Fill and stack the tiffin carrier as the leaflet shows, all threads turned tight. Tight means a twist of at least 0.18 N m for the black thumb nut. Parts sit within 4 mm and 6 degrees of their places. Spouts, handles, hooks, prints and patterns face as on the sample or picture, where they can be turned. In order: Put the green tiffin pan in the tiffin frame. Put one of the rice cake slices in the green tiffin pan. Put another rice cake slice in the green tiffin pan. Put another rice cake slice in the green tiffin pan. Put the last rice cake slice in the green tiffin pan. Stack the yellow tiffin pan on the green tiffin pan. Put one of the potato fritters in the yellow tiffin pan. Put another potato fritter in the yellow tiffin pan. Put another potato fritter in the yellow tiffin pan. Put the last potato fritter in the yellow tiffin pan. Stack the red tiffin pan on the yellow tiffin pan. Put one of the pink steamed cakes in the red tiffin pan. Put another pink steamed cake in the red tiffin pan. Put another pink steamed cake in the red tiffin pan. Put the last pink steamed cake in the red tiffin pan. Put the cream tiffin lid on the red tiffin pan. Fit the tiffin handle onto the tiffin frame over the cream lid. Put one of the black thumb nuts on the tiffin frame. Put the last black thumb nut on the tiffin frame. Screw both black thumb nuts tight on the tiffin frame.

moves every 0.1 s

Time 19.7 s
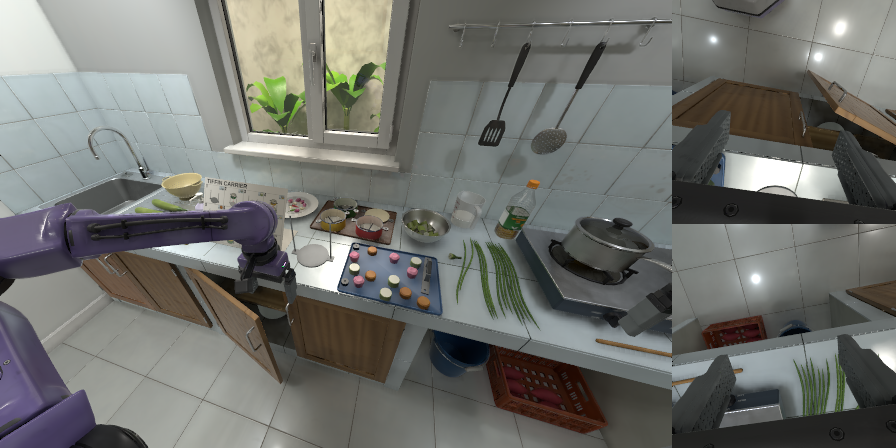C537 R645600300500600500404500527094e575522260 L462618335500600500404500527094e392546291 E516537

hold
R499501500
R497505503498500501500e505501500
R493512507496500503500e512504501
R490519513493500505500e520507501
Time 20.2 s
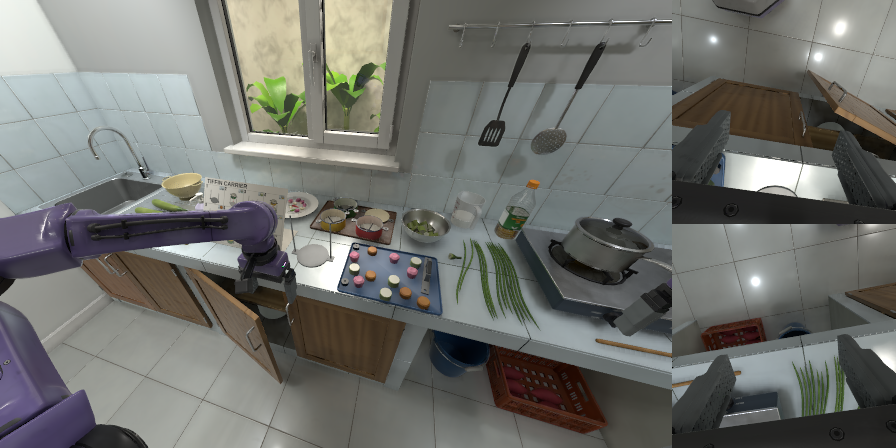C537 R644602301499600498404499527094e577523260 L462618335500600500404500527094e392546291 E516537

R487523518491500506500e527510501
R485523524491501505500e533513499
R486521528492503503500e538516497
R490515532495505501500e540519495
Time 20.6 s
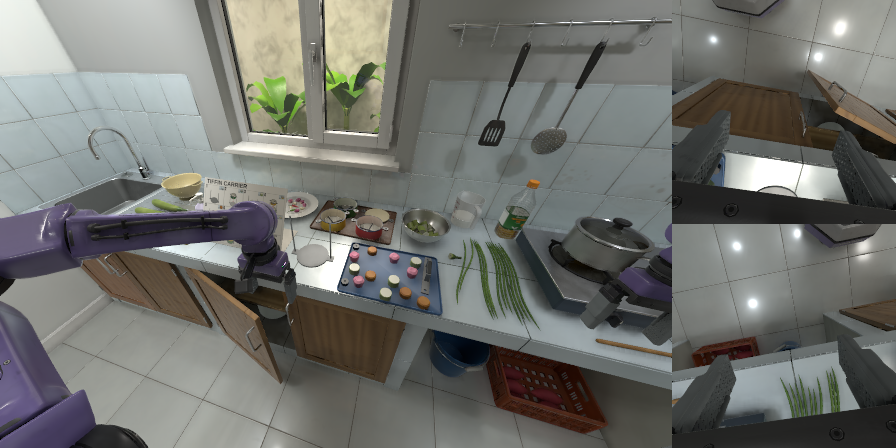C537 R639611309492599486404497529094e588527260 L462618335500600500404500527094e392546290 E516537

R497506534499508498500e541520493
R505498533502511496500e540522491
R514490530505515495500e537522489
R521485525507518494500e534522488
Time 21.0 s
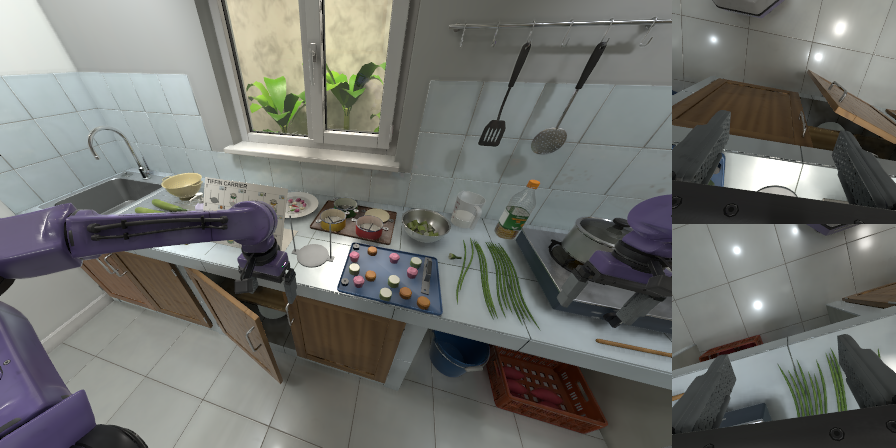C537 R640611321494599487409500541094e603535257 L462618335500600500404500527094e392546290 E516537

R527482518509520494500e529519487
R528483511508519495500e524517487
R525485506507516496500e518512490
R517490503505511498500e511508493
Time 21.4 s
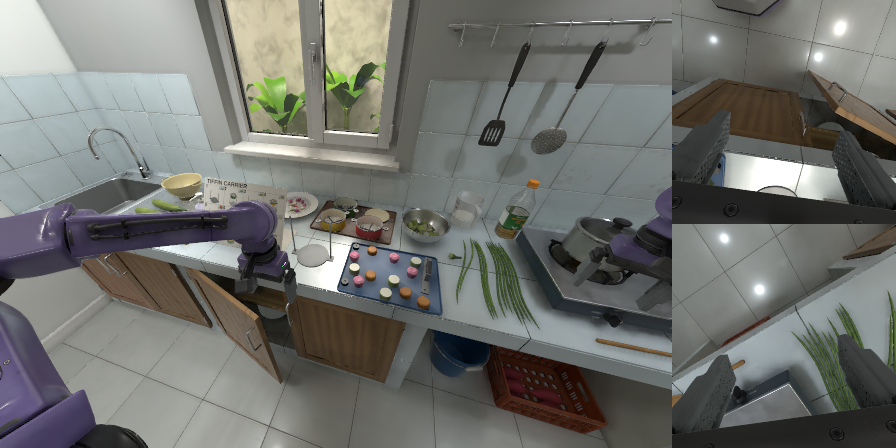C537 R650605326499600498421501561094e612542253 L462618335500600500404500527094e392546291 E516537

R509495501e505504496
Re502502498
hold
hold
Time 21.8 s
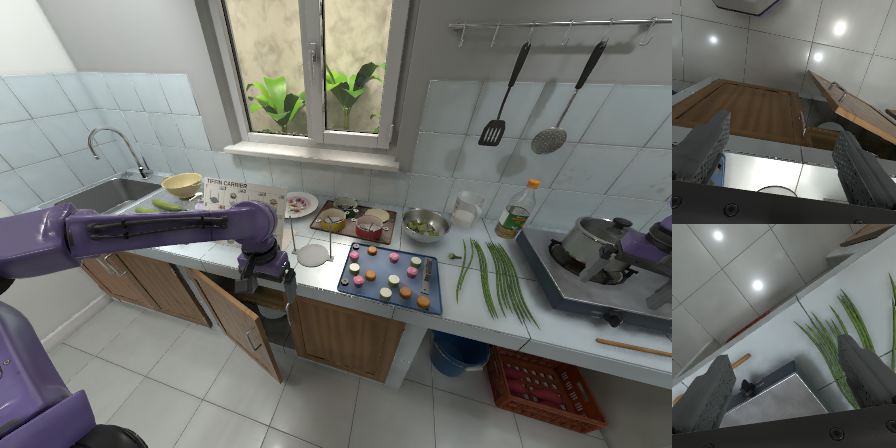C537 R652603326500600500424500565094e613543252 L462618335500600500404500527094e392546291 E516537

L490502497500507500490
L478505495500515500468
L462510491500520500500e463547479
L450513488500521500478e456575471
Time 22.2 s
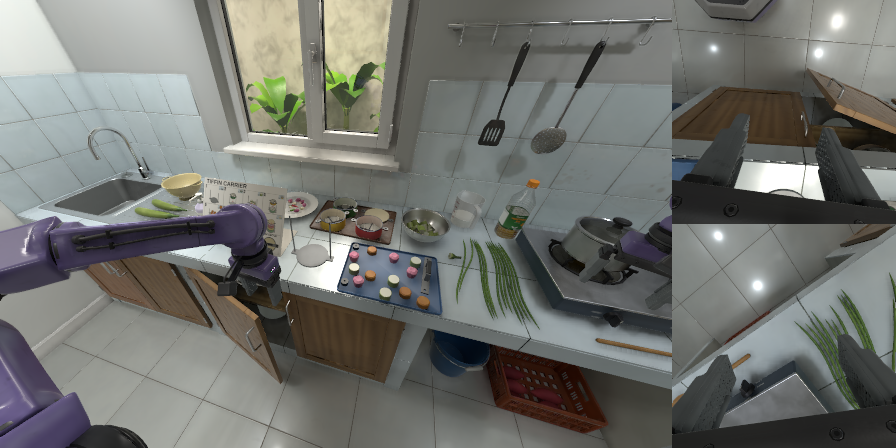C537 R652604326499600500424500565094e613543252 L456619334500600500407500538062e385553287 E516537

L442516485500521500500
L441517486500520500490e472593457
L451514488500520501500e486573461
L462510491500519502500
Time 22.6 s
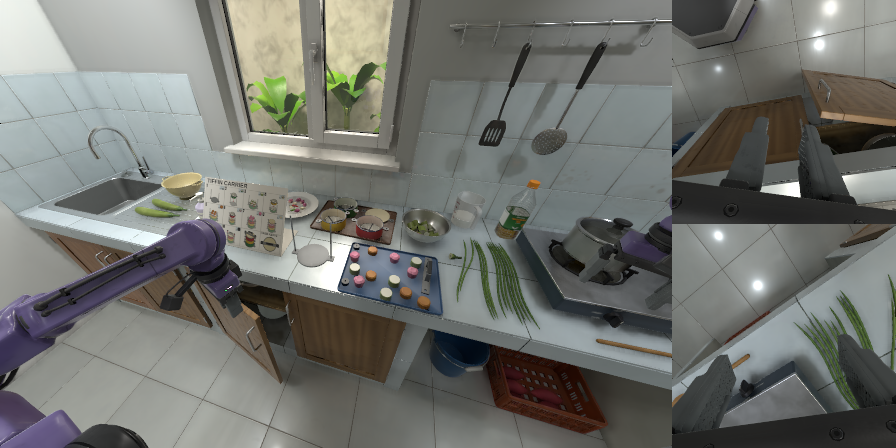C537 R652603326500600500424500565094e614543252 L437624329502600500420501561030e374586272 E516537

L479505495500513502500
hold
hold
hold
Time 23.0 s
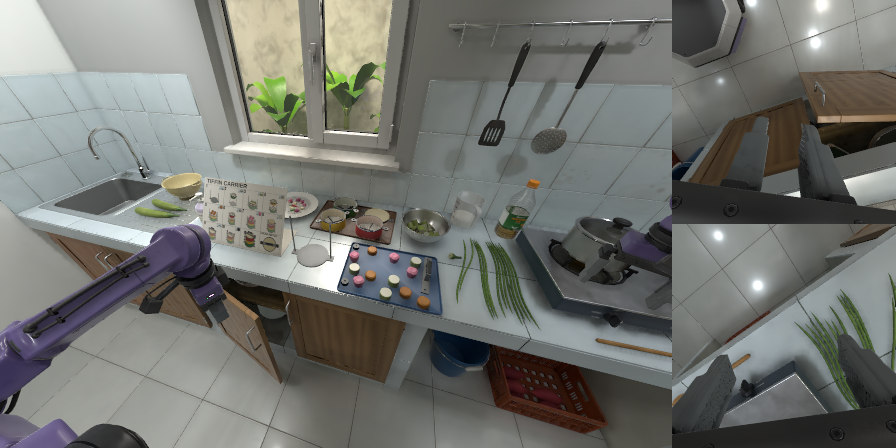C537 R652603327500600500424500565094e613543252 L429626327500600500430500571030e373593268 E516537

L500500500500500500500 E498501
E482507
E452518
E418531
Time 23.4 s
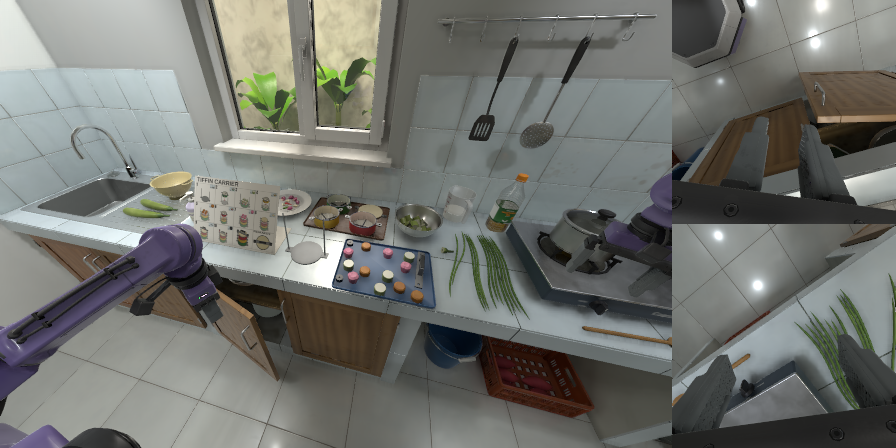C539 R646603336500600500420500560094e612542259 L424626322500600500426500567030e371592260 E512538

E391541
E381545
E390542
E417531
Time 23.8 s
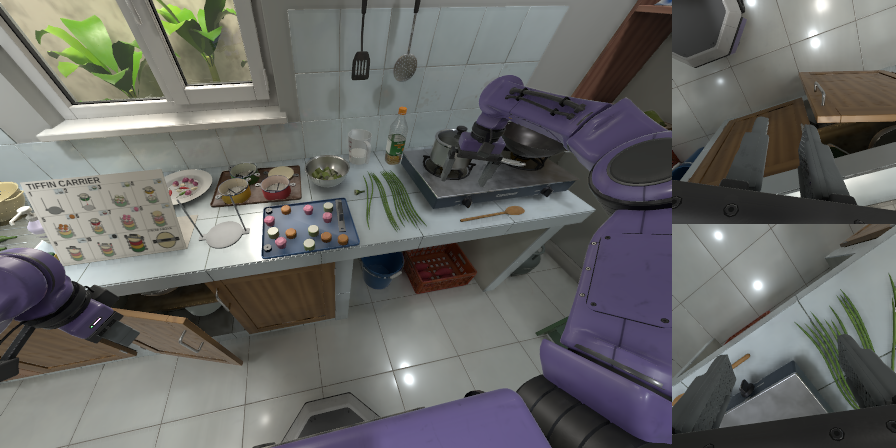C547 R592600386500600500403500524094e591539302 L393623286500600500405500532030e369589208 E489547

hold
hold
hold
hold
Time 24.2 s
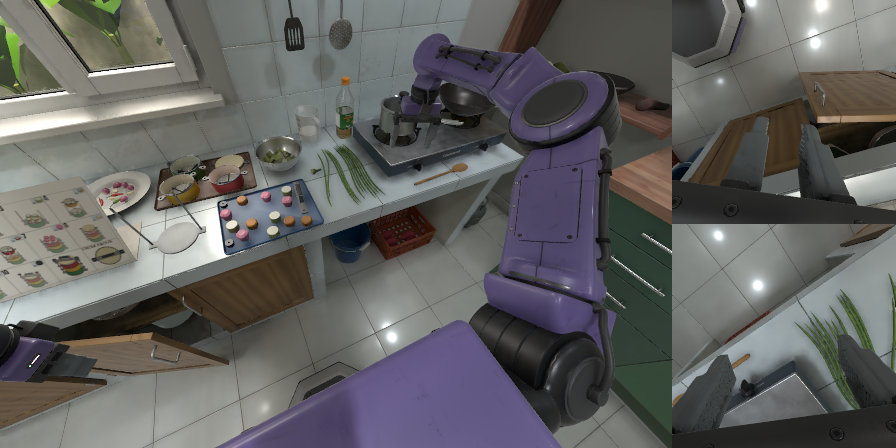C552 R555598403500600500400500501094e573537321 L383621262500600500401500510030e378588181 E476552

hold
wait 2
B501500502
B506500509
B513500520
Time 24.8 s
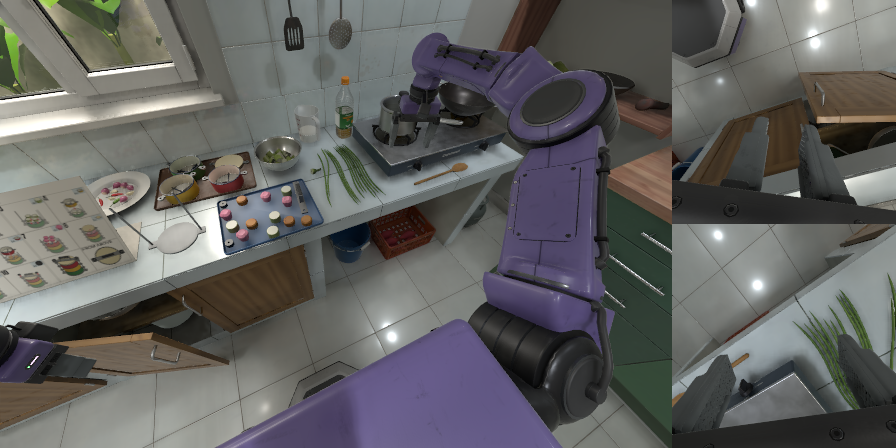C552 R555598403500600500400500501094e572538322 L383621262500600500401500510030e378588181 E476552

R497500502 B521501532
L497501501 B529501543
B536502552
L498501500 B541502560
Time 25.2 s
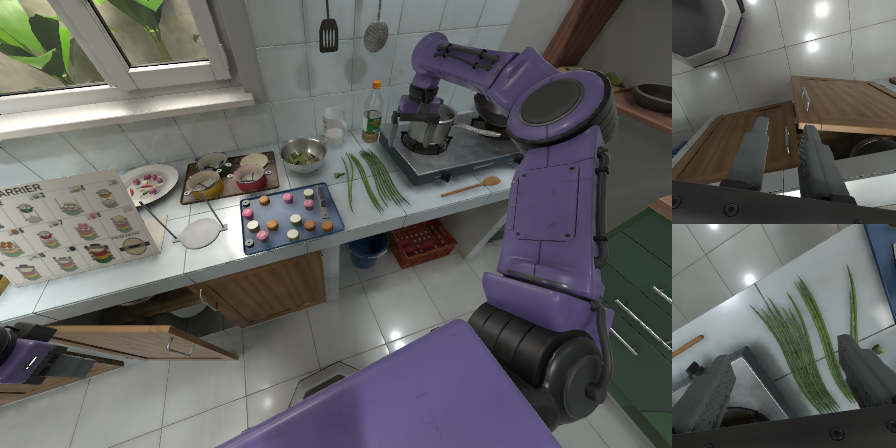C552 R555598404499600500400499501094e572538322 L383621261500600500401500510030e378588180 E476552

R498501501 B545503568
R498500500 B549503573
B553504578
B555504581
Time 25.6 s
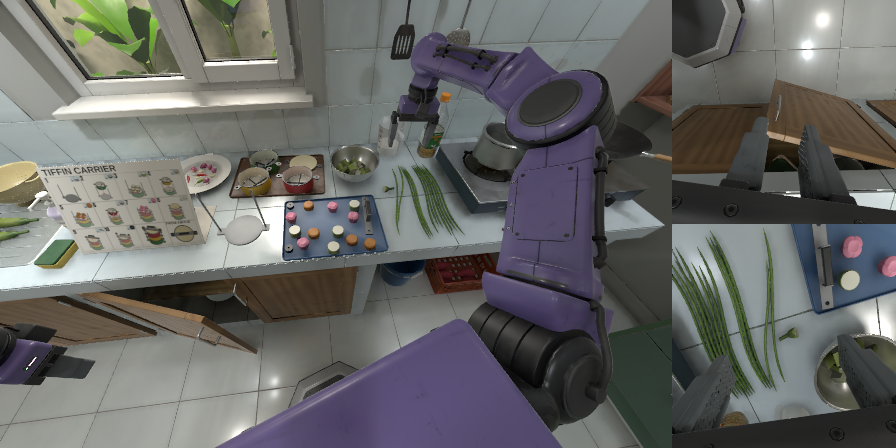C552 R554598404499600500400499501094e567538326 L383621261500600500401500510030e378588179 E476552

L499501500 B556504582
B555504581
B553504579
B550504576
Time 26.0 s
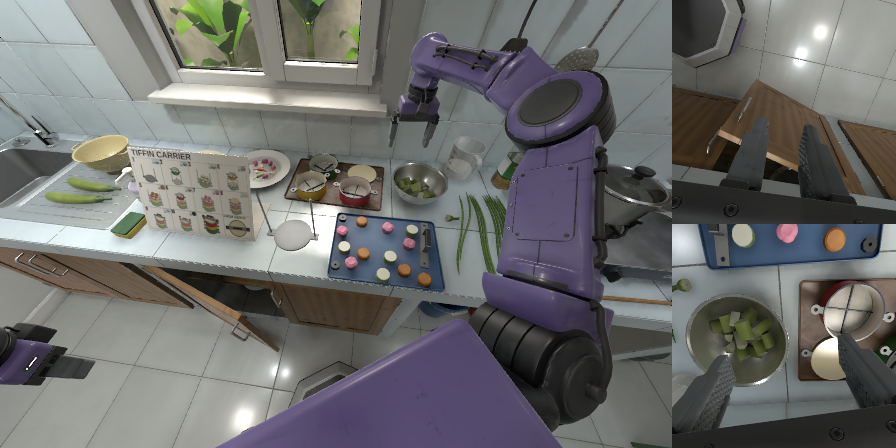C552 R554598403500600500400500501094e572538321 L383621261500600500401500510030e378588180 E476552

B547504569
B543503562
B538502553
B531502545
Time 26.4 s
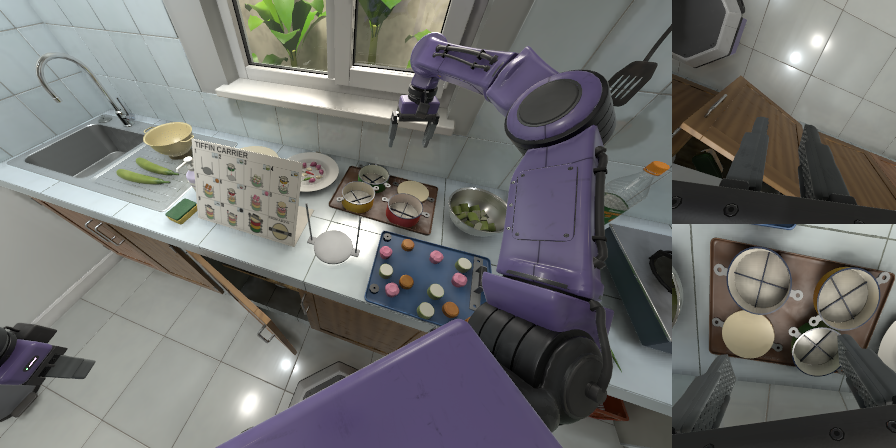C552 R554598403500600500400500501094e572538321 L384621261500600500401500510030e379588180 E476552

R502499498 L501499499 B524502536
L501499499 B517501525
R503498497 B509501512
R504499498 L502499500
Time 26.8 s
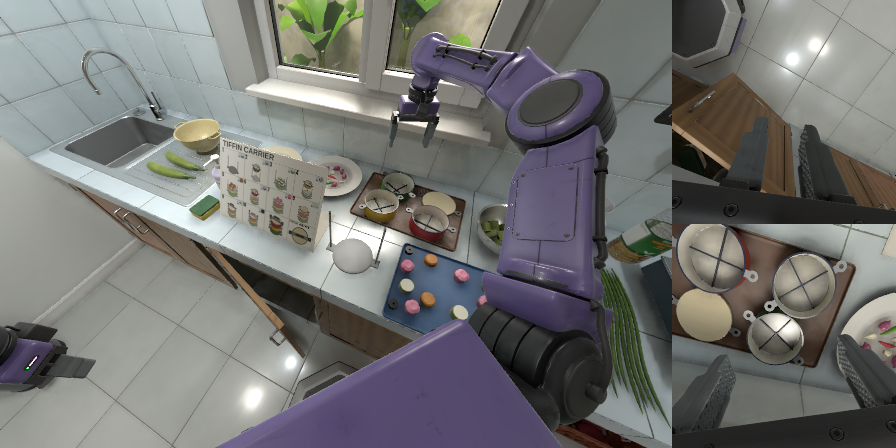C552 R555598403500600500400500501094e573537321 L384621261500600500401500510030e379588180 E476552

hold
hold
hold
hold
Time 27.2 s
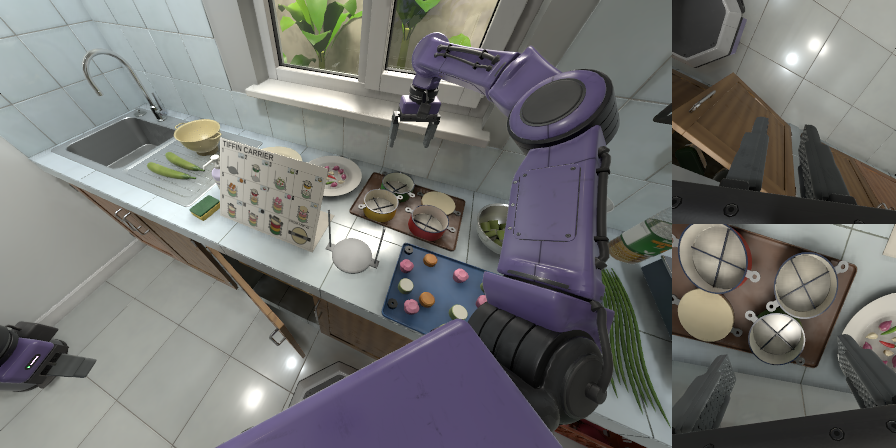C552 R555598403500600500400500501094e572537322 L383621262500600500401500510030e377588181 E476552

hold
hold
hold
hold
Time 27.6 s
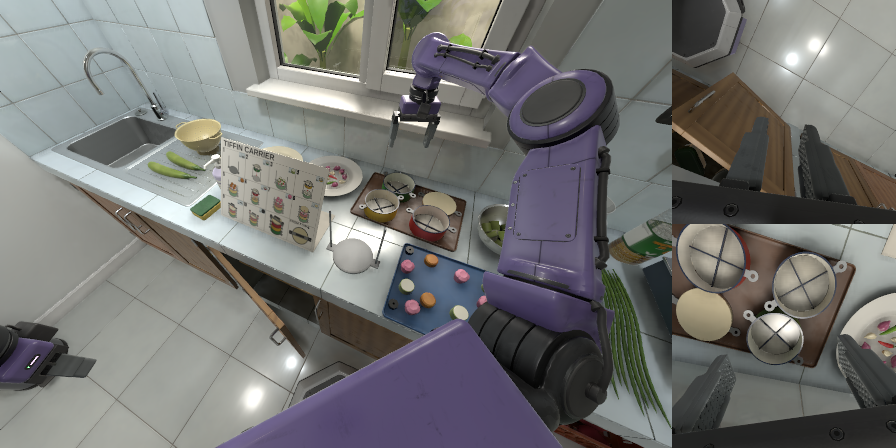C552 R555598403500600500400500501094e572537321 L383621262500600500401500510030e378588180 E476552

hold
hold
R499508504503500500500
R498517508506500500500
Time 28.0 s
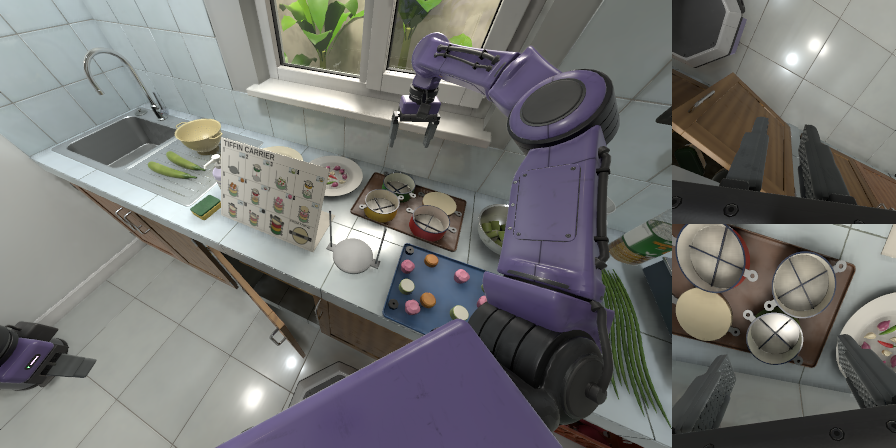C552 R555598403500600500400500501094e573537321 L383621262500600500401500510030e378588180 E476552

R495531514509500500500
R493541518509500500500
R492549521509500500500
R492552523510500500500
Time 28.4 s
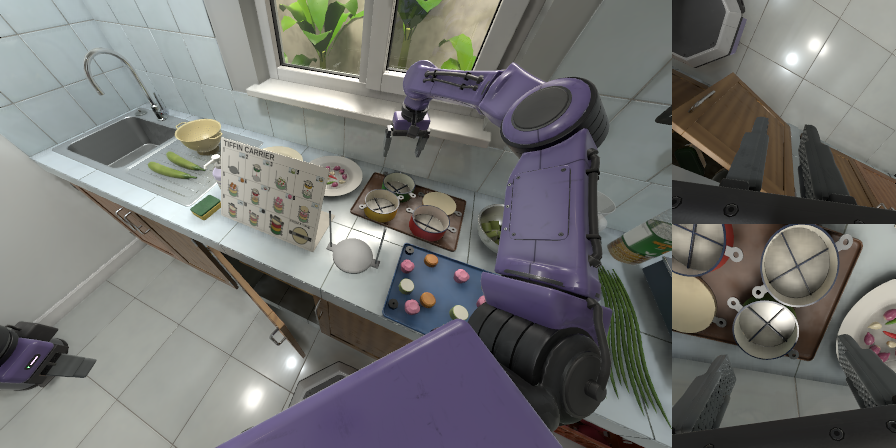C552 R553612410500599511400500501094e572541324 L383621262500600500401500510030e378588181 E476552

R491554523510501500500
R491553522510500500500
R492552521510500500500e490527513
R493549520510500500460e491527511
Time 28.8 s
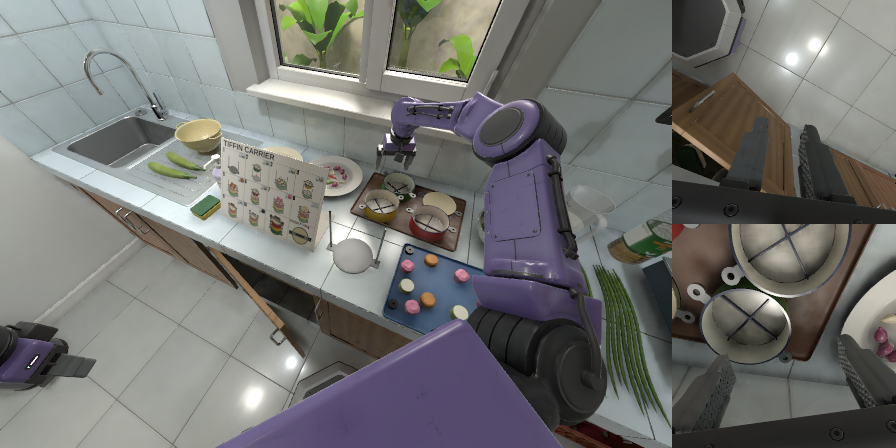C552 R549632418500597523400500501094e568549328 L383621262500600500401500510030e378588180 E476552

R494541516510501500460e493521508
R496529511509500500460
R497516505507500500463
hold
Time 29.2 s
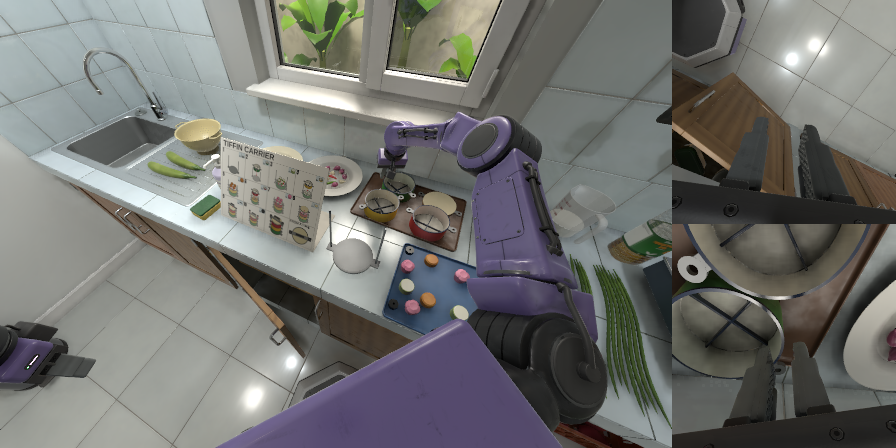C552 R548644422500594533400500502017e566555330 L383621262500600500401500510030e378587180 E476552

hold
hold
hold
R501508501
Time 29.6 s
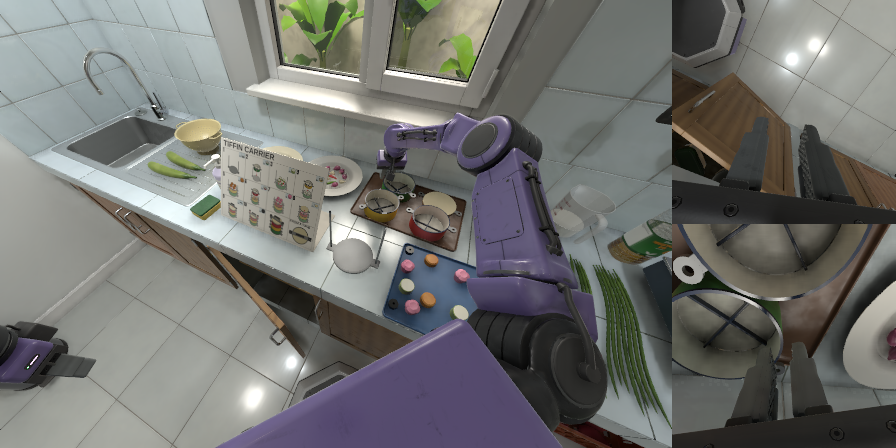C552 R548644422500594534400500502017e566555330 L383621262500600500401500510030e378588180 E476552

R502517501
R501527501
R501531500
R500527500
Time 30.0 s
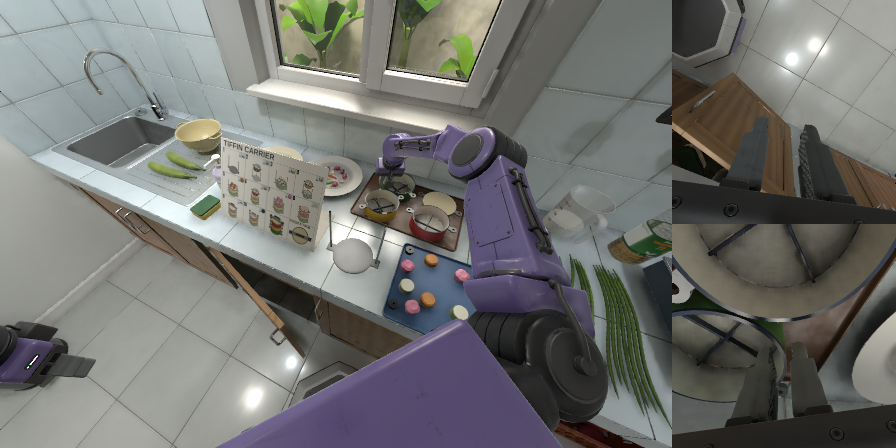C552 R548654422501594534400500502017e564560332 L383621262500600500401500510030e378587180 E476552

R500520500
R500511500500500500500
hold
hold
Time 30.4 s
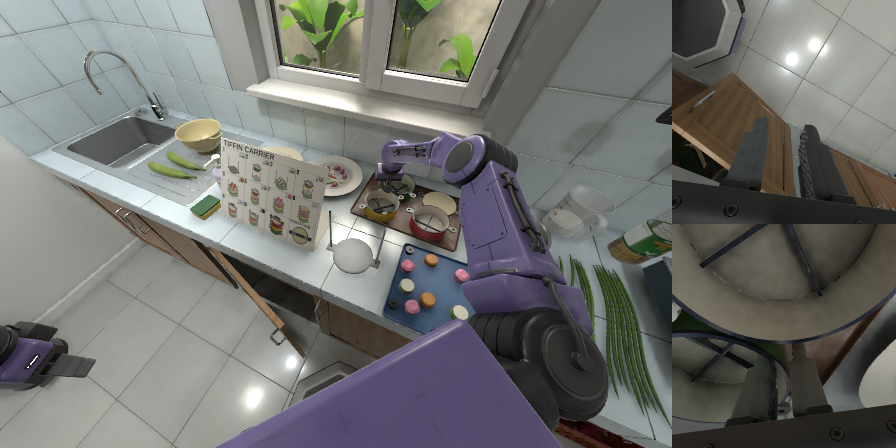C552 R548658422501594534400500502017e563564333 L383621262500600500401500510030e378588180 E476552

R500499500500500500483
hold
hold
hold
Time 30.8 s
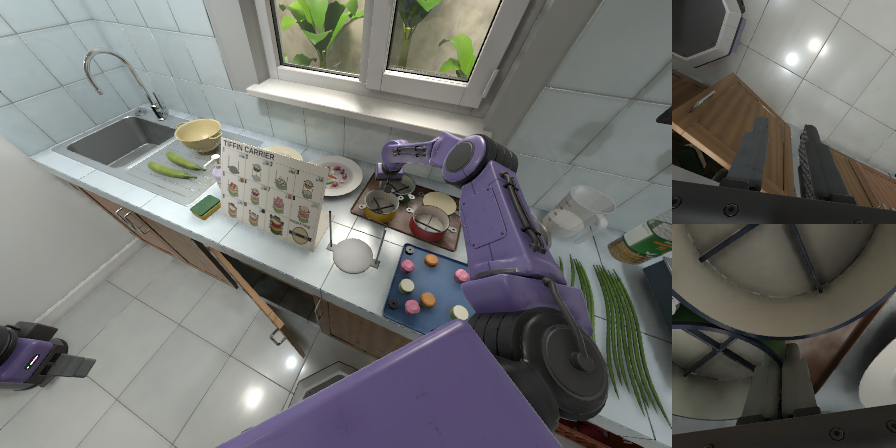C552 R548657423500594534400500502007e563564333 L383621262500600500401500510030e378587180 E476552

hold
hold
R500490500
R500479500
R499463500
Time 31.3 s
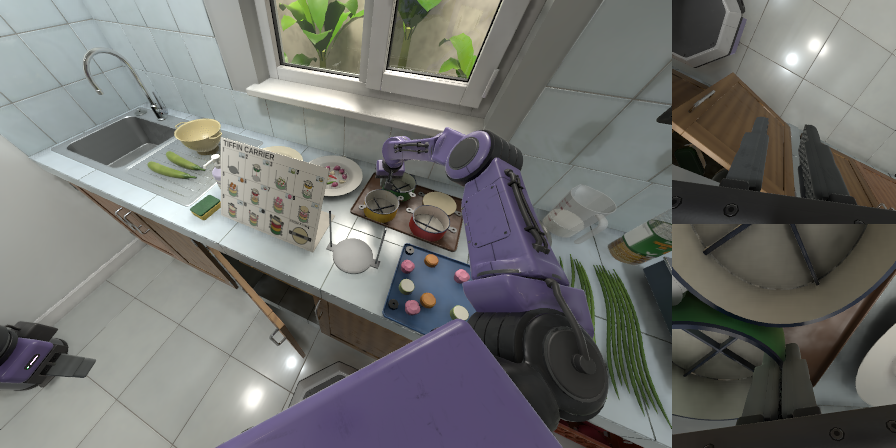C552 R548655422500594534400500502007e564562332 L383621262500600500401500510030e378587180 E476552

R498453497500499499500
R492448491500496499500
R484451482500492499500e512461485
R475457471500490500500
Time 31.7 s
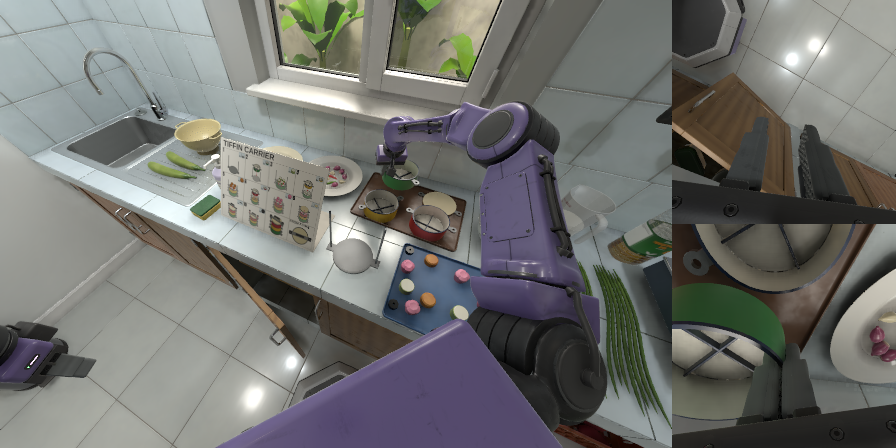C552 R544636419499594534400500496007e567549328 L383621262500600500401500510030e378587180 E476552

R468463464500489500500
R463468459499490500500
R461472457499489499500
R460475454499489499500
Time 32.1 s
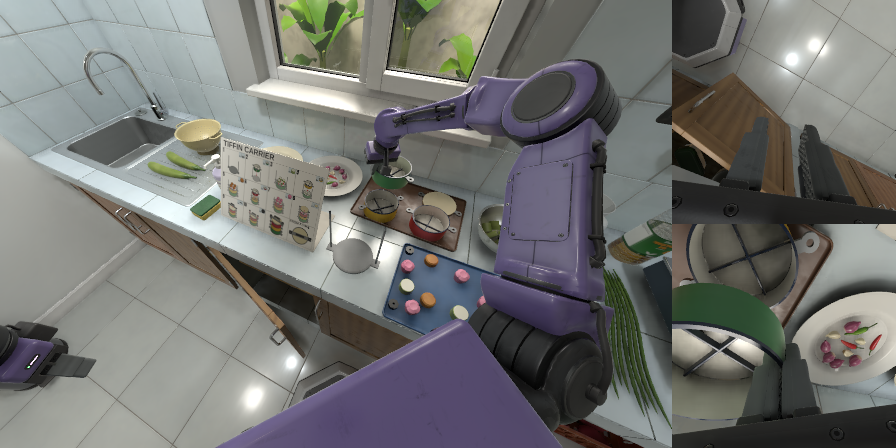C552 R531624404494594534402500483007e569535321 L383621262500600500401500510030e378587180 E476552

R462478452500489499500e499470478
R464481450500489500500
R466483448499489500500
R468486446499489500500
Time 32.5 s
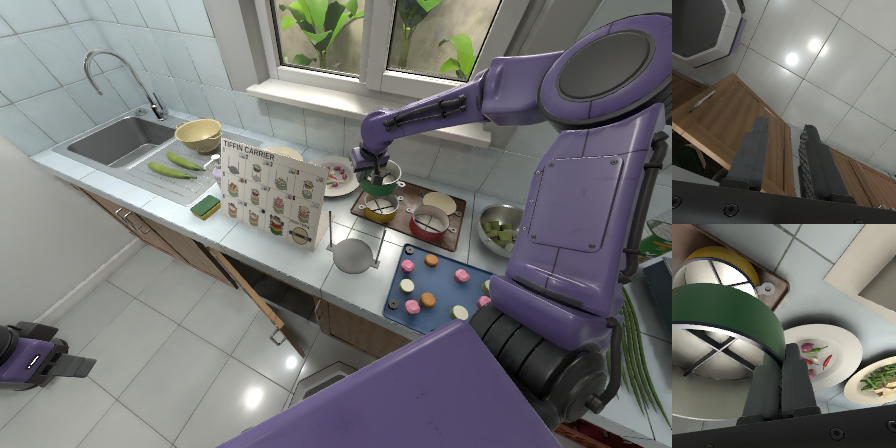C552 R520618388490594533404500471007e568524312 L383621262500600500401500510030e378588180 E476552

R470488444499490499500
R473492442500490500500
R476494440500489500500e500481474
R479497438500489500500e502483474
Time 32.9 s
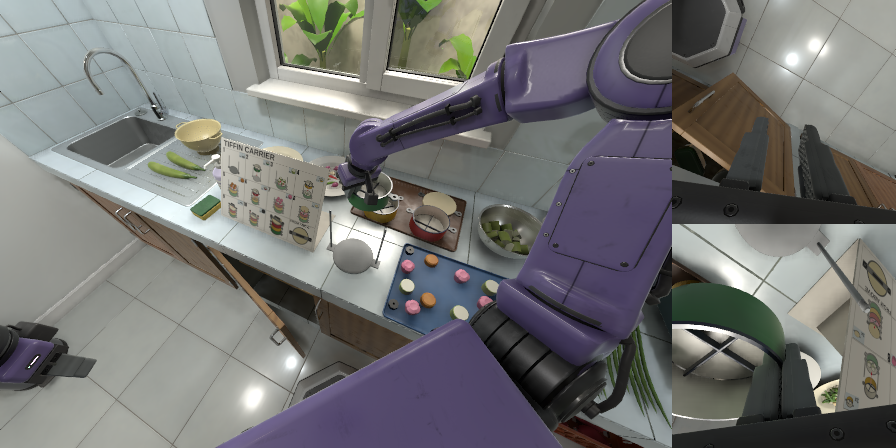C552 R509614365486594531409500458007e568515302 L384621262500600500401500510030e378588180 E476552

R482500438499489499500
R483503439499489499500
R484506443499489500500
R487509455500489500500
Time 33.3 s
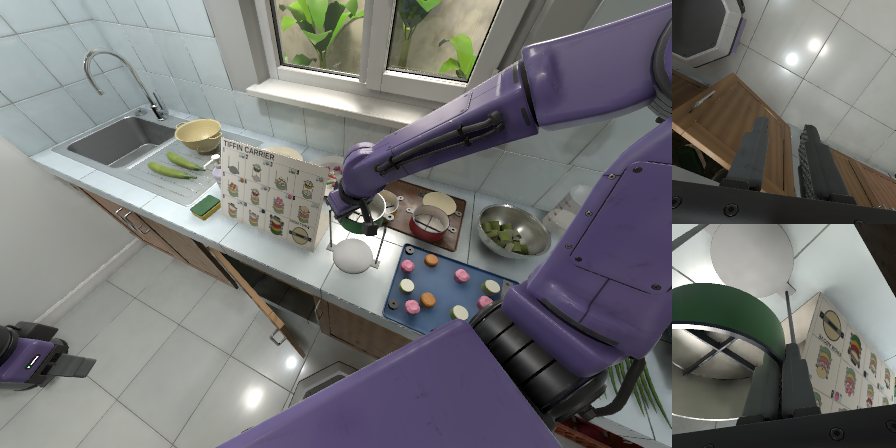C552 R503615346483594529415501447007e566510293 L383621262500600500401500510030e378587180 E476552

R491510468500490500500
R495508483500493500500
hold
hold
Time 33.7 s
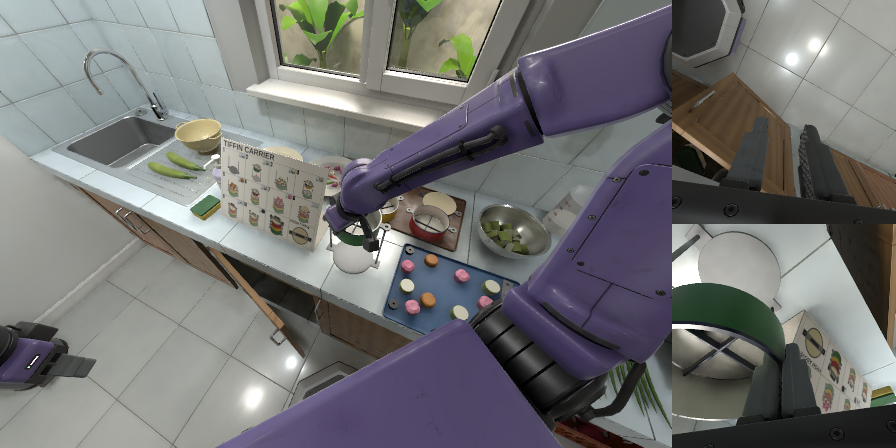C552 R501618338480594527420500440007e565509291 L383621262500600500401500510030e378588180 E476552

hold
R500499500500500499500
hold
hold
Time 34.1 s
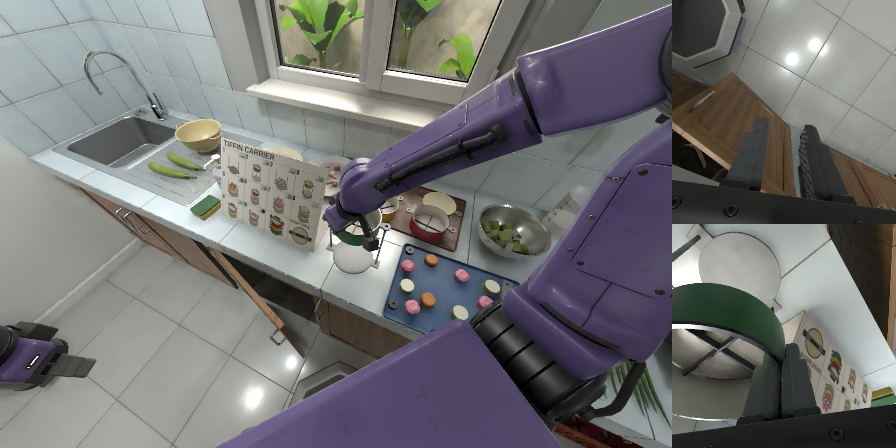C552 R501618338480594527420501440007e565509292 L383621262500600500401500510030e378588180 E476552

hold
R501502500500499500500
R501503501500498501500
R501505501
R500505501
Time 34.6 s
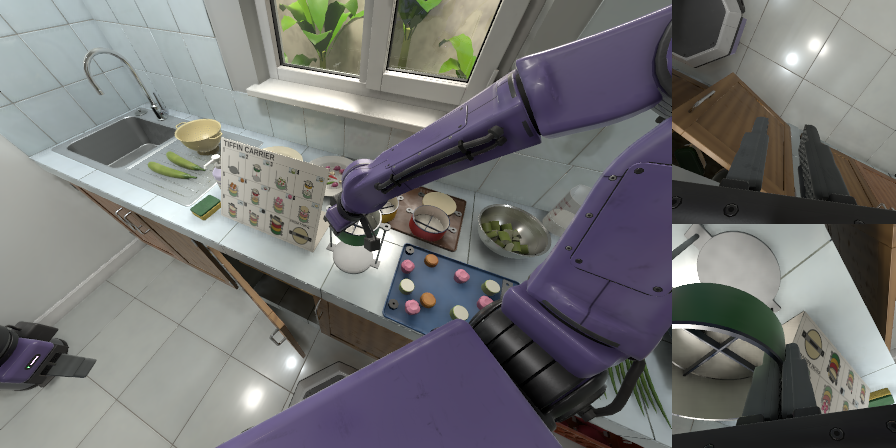C552 R501619338479594526421500438007e565509293 L383621262500600500401500510030e378588180 E476552

R500505500
R500504499
R500503499
hold
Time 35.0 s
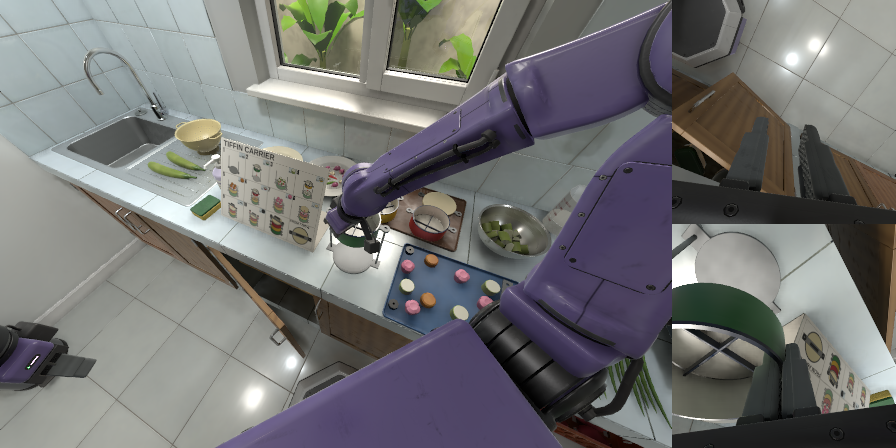C552 R501621338479594526421500438007e564509293 L383621262500600500401500510030e378588180 E476552

hold
hold
hold
Re493497495
Re484493489
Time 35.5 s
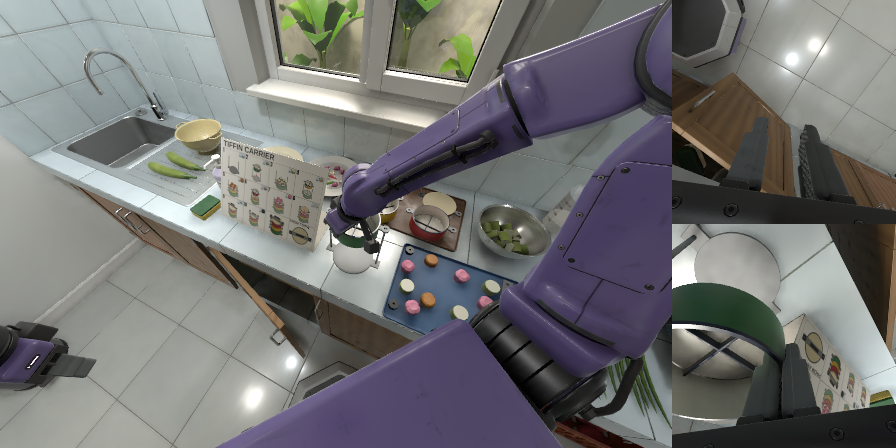C552 R501621338479594526421499438007e563509293 L383621262500600500401500510030e378588180 E476552

Re476491484
Re475492482
Re476493483
Re479495485
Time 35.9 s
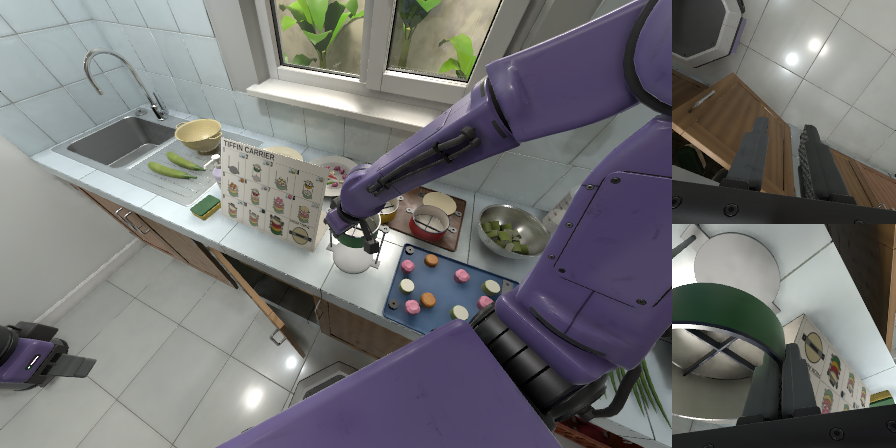C552 R501621338479594526421500438007e555506287 L383621262500600500401500510030e378588180 E476552

R501501500e480497489
R501509500e482501497
R501518500e481505507
R500530500e476510517
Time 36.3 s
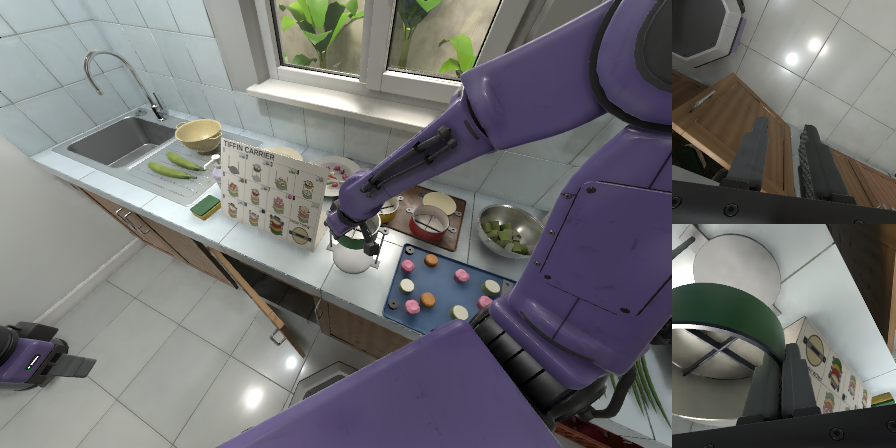C552 R501624338479594527421500438007e548506286 L383621262500600500401500510030e378588181 E476552

R500538500e470514522
R500542500e467518524
R501543500
R501543499
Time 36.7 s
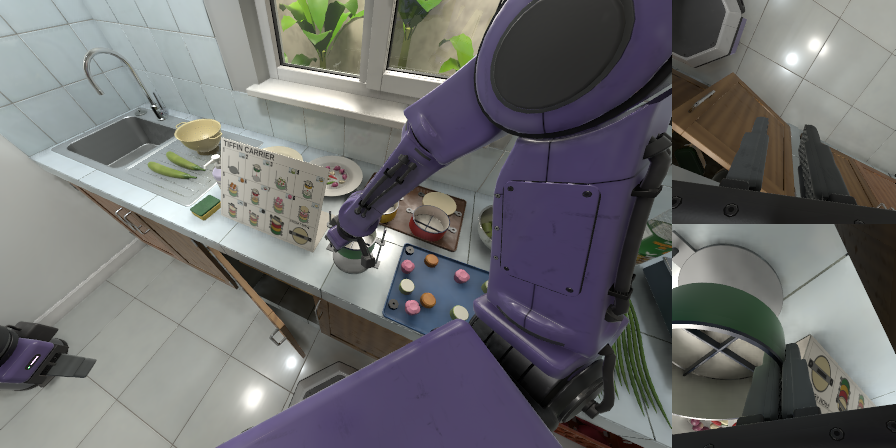C552 R501639338479594526422500438007e537512294 L383621262500600500401500510030e378588180 E476552

R501541499e468526522
R500536499e474525520
R501529500e480521516
R501521499e484516510
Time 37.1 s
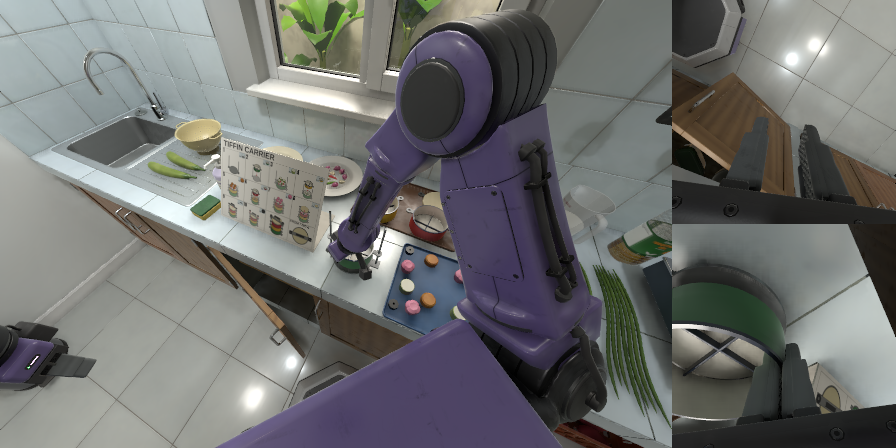C552 R501652338479594526422500438007e527521302 L383621262500600500401500510030e378588180 E476552

R500514499500500500512e489511506
R500507499e494506502
hold
hold
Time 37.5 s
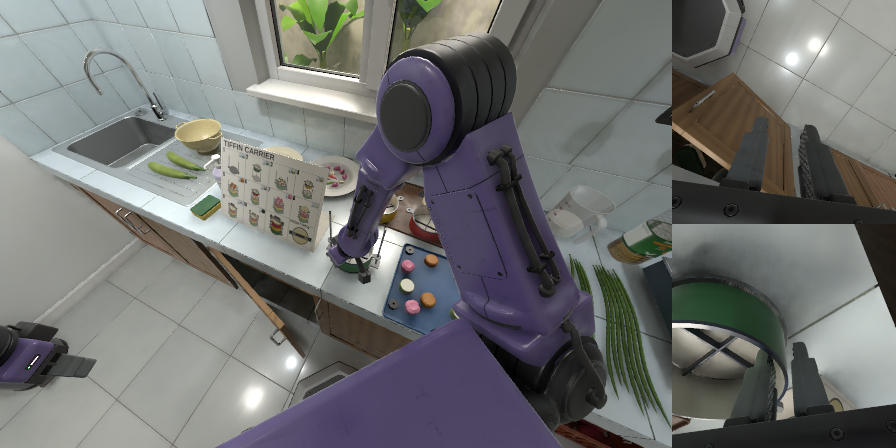C552 R501657338479594526422499438019e524524304 L383621262500600500401500510030e378588181 E476552

hold
hold
R500491500
R501480500
R503465501497499498500
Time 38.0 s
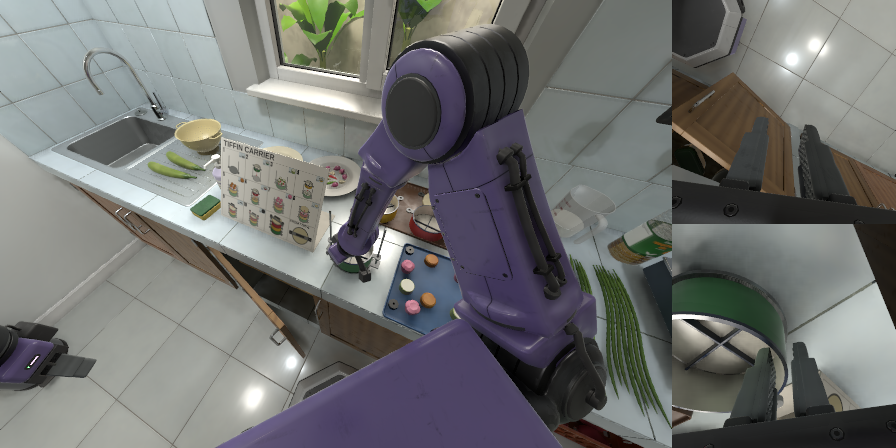C552 R501655338479594526422500438019e526522302 L383621262500600500401500510030e378588180 E476552

R507457504495497496508
R515458513493495494500
R525467522492493493518
R535482532491493492500
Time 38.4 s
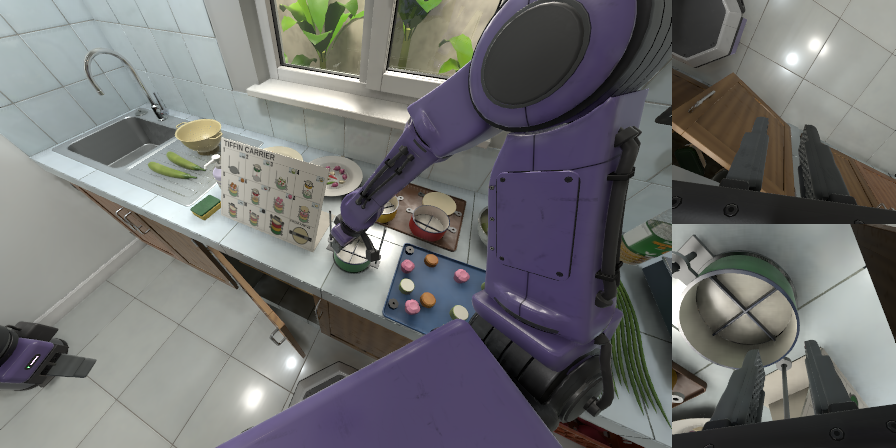C552 R506639342484597519425500434039e544514301 L383621262500600500401500510030e378588181 E476552

R541495538490493491508
R543506539491494491500
R541512537491493491503
R534512529492493491500
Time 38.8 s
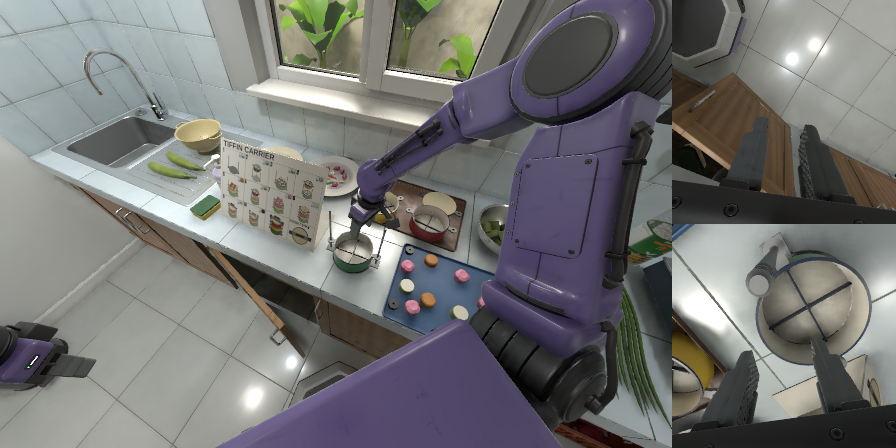C552 R521640355493600506431499427050e558520310 L383621262500600500401500510030e378588180 E476552

R525510521493494491500
R514505511496496494500
R505502504498498497500
R501500500
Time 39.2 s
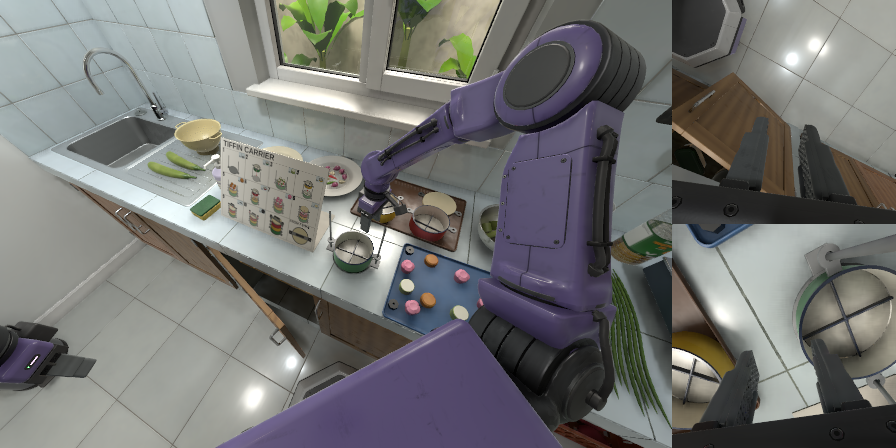C552 R528642361501600498436499423050e559525315 L383621262500600500401500510030e378588180 E476552

hold
hold
hold
B499500493
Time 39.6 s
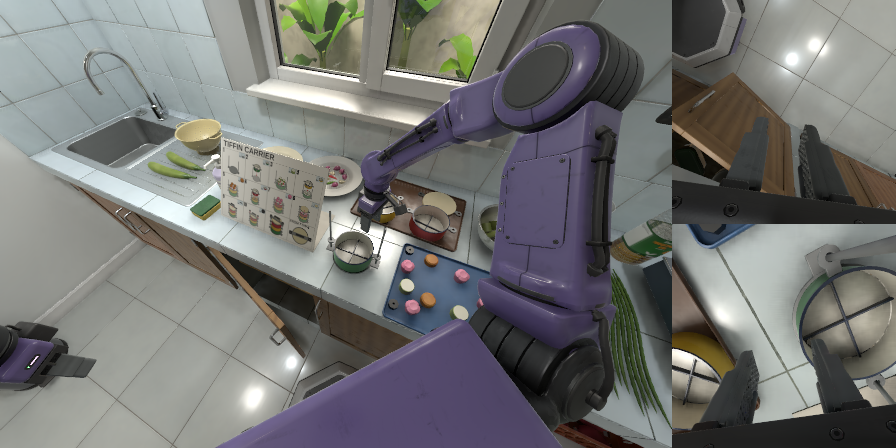C552 R528642361501600498436499423050e559525315 L383621262500600500401500510030e378588180 E476552

B498500481
R501500500 B496500466
L502499501 B494500453
R503500500 B493500443
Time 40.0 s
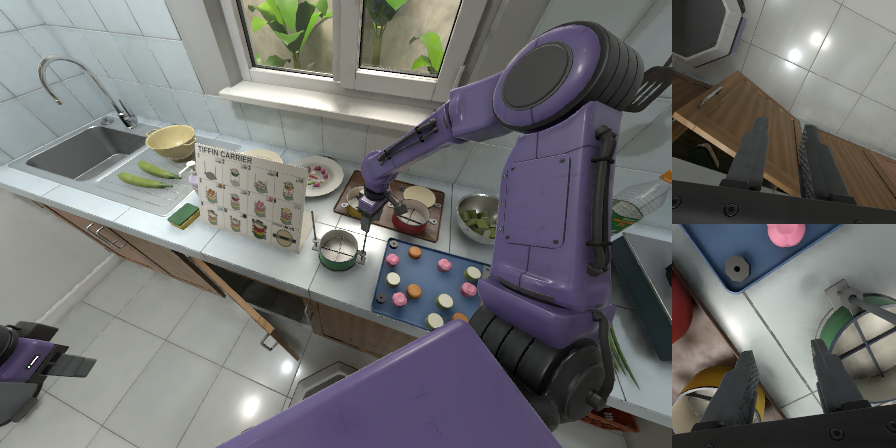C552 R528642361501600498436500424050e557525316 L384621262500600500401500510030e379588178 E476552

B493500435
B492500429
L500500501 B492501425
B492501424
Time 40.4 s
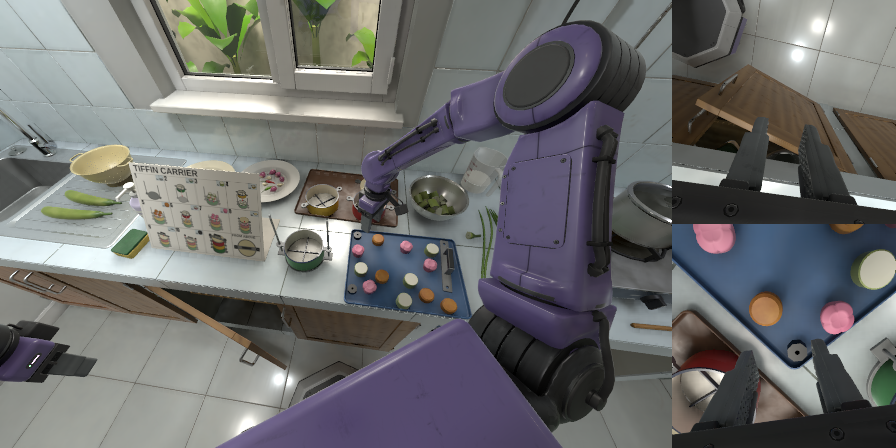C552 R528642361501600499436500424050e556525316 L384621262500600500401500510030e379587178 E476552

R501500500 B493501426
L500500500 B493501430
B494501437
L499500499 B495501446
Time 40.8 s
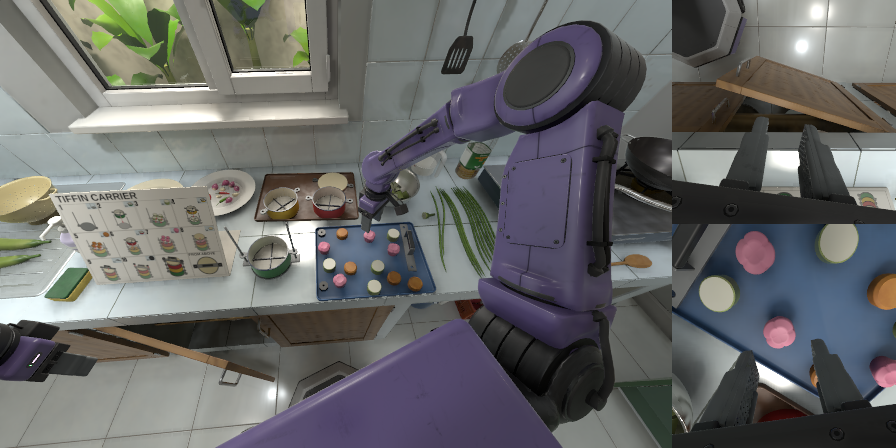C552 R528642361501600498436499424050e559525315 L384621262500600500401500510030e377587181 E476552

B497501458
R498500500 L499500499 B498501471
R498500500 B500501484
R497500500 L499501498
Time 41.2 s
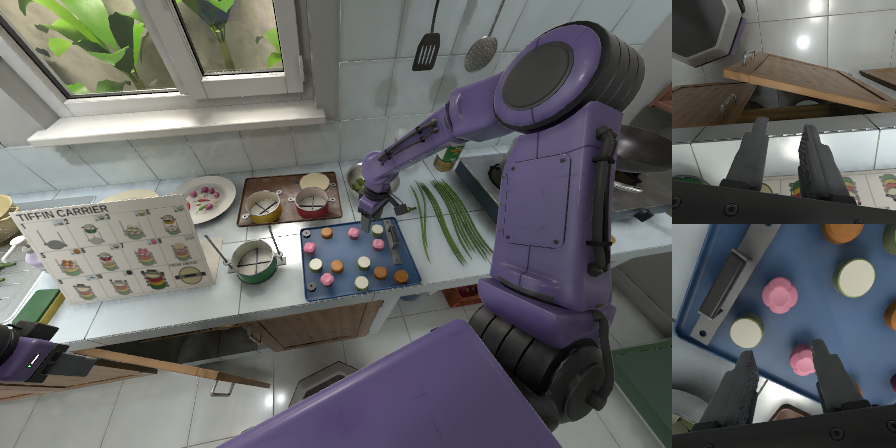C552 R528642361501600499436499424050e559525315 L383621262500600500401500510030e377587181 E476552

hold
hold
hold
hold
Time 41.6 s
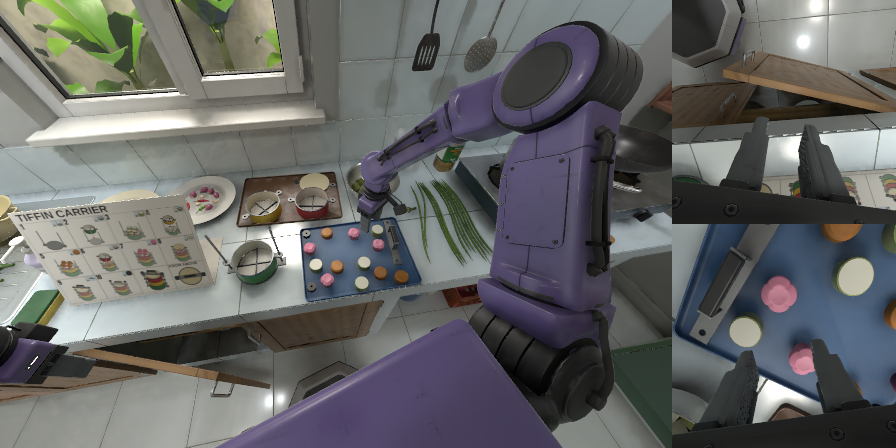C552 R527642361501600499436500424050e558525315 L383621262500600500401500510030e378588180 E476552

R501500500
hold
hold
R505503504499499498500 B500500500
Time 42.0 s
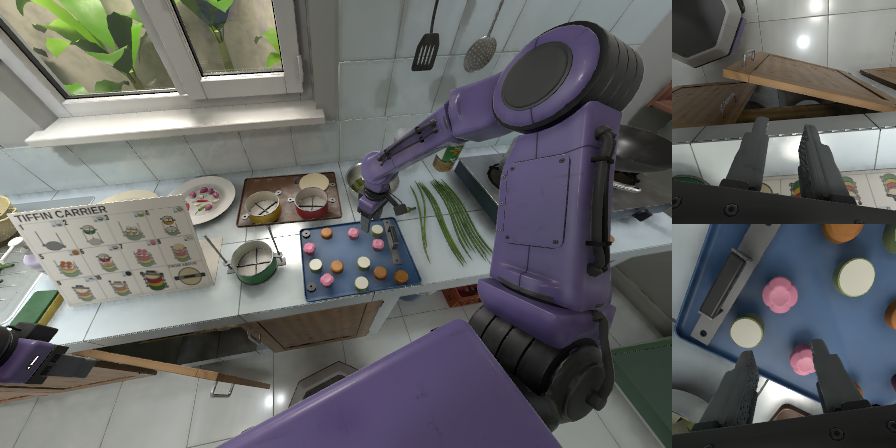C552 R528642361501600499436500423050e559525315 L383621262500600500401500510030e378588180 E476552

R511506509497497496500
R518512516496496495500
R522517519496496495500
R520519517497496495500
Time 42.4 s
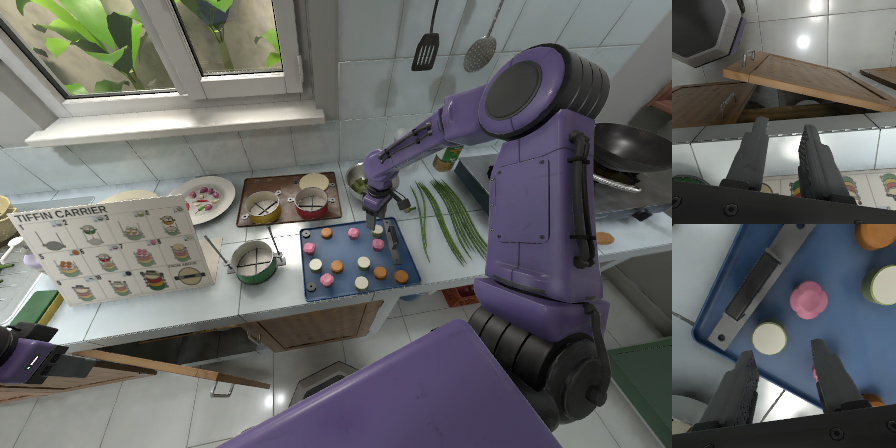C552 R534647366507600494439500421050e558530319 L383621262500600500401500510030e378588180 E476552

R514517511497496495500
R506510505
hold
hold
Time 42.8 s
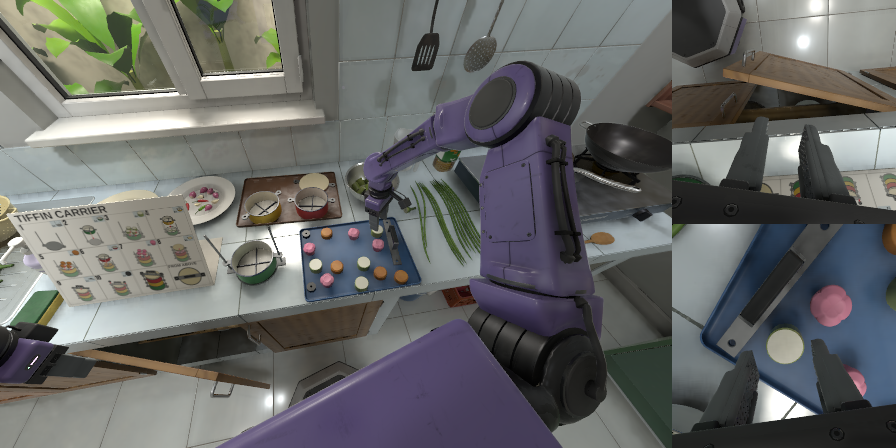C552 R536651369511599492441500419050e557535322 L383621262500600500401500510030e378588180 E476552

hold
hold
R500507500
R500513500
R499521500
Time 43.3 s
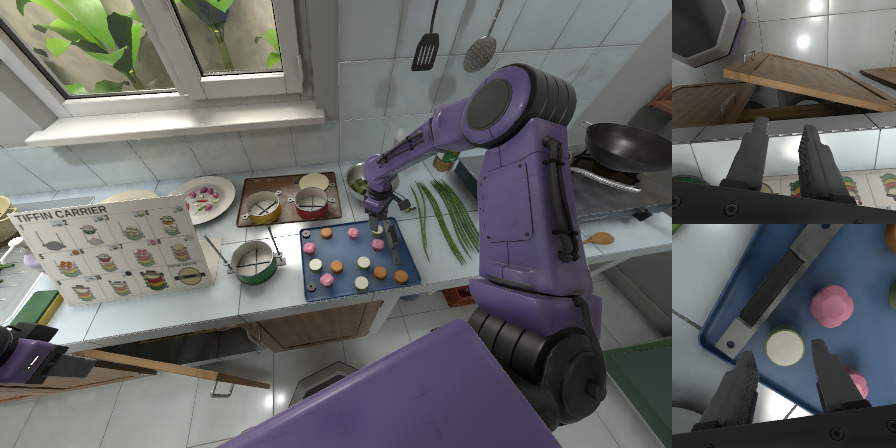C552 R536653369511599492441500419050e557536323 L383621262500600500401500510030e378588180 E476552

R499523501500499500500
R500522500
R500517500
R500509500500500500500
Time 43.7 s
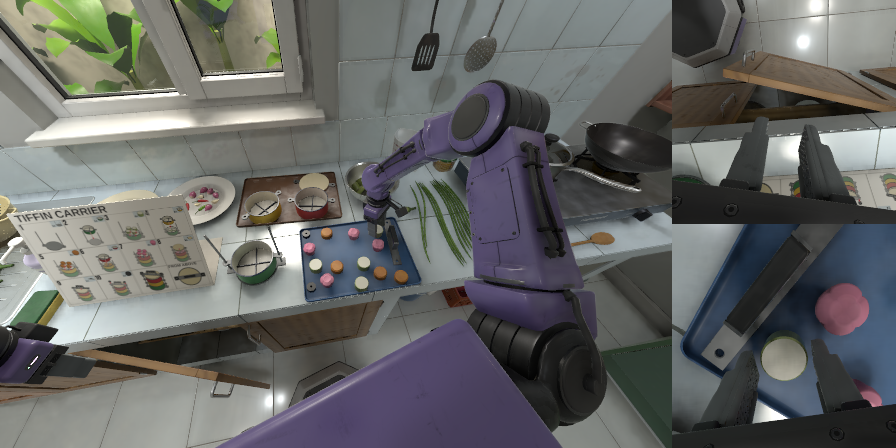C552 R536660368511599492442500418050e555541326 L383621261500600500401500510030e378588180 E476552

hold
R500500500
R500500500500500500497
R501500500500500500496
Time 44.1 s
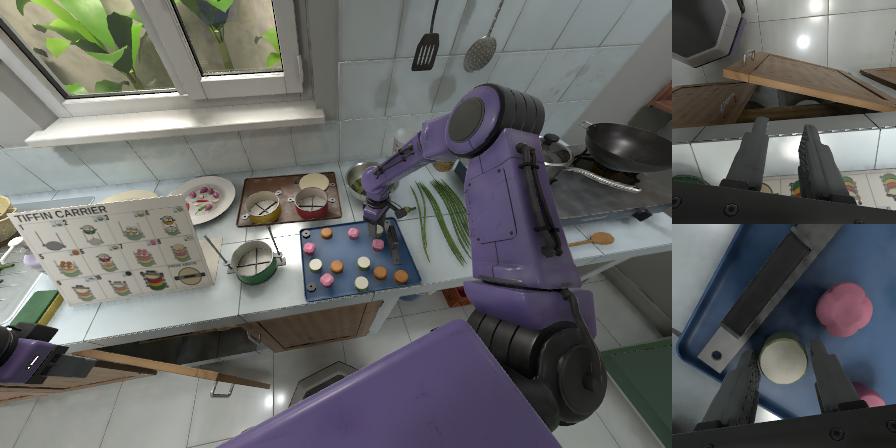C552 R536661369511599492442500419047e554542326 L383621262500600500401500510030e378588180 E476552

hold
R500500500500500500497
hold
R500500500500500500497
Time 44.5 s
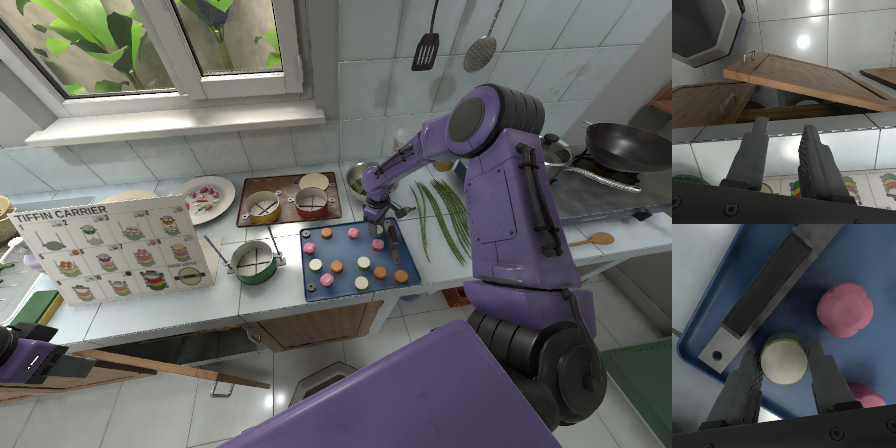C552 R536661369511599492442500419043e554542326 L383621262500600500401500510030e378588180 E476552

hold
hold
hold
R500500500500500500497
R500500500500500500496
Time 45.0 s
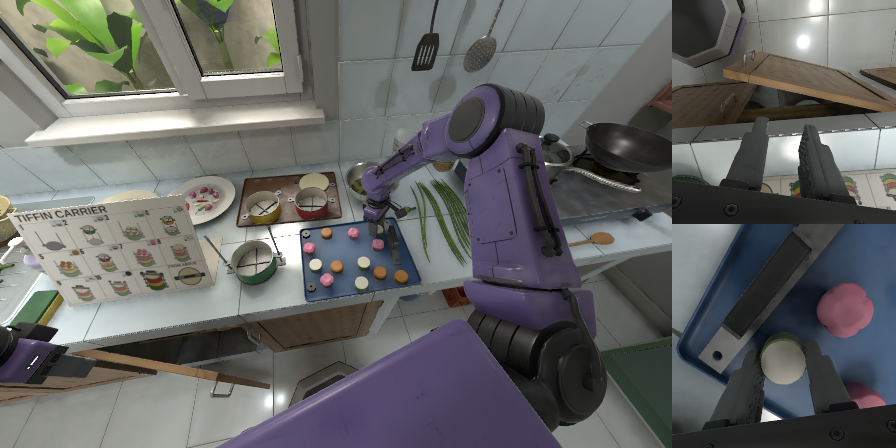C552 R536661369511599492442500419038e554542326 L383621262500600500401500510030e378588180 E476552

hold
hold
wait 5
R500490499
R498479497
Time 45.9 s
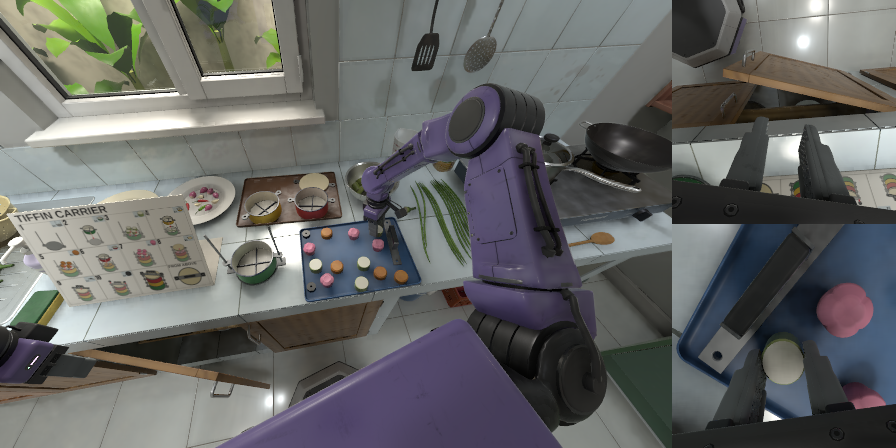C552 R536661368511599492442500419036e555541326 L383621261500600500401500510030e378588180 E476552

R489467490
R479462480
R468463470
R462469464500499500500e486472478
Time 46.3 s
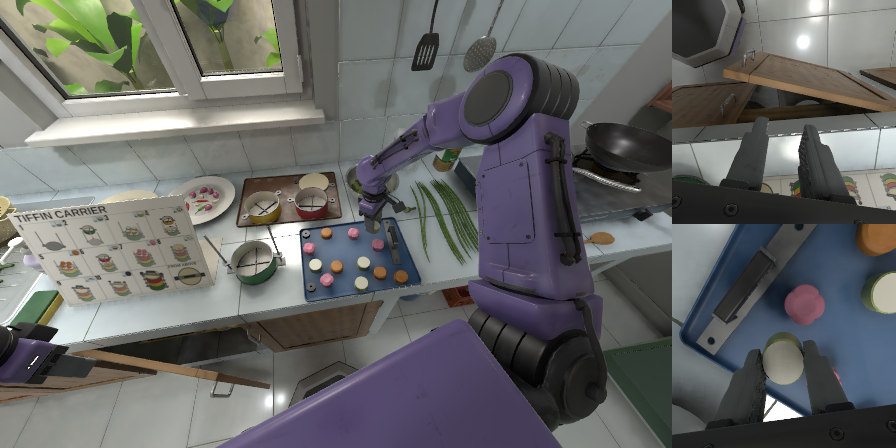C552 R531650364511599492442500419036e553531319 L383621261500600500401500510030e378588180 E476552

R457476460e482476479
R456481459e479480480
R455485457499499500500e476483480
R454487457e475486480
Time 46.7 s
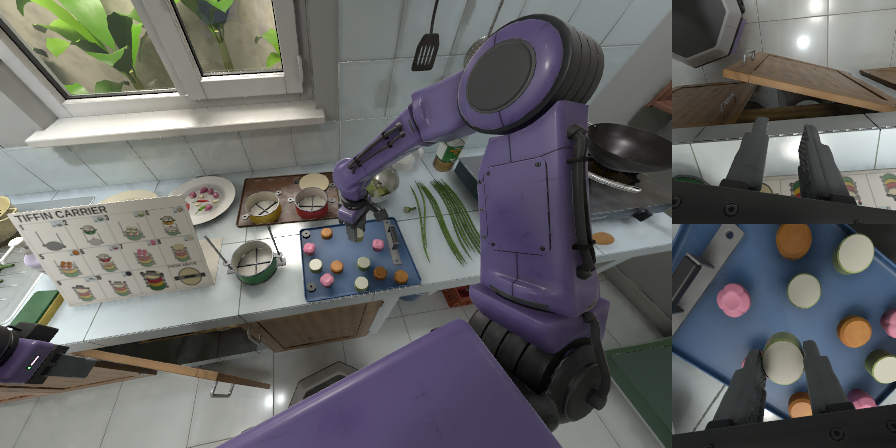C552 R516641350511599493443500418036e546522311 L383621262500600500401500510030e378588180 E476552

R453488457e474489481
R452489458e474491481
R451490460e473494482
R449491462499499500500e472498483
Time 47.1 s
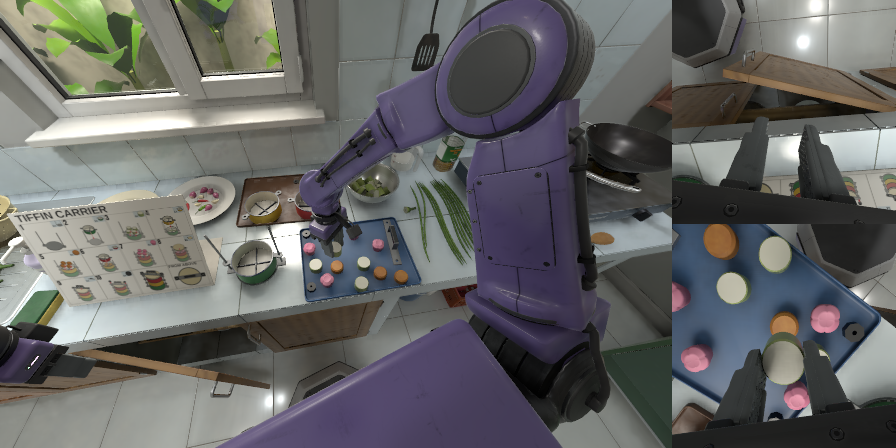C552 R497636332512599492443500418036e536519304 L383621262500600500401500510030e378588180 E476552

R446491467e471501485
R444491472e470505488
R440492480e469510492
R439493489500499501500
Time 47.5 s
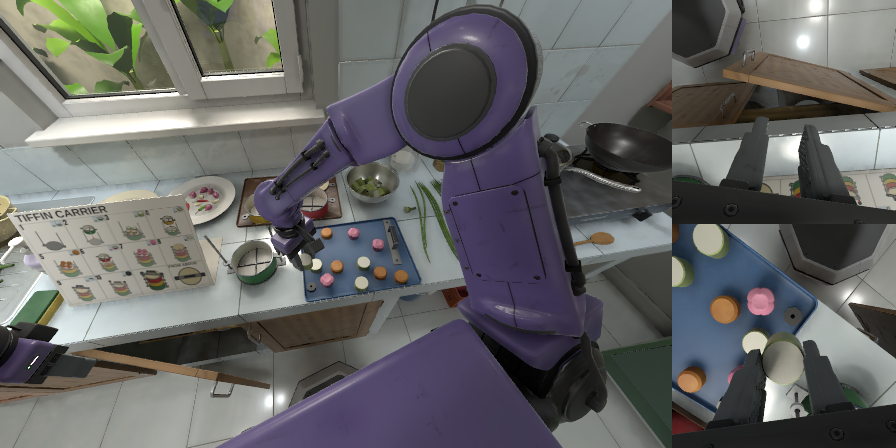C552 R480633323512599492444500417036e524520299 L383621262500600500401500510030e378588180 E476552

R439496503
R440498516e473534516
R443502525e477544526
R448505528e479550528
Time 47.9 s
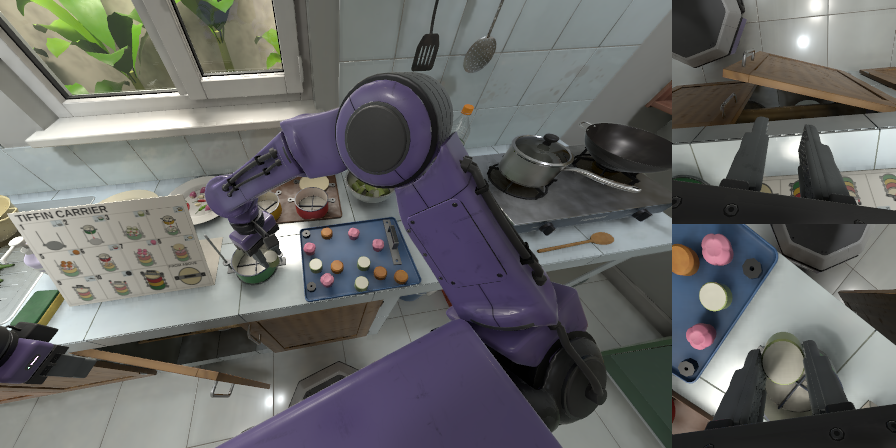C552 R455632325512599492445500416036e514532303 L384621262500600500401500510030e378588181 E476552

R460509524500499501500e483546521
R473511516e488537515
R487509508e494521508
Re499508504
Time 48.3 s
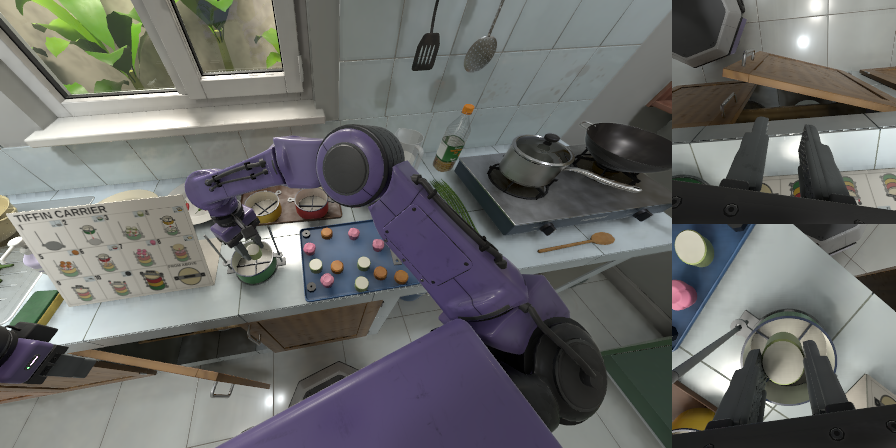C552 R443635331512599492446499416036e508546309 L384621261500600500401500510030e378588180 E476552

hold
hold
hold
R500500501
R500501501
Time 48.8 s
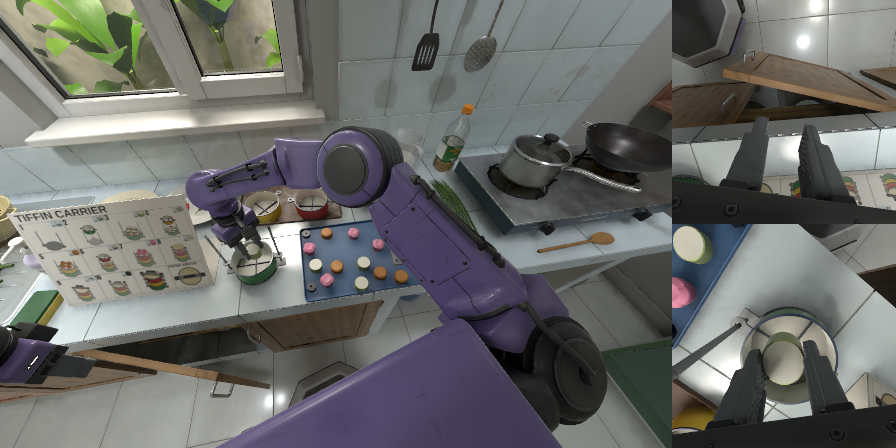C552 R443635331511599492446500416036e508546309 L383621262500600500401500510030e378588180 E476552

R500507501
R501515500e499510505
R501524500e500517509
R501529500e498519508
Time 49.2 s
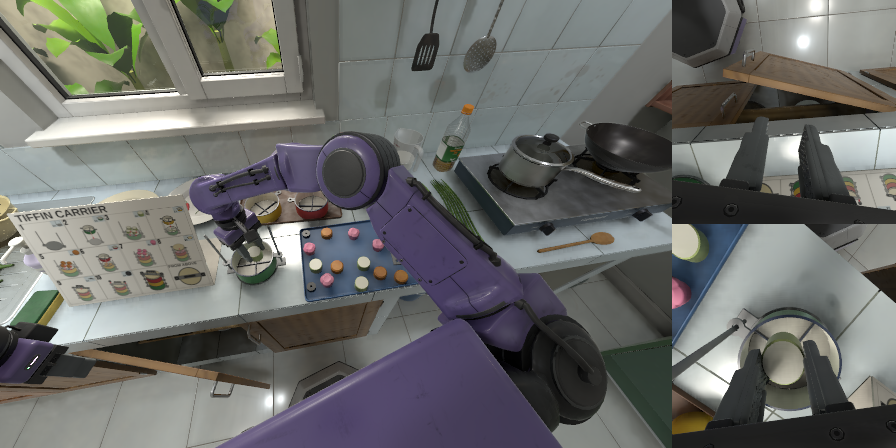C552 R443640332511599492446499416036e508549311 L383621262500600500401500510030e378588180 E476552

R501532500e496519505
R500532500e494519502
R500530499e495520503
R500527500e497520504
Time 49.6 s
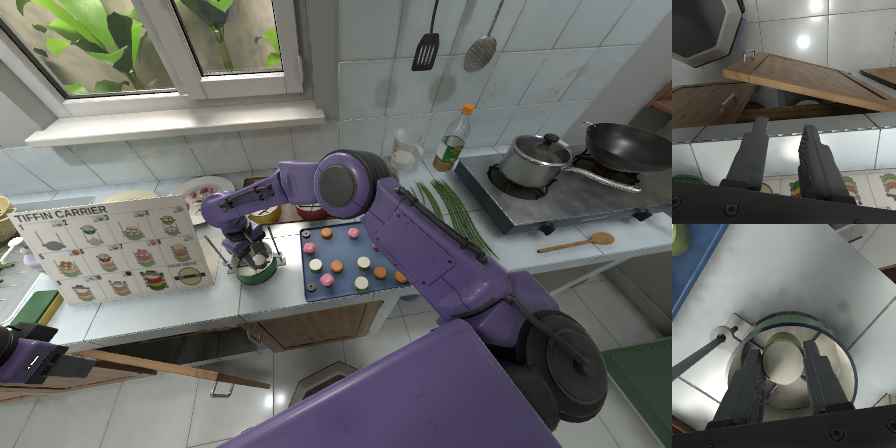C552 R443652332512599492446500416036e506557312 L383621262500600500401500510030e378588180 E476552

R501523500e499518505
R500518500e500515504
R500511500e500510503
R500506500501499500508
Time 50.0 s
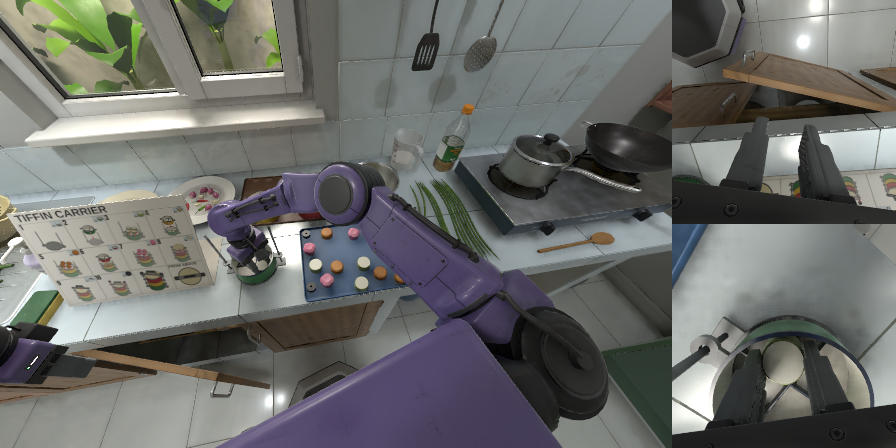C552 R443659331512599492446499416036e506562314 L383621261500600500401500510030e378588180 E476552

hold
hold
hold
R501491500
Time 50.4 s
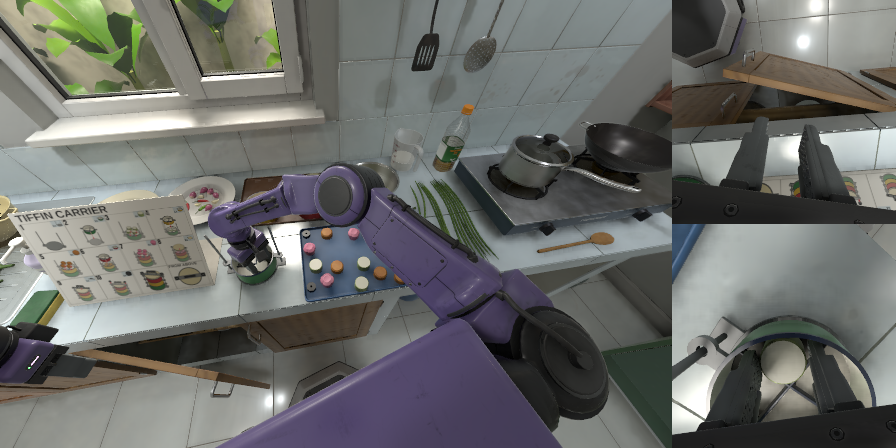C552 R443660332512599493446500416044e506563314 L383621262500600500401500510030e378588180 E476552

R501480500
R500463500
R500451500
R501448499
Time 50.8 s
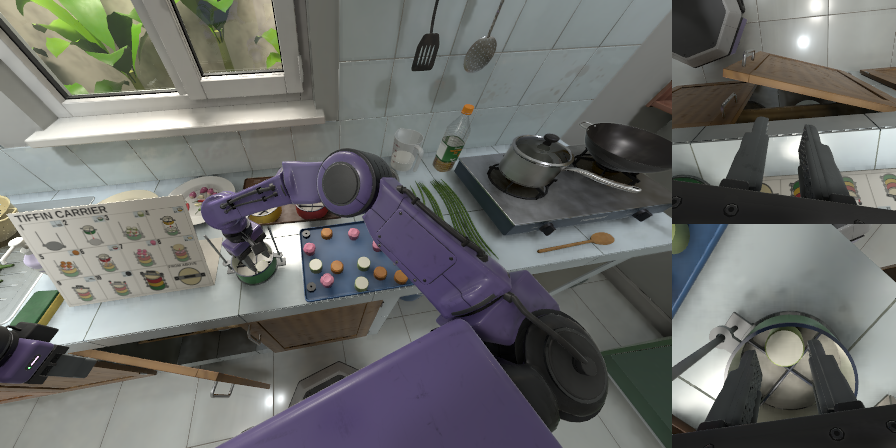C552 R443649332511599493447500415044e508555313 L383621262500600500401500510030e378588180 E476552

R504452497500500501500e514470499
R513464488501498502500
R524474479502497503500
R536486470502496503500
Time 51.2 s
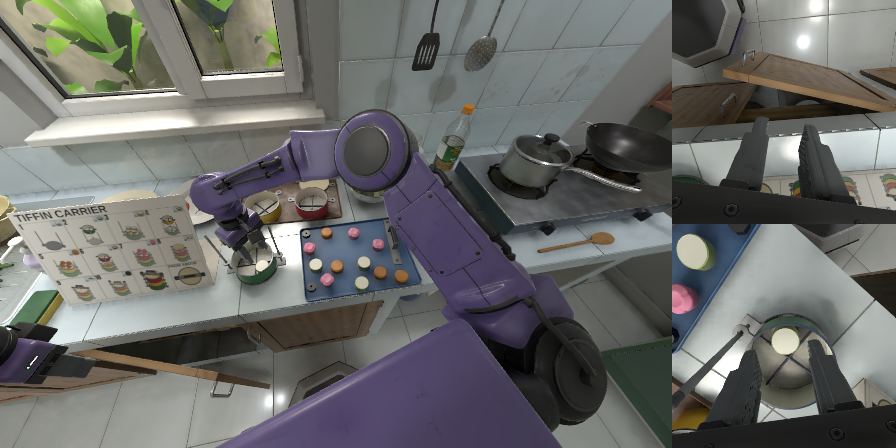C552 R447634328509599495448500415044e515541312 L383621261500600500401500510030e378588180 E476552

R544494467502497504500
R552502473502497504500e541467500
R557507484502497504500
R559510497501496503500
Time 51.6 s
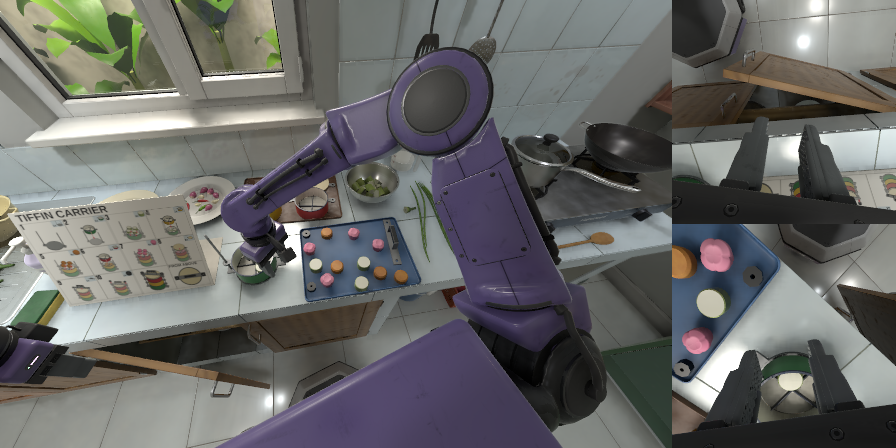C552 R465633319504600499452501413044e530529312 L383621262500600500401500510030e378588181 E476552

R560512506501496503500
R559513512501496504500e547492506
R558514515502497504500e548496505
R557514518502497504500e548500505
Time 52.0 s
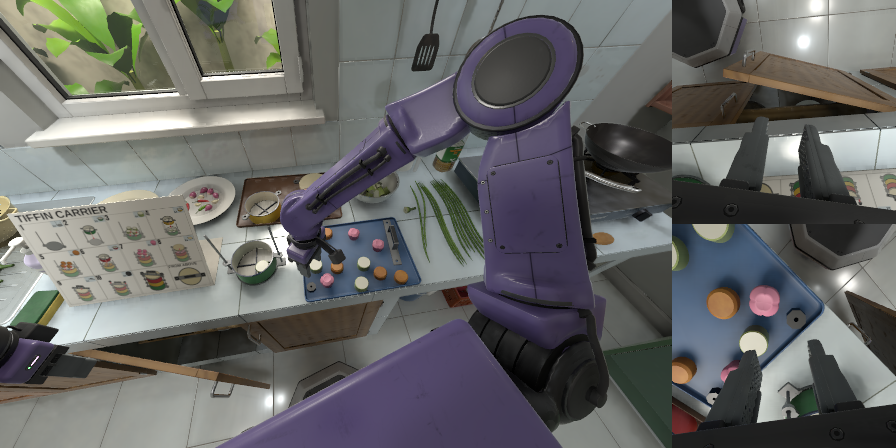C552 R486638322498600500456500410044e547524314 L383621262500600500401500510030e378588180 E476552

R556514520502497503500e548502503
R555514521502497503500e548504502
R555515520502497503500
R553517520502496504500
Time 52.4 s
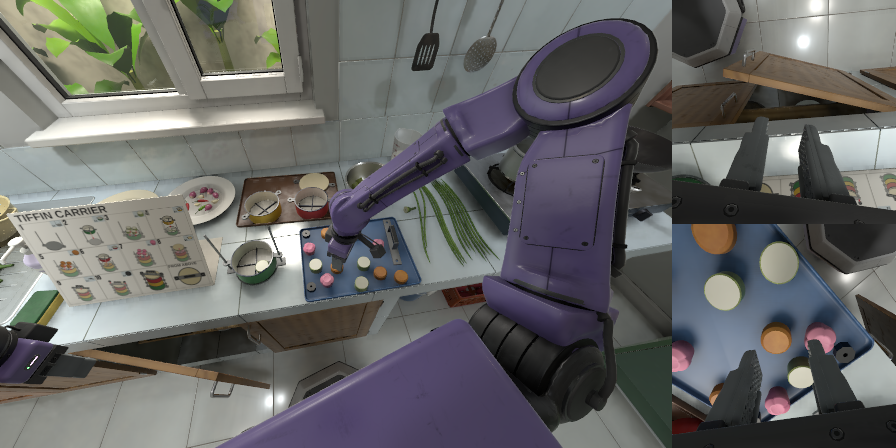C552 R506643329493600503459500409044e565526315 L383621262500600500401500510030e378588180 E476552

R550518519502496504506
R540518515502497504500e537514499
R527516511502497503500e526513500
R514510506
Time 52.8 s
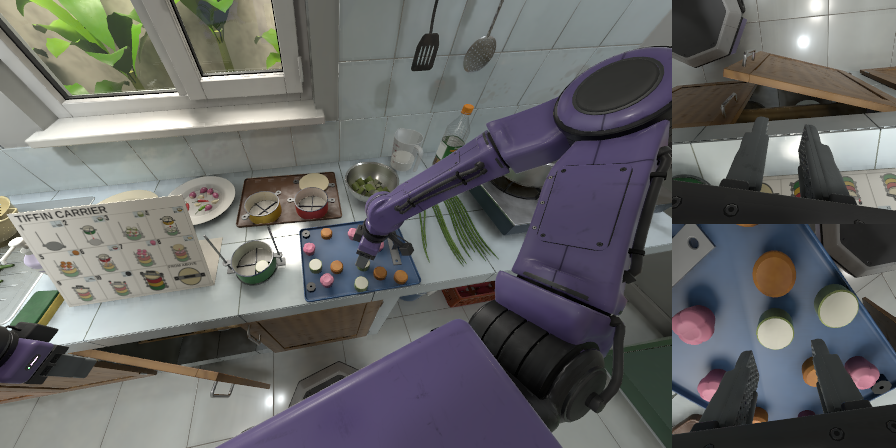C552 R521649335487599504464499407050e579531314 L383621262500600500401500510030e378588180 E476552

hold
hold
R500500500
hold
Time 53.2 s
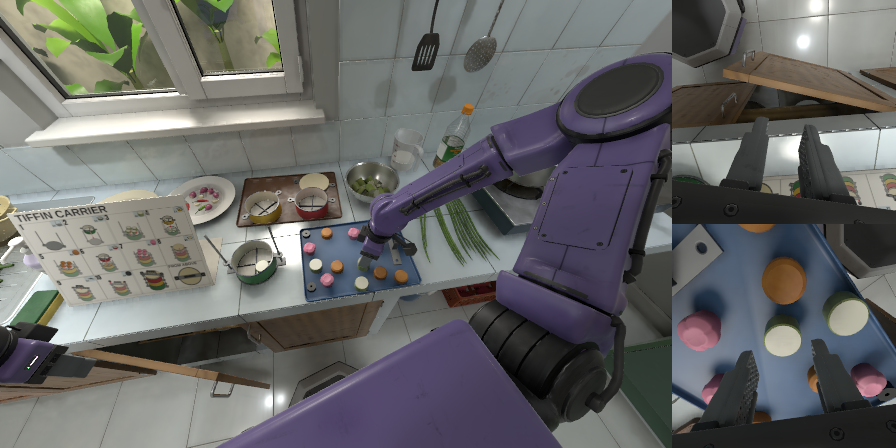C552 R523650336487599505465500406050e581532314 L383621262500600500401500510030e378588180 E476552

hold
hold
hold
R499506500
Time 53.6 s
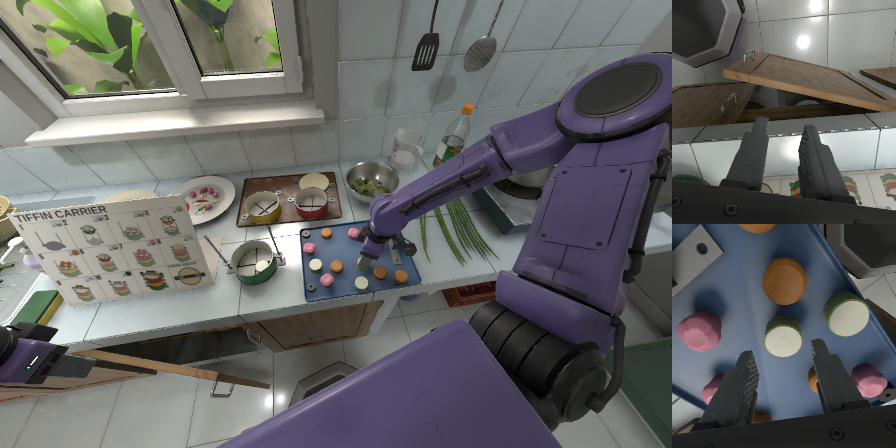C552 R523650336487599505465500406050e581532314 L383621262500600500401500510030e378588180 E476552

R499513501500500501500
R499521501
R500524501
R500522500
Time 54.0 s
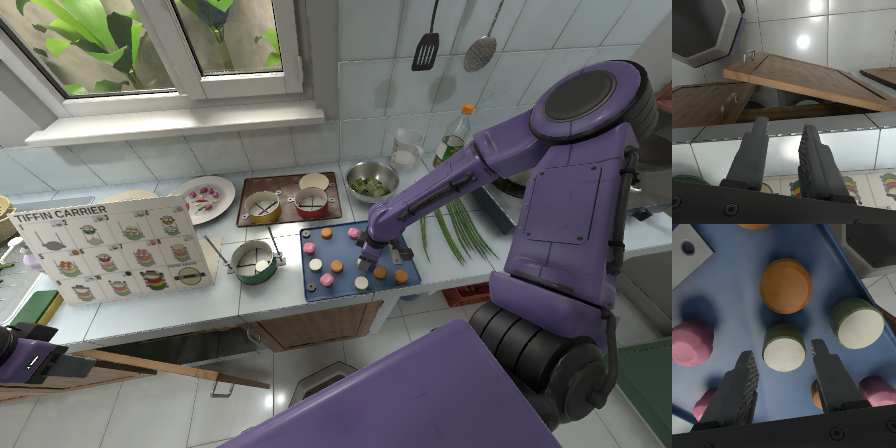C552 R522658336487599505465500406050e576534318 L383621261500600500401500510030e378588180 E476552

R500516500e491508509
R500508499e496505505
Re499502502
hold
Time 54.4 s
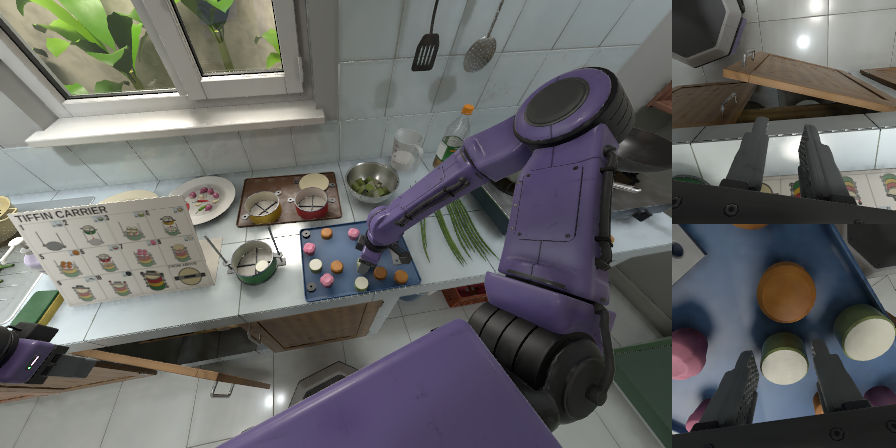C552 R523661336487599505465500406050e574536320 L383621262500600500401500510030e378588180 E476552

R500500500500500500497
R500500500500500500496
hold
R500500500500500500497
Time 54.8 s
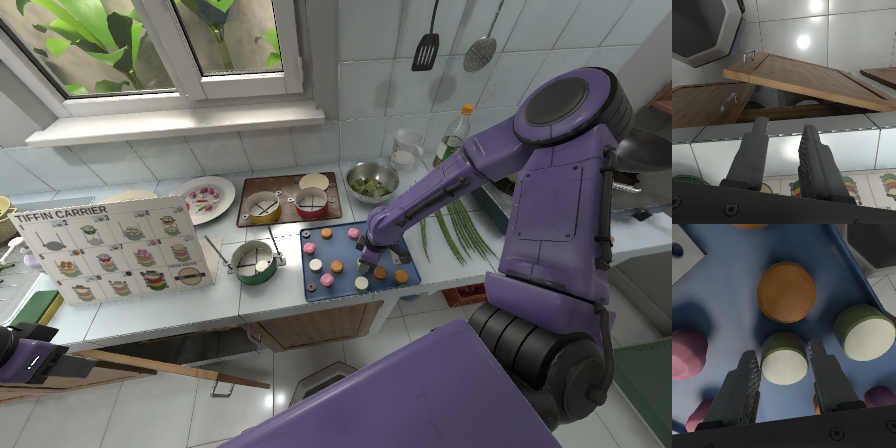C552 R523661336487599505465500406043e574536320 L383621262500600500401500510030e378588180 E476552

hold
R500500500500500500497
hold
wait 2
R500500500500500500497
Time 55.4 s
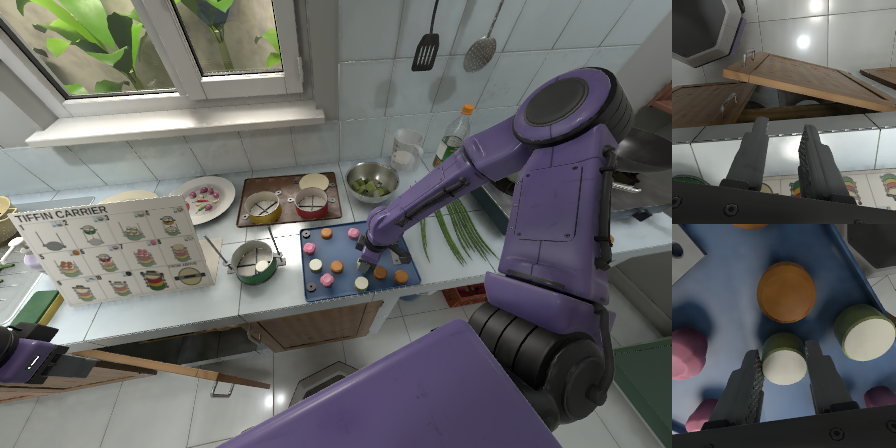C552 R523661336487599505465500406040e574536320 L383621262500600500401500510030e378588180 E476552

R500500500500500500496
hold
hold
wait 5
R500492500
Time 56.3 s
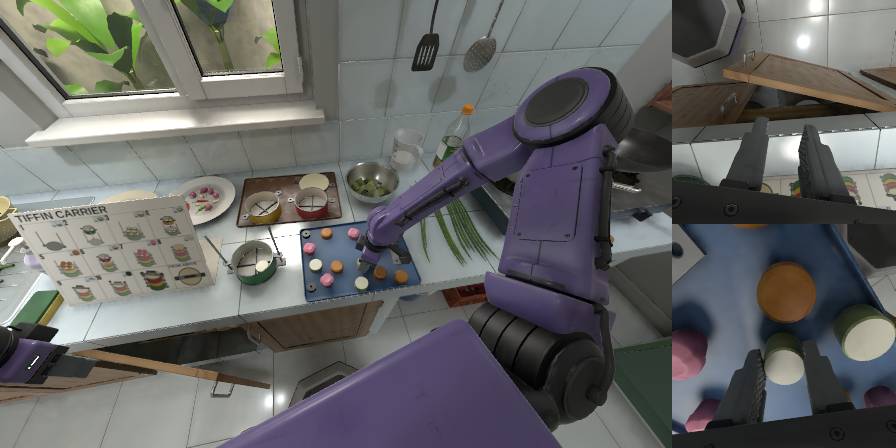C552 R522661336487599505465500406036e574537320 L383621262500600500401500510030e378588180 E476552

R497483501
R486475505500502500500
R472473509500503500500
R458473515500504500500e482495502
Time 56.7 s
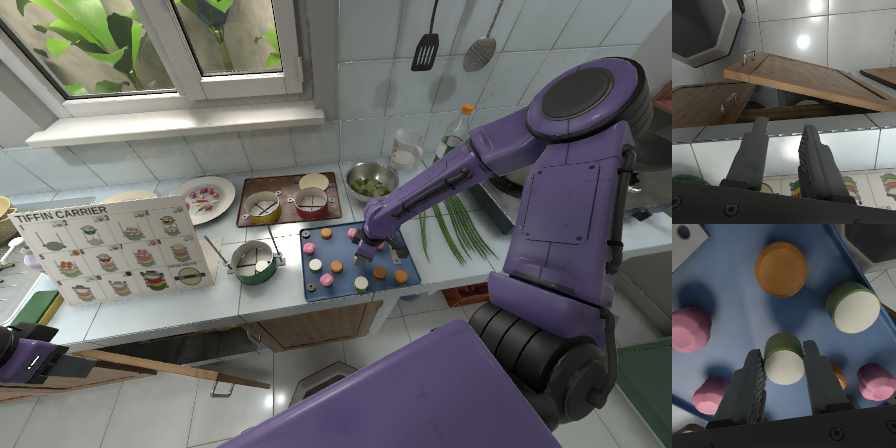C552 R519655337487599505463500407036e574533318 L383621262500600500401500510030e378588180 E476552

R450475518500504500500e474498505
R445478519500504500500e469501508
R444480519500504500500e464503508
R443481519500504500500e462505508
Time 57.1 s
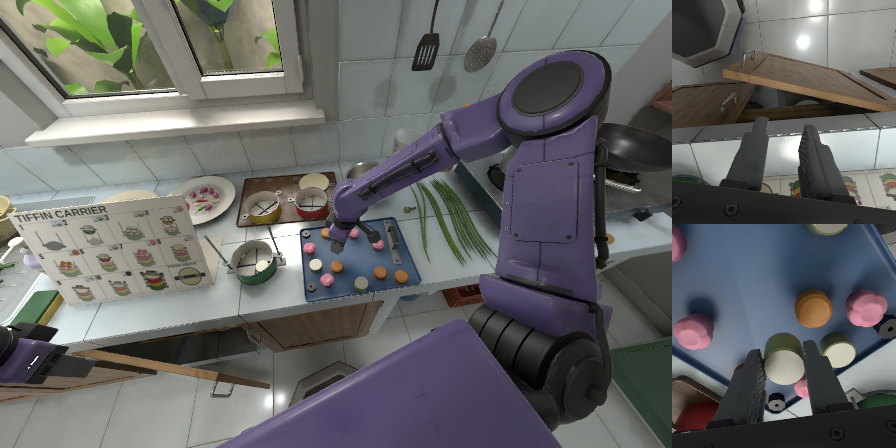C552 R499645344488599506458500409036e563533320 L383621262500600500401500510030e378588180 E476552

R443482519500504501500
R442482519500504501500
R442483518500504501500
R441483515501504500500
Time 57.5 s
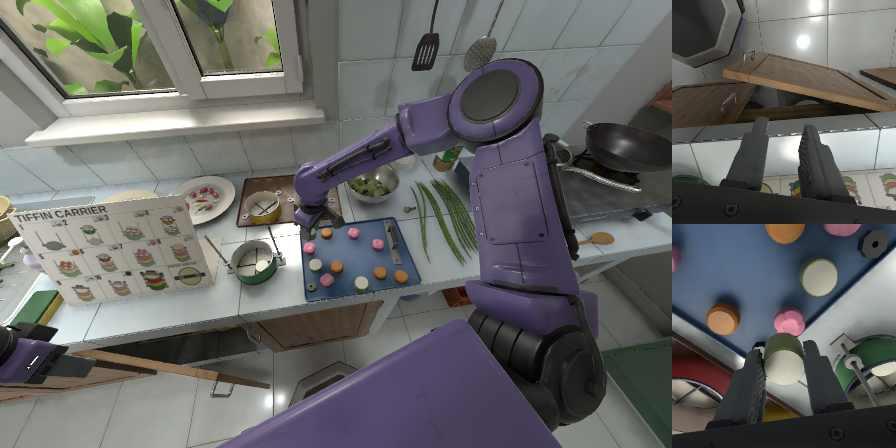C552 R480639350488599506454500411036e548535322 L383621262500600500401500510030e378588180 E476552

R440484512501504501500
R439485507501504501500e455515497
R439487502500504501500e456518495
R441490492500504500500e455517491
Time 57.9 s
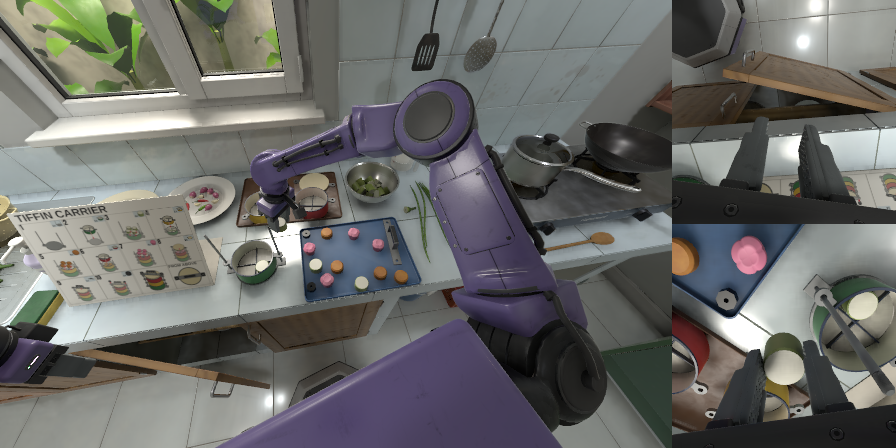C552 R455633354488599507449500414036e531541321 L383621262500600500401500510030e378588180 E476552

R443494482500504500500
R447499473501504500500
R453503469501504501500
R465508474501504501500
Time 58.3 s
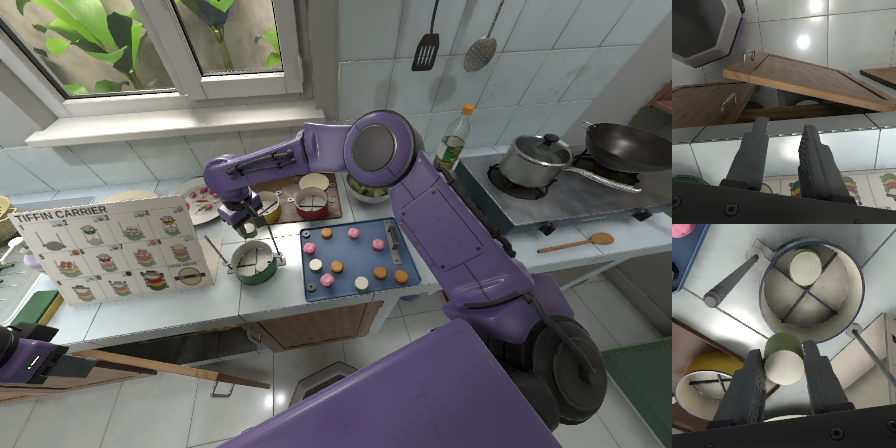C552 R436632345489599507445500417036e515546315 L384621262500600500401500510030e378588180 E476552

R478511483501504501500
R490509492
hold
hold
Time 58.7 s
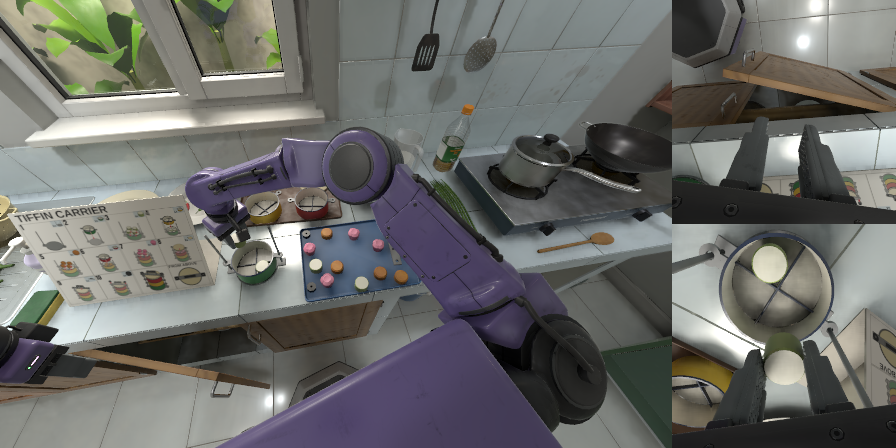C552 R430635341488599508442500419036e510548312 L383621261500600500401500510030e378588180 E476552

hold
hold
R500508501
R500516501
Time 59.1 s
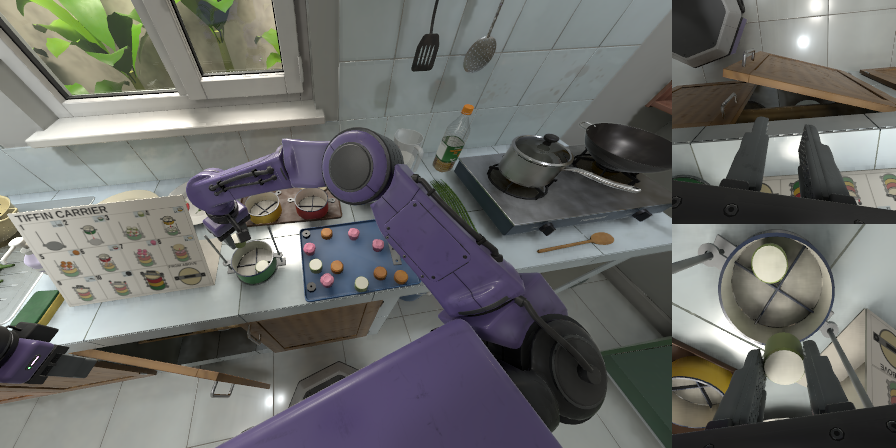C552 R430637341488599509442500419036e510549312 L383621262500600500401500510030e378588180 E476552

R500525500499500500500
R500529500
R499532501e495522504
R499532501
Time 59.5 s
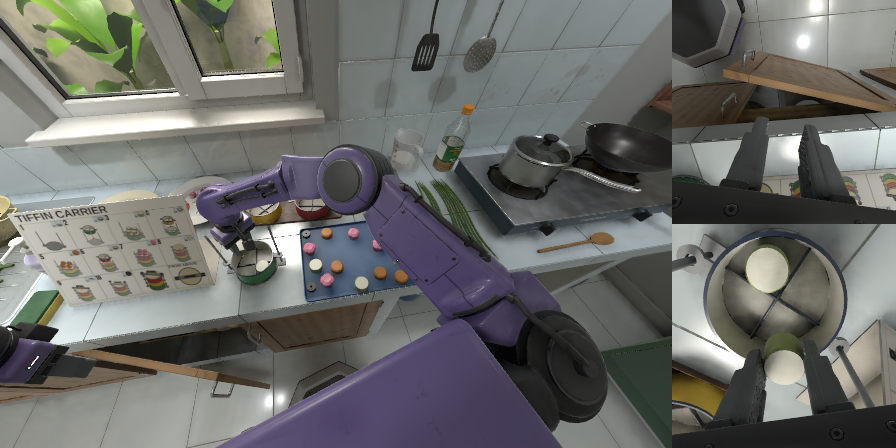C552 R429646341488599508442499419036e508555313 L383621262500600500401500510030e378588180 E476552

R500530500
R500527500
R500523500
R500518500
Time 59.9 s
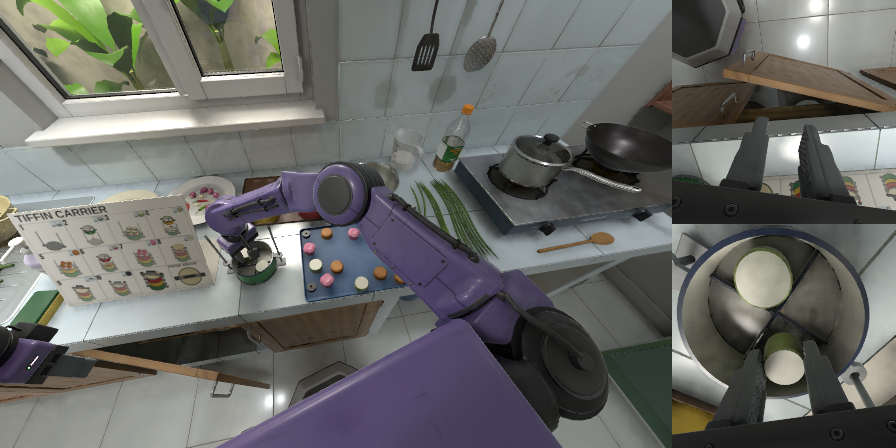C552 R429657341488599508442499419036e506562313 L383621262500600500401500510030e378588180 E476552

R500511500
R500506500500500500508
R500502500
hold
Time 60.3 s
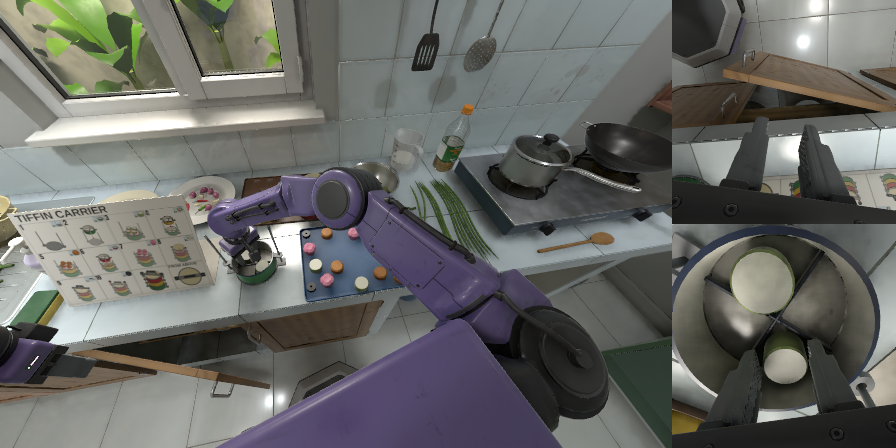C552 R429660341488599508442499419044e505564313 L383621262500600500401500510030e378588180 E476552

hold
hold
R500491500
R500480500
R500463501
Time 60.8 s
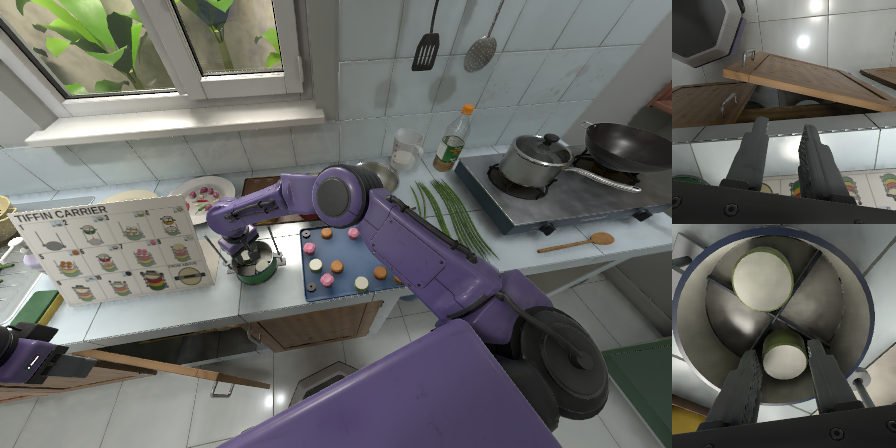C552 R429658341488599508442499419044e506562313 L383621261500600500401500510030e378588180 E476552

R501453500500499500500
R502449500500498499500e512472501
R504454496499495498500
R512464488498491497500
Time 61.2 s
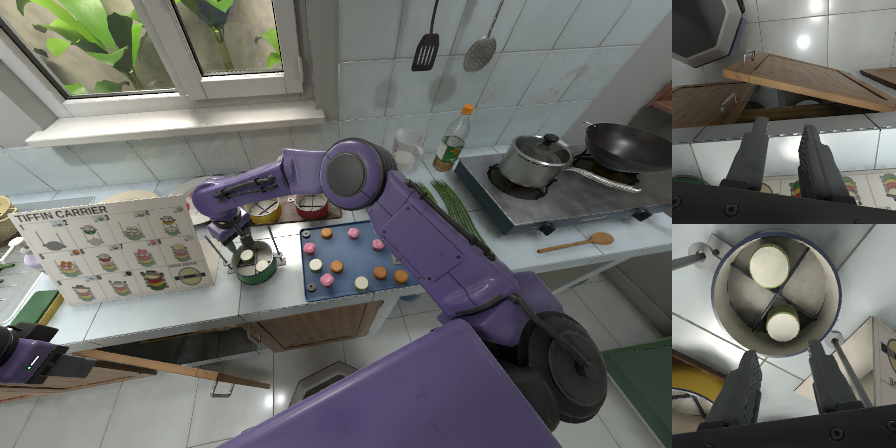C552 R429642341488599508443500418044e509552313 L383621262500600500401500510030e378588180 E476552

R523474478497487496500
R534484468497484495500
R542492462497483494500
R549500463497483494500
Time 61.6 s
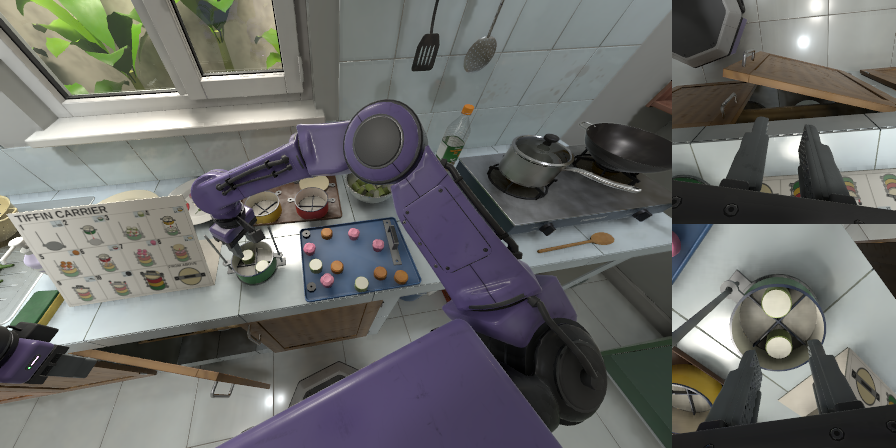C552 R438632333492600503457500410044e518540314 L383621262500600500401500510030e378588180 E476552

R553506469498483493500e532480506
R556512482498483493500
R558517495498483493500
R557522510498484493500
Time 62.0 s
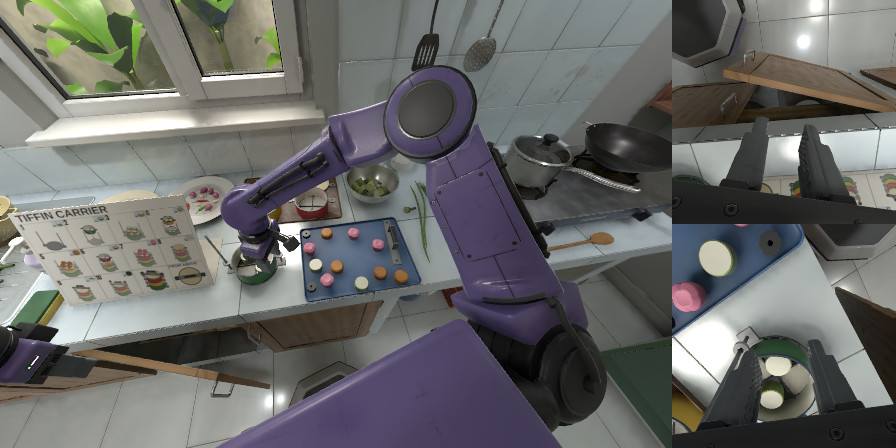C552 R460636323500600500480500402044e530534317 L383621262500600500401500510030e378588180 E476552

R555524519498484494500
R551527524499483493500e527513517
R546528524500483493506e523516516
R535526519501483493500
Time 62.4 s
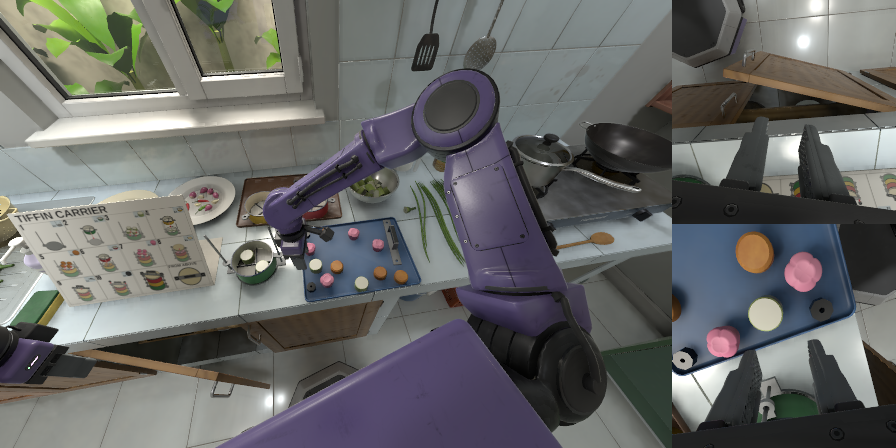C552 R479645331508600500501500400050e540538322 L383621262500600500401500510030e378588180 E476552

R523521512501484494500
R511513506
R504505502500495498500
hold
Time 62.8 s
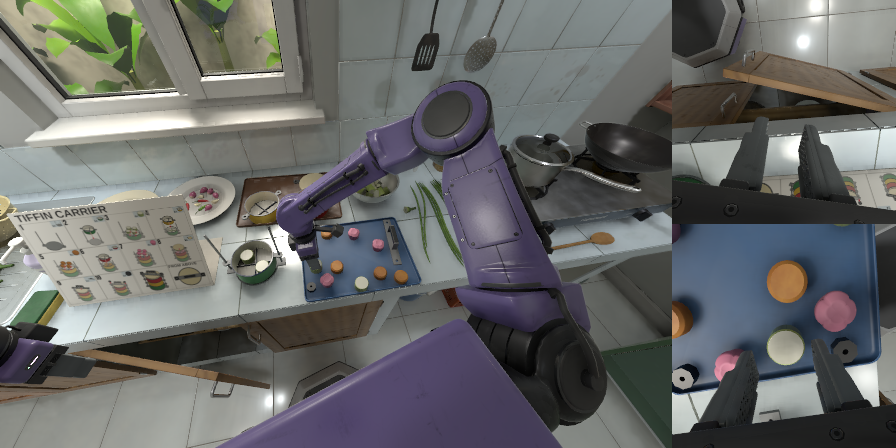C552 R485650334513599502516500401050e541541324 L383621262500600500401500510030e378588180 E476552

hold
R500500500
hold
hold
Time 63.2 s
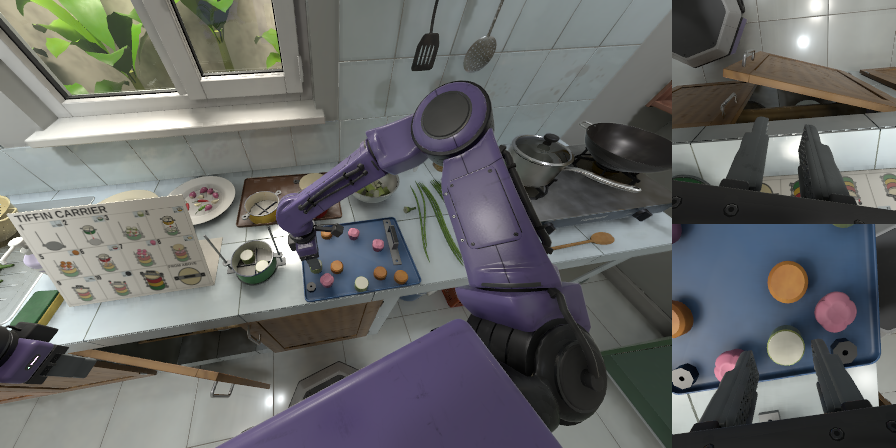C552 R485650334514599502516500401050e540541324 L383621262500600500401500510030e378588180 E476552

R500506500
R500514500
R500521499
R500524500
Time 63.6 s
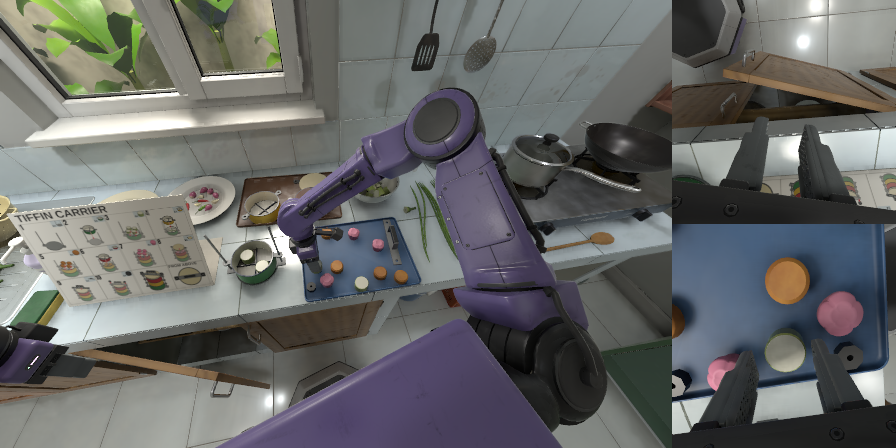C552 R485656334514599502516500401050e539543325 L383621262500600500401500510030e378588180 E476552

R500522499
R500517500
R500509500
hold
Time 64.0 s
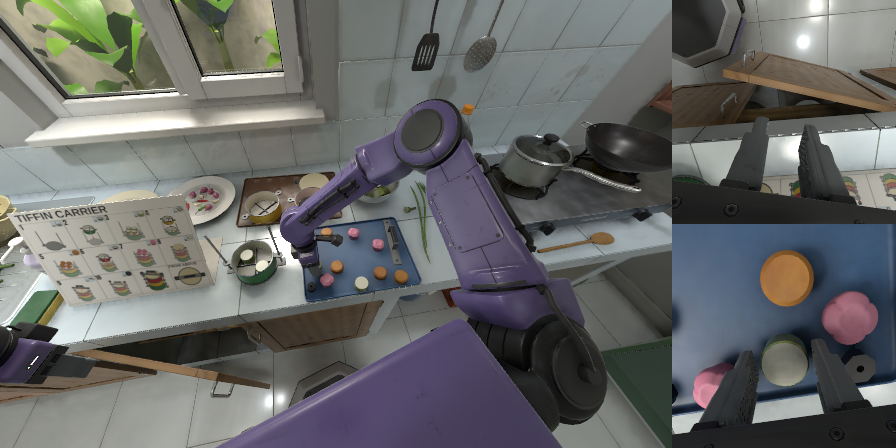C552 R485661334514599502516500401050e536547326 L383621262500600500401500510030e378588180 E476552

hold
R500500500501500500497
R500500500501500500496
hold
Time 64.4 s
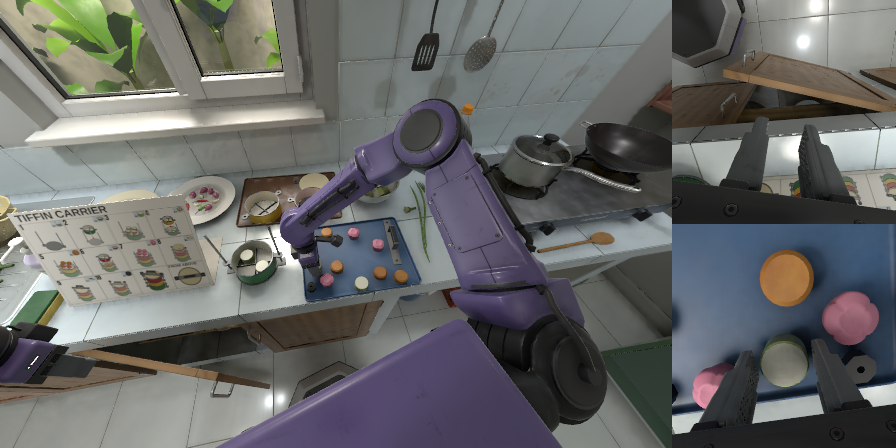C552 R484661334514599503516501401050e536547326 L383621262500600500401500510030e378588180 E476552

hold
hold
hold
R500500500499500500497
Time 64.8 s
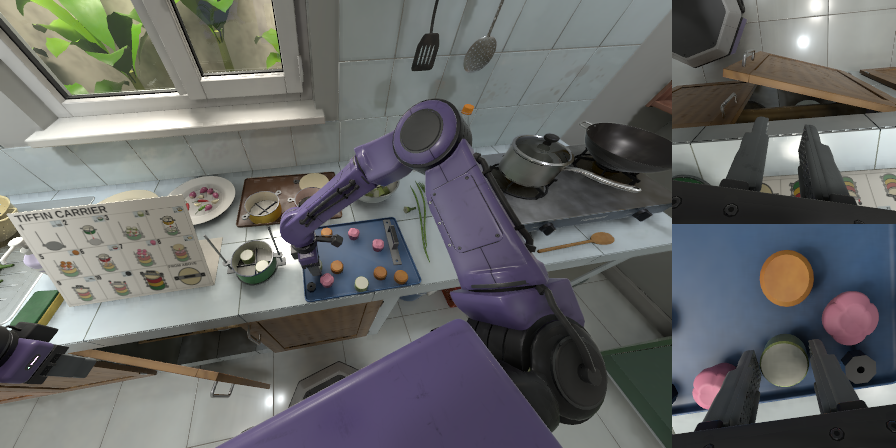C552 R485661334514599503516501401043e536547326 L383621262500600500401500510030e378588180 E476552

hold
R500500500500500500497
hold
hold
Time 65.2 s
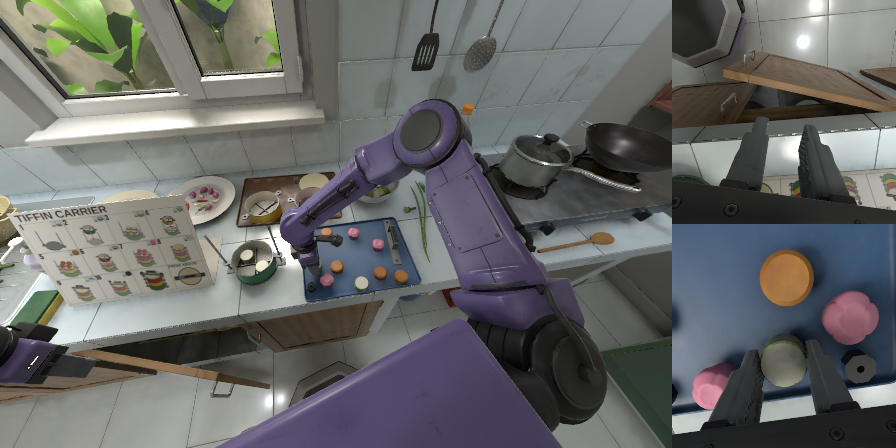C552 R484661334514599502516500401040e536547326 L383621262500600500401500510030e378588180 E476552

hold
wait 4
R500489500500498500500e506496500
R497478498500496500500
R487465493500490500500
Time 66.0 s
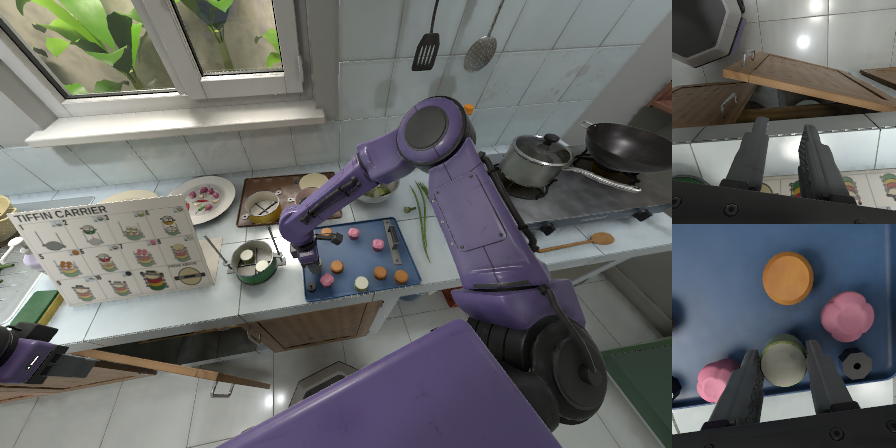C552 R484659334514599503518500402040e537545326 L383621261500600500401500510030e378588180 E476552

R475458485500485500500
R463456479500482500500e488484488
R456458476500481500500e482489488
R451463481500481500500e476496489
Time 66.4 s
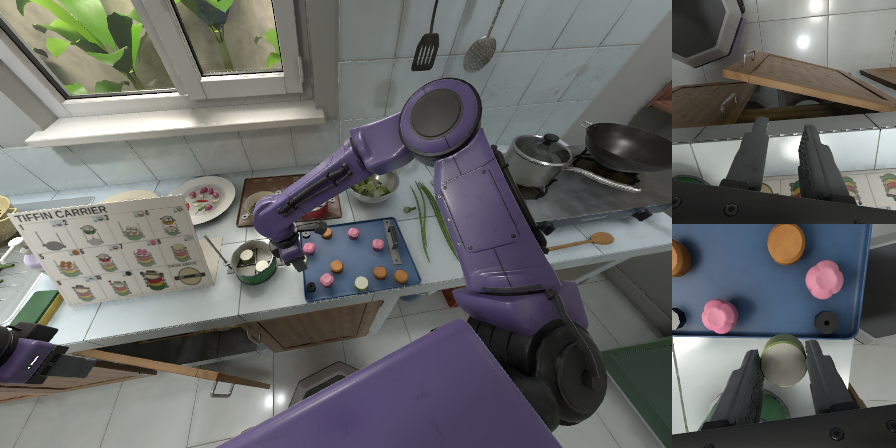C552 R475644329513599505535501406040e534539322 L383621262500600500401500510030e378588180 E476552

R448467490500481500500e472501489
R448475509500481500500e470512493
R450483525500481500500e471521497
R455493540500481500500e473531501
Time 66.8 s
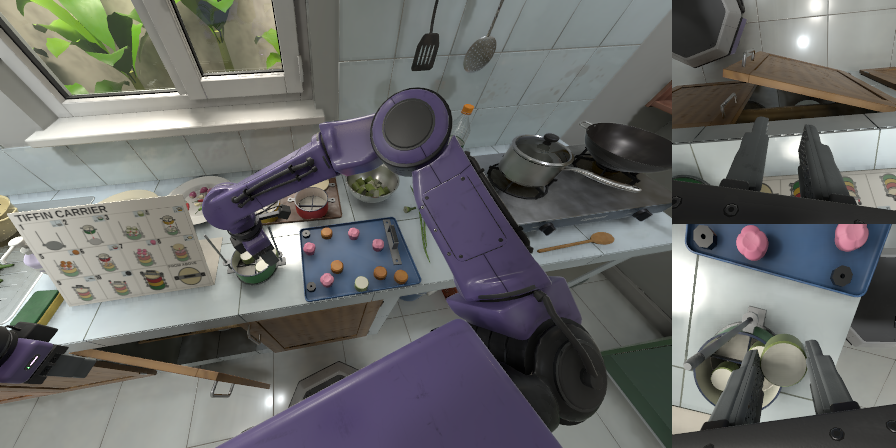C552 R456633327511599508557500418040e523542319 L383621262500600500401500510030e378588181 E476552

R461501546500481500500
R472508540500480501500
R482512527501481501500
R492510514501487501500
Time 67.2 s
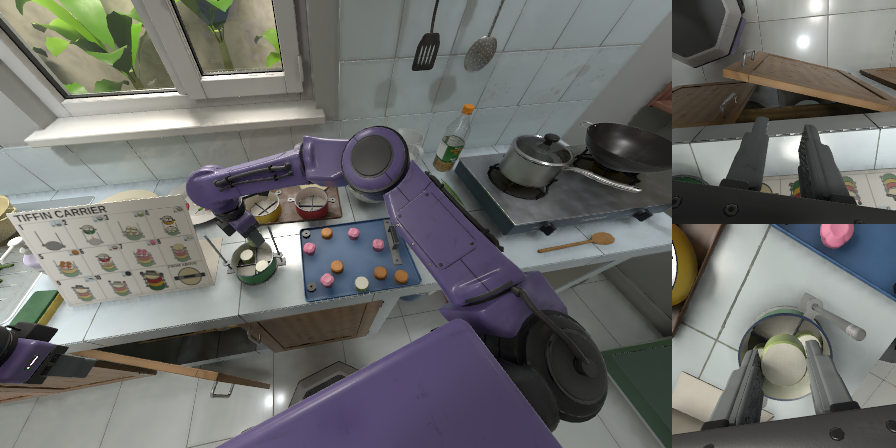C552 R443633341510599510575499434040e516554319 L384621261500600500401500510030e378588180 E476552

hold
hold
hold
hold
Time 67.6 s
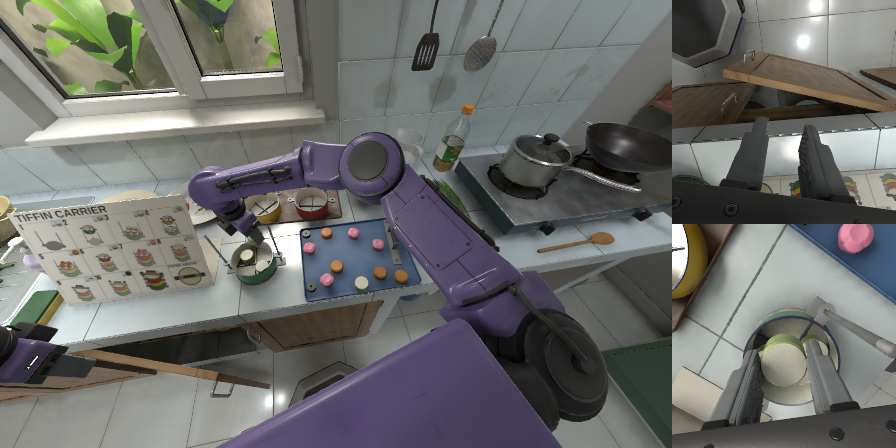C552 R441635343508599511581500441040e515556319 L383621262500600500401500510030e378588180 E476552

R500508501
R500516501
R500525500
R500529501
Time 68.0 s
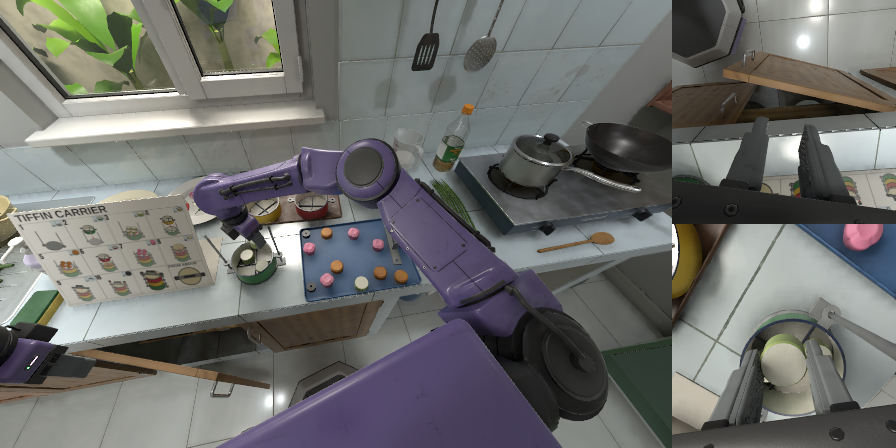C552 R441640344508599512580500441040e514558319 L383621262500600500401500510030e378588180 E476552

R501532501
R501532501e498520502
R500530500
R500527500
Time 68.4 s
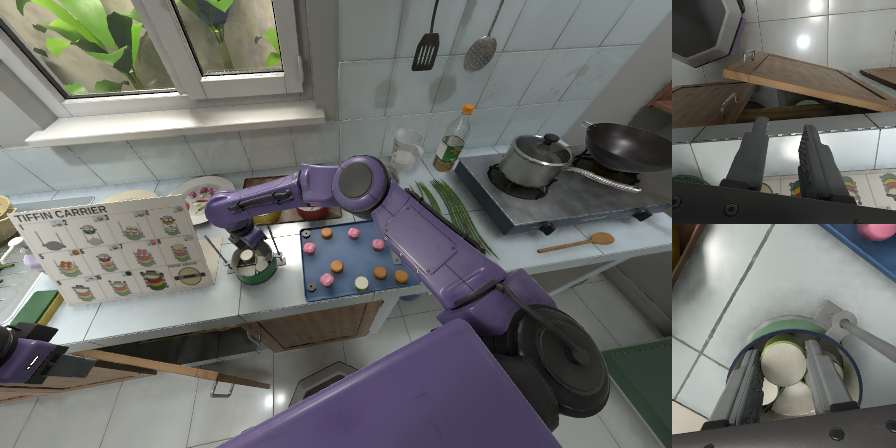C552 R441652344508599511580500441040e512565320 L383621262500600500401500510030e378588180 E476552

R500522500
R500517500
R500511500
R500506500501500501504
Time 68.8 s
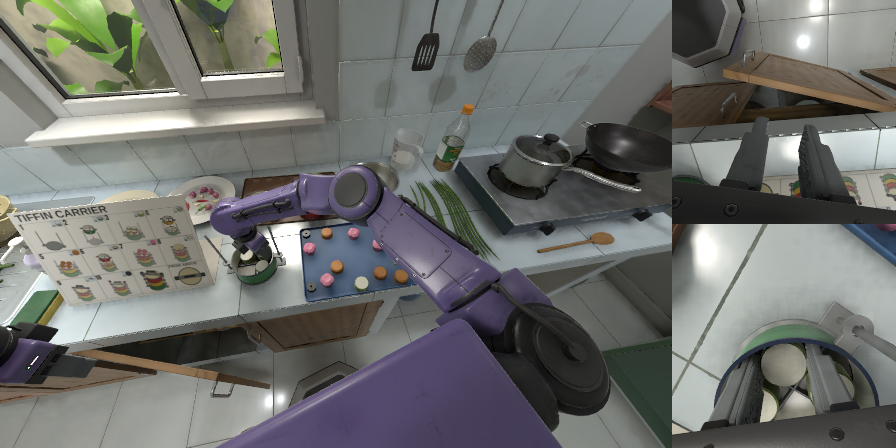C552 R441659344508599512580500441040e511569319 L383621262500600500401500510030e378588180 E476552

hold
R501501500
hold
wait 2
R499496499
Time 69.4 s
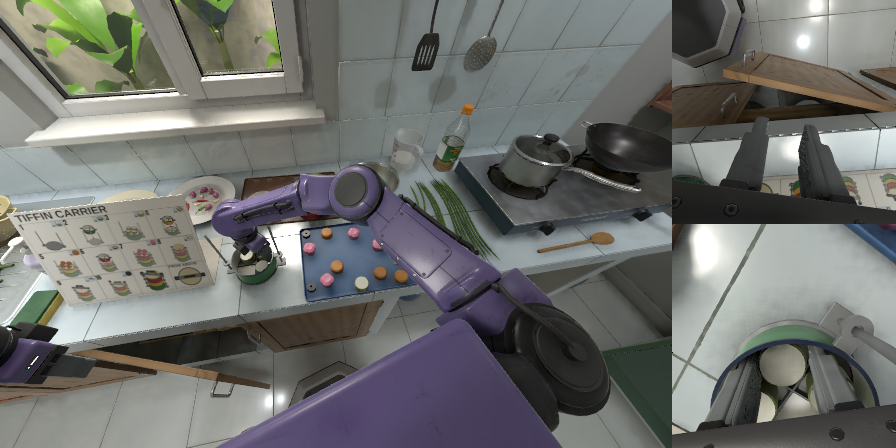C552 R441660344507599512580501441044e511569319 L383621262500600500401500510030e378588180 E476552

R499492499
R499483498
R500474499
R500459499
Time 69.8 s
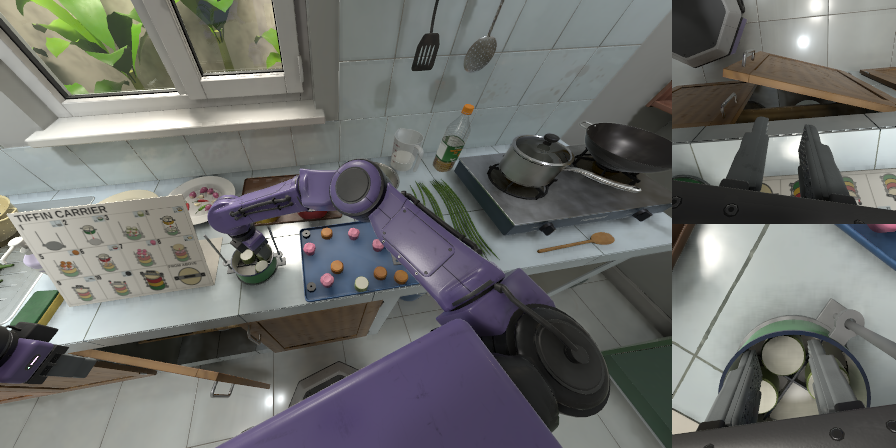C552 R441654343507599512580501441044e512566319 L383621262500600500401500510030e378588180 E476552

R500448499e509472501
R502448494498498500500e513472502
R506457487497495501500e517474504
R515471472496493502500e524472506
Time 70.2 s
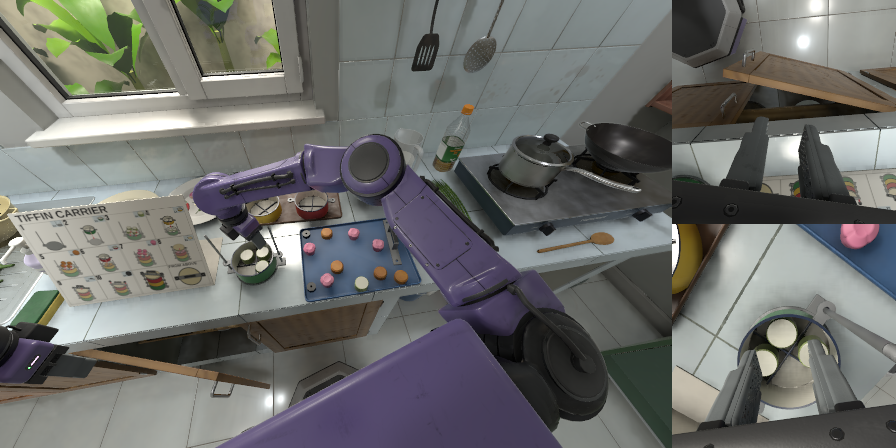C552 R442637341506599511582501443044e516556320 L383621262500600500401500510030e378588180 E476552

R524482459496491502500e532471507
R536493452495490502500e538475509
R545501454495490502500e543481511
R554508464495491502500e549488513
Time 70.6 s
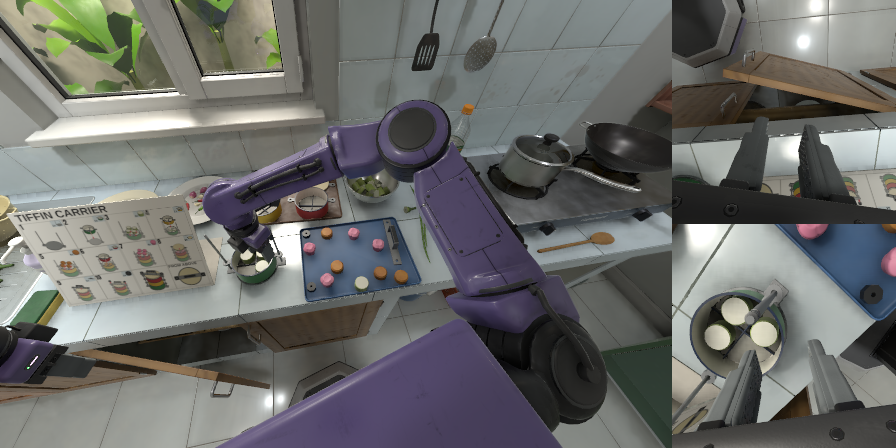C552 R453632326502600507588501453044e530546323 L383621262500600500401500510030e378588181 E476552

R560511474495491502500e554494513
R564514485494490501500e559500512
R566515490494490501500e562506509
R566515495494490501500e565510506
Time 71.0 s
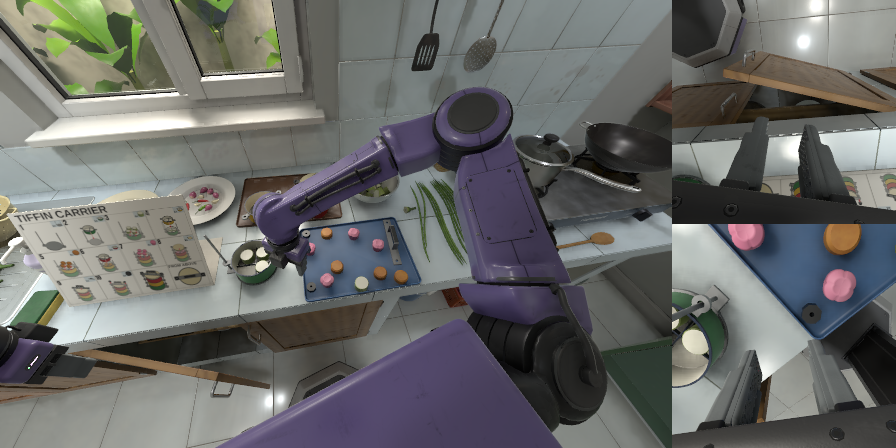C552 R475637319499600501593501464044e551545327 L383621262500600500401500510030e378588180 E476552

R566515498495490501500e567513501
R566516500495490500500e568519497
R566518500495490500500
R565519500495490500500
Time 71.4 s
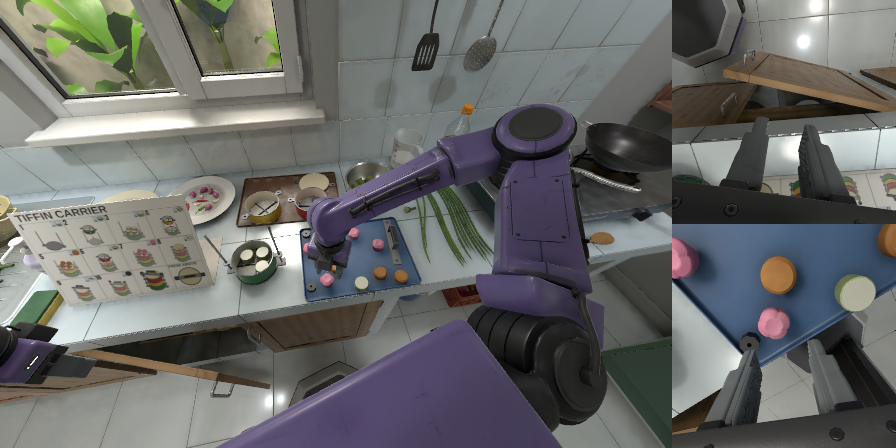C552 R496641319498600495597501474044e576551327 L383621262500600500401500510030e378588180 E476552

R562520500494490500505
R549520499494490500500
R535519499495491500500
R519513500497494499500
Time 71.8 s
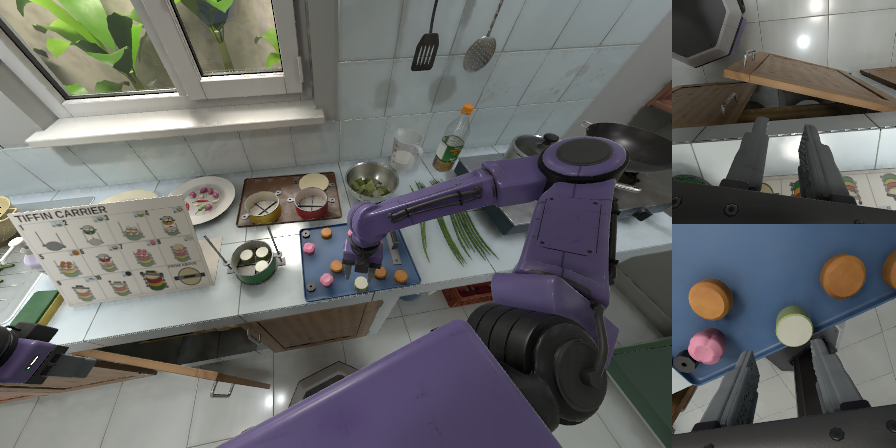C552 R517649319497599487599501488049e594559320 L383621262500600500401500510030e378588180 E476552

hold
hold
hold
hold
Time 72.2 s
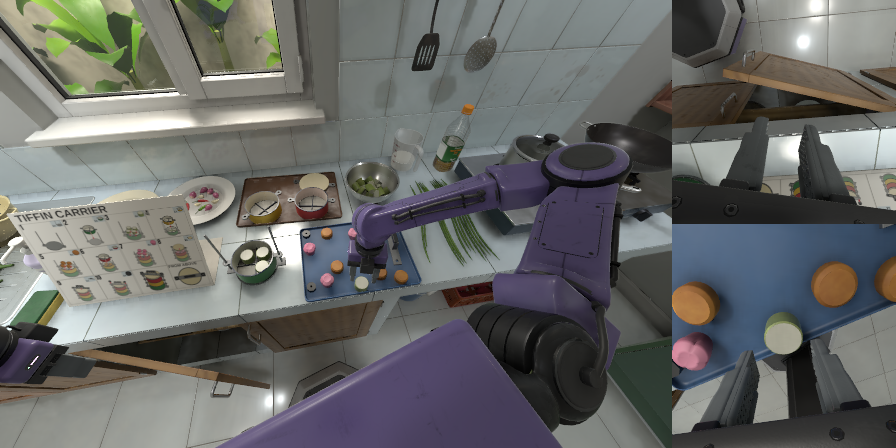C552 R520650319499599486599500490049e596560320 L383621262500600500401500510030e378588180 E476552

hold
hold
hold
R500507500
R500514499
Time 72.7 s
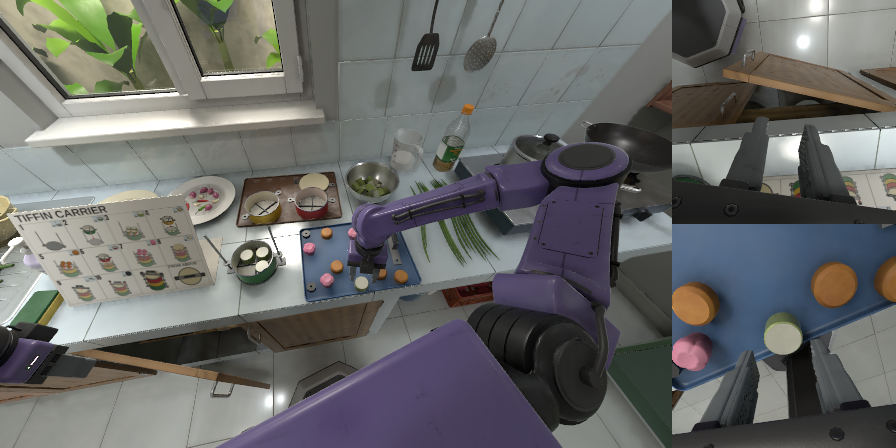C552 R519651319499599486599500490049e596560320 L383621262500600500401500510030e378588180 E476552

R500521499
R500524500e495512506
R500522500e494510506
R500517500e497509504
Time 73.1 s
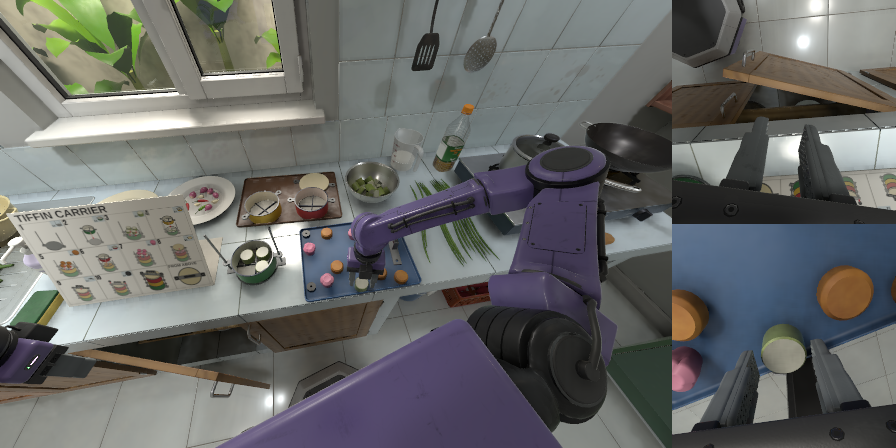C552 R519659318499599486599500490049e593563322 L383621262500600500401500510030e378588180 E476552

R500509500e496503503
hold
R500500500
R500499500500500500497
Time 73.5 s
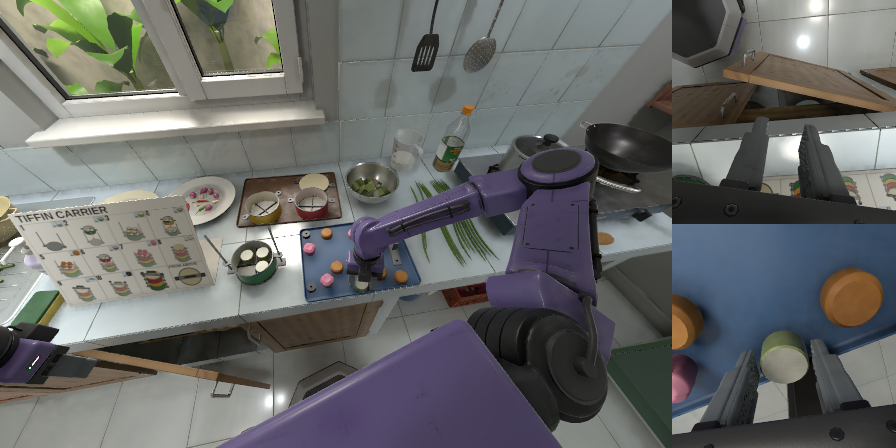C552 R519662318499599486599500490049e592564323 L383622262500600500401500510030e378588180 E476552

hold
R500500500500500500497
hold
R500500500500500500497
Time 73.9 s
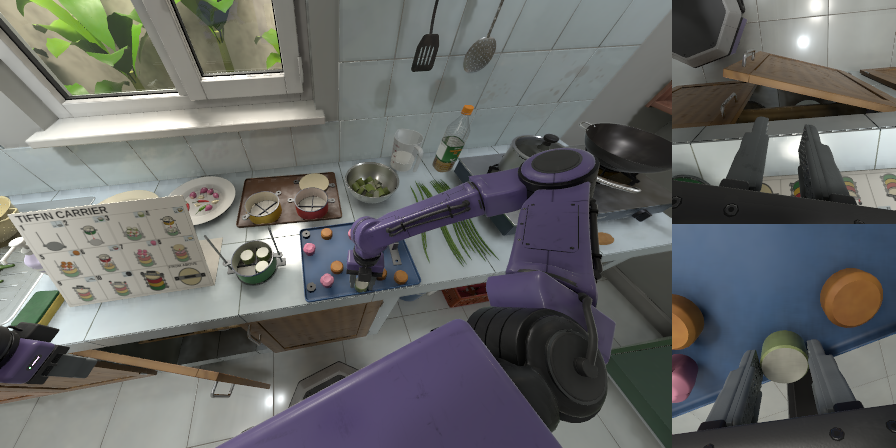C552 R519662318499599486599500490043e592564323 L383622262500600500401500510030e378588180 E476552

hold
R500500500500500500497
hold
hold
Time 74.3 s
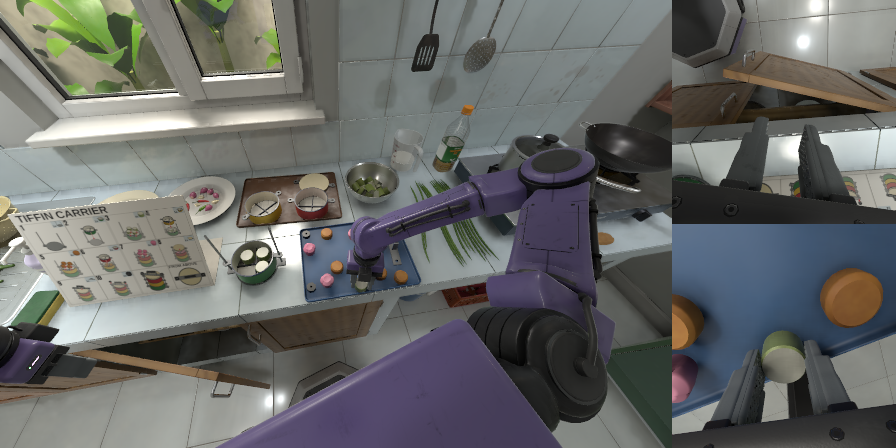C552 R519662318499599486599500490037e592564323 L383622262500600500401500510030e378588180 E476552

hold
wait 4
R500490501500501500500
R496479502500503500500
R484468508500507500500
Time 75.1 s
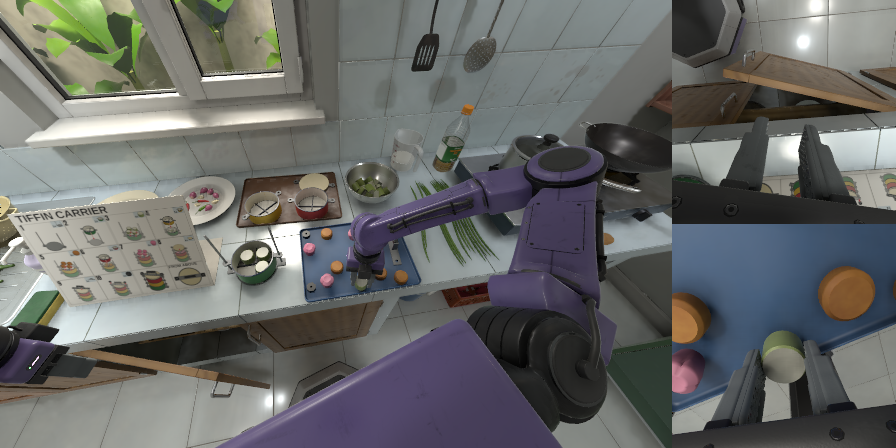C552 R518657319498599486599500488037e593563322 L383622261500600500401500510030e378588180 E476552

R472466513500511500500
R467472516500514500500
R470482513500514500500
R482491508
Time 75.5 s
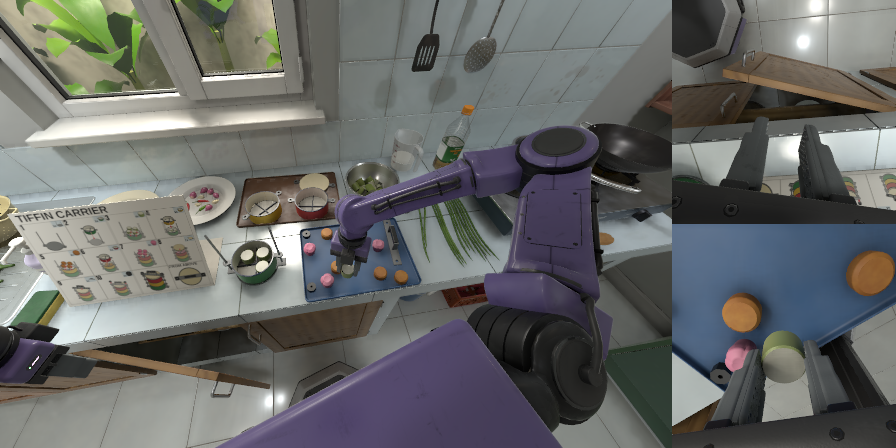C552 R508648324496599487596500472037e586556325 L384622261500600500401500510030e378588180 E476552

R492496503500504500500
R499499501
hold
hold
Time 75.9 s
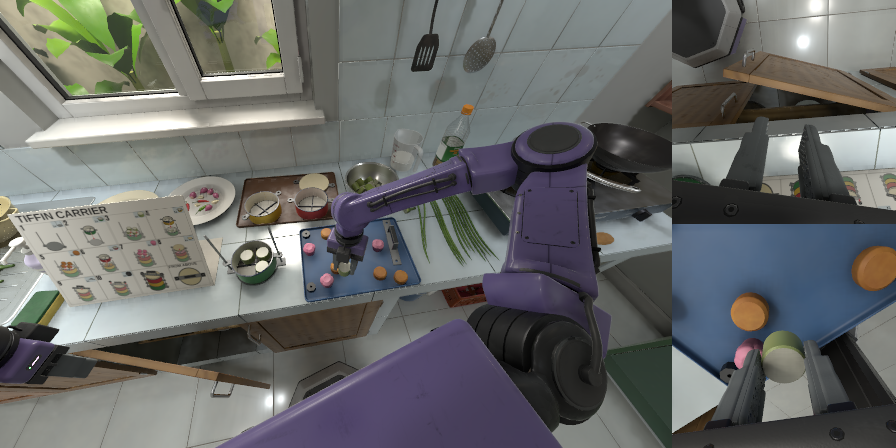C552 R506647324496599487595500470037e583555325 L383621262500600500401500510030e378588180 E476552

hold
B500500501
B500500504
B501500507
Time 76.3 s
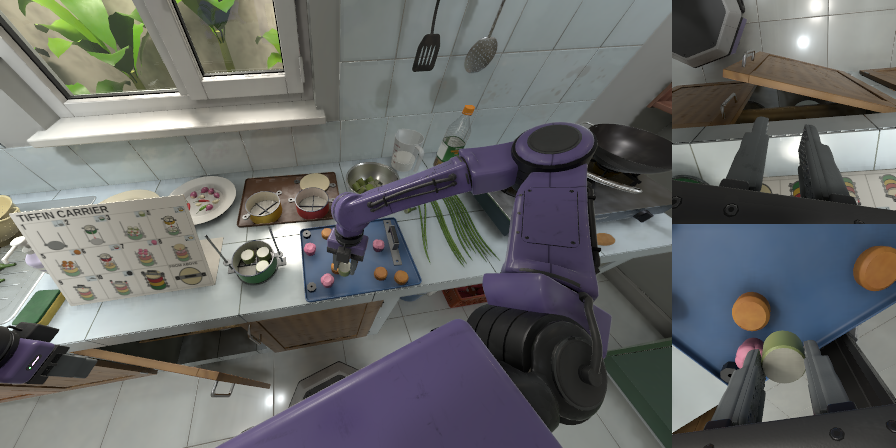C552 R507647324496599487595500470037e584555325 L383622262500600500401500510030e378588181 E476552

B501500510
B501500512
B501500514
B502500516
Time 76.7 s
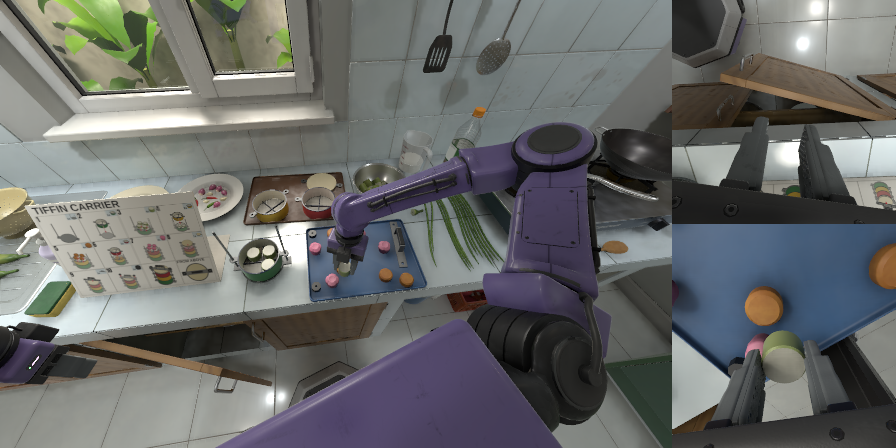C552 R507647324496599487595500470037e584555325 L383622262500600500401500510030e378588181 E476552

B502500517
B502500517
B501500517
B501500517
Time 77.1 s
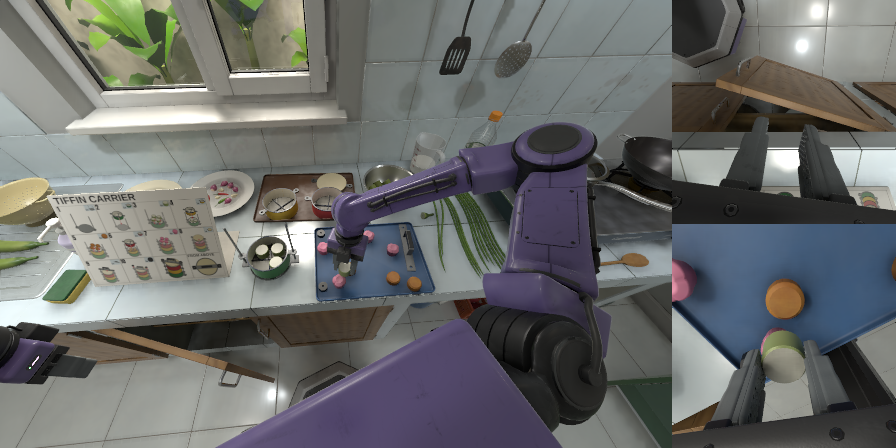C552 R507647324496599487595500470037e584555325 L383622261500600500401500510030e378588181 E476552

B501500517
B502500516
B502500514
B501500511
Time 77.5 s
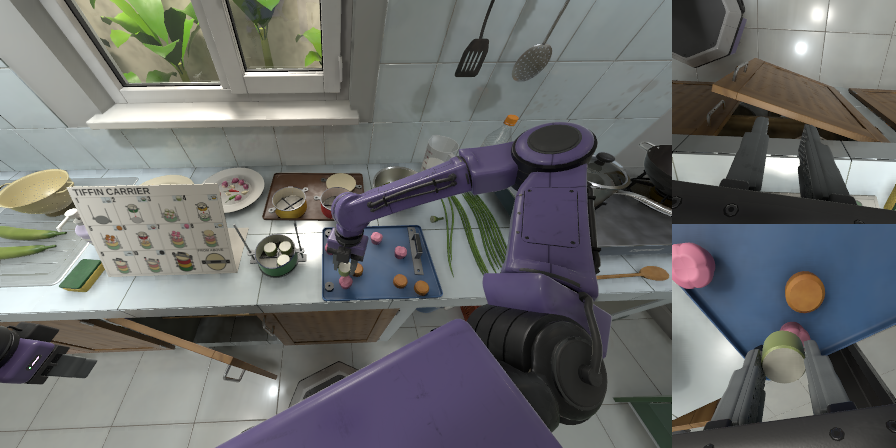C552 R507647324496599487595500470037e584555325 L383622262500600500401500510030e378588181 E476552

B501500509
B501500507
hold
B500500502
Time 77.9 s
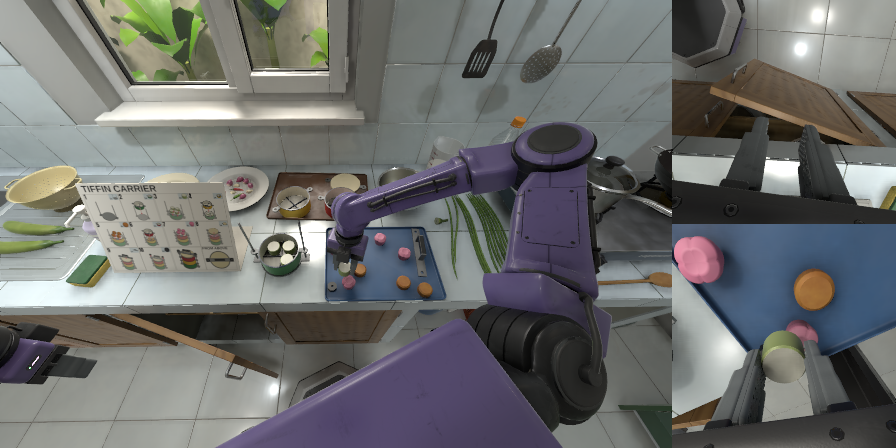C552 R507647324496599487595500470037e584555325 L383622262500600500401500510030e378588180 E476552

B500500502
B500500504
B500500507
B501500511
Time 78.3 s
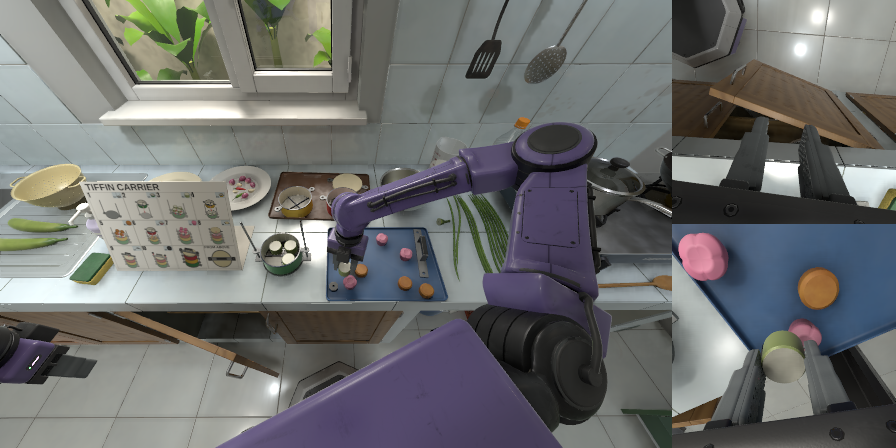C552 R507647324496599487595500470037e583555325 L383622262500600500401500510030e378588180 E476552

B501500513
B502500514
B502500515
B502500517
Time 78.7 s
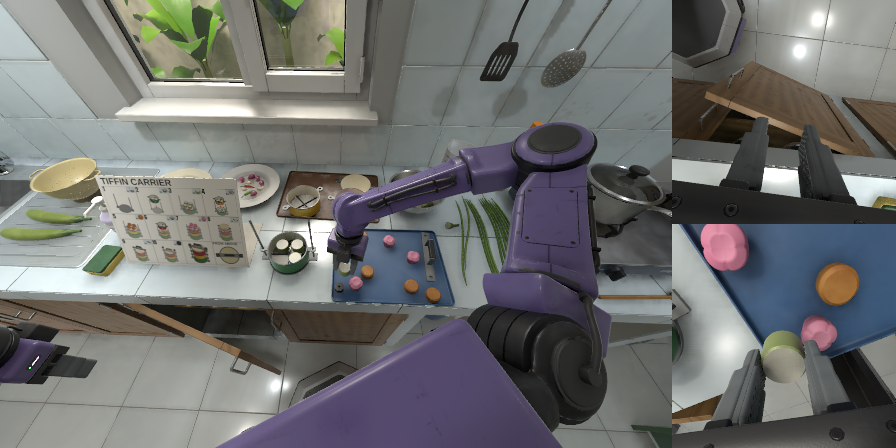C552 R507647324496599487595500470037e584555325 L383622262500600500401500510030e378588181 E476552

B501500518
B501500518
B502500517
B502500516
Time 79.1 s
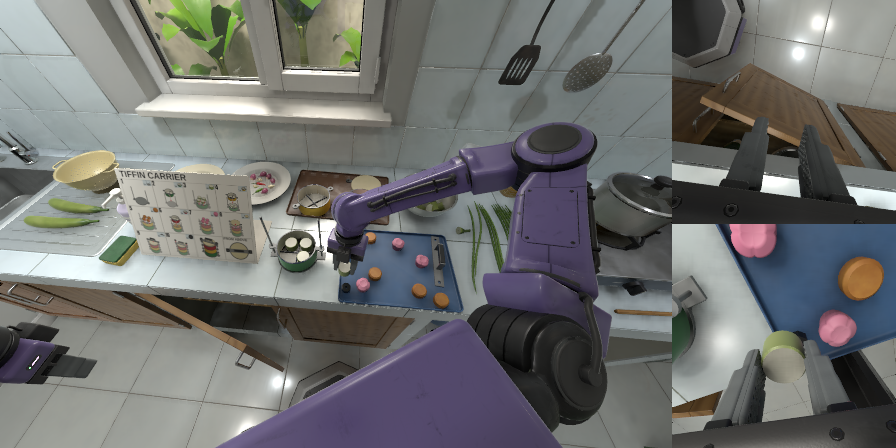C552 R507647325496599487595500470037e584555325 L383622262500600500401500510030e378588181 E476552

B501500514
B501500513
B501500511
B501500509
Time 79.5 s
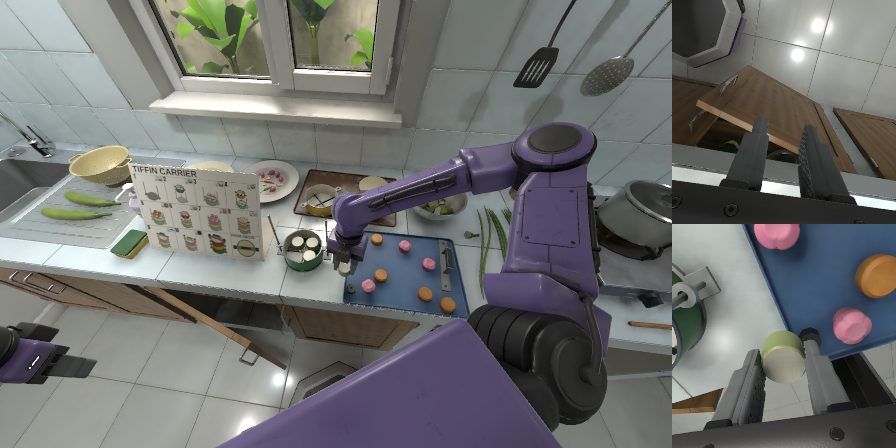C552 R507647324496599487595500470037e583555325 L383622262500600500401500510030e378588180 E476552

B500500505
hold
B500500502
B501500503
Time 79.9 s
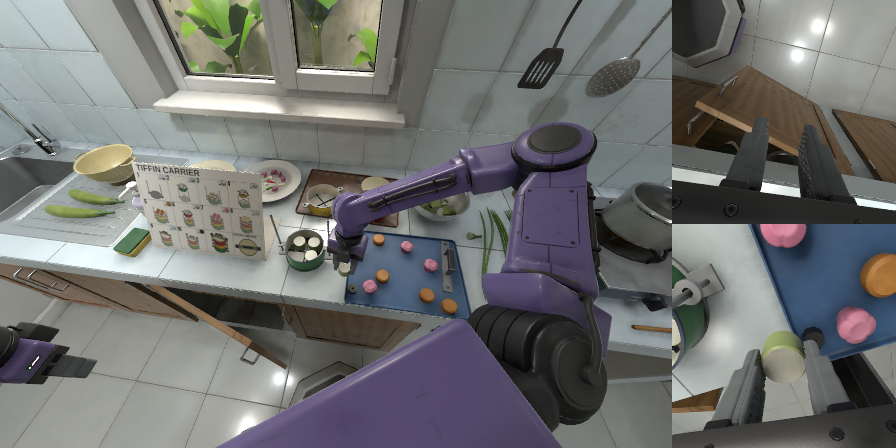C552 R507647324496599487595500470037e584555325 L383622262500600500401500510030e378588180 E476552

hold
hold
hold
hold
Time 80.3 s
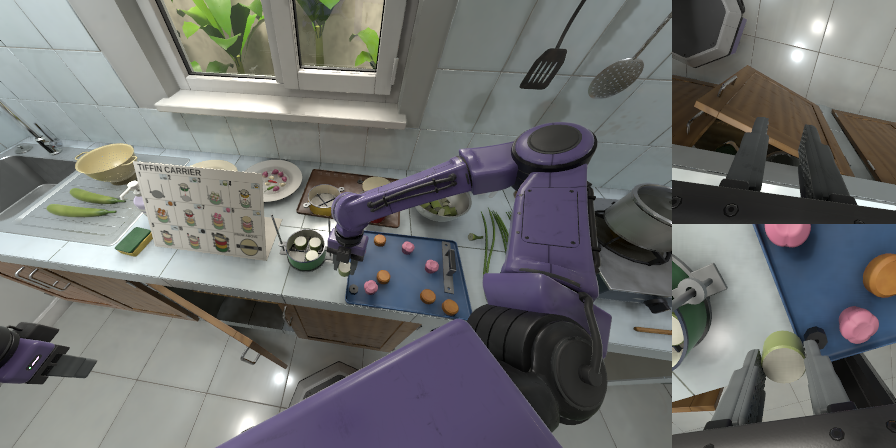C552 R507647324496599487595500470037e584555325 L383622262500600500401500510030e378588180 E476552

R492496504500507500500
R482492509500514500500
R466487516500519500500
R456483521500520500500
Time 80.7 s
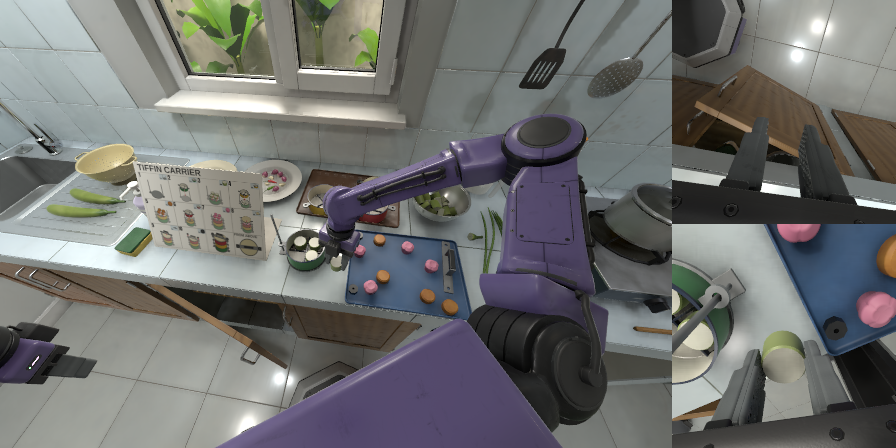C552 R499644328494599488589500454037e578553327 L383621262500600500401500510030e378588180 E476552

R448480524500520500500
R446480525500519500500e455492507
R446481525500519501500
R449484525500520501500
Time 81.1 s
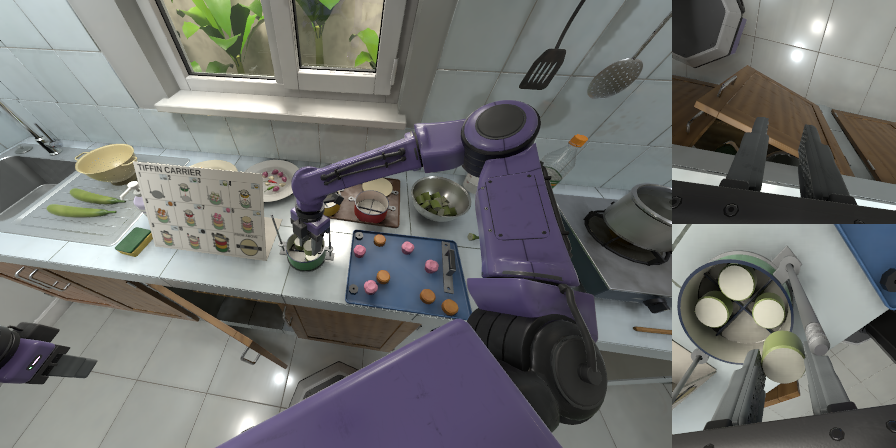C552 R479637337492599489575499434037e562549329 L383622262500600500401500510030e378588180 E476552

R459490521500520501500
R470496515501519500500
R484500508501513500500
hold
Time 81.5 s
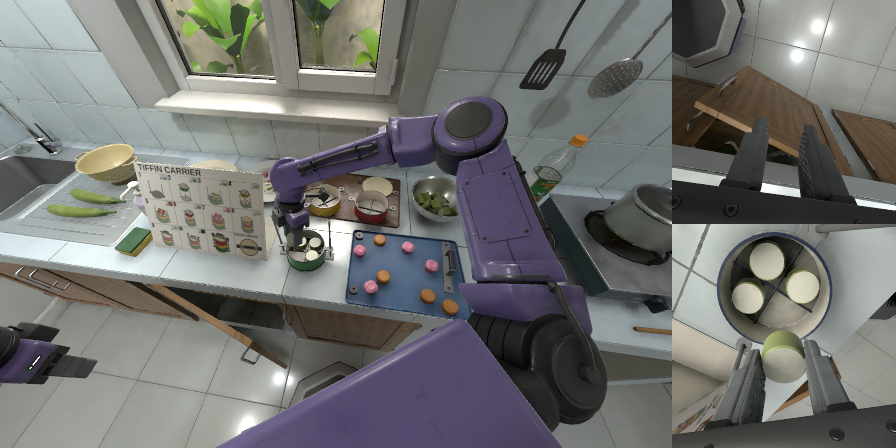C552 R469636342490599491560499420037e550548329 L384622262500600500401500510030e378588180 E476552

R500500501500501501500
hold
hold
hold
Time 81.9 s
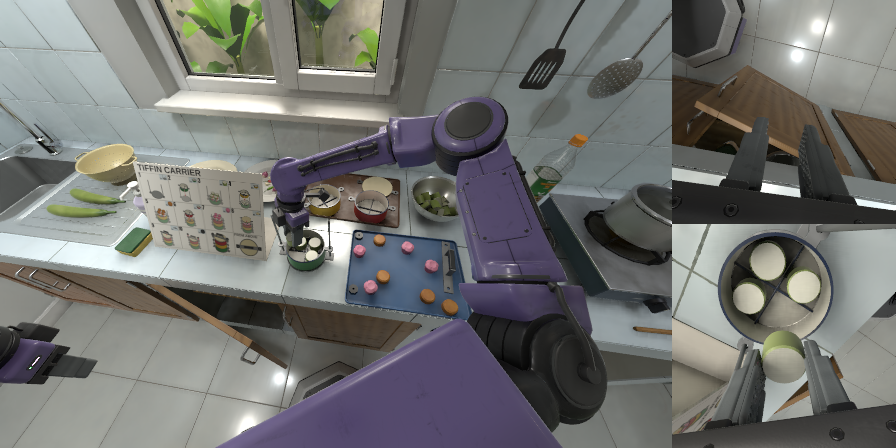C552 R469636342489599492560500420037e550548329 L383622261500600500401500510030e378588180 E476552

R500508499
R500516499
R500525499
R499529500e494517505
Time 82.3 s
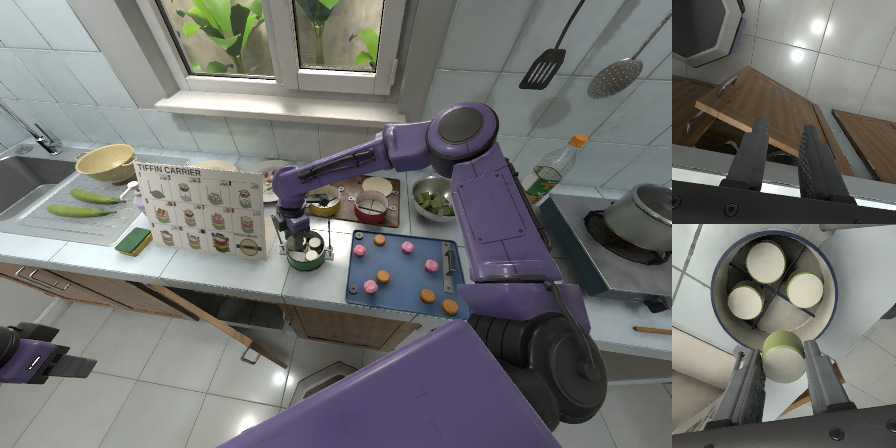C552 R469641342489599491560500420037e549550330 L383622262500600500401500510030e378588180 E476552

R499532500
R499532499
R499530499
R500528499
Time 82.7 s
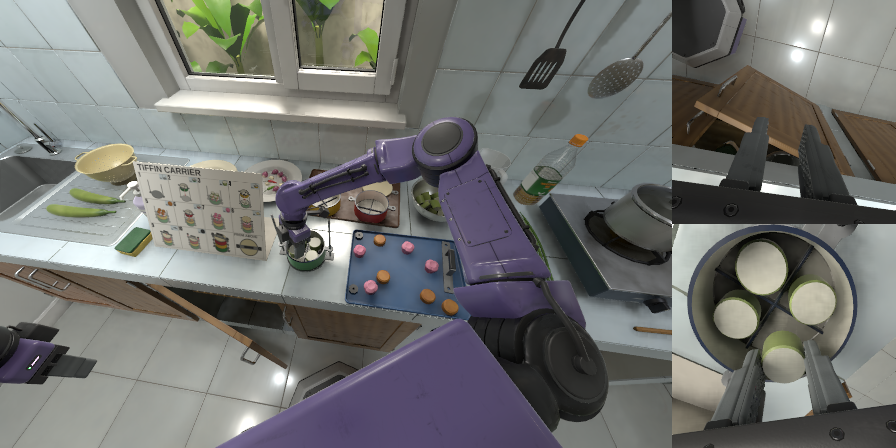C552 R468652342489599491560499420037e546556331 L383622261500600500401500510030e378588180 E476552

R500523500
R500518500
R500511500
R500506500500500500507
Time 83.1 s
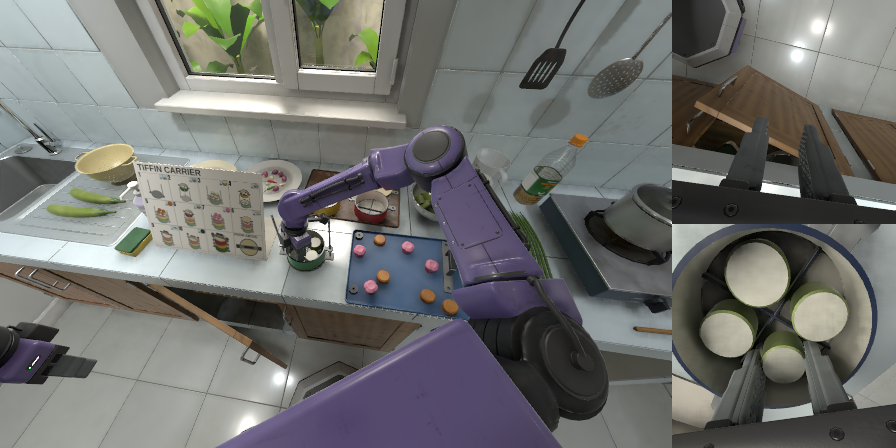C552 R468660342489599491560500420037e544560332 L383622261500600500401500510030e378588180 E476552

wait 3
R500500500
hold
hold
R501497500
R502492501
R502484501
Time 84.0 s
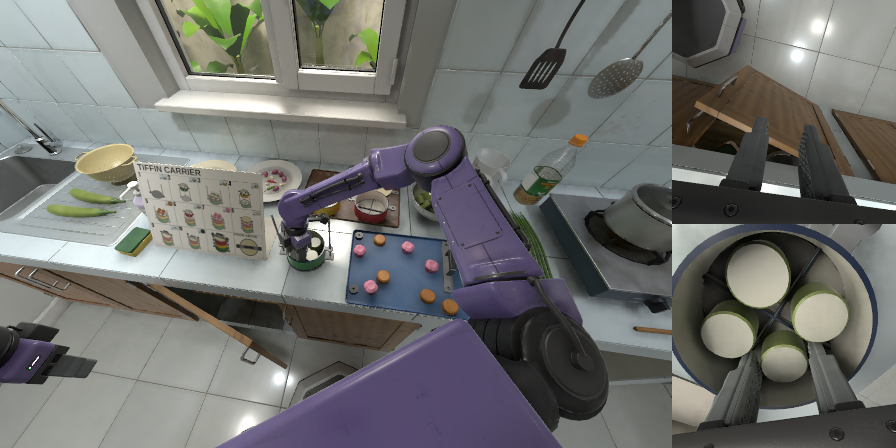C552 R469659342489599491560500420044e544560332 L383622261500600500401500510030e378588180 E476552

R501477501e509490499
R500464500e511483497
R501454501e513478495
R502453502e512477494
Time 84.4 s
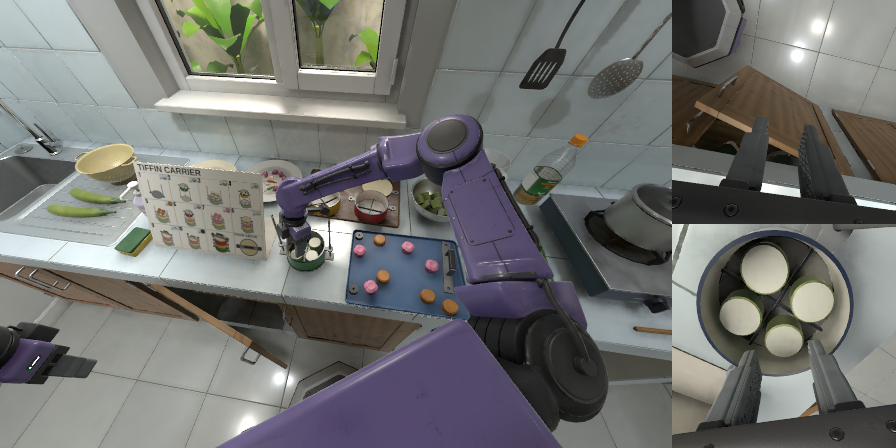C552 R469647342489599492560500420044e548554331 L383622261500600500401500510030e378588180 E476552

R504461504500500499497e510482495
R510473516501501498496
R517483529502501497500
R525493542502501497497
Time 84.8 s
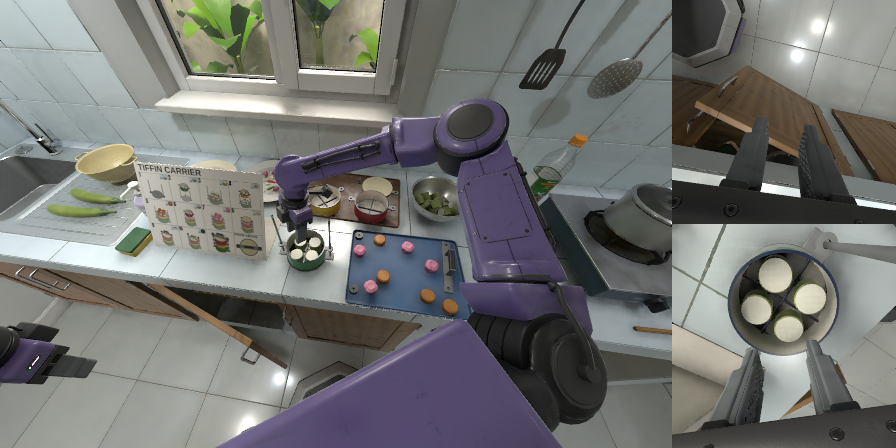C552 R472636348491599493559500419040e552549329 L383622262500600500401500510030e378588181 E476552

R529500549502501497500
R531505553502501497497
R532507553502502497500e508516505
R531508553502502497497
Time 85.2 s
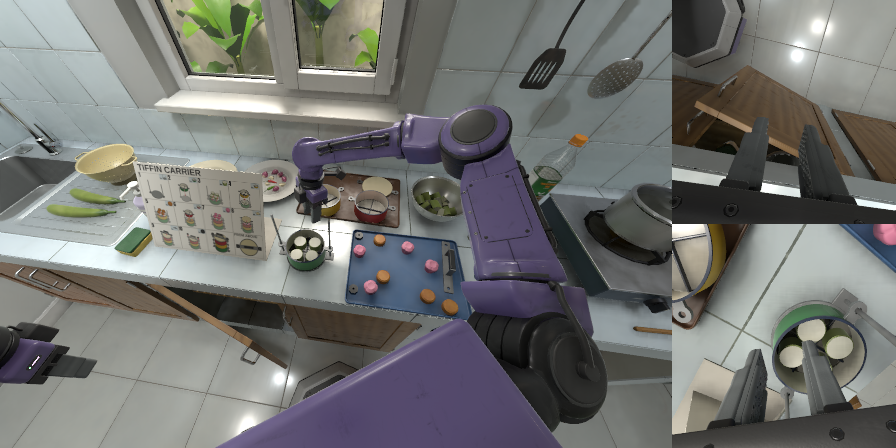C552 R481636364494600495558500419034e555552331 L383622262500600500401500510030e378588180 E476552

R531510552502501497500
R530512552503501497500
R529514548503501497497
R522515538503501497500
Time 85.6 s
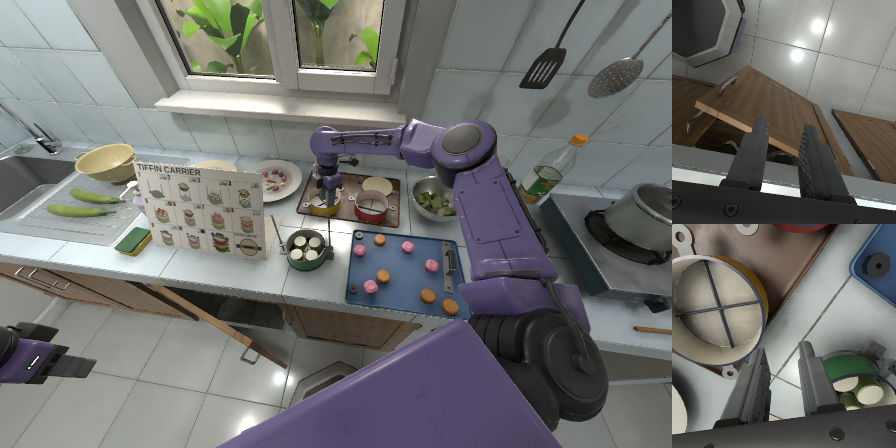C552 R493640383497600497557499418028e554559332 L383621262500600500401500510030e378588180 E476552

R515514526503501498497
R507509513
R503504505501501499497
hold
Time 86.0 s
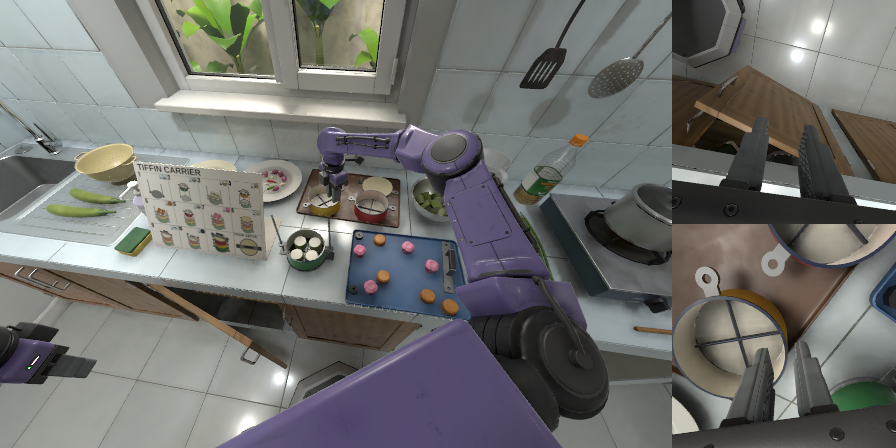C552 R498644392500600500556500417022e552563333 L383621261500600500401500510030e378588180 E476552

hold
hold
R499508499
R498517498501500500500
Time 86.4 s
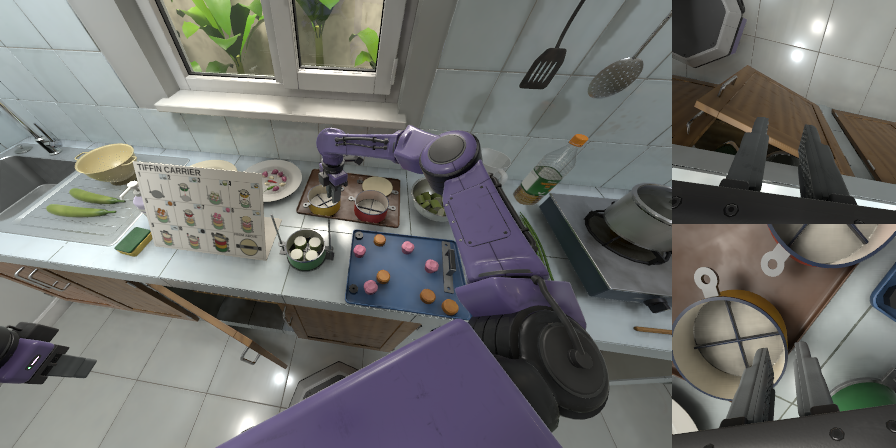C552 R498645392500600500555500417022e552563333 L383621262500600500401500510030e378588180 E476552

R498527498501500500503
R498531499e496518502
R499528499
R500521499
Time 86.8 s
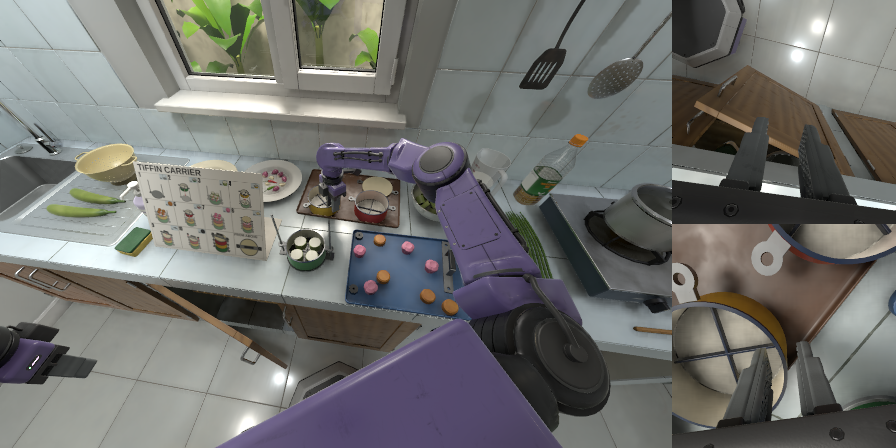C552 R497656391500600500555500417025e550569333 L383622261500600500401500510030e378588180 E476552

R501511500
hold
R500501500
R500500500500500500475
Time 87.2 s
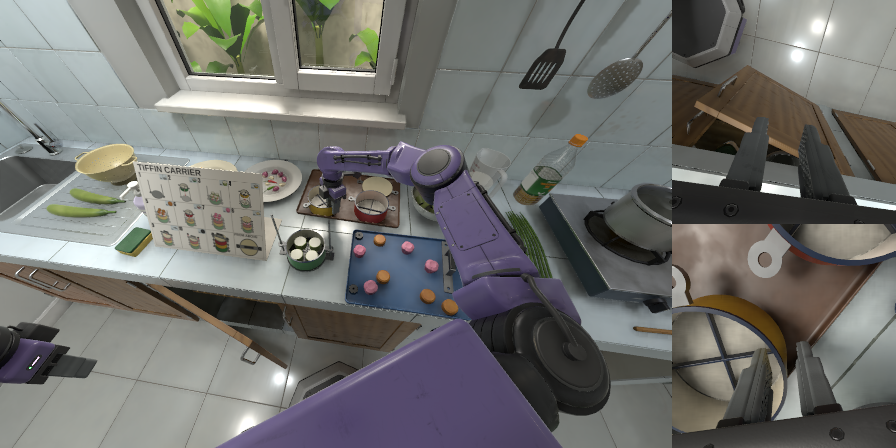C552 R497658391500600501555500417023e550570334 L383622262500600500401500510030e378588180 E476552

hold
hold
hold
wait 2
R500491500500501500500
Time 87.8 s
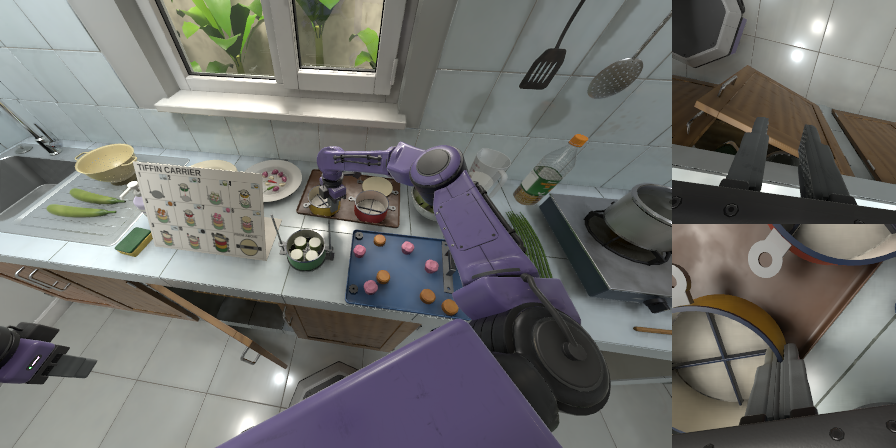C552 R497658391500600500555500417004e549570334 L383622262500600500401500510030e378588180 E476552

R499480498500503500500
R496465491500506500500
R493455482500510500500
R488452471500513500500
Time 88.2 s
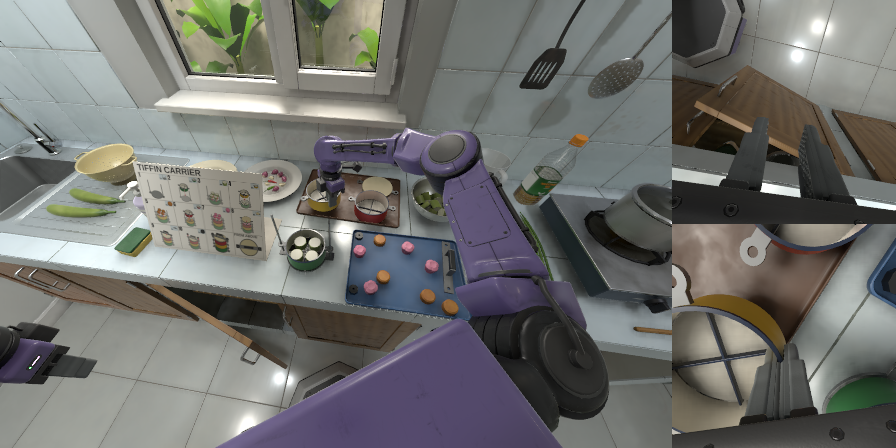C552 R496646387500600500548500412004e552563333 L383622261500600500401500510030e378588180 E476552

R485454463500514500500e513463492
R483459457500513500500
R482462454500513501500
R481466452499513500500
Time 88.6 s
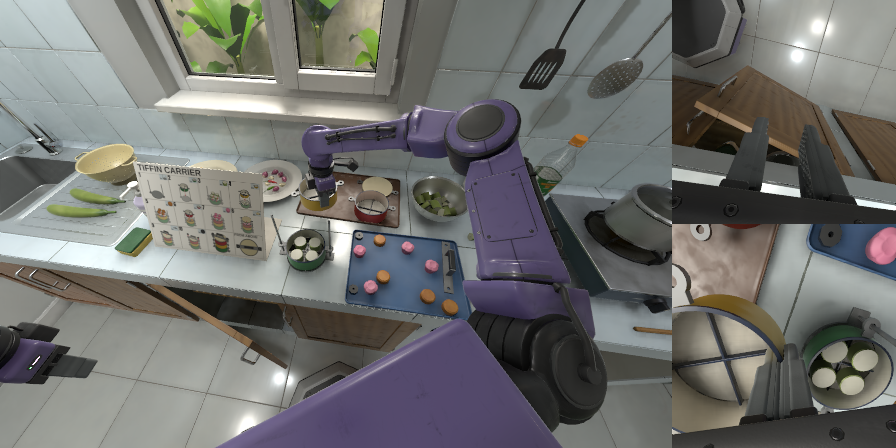C552 R491633374500600501534501406004e556549329 L383622261500600500401500510030e378588180 E476552

R480468451499514500500
R480469450499514500500
R479471449500514500500
R479473448500513500500e493472483
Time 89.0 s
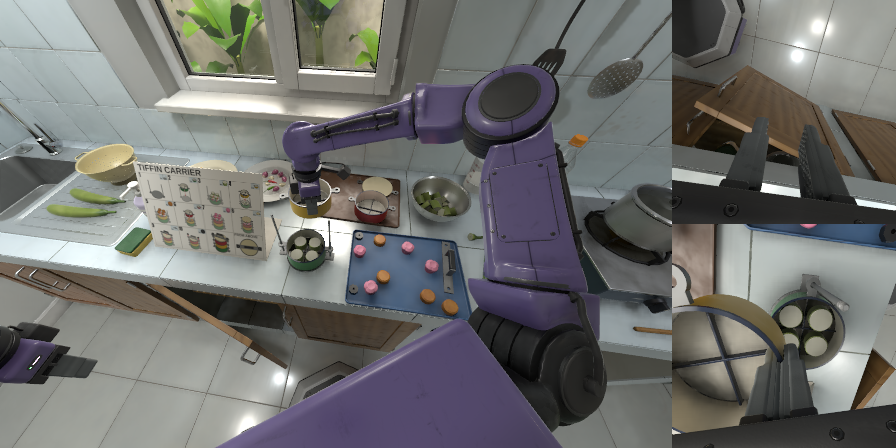C552 R482620354501600500515500401004e555537324 L383622261500600500401500510030e378588180 E476552

R479477447500513500500e490475482
R480483449500513500500e488478483
R482492454500514500500
R486503466499514500500
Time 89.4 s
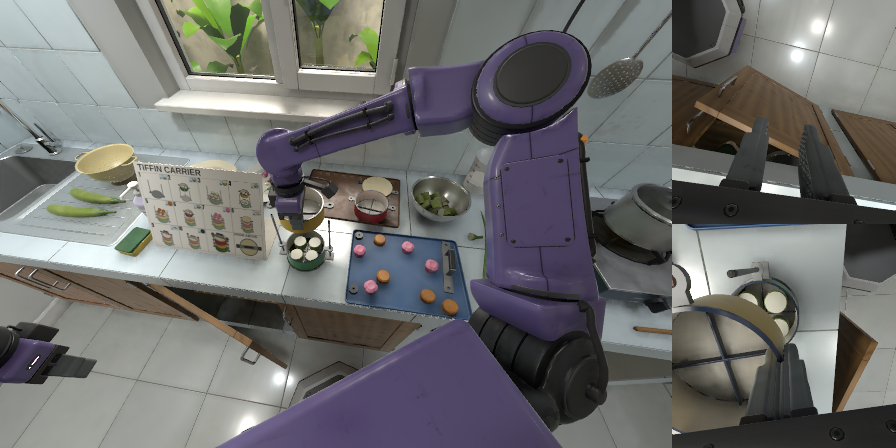C552 R476615338501600500500500400004e551528317 L383621262500600500401500510030e378588180 E476552

R492511480500513500500
R496511492500509500500
hold
hold
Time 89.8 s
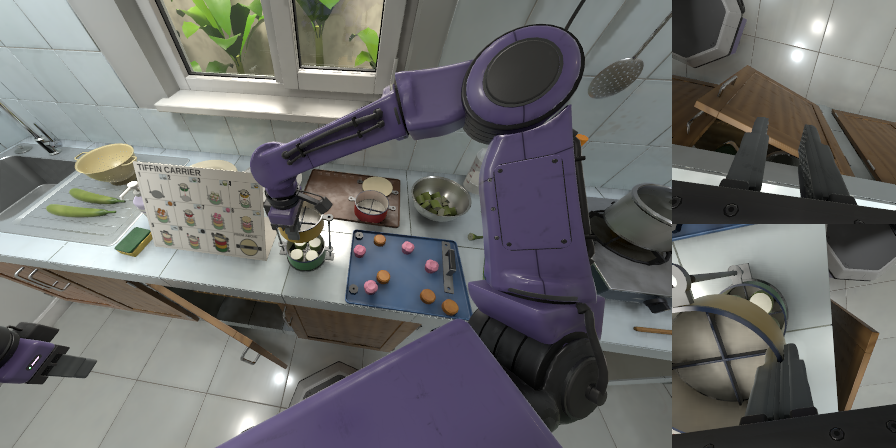C552 R474618333501600500487500401004e547527316 L383622261500600500401500510030e378588180 E476552

hold
hold
hold
hold
R500502500501500501500
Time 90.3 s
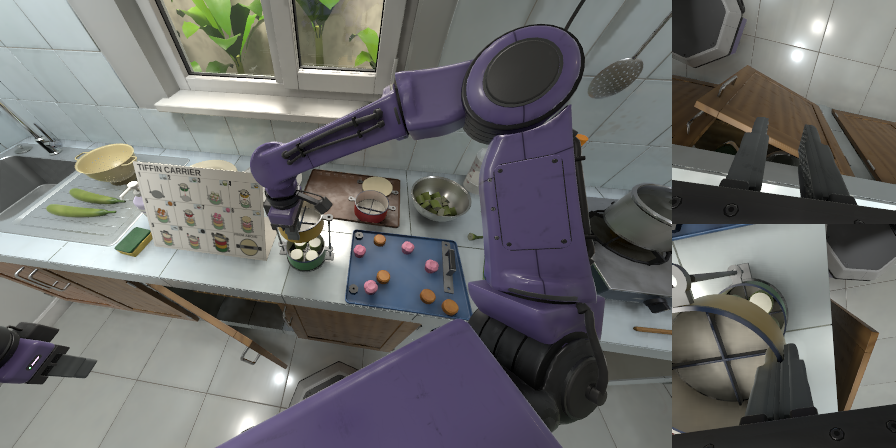C552 R474618333501600500488500401004e547527316 L383622261500600500401500510030e378588180 E476552

R500504500
R500505500
R500505500
R500505500
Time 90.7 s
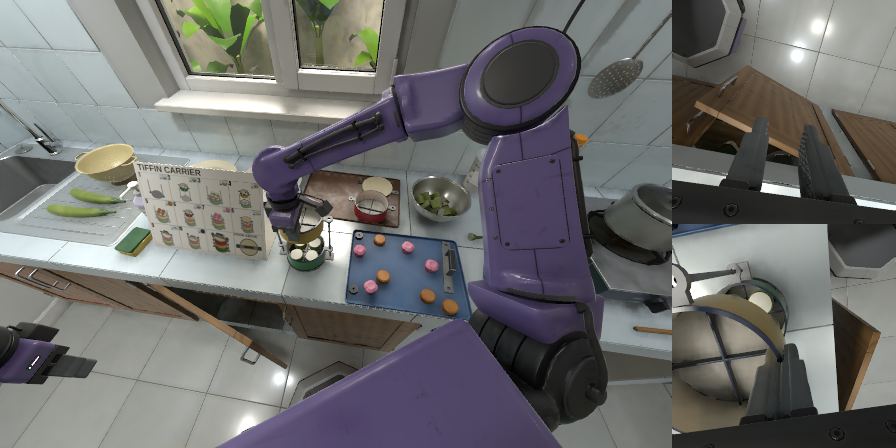C552 R474620333500600500488500401004e547527316 L383622262500600500401500510030e378588180 E476552

R500505500
R500503500
hold
hold
hold
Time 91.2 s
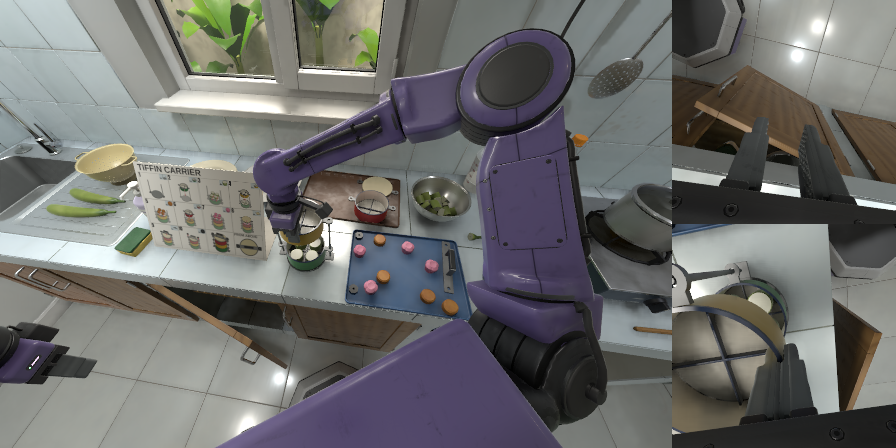C552 R474622333500600500488500401004e547528316 L383622262500600500401500510030e378588180 E476552

R500509500
R501520500
R501533500
R500540500e489518511
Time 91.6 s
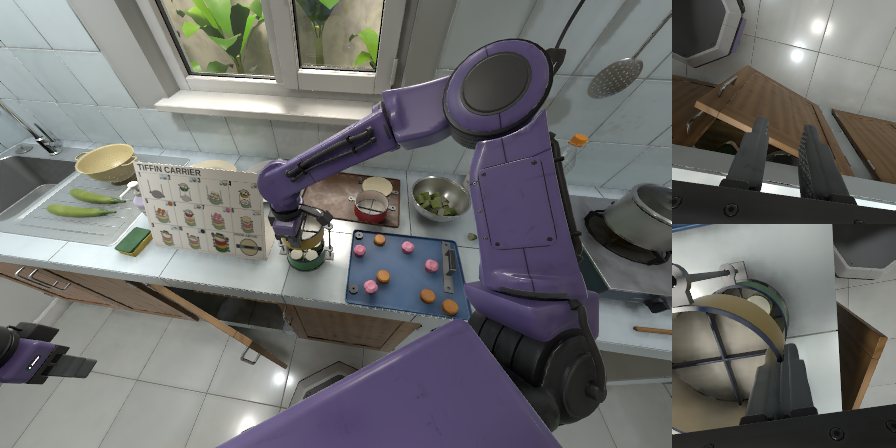C552 R474630333500600500488500401004e544530318 L383622262500600500401500510030e378588180 E476552

R500542500e488520512
R500538500e488518510
R501528500
R501519500500499500515
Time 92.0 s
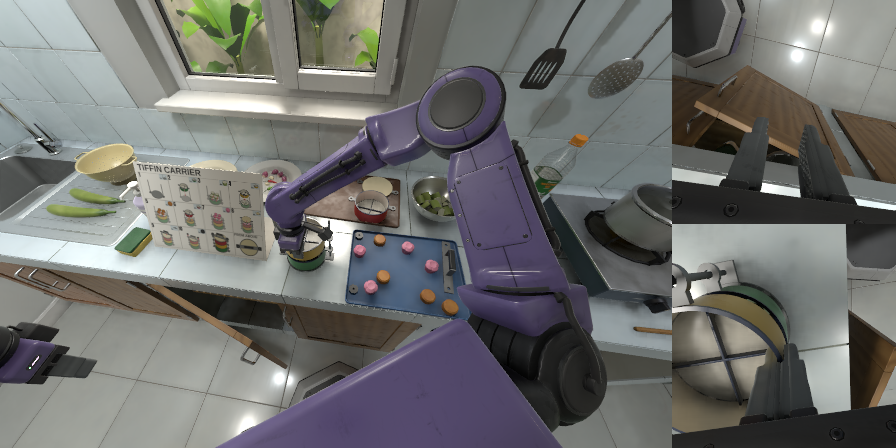C552 R474643333500600500488500401004e540537321 L383622261500600500401500510030e378588180 E476552

R501509500
R500503500
hold
hold
hold
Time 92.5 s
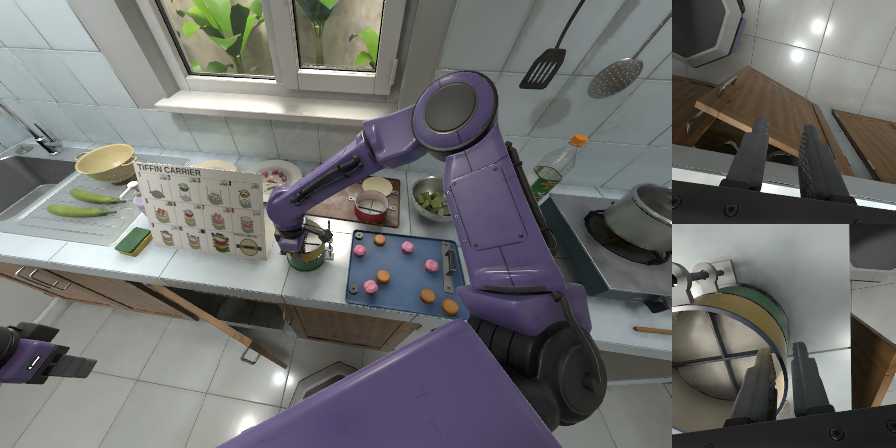C552 R474645333500600500489500401019e539538322 L383622262500600500401500510030e378588180 E476552

R500490500
R501479501500501501500
R502464504501502502500
R504456508500504502509
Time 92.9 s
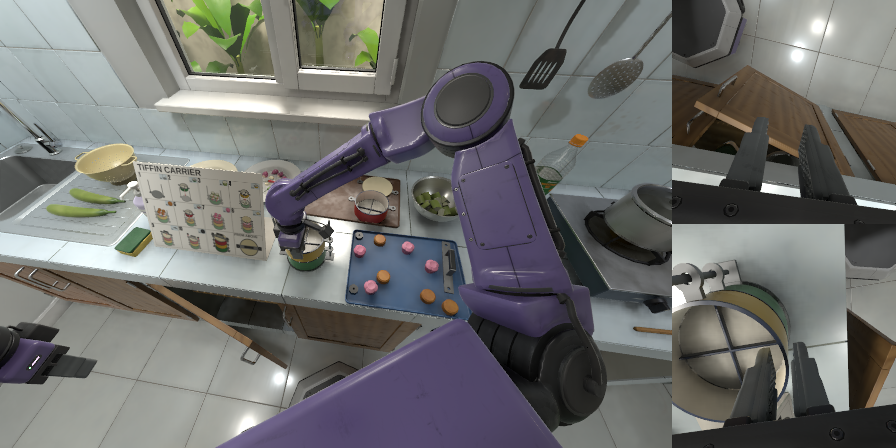C552 R474638333499600501487500401019e542534321 L383622261500600500401500510030e378588180 E476552

R510459521500506503500
R517471534500507504514e531497501
R523489547501508504500e531508508
R526502553501508504500
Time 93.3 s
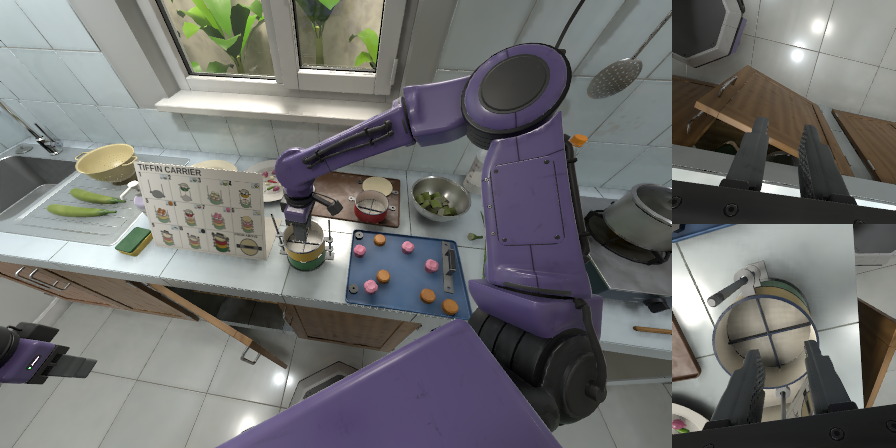C552 R479626344495600502479500402038e553532320 L383622262500600500401500510030e378588181 E476552

R527512554501508504500
R525517551501508505510
R520516541502508504500
R515513529502507504500
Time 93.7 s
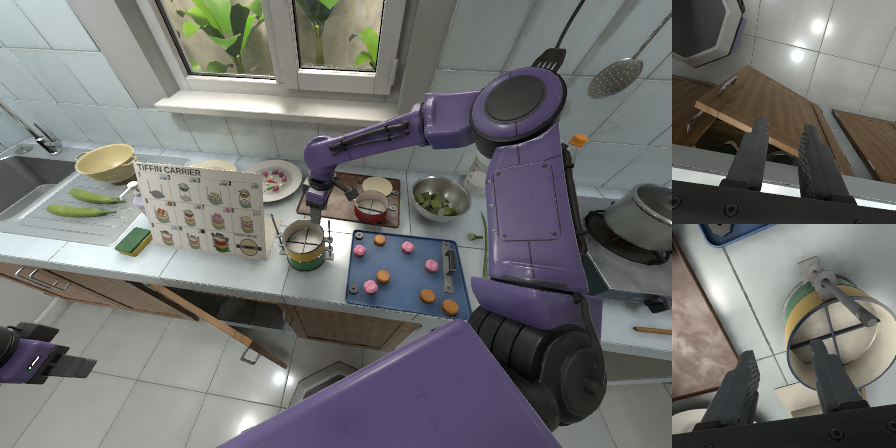C552 R488631362489599503469500405048e559538324 L383622261500600500401500510030e378588180 E476552

R508507516501505503500
hold
hold
hold
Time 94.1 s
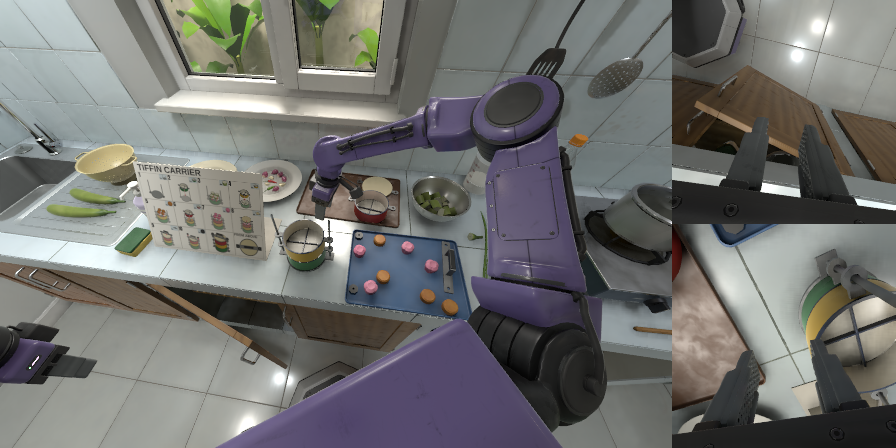C552 R490633367487599504465499406048e561540325 L383622262500600500401500510030e378588180 E476552

hold
hold
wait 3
B500500496
R499500500 B498500483
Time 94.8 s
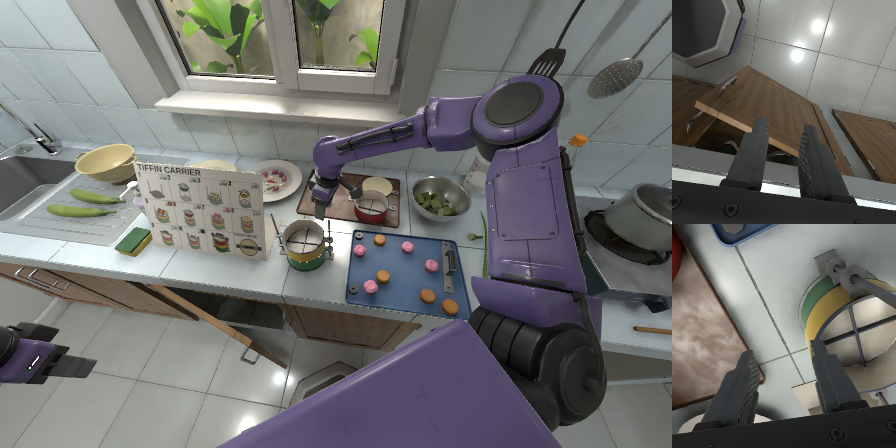C552 R490633366487599504465500406048e561540325 L383622262500600500401500510030e378588180 E476552

B496500465
R502500500 L502499501 B494500448
B492500437
R503500500 L502499501 B492500432
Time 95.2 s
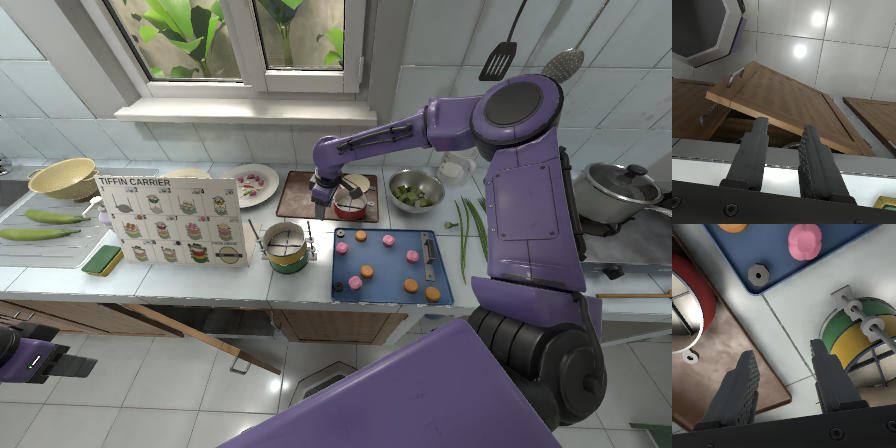C552 R490633366487599504465500406048e561540325 L384622262500600500401500510030e378588180 E476552

B492500433
B493500442
B494500455
B497500473
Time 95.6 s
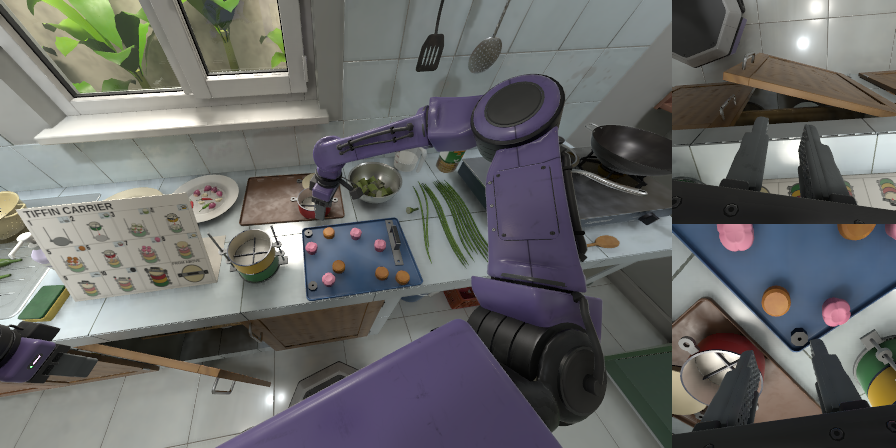C552 R490633366487599504465499406048e561540325 L383621262500600500401500510030e377587180 E476552

hold
R498500500 L498501499
L498501499
hold
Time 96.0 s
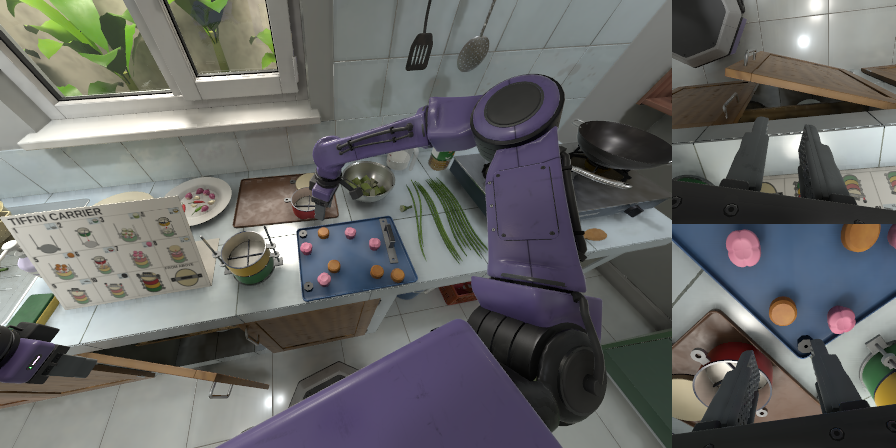C552 R490633366487599504465499406048e561540325 L383622262500600500401500510030e378588180 E476552

hold
hold
R500500500
hold
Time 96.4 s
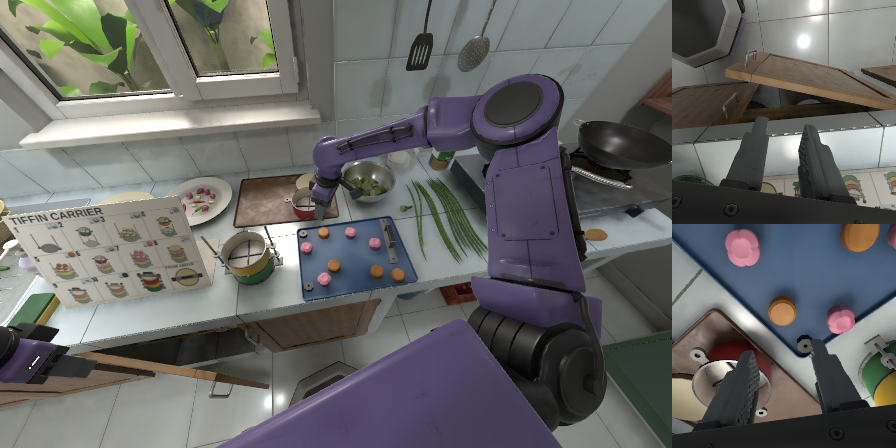C552 R490633366487599504465500406048e561540325 L383622262500600500401500510030e378588180 E476552

hold
hold
hold
R500508500
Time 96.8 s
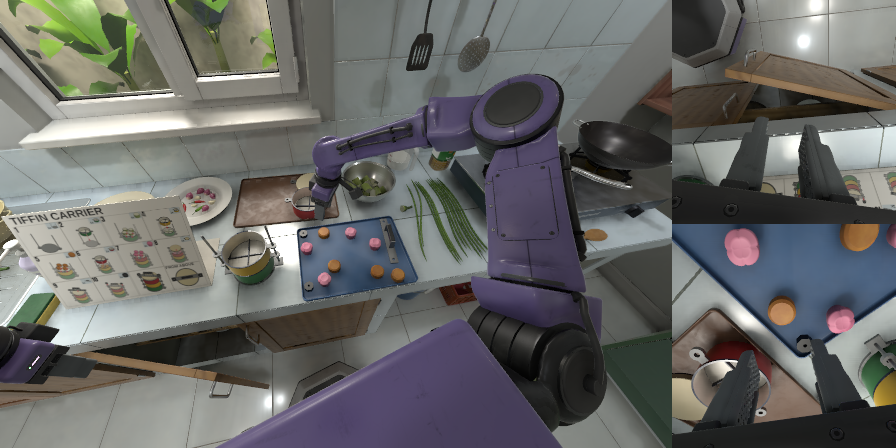C552 R490633366487599504465500406048e561540325 L383622262500600500401500510030e378588180 E476552

R500518500
R500532500
R500540501
R501538501
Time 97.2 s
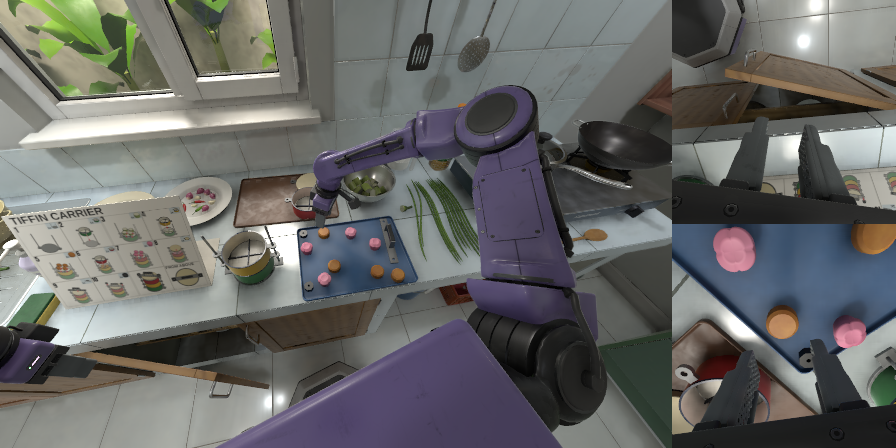C552 R490645366487599504465499406048e558544327 L383622262500600500401500510030e378588180 E476552

R500529500501499500500
R500516499
hold
hold
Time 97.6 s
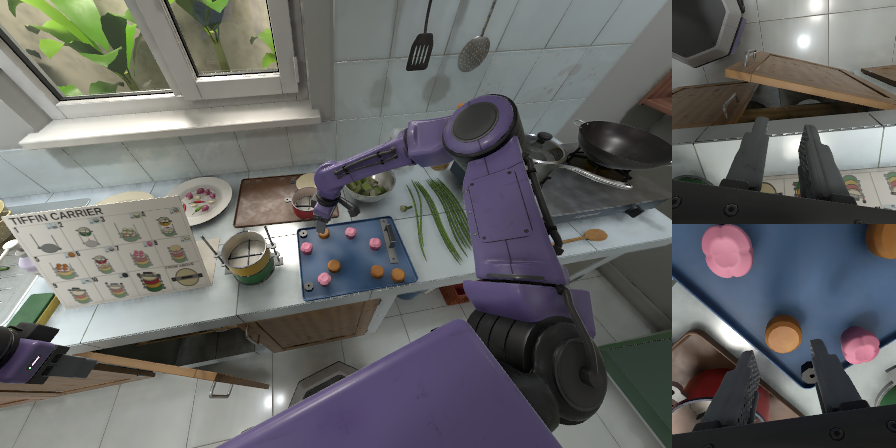C552 R490651366487599505466500406048e556547329 L383622262500600500401500510030e378588180 E476552

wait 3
R500500500
R500504500
R500510500e500508503
R500518501
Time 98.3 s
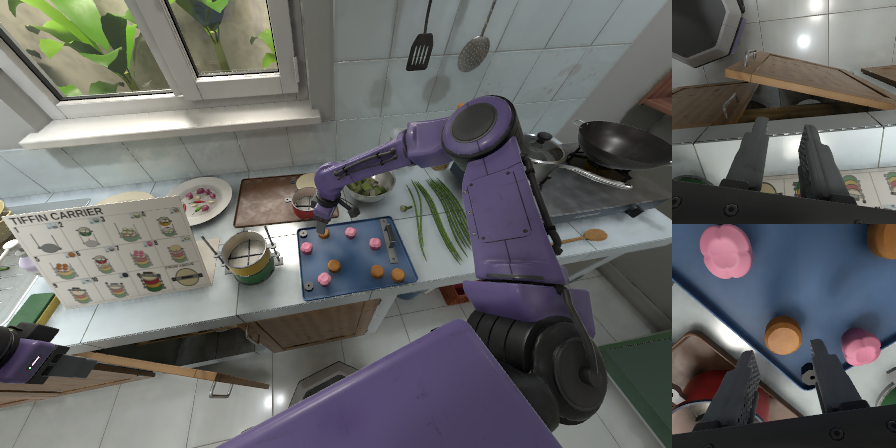C552 R490651366487599505466500406048e555548329 L383622262500600500401500510030e378588180 E476552

R500524501
R500524500
R500520500
R500513500
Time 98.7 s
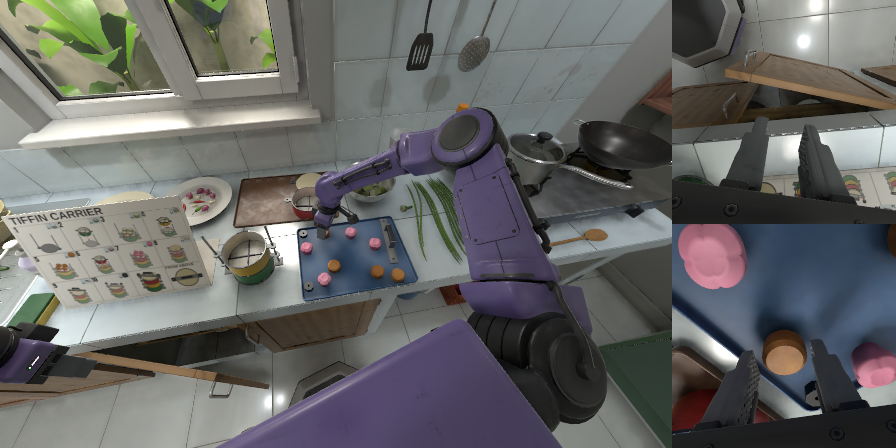C552 R490660366487599505466500406048e553553331 L383622261500600500401500510030e378588180 E476552

hold
hold
hold
R501499500500501500497
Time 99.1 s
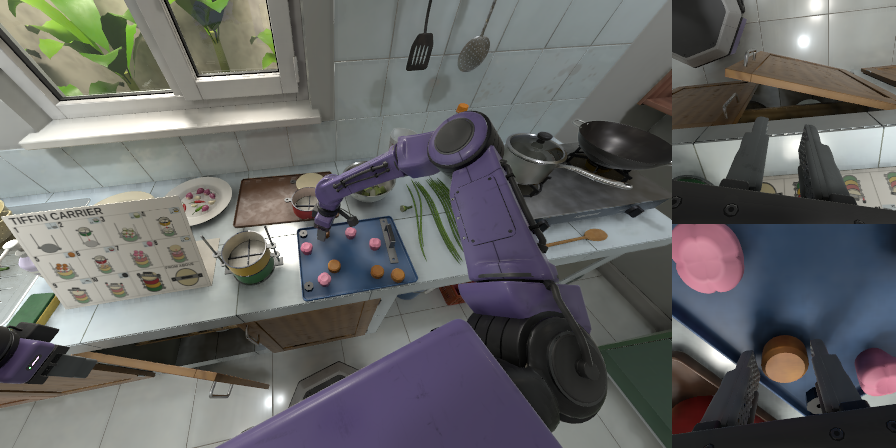C552 R490662366487599505466500406048e553554331 L383622262500600500401500510030e378588180 E476552

R500500500500501500496
R500500500
R500500500500500500497
hold
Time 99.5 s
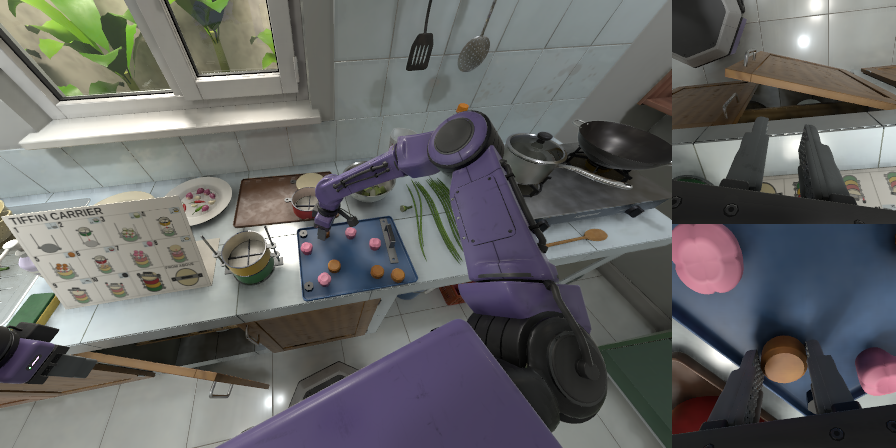C552 R490662367487599505465500406041e553554331 L383622262500600500401500510030e378588180 E476552

R500500500500500500497
R500500500
hold
hold
hold
hold
hold
R501500500
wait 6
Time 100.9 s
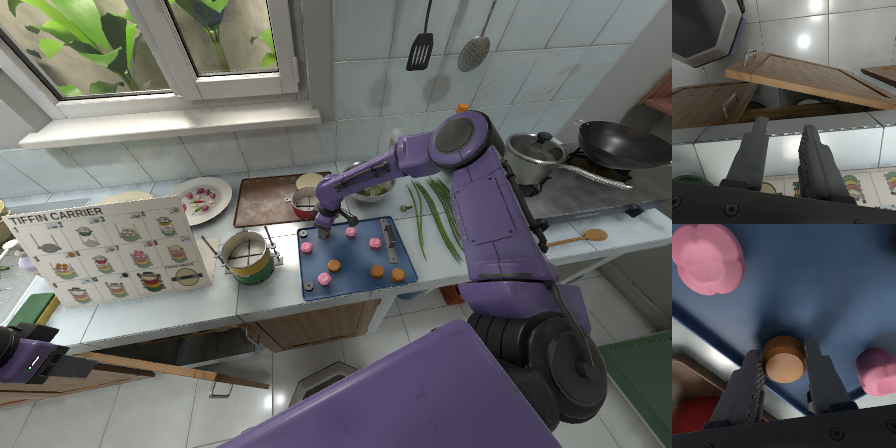C552 R490662367487599505465500406039e553554331 L383622262500600500401500510030e378588180 E476552

R500492500
R497483500
R486472498500502500500
R473467495500504500500
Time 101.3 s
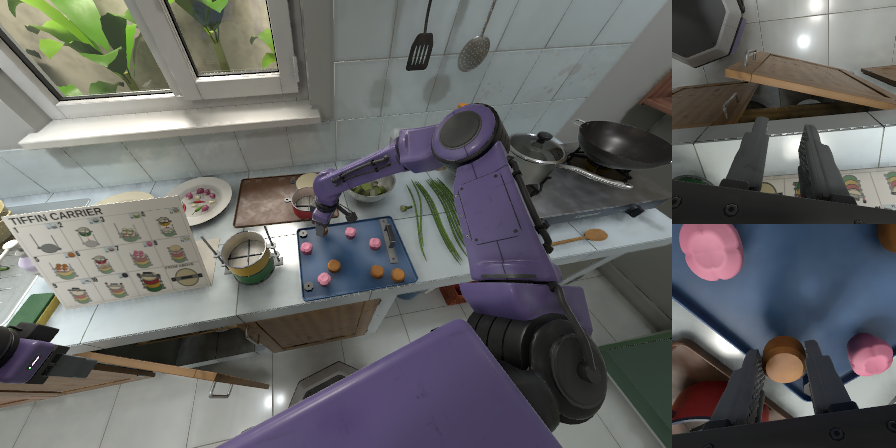C552 R487655366487599505464500407039e552551330 L383621261500600500401500510030e378588180 E476552

R460466493500505500500e478487494
R452468492500505500500
R448471491500505500500
R446473491500505500500
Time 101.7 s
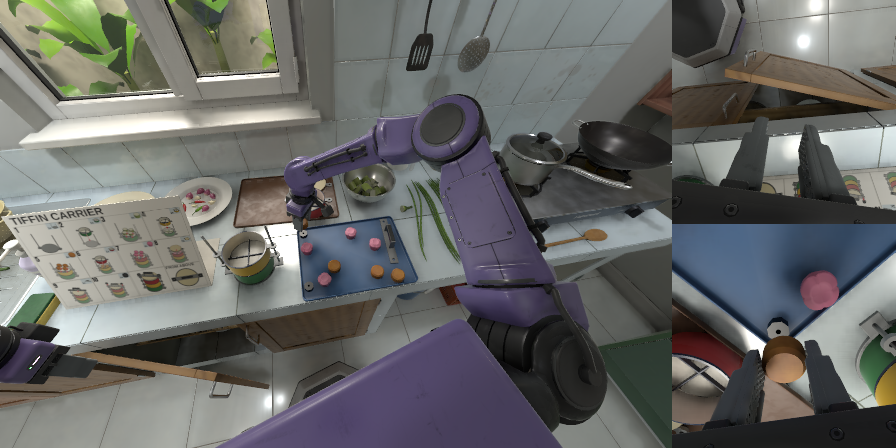C552 R470644363488599506458500409039e543546327 L383622262500600500401500510030e378588180 E476552

R446474490500505500500
R445475488500505501500
R446476486500505501500e462505488
R446478483500505500500
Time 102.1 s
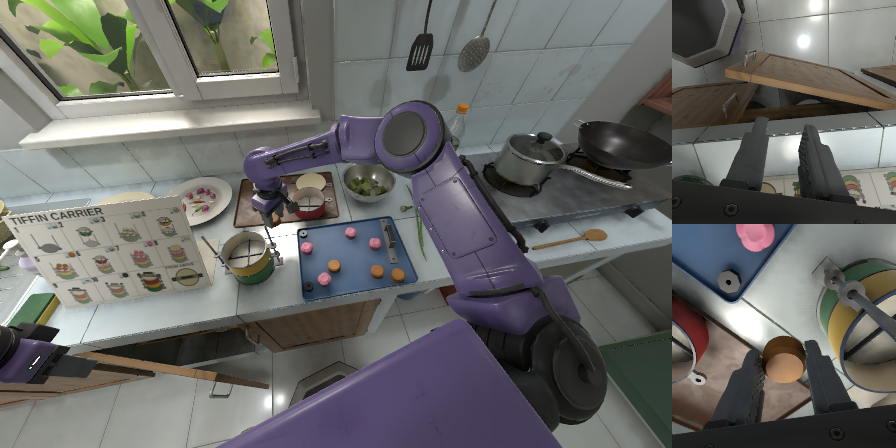C552 R453636360488599507453500412039e528546323 L383622262500600500401500510030e378588180 E476552

R448481478500505500500
R450484473500505500500
R457491466500505501500
R466499463501505501500
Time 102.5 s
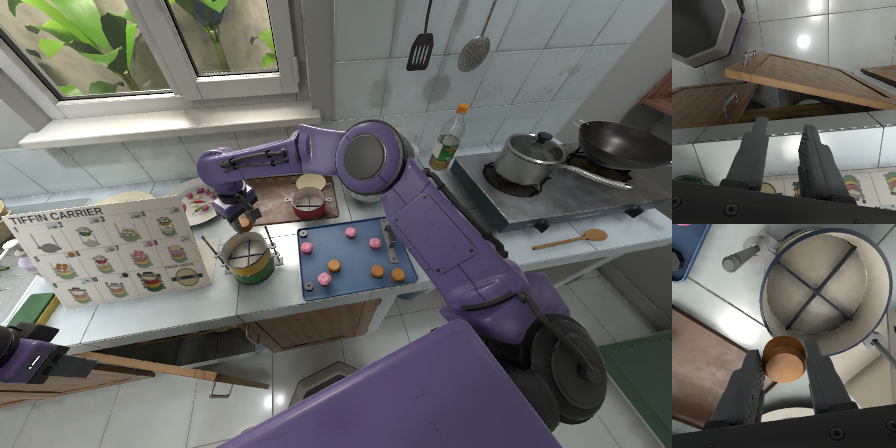C552 R433630348488599507446500416039e514548316 L384622262500600500401500510030e378588180 E476552

R477507469501505501500
R487511480500504500500
R494509491500503500500
hold
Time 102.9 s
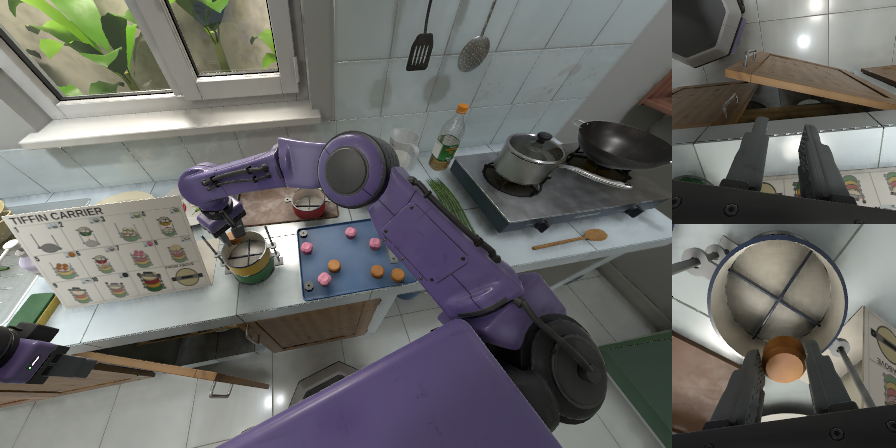C552 R428633341489599508442500418039e508549311 L383622262500600500401500510030e378588180 E476552

hold
hold
hold
hold
hold
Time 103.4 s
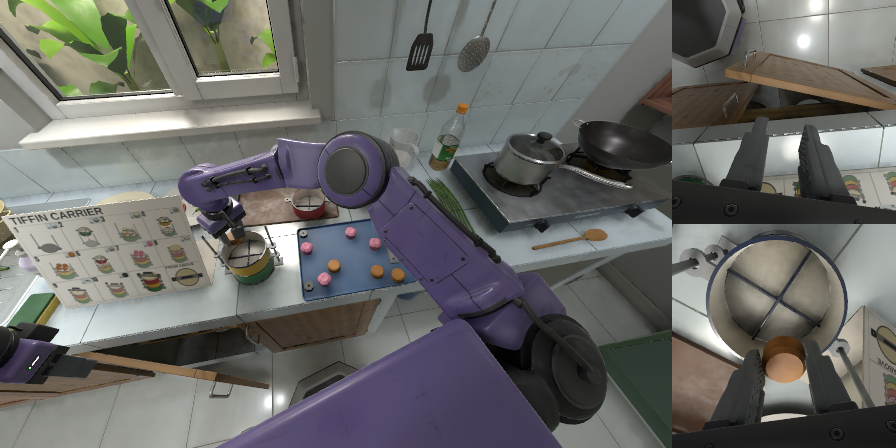C552 R428633341489599509442500418039e508549311 L383622262500600500401500510030e378588180 E476552

R500509500
R499519500e498513504
R499528500
R499529501
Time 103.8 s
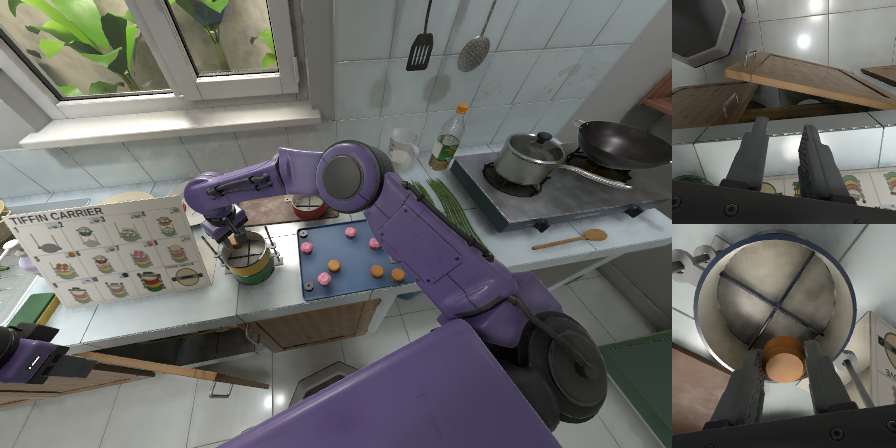C552 R427640341489599508442500418039e507553312 L383622262500600500401500510030e378588180 E476552

R499526501
R500521500
R500513500
R500507500500500500506
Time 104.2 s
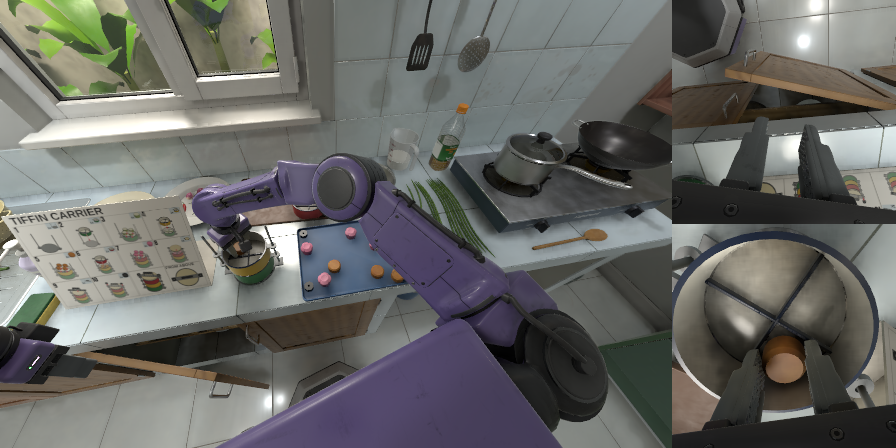C552 R427647341489599508442500418039e506557312 L383622262500600500401500510030e378588180 E476552

hold
hold
hold
R501491500
R501480500
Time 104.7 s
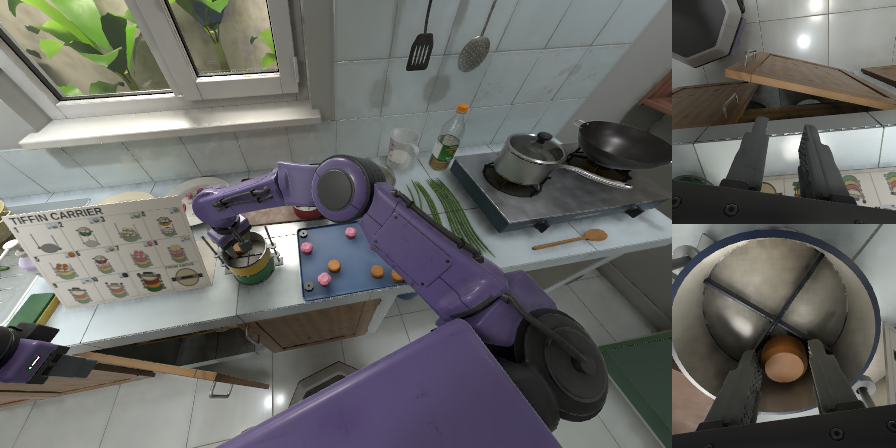C552 R427647341489599508442500418045e506558312 L383622262500600500401500510030e378588180 E476552

R501467500
R503461498499499500500
R511464489498498499500
R521472480498497497500
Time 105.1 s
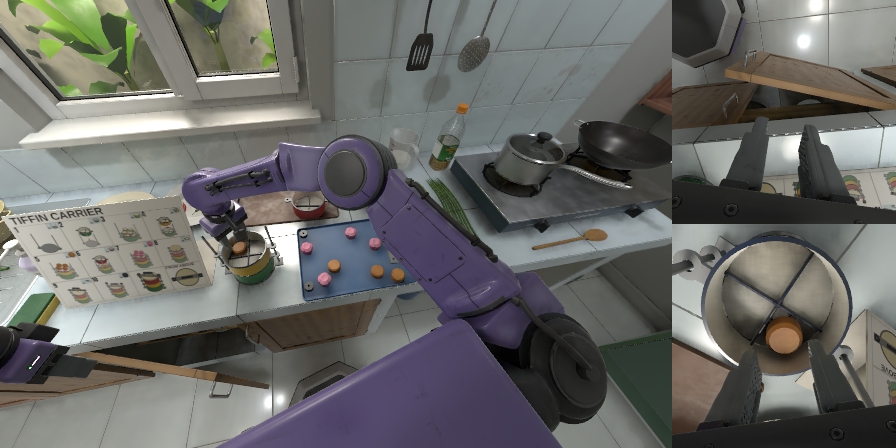C552 R428636341489599508443500418045e509549312 L383622262500600500401500510030e378588180 E476552

R533483469498497497500e525463500
R542492463498496496500e530464500
R550499464497496496500
R555503470497496496500
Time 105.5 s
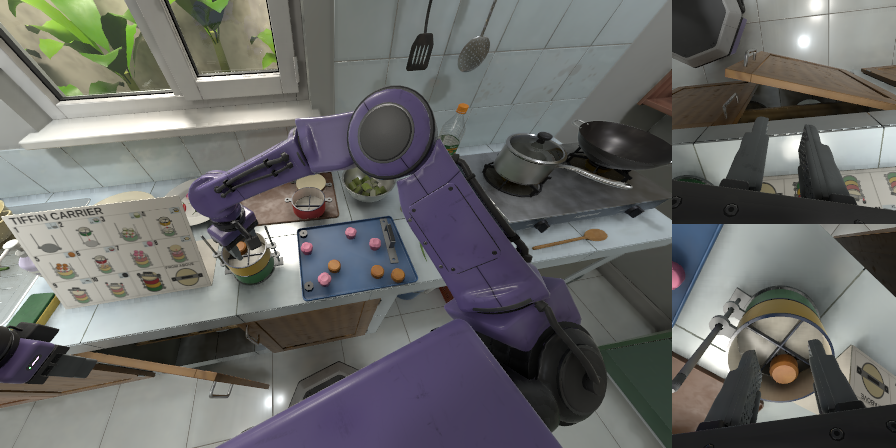C552 R442630328492600505447500415045e519536311 L383622262500600500401500510030e378588180 E476552

R559507479497496496500
R561510487497496496500
R563511493497496496500
R563512497498497496500e539490507
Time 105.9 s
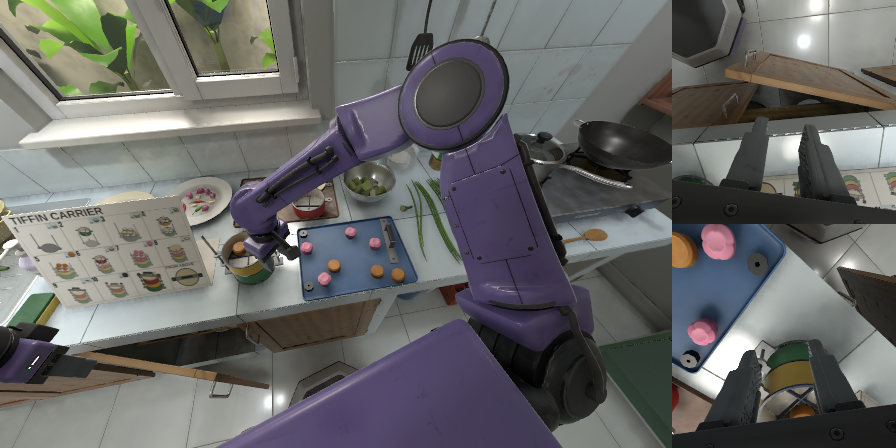C552 R463633322496600502451500413045e532527312 L383622262500600500401500510030e378588180 E476552

R563512501498497496500
R563513503498496496500
R563513506498496495500
R562514507498496495500e538500505
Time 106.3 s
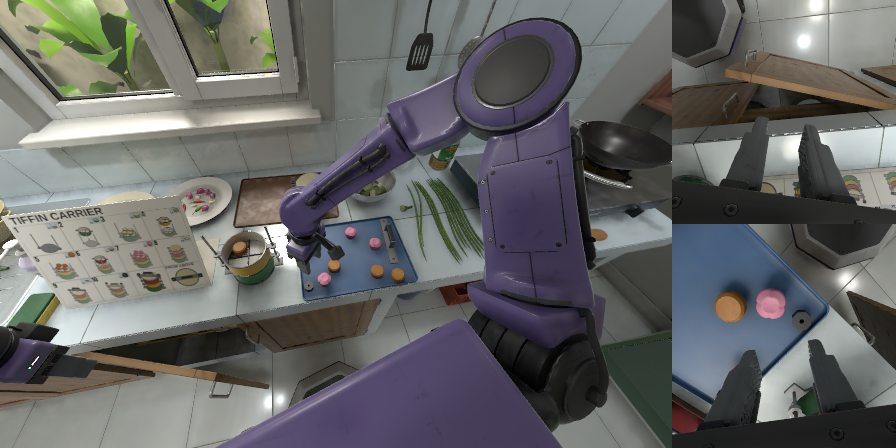C552 R486637323501600499455500411045e547525314 L383622262500600500401500510030e378588180 E476552

R562514508498496495500e539502504
R562515508498496496500e540504503
R562515508498497496500e539504501
R561516508498497496500e537505499
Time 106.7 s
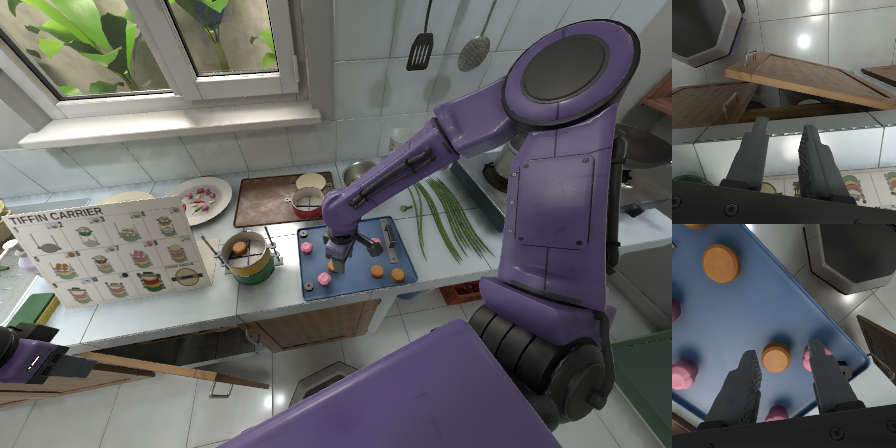C552 R508642326505600497460500409045e562526315 L383622262500600500401500510030e378588180 E476552

R560517508499496495500e535506498
R557518508499496495503
R545517506499496495500
R532516504499497496500
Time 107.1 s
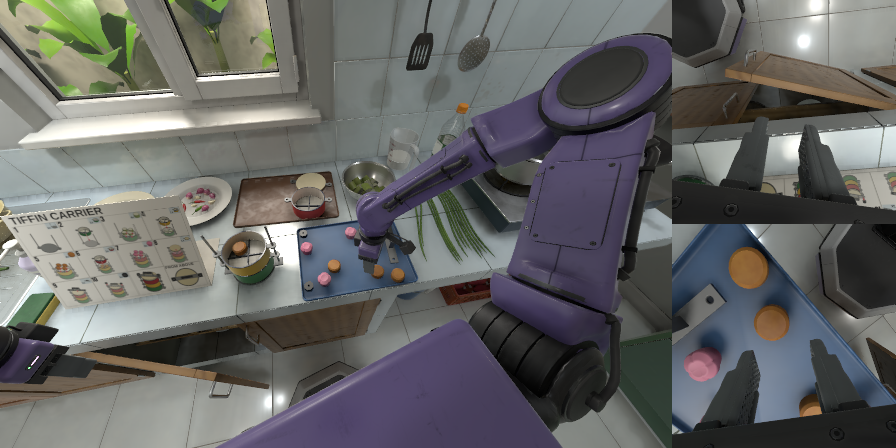C552 R528648329510599496464500407048e573528315 L383621262500600500401500510030e378588180 E476552

R517511502499498497500
R508505502
hold
R501500500
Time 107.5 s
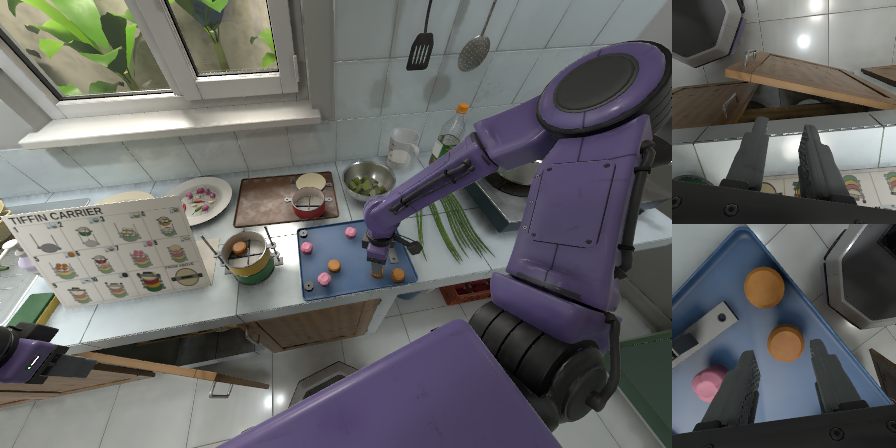C552 R533651330513599495466500406048e574530315 L383621262500600500401500510030e378588180 E476552

hold
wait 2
R499506500
R499514500
R499521500500499500500
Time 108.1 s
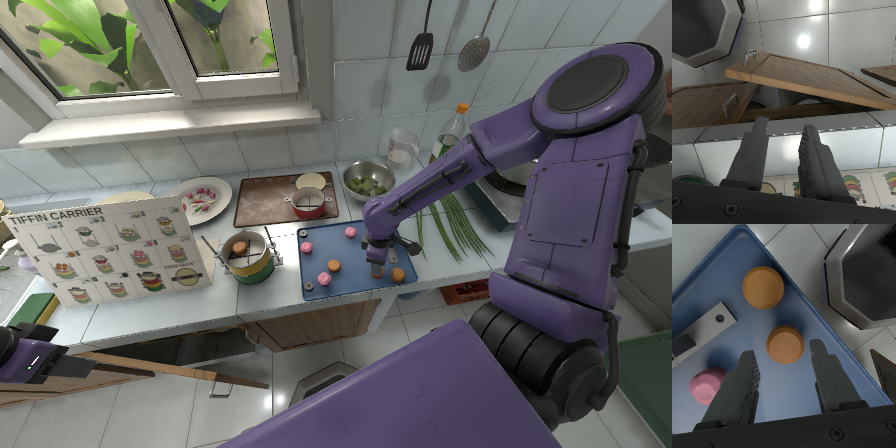C552 R532652330513599495466500406048e572530317 L383621262500600500401500510030e378588180 E476552

R499525500e488514515
R499522500e490514513
R500517500e493511509
R500509500e496506504
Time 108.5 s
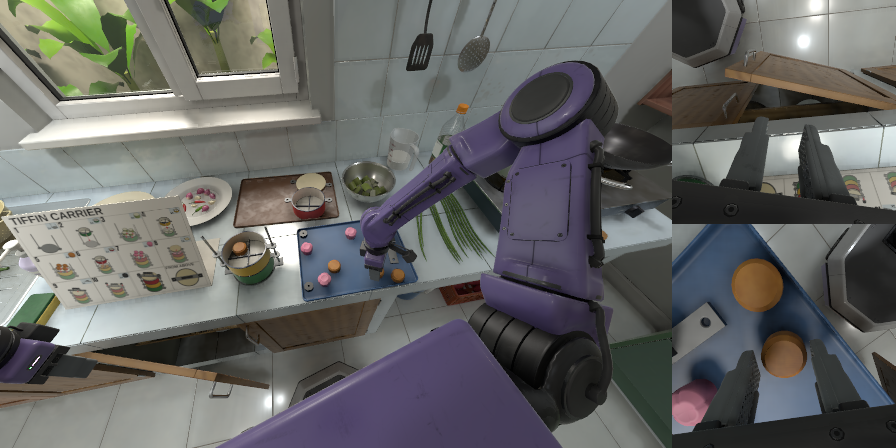C552 R532661329513599495466500406048e568535321 L383622261500600500401500510030e378588180 E476552

hold
hold
R500500500500500500497
R500500500500500500496
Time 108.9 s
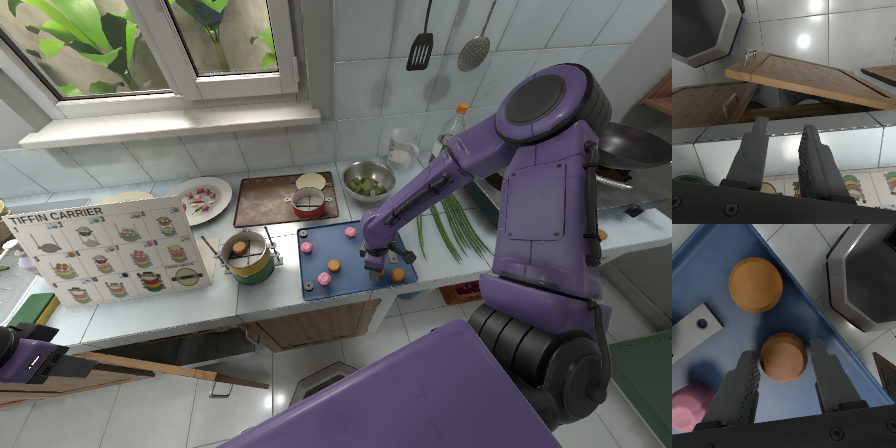C552 R532662330513599495466500406048e568536322 L383622262500600500401500510030e378588180 E476552

hold
R500500500500500500497
hold
R500500500500500500497
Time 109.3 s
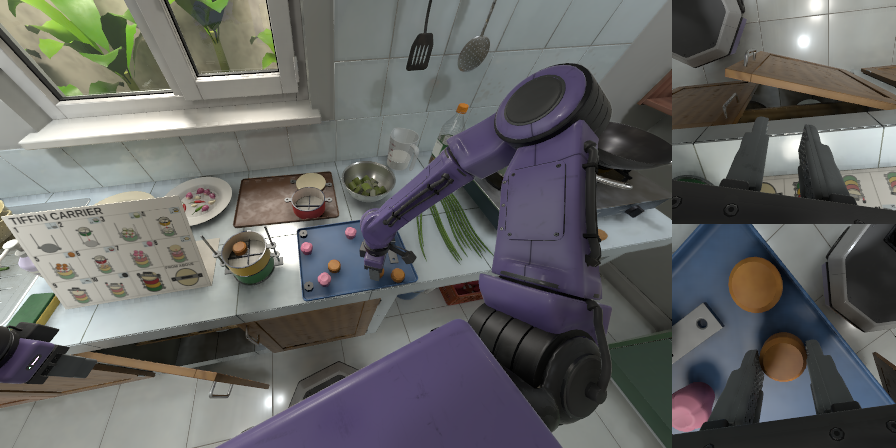C552 R532662330513599495466500406041e568536322 L383622262500600500401500510030e378588180 E476552

hold
hold
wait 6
R500491500
R496482500500501500500
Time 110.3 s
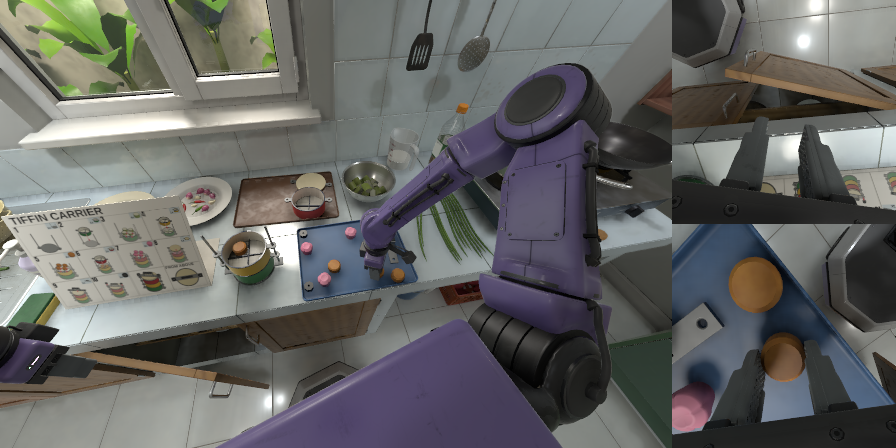C552 R532662330513599495466500406038e568535321 L383622262500600500401500510030e378588180 E476552

R483472498500502500500
R467469495500504500500e488485492
R452469493500504500500e477487495
R444472492500504500500e469490497
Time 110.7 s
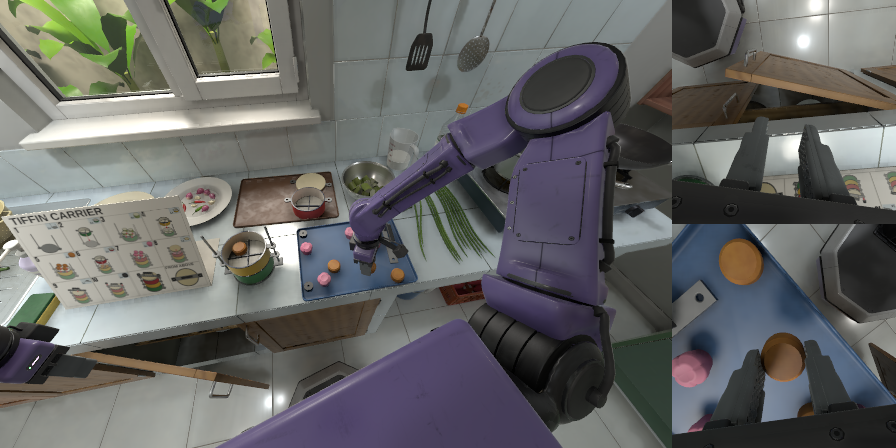C552 R522651328513599495463500407038e565530318 L383622262500600500401500510030e378588180 E476552

R440475492500504500500e463493498
R438477492500504500500e461496498
R437478492500504500500
R437479492499504500500
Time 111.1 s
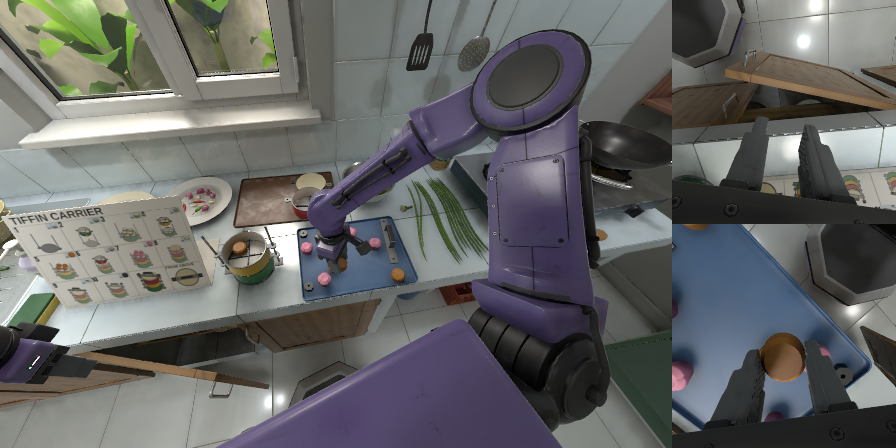C552 R500642325513599495458501409038e551528317 L383622262500600500401500510030e378588180 E476552

R437479493499504501500
R436480495500504501500e461505495
R436481497500504501500
R436483499500504501500
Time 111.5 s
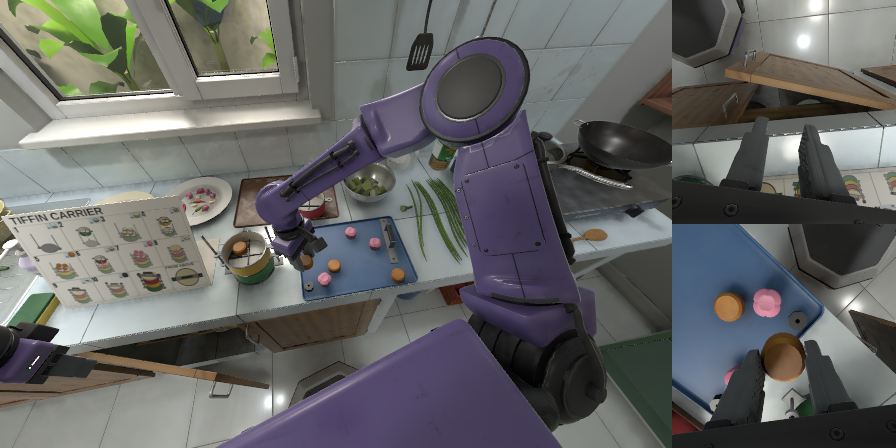C552 R476634323513599494453500411038e535529315 L383622262500600500401500510030e378588180 E476552

R436485504500504501500
R436488510500504501500
R439494518500504500500
R444500524500504501500e459539498
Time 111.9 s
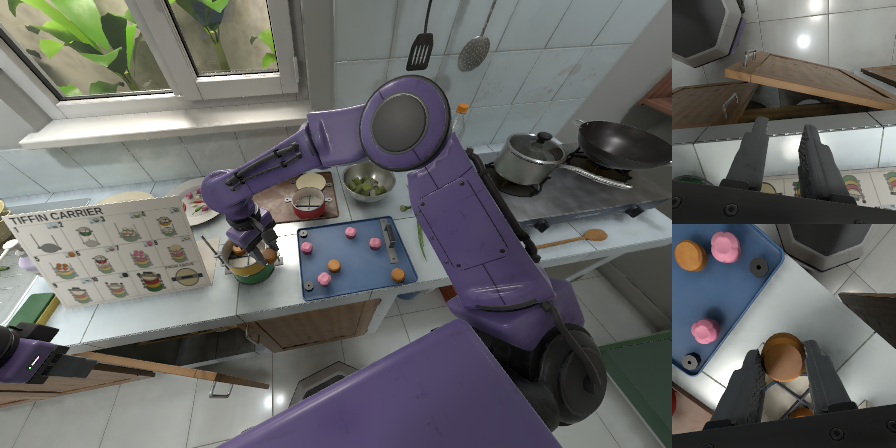C552 R453630326512599492449500414038e519537312 L383622262500600500401500510030e378588180 E476552

R458508522500504501500e468538499
R473512517501504501500e478531500
R488510509e488517499
R497505505
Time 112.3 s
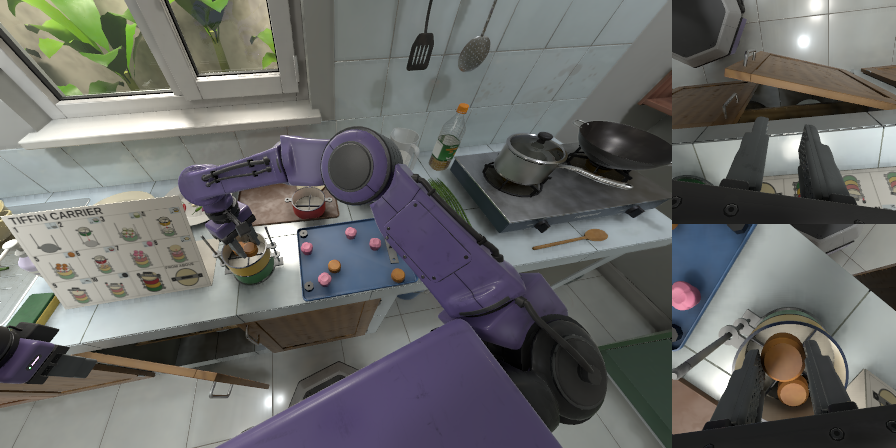C552 R441633331512599492445500416038e509549311 L384622261500600500401500510030e378588180 E476552

hold
hold
hold
hold
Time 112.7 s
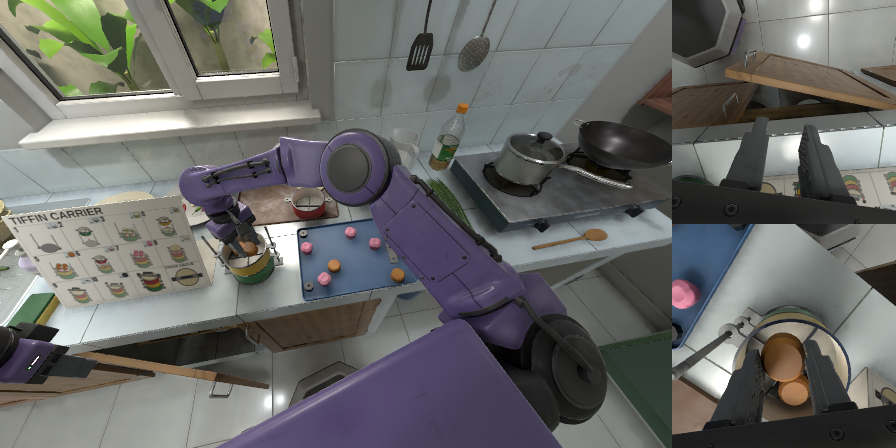C552 R441633332511599492445500416038e509549311 L383621262500600500401500510030e378588180 E476552

R500500500
hold
R500505500
R501513500
R501522499
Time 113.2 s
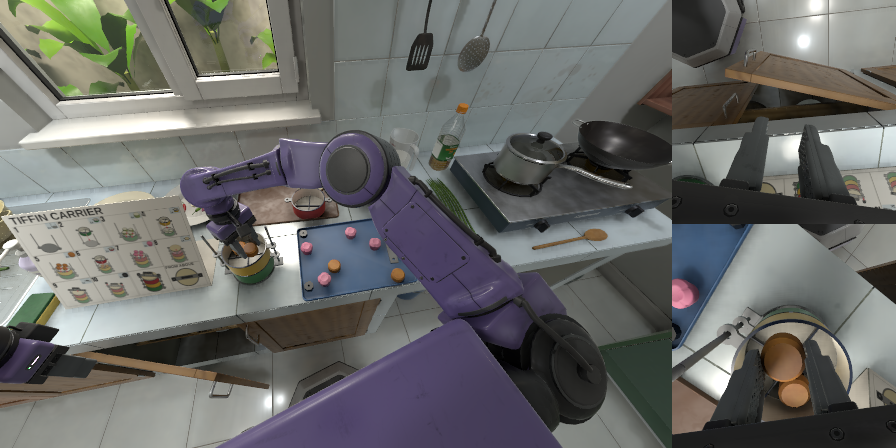C552 R441635332511599493445500416038e509549312 L383621262500600500401500510030e378588180 E476552

R501528498
R500528499
R500524500
R500517500
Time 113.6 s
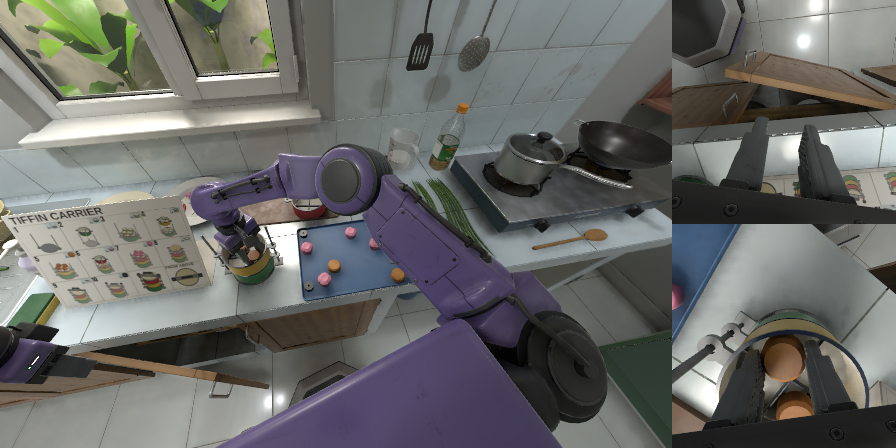C552 R441644332512599492445500416038e507554312 L383621262500600500401500510030e378588180 E476552

R500510500
R501505500500500500506
hold
hold
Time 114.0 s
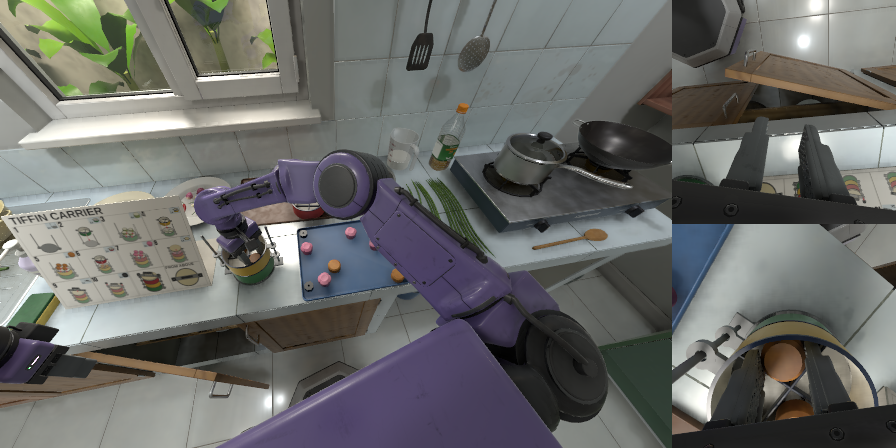C552 R441647332512599492445500416038e506556312 L383622262500600500401500510030e378588180 E476552

hold
hold
hold
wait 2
R500490500
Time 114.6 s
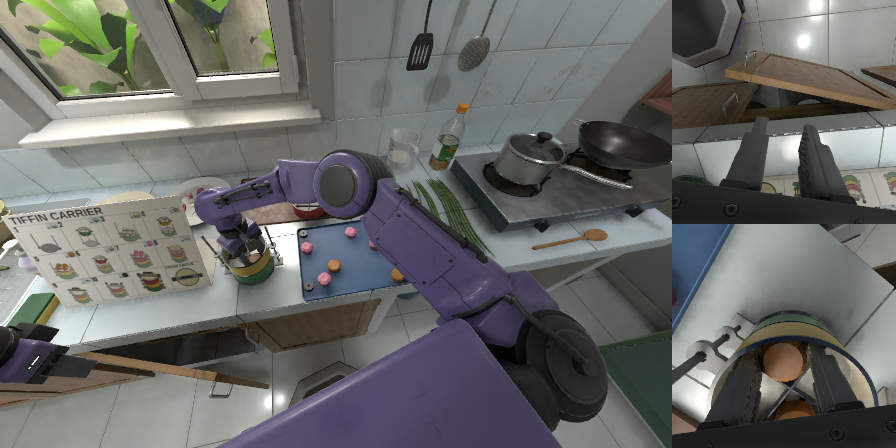C552 R441647332512599492445500416044e506556312 L383622262500600500401500510030e378588180 E476552

R500478500500499500500
R501464499500497500500
R504458497500494500500
R514462490500488500500e519469501
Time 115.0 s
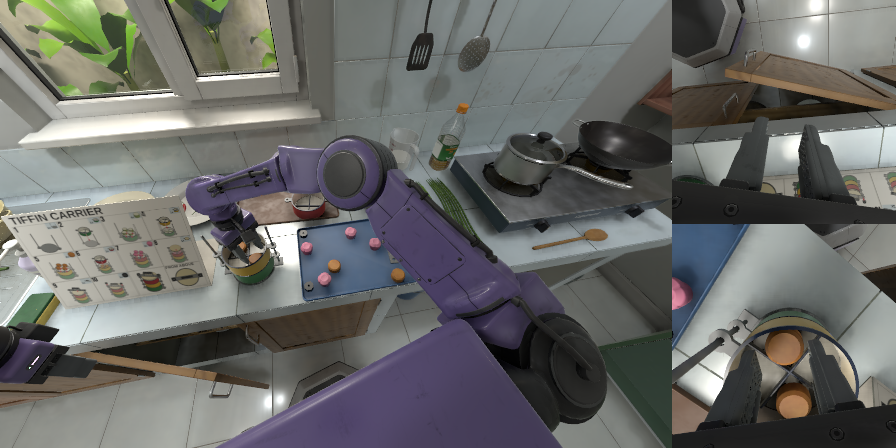C552 R441637331512599493448500415044e509549311 L383622262500600500401500510030e378588180 E476552

R526473483500482500500e527467504
R539489480499479500500
R548501483499478500500
R554510491500479499500
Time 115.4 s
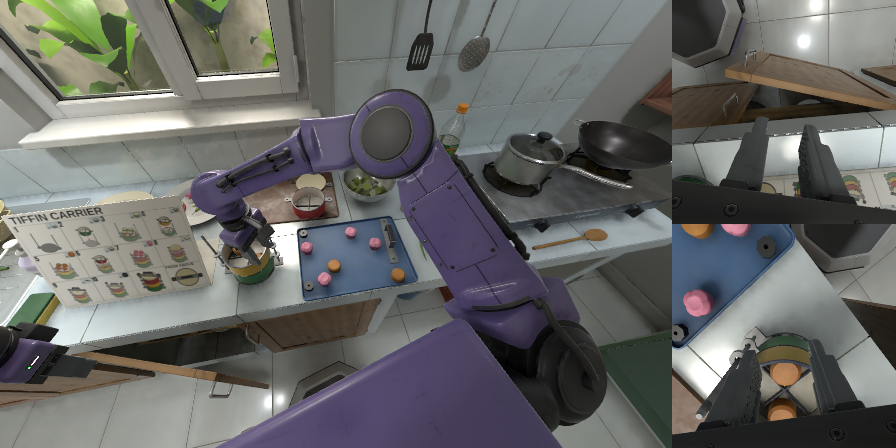C552 R453631326513599496470500405044e520538313 L383621262500600500401500510030e378588180 E476552

R556515499500478499500
R556519507500478499500e541495516
R555520511499478499500e542501518
R554521514500479499500e542504517
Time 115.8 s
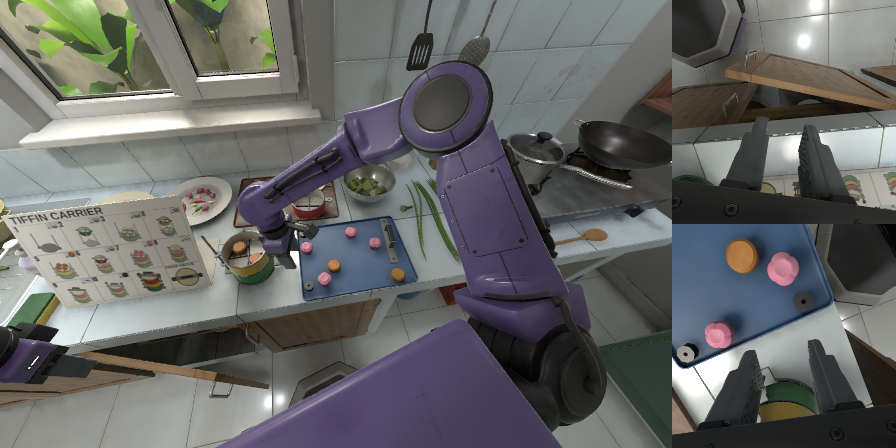C552 R474637327514599500497500400044e535534319 L383621262500600500401500510030e378588180 E476552

R554522515500479500500
R552524515500479500500
R549525514500478500504
R538523511500478499500
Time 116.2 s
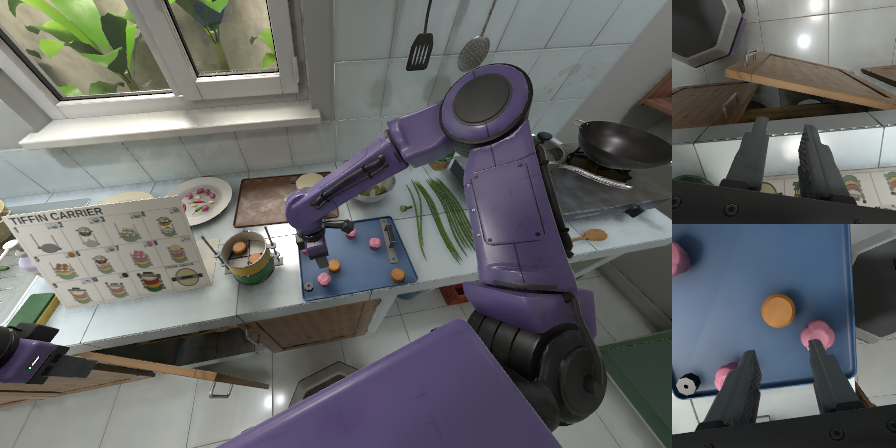C552 R493645332513599503524500403048e550537324 L383622262500600500401500510030e378588180 E476552

R526520507500480499500
R513513504500487499500
hold
hold
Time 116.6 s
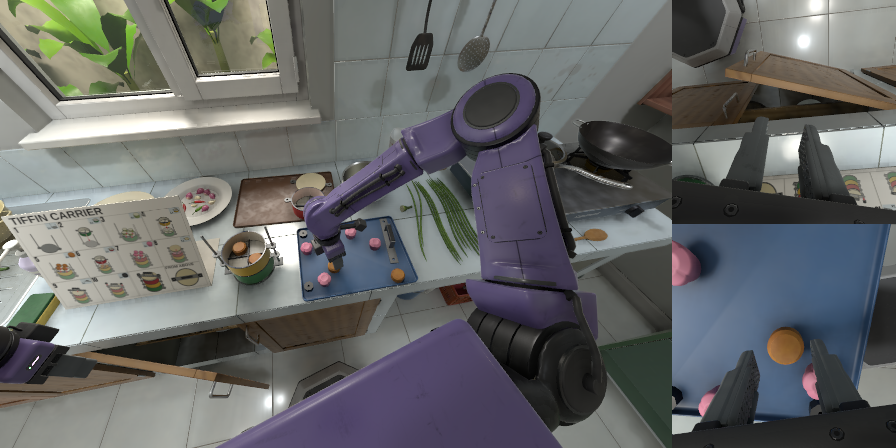C552 R499651334513599506542500409048e554540325 L383622262500600500401500510030e378588180 E476552

hold
hold
R500506500e500505503
R499514499
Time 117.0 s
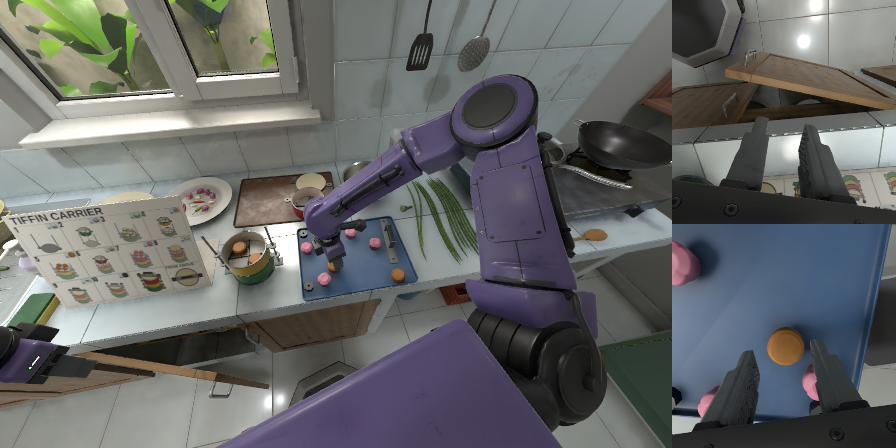C552 R499652334513599506542500409048e554540326 L383622262500600500401500510030e378588180 E476552

R499522499501499500500
R499525499
R500522500
R500516500
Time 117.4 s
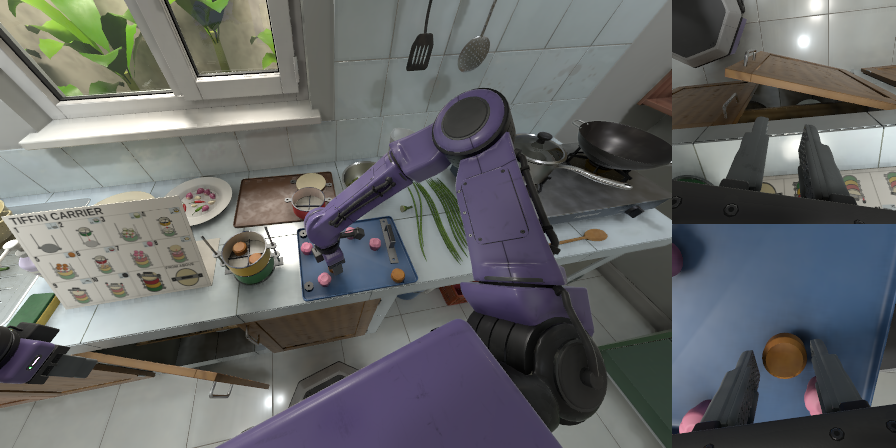C552 R499660334513599507543500410048e550545327 L383622262500600500401500510030e378588180 E476552

R500509500
hold
hold
R500499500500500501497
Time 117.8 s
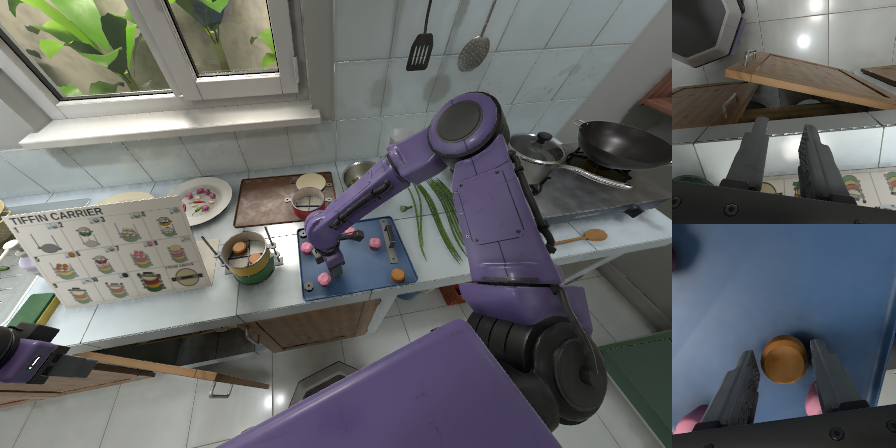C552 R499662334513599507543501410047e549546328 L383622262500600500401500510030e378588180 E476552

R500499500500500501496
hold
R501500500500500500497
hold
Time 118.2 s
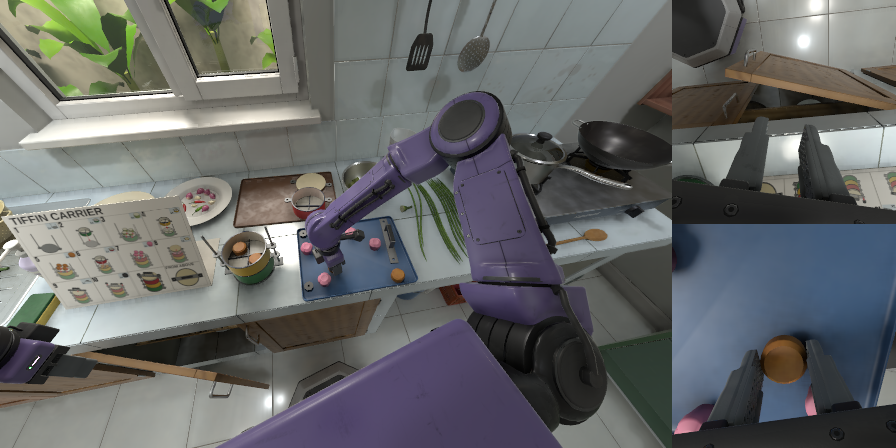C552 R499662334512599507543501410041e550546328 L383622262500600500401500510030e378588180 E476552

R500500500500500500497
hold
hold
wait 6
R500491500
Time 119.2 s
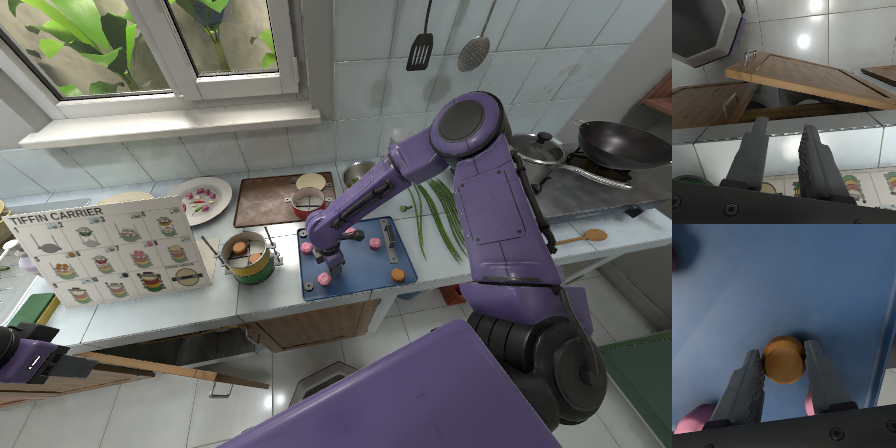C552 R499662334512599507543501410039e550546328 L383622262500600500401500510030e378588180 E476552

R498480499500498500500e508491496
R490466498500496500500e508485493
R481458494500493500500e502482491
R468457492500492500500e490482490
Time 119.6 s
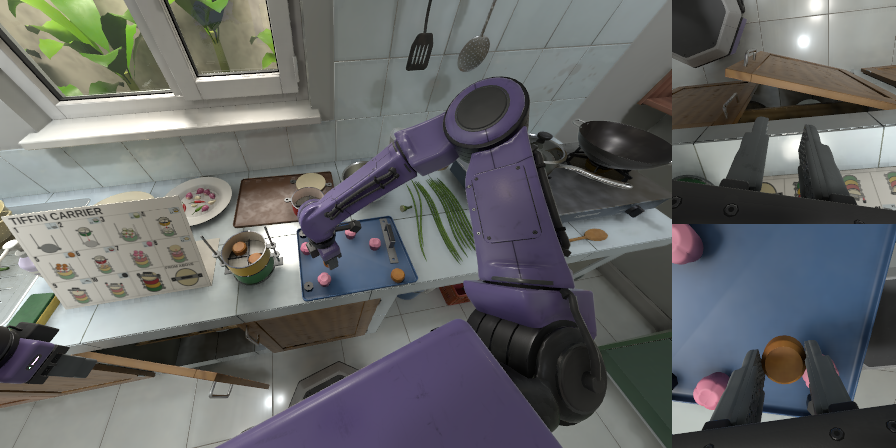C552 R495649333511599508548501412039e552541326 L383622262500600500401500510030e378588180 E476552

R458462489500491499500e479487491
R450469487500491499500
R446474486500491500500
R444478487500491500500
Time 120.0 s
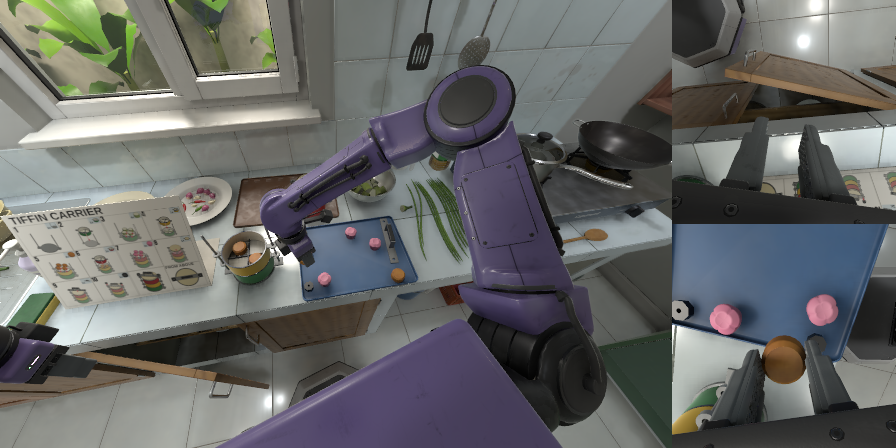C552 R479639329511599509557501418039e542537322 L383621262500600500401500510030e378588180 E476552

R443480489500491501500e461505492
R442481494500490500500e461510493
R443483500500491501500
R446486512500491501500
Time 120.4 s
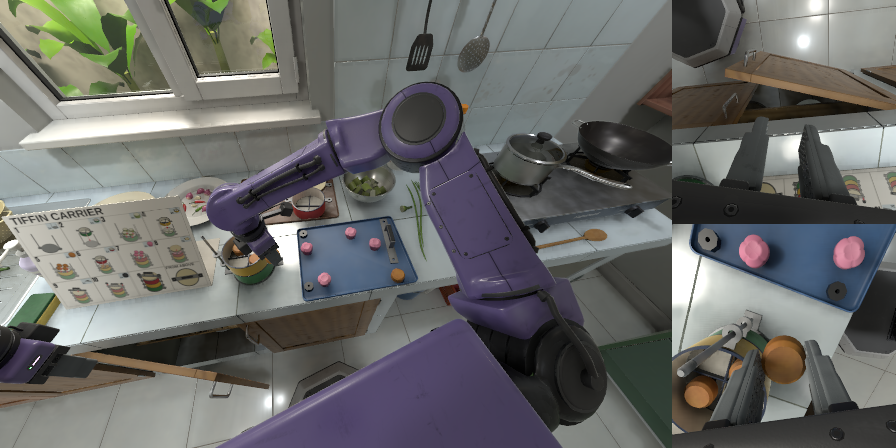C552 R456631327510599510567501426039e527540319 L383622262500600500401500510030e378588180 E476552

R452490524500491501500
R460496537500491501500
R469502543500491501500
R480509538501491501500
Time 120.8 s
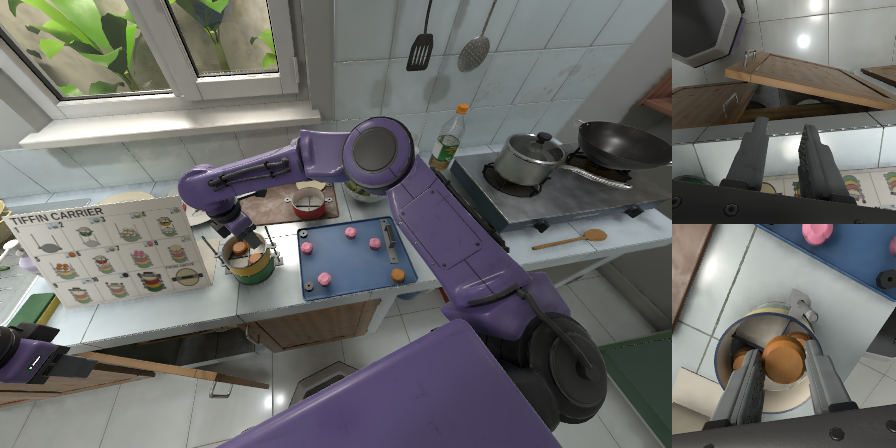C552 R441630339509599510575500434039e516549317 L383622262500600500401500510030e378588180 E476552

R489512526501491500500e490525502
R495510514
hold
hold
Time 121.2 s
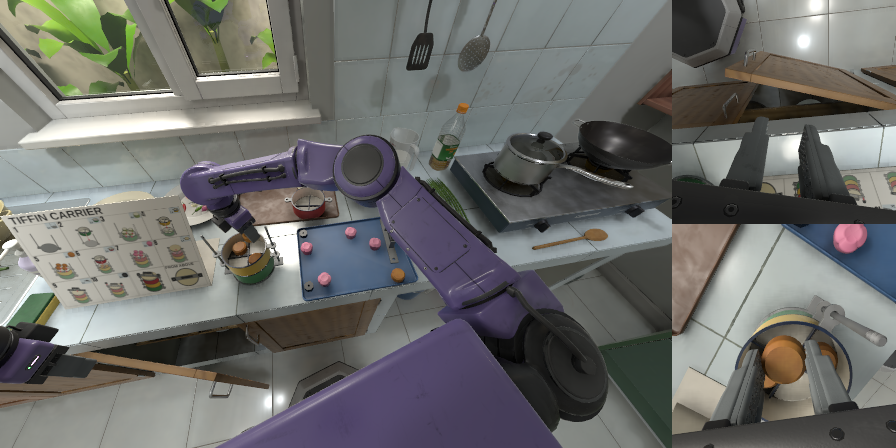C552 R439633344508599511579500439039e513556318 L383621262500600500401500510030e378588180 E476552

hold
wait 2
R501509500500500501500
R500518501
R500527501
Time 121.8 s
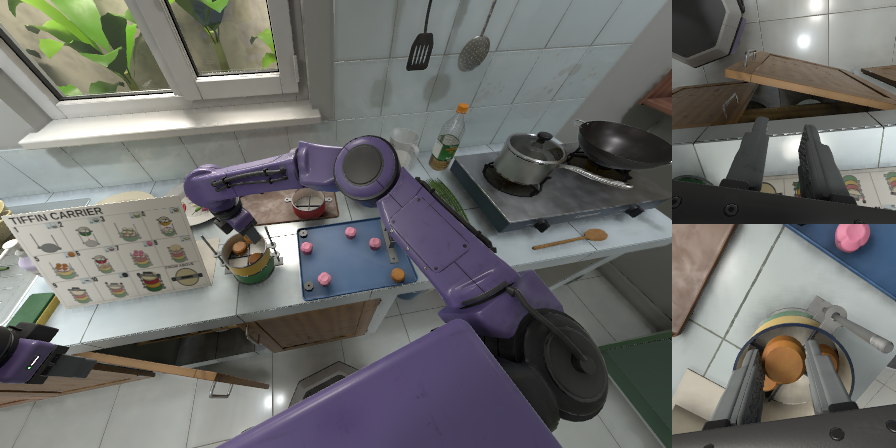C552 R439634344508599511579501439039e513557318 L383621262500600500401500510030e378588180 E476552

R500528501500499500500
R500526500
R500521500
R500513500
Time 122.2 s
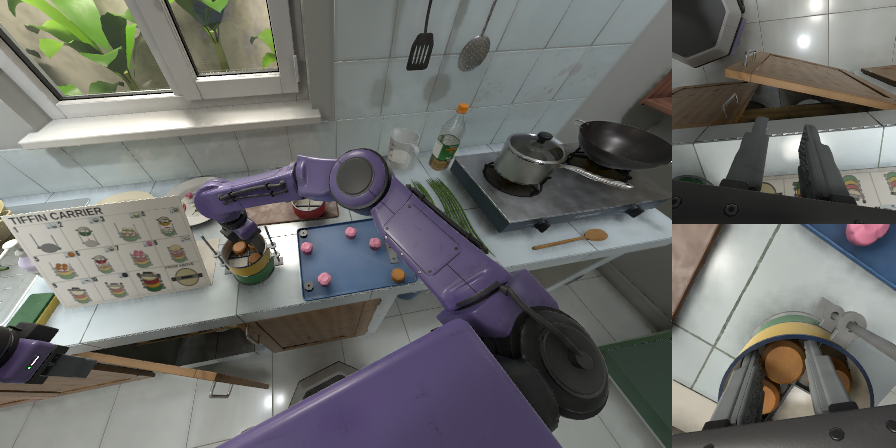C552 R439645344508599511580501440039e511562318 L383621262500600500401500510030e378588180 E476552

R500507500500500500505
hold
hold
hold
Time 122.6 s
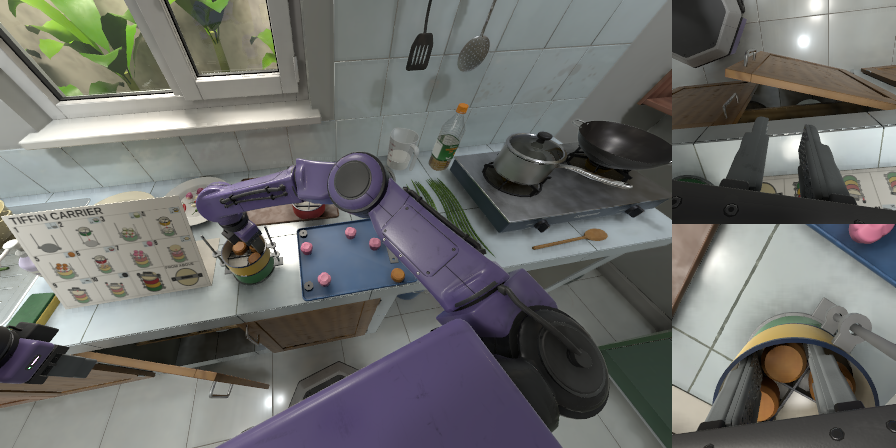C552 R439647344507599512580501439044e511563318 L383621262500600500401500510030e378588180 E476552

hold
hold
hold
R500496499
R500492499
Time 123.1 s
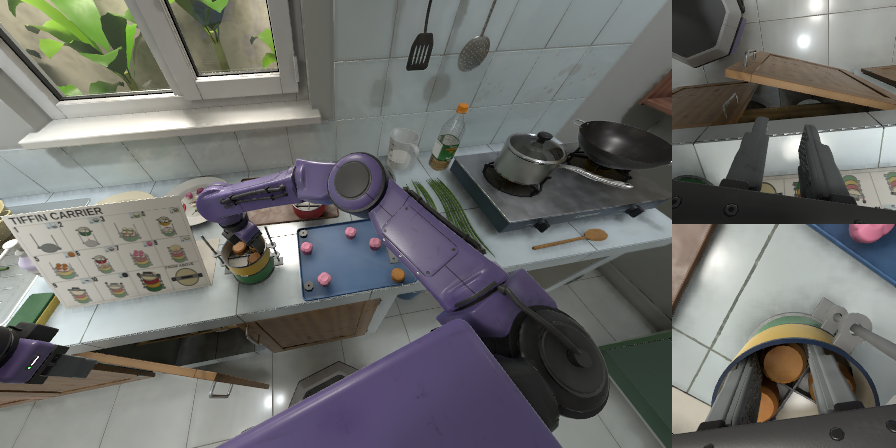C552 R439647344508599511580501440044e511563318 L383621262500600500401500510030e378588180 E476552

R499484498
R499477498
R500469498500499501500e507484502
R503467496499498501500e512482503
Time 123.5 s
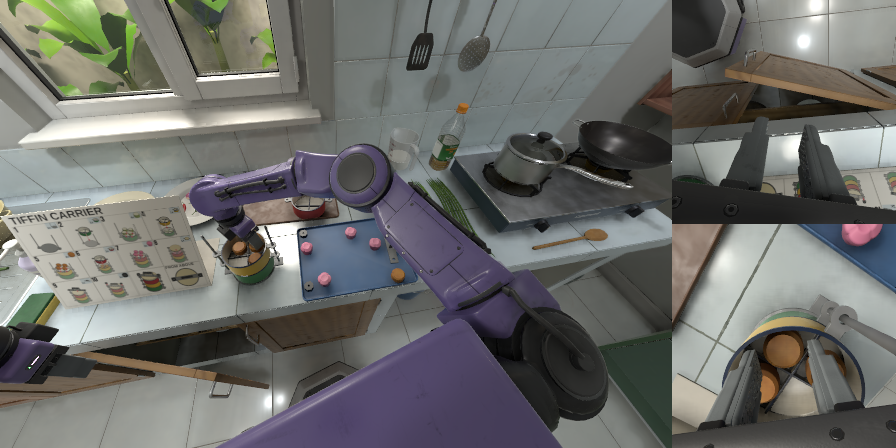C552 R439641343507599511580501440044e512558318 L383621262500600500401500510030e378588180 E476552

R513470487498496501500e522476507
R525476475497494501500
R537485465497493502500
R545493460496492502500
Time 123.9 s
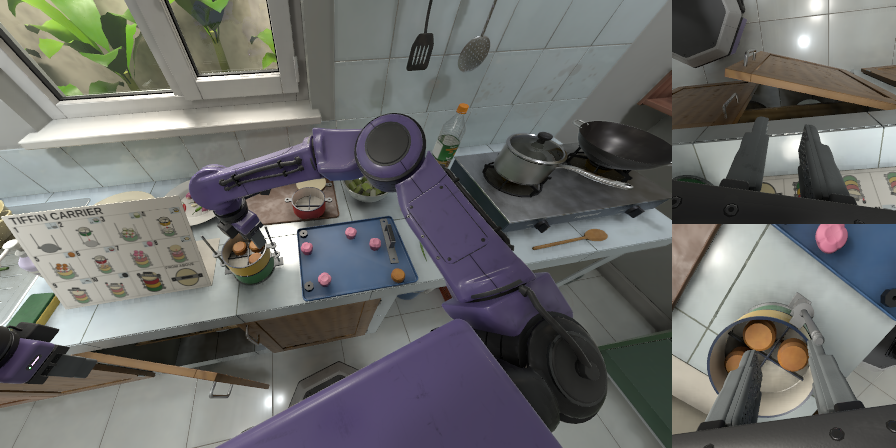C552 R446630336504599509584502445044e523548321 L383622262500600500401500510030e378588180 E476552

R552500463496492502500e550479511
R557504470496492501500e553486511
R560508479496492501500e556493511
R563510486496492501500e558498509
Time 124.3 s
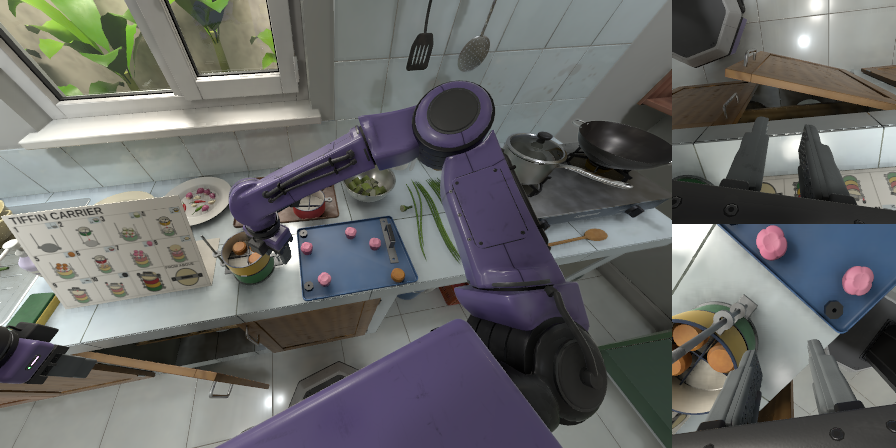C552 R466631325501600506589502454044e542541325 L383621262500600500401500510030e378588180 E476552

R564511491496492501500e561503507
R565512495496492500500e564508504
R564513498496492500500
R564514500496492500500
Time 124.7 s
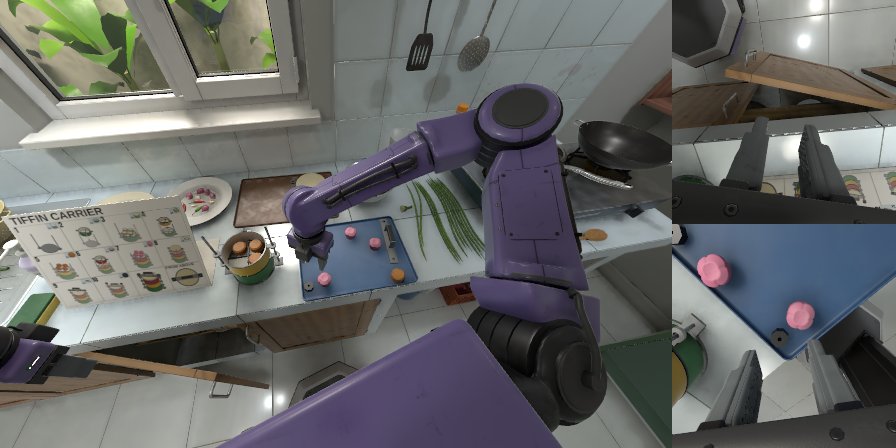C552 R488635322499600501593502463044e565543326 L383622262500600500401500510030e378588180 E476552

R564513502496492500500
R564513504496492500500e569524483
R564514504496493500500e569530477
R564515505496493500500e567536470
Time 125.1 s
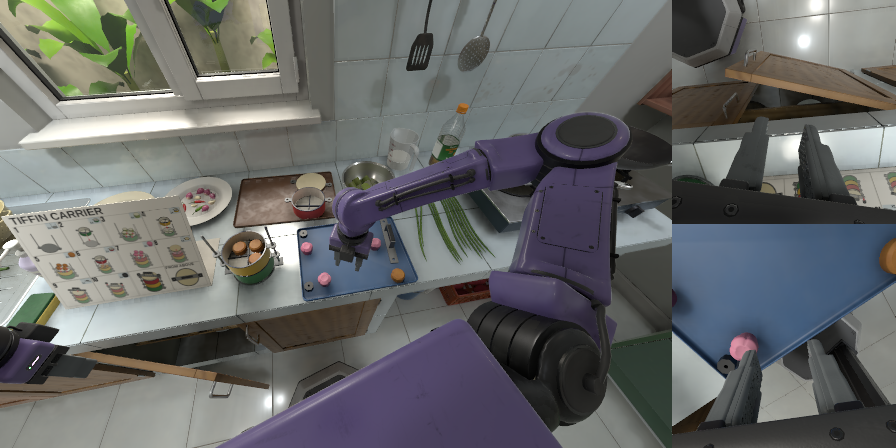C552 R511639324498600497596501472044e590552321 L383622262500600500401500510030e378588180 E476552

R564515505496492500500
R564516505496492500500
R562517504496492500500
R559519503496492499504
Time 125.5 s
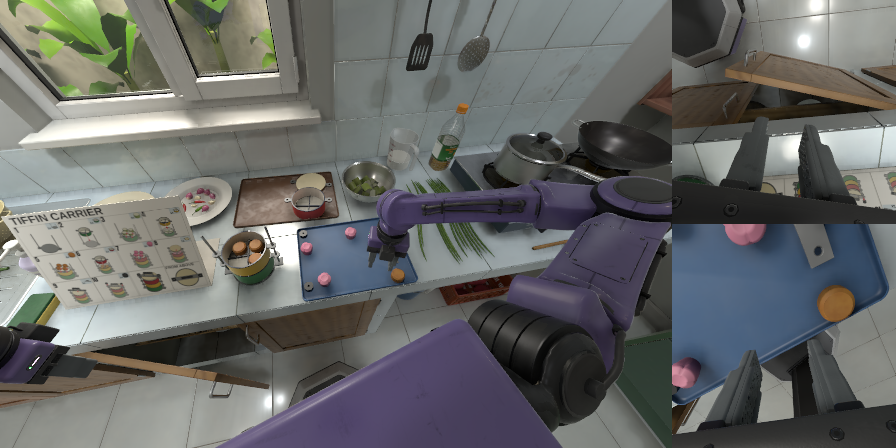C552 R534645326497600491598502482044e613568305 L383622262500600500401500510030e378588180 E476552

R548519502496492499500
R534517501496492499500
R518511501
R508506501
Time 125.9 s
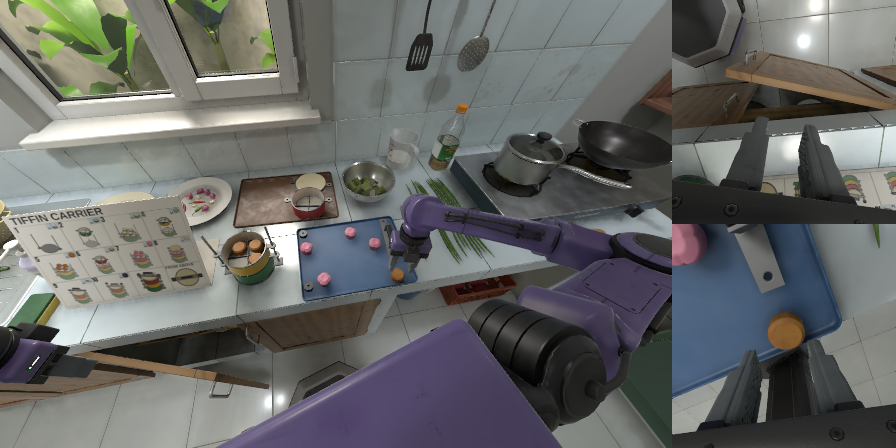C552 R548650326498599487600501491044e620581292 L383622262500600500401500510030e378588180 E476552

hold
hold
hold
hold
hold
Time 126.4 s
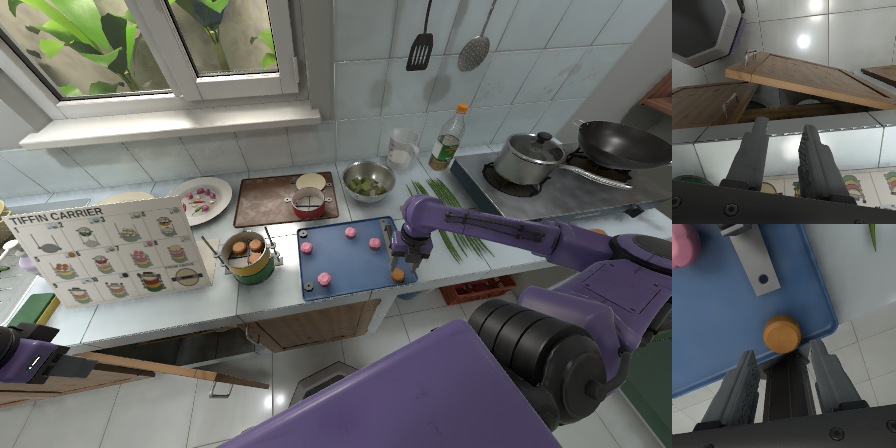C552 R549651326498599487600500491048e620581292 L383622262500600500401500510030e378588180 E476552

R499506499
R499513499499499499500
R499521499
R500525500
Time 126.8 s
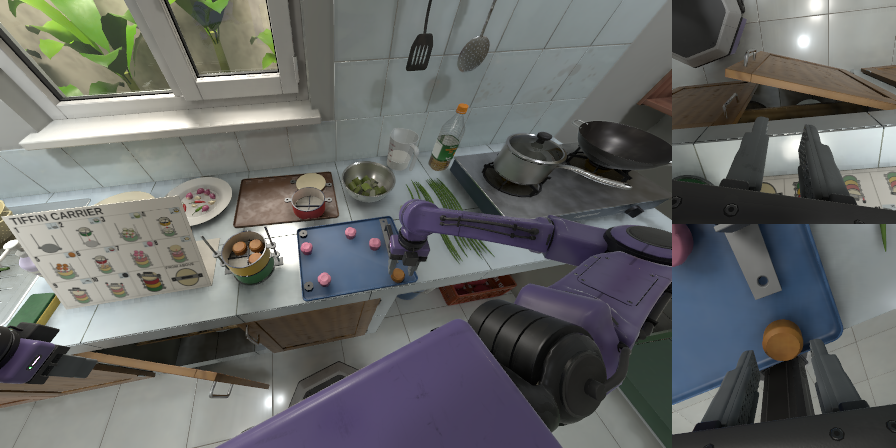C552 R548656326500599486600499492048e619579295 L383622262500600500401500510030e378588180 E476552

R500522500
R500517500
R500509500
hold
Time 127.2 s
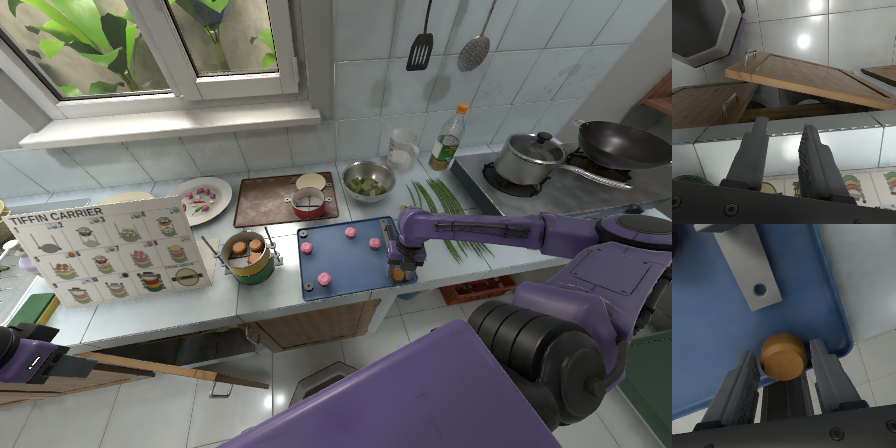C552 R548662326500599486600499492048e618576298 L383622262500600500401500510030e378588180 E476552

hold
R500500500500500500497
R500500500500500500496
hold
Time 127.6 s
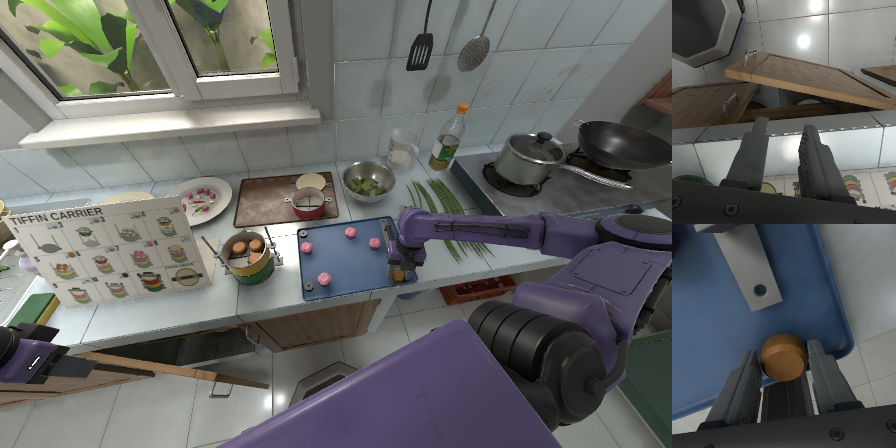C552 R548662326499599486600499492044e618576298 L383622262500600500401500510030e378588180 E476552

R500500500500500500497
hold
R500499500500500500497
hold
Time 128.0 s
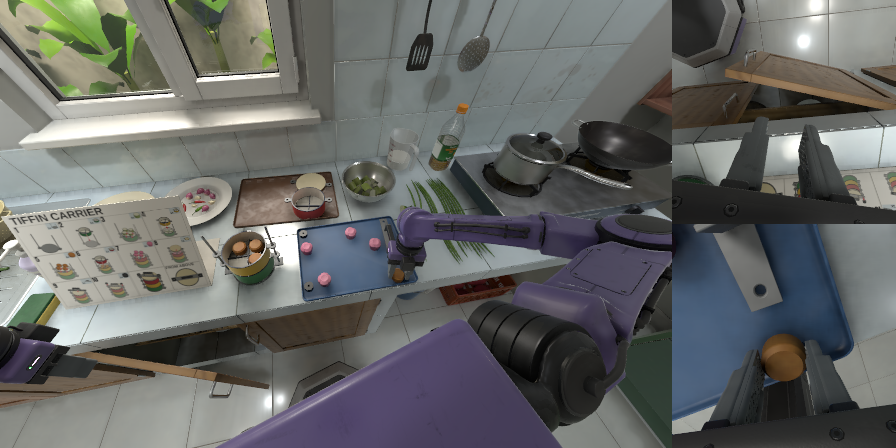C552 R548662326500599486600499492039e618576298 L383622262500600500401500510030e378588180 E476552

hold
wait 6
R499493499500501500500
R497485499
R486477498500503500500
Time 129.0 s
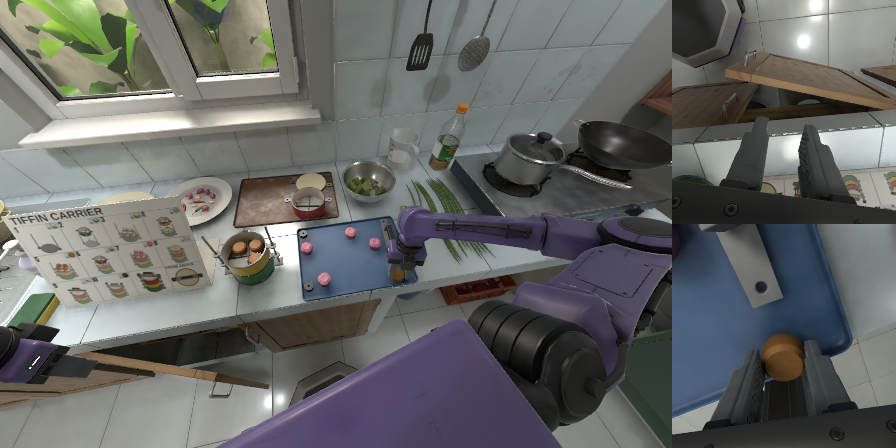C552 R548660326499599486600499491038e618577297 L383622261500600500401500510030e378588180 E476552

R473475497500505500500
R457475497500507500500
R448476496500507500500e462455544
R442478495500507500500e453456544
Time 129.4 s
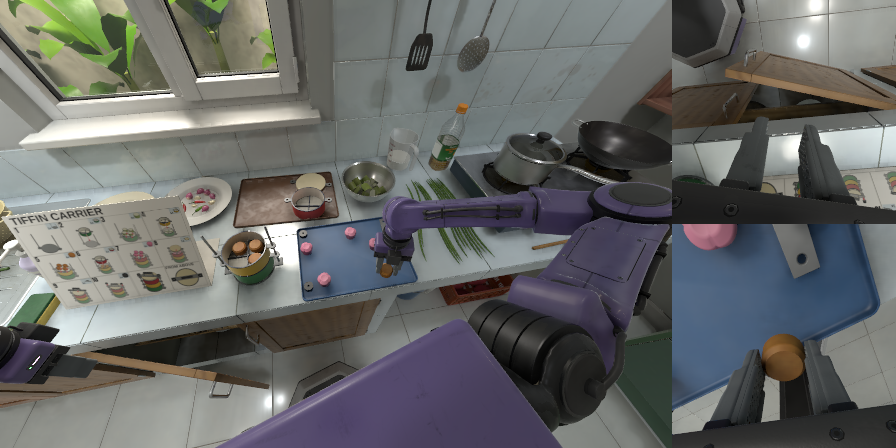C552 R537652325499599486599499485038e609565308 L383622262500600500401500510030e378588180 E476552

R441480494500507501500e449463538
R440481494500508501500e443468534
R440482494499508501500e443473528
R439483494499507501500e442477523
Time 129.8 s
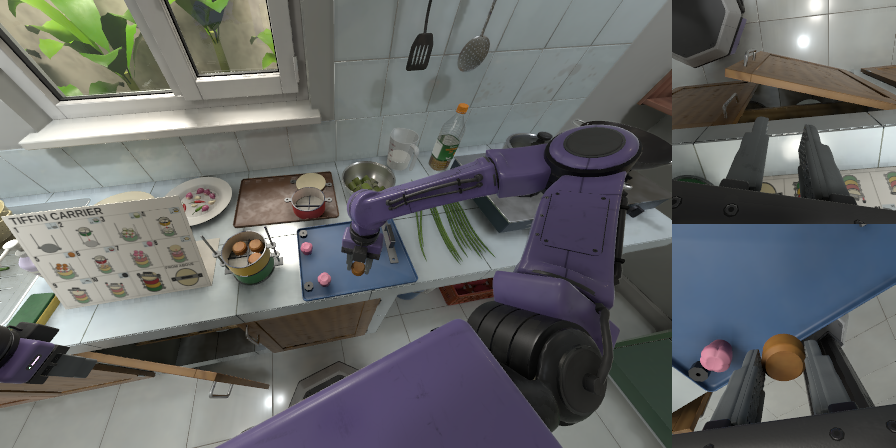C552 R513643323498599486597499475038e589552321 L383622262500600500401500510030e378588180 E476552

R439484494500507501500e443481518
R439485495500507501500e443485514
R439485496500507501500e444487510
R439485497500507501500e445490506
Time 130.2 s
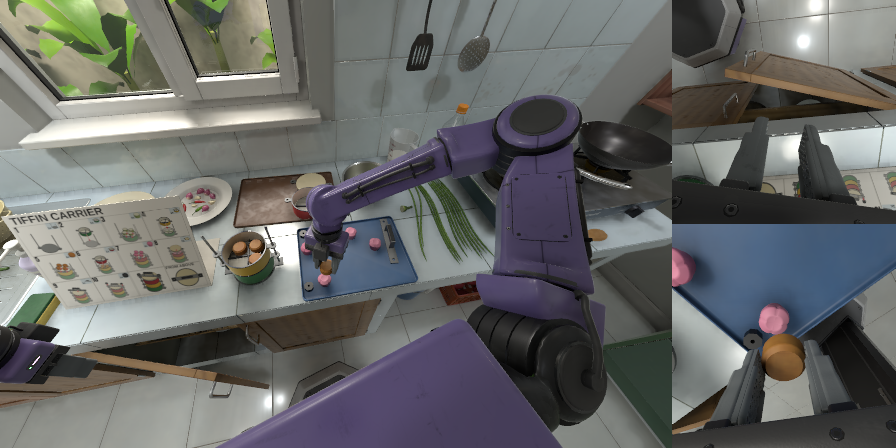C552 R491638321497599486594499466038e568546327 L383622262500600500401500510030e378588180 E476552

R438485497500508501500e446493502
R438486499500508501500e447496499
R438487501500507501500e447499497
R438487504500507501500e448502495
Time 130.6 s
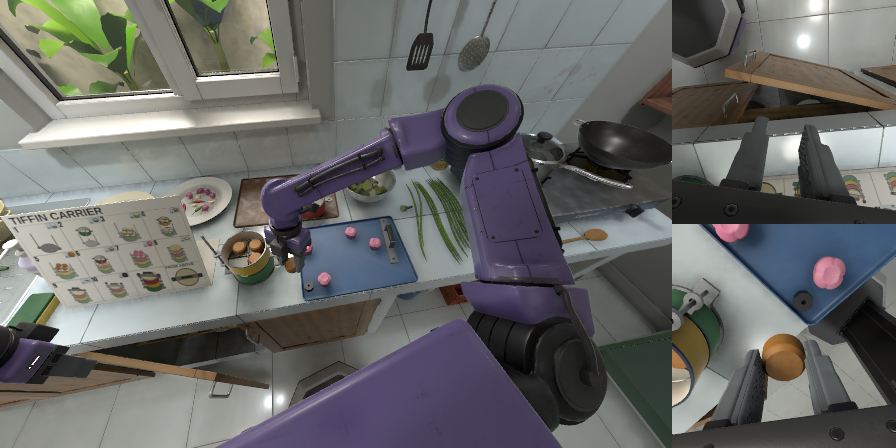C552 R469633320495599487591499458038e548543327 L383622262500600500401500510030e378588180 E476552

R438489506500507501500e448507493
R439492510500508501500
R440495515500507501500
R442498520501507501500
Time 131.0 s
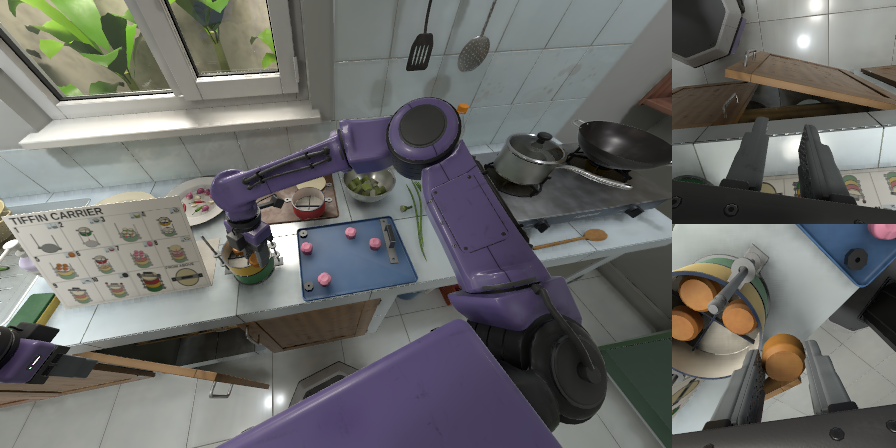C552 R447630323494599487586498450038e529547323 L383622262500600500401500510030e378588180 E476552

R447503522501507501500
R459508518501508501500
R473511513500507501500
R487509507500505501500
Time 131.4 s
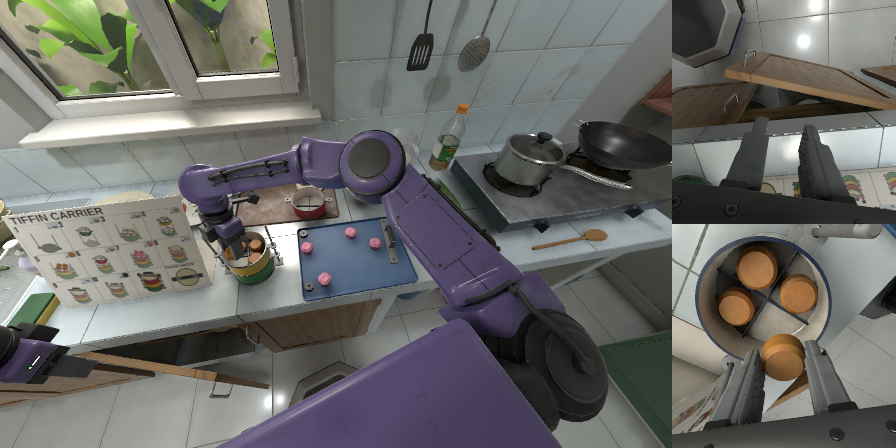C552 R431632328493599487582498442038e514555318 L384622262500600500401500510030e378588180 E476552

R496504505
hold
hold
hold
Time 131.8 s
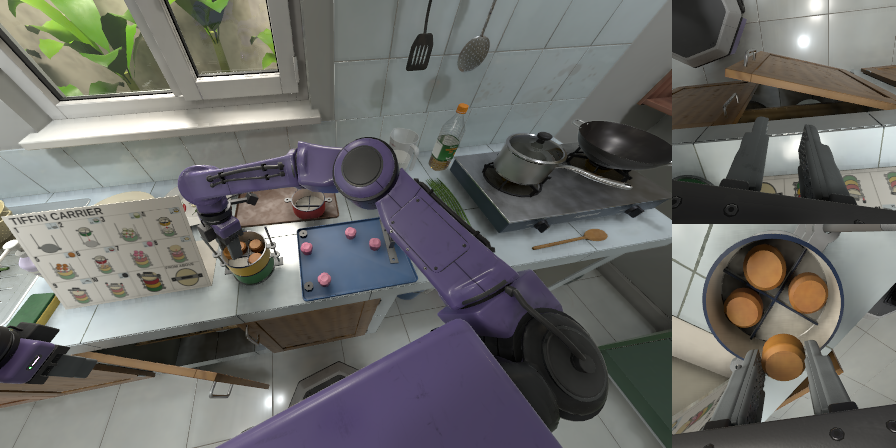C552 R429633330492599488580499441038e513557318 L383622262500600500401500510030e378588180 E476552

R500509500501500500500
R499519499
R499527498
R499528498
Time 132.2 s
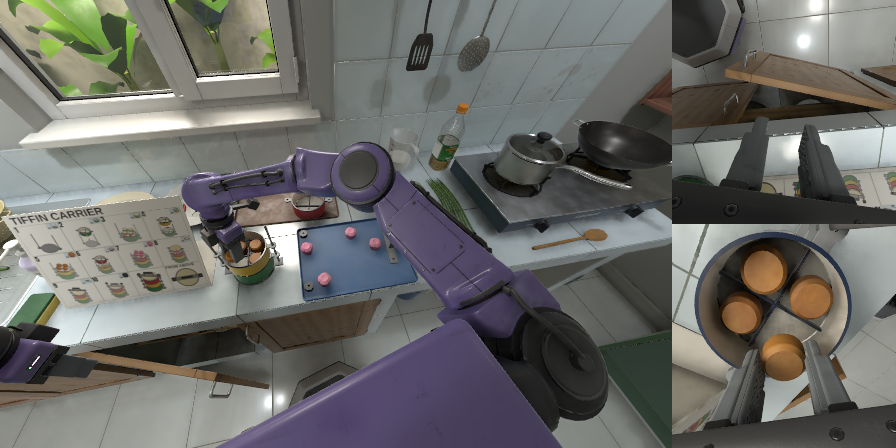C552 R429638329492599488581499441038e512559318 L383622262500600500401500510030e378588180 E476552

R499525499e498517502
R500521500e497516502
R500514500e499510501
R500508500500500501506
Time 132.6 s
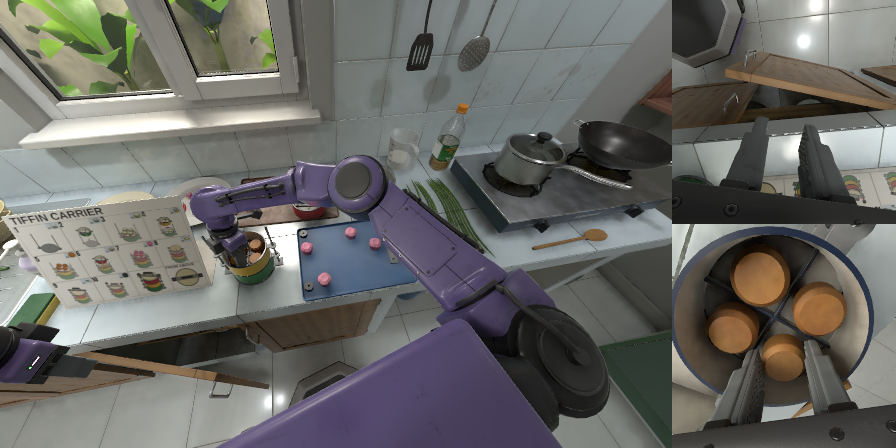C552 R429646329492599488580499441038e511565318 L383622262500600500401500510030e378588180 E476552

hold
hold
hold
R501496501
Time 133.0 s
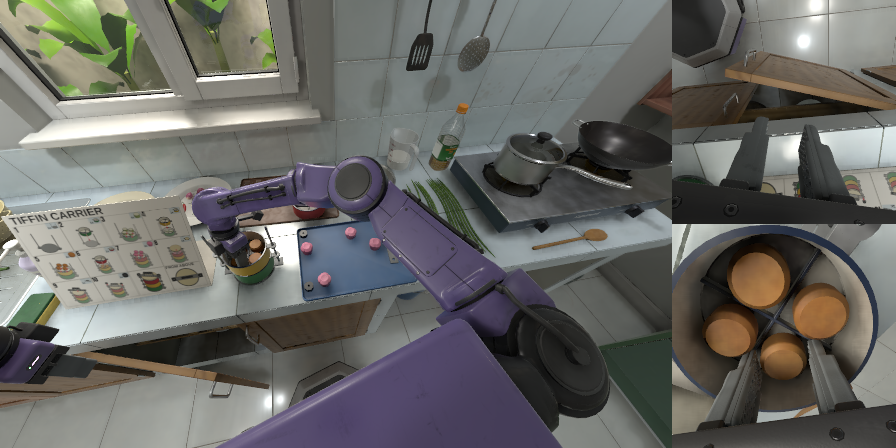C552 R429647329492599488581500441044e511565318 L383622262500600500401500510030e378588180 E476552

R501492502
R501483502
R501476502
R502468503500503500500
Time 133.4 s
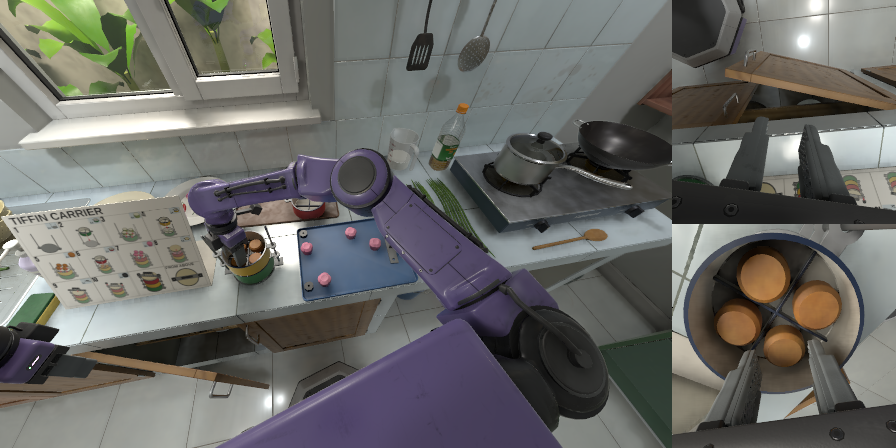C552 R429641330491599488580500441044e512562318 L383622262500600500401500510030e378588180 E476552

R504466506500507500500
R509469521500512500500
R515476537499516500500
R521486551499519500500
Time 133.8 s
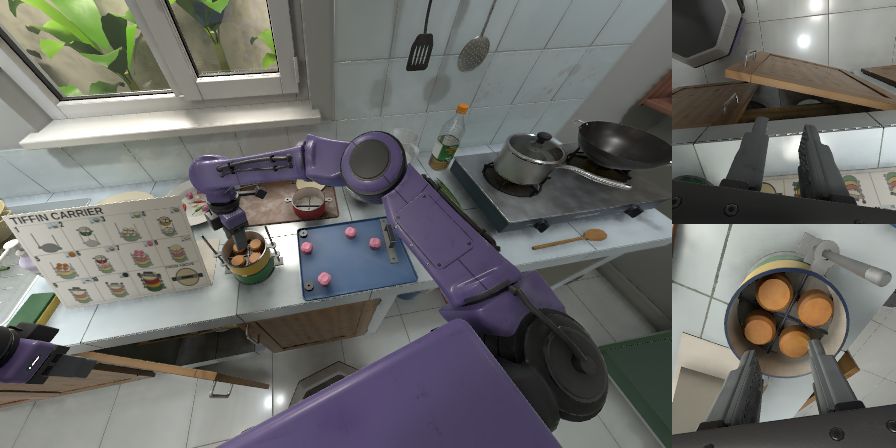C552 R433630339490599490570500429044e516555320 L383622262500600500401500510030e378588181 E476552

R525494557499519500500
R529501559500520501500
R533504557500519501497e520510514
R538508553500520501500
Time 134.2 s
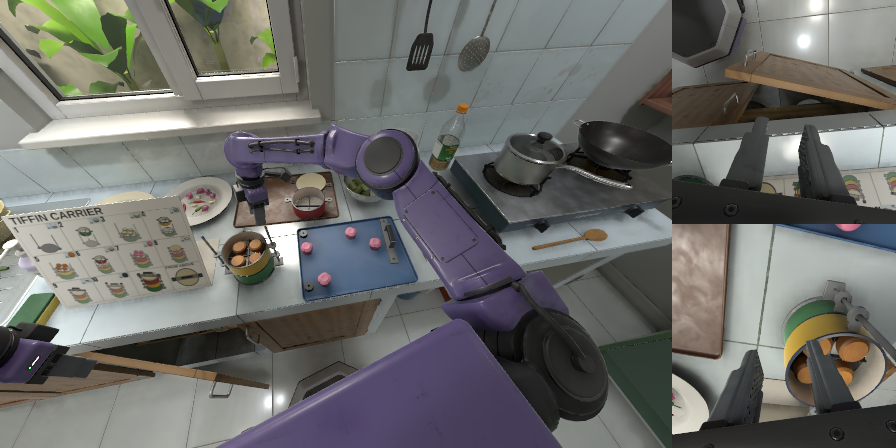C552 R443630360486599492550500414041e522557324 L383622262500600500401500510030e378588180 E476552

R543511549500519500497
R548515544500520500500
R550517539500519501497
R551519535500519501500
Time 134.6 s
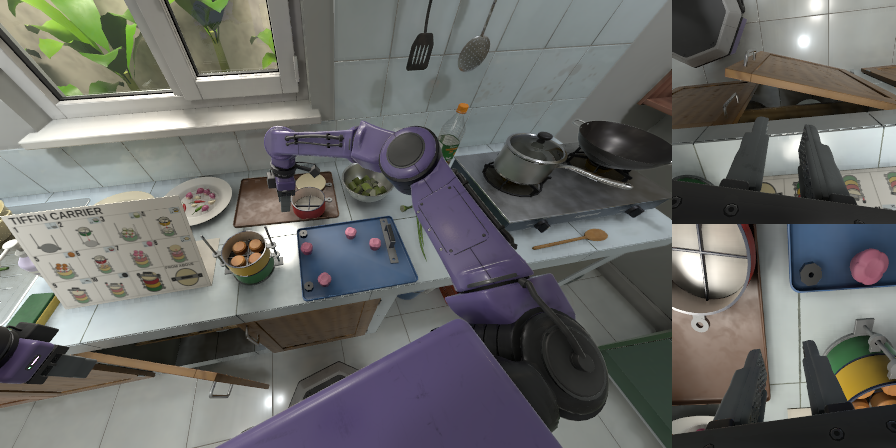C552 R461636376484599495527500404035e532559328 L383621262500600500401500510030e378588180 E476552

R548521531500519501497
R538522524500520500500
R526520517500519500497e515507505
R513513509500513500500
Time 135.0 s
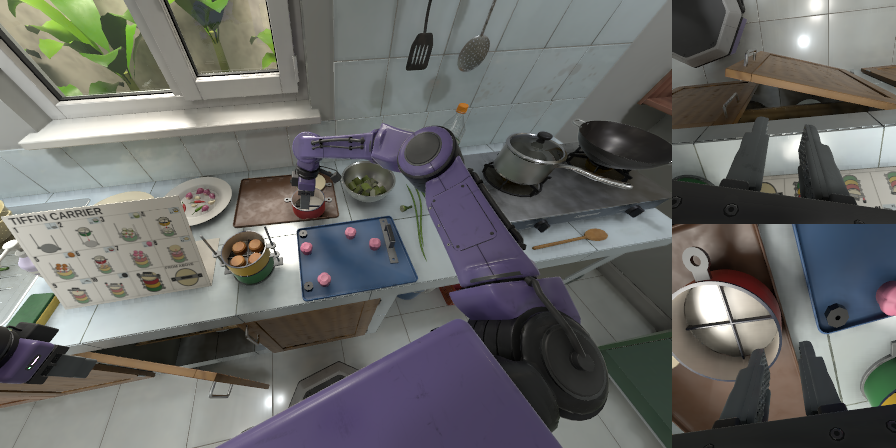C552 R473643384483598499506500400029e541560331 L383621261500600500401500510030e378588180 E476552

R504506503501506500497
R501501500501501500500
R500499499500500500497
R500499500
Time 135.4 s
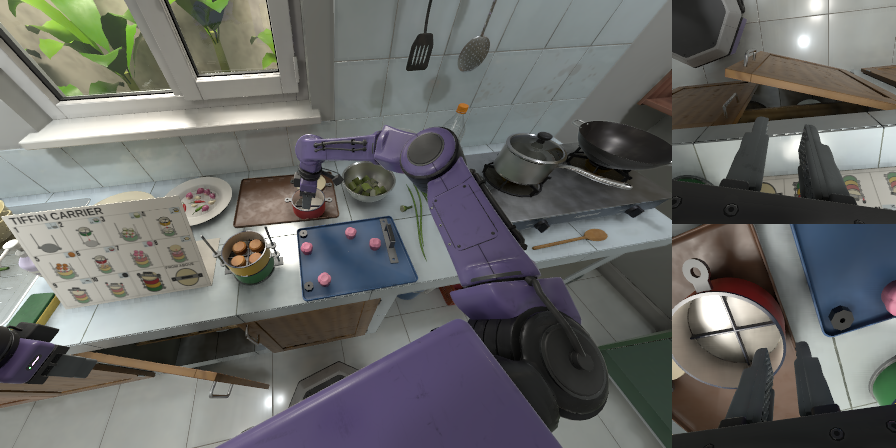C552 R474644385482598500500500400023e542561332 L383622262500600500401500510030e378588180 E476552

hold
hold
R499508500
R499517500500499500500
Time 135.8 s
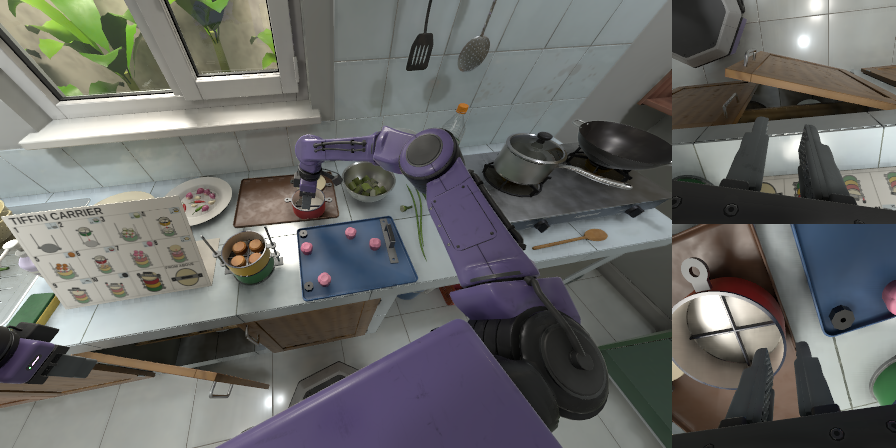C552 R474645385482598500500500400023e542561332 L383622262500600500401500510030e378588180 E476552

R499527500
R500531500
R500528500
R500521499501500500500
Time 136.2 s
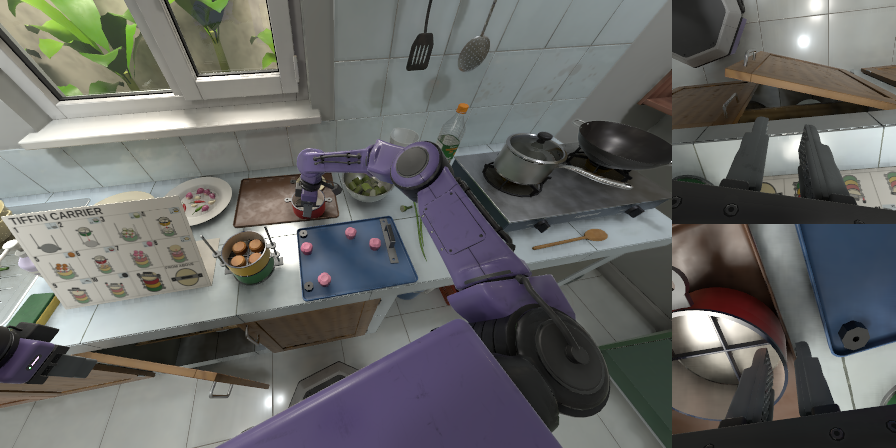C552 R474656384483598499501500400023e539567332 L383622261500600500401500510030e378588180 E476552

R500511500
hold
hold
R500500500500500500477
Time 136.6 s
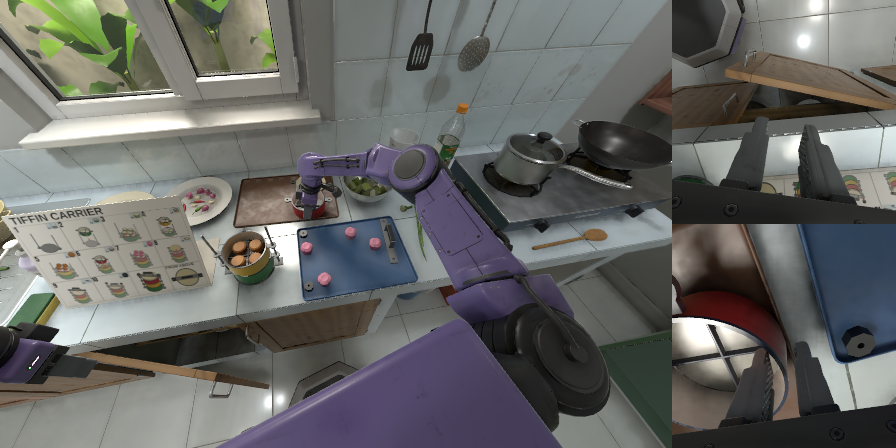C552 R474658385483598500501500400023e539569332 L383622262500600500401500510030e378588180 E476552

hold
hold
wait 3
R500492500
R499483498500499500500
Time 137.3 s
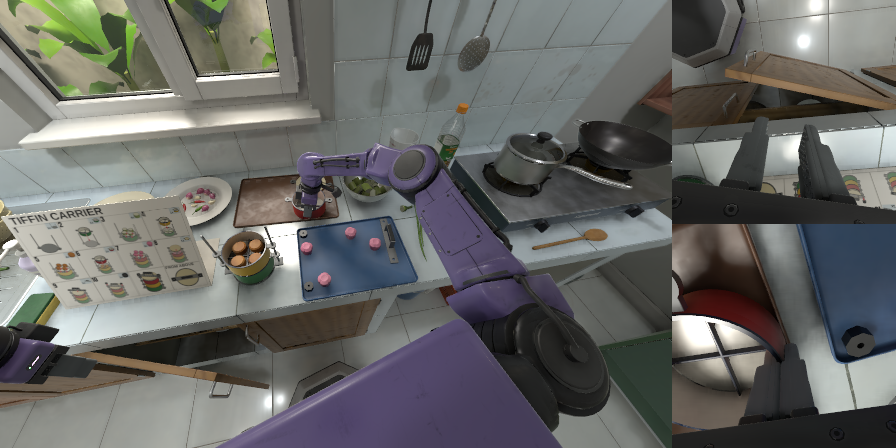C552 R474658384483598500501500400005e539568332 L383622261500600500401500510030e378588180 E476552

R492471491500498500500
R484463482500497500500
R475460472500497500500
R471461467500497500500e495472493
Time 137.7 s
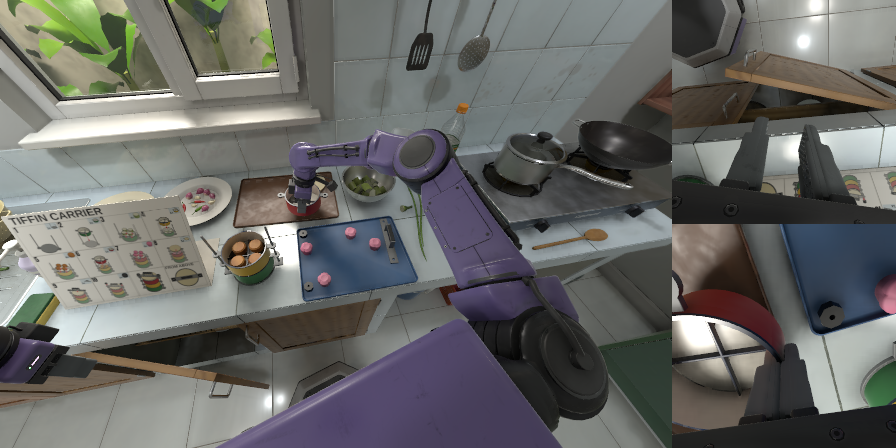C552 R469646379483598499504500400005e539560331 L383622261500600500401500510030e378588180 E476552

R468464464500496500500e492475492
R467465463500496500500e488476490
R466467462500496500500e486479489
R466468461500496500500
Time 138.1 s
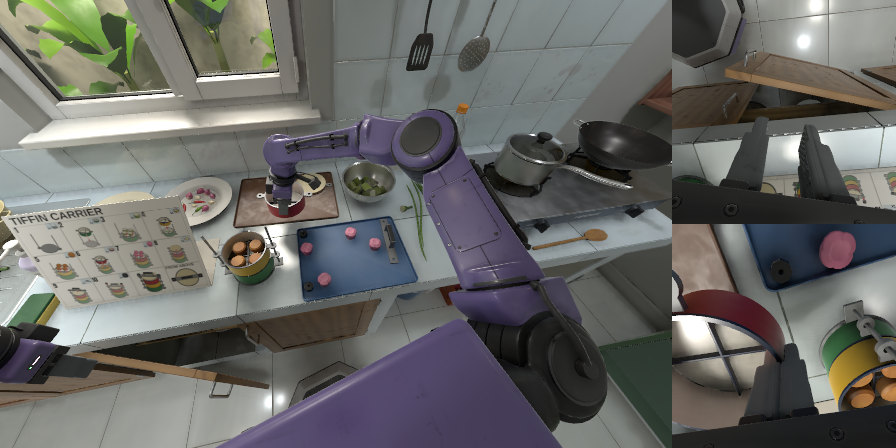C552 R457633365483599498509500400005e535551327 L383622261500600500401500510030e378588180 E476552

R466468460500496500500
R467469459500496500500
R469470457500497501500
R471473455500497501500
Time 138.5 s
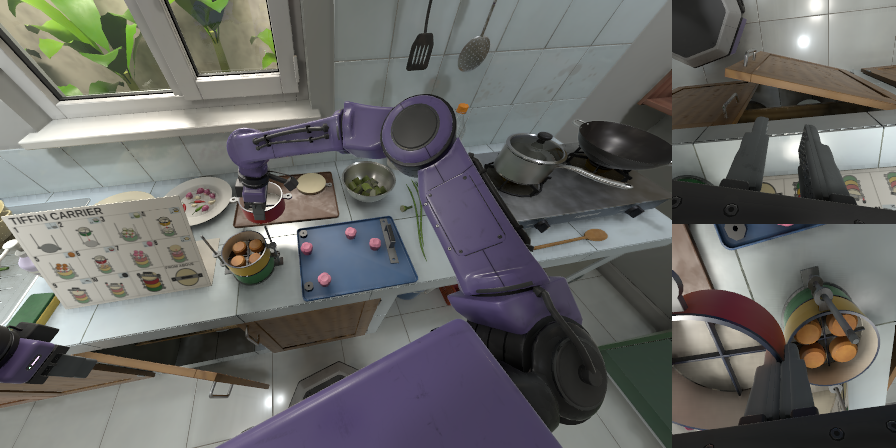C552 R445622351483599497513500401005e529544322 L383622262500600500401500510030e378588180 E476552

R475476452500496500500
R480481449500496500500
R489490448500496500500e496483487
R496498450500496500500e500486490
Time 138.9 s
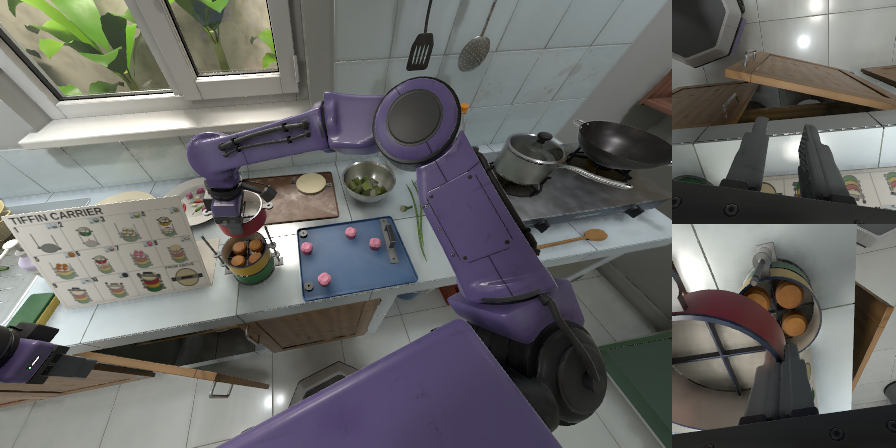C552 R437615332483599497518500402005e525537316 L384622262500600500401500510030e378588180 E476552

R500506462500496500500
R501510476500497500500
R501509489
R501505496500499500500
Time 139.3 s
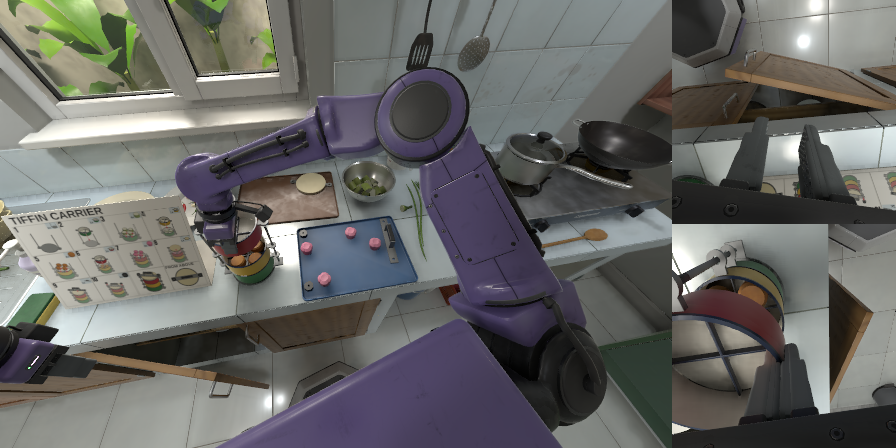C552 R437617322483599496521499402005e524535314 L383621262500600500401500510030e378588180 E476552

hold
R500499500
hold
hold
R500502500501500501500
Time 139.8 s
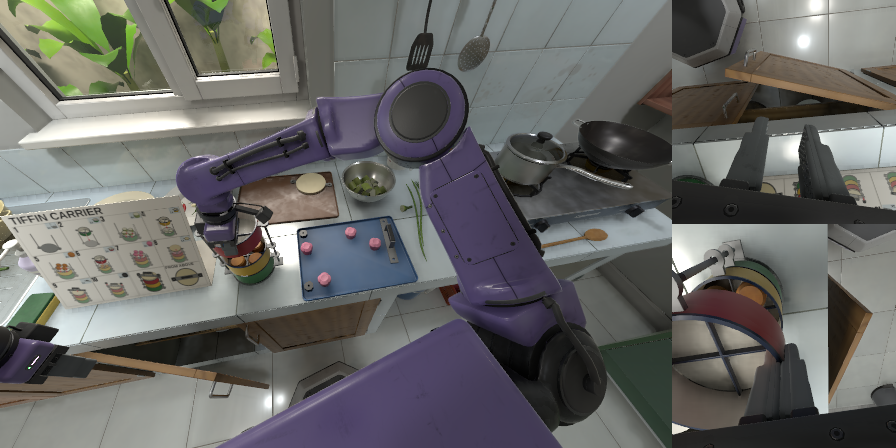C552 R437618321483599495522499402005e524535314 L383621262500600500401500510030e378588180 E476552

R499504501
R499505501
R500505500
R500505499
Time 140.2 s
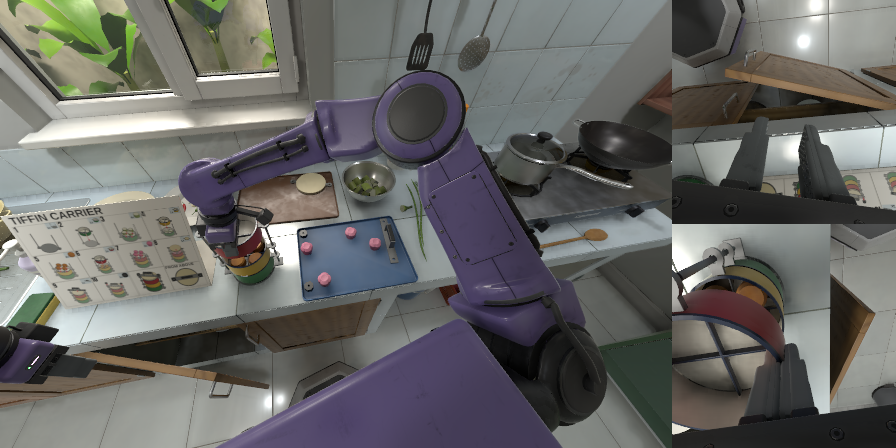C552 R437620321483598496522500402005e524535314 L383621262500600500401500510030e378588180 E476552

R500505499
hold
hold
R501499501
hold
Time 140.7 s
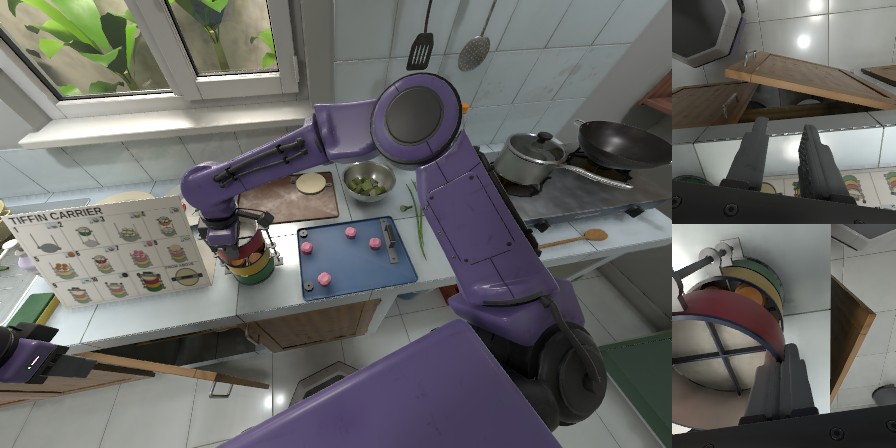C552 R437622321483598496522500402005e524536314 L383621262500600500401500510030e378588180 E476552

hold
R500506500
R500513500
R500520500
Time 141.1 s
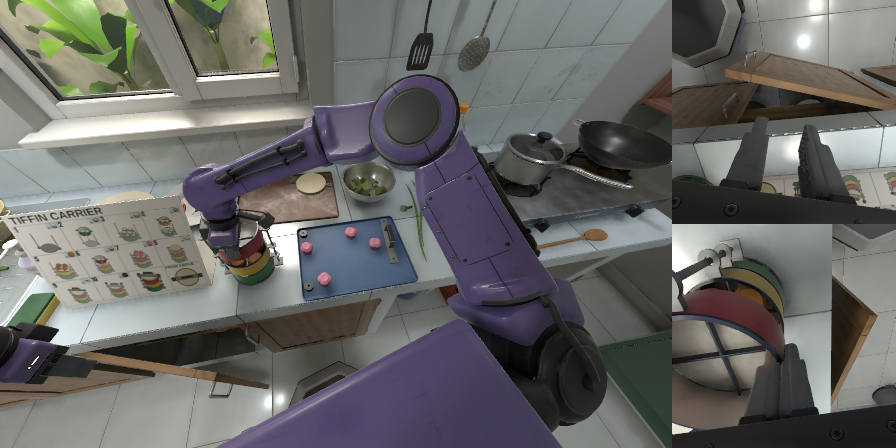C552 R437624321483598496522500402005e523537315 L383621262500600500401500510030e378588180 E476552

R500521500
R501519500
R501514500500500500514
R501508500
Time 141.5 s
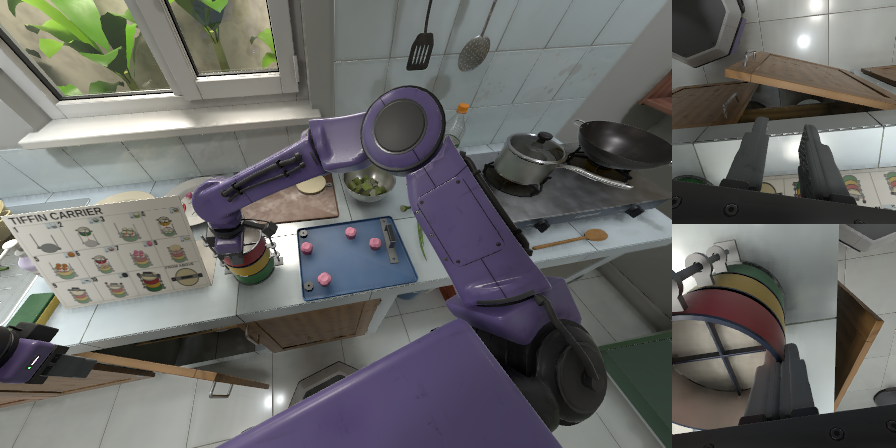C552 R437631321483598496522500402016e522539316 L383621262500600500401500510030e378588180 E476552

hold
hold
hold
hold
R500490499
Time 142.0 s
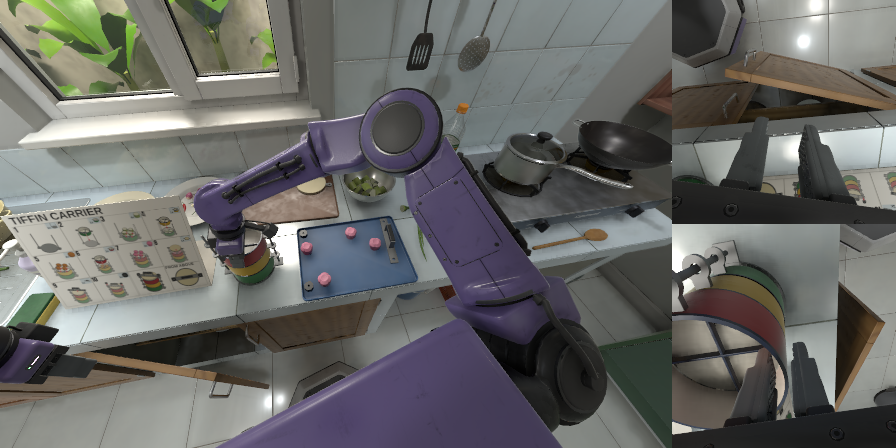C552 R437631321483598496522500402019e521540316 L383621262500600500401500510030e378588180 E476552

R501478500
R503461501501499499500
R508451504501499498500e515481496
R519452510501498496500
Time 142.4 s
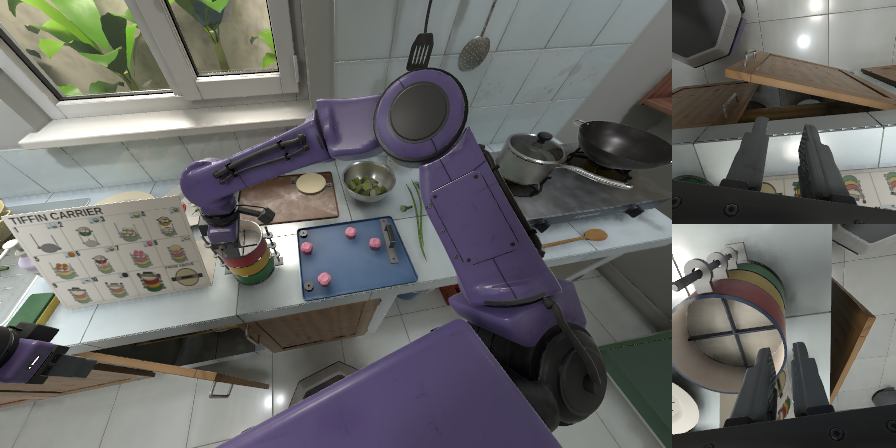C552 R439617322484599497523500403019e525535314 L383622262500600500401500510030e378588180 E476552

R532464518501498495508
R544483526501498495500
R552499531501498495504
R555513532501498495500e537501513
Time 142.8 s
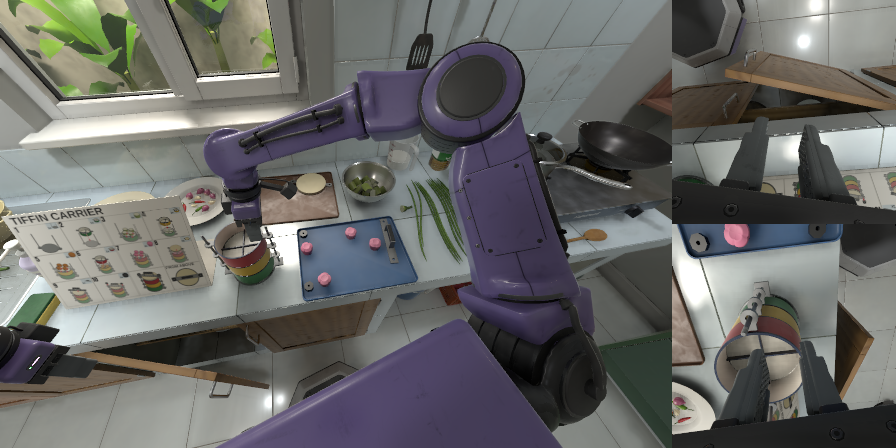C552 R452611330489599498525500403030e536530316 L383622262500600500401500510030e378588180 E476552

R555521531501498494500e534506513
R553527530501498494500e531509513
R551529529501497494505e528510511
R550531529502497494500e526511510
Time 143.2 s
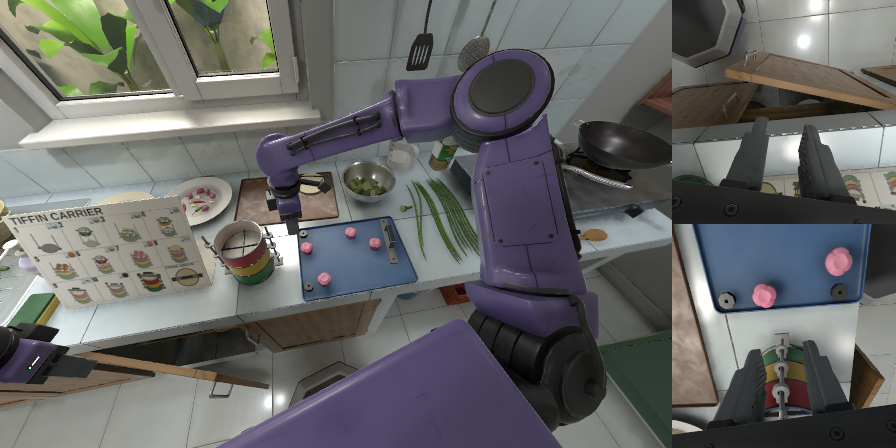C552 R473621343497600499529500404035e548532320 L383622262500600500401500510030e378588180 E476552

R550532529502498495500
R550533528502498495500
R549533528502498495505
R549533528502498494500
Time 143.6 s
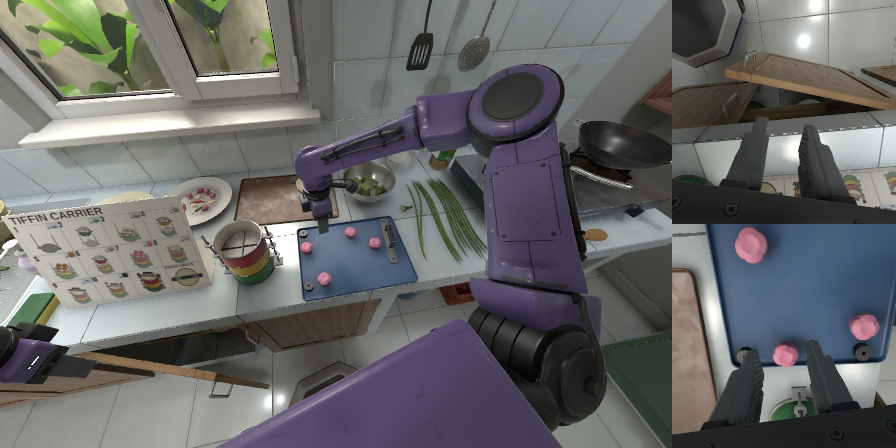C552 R492633353503600501531500405040e557537324 L383621262500600500401500510030e378588180 E476552

R548534528502498495504e519517508
R547534527502498495500e519520509
R544534525502498495503
R536530520502498495500
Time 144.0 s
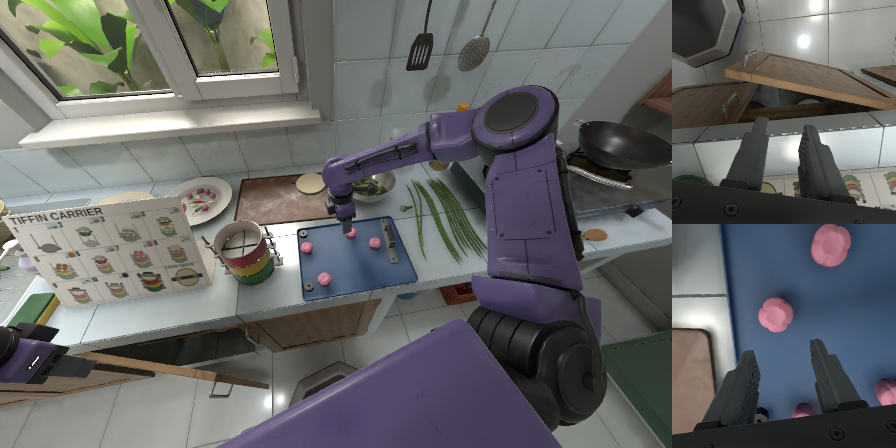C552 R507644362508600503534500406047e564544327 L383622262500600500401500510030e378588180 E476552

R525524514502498495500
R512513508
R504505503
hold
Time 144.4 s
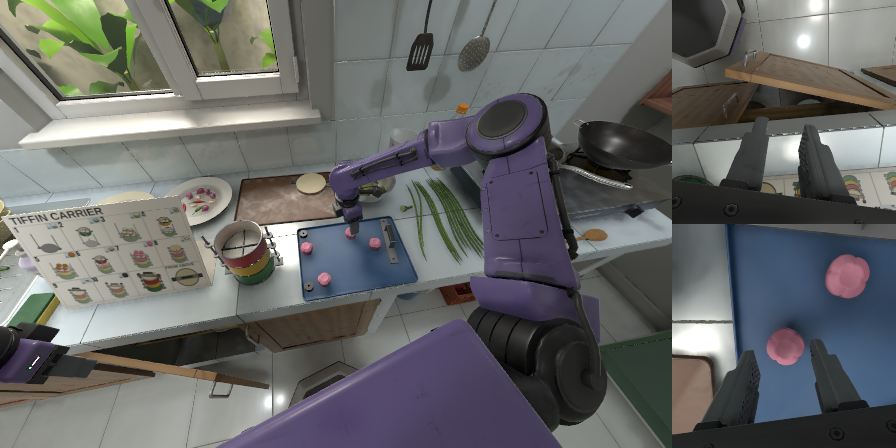C552 R513651366513599505535500406047e564546328 L383622262500600500401500510030e378588180 E476552

hold
hold
R499506500
R498513499
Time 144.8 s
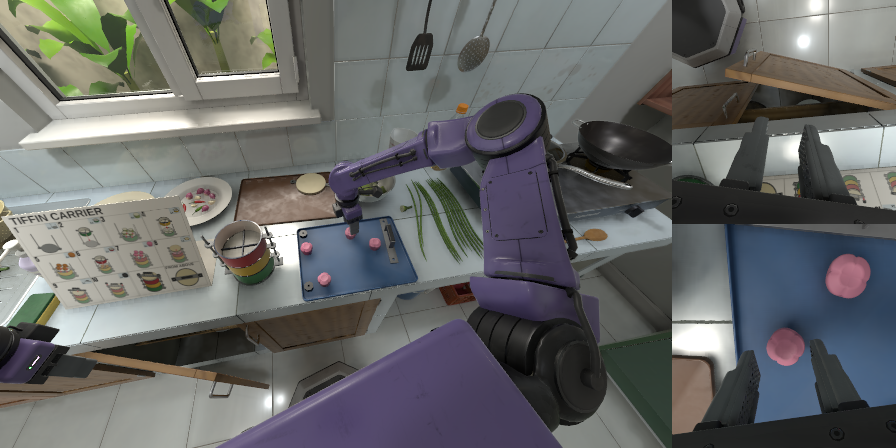C552 R513651366513599505535500406047e564547328 L383622262500600500401500510030e378588180 E476552

R499521499
R500523500
R500521500
R500516500500500500500
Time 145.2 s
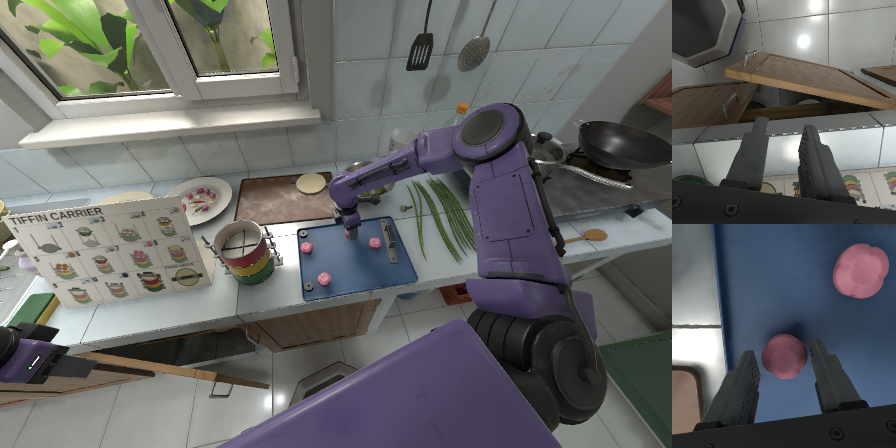C552 R513659366513599505535500406047e561550330 L383622262500600500401500510030e378588180 E476552

R500509500
R500503500
hold
R500500499500500500497
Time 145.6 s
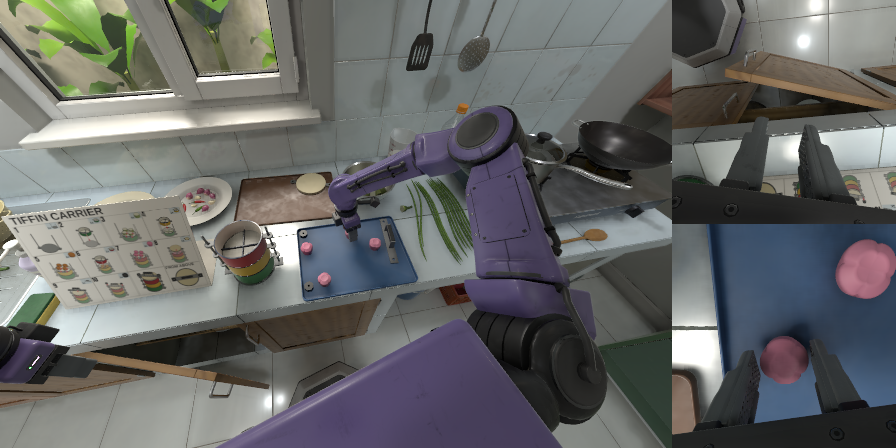C552 R513661366513599505535500406047e560552330 L383622262500600500401500510030e378588180 E476552

R500500500500500500496
hold
R500500500500500500497
hold
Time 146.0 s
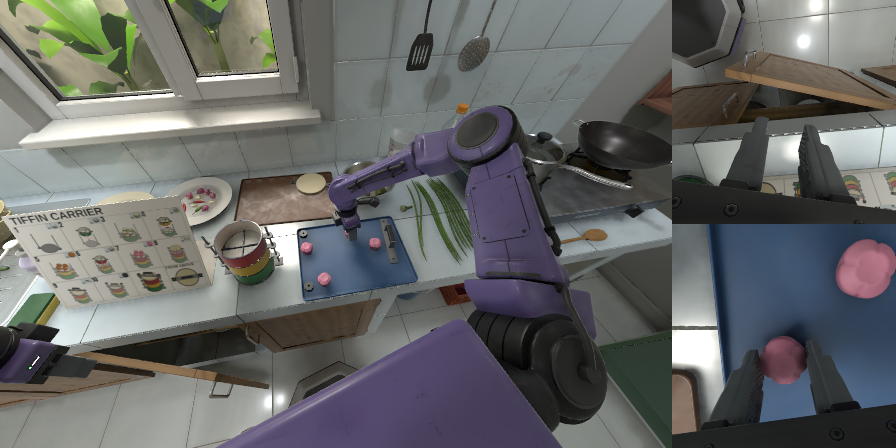C552 R513661366513599505535500406041e560552330 L383622262500600500401500510030e378588180 E476552

R500500500500500500497
Re503503501
hold
hold
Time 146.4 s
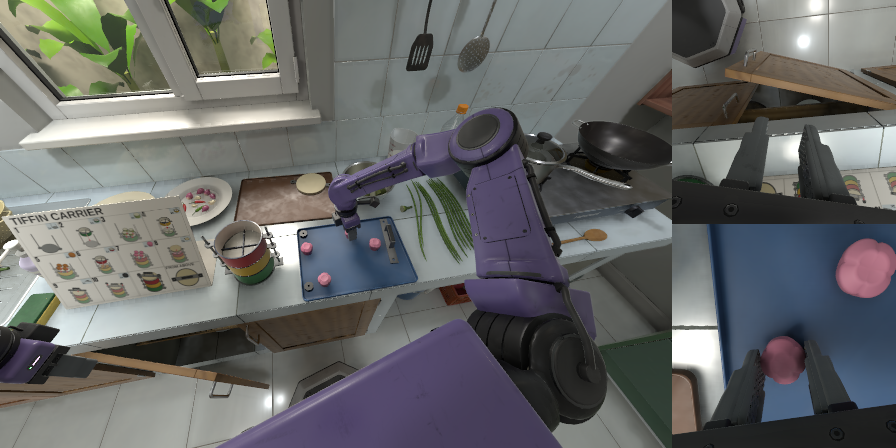C552 R513661366513599505535500406038e561552330 L383622262500600500401500510030e378588180 E476552

hold
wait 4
R500491500500499500500
R498482499500498500500
R487470498500495500500
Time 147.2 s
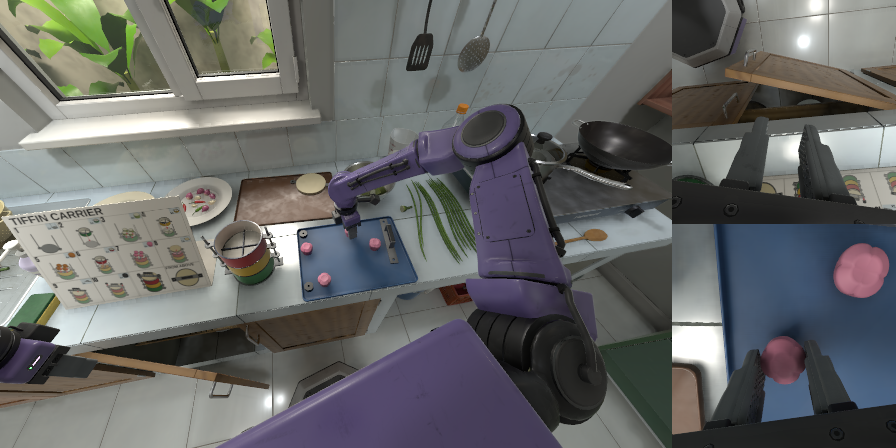C552 R512658365513599505537500407038e561551330 L383622261500600500401500510030e378588180 E476552

R474464497500492500500
R461461496500490500500
R453462496500489500500e476489496
R449463496500490500500e472492496
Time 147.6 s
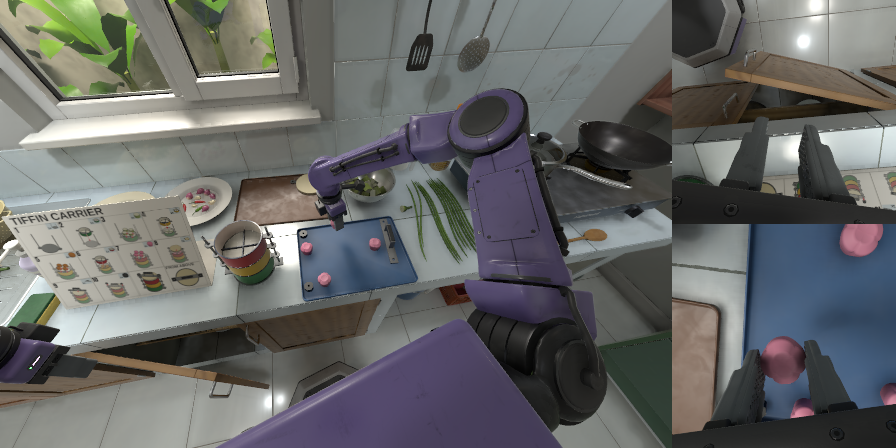C552 R498643364512599507548500412038e556545328 L383622262500600500401500510030e378588180 E476552

R448465495500490500500e470494496
R448466494500490500500e467495495
R447467494500489500500
R447468493500489500500
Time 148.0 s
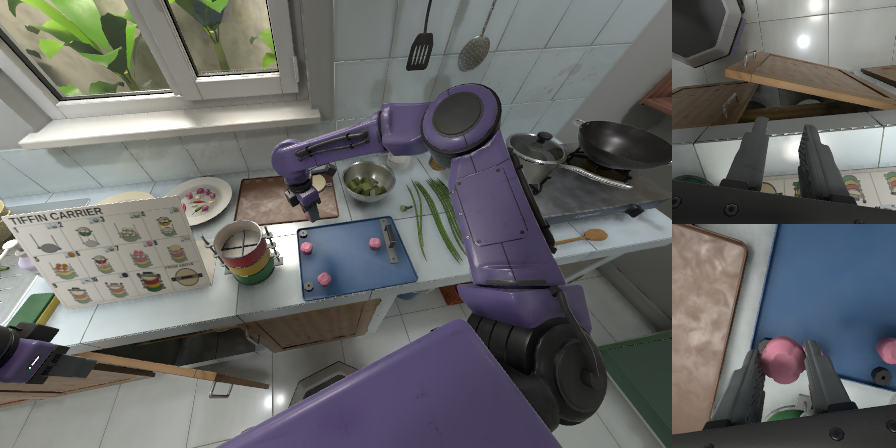C552 R479631362511599508559500419038e544543326 L383621262500600500401500510030e378588180 E476552

R446469492500489500500
R446470489500490500500
R446472487500490501500
R446475482500490501500e462506487
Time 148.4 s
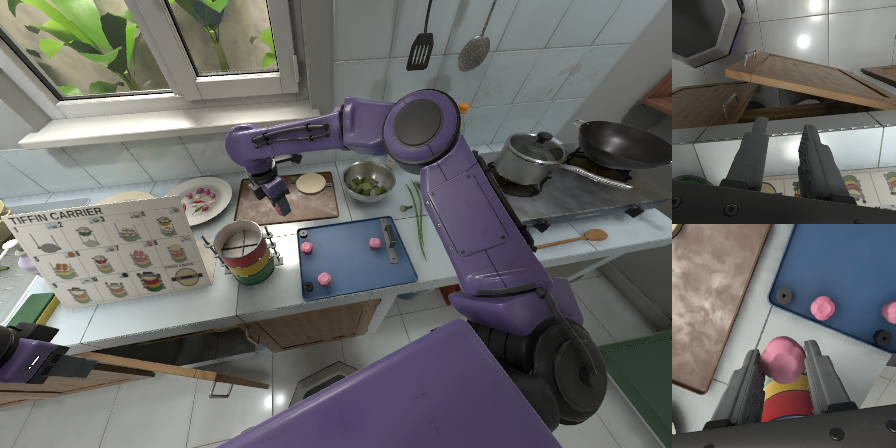C552 R459620358510599510569500428038e530543322 L383621262500600500401500510030e378588180 E476552

R448480476500489501500e463508486
R453489469500489500500e466508485
R460498466501489500500
R471507472501490500500
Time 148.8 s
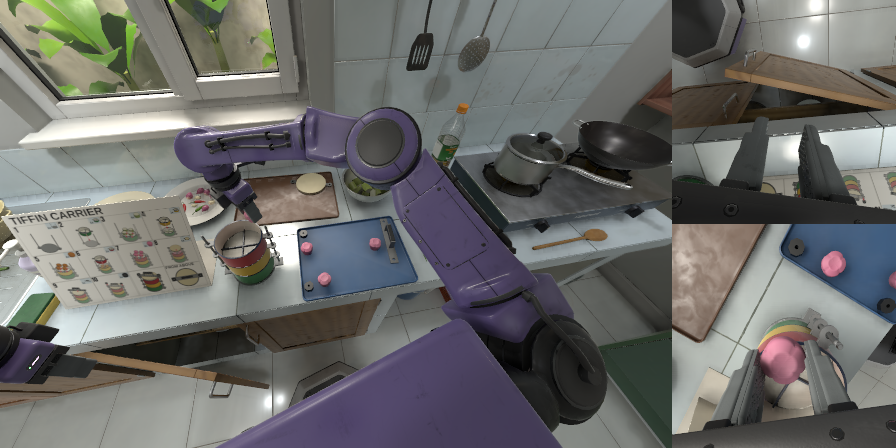C552 R444616348509599511578500437038e517546316 L383622262500600500401500510030e378588180 E476552

R482512481500490501500
R492509492
R497505497500497501500
hold
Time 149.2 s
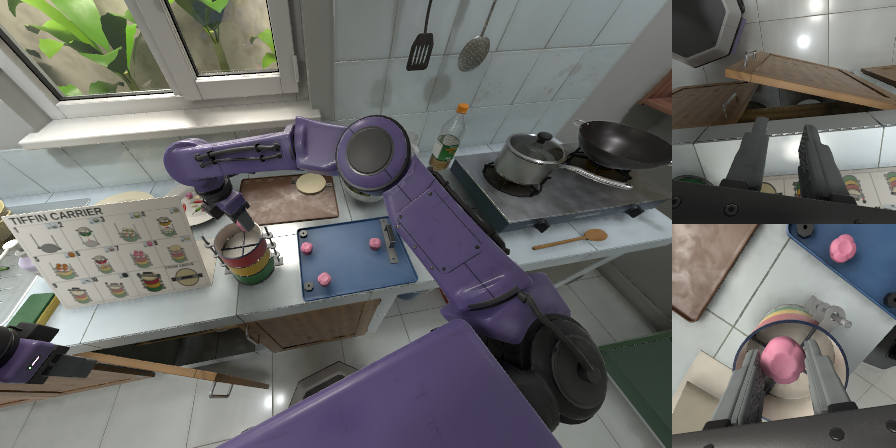C552 R439619343507599512583500444038e514547315 L383622261500600500401500510030e378588180 E476552

hold
hold
R500508500
R500517500
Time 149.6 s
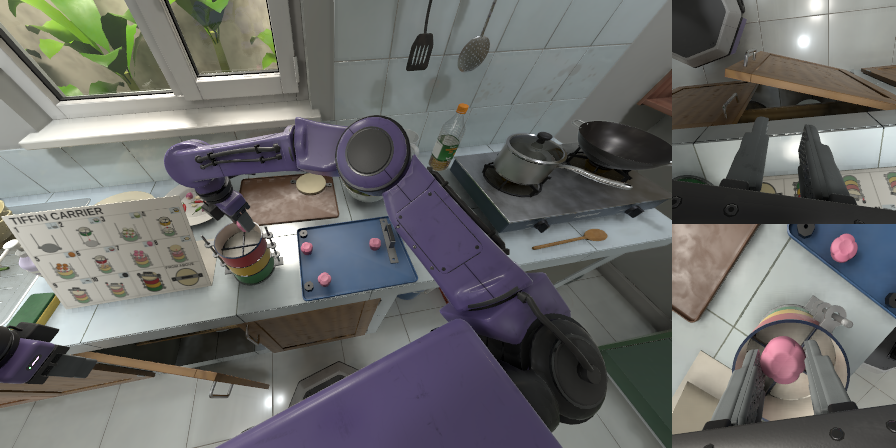C552 R439620343507599512583501444038e514547315 L383622262500600500401500510030e378588180 E476552

R500527500
R500529501
R500526501
R500521500
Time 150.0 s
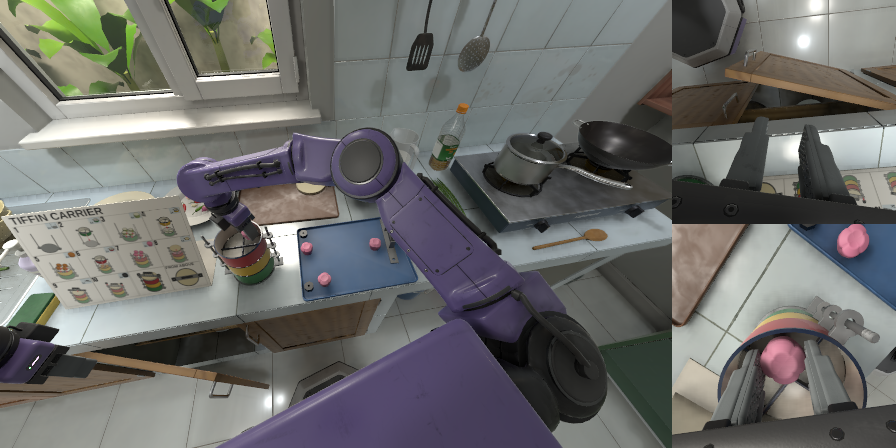C552 R439630343507599512583500444038e512552315 L383622262500600500401500510030e378588180 E476552

R501514500
R501508500500500500506
hold
R500500500
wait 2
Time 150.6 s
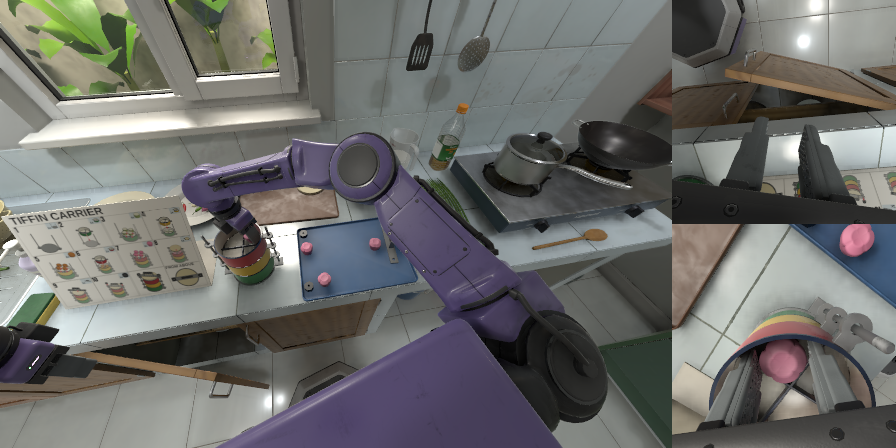C552 R439634344508599512583500444044e512553316 L383622262500600500401500510030e378588180 E476552

hold
R500489500
R500478500e504492500
R501463501499501501500e507487501
R503457503498503501500
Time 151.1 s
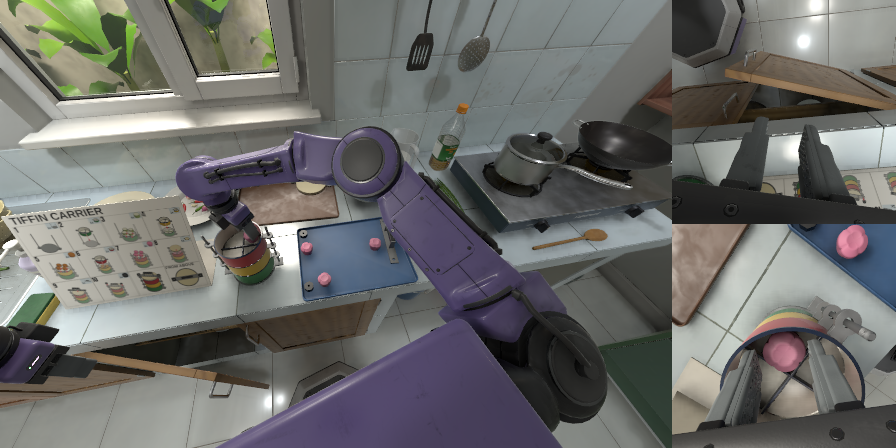C552 R439627343507599512583500444044e513551316 L383622262500600500401500510030e378588180 E476552

R509462514496507502500
R516476523495509503500
R526497527495510504500
R535515523495511505500
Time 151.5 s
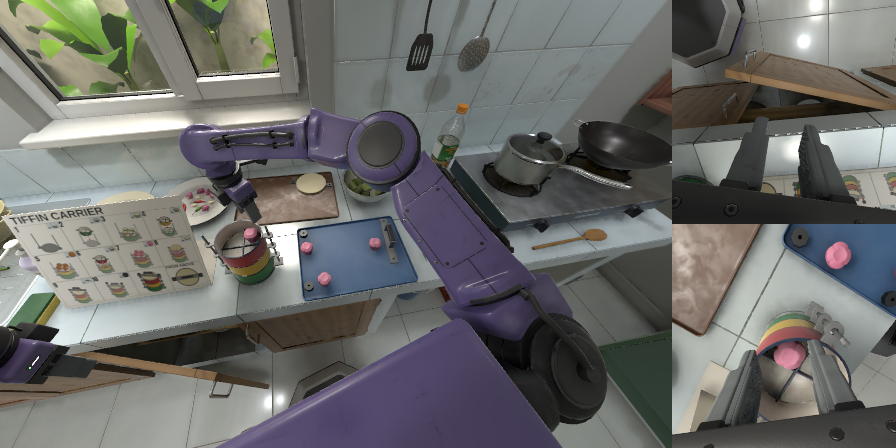C552 R444617350505600506577500436044e519547318 L383622262500600500401500510030e378588180 E476552

R542531513495511505500
R547539504495511505500e546501521
R547543497495510505500e546504519
R546545493495510505500e545507516
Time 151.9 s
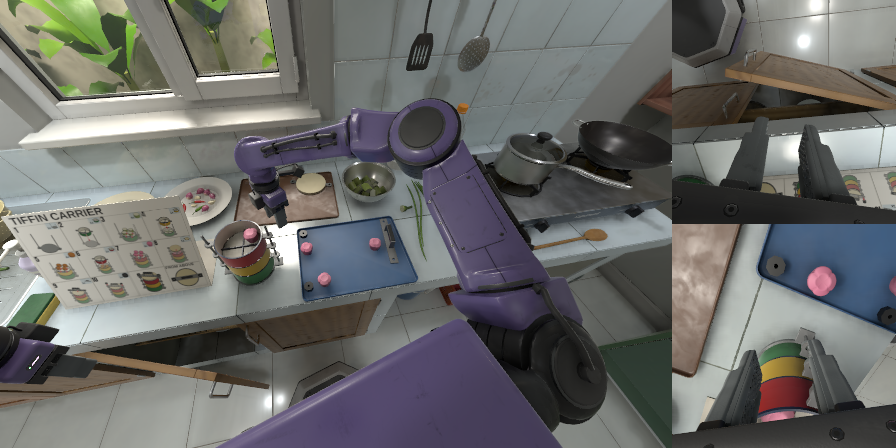C552 R460630353498600500567501426044e535547326 L383622262500600500401500510030e378588180 E476552

R543546492495510505500e541510513
R540546492495511505504e537511510
R531539494496511505500e529512508
R520530496497510505500
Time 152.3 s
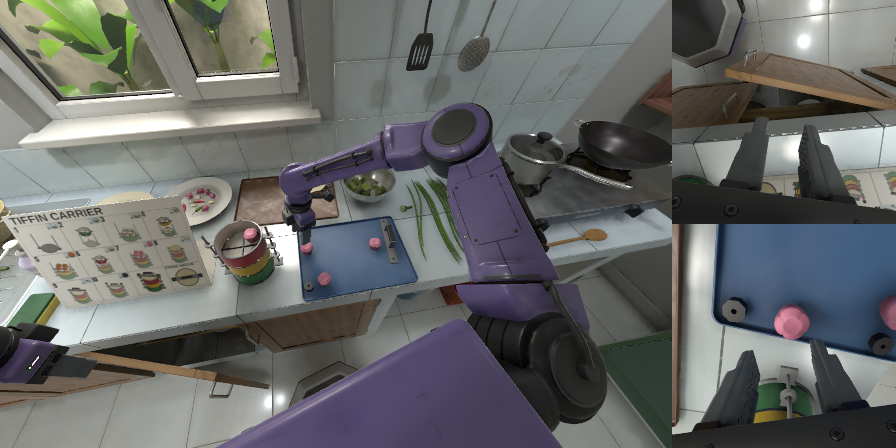C552 R473645351492600495558500418048e549551330 L383622262500600500401500510030e378588180 E476552

R509517497498507503500
hold
hold
hold
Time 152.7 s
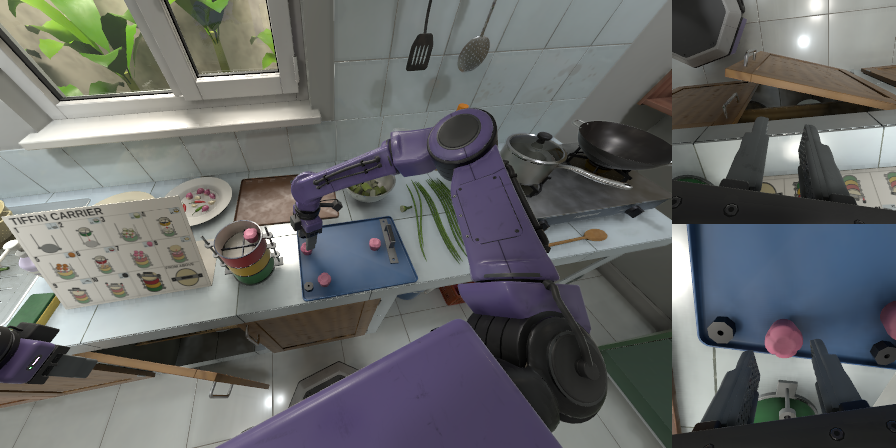C552 R477651350488599493551500414048e551553331 L383622262500600500401500510030e378588180 E476552

hold
hold
hold
hold
R500506500
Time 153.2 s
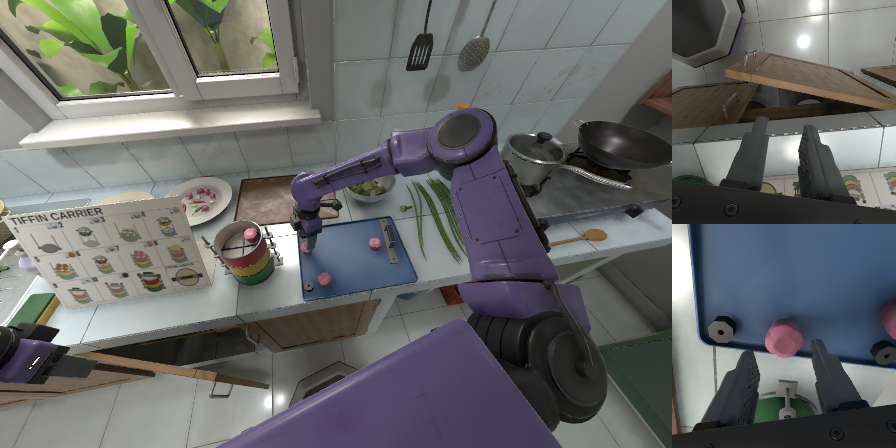C552 R476651350488599493551500414048e551553331 L383622262500600500401500510030e378588180 E476552

R499513500
R500521500499500501500
R500524500
R500521500
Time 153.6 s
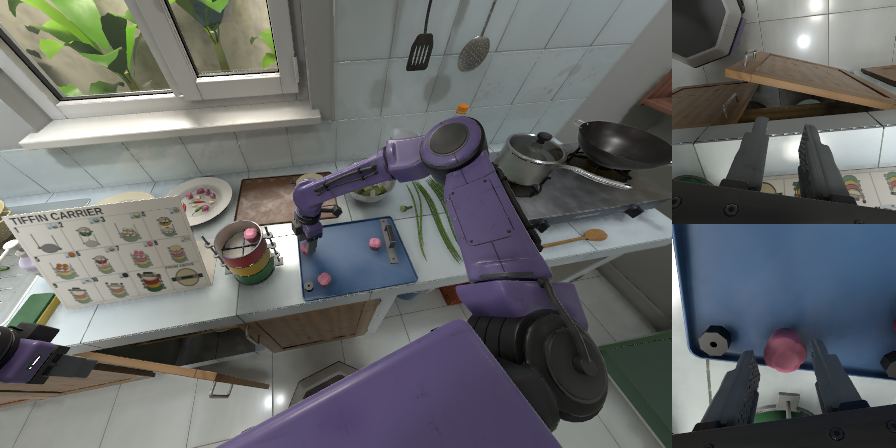C552 R476657350488599493551500414048e550556332 L383622262500600500401500510030e378588180 E476552

R500516500
R500509500
hold
hold
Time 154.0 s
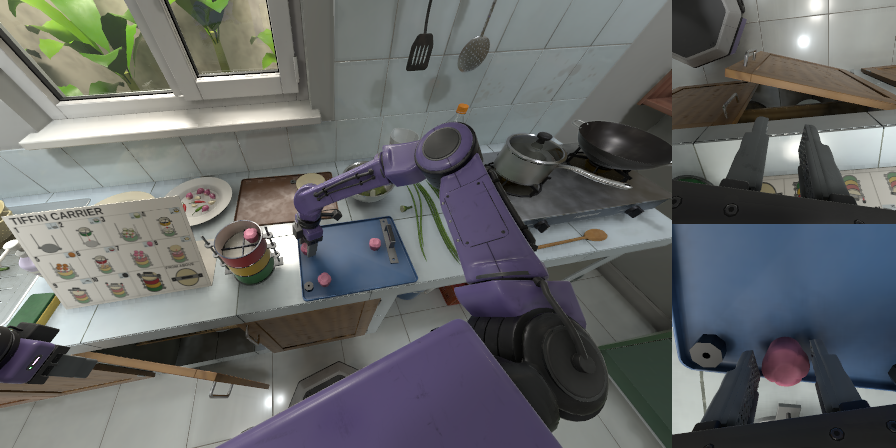C552 R476661350487599492551500414048e548559332 L383622262500600500401500510030e378588180 E476552

R500499500500500500497
R500499500500500500496
hold
R500500500500500500497
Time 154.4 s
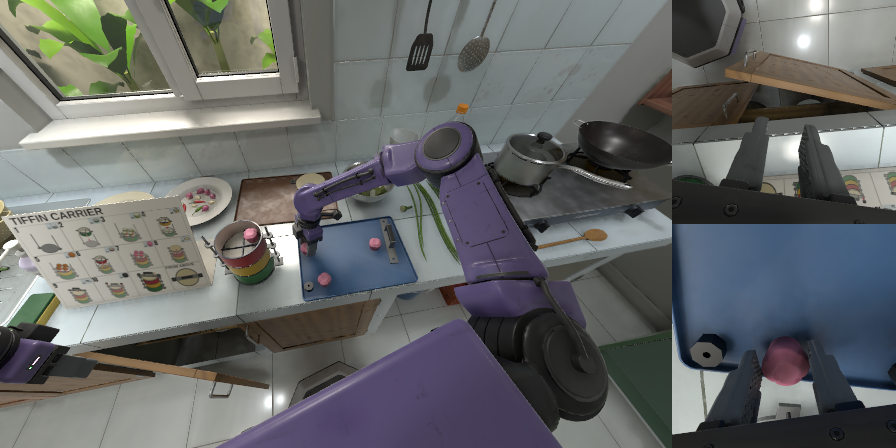C552 R476661350487599492551500414044e548559332 L383622262500600500401500510030e378588180 E476552

hold
R501500500500500500497
hold
hold
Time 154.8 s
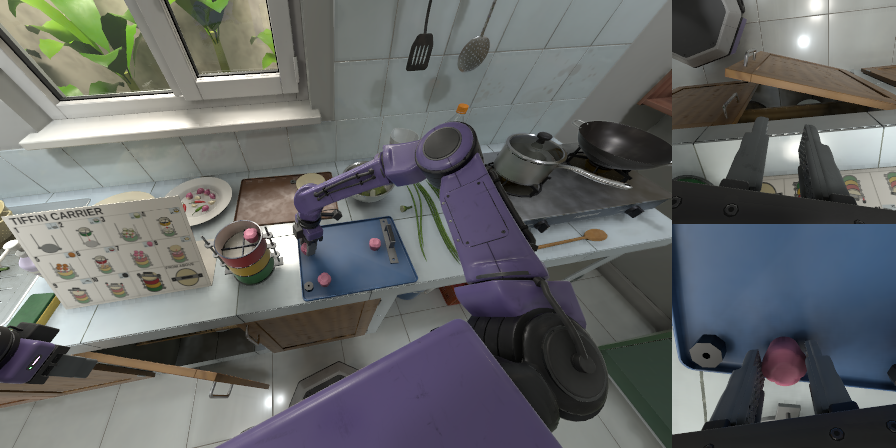C552 R476661350488599492551500414039e548559332 L383622262500600500401500510030e378588180 E476552

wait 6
R499491500500499500500
R499481498500498500500
R495467491500496500500e506483496
R491458482500494500500e505478494
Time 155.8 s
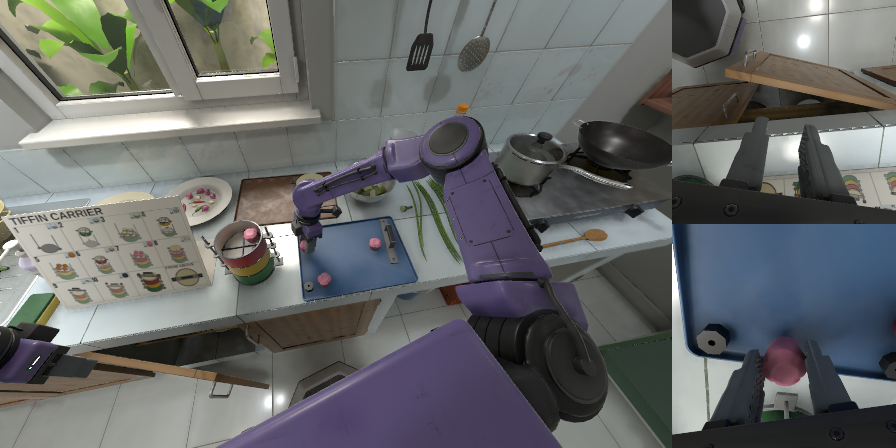C552 R476655349488599492553500415039e550555331 L383622261500600500401500510030e378588180 E476552

R486452474500492500500e502475492
R483452470500491500500e498473490
R482454467500491499500e495474489
R480455466500492499500e493476489
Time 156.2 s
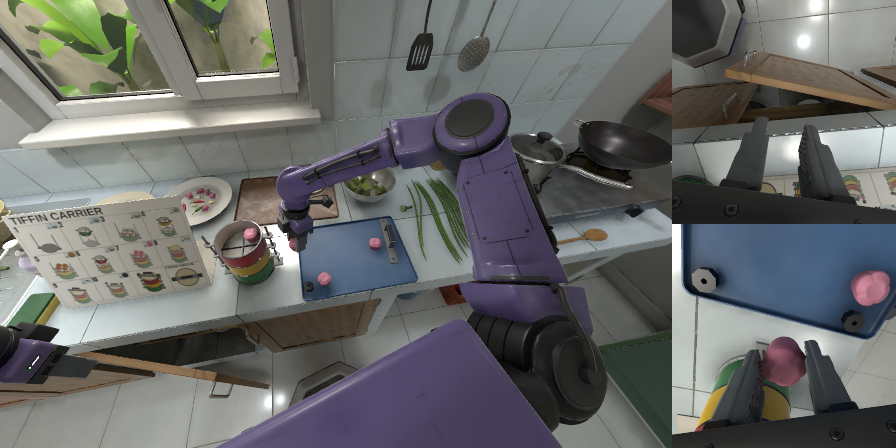C552 R470638339488599491562500421039e550545328 L383622262500600500401500510030e378588180 E476552

R477456467500492500500
R472457469499492500500
R465462475499491500500
R457467482499491500500
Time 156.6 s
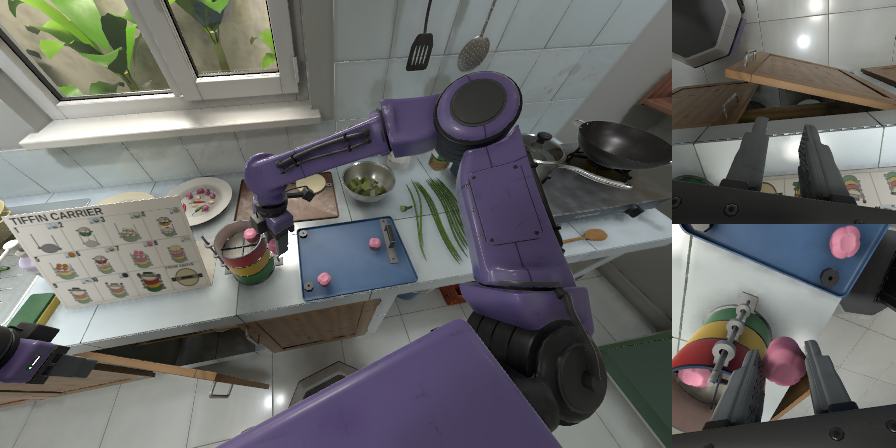C552 R460622328490599490569500428039e544538324 L383622262500600500401500510030e378588180 E476552

R450477493500492500500
R445487503500492500500
R445497510500492500500
R448503513500491501500
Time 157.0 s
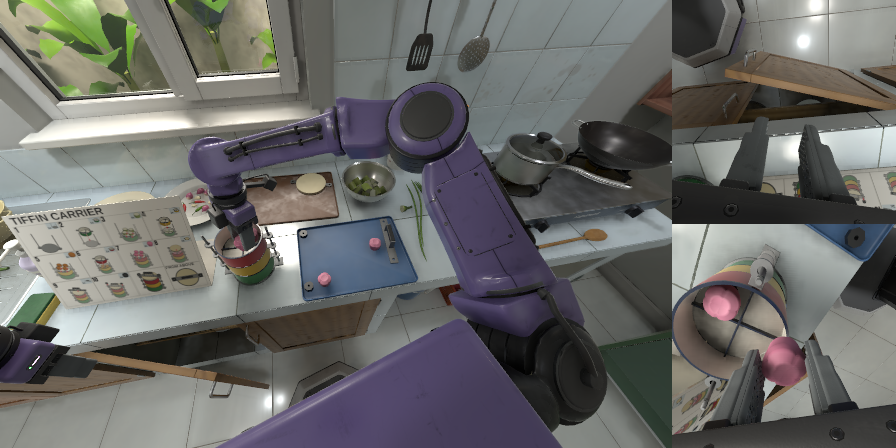C552 R441616327492599489577499436039e527542320 L383622262500600500401500510030e378588180 E476552

R461509512500492501500
R475512508500492501500
R489509505
hold
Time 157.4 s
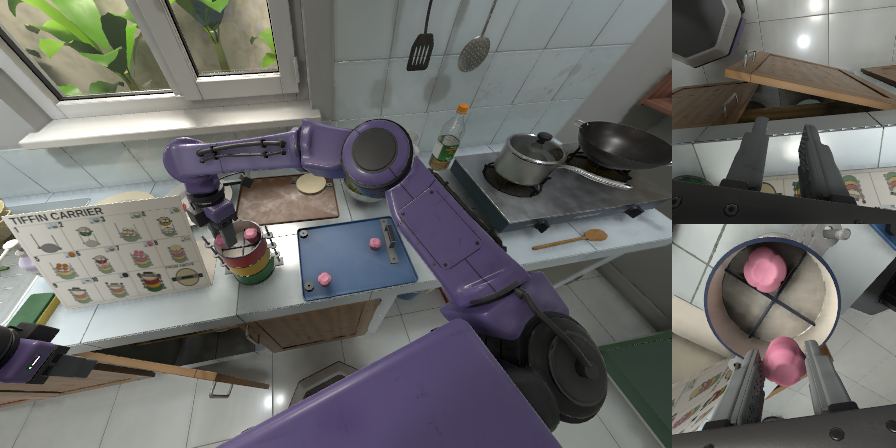C552 R431619330492599487582499443039e515550317 L384622262500600500401500510030e378588180 E476552

R500501502
hold
hold
R500500500
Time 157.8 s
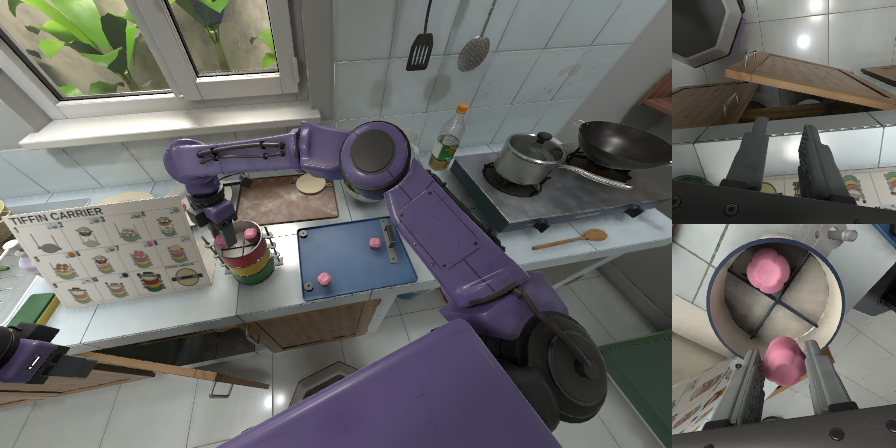C552 R430620330492599488583500444039e515551317 L383622262500600500401500510030e378588180 E476552

R500501500e501503502
R499508499e499507502
R499518498
R498526498
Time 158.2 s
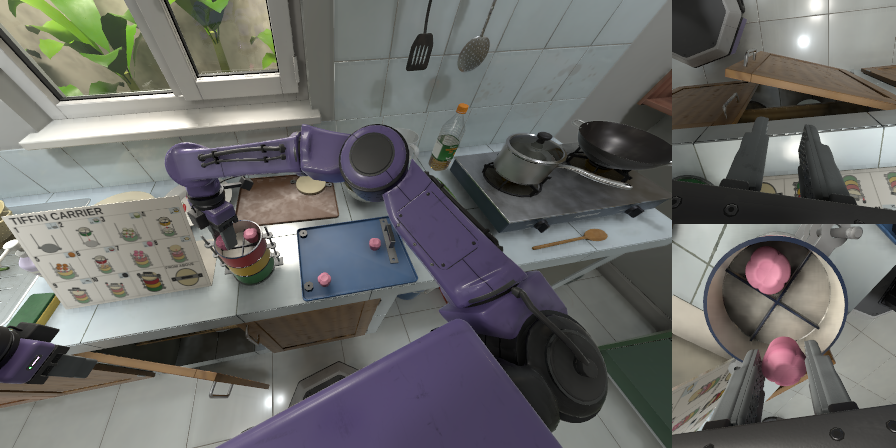C552 R430621330492599488583500444039e514553318 L383622262500600500401500510030e378588180 E476552

R499529498
R499526499
R500521500
R501513500
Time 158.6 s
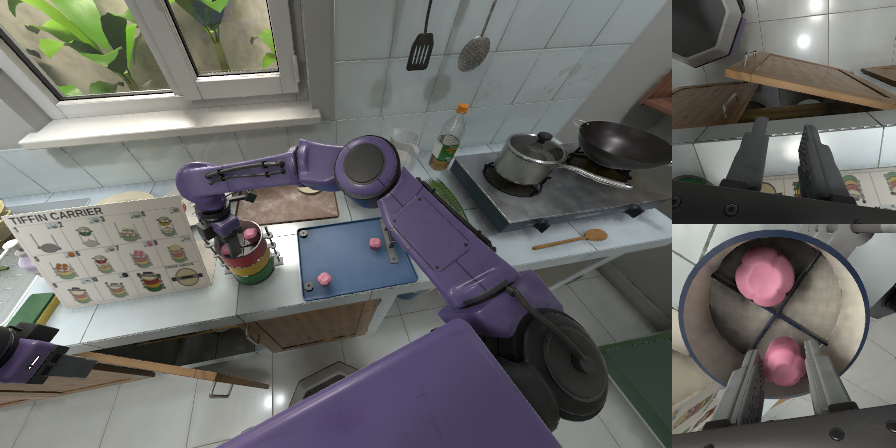C552 R429632329492599488583500444039e513557318 L383622262500600500401500510030e378588180 E476552

R501507500501500500506
hold
R500501500
hold
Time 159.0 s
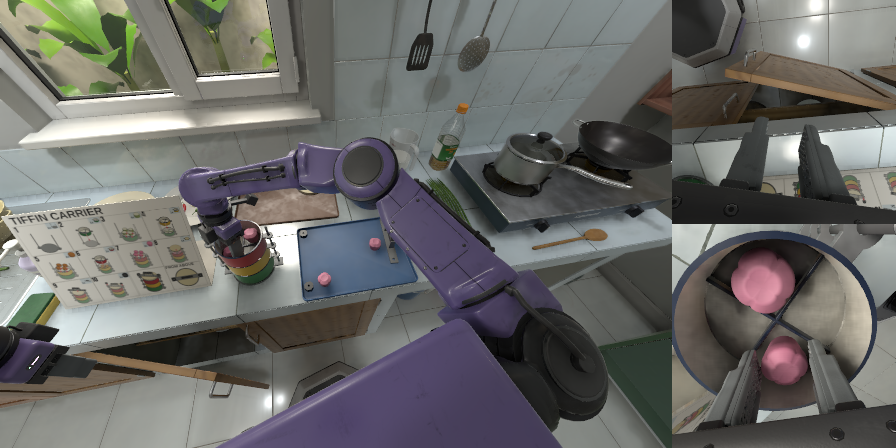C552 R429634330492599489583500444045e513557318 L383622262500600500401500510030e378588180 E476552

hold
hold
R500491500
R500481500
R500469500
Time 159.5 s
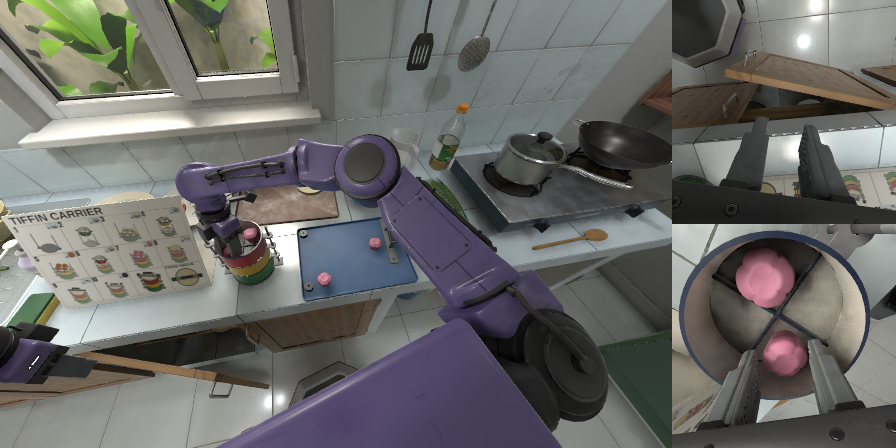C552 R429630330492599489583500444045e513556318 L383622262500600500401500510030e378588180 E476552

R502465499500502500500
R510470498500508500500e515481503
R522481497500514500500e526477507
R538493496499518500500
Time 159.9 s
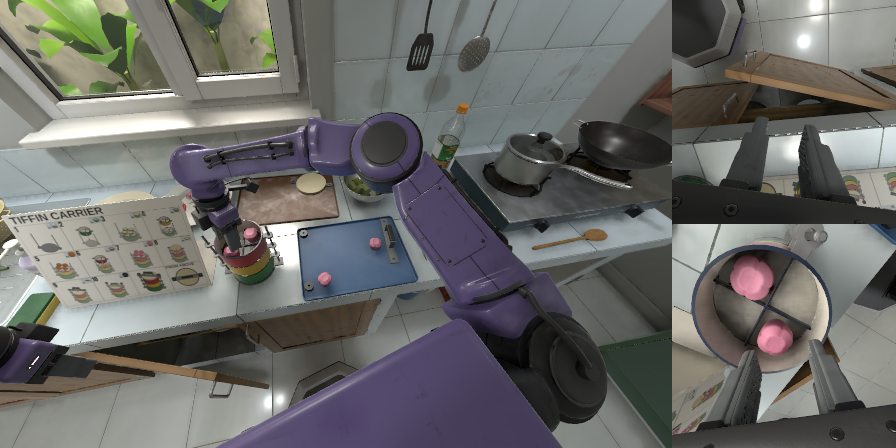C552 R434620329490599490576501435045e518548319 L384622262500600500401500510030e378588180 E476552

R551501495499519500500
R558508493499519500500
R560512492500519499500
R560515492500519499500e548479502
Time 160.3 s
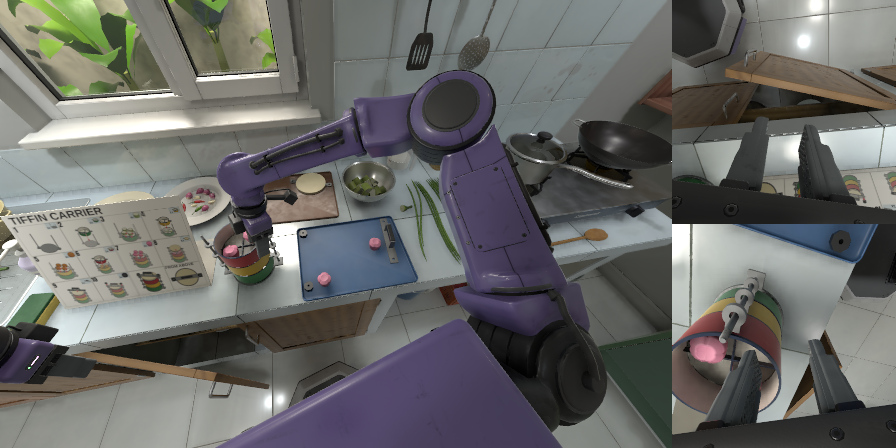C552 R454623326488599492558501418045e536538321 L383621262500600500401500510030e378588180 E476552

R559517492500519499500e547483500
R558519492499519500500
R557523493499519499500
R555527493499519499500
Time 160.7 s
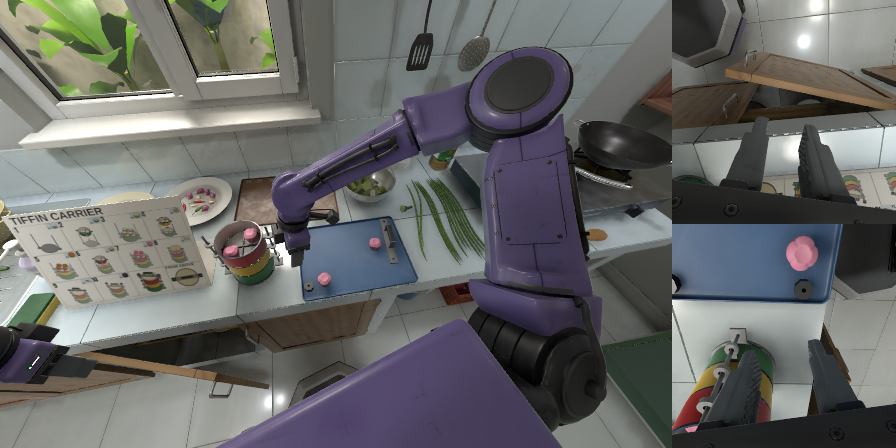C552 R475630324486599495536500407045e552532320 L383622262500600500401500510030e378588180 E476552

R551533494500519499503
R543539495500519499500
R534543496500519499500e495499499
R521539498500519499500e483501501
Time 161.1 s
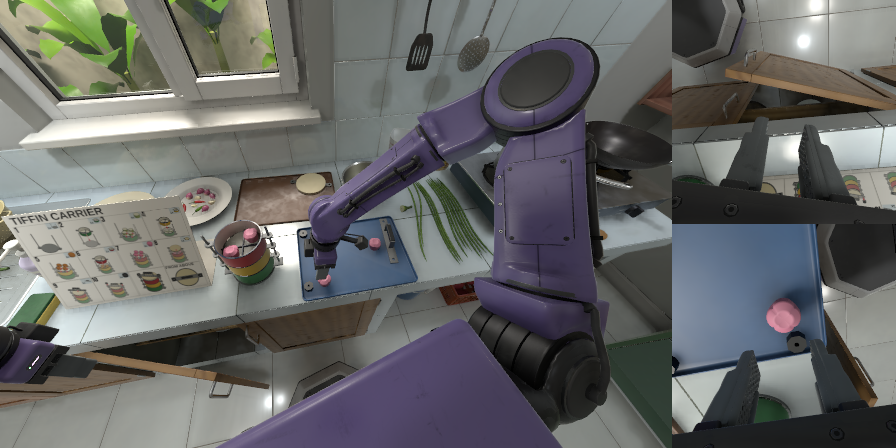C552 R489643322486599498516500401048e557530319 L383622262500600500401500510030e378588180 E476552

R511531499500518500500
R503518500500512500500
hold
hold
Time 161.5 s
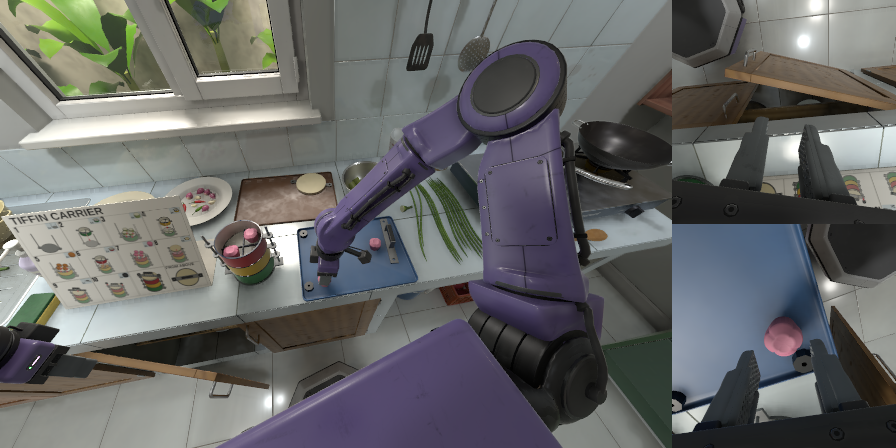C552 R492651322486599500499500400048e551530319 L383622262500600500401500510030e378588180 E476552

hold
R500506500
R499512500
R499520500
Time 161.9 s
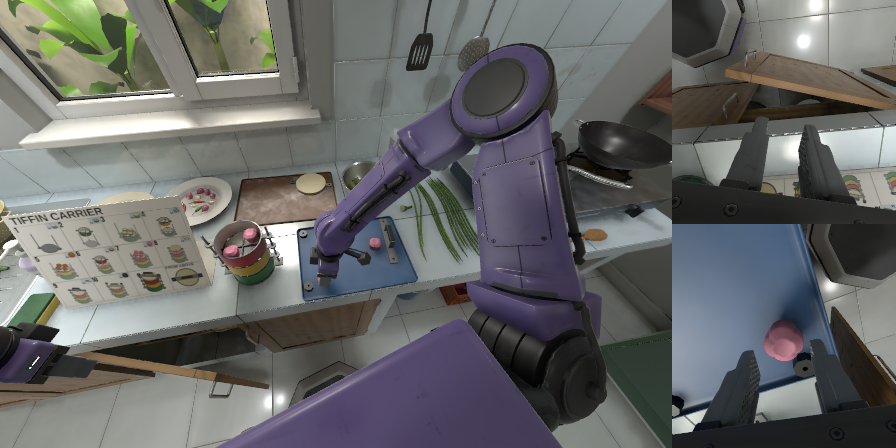C552 R491654322486599500499500400048e549531319 L383622262500600500401500510030e378588180 E476552

R499522500
R500521500
R501515500
R501508500
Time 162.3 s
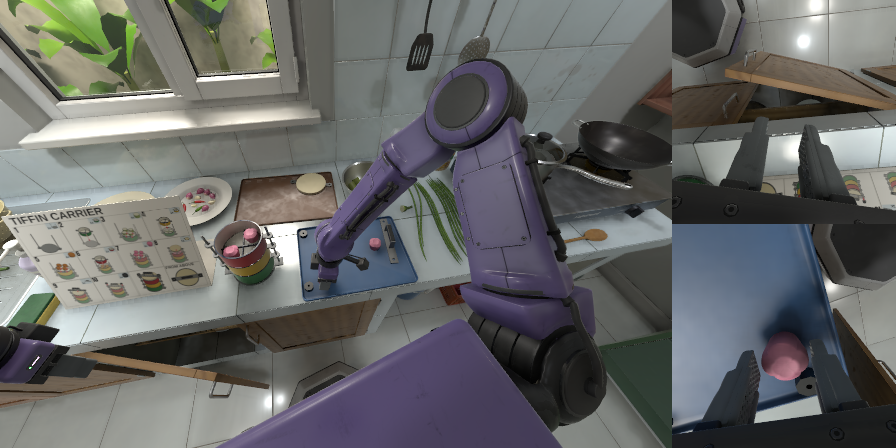C552 R491660322486599500499500400048e543534321 L383622262500600500401500510030e378588180 E476552

hold
R500501500
R500500500500500500497
R500500500500500500496
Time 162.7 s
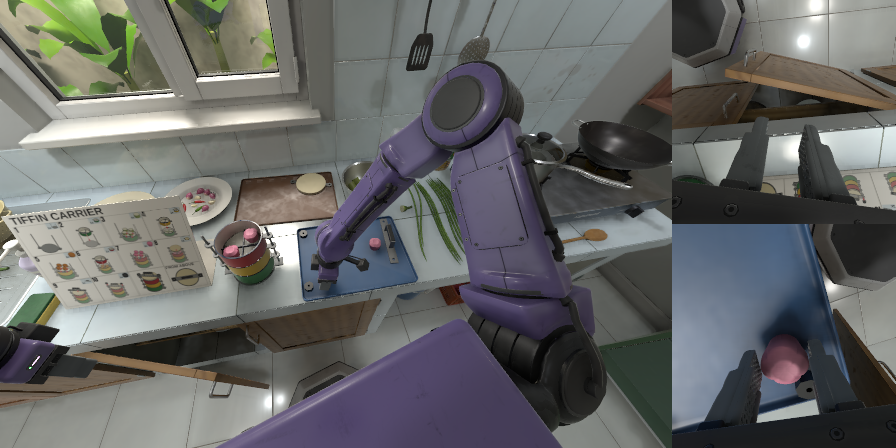C552 R492661322486599500499500400044e542534321 L383622262500600500401500510030e378588180 E476552

hold
R500500500500500500497
hold
R500500500500500500497
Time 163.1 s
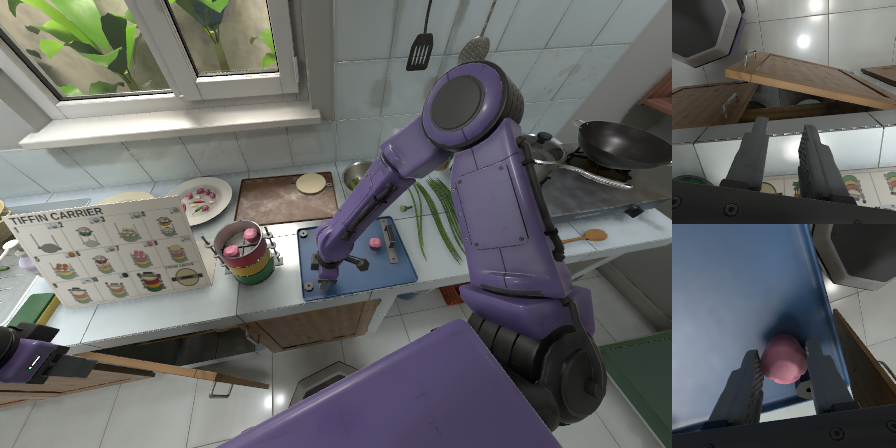C552 R492661322486599500499500400041e542534321 L383622262500600500401500510030e378588180 E476552

hold
hold
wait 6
R499490500500501500500
R497478500500503500500
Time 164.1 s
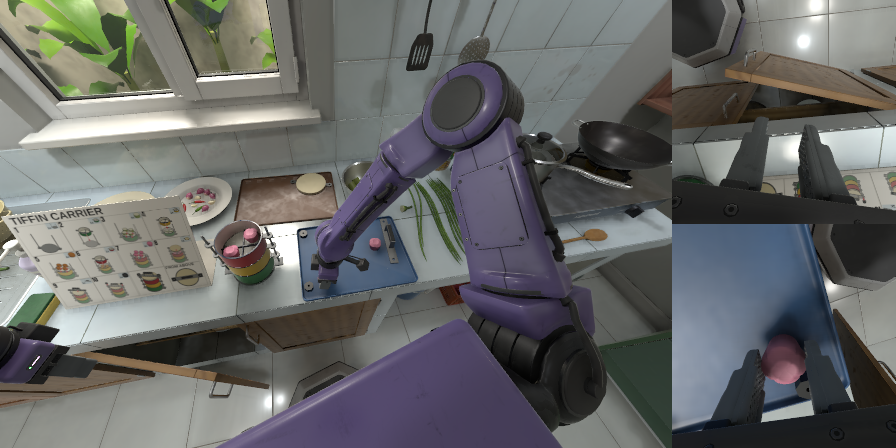C552 R491660322486599500499500400038e543534320 L383622262500600500401500510030e378588180 E476552

R487464500500506500500e516484491
R476455499500508500500e512482488
R466451499500510500500e504483487
R460450499500511500500e496484486
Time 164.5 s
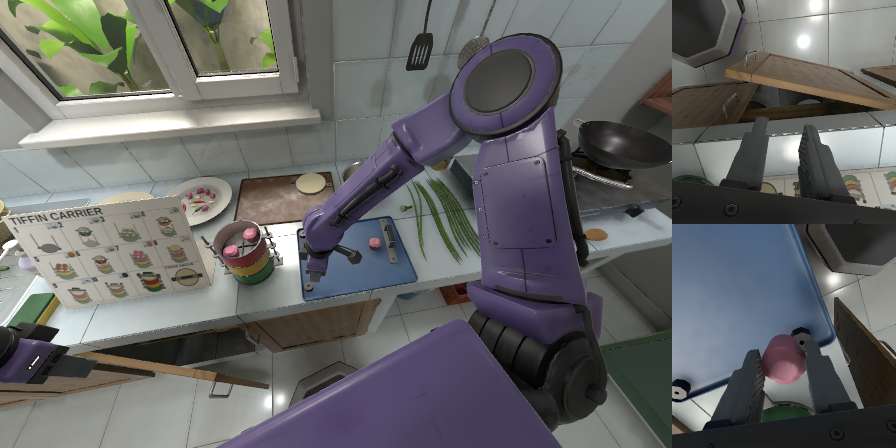C552 R484645322486599502490500401038e547527316 L383621262500600500401500510030e378588180 E476552

R456452499500511500500e489487486
R454454500500511500500e484489487
R452457503500511500500e480493488
R451460506500511500500
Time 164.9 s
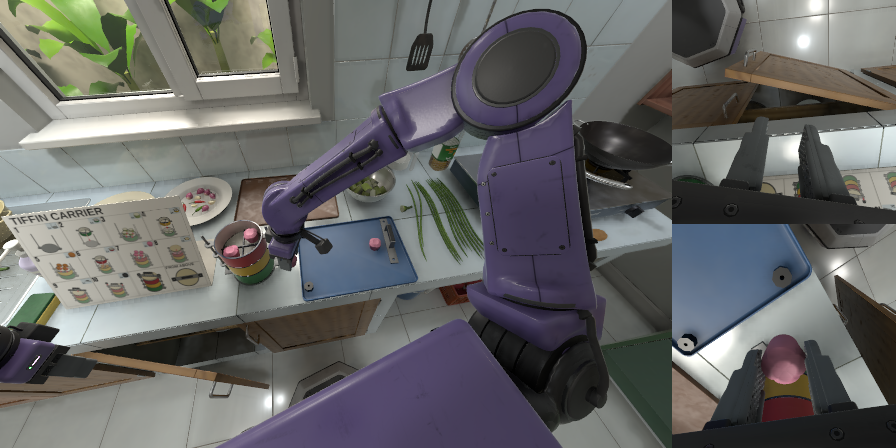C552 R468628322487599504475501403038e542523311 L383622262500600500401500510030e378588180 E476552

R448465511500511500500
R446471517500511501500
R445480524500511501500
R445489530500511501500
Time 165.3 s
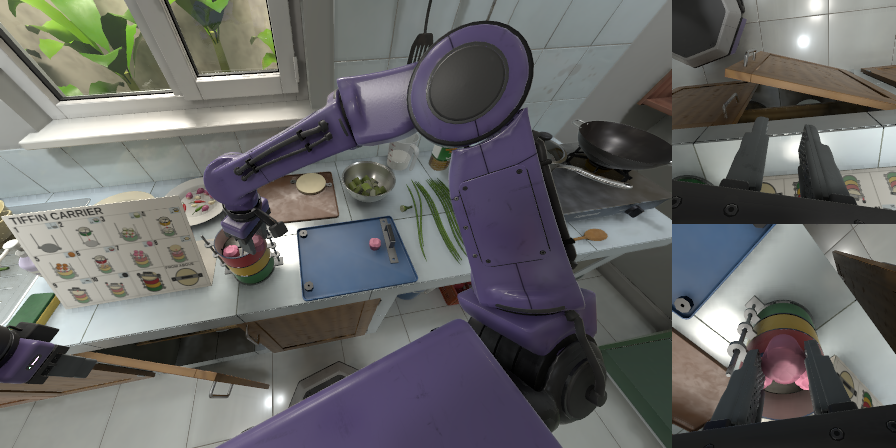C552 R448617328488599505462500408038e529525309 L383621262500600500401500510030e378588180 E476552

R447497534500511500500
R451504535500511500500
R462509529501511501500
R475512520501510501500
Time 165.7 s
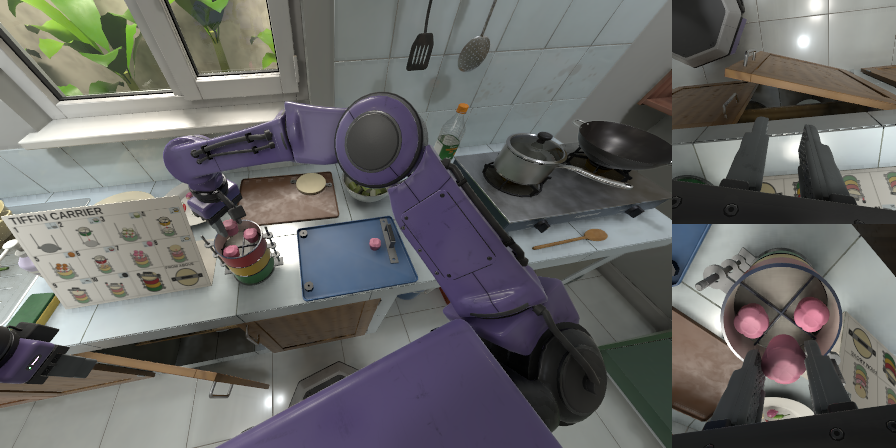C552 R430617339489599506449500414038e513539308 L384622261500600500401500510030e378588180 E476552

R488509510501507501500
hold
hold
hold
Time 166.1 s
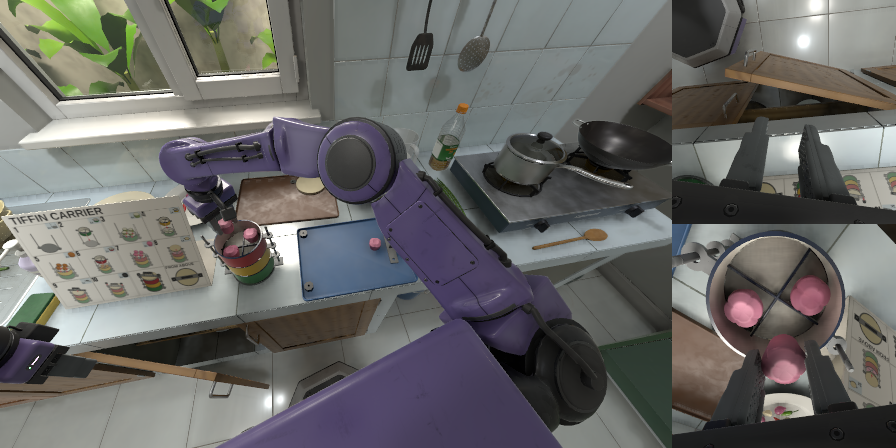C552 R427619341489599507444500417038e509543308 L383622262500600500401500510030e378588180 E476552

R501500501
hold
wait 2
R499509500e499506503
R498518499e497510504
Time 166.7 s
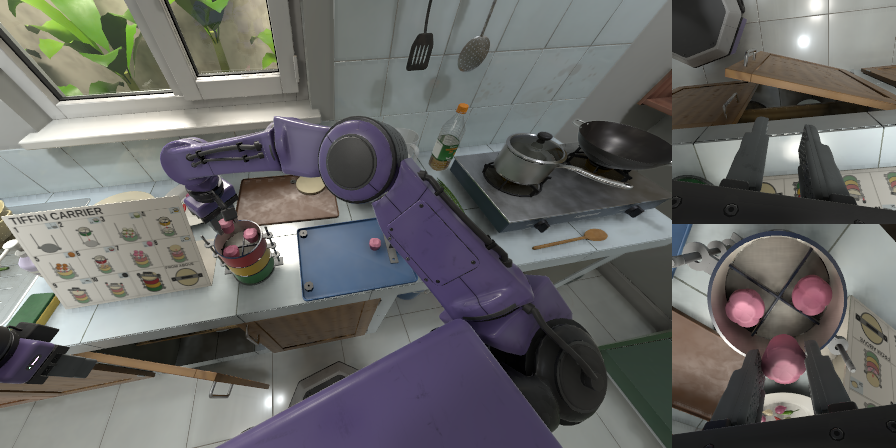C552 R427619342489599508444500417038e509543308 L383622262500600500401500510030e378588180 E476552

R498527500e495514504
R498529500e494514503
R499527501
R500521500501500500500
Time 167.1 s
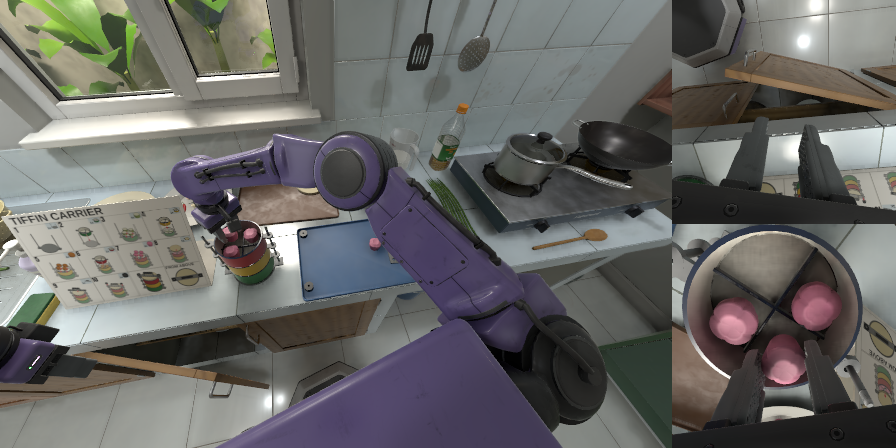C552 R426630341489599507444500417038e507548309 L383622262500600500401500510030e378588180 E476552

R501513500
R501507500500500500506
R500503500500500500500
hold
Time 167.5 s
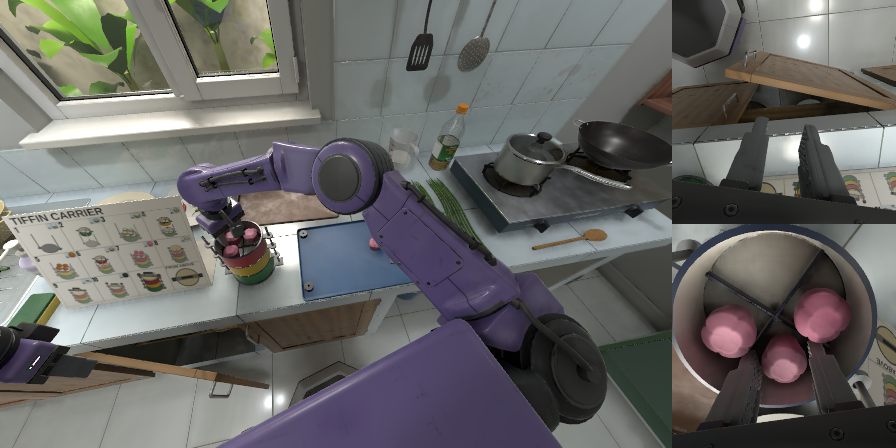C552 R426634342489599508444500417044e506550310 L383622262500600500401500510030e378588180 E476552

hold
hold
hold
R501496499
R502492499
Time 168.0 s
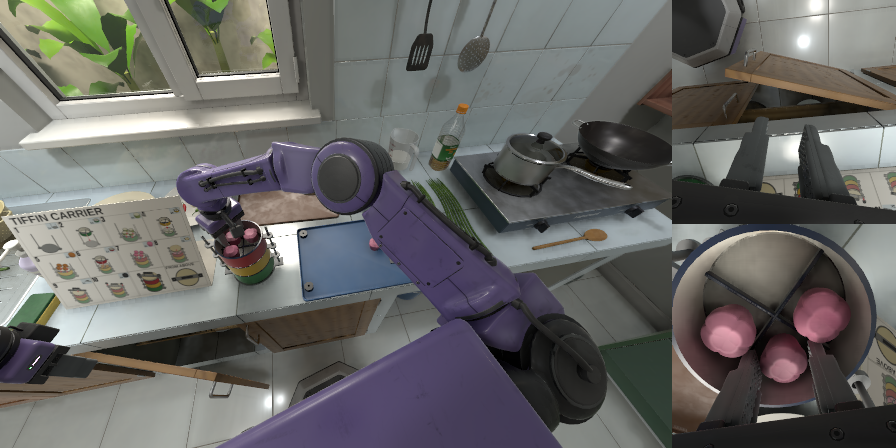C552 R426633341489599508444501417044e506550309 L383622262500600500401500510030e378588180 E476552

R502484499
R502477499
R502470500
R505467502499501499500
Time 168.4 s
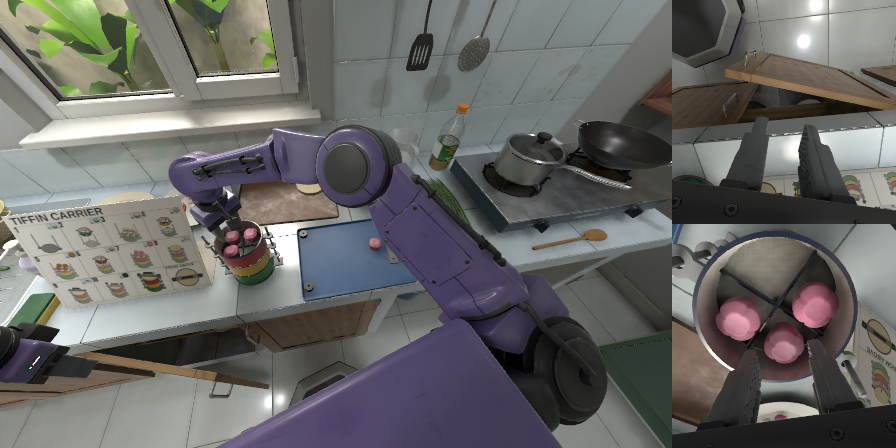C552 R427625341489599508444501417044e508545309 L383622262500600500401500510030e378588180 E476552

R514469512498503498500
R526475523498504497500
R537485534498504497500
R545494539498504497500e528496519
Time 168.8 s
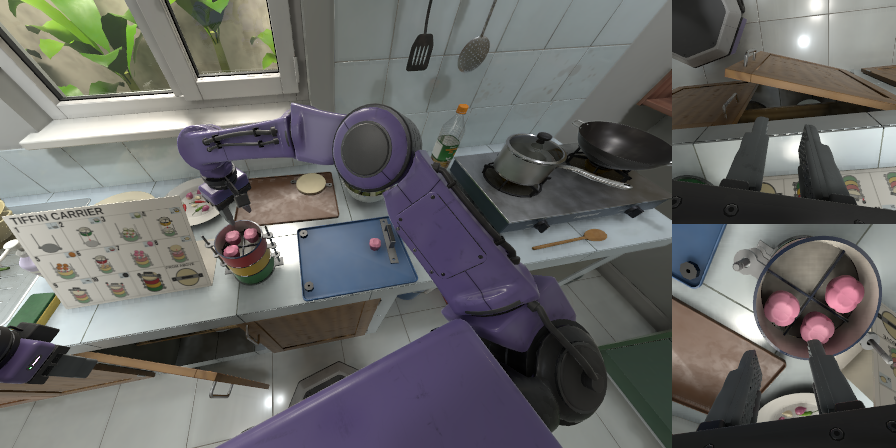C552 R435617348492599507441501419044e514541311 L383622262500600500401500510030e378588180 E476552

R552503535497504497500
R557509527497504497500
R560513518497504497500
R561516511498504497500
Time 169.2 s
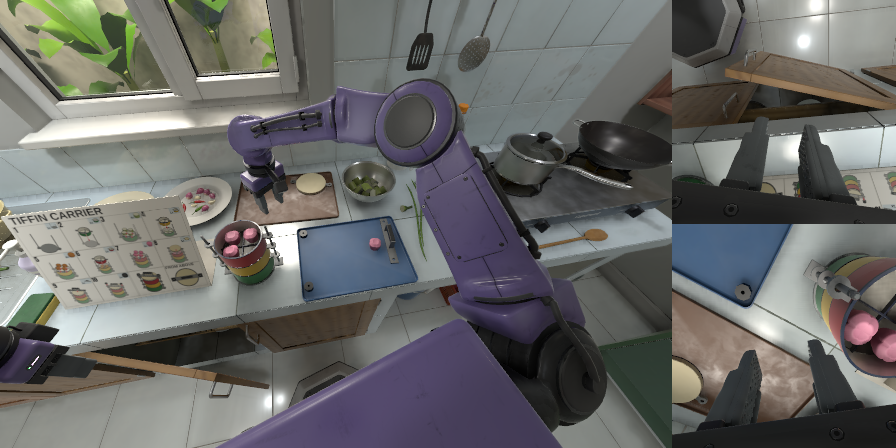C552 R457620360496600503437500423044e526538317 L383622261500600500401500510030e378588180 E476552

R561518505498504496500
R562519502498504496500e539490507
R561520499497505497500
R561522497497505497500
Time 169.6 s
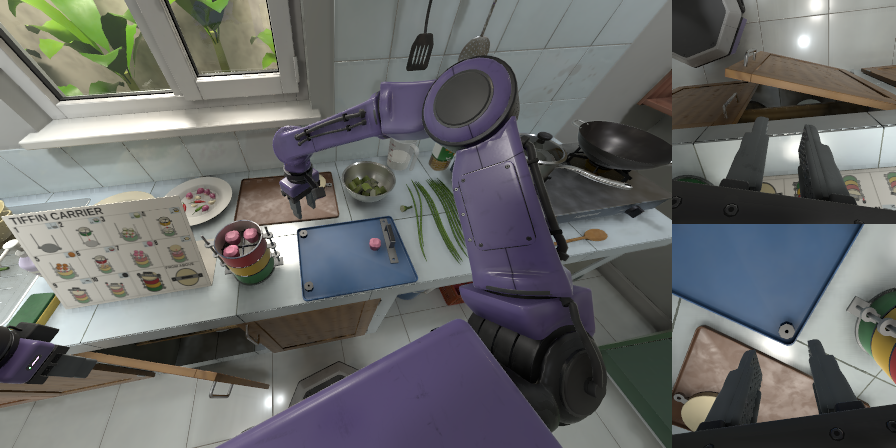C552 R480627360500600501432500427044e541533320 L383622262500600500401500510030e378588180 E476552

R561522495497504497500
R560522493497504496500
R560522492497504497500e536498500
R560522492497504497500e536501500
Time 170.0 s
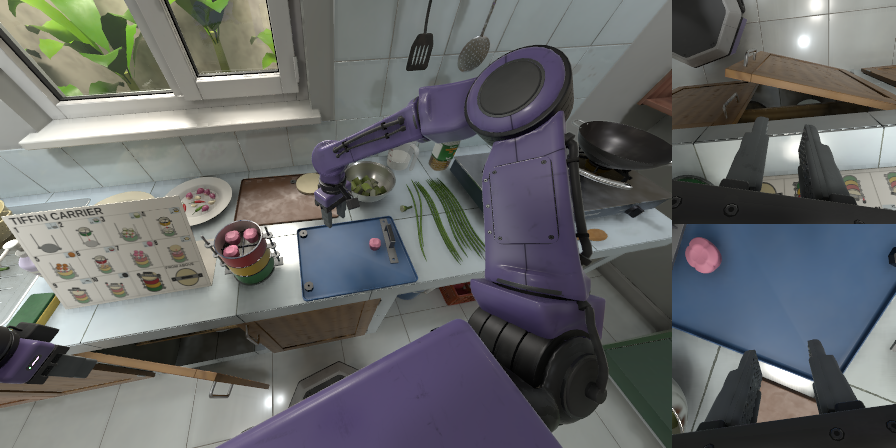C552 R502635358503600497428500430044e554531320 L383622262500600500401500510030e378588180 E476552

R560524492497504497500e535503500
R559524493497504497500e532504499
R557526493497504497500e529506499
R554525493497504497504e526507499
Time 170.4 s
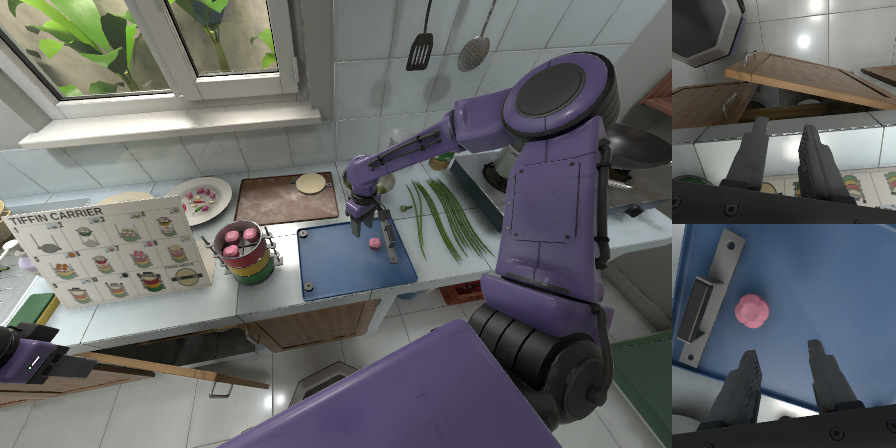C552 R523644356506600493425500434044e567533320 L383622262500600500401500510030e378588180 E476552

R543523494497504497500e518508501
R530519496497504497500e510508503
R516512498498503498500
hold
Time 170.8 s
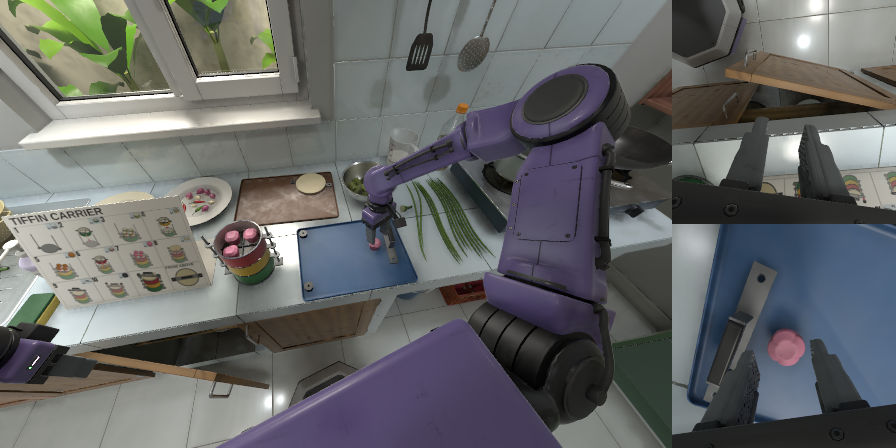C552 R534651354508599489422500437048e572536320 L383622261500600500401500510030e378588180 E476552

hold
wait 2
R500500500
hold
hold
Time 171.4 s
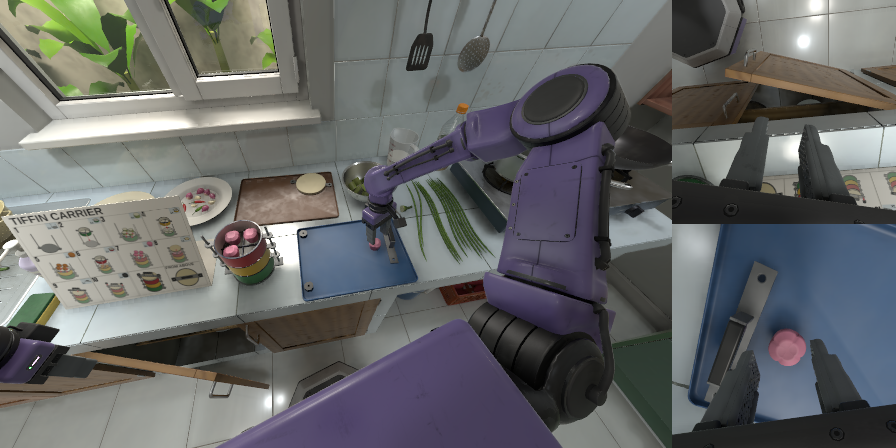C552 R534651354508599490422500437048e572536320 L383622262500600500401500510030e378588180 E476552

R499506500
R498513500
R498521500
R499524500
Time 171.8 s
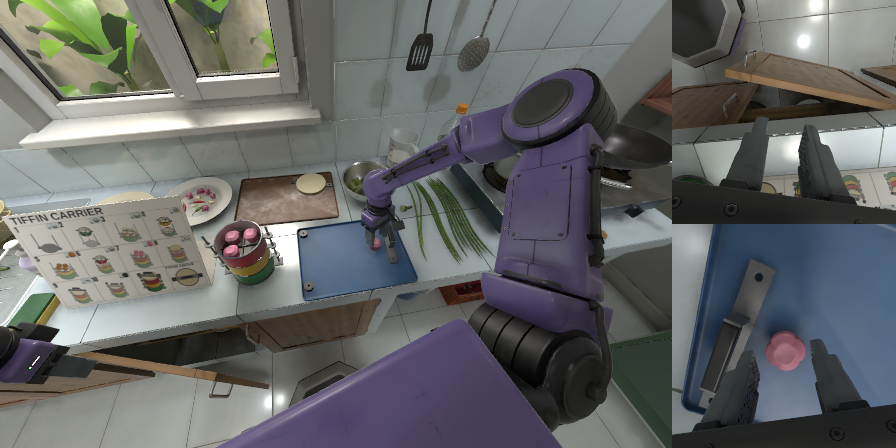C552 R533655354509599490422500437048e570538322 L383622262500600500401500510030e378588180 E476552

R500521500499500500500
R500516500
R500508500500500500500
hold
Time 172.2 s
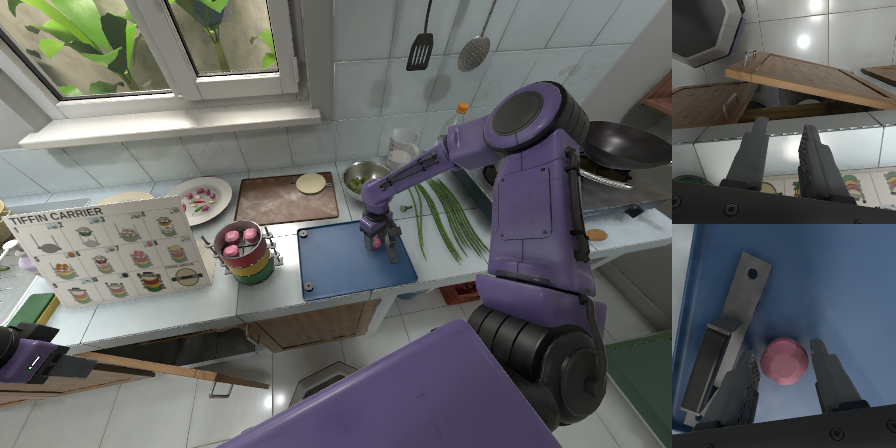C552 R533661354509599489422500437048e568542325 L383622262500600500401500510030e378588180 E476552

hold
R500500499500500500497
R500500500500500500496
hold
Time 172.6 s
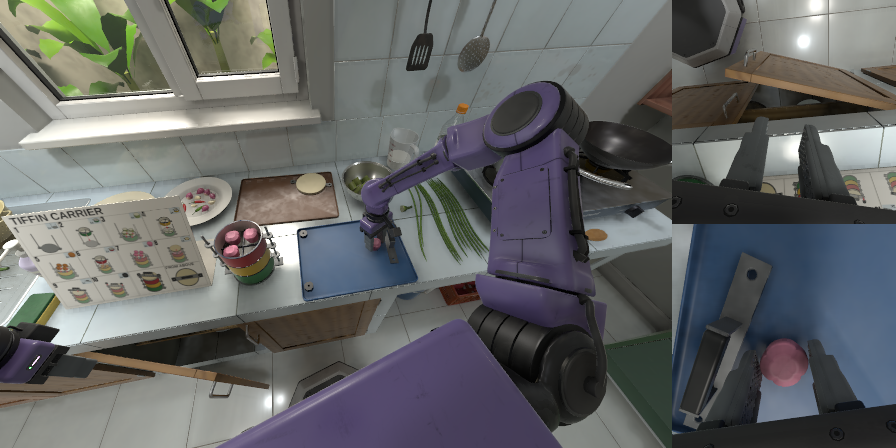C552 R533661354509599489422500437044e568541325 L383622262500600500401500510030e378588180 E476552

R500500500500500500497
hold
R500500500500500500497
hold
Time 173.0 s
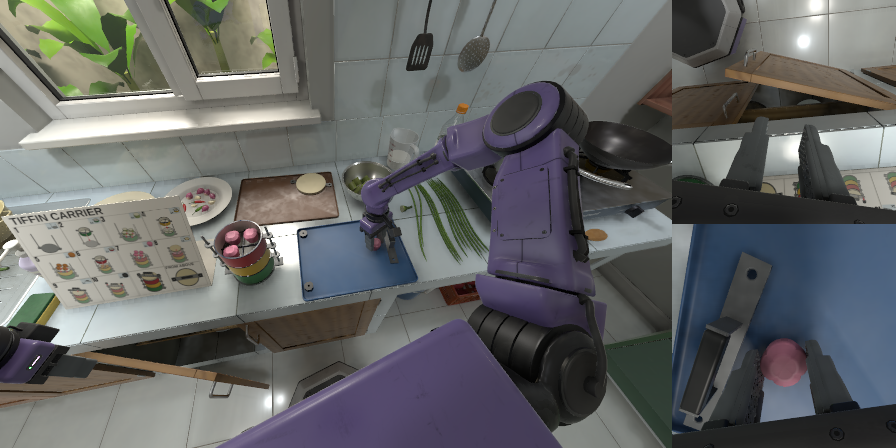C552 R533661354509599489422500437040e568541325 L383622262500600500401500510030e378588180 E476552

hold
hold
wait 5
R501491499500502500500
R502479499500504500500e509488491
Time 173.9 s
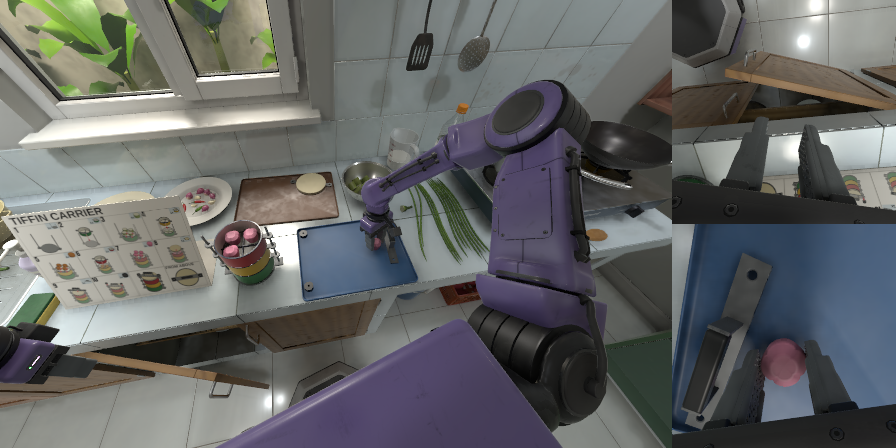C552 R534660354509599489421500438039e568541324 L383622261500600500401500510030e378588180 E476552

R506463498500509500500e517479483
R511451497500513500500e522473476
R517444496500516500500e524469470
R519442496500517500500e524469466
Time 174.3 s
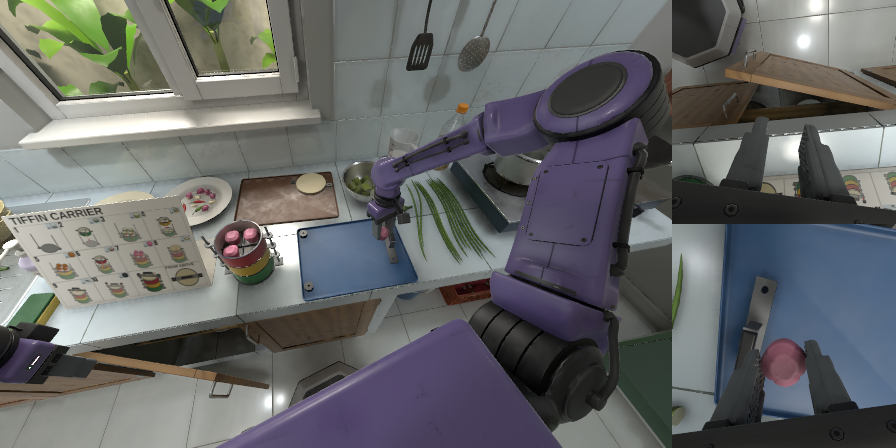C552 R538642353506599488412500452039e576532317 L383622262500600500401500510030e378588180 E476552

R521441495500518500500e523471463
R521441495499518499500e520474462
R521442495499518499500
R521445495499517499500
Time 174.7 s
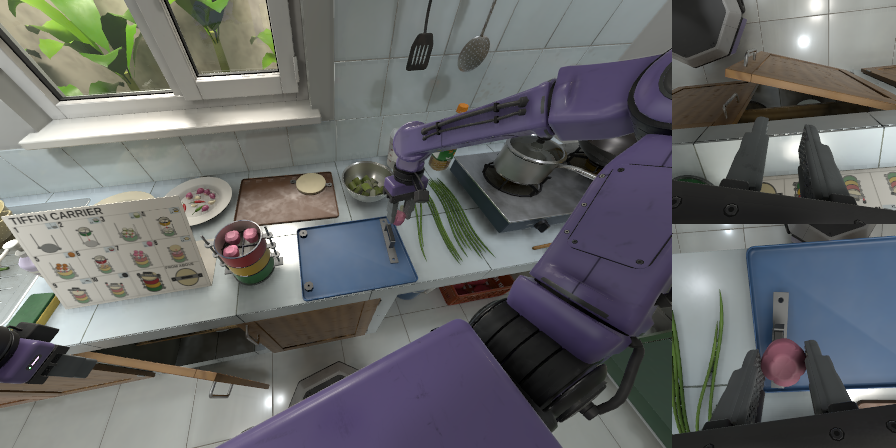C552 R545621351504599487404500473039e584522303 L383622262500600500401500510030e378588180 E476552

R517455495499517500500e502479469
R513468496499516500500e471470473
R507482499499512500500e463474482
R503492502500506499500
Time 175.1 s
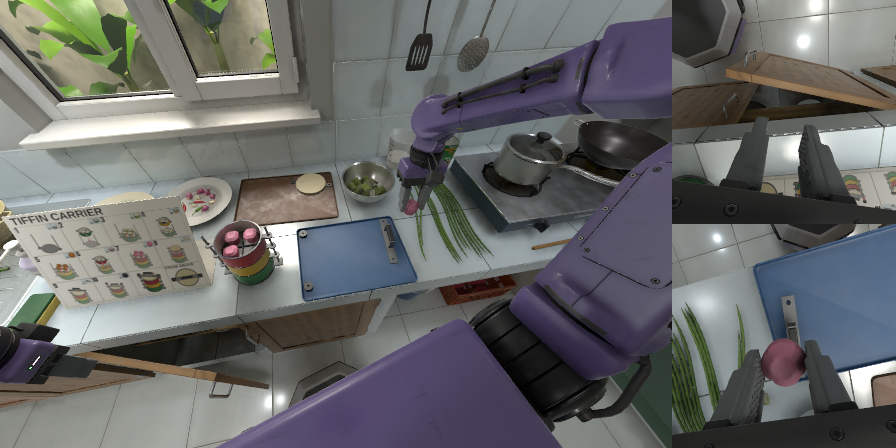C552 R549610350501599486400500490039e578512292 L383622262500600500401500510030e378588180 E476552

hold
R501500501
hold
hold
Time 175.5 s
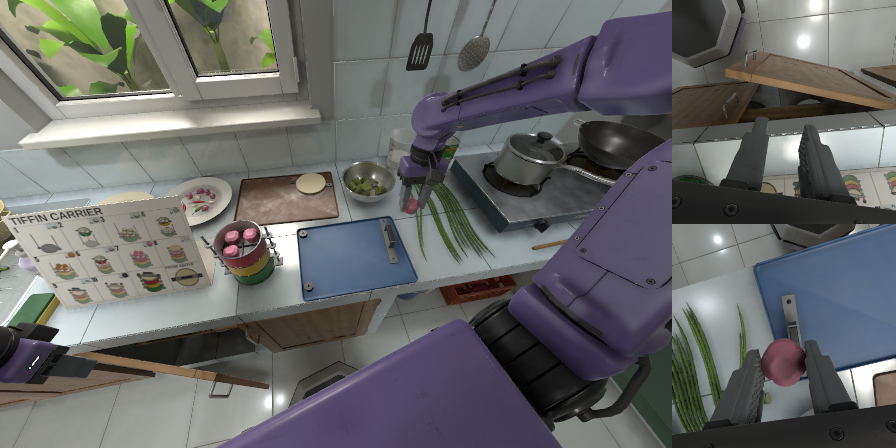C552 R550610351501599486400500491039e575511292 L383621261500600500401500510030e378588180 E476552

hold
R498499499
hold
hold
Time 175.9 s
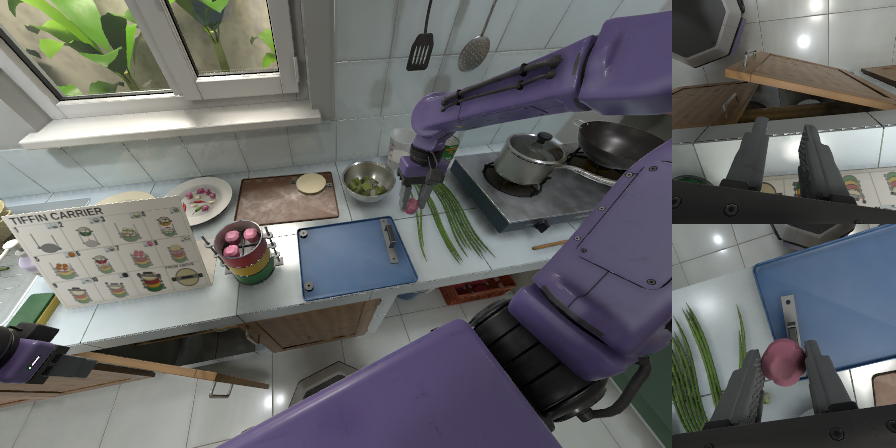C552 R549609350501599486400500491039e576511291 L383622262500600500401500510030e378588180 E476552

hold
hold
B500500503
B500500506
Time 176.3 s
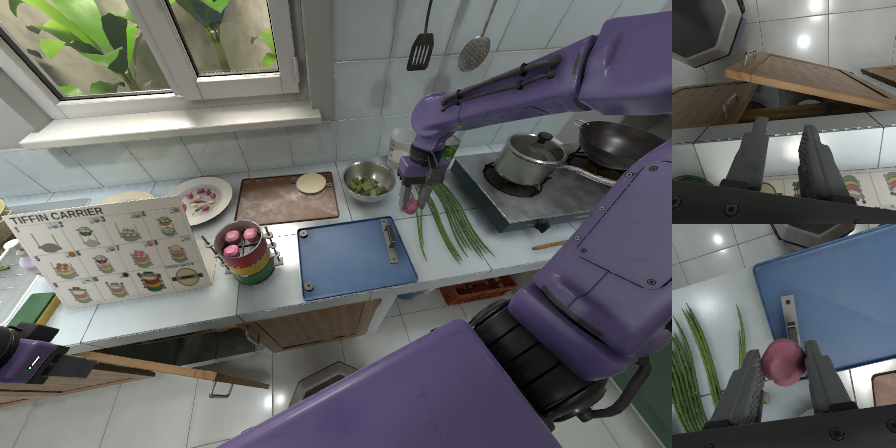C552 R549609350501599486400500491039e576511291 L383622262500600500401500510030e378588181 E476552

B501500509
B501500511
B501500513
B501500515
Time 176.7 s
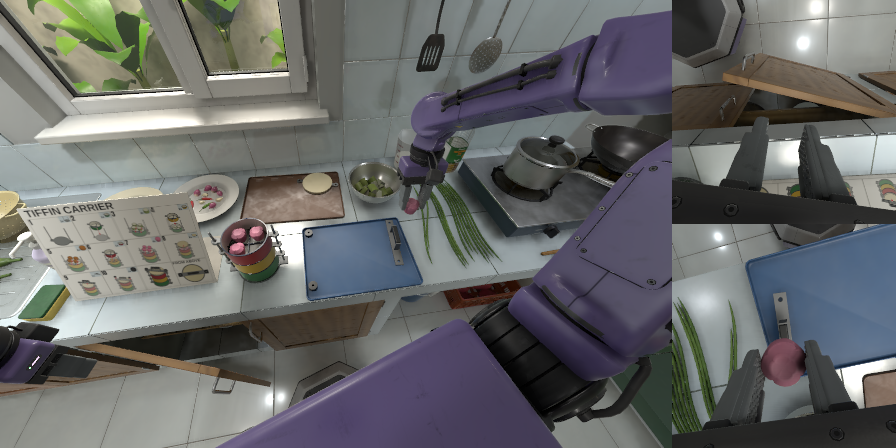C552 R549609350501599486400500491039e576511291 L383622261500600500401500510030e378588181 E476552

B502500516
B502500517
B502500517
B501500517
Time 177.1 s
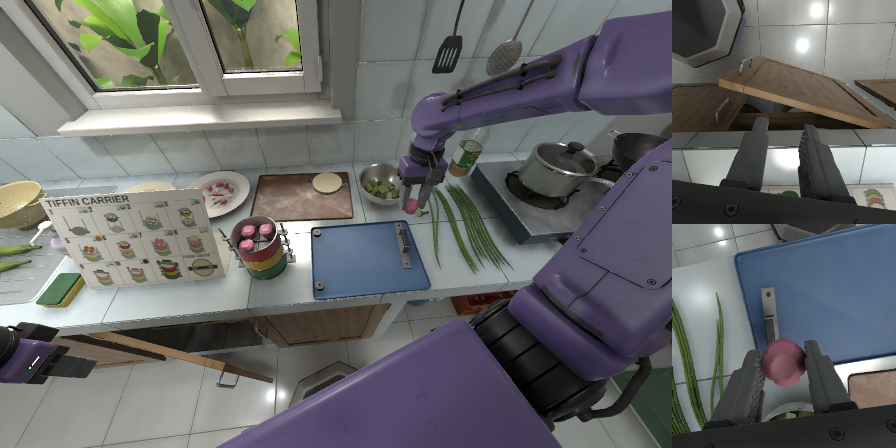C552 R549609350501599486400500491039e576511291 L383622262500600500401500510030e378588181 E476552

B501500517
B501500516
B502500515
B501500513
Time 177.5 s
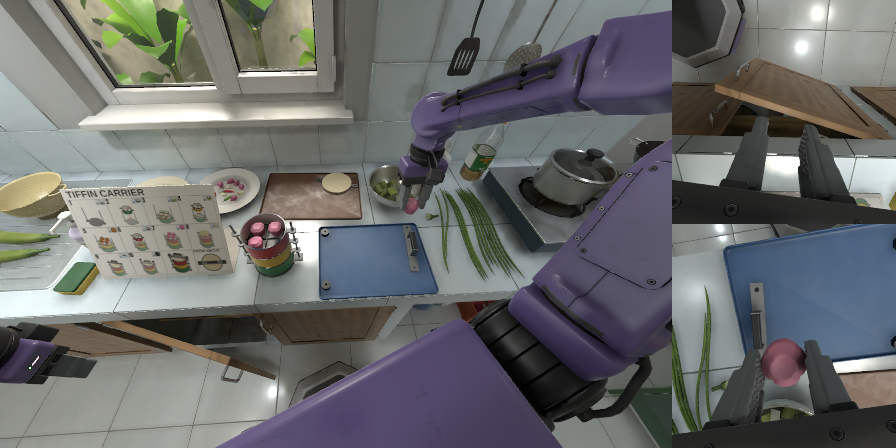C552 R549609350501599486400500491039e575511292 L383622262500600500401500510030e378588180 E476552

B501500511
B501500508
B501500505
B500500503
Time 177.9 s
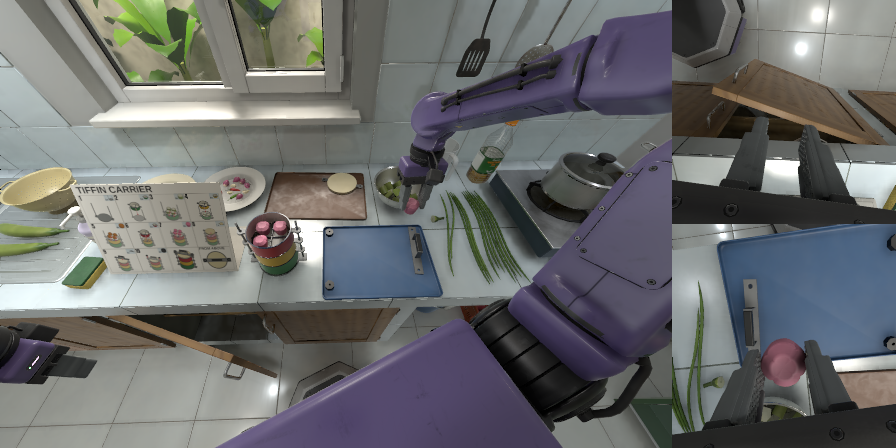C552 R549609350501599486400500491039e576511291 L383622262500600500401500510030e378588180 E476552

hold
B500500503
B500500506
B501500509
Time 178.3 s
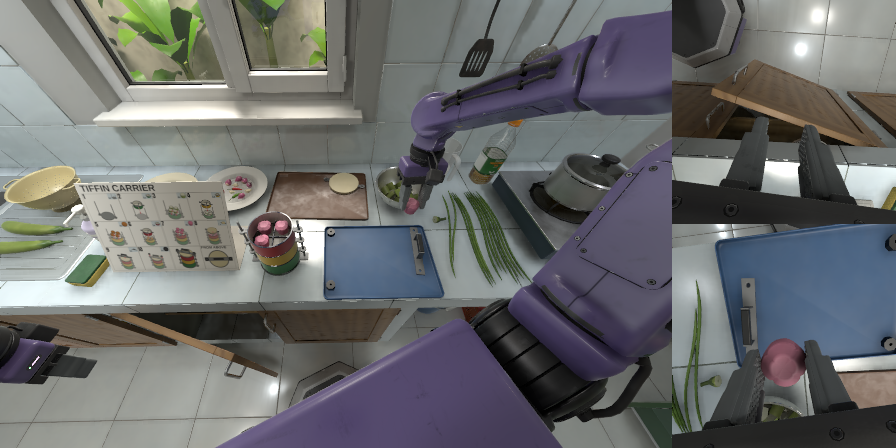C552 R549609350501599486400500491039e576511291 L383622262500600500401500510030e378588181 E476552

B501500511
B501500513
B501500515
B502500516
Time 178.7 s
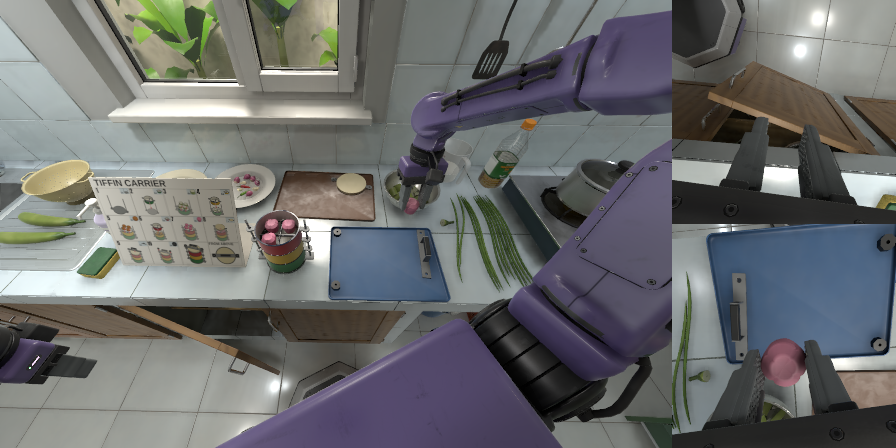C552 R549609350501599486400500491039e576511291 L383622262500600500401500510030e378588181 E476552

B502500517
B502500518
B501500518
B501500517
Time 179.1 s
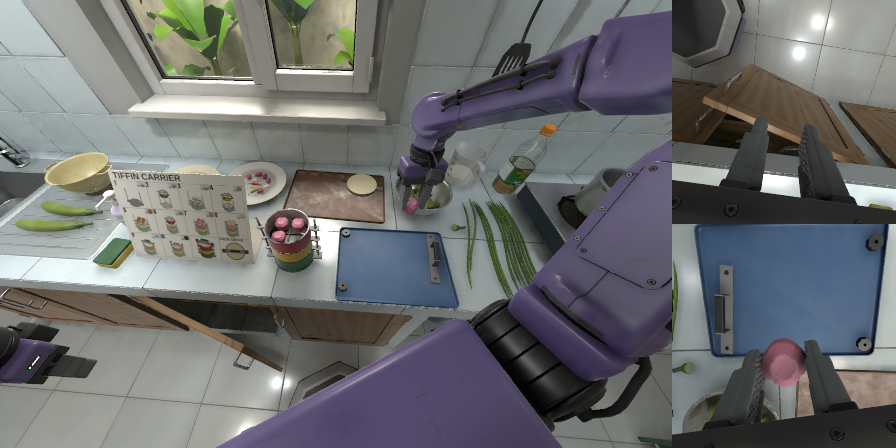C552 R549609350501599486400500491039e576511291 L383622261500600500401500510030e378588181 E476552

B501500515
B501500514
B501500512
B501500510
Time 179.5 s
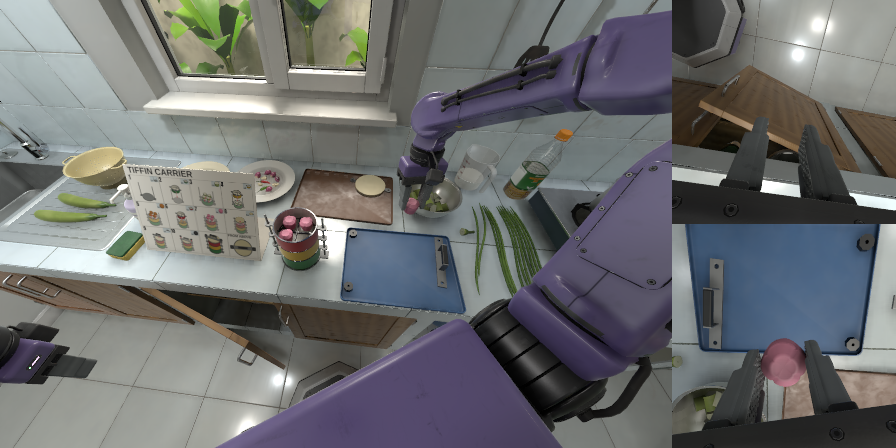C552 R549609350501599486400500491039e576511291 L383622262500600500401500510030e378588181 E476552

B501500508
B501500505
B500500503
B501500507
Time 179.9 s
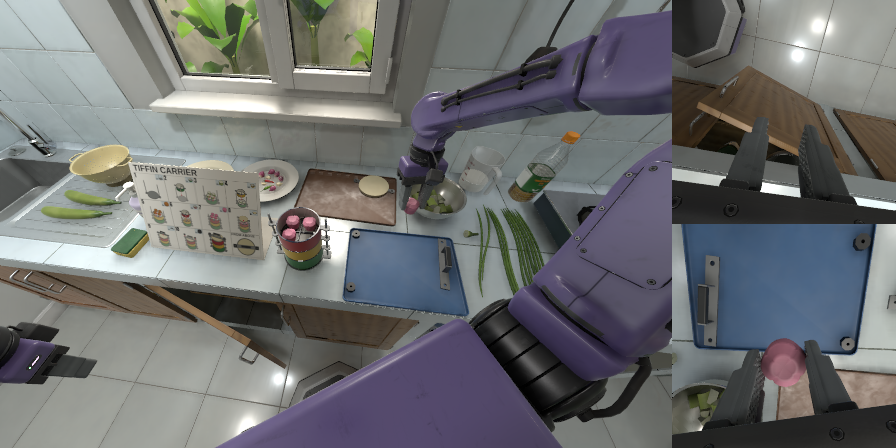C552 R549609350501599486400500491039e576511291 L383622261500600500401500510030e378588180 E476552

B502500518
R499500500 B503500533
L499501499 B504500547
R497499500 B505500559
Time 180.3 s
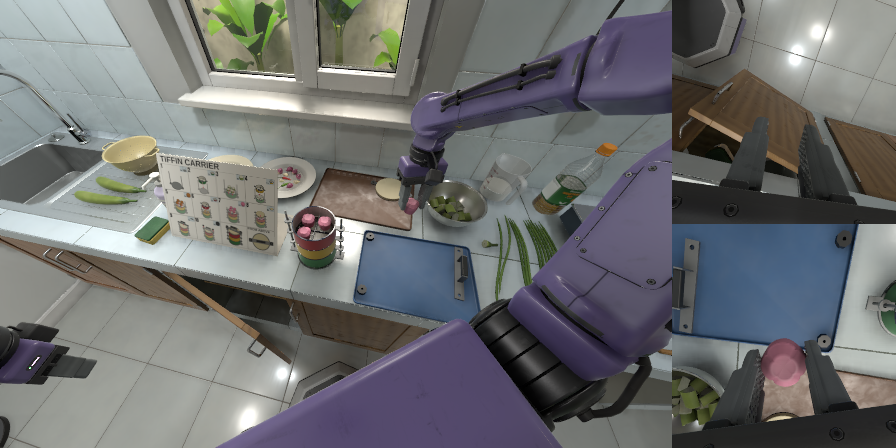C552 R549609350501599486400500491039e577511290 L383622261500600500401500510030e377588183 E476552

R498499500 B506500568
L499500499 B506500574
B506501577
R500500500 B506501578
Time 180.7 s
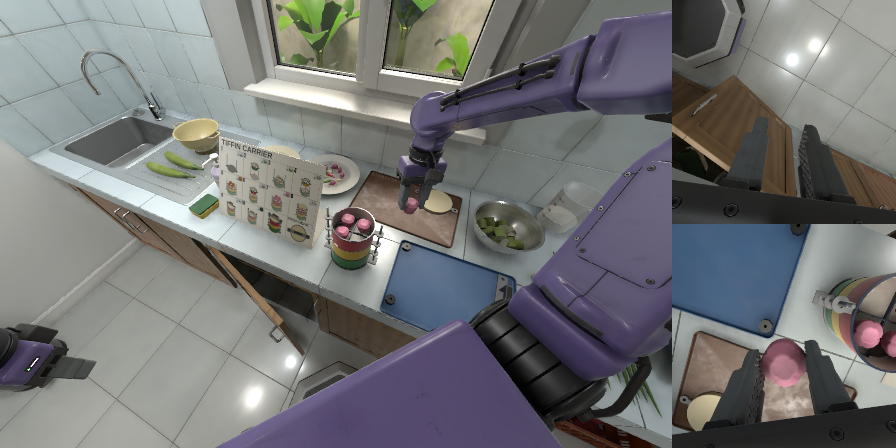C552 R549609351501599486400500491039e577511289 L383622261500600500401500510030e377588183 E476552

B507501575
B506500569
B505500560
B504500549
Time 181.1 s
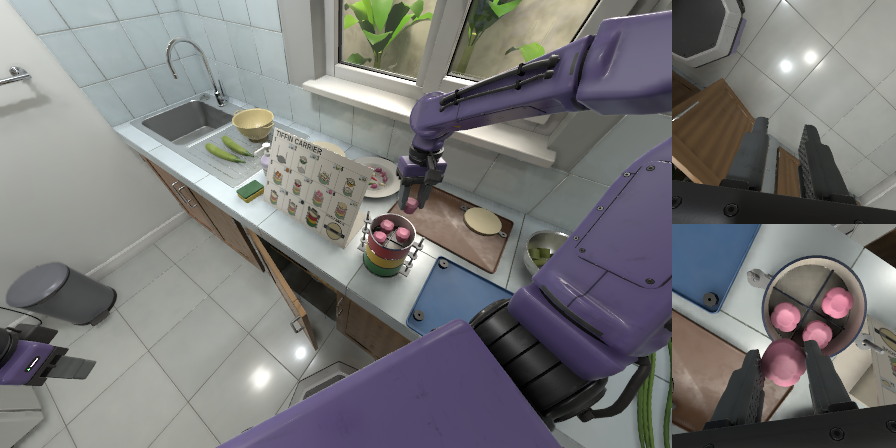C552 R549609351502599486400500491039e576511292 L383622261500600500401500510030e379588180 E476552

L501499500 B504500536
B502500522
R502500500
L501500501
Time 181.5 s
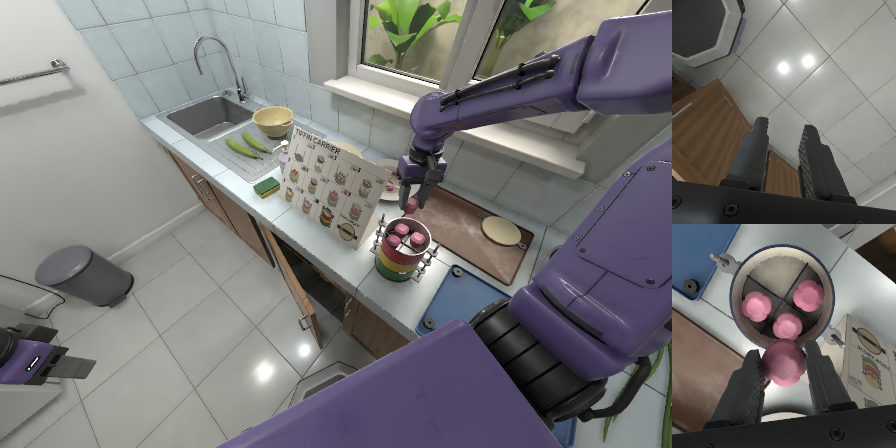C552 R549609351502599486400500491039e575511292 L383622261500600500401500510030e379588180 E476552

L502499501
R501500499
hold
hold
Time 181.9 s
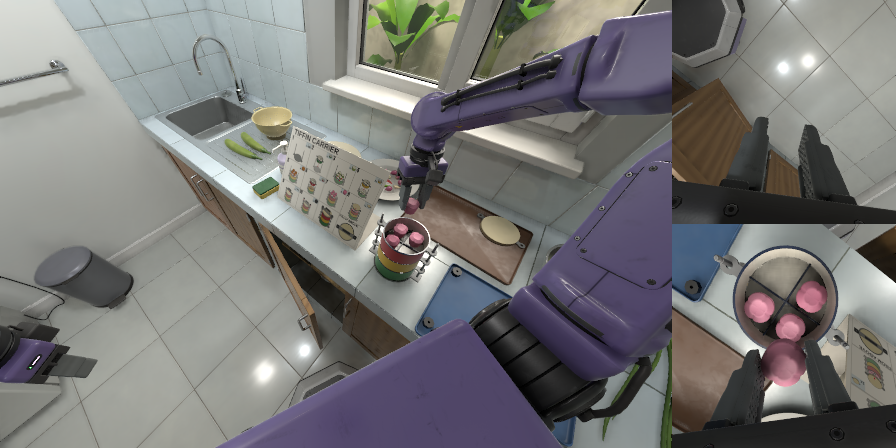C552 R549609350501599486400500491039e575511291 L383622262500600500401500510030e378588180 E476552

hold
hold
R500503489e480491492
R500508478e457483483
R500515462500499500500e434478473
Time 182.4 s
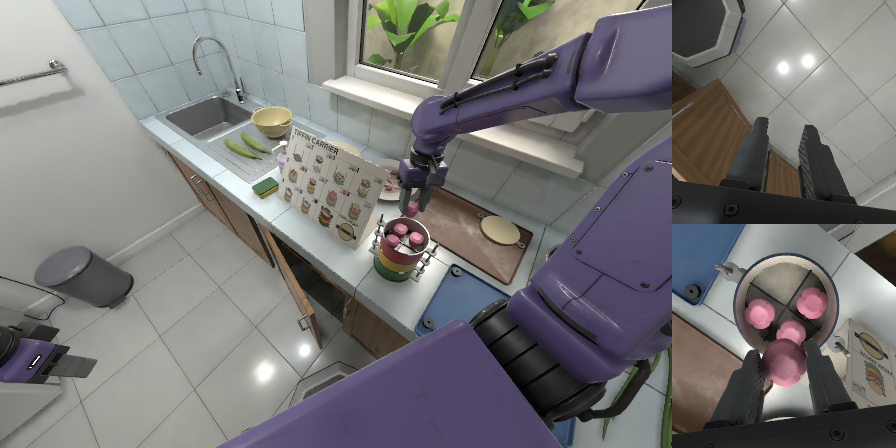C552 R549611347501599486400500490039e569508288 L383621261500600500401500510030e377588180 E476552

R500519453e429484471
R501521458e448492478
R502519470
R502513485
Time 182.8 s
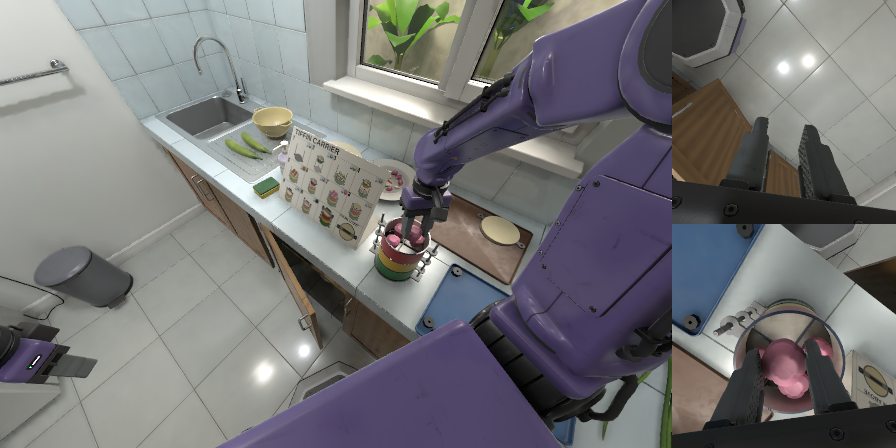C552 R550618333502599486401500490039e550504281 L384622262500600500401500510030e379588181 E476552

hold
hold
hold
hold
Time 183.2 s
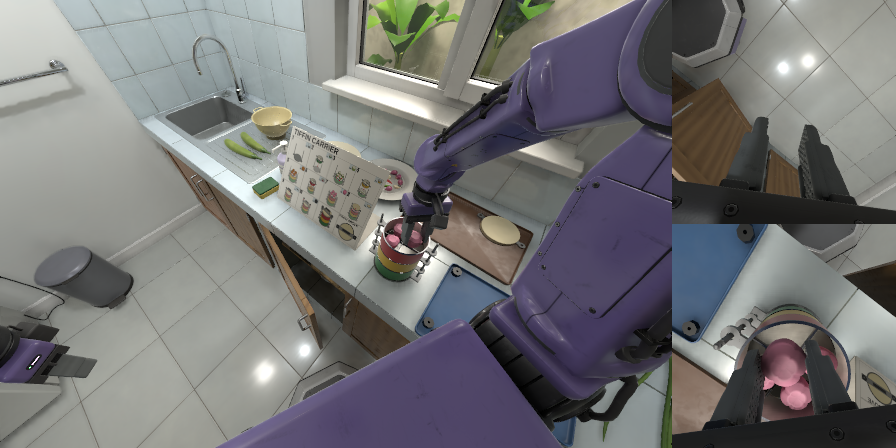C552 R550619331501599486401500490039e550504280 L383621262500600500401500510030e378588180 E476552

R500500500
hold
R501503500
R500511499
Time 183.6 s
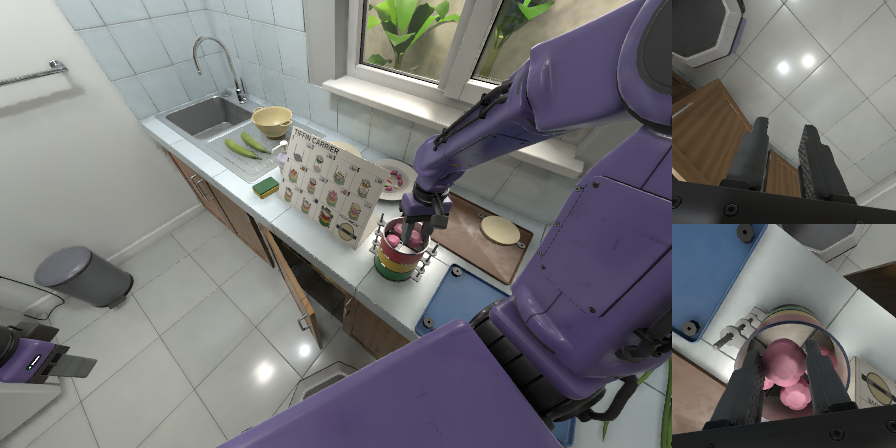C552 R550619331501599486401500490039e550504281 L383621262500600500401500510030e378588180 E476552

R500520499
R500527499500500499500
R500529499
R500526499
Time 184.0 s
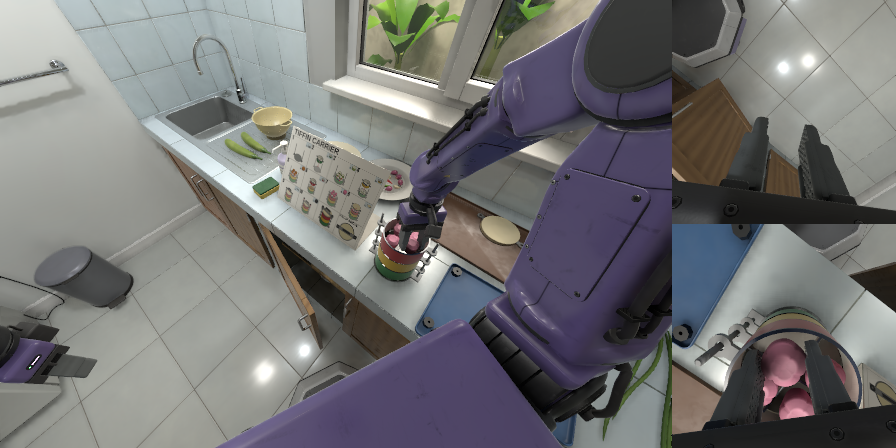C552 R550627331502599486401500490039e549507288 L384621262500600500401500510030e378588180 E476552

R500520500
R500511500
R500505500501500500505
R500502500
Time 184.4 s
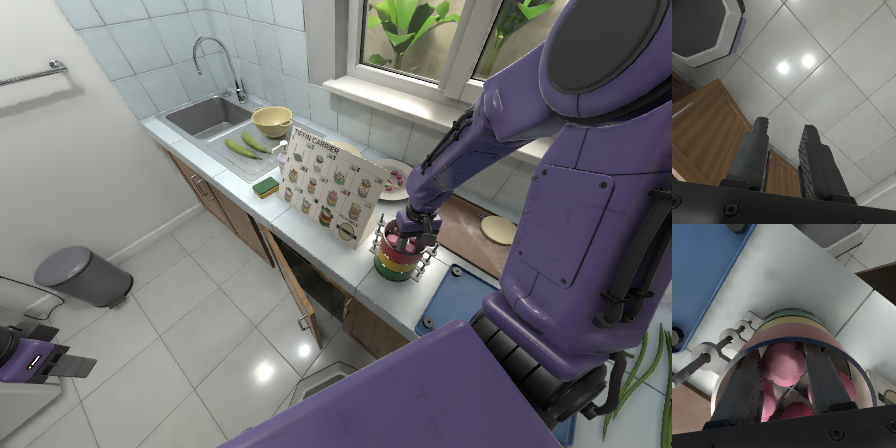C552 R550634330502599486401501490039e548509292 L384621262500600500401500510030e378588180 E476552

hold
hold
hold
hold
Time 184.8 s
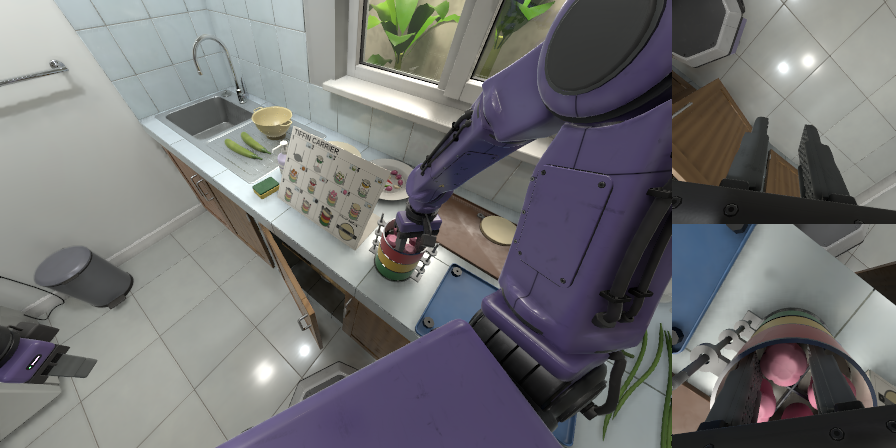C552 R550634331502599486401501490044e548509292 L384621262500600500401500510030e378588180 E476552

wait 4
R501500500
hold
R501500500
hold
hold
R500497501
R500492502
R500483502
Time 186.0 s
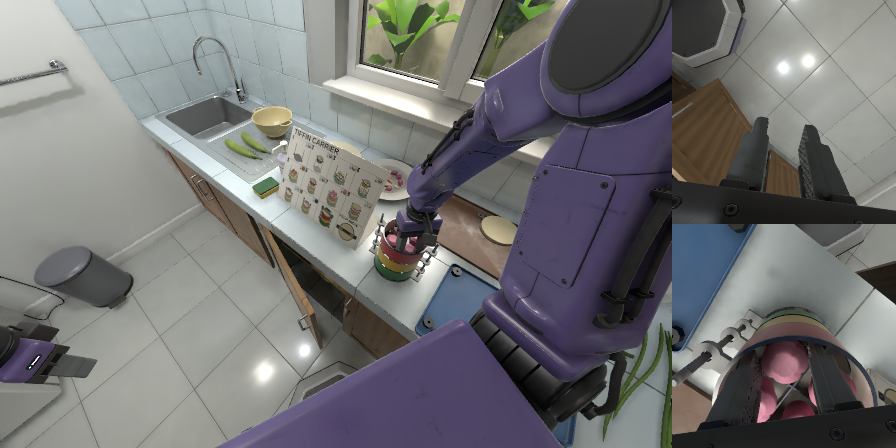C552 R550633331502599486401501490044e549508292 L383621262500600500401500510030e378588180 E476552

R500476501
R501472501
R504472503501499501500
R515479511502496501500
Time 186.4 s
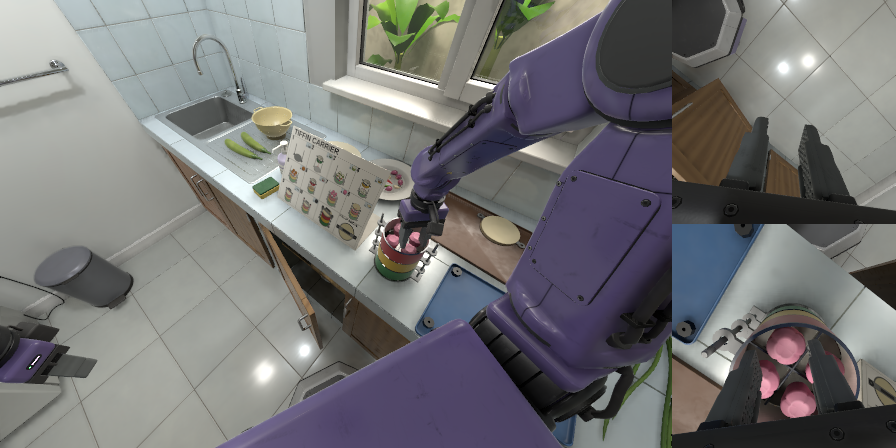C552 R550625332502599487401501490044e550505284 L384621262500600500401500510030e378588180 E476552

R528488519503494501497
R542498527504493500500
R551504533505493500500
R555508536505493500500
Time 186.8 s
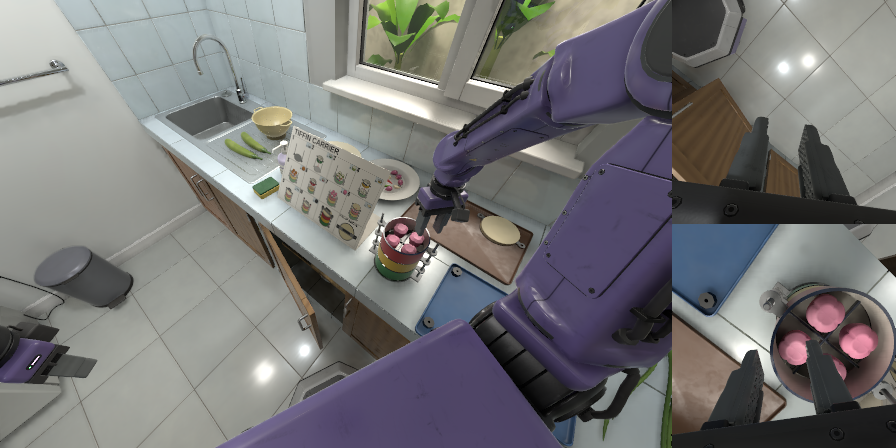C552 R563621340501600492402500481041e558506286 L384621262500600500401500510030e378588180 E476552

R556510536505493501500
R556512535505493501500
R556513535505493500500
R556514535505493500500
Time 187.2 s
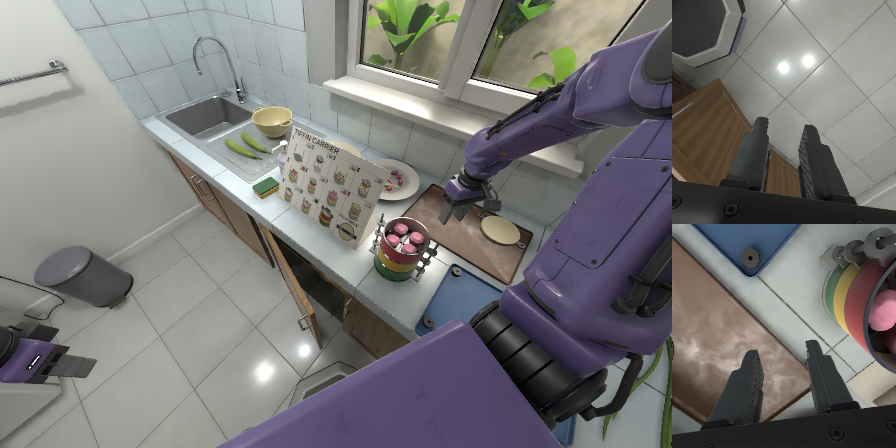C552 R583625353500600497404499473041e571512295 L383621262500600500401500510030e378588180 E476552

R556514536506493501497
R555515536506493501496
R555515535506493501500
R554516535505492501500
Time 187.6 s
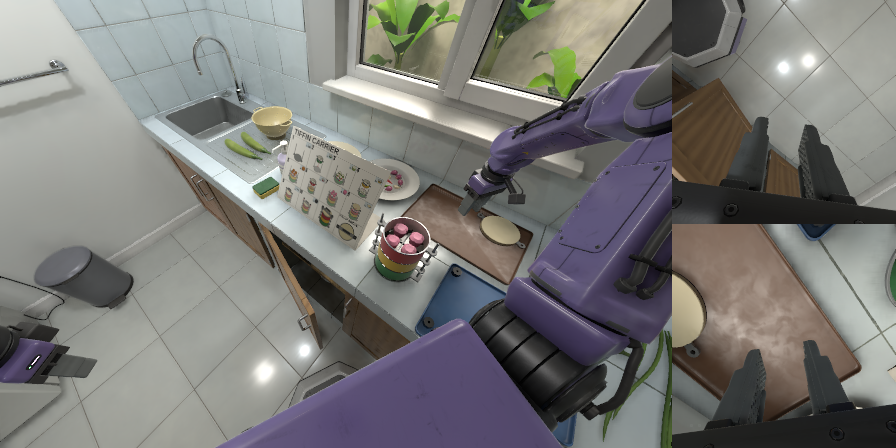C552 R603630366498600503407500464037e585522302 L383621262500600500401500510030e378588180 E476552

R554518535505492501500
R553520536505493501500
R552522535505493502500
R550526534505493502500
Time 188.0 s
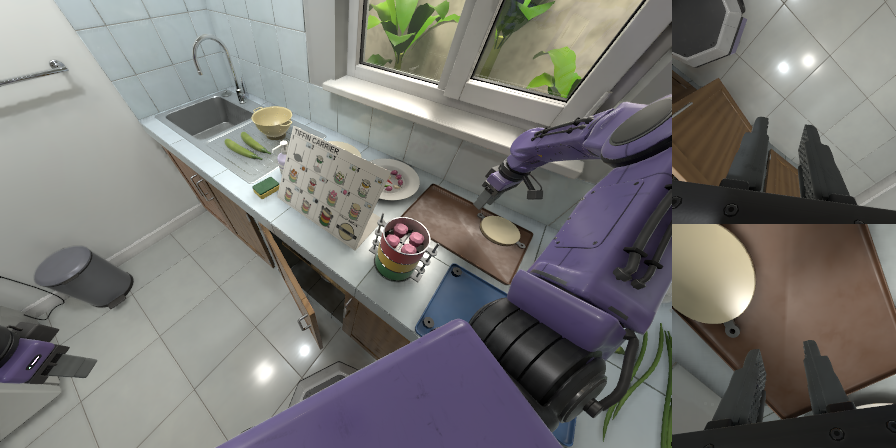C552 R623637379495600508411499455037e598539308 L383621262500600500401500510030e378588180 E476552

R546530530506493502497
R535530522506493502500
R523526514505494502497
R511516507504496501500
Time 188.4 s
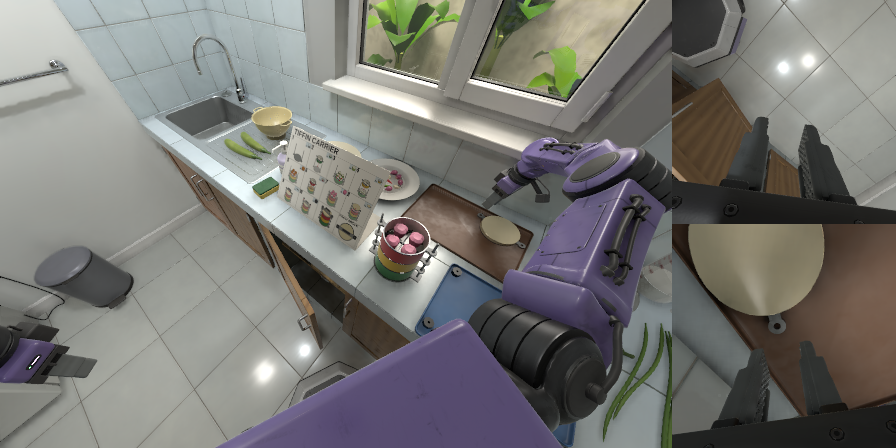C552 R635646387491599512415499448030e604559312 L383621262500600500401500510030e378588180 E476552

R504507503
hold
hold
hold
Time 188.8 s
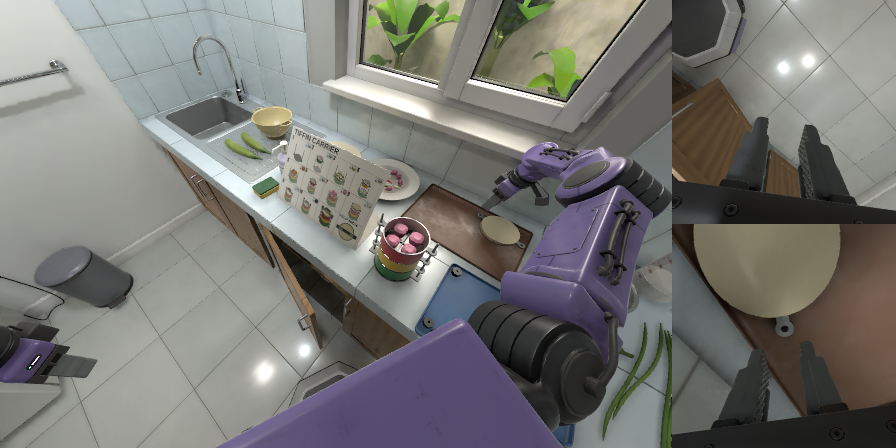C552 R637649388491599515416500446030e605562313 L384621262500600500401500510030e378588180 E476552

hold
hold
hold
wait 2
R499509500
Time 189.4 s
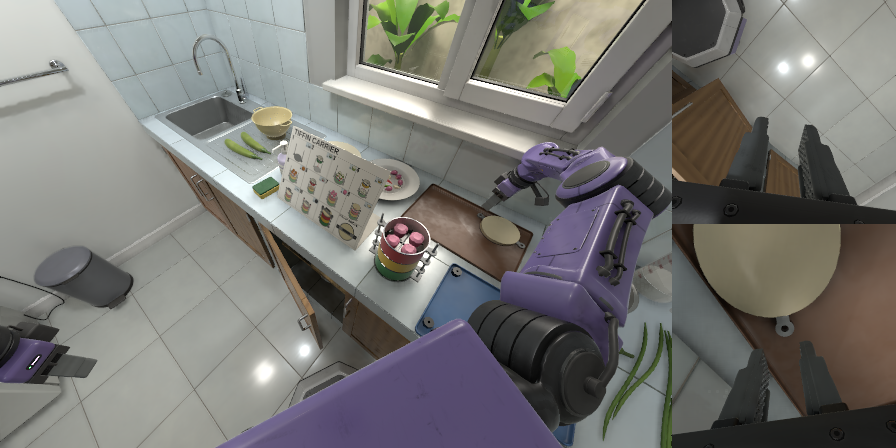C552 R637649388491598515416500446030e605562313 L383621262500600500401500510030e378588180 E476552

R499519500
R499530499
R499533500
R499530499
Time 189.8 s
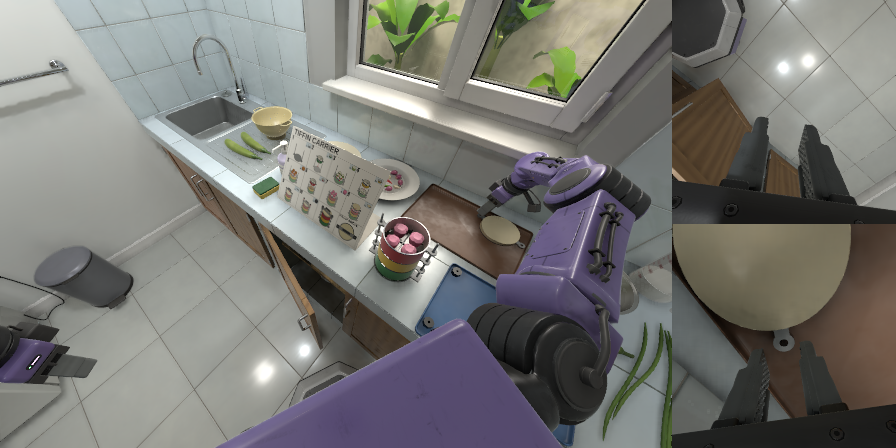C552 R637656388491599514416500446030e604567315 L383621262500600500401500510030e378588180 E476552

R500522500500500499500
R500512500
hold
hold
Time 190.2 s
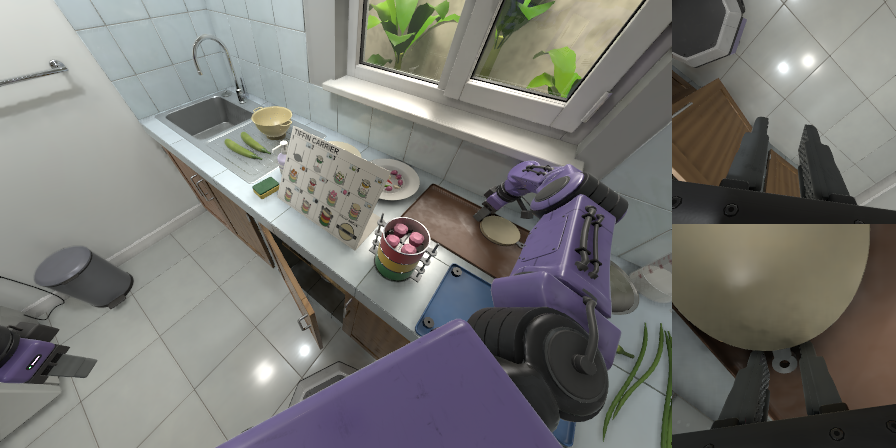C552 R637664388491599514416500446030e602572316 L383621262500600500401500510030e378588180 E476552

R500500500500500500470
hold
hold
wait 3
R499492500
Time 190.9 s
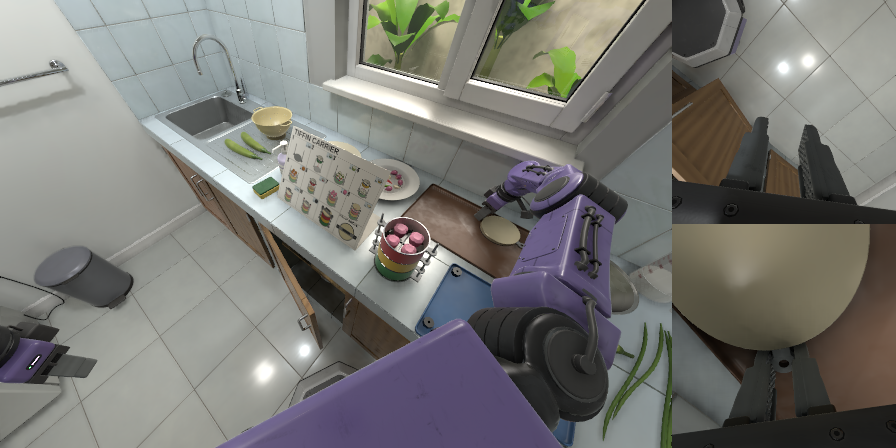C552 R637664388491599514416501446020e602572316 L383621262500600500401500510030e378588180 E476552

R496483499500499500500
R484473498500498500500e501465495
R472467494500496500500e498452492
R460464492500496500500
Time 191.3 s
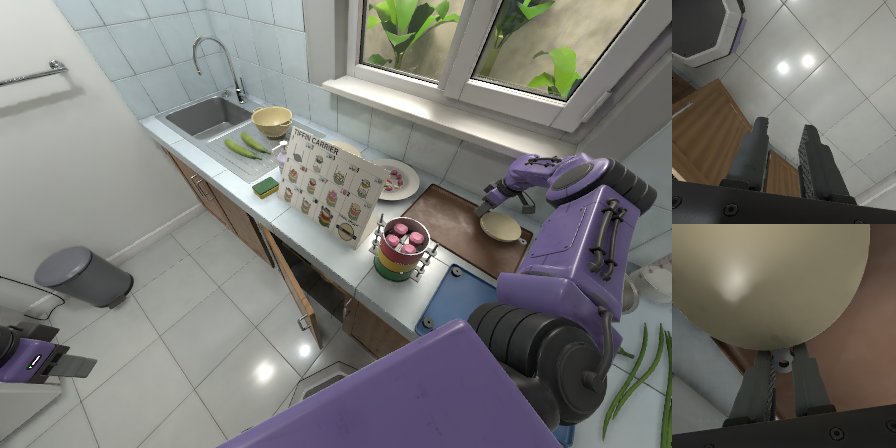C552 R633658388491599514417501444020e602561314 L383621262500600500401500510030e377588180 E476552

R452463489500496500500
R446464488499496500500
R444465487499495500500
R443467488499495501500
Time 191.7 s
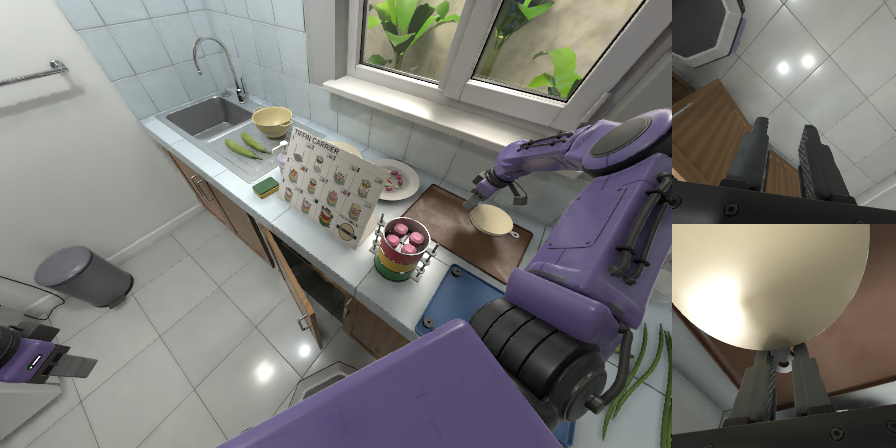C552 R613643384491598514420501440020e597541310 L383622262500600500401500510030e378588180 E476552

R442468488499495501500
R441469488499495500500
R440470488499495500500
R440470487499495500500
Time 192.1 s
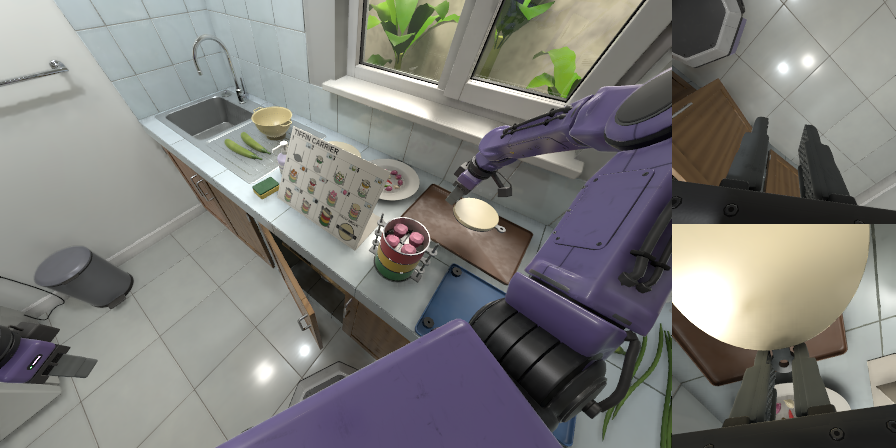C552 R592632379490599514424501435020e588527305 L383622262500600500401500510030e378588180 E476552

R440471486499495501500
R440472485499495501500
R440473484499495501500
R440474482499495500500
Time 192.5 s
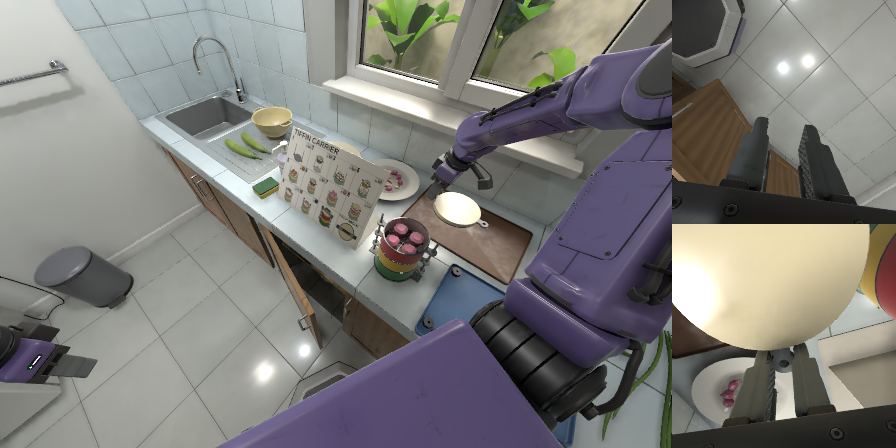C552 R571622374488598513428500431020e578517300 L383622262500600500401500510030e378588180 E476552

R439476480499495500500
R440480475499494500500
R441485471499494500500
R445492465499495500500
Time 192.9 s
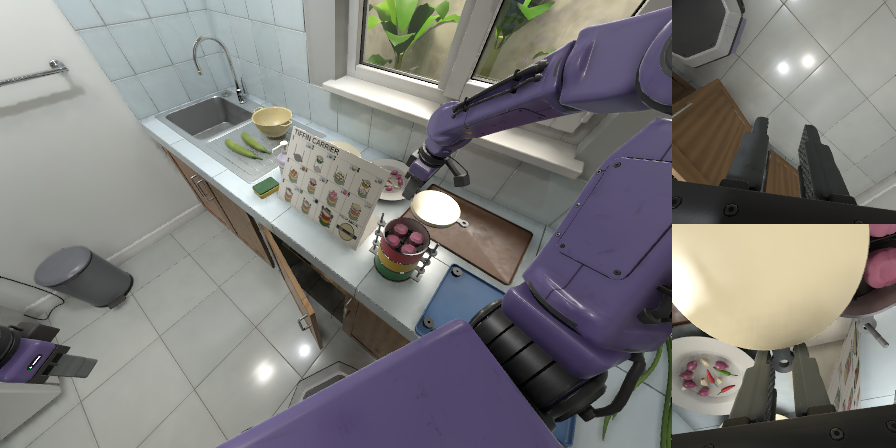C552 R550614366488599512432501427020e568510292 L384622262500600500401500510030e378588180 E476552

R449499462499495501500
R459506467500495501500
R471512476500495501500
R485511487499496500500
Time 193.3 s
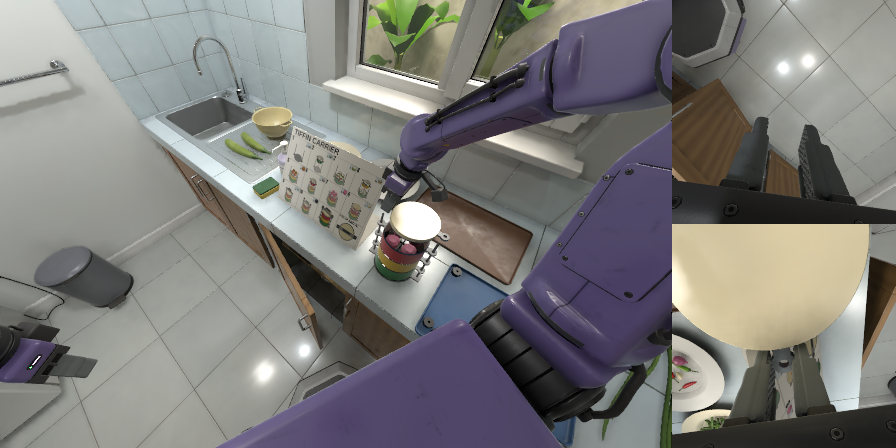C552 R535615354487598512436501423020e562506287 L384622262500600500401500510030e378588181 E476552

R494507494
hold
hold
hold
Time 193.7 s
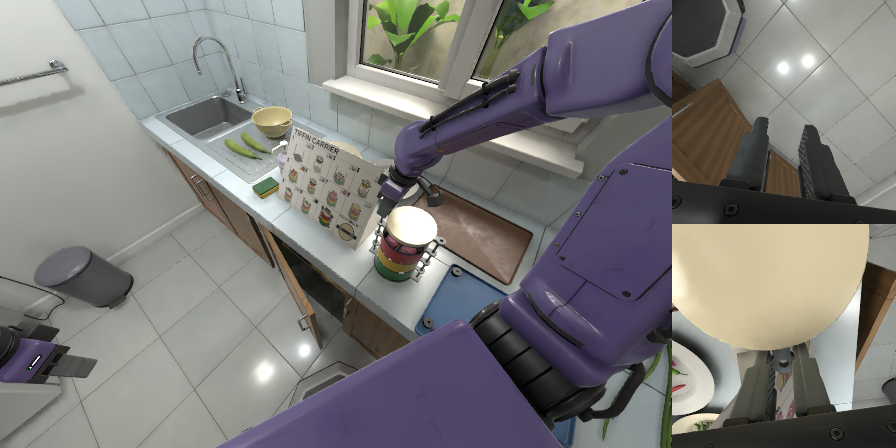C552 R533617352487599510438500422020e561507287 L383622262500600500401500510030e378588180 E476552

R499499500
hold
R499500501
hold
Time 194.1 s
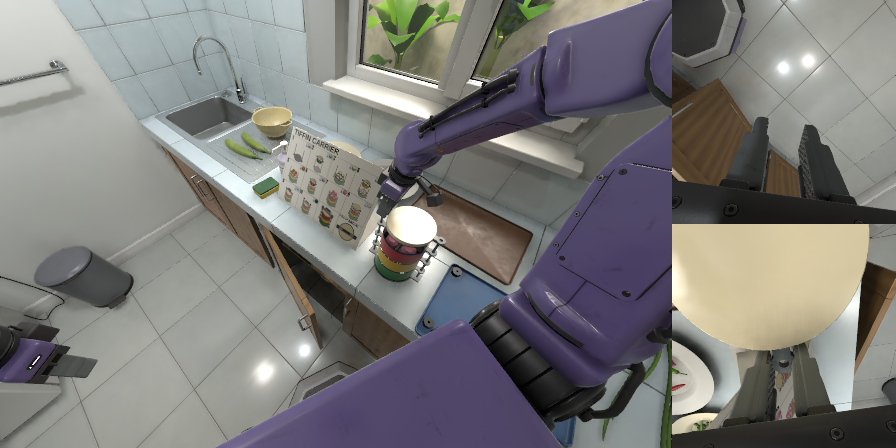C552 R533616352487599510438500422020e561507287 L384622262500600500401500510030e378588180 E476552

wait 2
R499500500
R499502499
R499504499501500499500
R499505499
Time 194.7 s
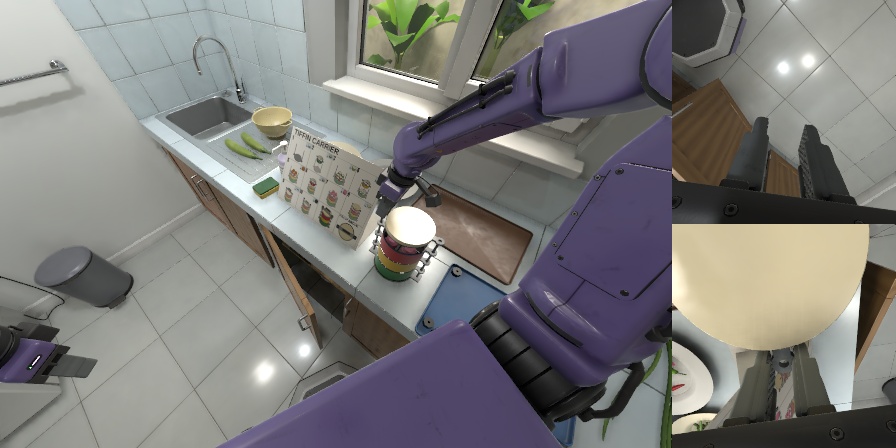C552 R533617352487599510438500422020e561507288 L383622262500600500401500510030e378588180 E476552

R500505499
R500506500
R501505500
R500503500
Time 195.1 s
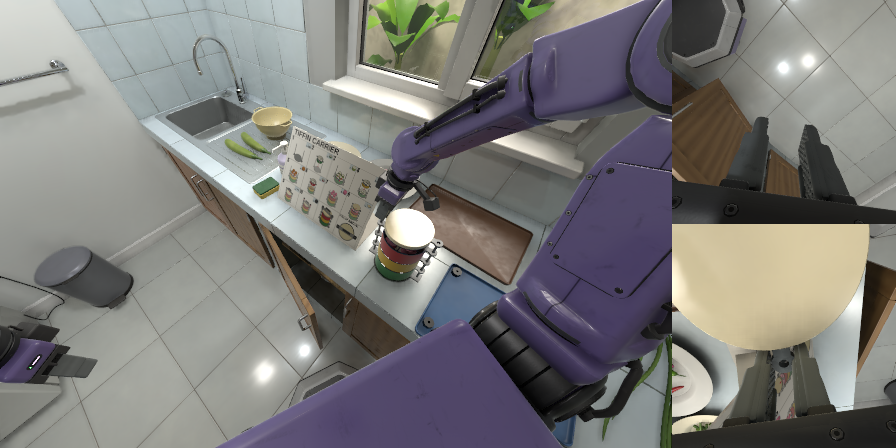C552 R532619352488599511438501422020e560507289 L384622262500600500401500510030e378588180 E476552

hold
hold
hold
hold
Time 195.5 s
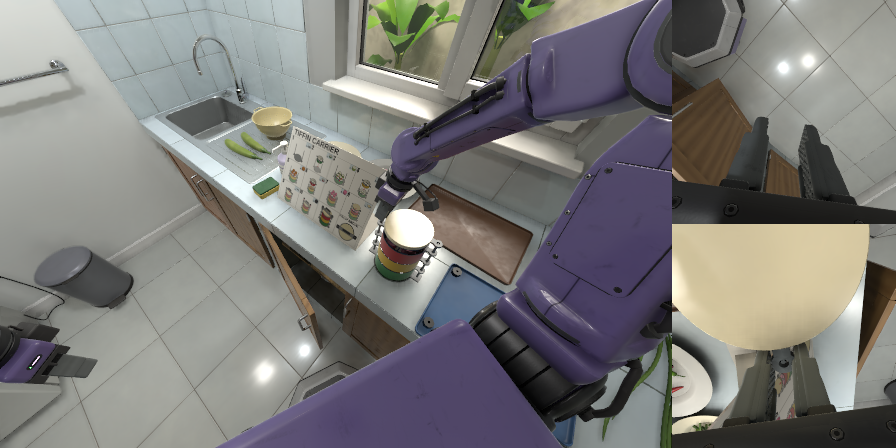C552 R532620352488599511438501422020e560507289 L383622262500600500401500510030e378588180 E476552

hold
hold
R501500500
hold
R501500499
R501500499
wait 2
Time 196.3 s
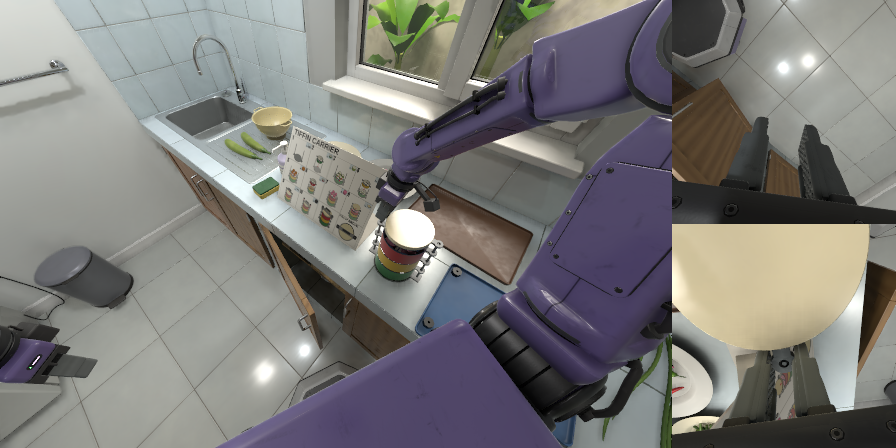C552 R533620352488599511438501422020e560507289 L383622262500600500401500510030e378588180 E476552

R500506500
R500512500
R500515500
R500513500500500500511
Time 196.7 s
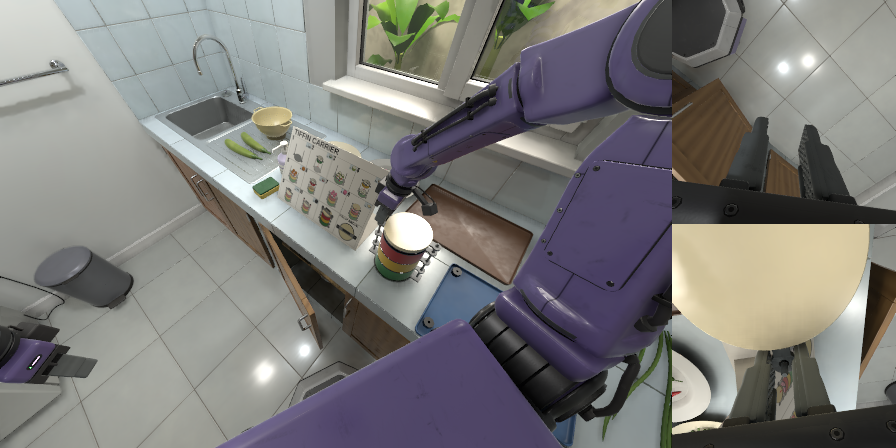C552 R533624352488599511438501422025e560508291 L384622262500600500401500510030e378588180 E476552

R500508500
hold
hold
hold
R500490500
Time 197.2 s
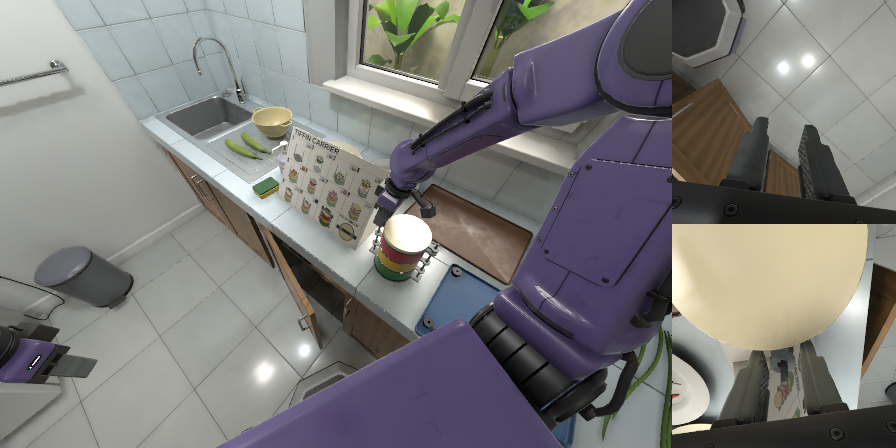C552 R533625352488599511438501422031e559509293 L384622262500600500401500510030e378588180 E476552

R501480500500501500500
R502469500500503500500
R505467498499506500500e481489472
R515475497499510499500e469491474
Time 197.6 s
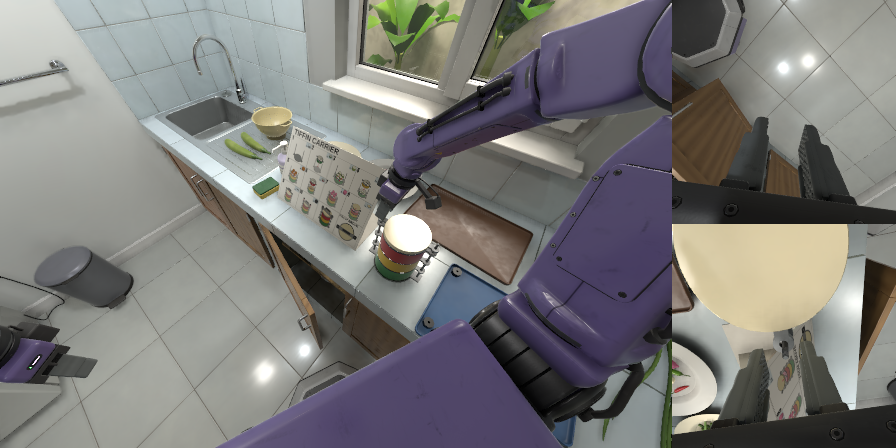C552 R533616352488599511435501424031e558506286 L383622262500600500401500510030e378588180 E476552

R525489497498514498497e468495482
R529502496498516498500e481499494
R527508497498516498500
R518508498498511499500
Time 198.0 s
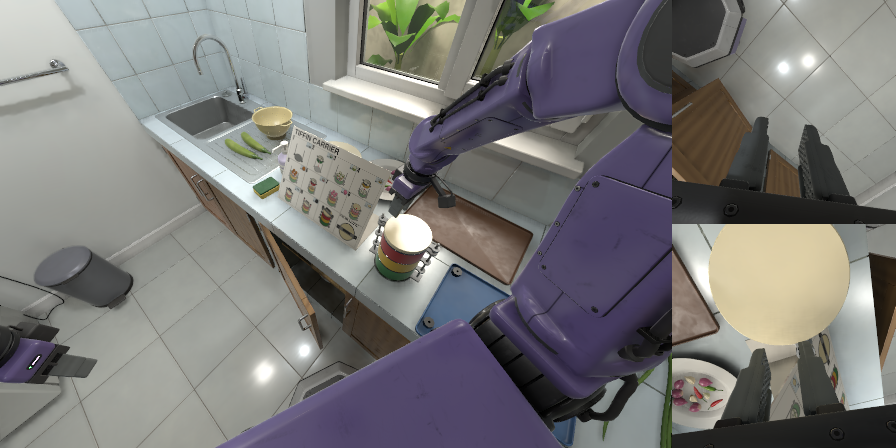C552 R542614351492599511424501435028e550504281 L384622262500600500401500510030e378588181 E476552

R509504499
hold
hold
hold
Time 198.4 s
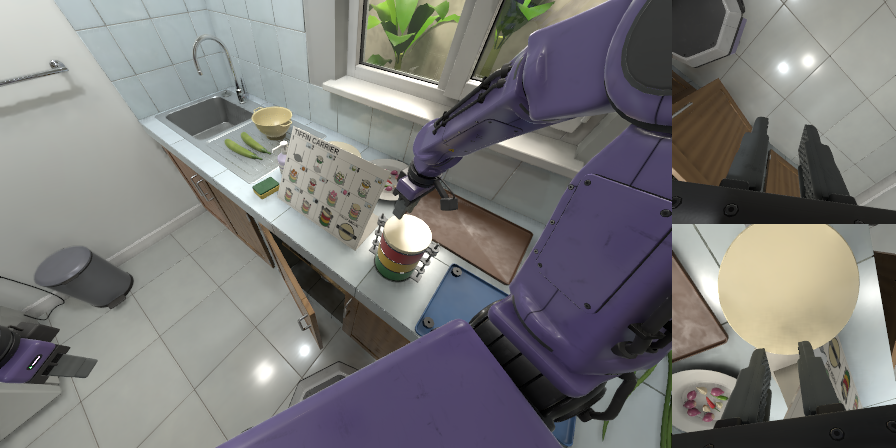C552 R545615350493599510420500441028e550505282 L384622262500600500401500510030e378588180 E476552

hold
hold
B500500497
B499500488
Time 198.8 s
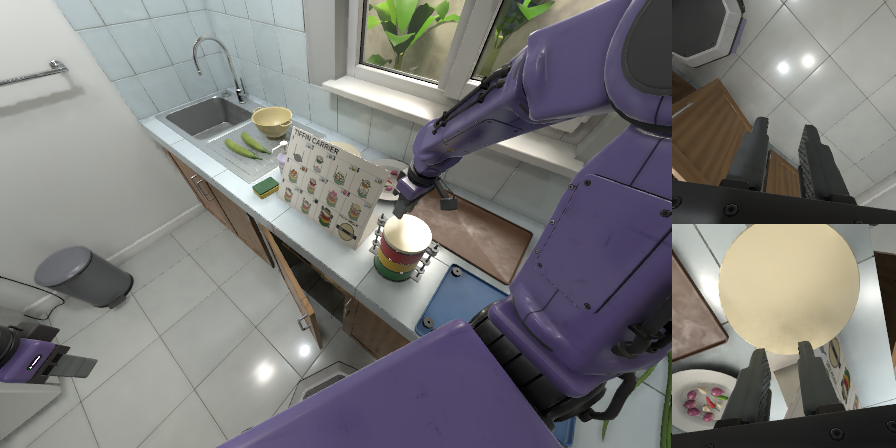C552 R545615350493599510420500441028e549505282 L383622262500600500401500510030e378588180 E476552

B499500475
B498500460
R502501500 L502499501 B497500448
R502501500 L502499502 B497500438
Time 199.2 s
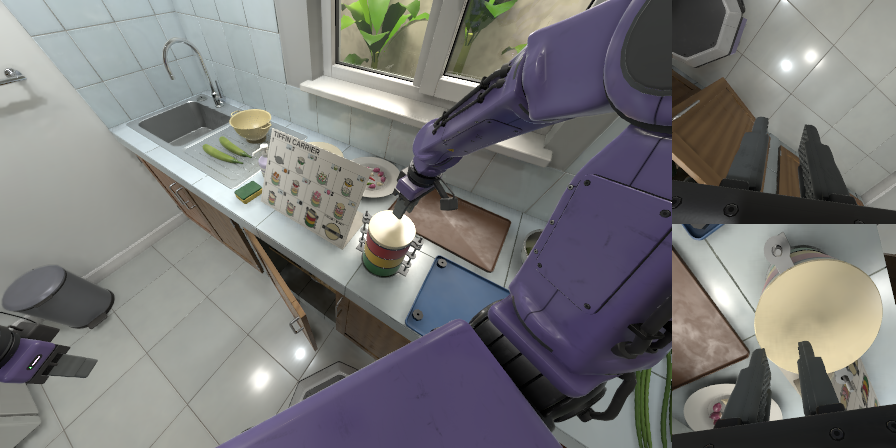C552 R545615350493599510420501441028e550505282 L384622262500600500401500510030e378588180 E476552

R502500499 B497500431
L500500501 B496500425
B495500422
R501500499 B496500420
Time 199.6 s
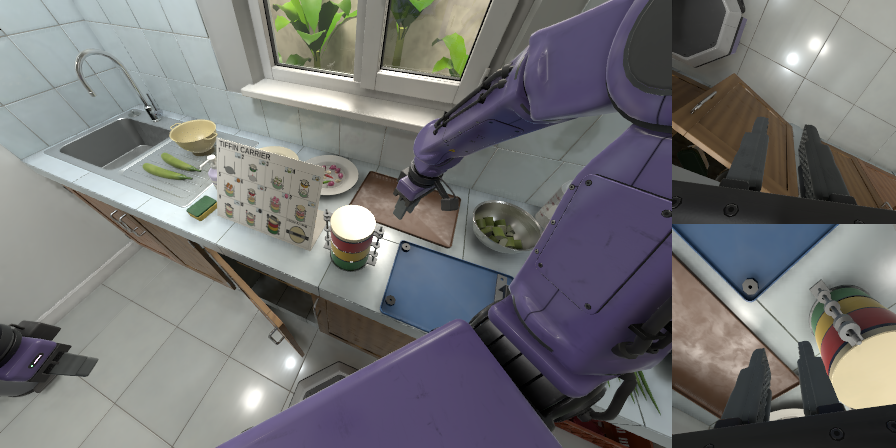C552 R545615350493599510420501441028e550505282 L384622262500600500401500510030e378587181 E476552

B496500422
B496500426
B496500432
B497500440
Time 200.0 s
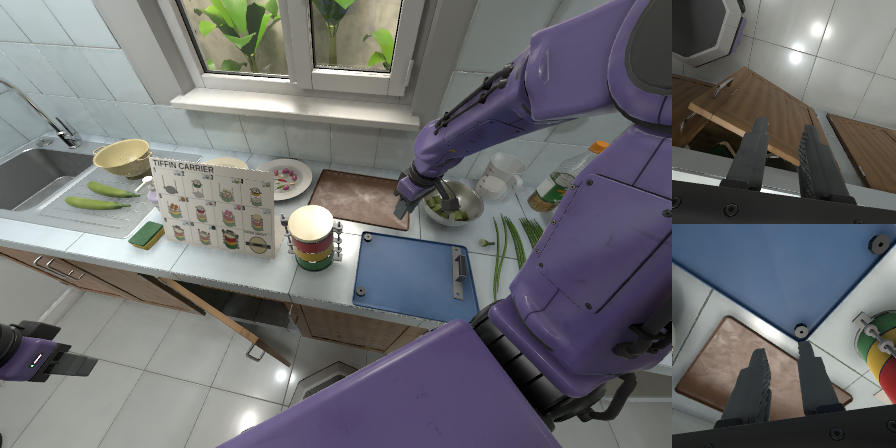C552 R545615350493599510420500441028e550505282 L384622262500600500401500510030e377587181 E476552

R499499500 L500500499 B498500451
B498500464
L499500499 B499500477
R498500500
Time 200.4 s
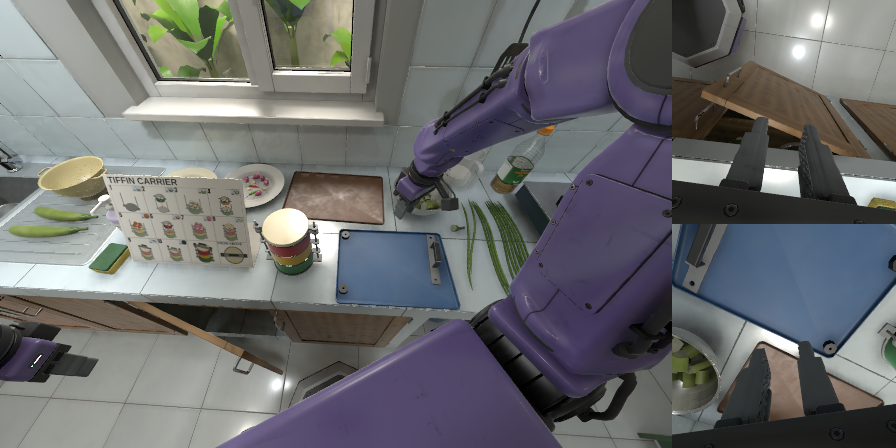C552 R545615350493599510420500440028e549505282 L384622262500600500401500510030e377587180 E476552

L499500498
hold
hold
hold
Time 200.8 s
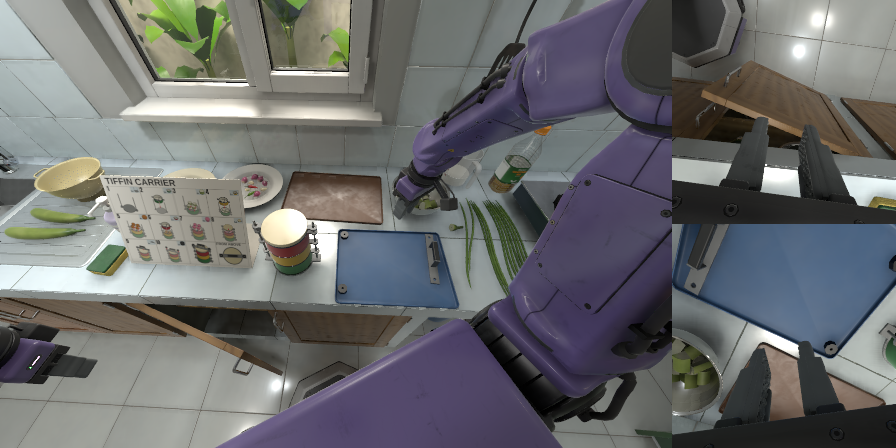C552 R545615350493599510420501440028e550505282 L384622262500600500401500510030e378588180 E476552

hold
R508505499499507499500
R517511497498514499500
R528519495497520499500
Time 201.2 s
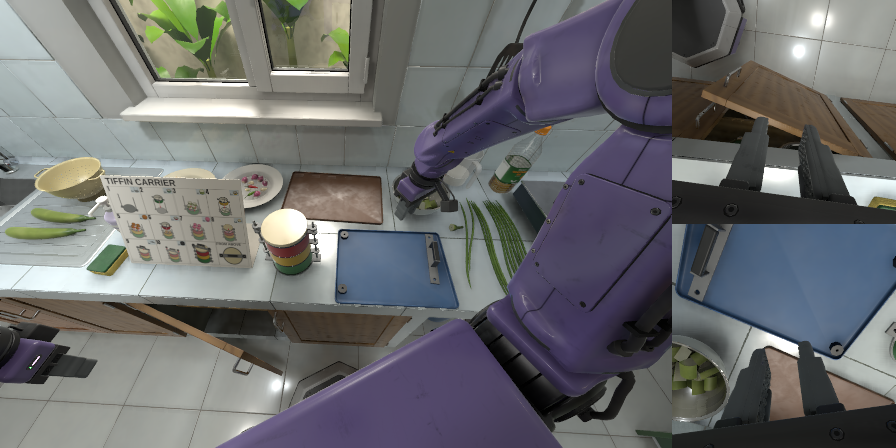C552 R546616350494599510417501444028e548505283 L383622262500600500401500510030e378588180 E476552

R535524493497521499500
R539527493497521499500
R540528493497520499500
R539528493497520499500
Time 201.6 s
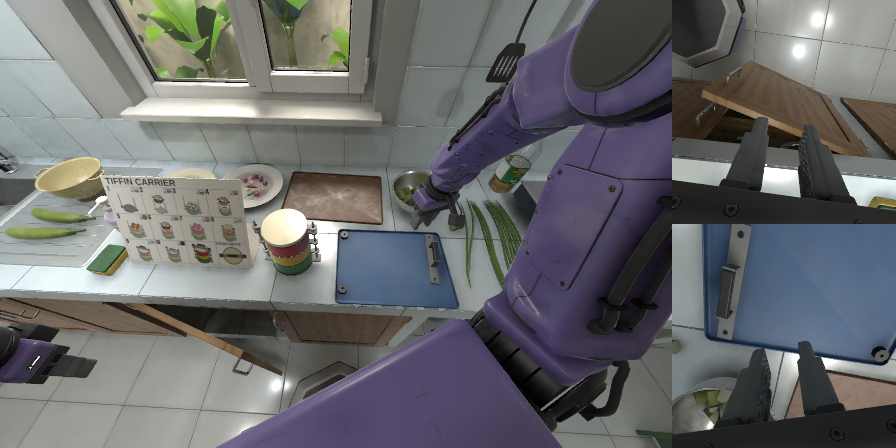C552 R559625348497600507405500468028e550508290 L383622262500600500401500510030e378588180 E476552

R539529493497520499500
R538529493497520499500
R537529493496521499500
R530526494496521499500
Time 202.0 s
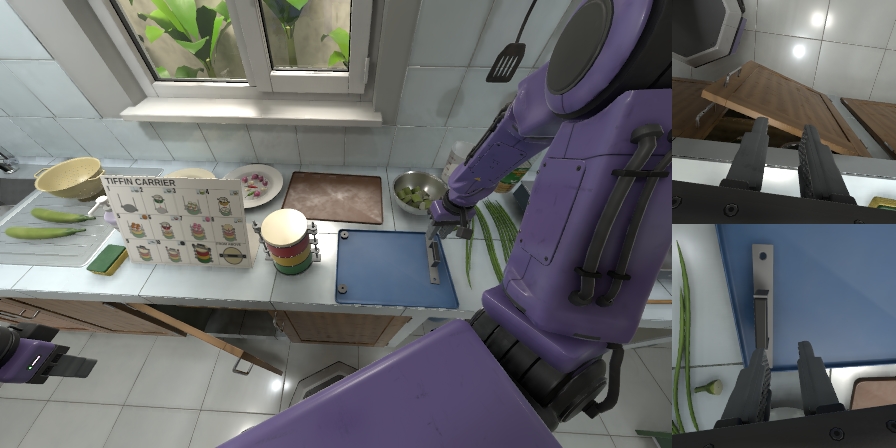C552 R575637345499600503400499496028e555513300 L383622262500600500401500510030e378588180 E476552

R521522496497519499500
R510513498499513500500
R504506499
R501500499500501500500
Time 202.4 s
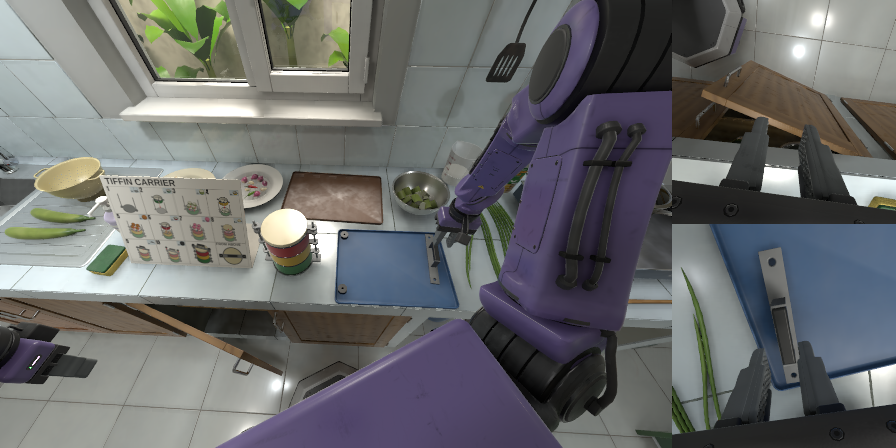C552 R580643344500600500401500515028e558516305 L383622262500600500401500510030e378588180 E476552

hold
R500500500
R499502501
R499510501
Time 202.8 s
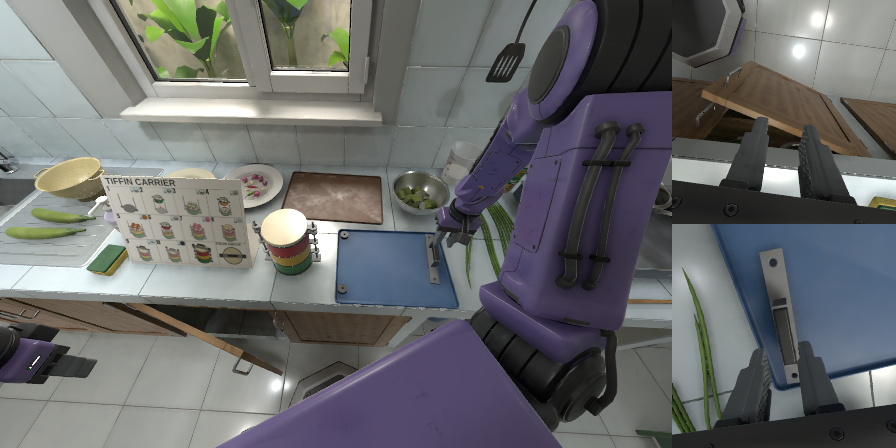C552 R580643344500600500401500514028e558517306 L383622262500600500401500510030e378588180 E476552

R499519500
R500529500
R500534500
R500531500
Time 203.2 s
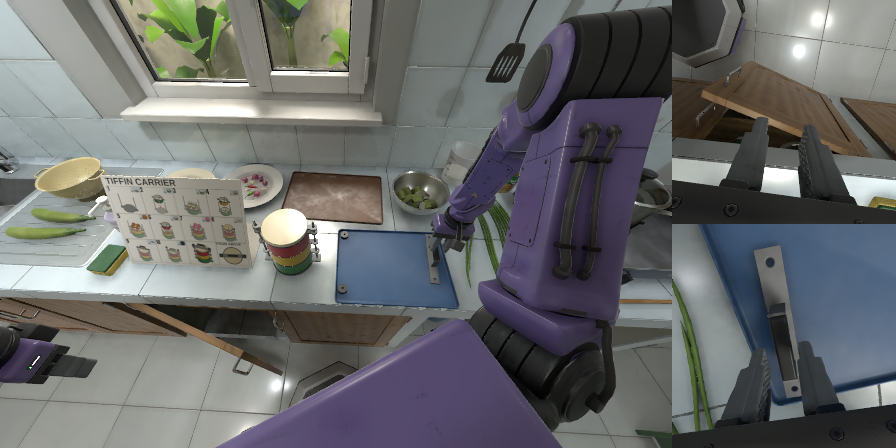C552 R580652344500600500401500514028e561522312 L383622262500600500401500510030e378588180 E476552

R500523500
R499512500
hold
hold
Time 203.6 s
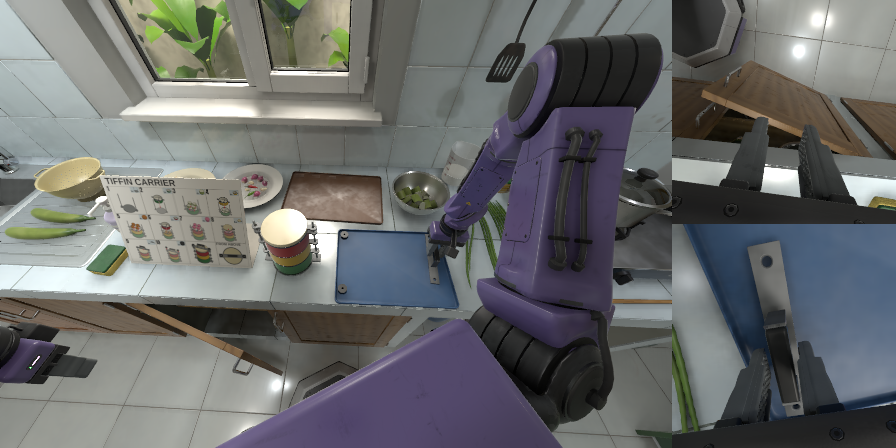C552 R580658344500600500401500514028e563526315 L383622262500600500401500510030e378588180 E476552

R500500500500500500473
hold
hold
hold
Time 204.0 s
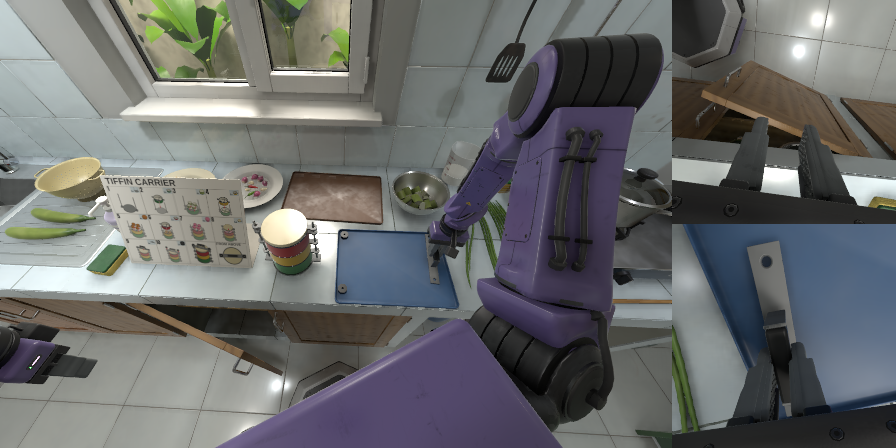C552 R580658344500600500401500514016e563526315 L383622262500600500401500510030e378588180 E476552

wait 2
R500492500500499499500
R497483500500496499500
R486473502500489500500
R472467503500483500500
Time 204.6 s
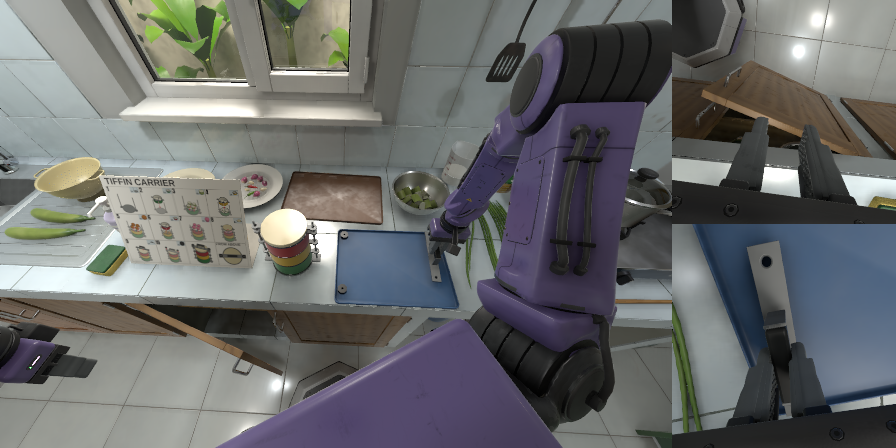C552 R579655344501600500401501511016e560523312 L383621261500600500401500510030e378588180 E476552

R459464505500480500500
R451464506500479500500e464480474
R447466507500479500500
R446468508500478501500
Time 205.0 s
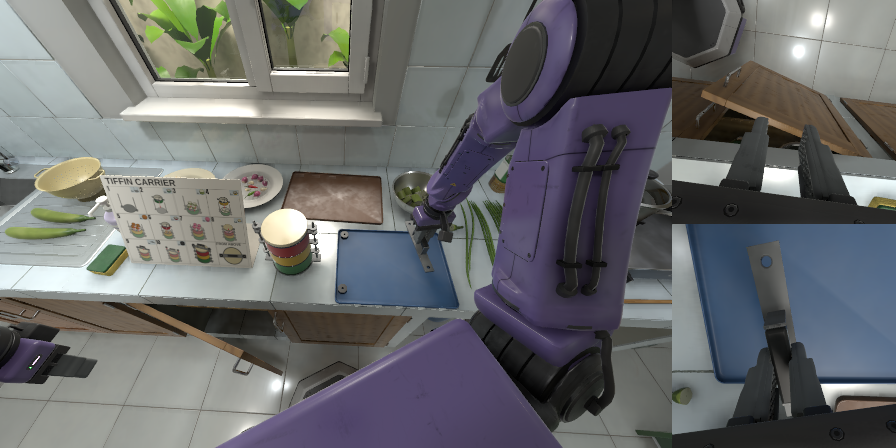C552 R564642346501600500401501486016e548515303 L383622262500600500401500510030e378588180 E476552

R445469507500478501500
R445469508500478501500
R444470508500478500500
R443470508500478500500
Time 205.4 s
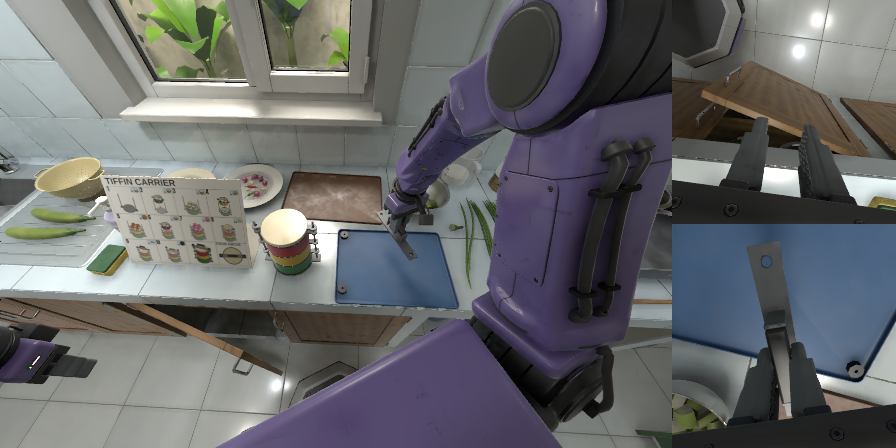C552 R544631349500600500409501459016e539511294 L383622262500600500401500510030e378588180 E476552

R442471507500478500500
R442472507500479501500
R442472507500479501500
R442473506500479501500e487502494
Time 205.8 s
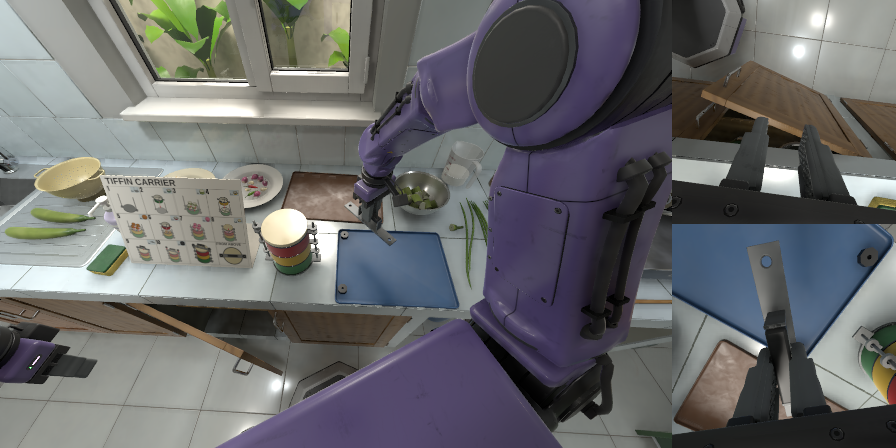C552 R521619351501600500425501434016e534510289 L384622262500600500401500510030e378588180 E476552

R441474505499478501500e486503496
R440475503499478501500
R440476501500478501500
R440479498500479501500e491506505
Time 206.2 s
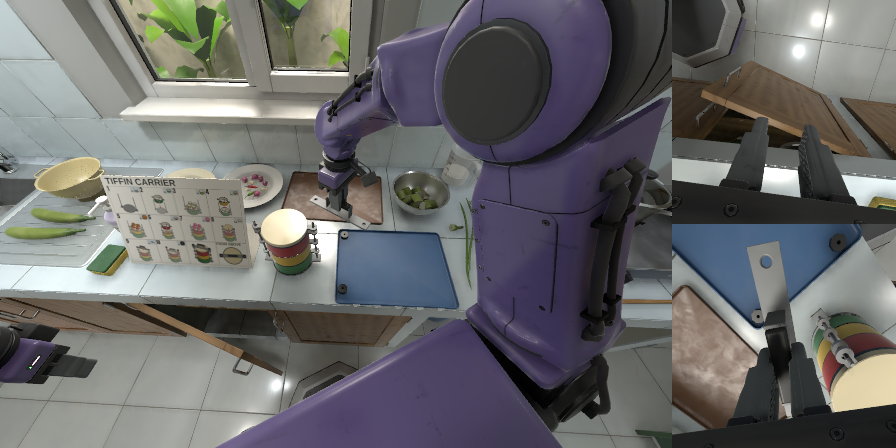C552 R502611353501600499444500417016e529511287 L384622262500600500401500510030e378588180 E476552

R440483494500479501500e493507509
R440488489500479501500e494509513
R441495485500478500500e491510512
R445501482500478500500e490512514
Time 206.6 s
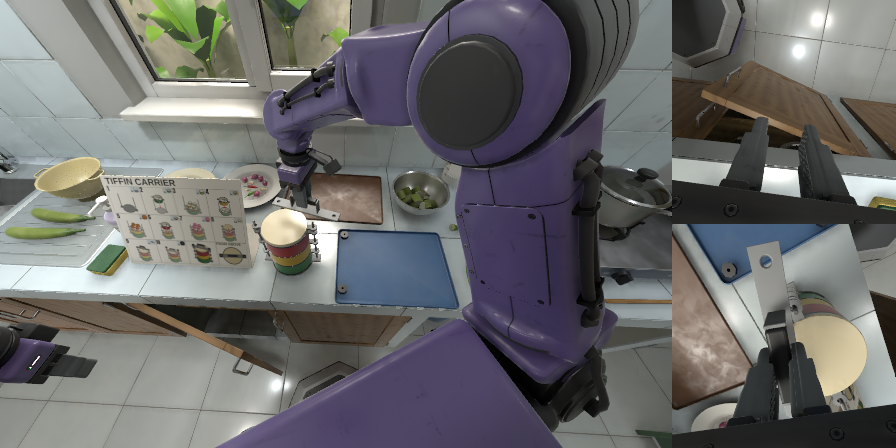C552 R477605349501600500471500404016e526515291 L383622262500600500401500510030e378588180 E476552

R458508484500478501500e493512515
R472511489500480501500e497510514
R487508495500487501500
R496503498
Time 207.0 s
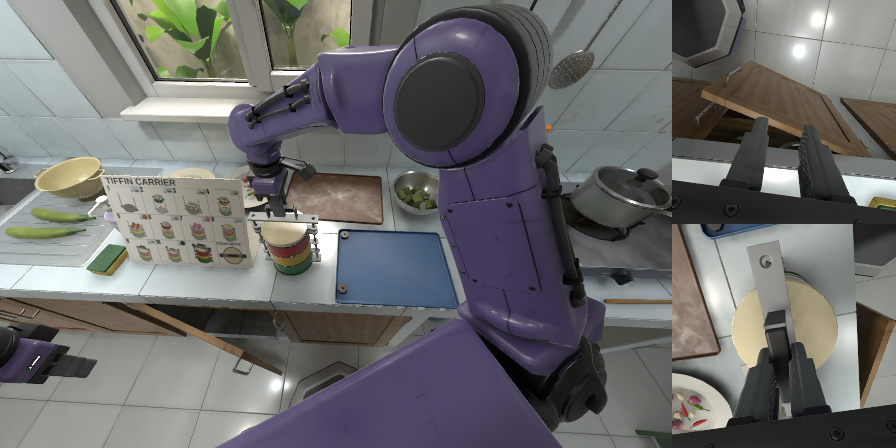C552 R465609344501600500496500400016e524519296 L384622262500600500401500510030e378588180 E476552

hold
hold
hold
R500500500
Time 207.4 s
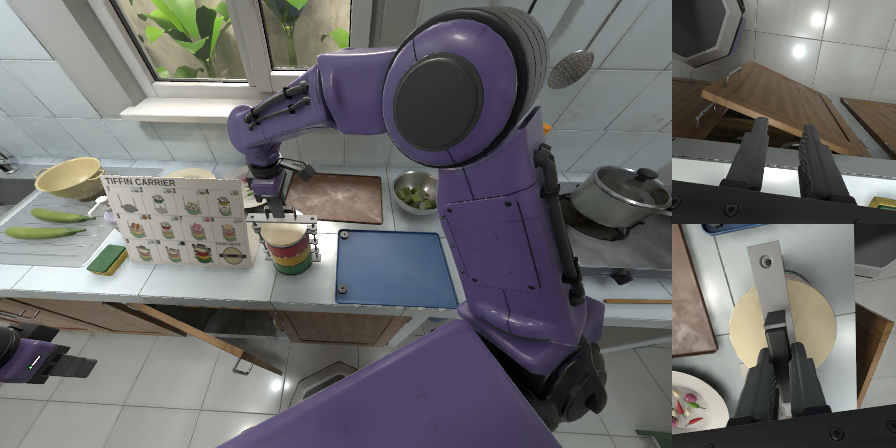C552 R465609344500600500497500400016e524519296 L384622262500600500401500510030e378588180 E476552

R500502500500499500500
R500504499
R500505499
R500505499
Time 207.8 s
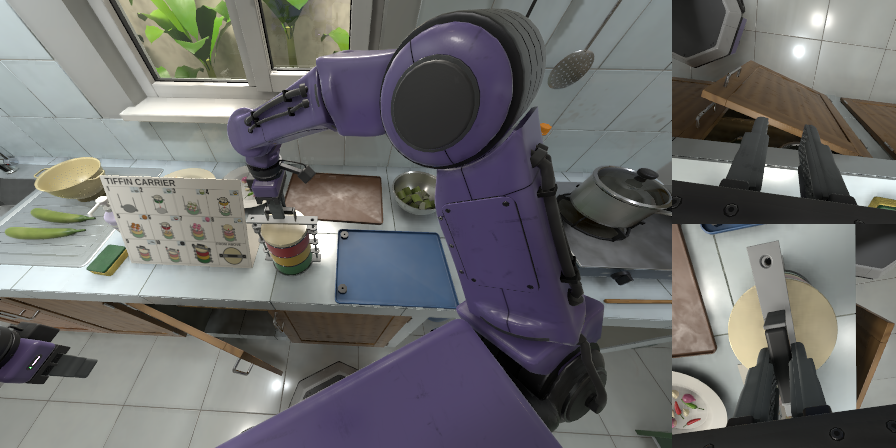C552 R464610344500600500498500400016e523519296 L383622262500600500401500510030e378588180 E476552

R500505500
R500505500
hold
hold
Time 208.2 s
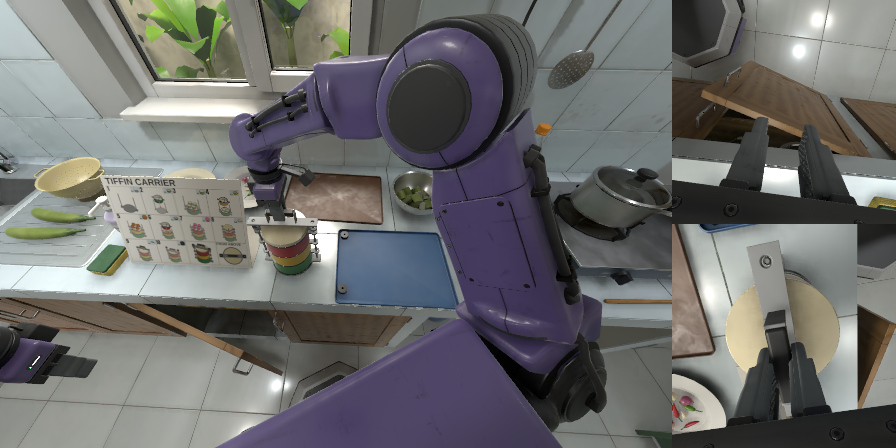C552 R464612344500600500498500400016e523520297 L384622262500600500401500510030e378588180 E476552

hold
R501503499
R501506499
R501509500
R500508500500500500513
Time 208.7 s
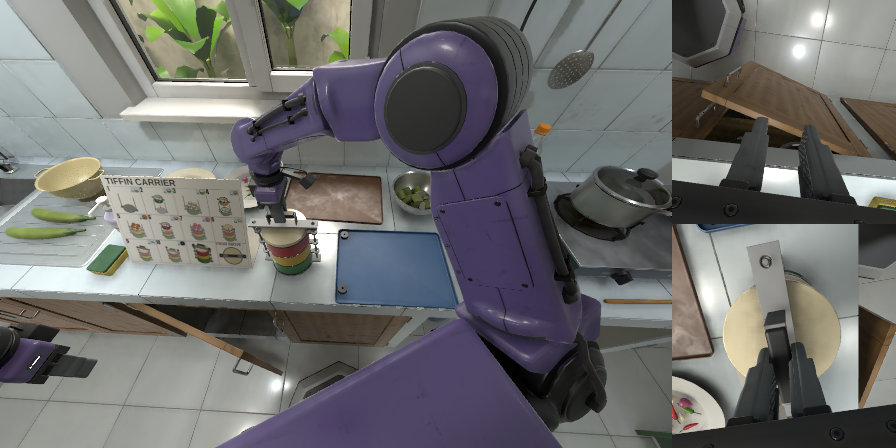C552 R464614344500600500498500400016e522520297 L384622262500600500401500510030e378588180 E476552

R500506500
hold
hold
hold
hold
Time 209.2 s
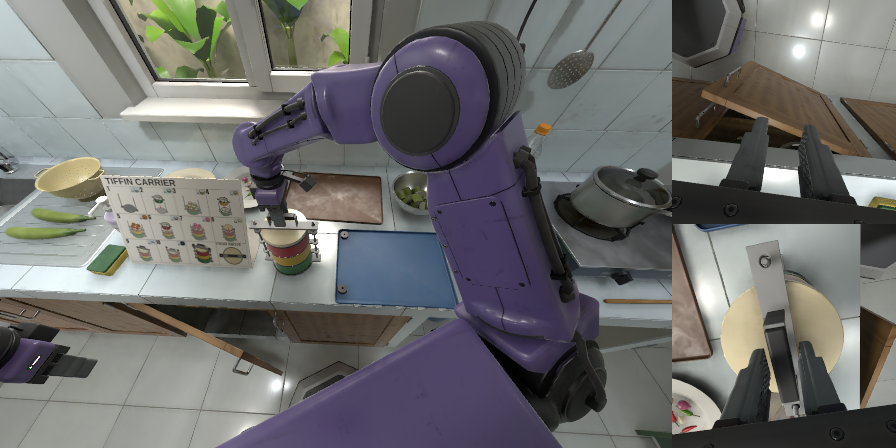C552 R464616344500600500498500400029e522521298 L384622262500600500401500510030e378588180 E476552

R500490500
R501480500
R504469502
R511467505500499500500
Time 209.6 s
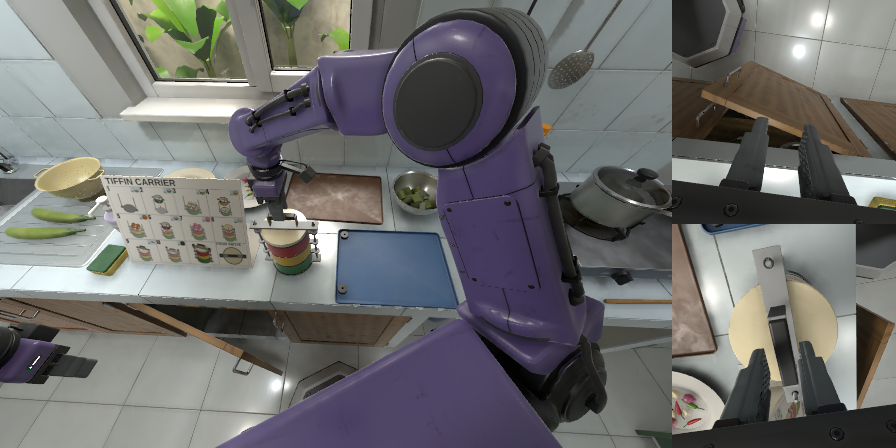C552 R465608345500600500498500400029e524519296 L384622262500600500401500510030e378588180 E476552

R524477511500498500500
R537493517
R547511522500498500500
R549522524500498500500
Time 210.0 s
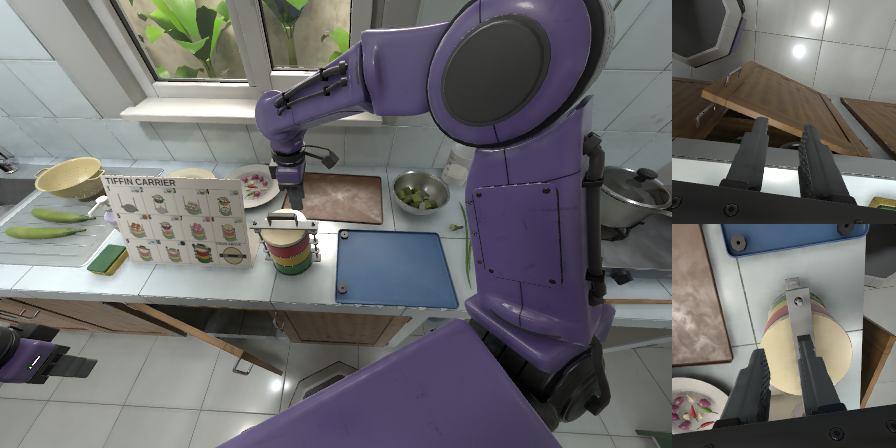C552 R478607351500600500500500400029e532515297 L384622262500600500401500510030e378588180 E476552

R550530524500498500500
R548535523500498500500
R545539521500498500500
R541543519500498499504
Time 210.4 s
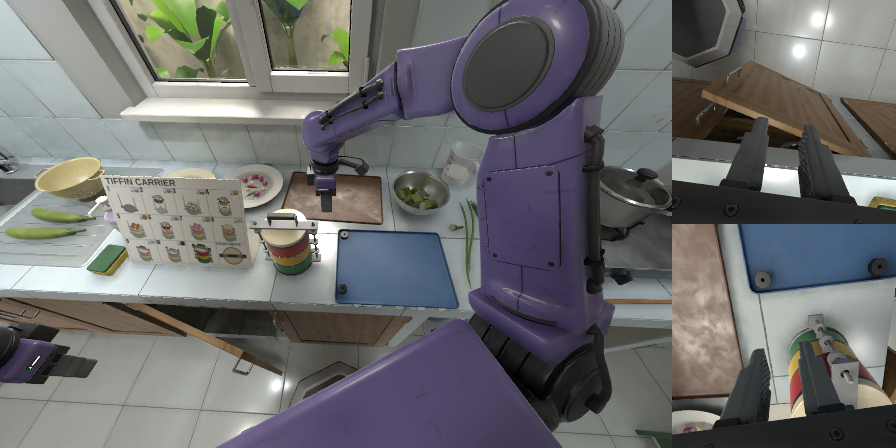C552 R496620359499600500503500400029e540518305 L383622262500600500401500510030e378588180 E476552

R536548517500498499500
R530552515500498500500
R523555511501498500500
R516555508501498500500
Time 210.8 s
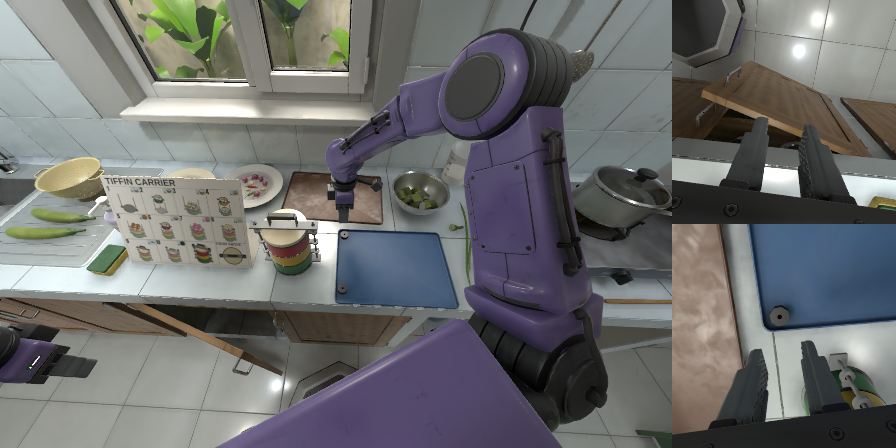C552 R505636364500600499505499400033e543525314 L383622262500600500401500510030e378588180 E476552

R509547504501498500500
R504535502501498500500
R501519501
hold
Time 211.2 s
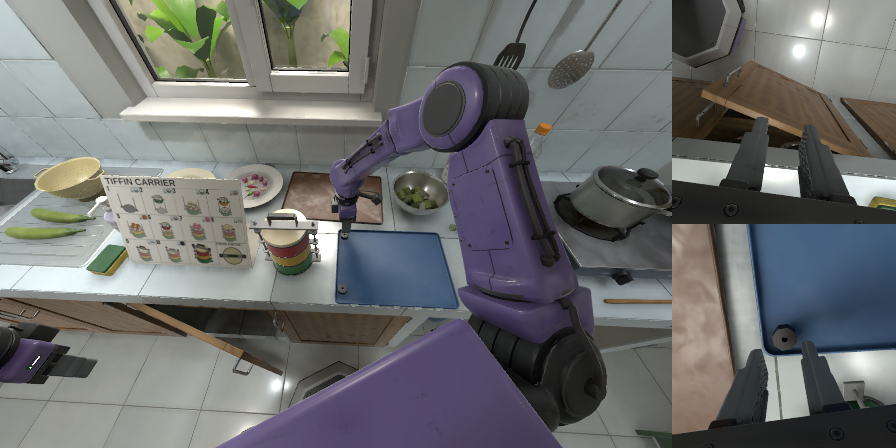C552 R508651365500600500508500400033e541533319 L384622262500600500401500510030e378588180 E476552

hold
hold
hold
R500507500
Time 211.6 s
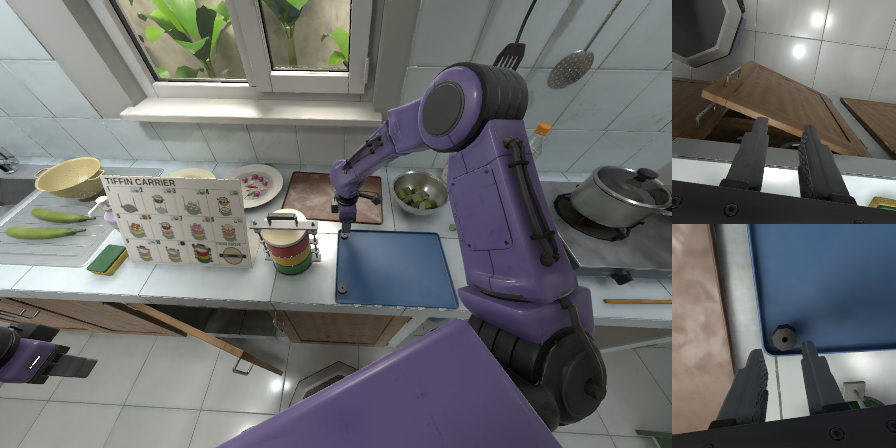C552 R508651365500600500508500400033e540533320 L383622262500600500401500510030e378588180 E476552

R500514499
R500523499
R499526500
R500524500
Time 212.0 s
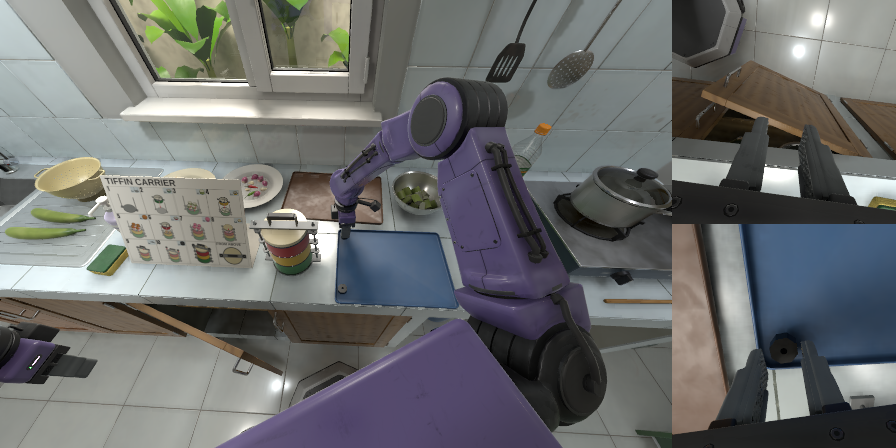C552 R508659365500600500507500400033e538538322 L383622262500600500401500510030e378588180 E476552

R500517500
R500509500
hold
hold
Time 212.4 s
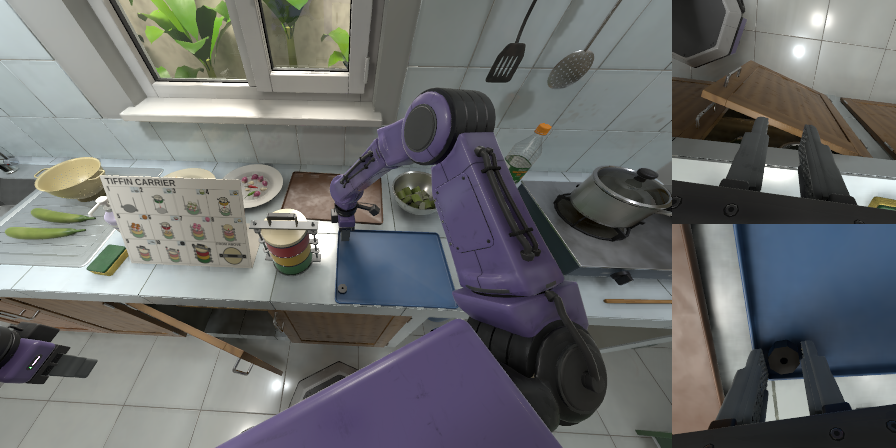C552 R508663365500600500508500400033e537541323 L383622262500600500401500510030e378588180 E476552

R500500500499500500467
hold
hold
hold
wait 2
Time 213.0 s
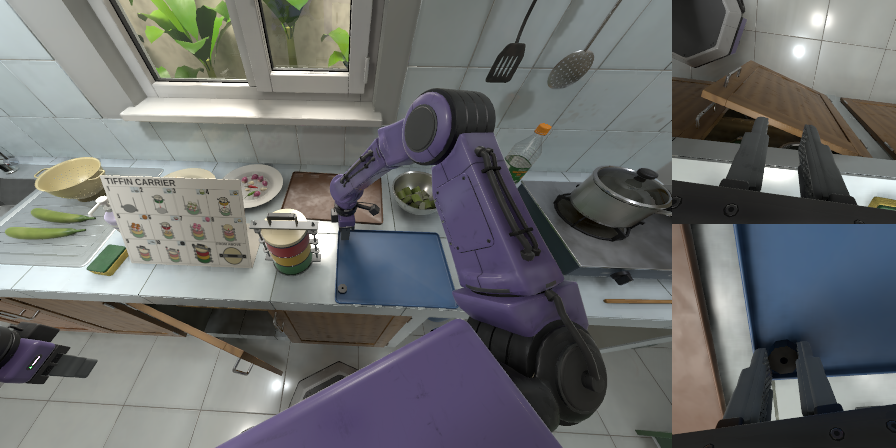C552 R508663365500600499508499400026e538541324 L384622262500600500401500510030e378588180 E476552

R500490500
R499478500
R495460500
R489448498500501500500
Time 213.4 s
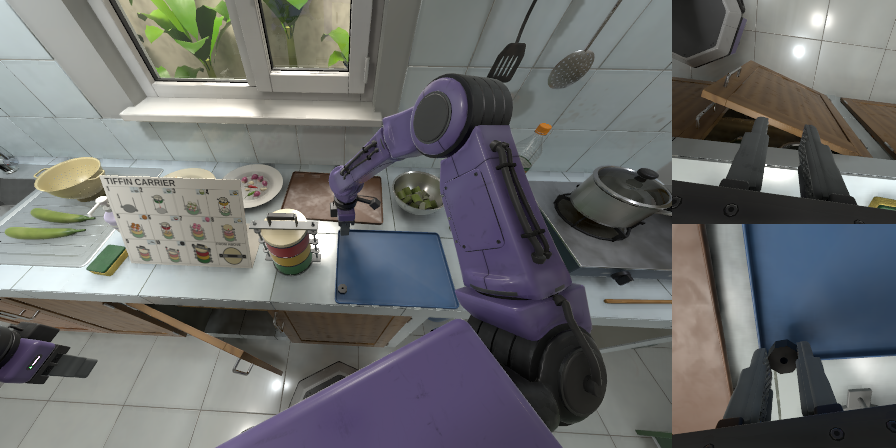C552 R507653365500600500507500400026e539536321 L383622262500600500401500510030e378588180 E476552

R480442497500502500500
R472443497500502500500
R464447497500502500500
R459450497500502500500
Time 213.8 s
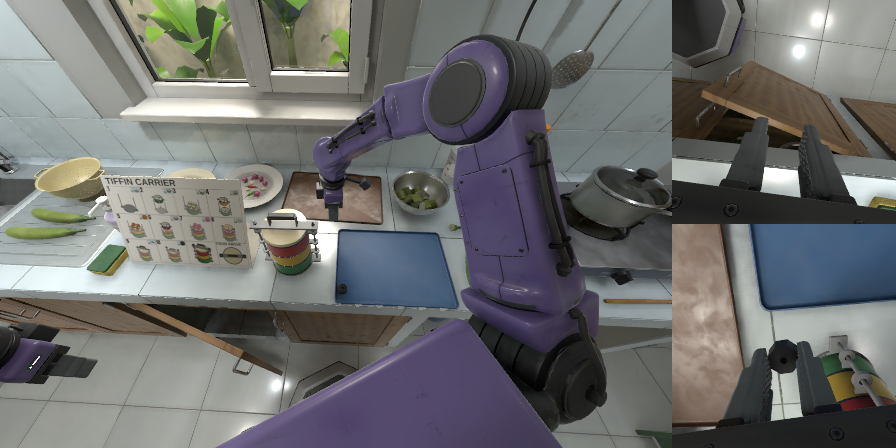C552 R498635364500600500505500400026e538526313 L383622262500600500401500510030e378588180 E476552

R455454497499502500500
R452456496499502500500
R450459495
R448461494500502500500
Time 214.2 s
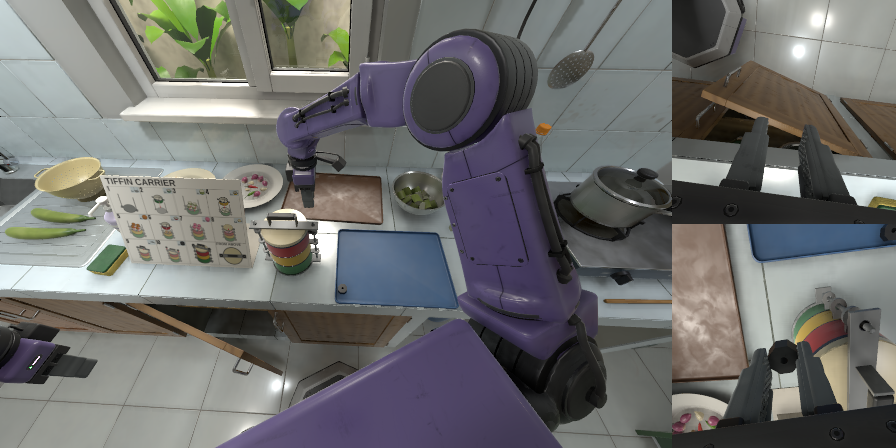C552 R481618363500600500503500400026e531524308 L383622262500600500401500510030e378588180 E476552

R447462492
R447464489500502500500
R448467484
R449472478500502501500
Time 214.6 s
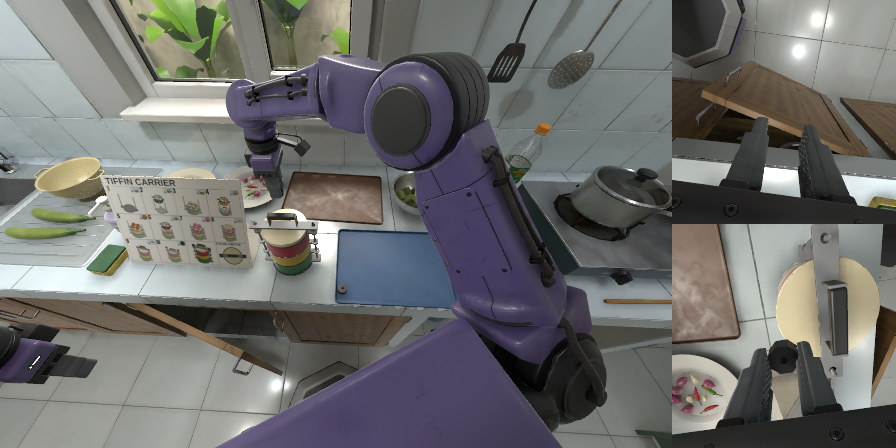C552 R459603358501600500500500400026e521527305 L384622262500600500401500510030e378588180 E476552

R454483470
R462495466500502500500e484505490
R473506470500502500500e492504496
R484511480e497504502
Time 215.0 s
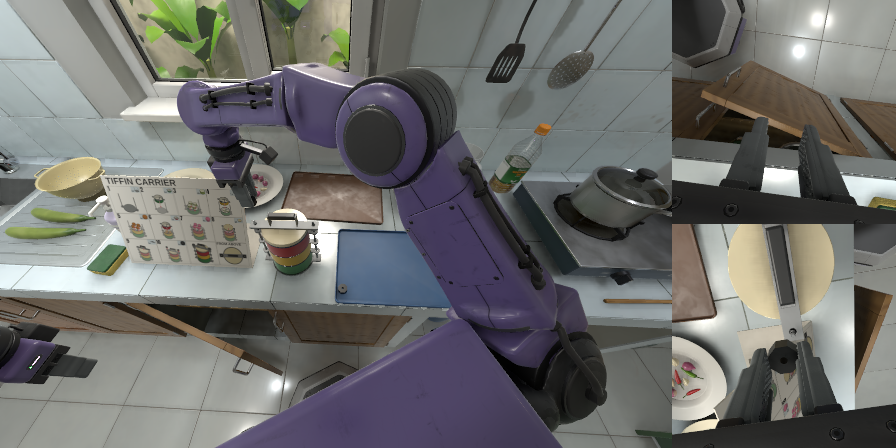C552 R447601348501600500498500400026e515529301 L384622262500600500401500510030e378588181 E476552

R493510490e500503503
hold
hold
hold
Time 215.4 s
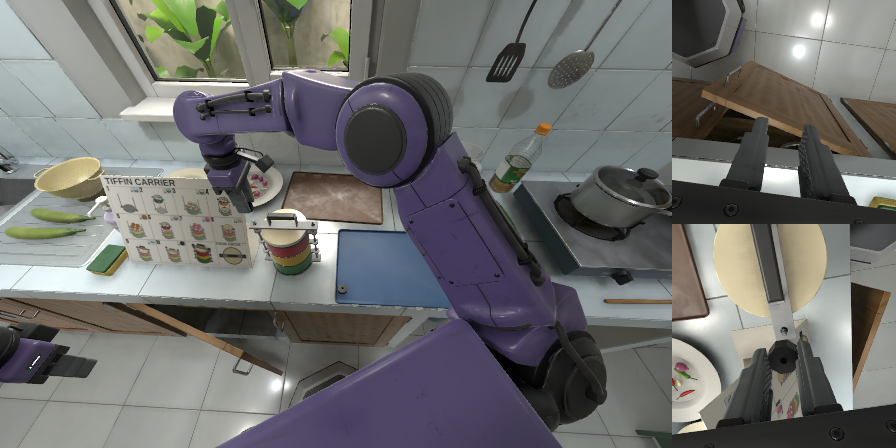C552 R445604345500600500497500400026e514530302 L383622262500600500401500510030e378588180 E476552

R500508499500501500500
R500516500
R500524500
R500524501
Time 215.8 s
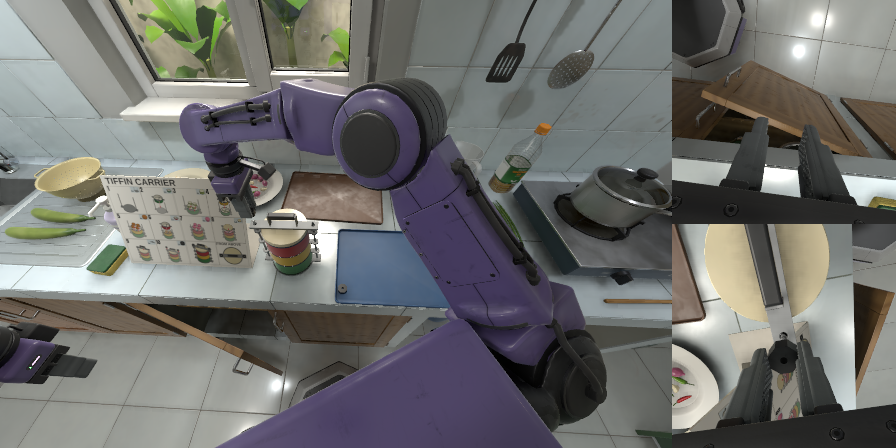C552 R445610345500600499496499400026e514531303 L384622262500600500401500510030e378588180 E476552

R500520500
R500515500e501505506
R500511499e503504507
R500509500e503505507
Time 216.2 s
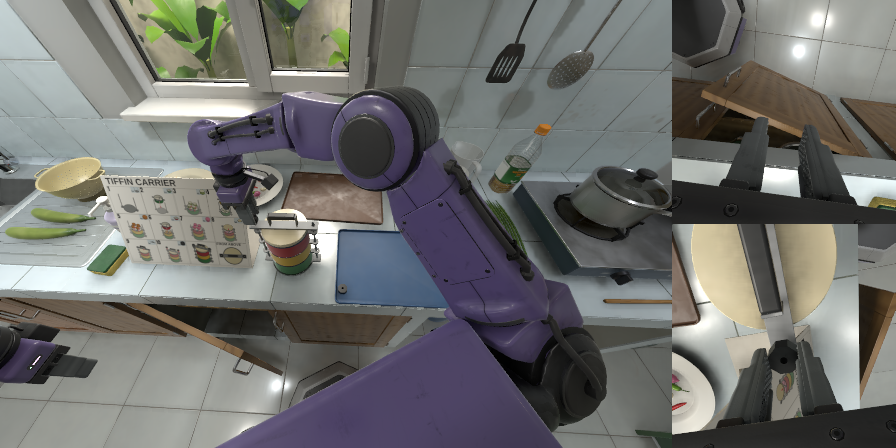C552 R445616345500600500497500400026e513533305 L383622262500600500401500510030e378588180 E476552

hold
R500502500
hold
hold
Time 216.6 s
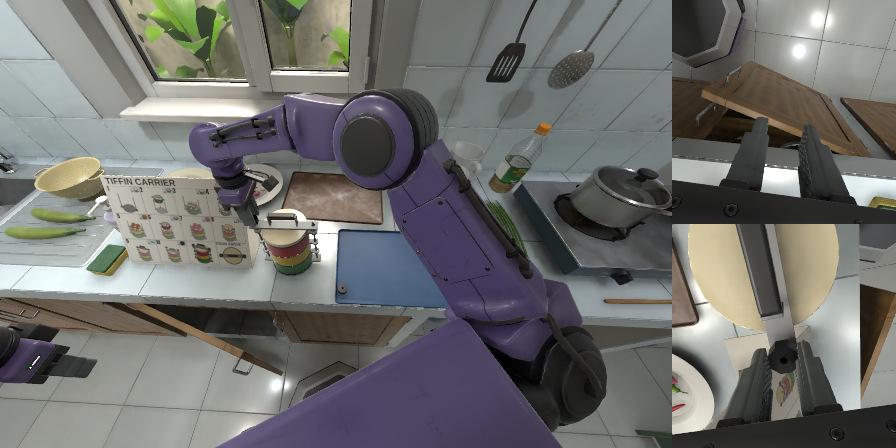C552 R445616345500600500497500400026e514534305 L384622262500600500401500510030e378588180 E476552

R500502500
R500504500500500500510
R500504500
hold
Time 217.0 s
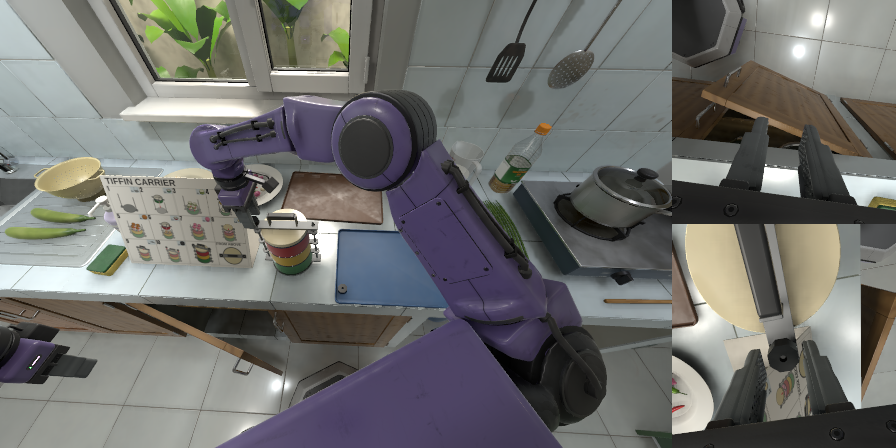C552 R444617345500600500497500400036e513534305 L384622262500600500401500510030e378588180 E476552

hold
R501500500
hold
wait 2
R500490500
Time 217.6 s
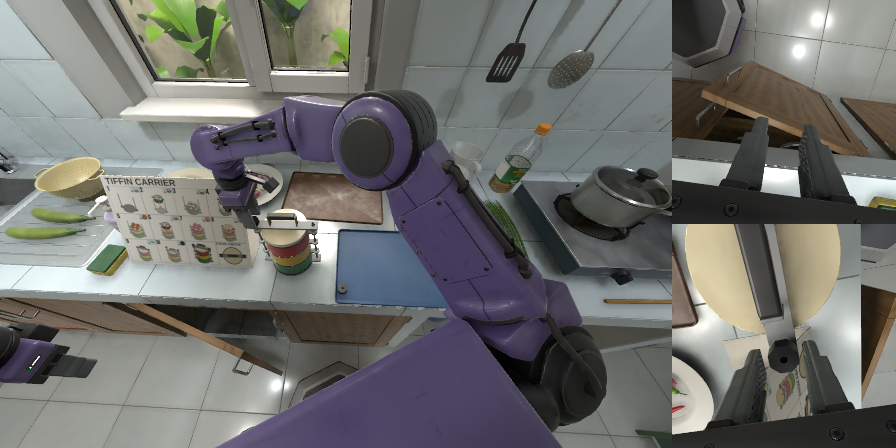C552 R445617345500600500497500400036e513534306 L384622262500600500401500510030e378588180 E476552

R501480499
R504471493
R509471485
R517479472
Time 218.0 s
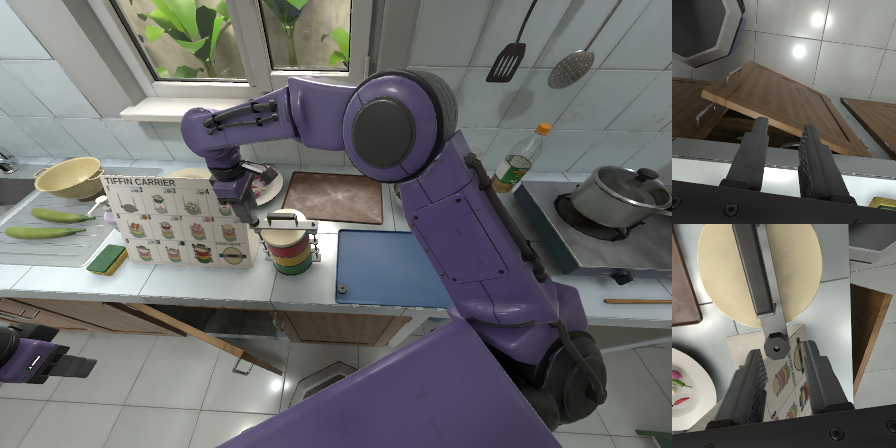C552 R446608341500600500496500400036e516529303 L384622262500600500401500510030e378588180 E476552

R526490463
R537505461500501500500
R545516466
R550526473
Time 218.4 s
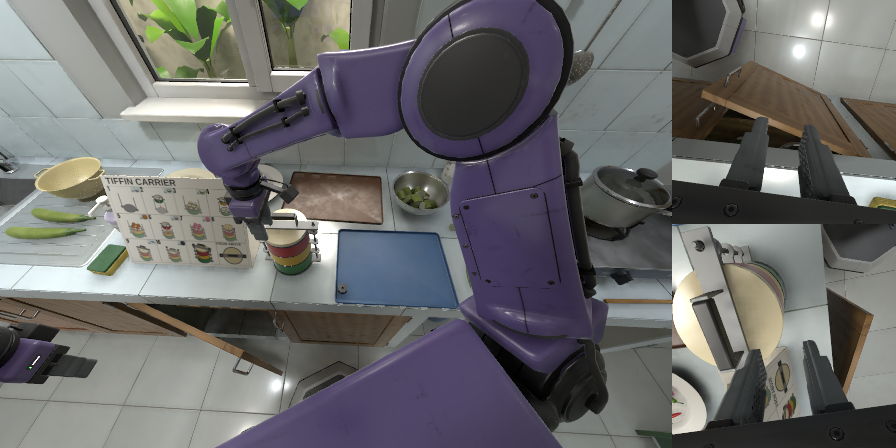C552 R458609330499600500496500400036e526517296 L384622262500600500401500510030e378588181 E476552

R551530478
R552533482
R552533485
R551534486
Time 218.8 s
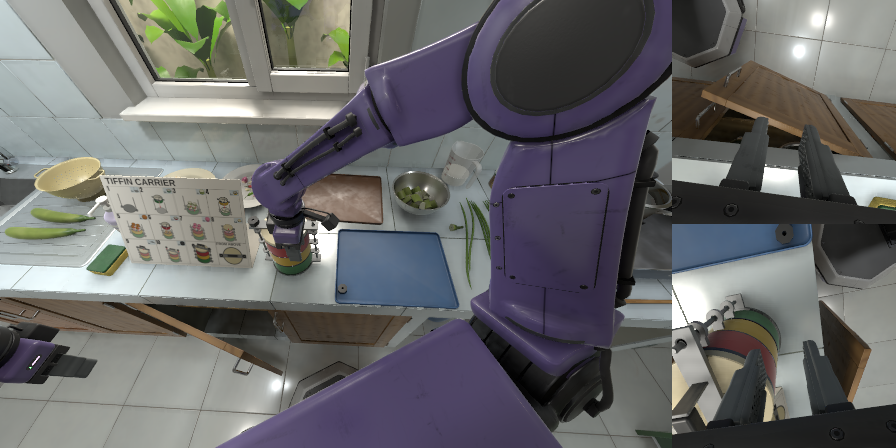C552 R479622322499600500496500400036e535512294 L384622262500600500401500510030e378588180 E476552

R551536487500501499500
R549538488
R547540489500501499497
R543543490
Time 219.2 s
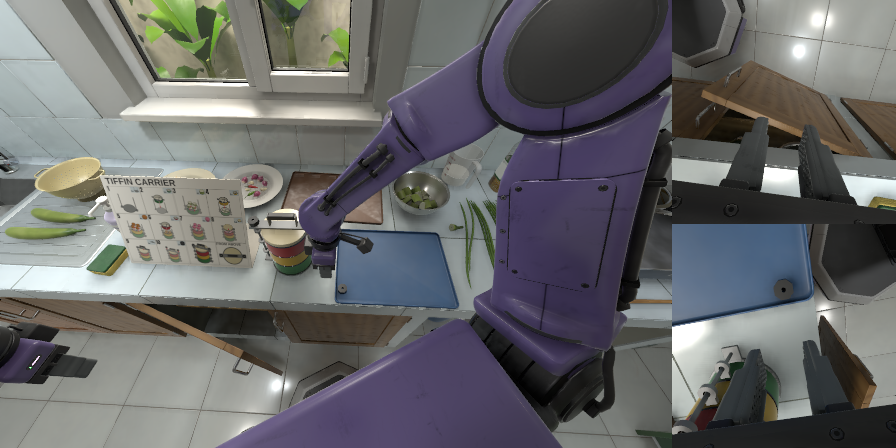C552 R496636318500600500494500400033e539512295 L383622262500600500401500510030e378588180 E476552

R537544492
R526539495
R515530497
R506518499
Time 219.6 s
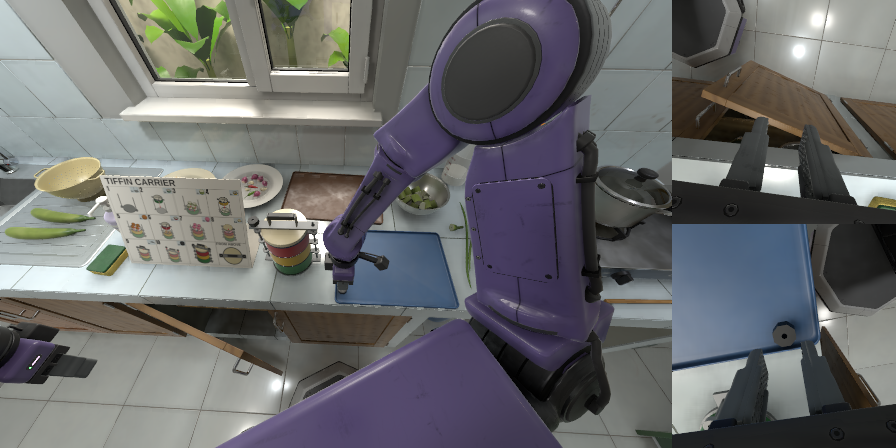C552 R505650316500600500495500400033e533516299 L383622262500600500401500510030e378588180 E476552

hold
hold
hold
R500507500
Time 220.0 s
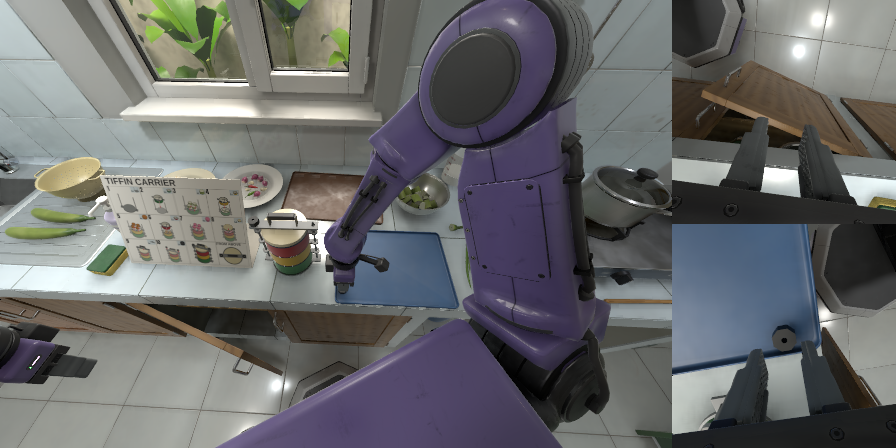C552 R506651316500600500494500400033e532517300 L383622262500600500401500510030e378588180 E476552

R499516500
R499525500
R499529500
R500526500
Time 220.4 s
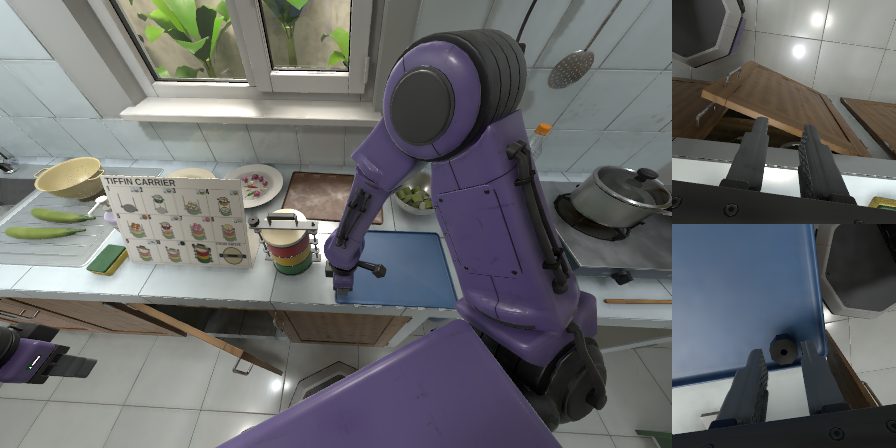C552 R505660316500600500495500400033e525523303 L384622262500600500401500510030e378588180 E476552

R500519500
R500510500
hold
R500501500
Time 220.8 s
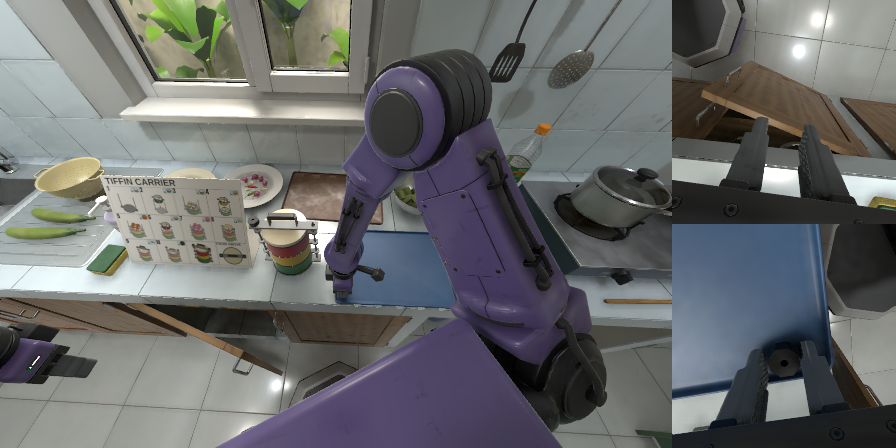C552 R505664316500600500494500400033e521527305 L383622262500600500401500510030e378588180 E476552

R500500500500500501468
hold
hold
hold
hold
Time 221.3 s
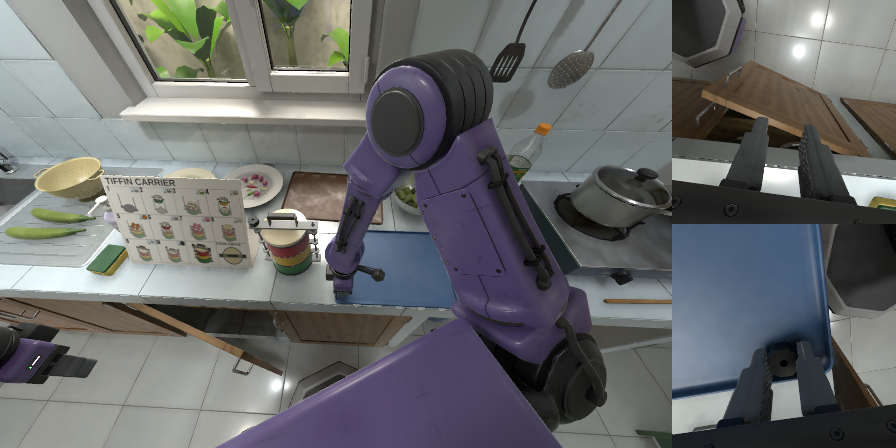C552 R505664316499600500494500400026e522527305 L383622262500600500401500510030e378588180 E476552

hold
R500490500500497500500 L506498508500495500500
R499480502500491500500 L513496517500491500500
R497470506500479500500 L524493531500487500500
R494466509500468499500 L532491541500487500500
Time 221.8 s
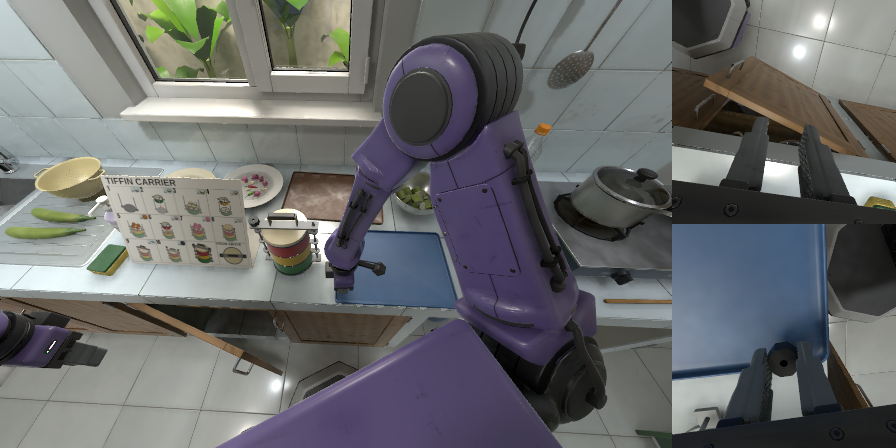C552 R505658317499600500506500400026e527523304 L388621267500600500400500501030e375579185 E476552

R492464513500462499500 L536489549500486500500
R490464515500460500500 L538489552500486500500
R489464516500460500500 L538490553501486499500
R488465517500460500500 L539490553501487499500e515452564
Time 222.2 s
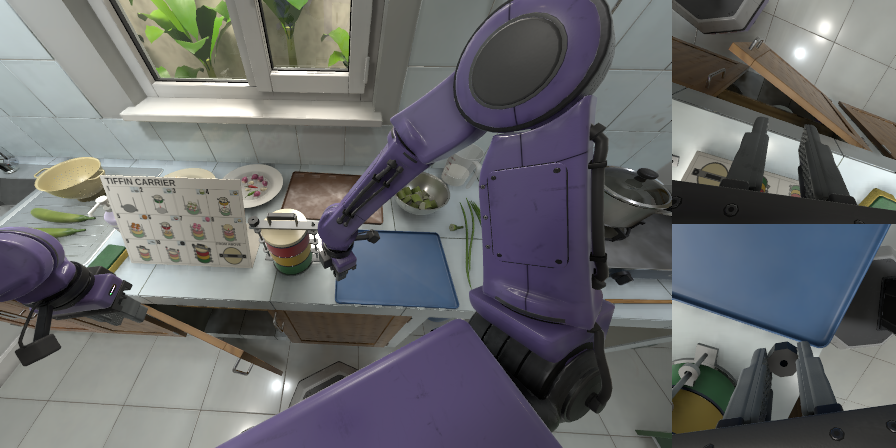C552 R502646321500600500547500412026e543518306 L399617283499600499401499486030e374550207 E476552

R487465517500460500500 L539490552501487499500e519463562
R487466518500460500500 L540490552501487499500e524470561
R487466518500460500500 L540490552501487499500e528474558
R488466518500460500500 L540490553501487500500e531480556
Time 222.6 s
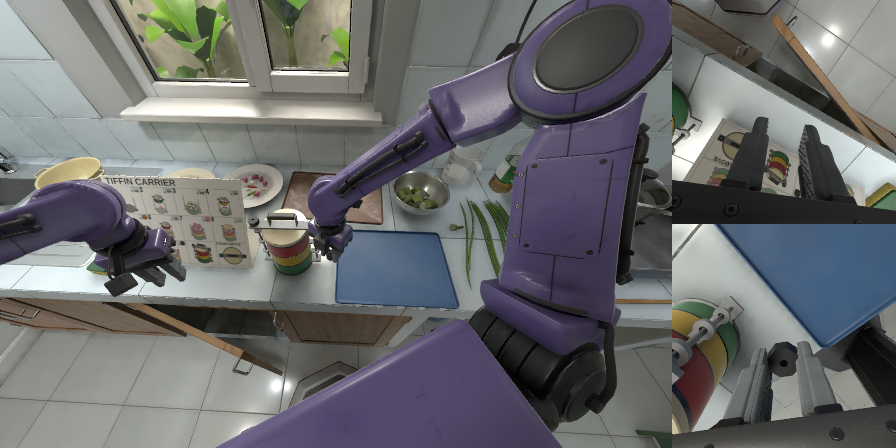C552 R496631328500600500588500452026e556520310 L414613304500600499405499468030e382538230 E476552

R487466517500460500500 L540490552501486500500e534485554
R487466517500460500500 L540491552501486500500e537490551
R486467518500460500500 L540491552501486499500e539495548
R486467518500460499500 L539492553501487499500e542499546
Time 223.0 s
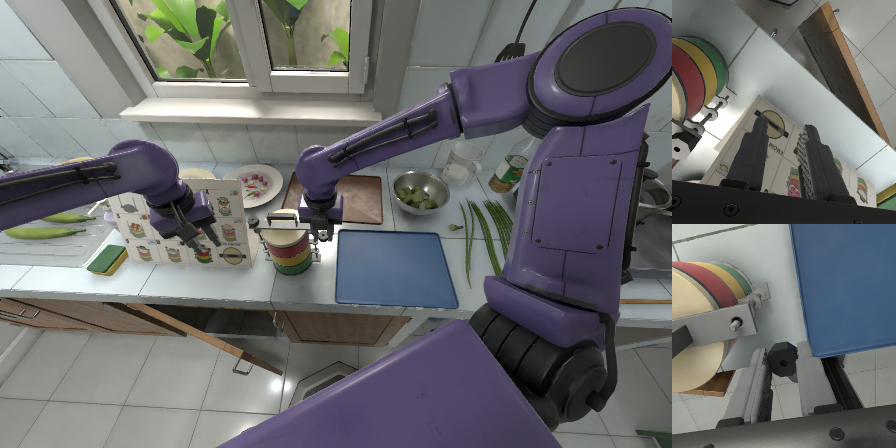C552 R491619334500600500600500501026e563524313 L428610323499600499412499452030e395534249 E476552

R486467519500460500500 L539492552501487499500e543504544
R486469519500460500500 L537494550501487500505e544508541
R488475517500460500500 L531497541501486500500
R490483514500462500500 L523501530501487500500
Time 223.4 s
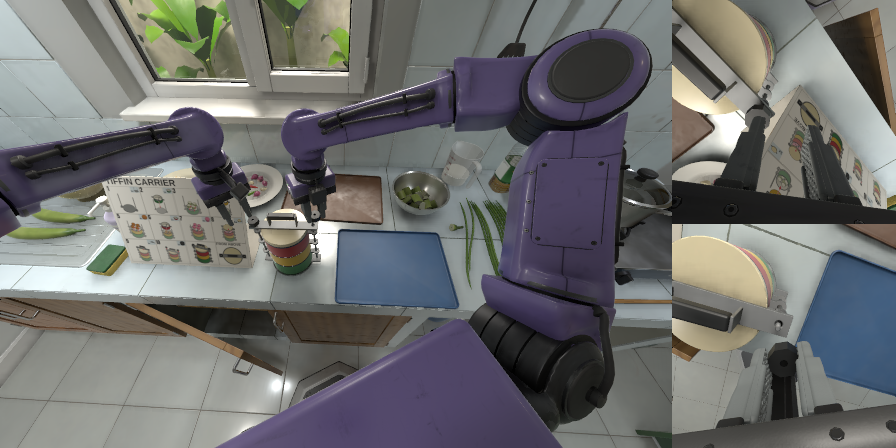C552 R486608341500600500587500550026e563528317 L442608341499600499422499438035e411536264 E476552

R493491508500474500500 L513502516501491499500
R496496503500487500500
hold
L499499500501500500500
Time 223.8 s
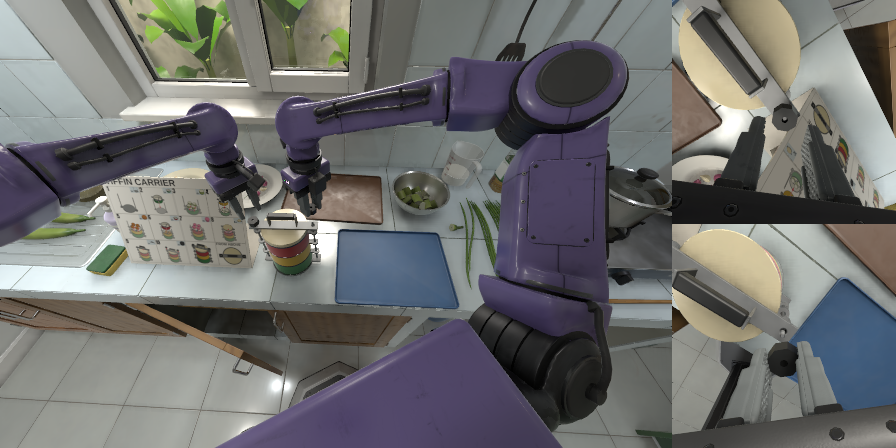C552 R485605344500600500572500569026e562530319 L445609345500600499427500432035e416537268 E476552

L500499500
hold
hold
hold
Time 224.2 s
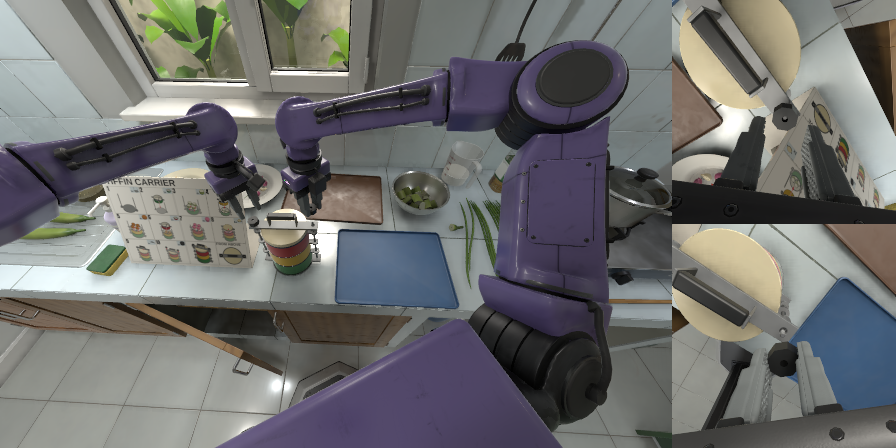C552 R485605344500600500573500569026e562530319 L445608345500600500427500432035e415537268 E476552

hold
hold
R500508500 L500507500
R499516500 L499515500
R499523500500501500500 L499521500
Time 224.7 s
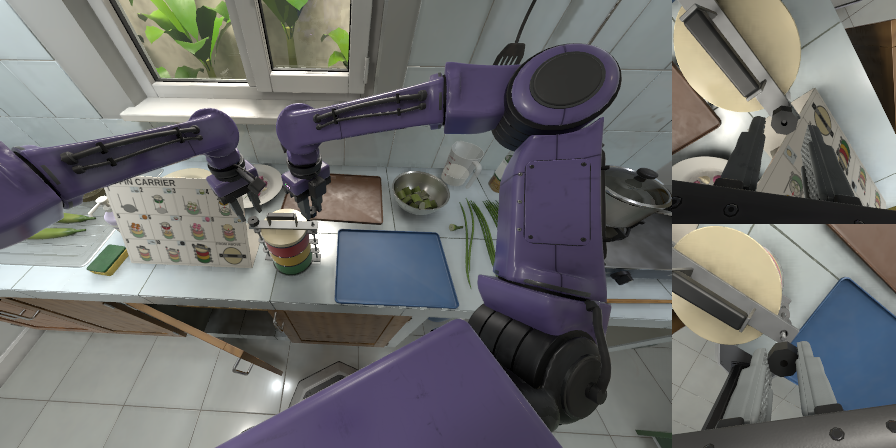C552 R485609344501600500573500569026e562531320 L445612345500600500427500432035e415538268 E476552

R499524500 L499521500
R499520500 L499519500
R500515499 L500516500
R500510500 L500509500e498506503
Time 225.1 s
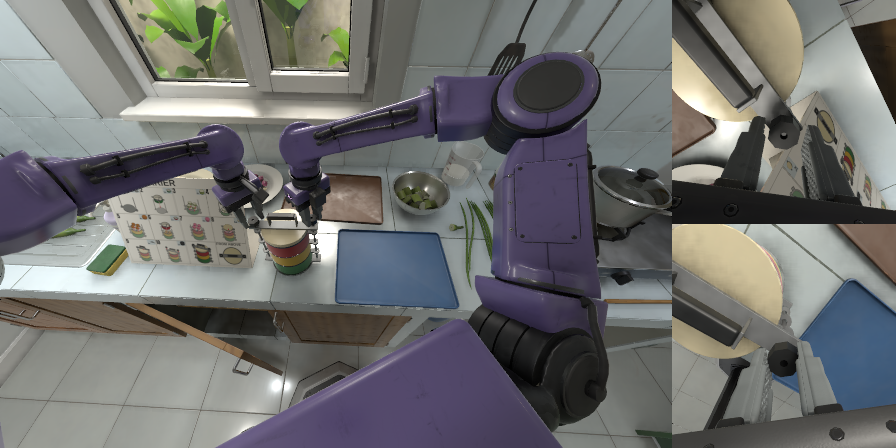C552 R484616343501600500573500568026e561533321 L444618345500600500427500432035e415540269 E476552

R500508500
R500506500
hold
L500500500
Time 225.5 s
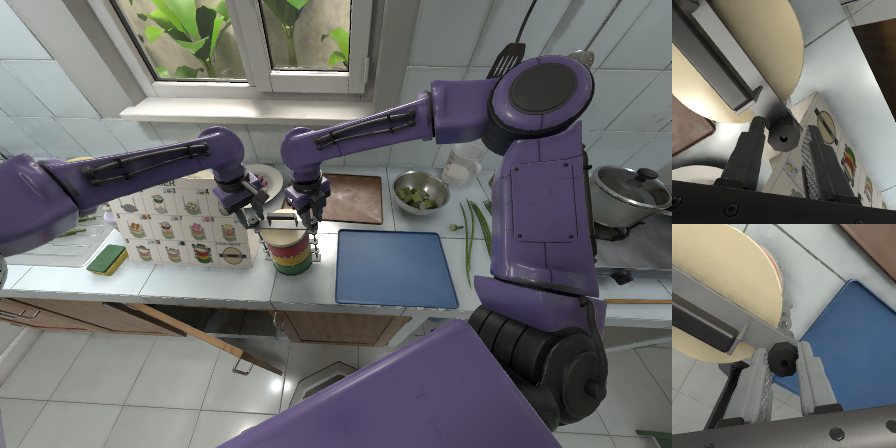C552 R484618344500600500573500568026e560534322 L444619345500600500427500432035e414541270 E476552

hold
hold
R500501500 L500500500500500500481
R500503500
R500504500
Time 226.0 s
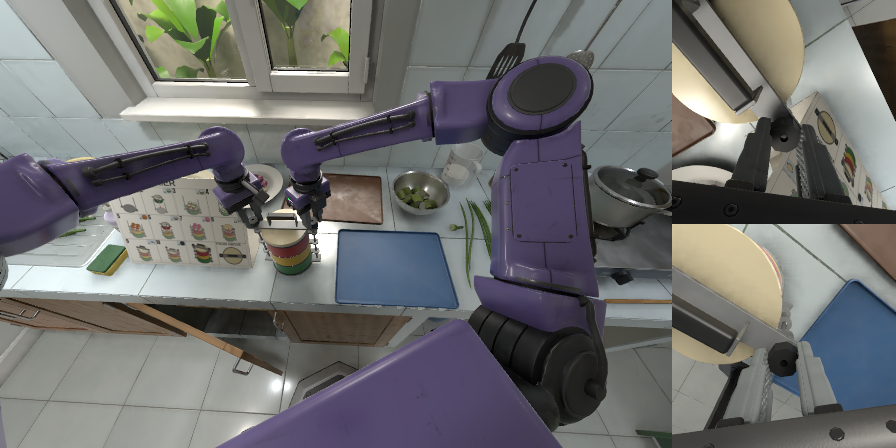C552 R485618344500600500573500568026e560534322 L445619345500600500427500432026e414541270 E476552

hold
hold
hold
hold
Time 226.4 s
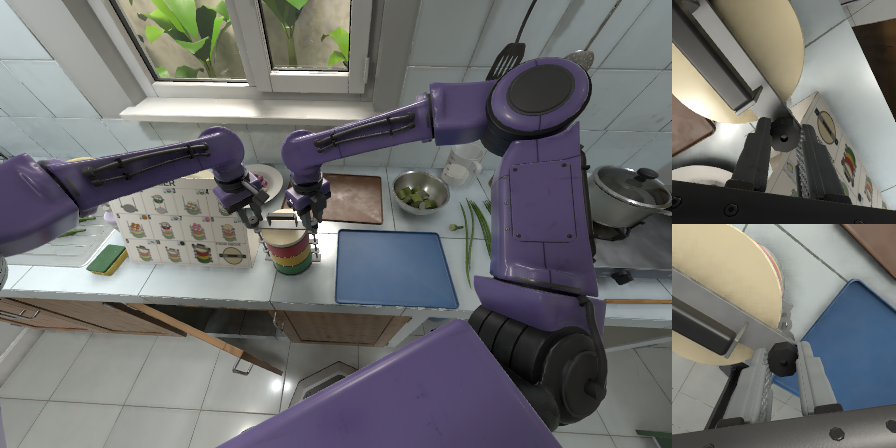C552 R485619343500600500573500568026e560535322 L444619345500600500427500432026e414541270 E476552

R500499500500521500500e497495497 L500500500500522500500
R500499500500543500500 L500500500500544500500
R500499500500559500500 L500500500500559500500e487516502
R500499500500562500500 L500500499500562500500
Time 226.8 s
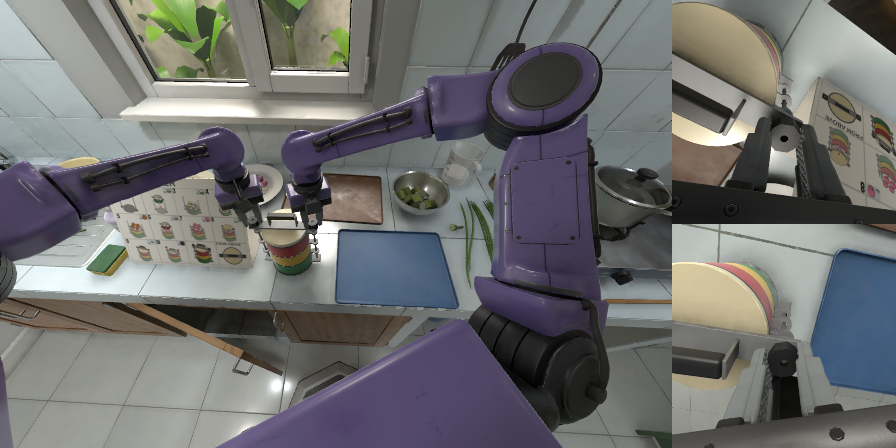C552 R485619343500600500597500522026e558531320 L445619345500600500402500478026e412544270 E476552

R500499500500562500500 L500500499500562500500e487519502
R500499500500562500500 L500500500500562500500
R500499500500562500500 L499500500500561500500
R500499500500562500500 L499500500500562500500e490518501
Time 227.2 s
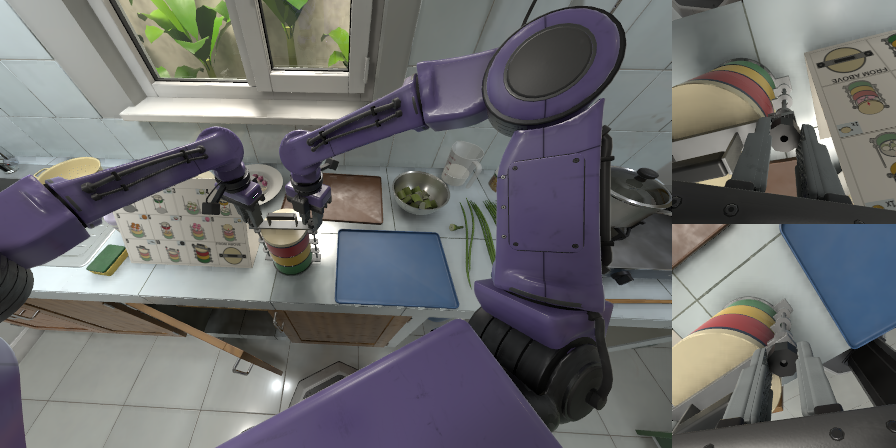C552 R484619344500600500585500447026e551523313 L445619345500600500415500553026e408550271 E476552

R500500500500562500500 L499500500500562500500
R500500500500562499500e479486480 L499500500500562500500e491519501
R501500500500562500500 L499500500500561500500
R501500499500561500500 L499500500500561500500e494519501
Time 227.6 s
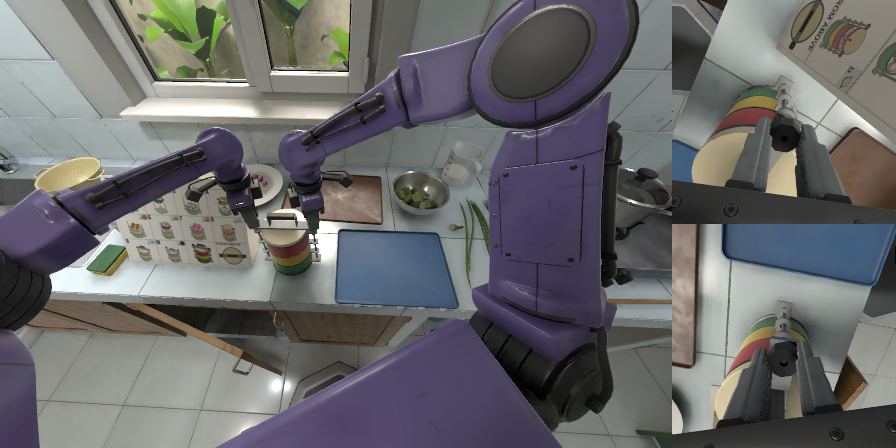C552 R484619344500600500531500405026e543518306 L445619345500600500469500595026e405557271 E476552

R501500499500561499500 L499500500500562500500
R501500499500561499500 L499500500500562500500
R501500499500562500500 L499500500500562500500e496518501
R501500499500562500500 L498500500500562500500
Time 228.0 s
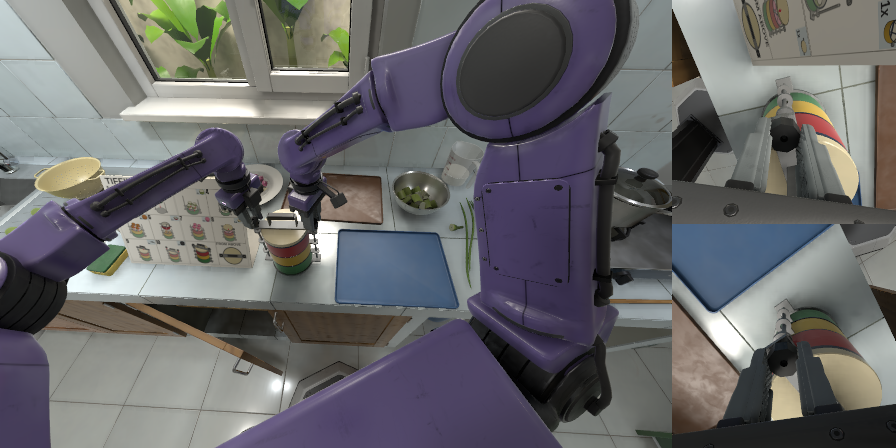C552 R484619344500600500455500410026e534515298 L445619345500600500545500589026e403563272 E476552

R501500499500562500500 L498500501500562500500e497519500
R501500499500562500500 L499500501500562500500
R501500499500561500500e483501486 L499500501500561500500e499519501
R501500499500561500500e492500494 L499500501500561500500
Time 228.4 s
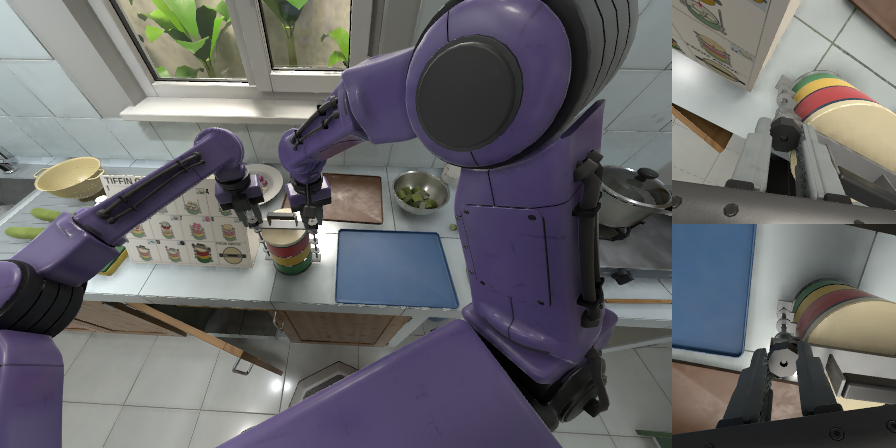C552 R485619344500600500402500478026e526514290 L445619345500600500597500522026e403569272 E476552

R500500499500561500500e499499499 L499500501500562500500
R501500499500562500500e501500501 L499500501500562500500
R500500499500562500500e501500501 L499500501500562500500
R500500499500558500500e502500502 L499500501500558500500
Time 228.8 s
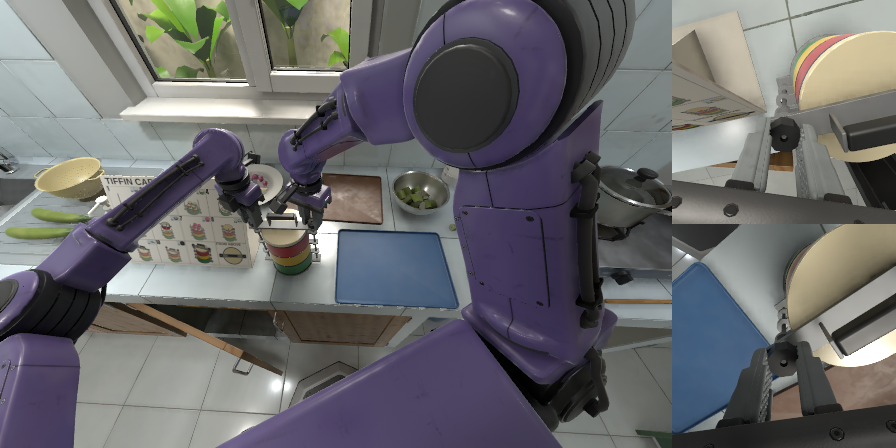C552 R484619344500600500415500553026e526514290 L445619345500600500585500447026e403576273 E476552

R500500499500539500500 L499500500500540500500
R500500499500519500500 L500500500500520500500
hold
hold
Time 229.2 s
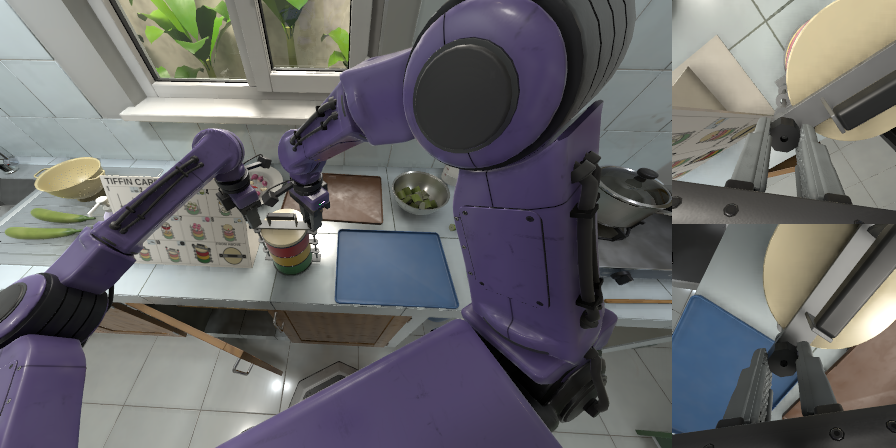C552 R484619344500600500432500573026e526514290 L445619345500600500568500426026e404579273 E476552

hold
R500500500500500500510 L500500500500499500510
R500500500500500500508 L500500500500499500508
hold
hold
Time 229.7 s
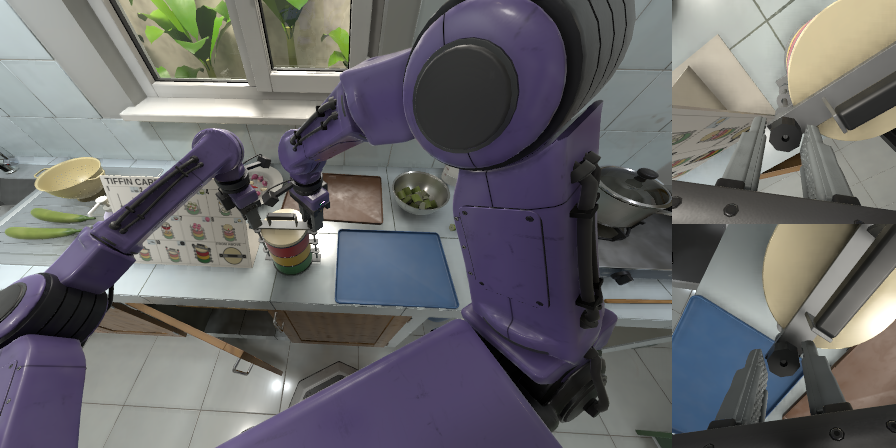C552 R484619344500600500432500573034e526514290 L444619345500600500568500427034e404579273 E476552

R500500499500488500500 L501500500500488500500
R500500499500467500500 L501500500500467500500
R501500499500448500500 L500500500500449500500e498487499
R501500501500440500500 L500499500500440500500
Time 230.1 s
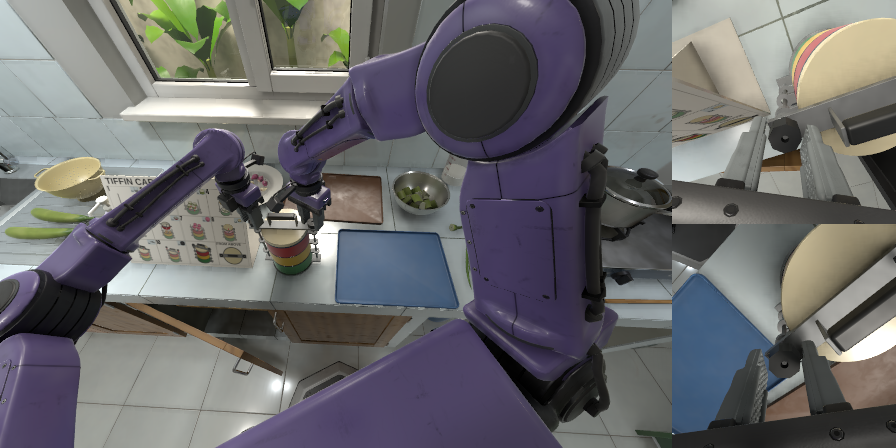C552 R485619343500600500411500547034e529514293 L445619345500600500589500453034e403576273 E476552

R500500501500438500500e528504524 L500500500500439500500e499486499
R500499500500438500500 L500499500500438500500
R500500500499438500500 L501500500500438499500e500486500
R500500500500439500500 L500499500500438500500
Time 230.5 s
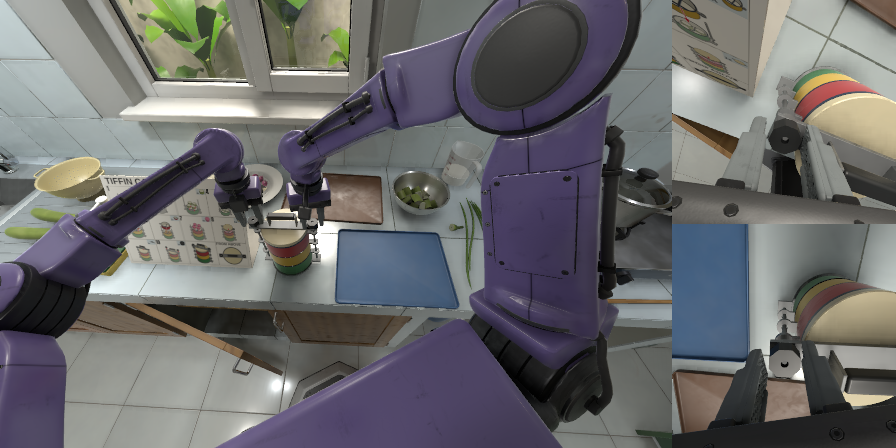C552 R485619343500600500405500470034e539516302 L444619345500600500596500529034e403570272 E476552

R500500500500439500500 L500500500500438500500
R500500499500439500500 L500500500500438500500e502482499
R500500499500438500500 L501500500500438500500
R500500500500438500500e524519522 L501500499500439500500e502486499
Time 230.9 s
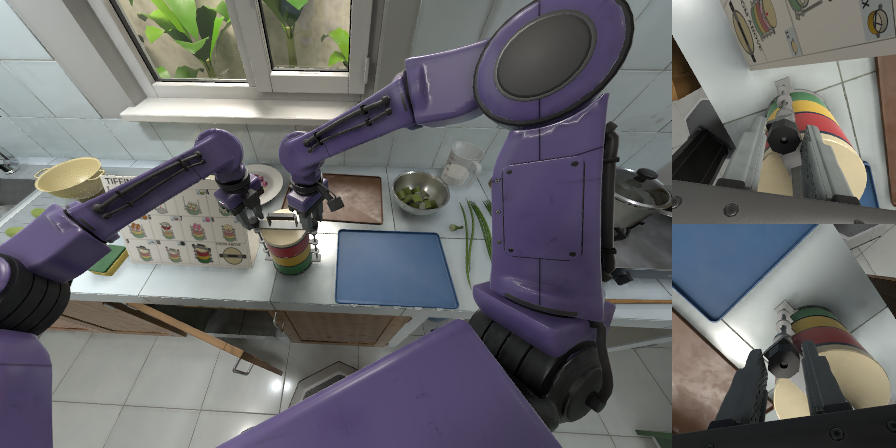C552 R485620343500600500445500417034e547520309 L444619345500600500555500583034e403564272 E476552

R500500500500438500500 L500499500500438500500
R500500501500439500500 L500499500500438500500
R499500500500439500500 L500499500500438500500e505484499
R499500500500439500500 L500500499500438500500
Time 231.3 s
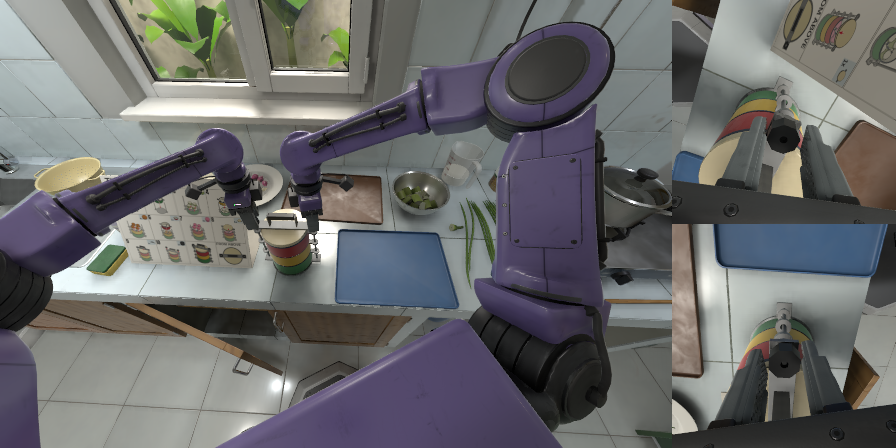C552 R485619344500600500520500402034e555527317 L445619345499600500480500598034e405557271 E476552

R500500499500438500500e516522516 L500500499500438499500
R500500500500438500500 L500500500500438500500
R500500500500438500500 L500499500500439500500e508484499
R500500500500439500500 L500499500500439500500
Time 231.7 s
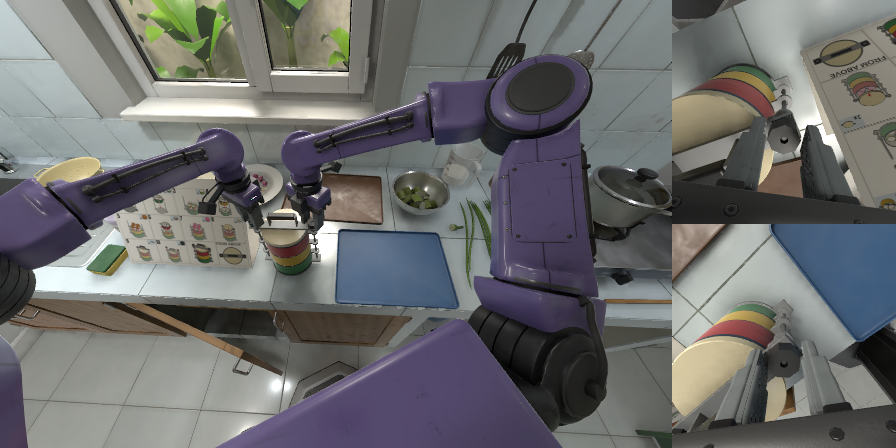C552 R484619343500600500589500454034e560535322 L445619345500600500412500547034e408551271 E476552

R501500500500439500500e512523512 L500500500500438500500
R500500499500439500500 L500500500500438500500
R500500500500438500500 L500500500500438500500e512484499
R500500500500438500500 L500499500500439500500
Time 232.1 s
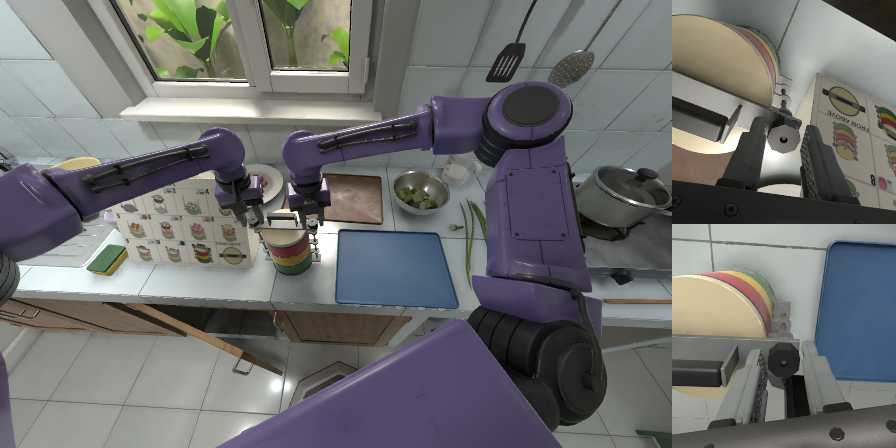C552 R485619343501600500596499529034e564543326 L445619345500600500404500470034e412544270 E476552

R500500500500450500500 L500500499500450500500
R500500500500471500500 L500500500500471500500
hold
R500500500
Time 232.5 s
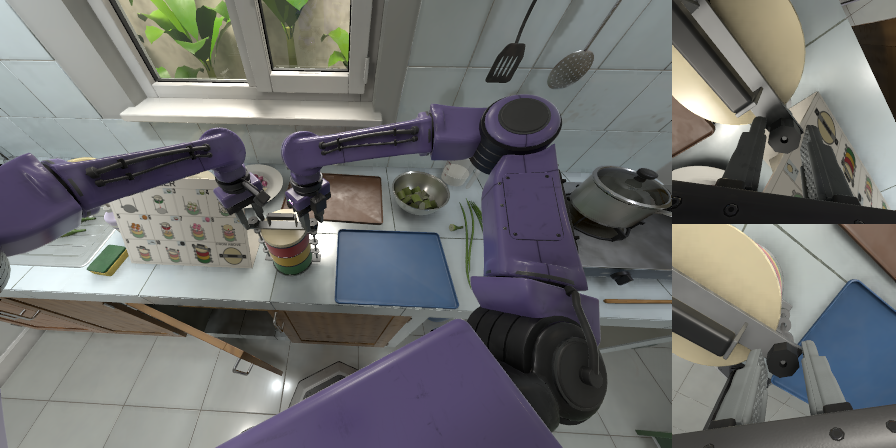C552 R485620344500600500573500569034e565547328 L445619345500600500427500432034e415541270 E476552

R499500500500500500483 L500500499500500500483
hold
L500499500
hold
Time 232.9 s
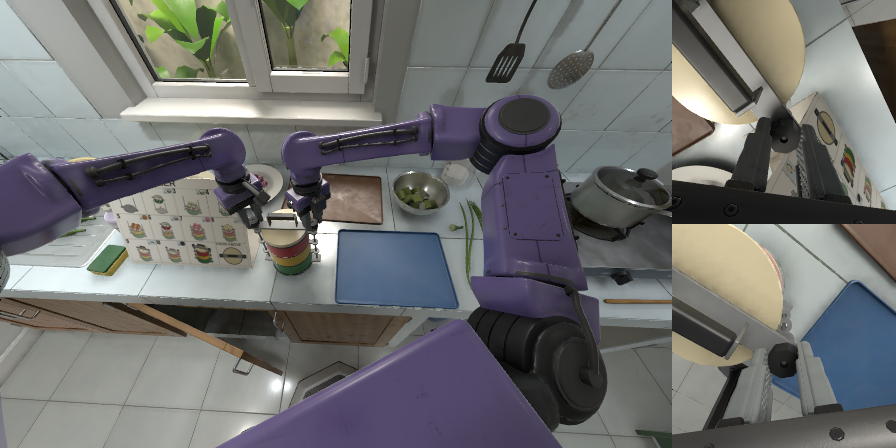C552 R484620343500600500573500569026e565547328 L445619345500600500427500431026e415541270 E476552

R500500500500512500500e501500499 L500499500500512500500e494506500
R500500500500533500500 L500499500500533500500
R500500500500551500500 L500500500500551500500
R500500499500560500500 L500500500500560500500e486516501
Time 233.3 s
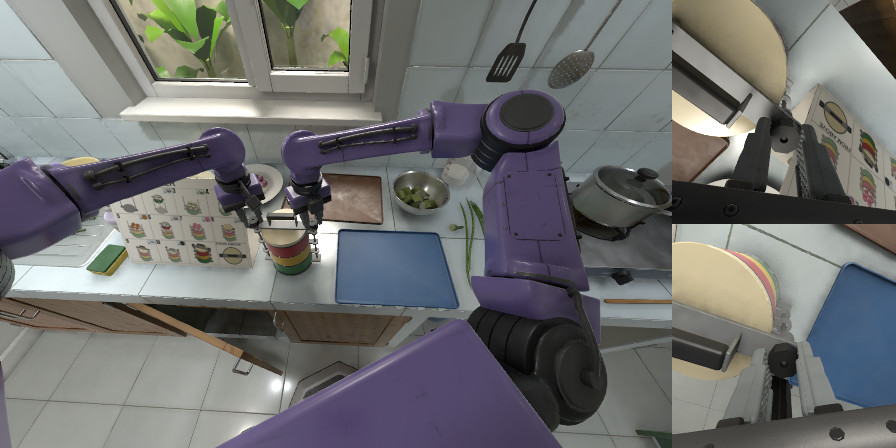C552 R484619344501600500591500541026e564544327 L445619345500600500409500459026e412544270 E476552

R500500499500562500500e493480491 L500500500500562500500
R500500499500562500500 L500500500500562500500
R500500499500562500500 L500500500500562500500
R500500499500562500500e490479488 L500500500500562500500e490518501
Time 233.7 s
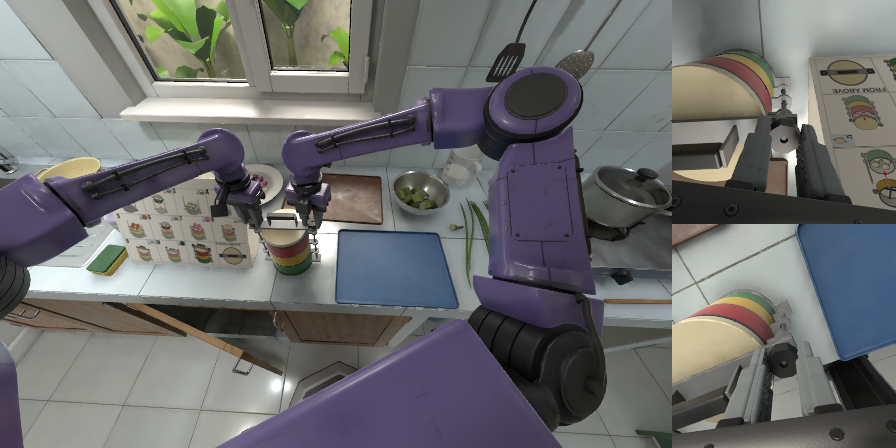C552 R484619344500600500594499465026e561536323 L445619345500600500407500536026e408550270 E476552

R500500499500562500500 L500500500500562500500
R500500499500562500500 L500500500500561500500e491520501
R500501499500562500500 L500500500500562500500
R500501500500562500500 L499500500500562500500
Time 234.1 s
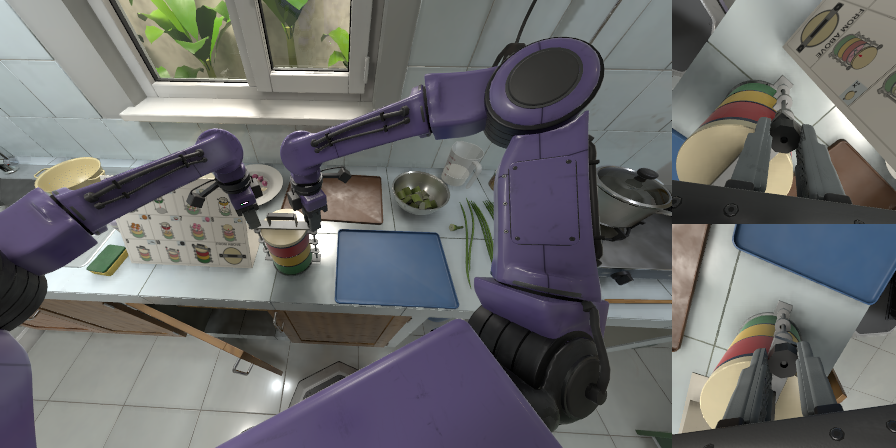C552 R484619343500600499541499409026e556529318 L445619345500600500459500591026e405557271 E476552

R500501500500561500500e483481483 L499500500500562500500e495518501
R500501500500562500500 L499500500500562500500
R500501500500562500500 L499500500500562500500e497519503
R500501500500562499500 L499500500500562500500
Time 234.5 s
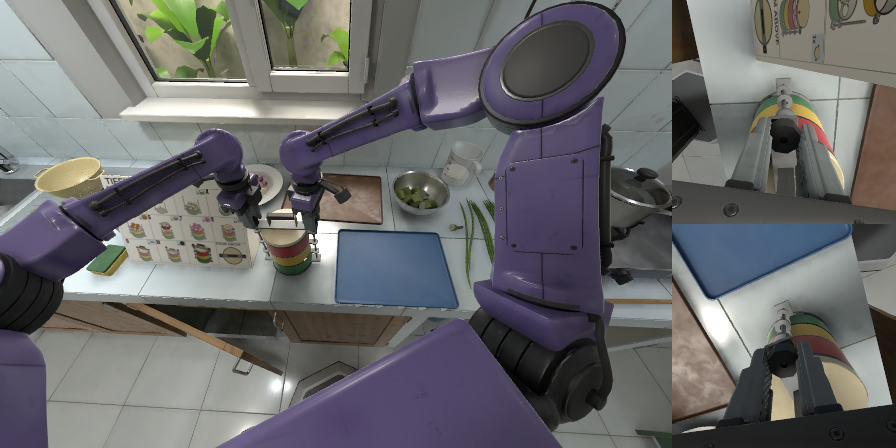C552 R484619344500600500464499407026e549521311 L445619345500600500536500593026e403563272 E476552

R500501500500561499500e478486480 L499500500500561500500e498518502
R500501500500562499500 L499500500500561500500
R500501500500562499500 L499500500500562500500e499518501
R500501500500562499500 L499500500500562500500
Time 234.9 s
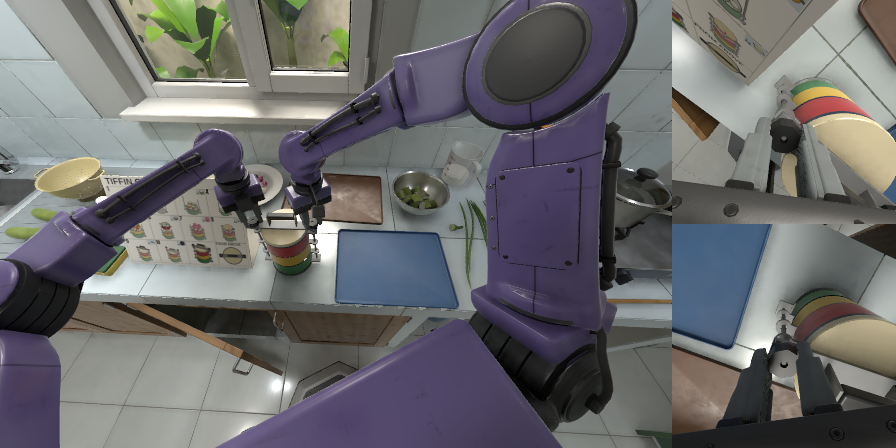C552 R484619344500600500413499451026e540517303 L445619345500600500587500550026e403569272 E476552

R501501500500561499500 L499500500500562500500e501518502
R501501500500561499500 L499500500500562500500
R501501500500561499500 L499500500500562500500e502519501
R501501500500562499500 L499500500500562500500
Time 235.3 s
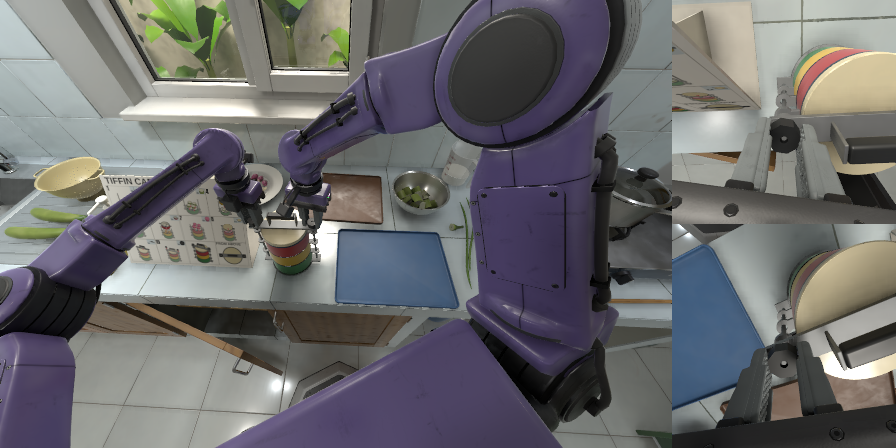C552 R484619344500600500407500536026e531514295 L445619345500600500593500464026e403575273 E476552

R501501500500550499500 L499500500500550500500
R501501500500529499500 L499500500500529500500
hold
L499500500500502500500
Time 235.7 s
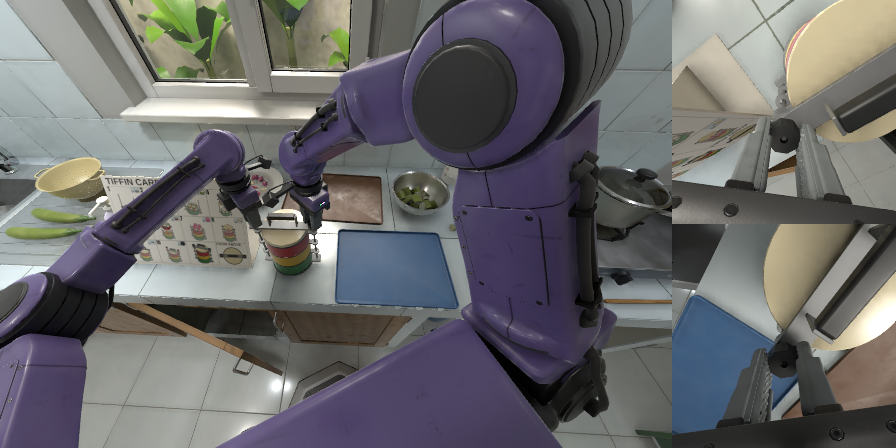C552 R484620344500600500432500573026e526514290 L445620345500600500569500427026e404579273 E476552

hold
hold
R500500500500500500500 L500500500
hold
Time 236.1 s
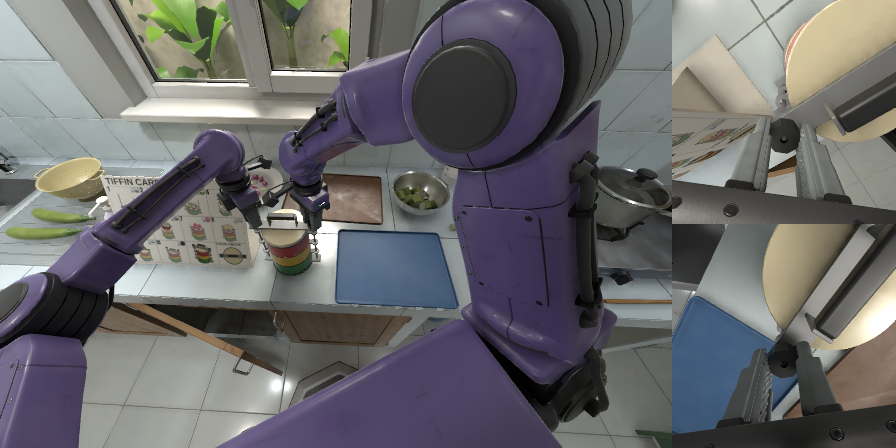C552 R484620344500600500433500574026e525514290 L445620345500600500568500427026e404579273 E476552

hold
hold
R500500500500500500500 L500500500500500500500
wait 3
R500500500500500500510 L500500500500500500510
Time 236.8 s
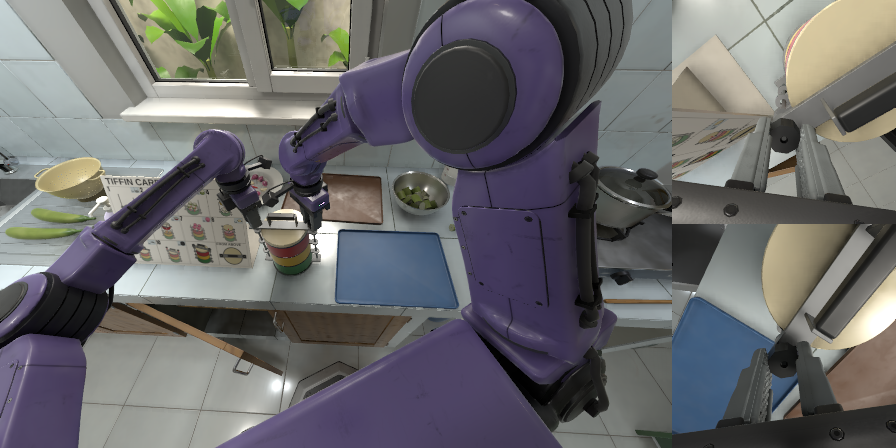C552 R484620344500600500433500574026e525514290 L445620345500600500568500427026e404579273 E476552

R500500500500500500508 L500500500500500500508
hold
hold
R500500500500494500500 L500500500500495500500
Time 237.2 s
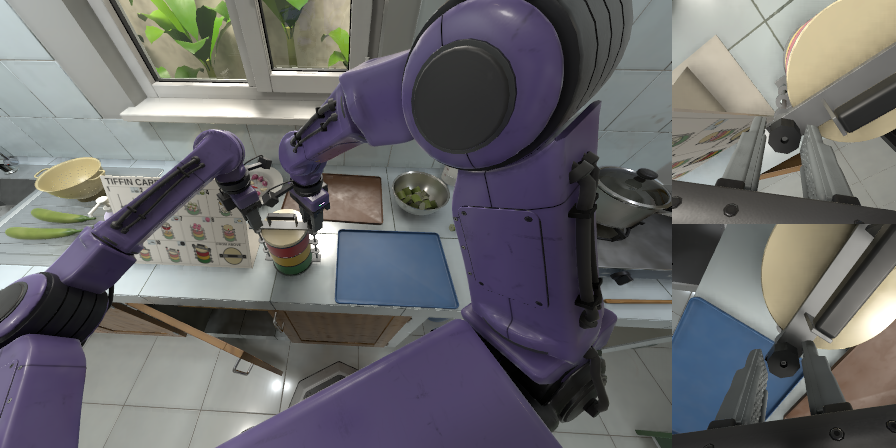C552 R484620344500600500433500574034e525514290 L445620345500600500568500427034e404579273 E476552

R501500500499474500500 L500500500500476500500
R501501500499454500500 L500499500500455500500e497488498
R501501500500442500500 L500499500500442500500
R500500500500439500500 L501499500500438500500e499485500
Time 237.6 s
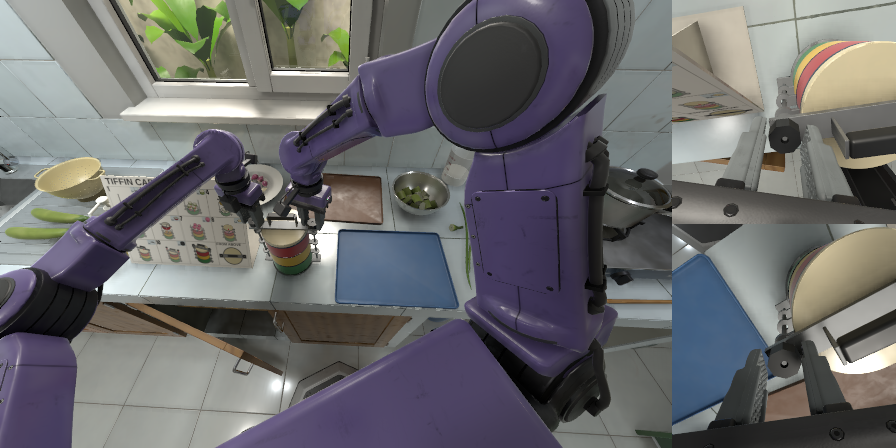C552 R485620344500600500404500527034e531514295 L445620345500600500596500473034e403575272 E476552

R500499499500438500500 L500499500500438500500
R500499500500438500500 L500500499500438500500e500485500
R500500500500438500500 L499500500500438500500
R500500500500438500500 L501500500500438500500e501484499
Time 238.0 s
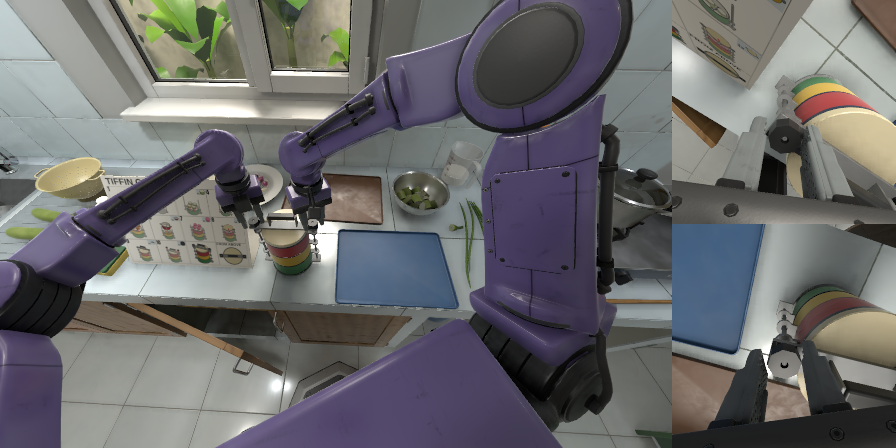C552 R485620344500600500409500459034e539516303 L445620345500600500591500540034e403569272 E476552

R500500500500438500500 L500499500500438500500
R500500500500439500500e526514523 L501499500500439500500e502484499
R500500500500439500500 L500499500500439500500
R500499500500439500500 L500500500500438500500e504483499
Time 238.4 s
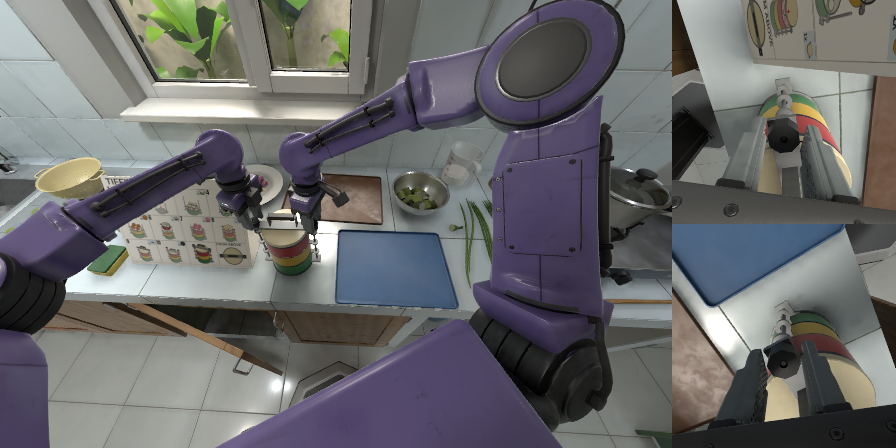C552 R484620344500600500474500404034e548521311 L445620345500600500527500596034e403563272 E476552

R500499500500438500500 L500500500500438500500
R500500500500438500500 L500500499500438500500e505484499
R500500500500438500500 L500499499500438500500
R500500500500439500500 L500500500500438500500e506485499
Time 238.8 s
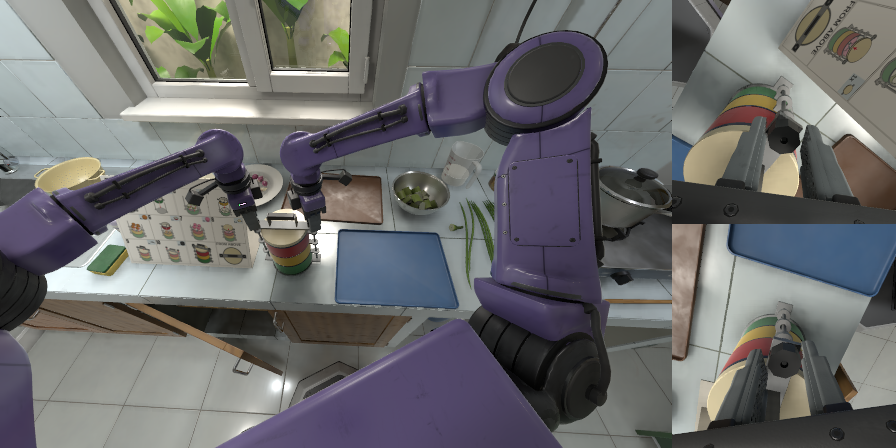C552 R484620344500600500550500413034e555528318 L444619345499600500451500587034e405556271 E476552

R500500499500439500500 L500499500500438499500
R500500499500439500500e515523515 L501500500500438499500
R500500499500438500500 L500499500500438500500
R500500500500438500500 L500499500500439500500e510484499
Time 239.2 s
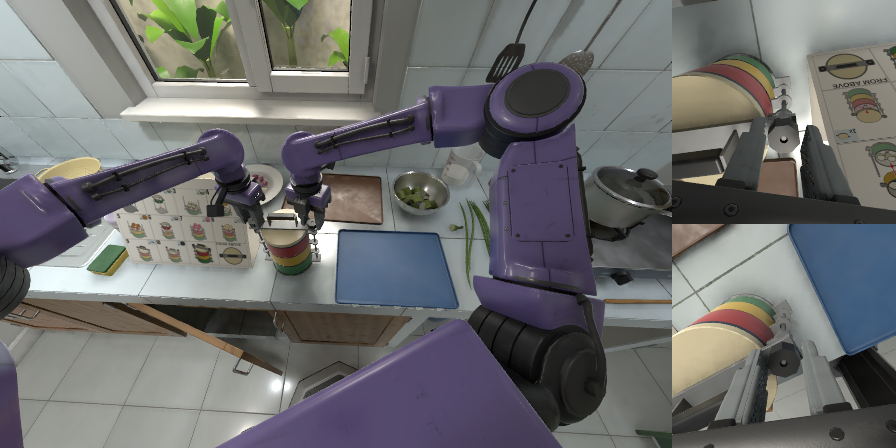C552 R484620343500600500596500474034e561536323 L445619345500600500404500527034e408549270 E476552

R500500500500438500500 L500499500500439500500
R500500500500439500500 L500500499500438500500
R500500500500439500500e509522509 L500500499500438500500e513484499
R500500500499443500500 L500499500500443500500
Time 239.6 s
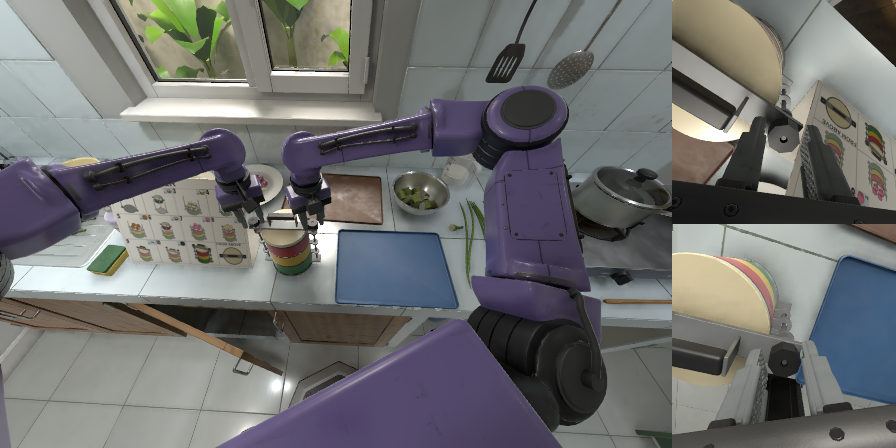C552 R484620343500600500591500540034e564543327 L445620345499600500409500459034e413543270 E476552

R501500500500462500500 L500500500500462499500
hold
R500500499500496500500
R499500499500500500483 L500499499500500500483
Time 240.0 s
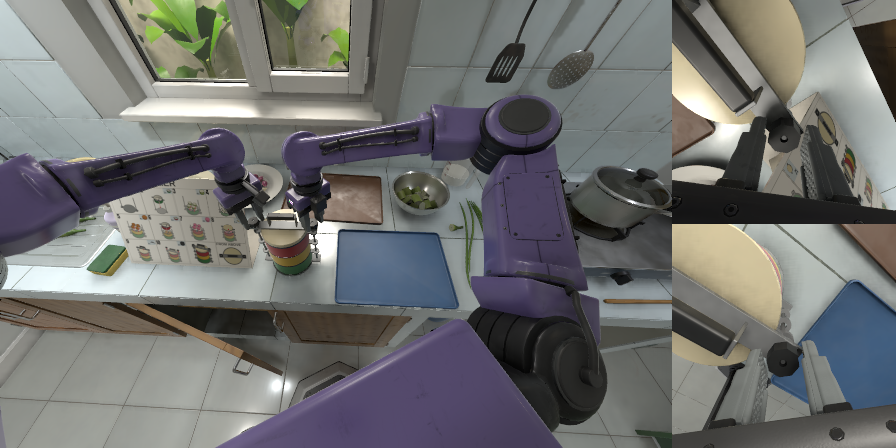C552 R485620343500600500573500569034e565547328 L444619345500600500427500431034e415541270 E476552

hold
L500500500
R500500500
R500500500500505500500 L500500500500505500500
R500500500500524500500 L500500500500524500500
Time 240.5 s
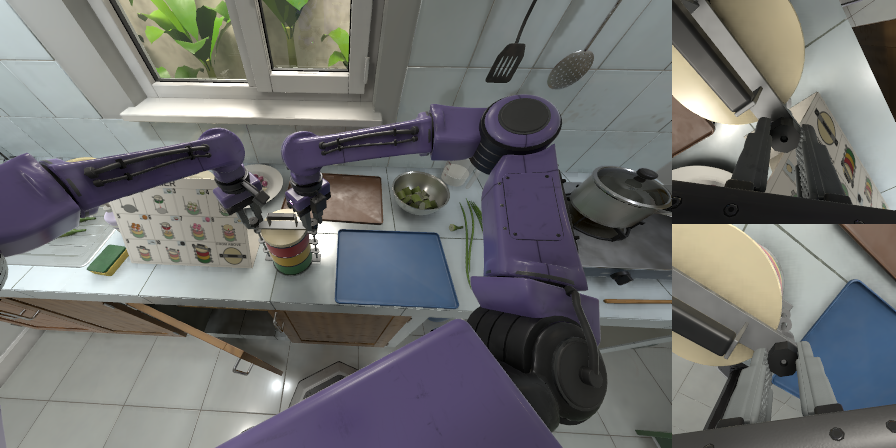C552 R484620343500600500574500567026e565547328 L444619345500600500426500432026e415541270 E476552

R500500500500544500500 L500500500500545500500e489513502
R500500500500558500500 L500500500500558500500
R500500500500561500500e494482492 L500500500500561500500e486519502
R500500500500562500500 L500500500500562500500
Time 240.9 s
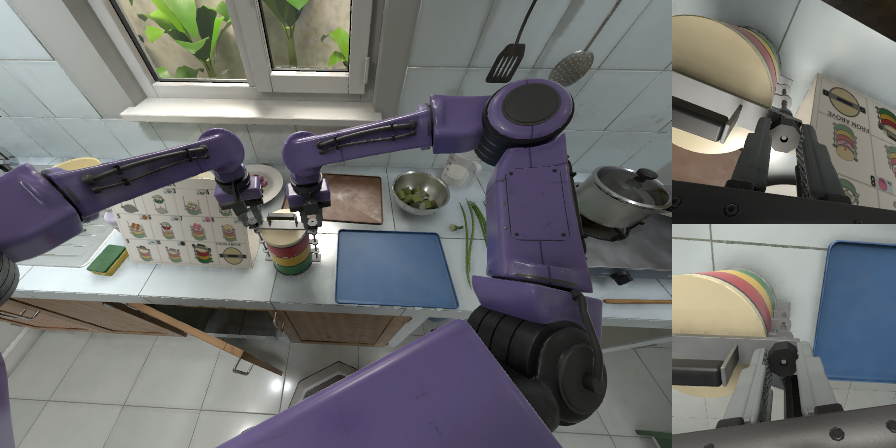C552 R485620343500600500599500511026e563540325 L445620345500600500401500489026e411546270 E476552

R501500500500562500500 L500500500500562500500e488519502
R501500500500562500500 L500500500500562500500
R501500500500562500500 L500500500500562500500e490519501
R501500500500562500500 L500500500500562500500
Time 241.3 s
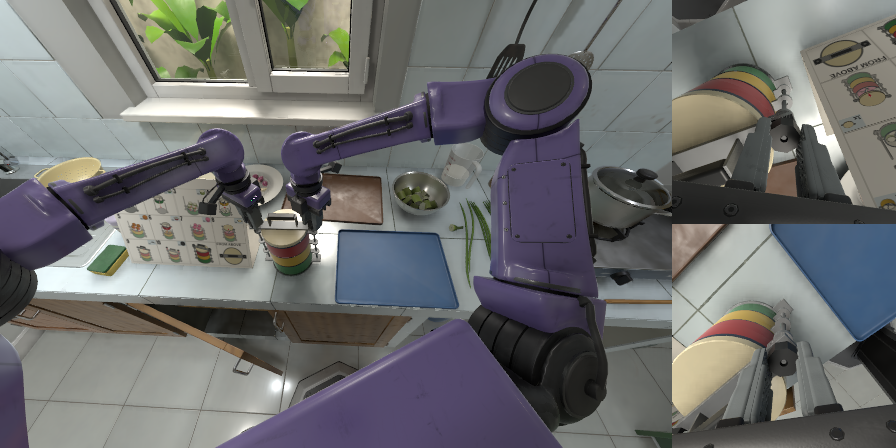C552 R484620343500600500578500437026e559533321 L445620345500600500422500563026e407552271 E476552

R501500500500562500500e486480485 L500500500500562500500
R501500500500562500500 L500500500500561500500
R501501500500562500500 L500500500500562500500e493519500
R501501500500562500500 L500500500500562500500
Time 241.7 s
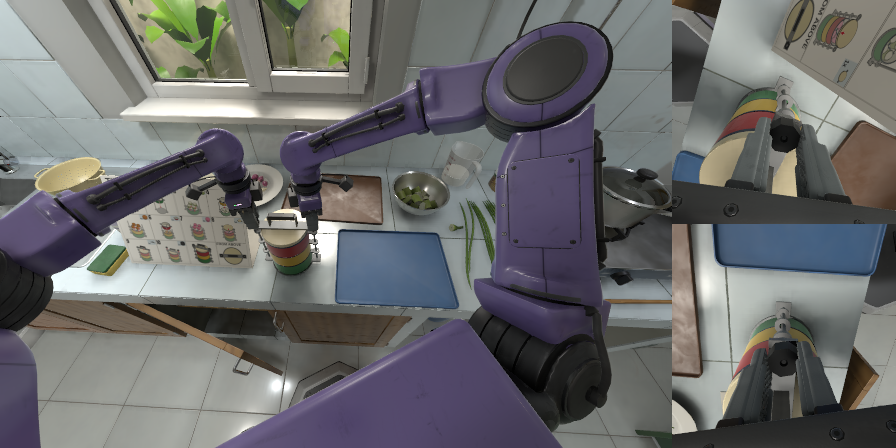C552 R484620344500600499511499401026e553525315 L445620345500600500489500599026e405558271 E476552

R501501499500561500500e481483481 L500500500500562500500
R501501499500561499500 L500500500500561500500
R502501499500562499500 L500500501500562500500e497519501
R502501499500562499500 L500500501500562500500
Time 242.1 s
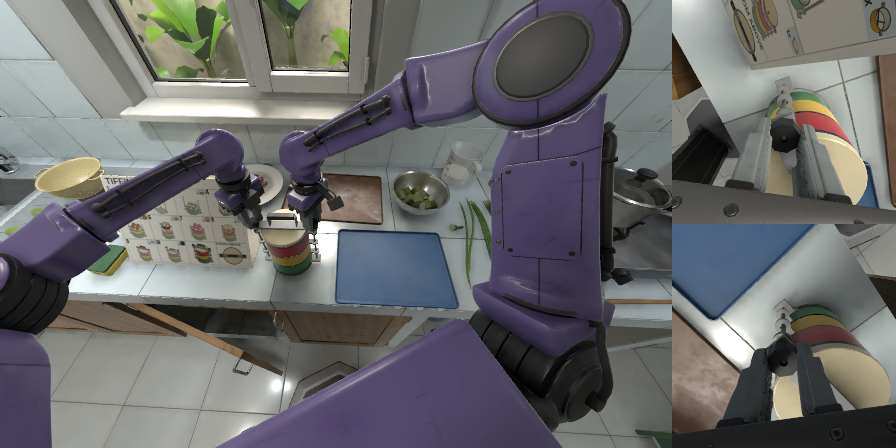C552 R484620344500600500437499422026e545519308 L445620345499600500563500578026e403565272 E476552

R501501499500562499500e476488479 L500500501500562500500e498519501
R501501499500561499500 L500500501500562500500
R501501499500562499500 L500500501500562500500e500518501
R501501499500562499500 L500500500500562500500
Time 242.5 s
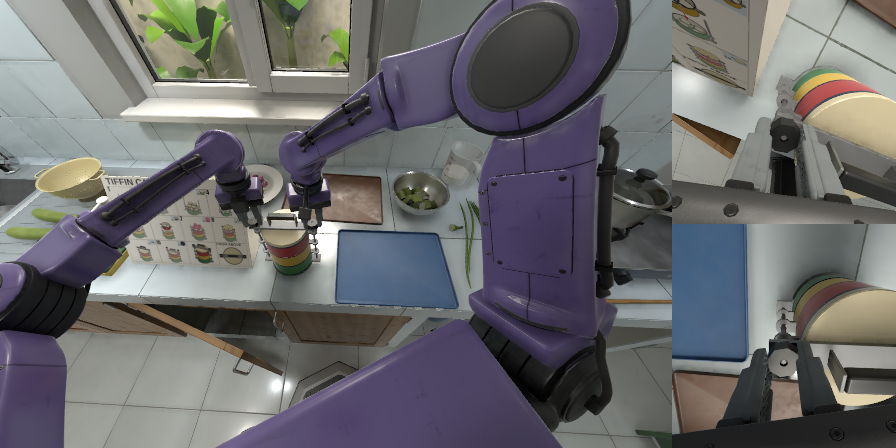C552 R484620344499600500401499489026e537515300 L445620345500600500599500511026e403571272 E476552

R501501499500562499500 L500500500500562500500e502518502
R501501499499561499500 L500500501500562500500
R501501499499556499500 L500500501500557500500e503517501
R501501499500538499500 L500500501500538500500
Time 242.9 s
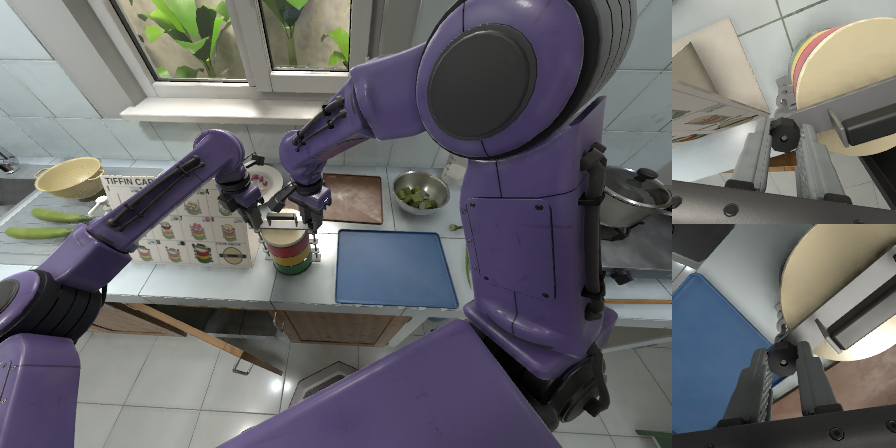C552 R484620344500600500421500561026e527514292 L445620345500600500579500438026e403577273 E476552

hold
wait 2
L500500500500500500500
hold
hold
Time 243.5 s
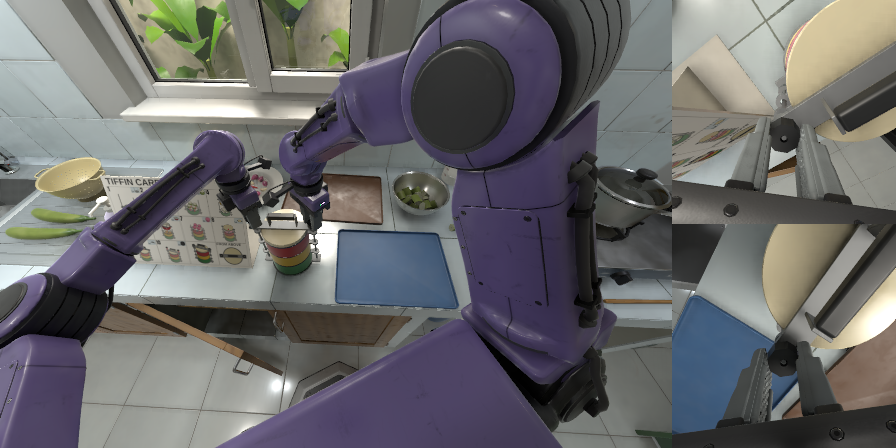C552 R484620344500600500432500573026e525514290 L445620345500600500568500427026e404579273 E476552

hold
L500500500500500500500
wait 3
R501501499499499500510 L500500500500499500510
R501501499499499500508 L500500500500499500508
hold
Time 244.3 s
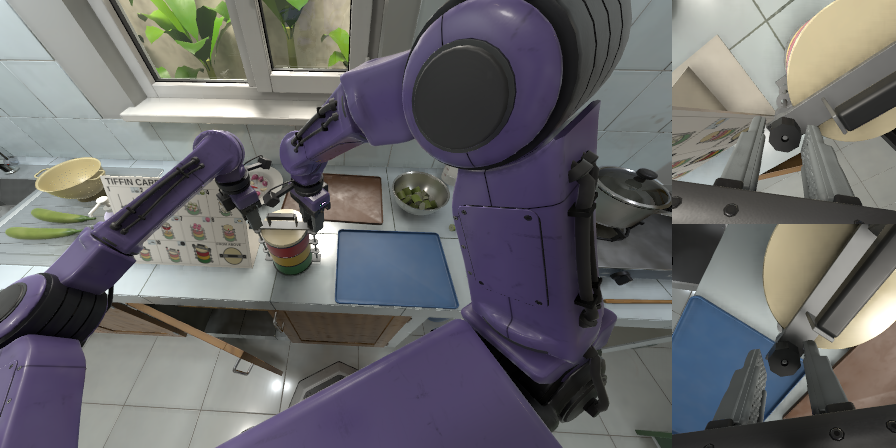C552 R485620344500600500432500573035e526514291 L444620345500600500568500427034e404579273 E476552

L501500500500500500500
hold
R499500500500484500500 L501500500500484500500
R499500500500463500500 L500500500500462500500e498490499
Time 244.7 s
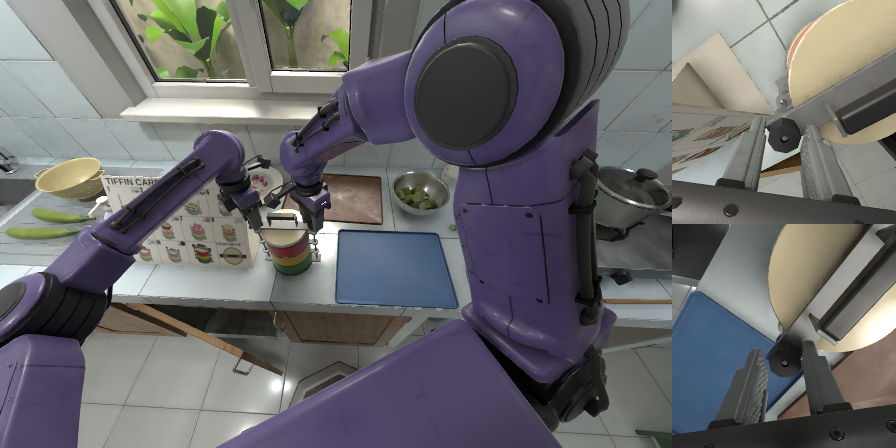C552 R485620344500600500424500565034e526514291 L445620345500600500575500434034e404578273 E476552

R500500500500446500500 L500499500500445500500
R501499500500439500500 L501499500500439500500e499484500
R500499500500438500500 L501499500500439500500
R500500499500438500500 L500500500500438499500e499485499
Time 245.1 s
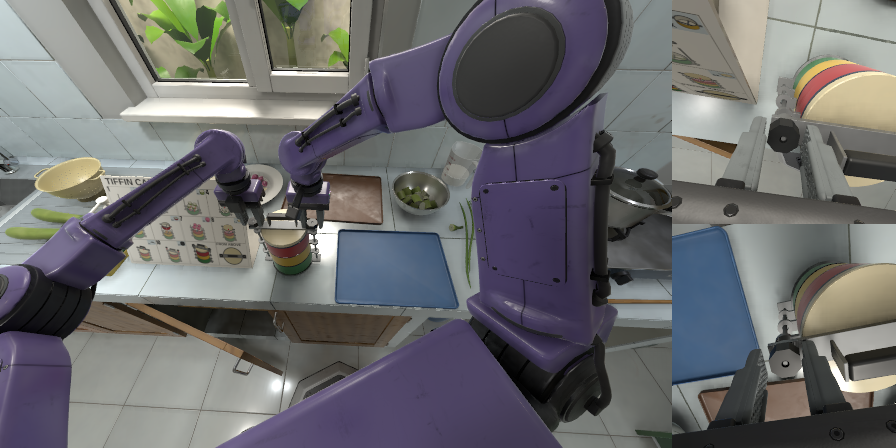C552 R484620344500600500400500495034e534515298 L445620345499600500600501504034e403572272 E476552

R500500500500438500500 L499500500500438499500
R500500499500438500500 L500500500500438500500e500485498
R500499500500439500500 L500499500500438500500
R500500500500439500500e525513523 L501499500500438500500e502484499
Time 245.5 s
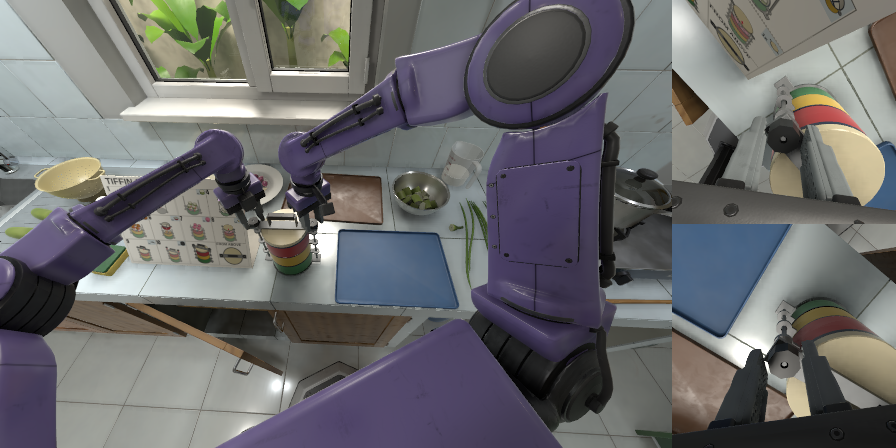C552 R485620343500600500433500426034e543518305 L445620345500600500567500574034e403566272 E476552

R500500500500439500500 L500499499500438500500
R500500500500438501500 L500500499499439500500e503483498
R500500500500438500500 L500500500500439500500
R500500500500438500500 L500500500500438500500e504486499
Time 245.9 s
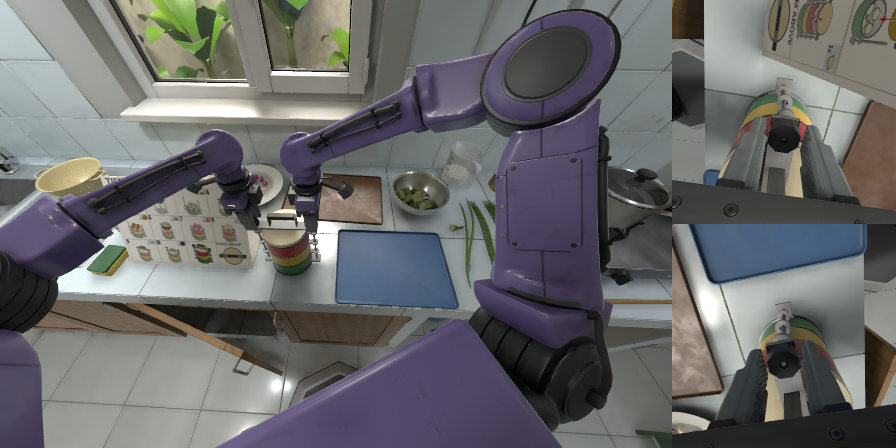C552 R485620343500600500505500400034e551524313 L445620345500600500496500600034e404560271 E476552

R500499500500439500500 L500499500500438500500
R500499500500439500500 L500499499500438499500
R500500500500439500500e517522516 L500499500500438500500e507482499
R500500500500438500500 L500499500500438500500
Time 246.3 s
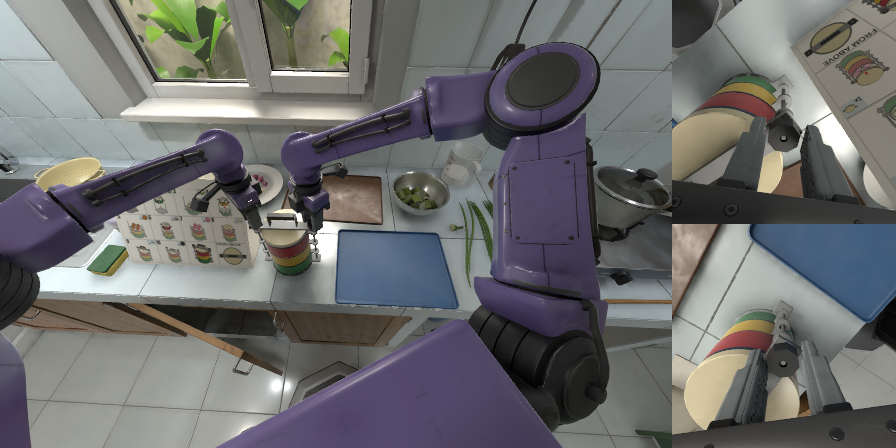C552 R485620343500600500567500426034e557531320 L445620345500600500433500574034e406553271 E476552

R500500500500438500500 L500500500499438500500
R500500500500438500500 L500500500500438500500e510483499
R500500500500439500500 L500500500500439500500
R500500499500439500500e511523511 L500499499500439500500
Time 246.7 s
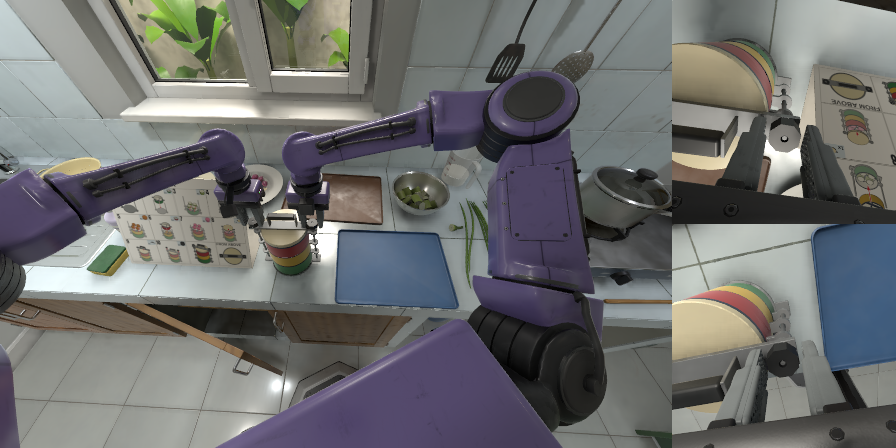C552 R485620344501600500600499504034e562539324 L444620345499600500400499496034e410547270 E476552

R500499499500438500500 L500499500500438500500
R500500500500439500500 L501500500500439500500e512485498
R500500500500454500500 L500500500500454500500
R500500500500475501500 L500500500500475500500
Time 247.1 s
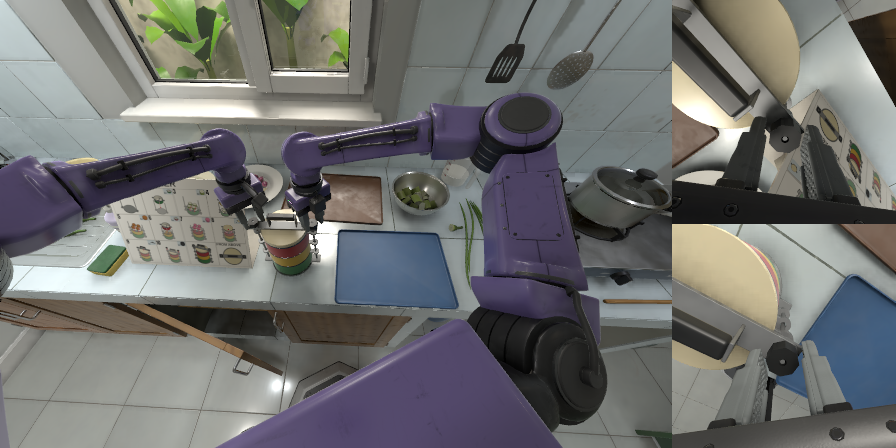C552 R484620343501600500575500566034e564546328 L444620345499600500425499434034e414542270 E476552

hold
R499500500500499500483 L500499499500499500483
hold
R500500500 L500500500
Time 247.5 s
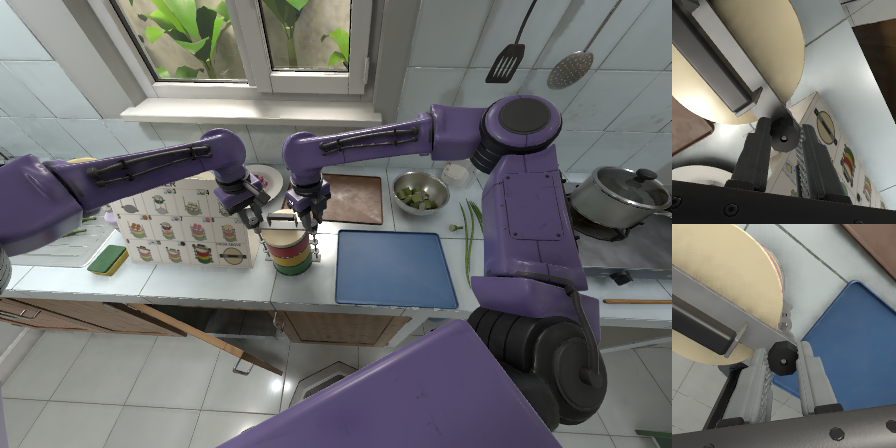C552 R484620343500600500573500569026e565547328 L444620345499600500427499431026e415541270 E476552

hold
R500500500500501500500 L500500500500501500500
R500500500500516500500 L500500500500516500500
R500500500500537500500e497490496 L500500500500537499500
R500500500500554500500 L500500500500554499500
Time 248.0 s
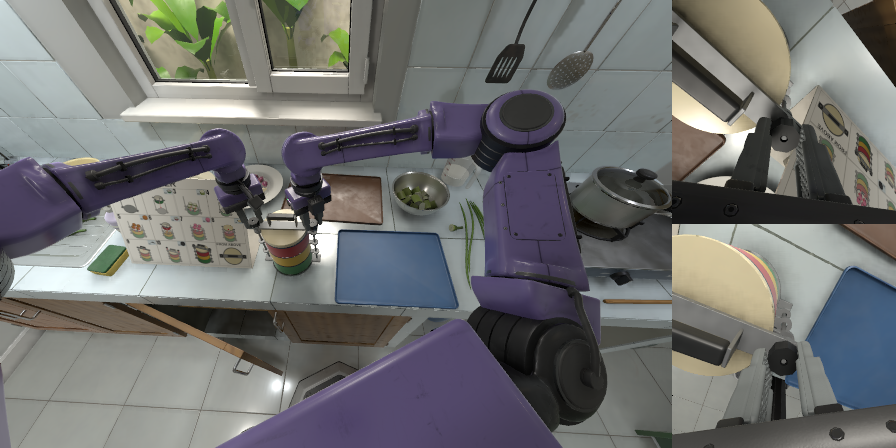C552 R484620343500600500584500554026e564545327 L444620345499600500416499446026e414542270 E476552

R500500500500561500500 L500500500500560499500e485518501
R500500500500562500500 L500500500500562500500
R501501500500562500500 L500500500500562500500e487519501
R501501500500562500500 L500500500500562499500
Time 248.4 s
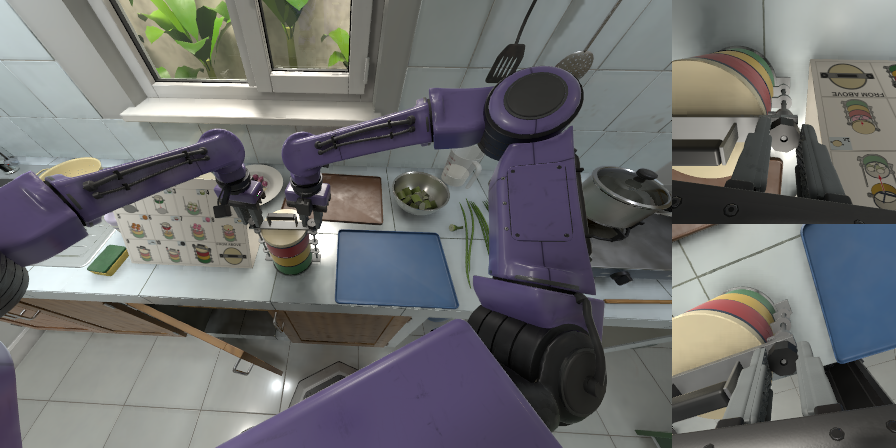C552 R484620343500600500598500480026e561537324 L445620345499600500402499521026e409548271 E476552

R501501500500562500500e489481488 L500500500500562500500e489520501
R501501500500562500500 L500500500500562500500
R501501500500562500500 L500500500500562500500
R501501500500562500500 L500500500500562500500e493518502
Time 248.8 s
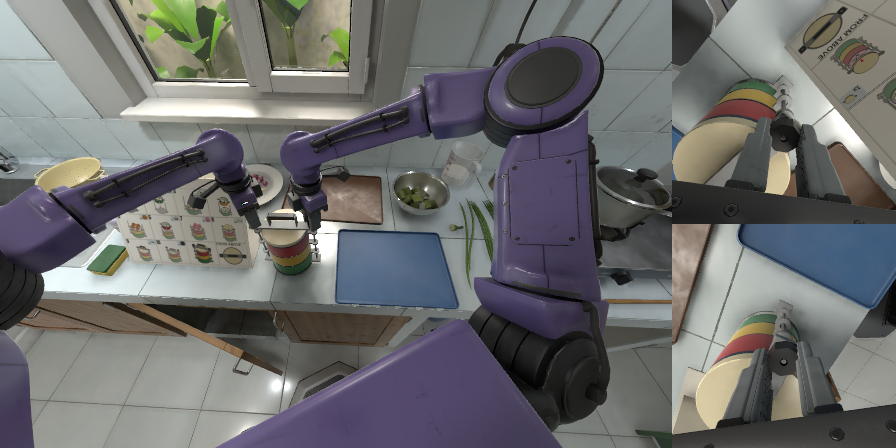C552 R484620344500600500546500411026e556530319 L445620345500600500454500589026e406555271 E476552

R501501500500562500500e484481484 L500500500500562500500
R501501500500562500500 L500500500500562500500
R502501500500561500500 L500500500500561500500
R502501500500551500500 L500500500500551500500e496515500
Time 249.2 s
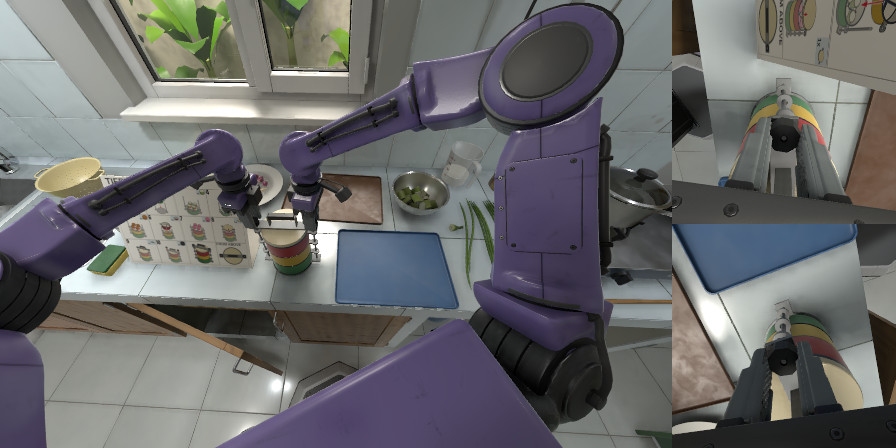C552 R484620344499600500471499404026e550523312 L445620345500600500529500596026e404561271 E476552

R502501499500538499500 L500500500500538500500
R500500500500492500500 L500500500500492500500
hold
hold
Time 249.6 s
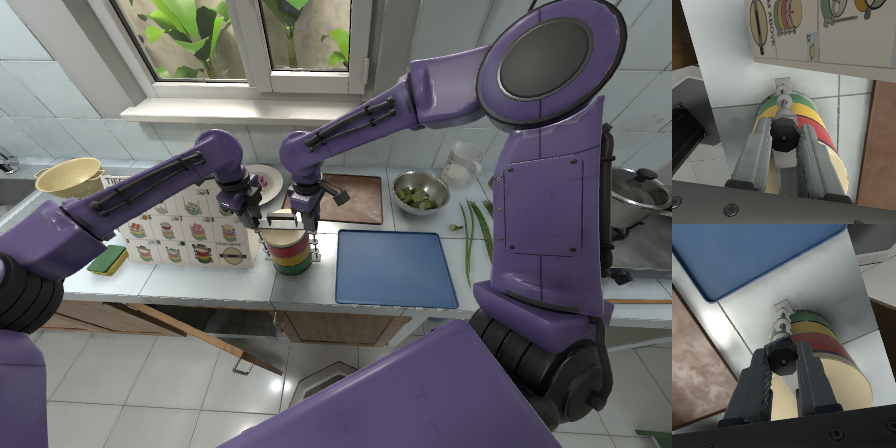C552 R484620344499600500469499405026e548521311 L444620345500600500531500595026e403562272 E476552

hold
hold
R500500500500508500500 L500500500500508500500
R500500500500518500500 L500500500500518500500
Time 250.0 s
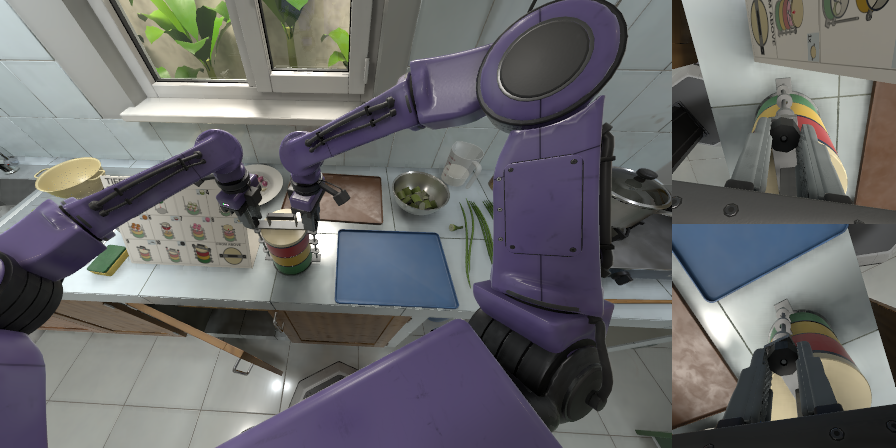C552 R484620344499600500466499406026e549521311 L444620345500600500534500594026e403562271 E476552

R500500500500525500500 L500500500500526500500
R500500500500527500500 L500500500500528500500e499509501
R500500500500528500500 L500500500500528500500
R500500500500527500500 L500500500500527500500
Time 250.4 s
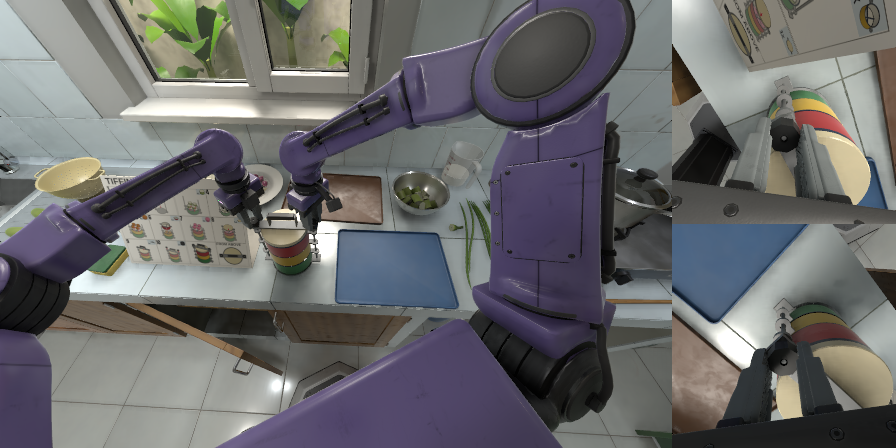C552 R484620344499600500438499422026e545519308 L445620345500600500563500578026e403564272 E476552

R500500500500520499500 L500500500500519500500
hold
R500500500
hold
hold
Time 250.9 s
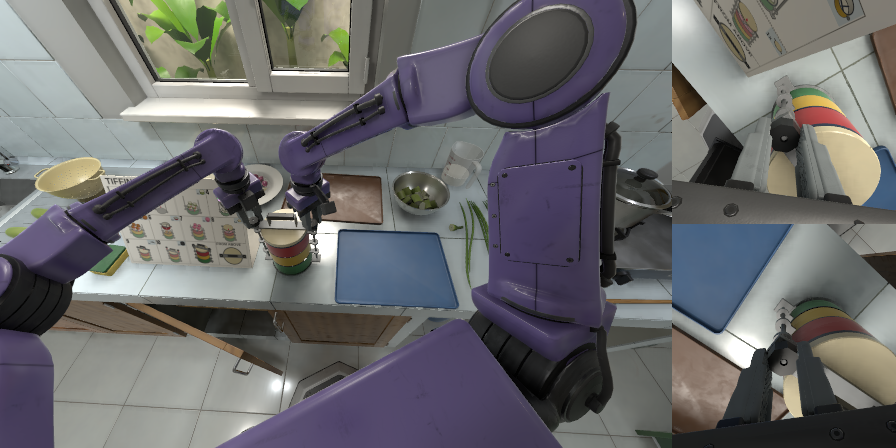C552 R484620344499600500429499429026e543518306 L444620345500600500571500571026e403565272 E476552

R500500500500502500510 L500500499500502500510
hold
hold
hold
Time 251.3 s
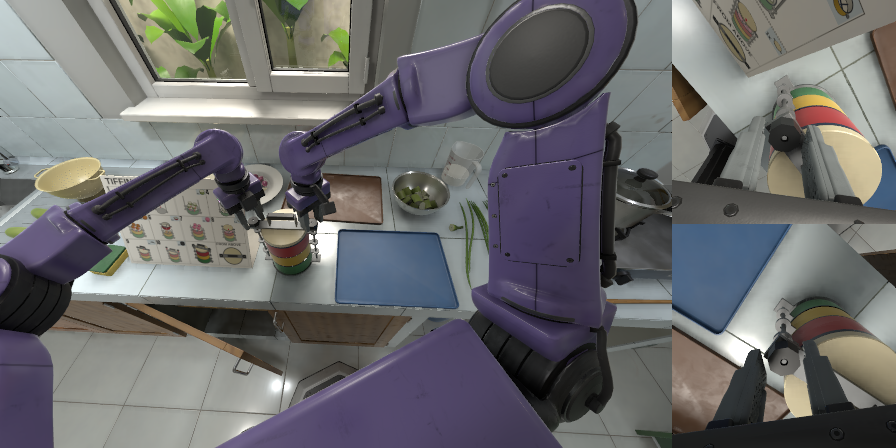C552 R484620344499600500428499430036e543518306 L445620345500600500572500570036e403565272 E476552

R500495500e504500501 L500495500
R500487500 L500487500
R500473500501498501500 L500473500502499499500e499489498
R501459500503495503500 L501459500504495497500e496483494
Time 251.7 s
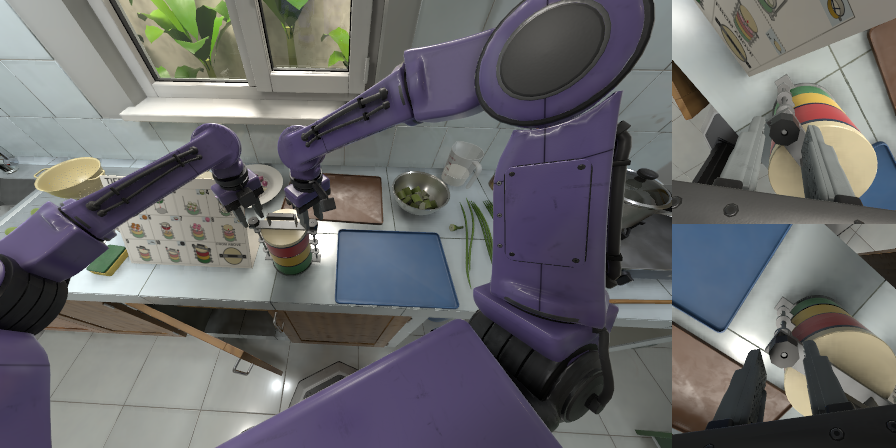C552 R484615344499600500428499430036e545517304 L445615345500600501572499570036e403563271 E476552

R505453496505492505500 L495452497506492495500e489481489
R513456490506490506500 L486455491507490494500e479482480
R524466483506490507500 L475466485507490494500e469489471
R534477477506490507500 L464478479508490494500e461497463
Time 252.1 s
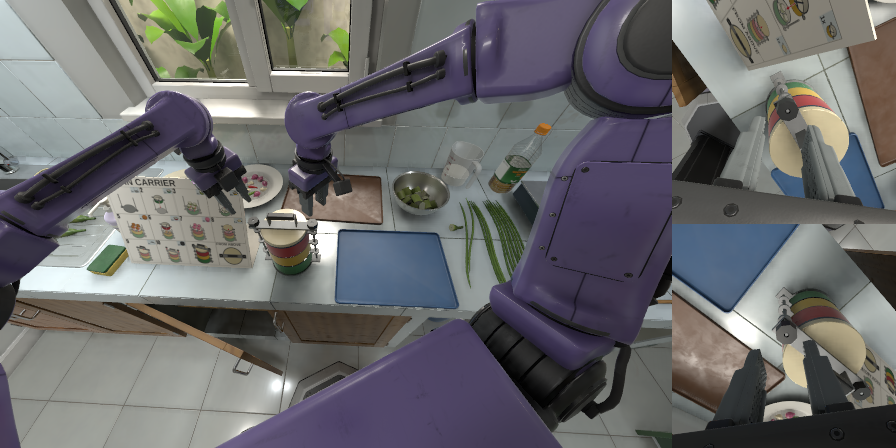C552 R488600341491599507436499423036e559511297 L440600343507599509563489577036e396557265 E476552

R535487476506489508500e563500478 L462486479508490494500e462502461
R530493479506489508500e564513491 L468492482508489495500e468505464
R519496486504491506500e553520503 L480495489506491496500
R510499494502495503500e530516506 L491499496
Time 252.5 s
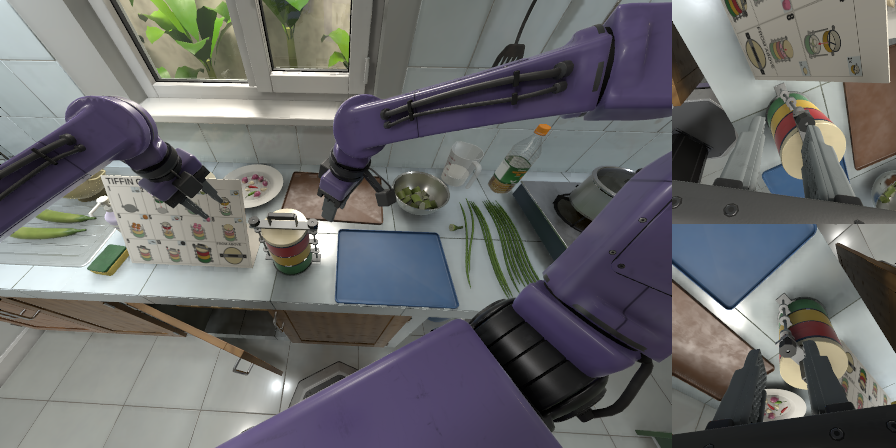C552 R499596334480597512447500415036e582514293 L429595336511597521552476582036e384558252 E476552

hold
L499501501
hold
R499499499
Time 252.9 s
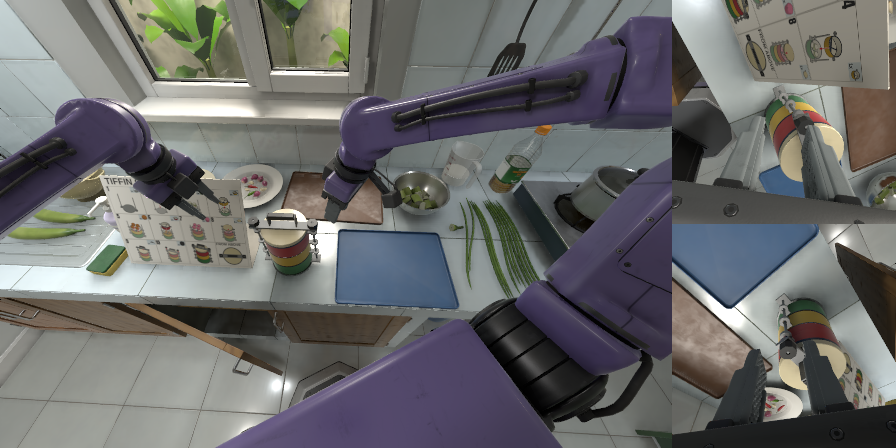C552 R500596333479597512449500414036e584516293 L428596336511597521550476583036e383558250 E476552

hold
hold
hold
L500500500
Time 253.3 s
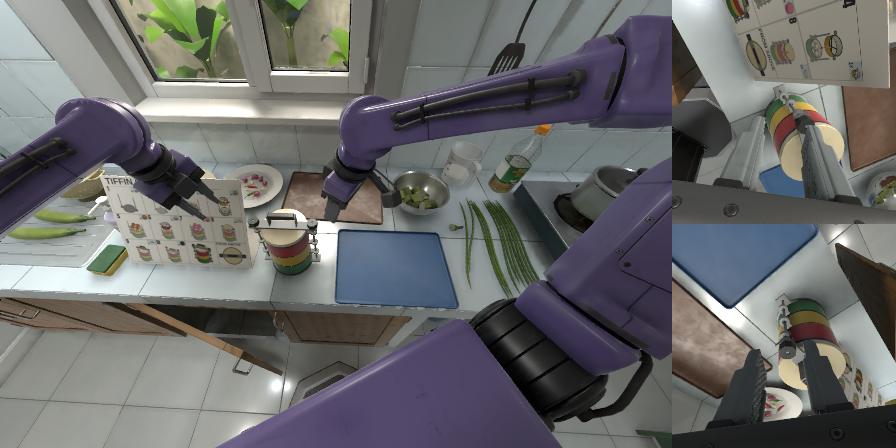C552 R500595333479597512449500414036e584515293 L428595336511597521550476583036e383558251 E476552

hold
R500500499
hold
hold
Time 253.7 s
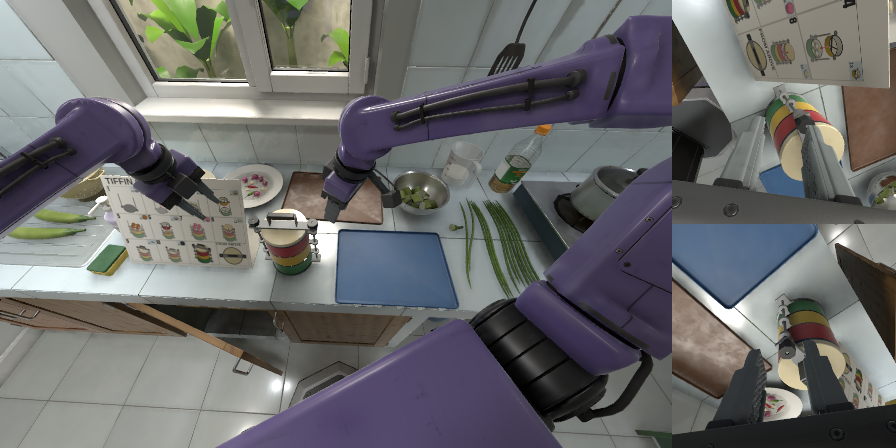C552 R500595333479597512448500414036e584515293 L428595336511597521550476583036e383558251 E476552

hold
L500500500
hold
hold
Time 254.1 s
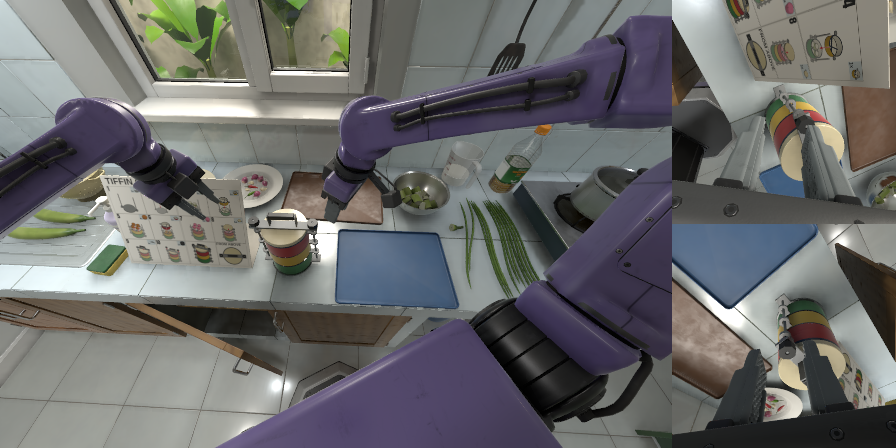C552 R500595333479597512448500414036e584515293 L428595336511597521550476583036e383558251 E476552

hold
hold
hold
hold
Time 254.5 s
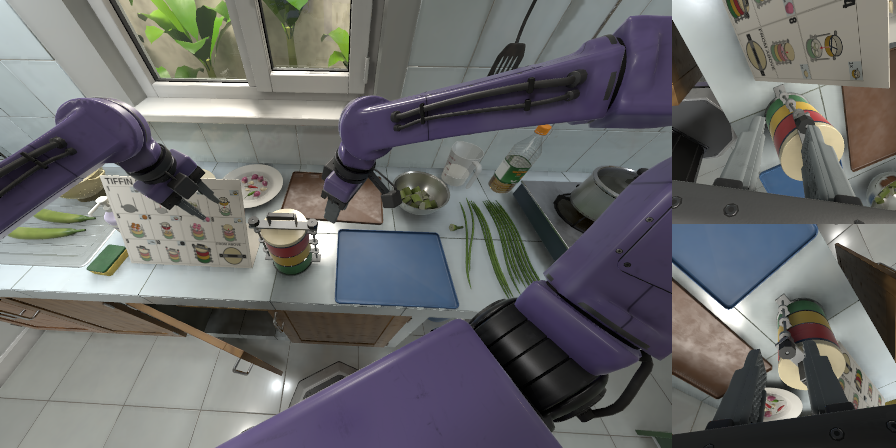C552 R500595333479597512448500414036e584515293 L428595336511597521550476583036e383558251 E476552

done
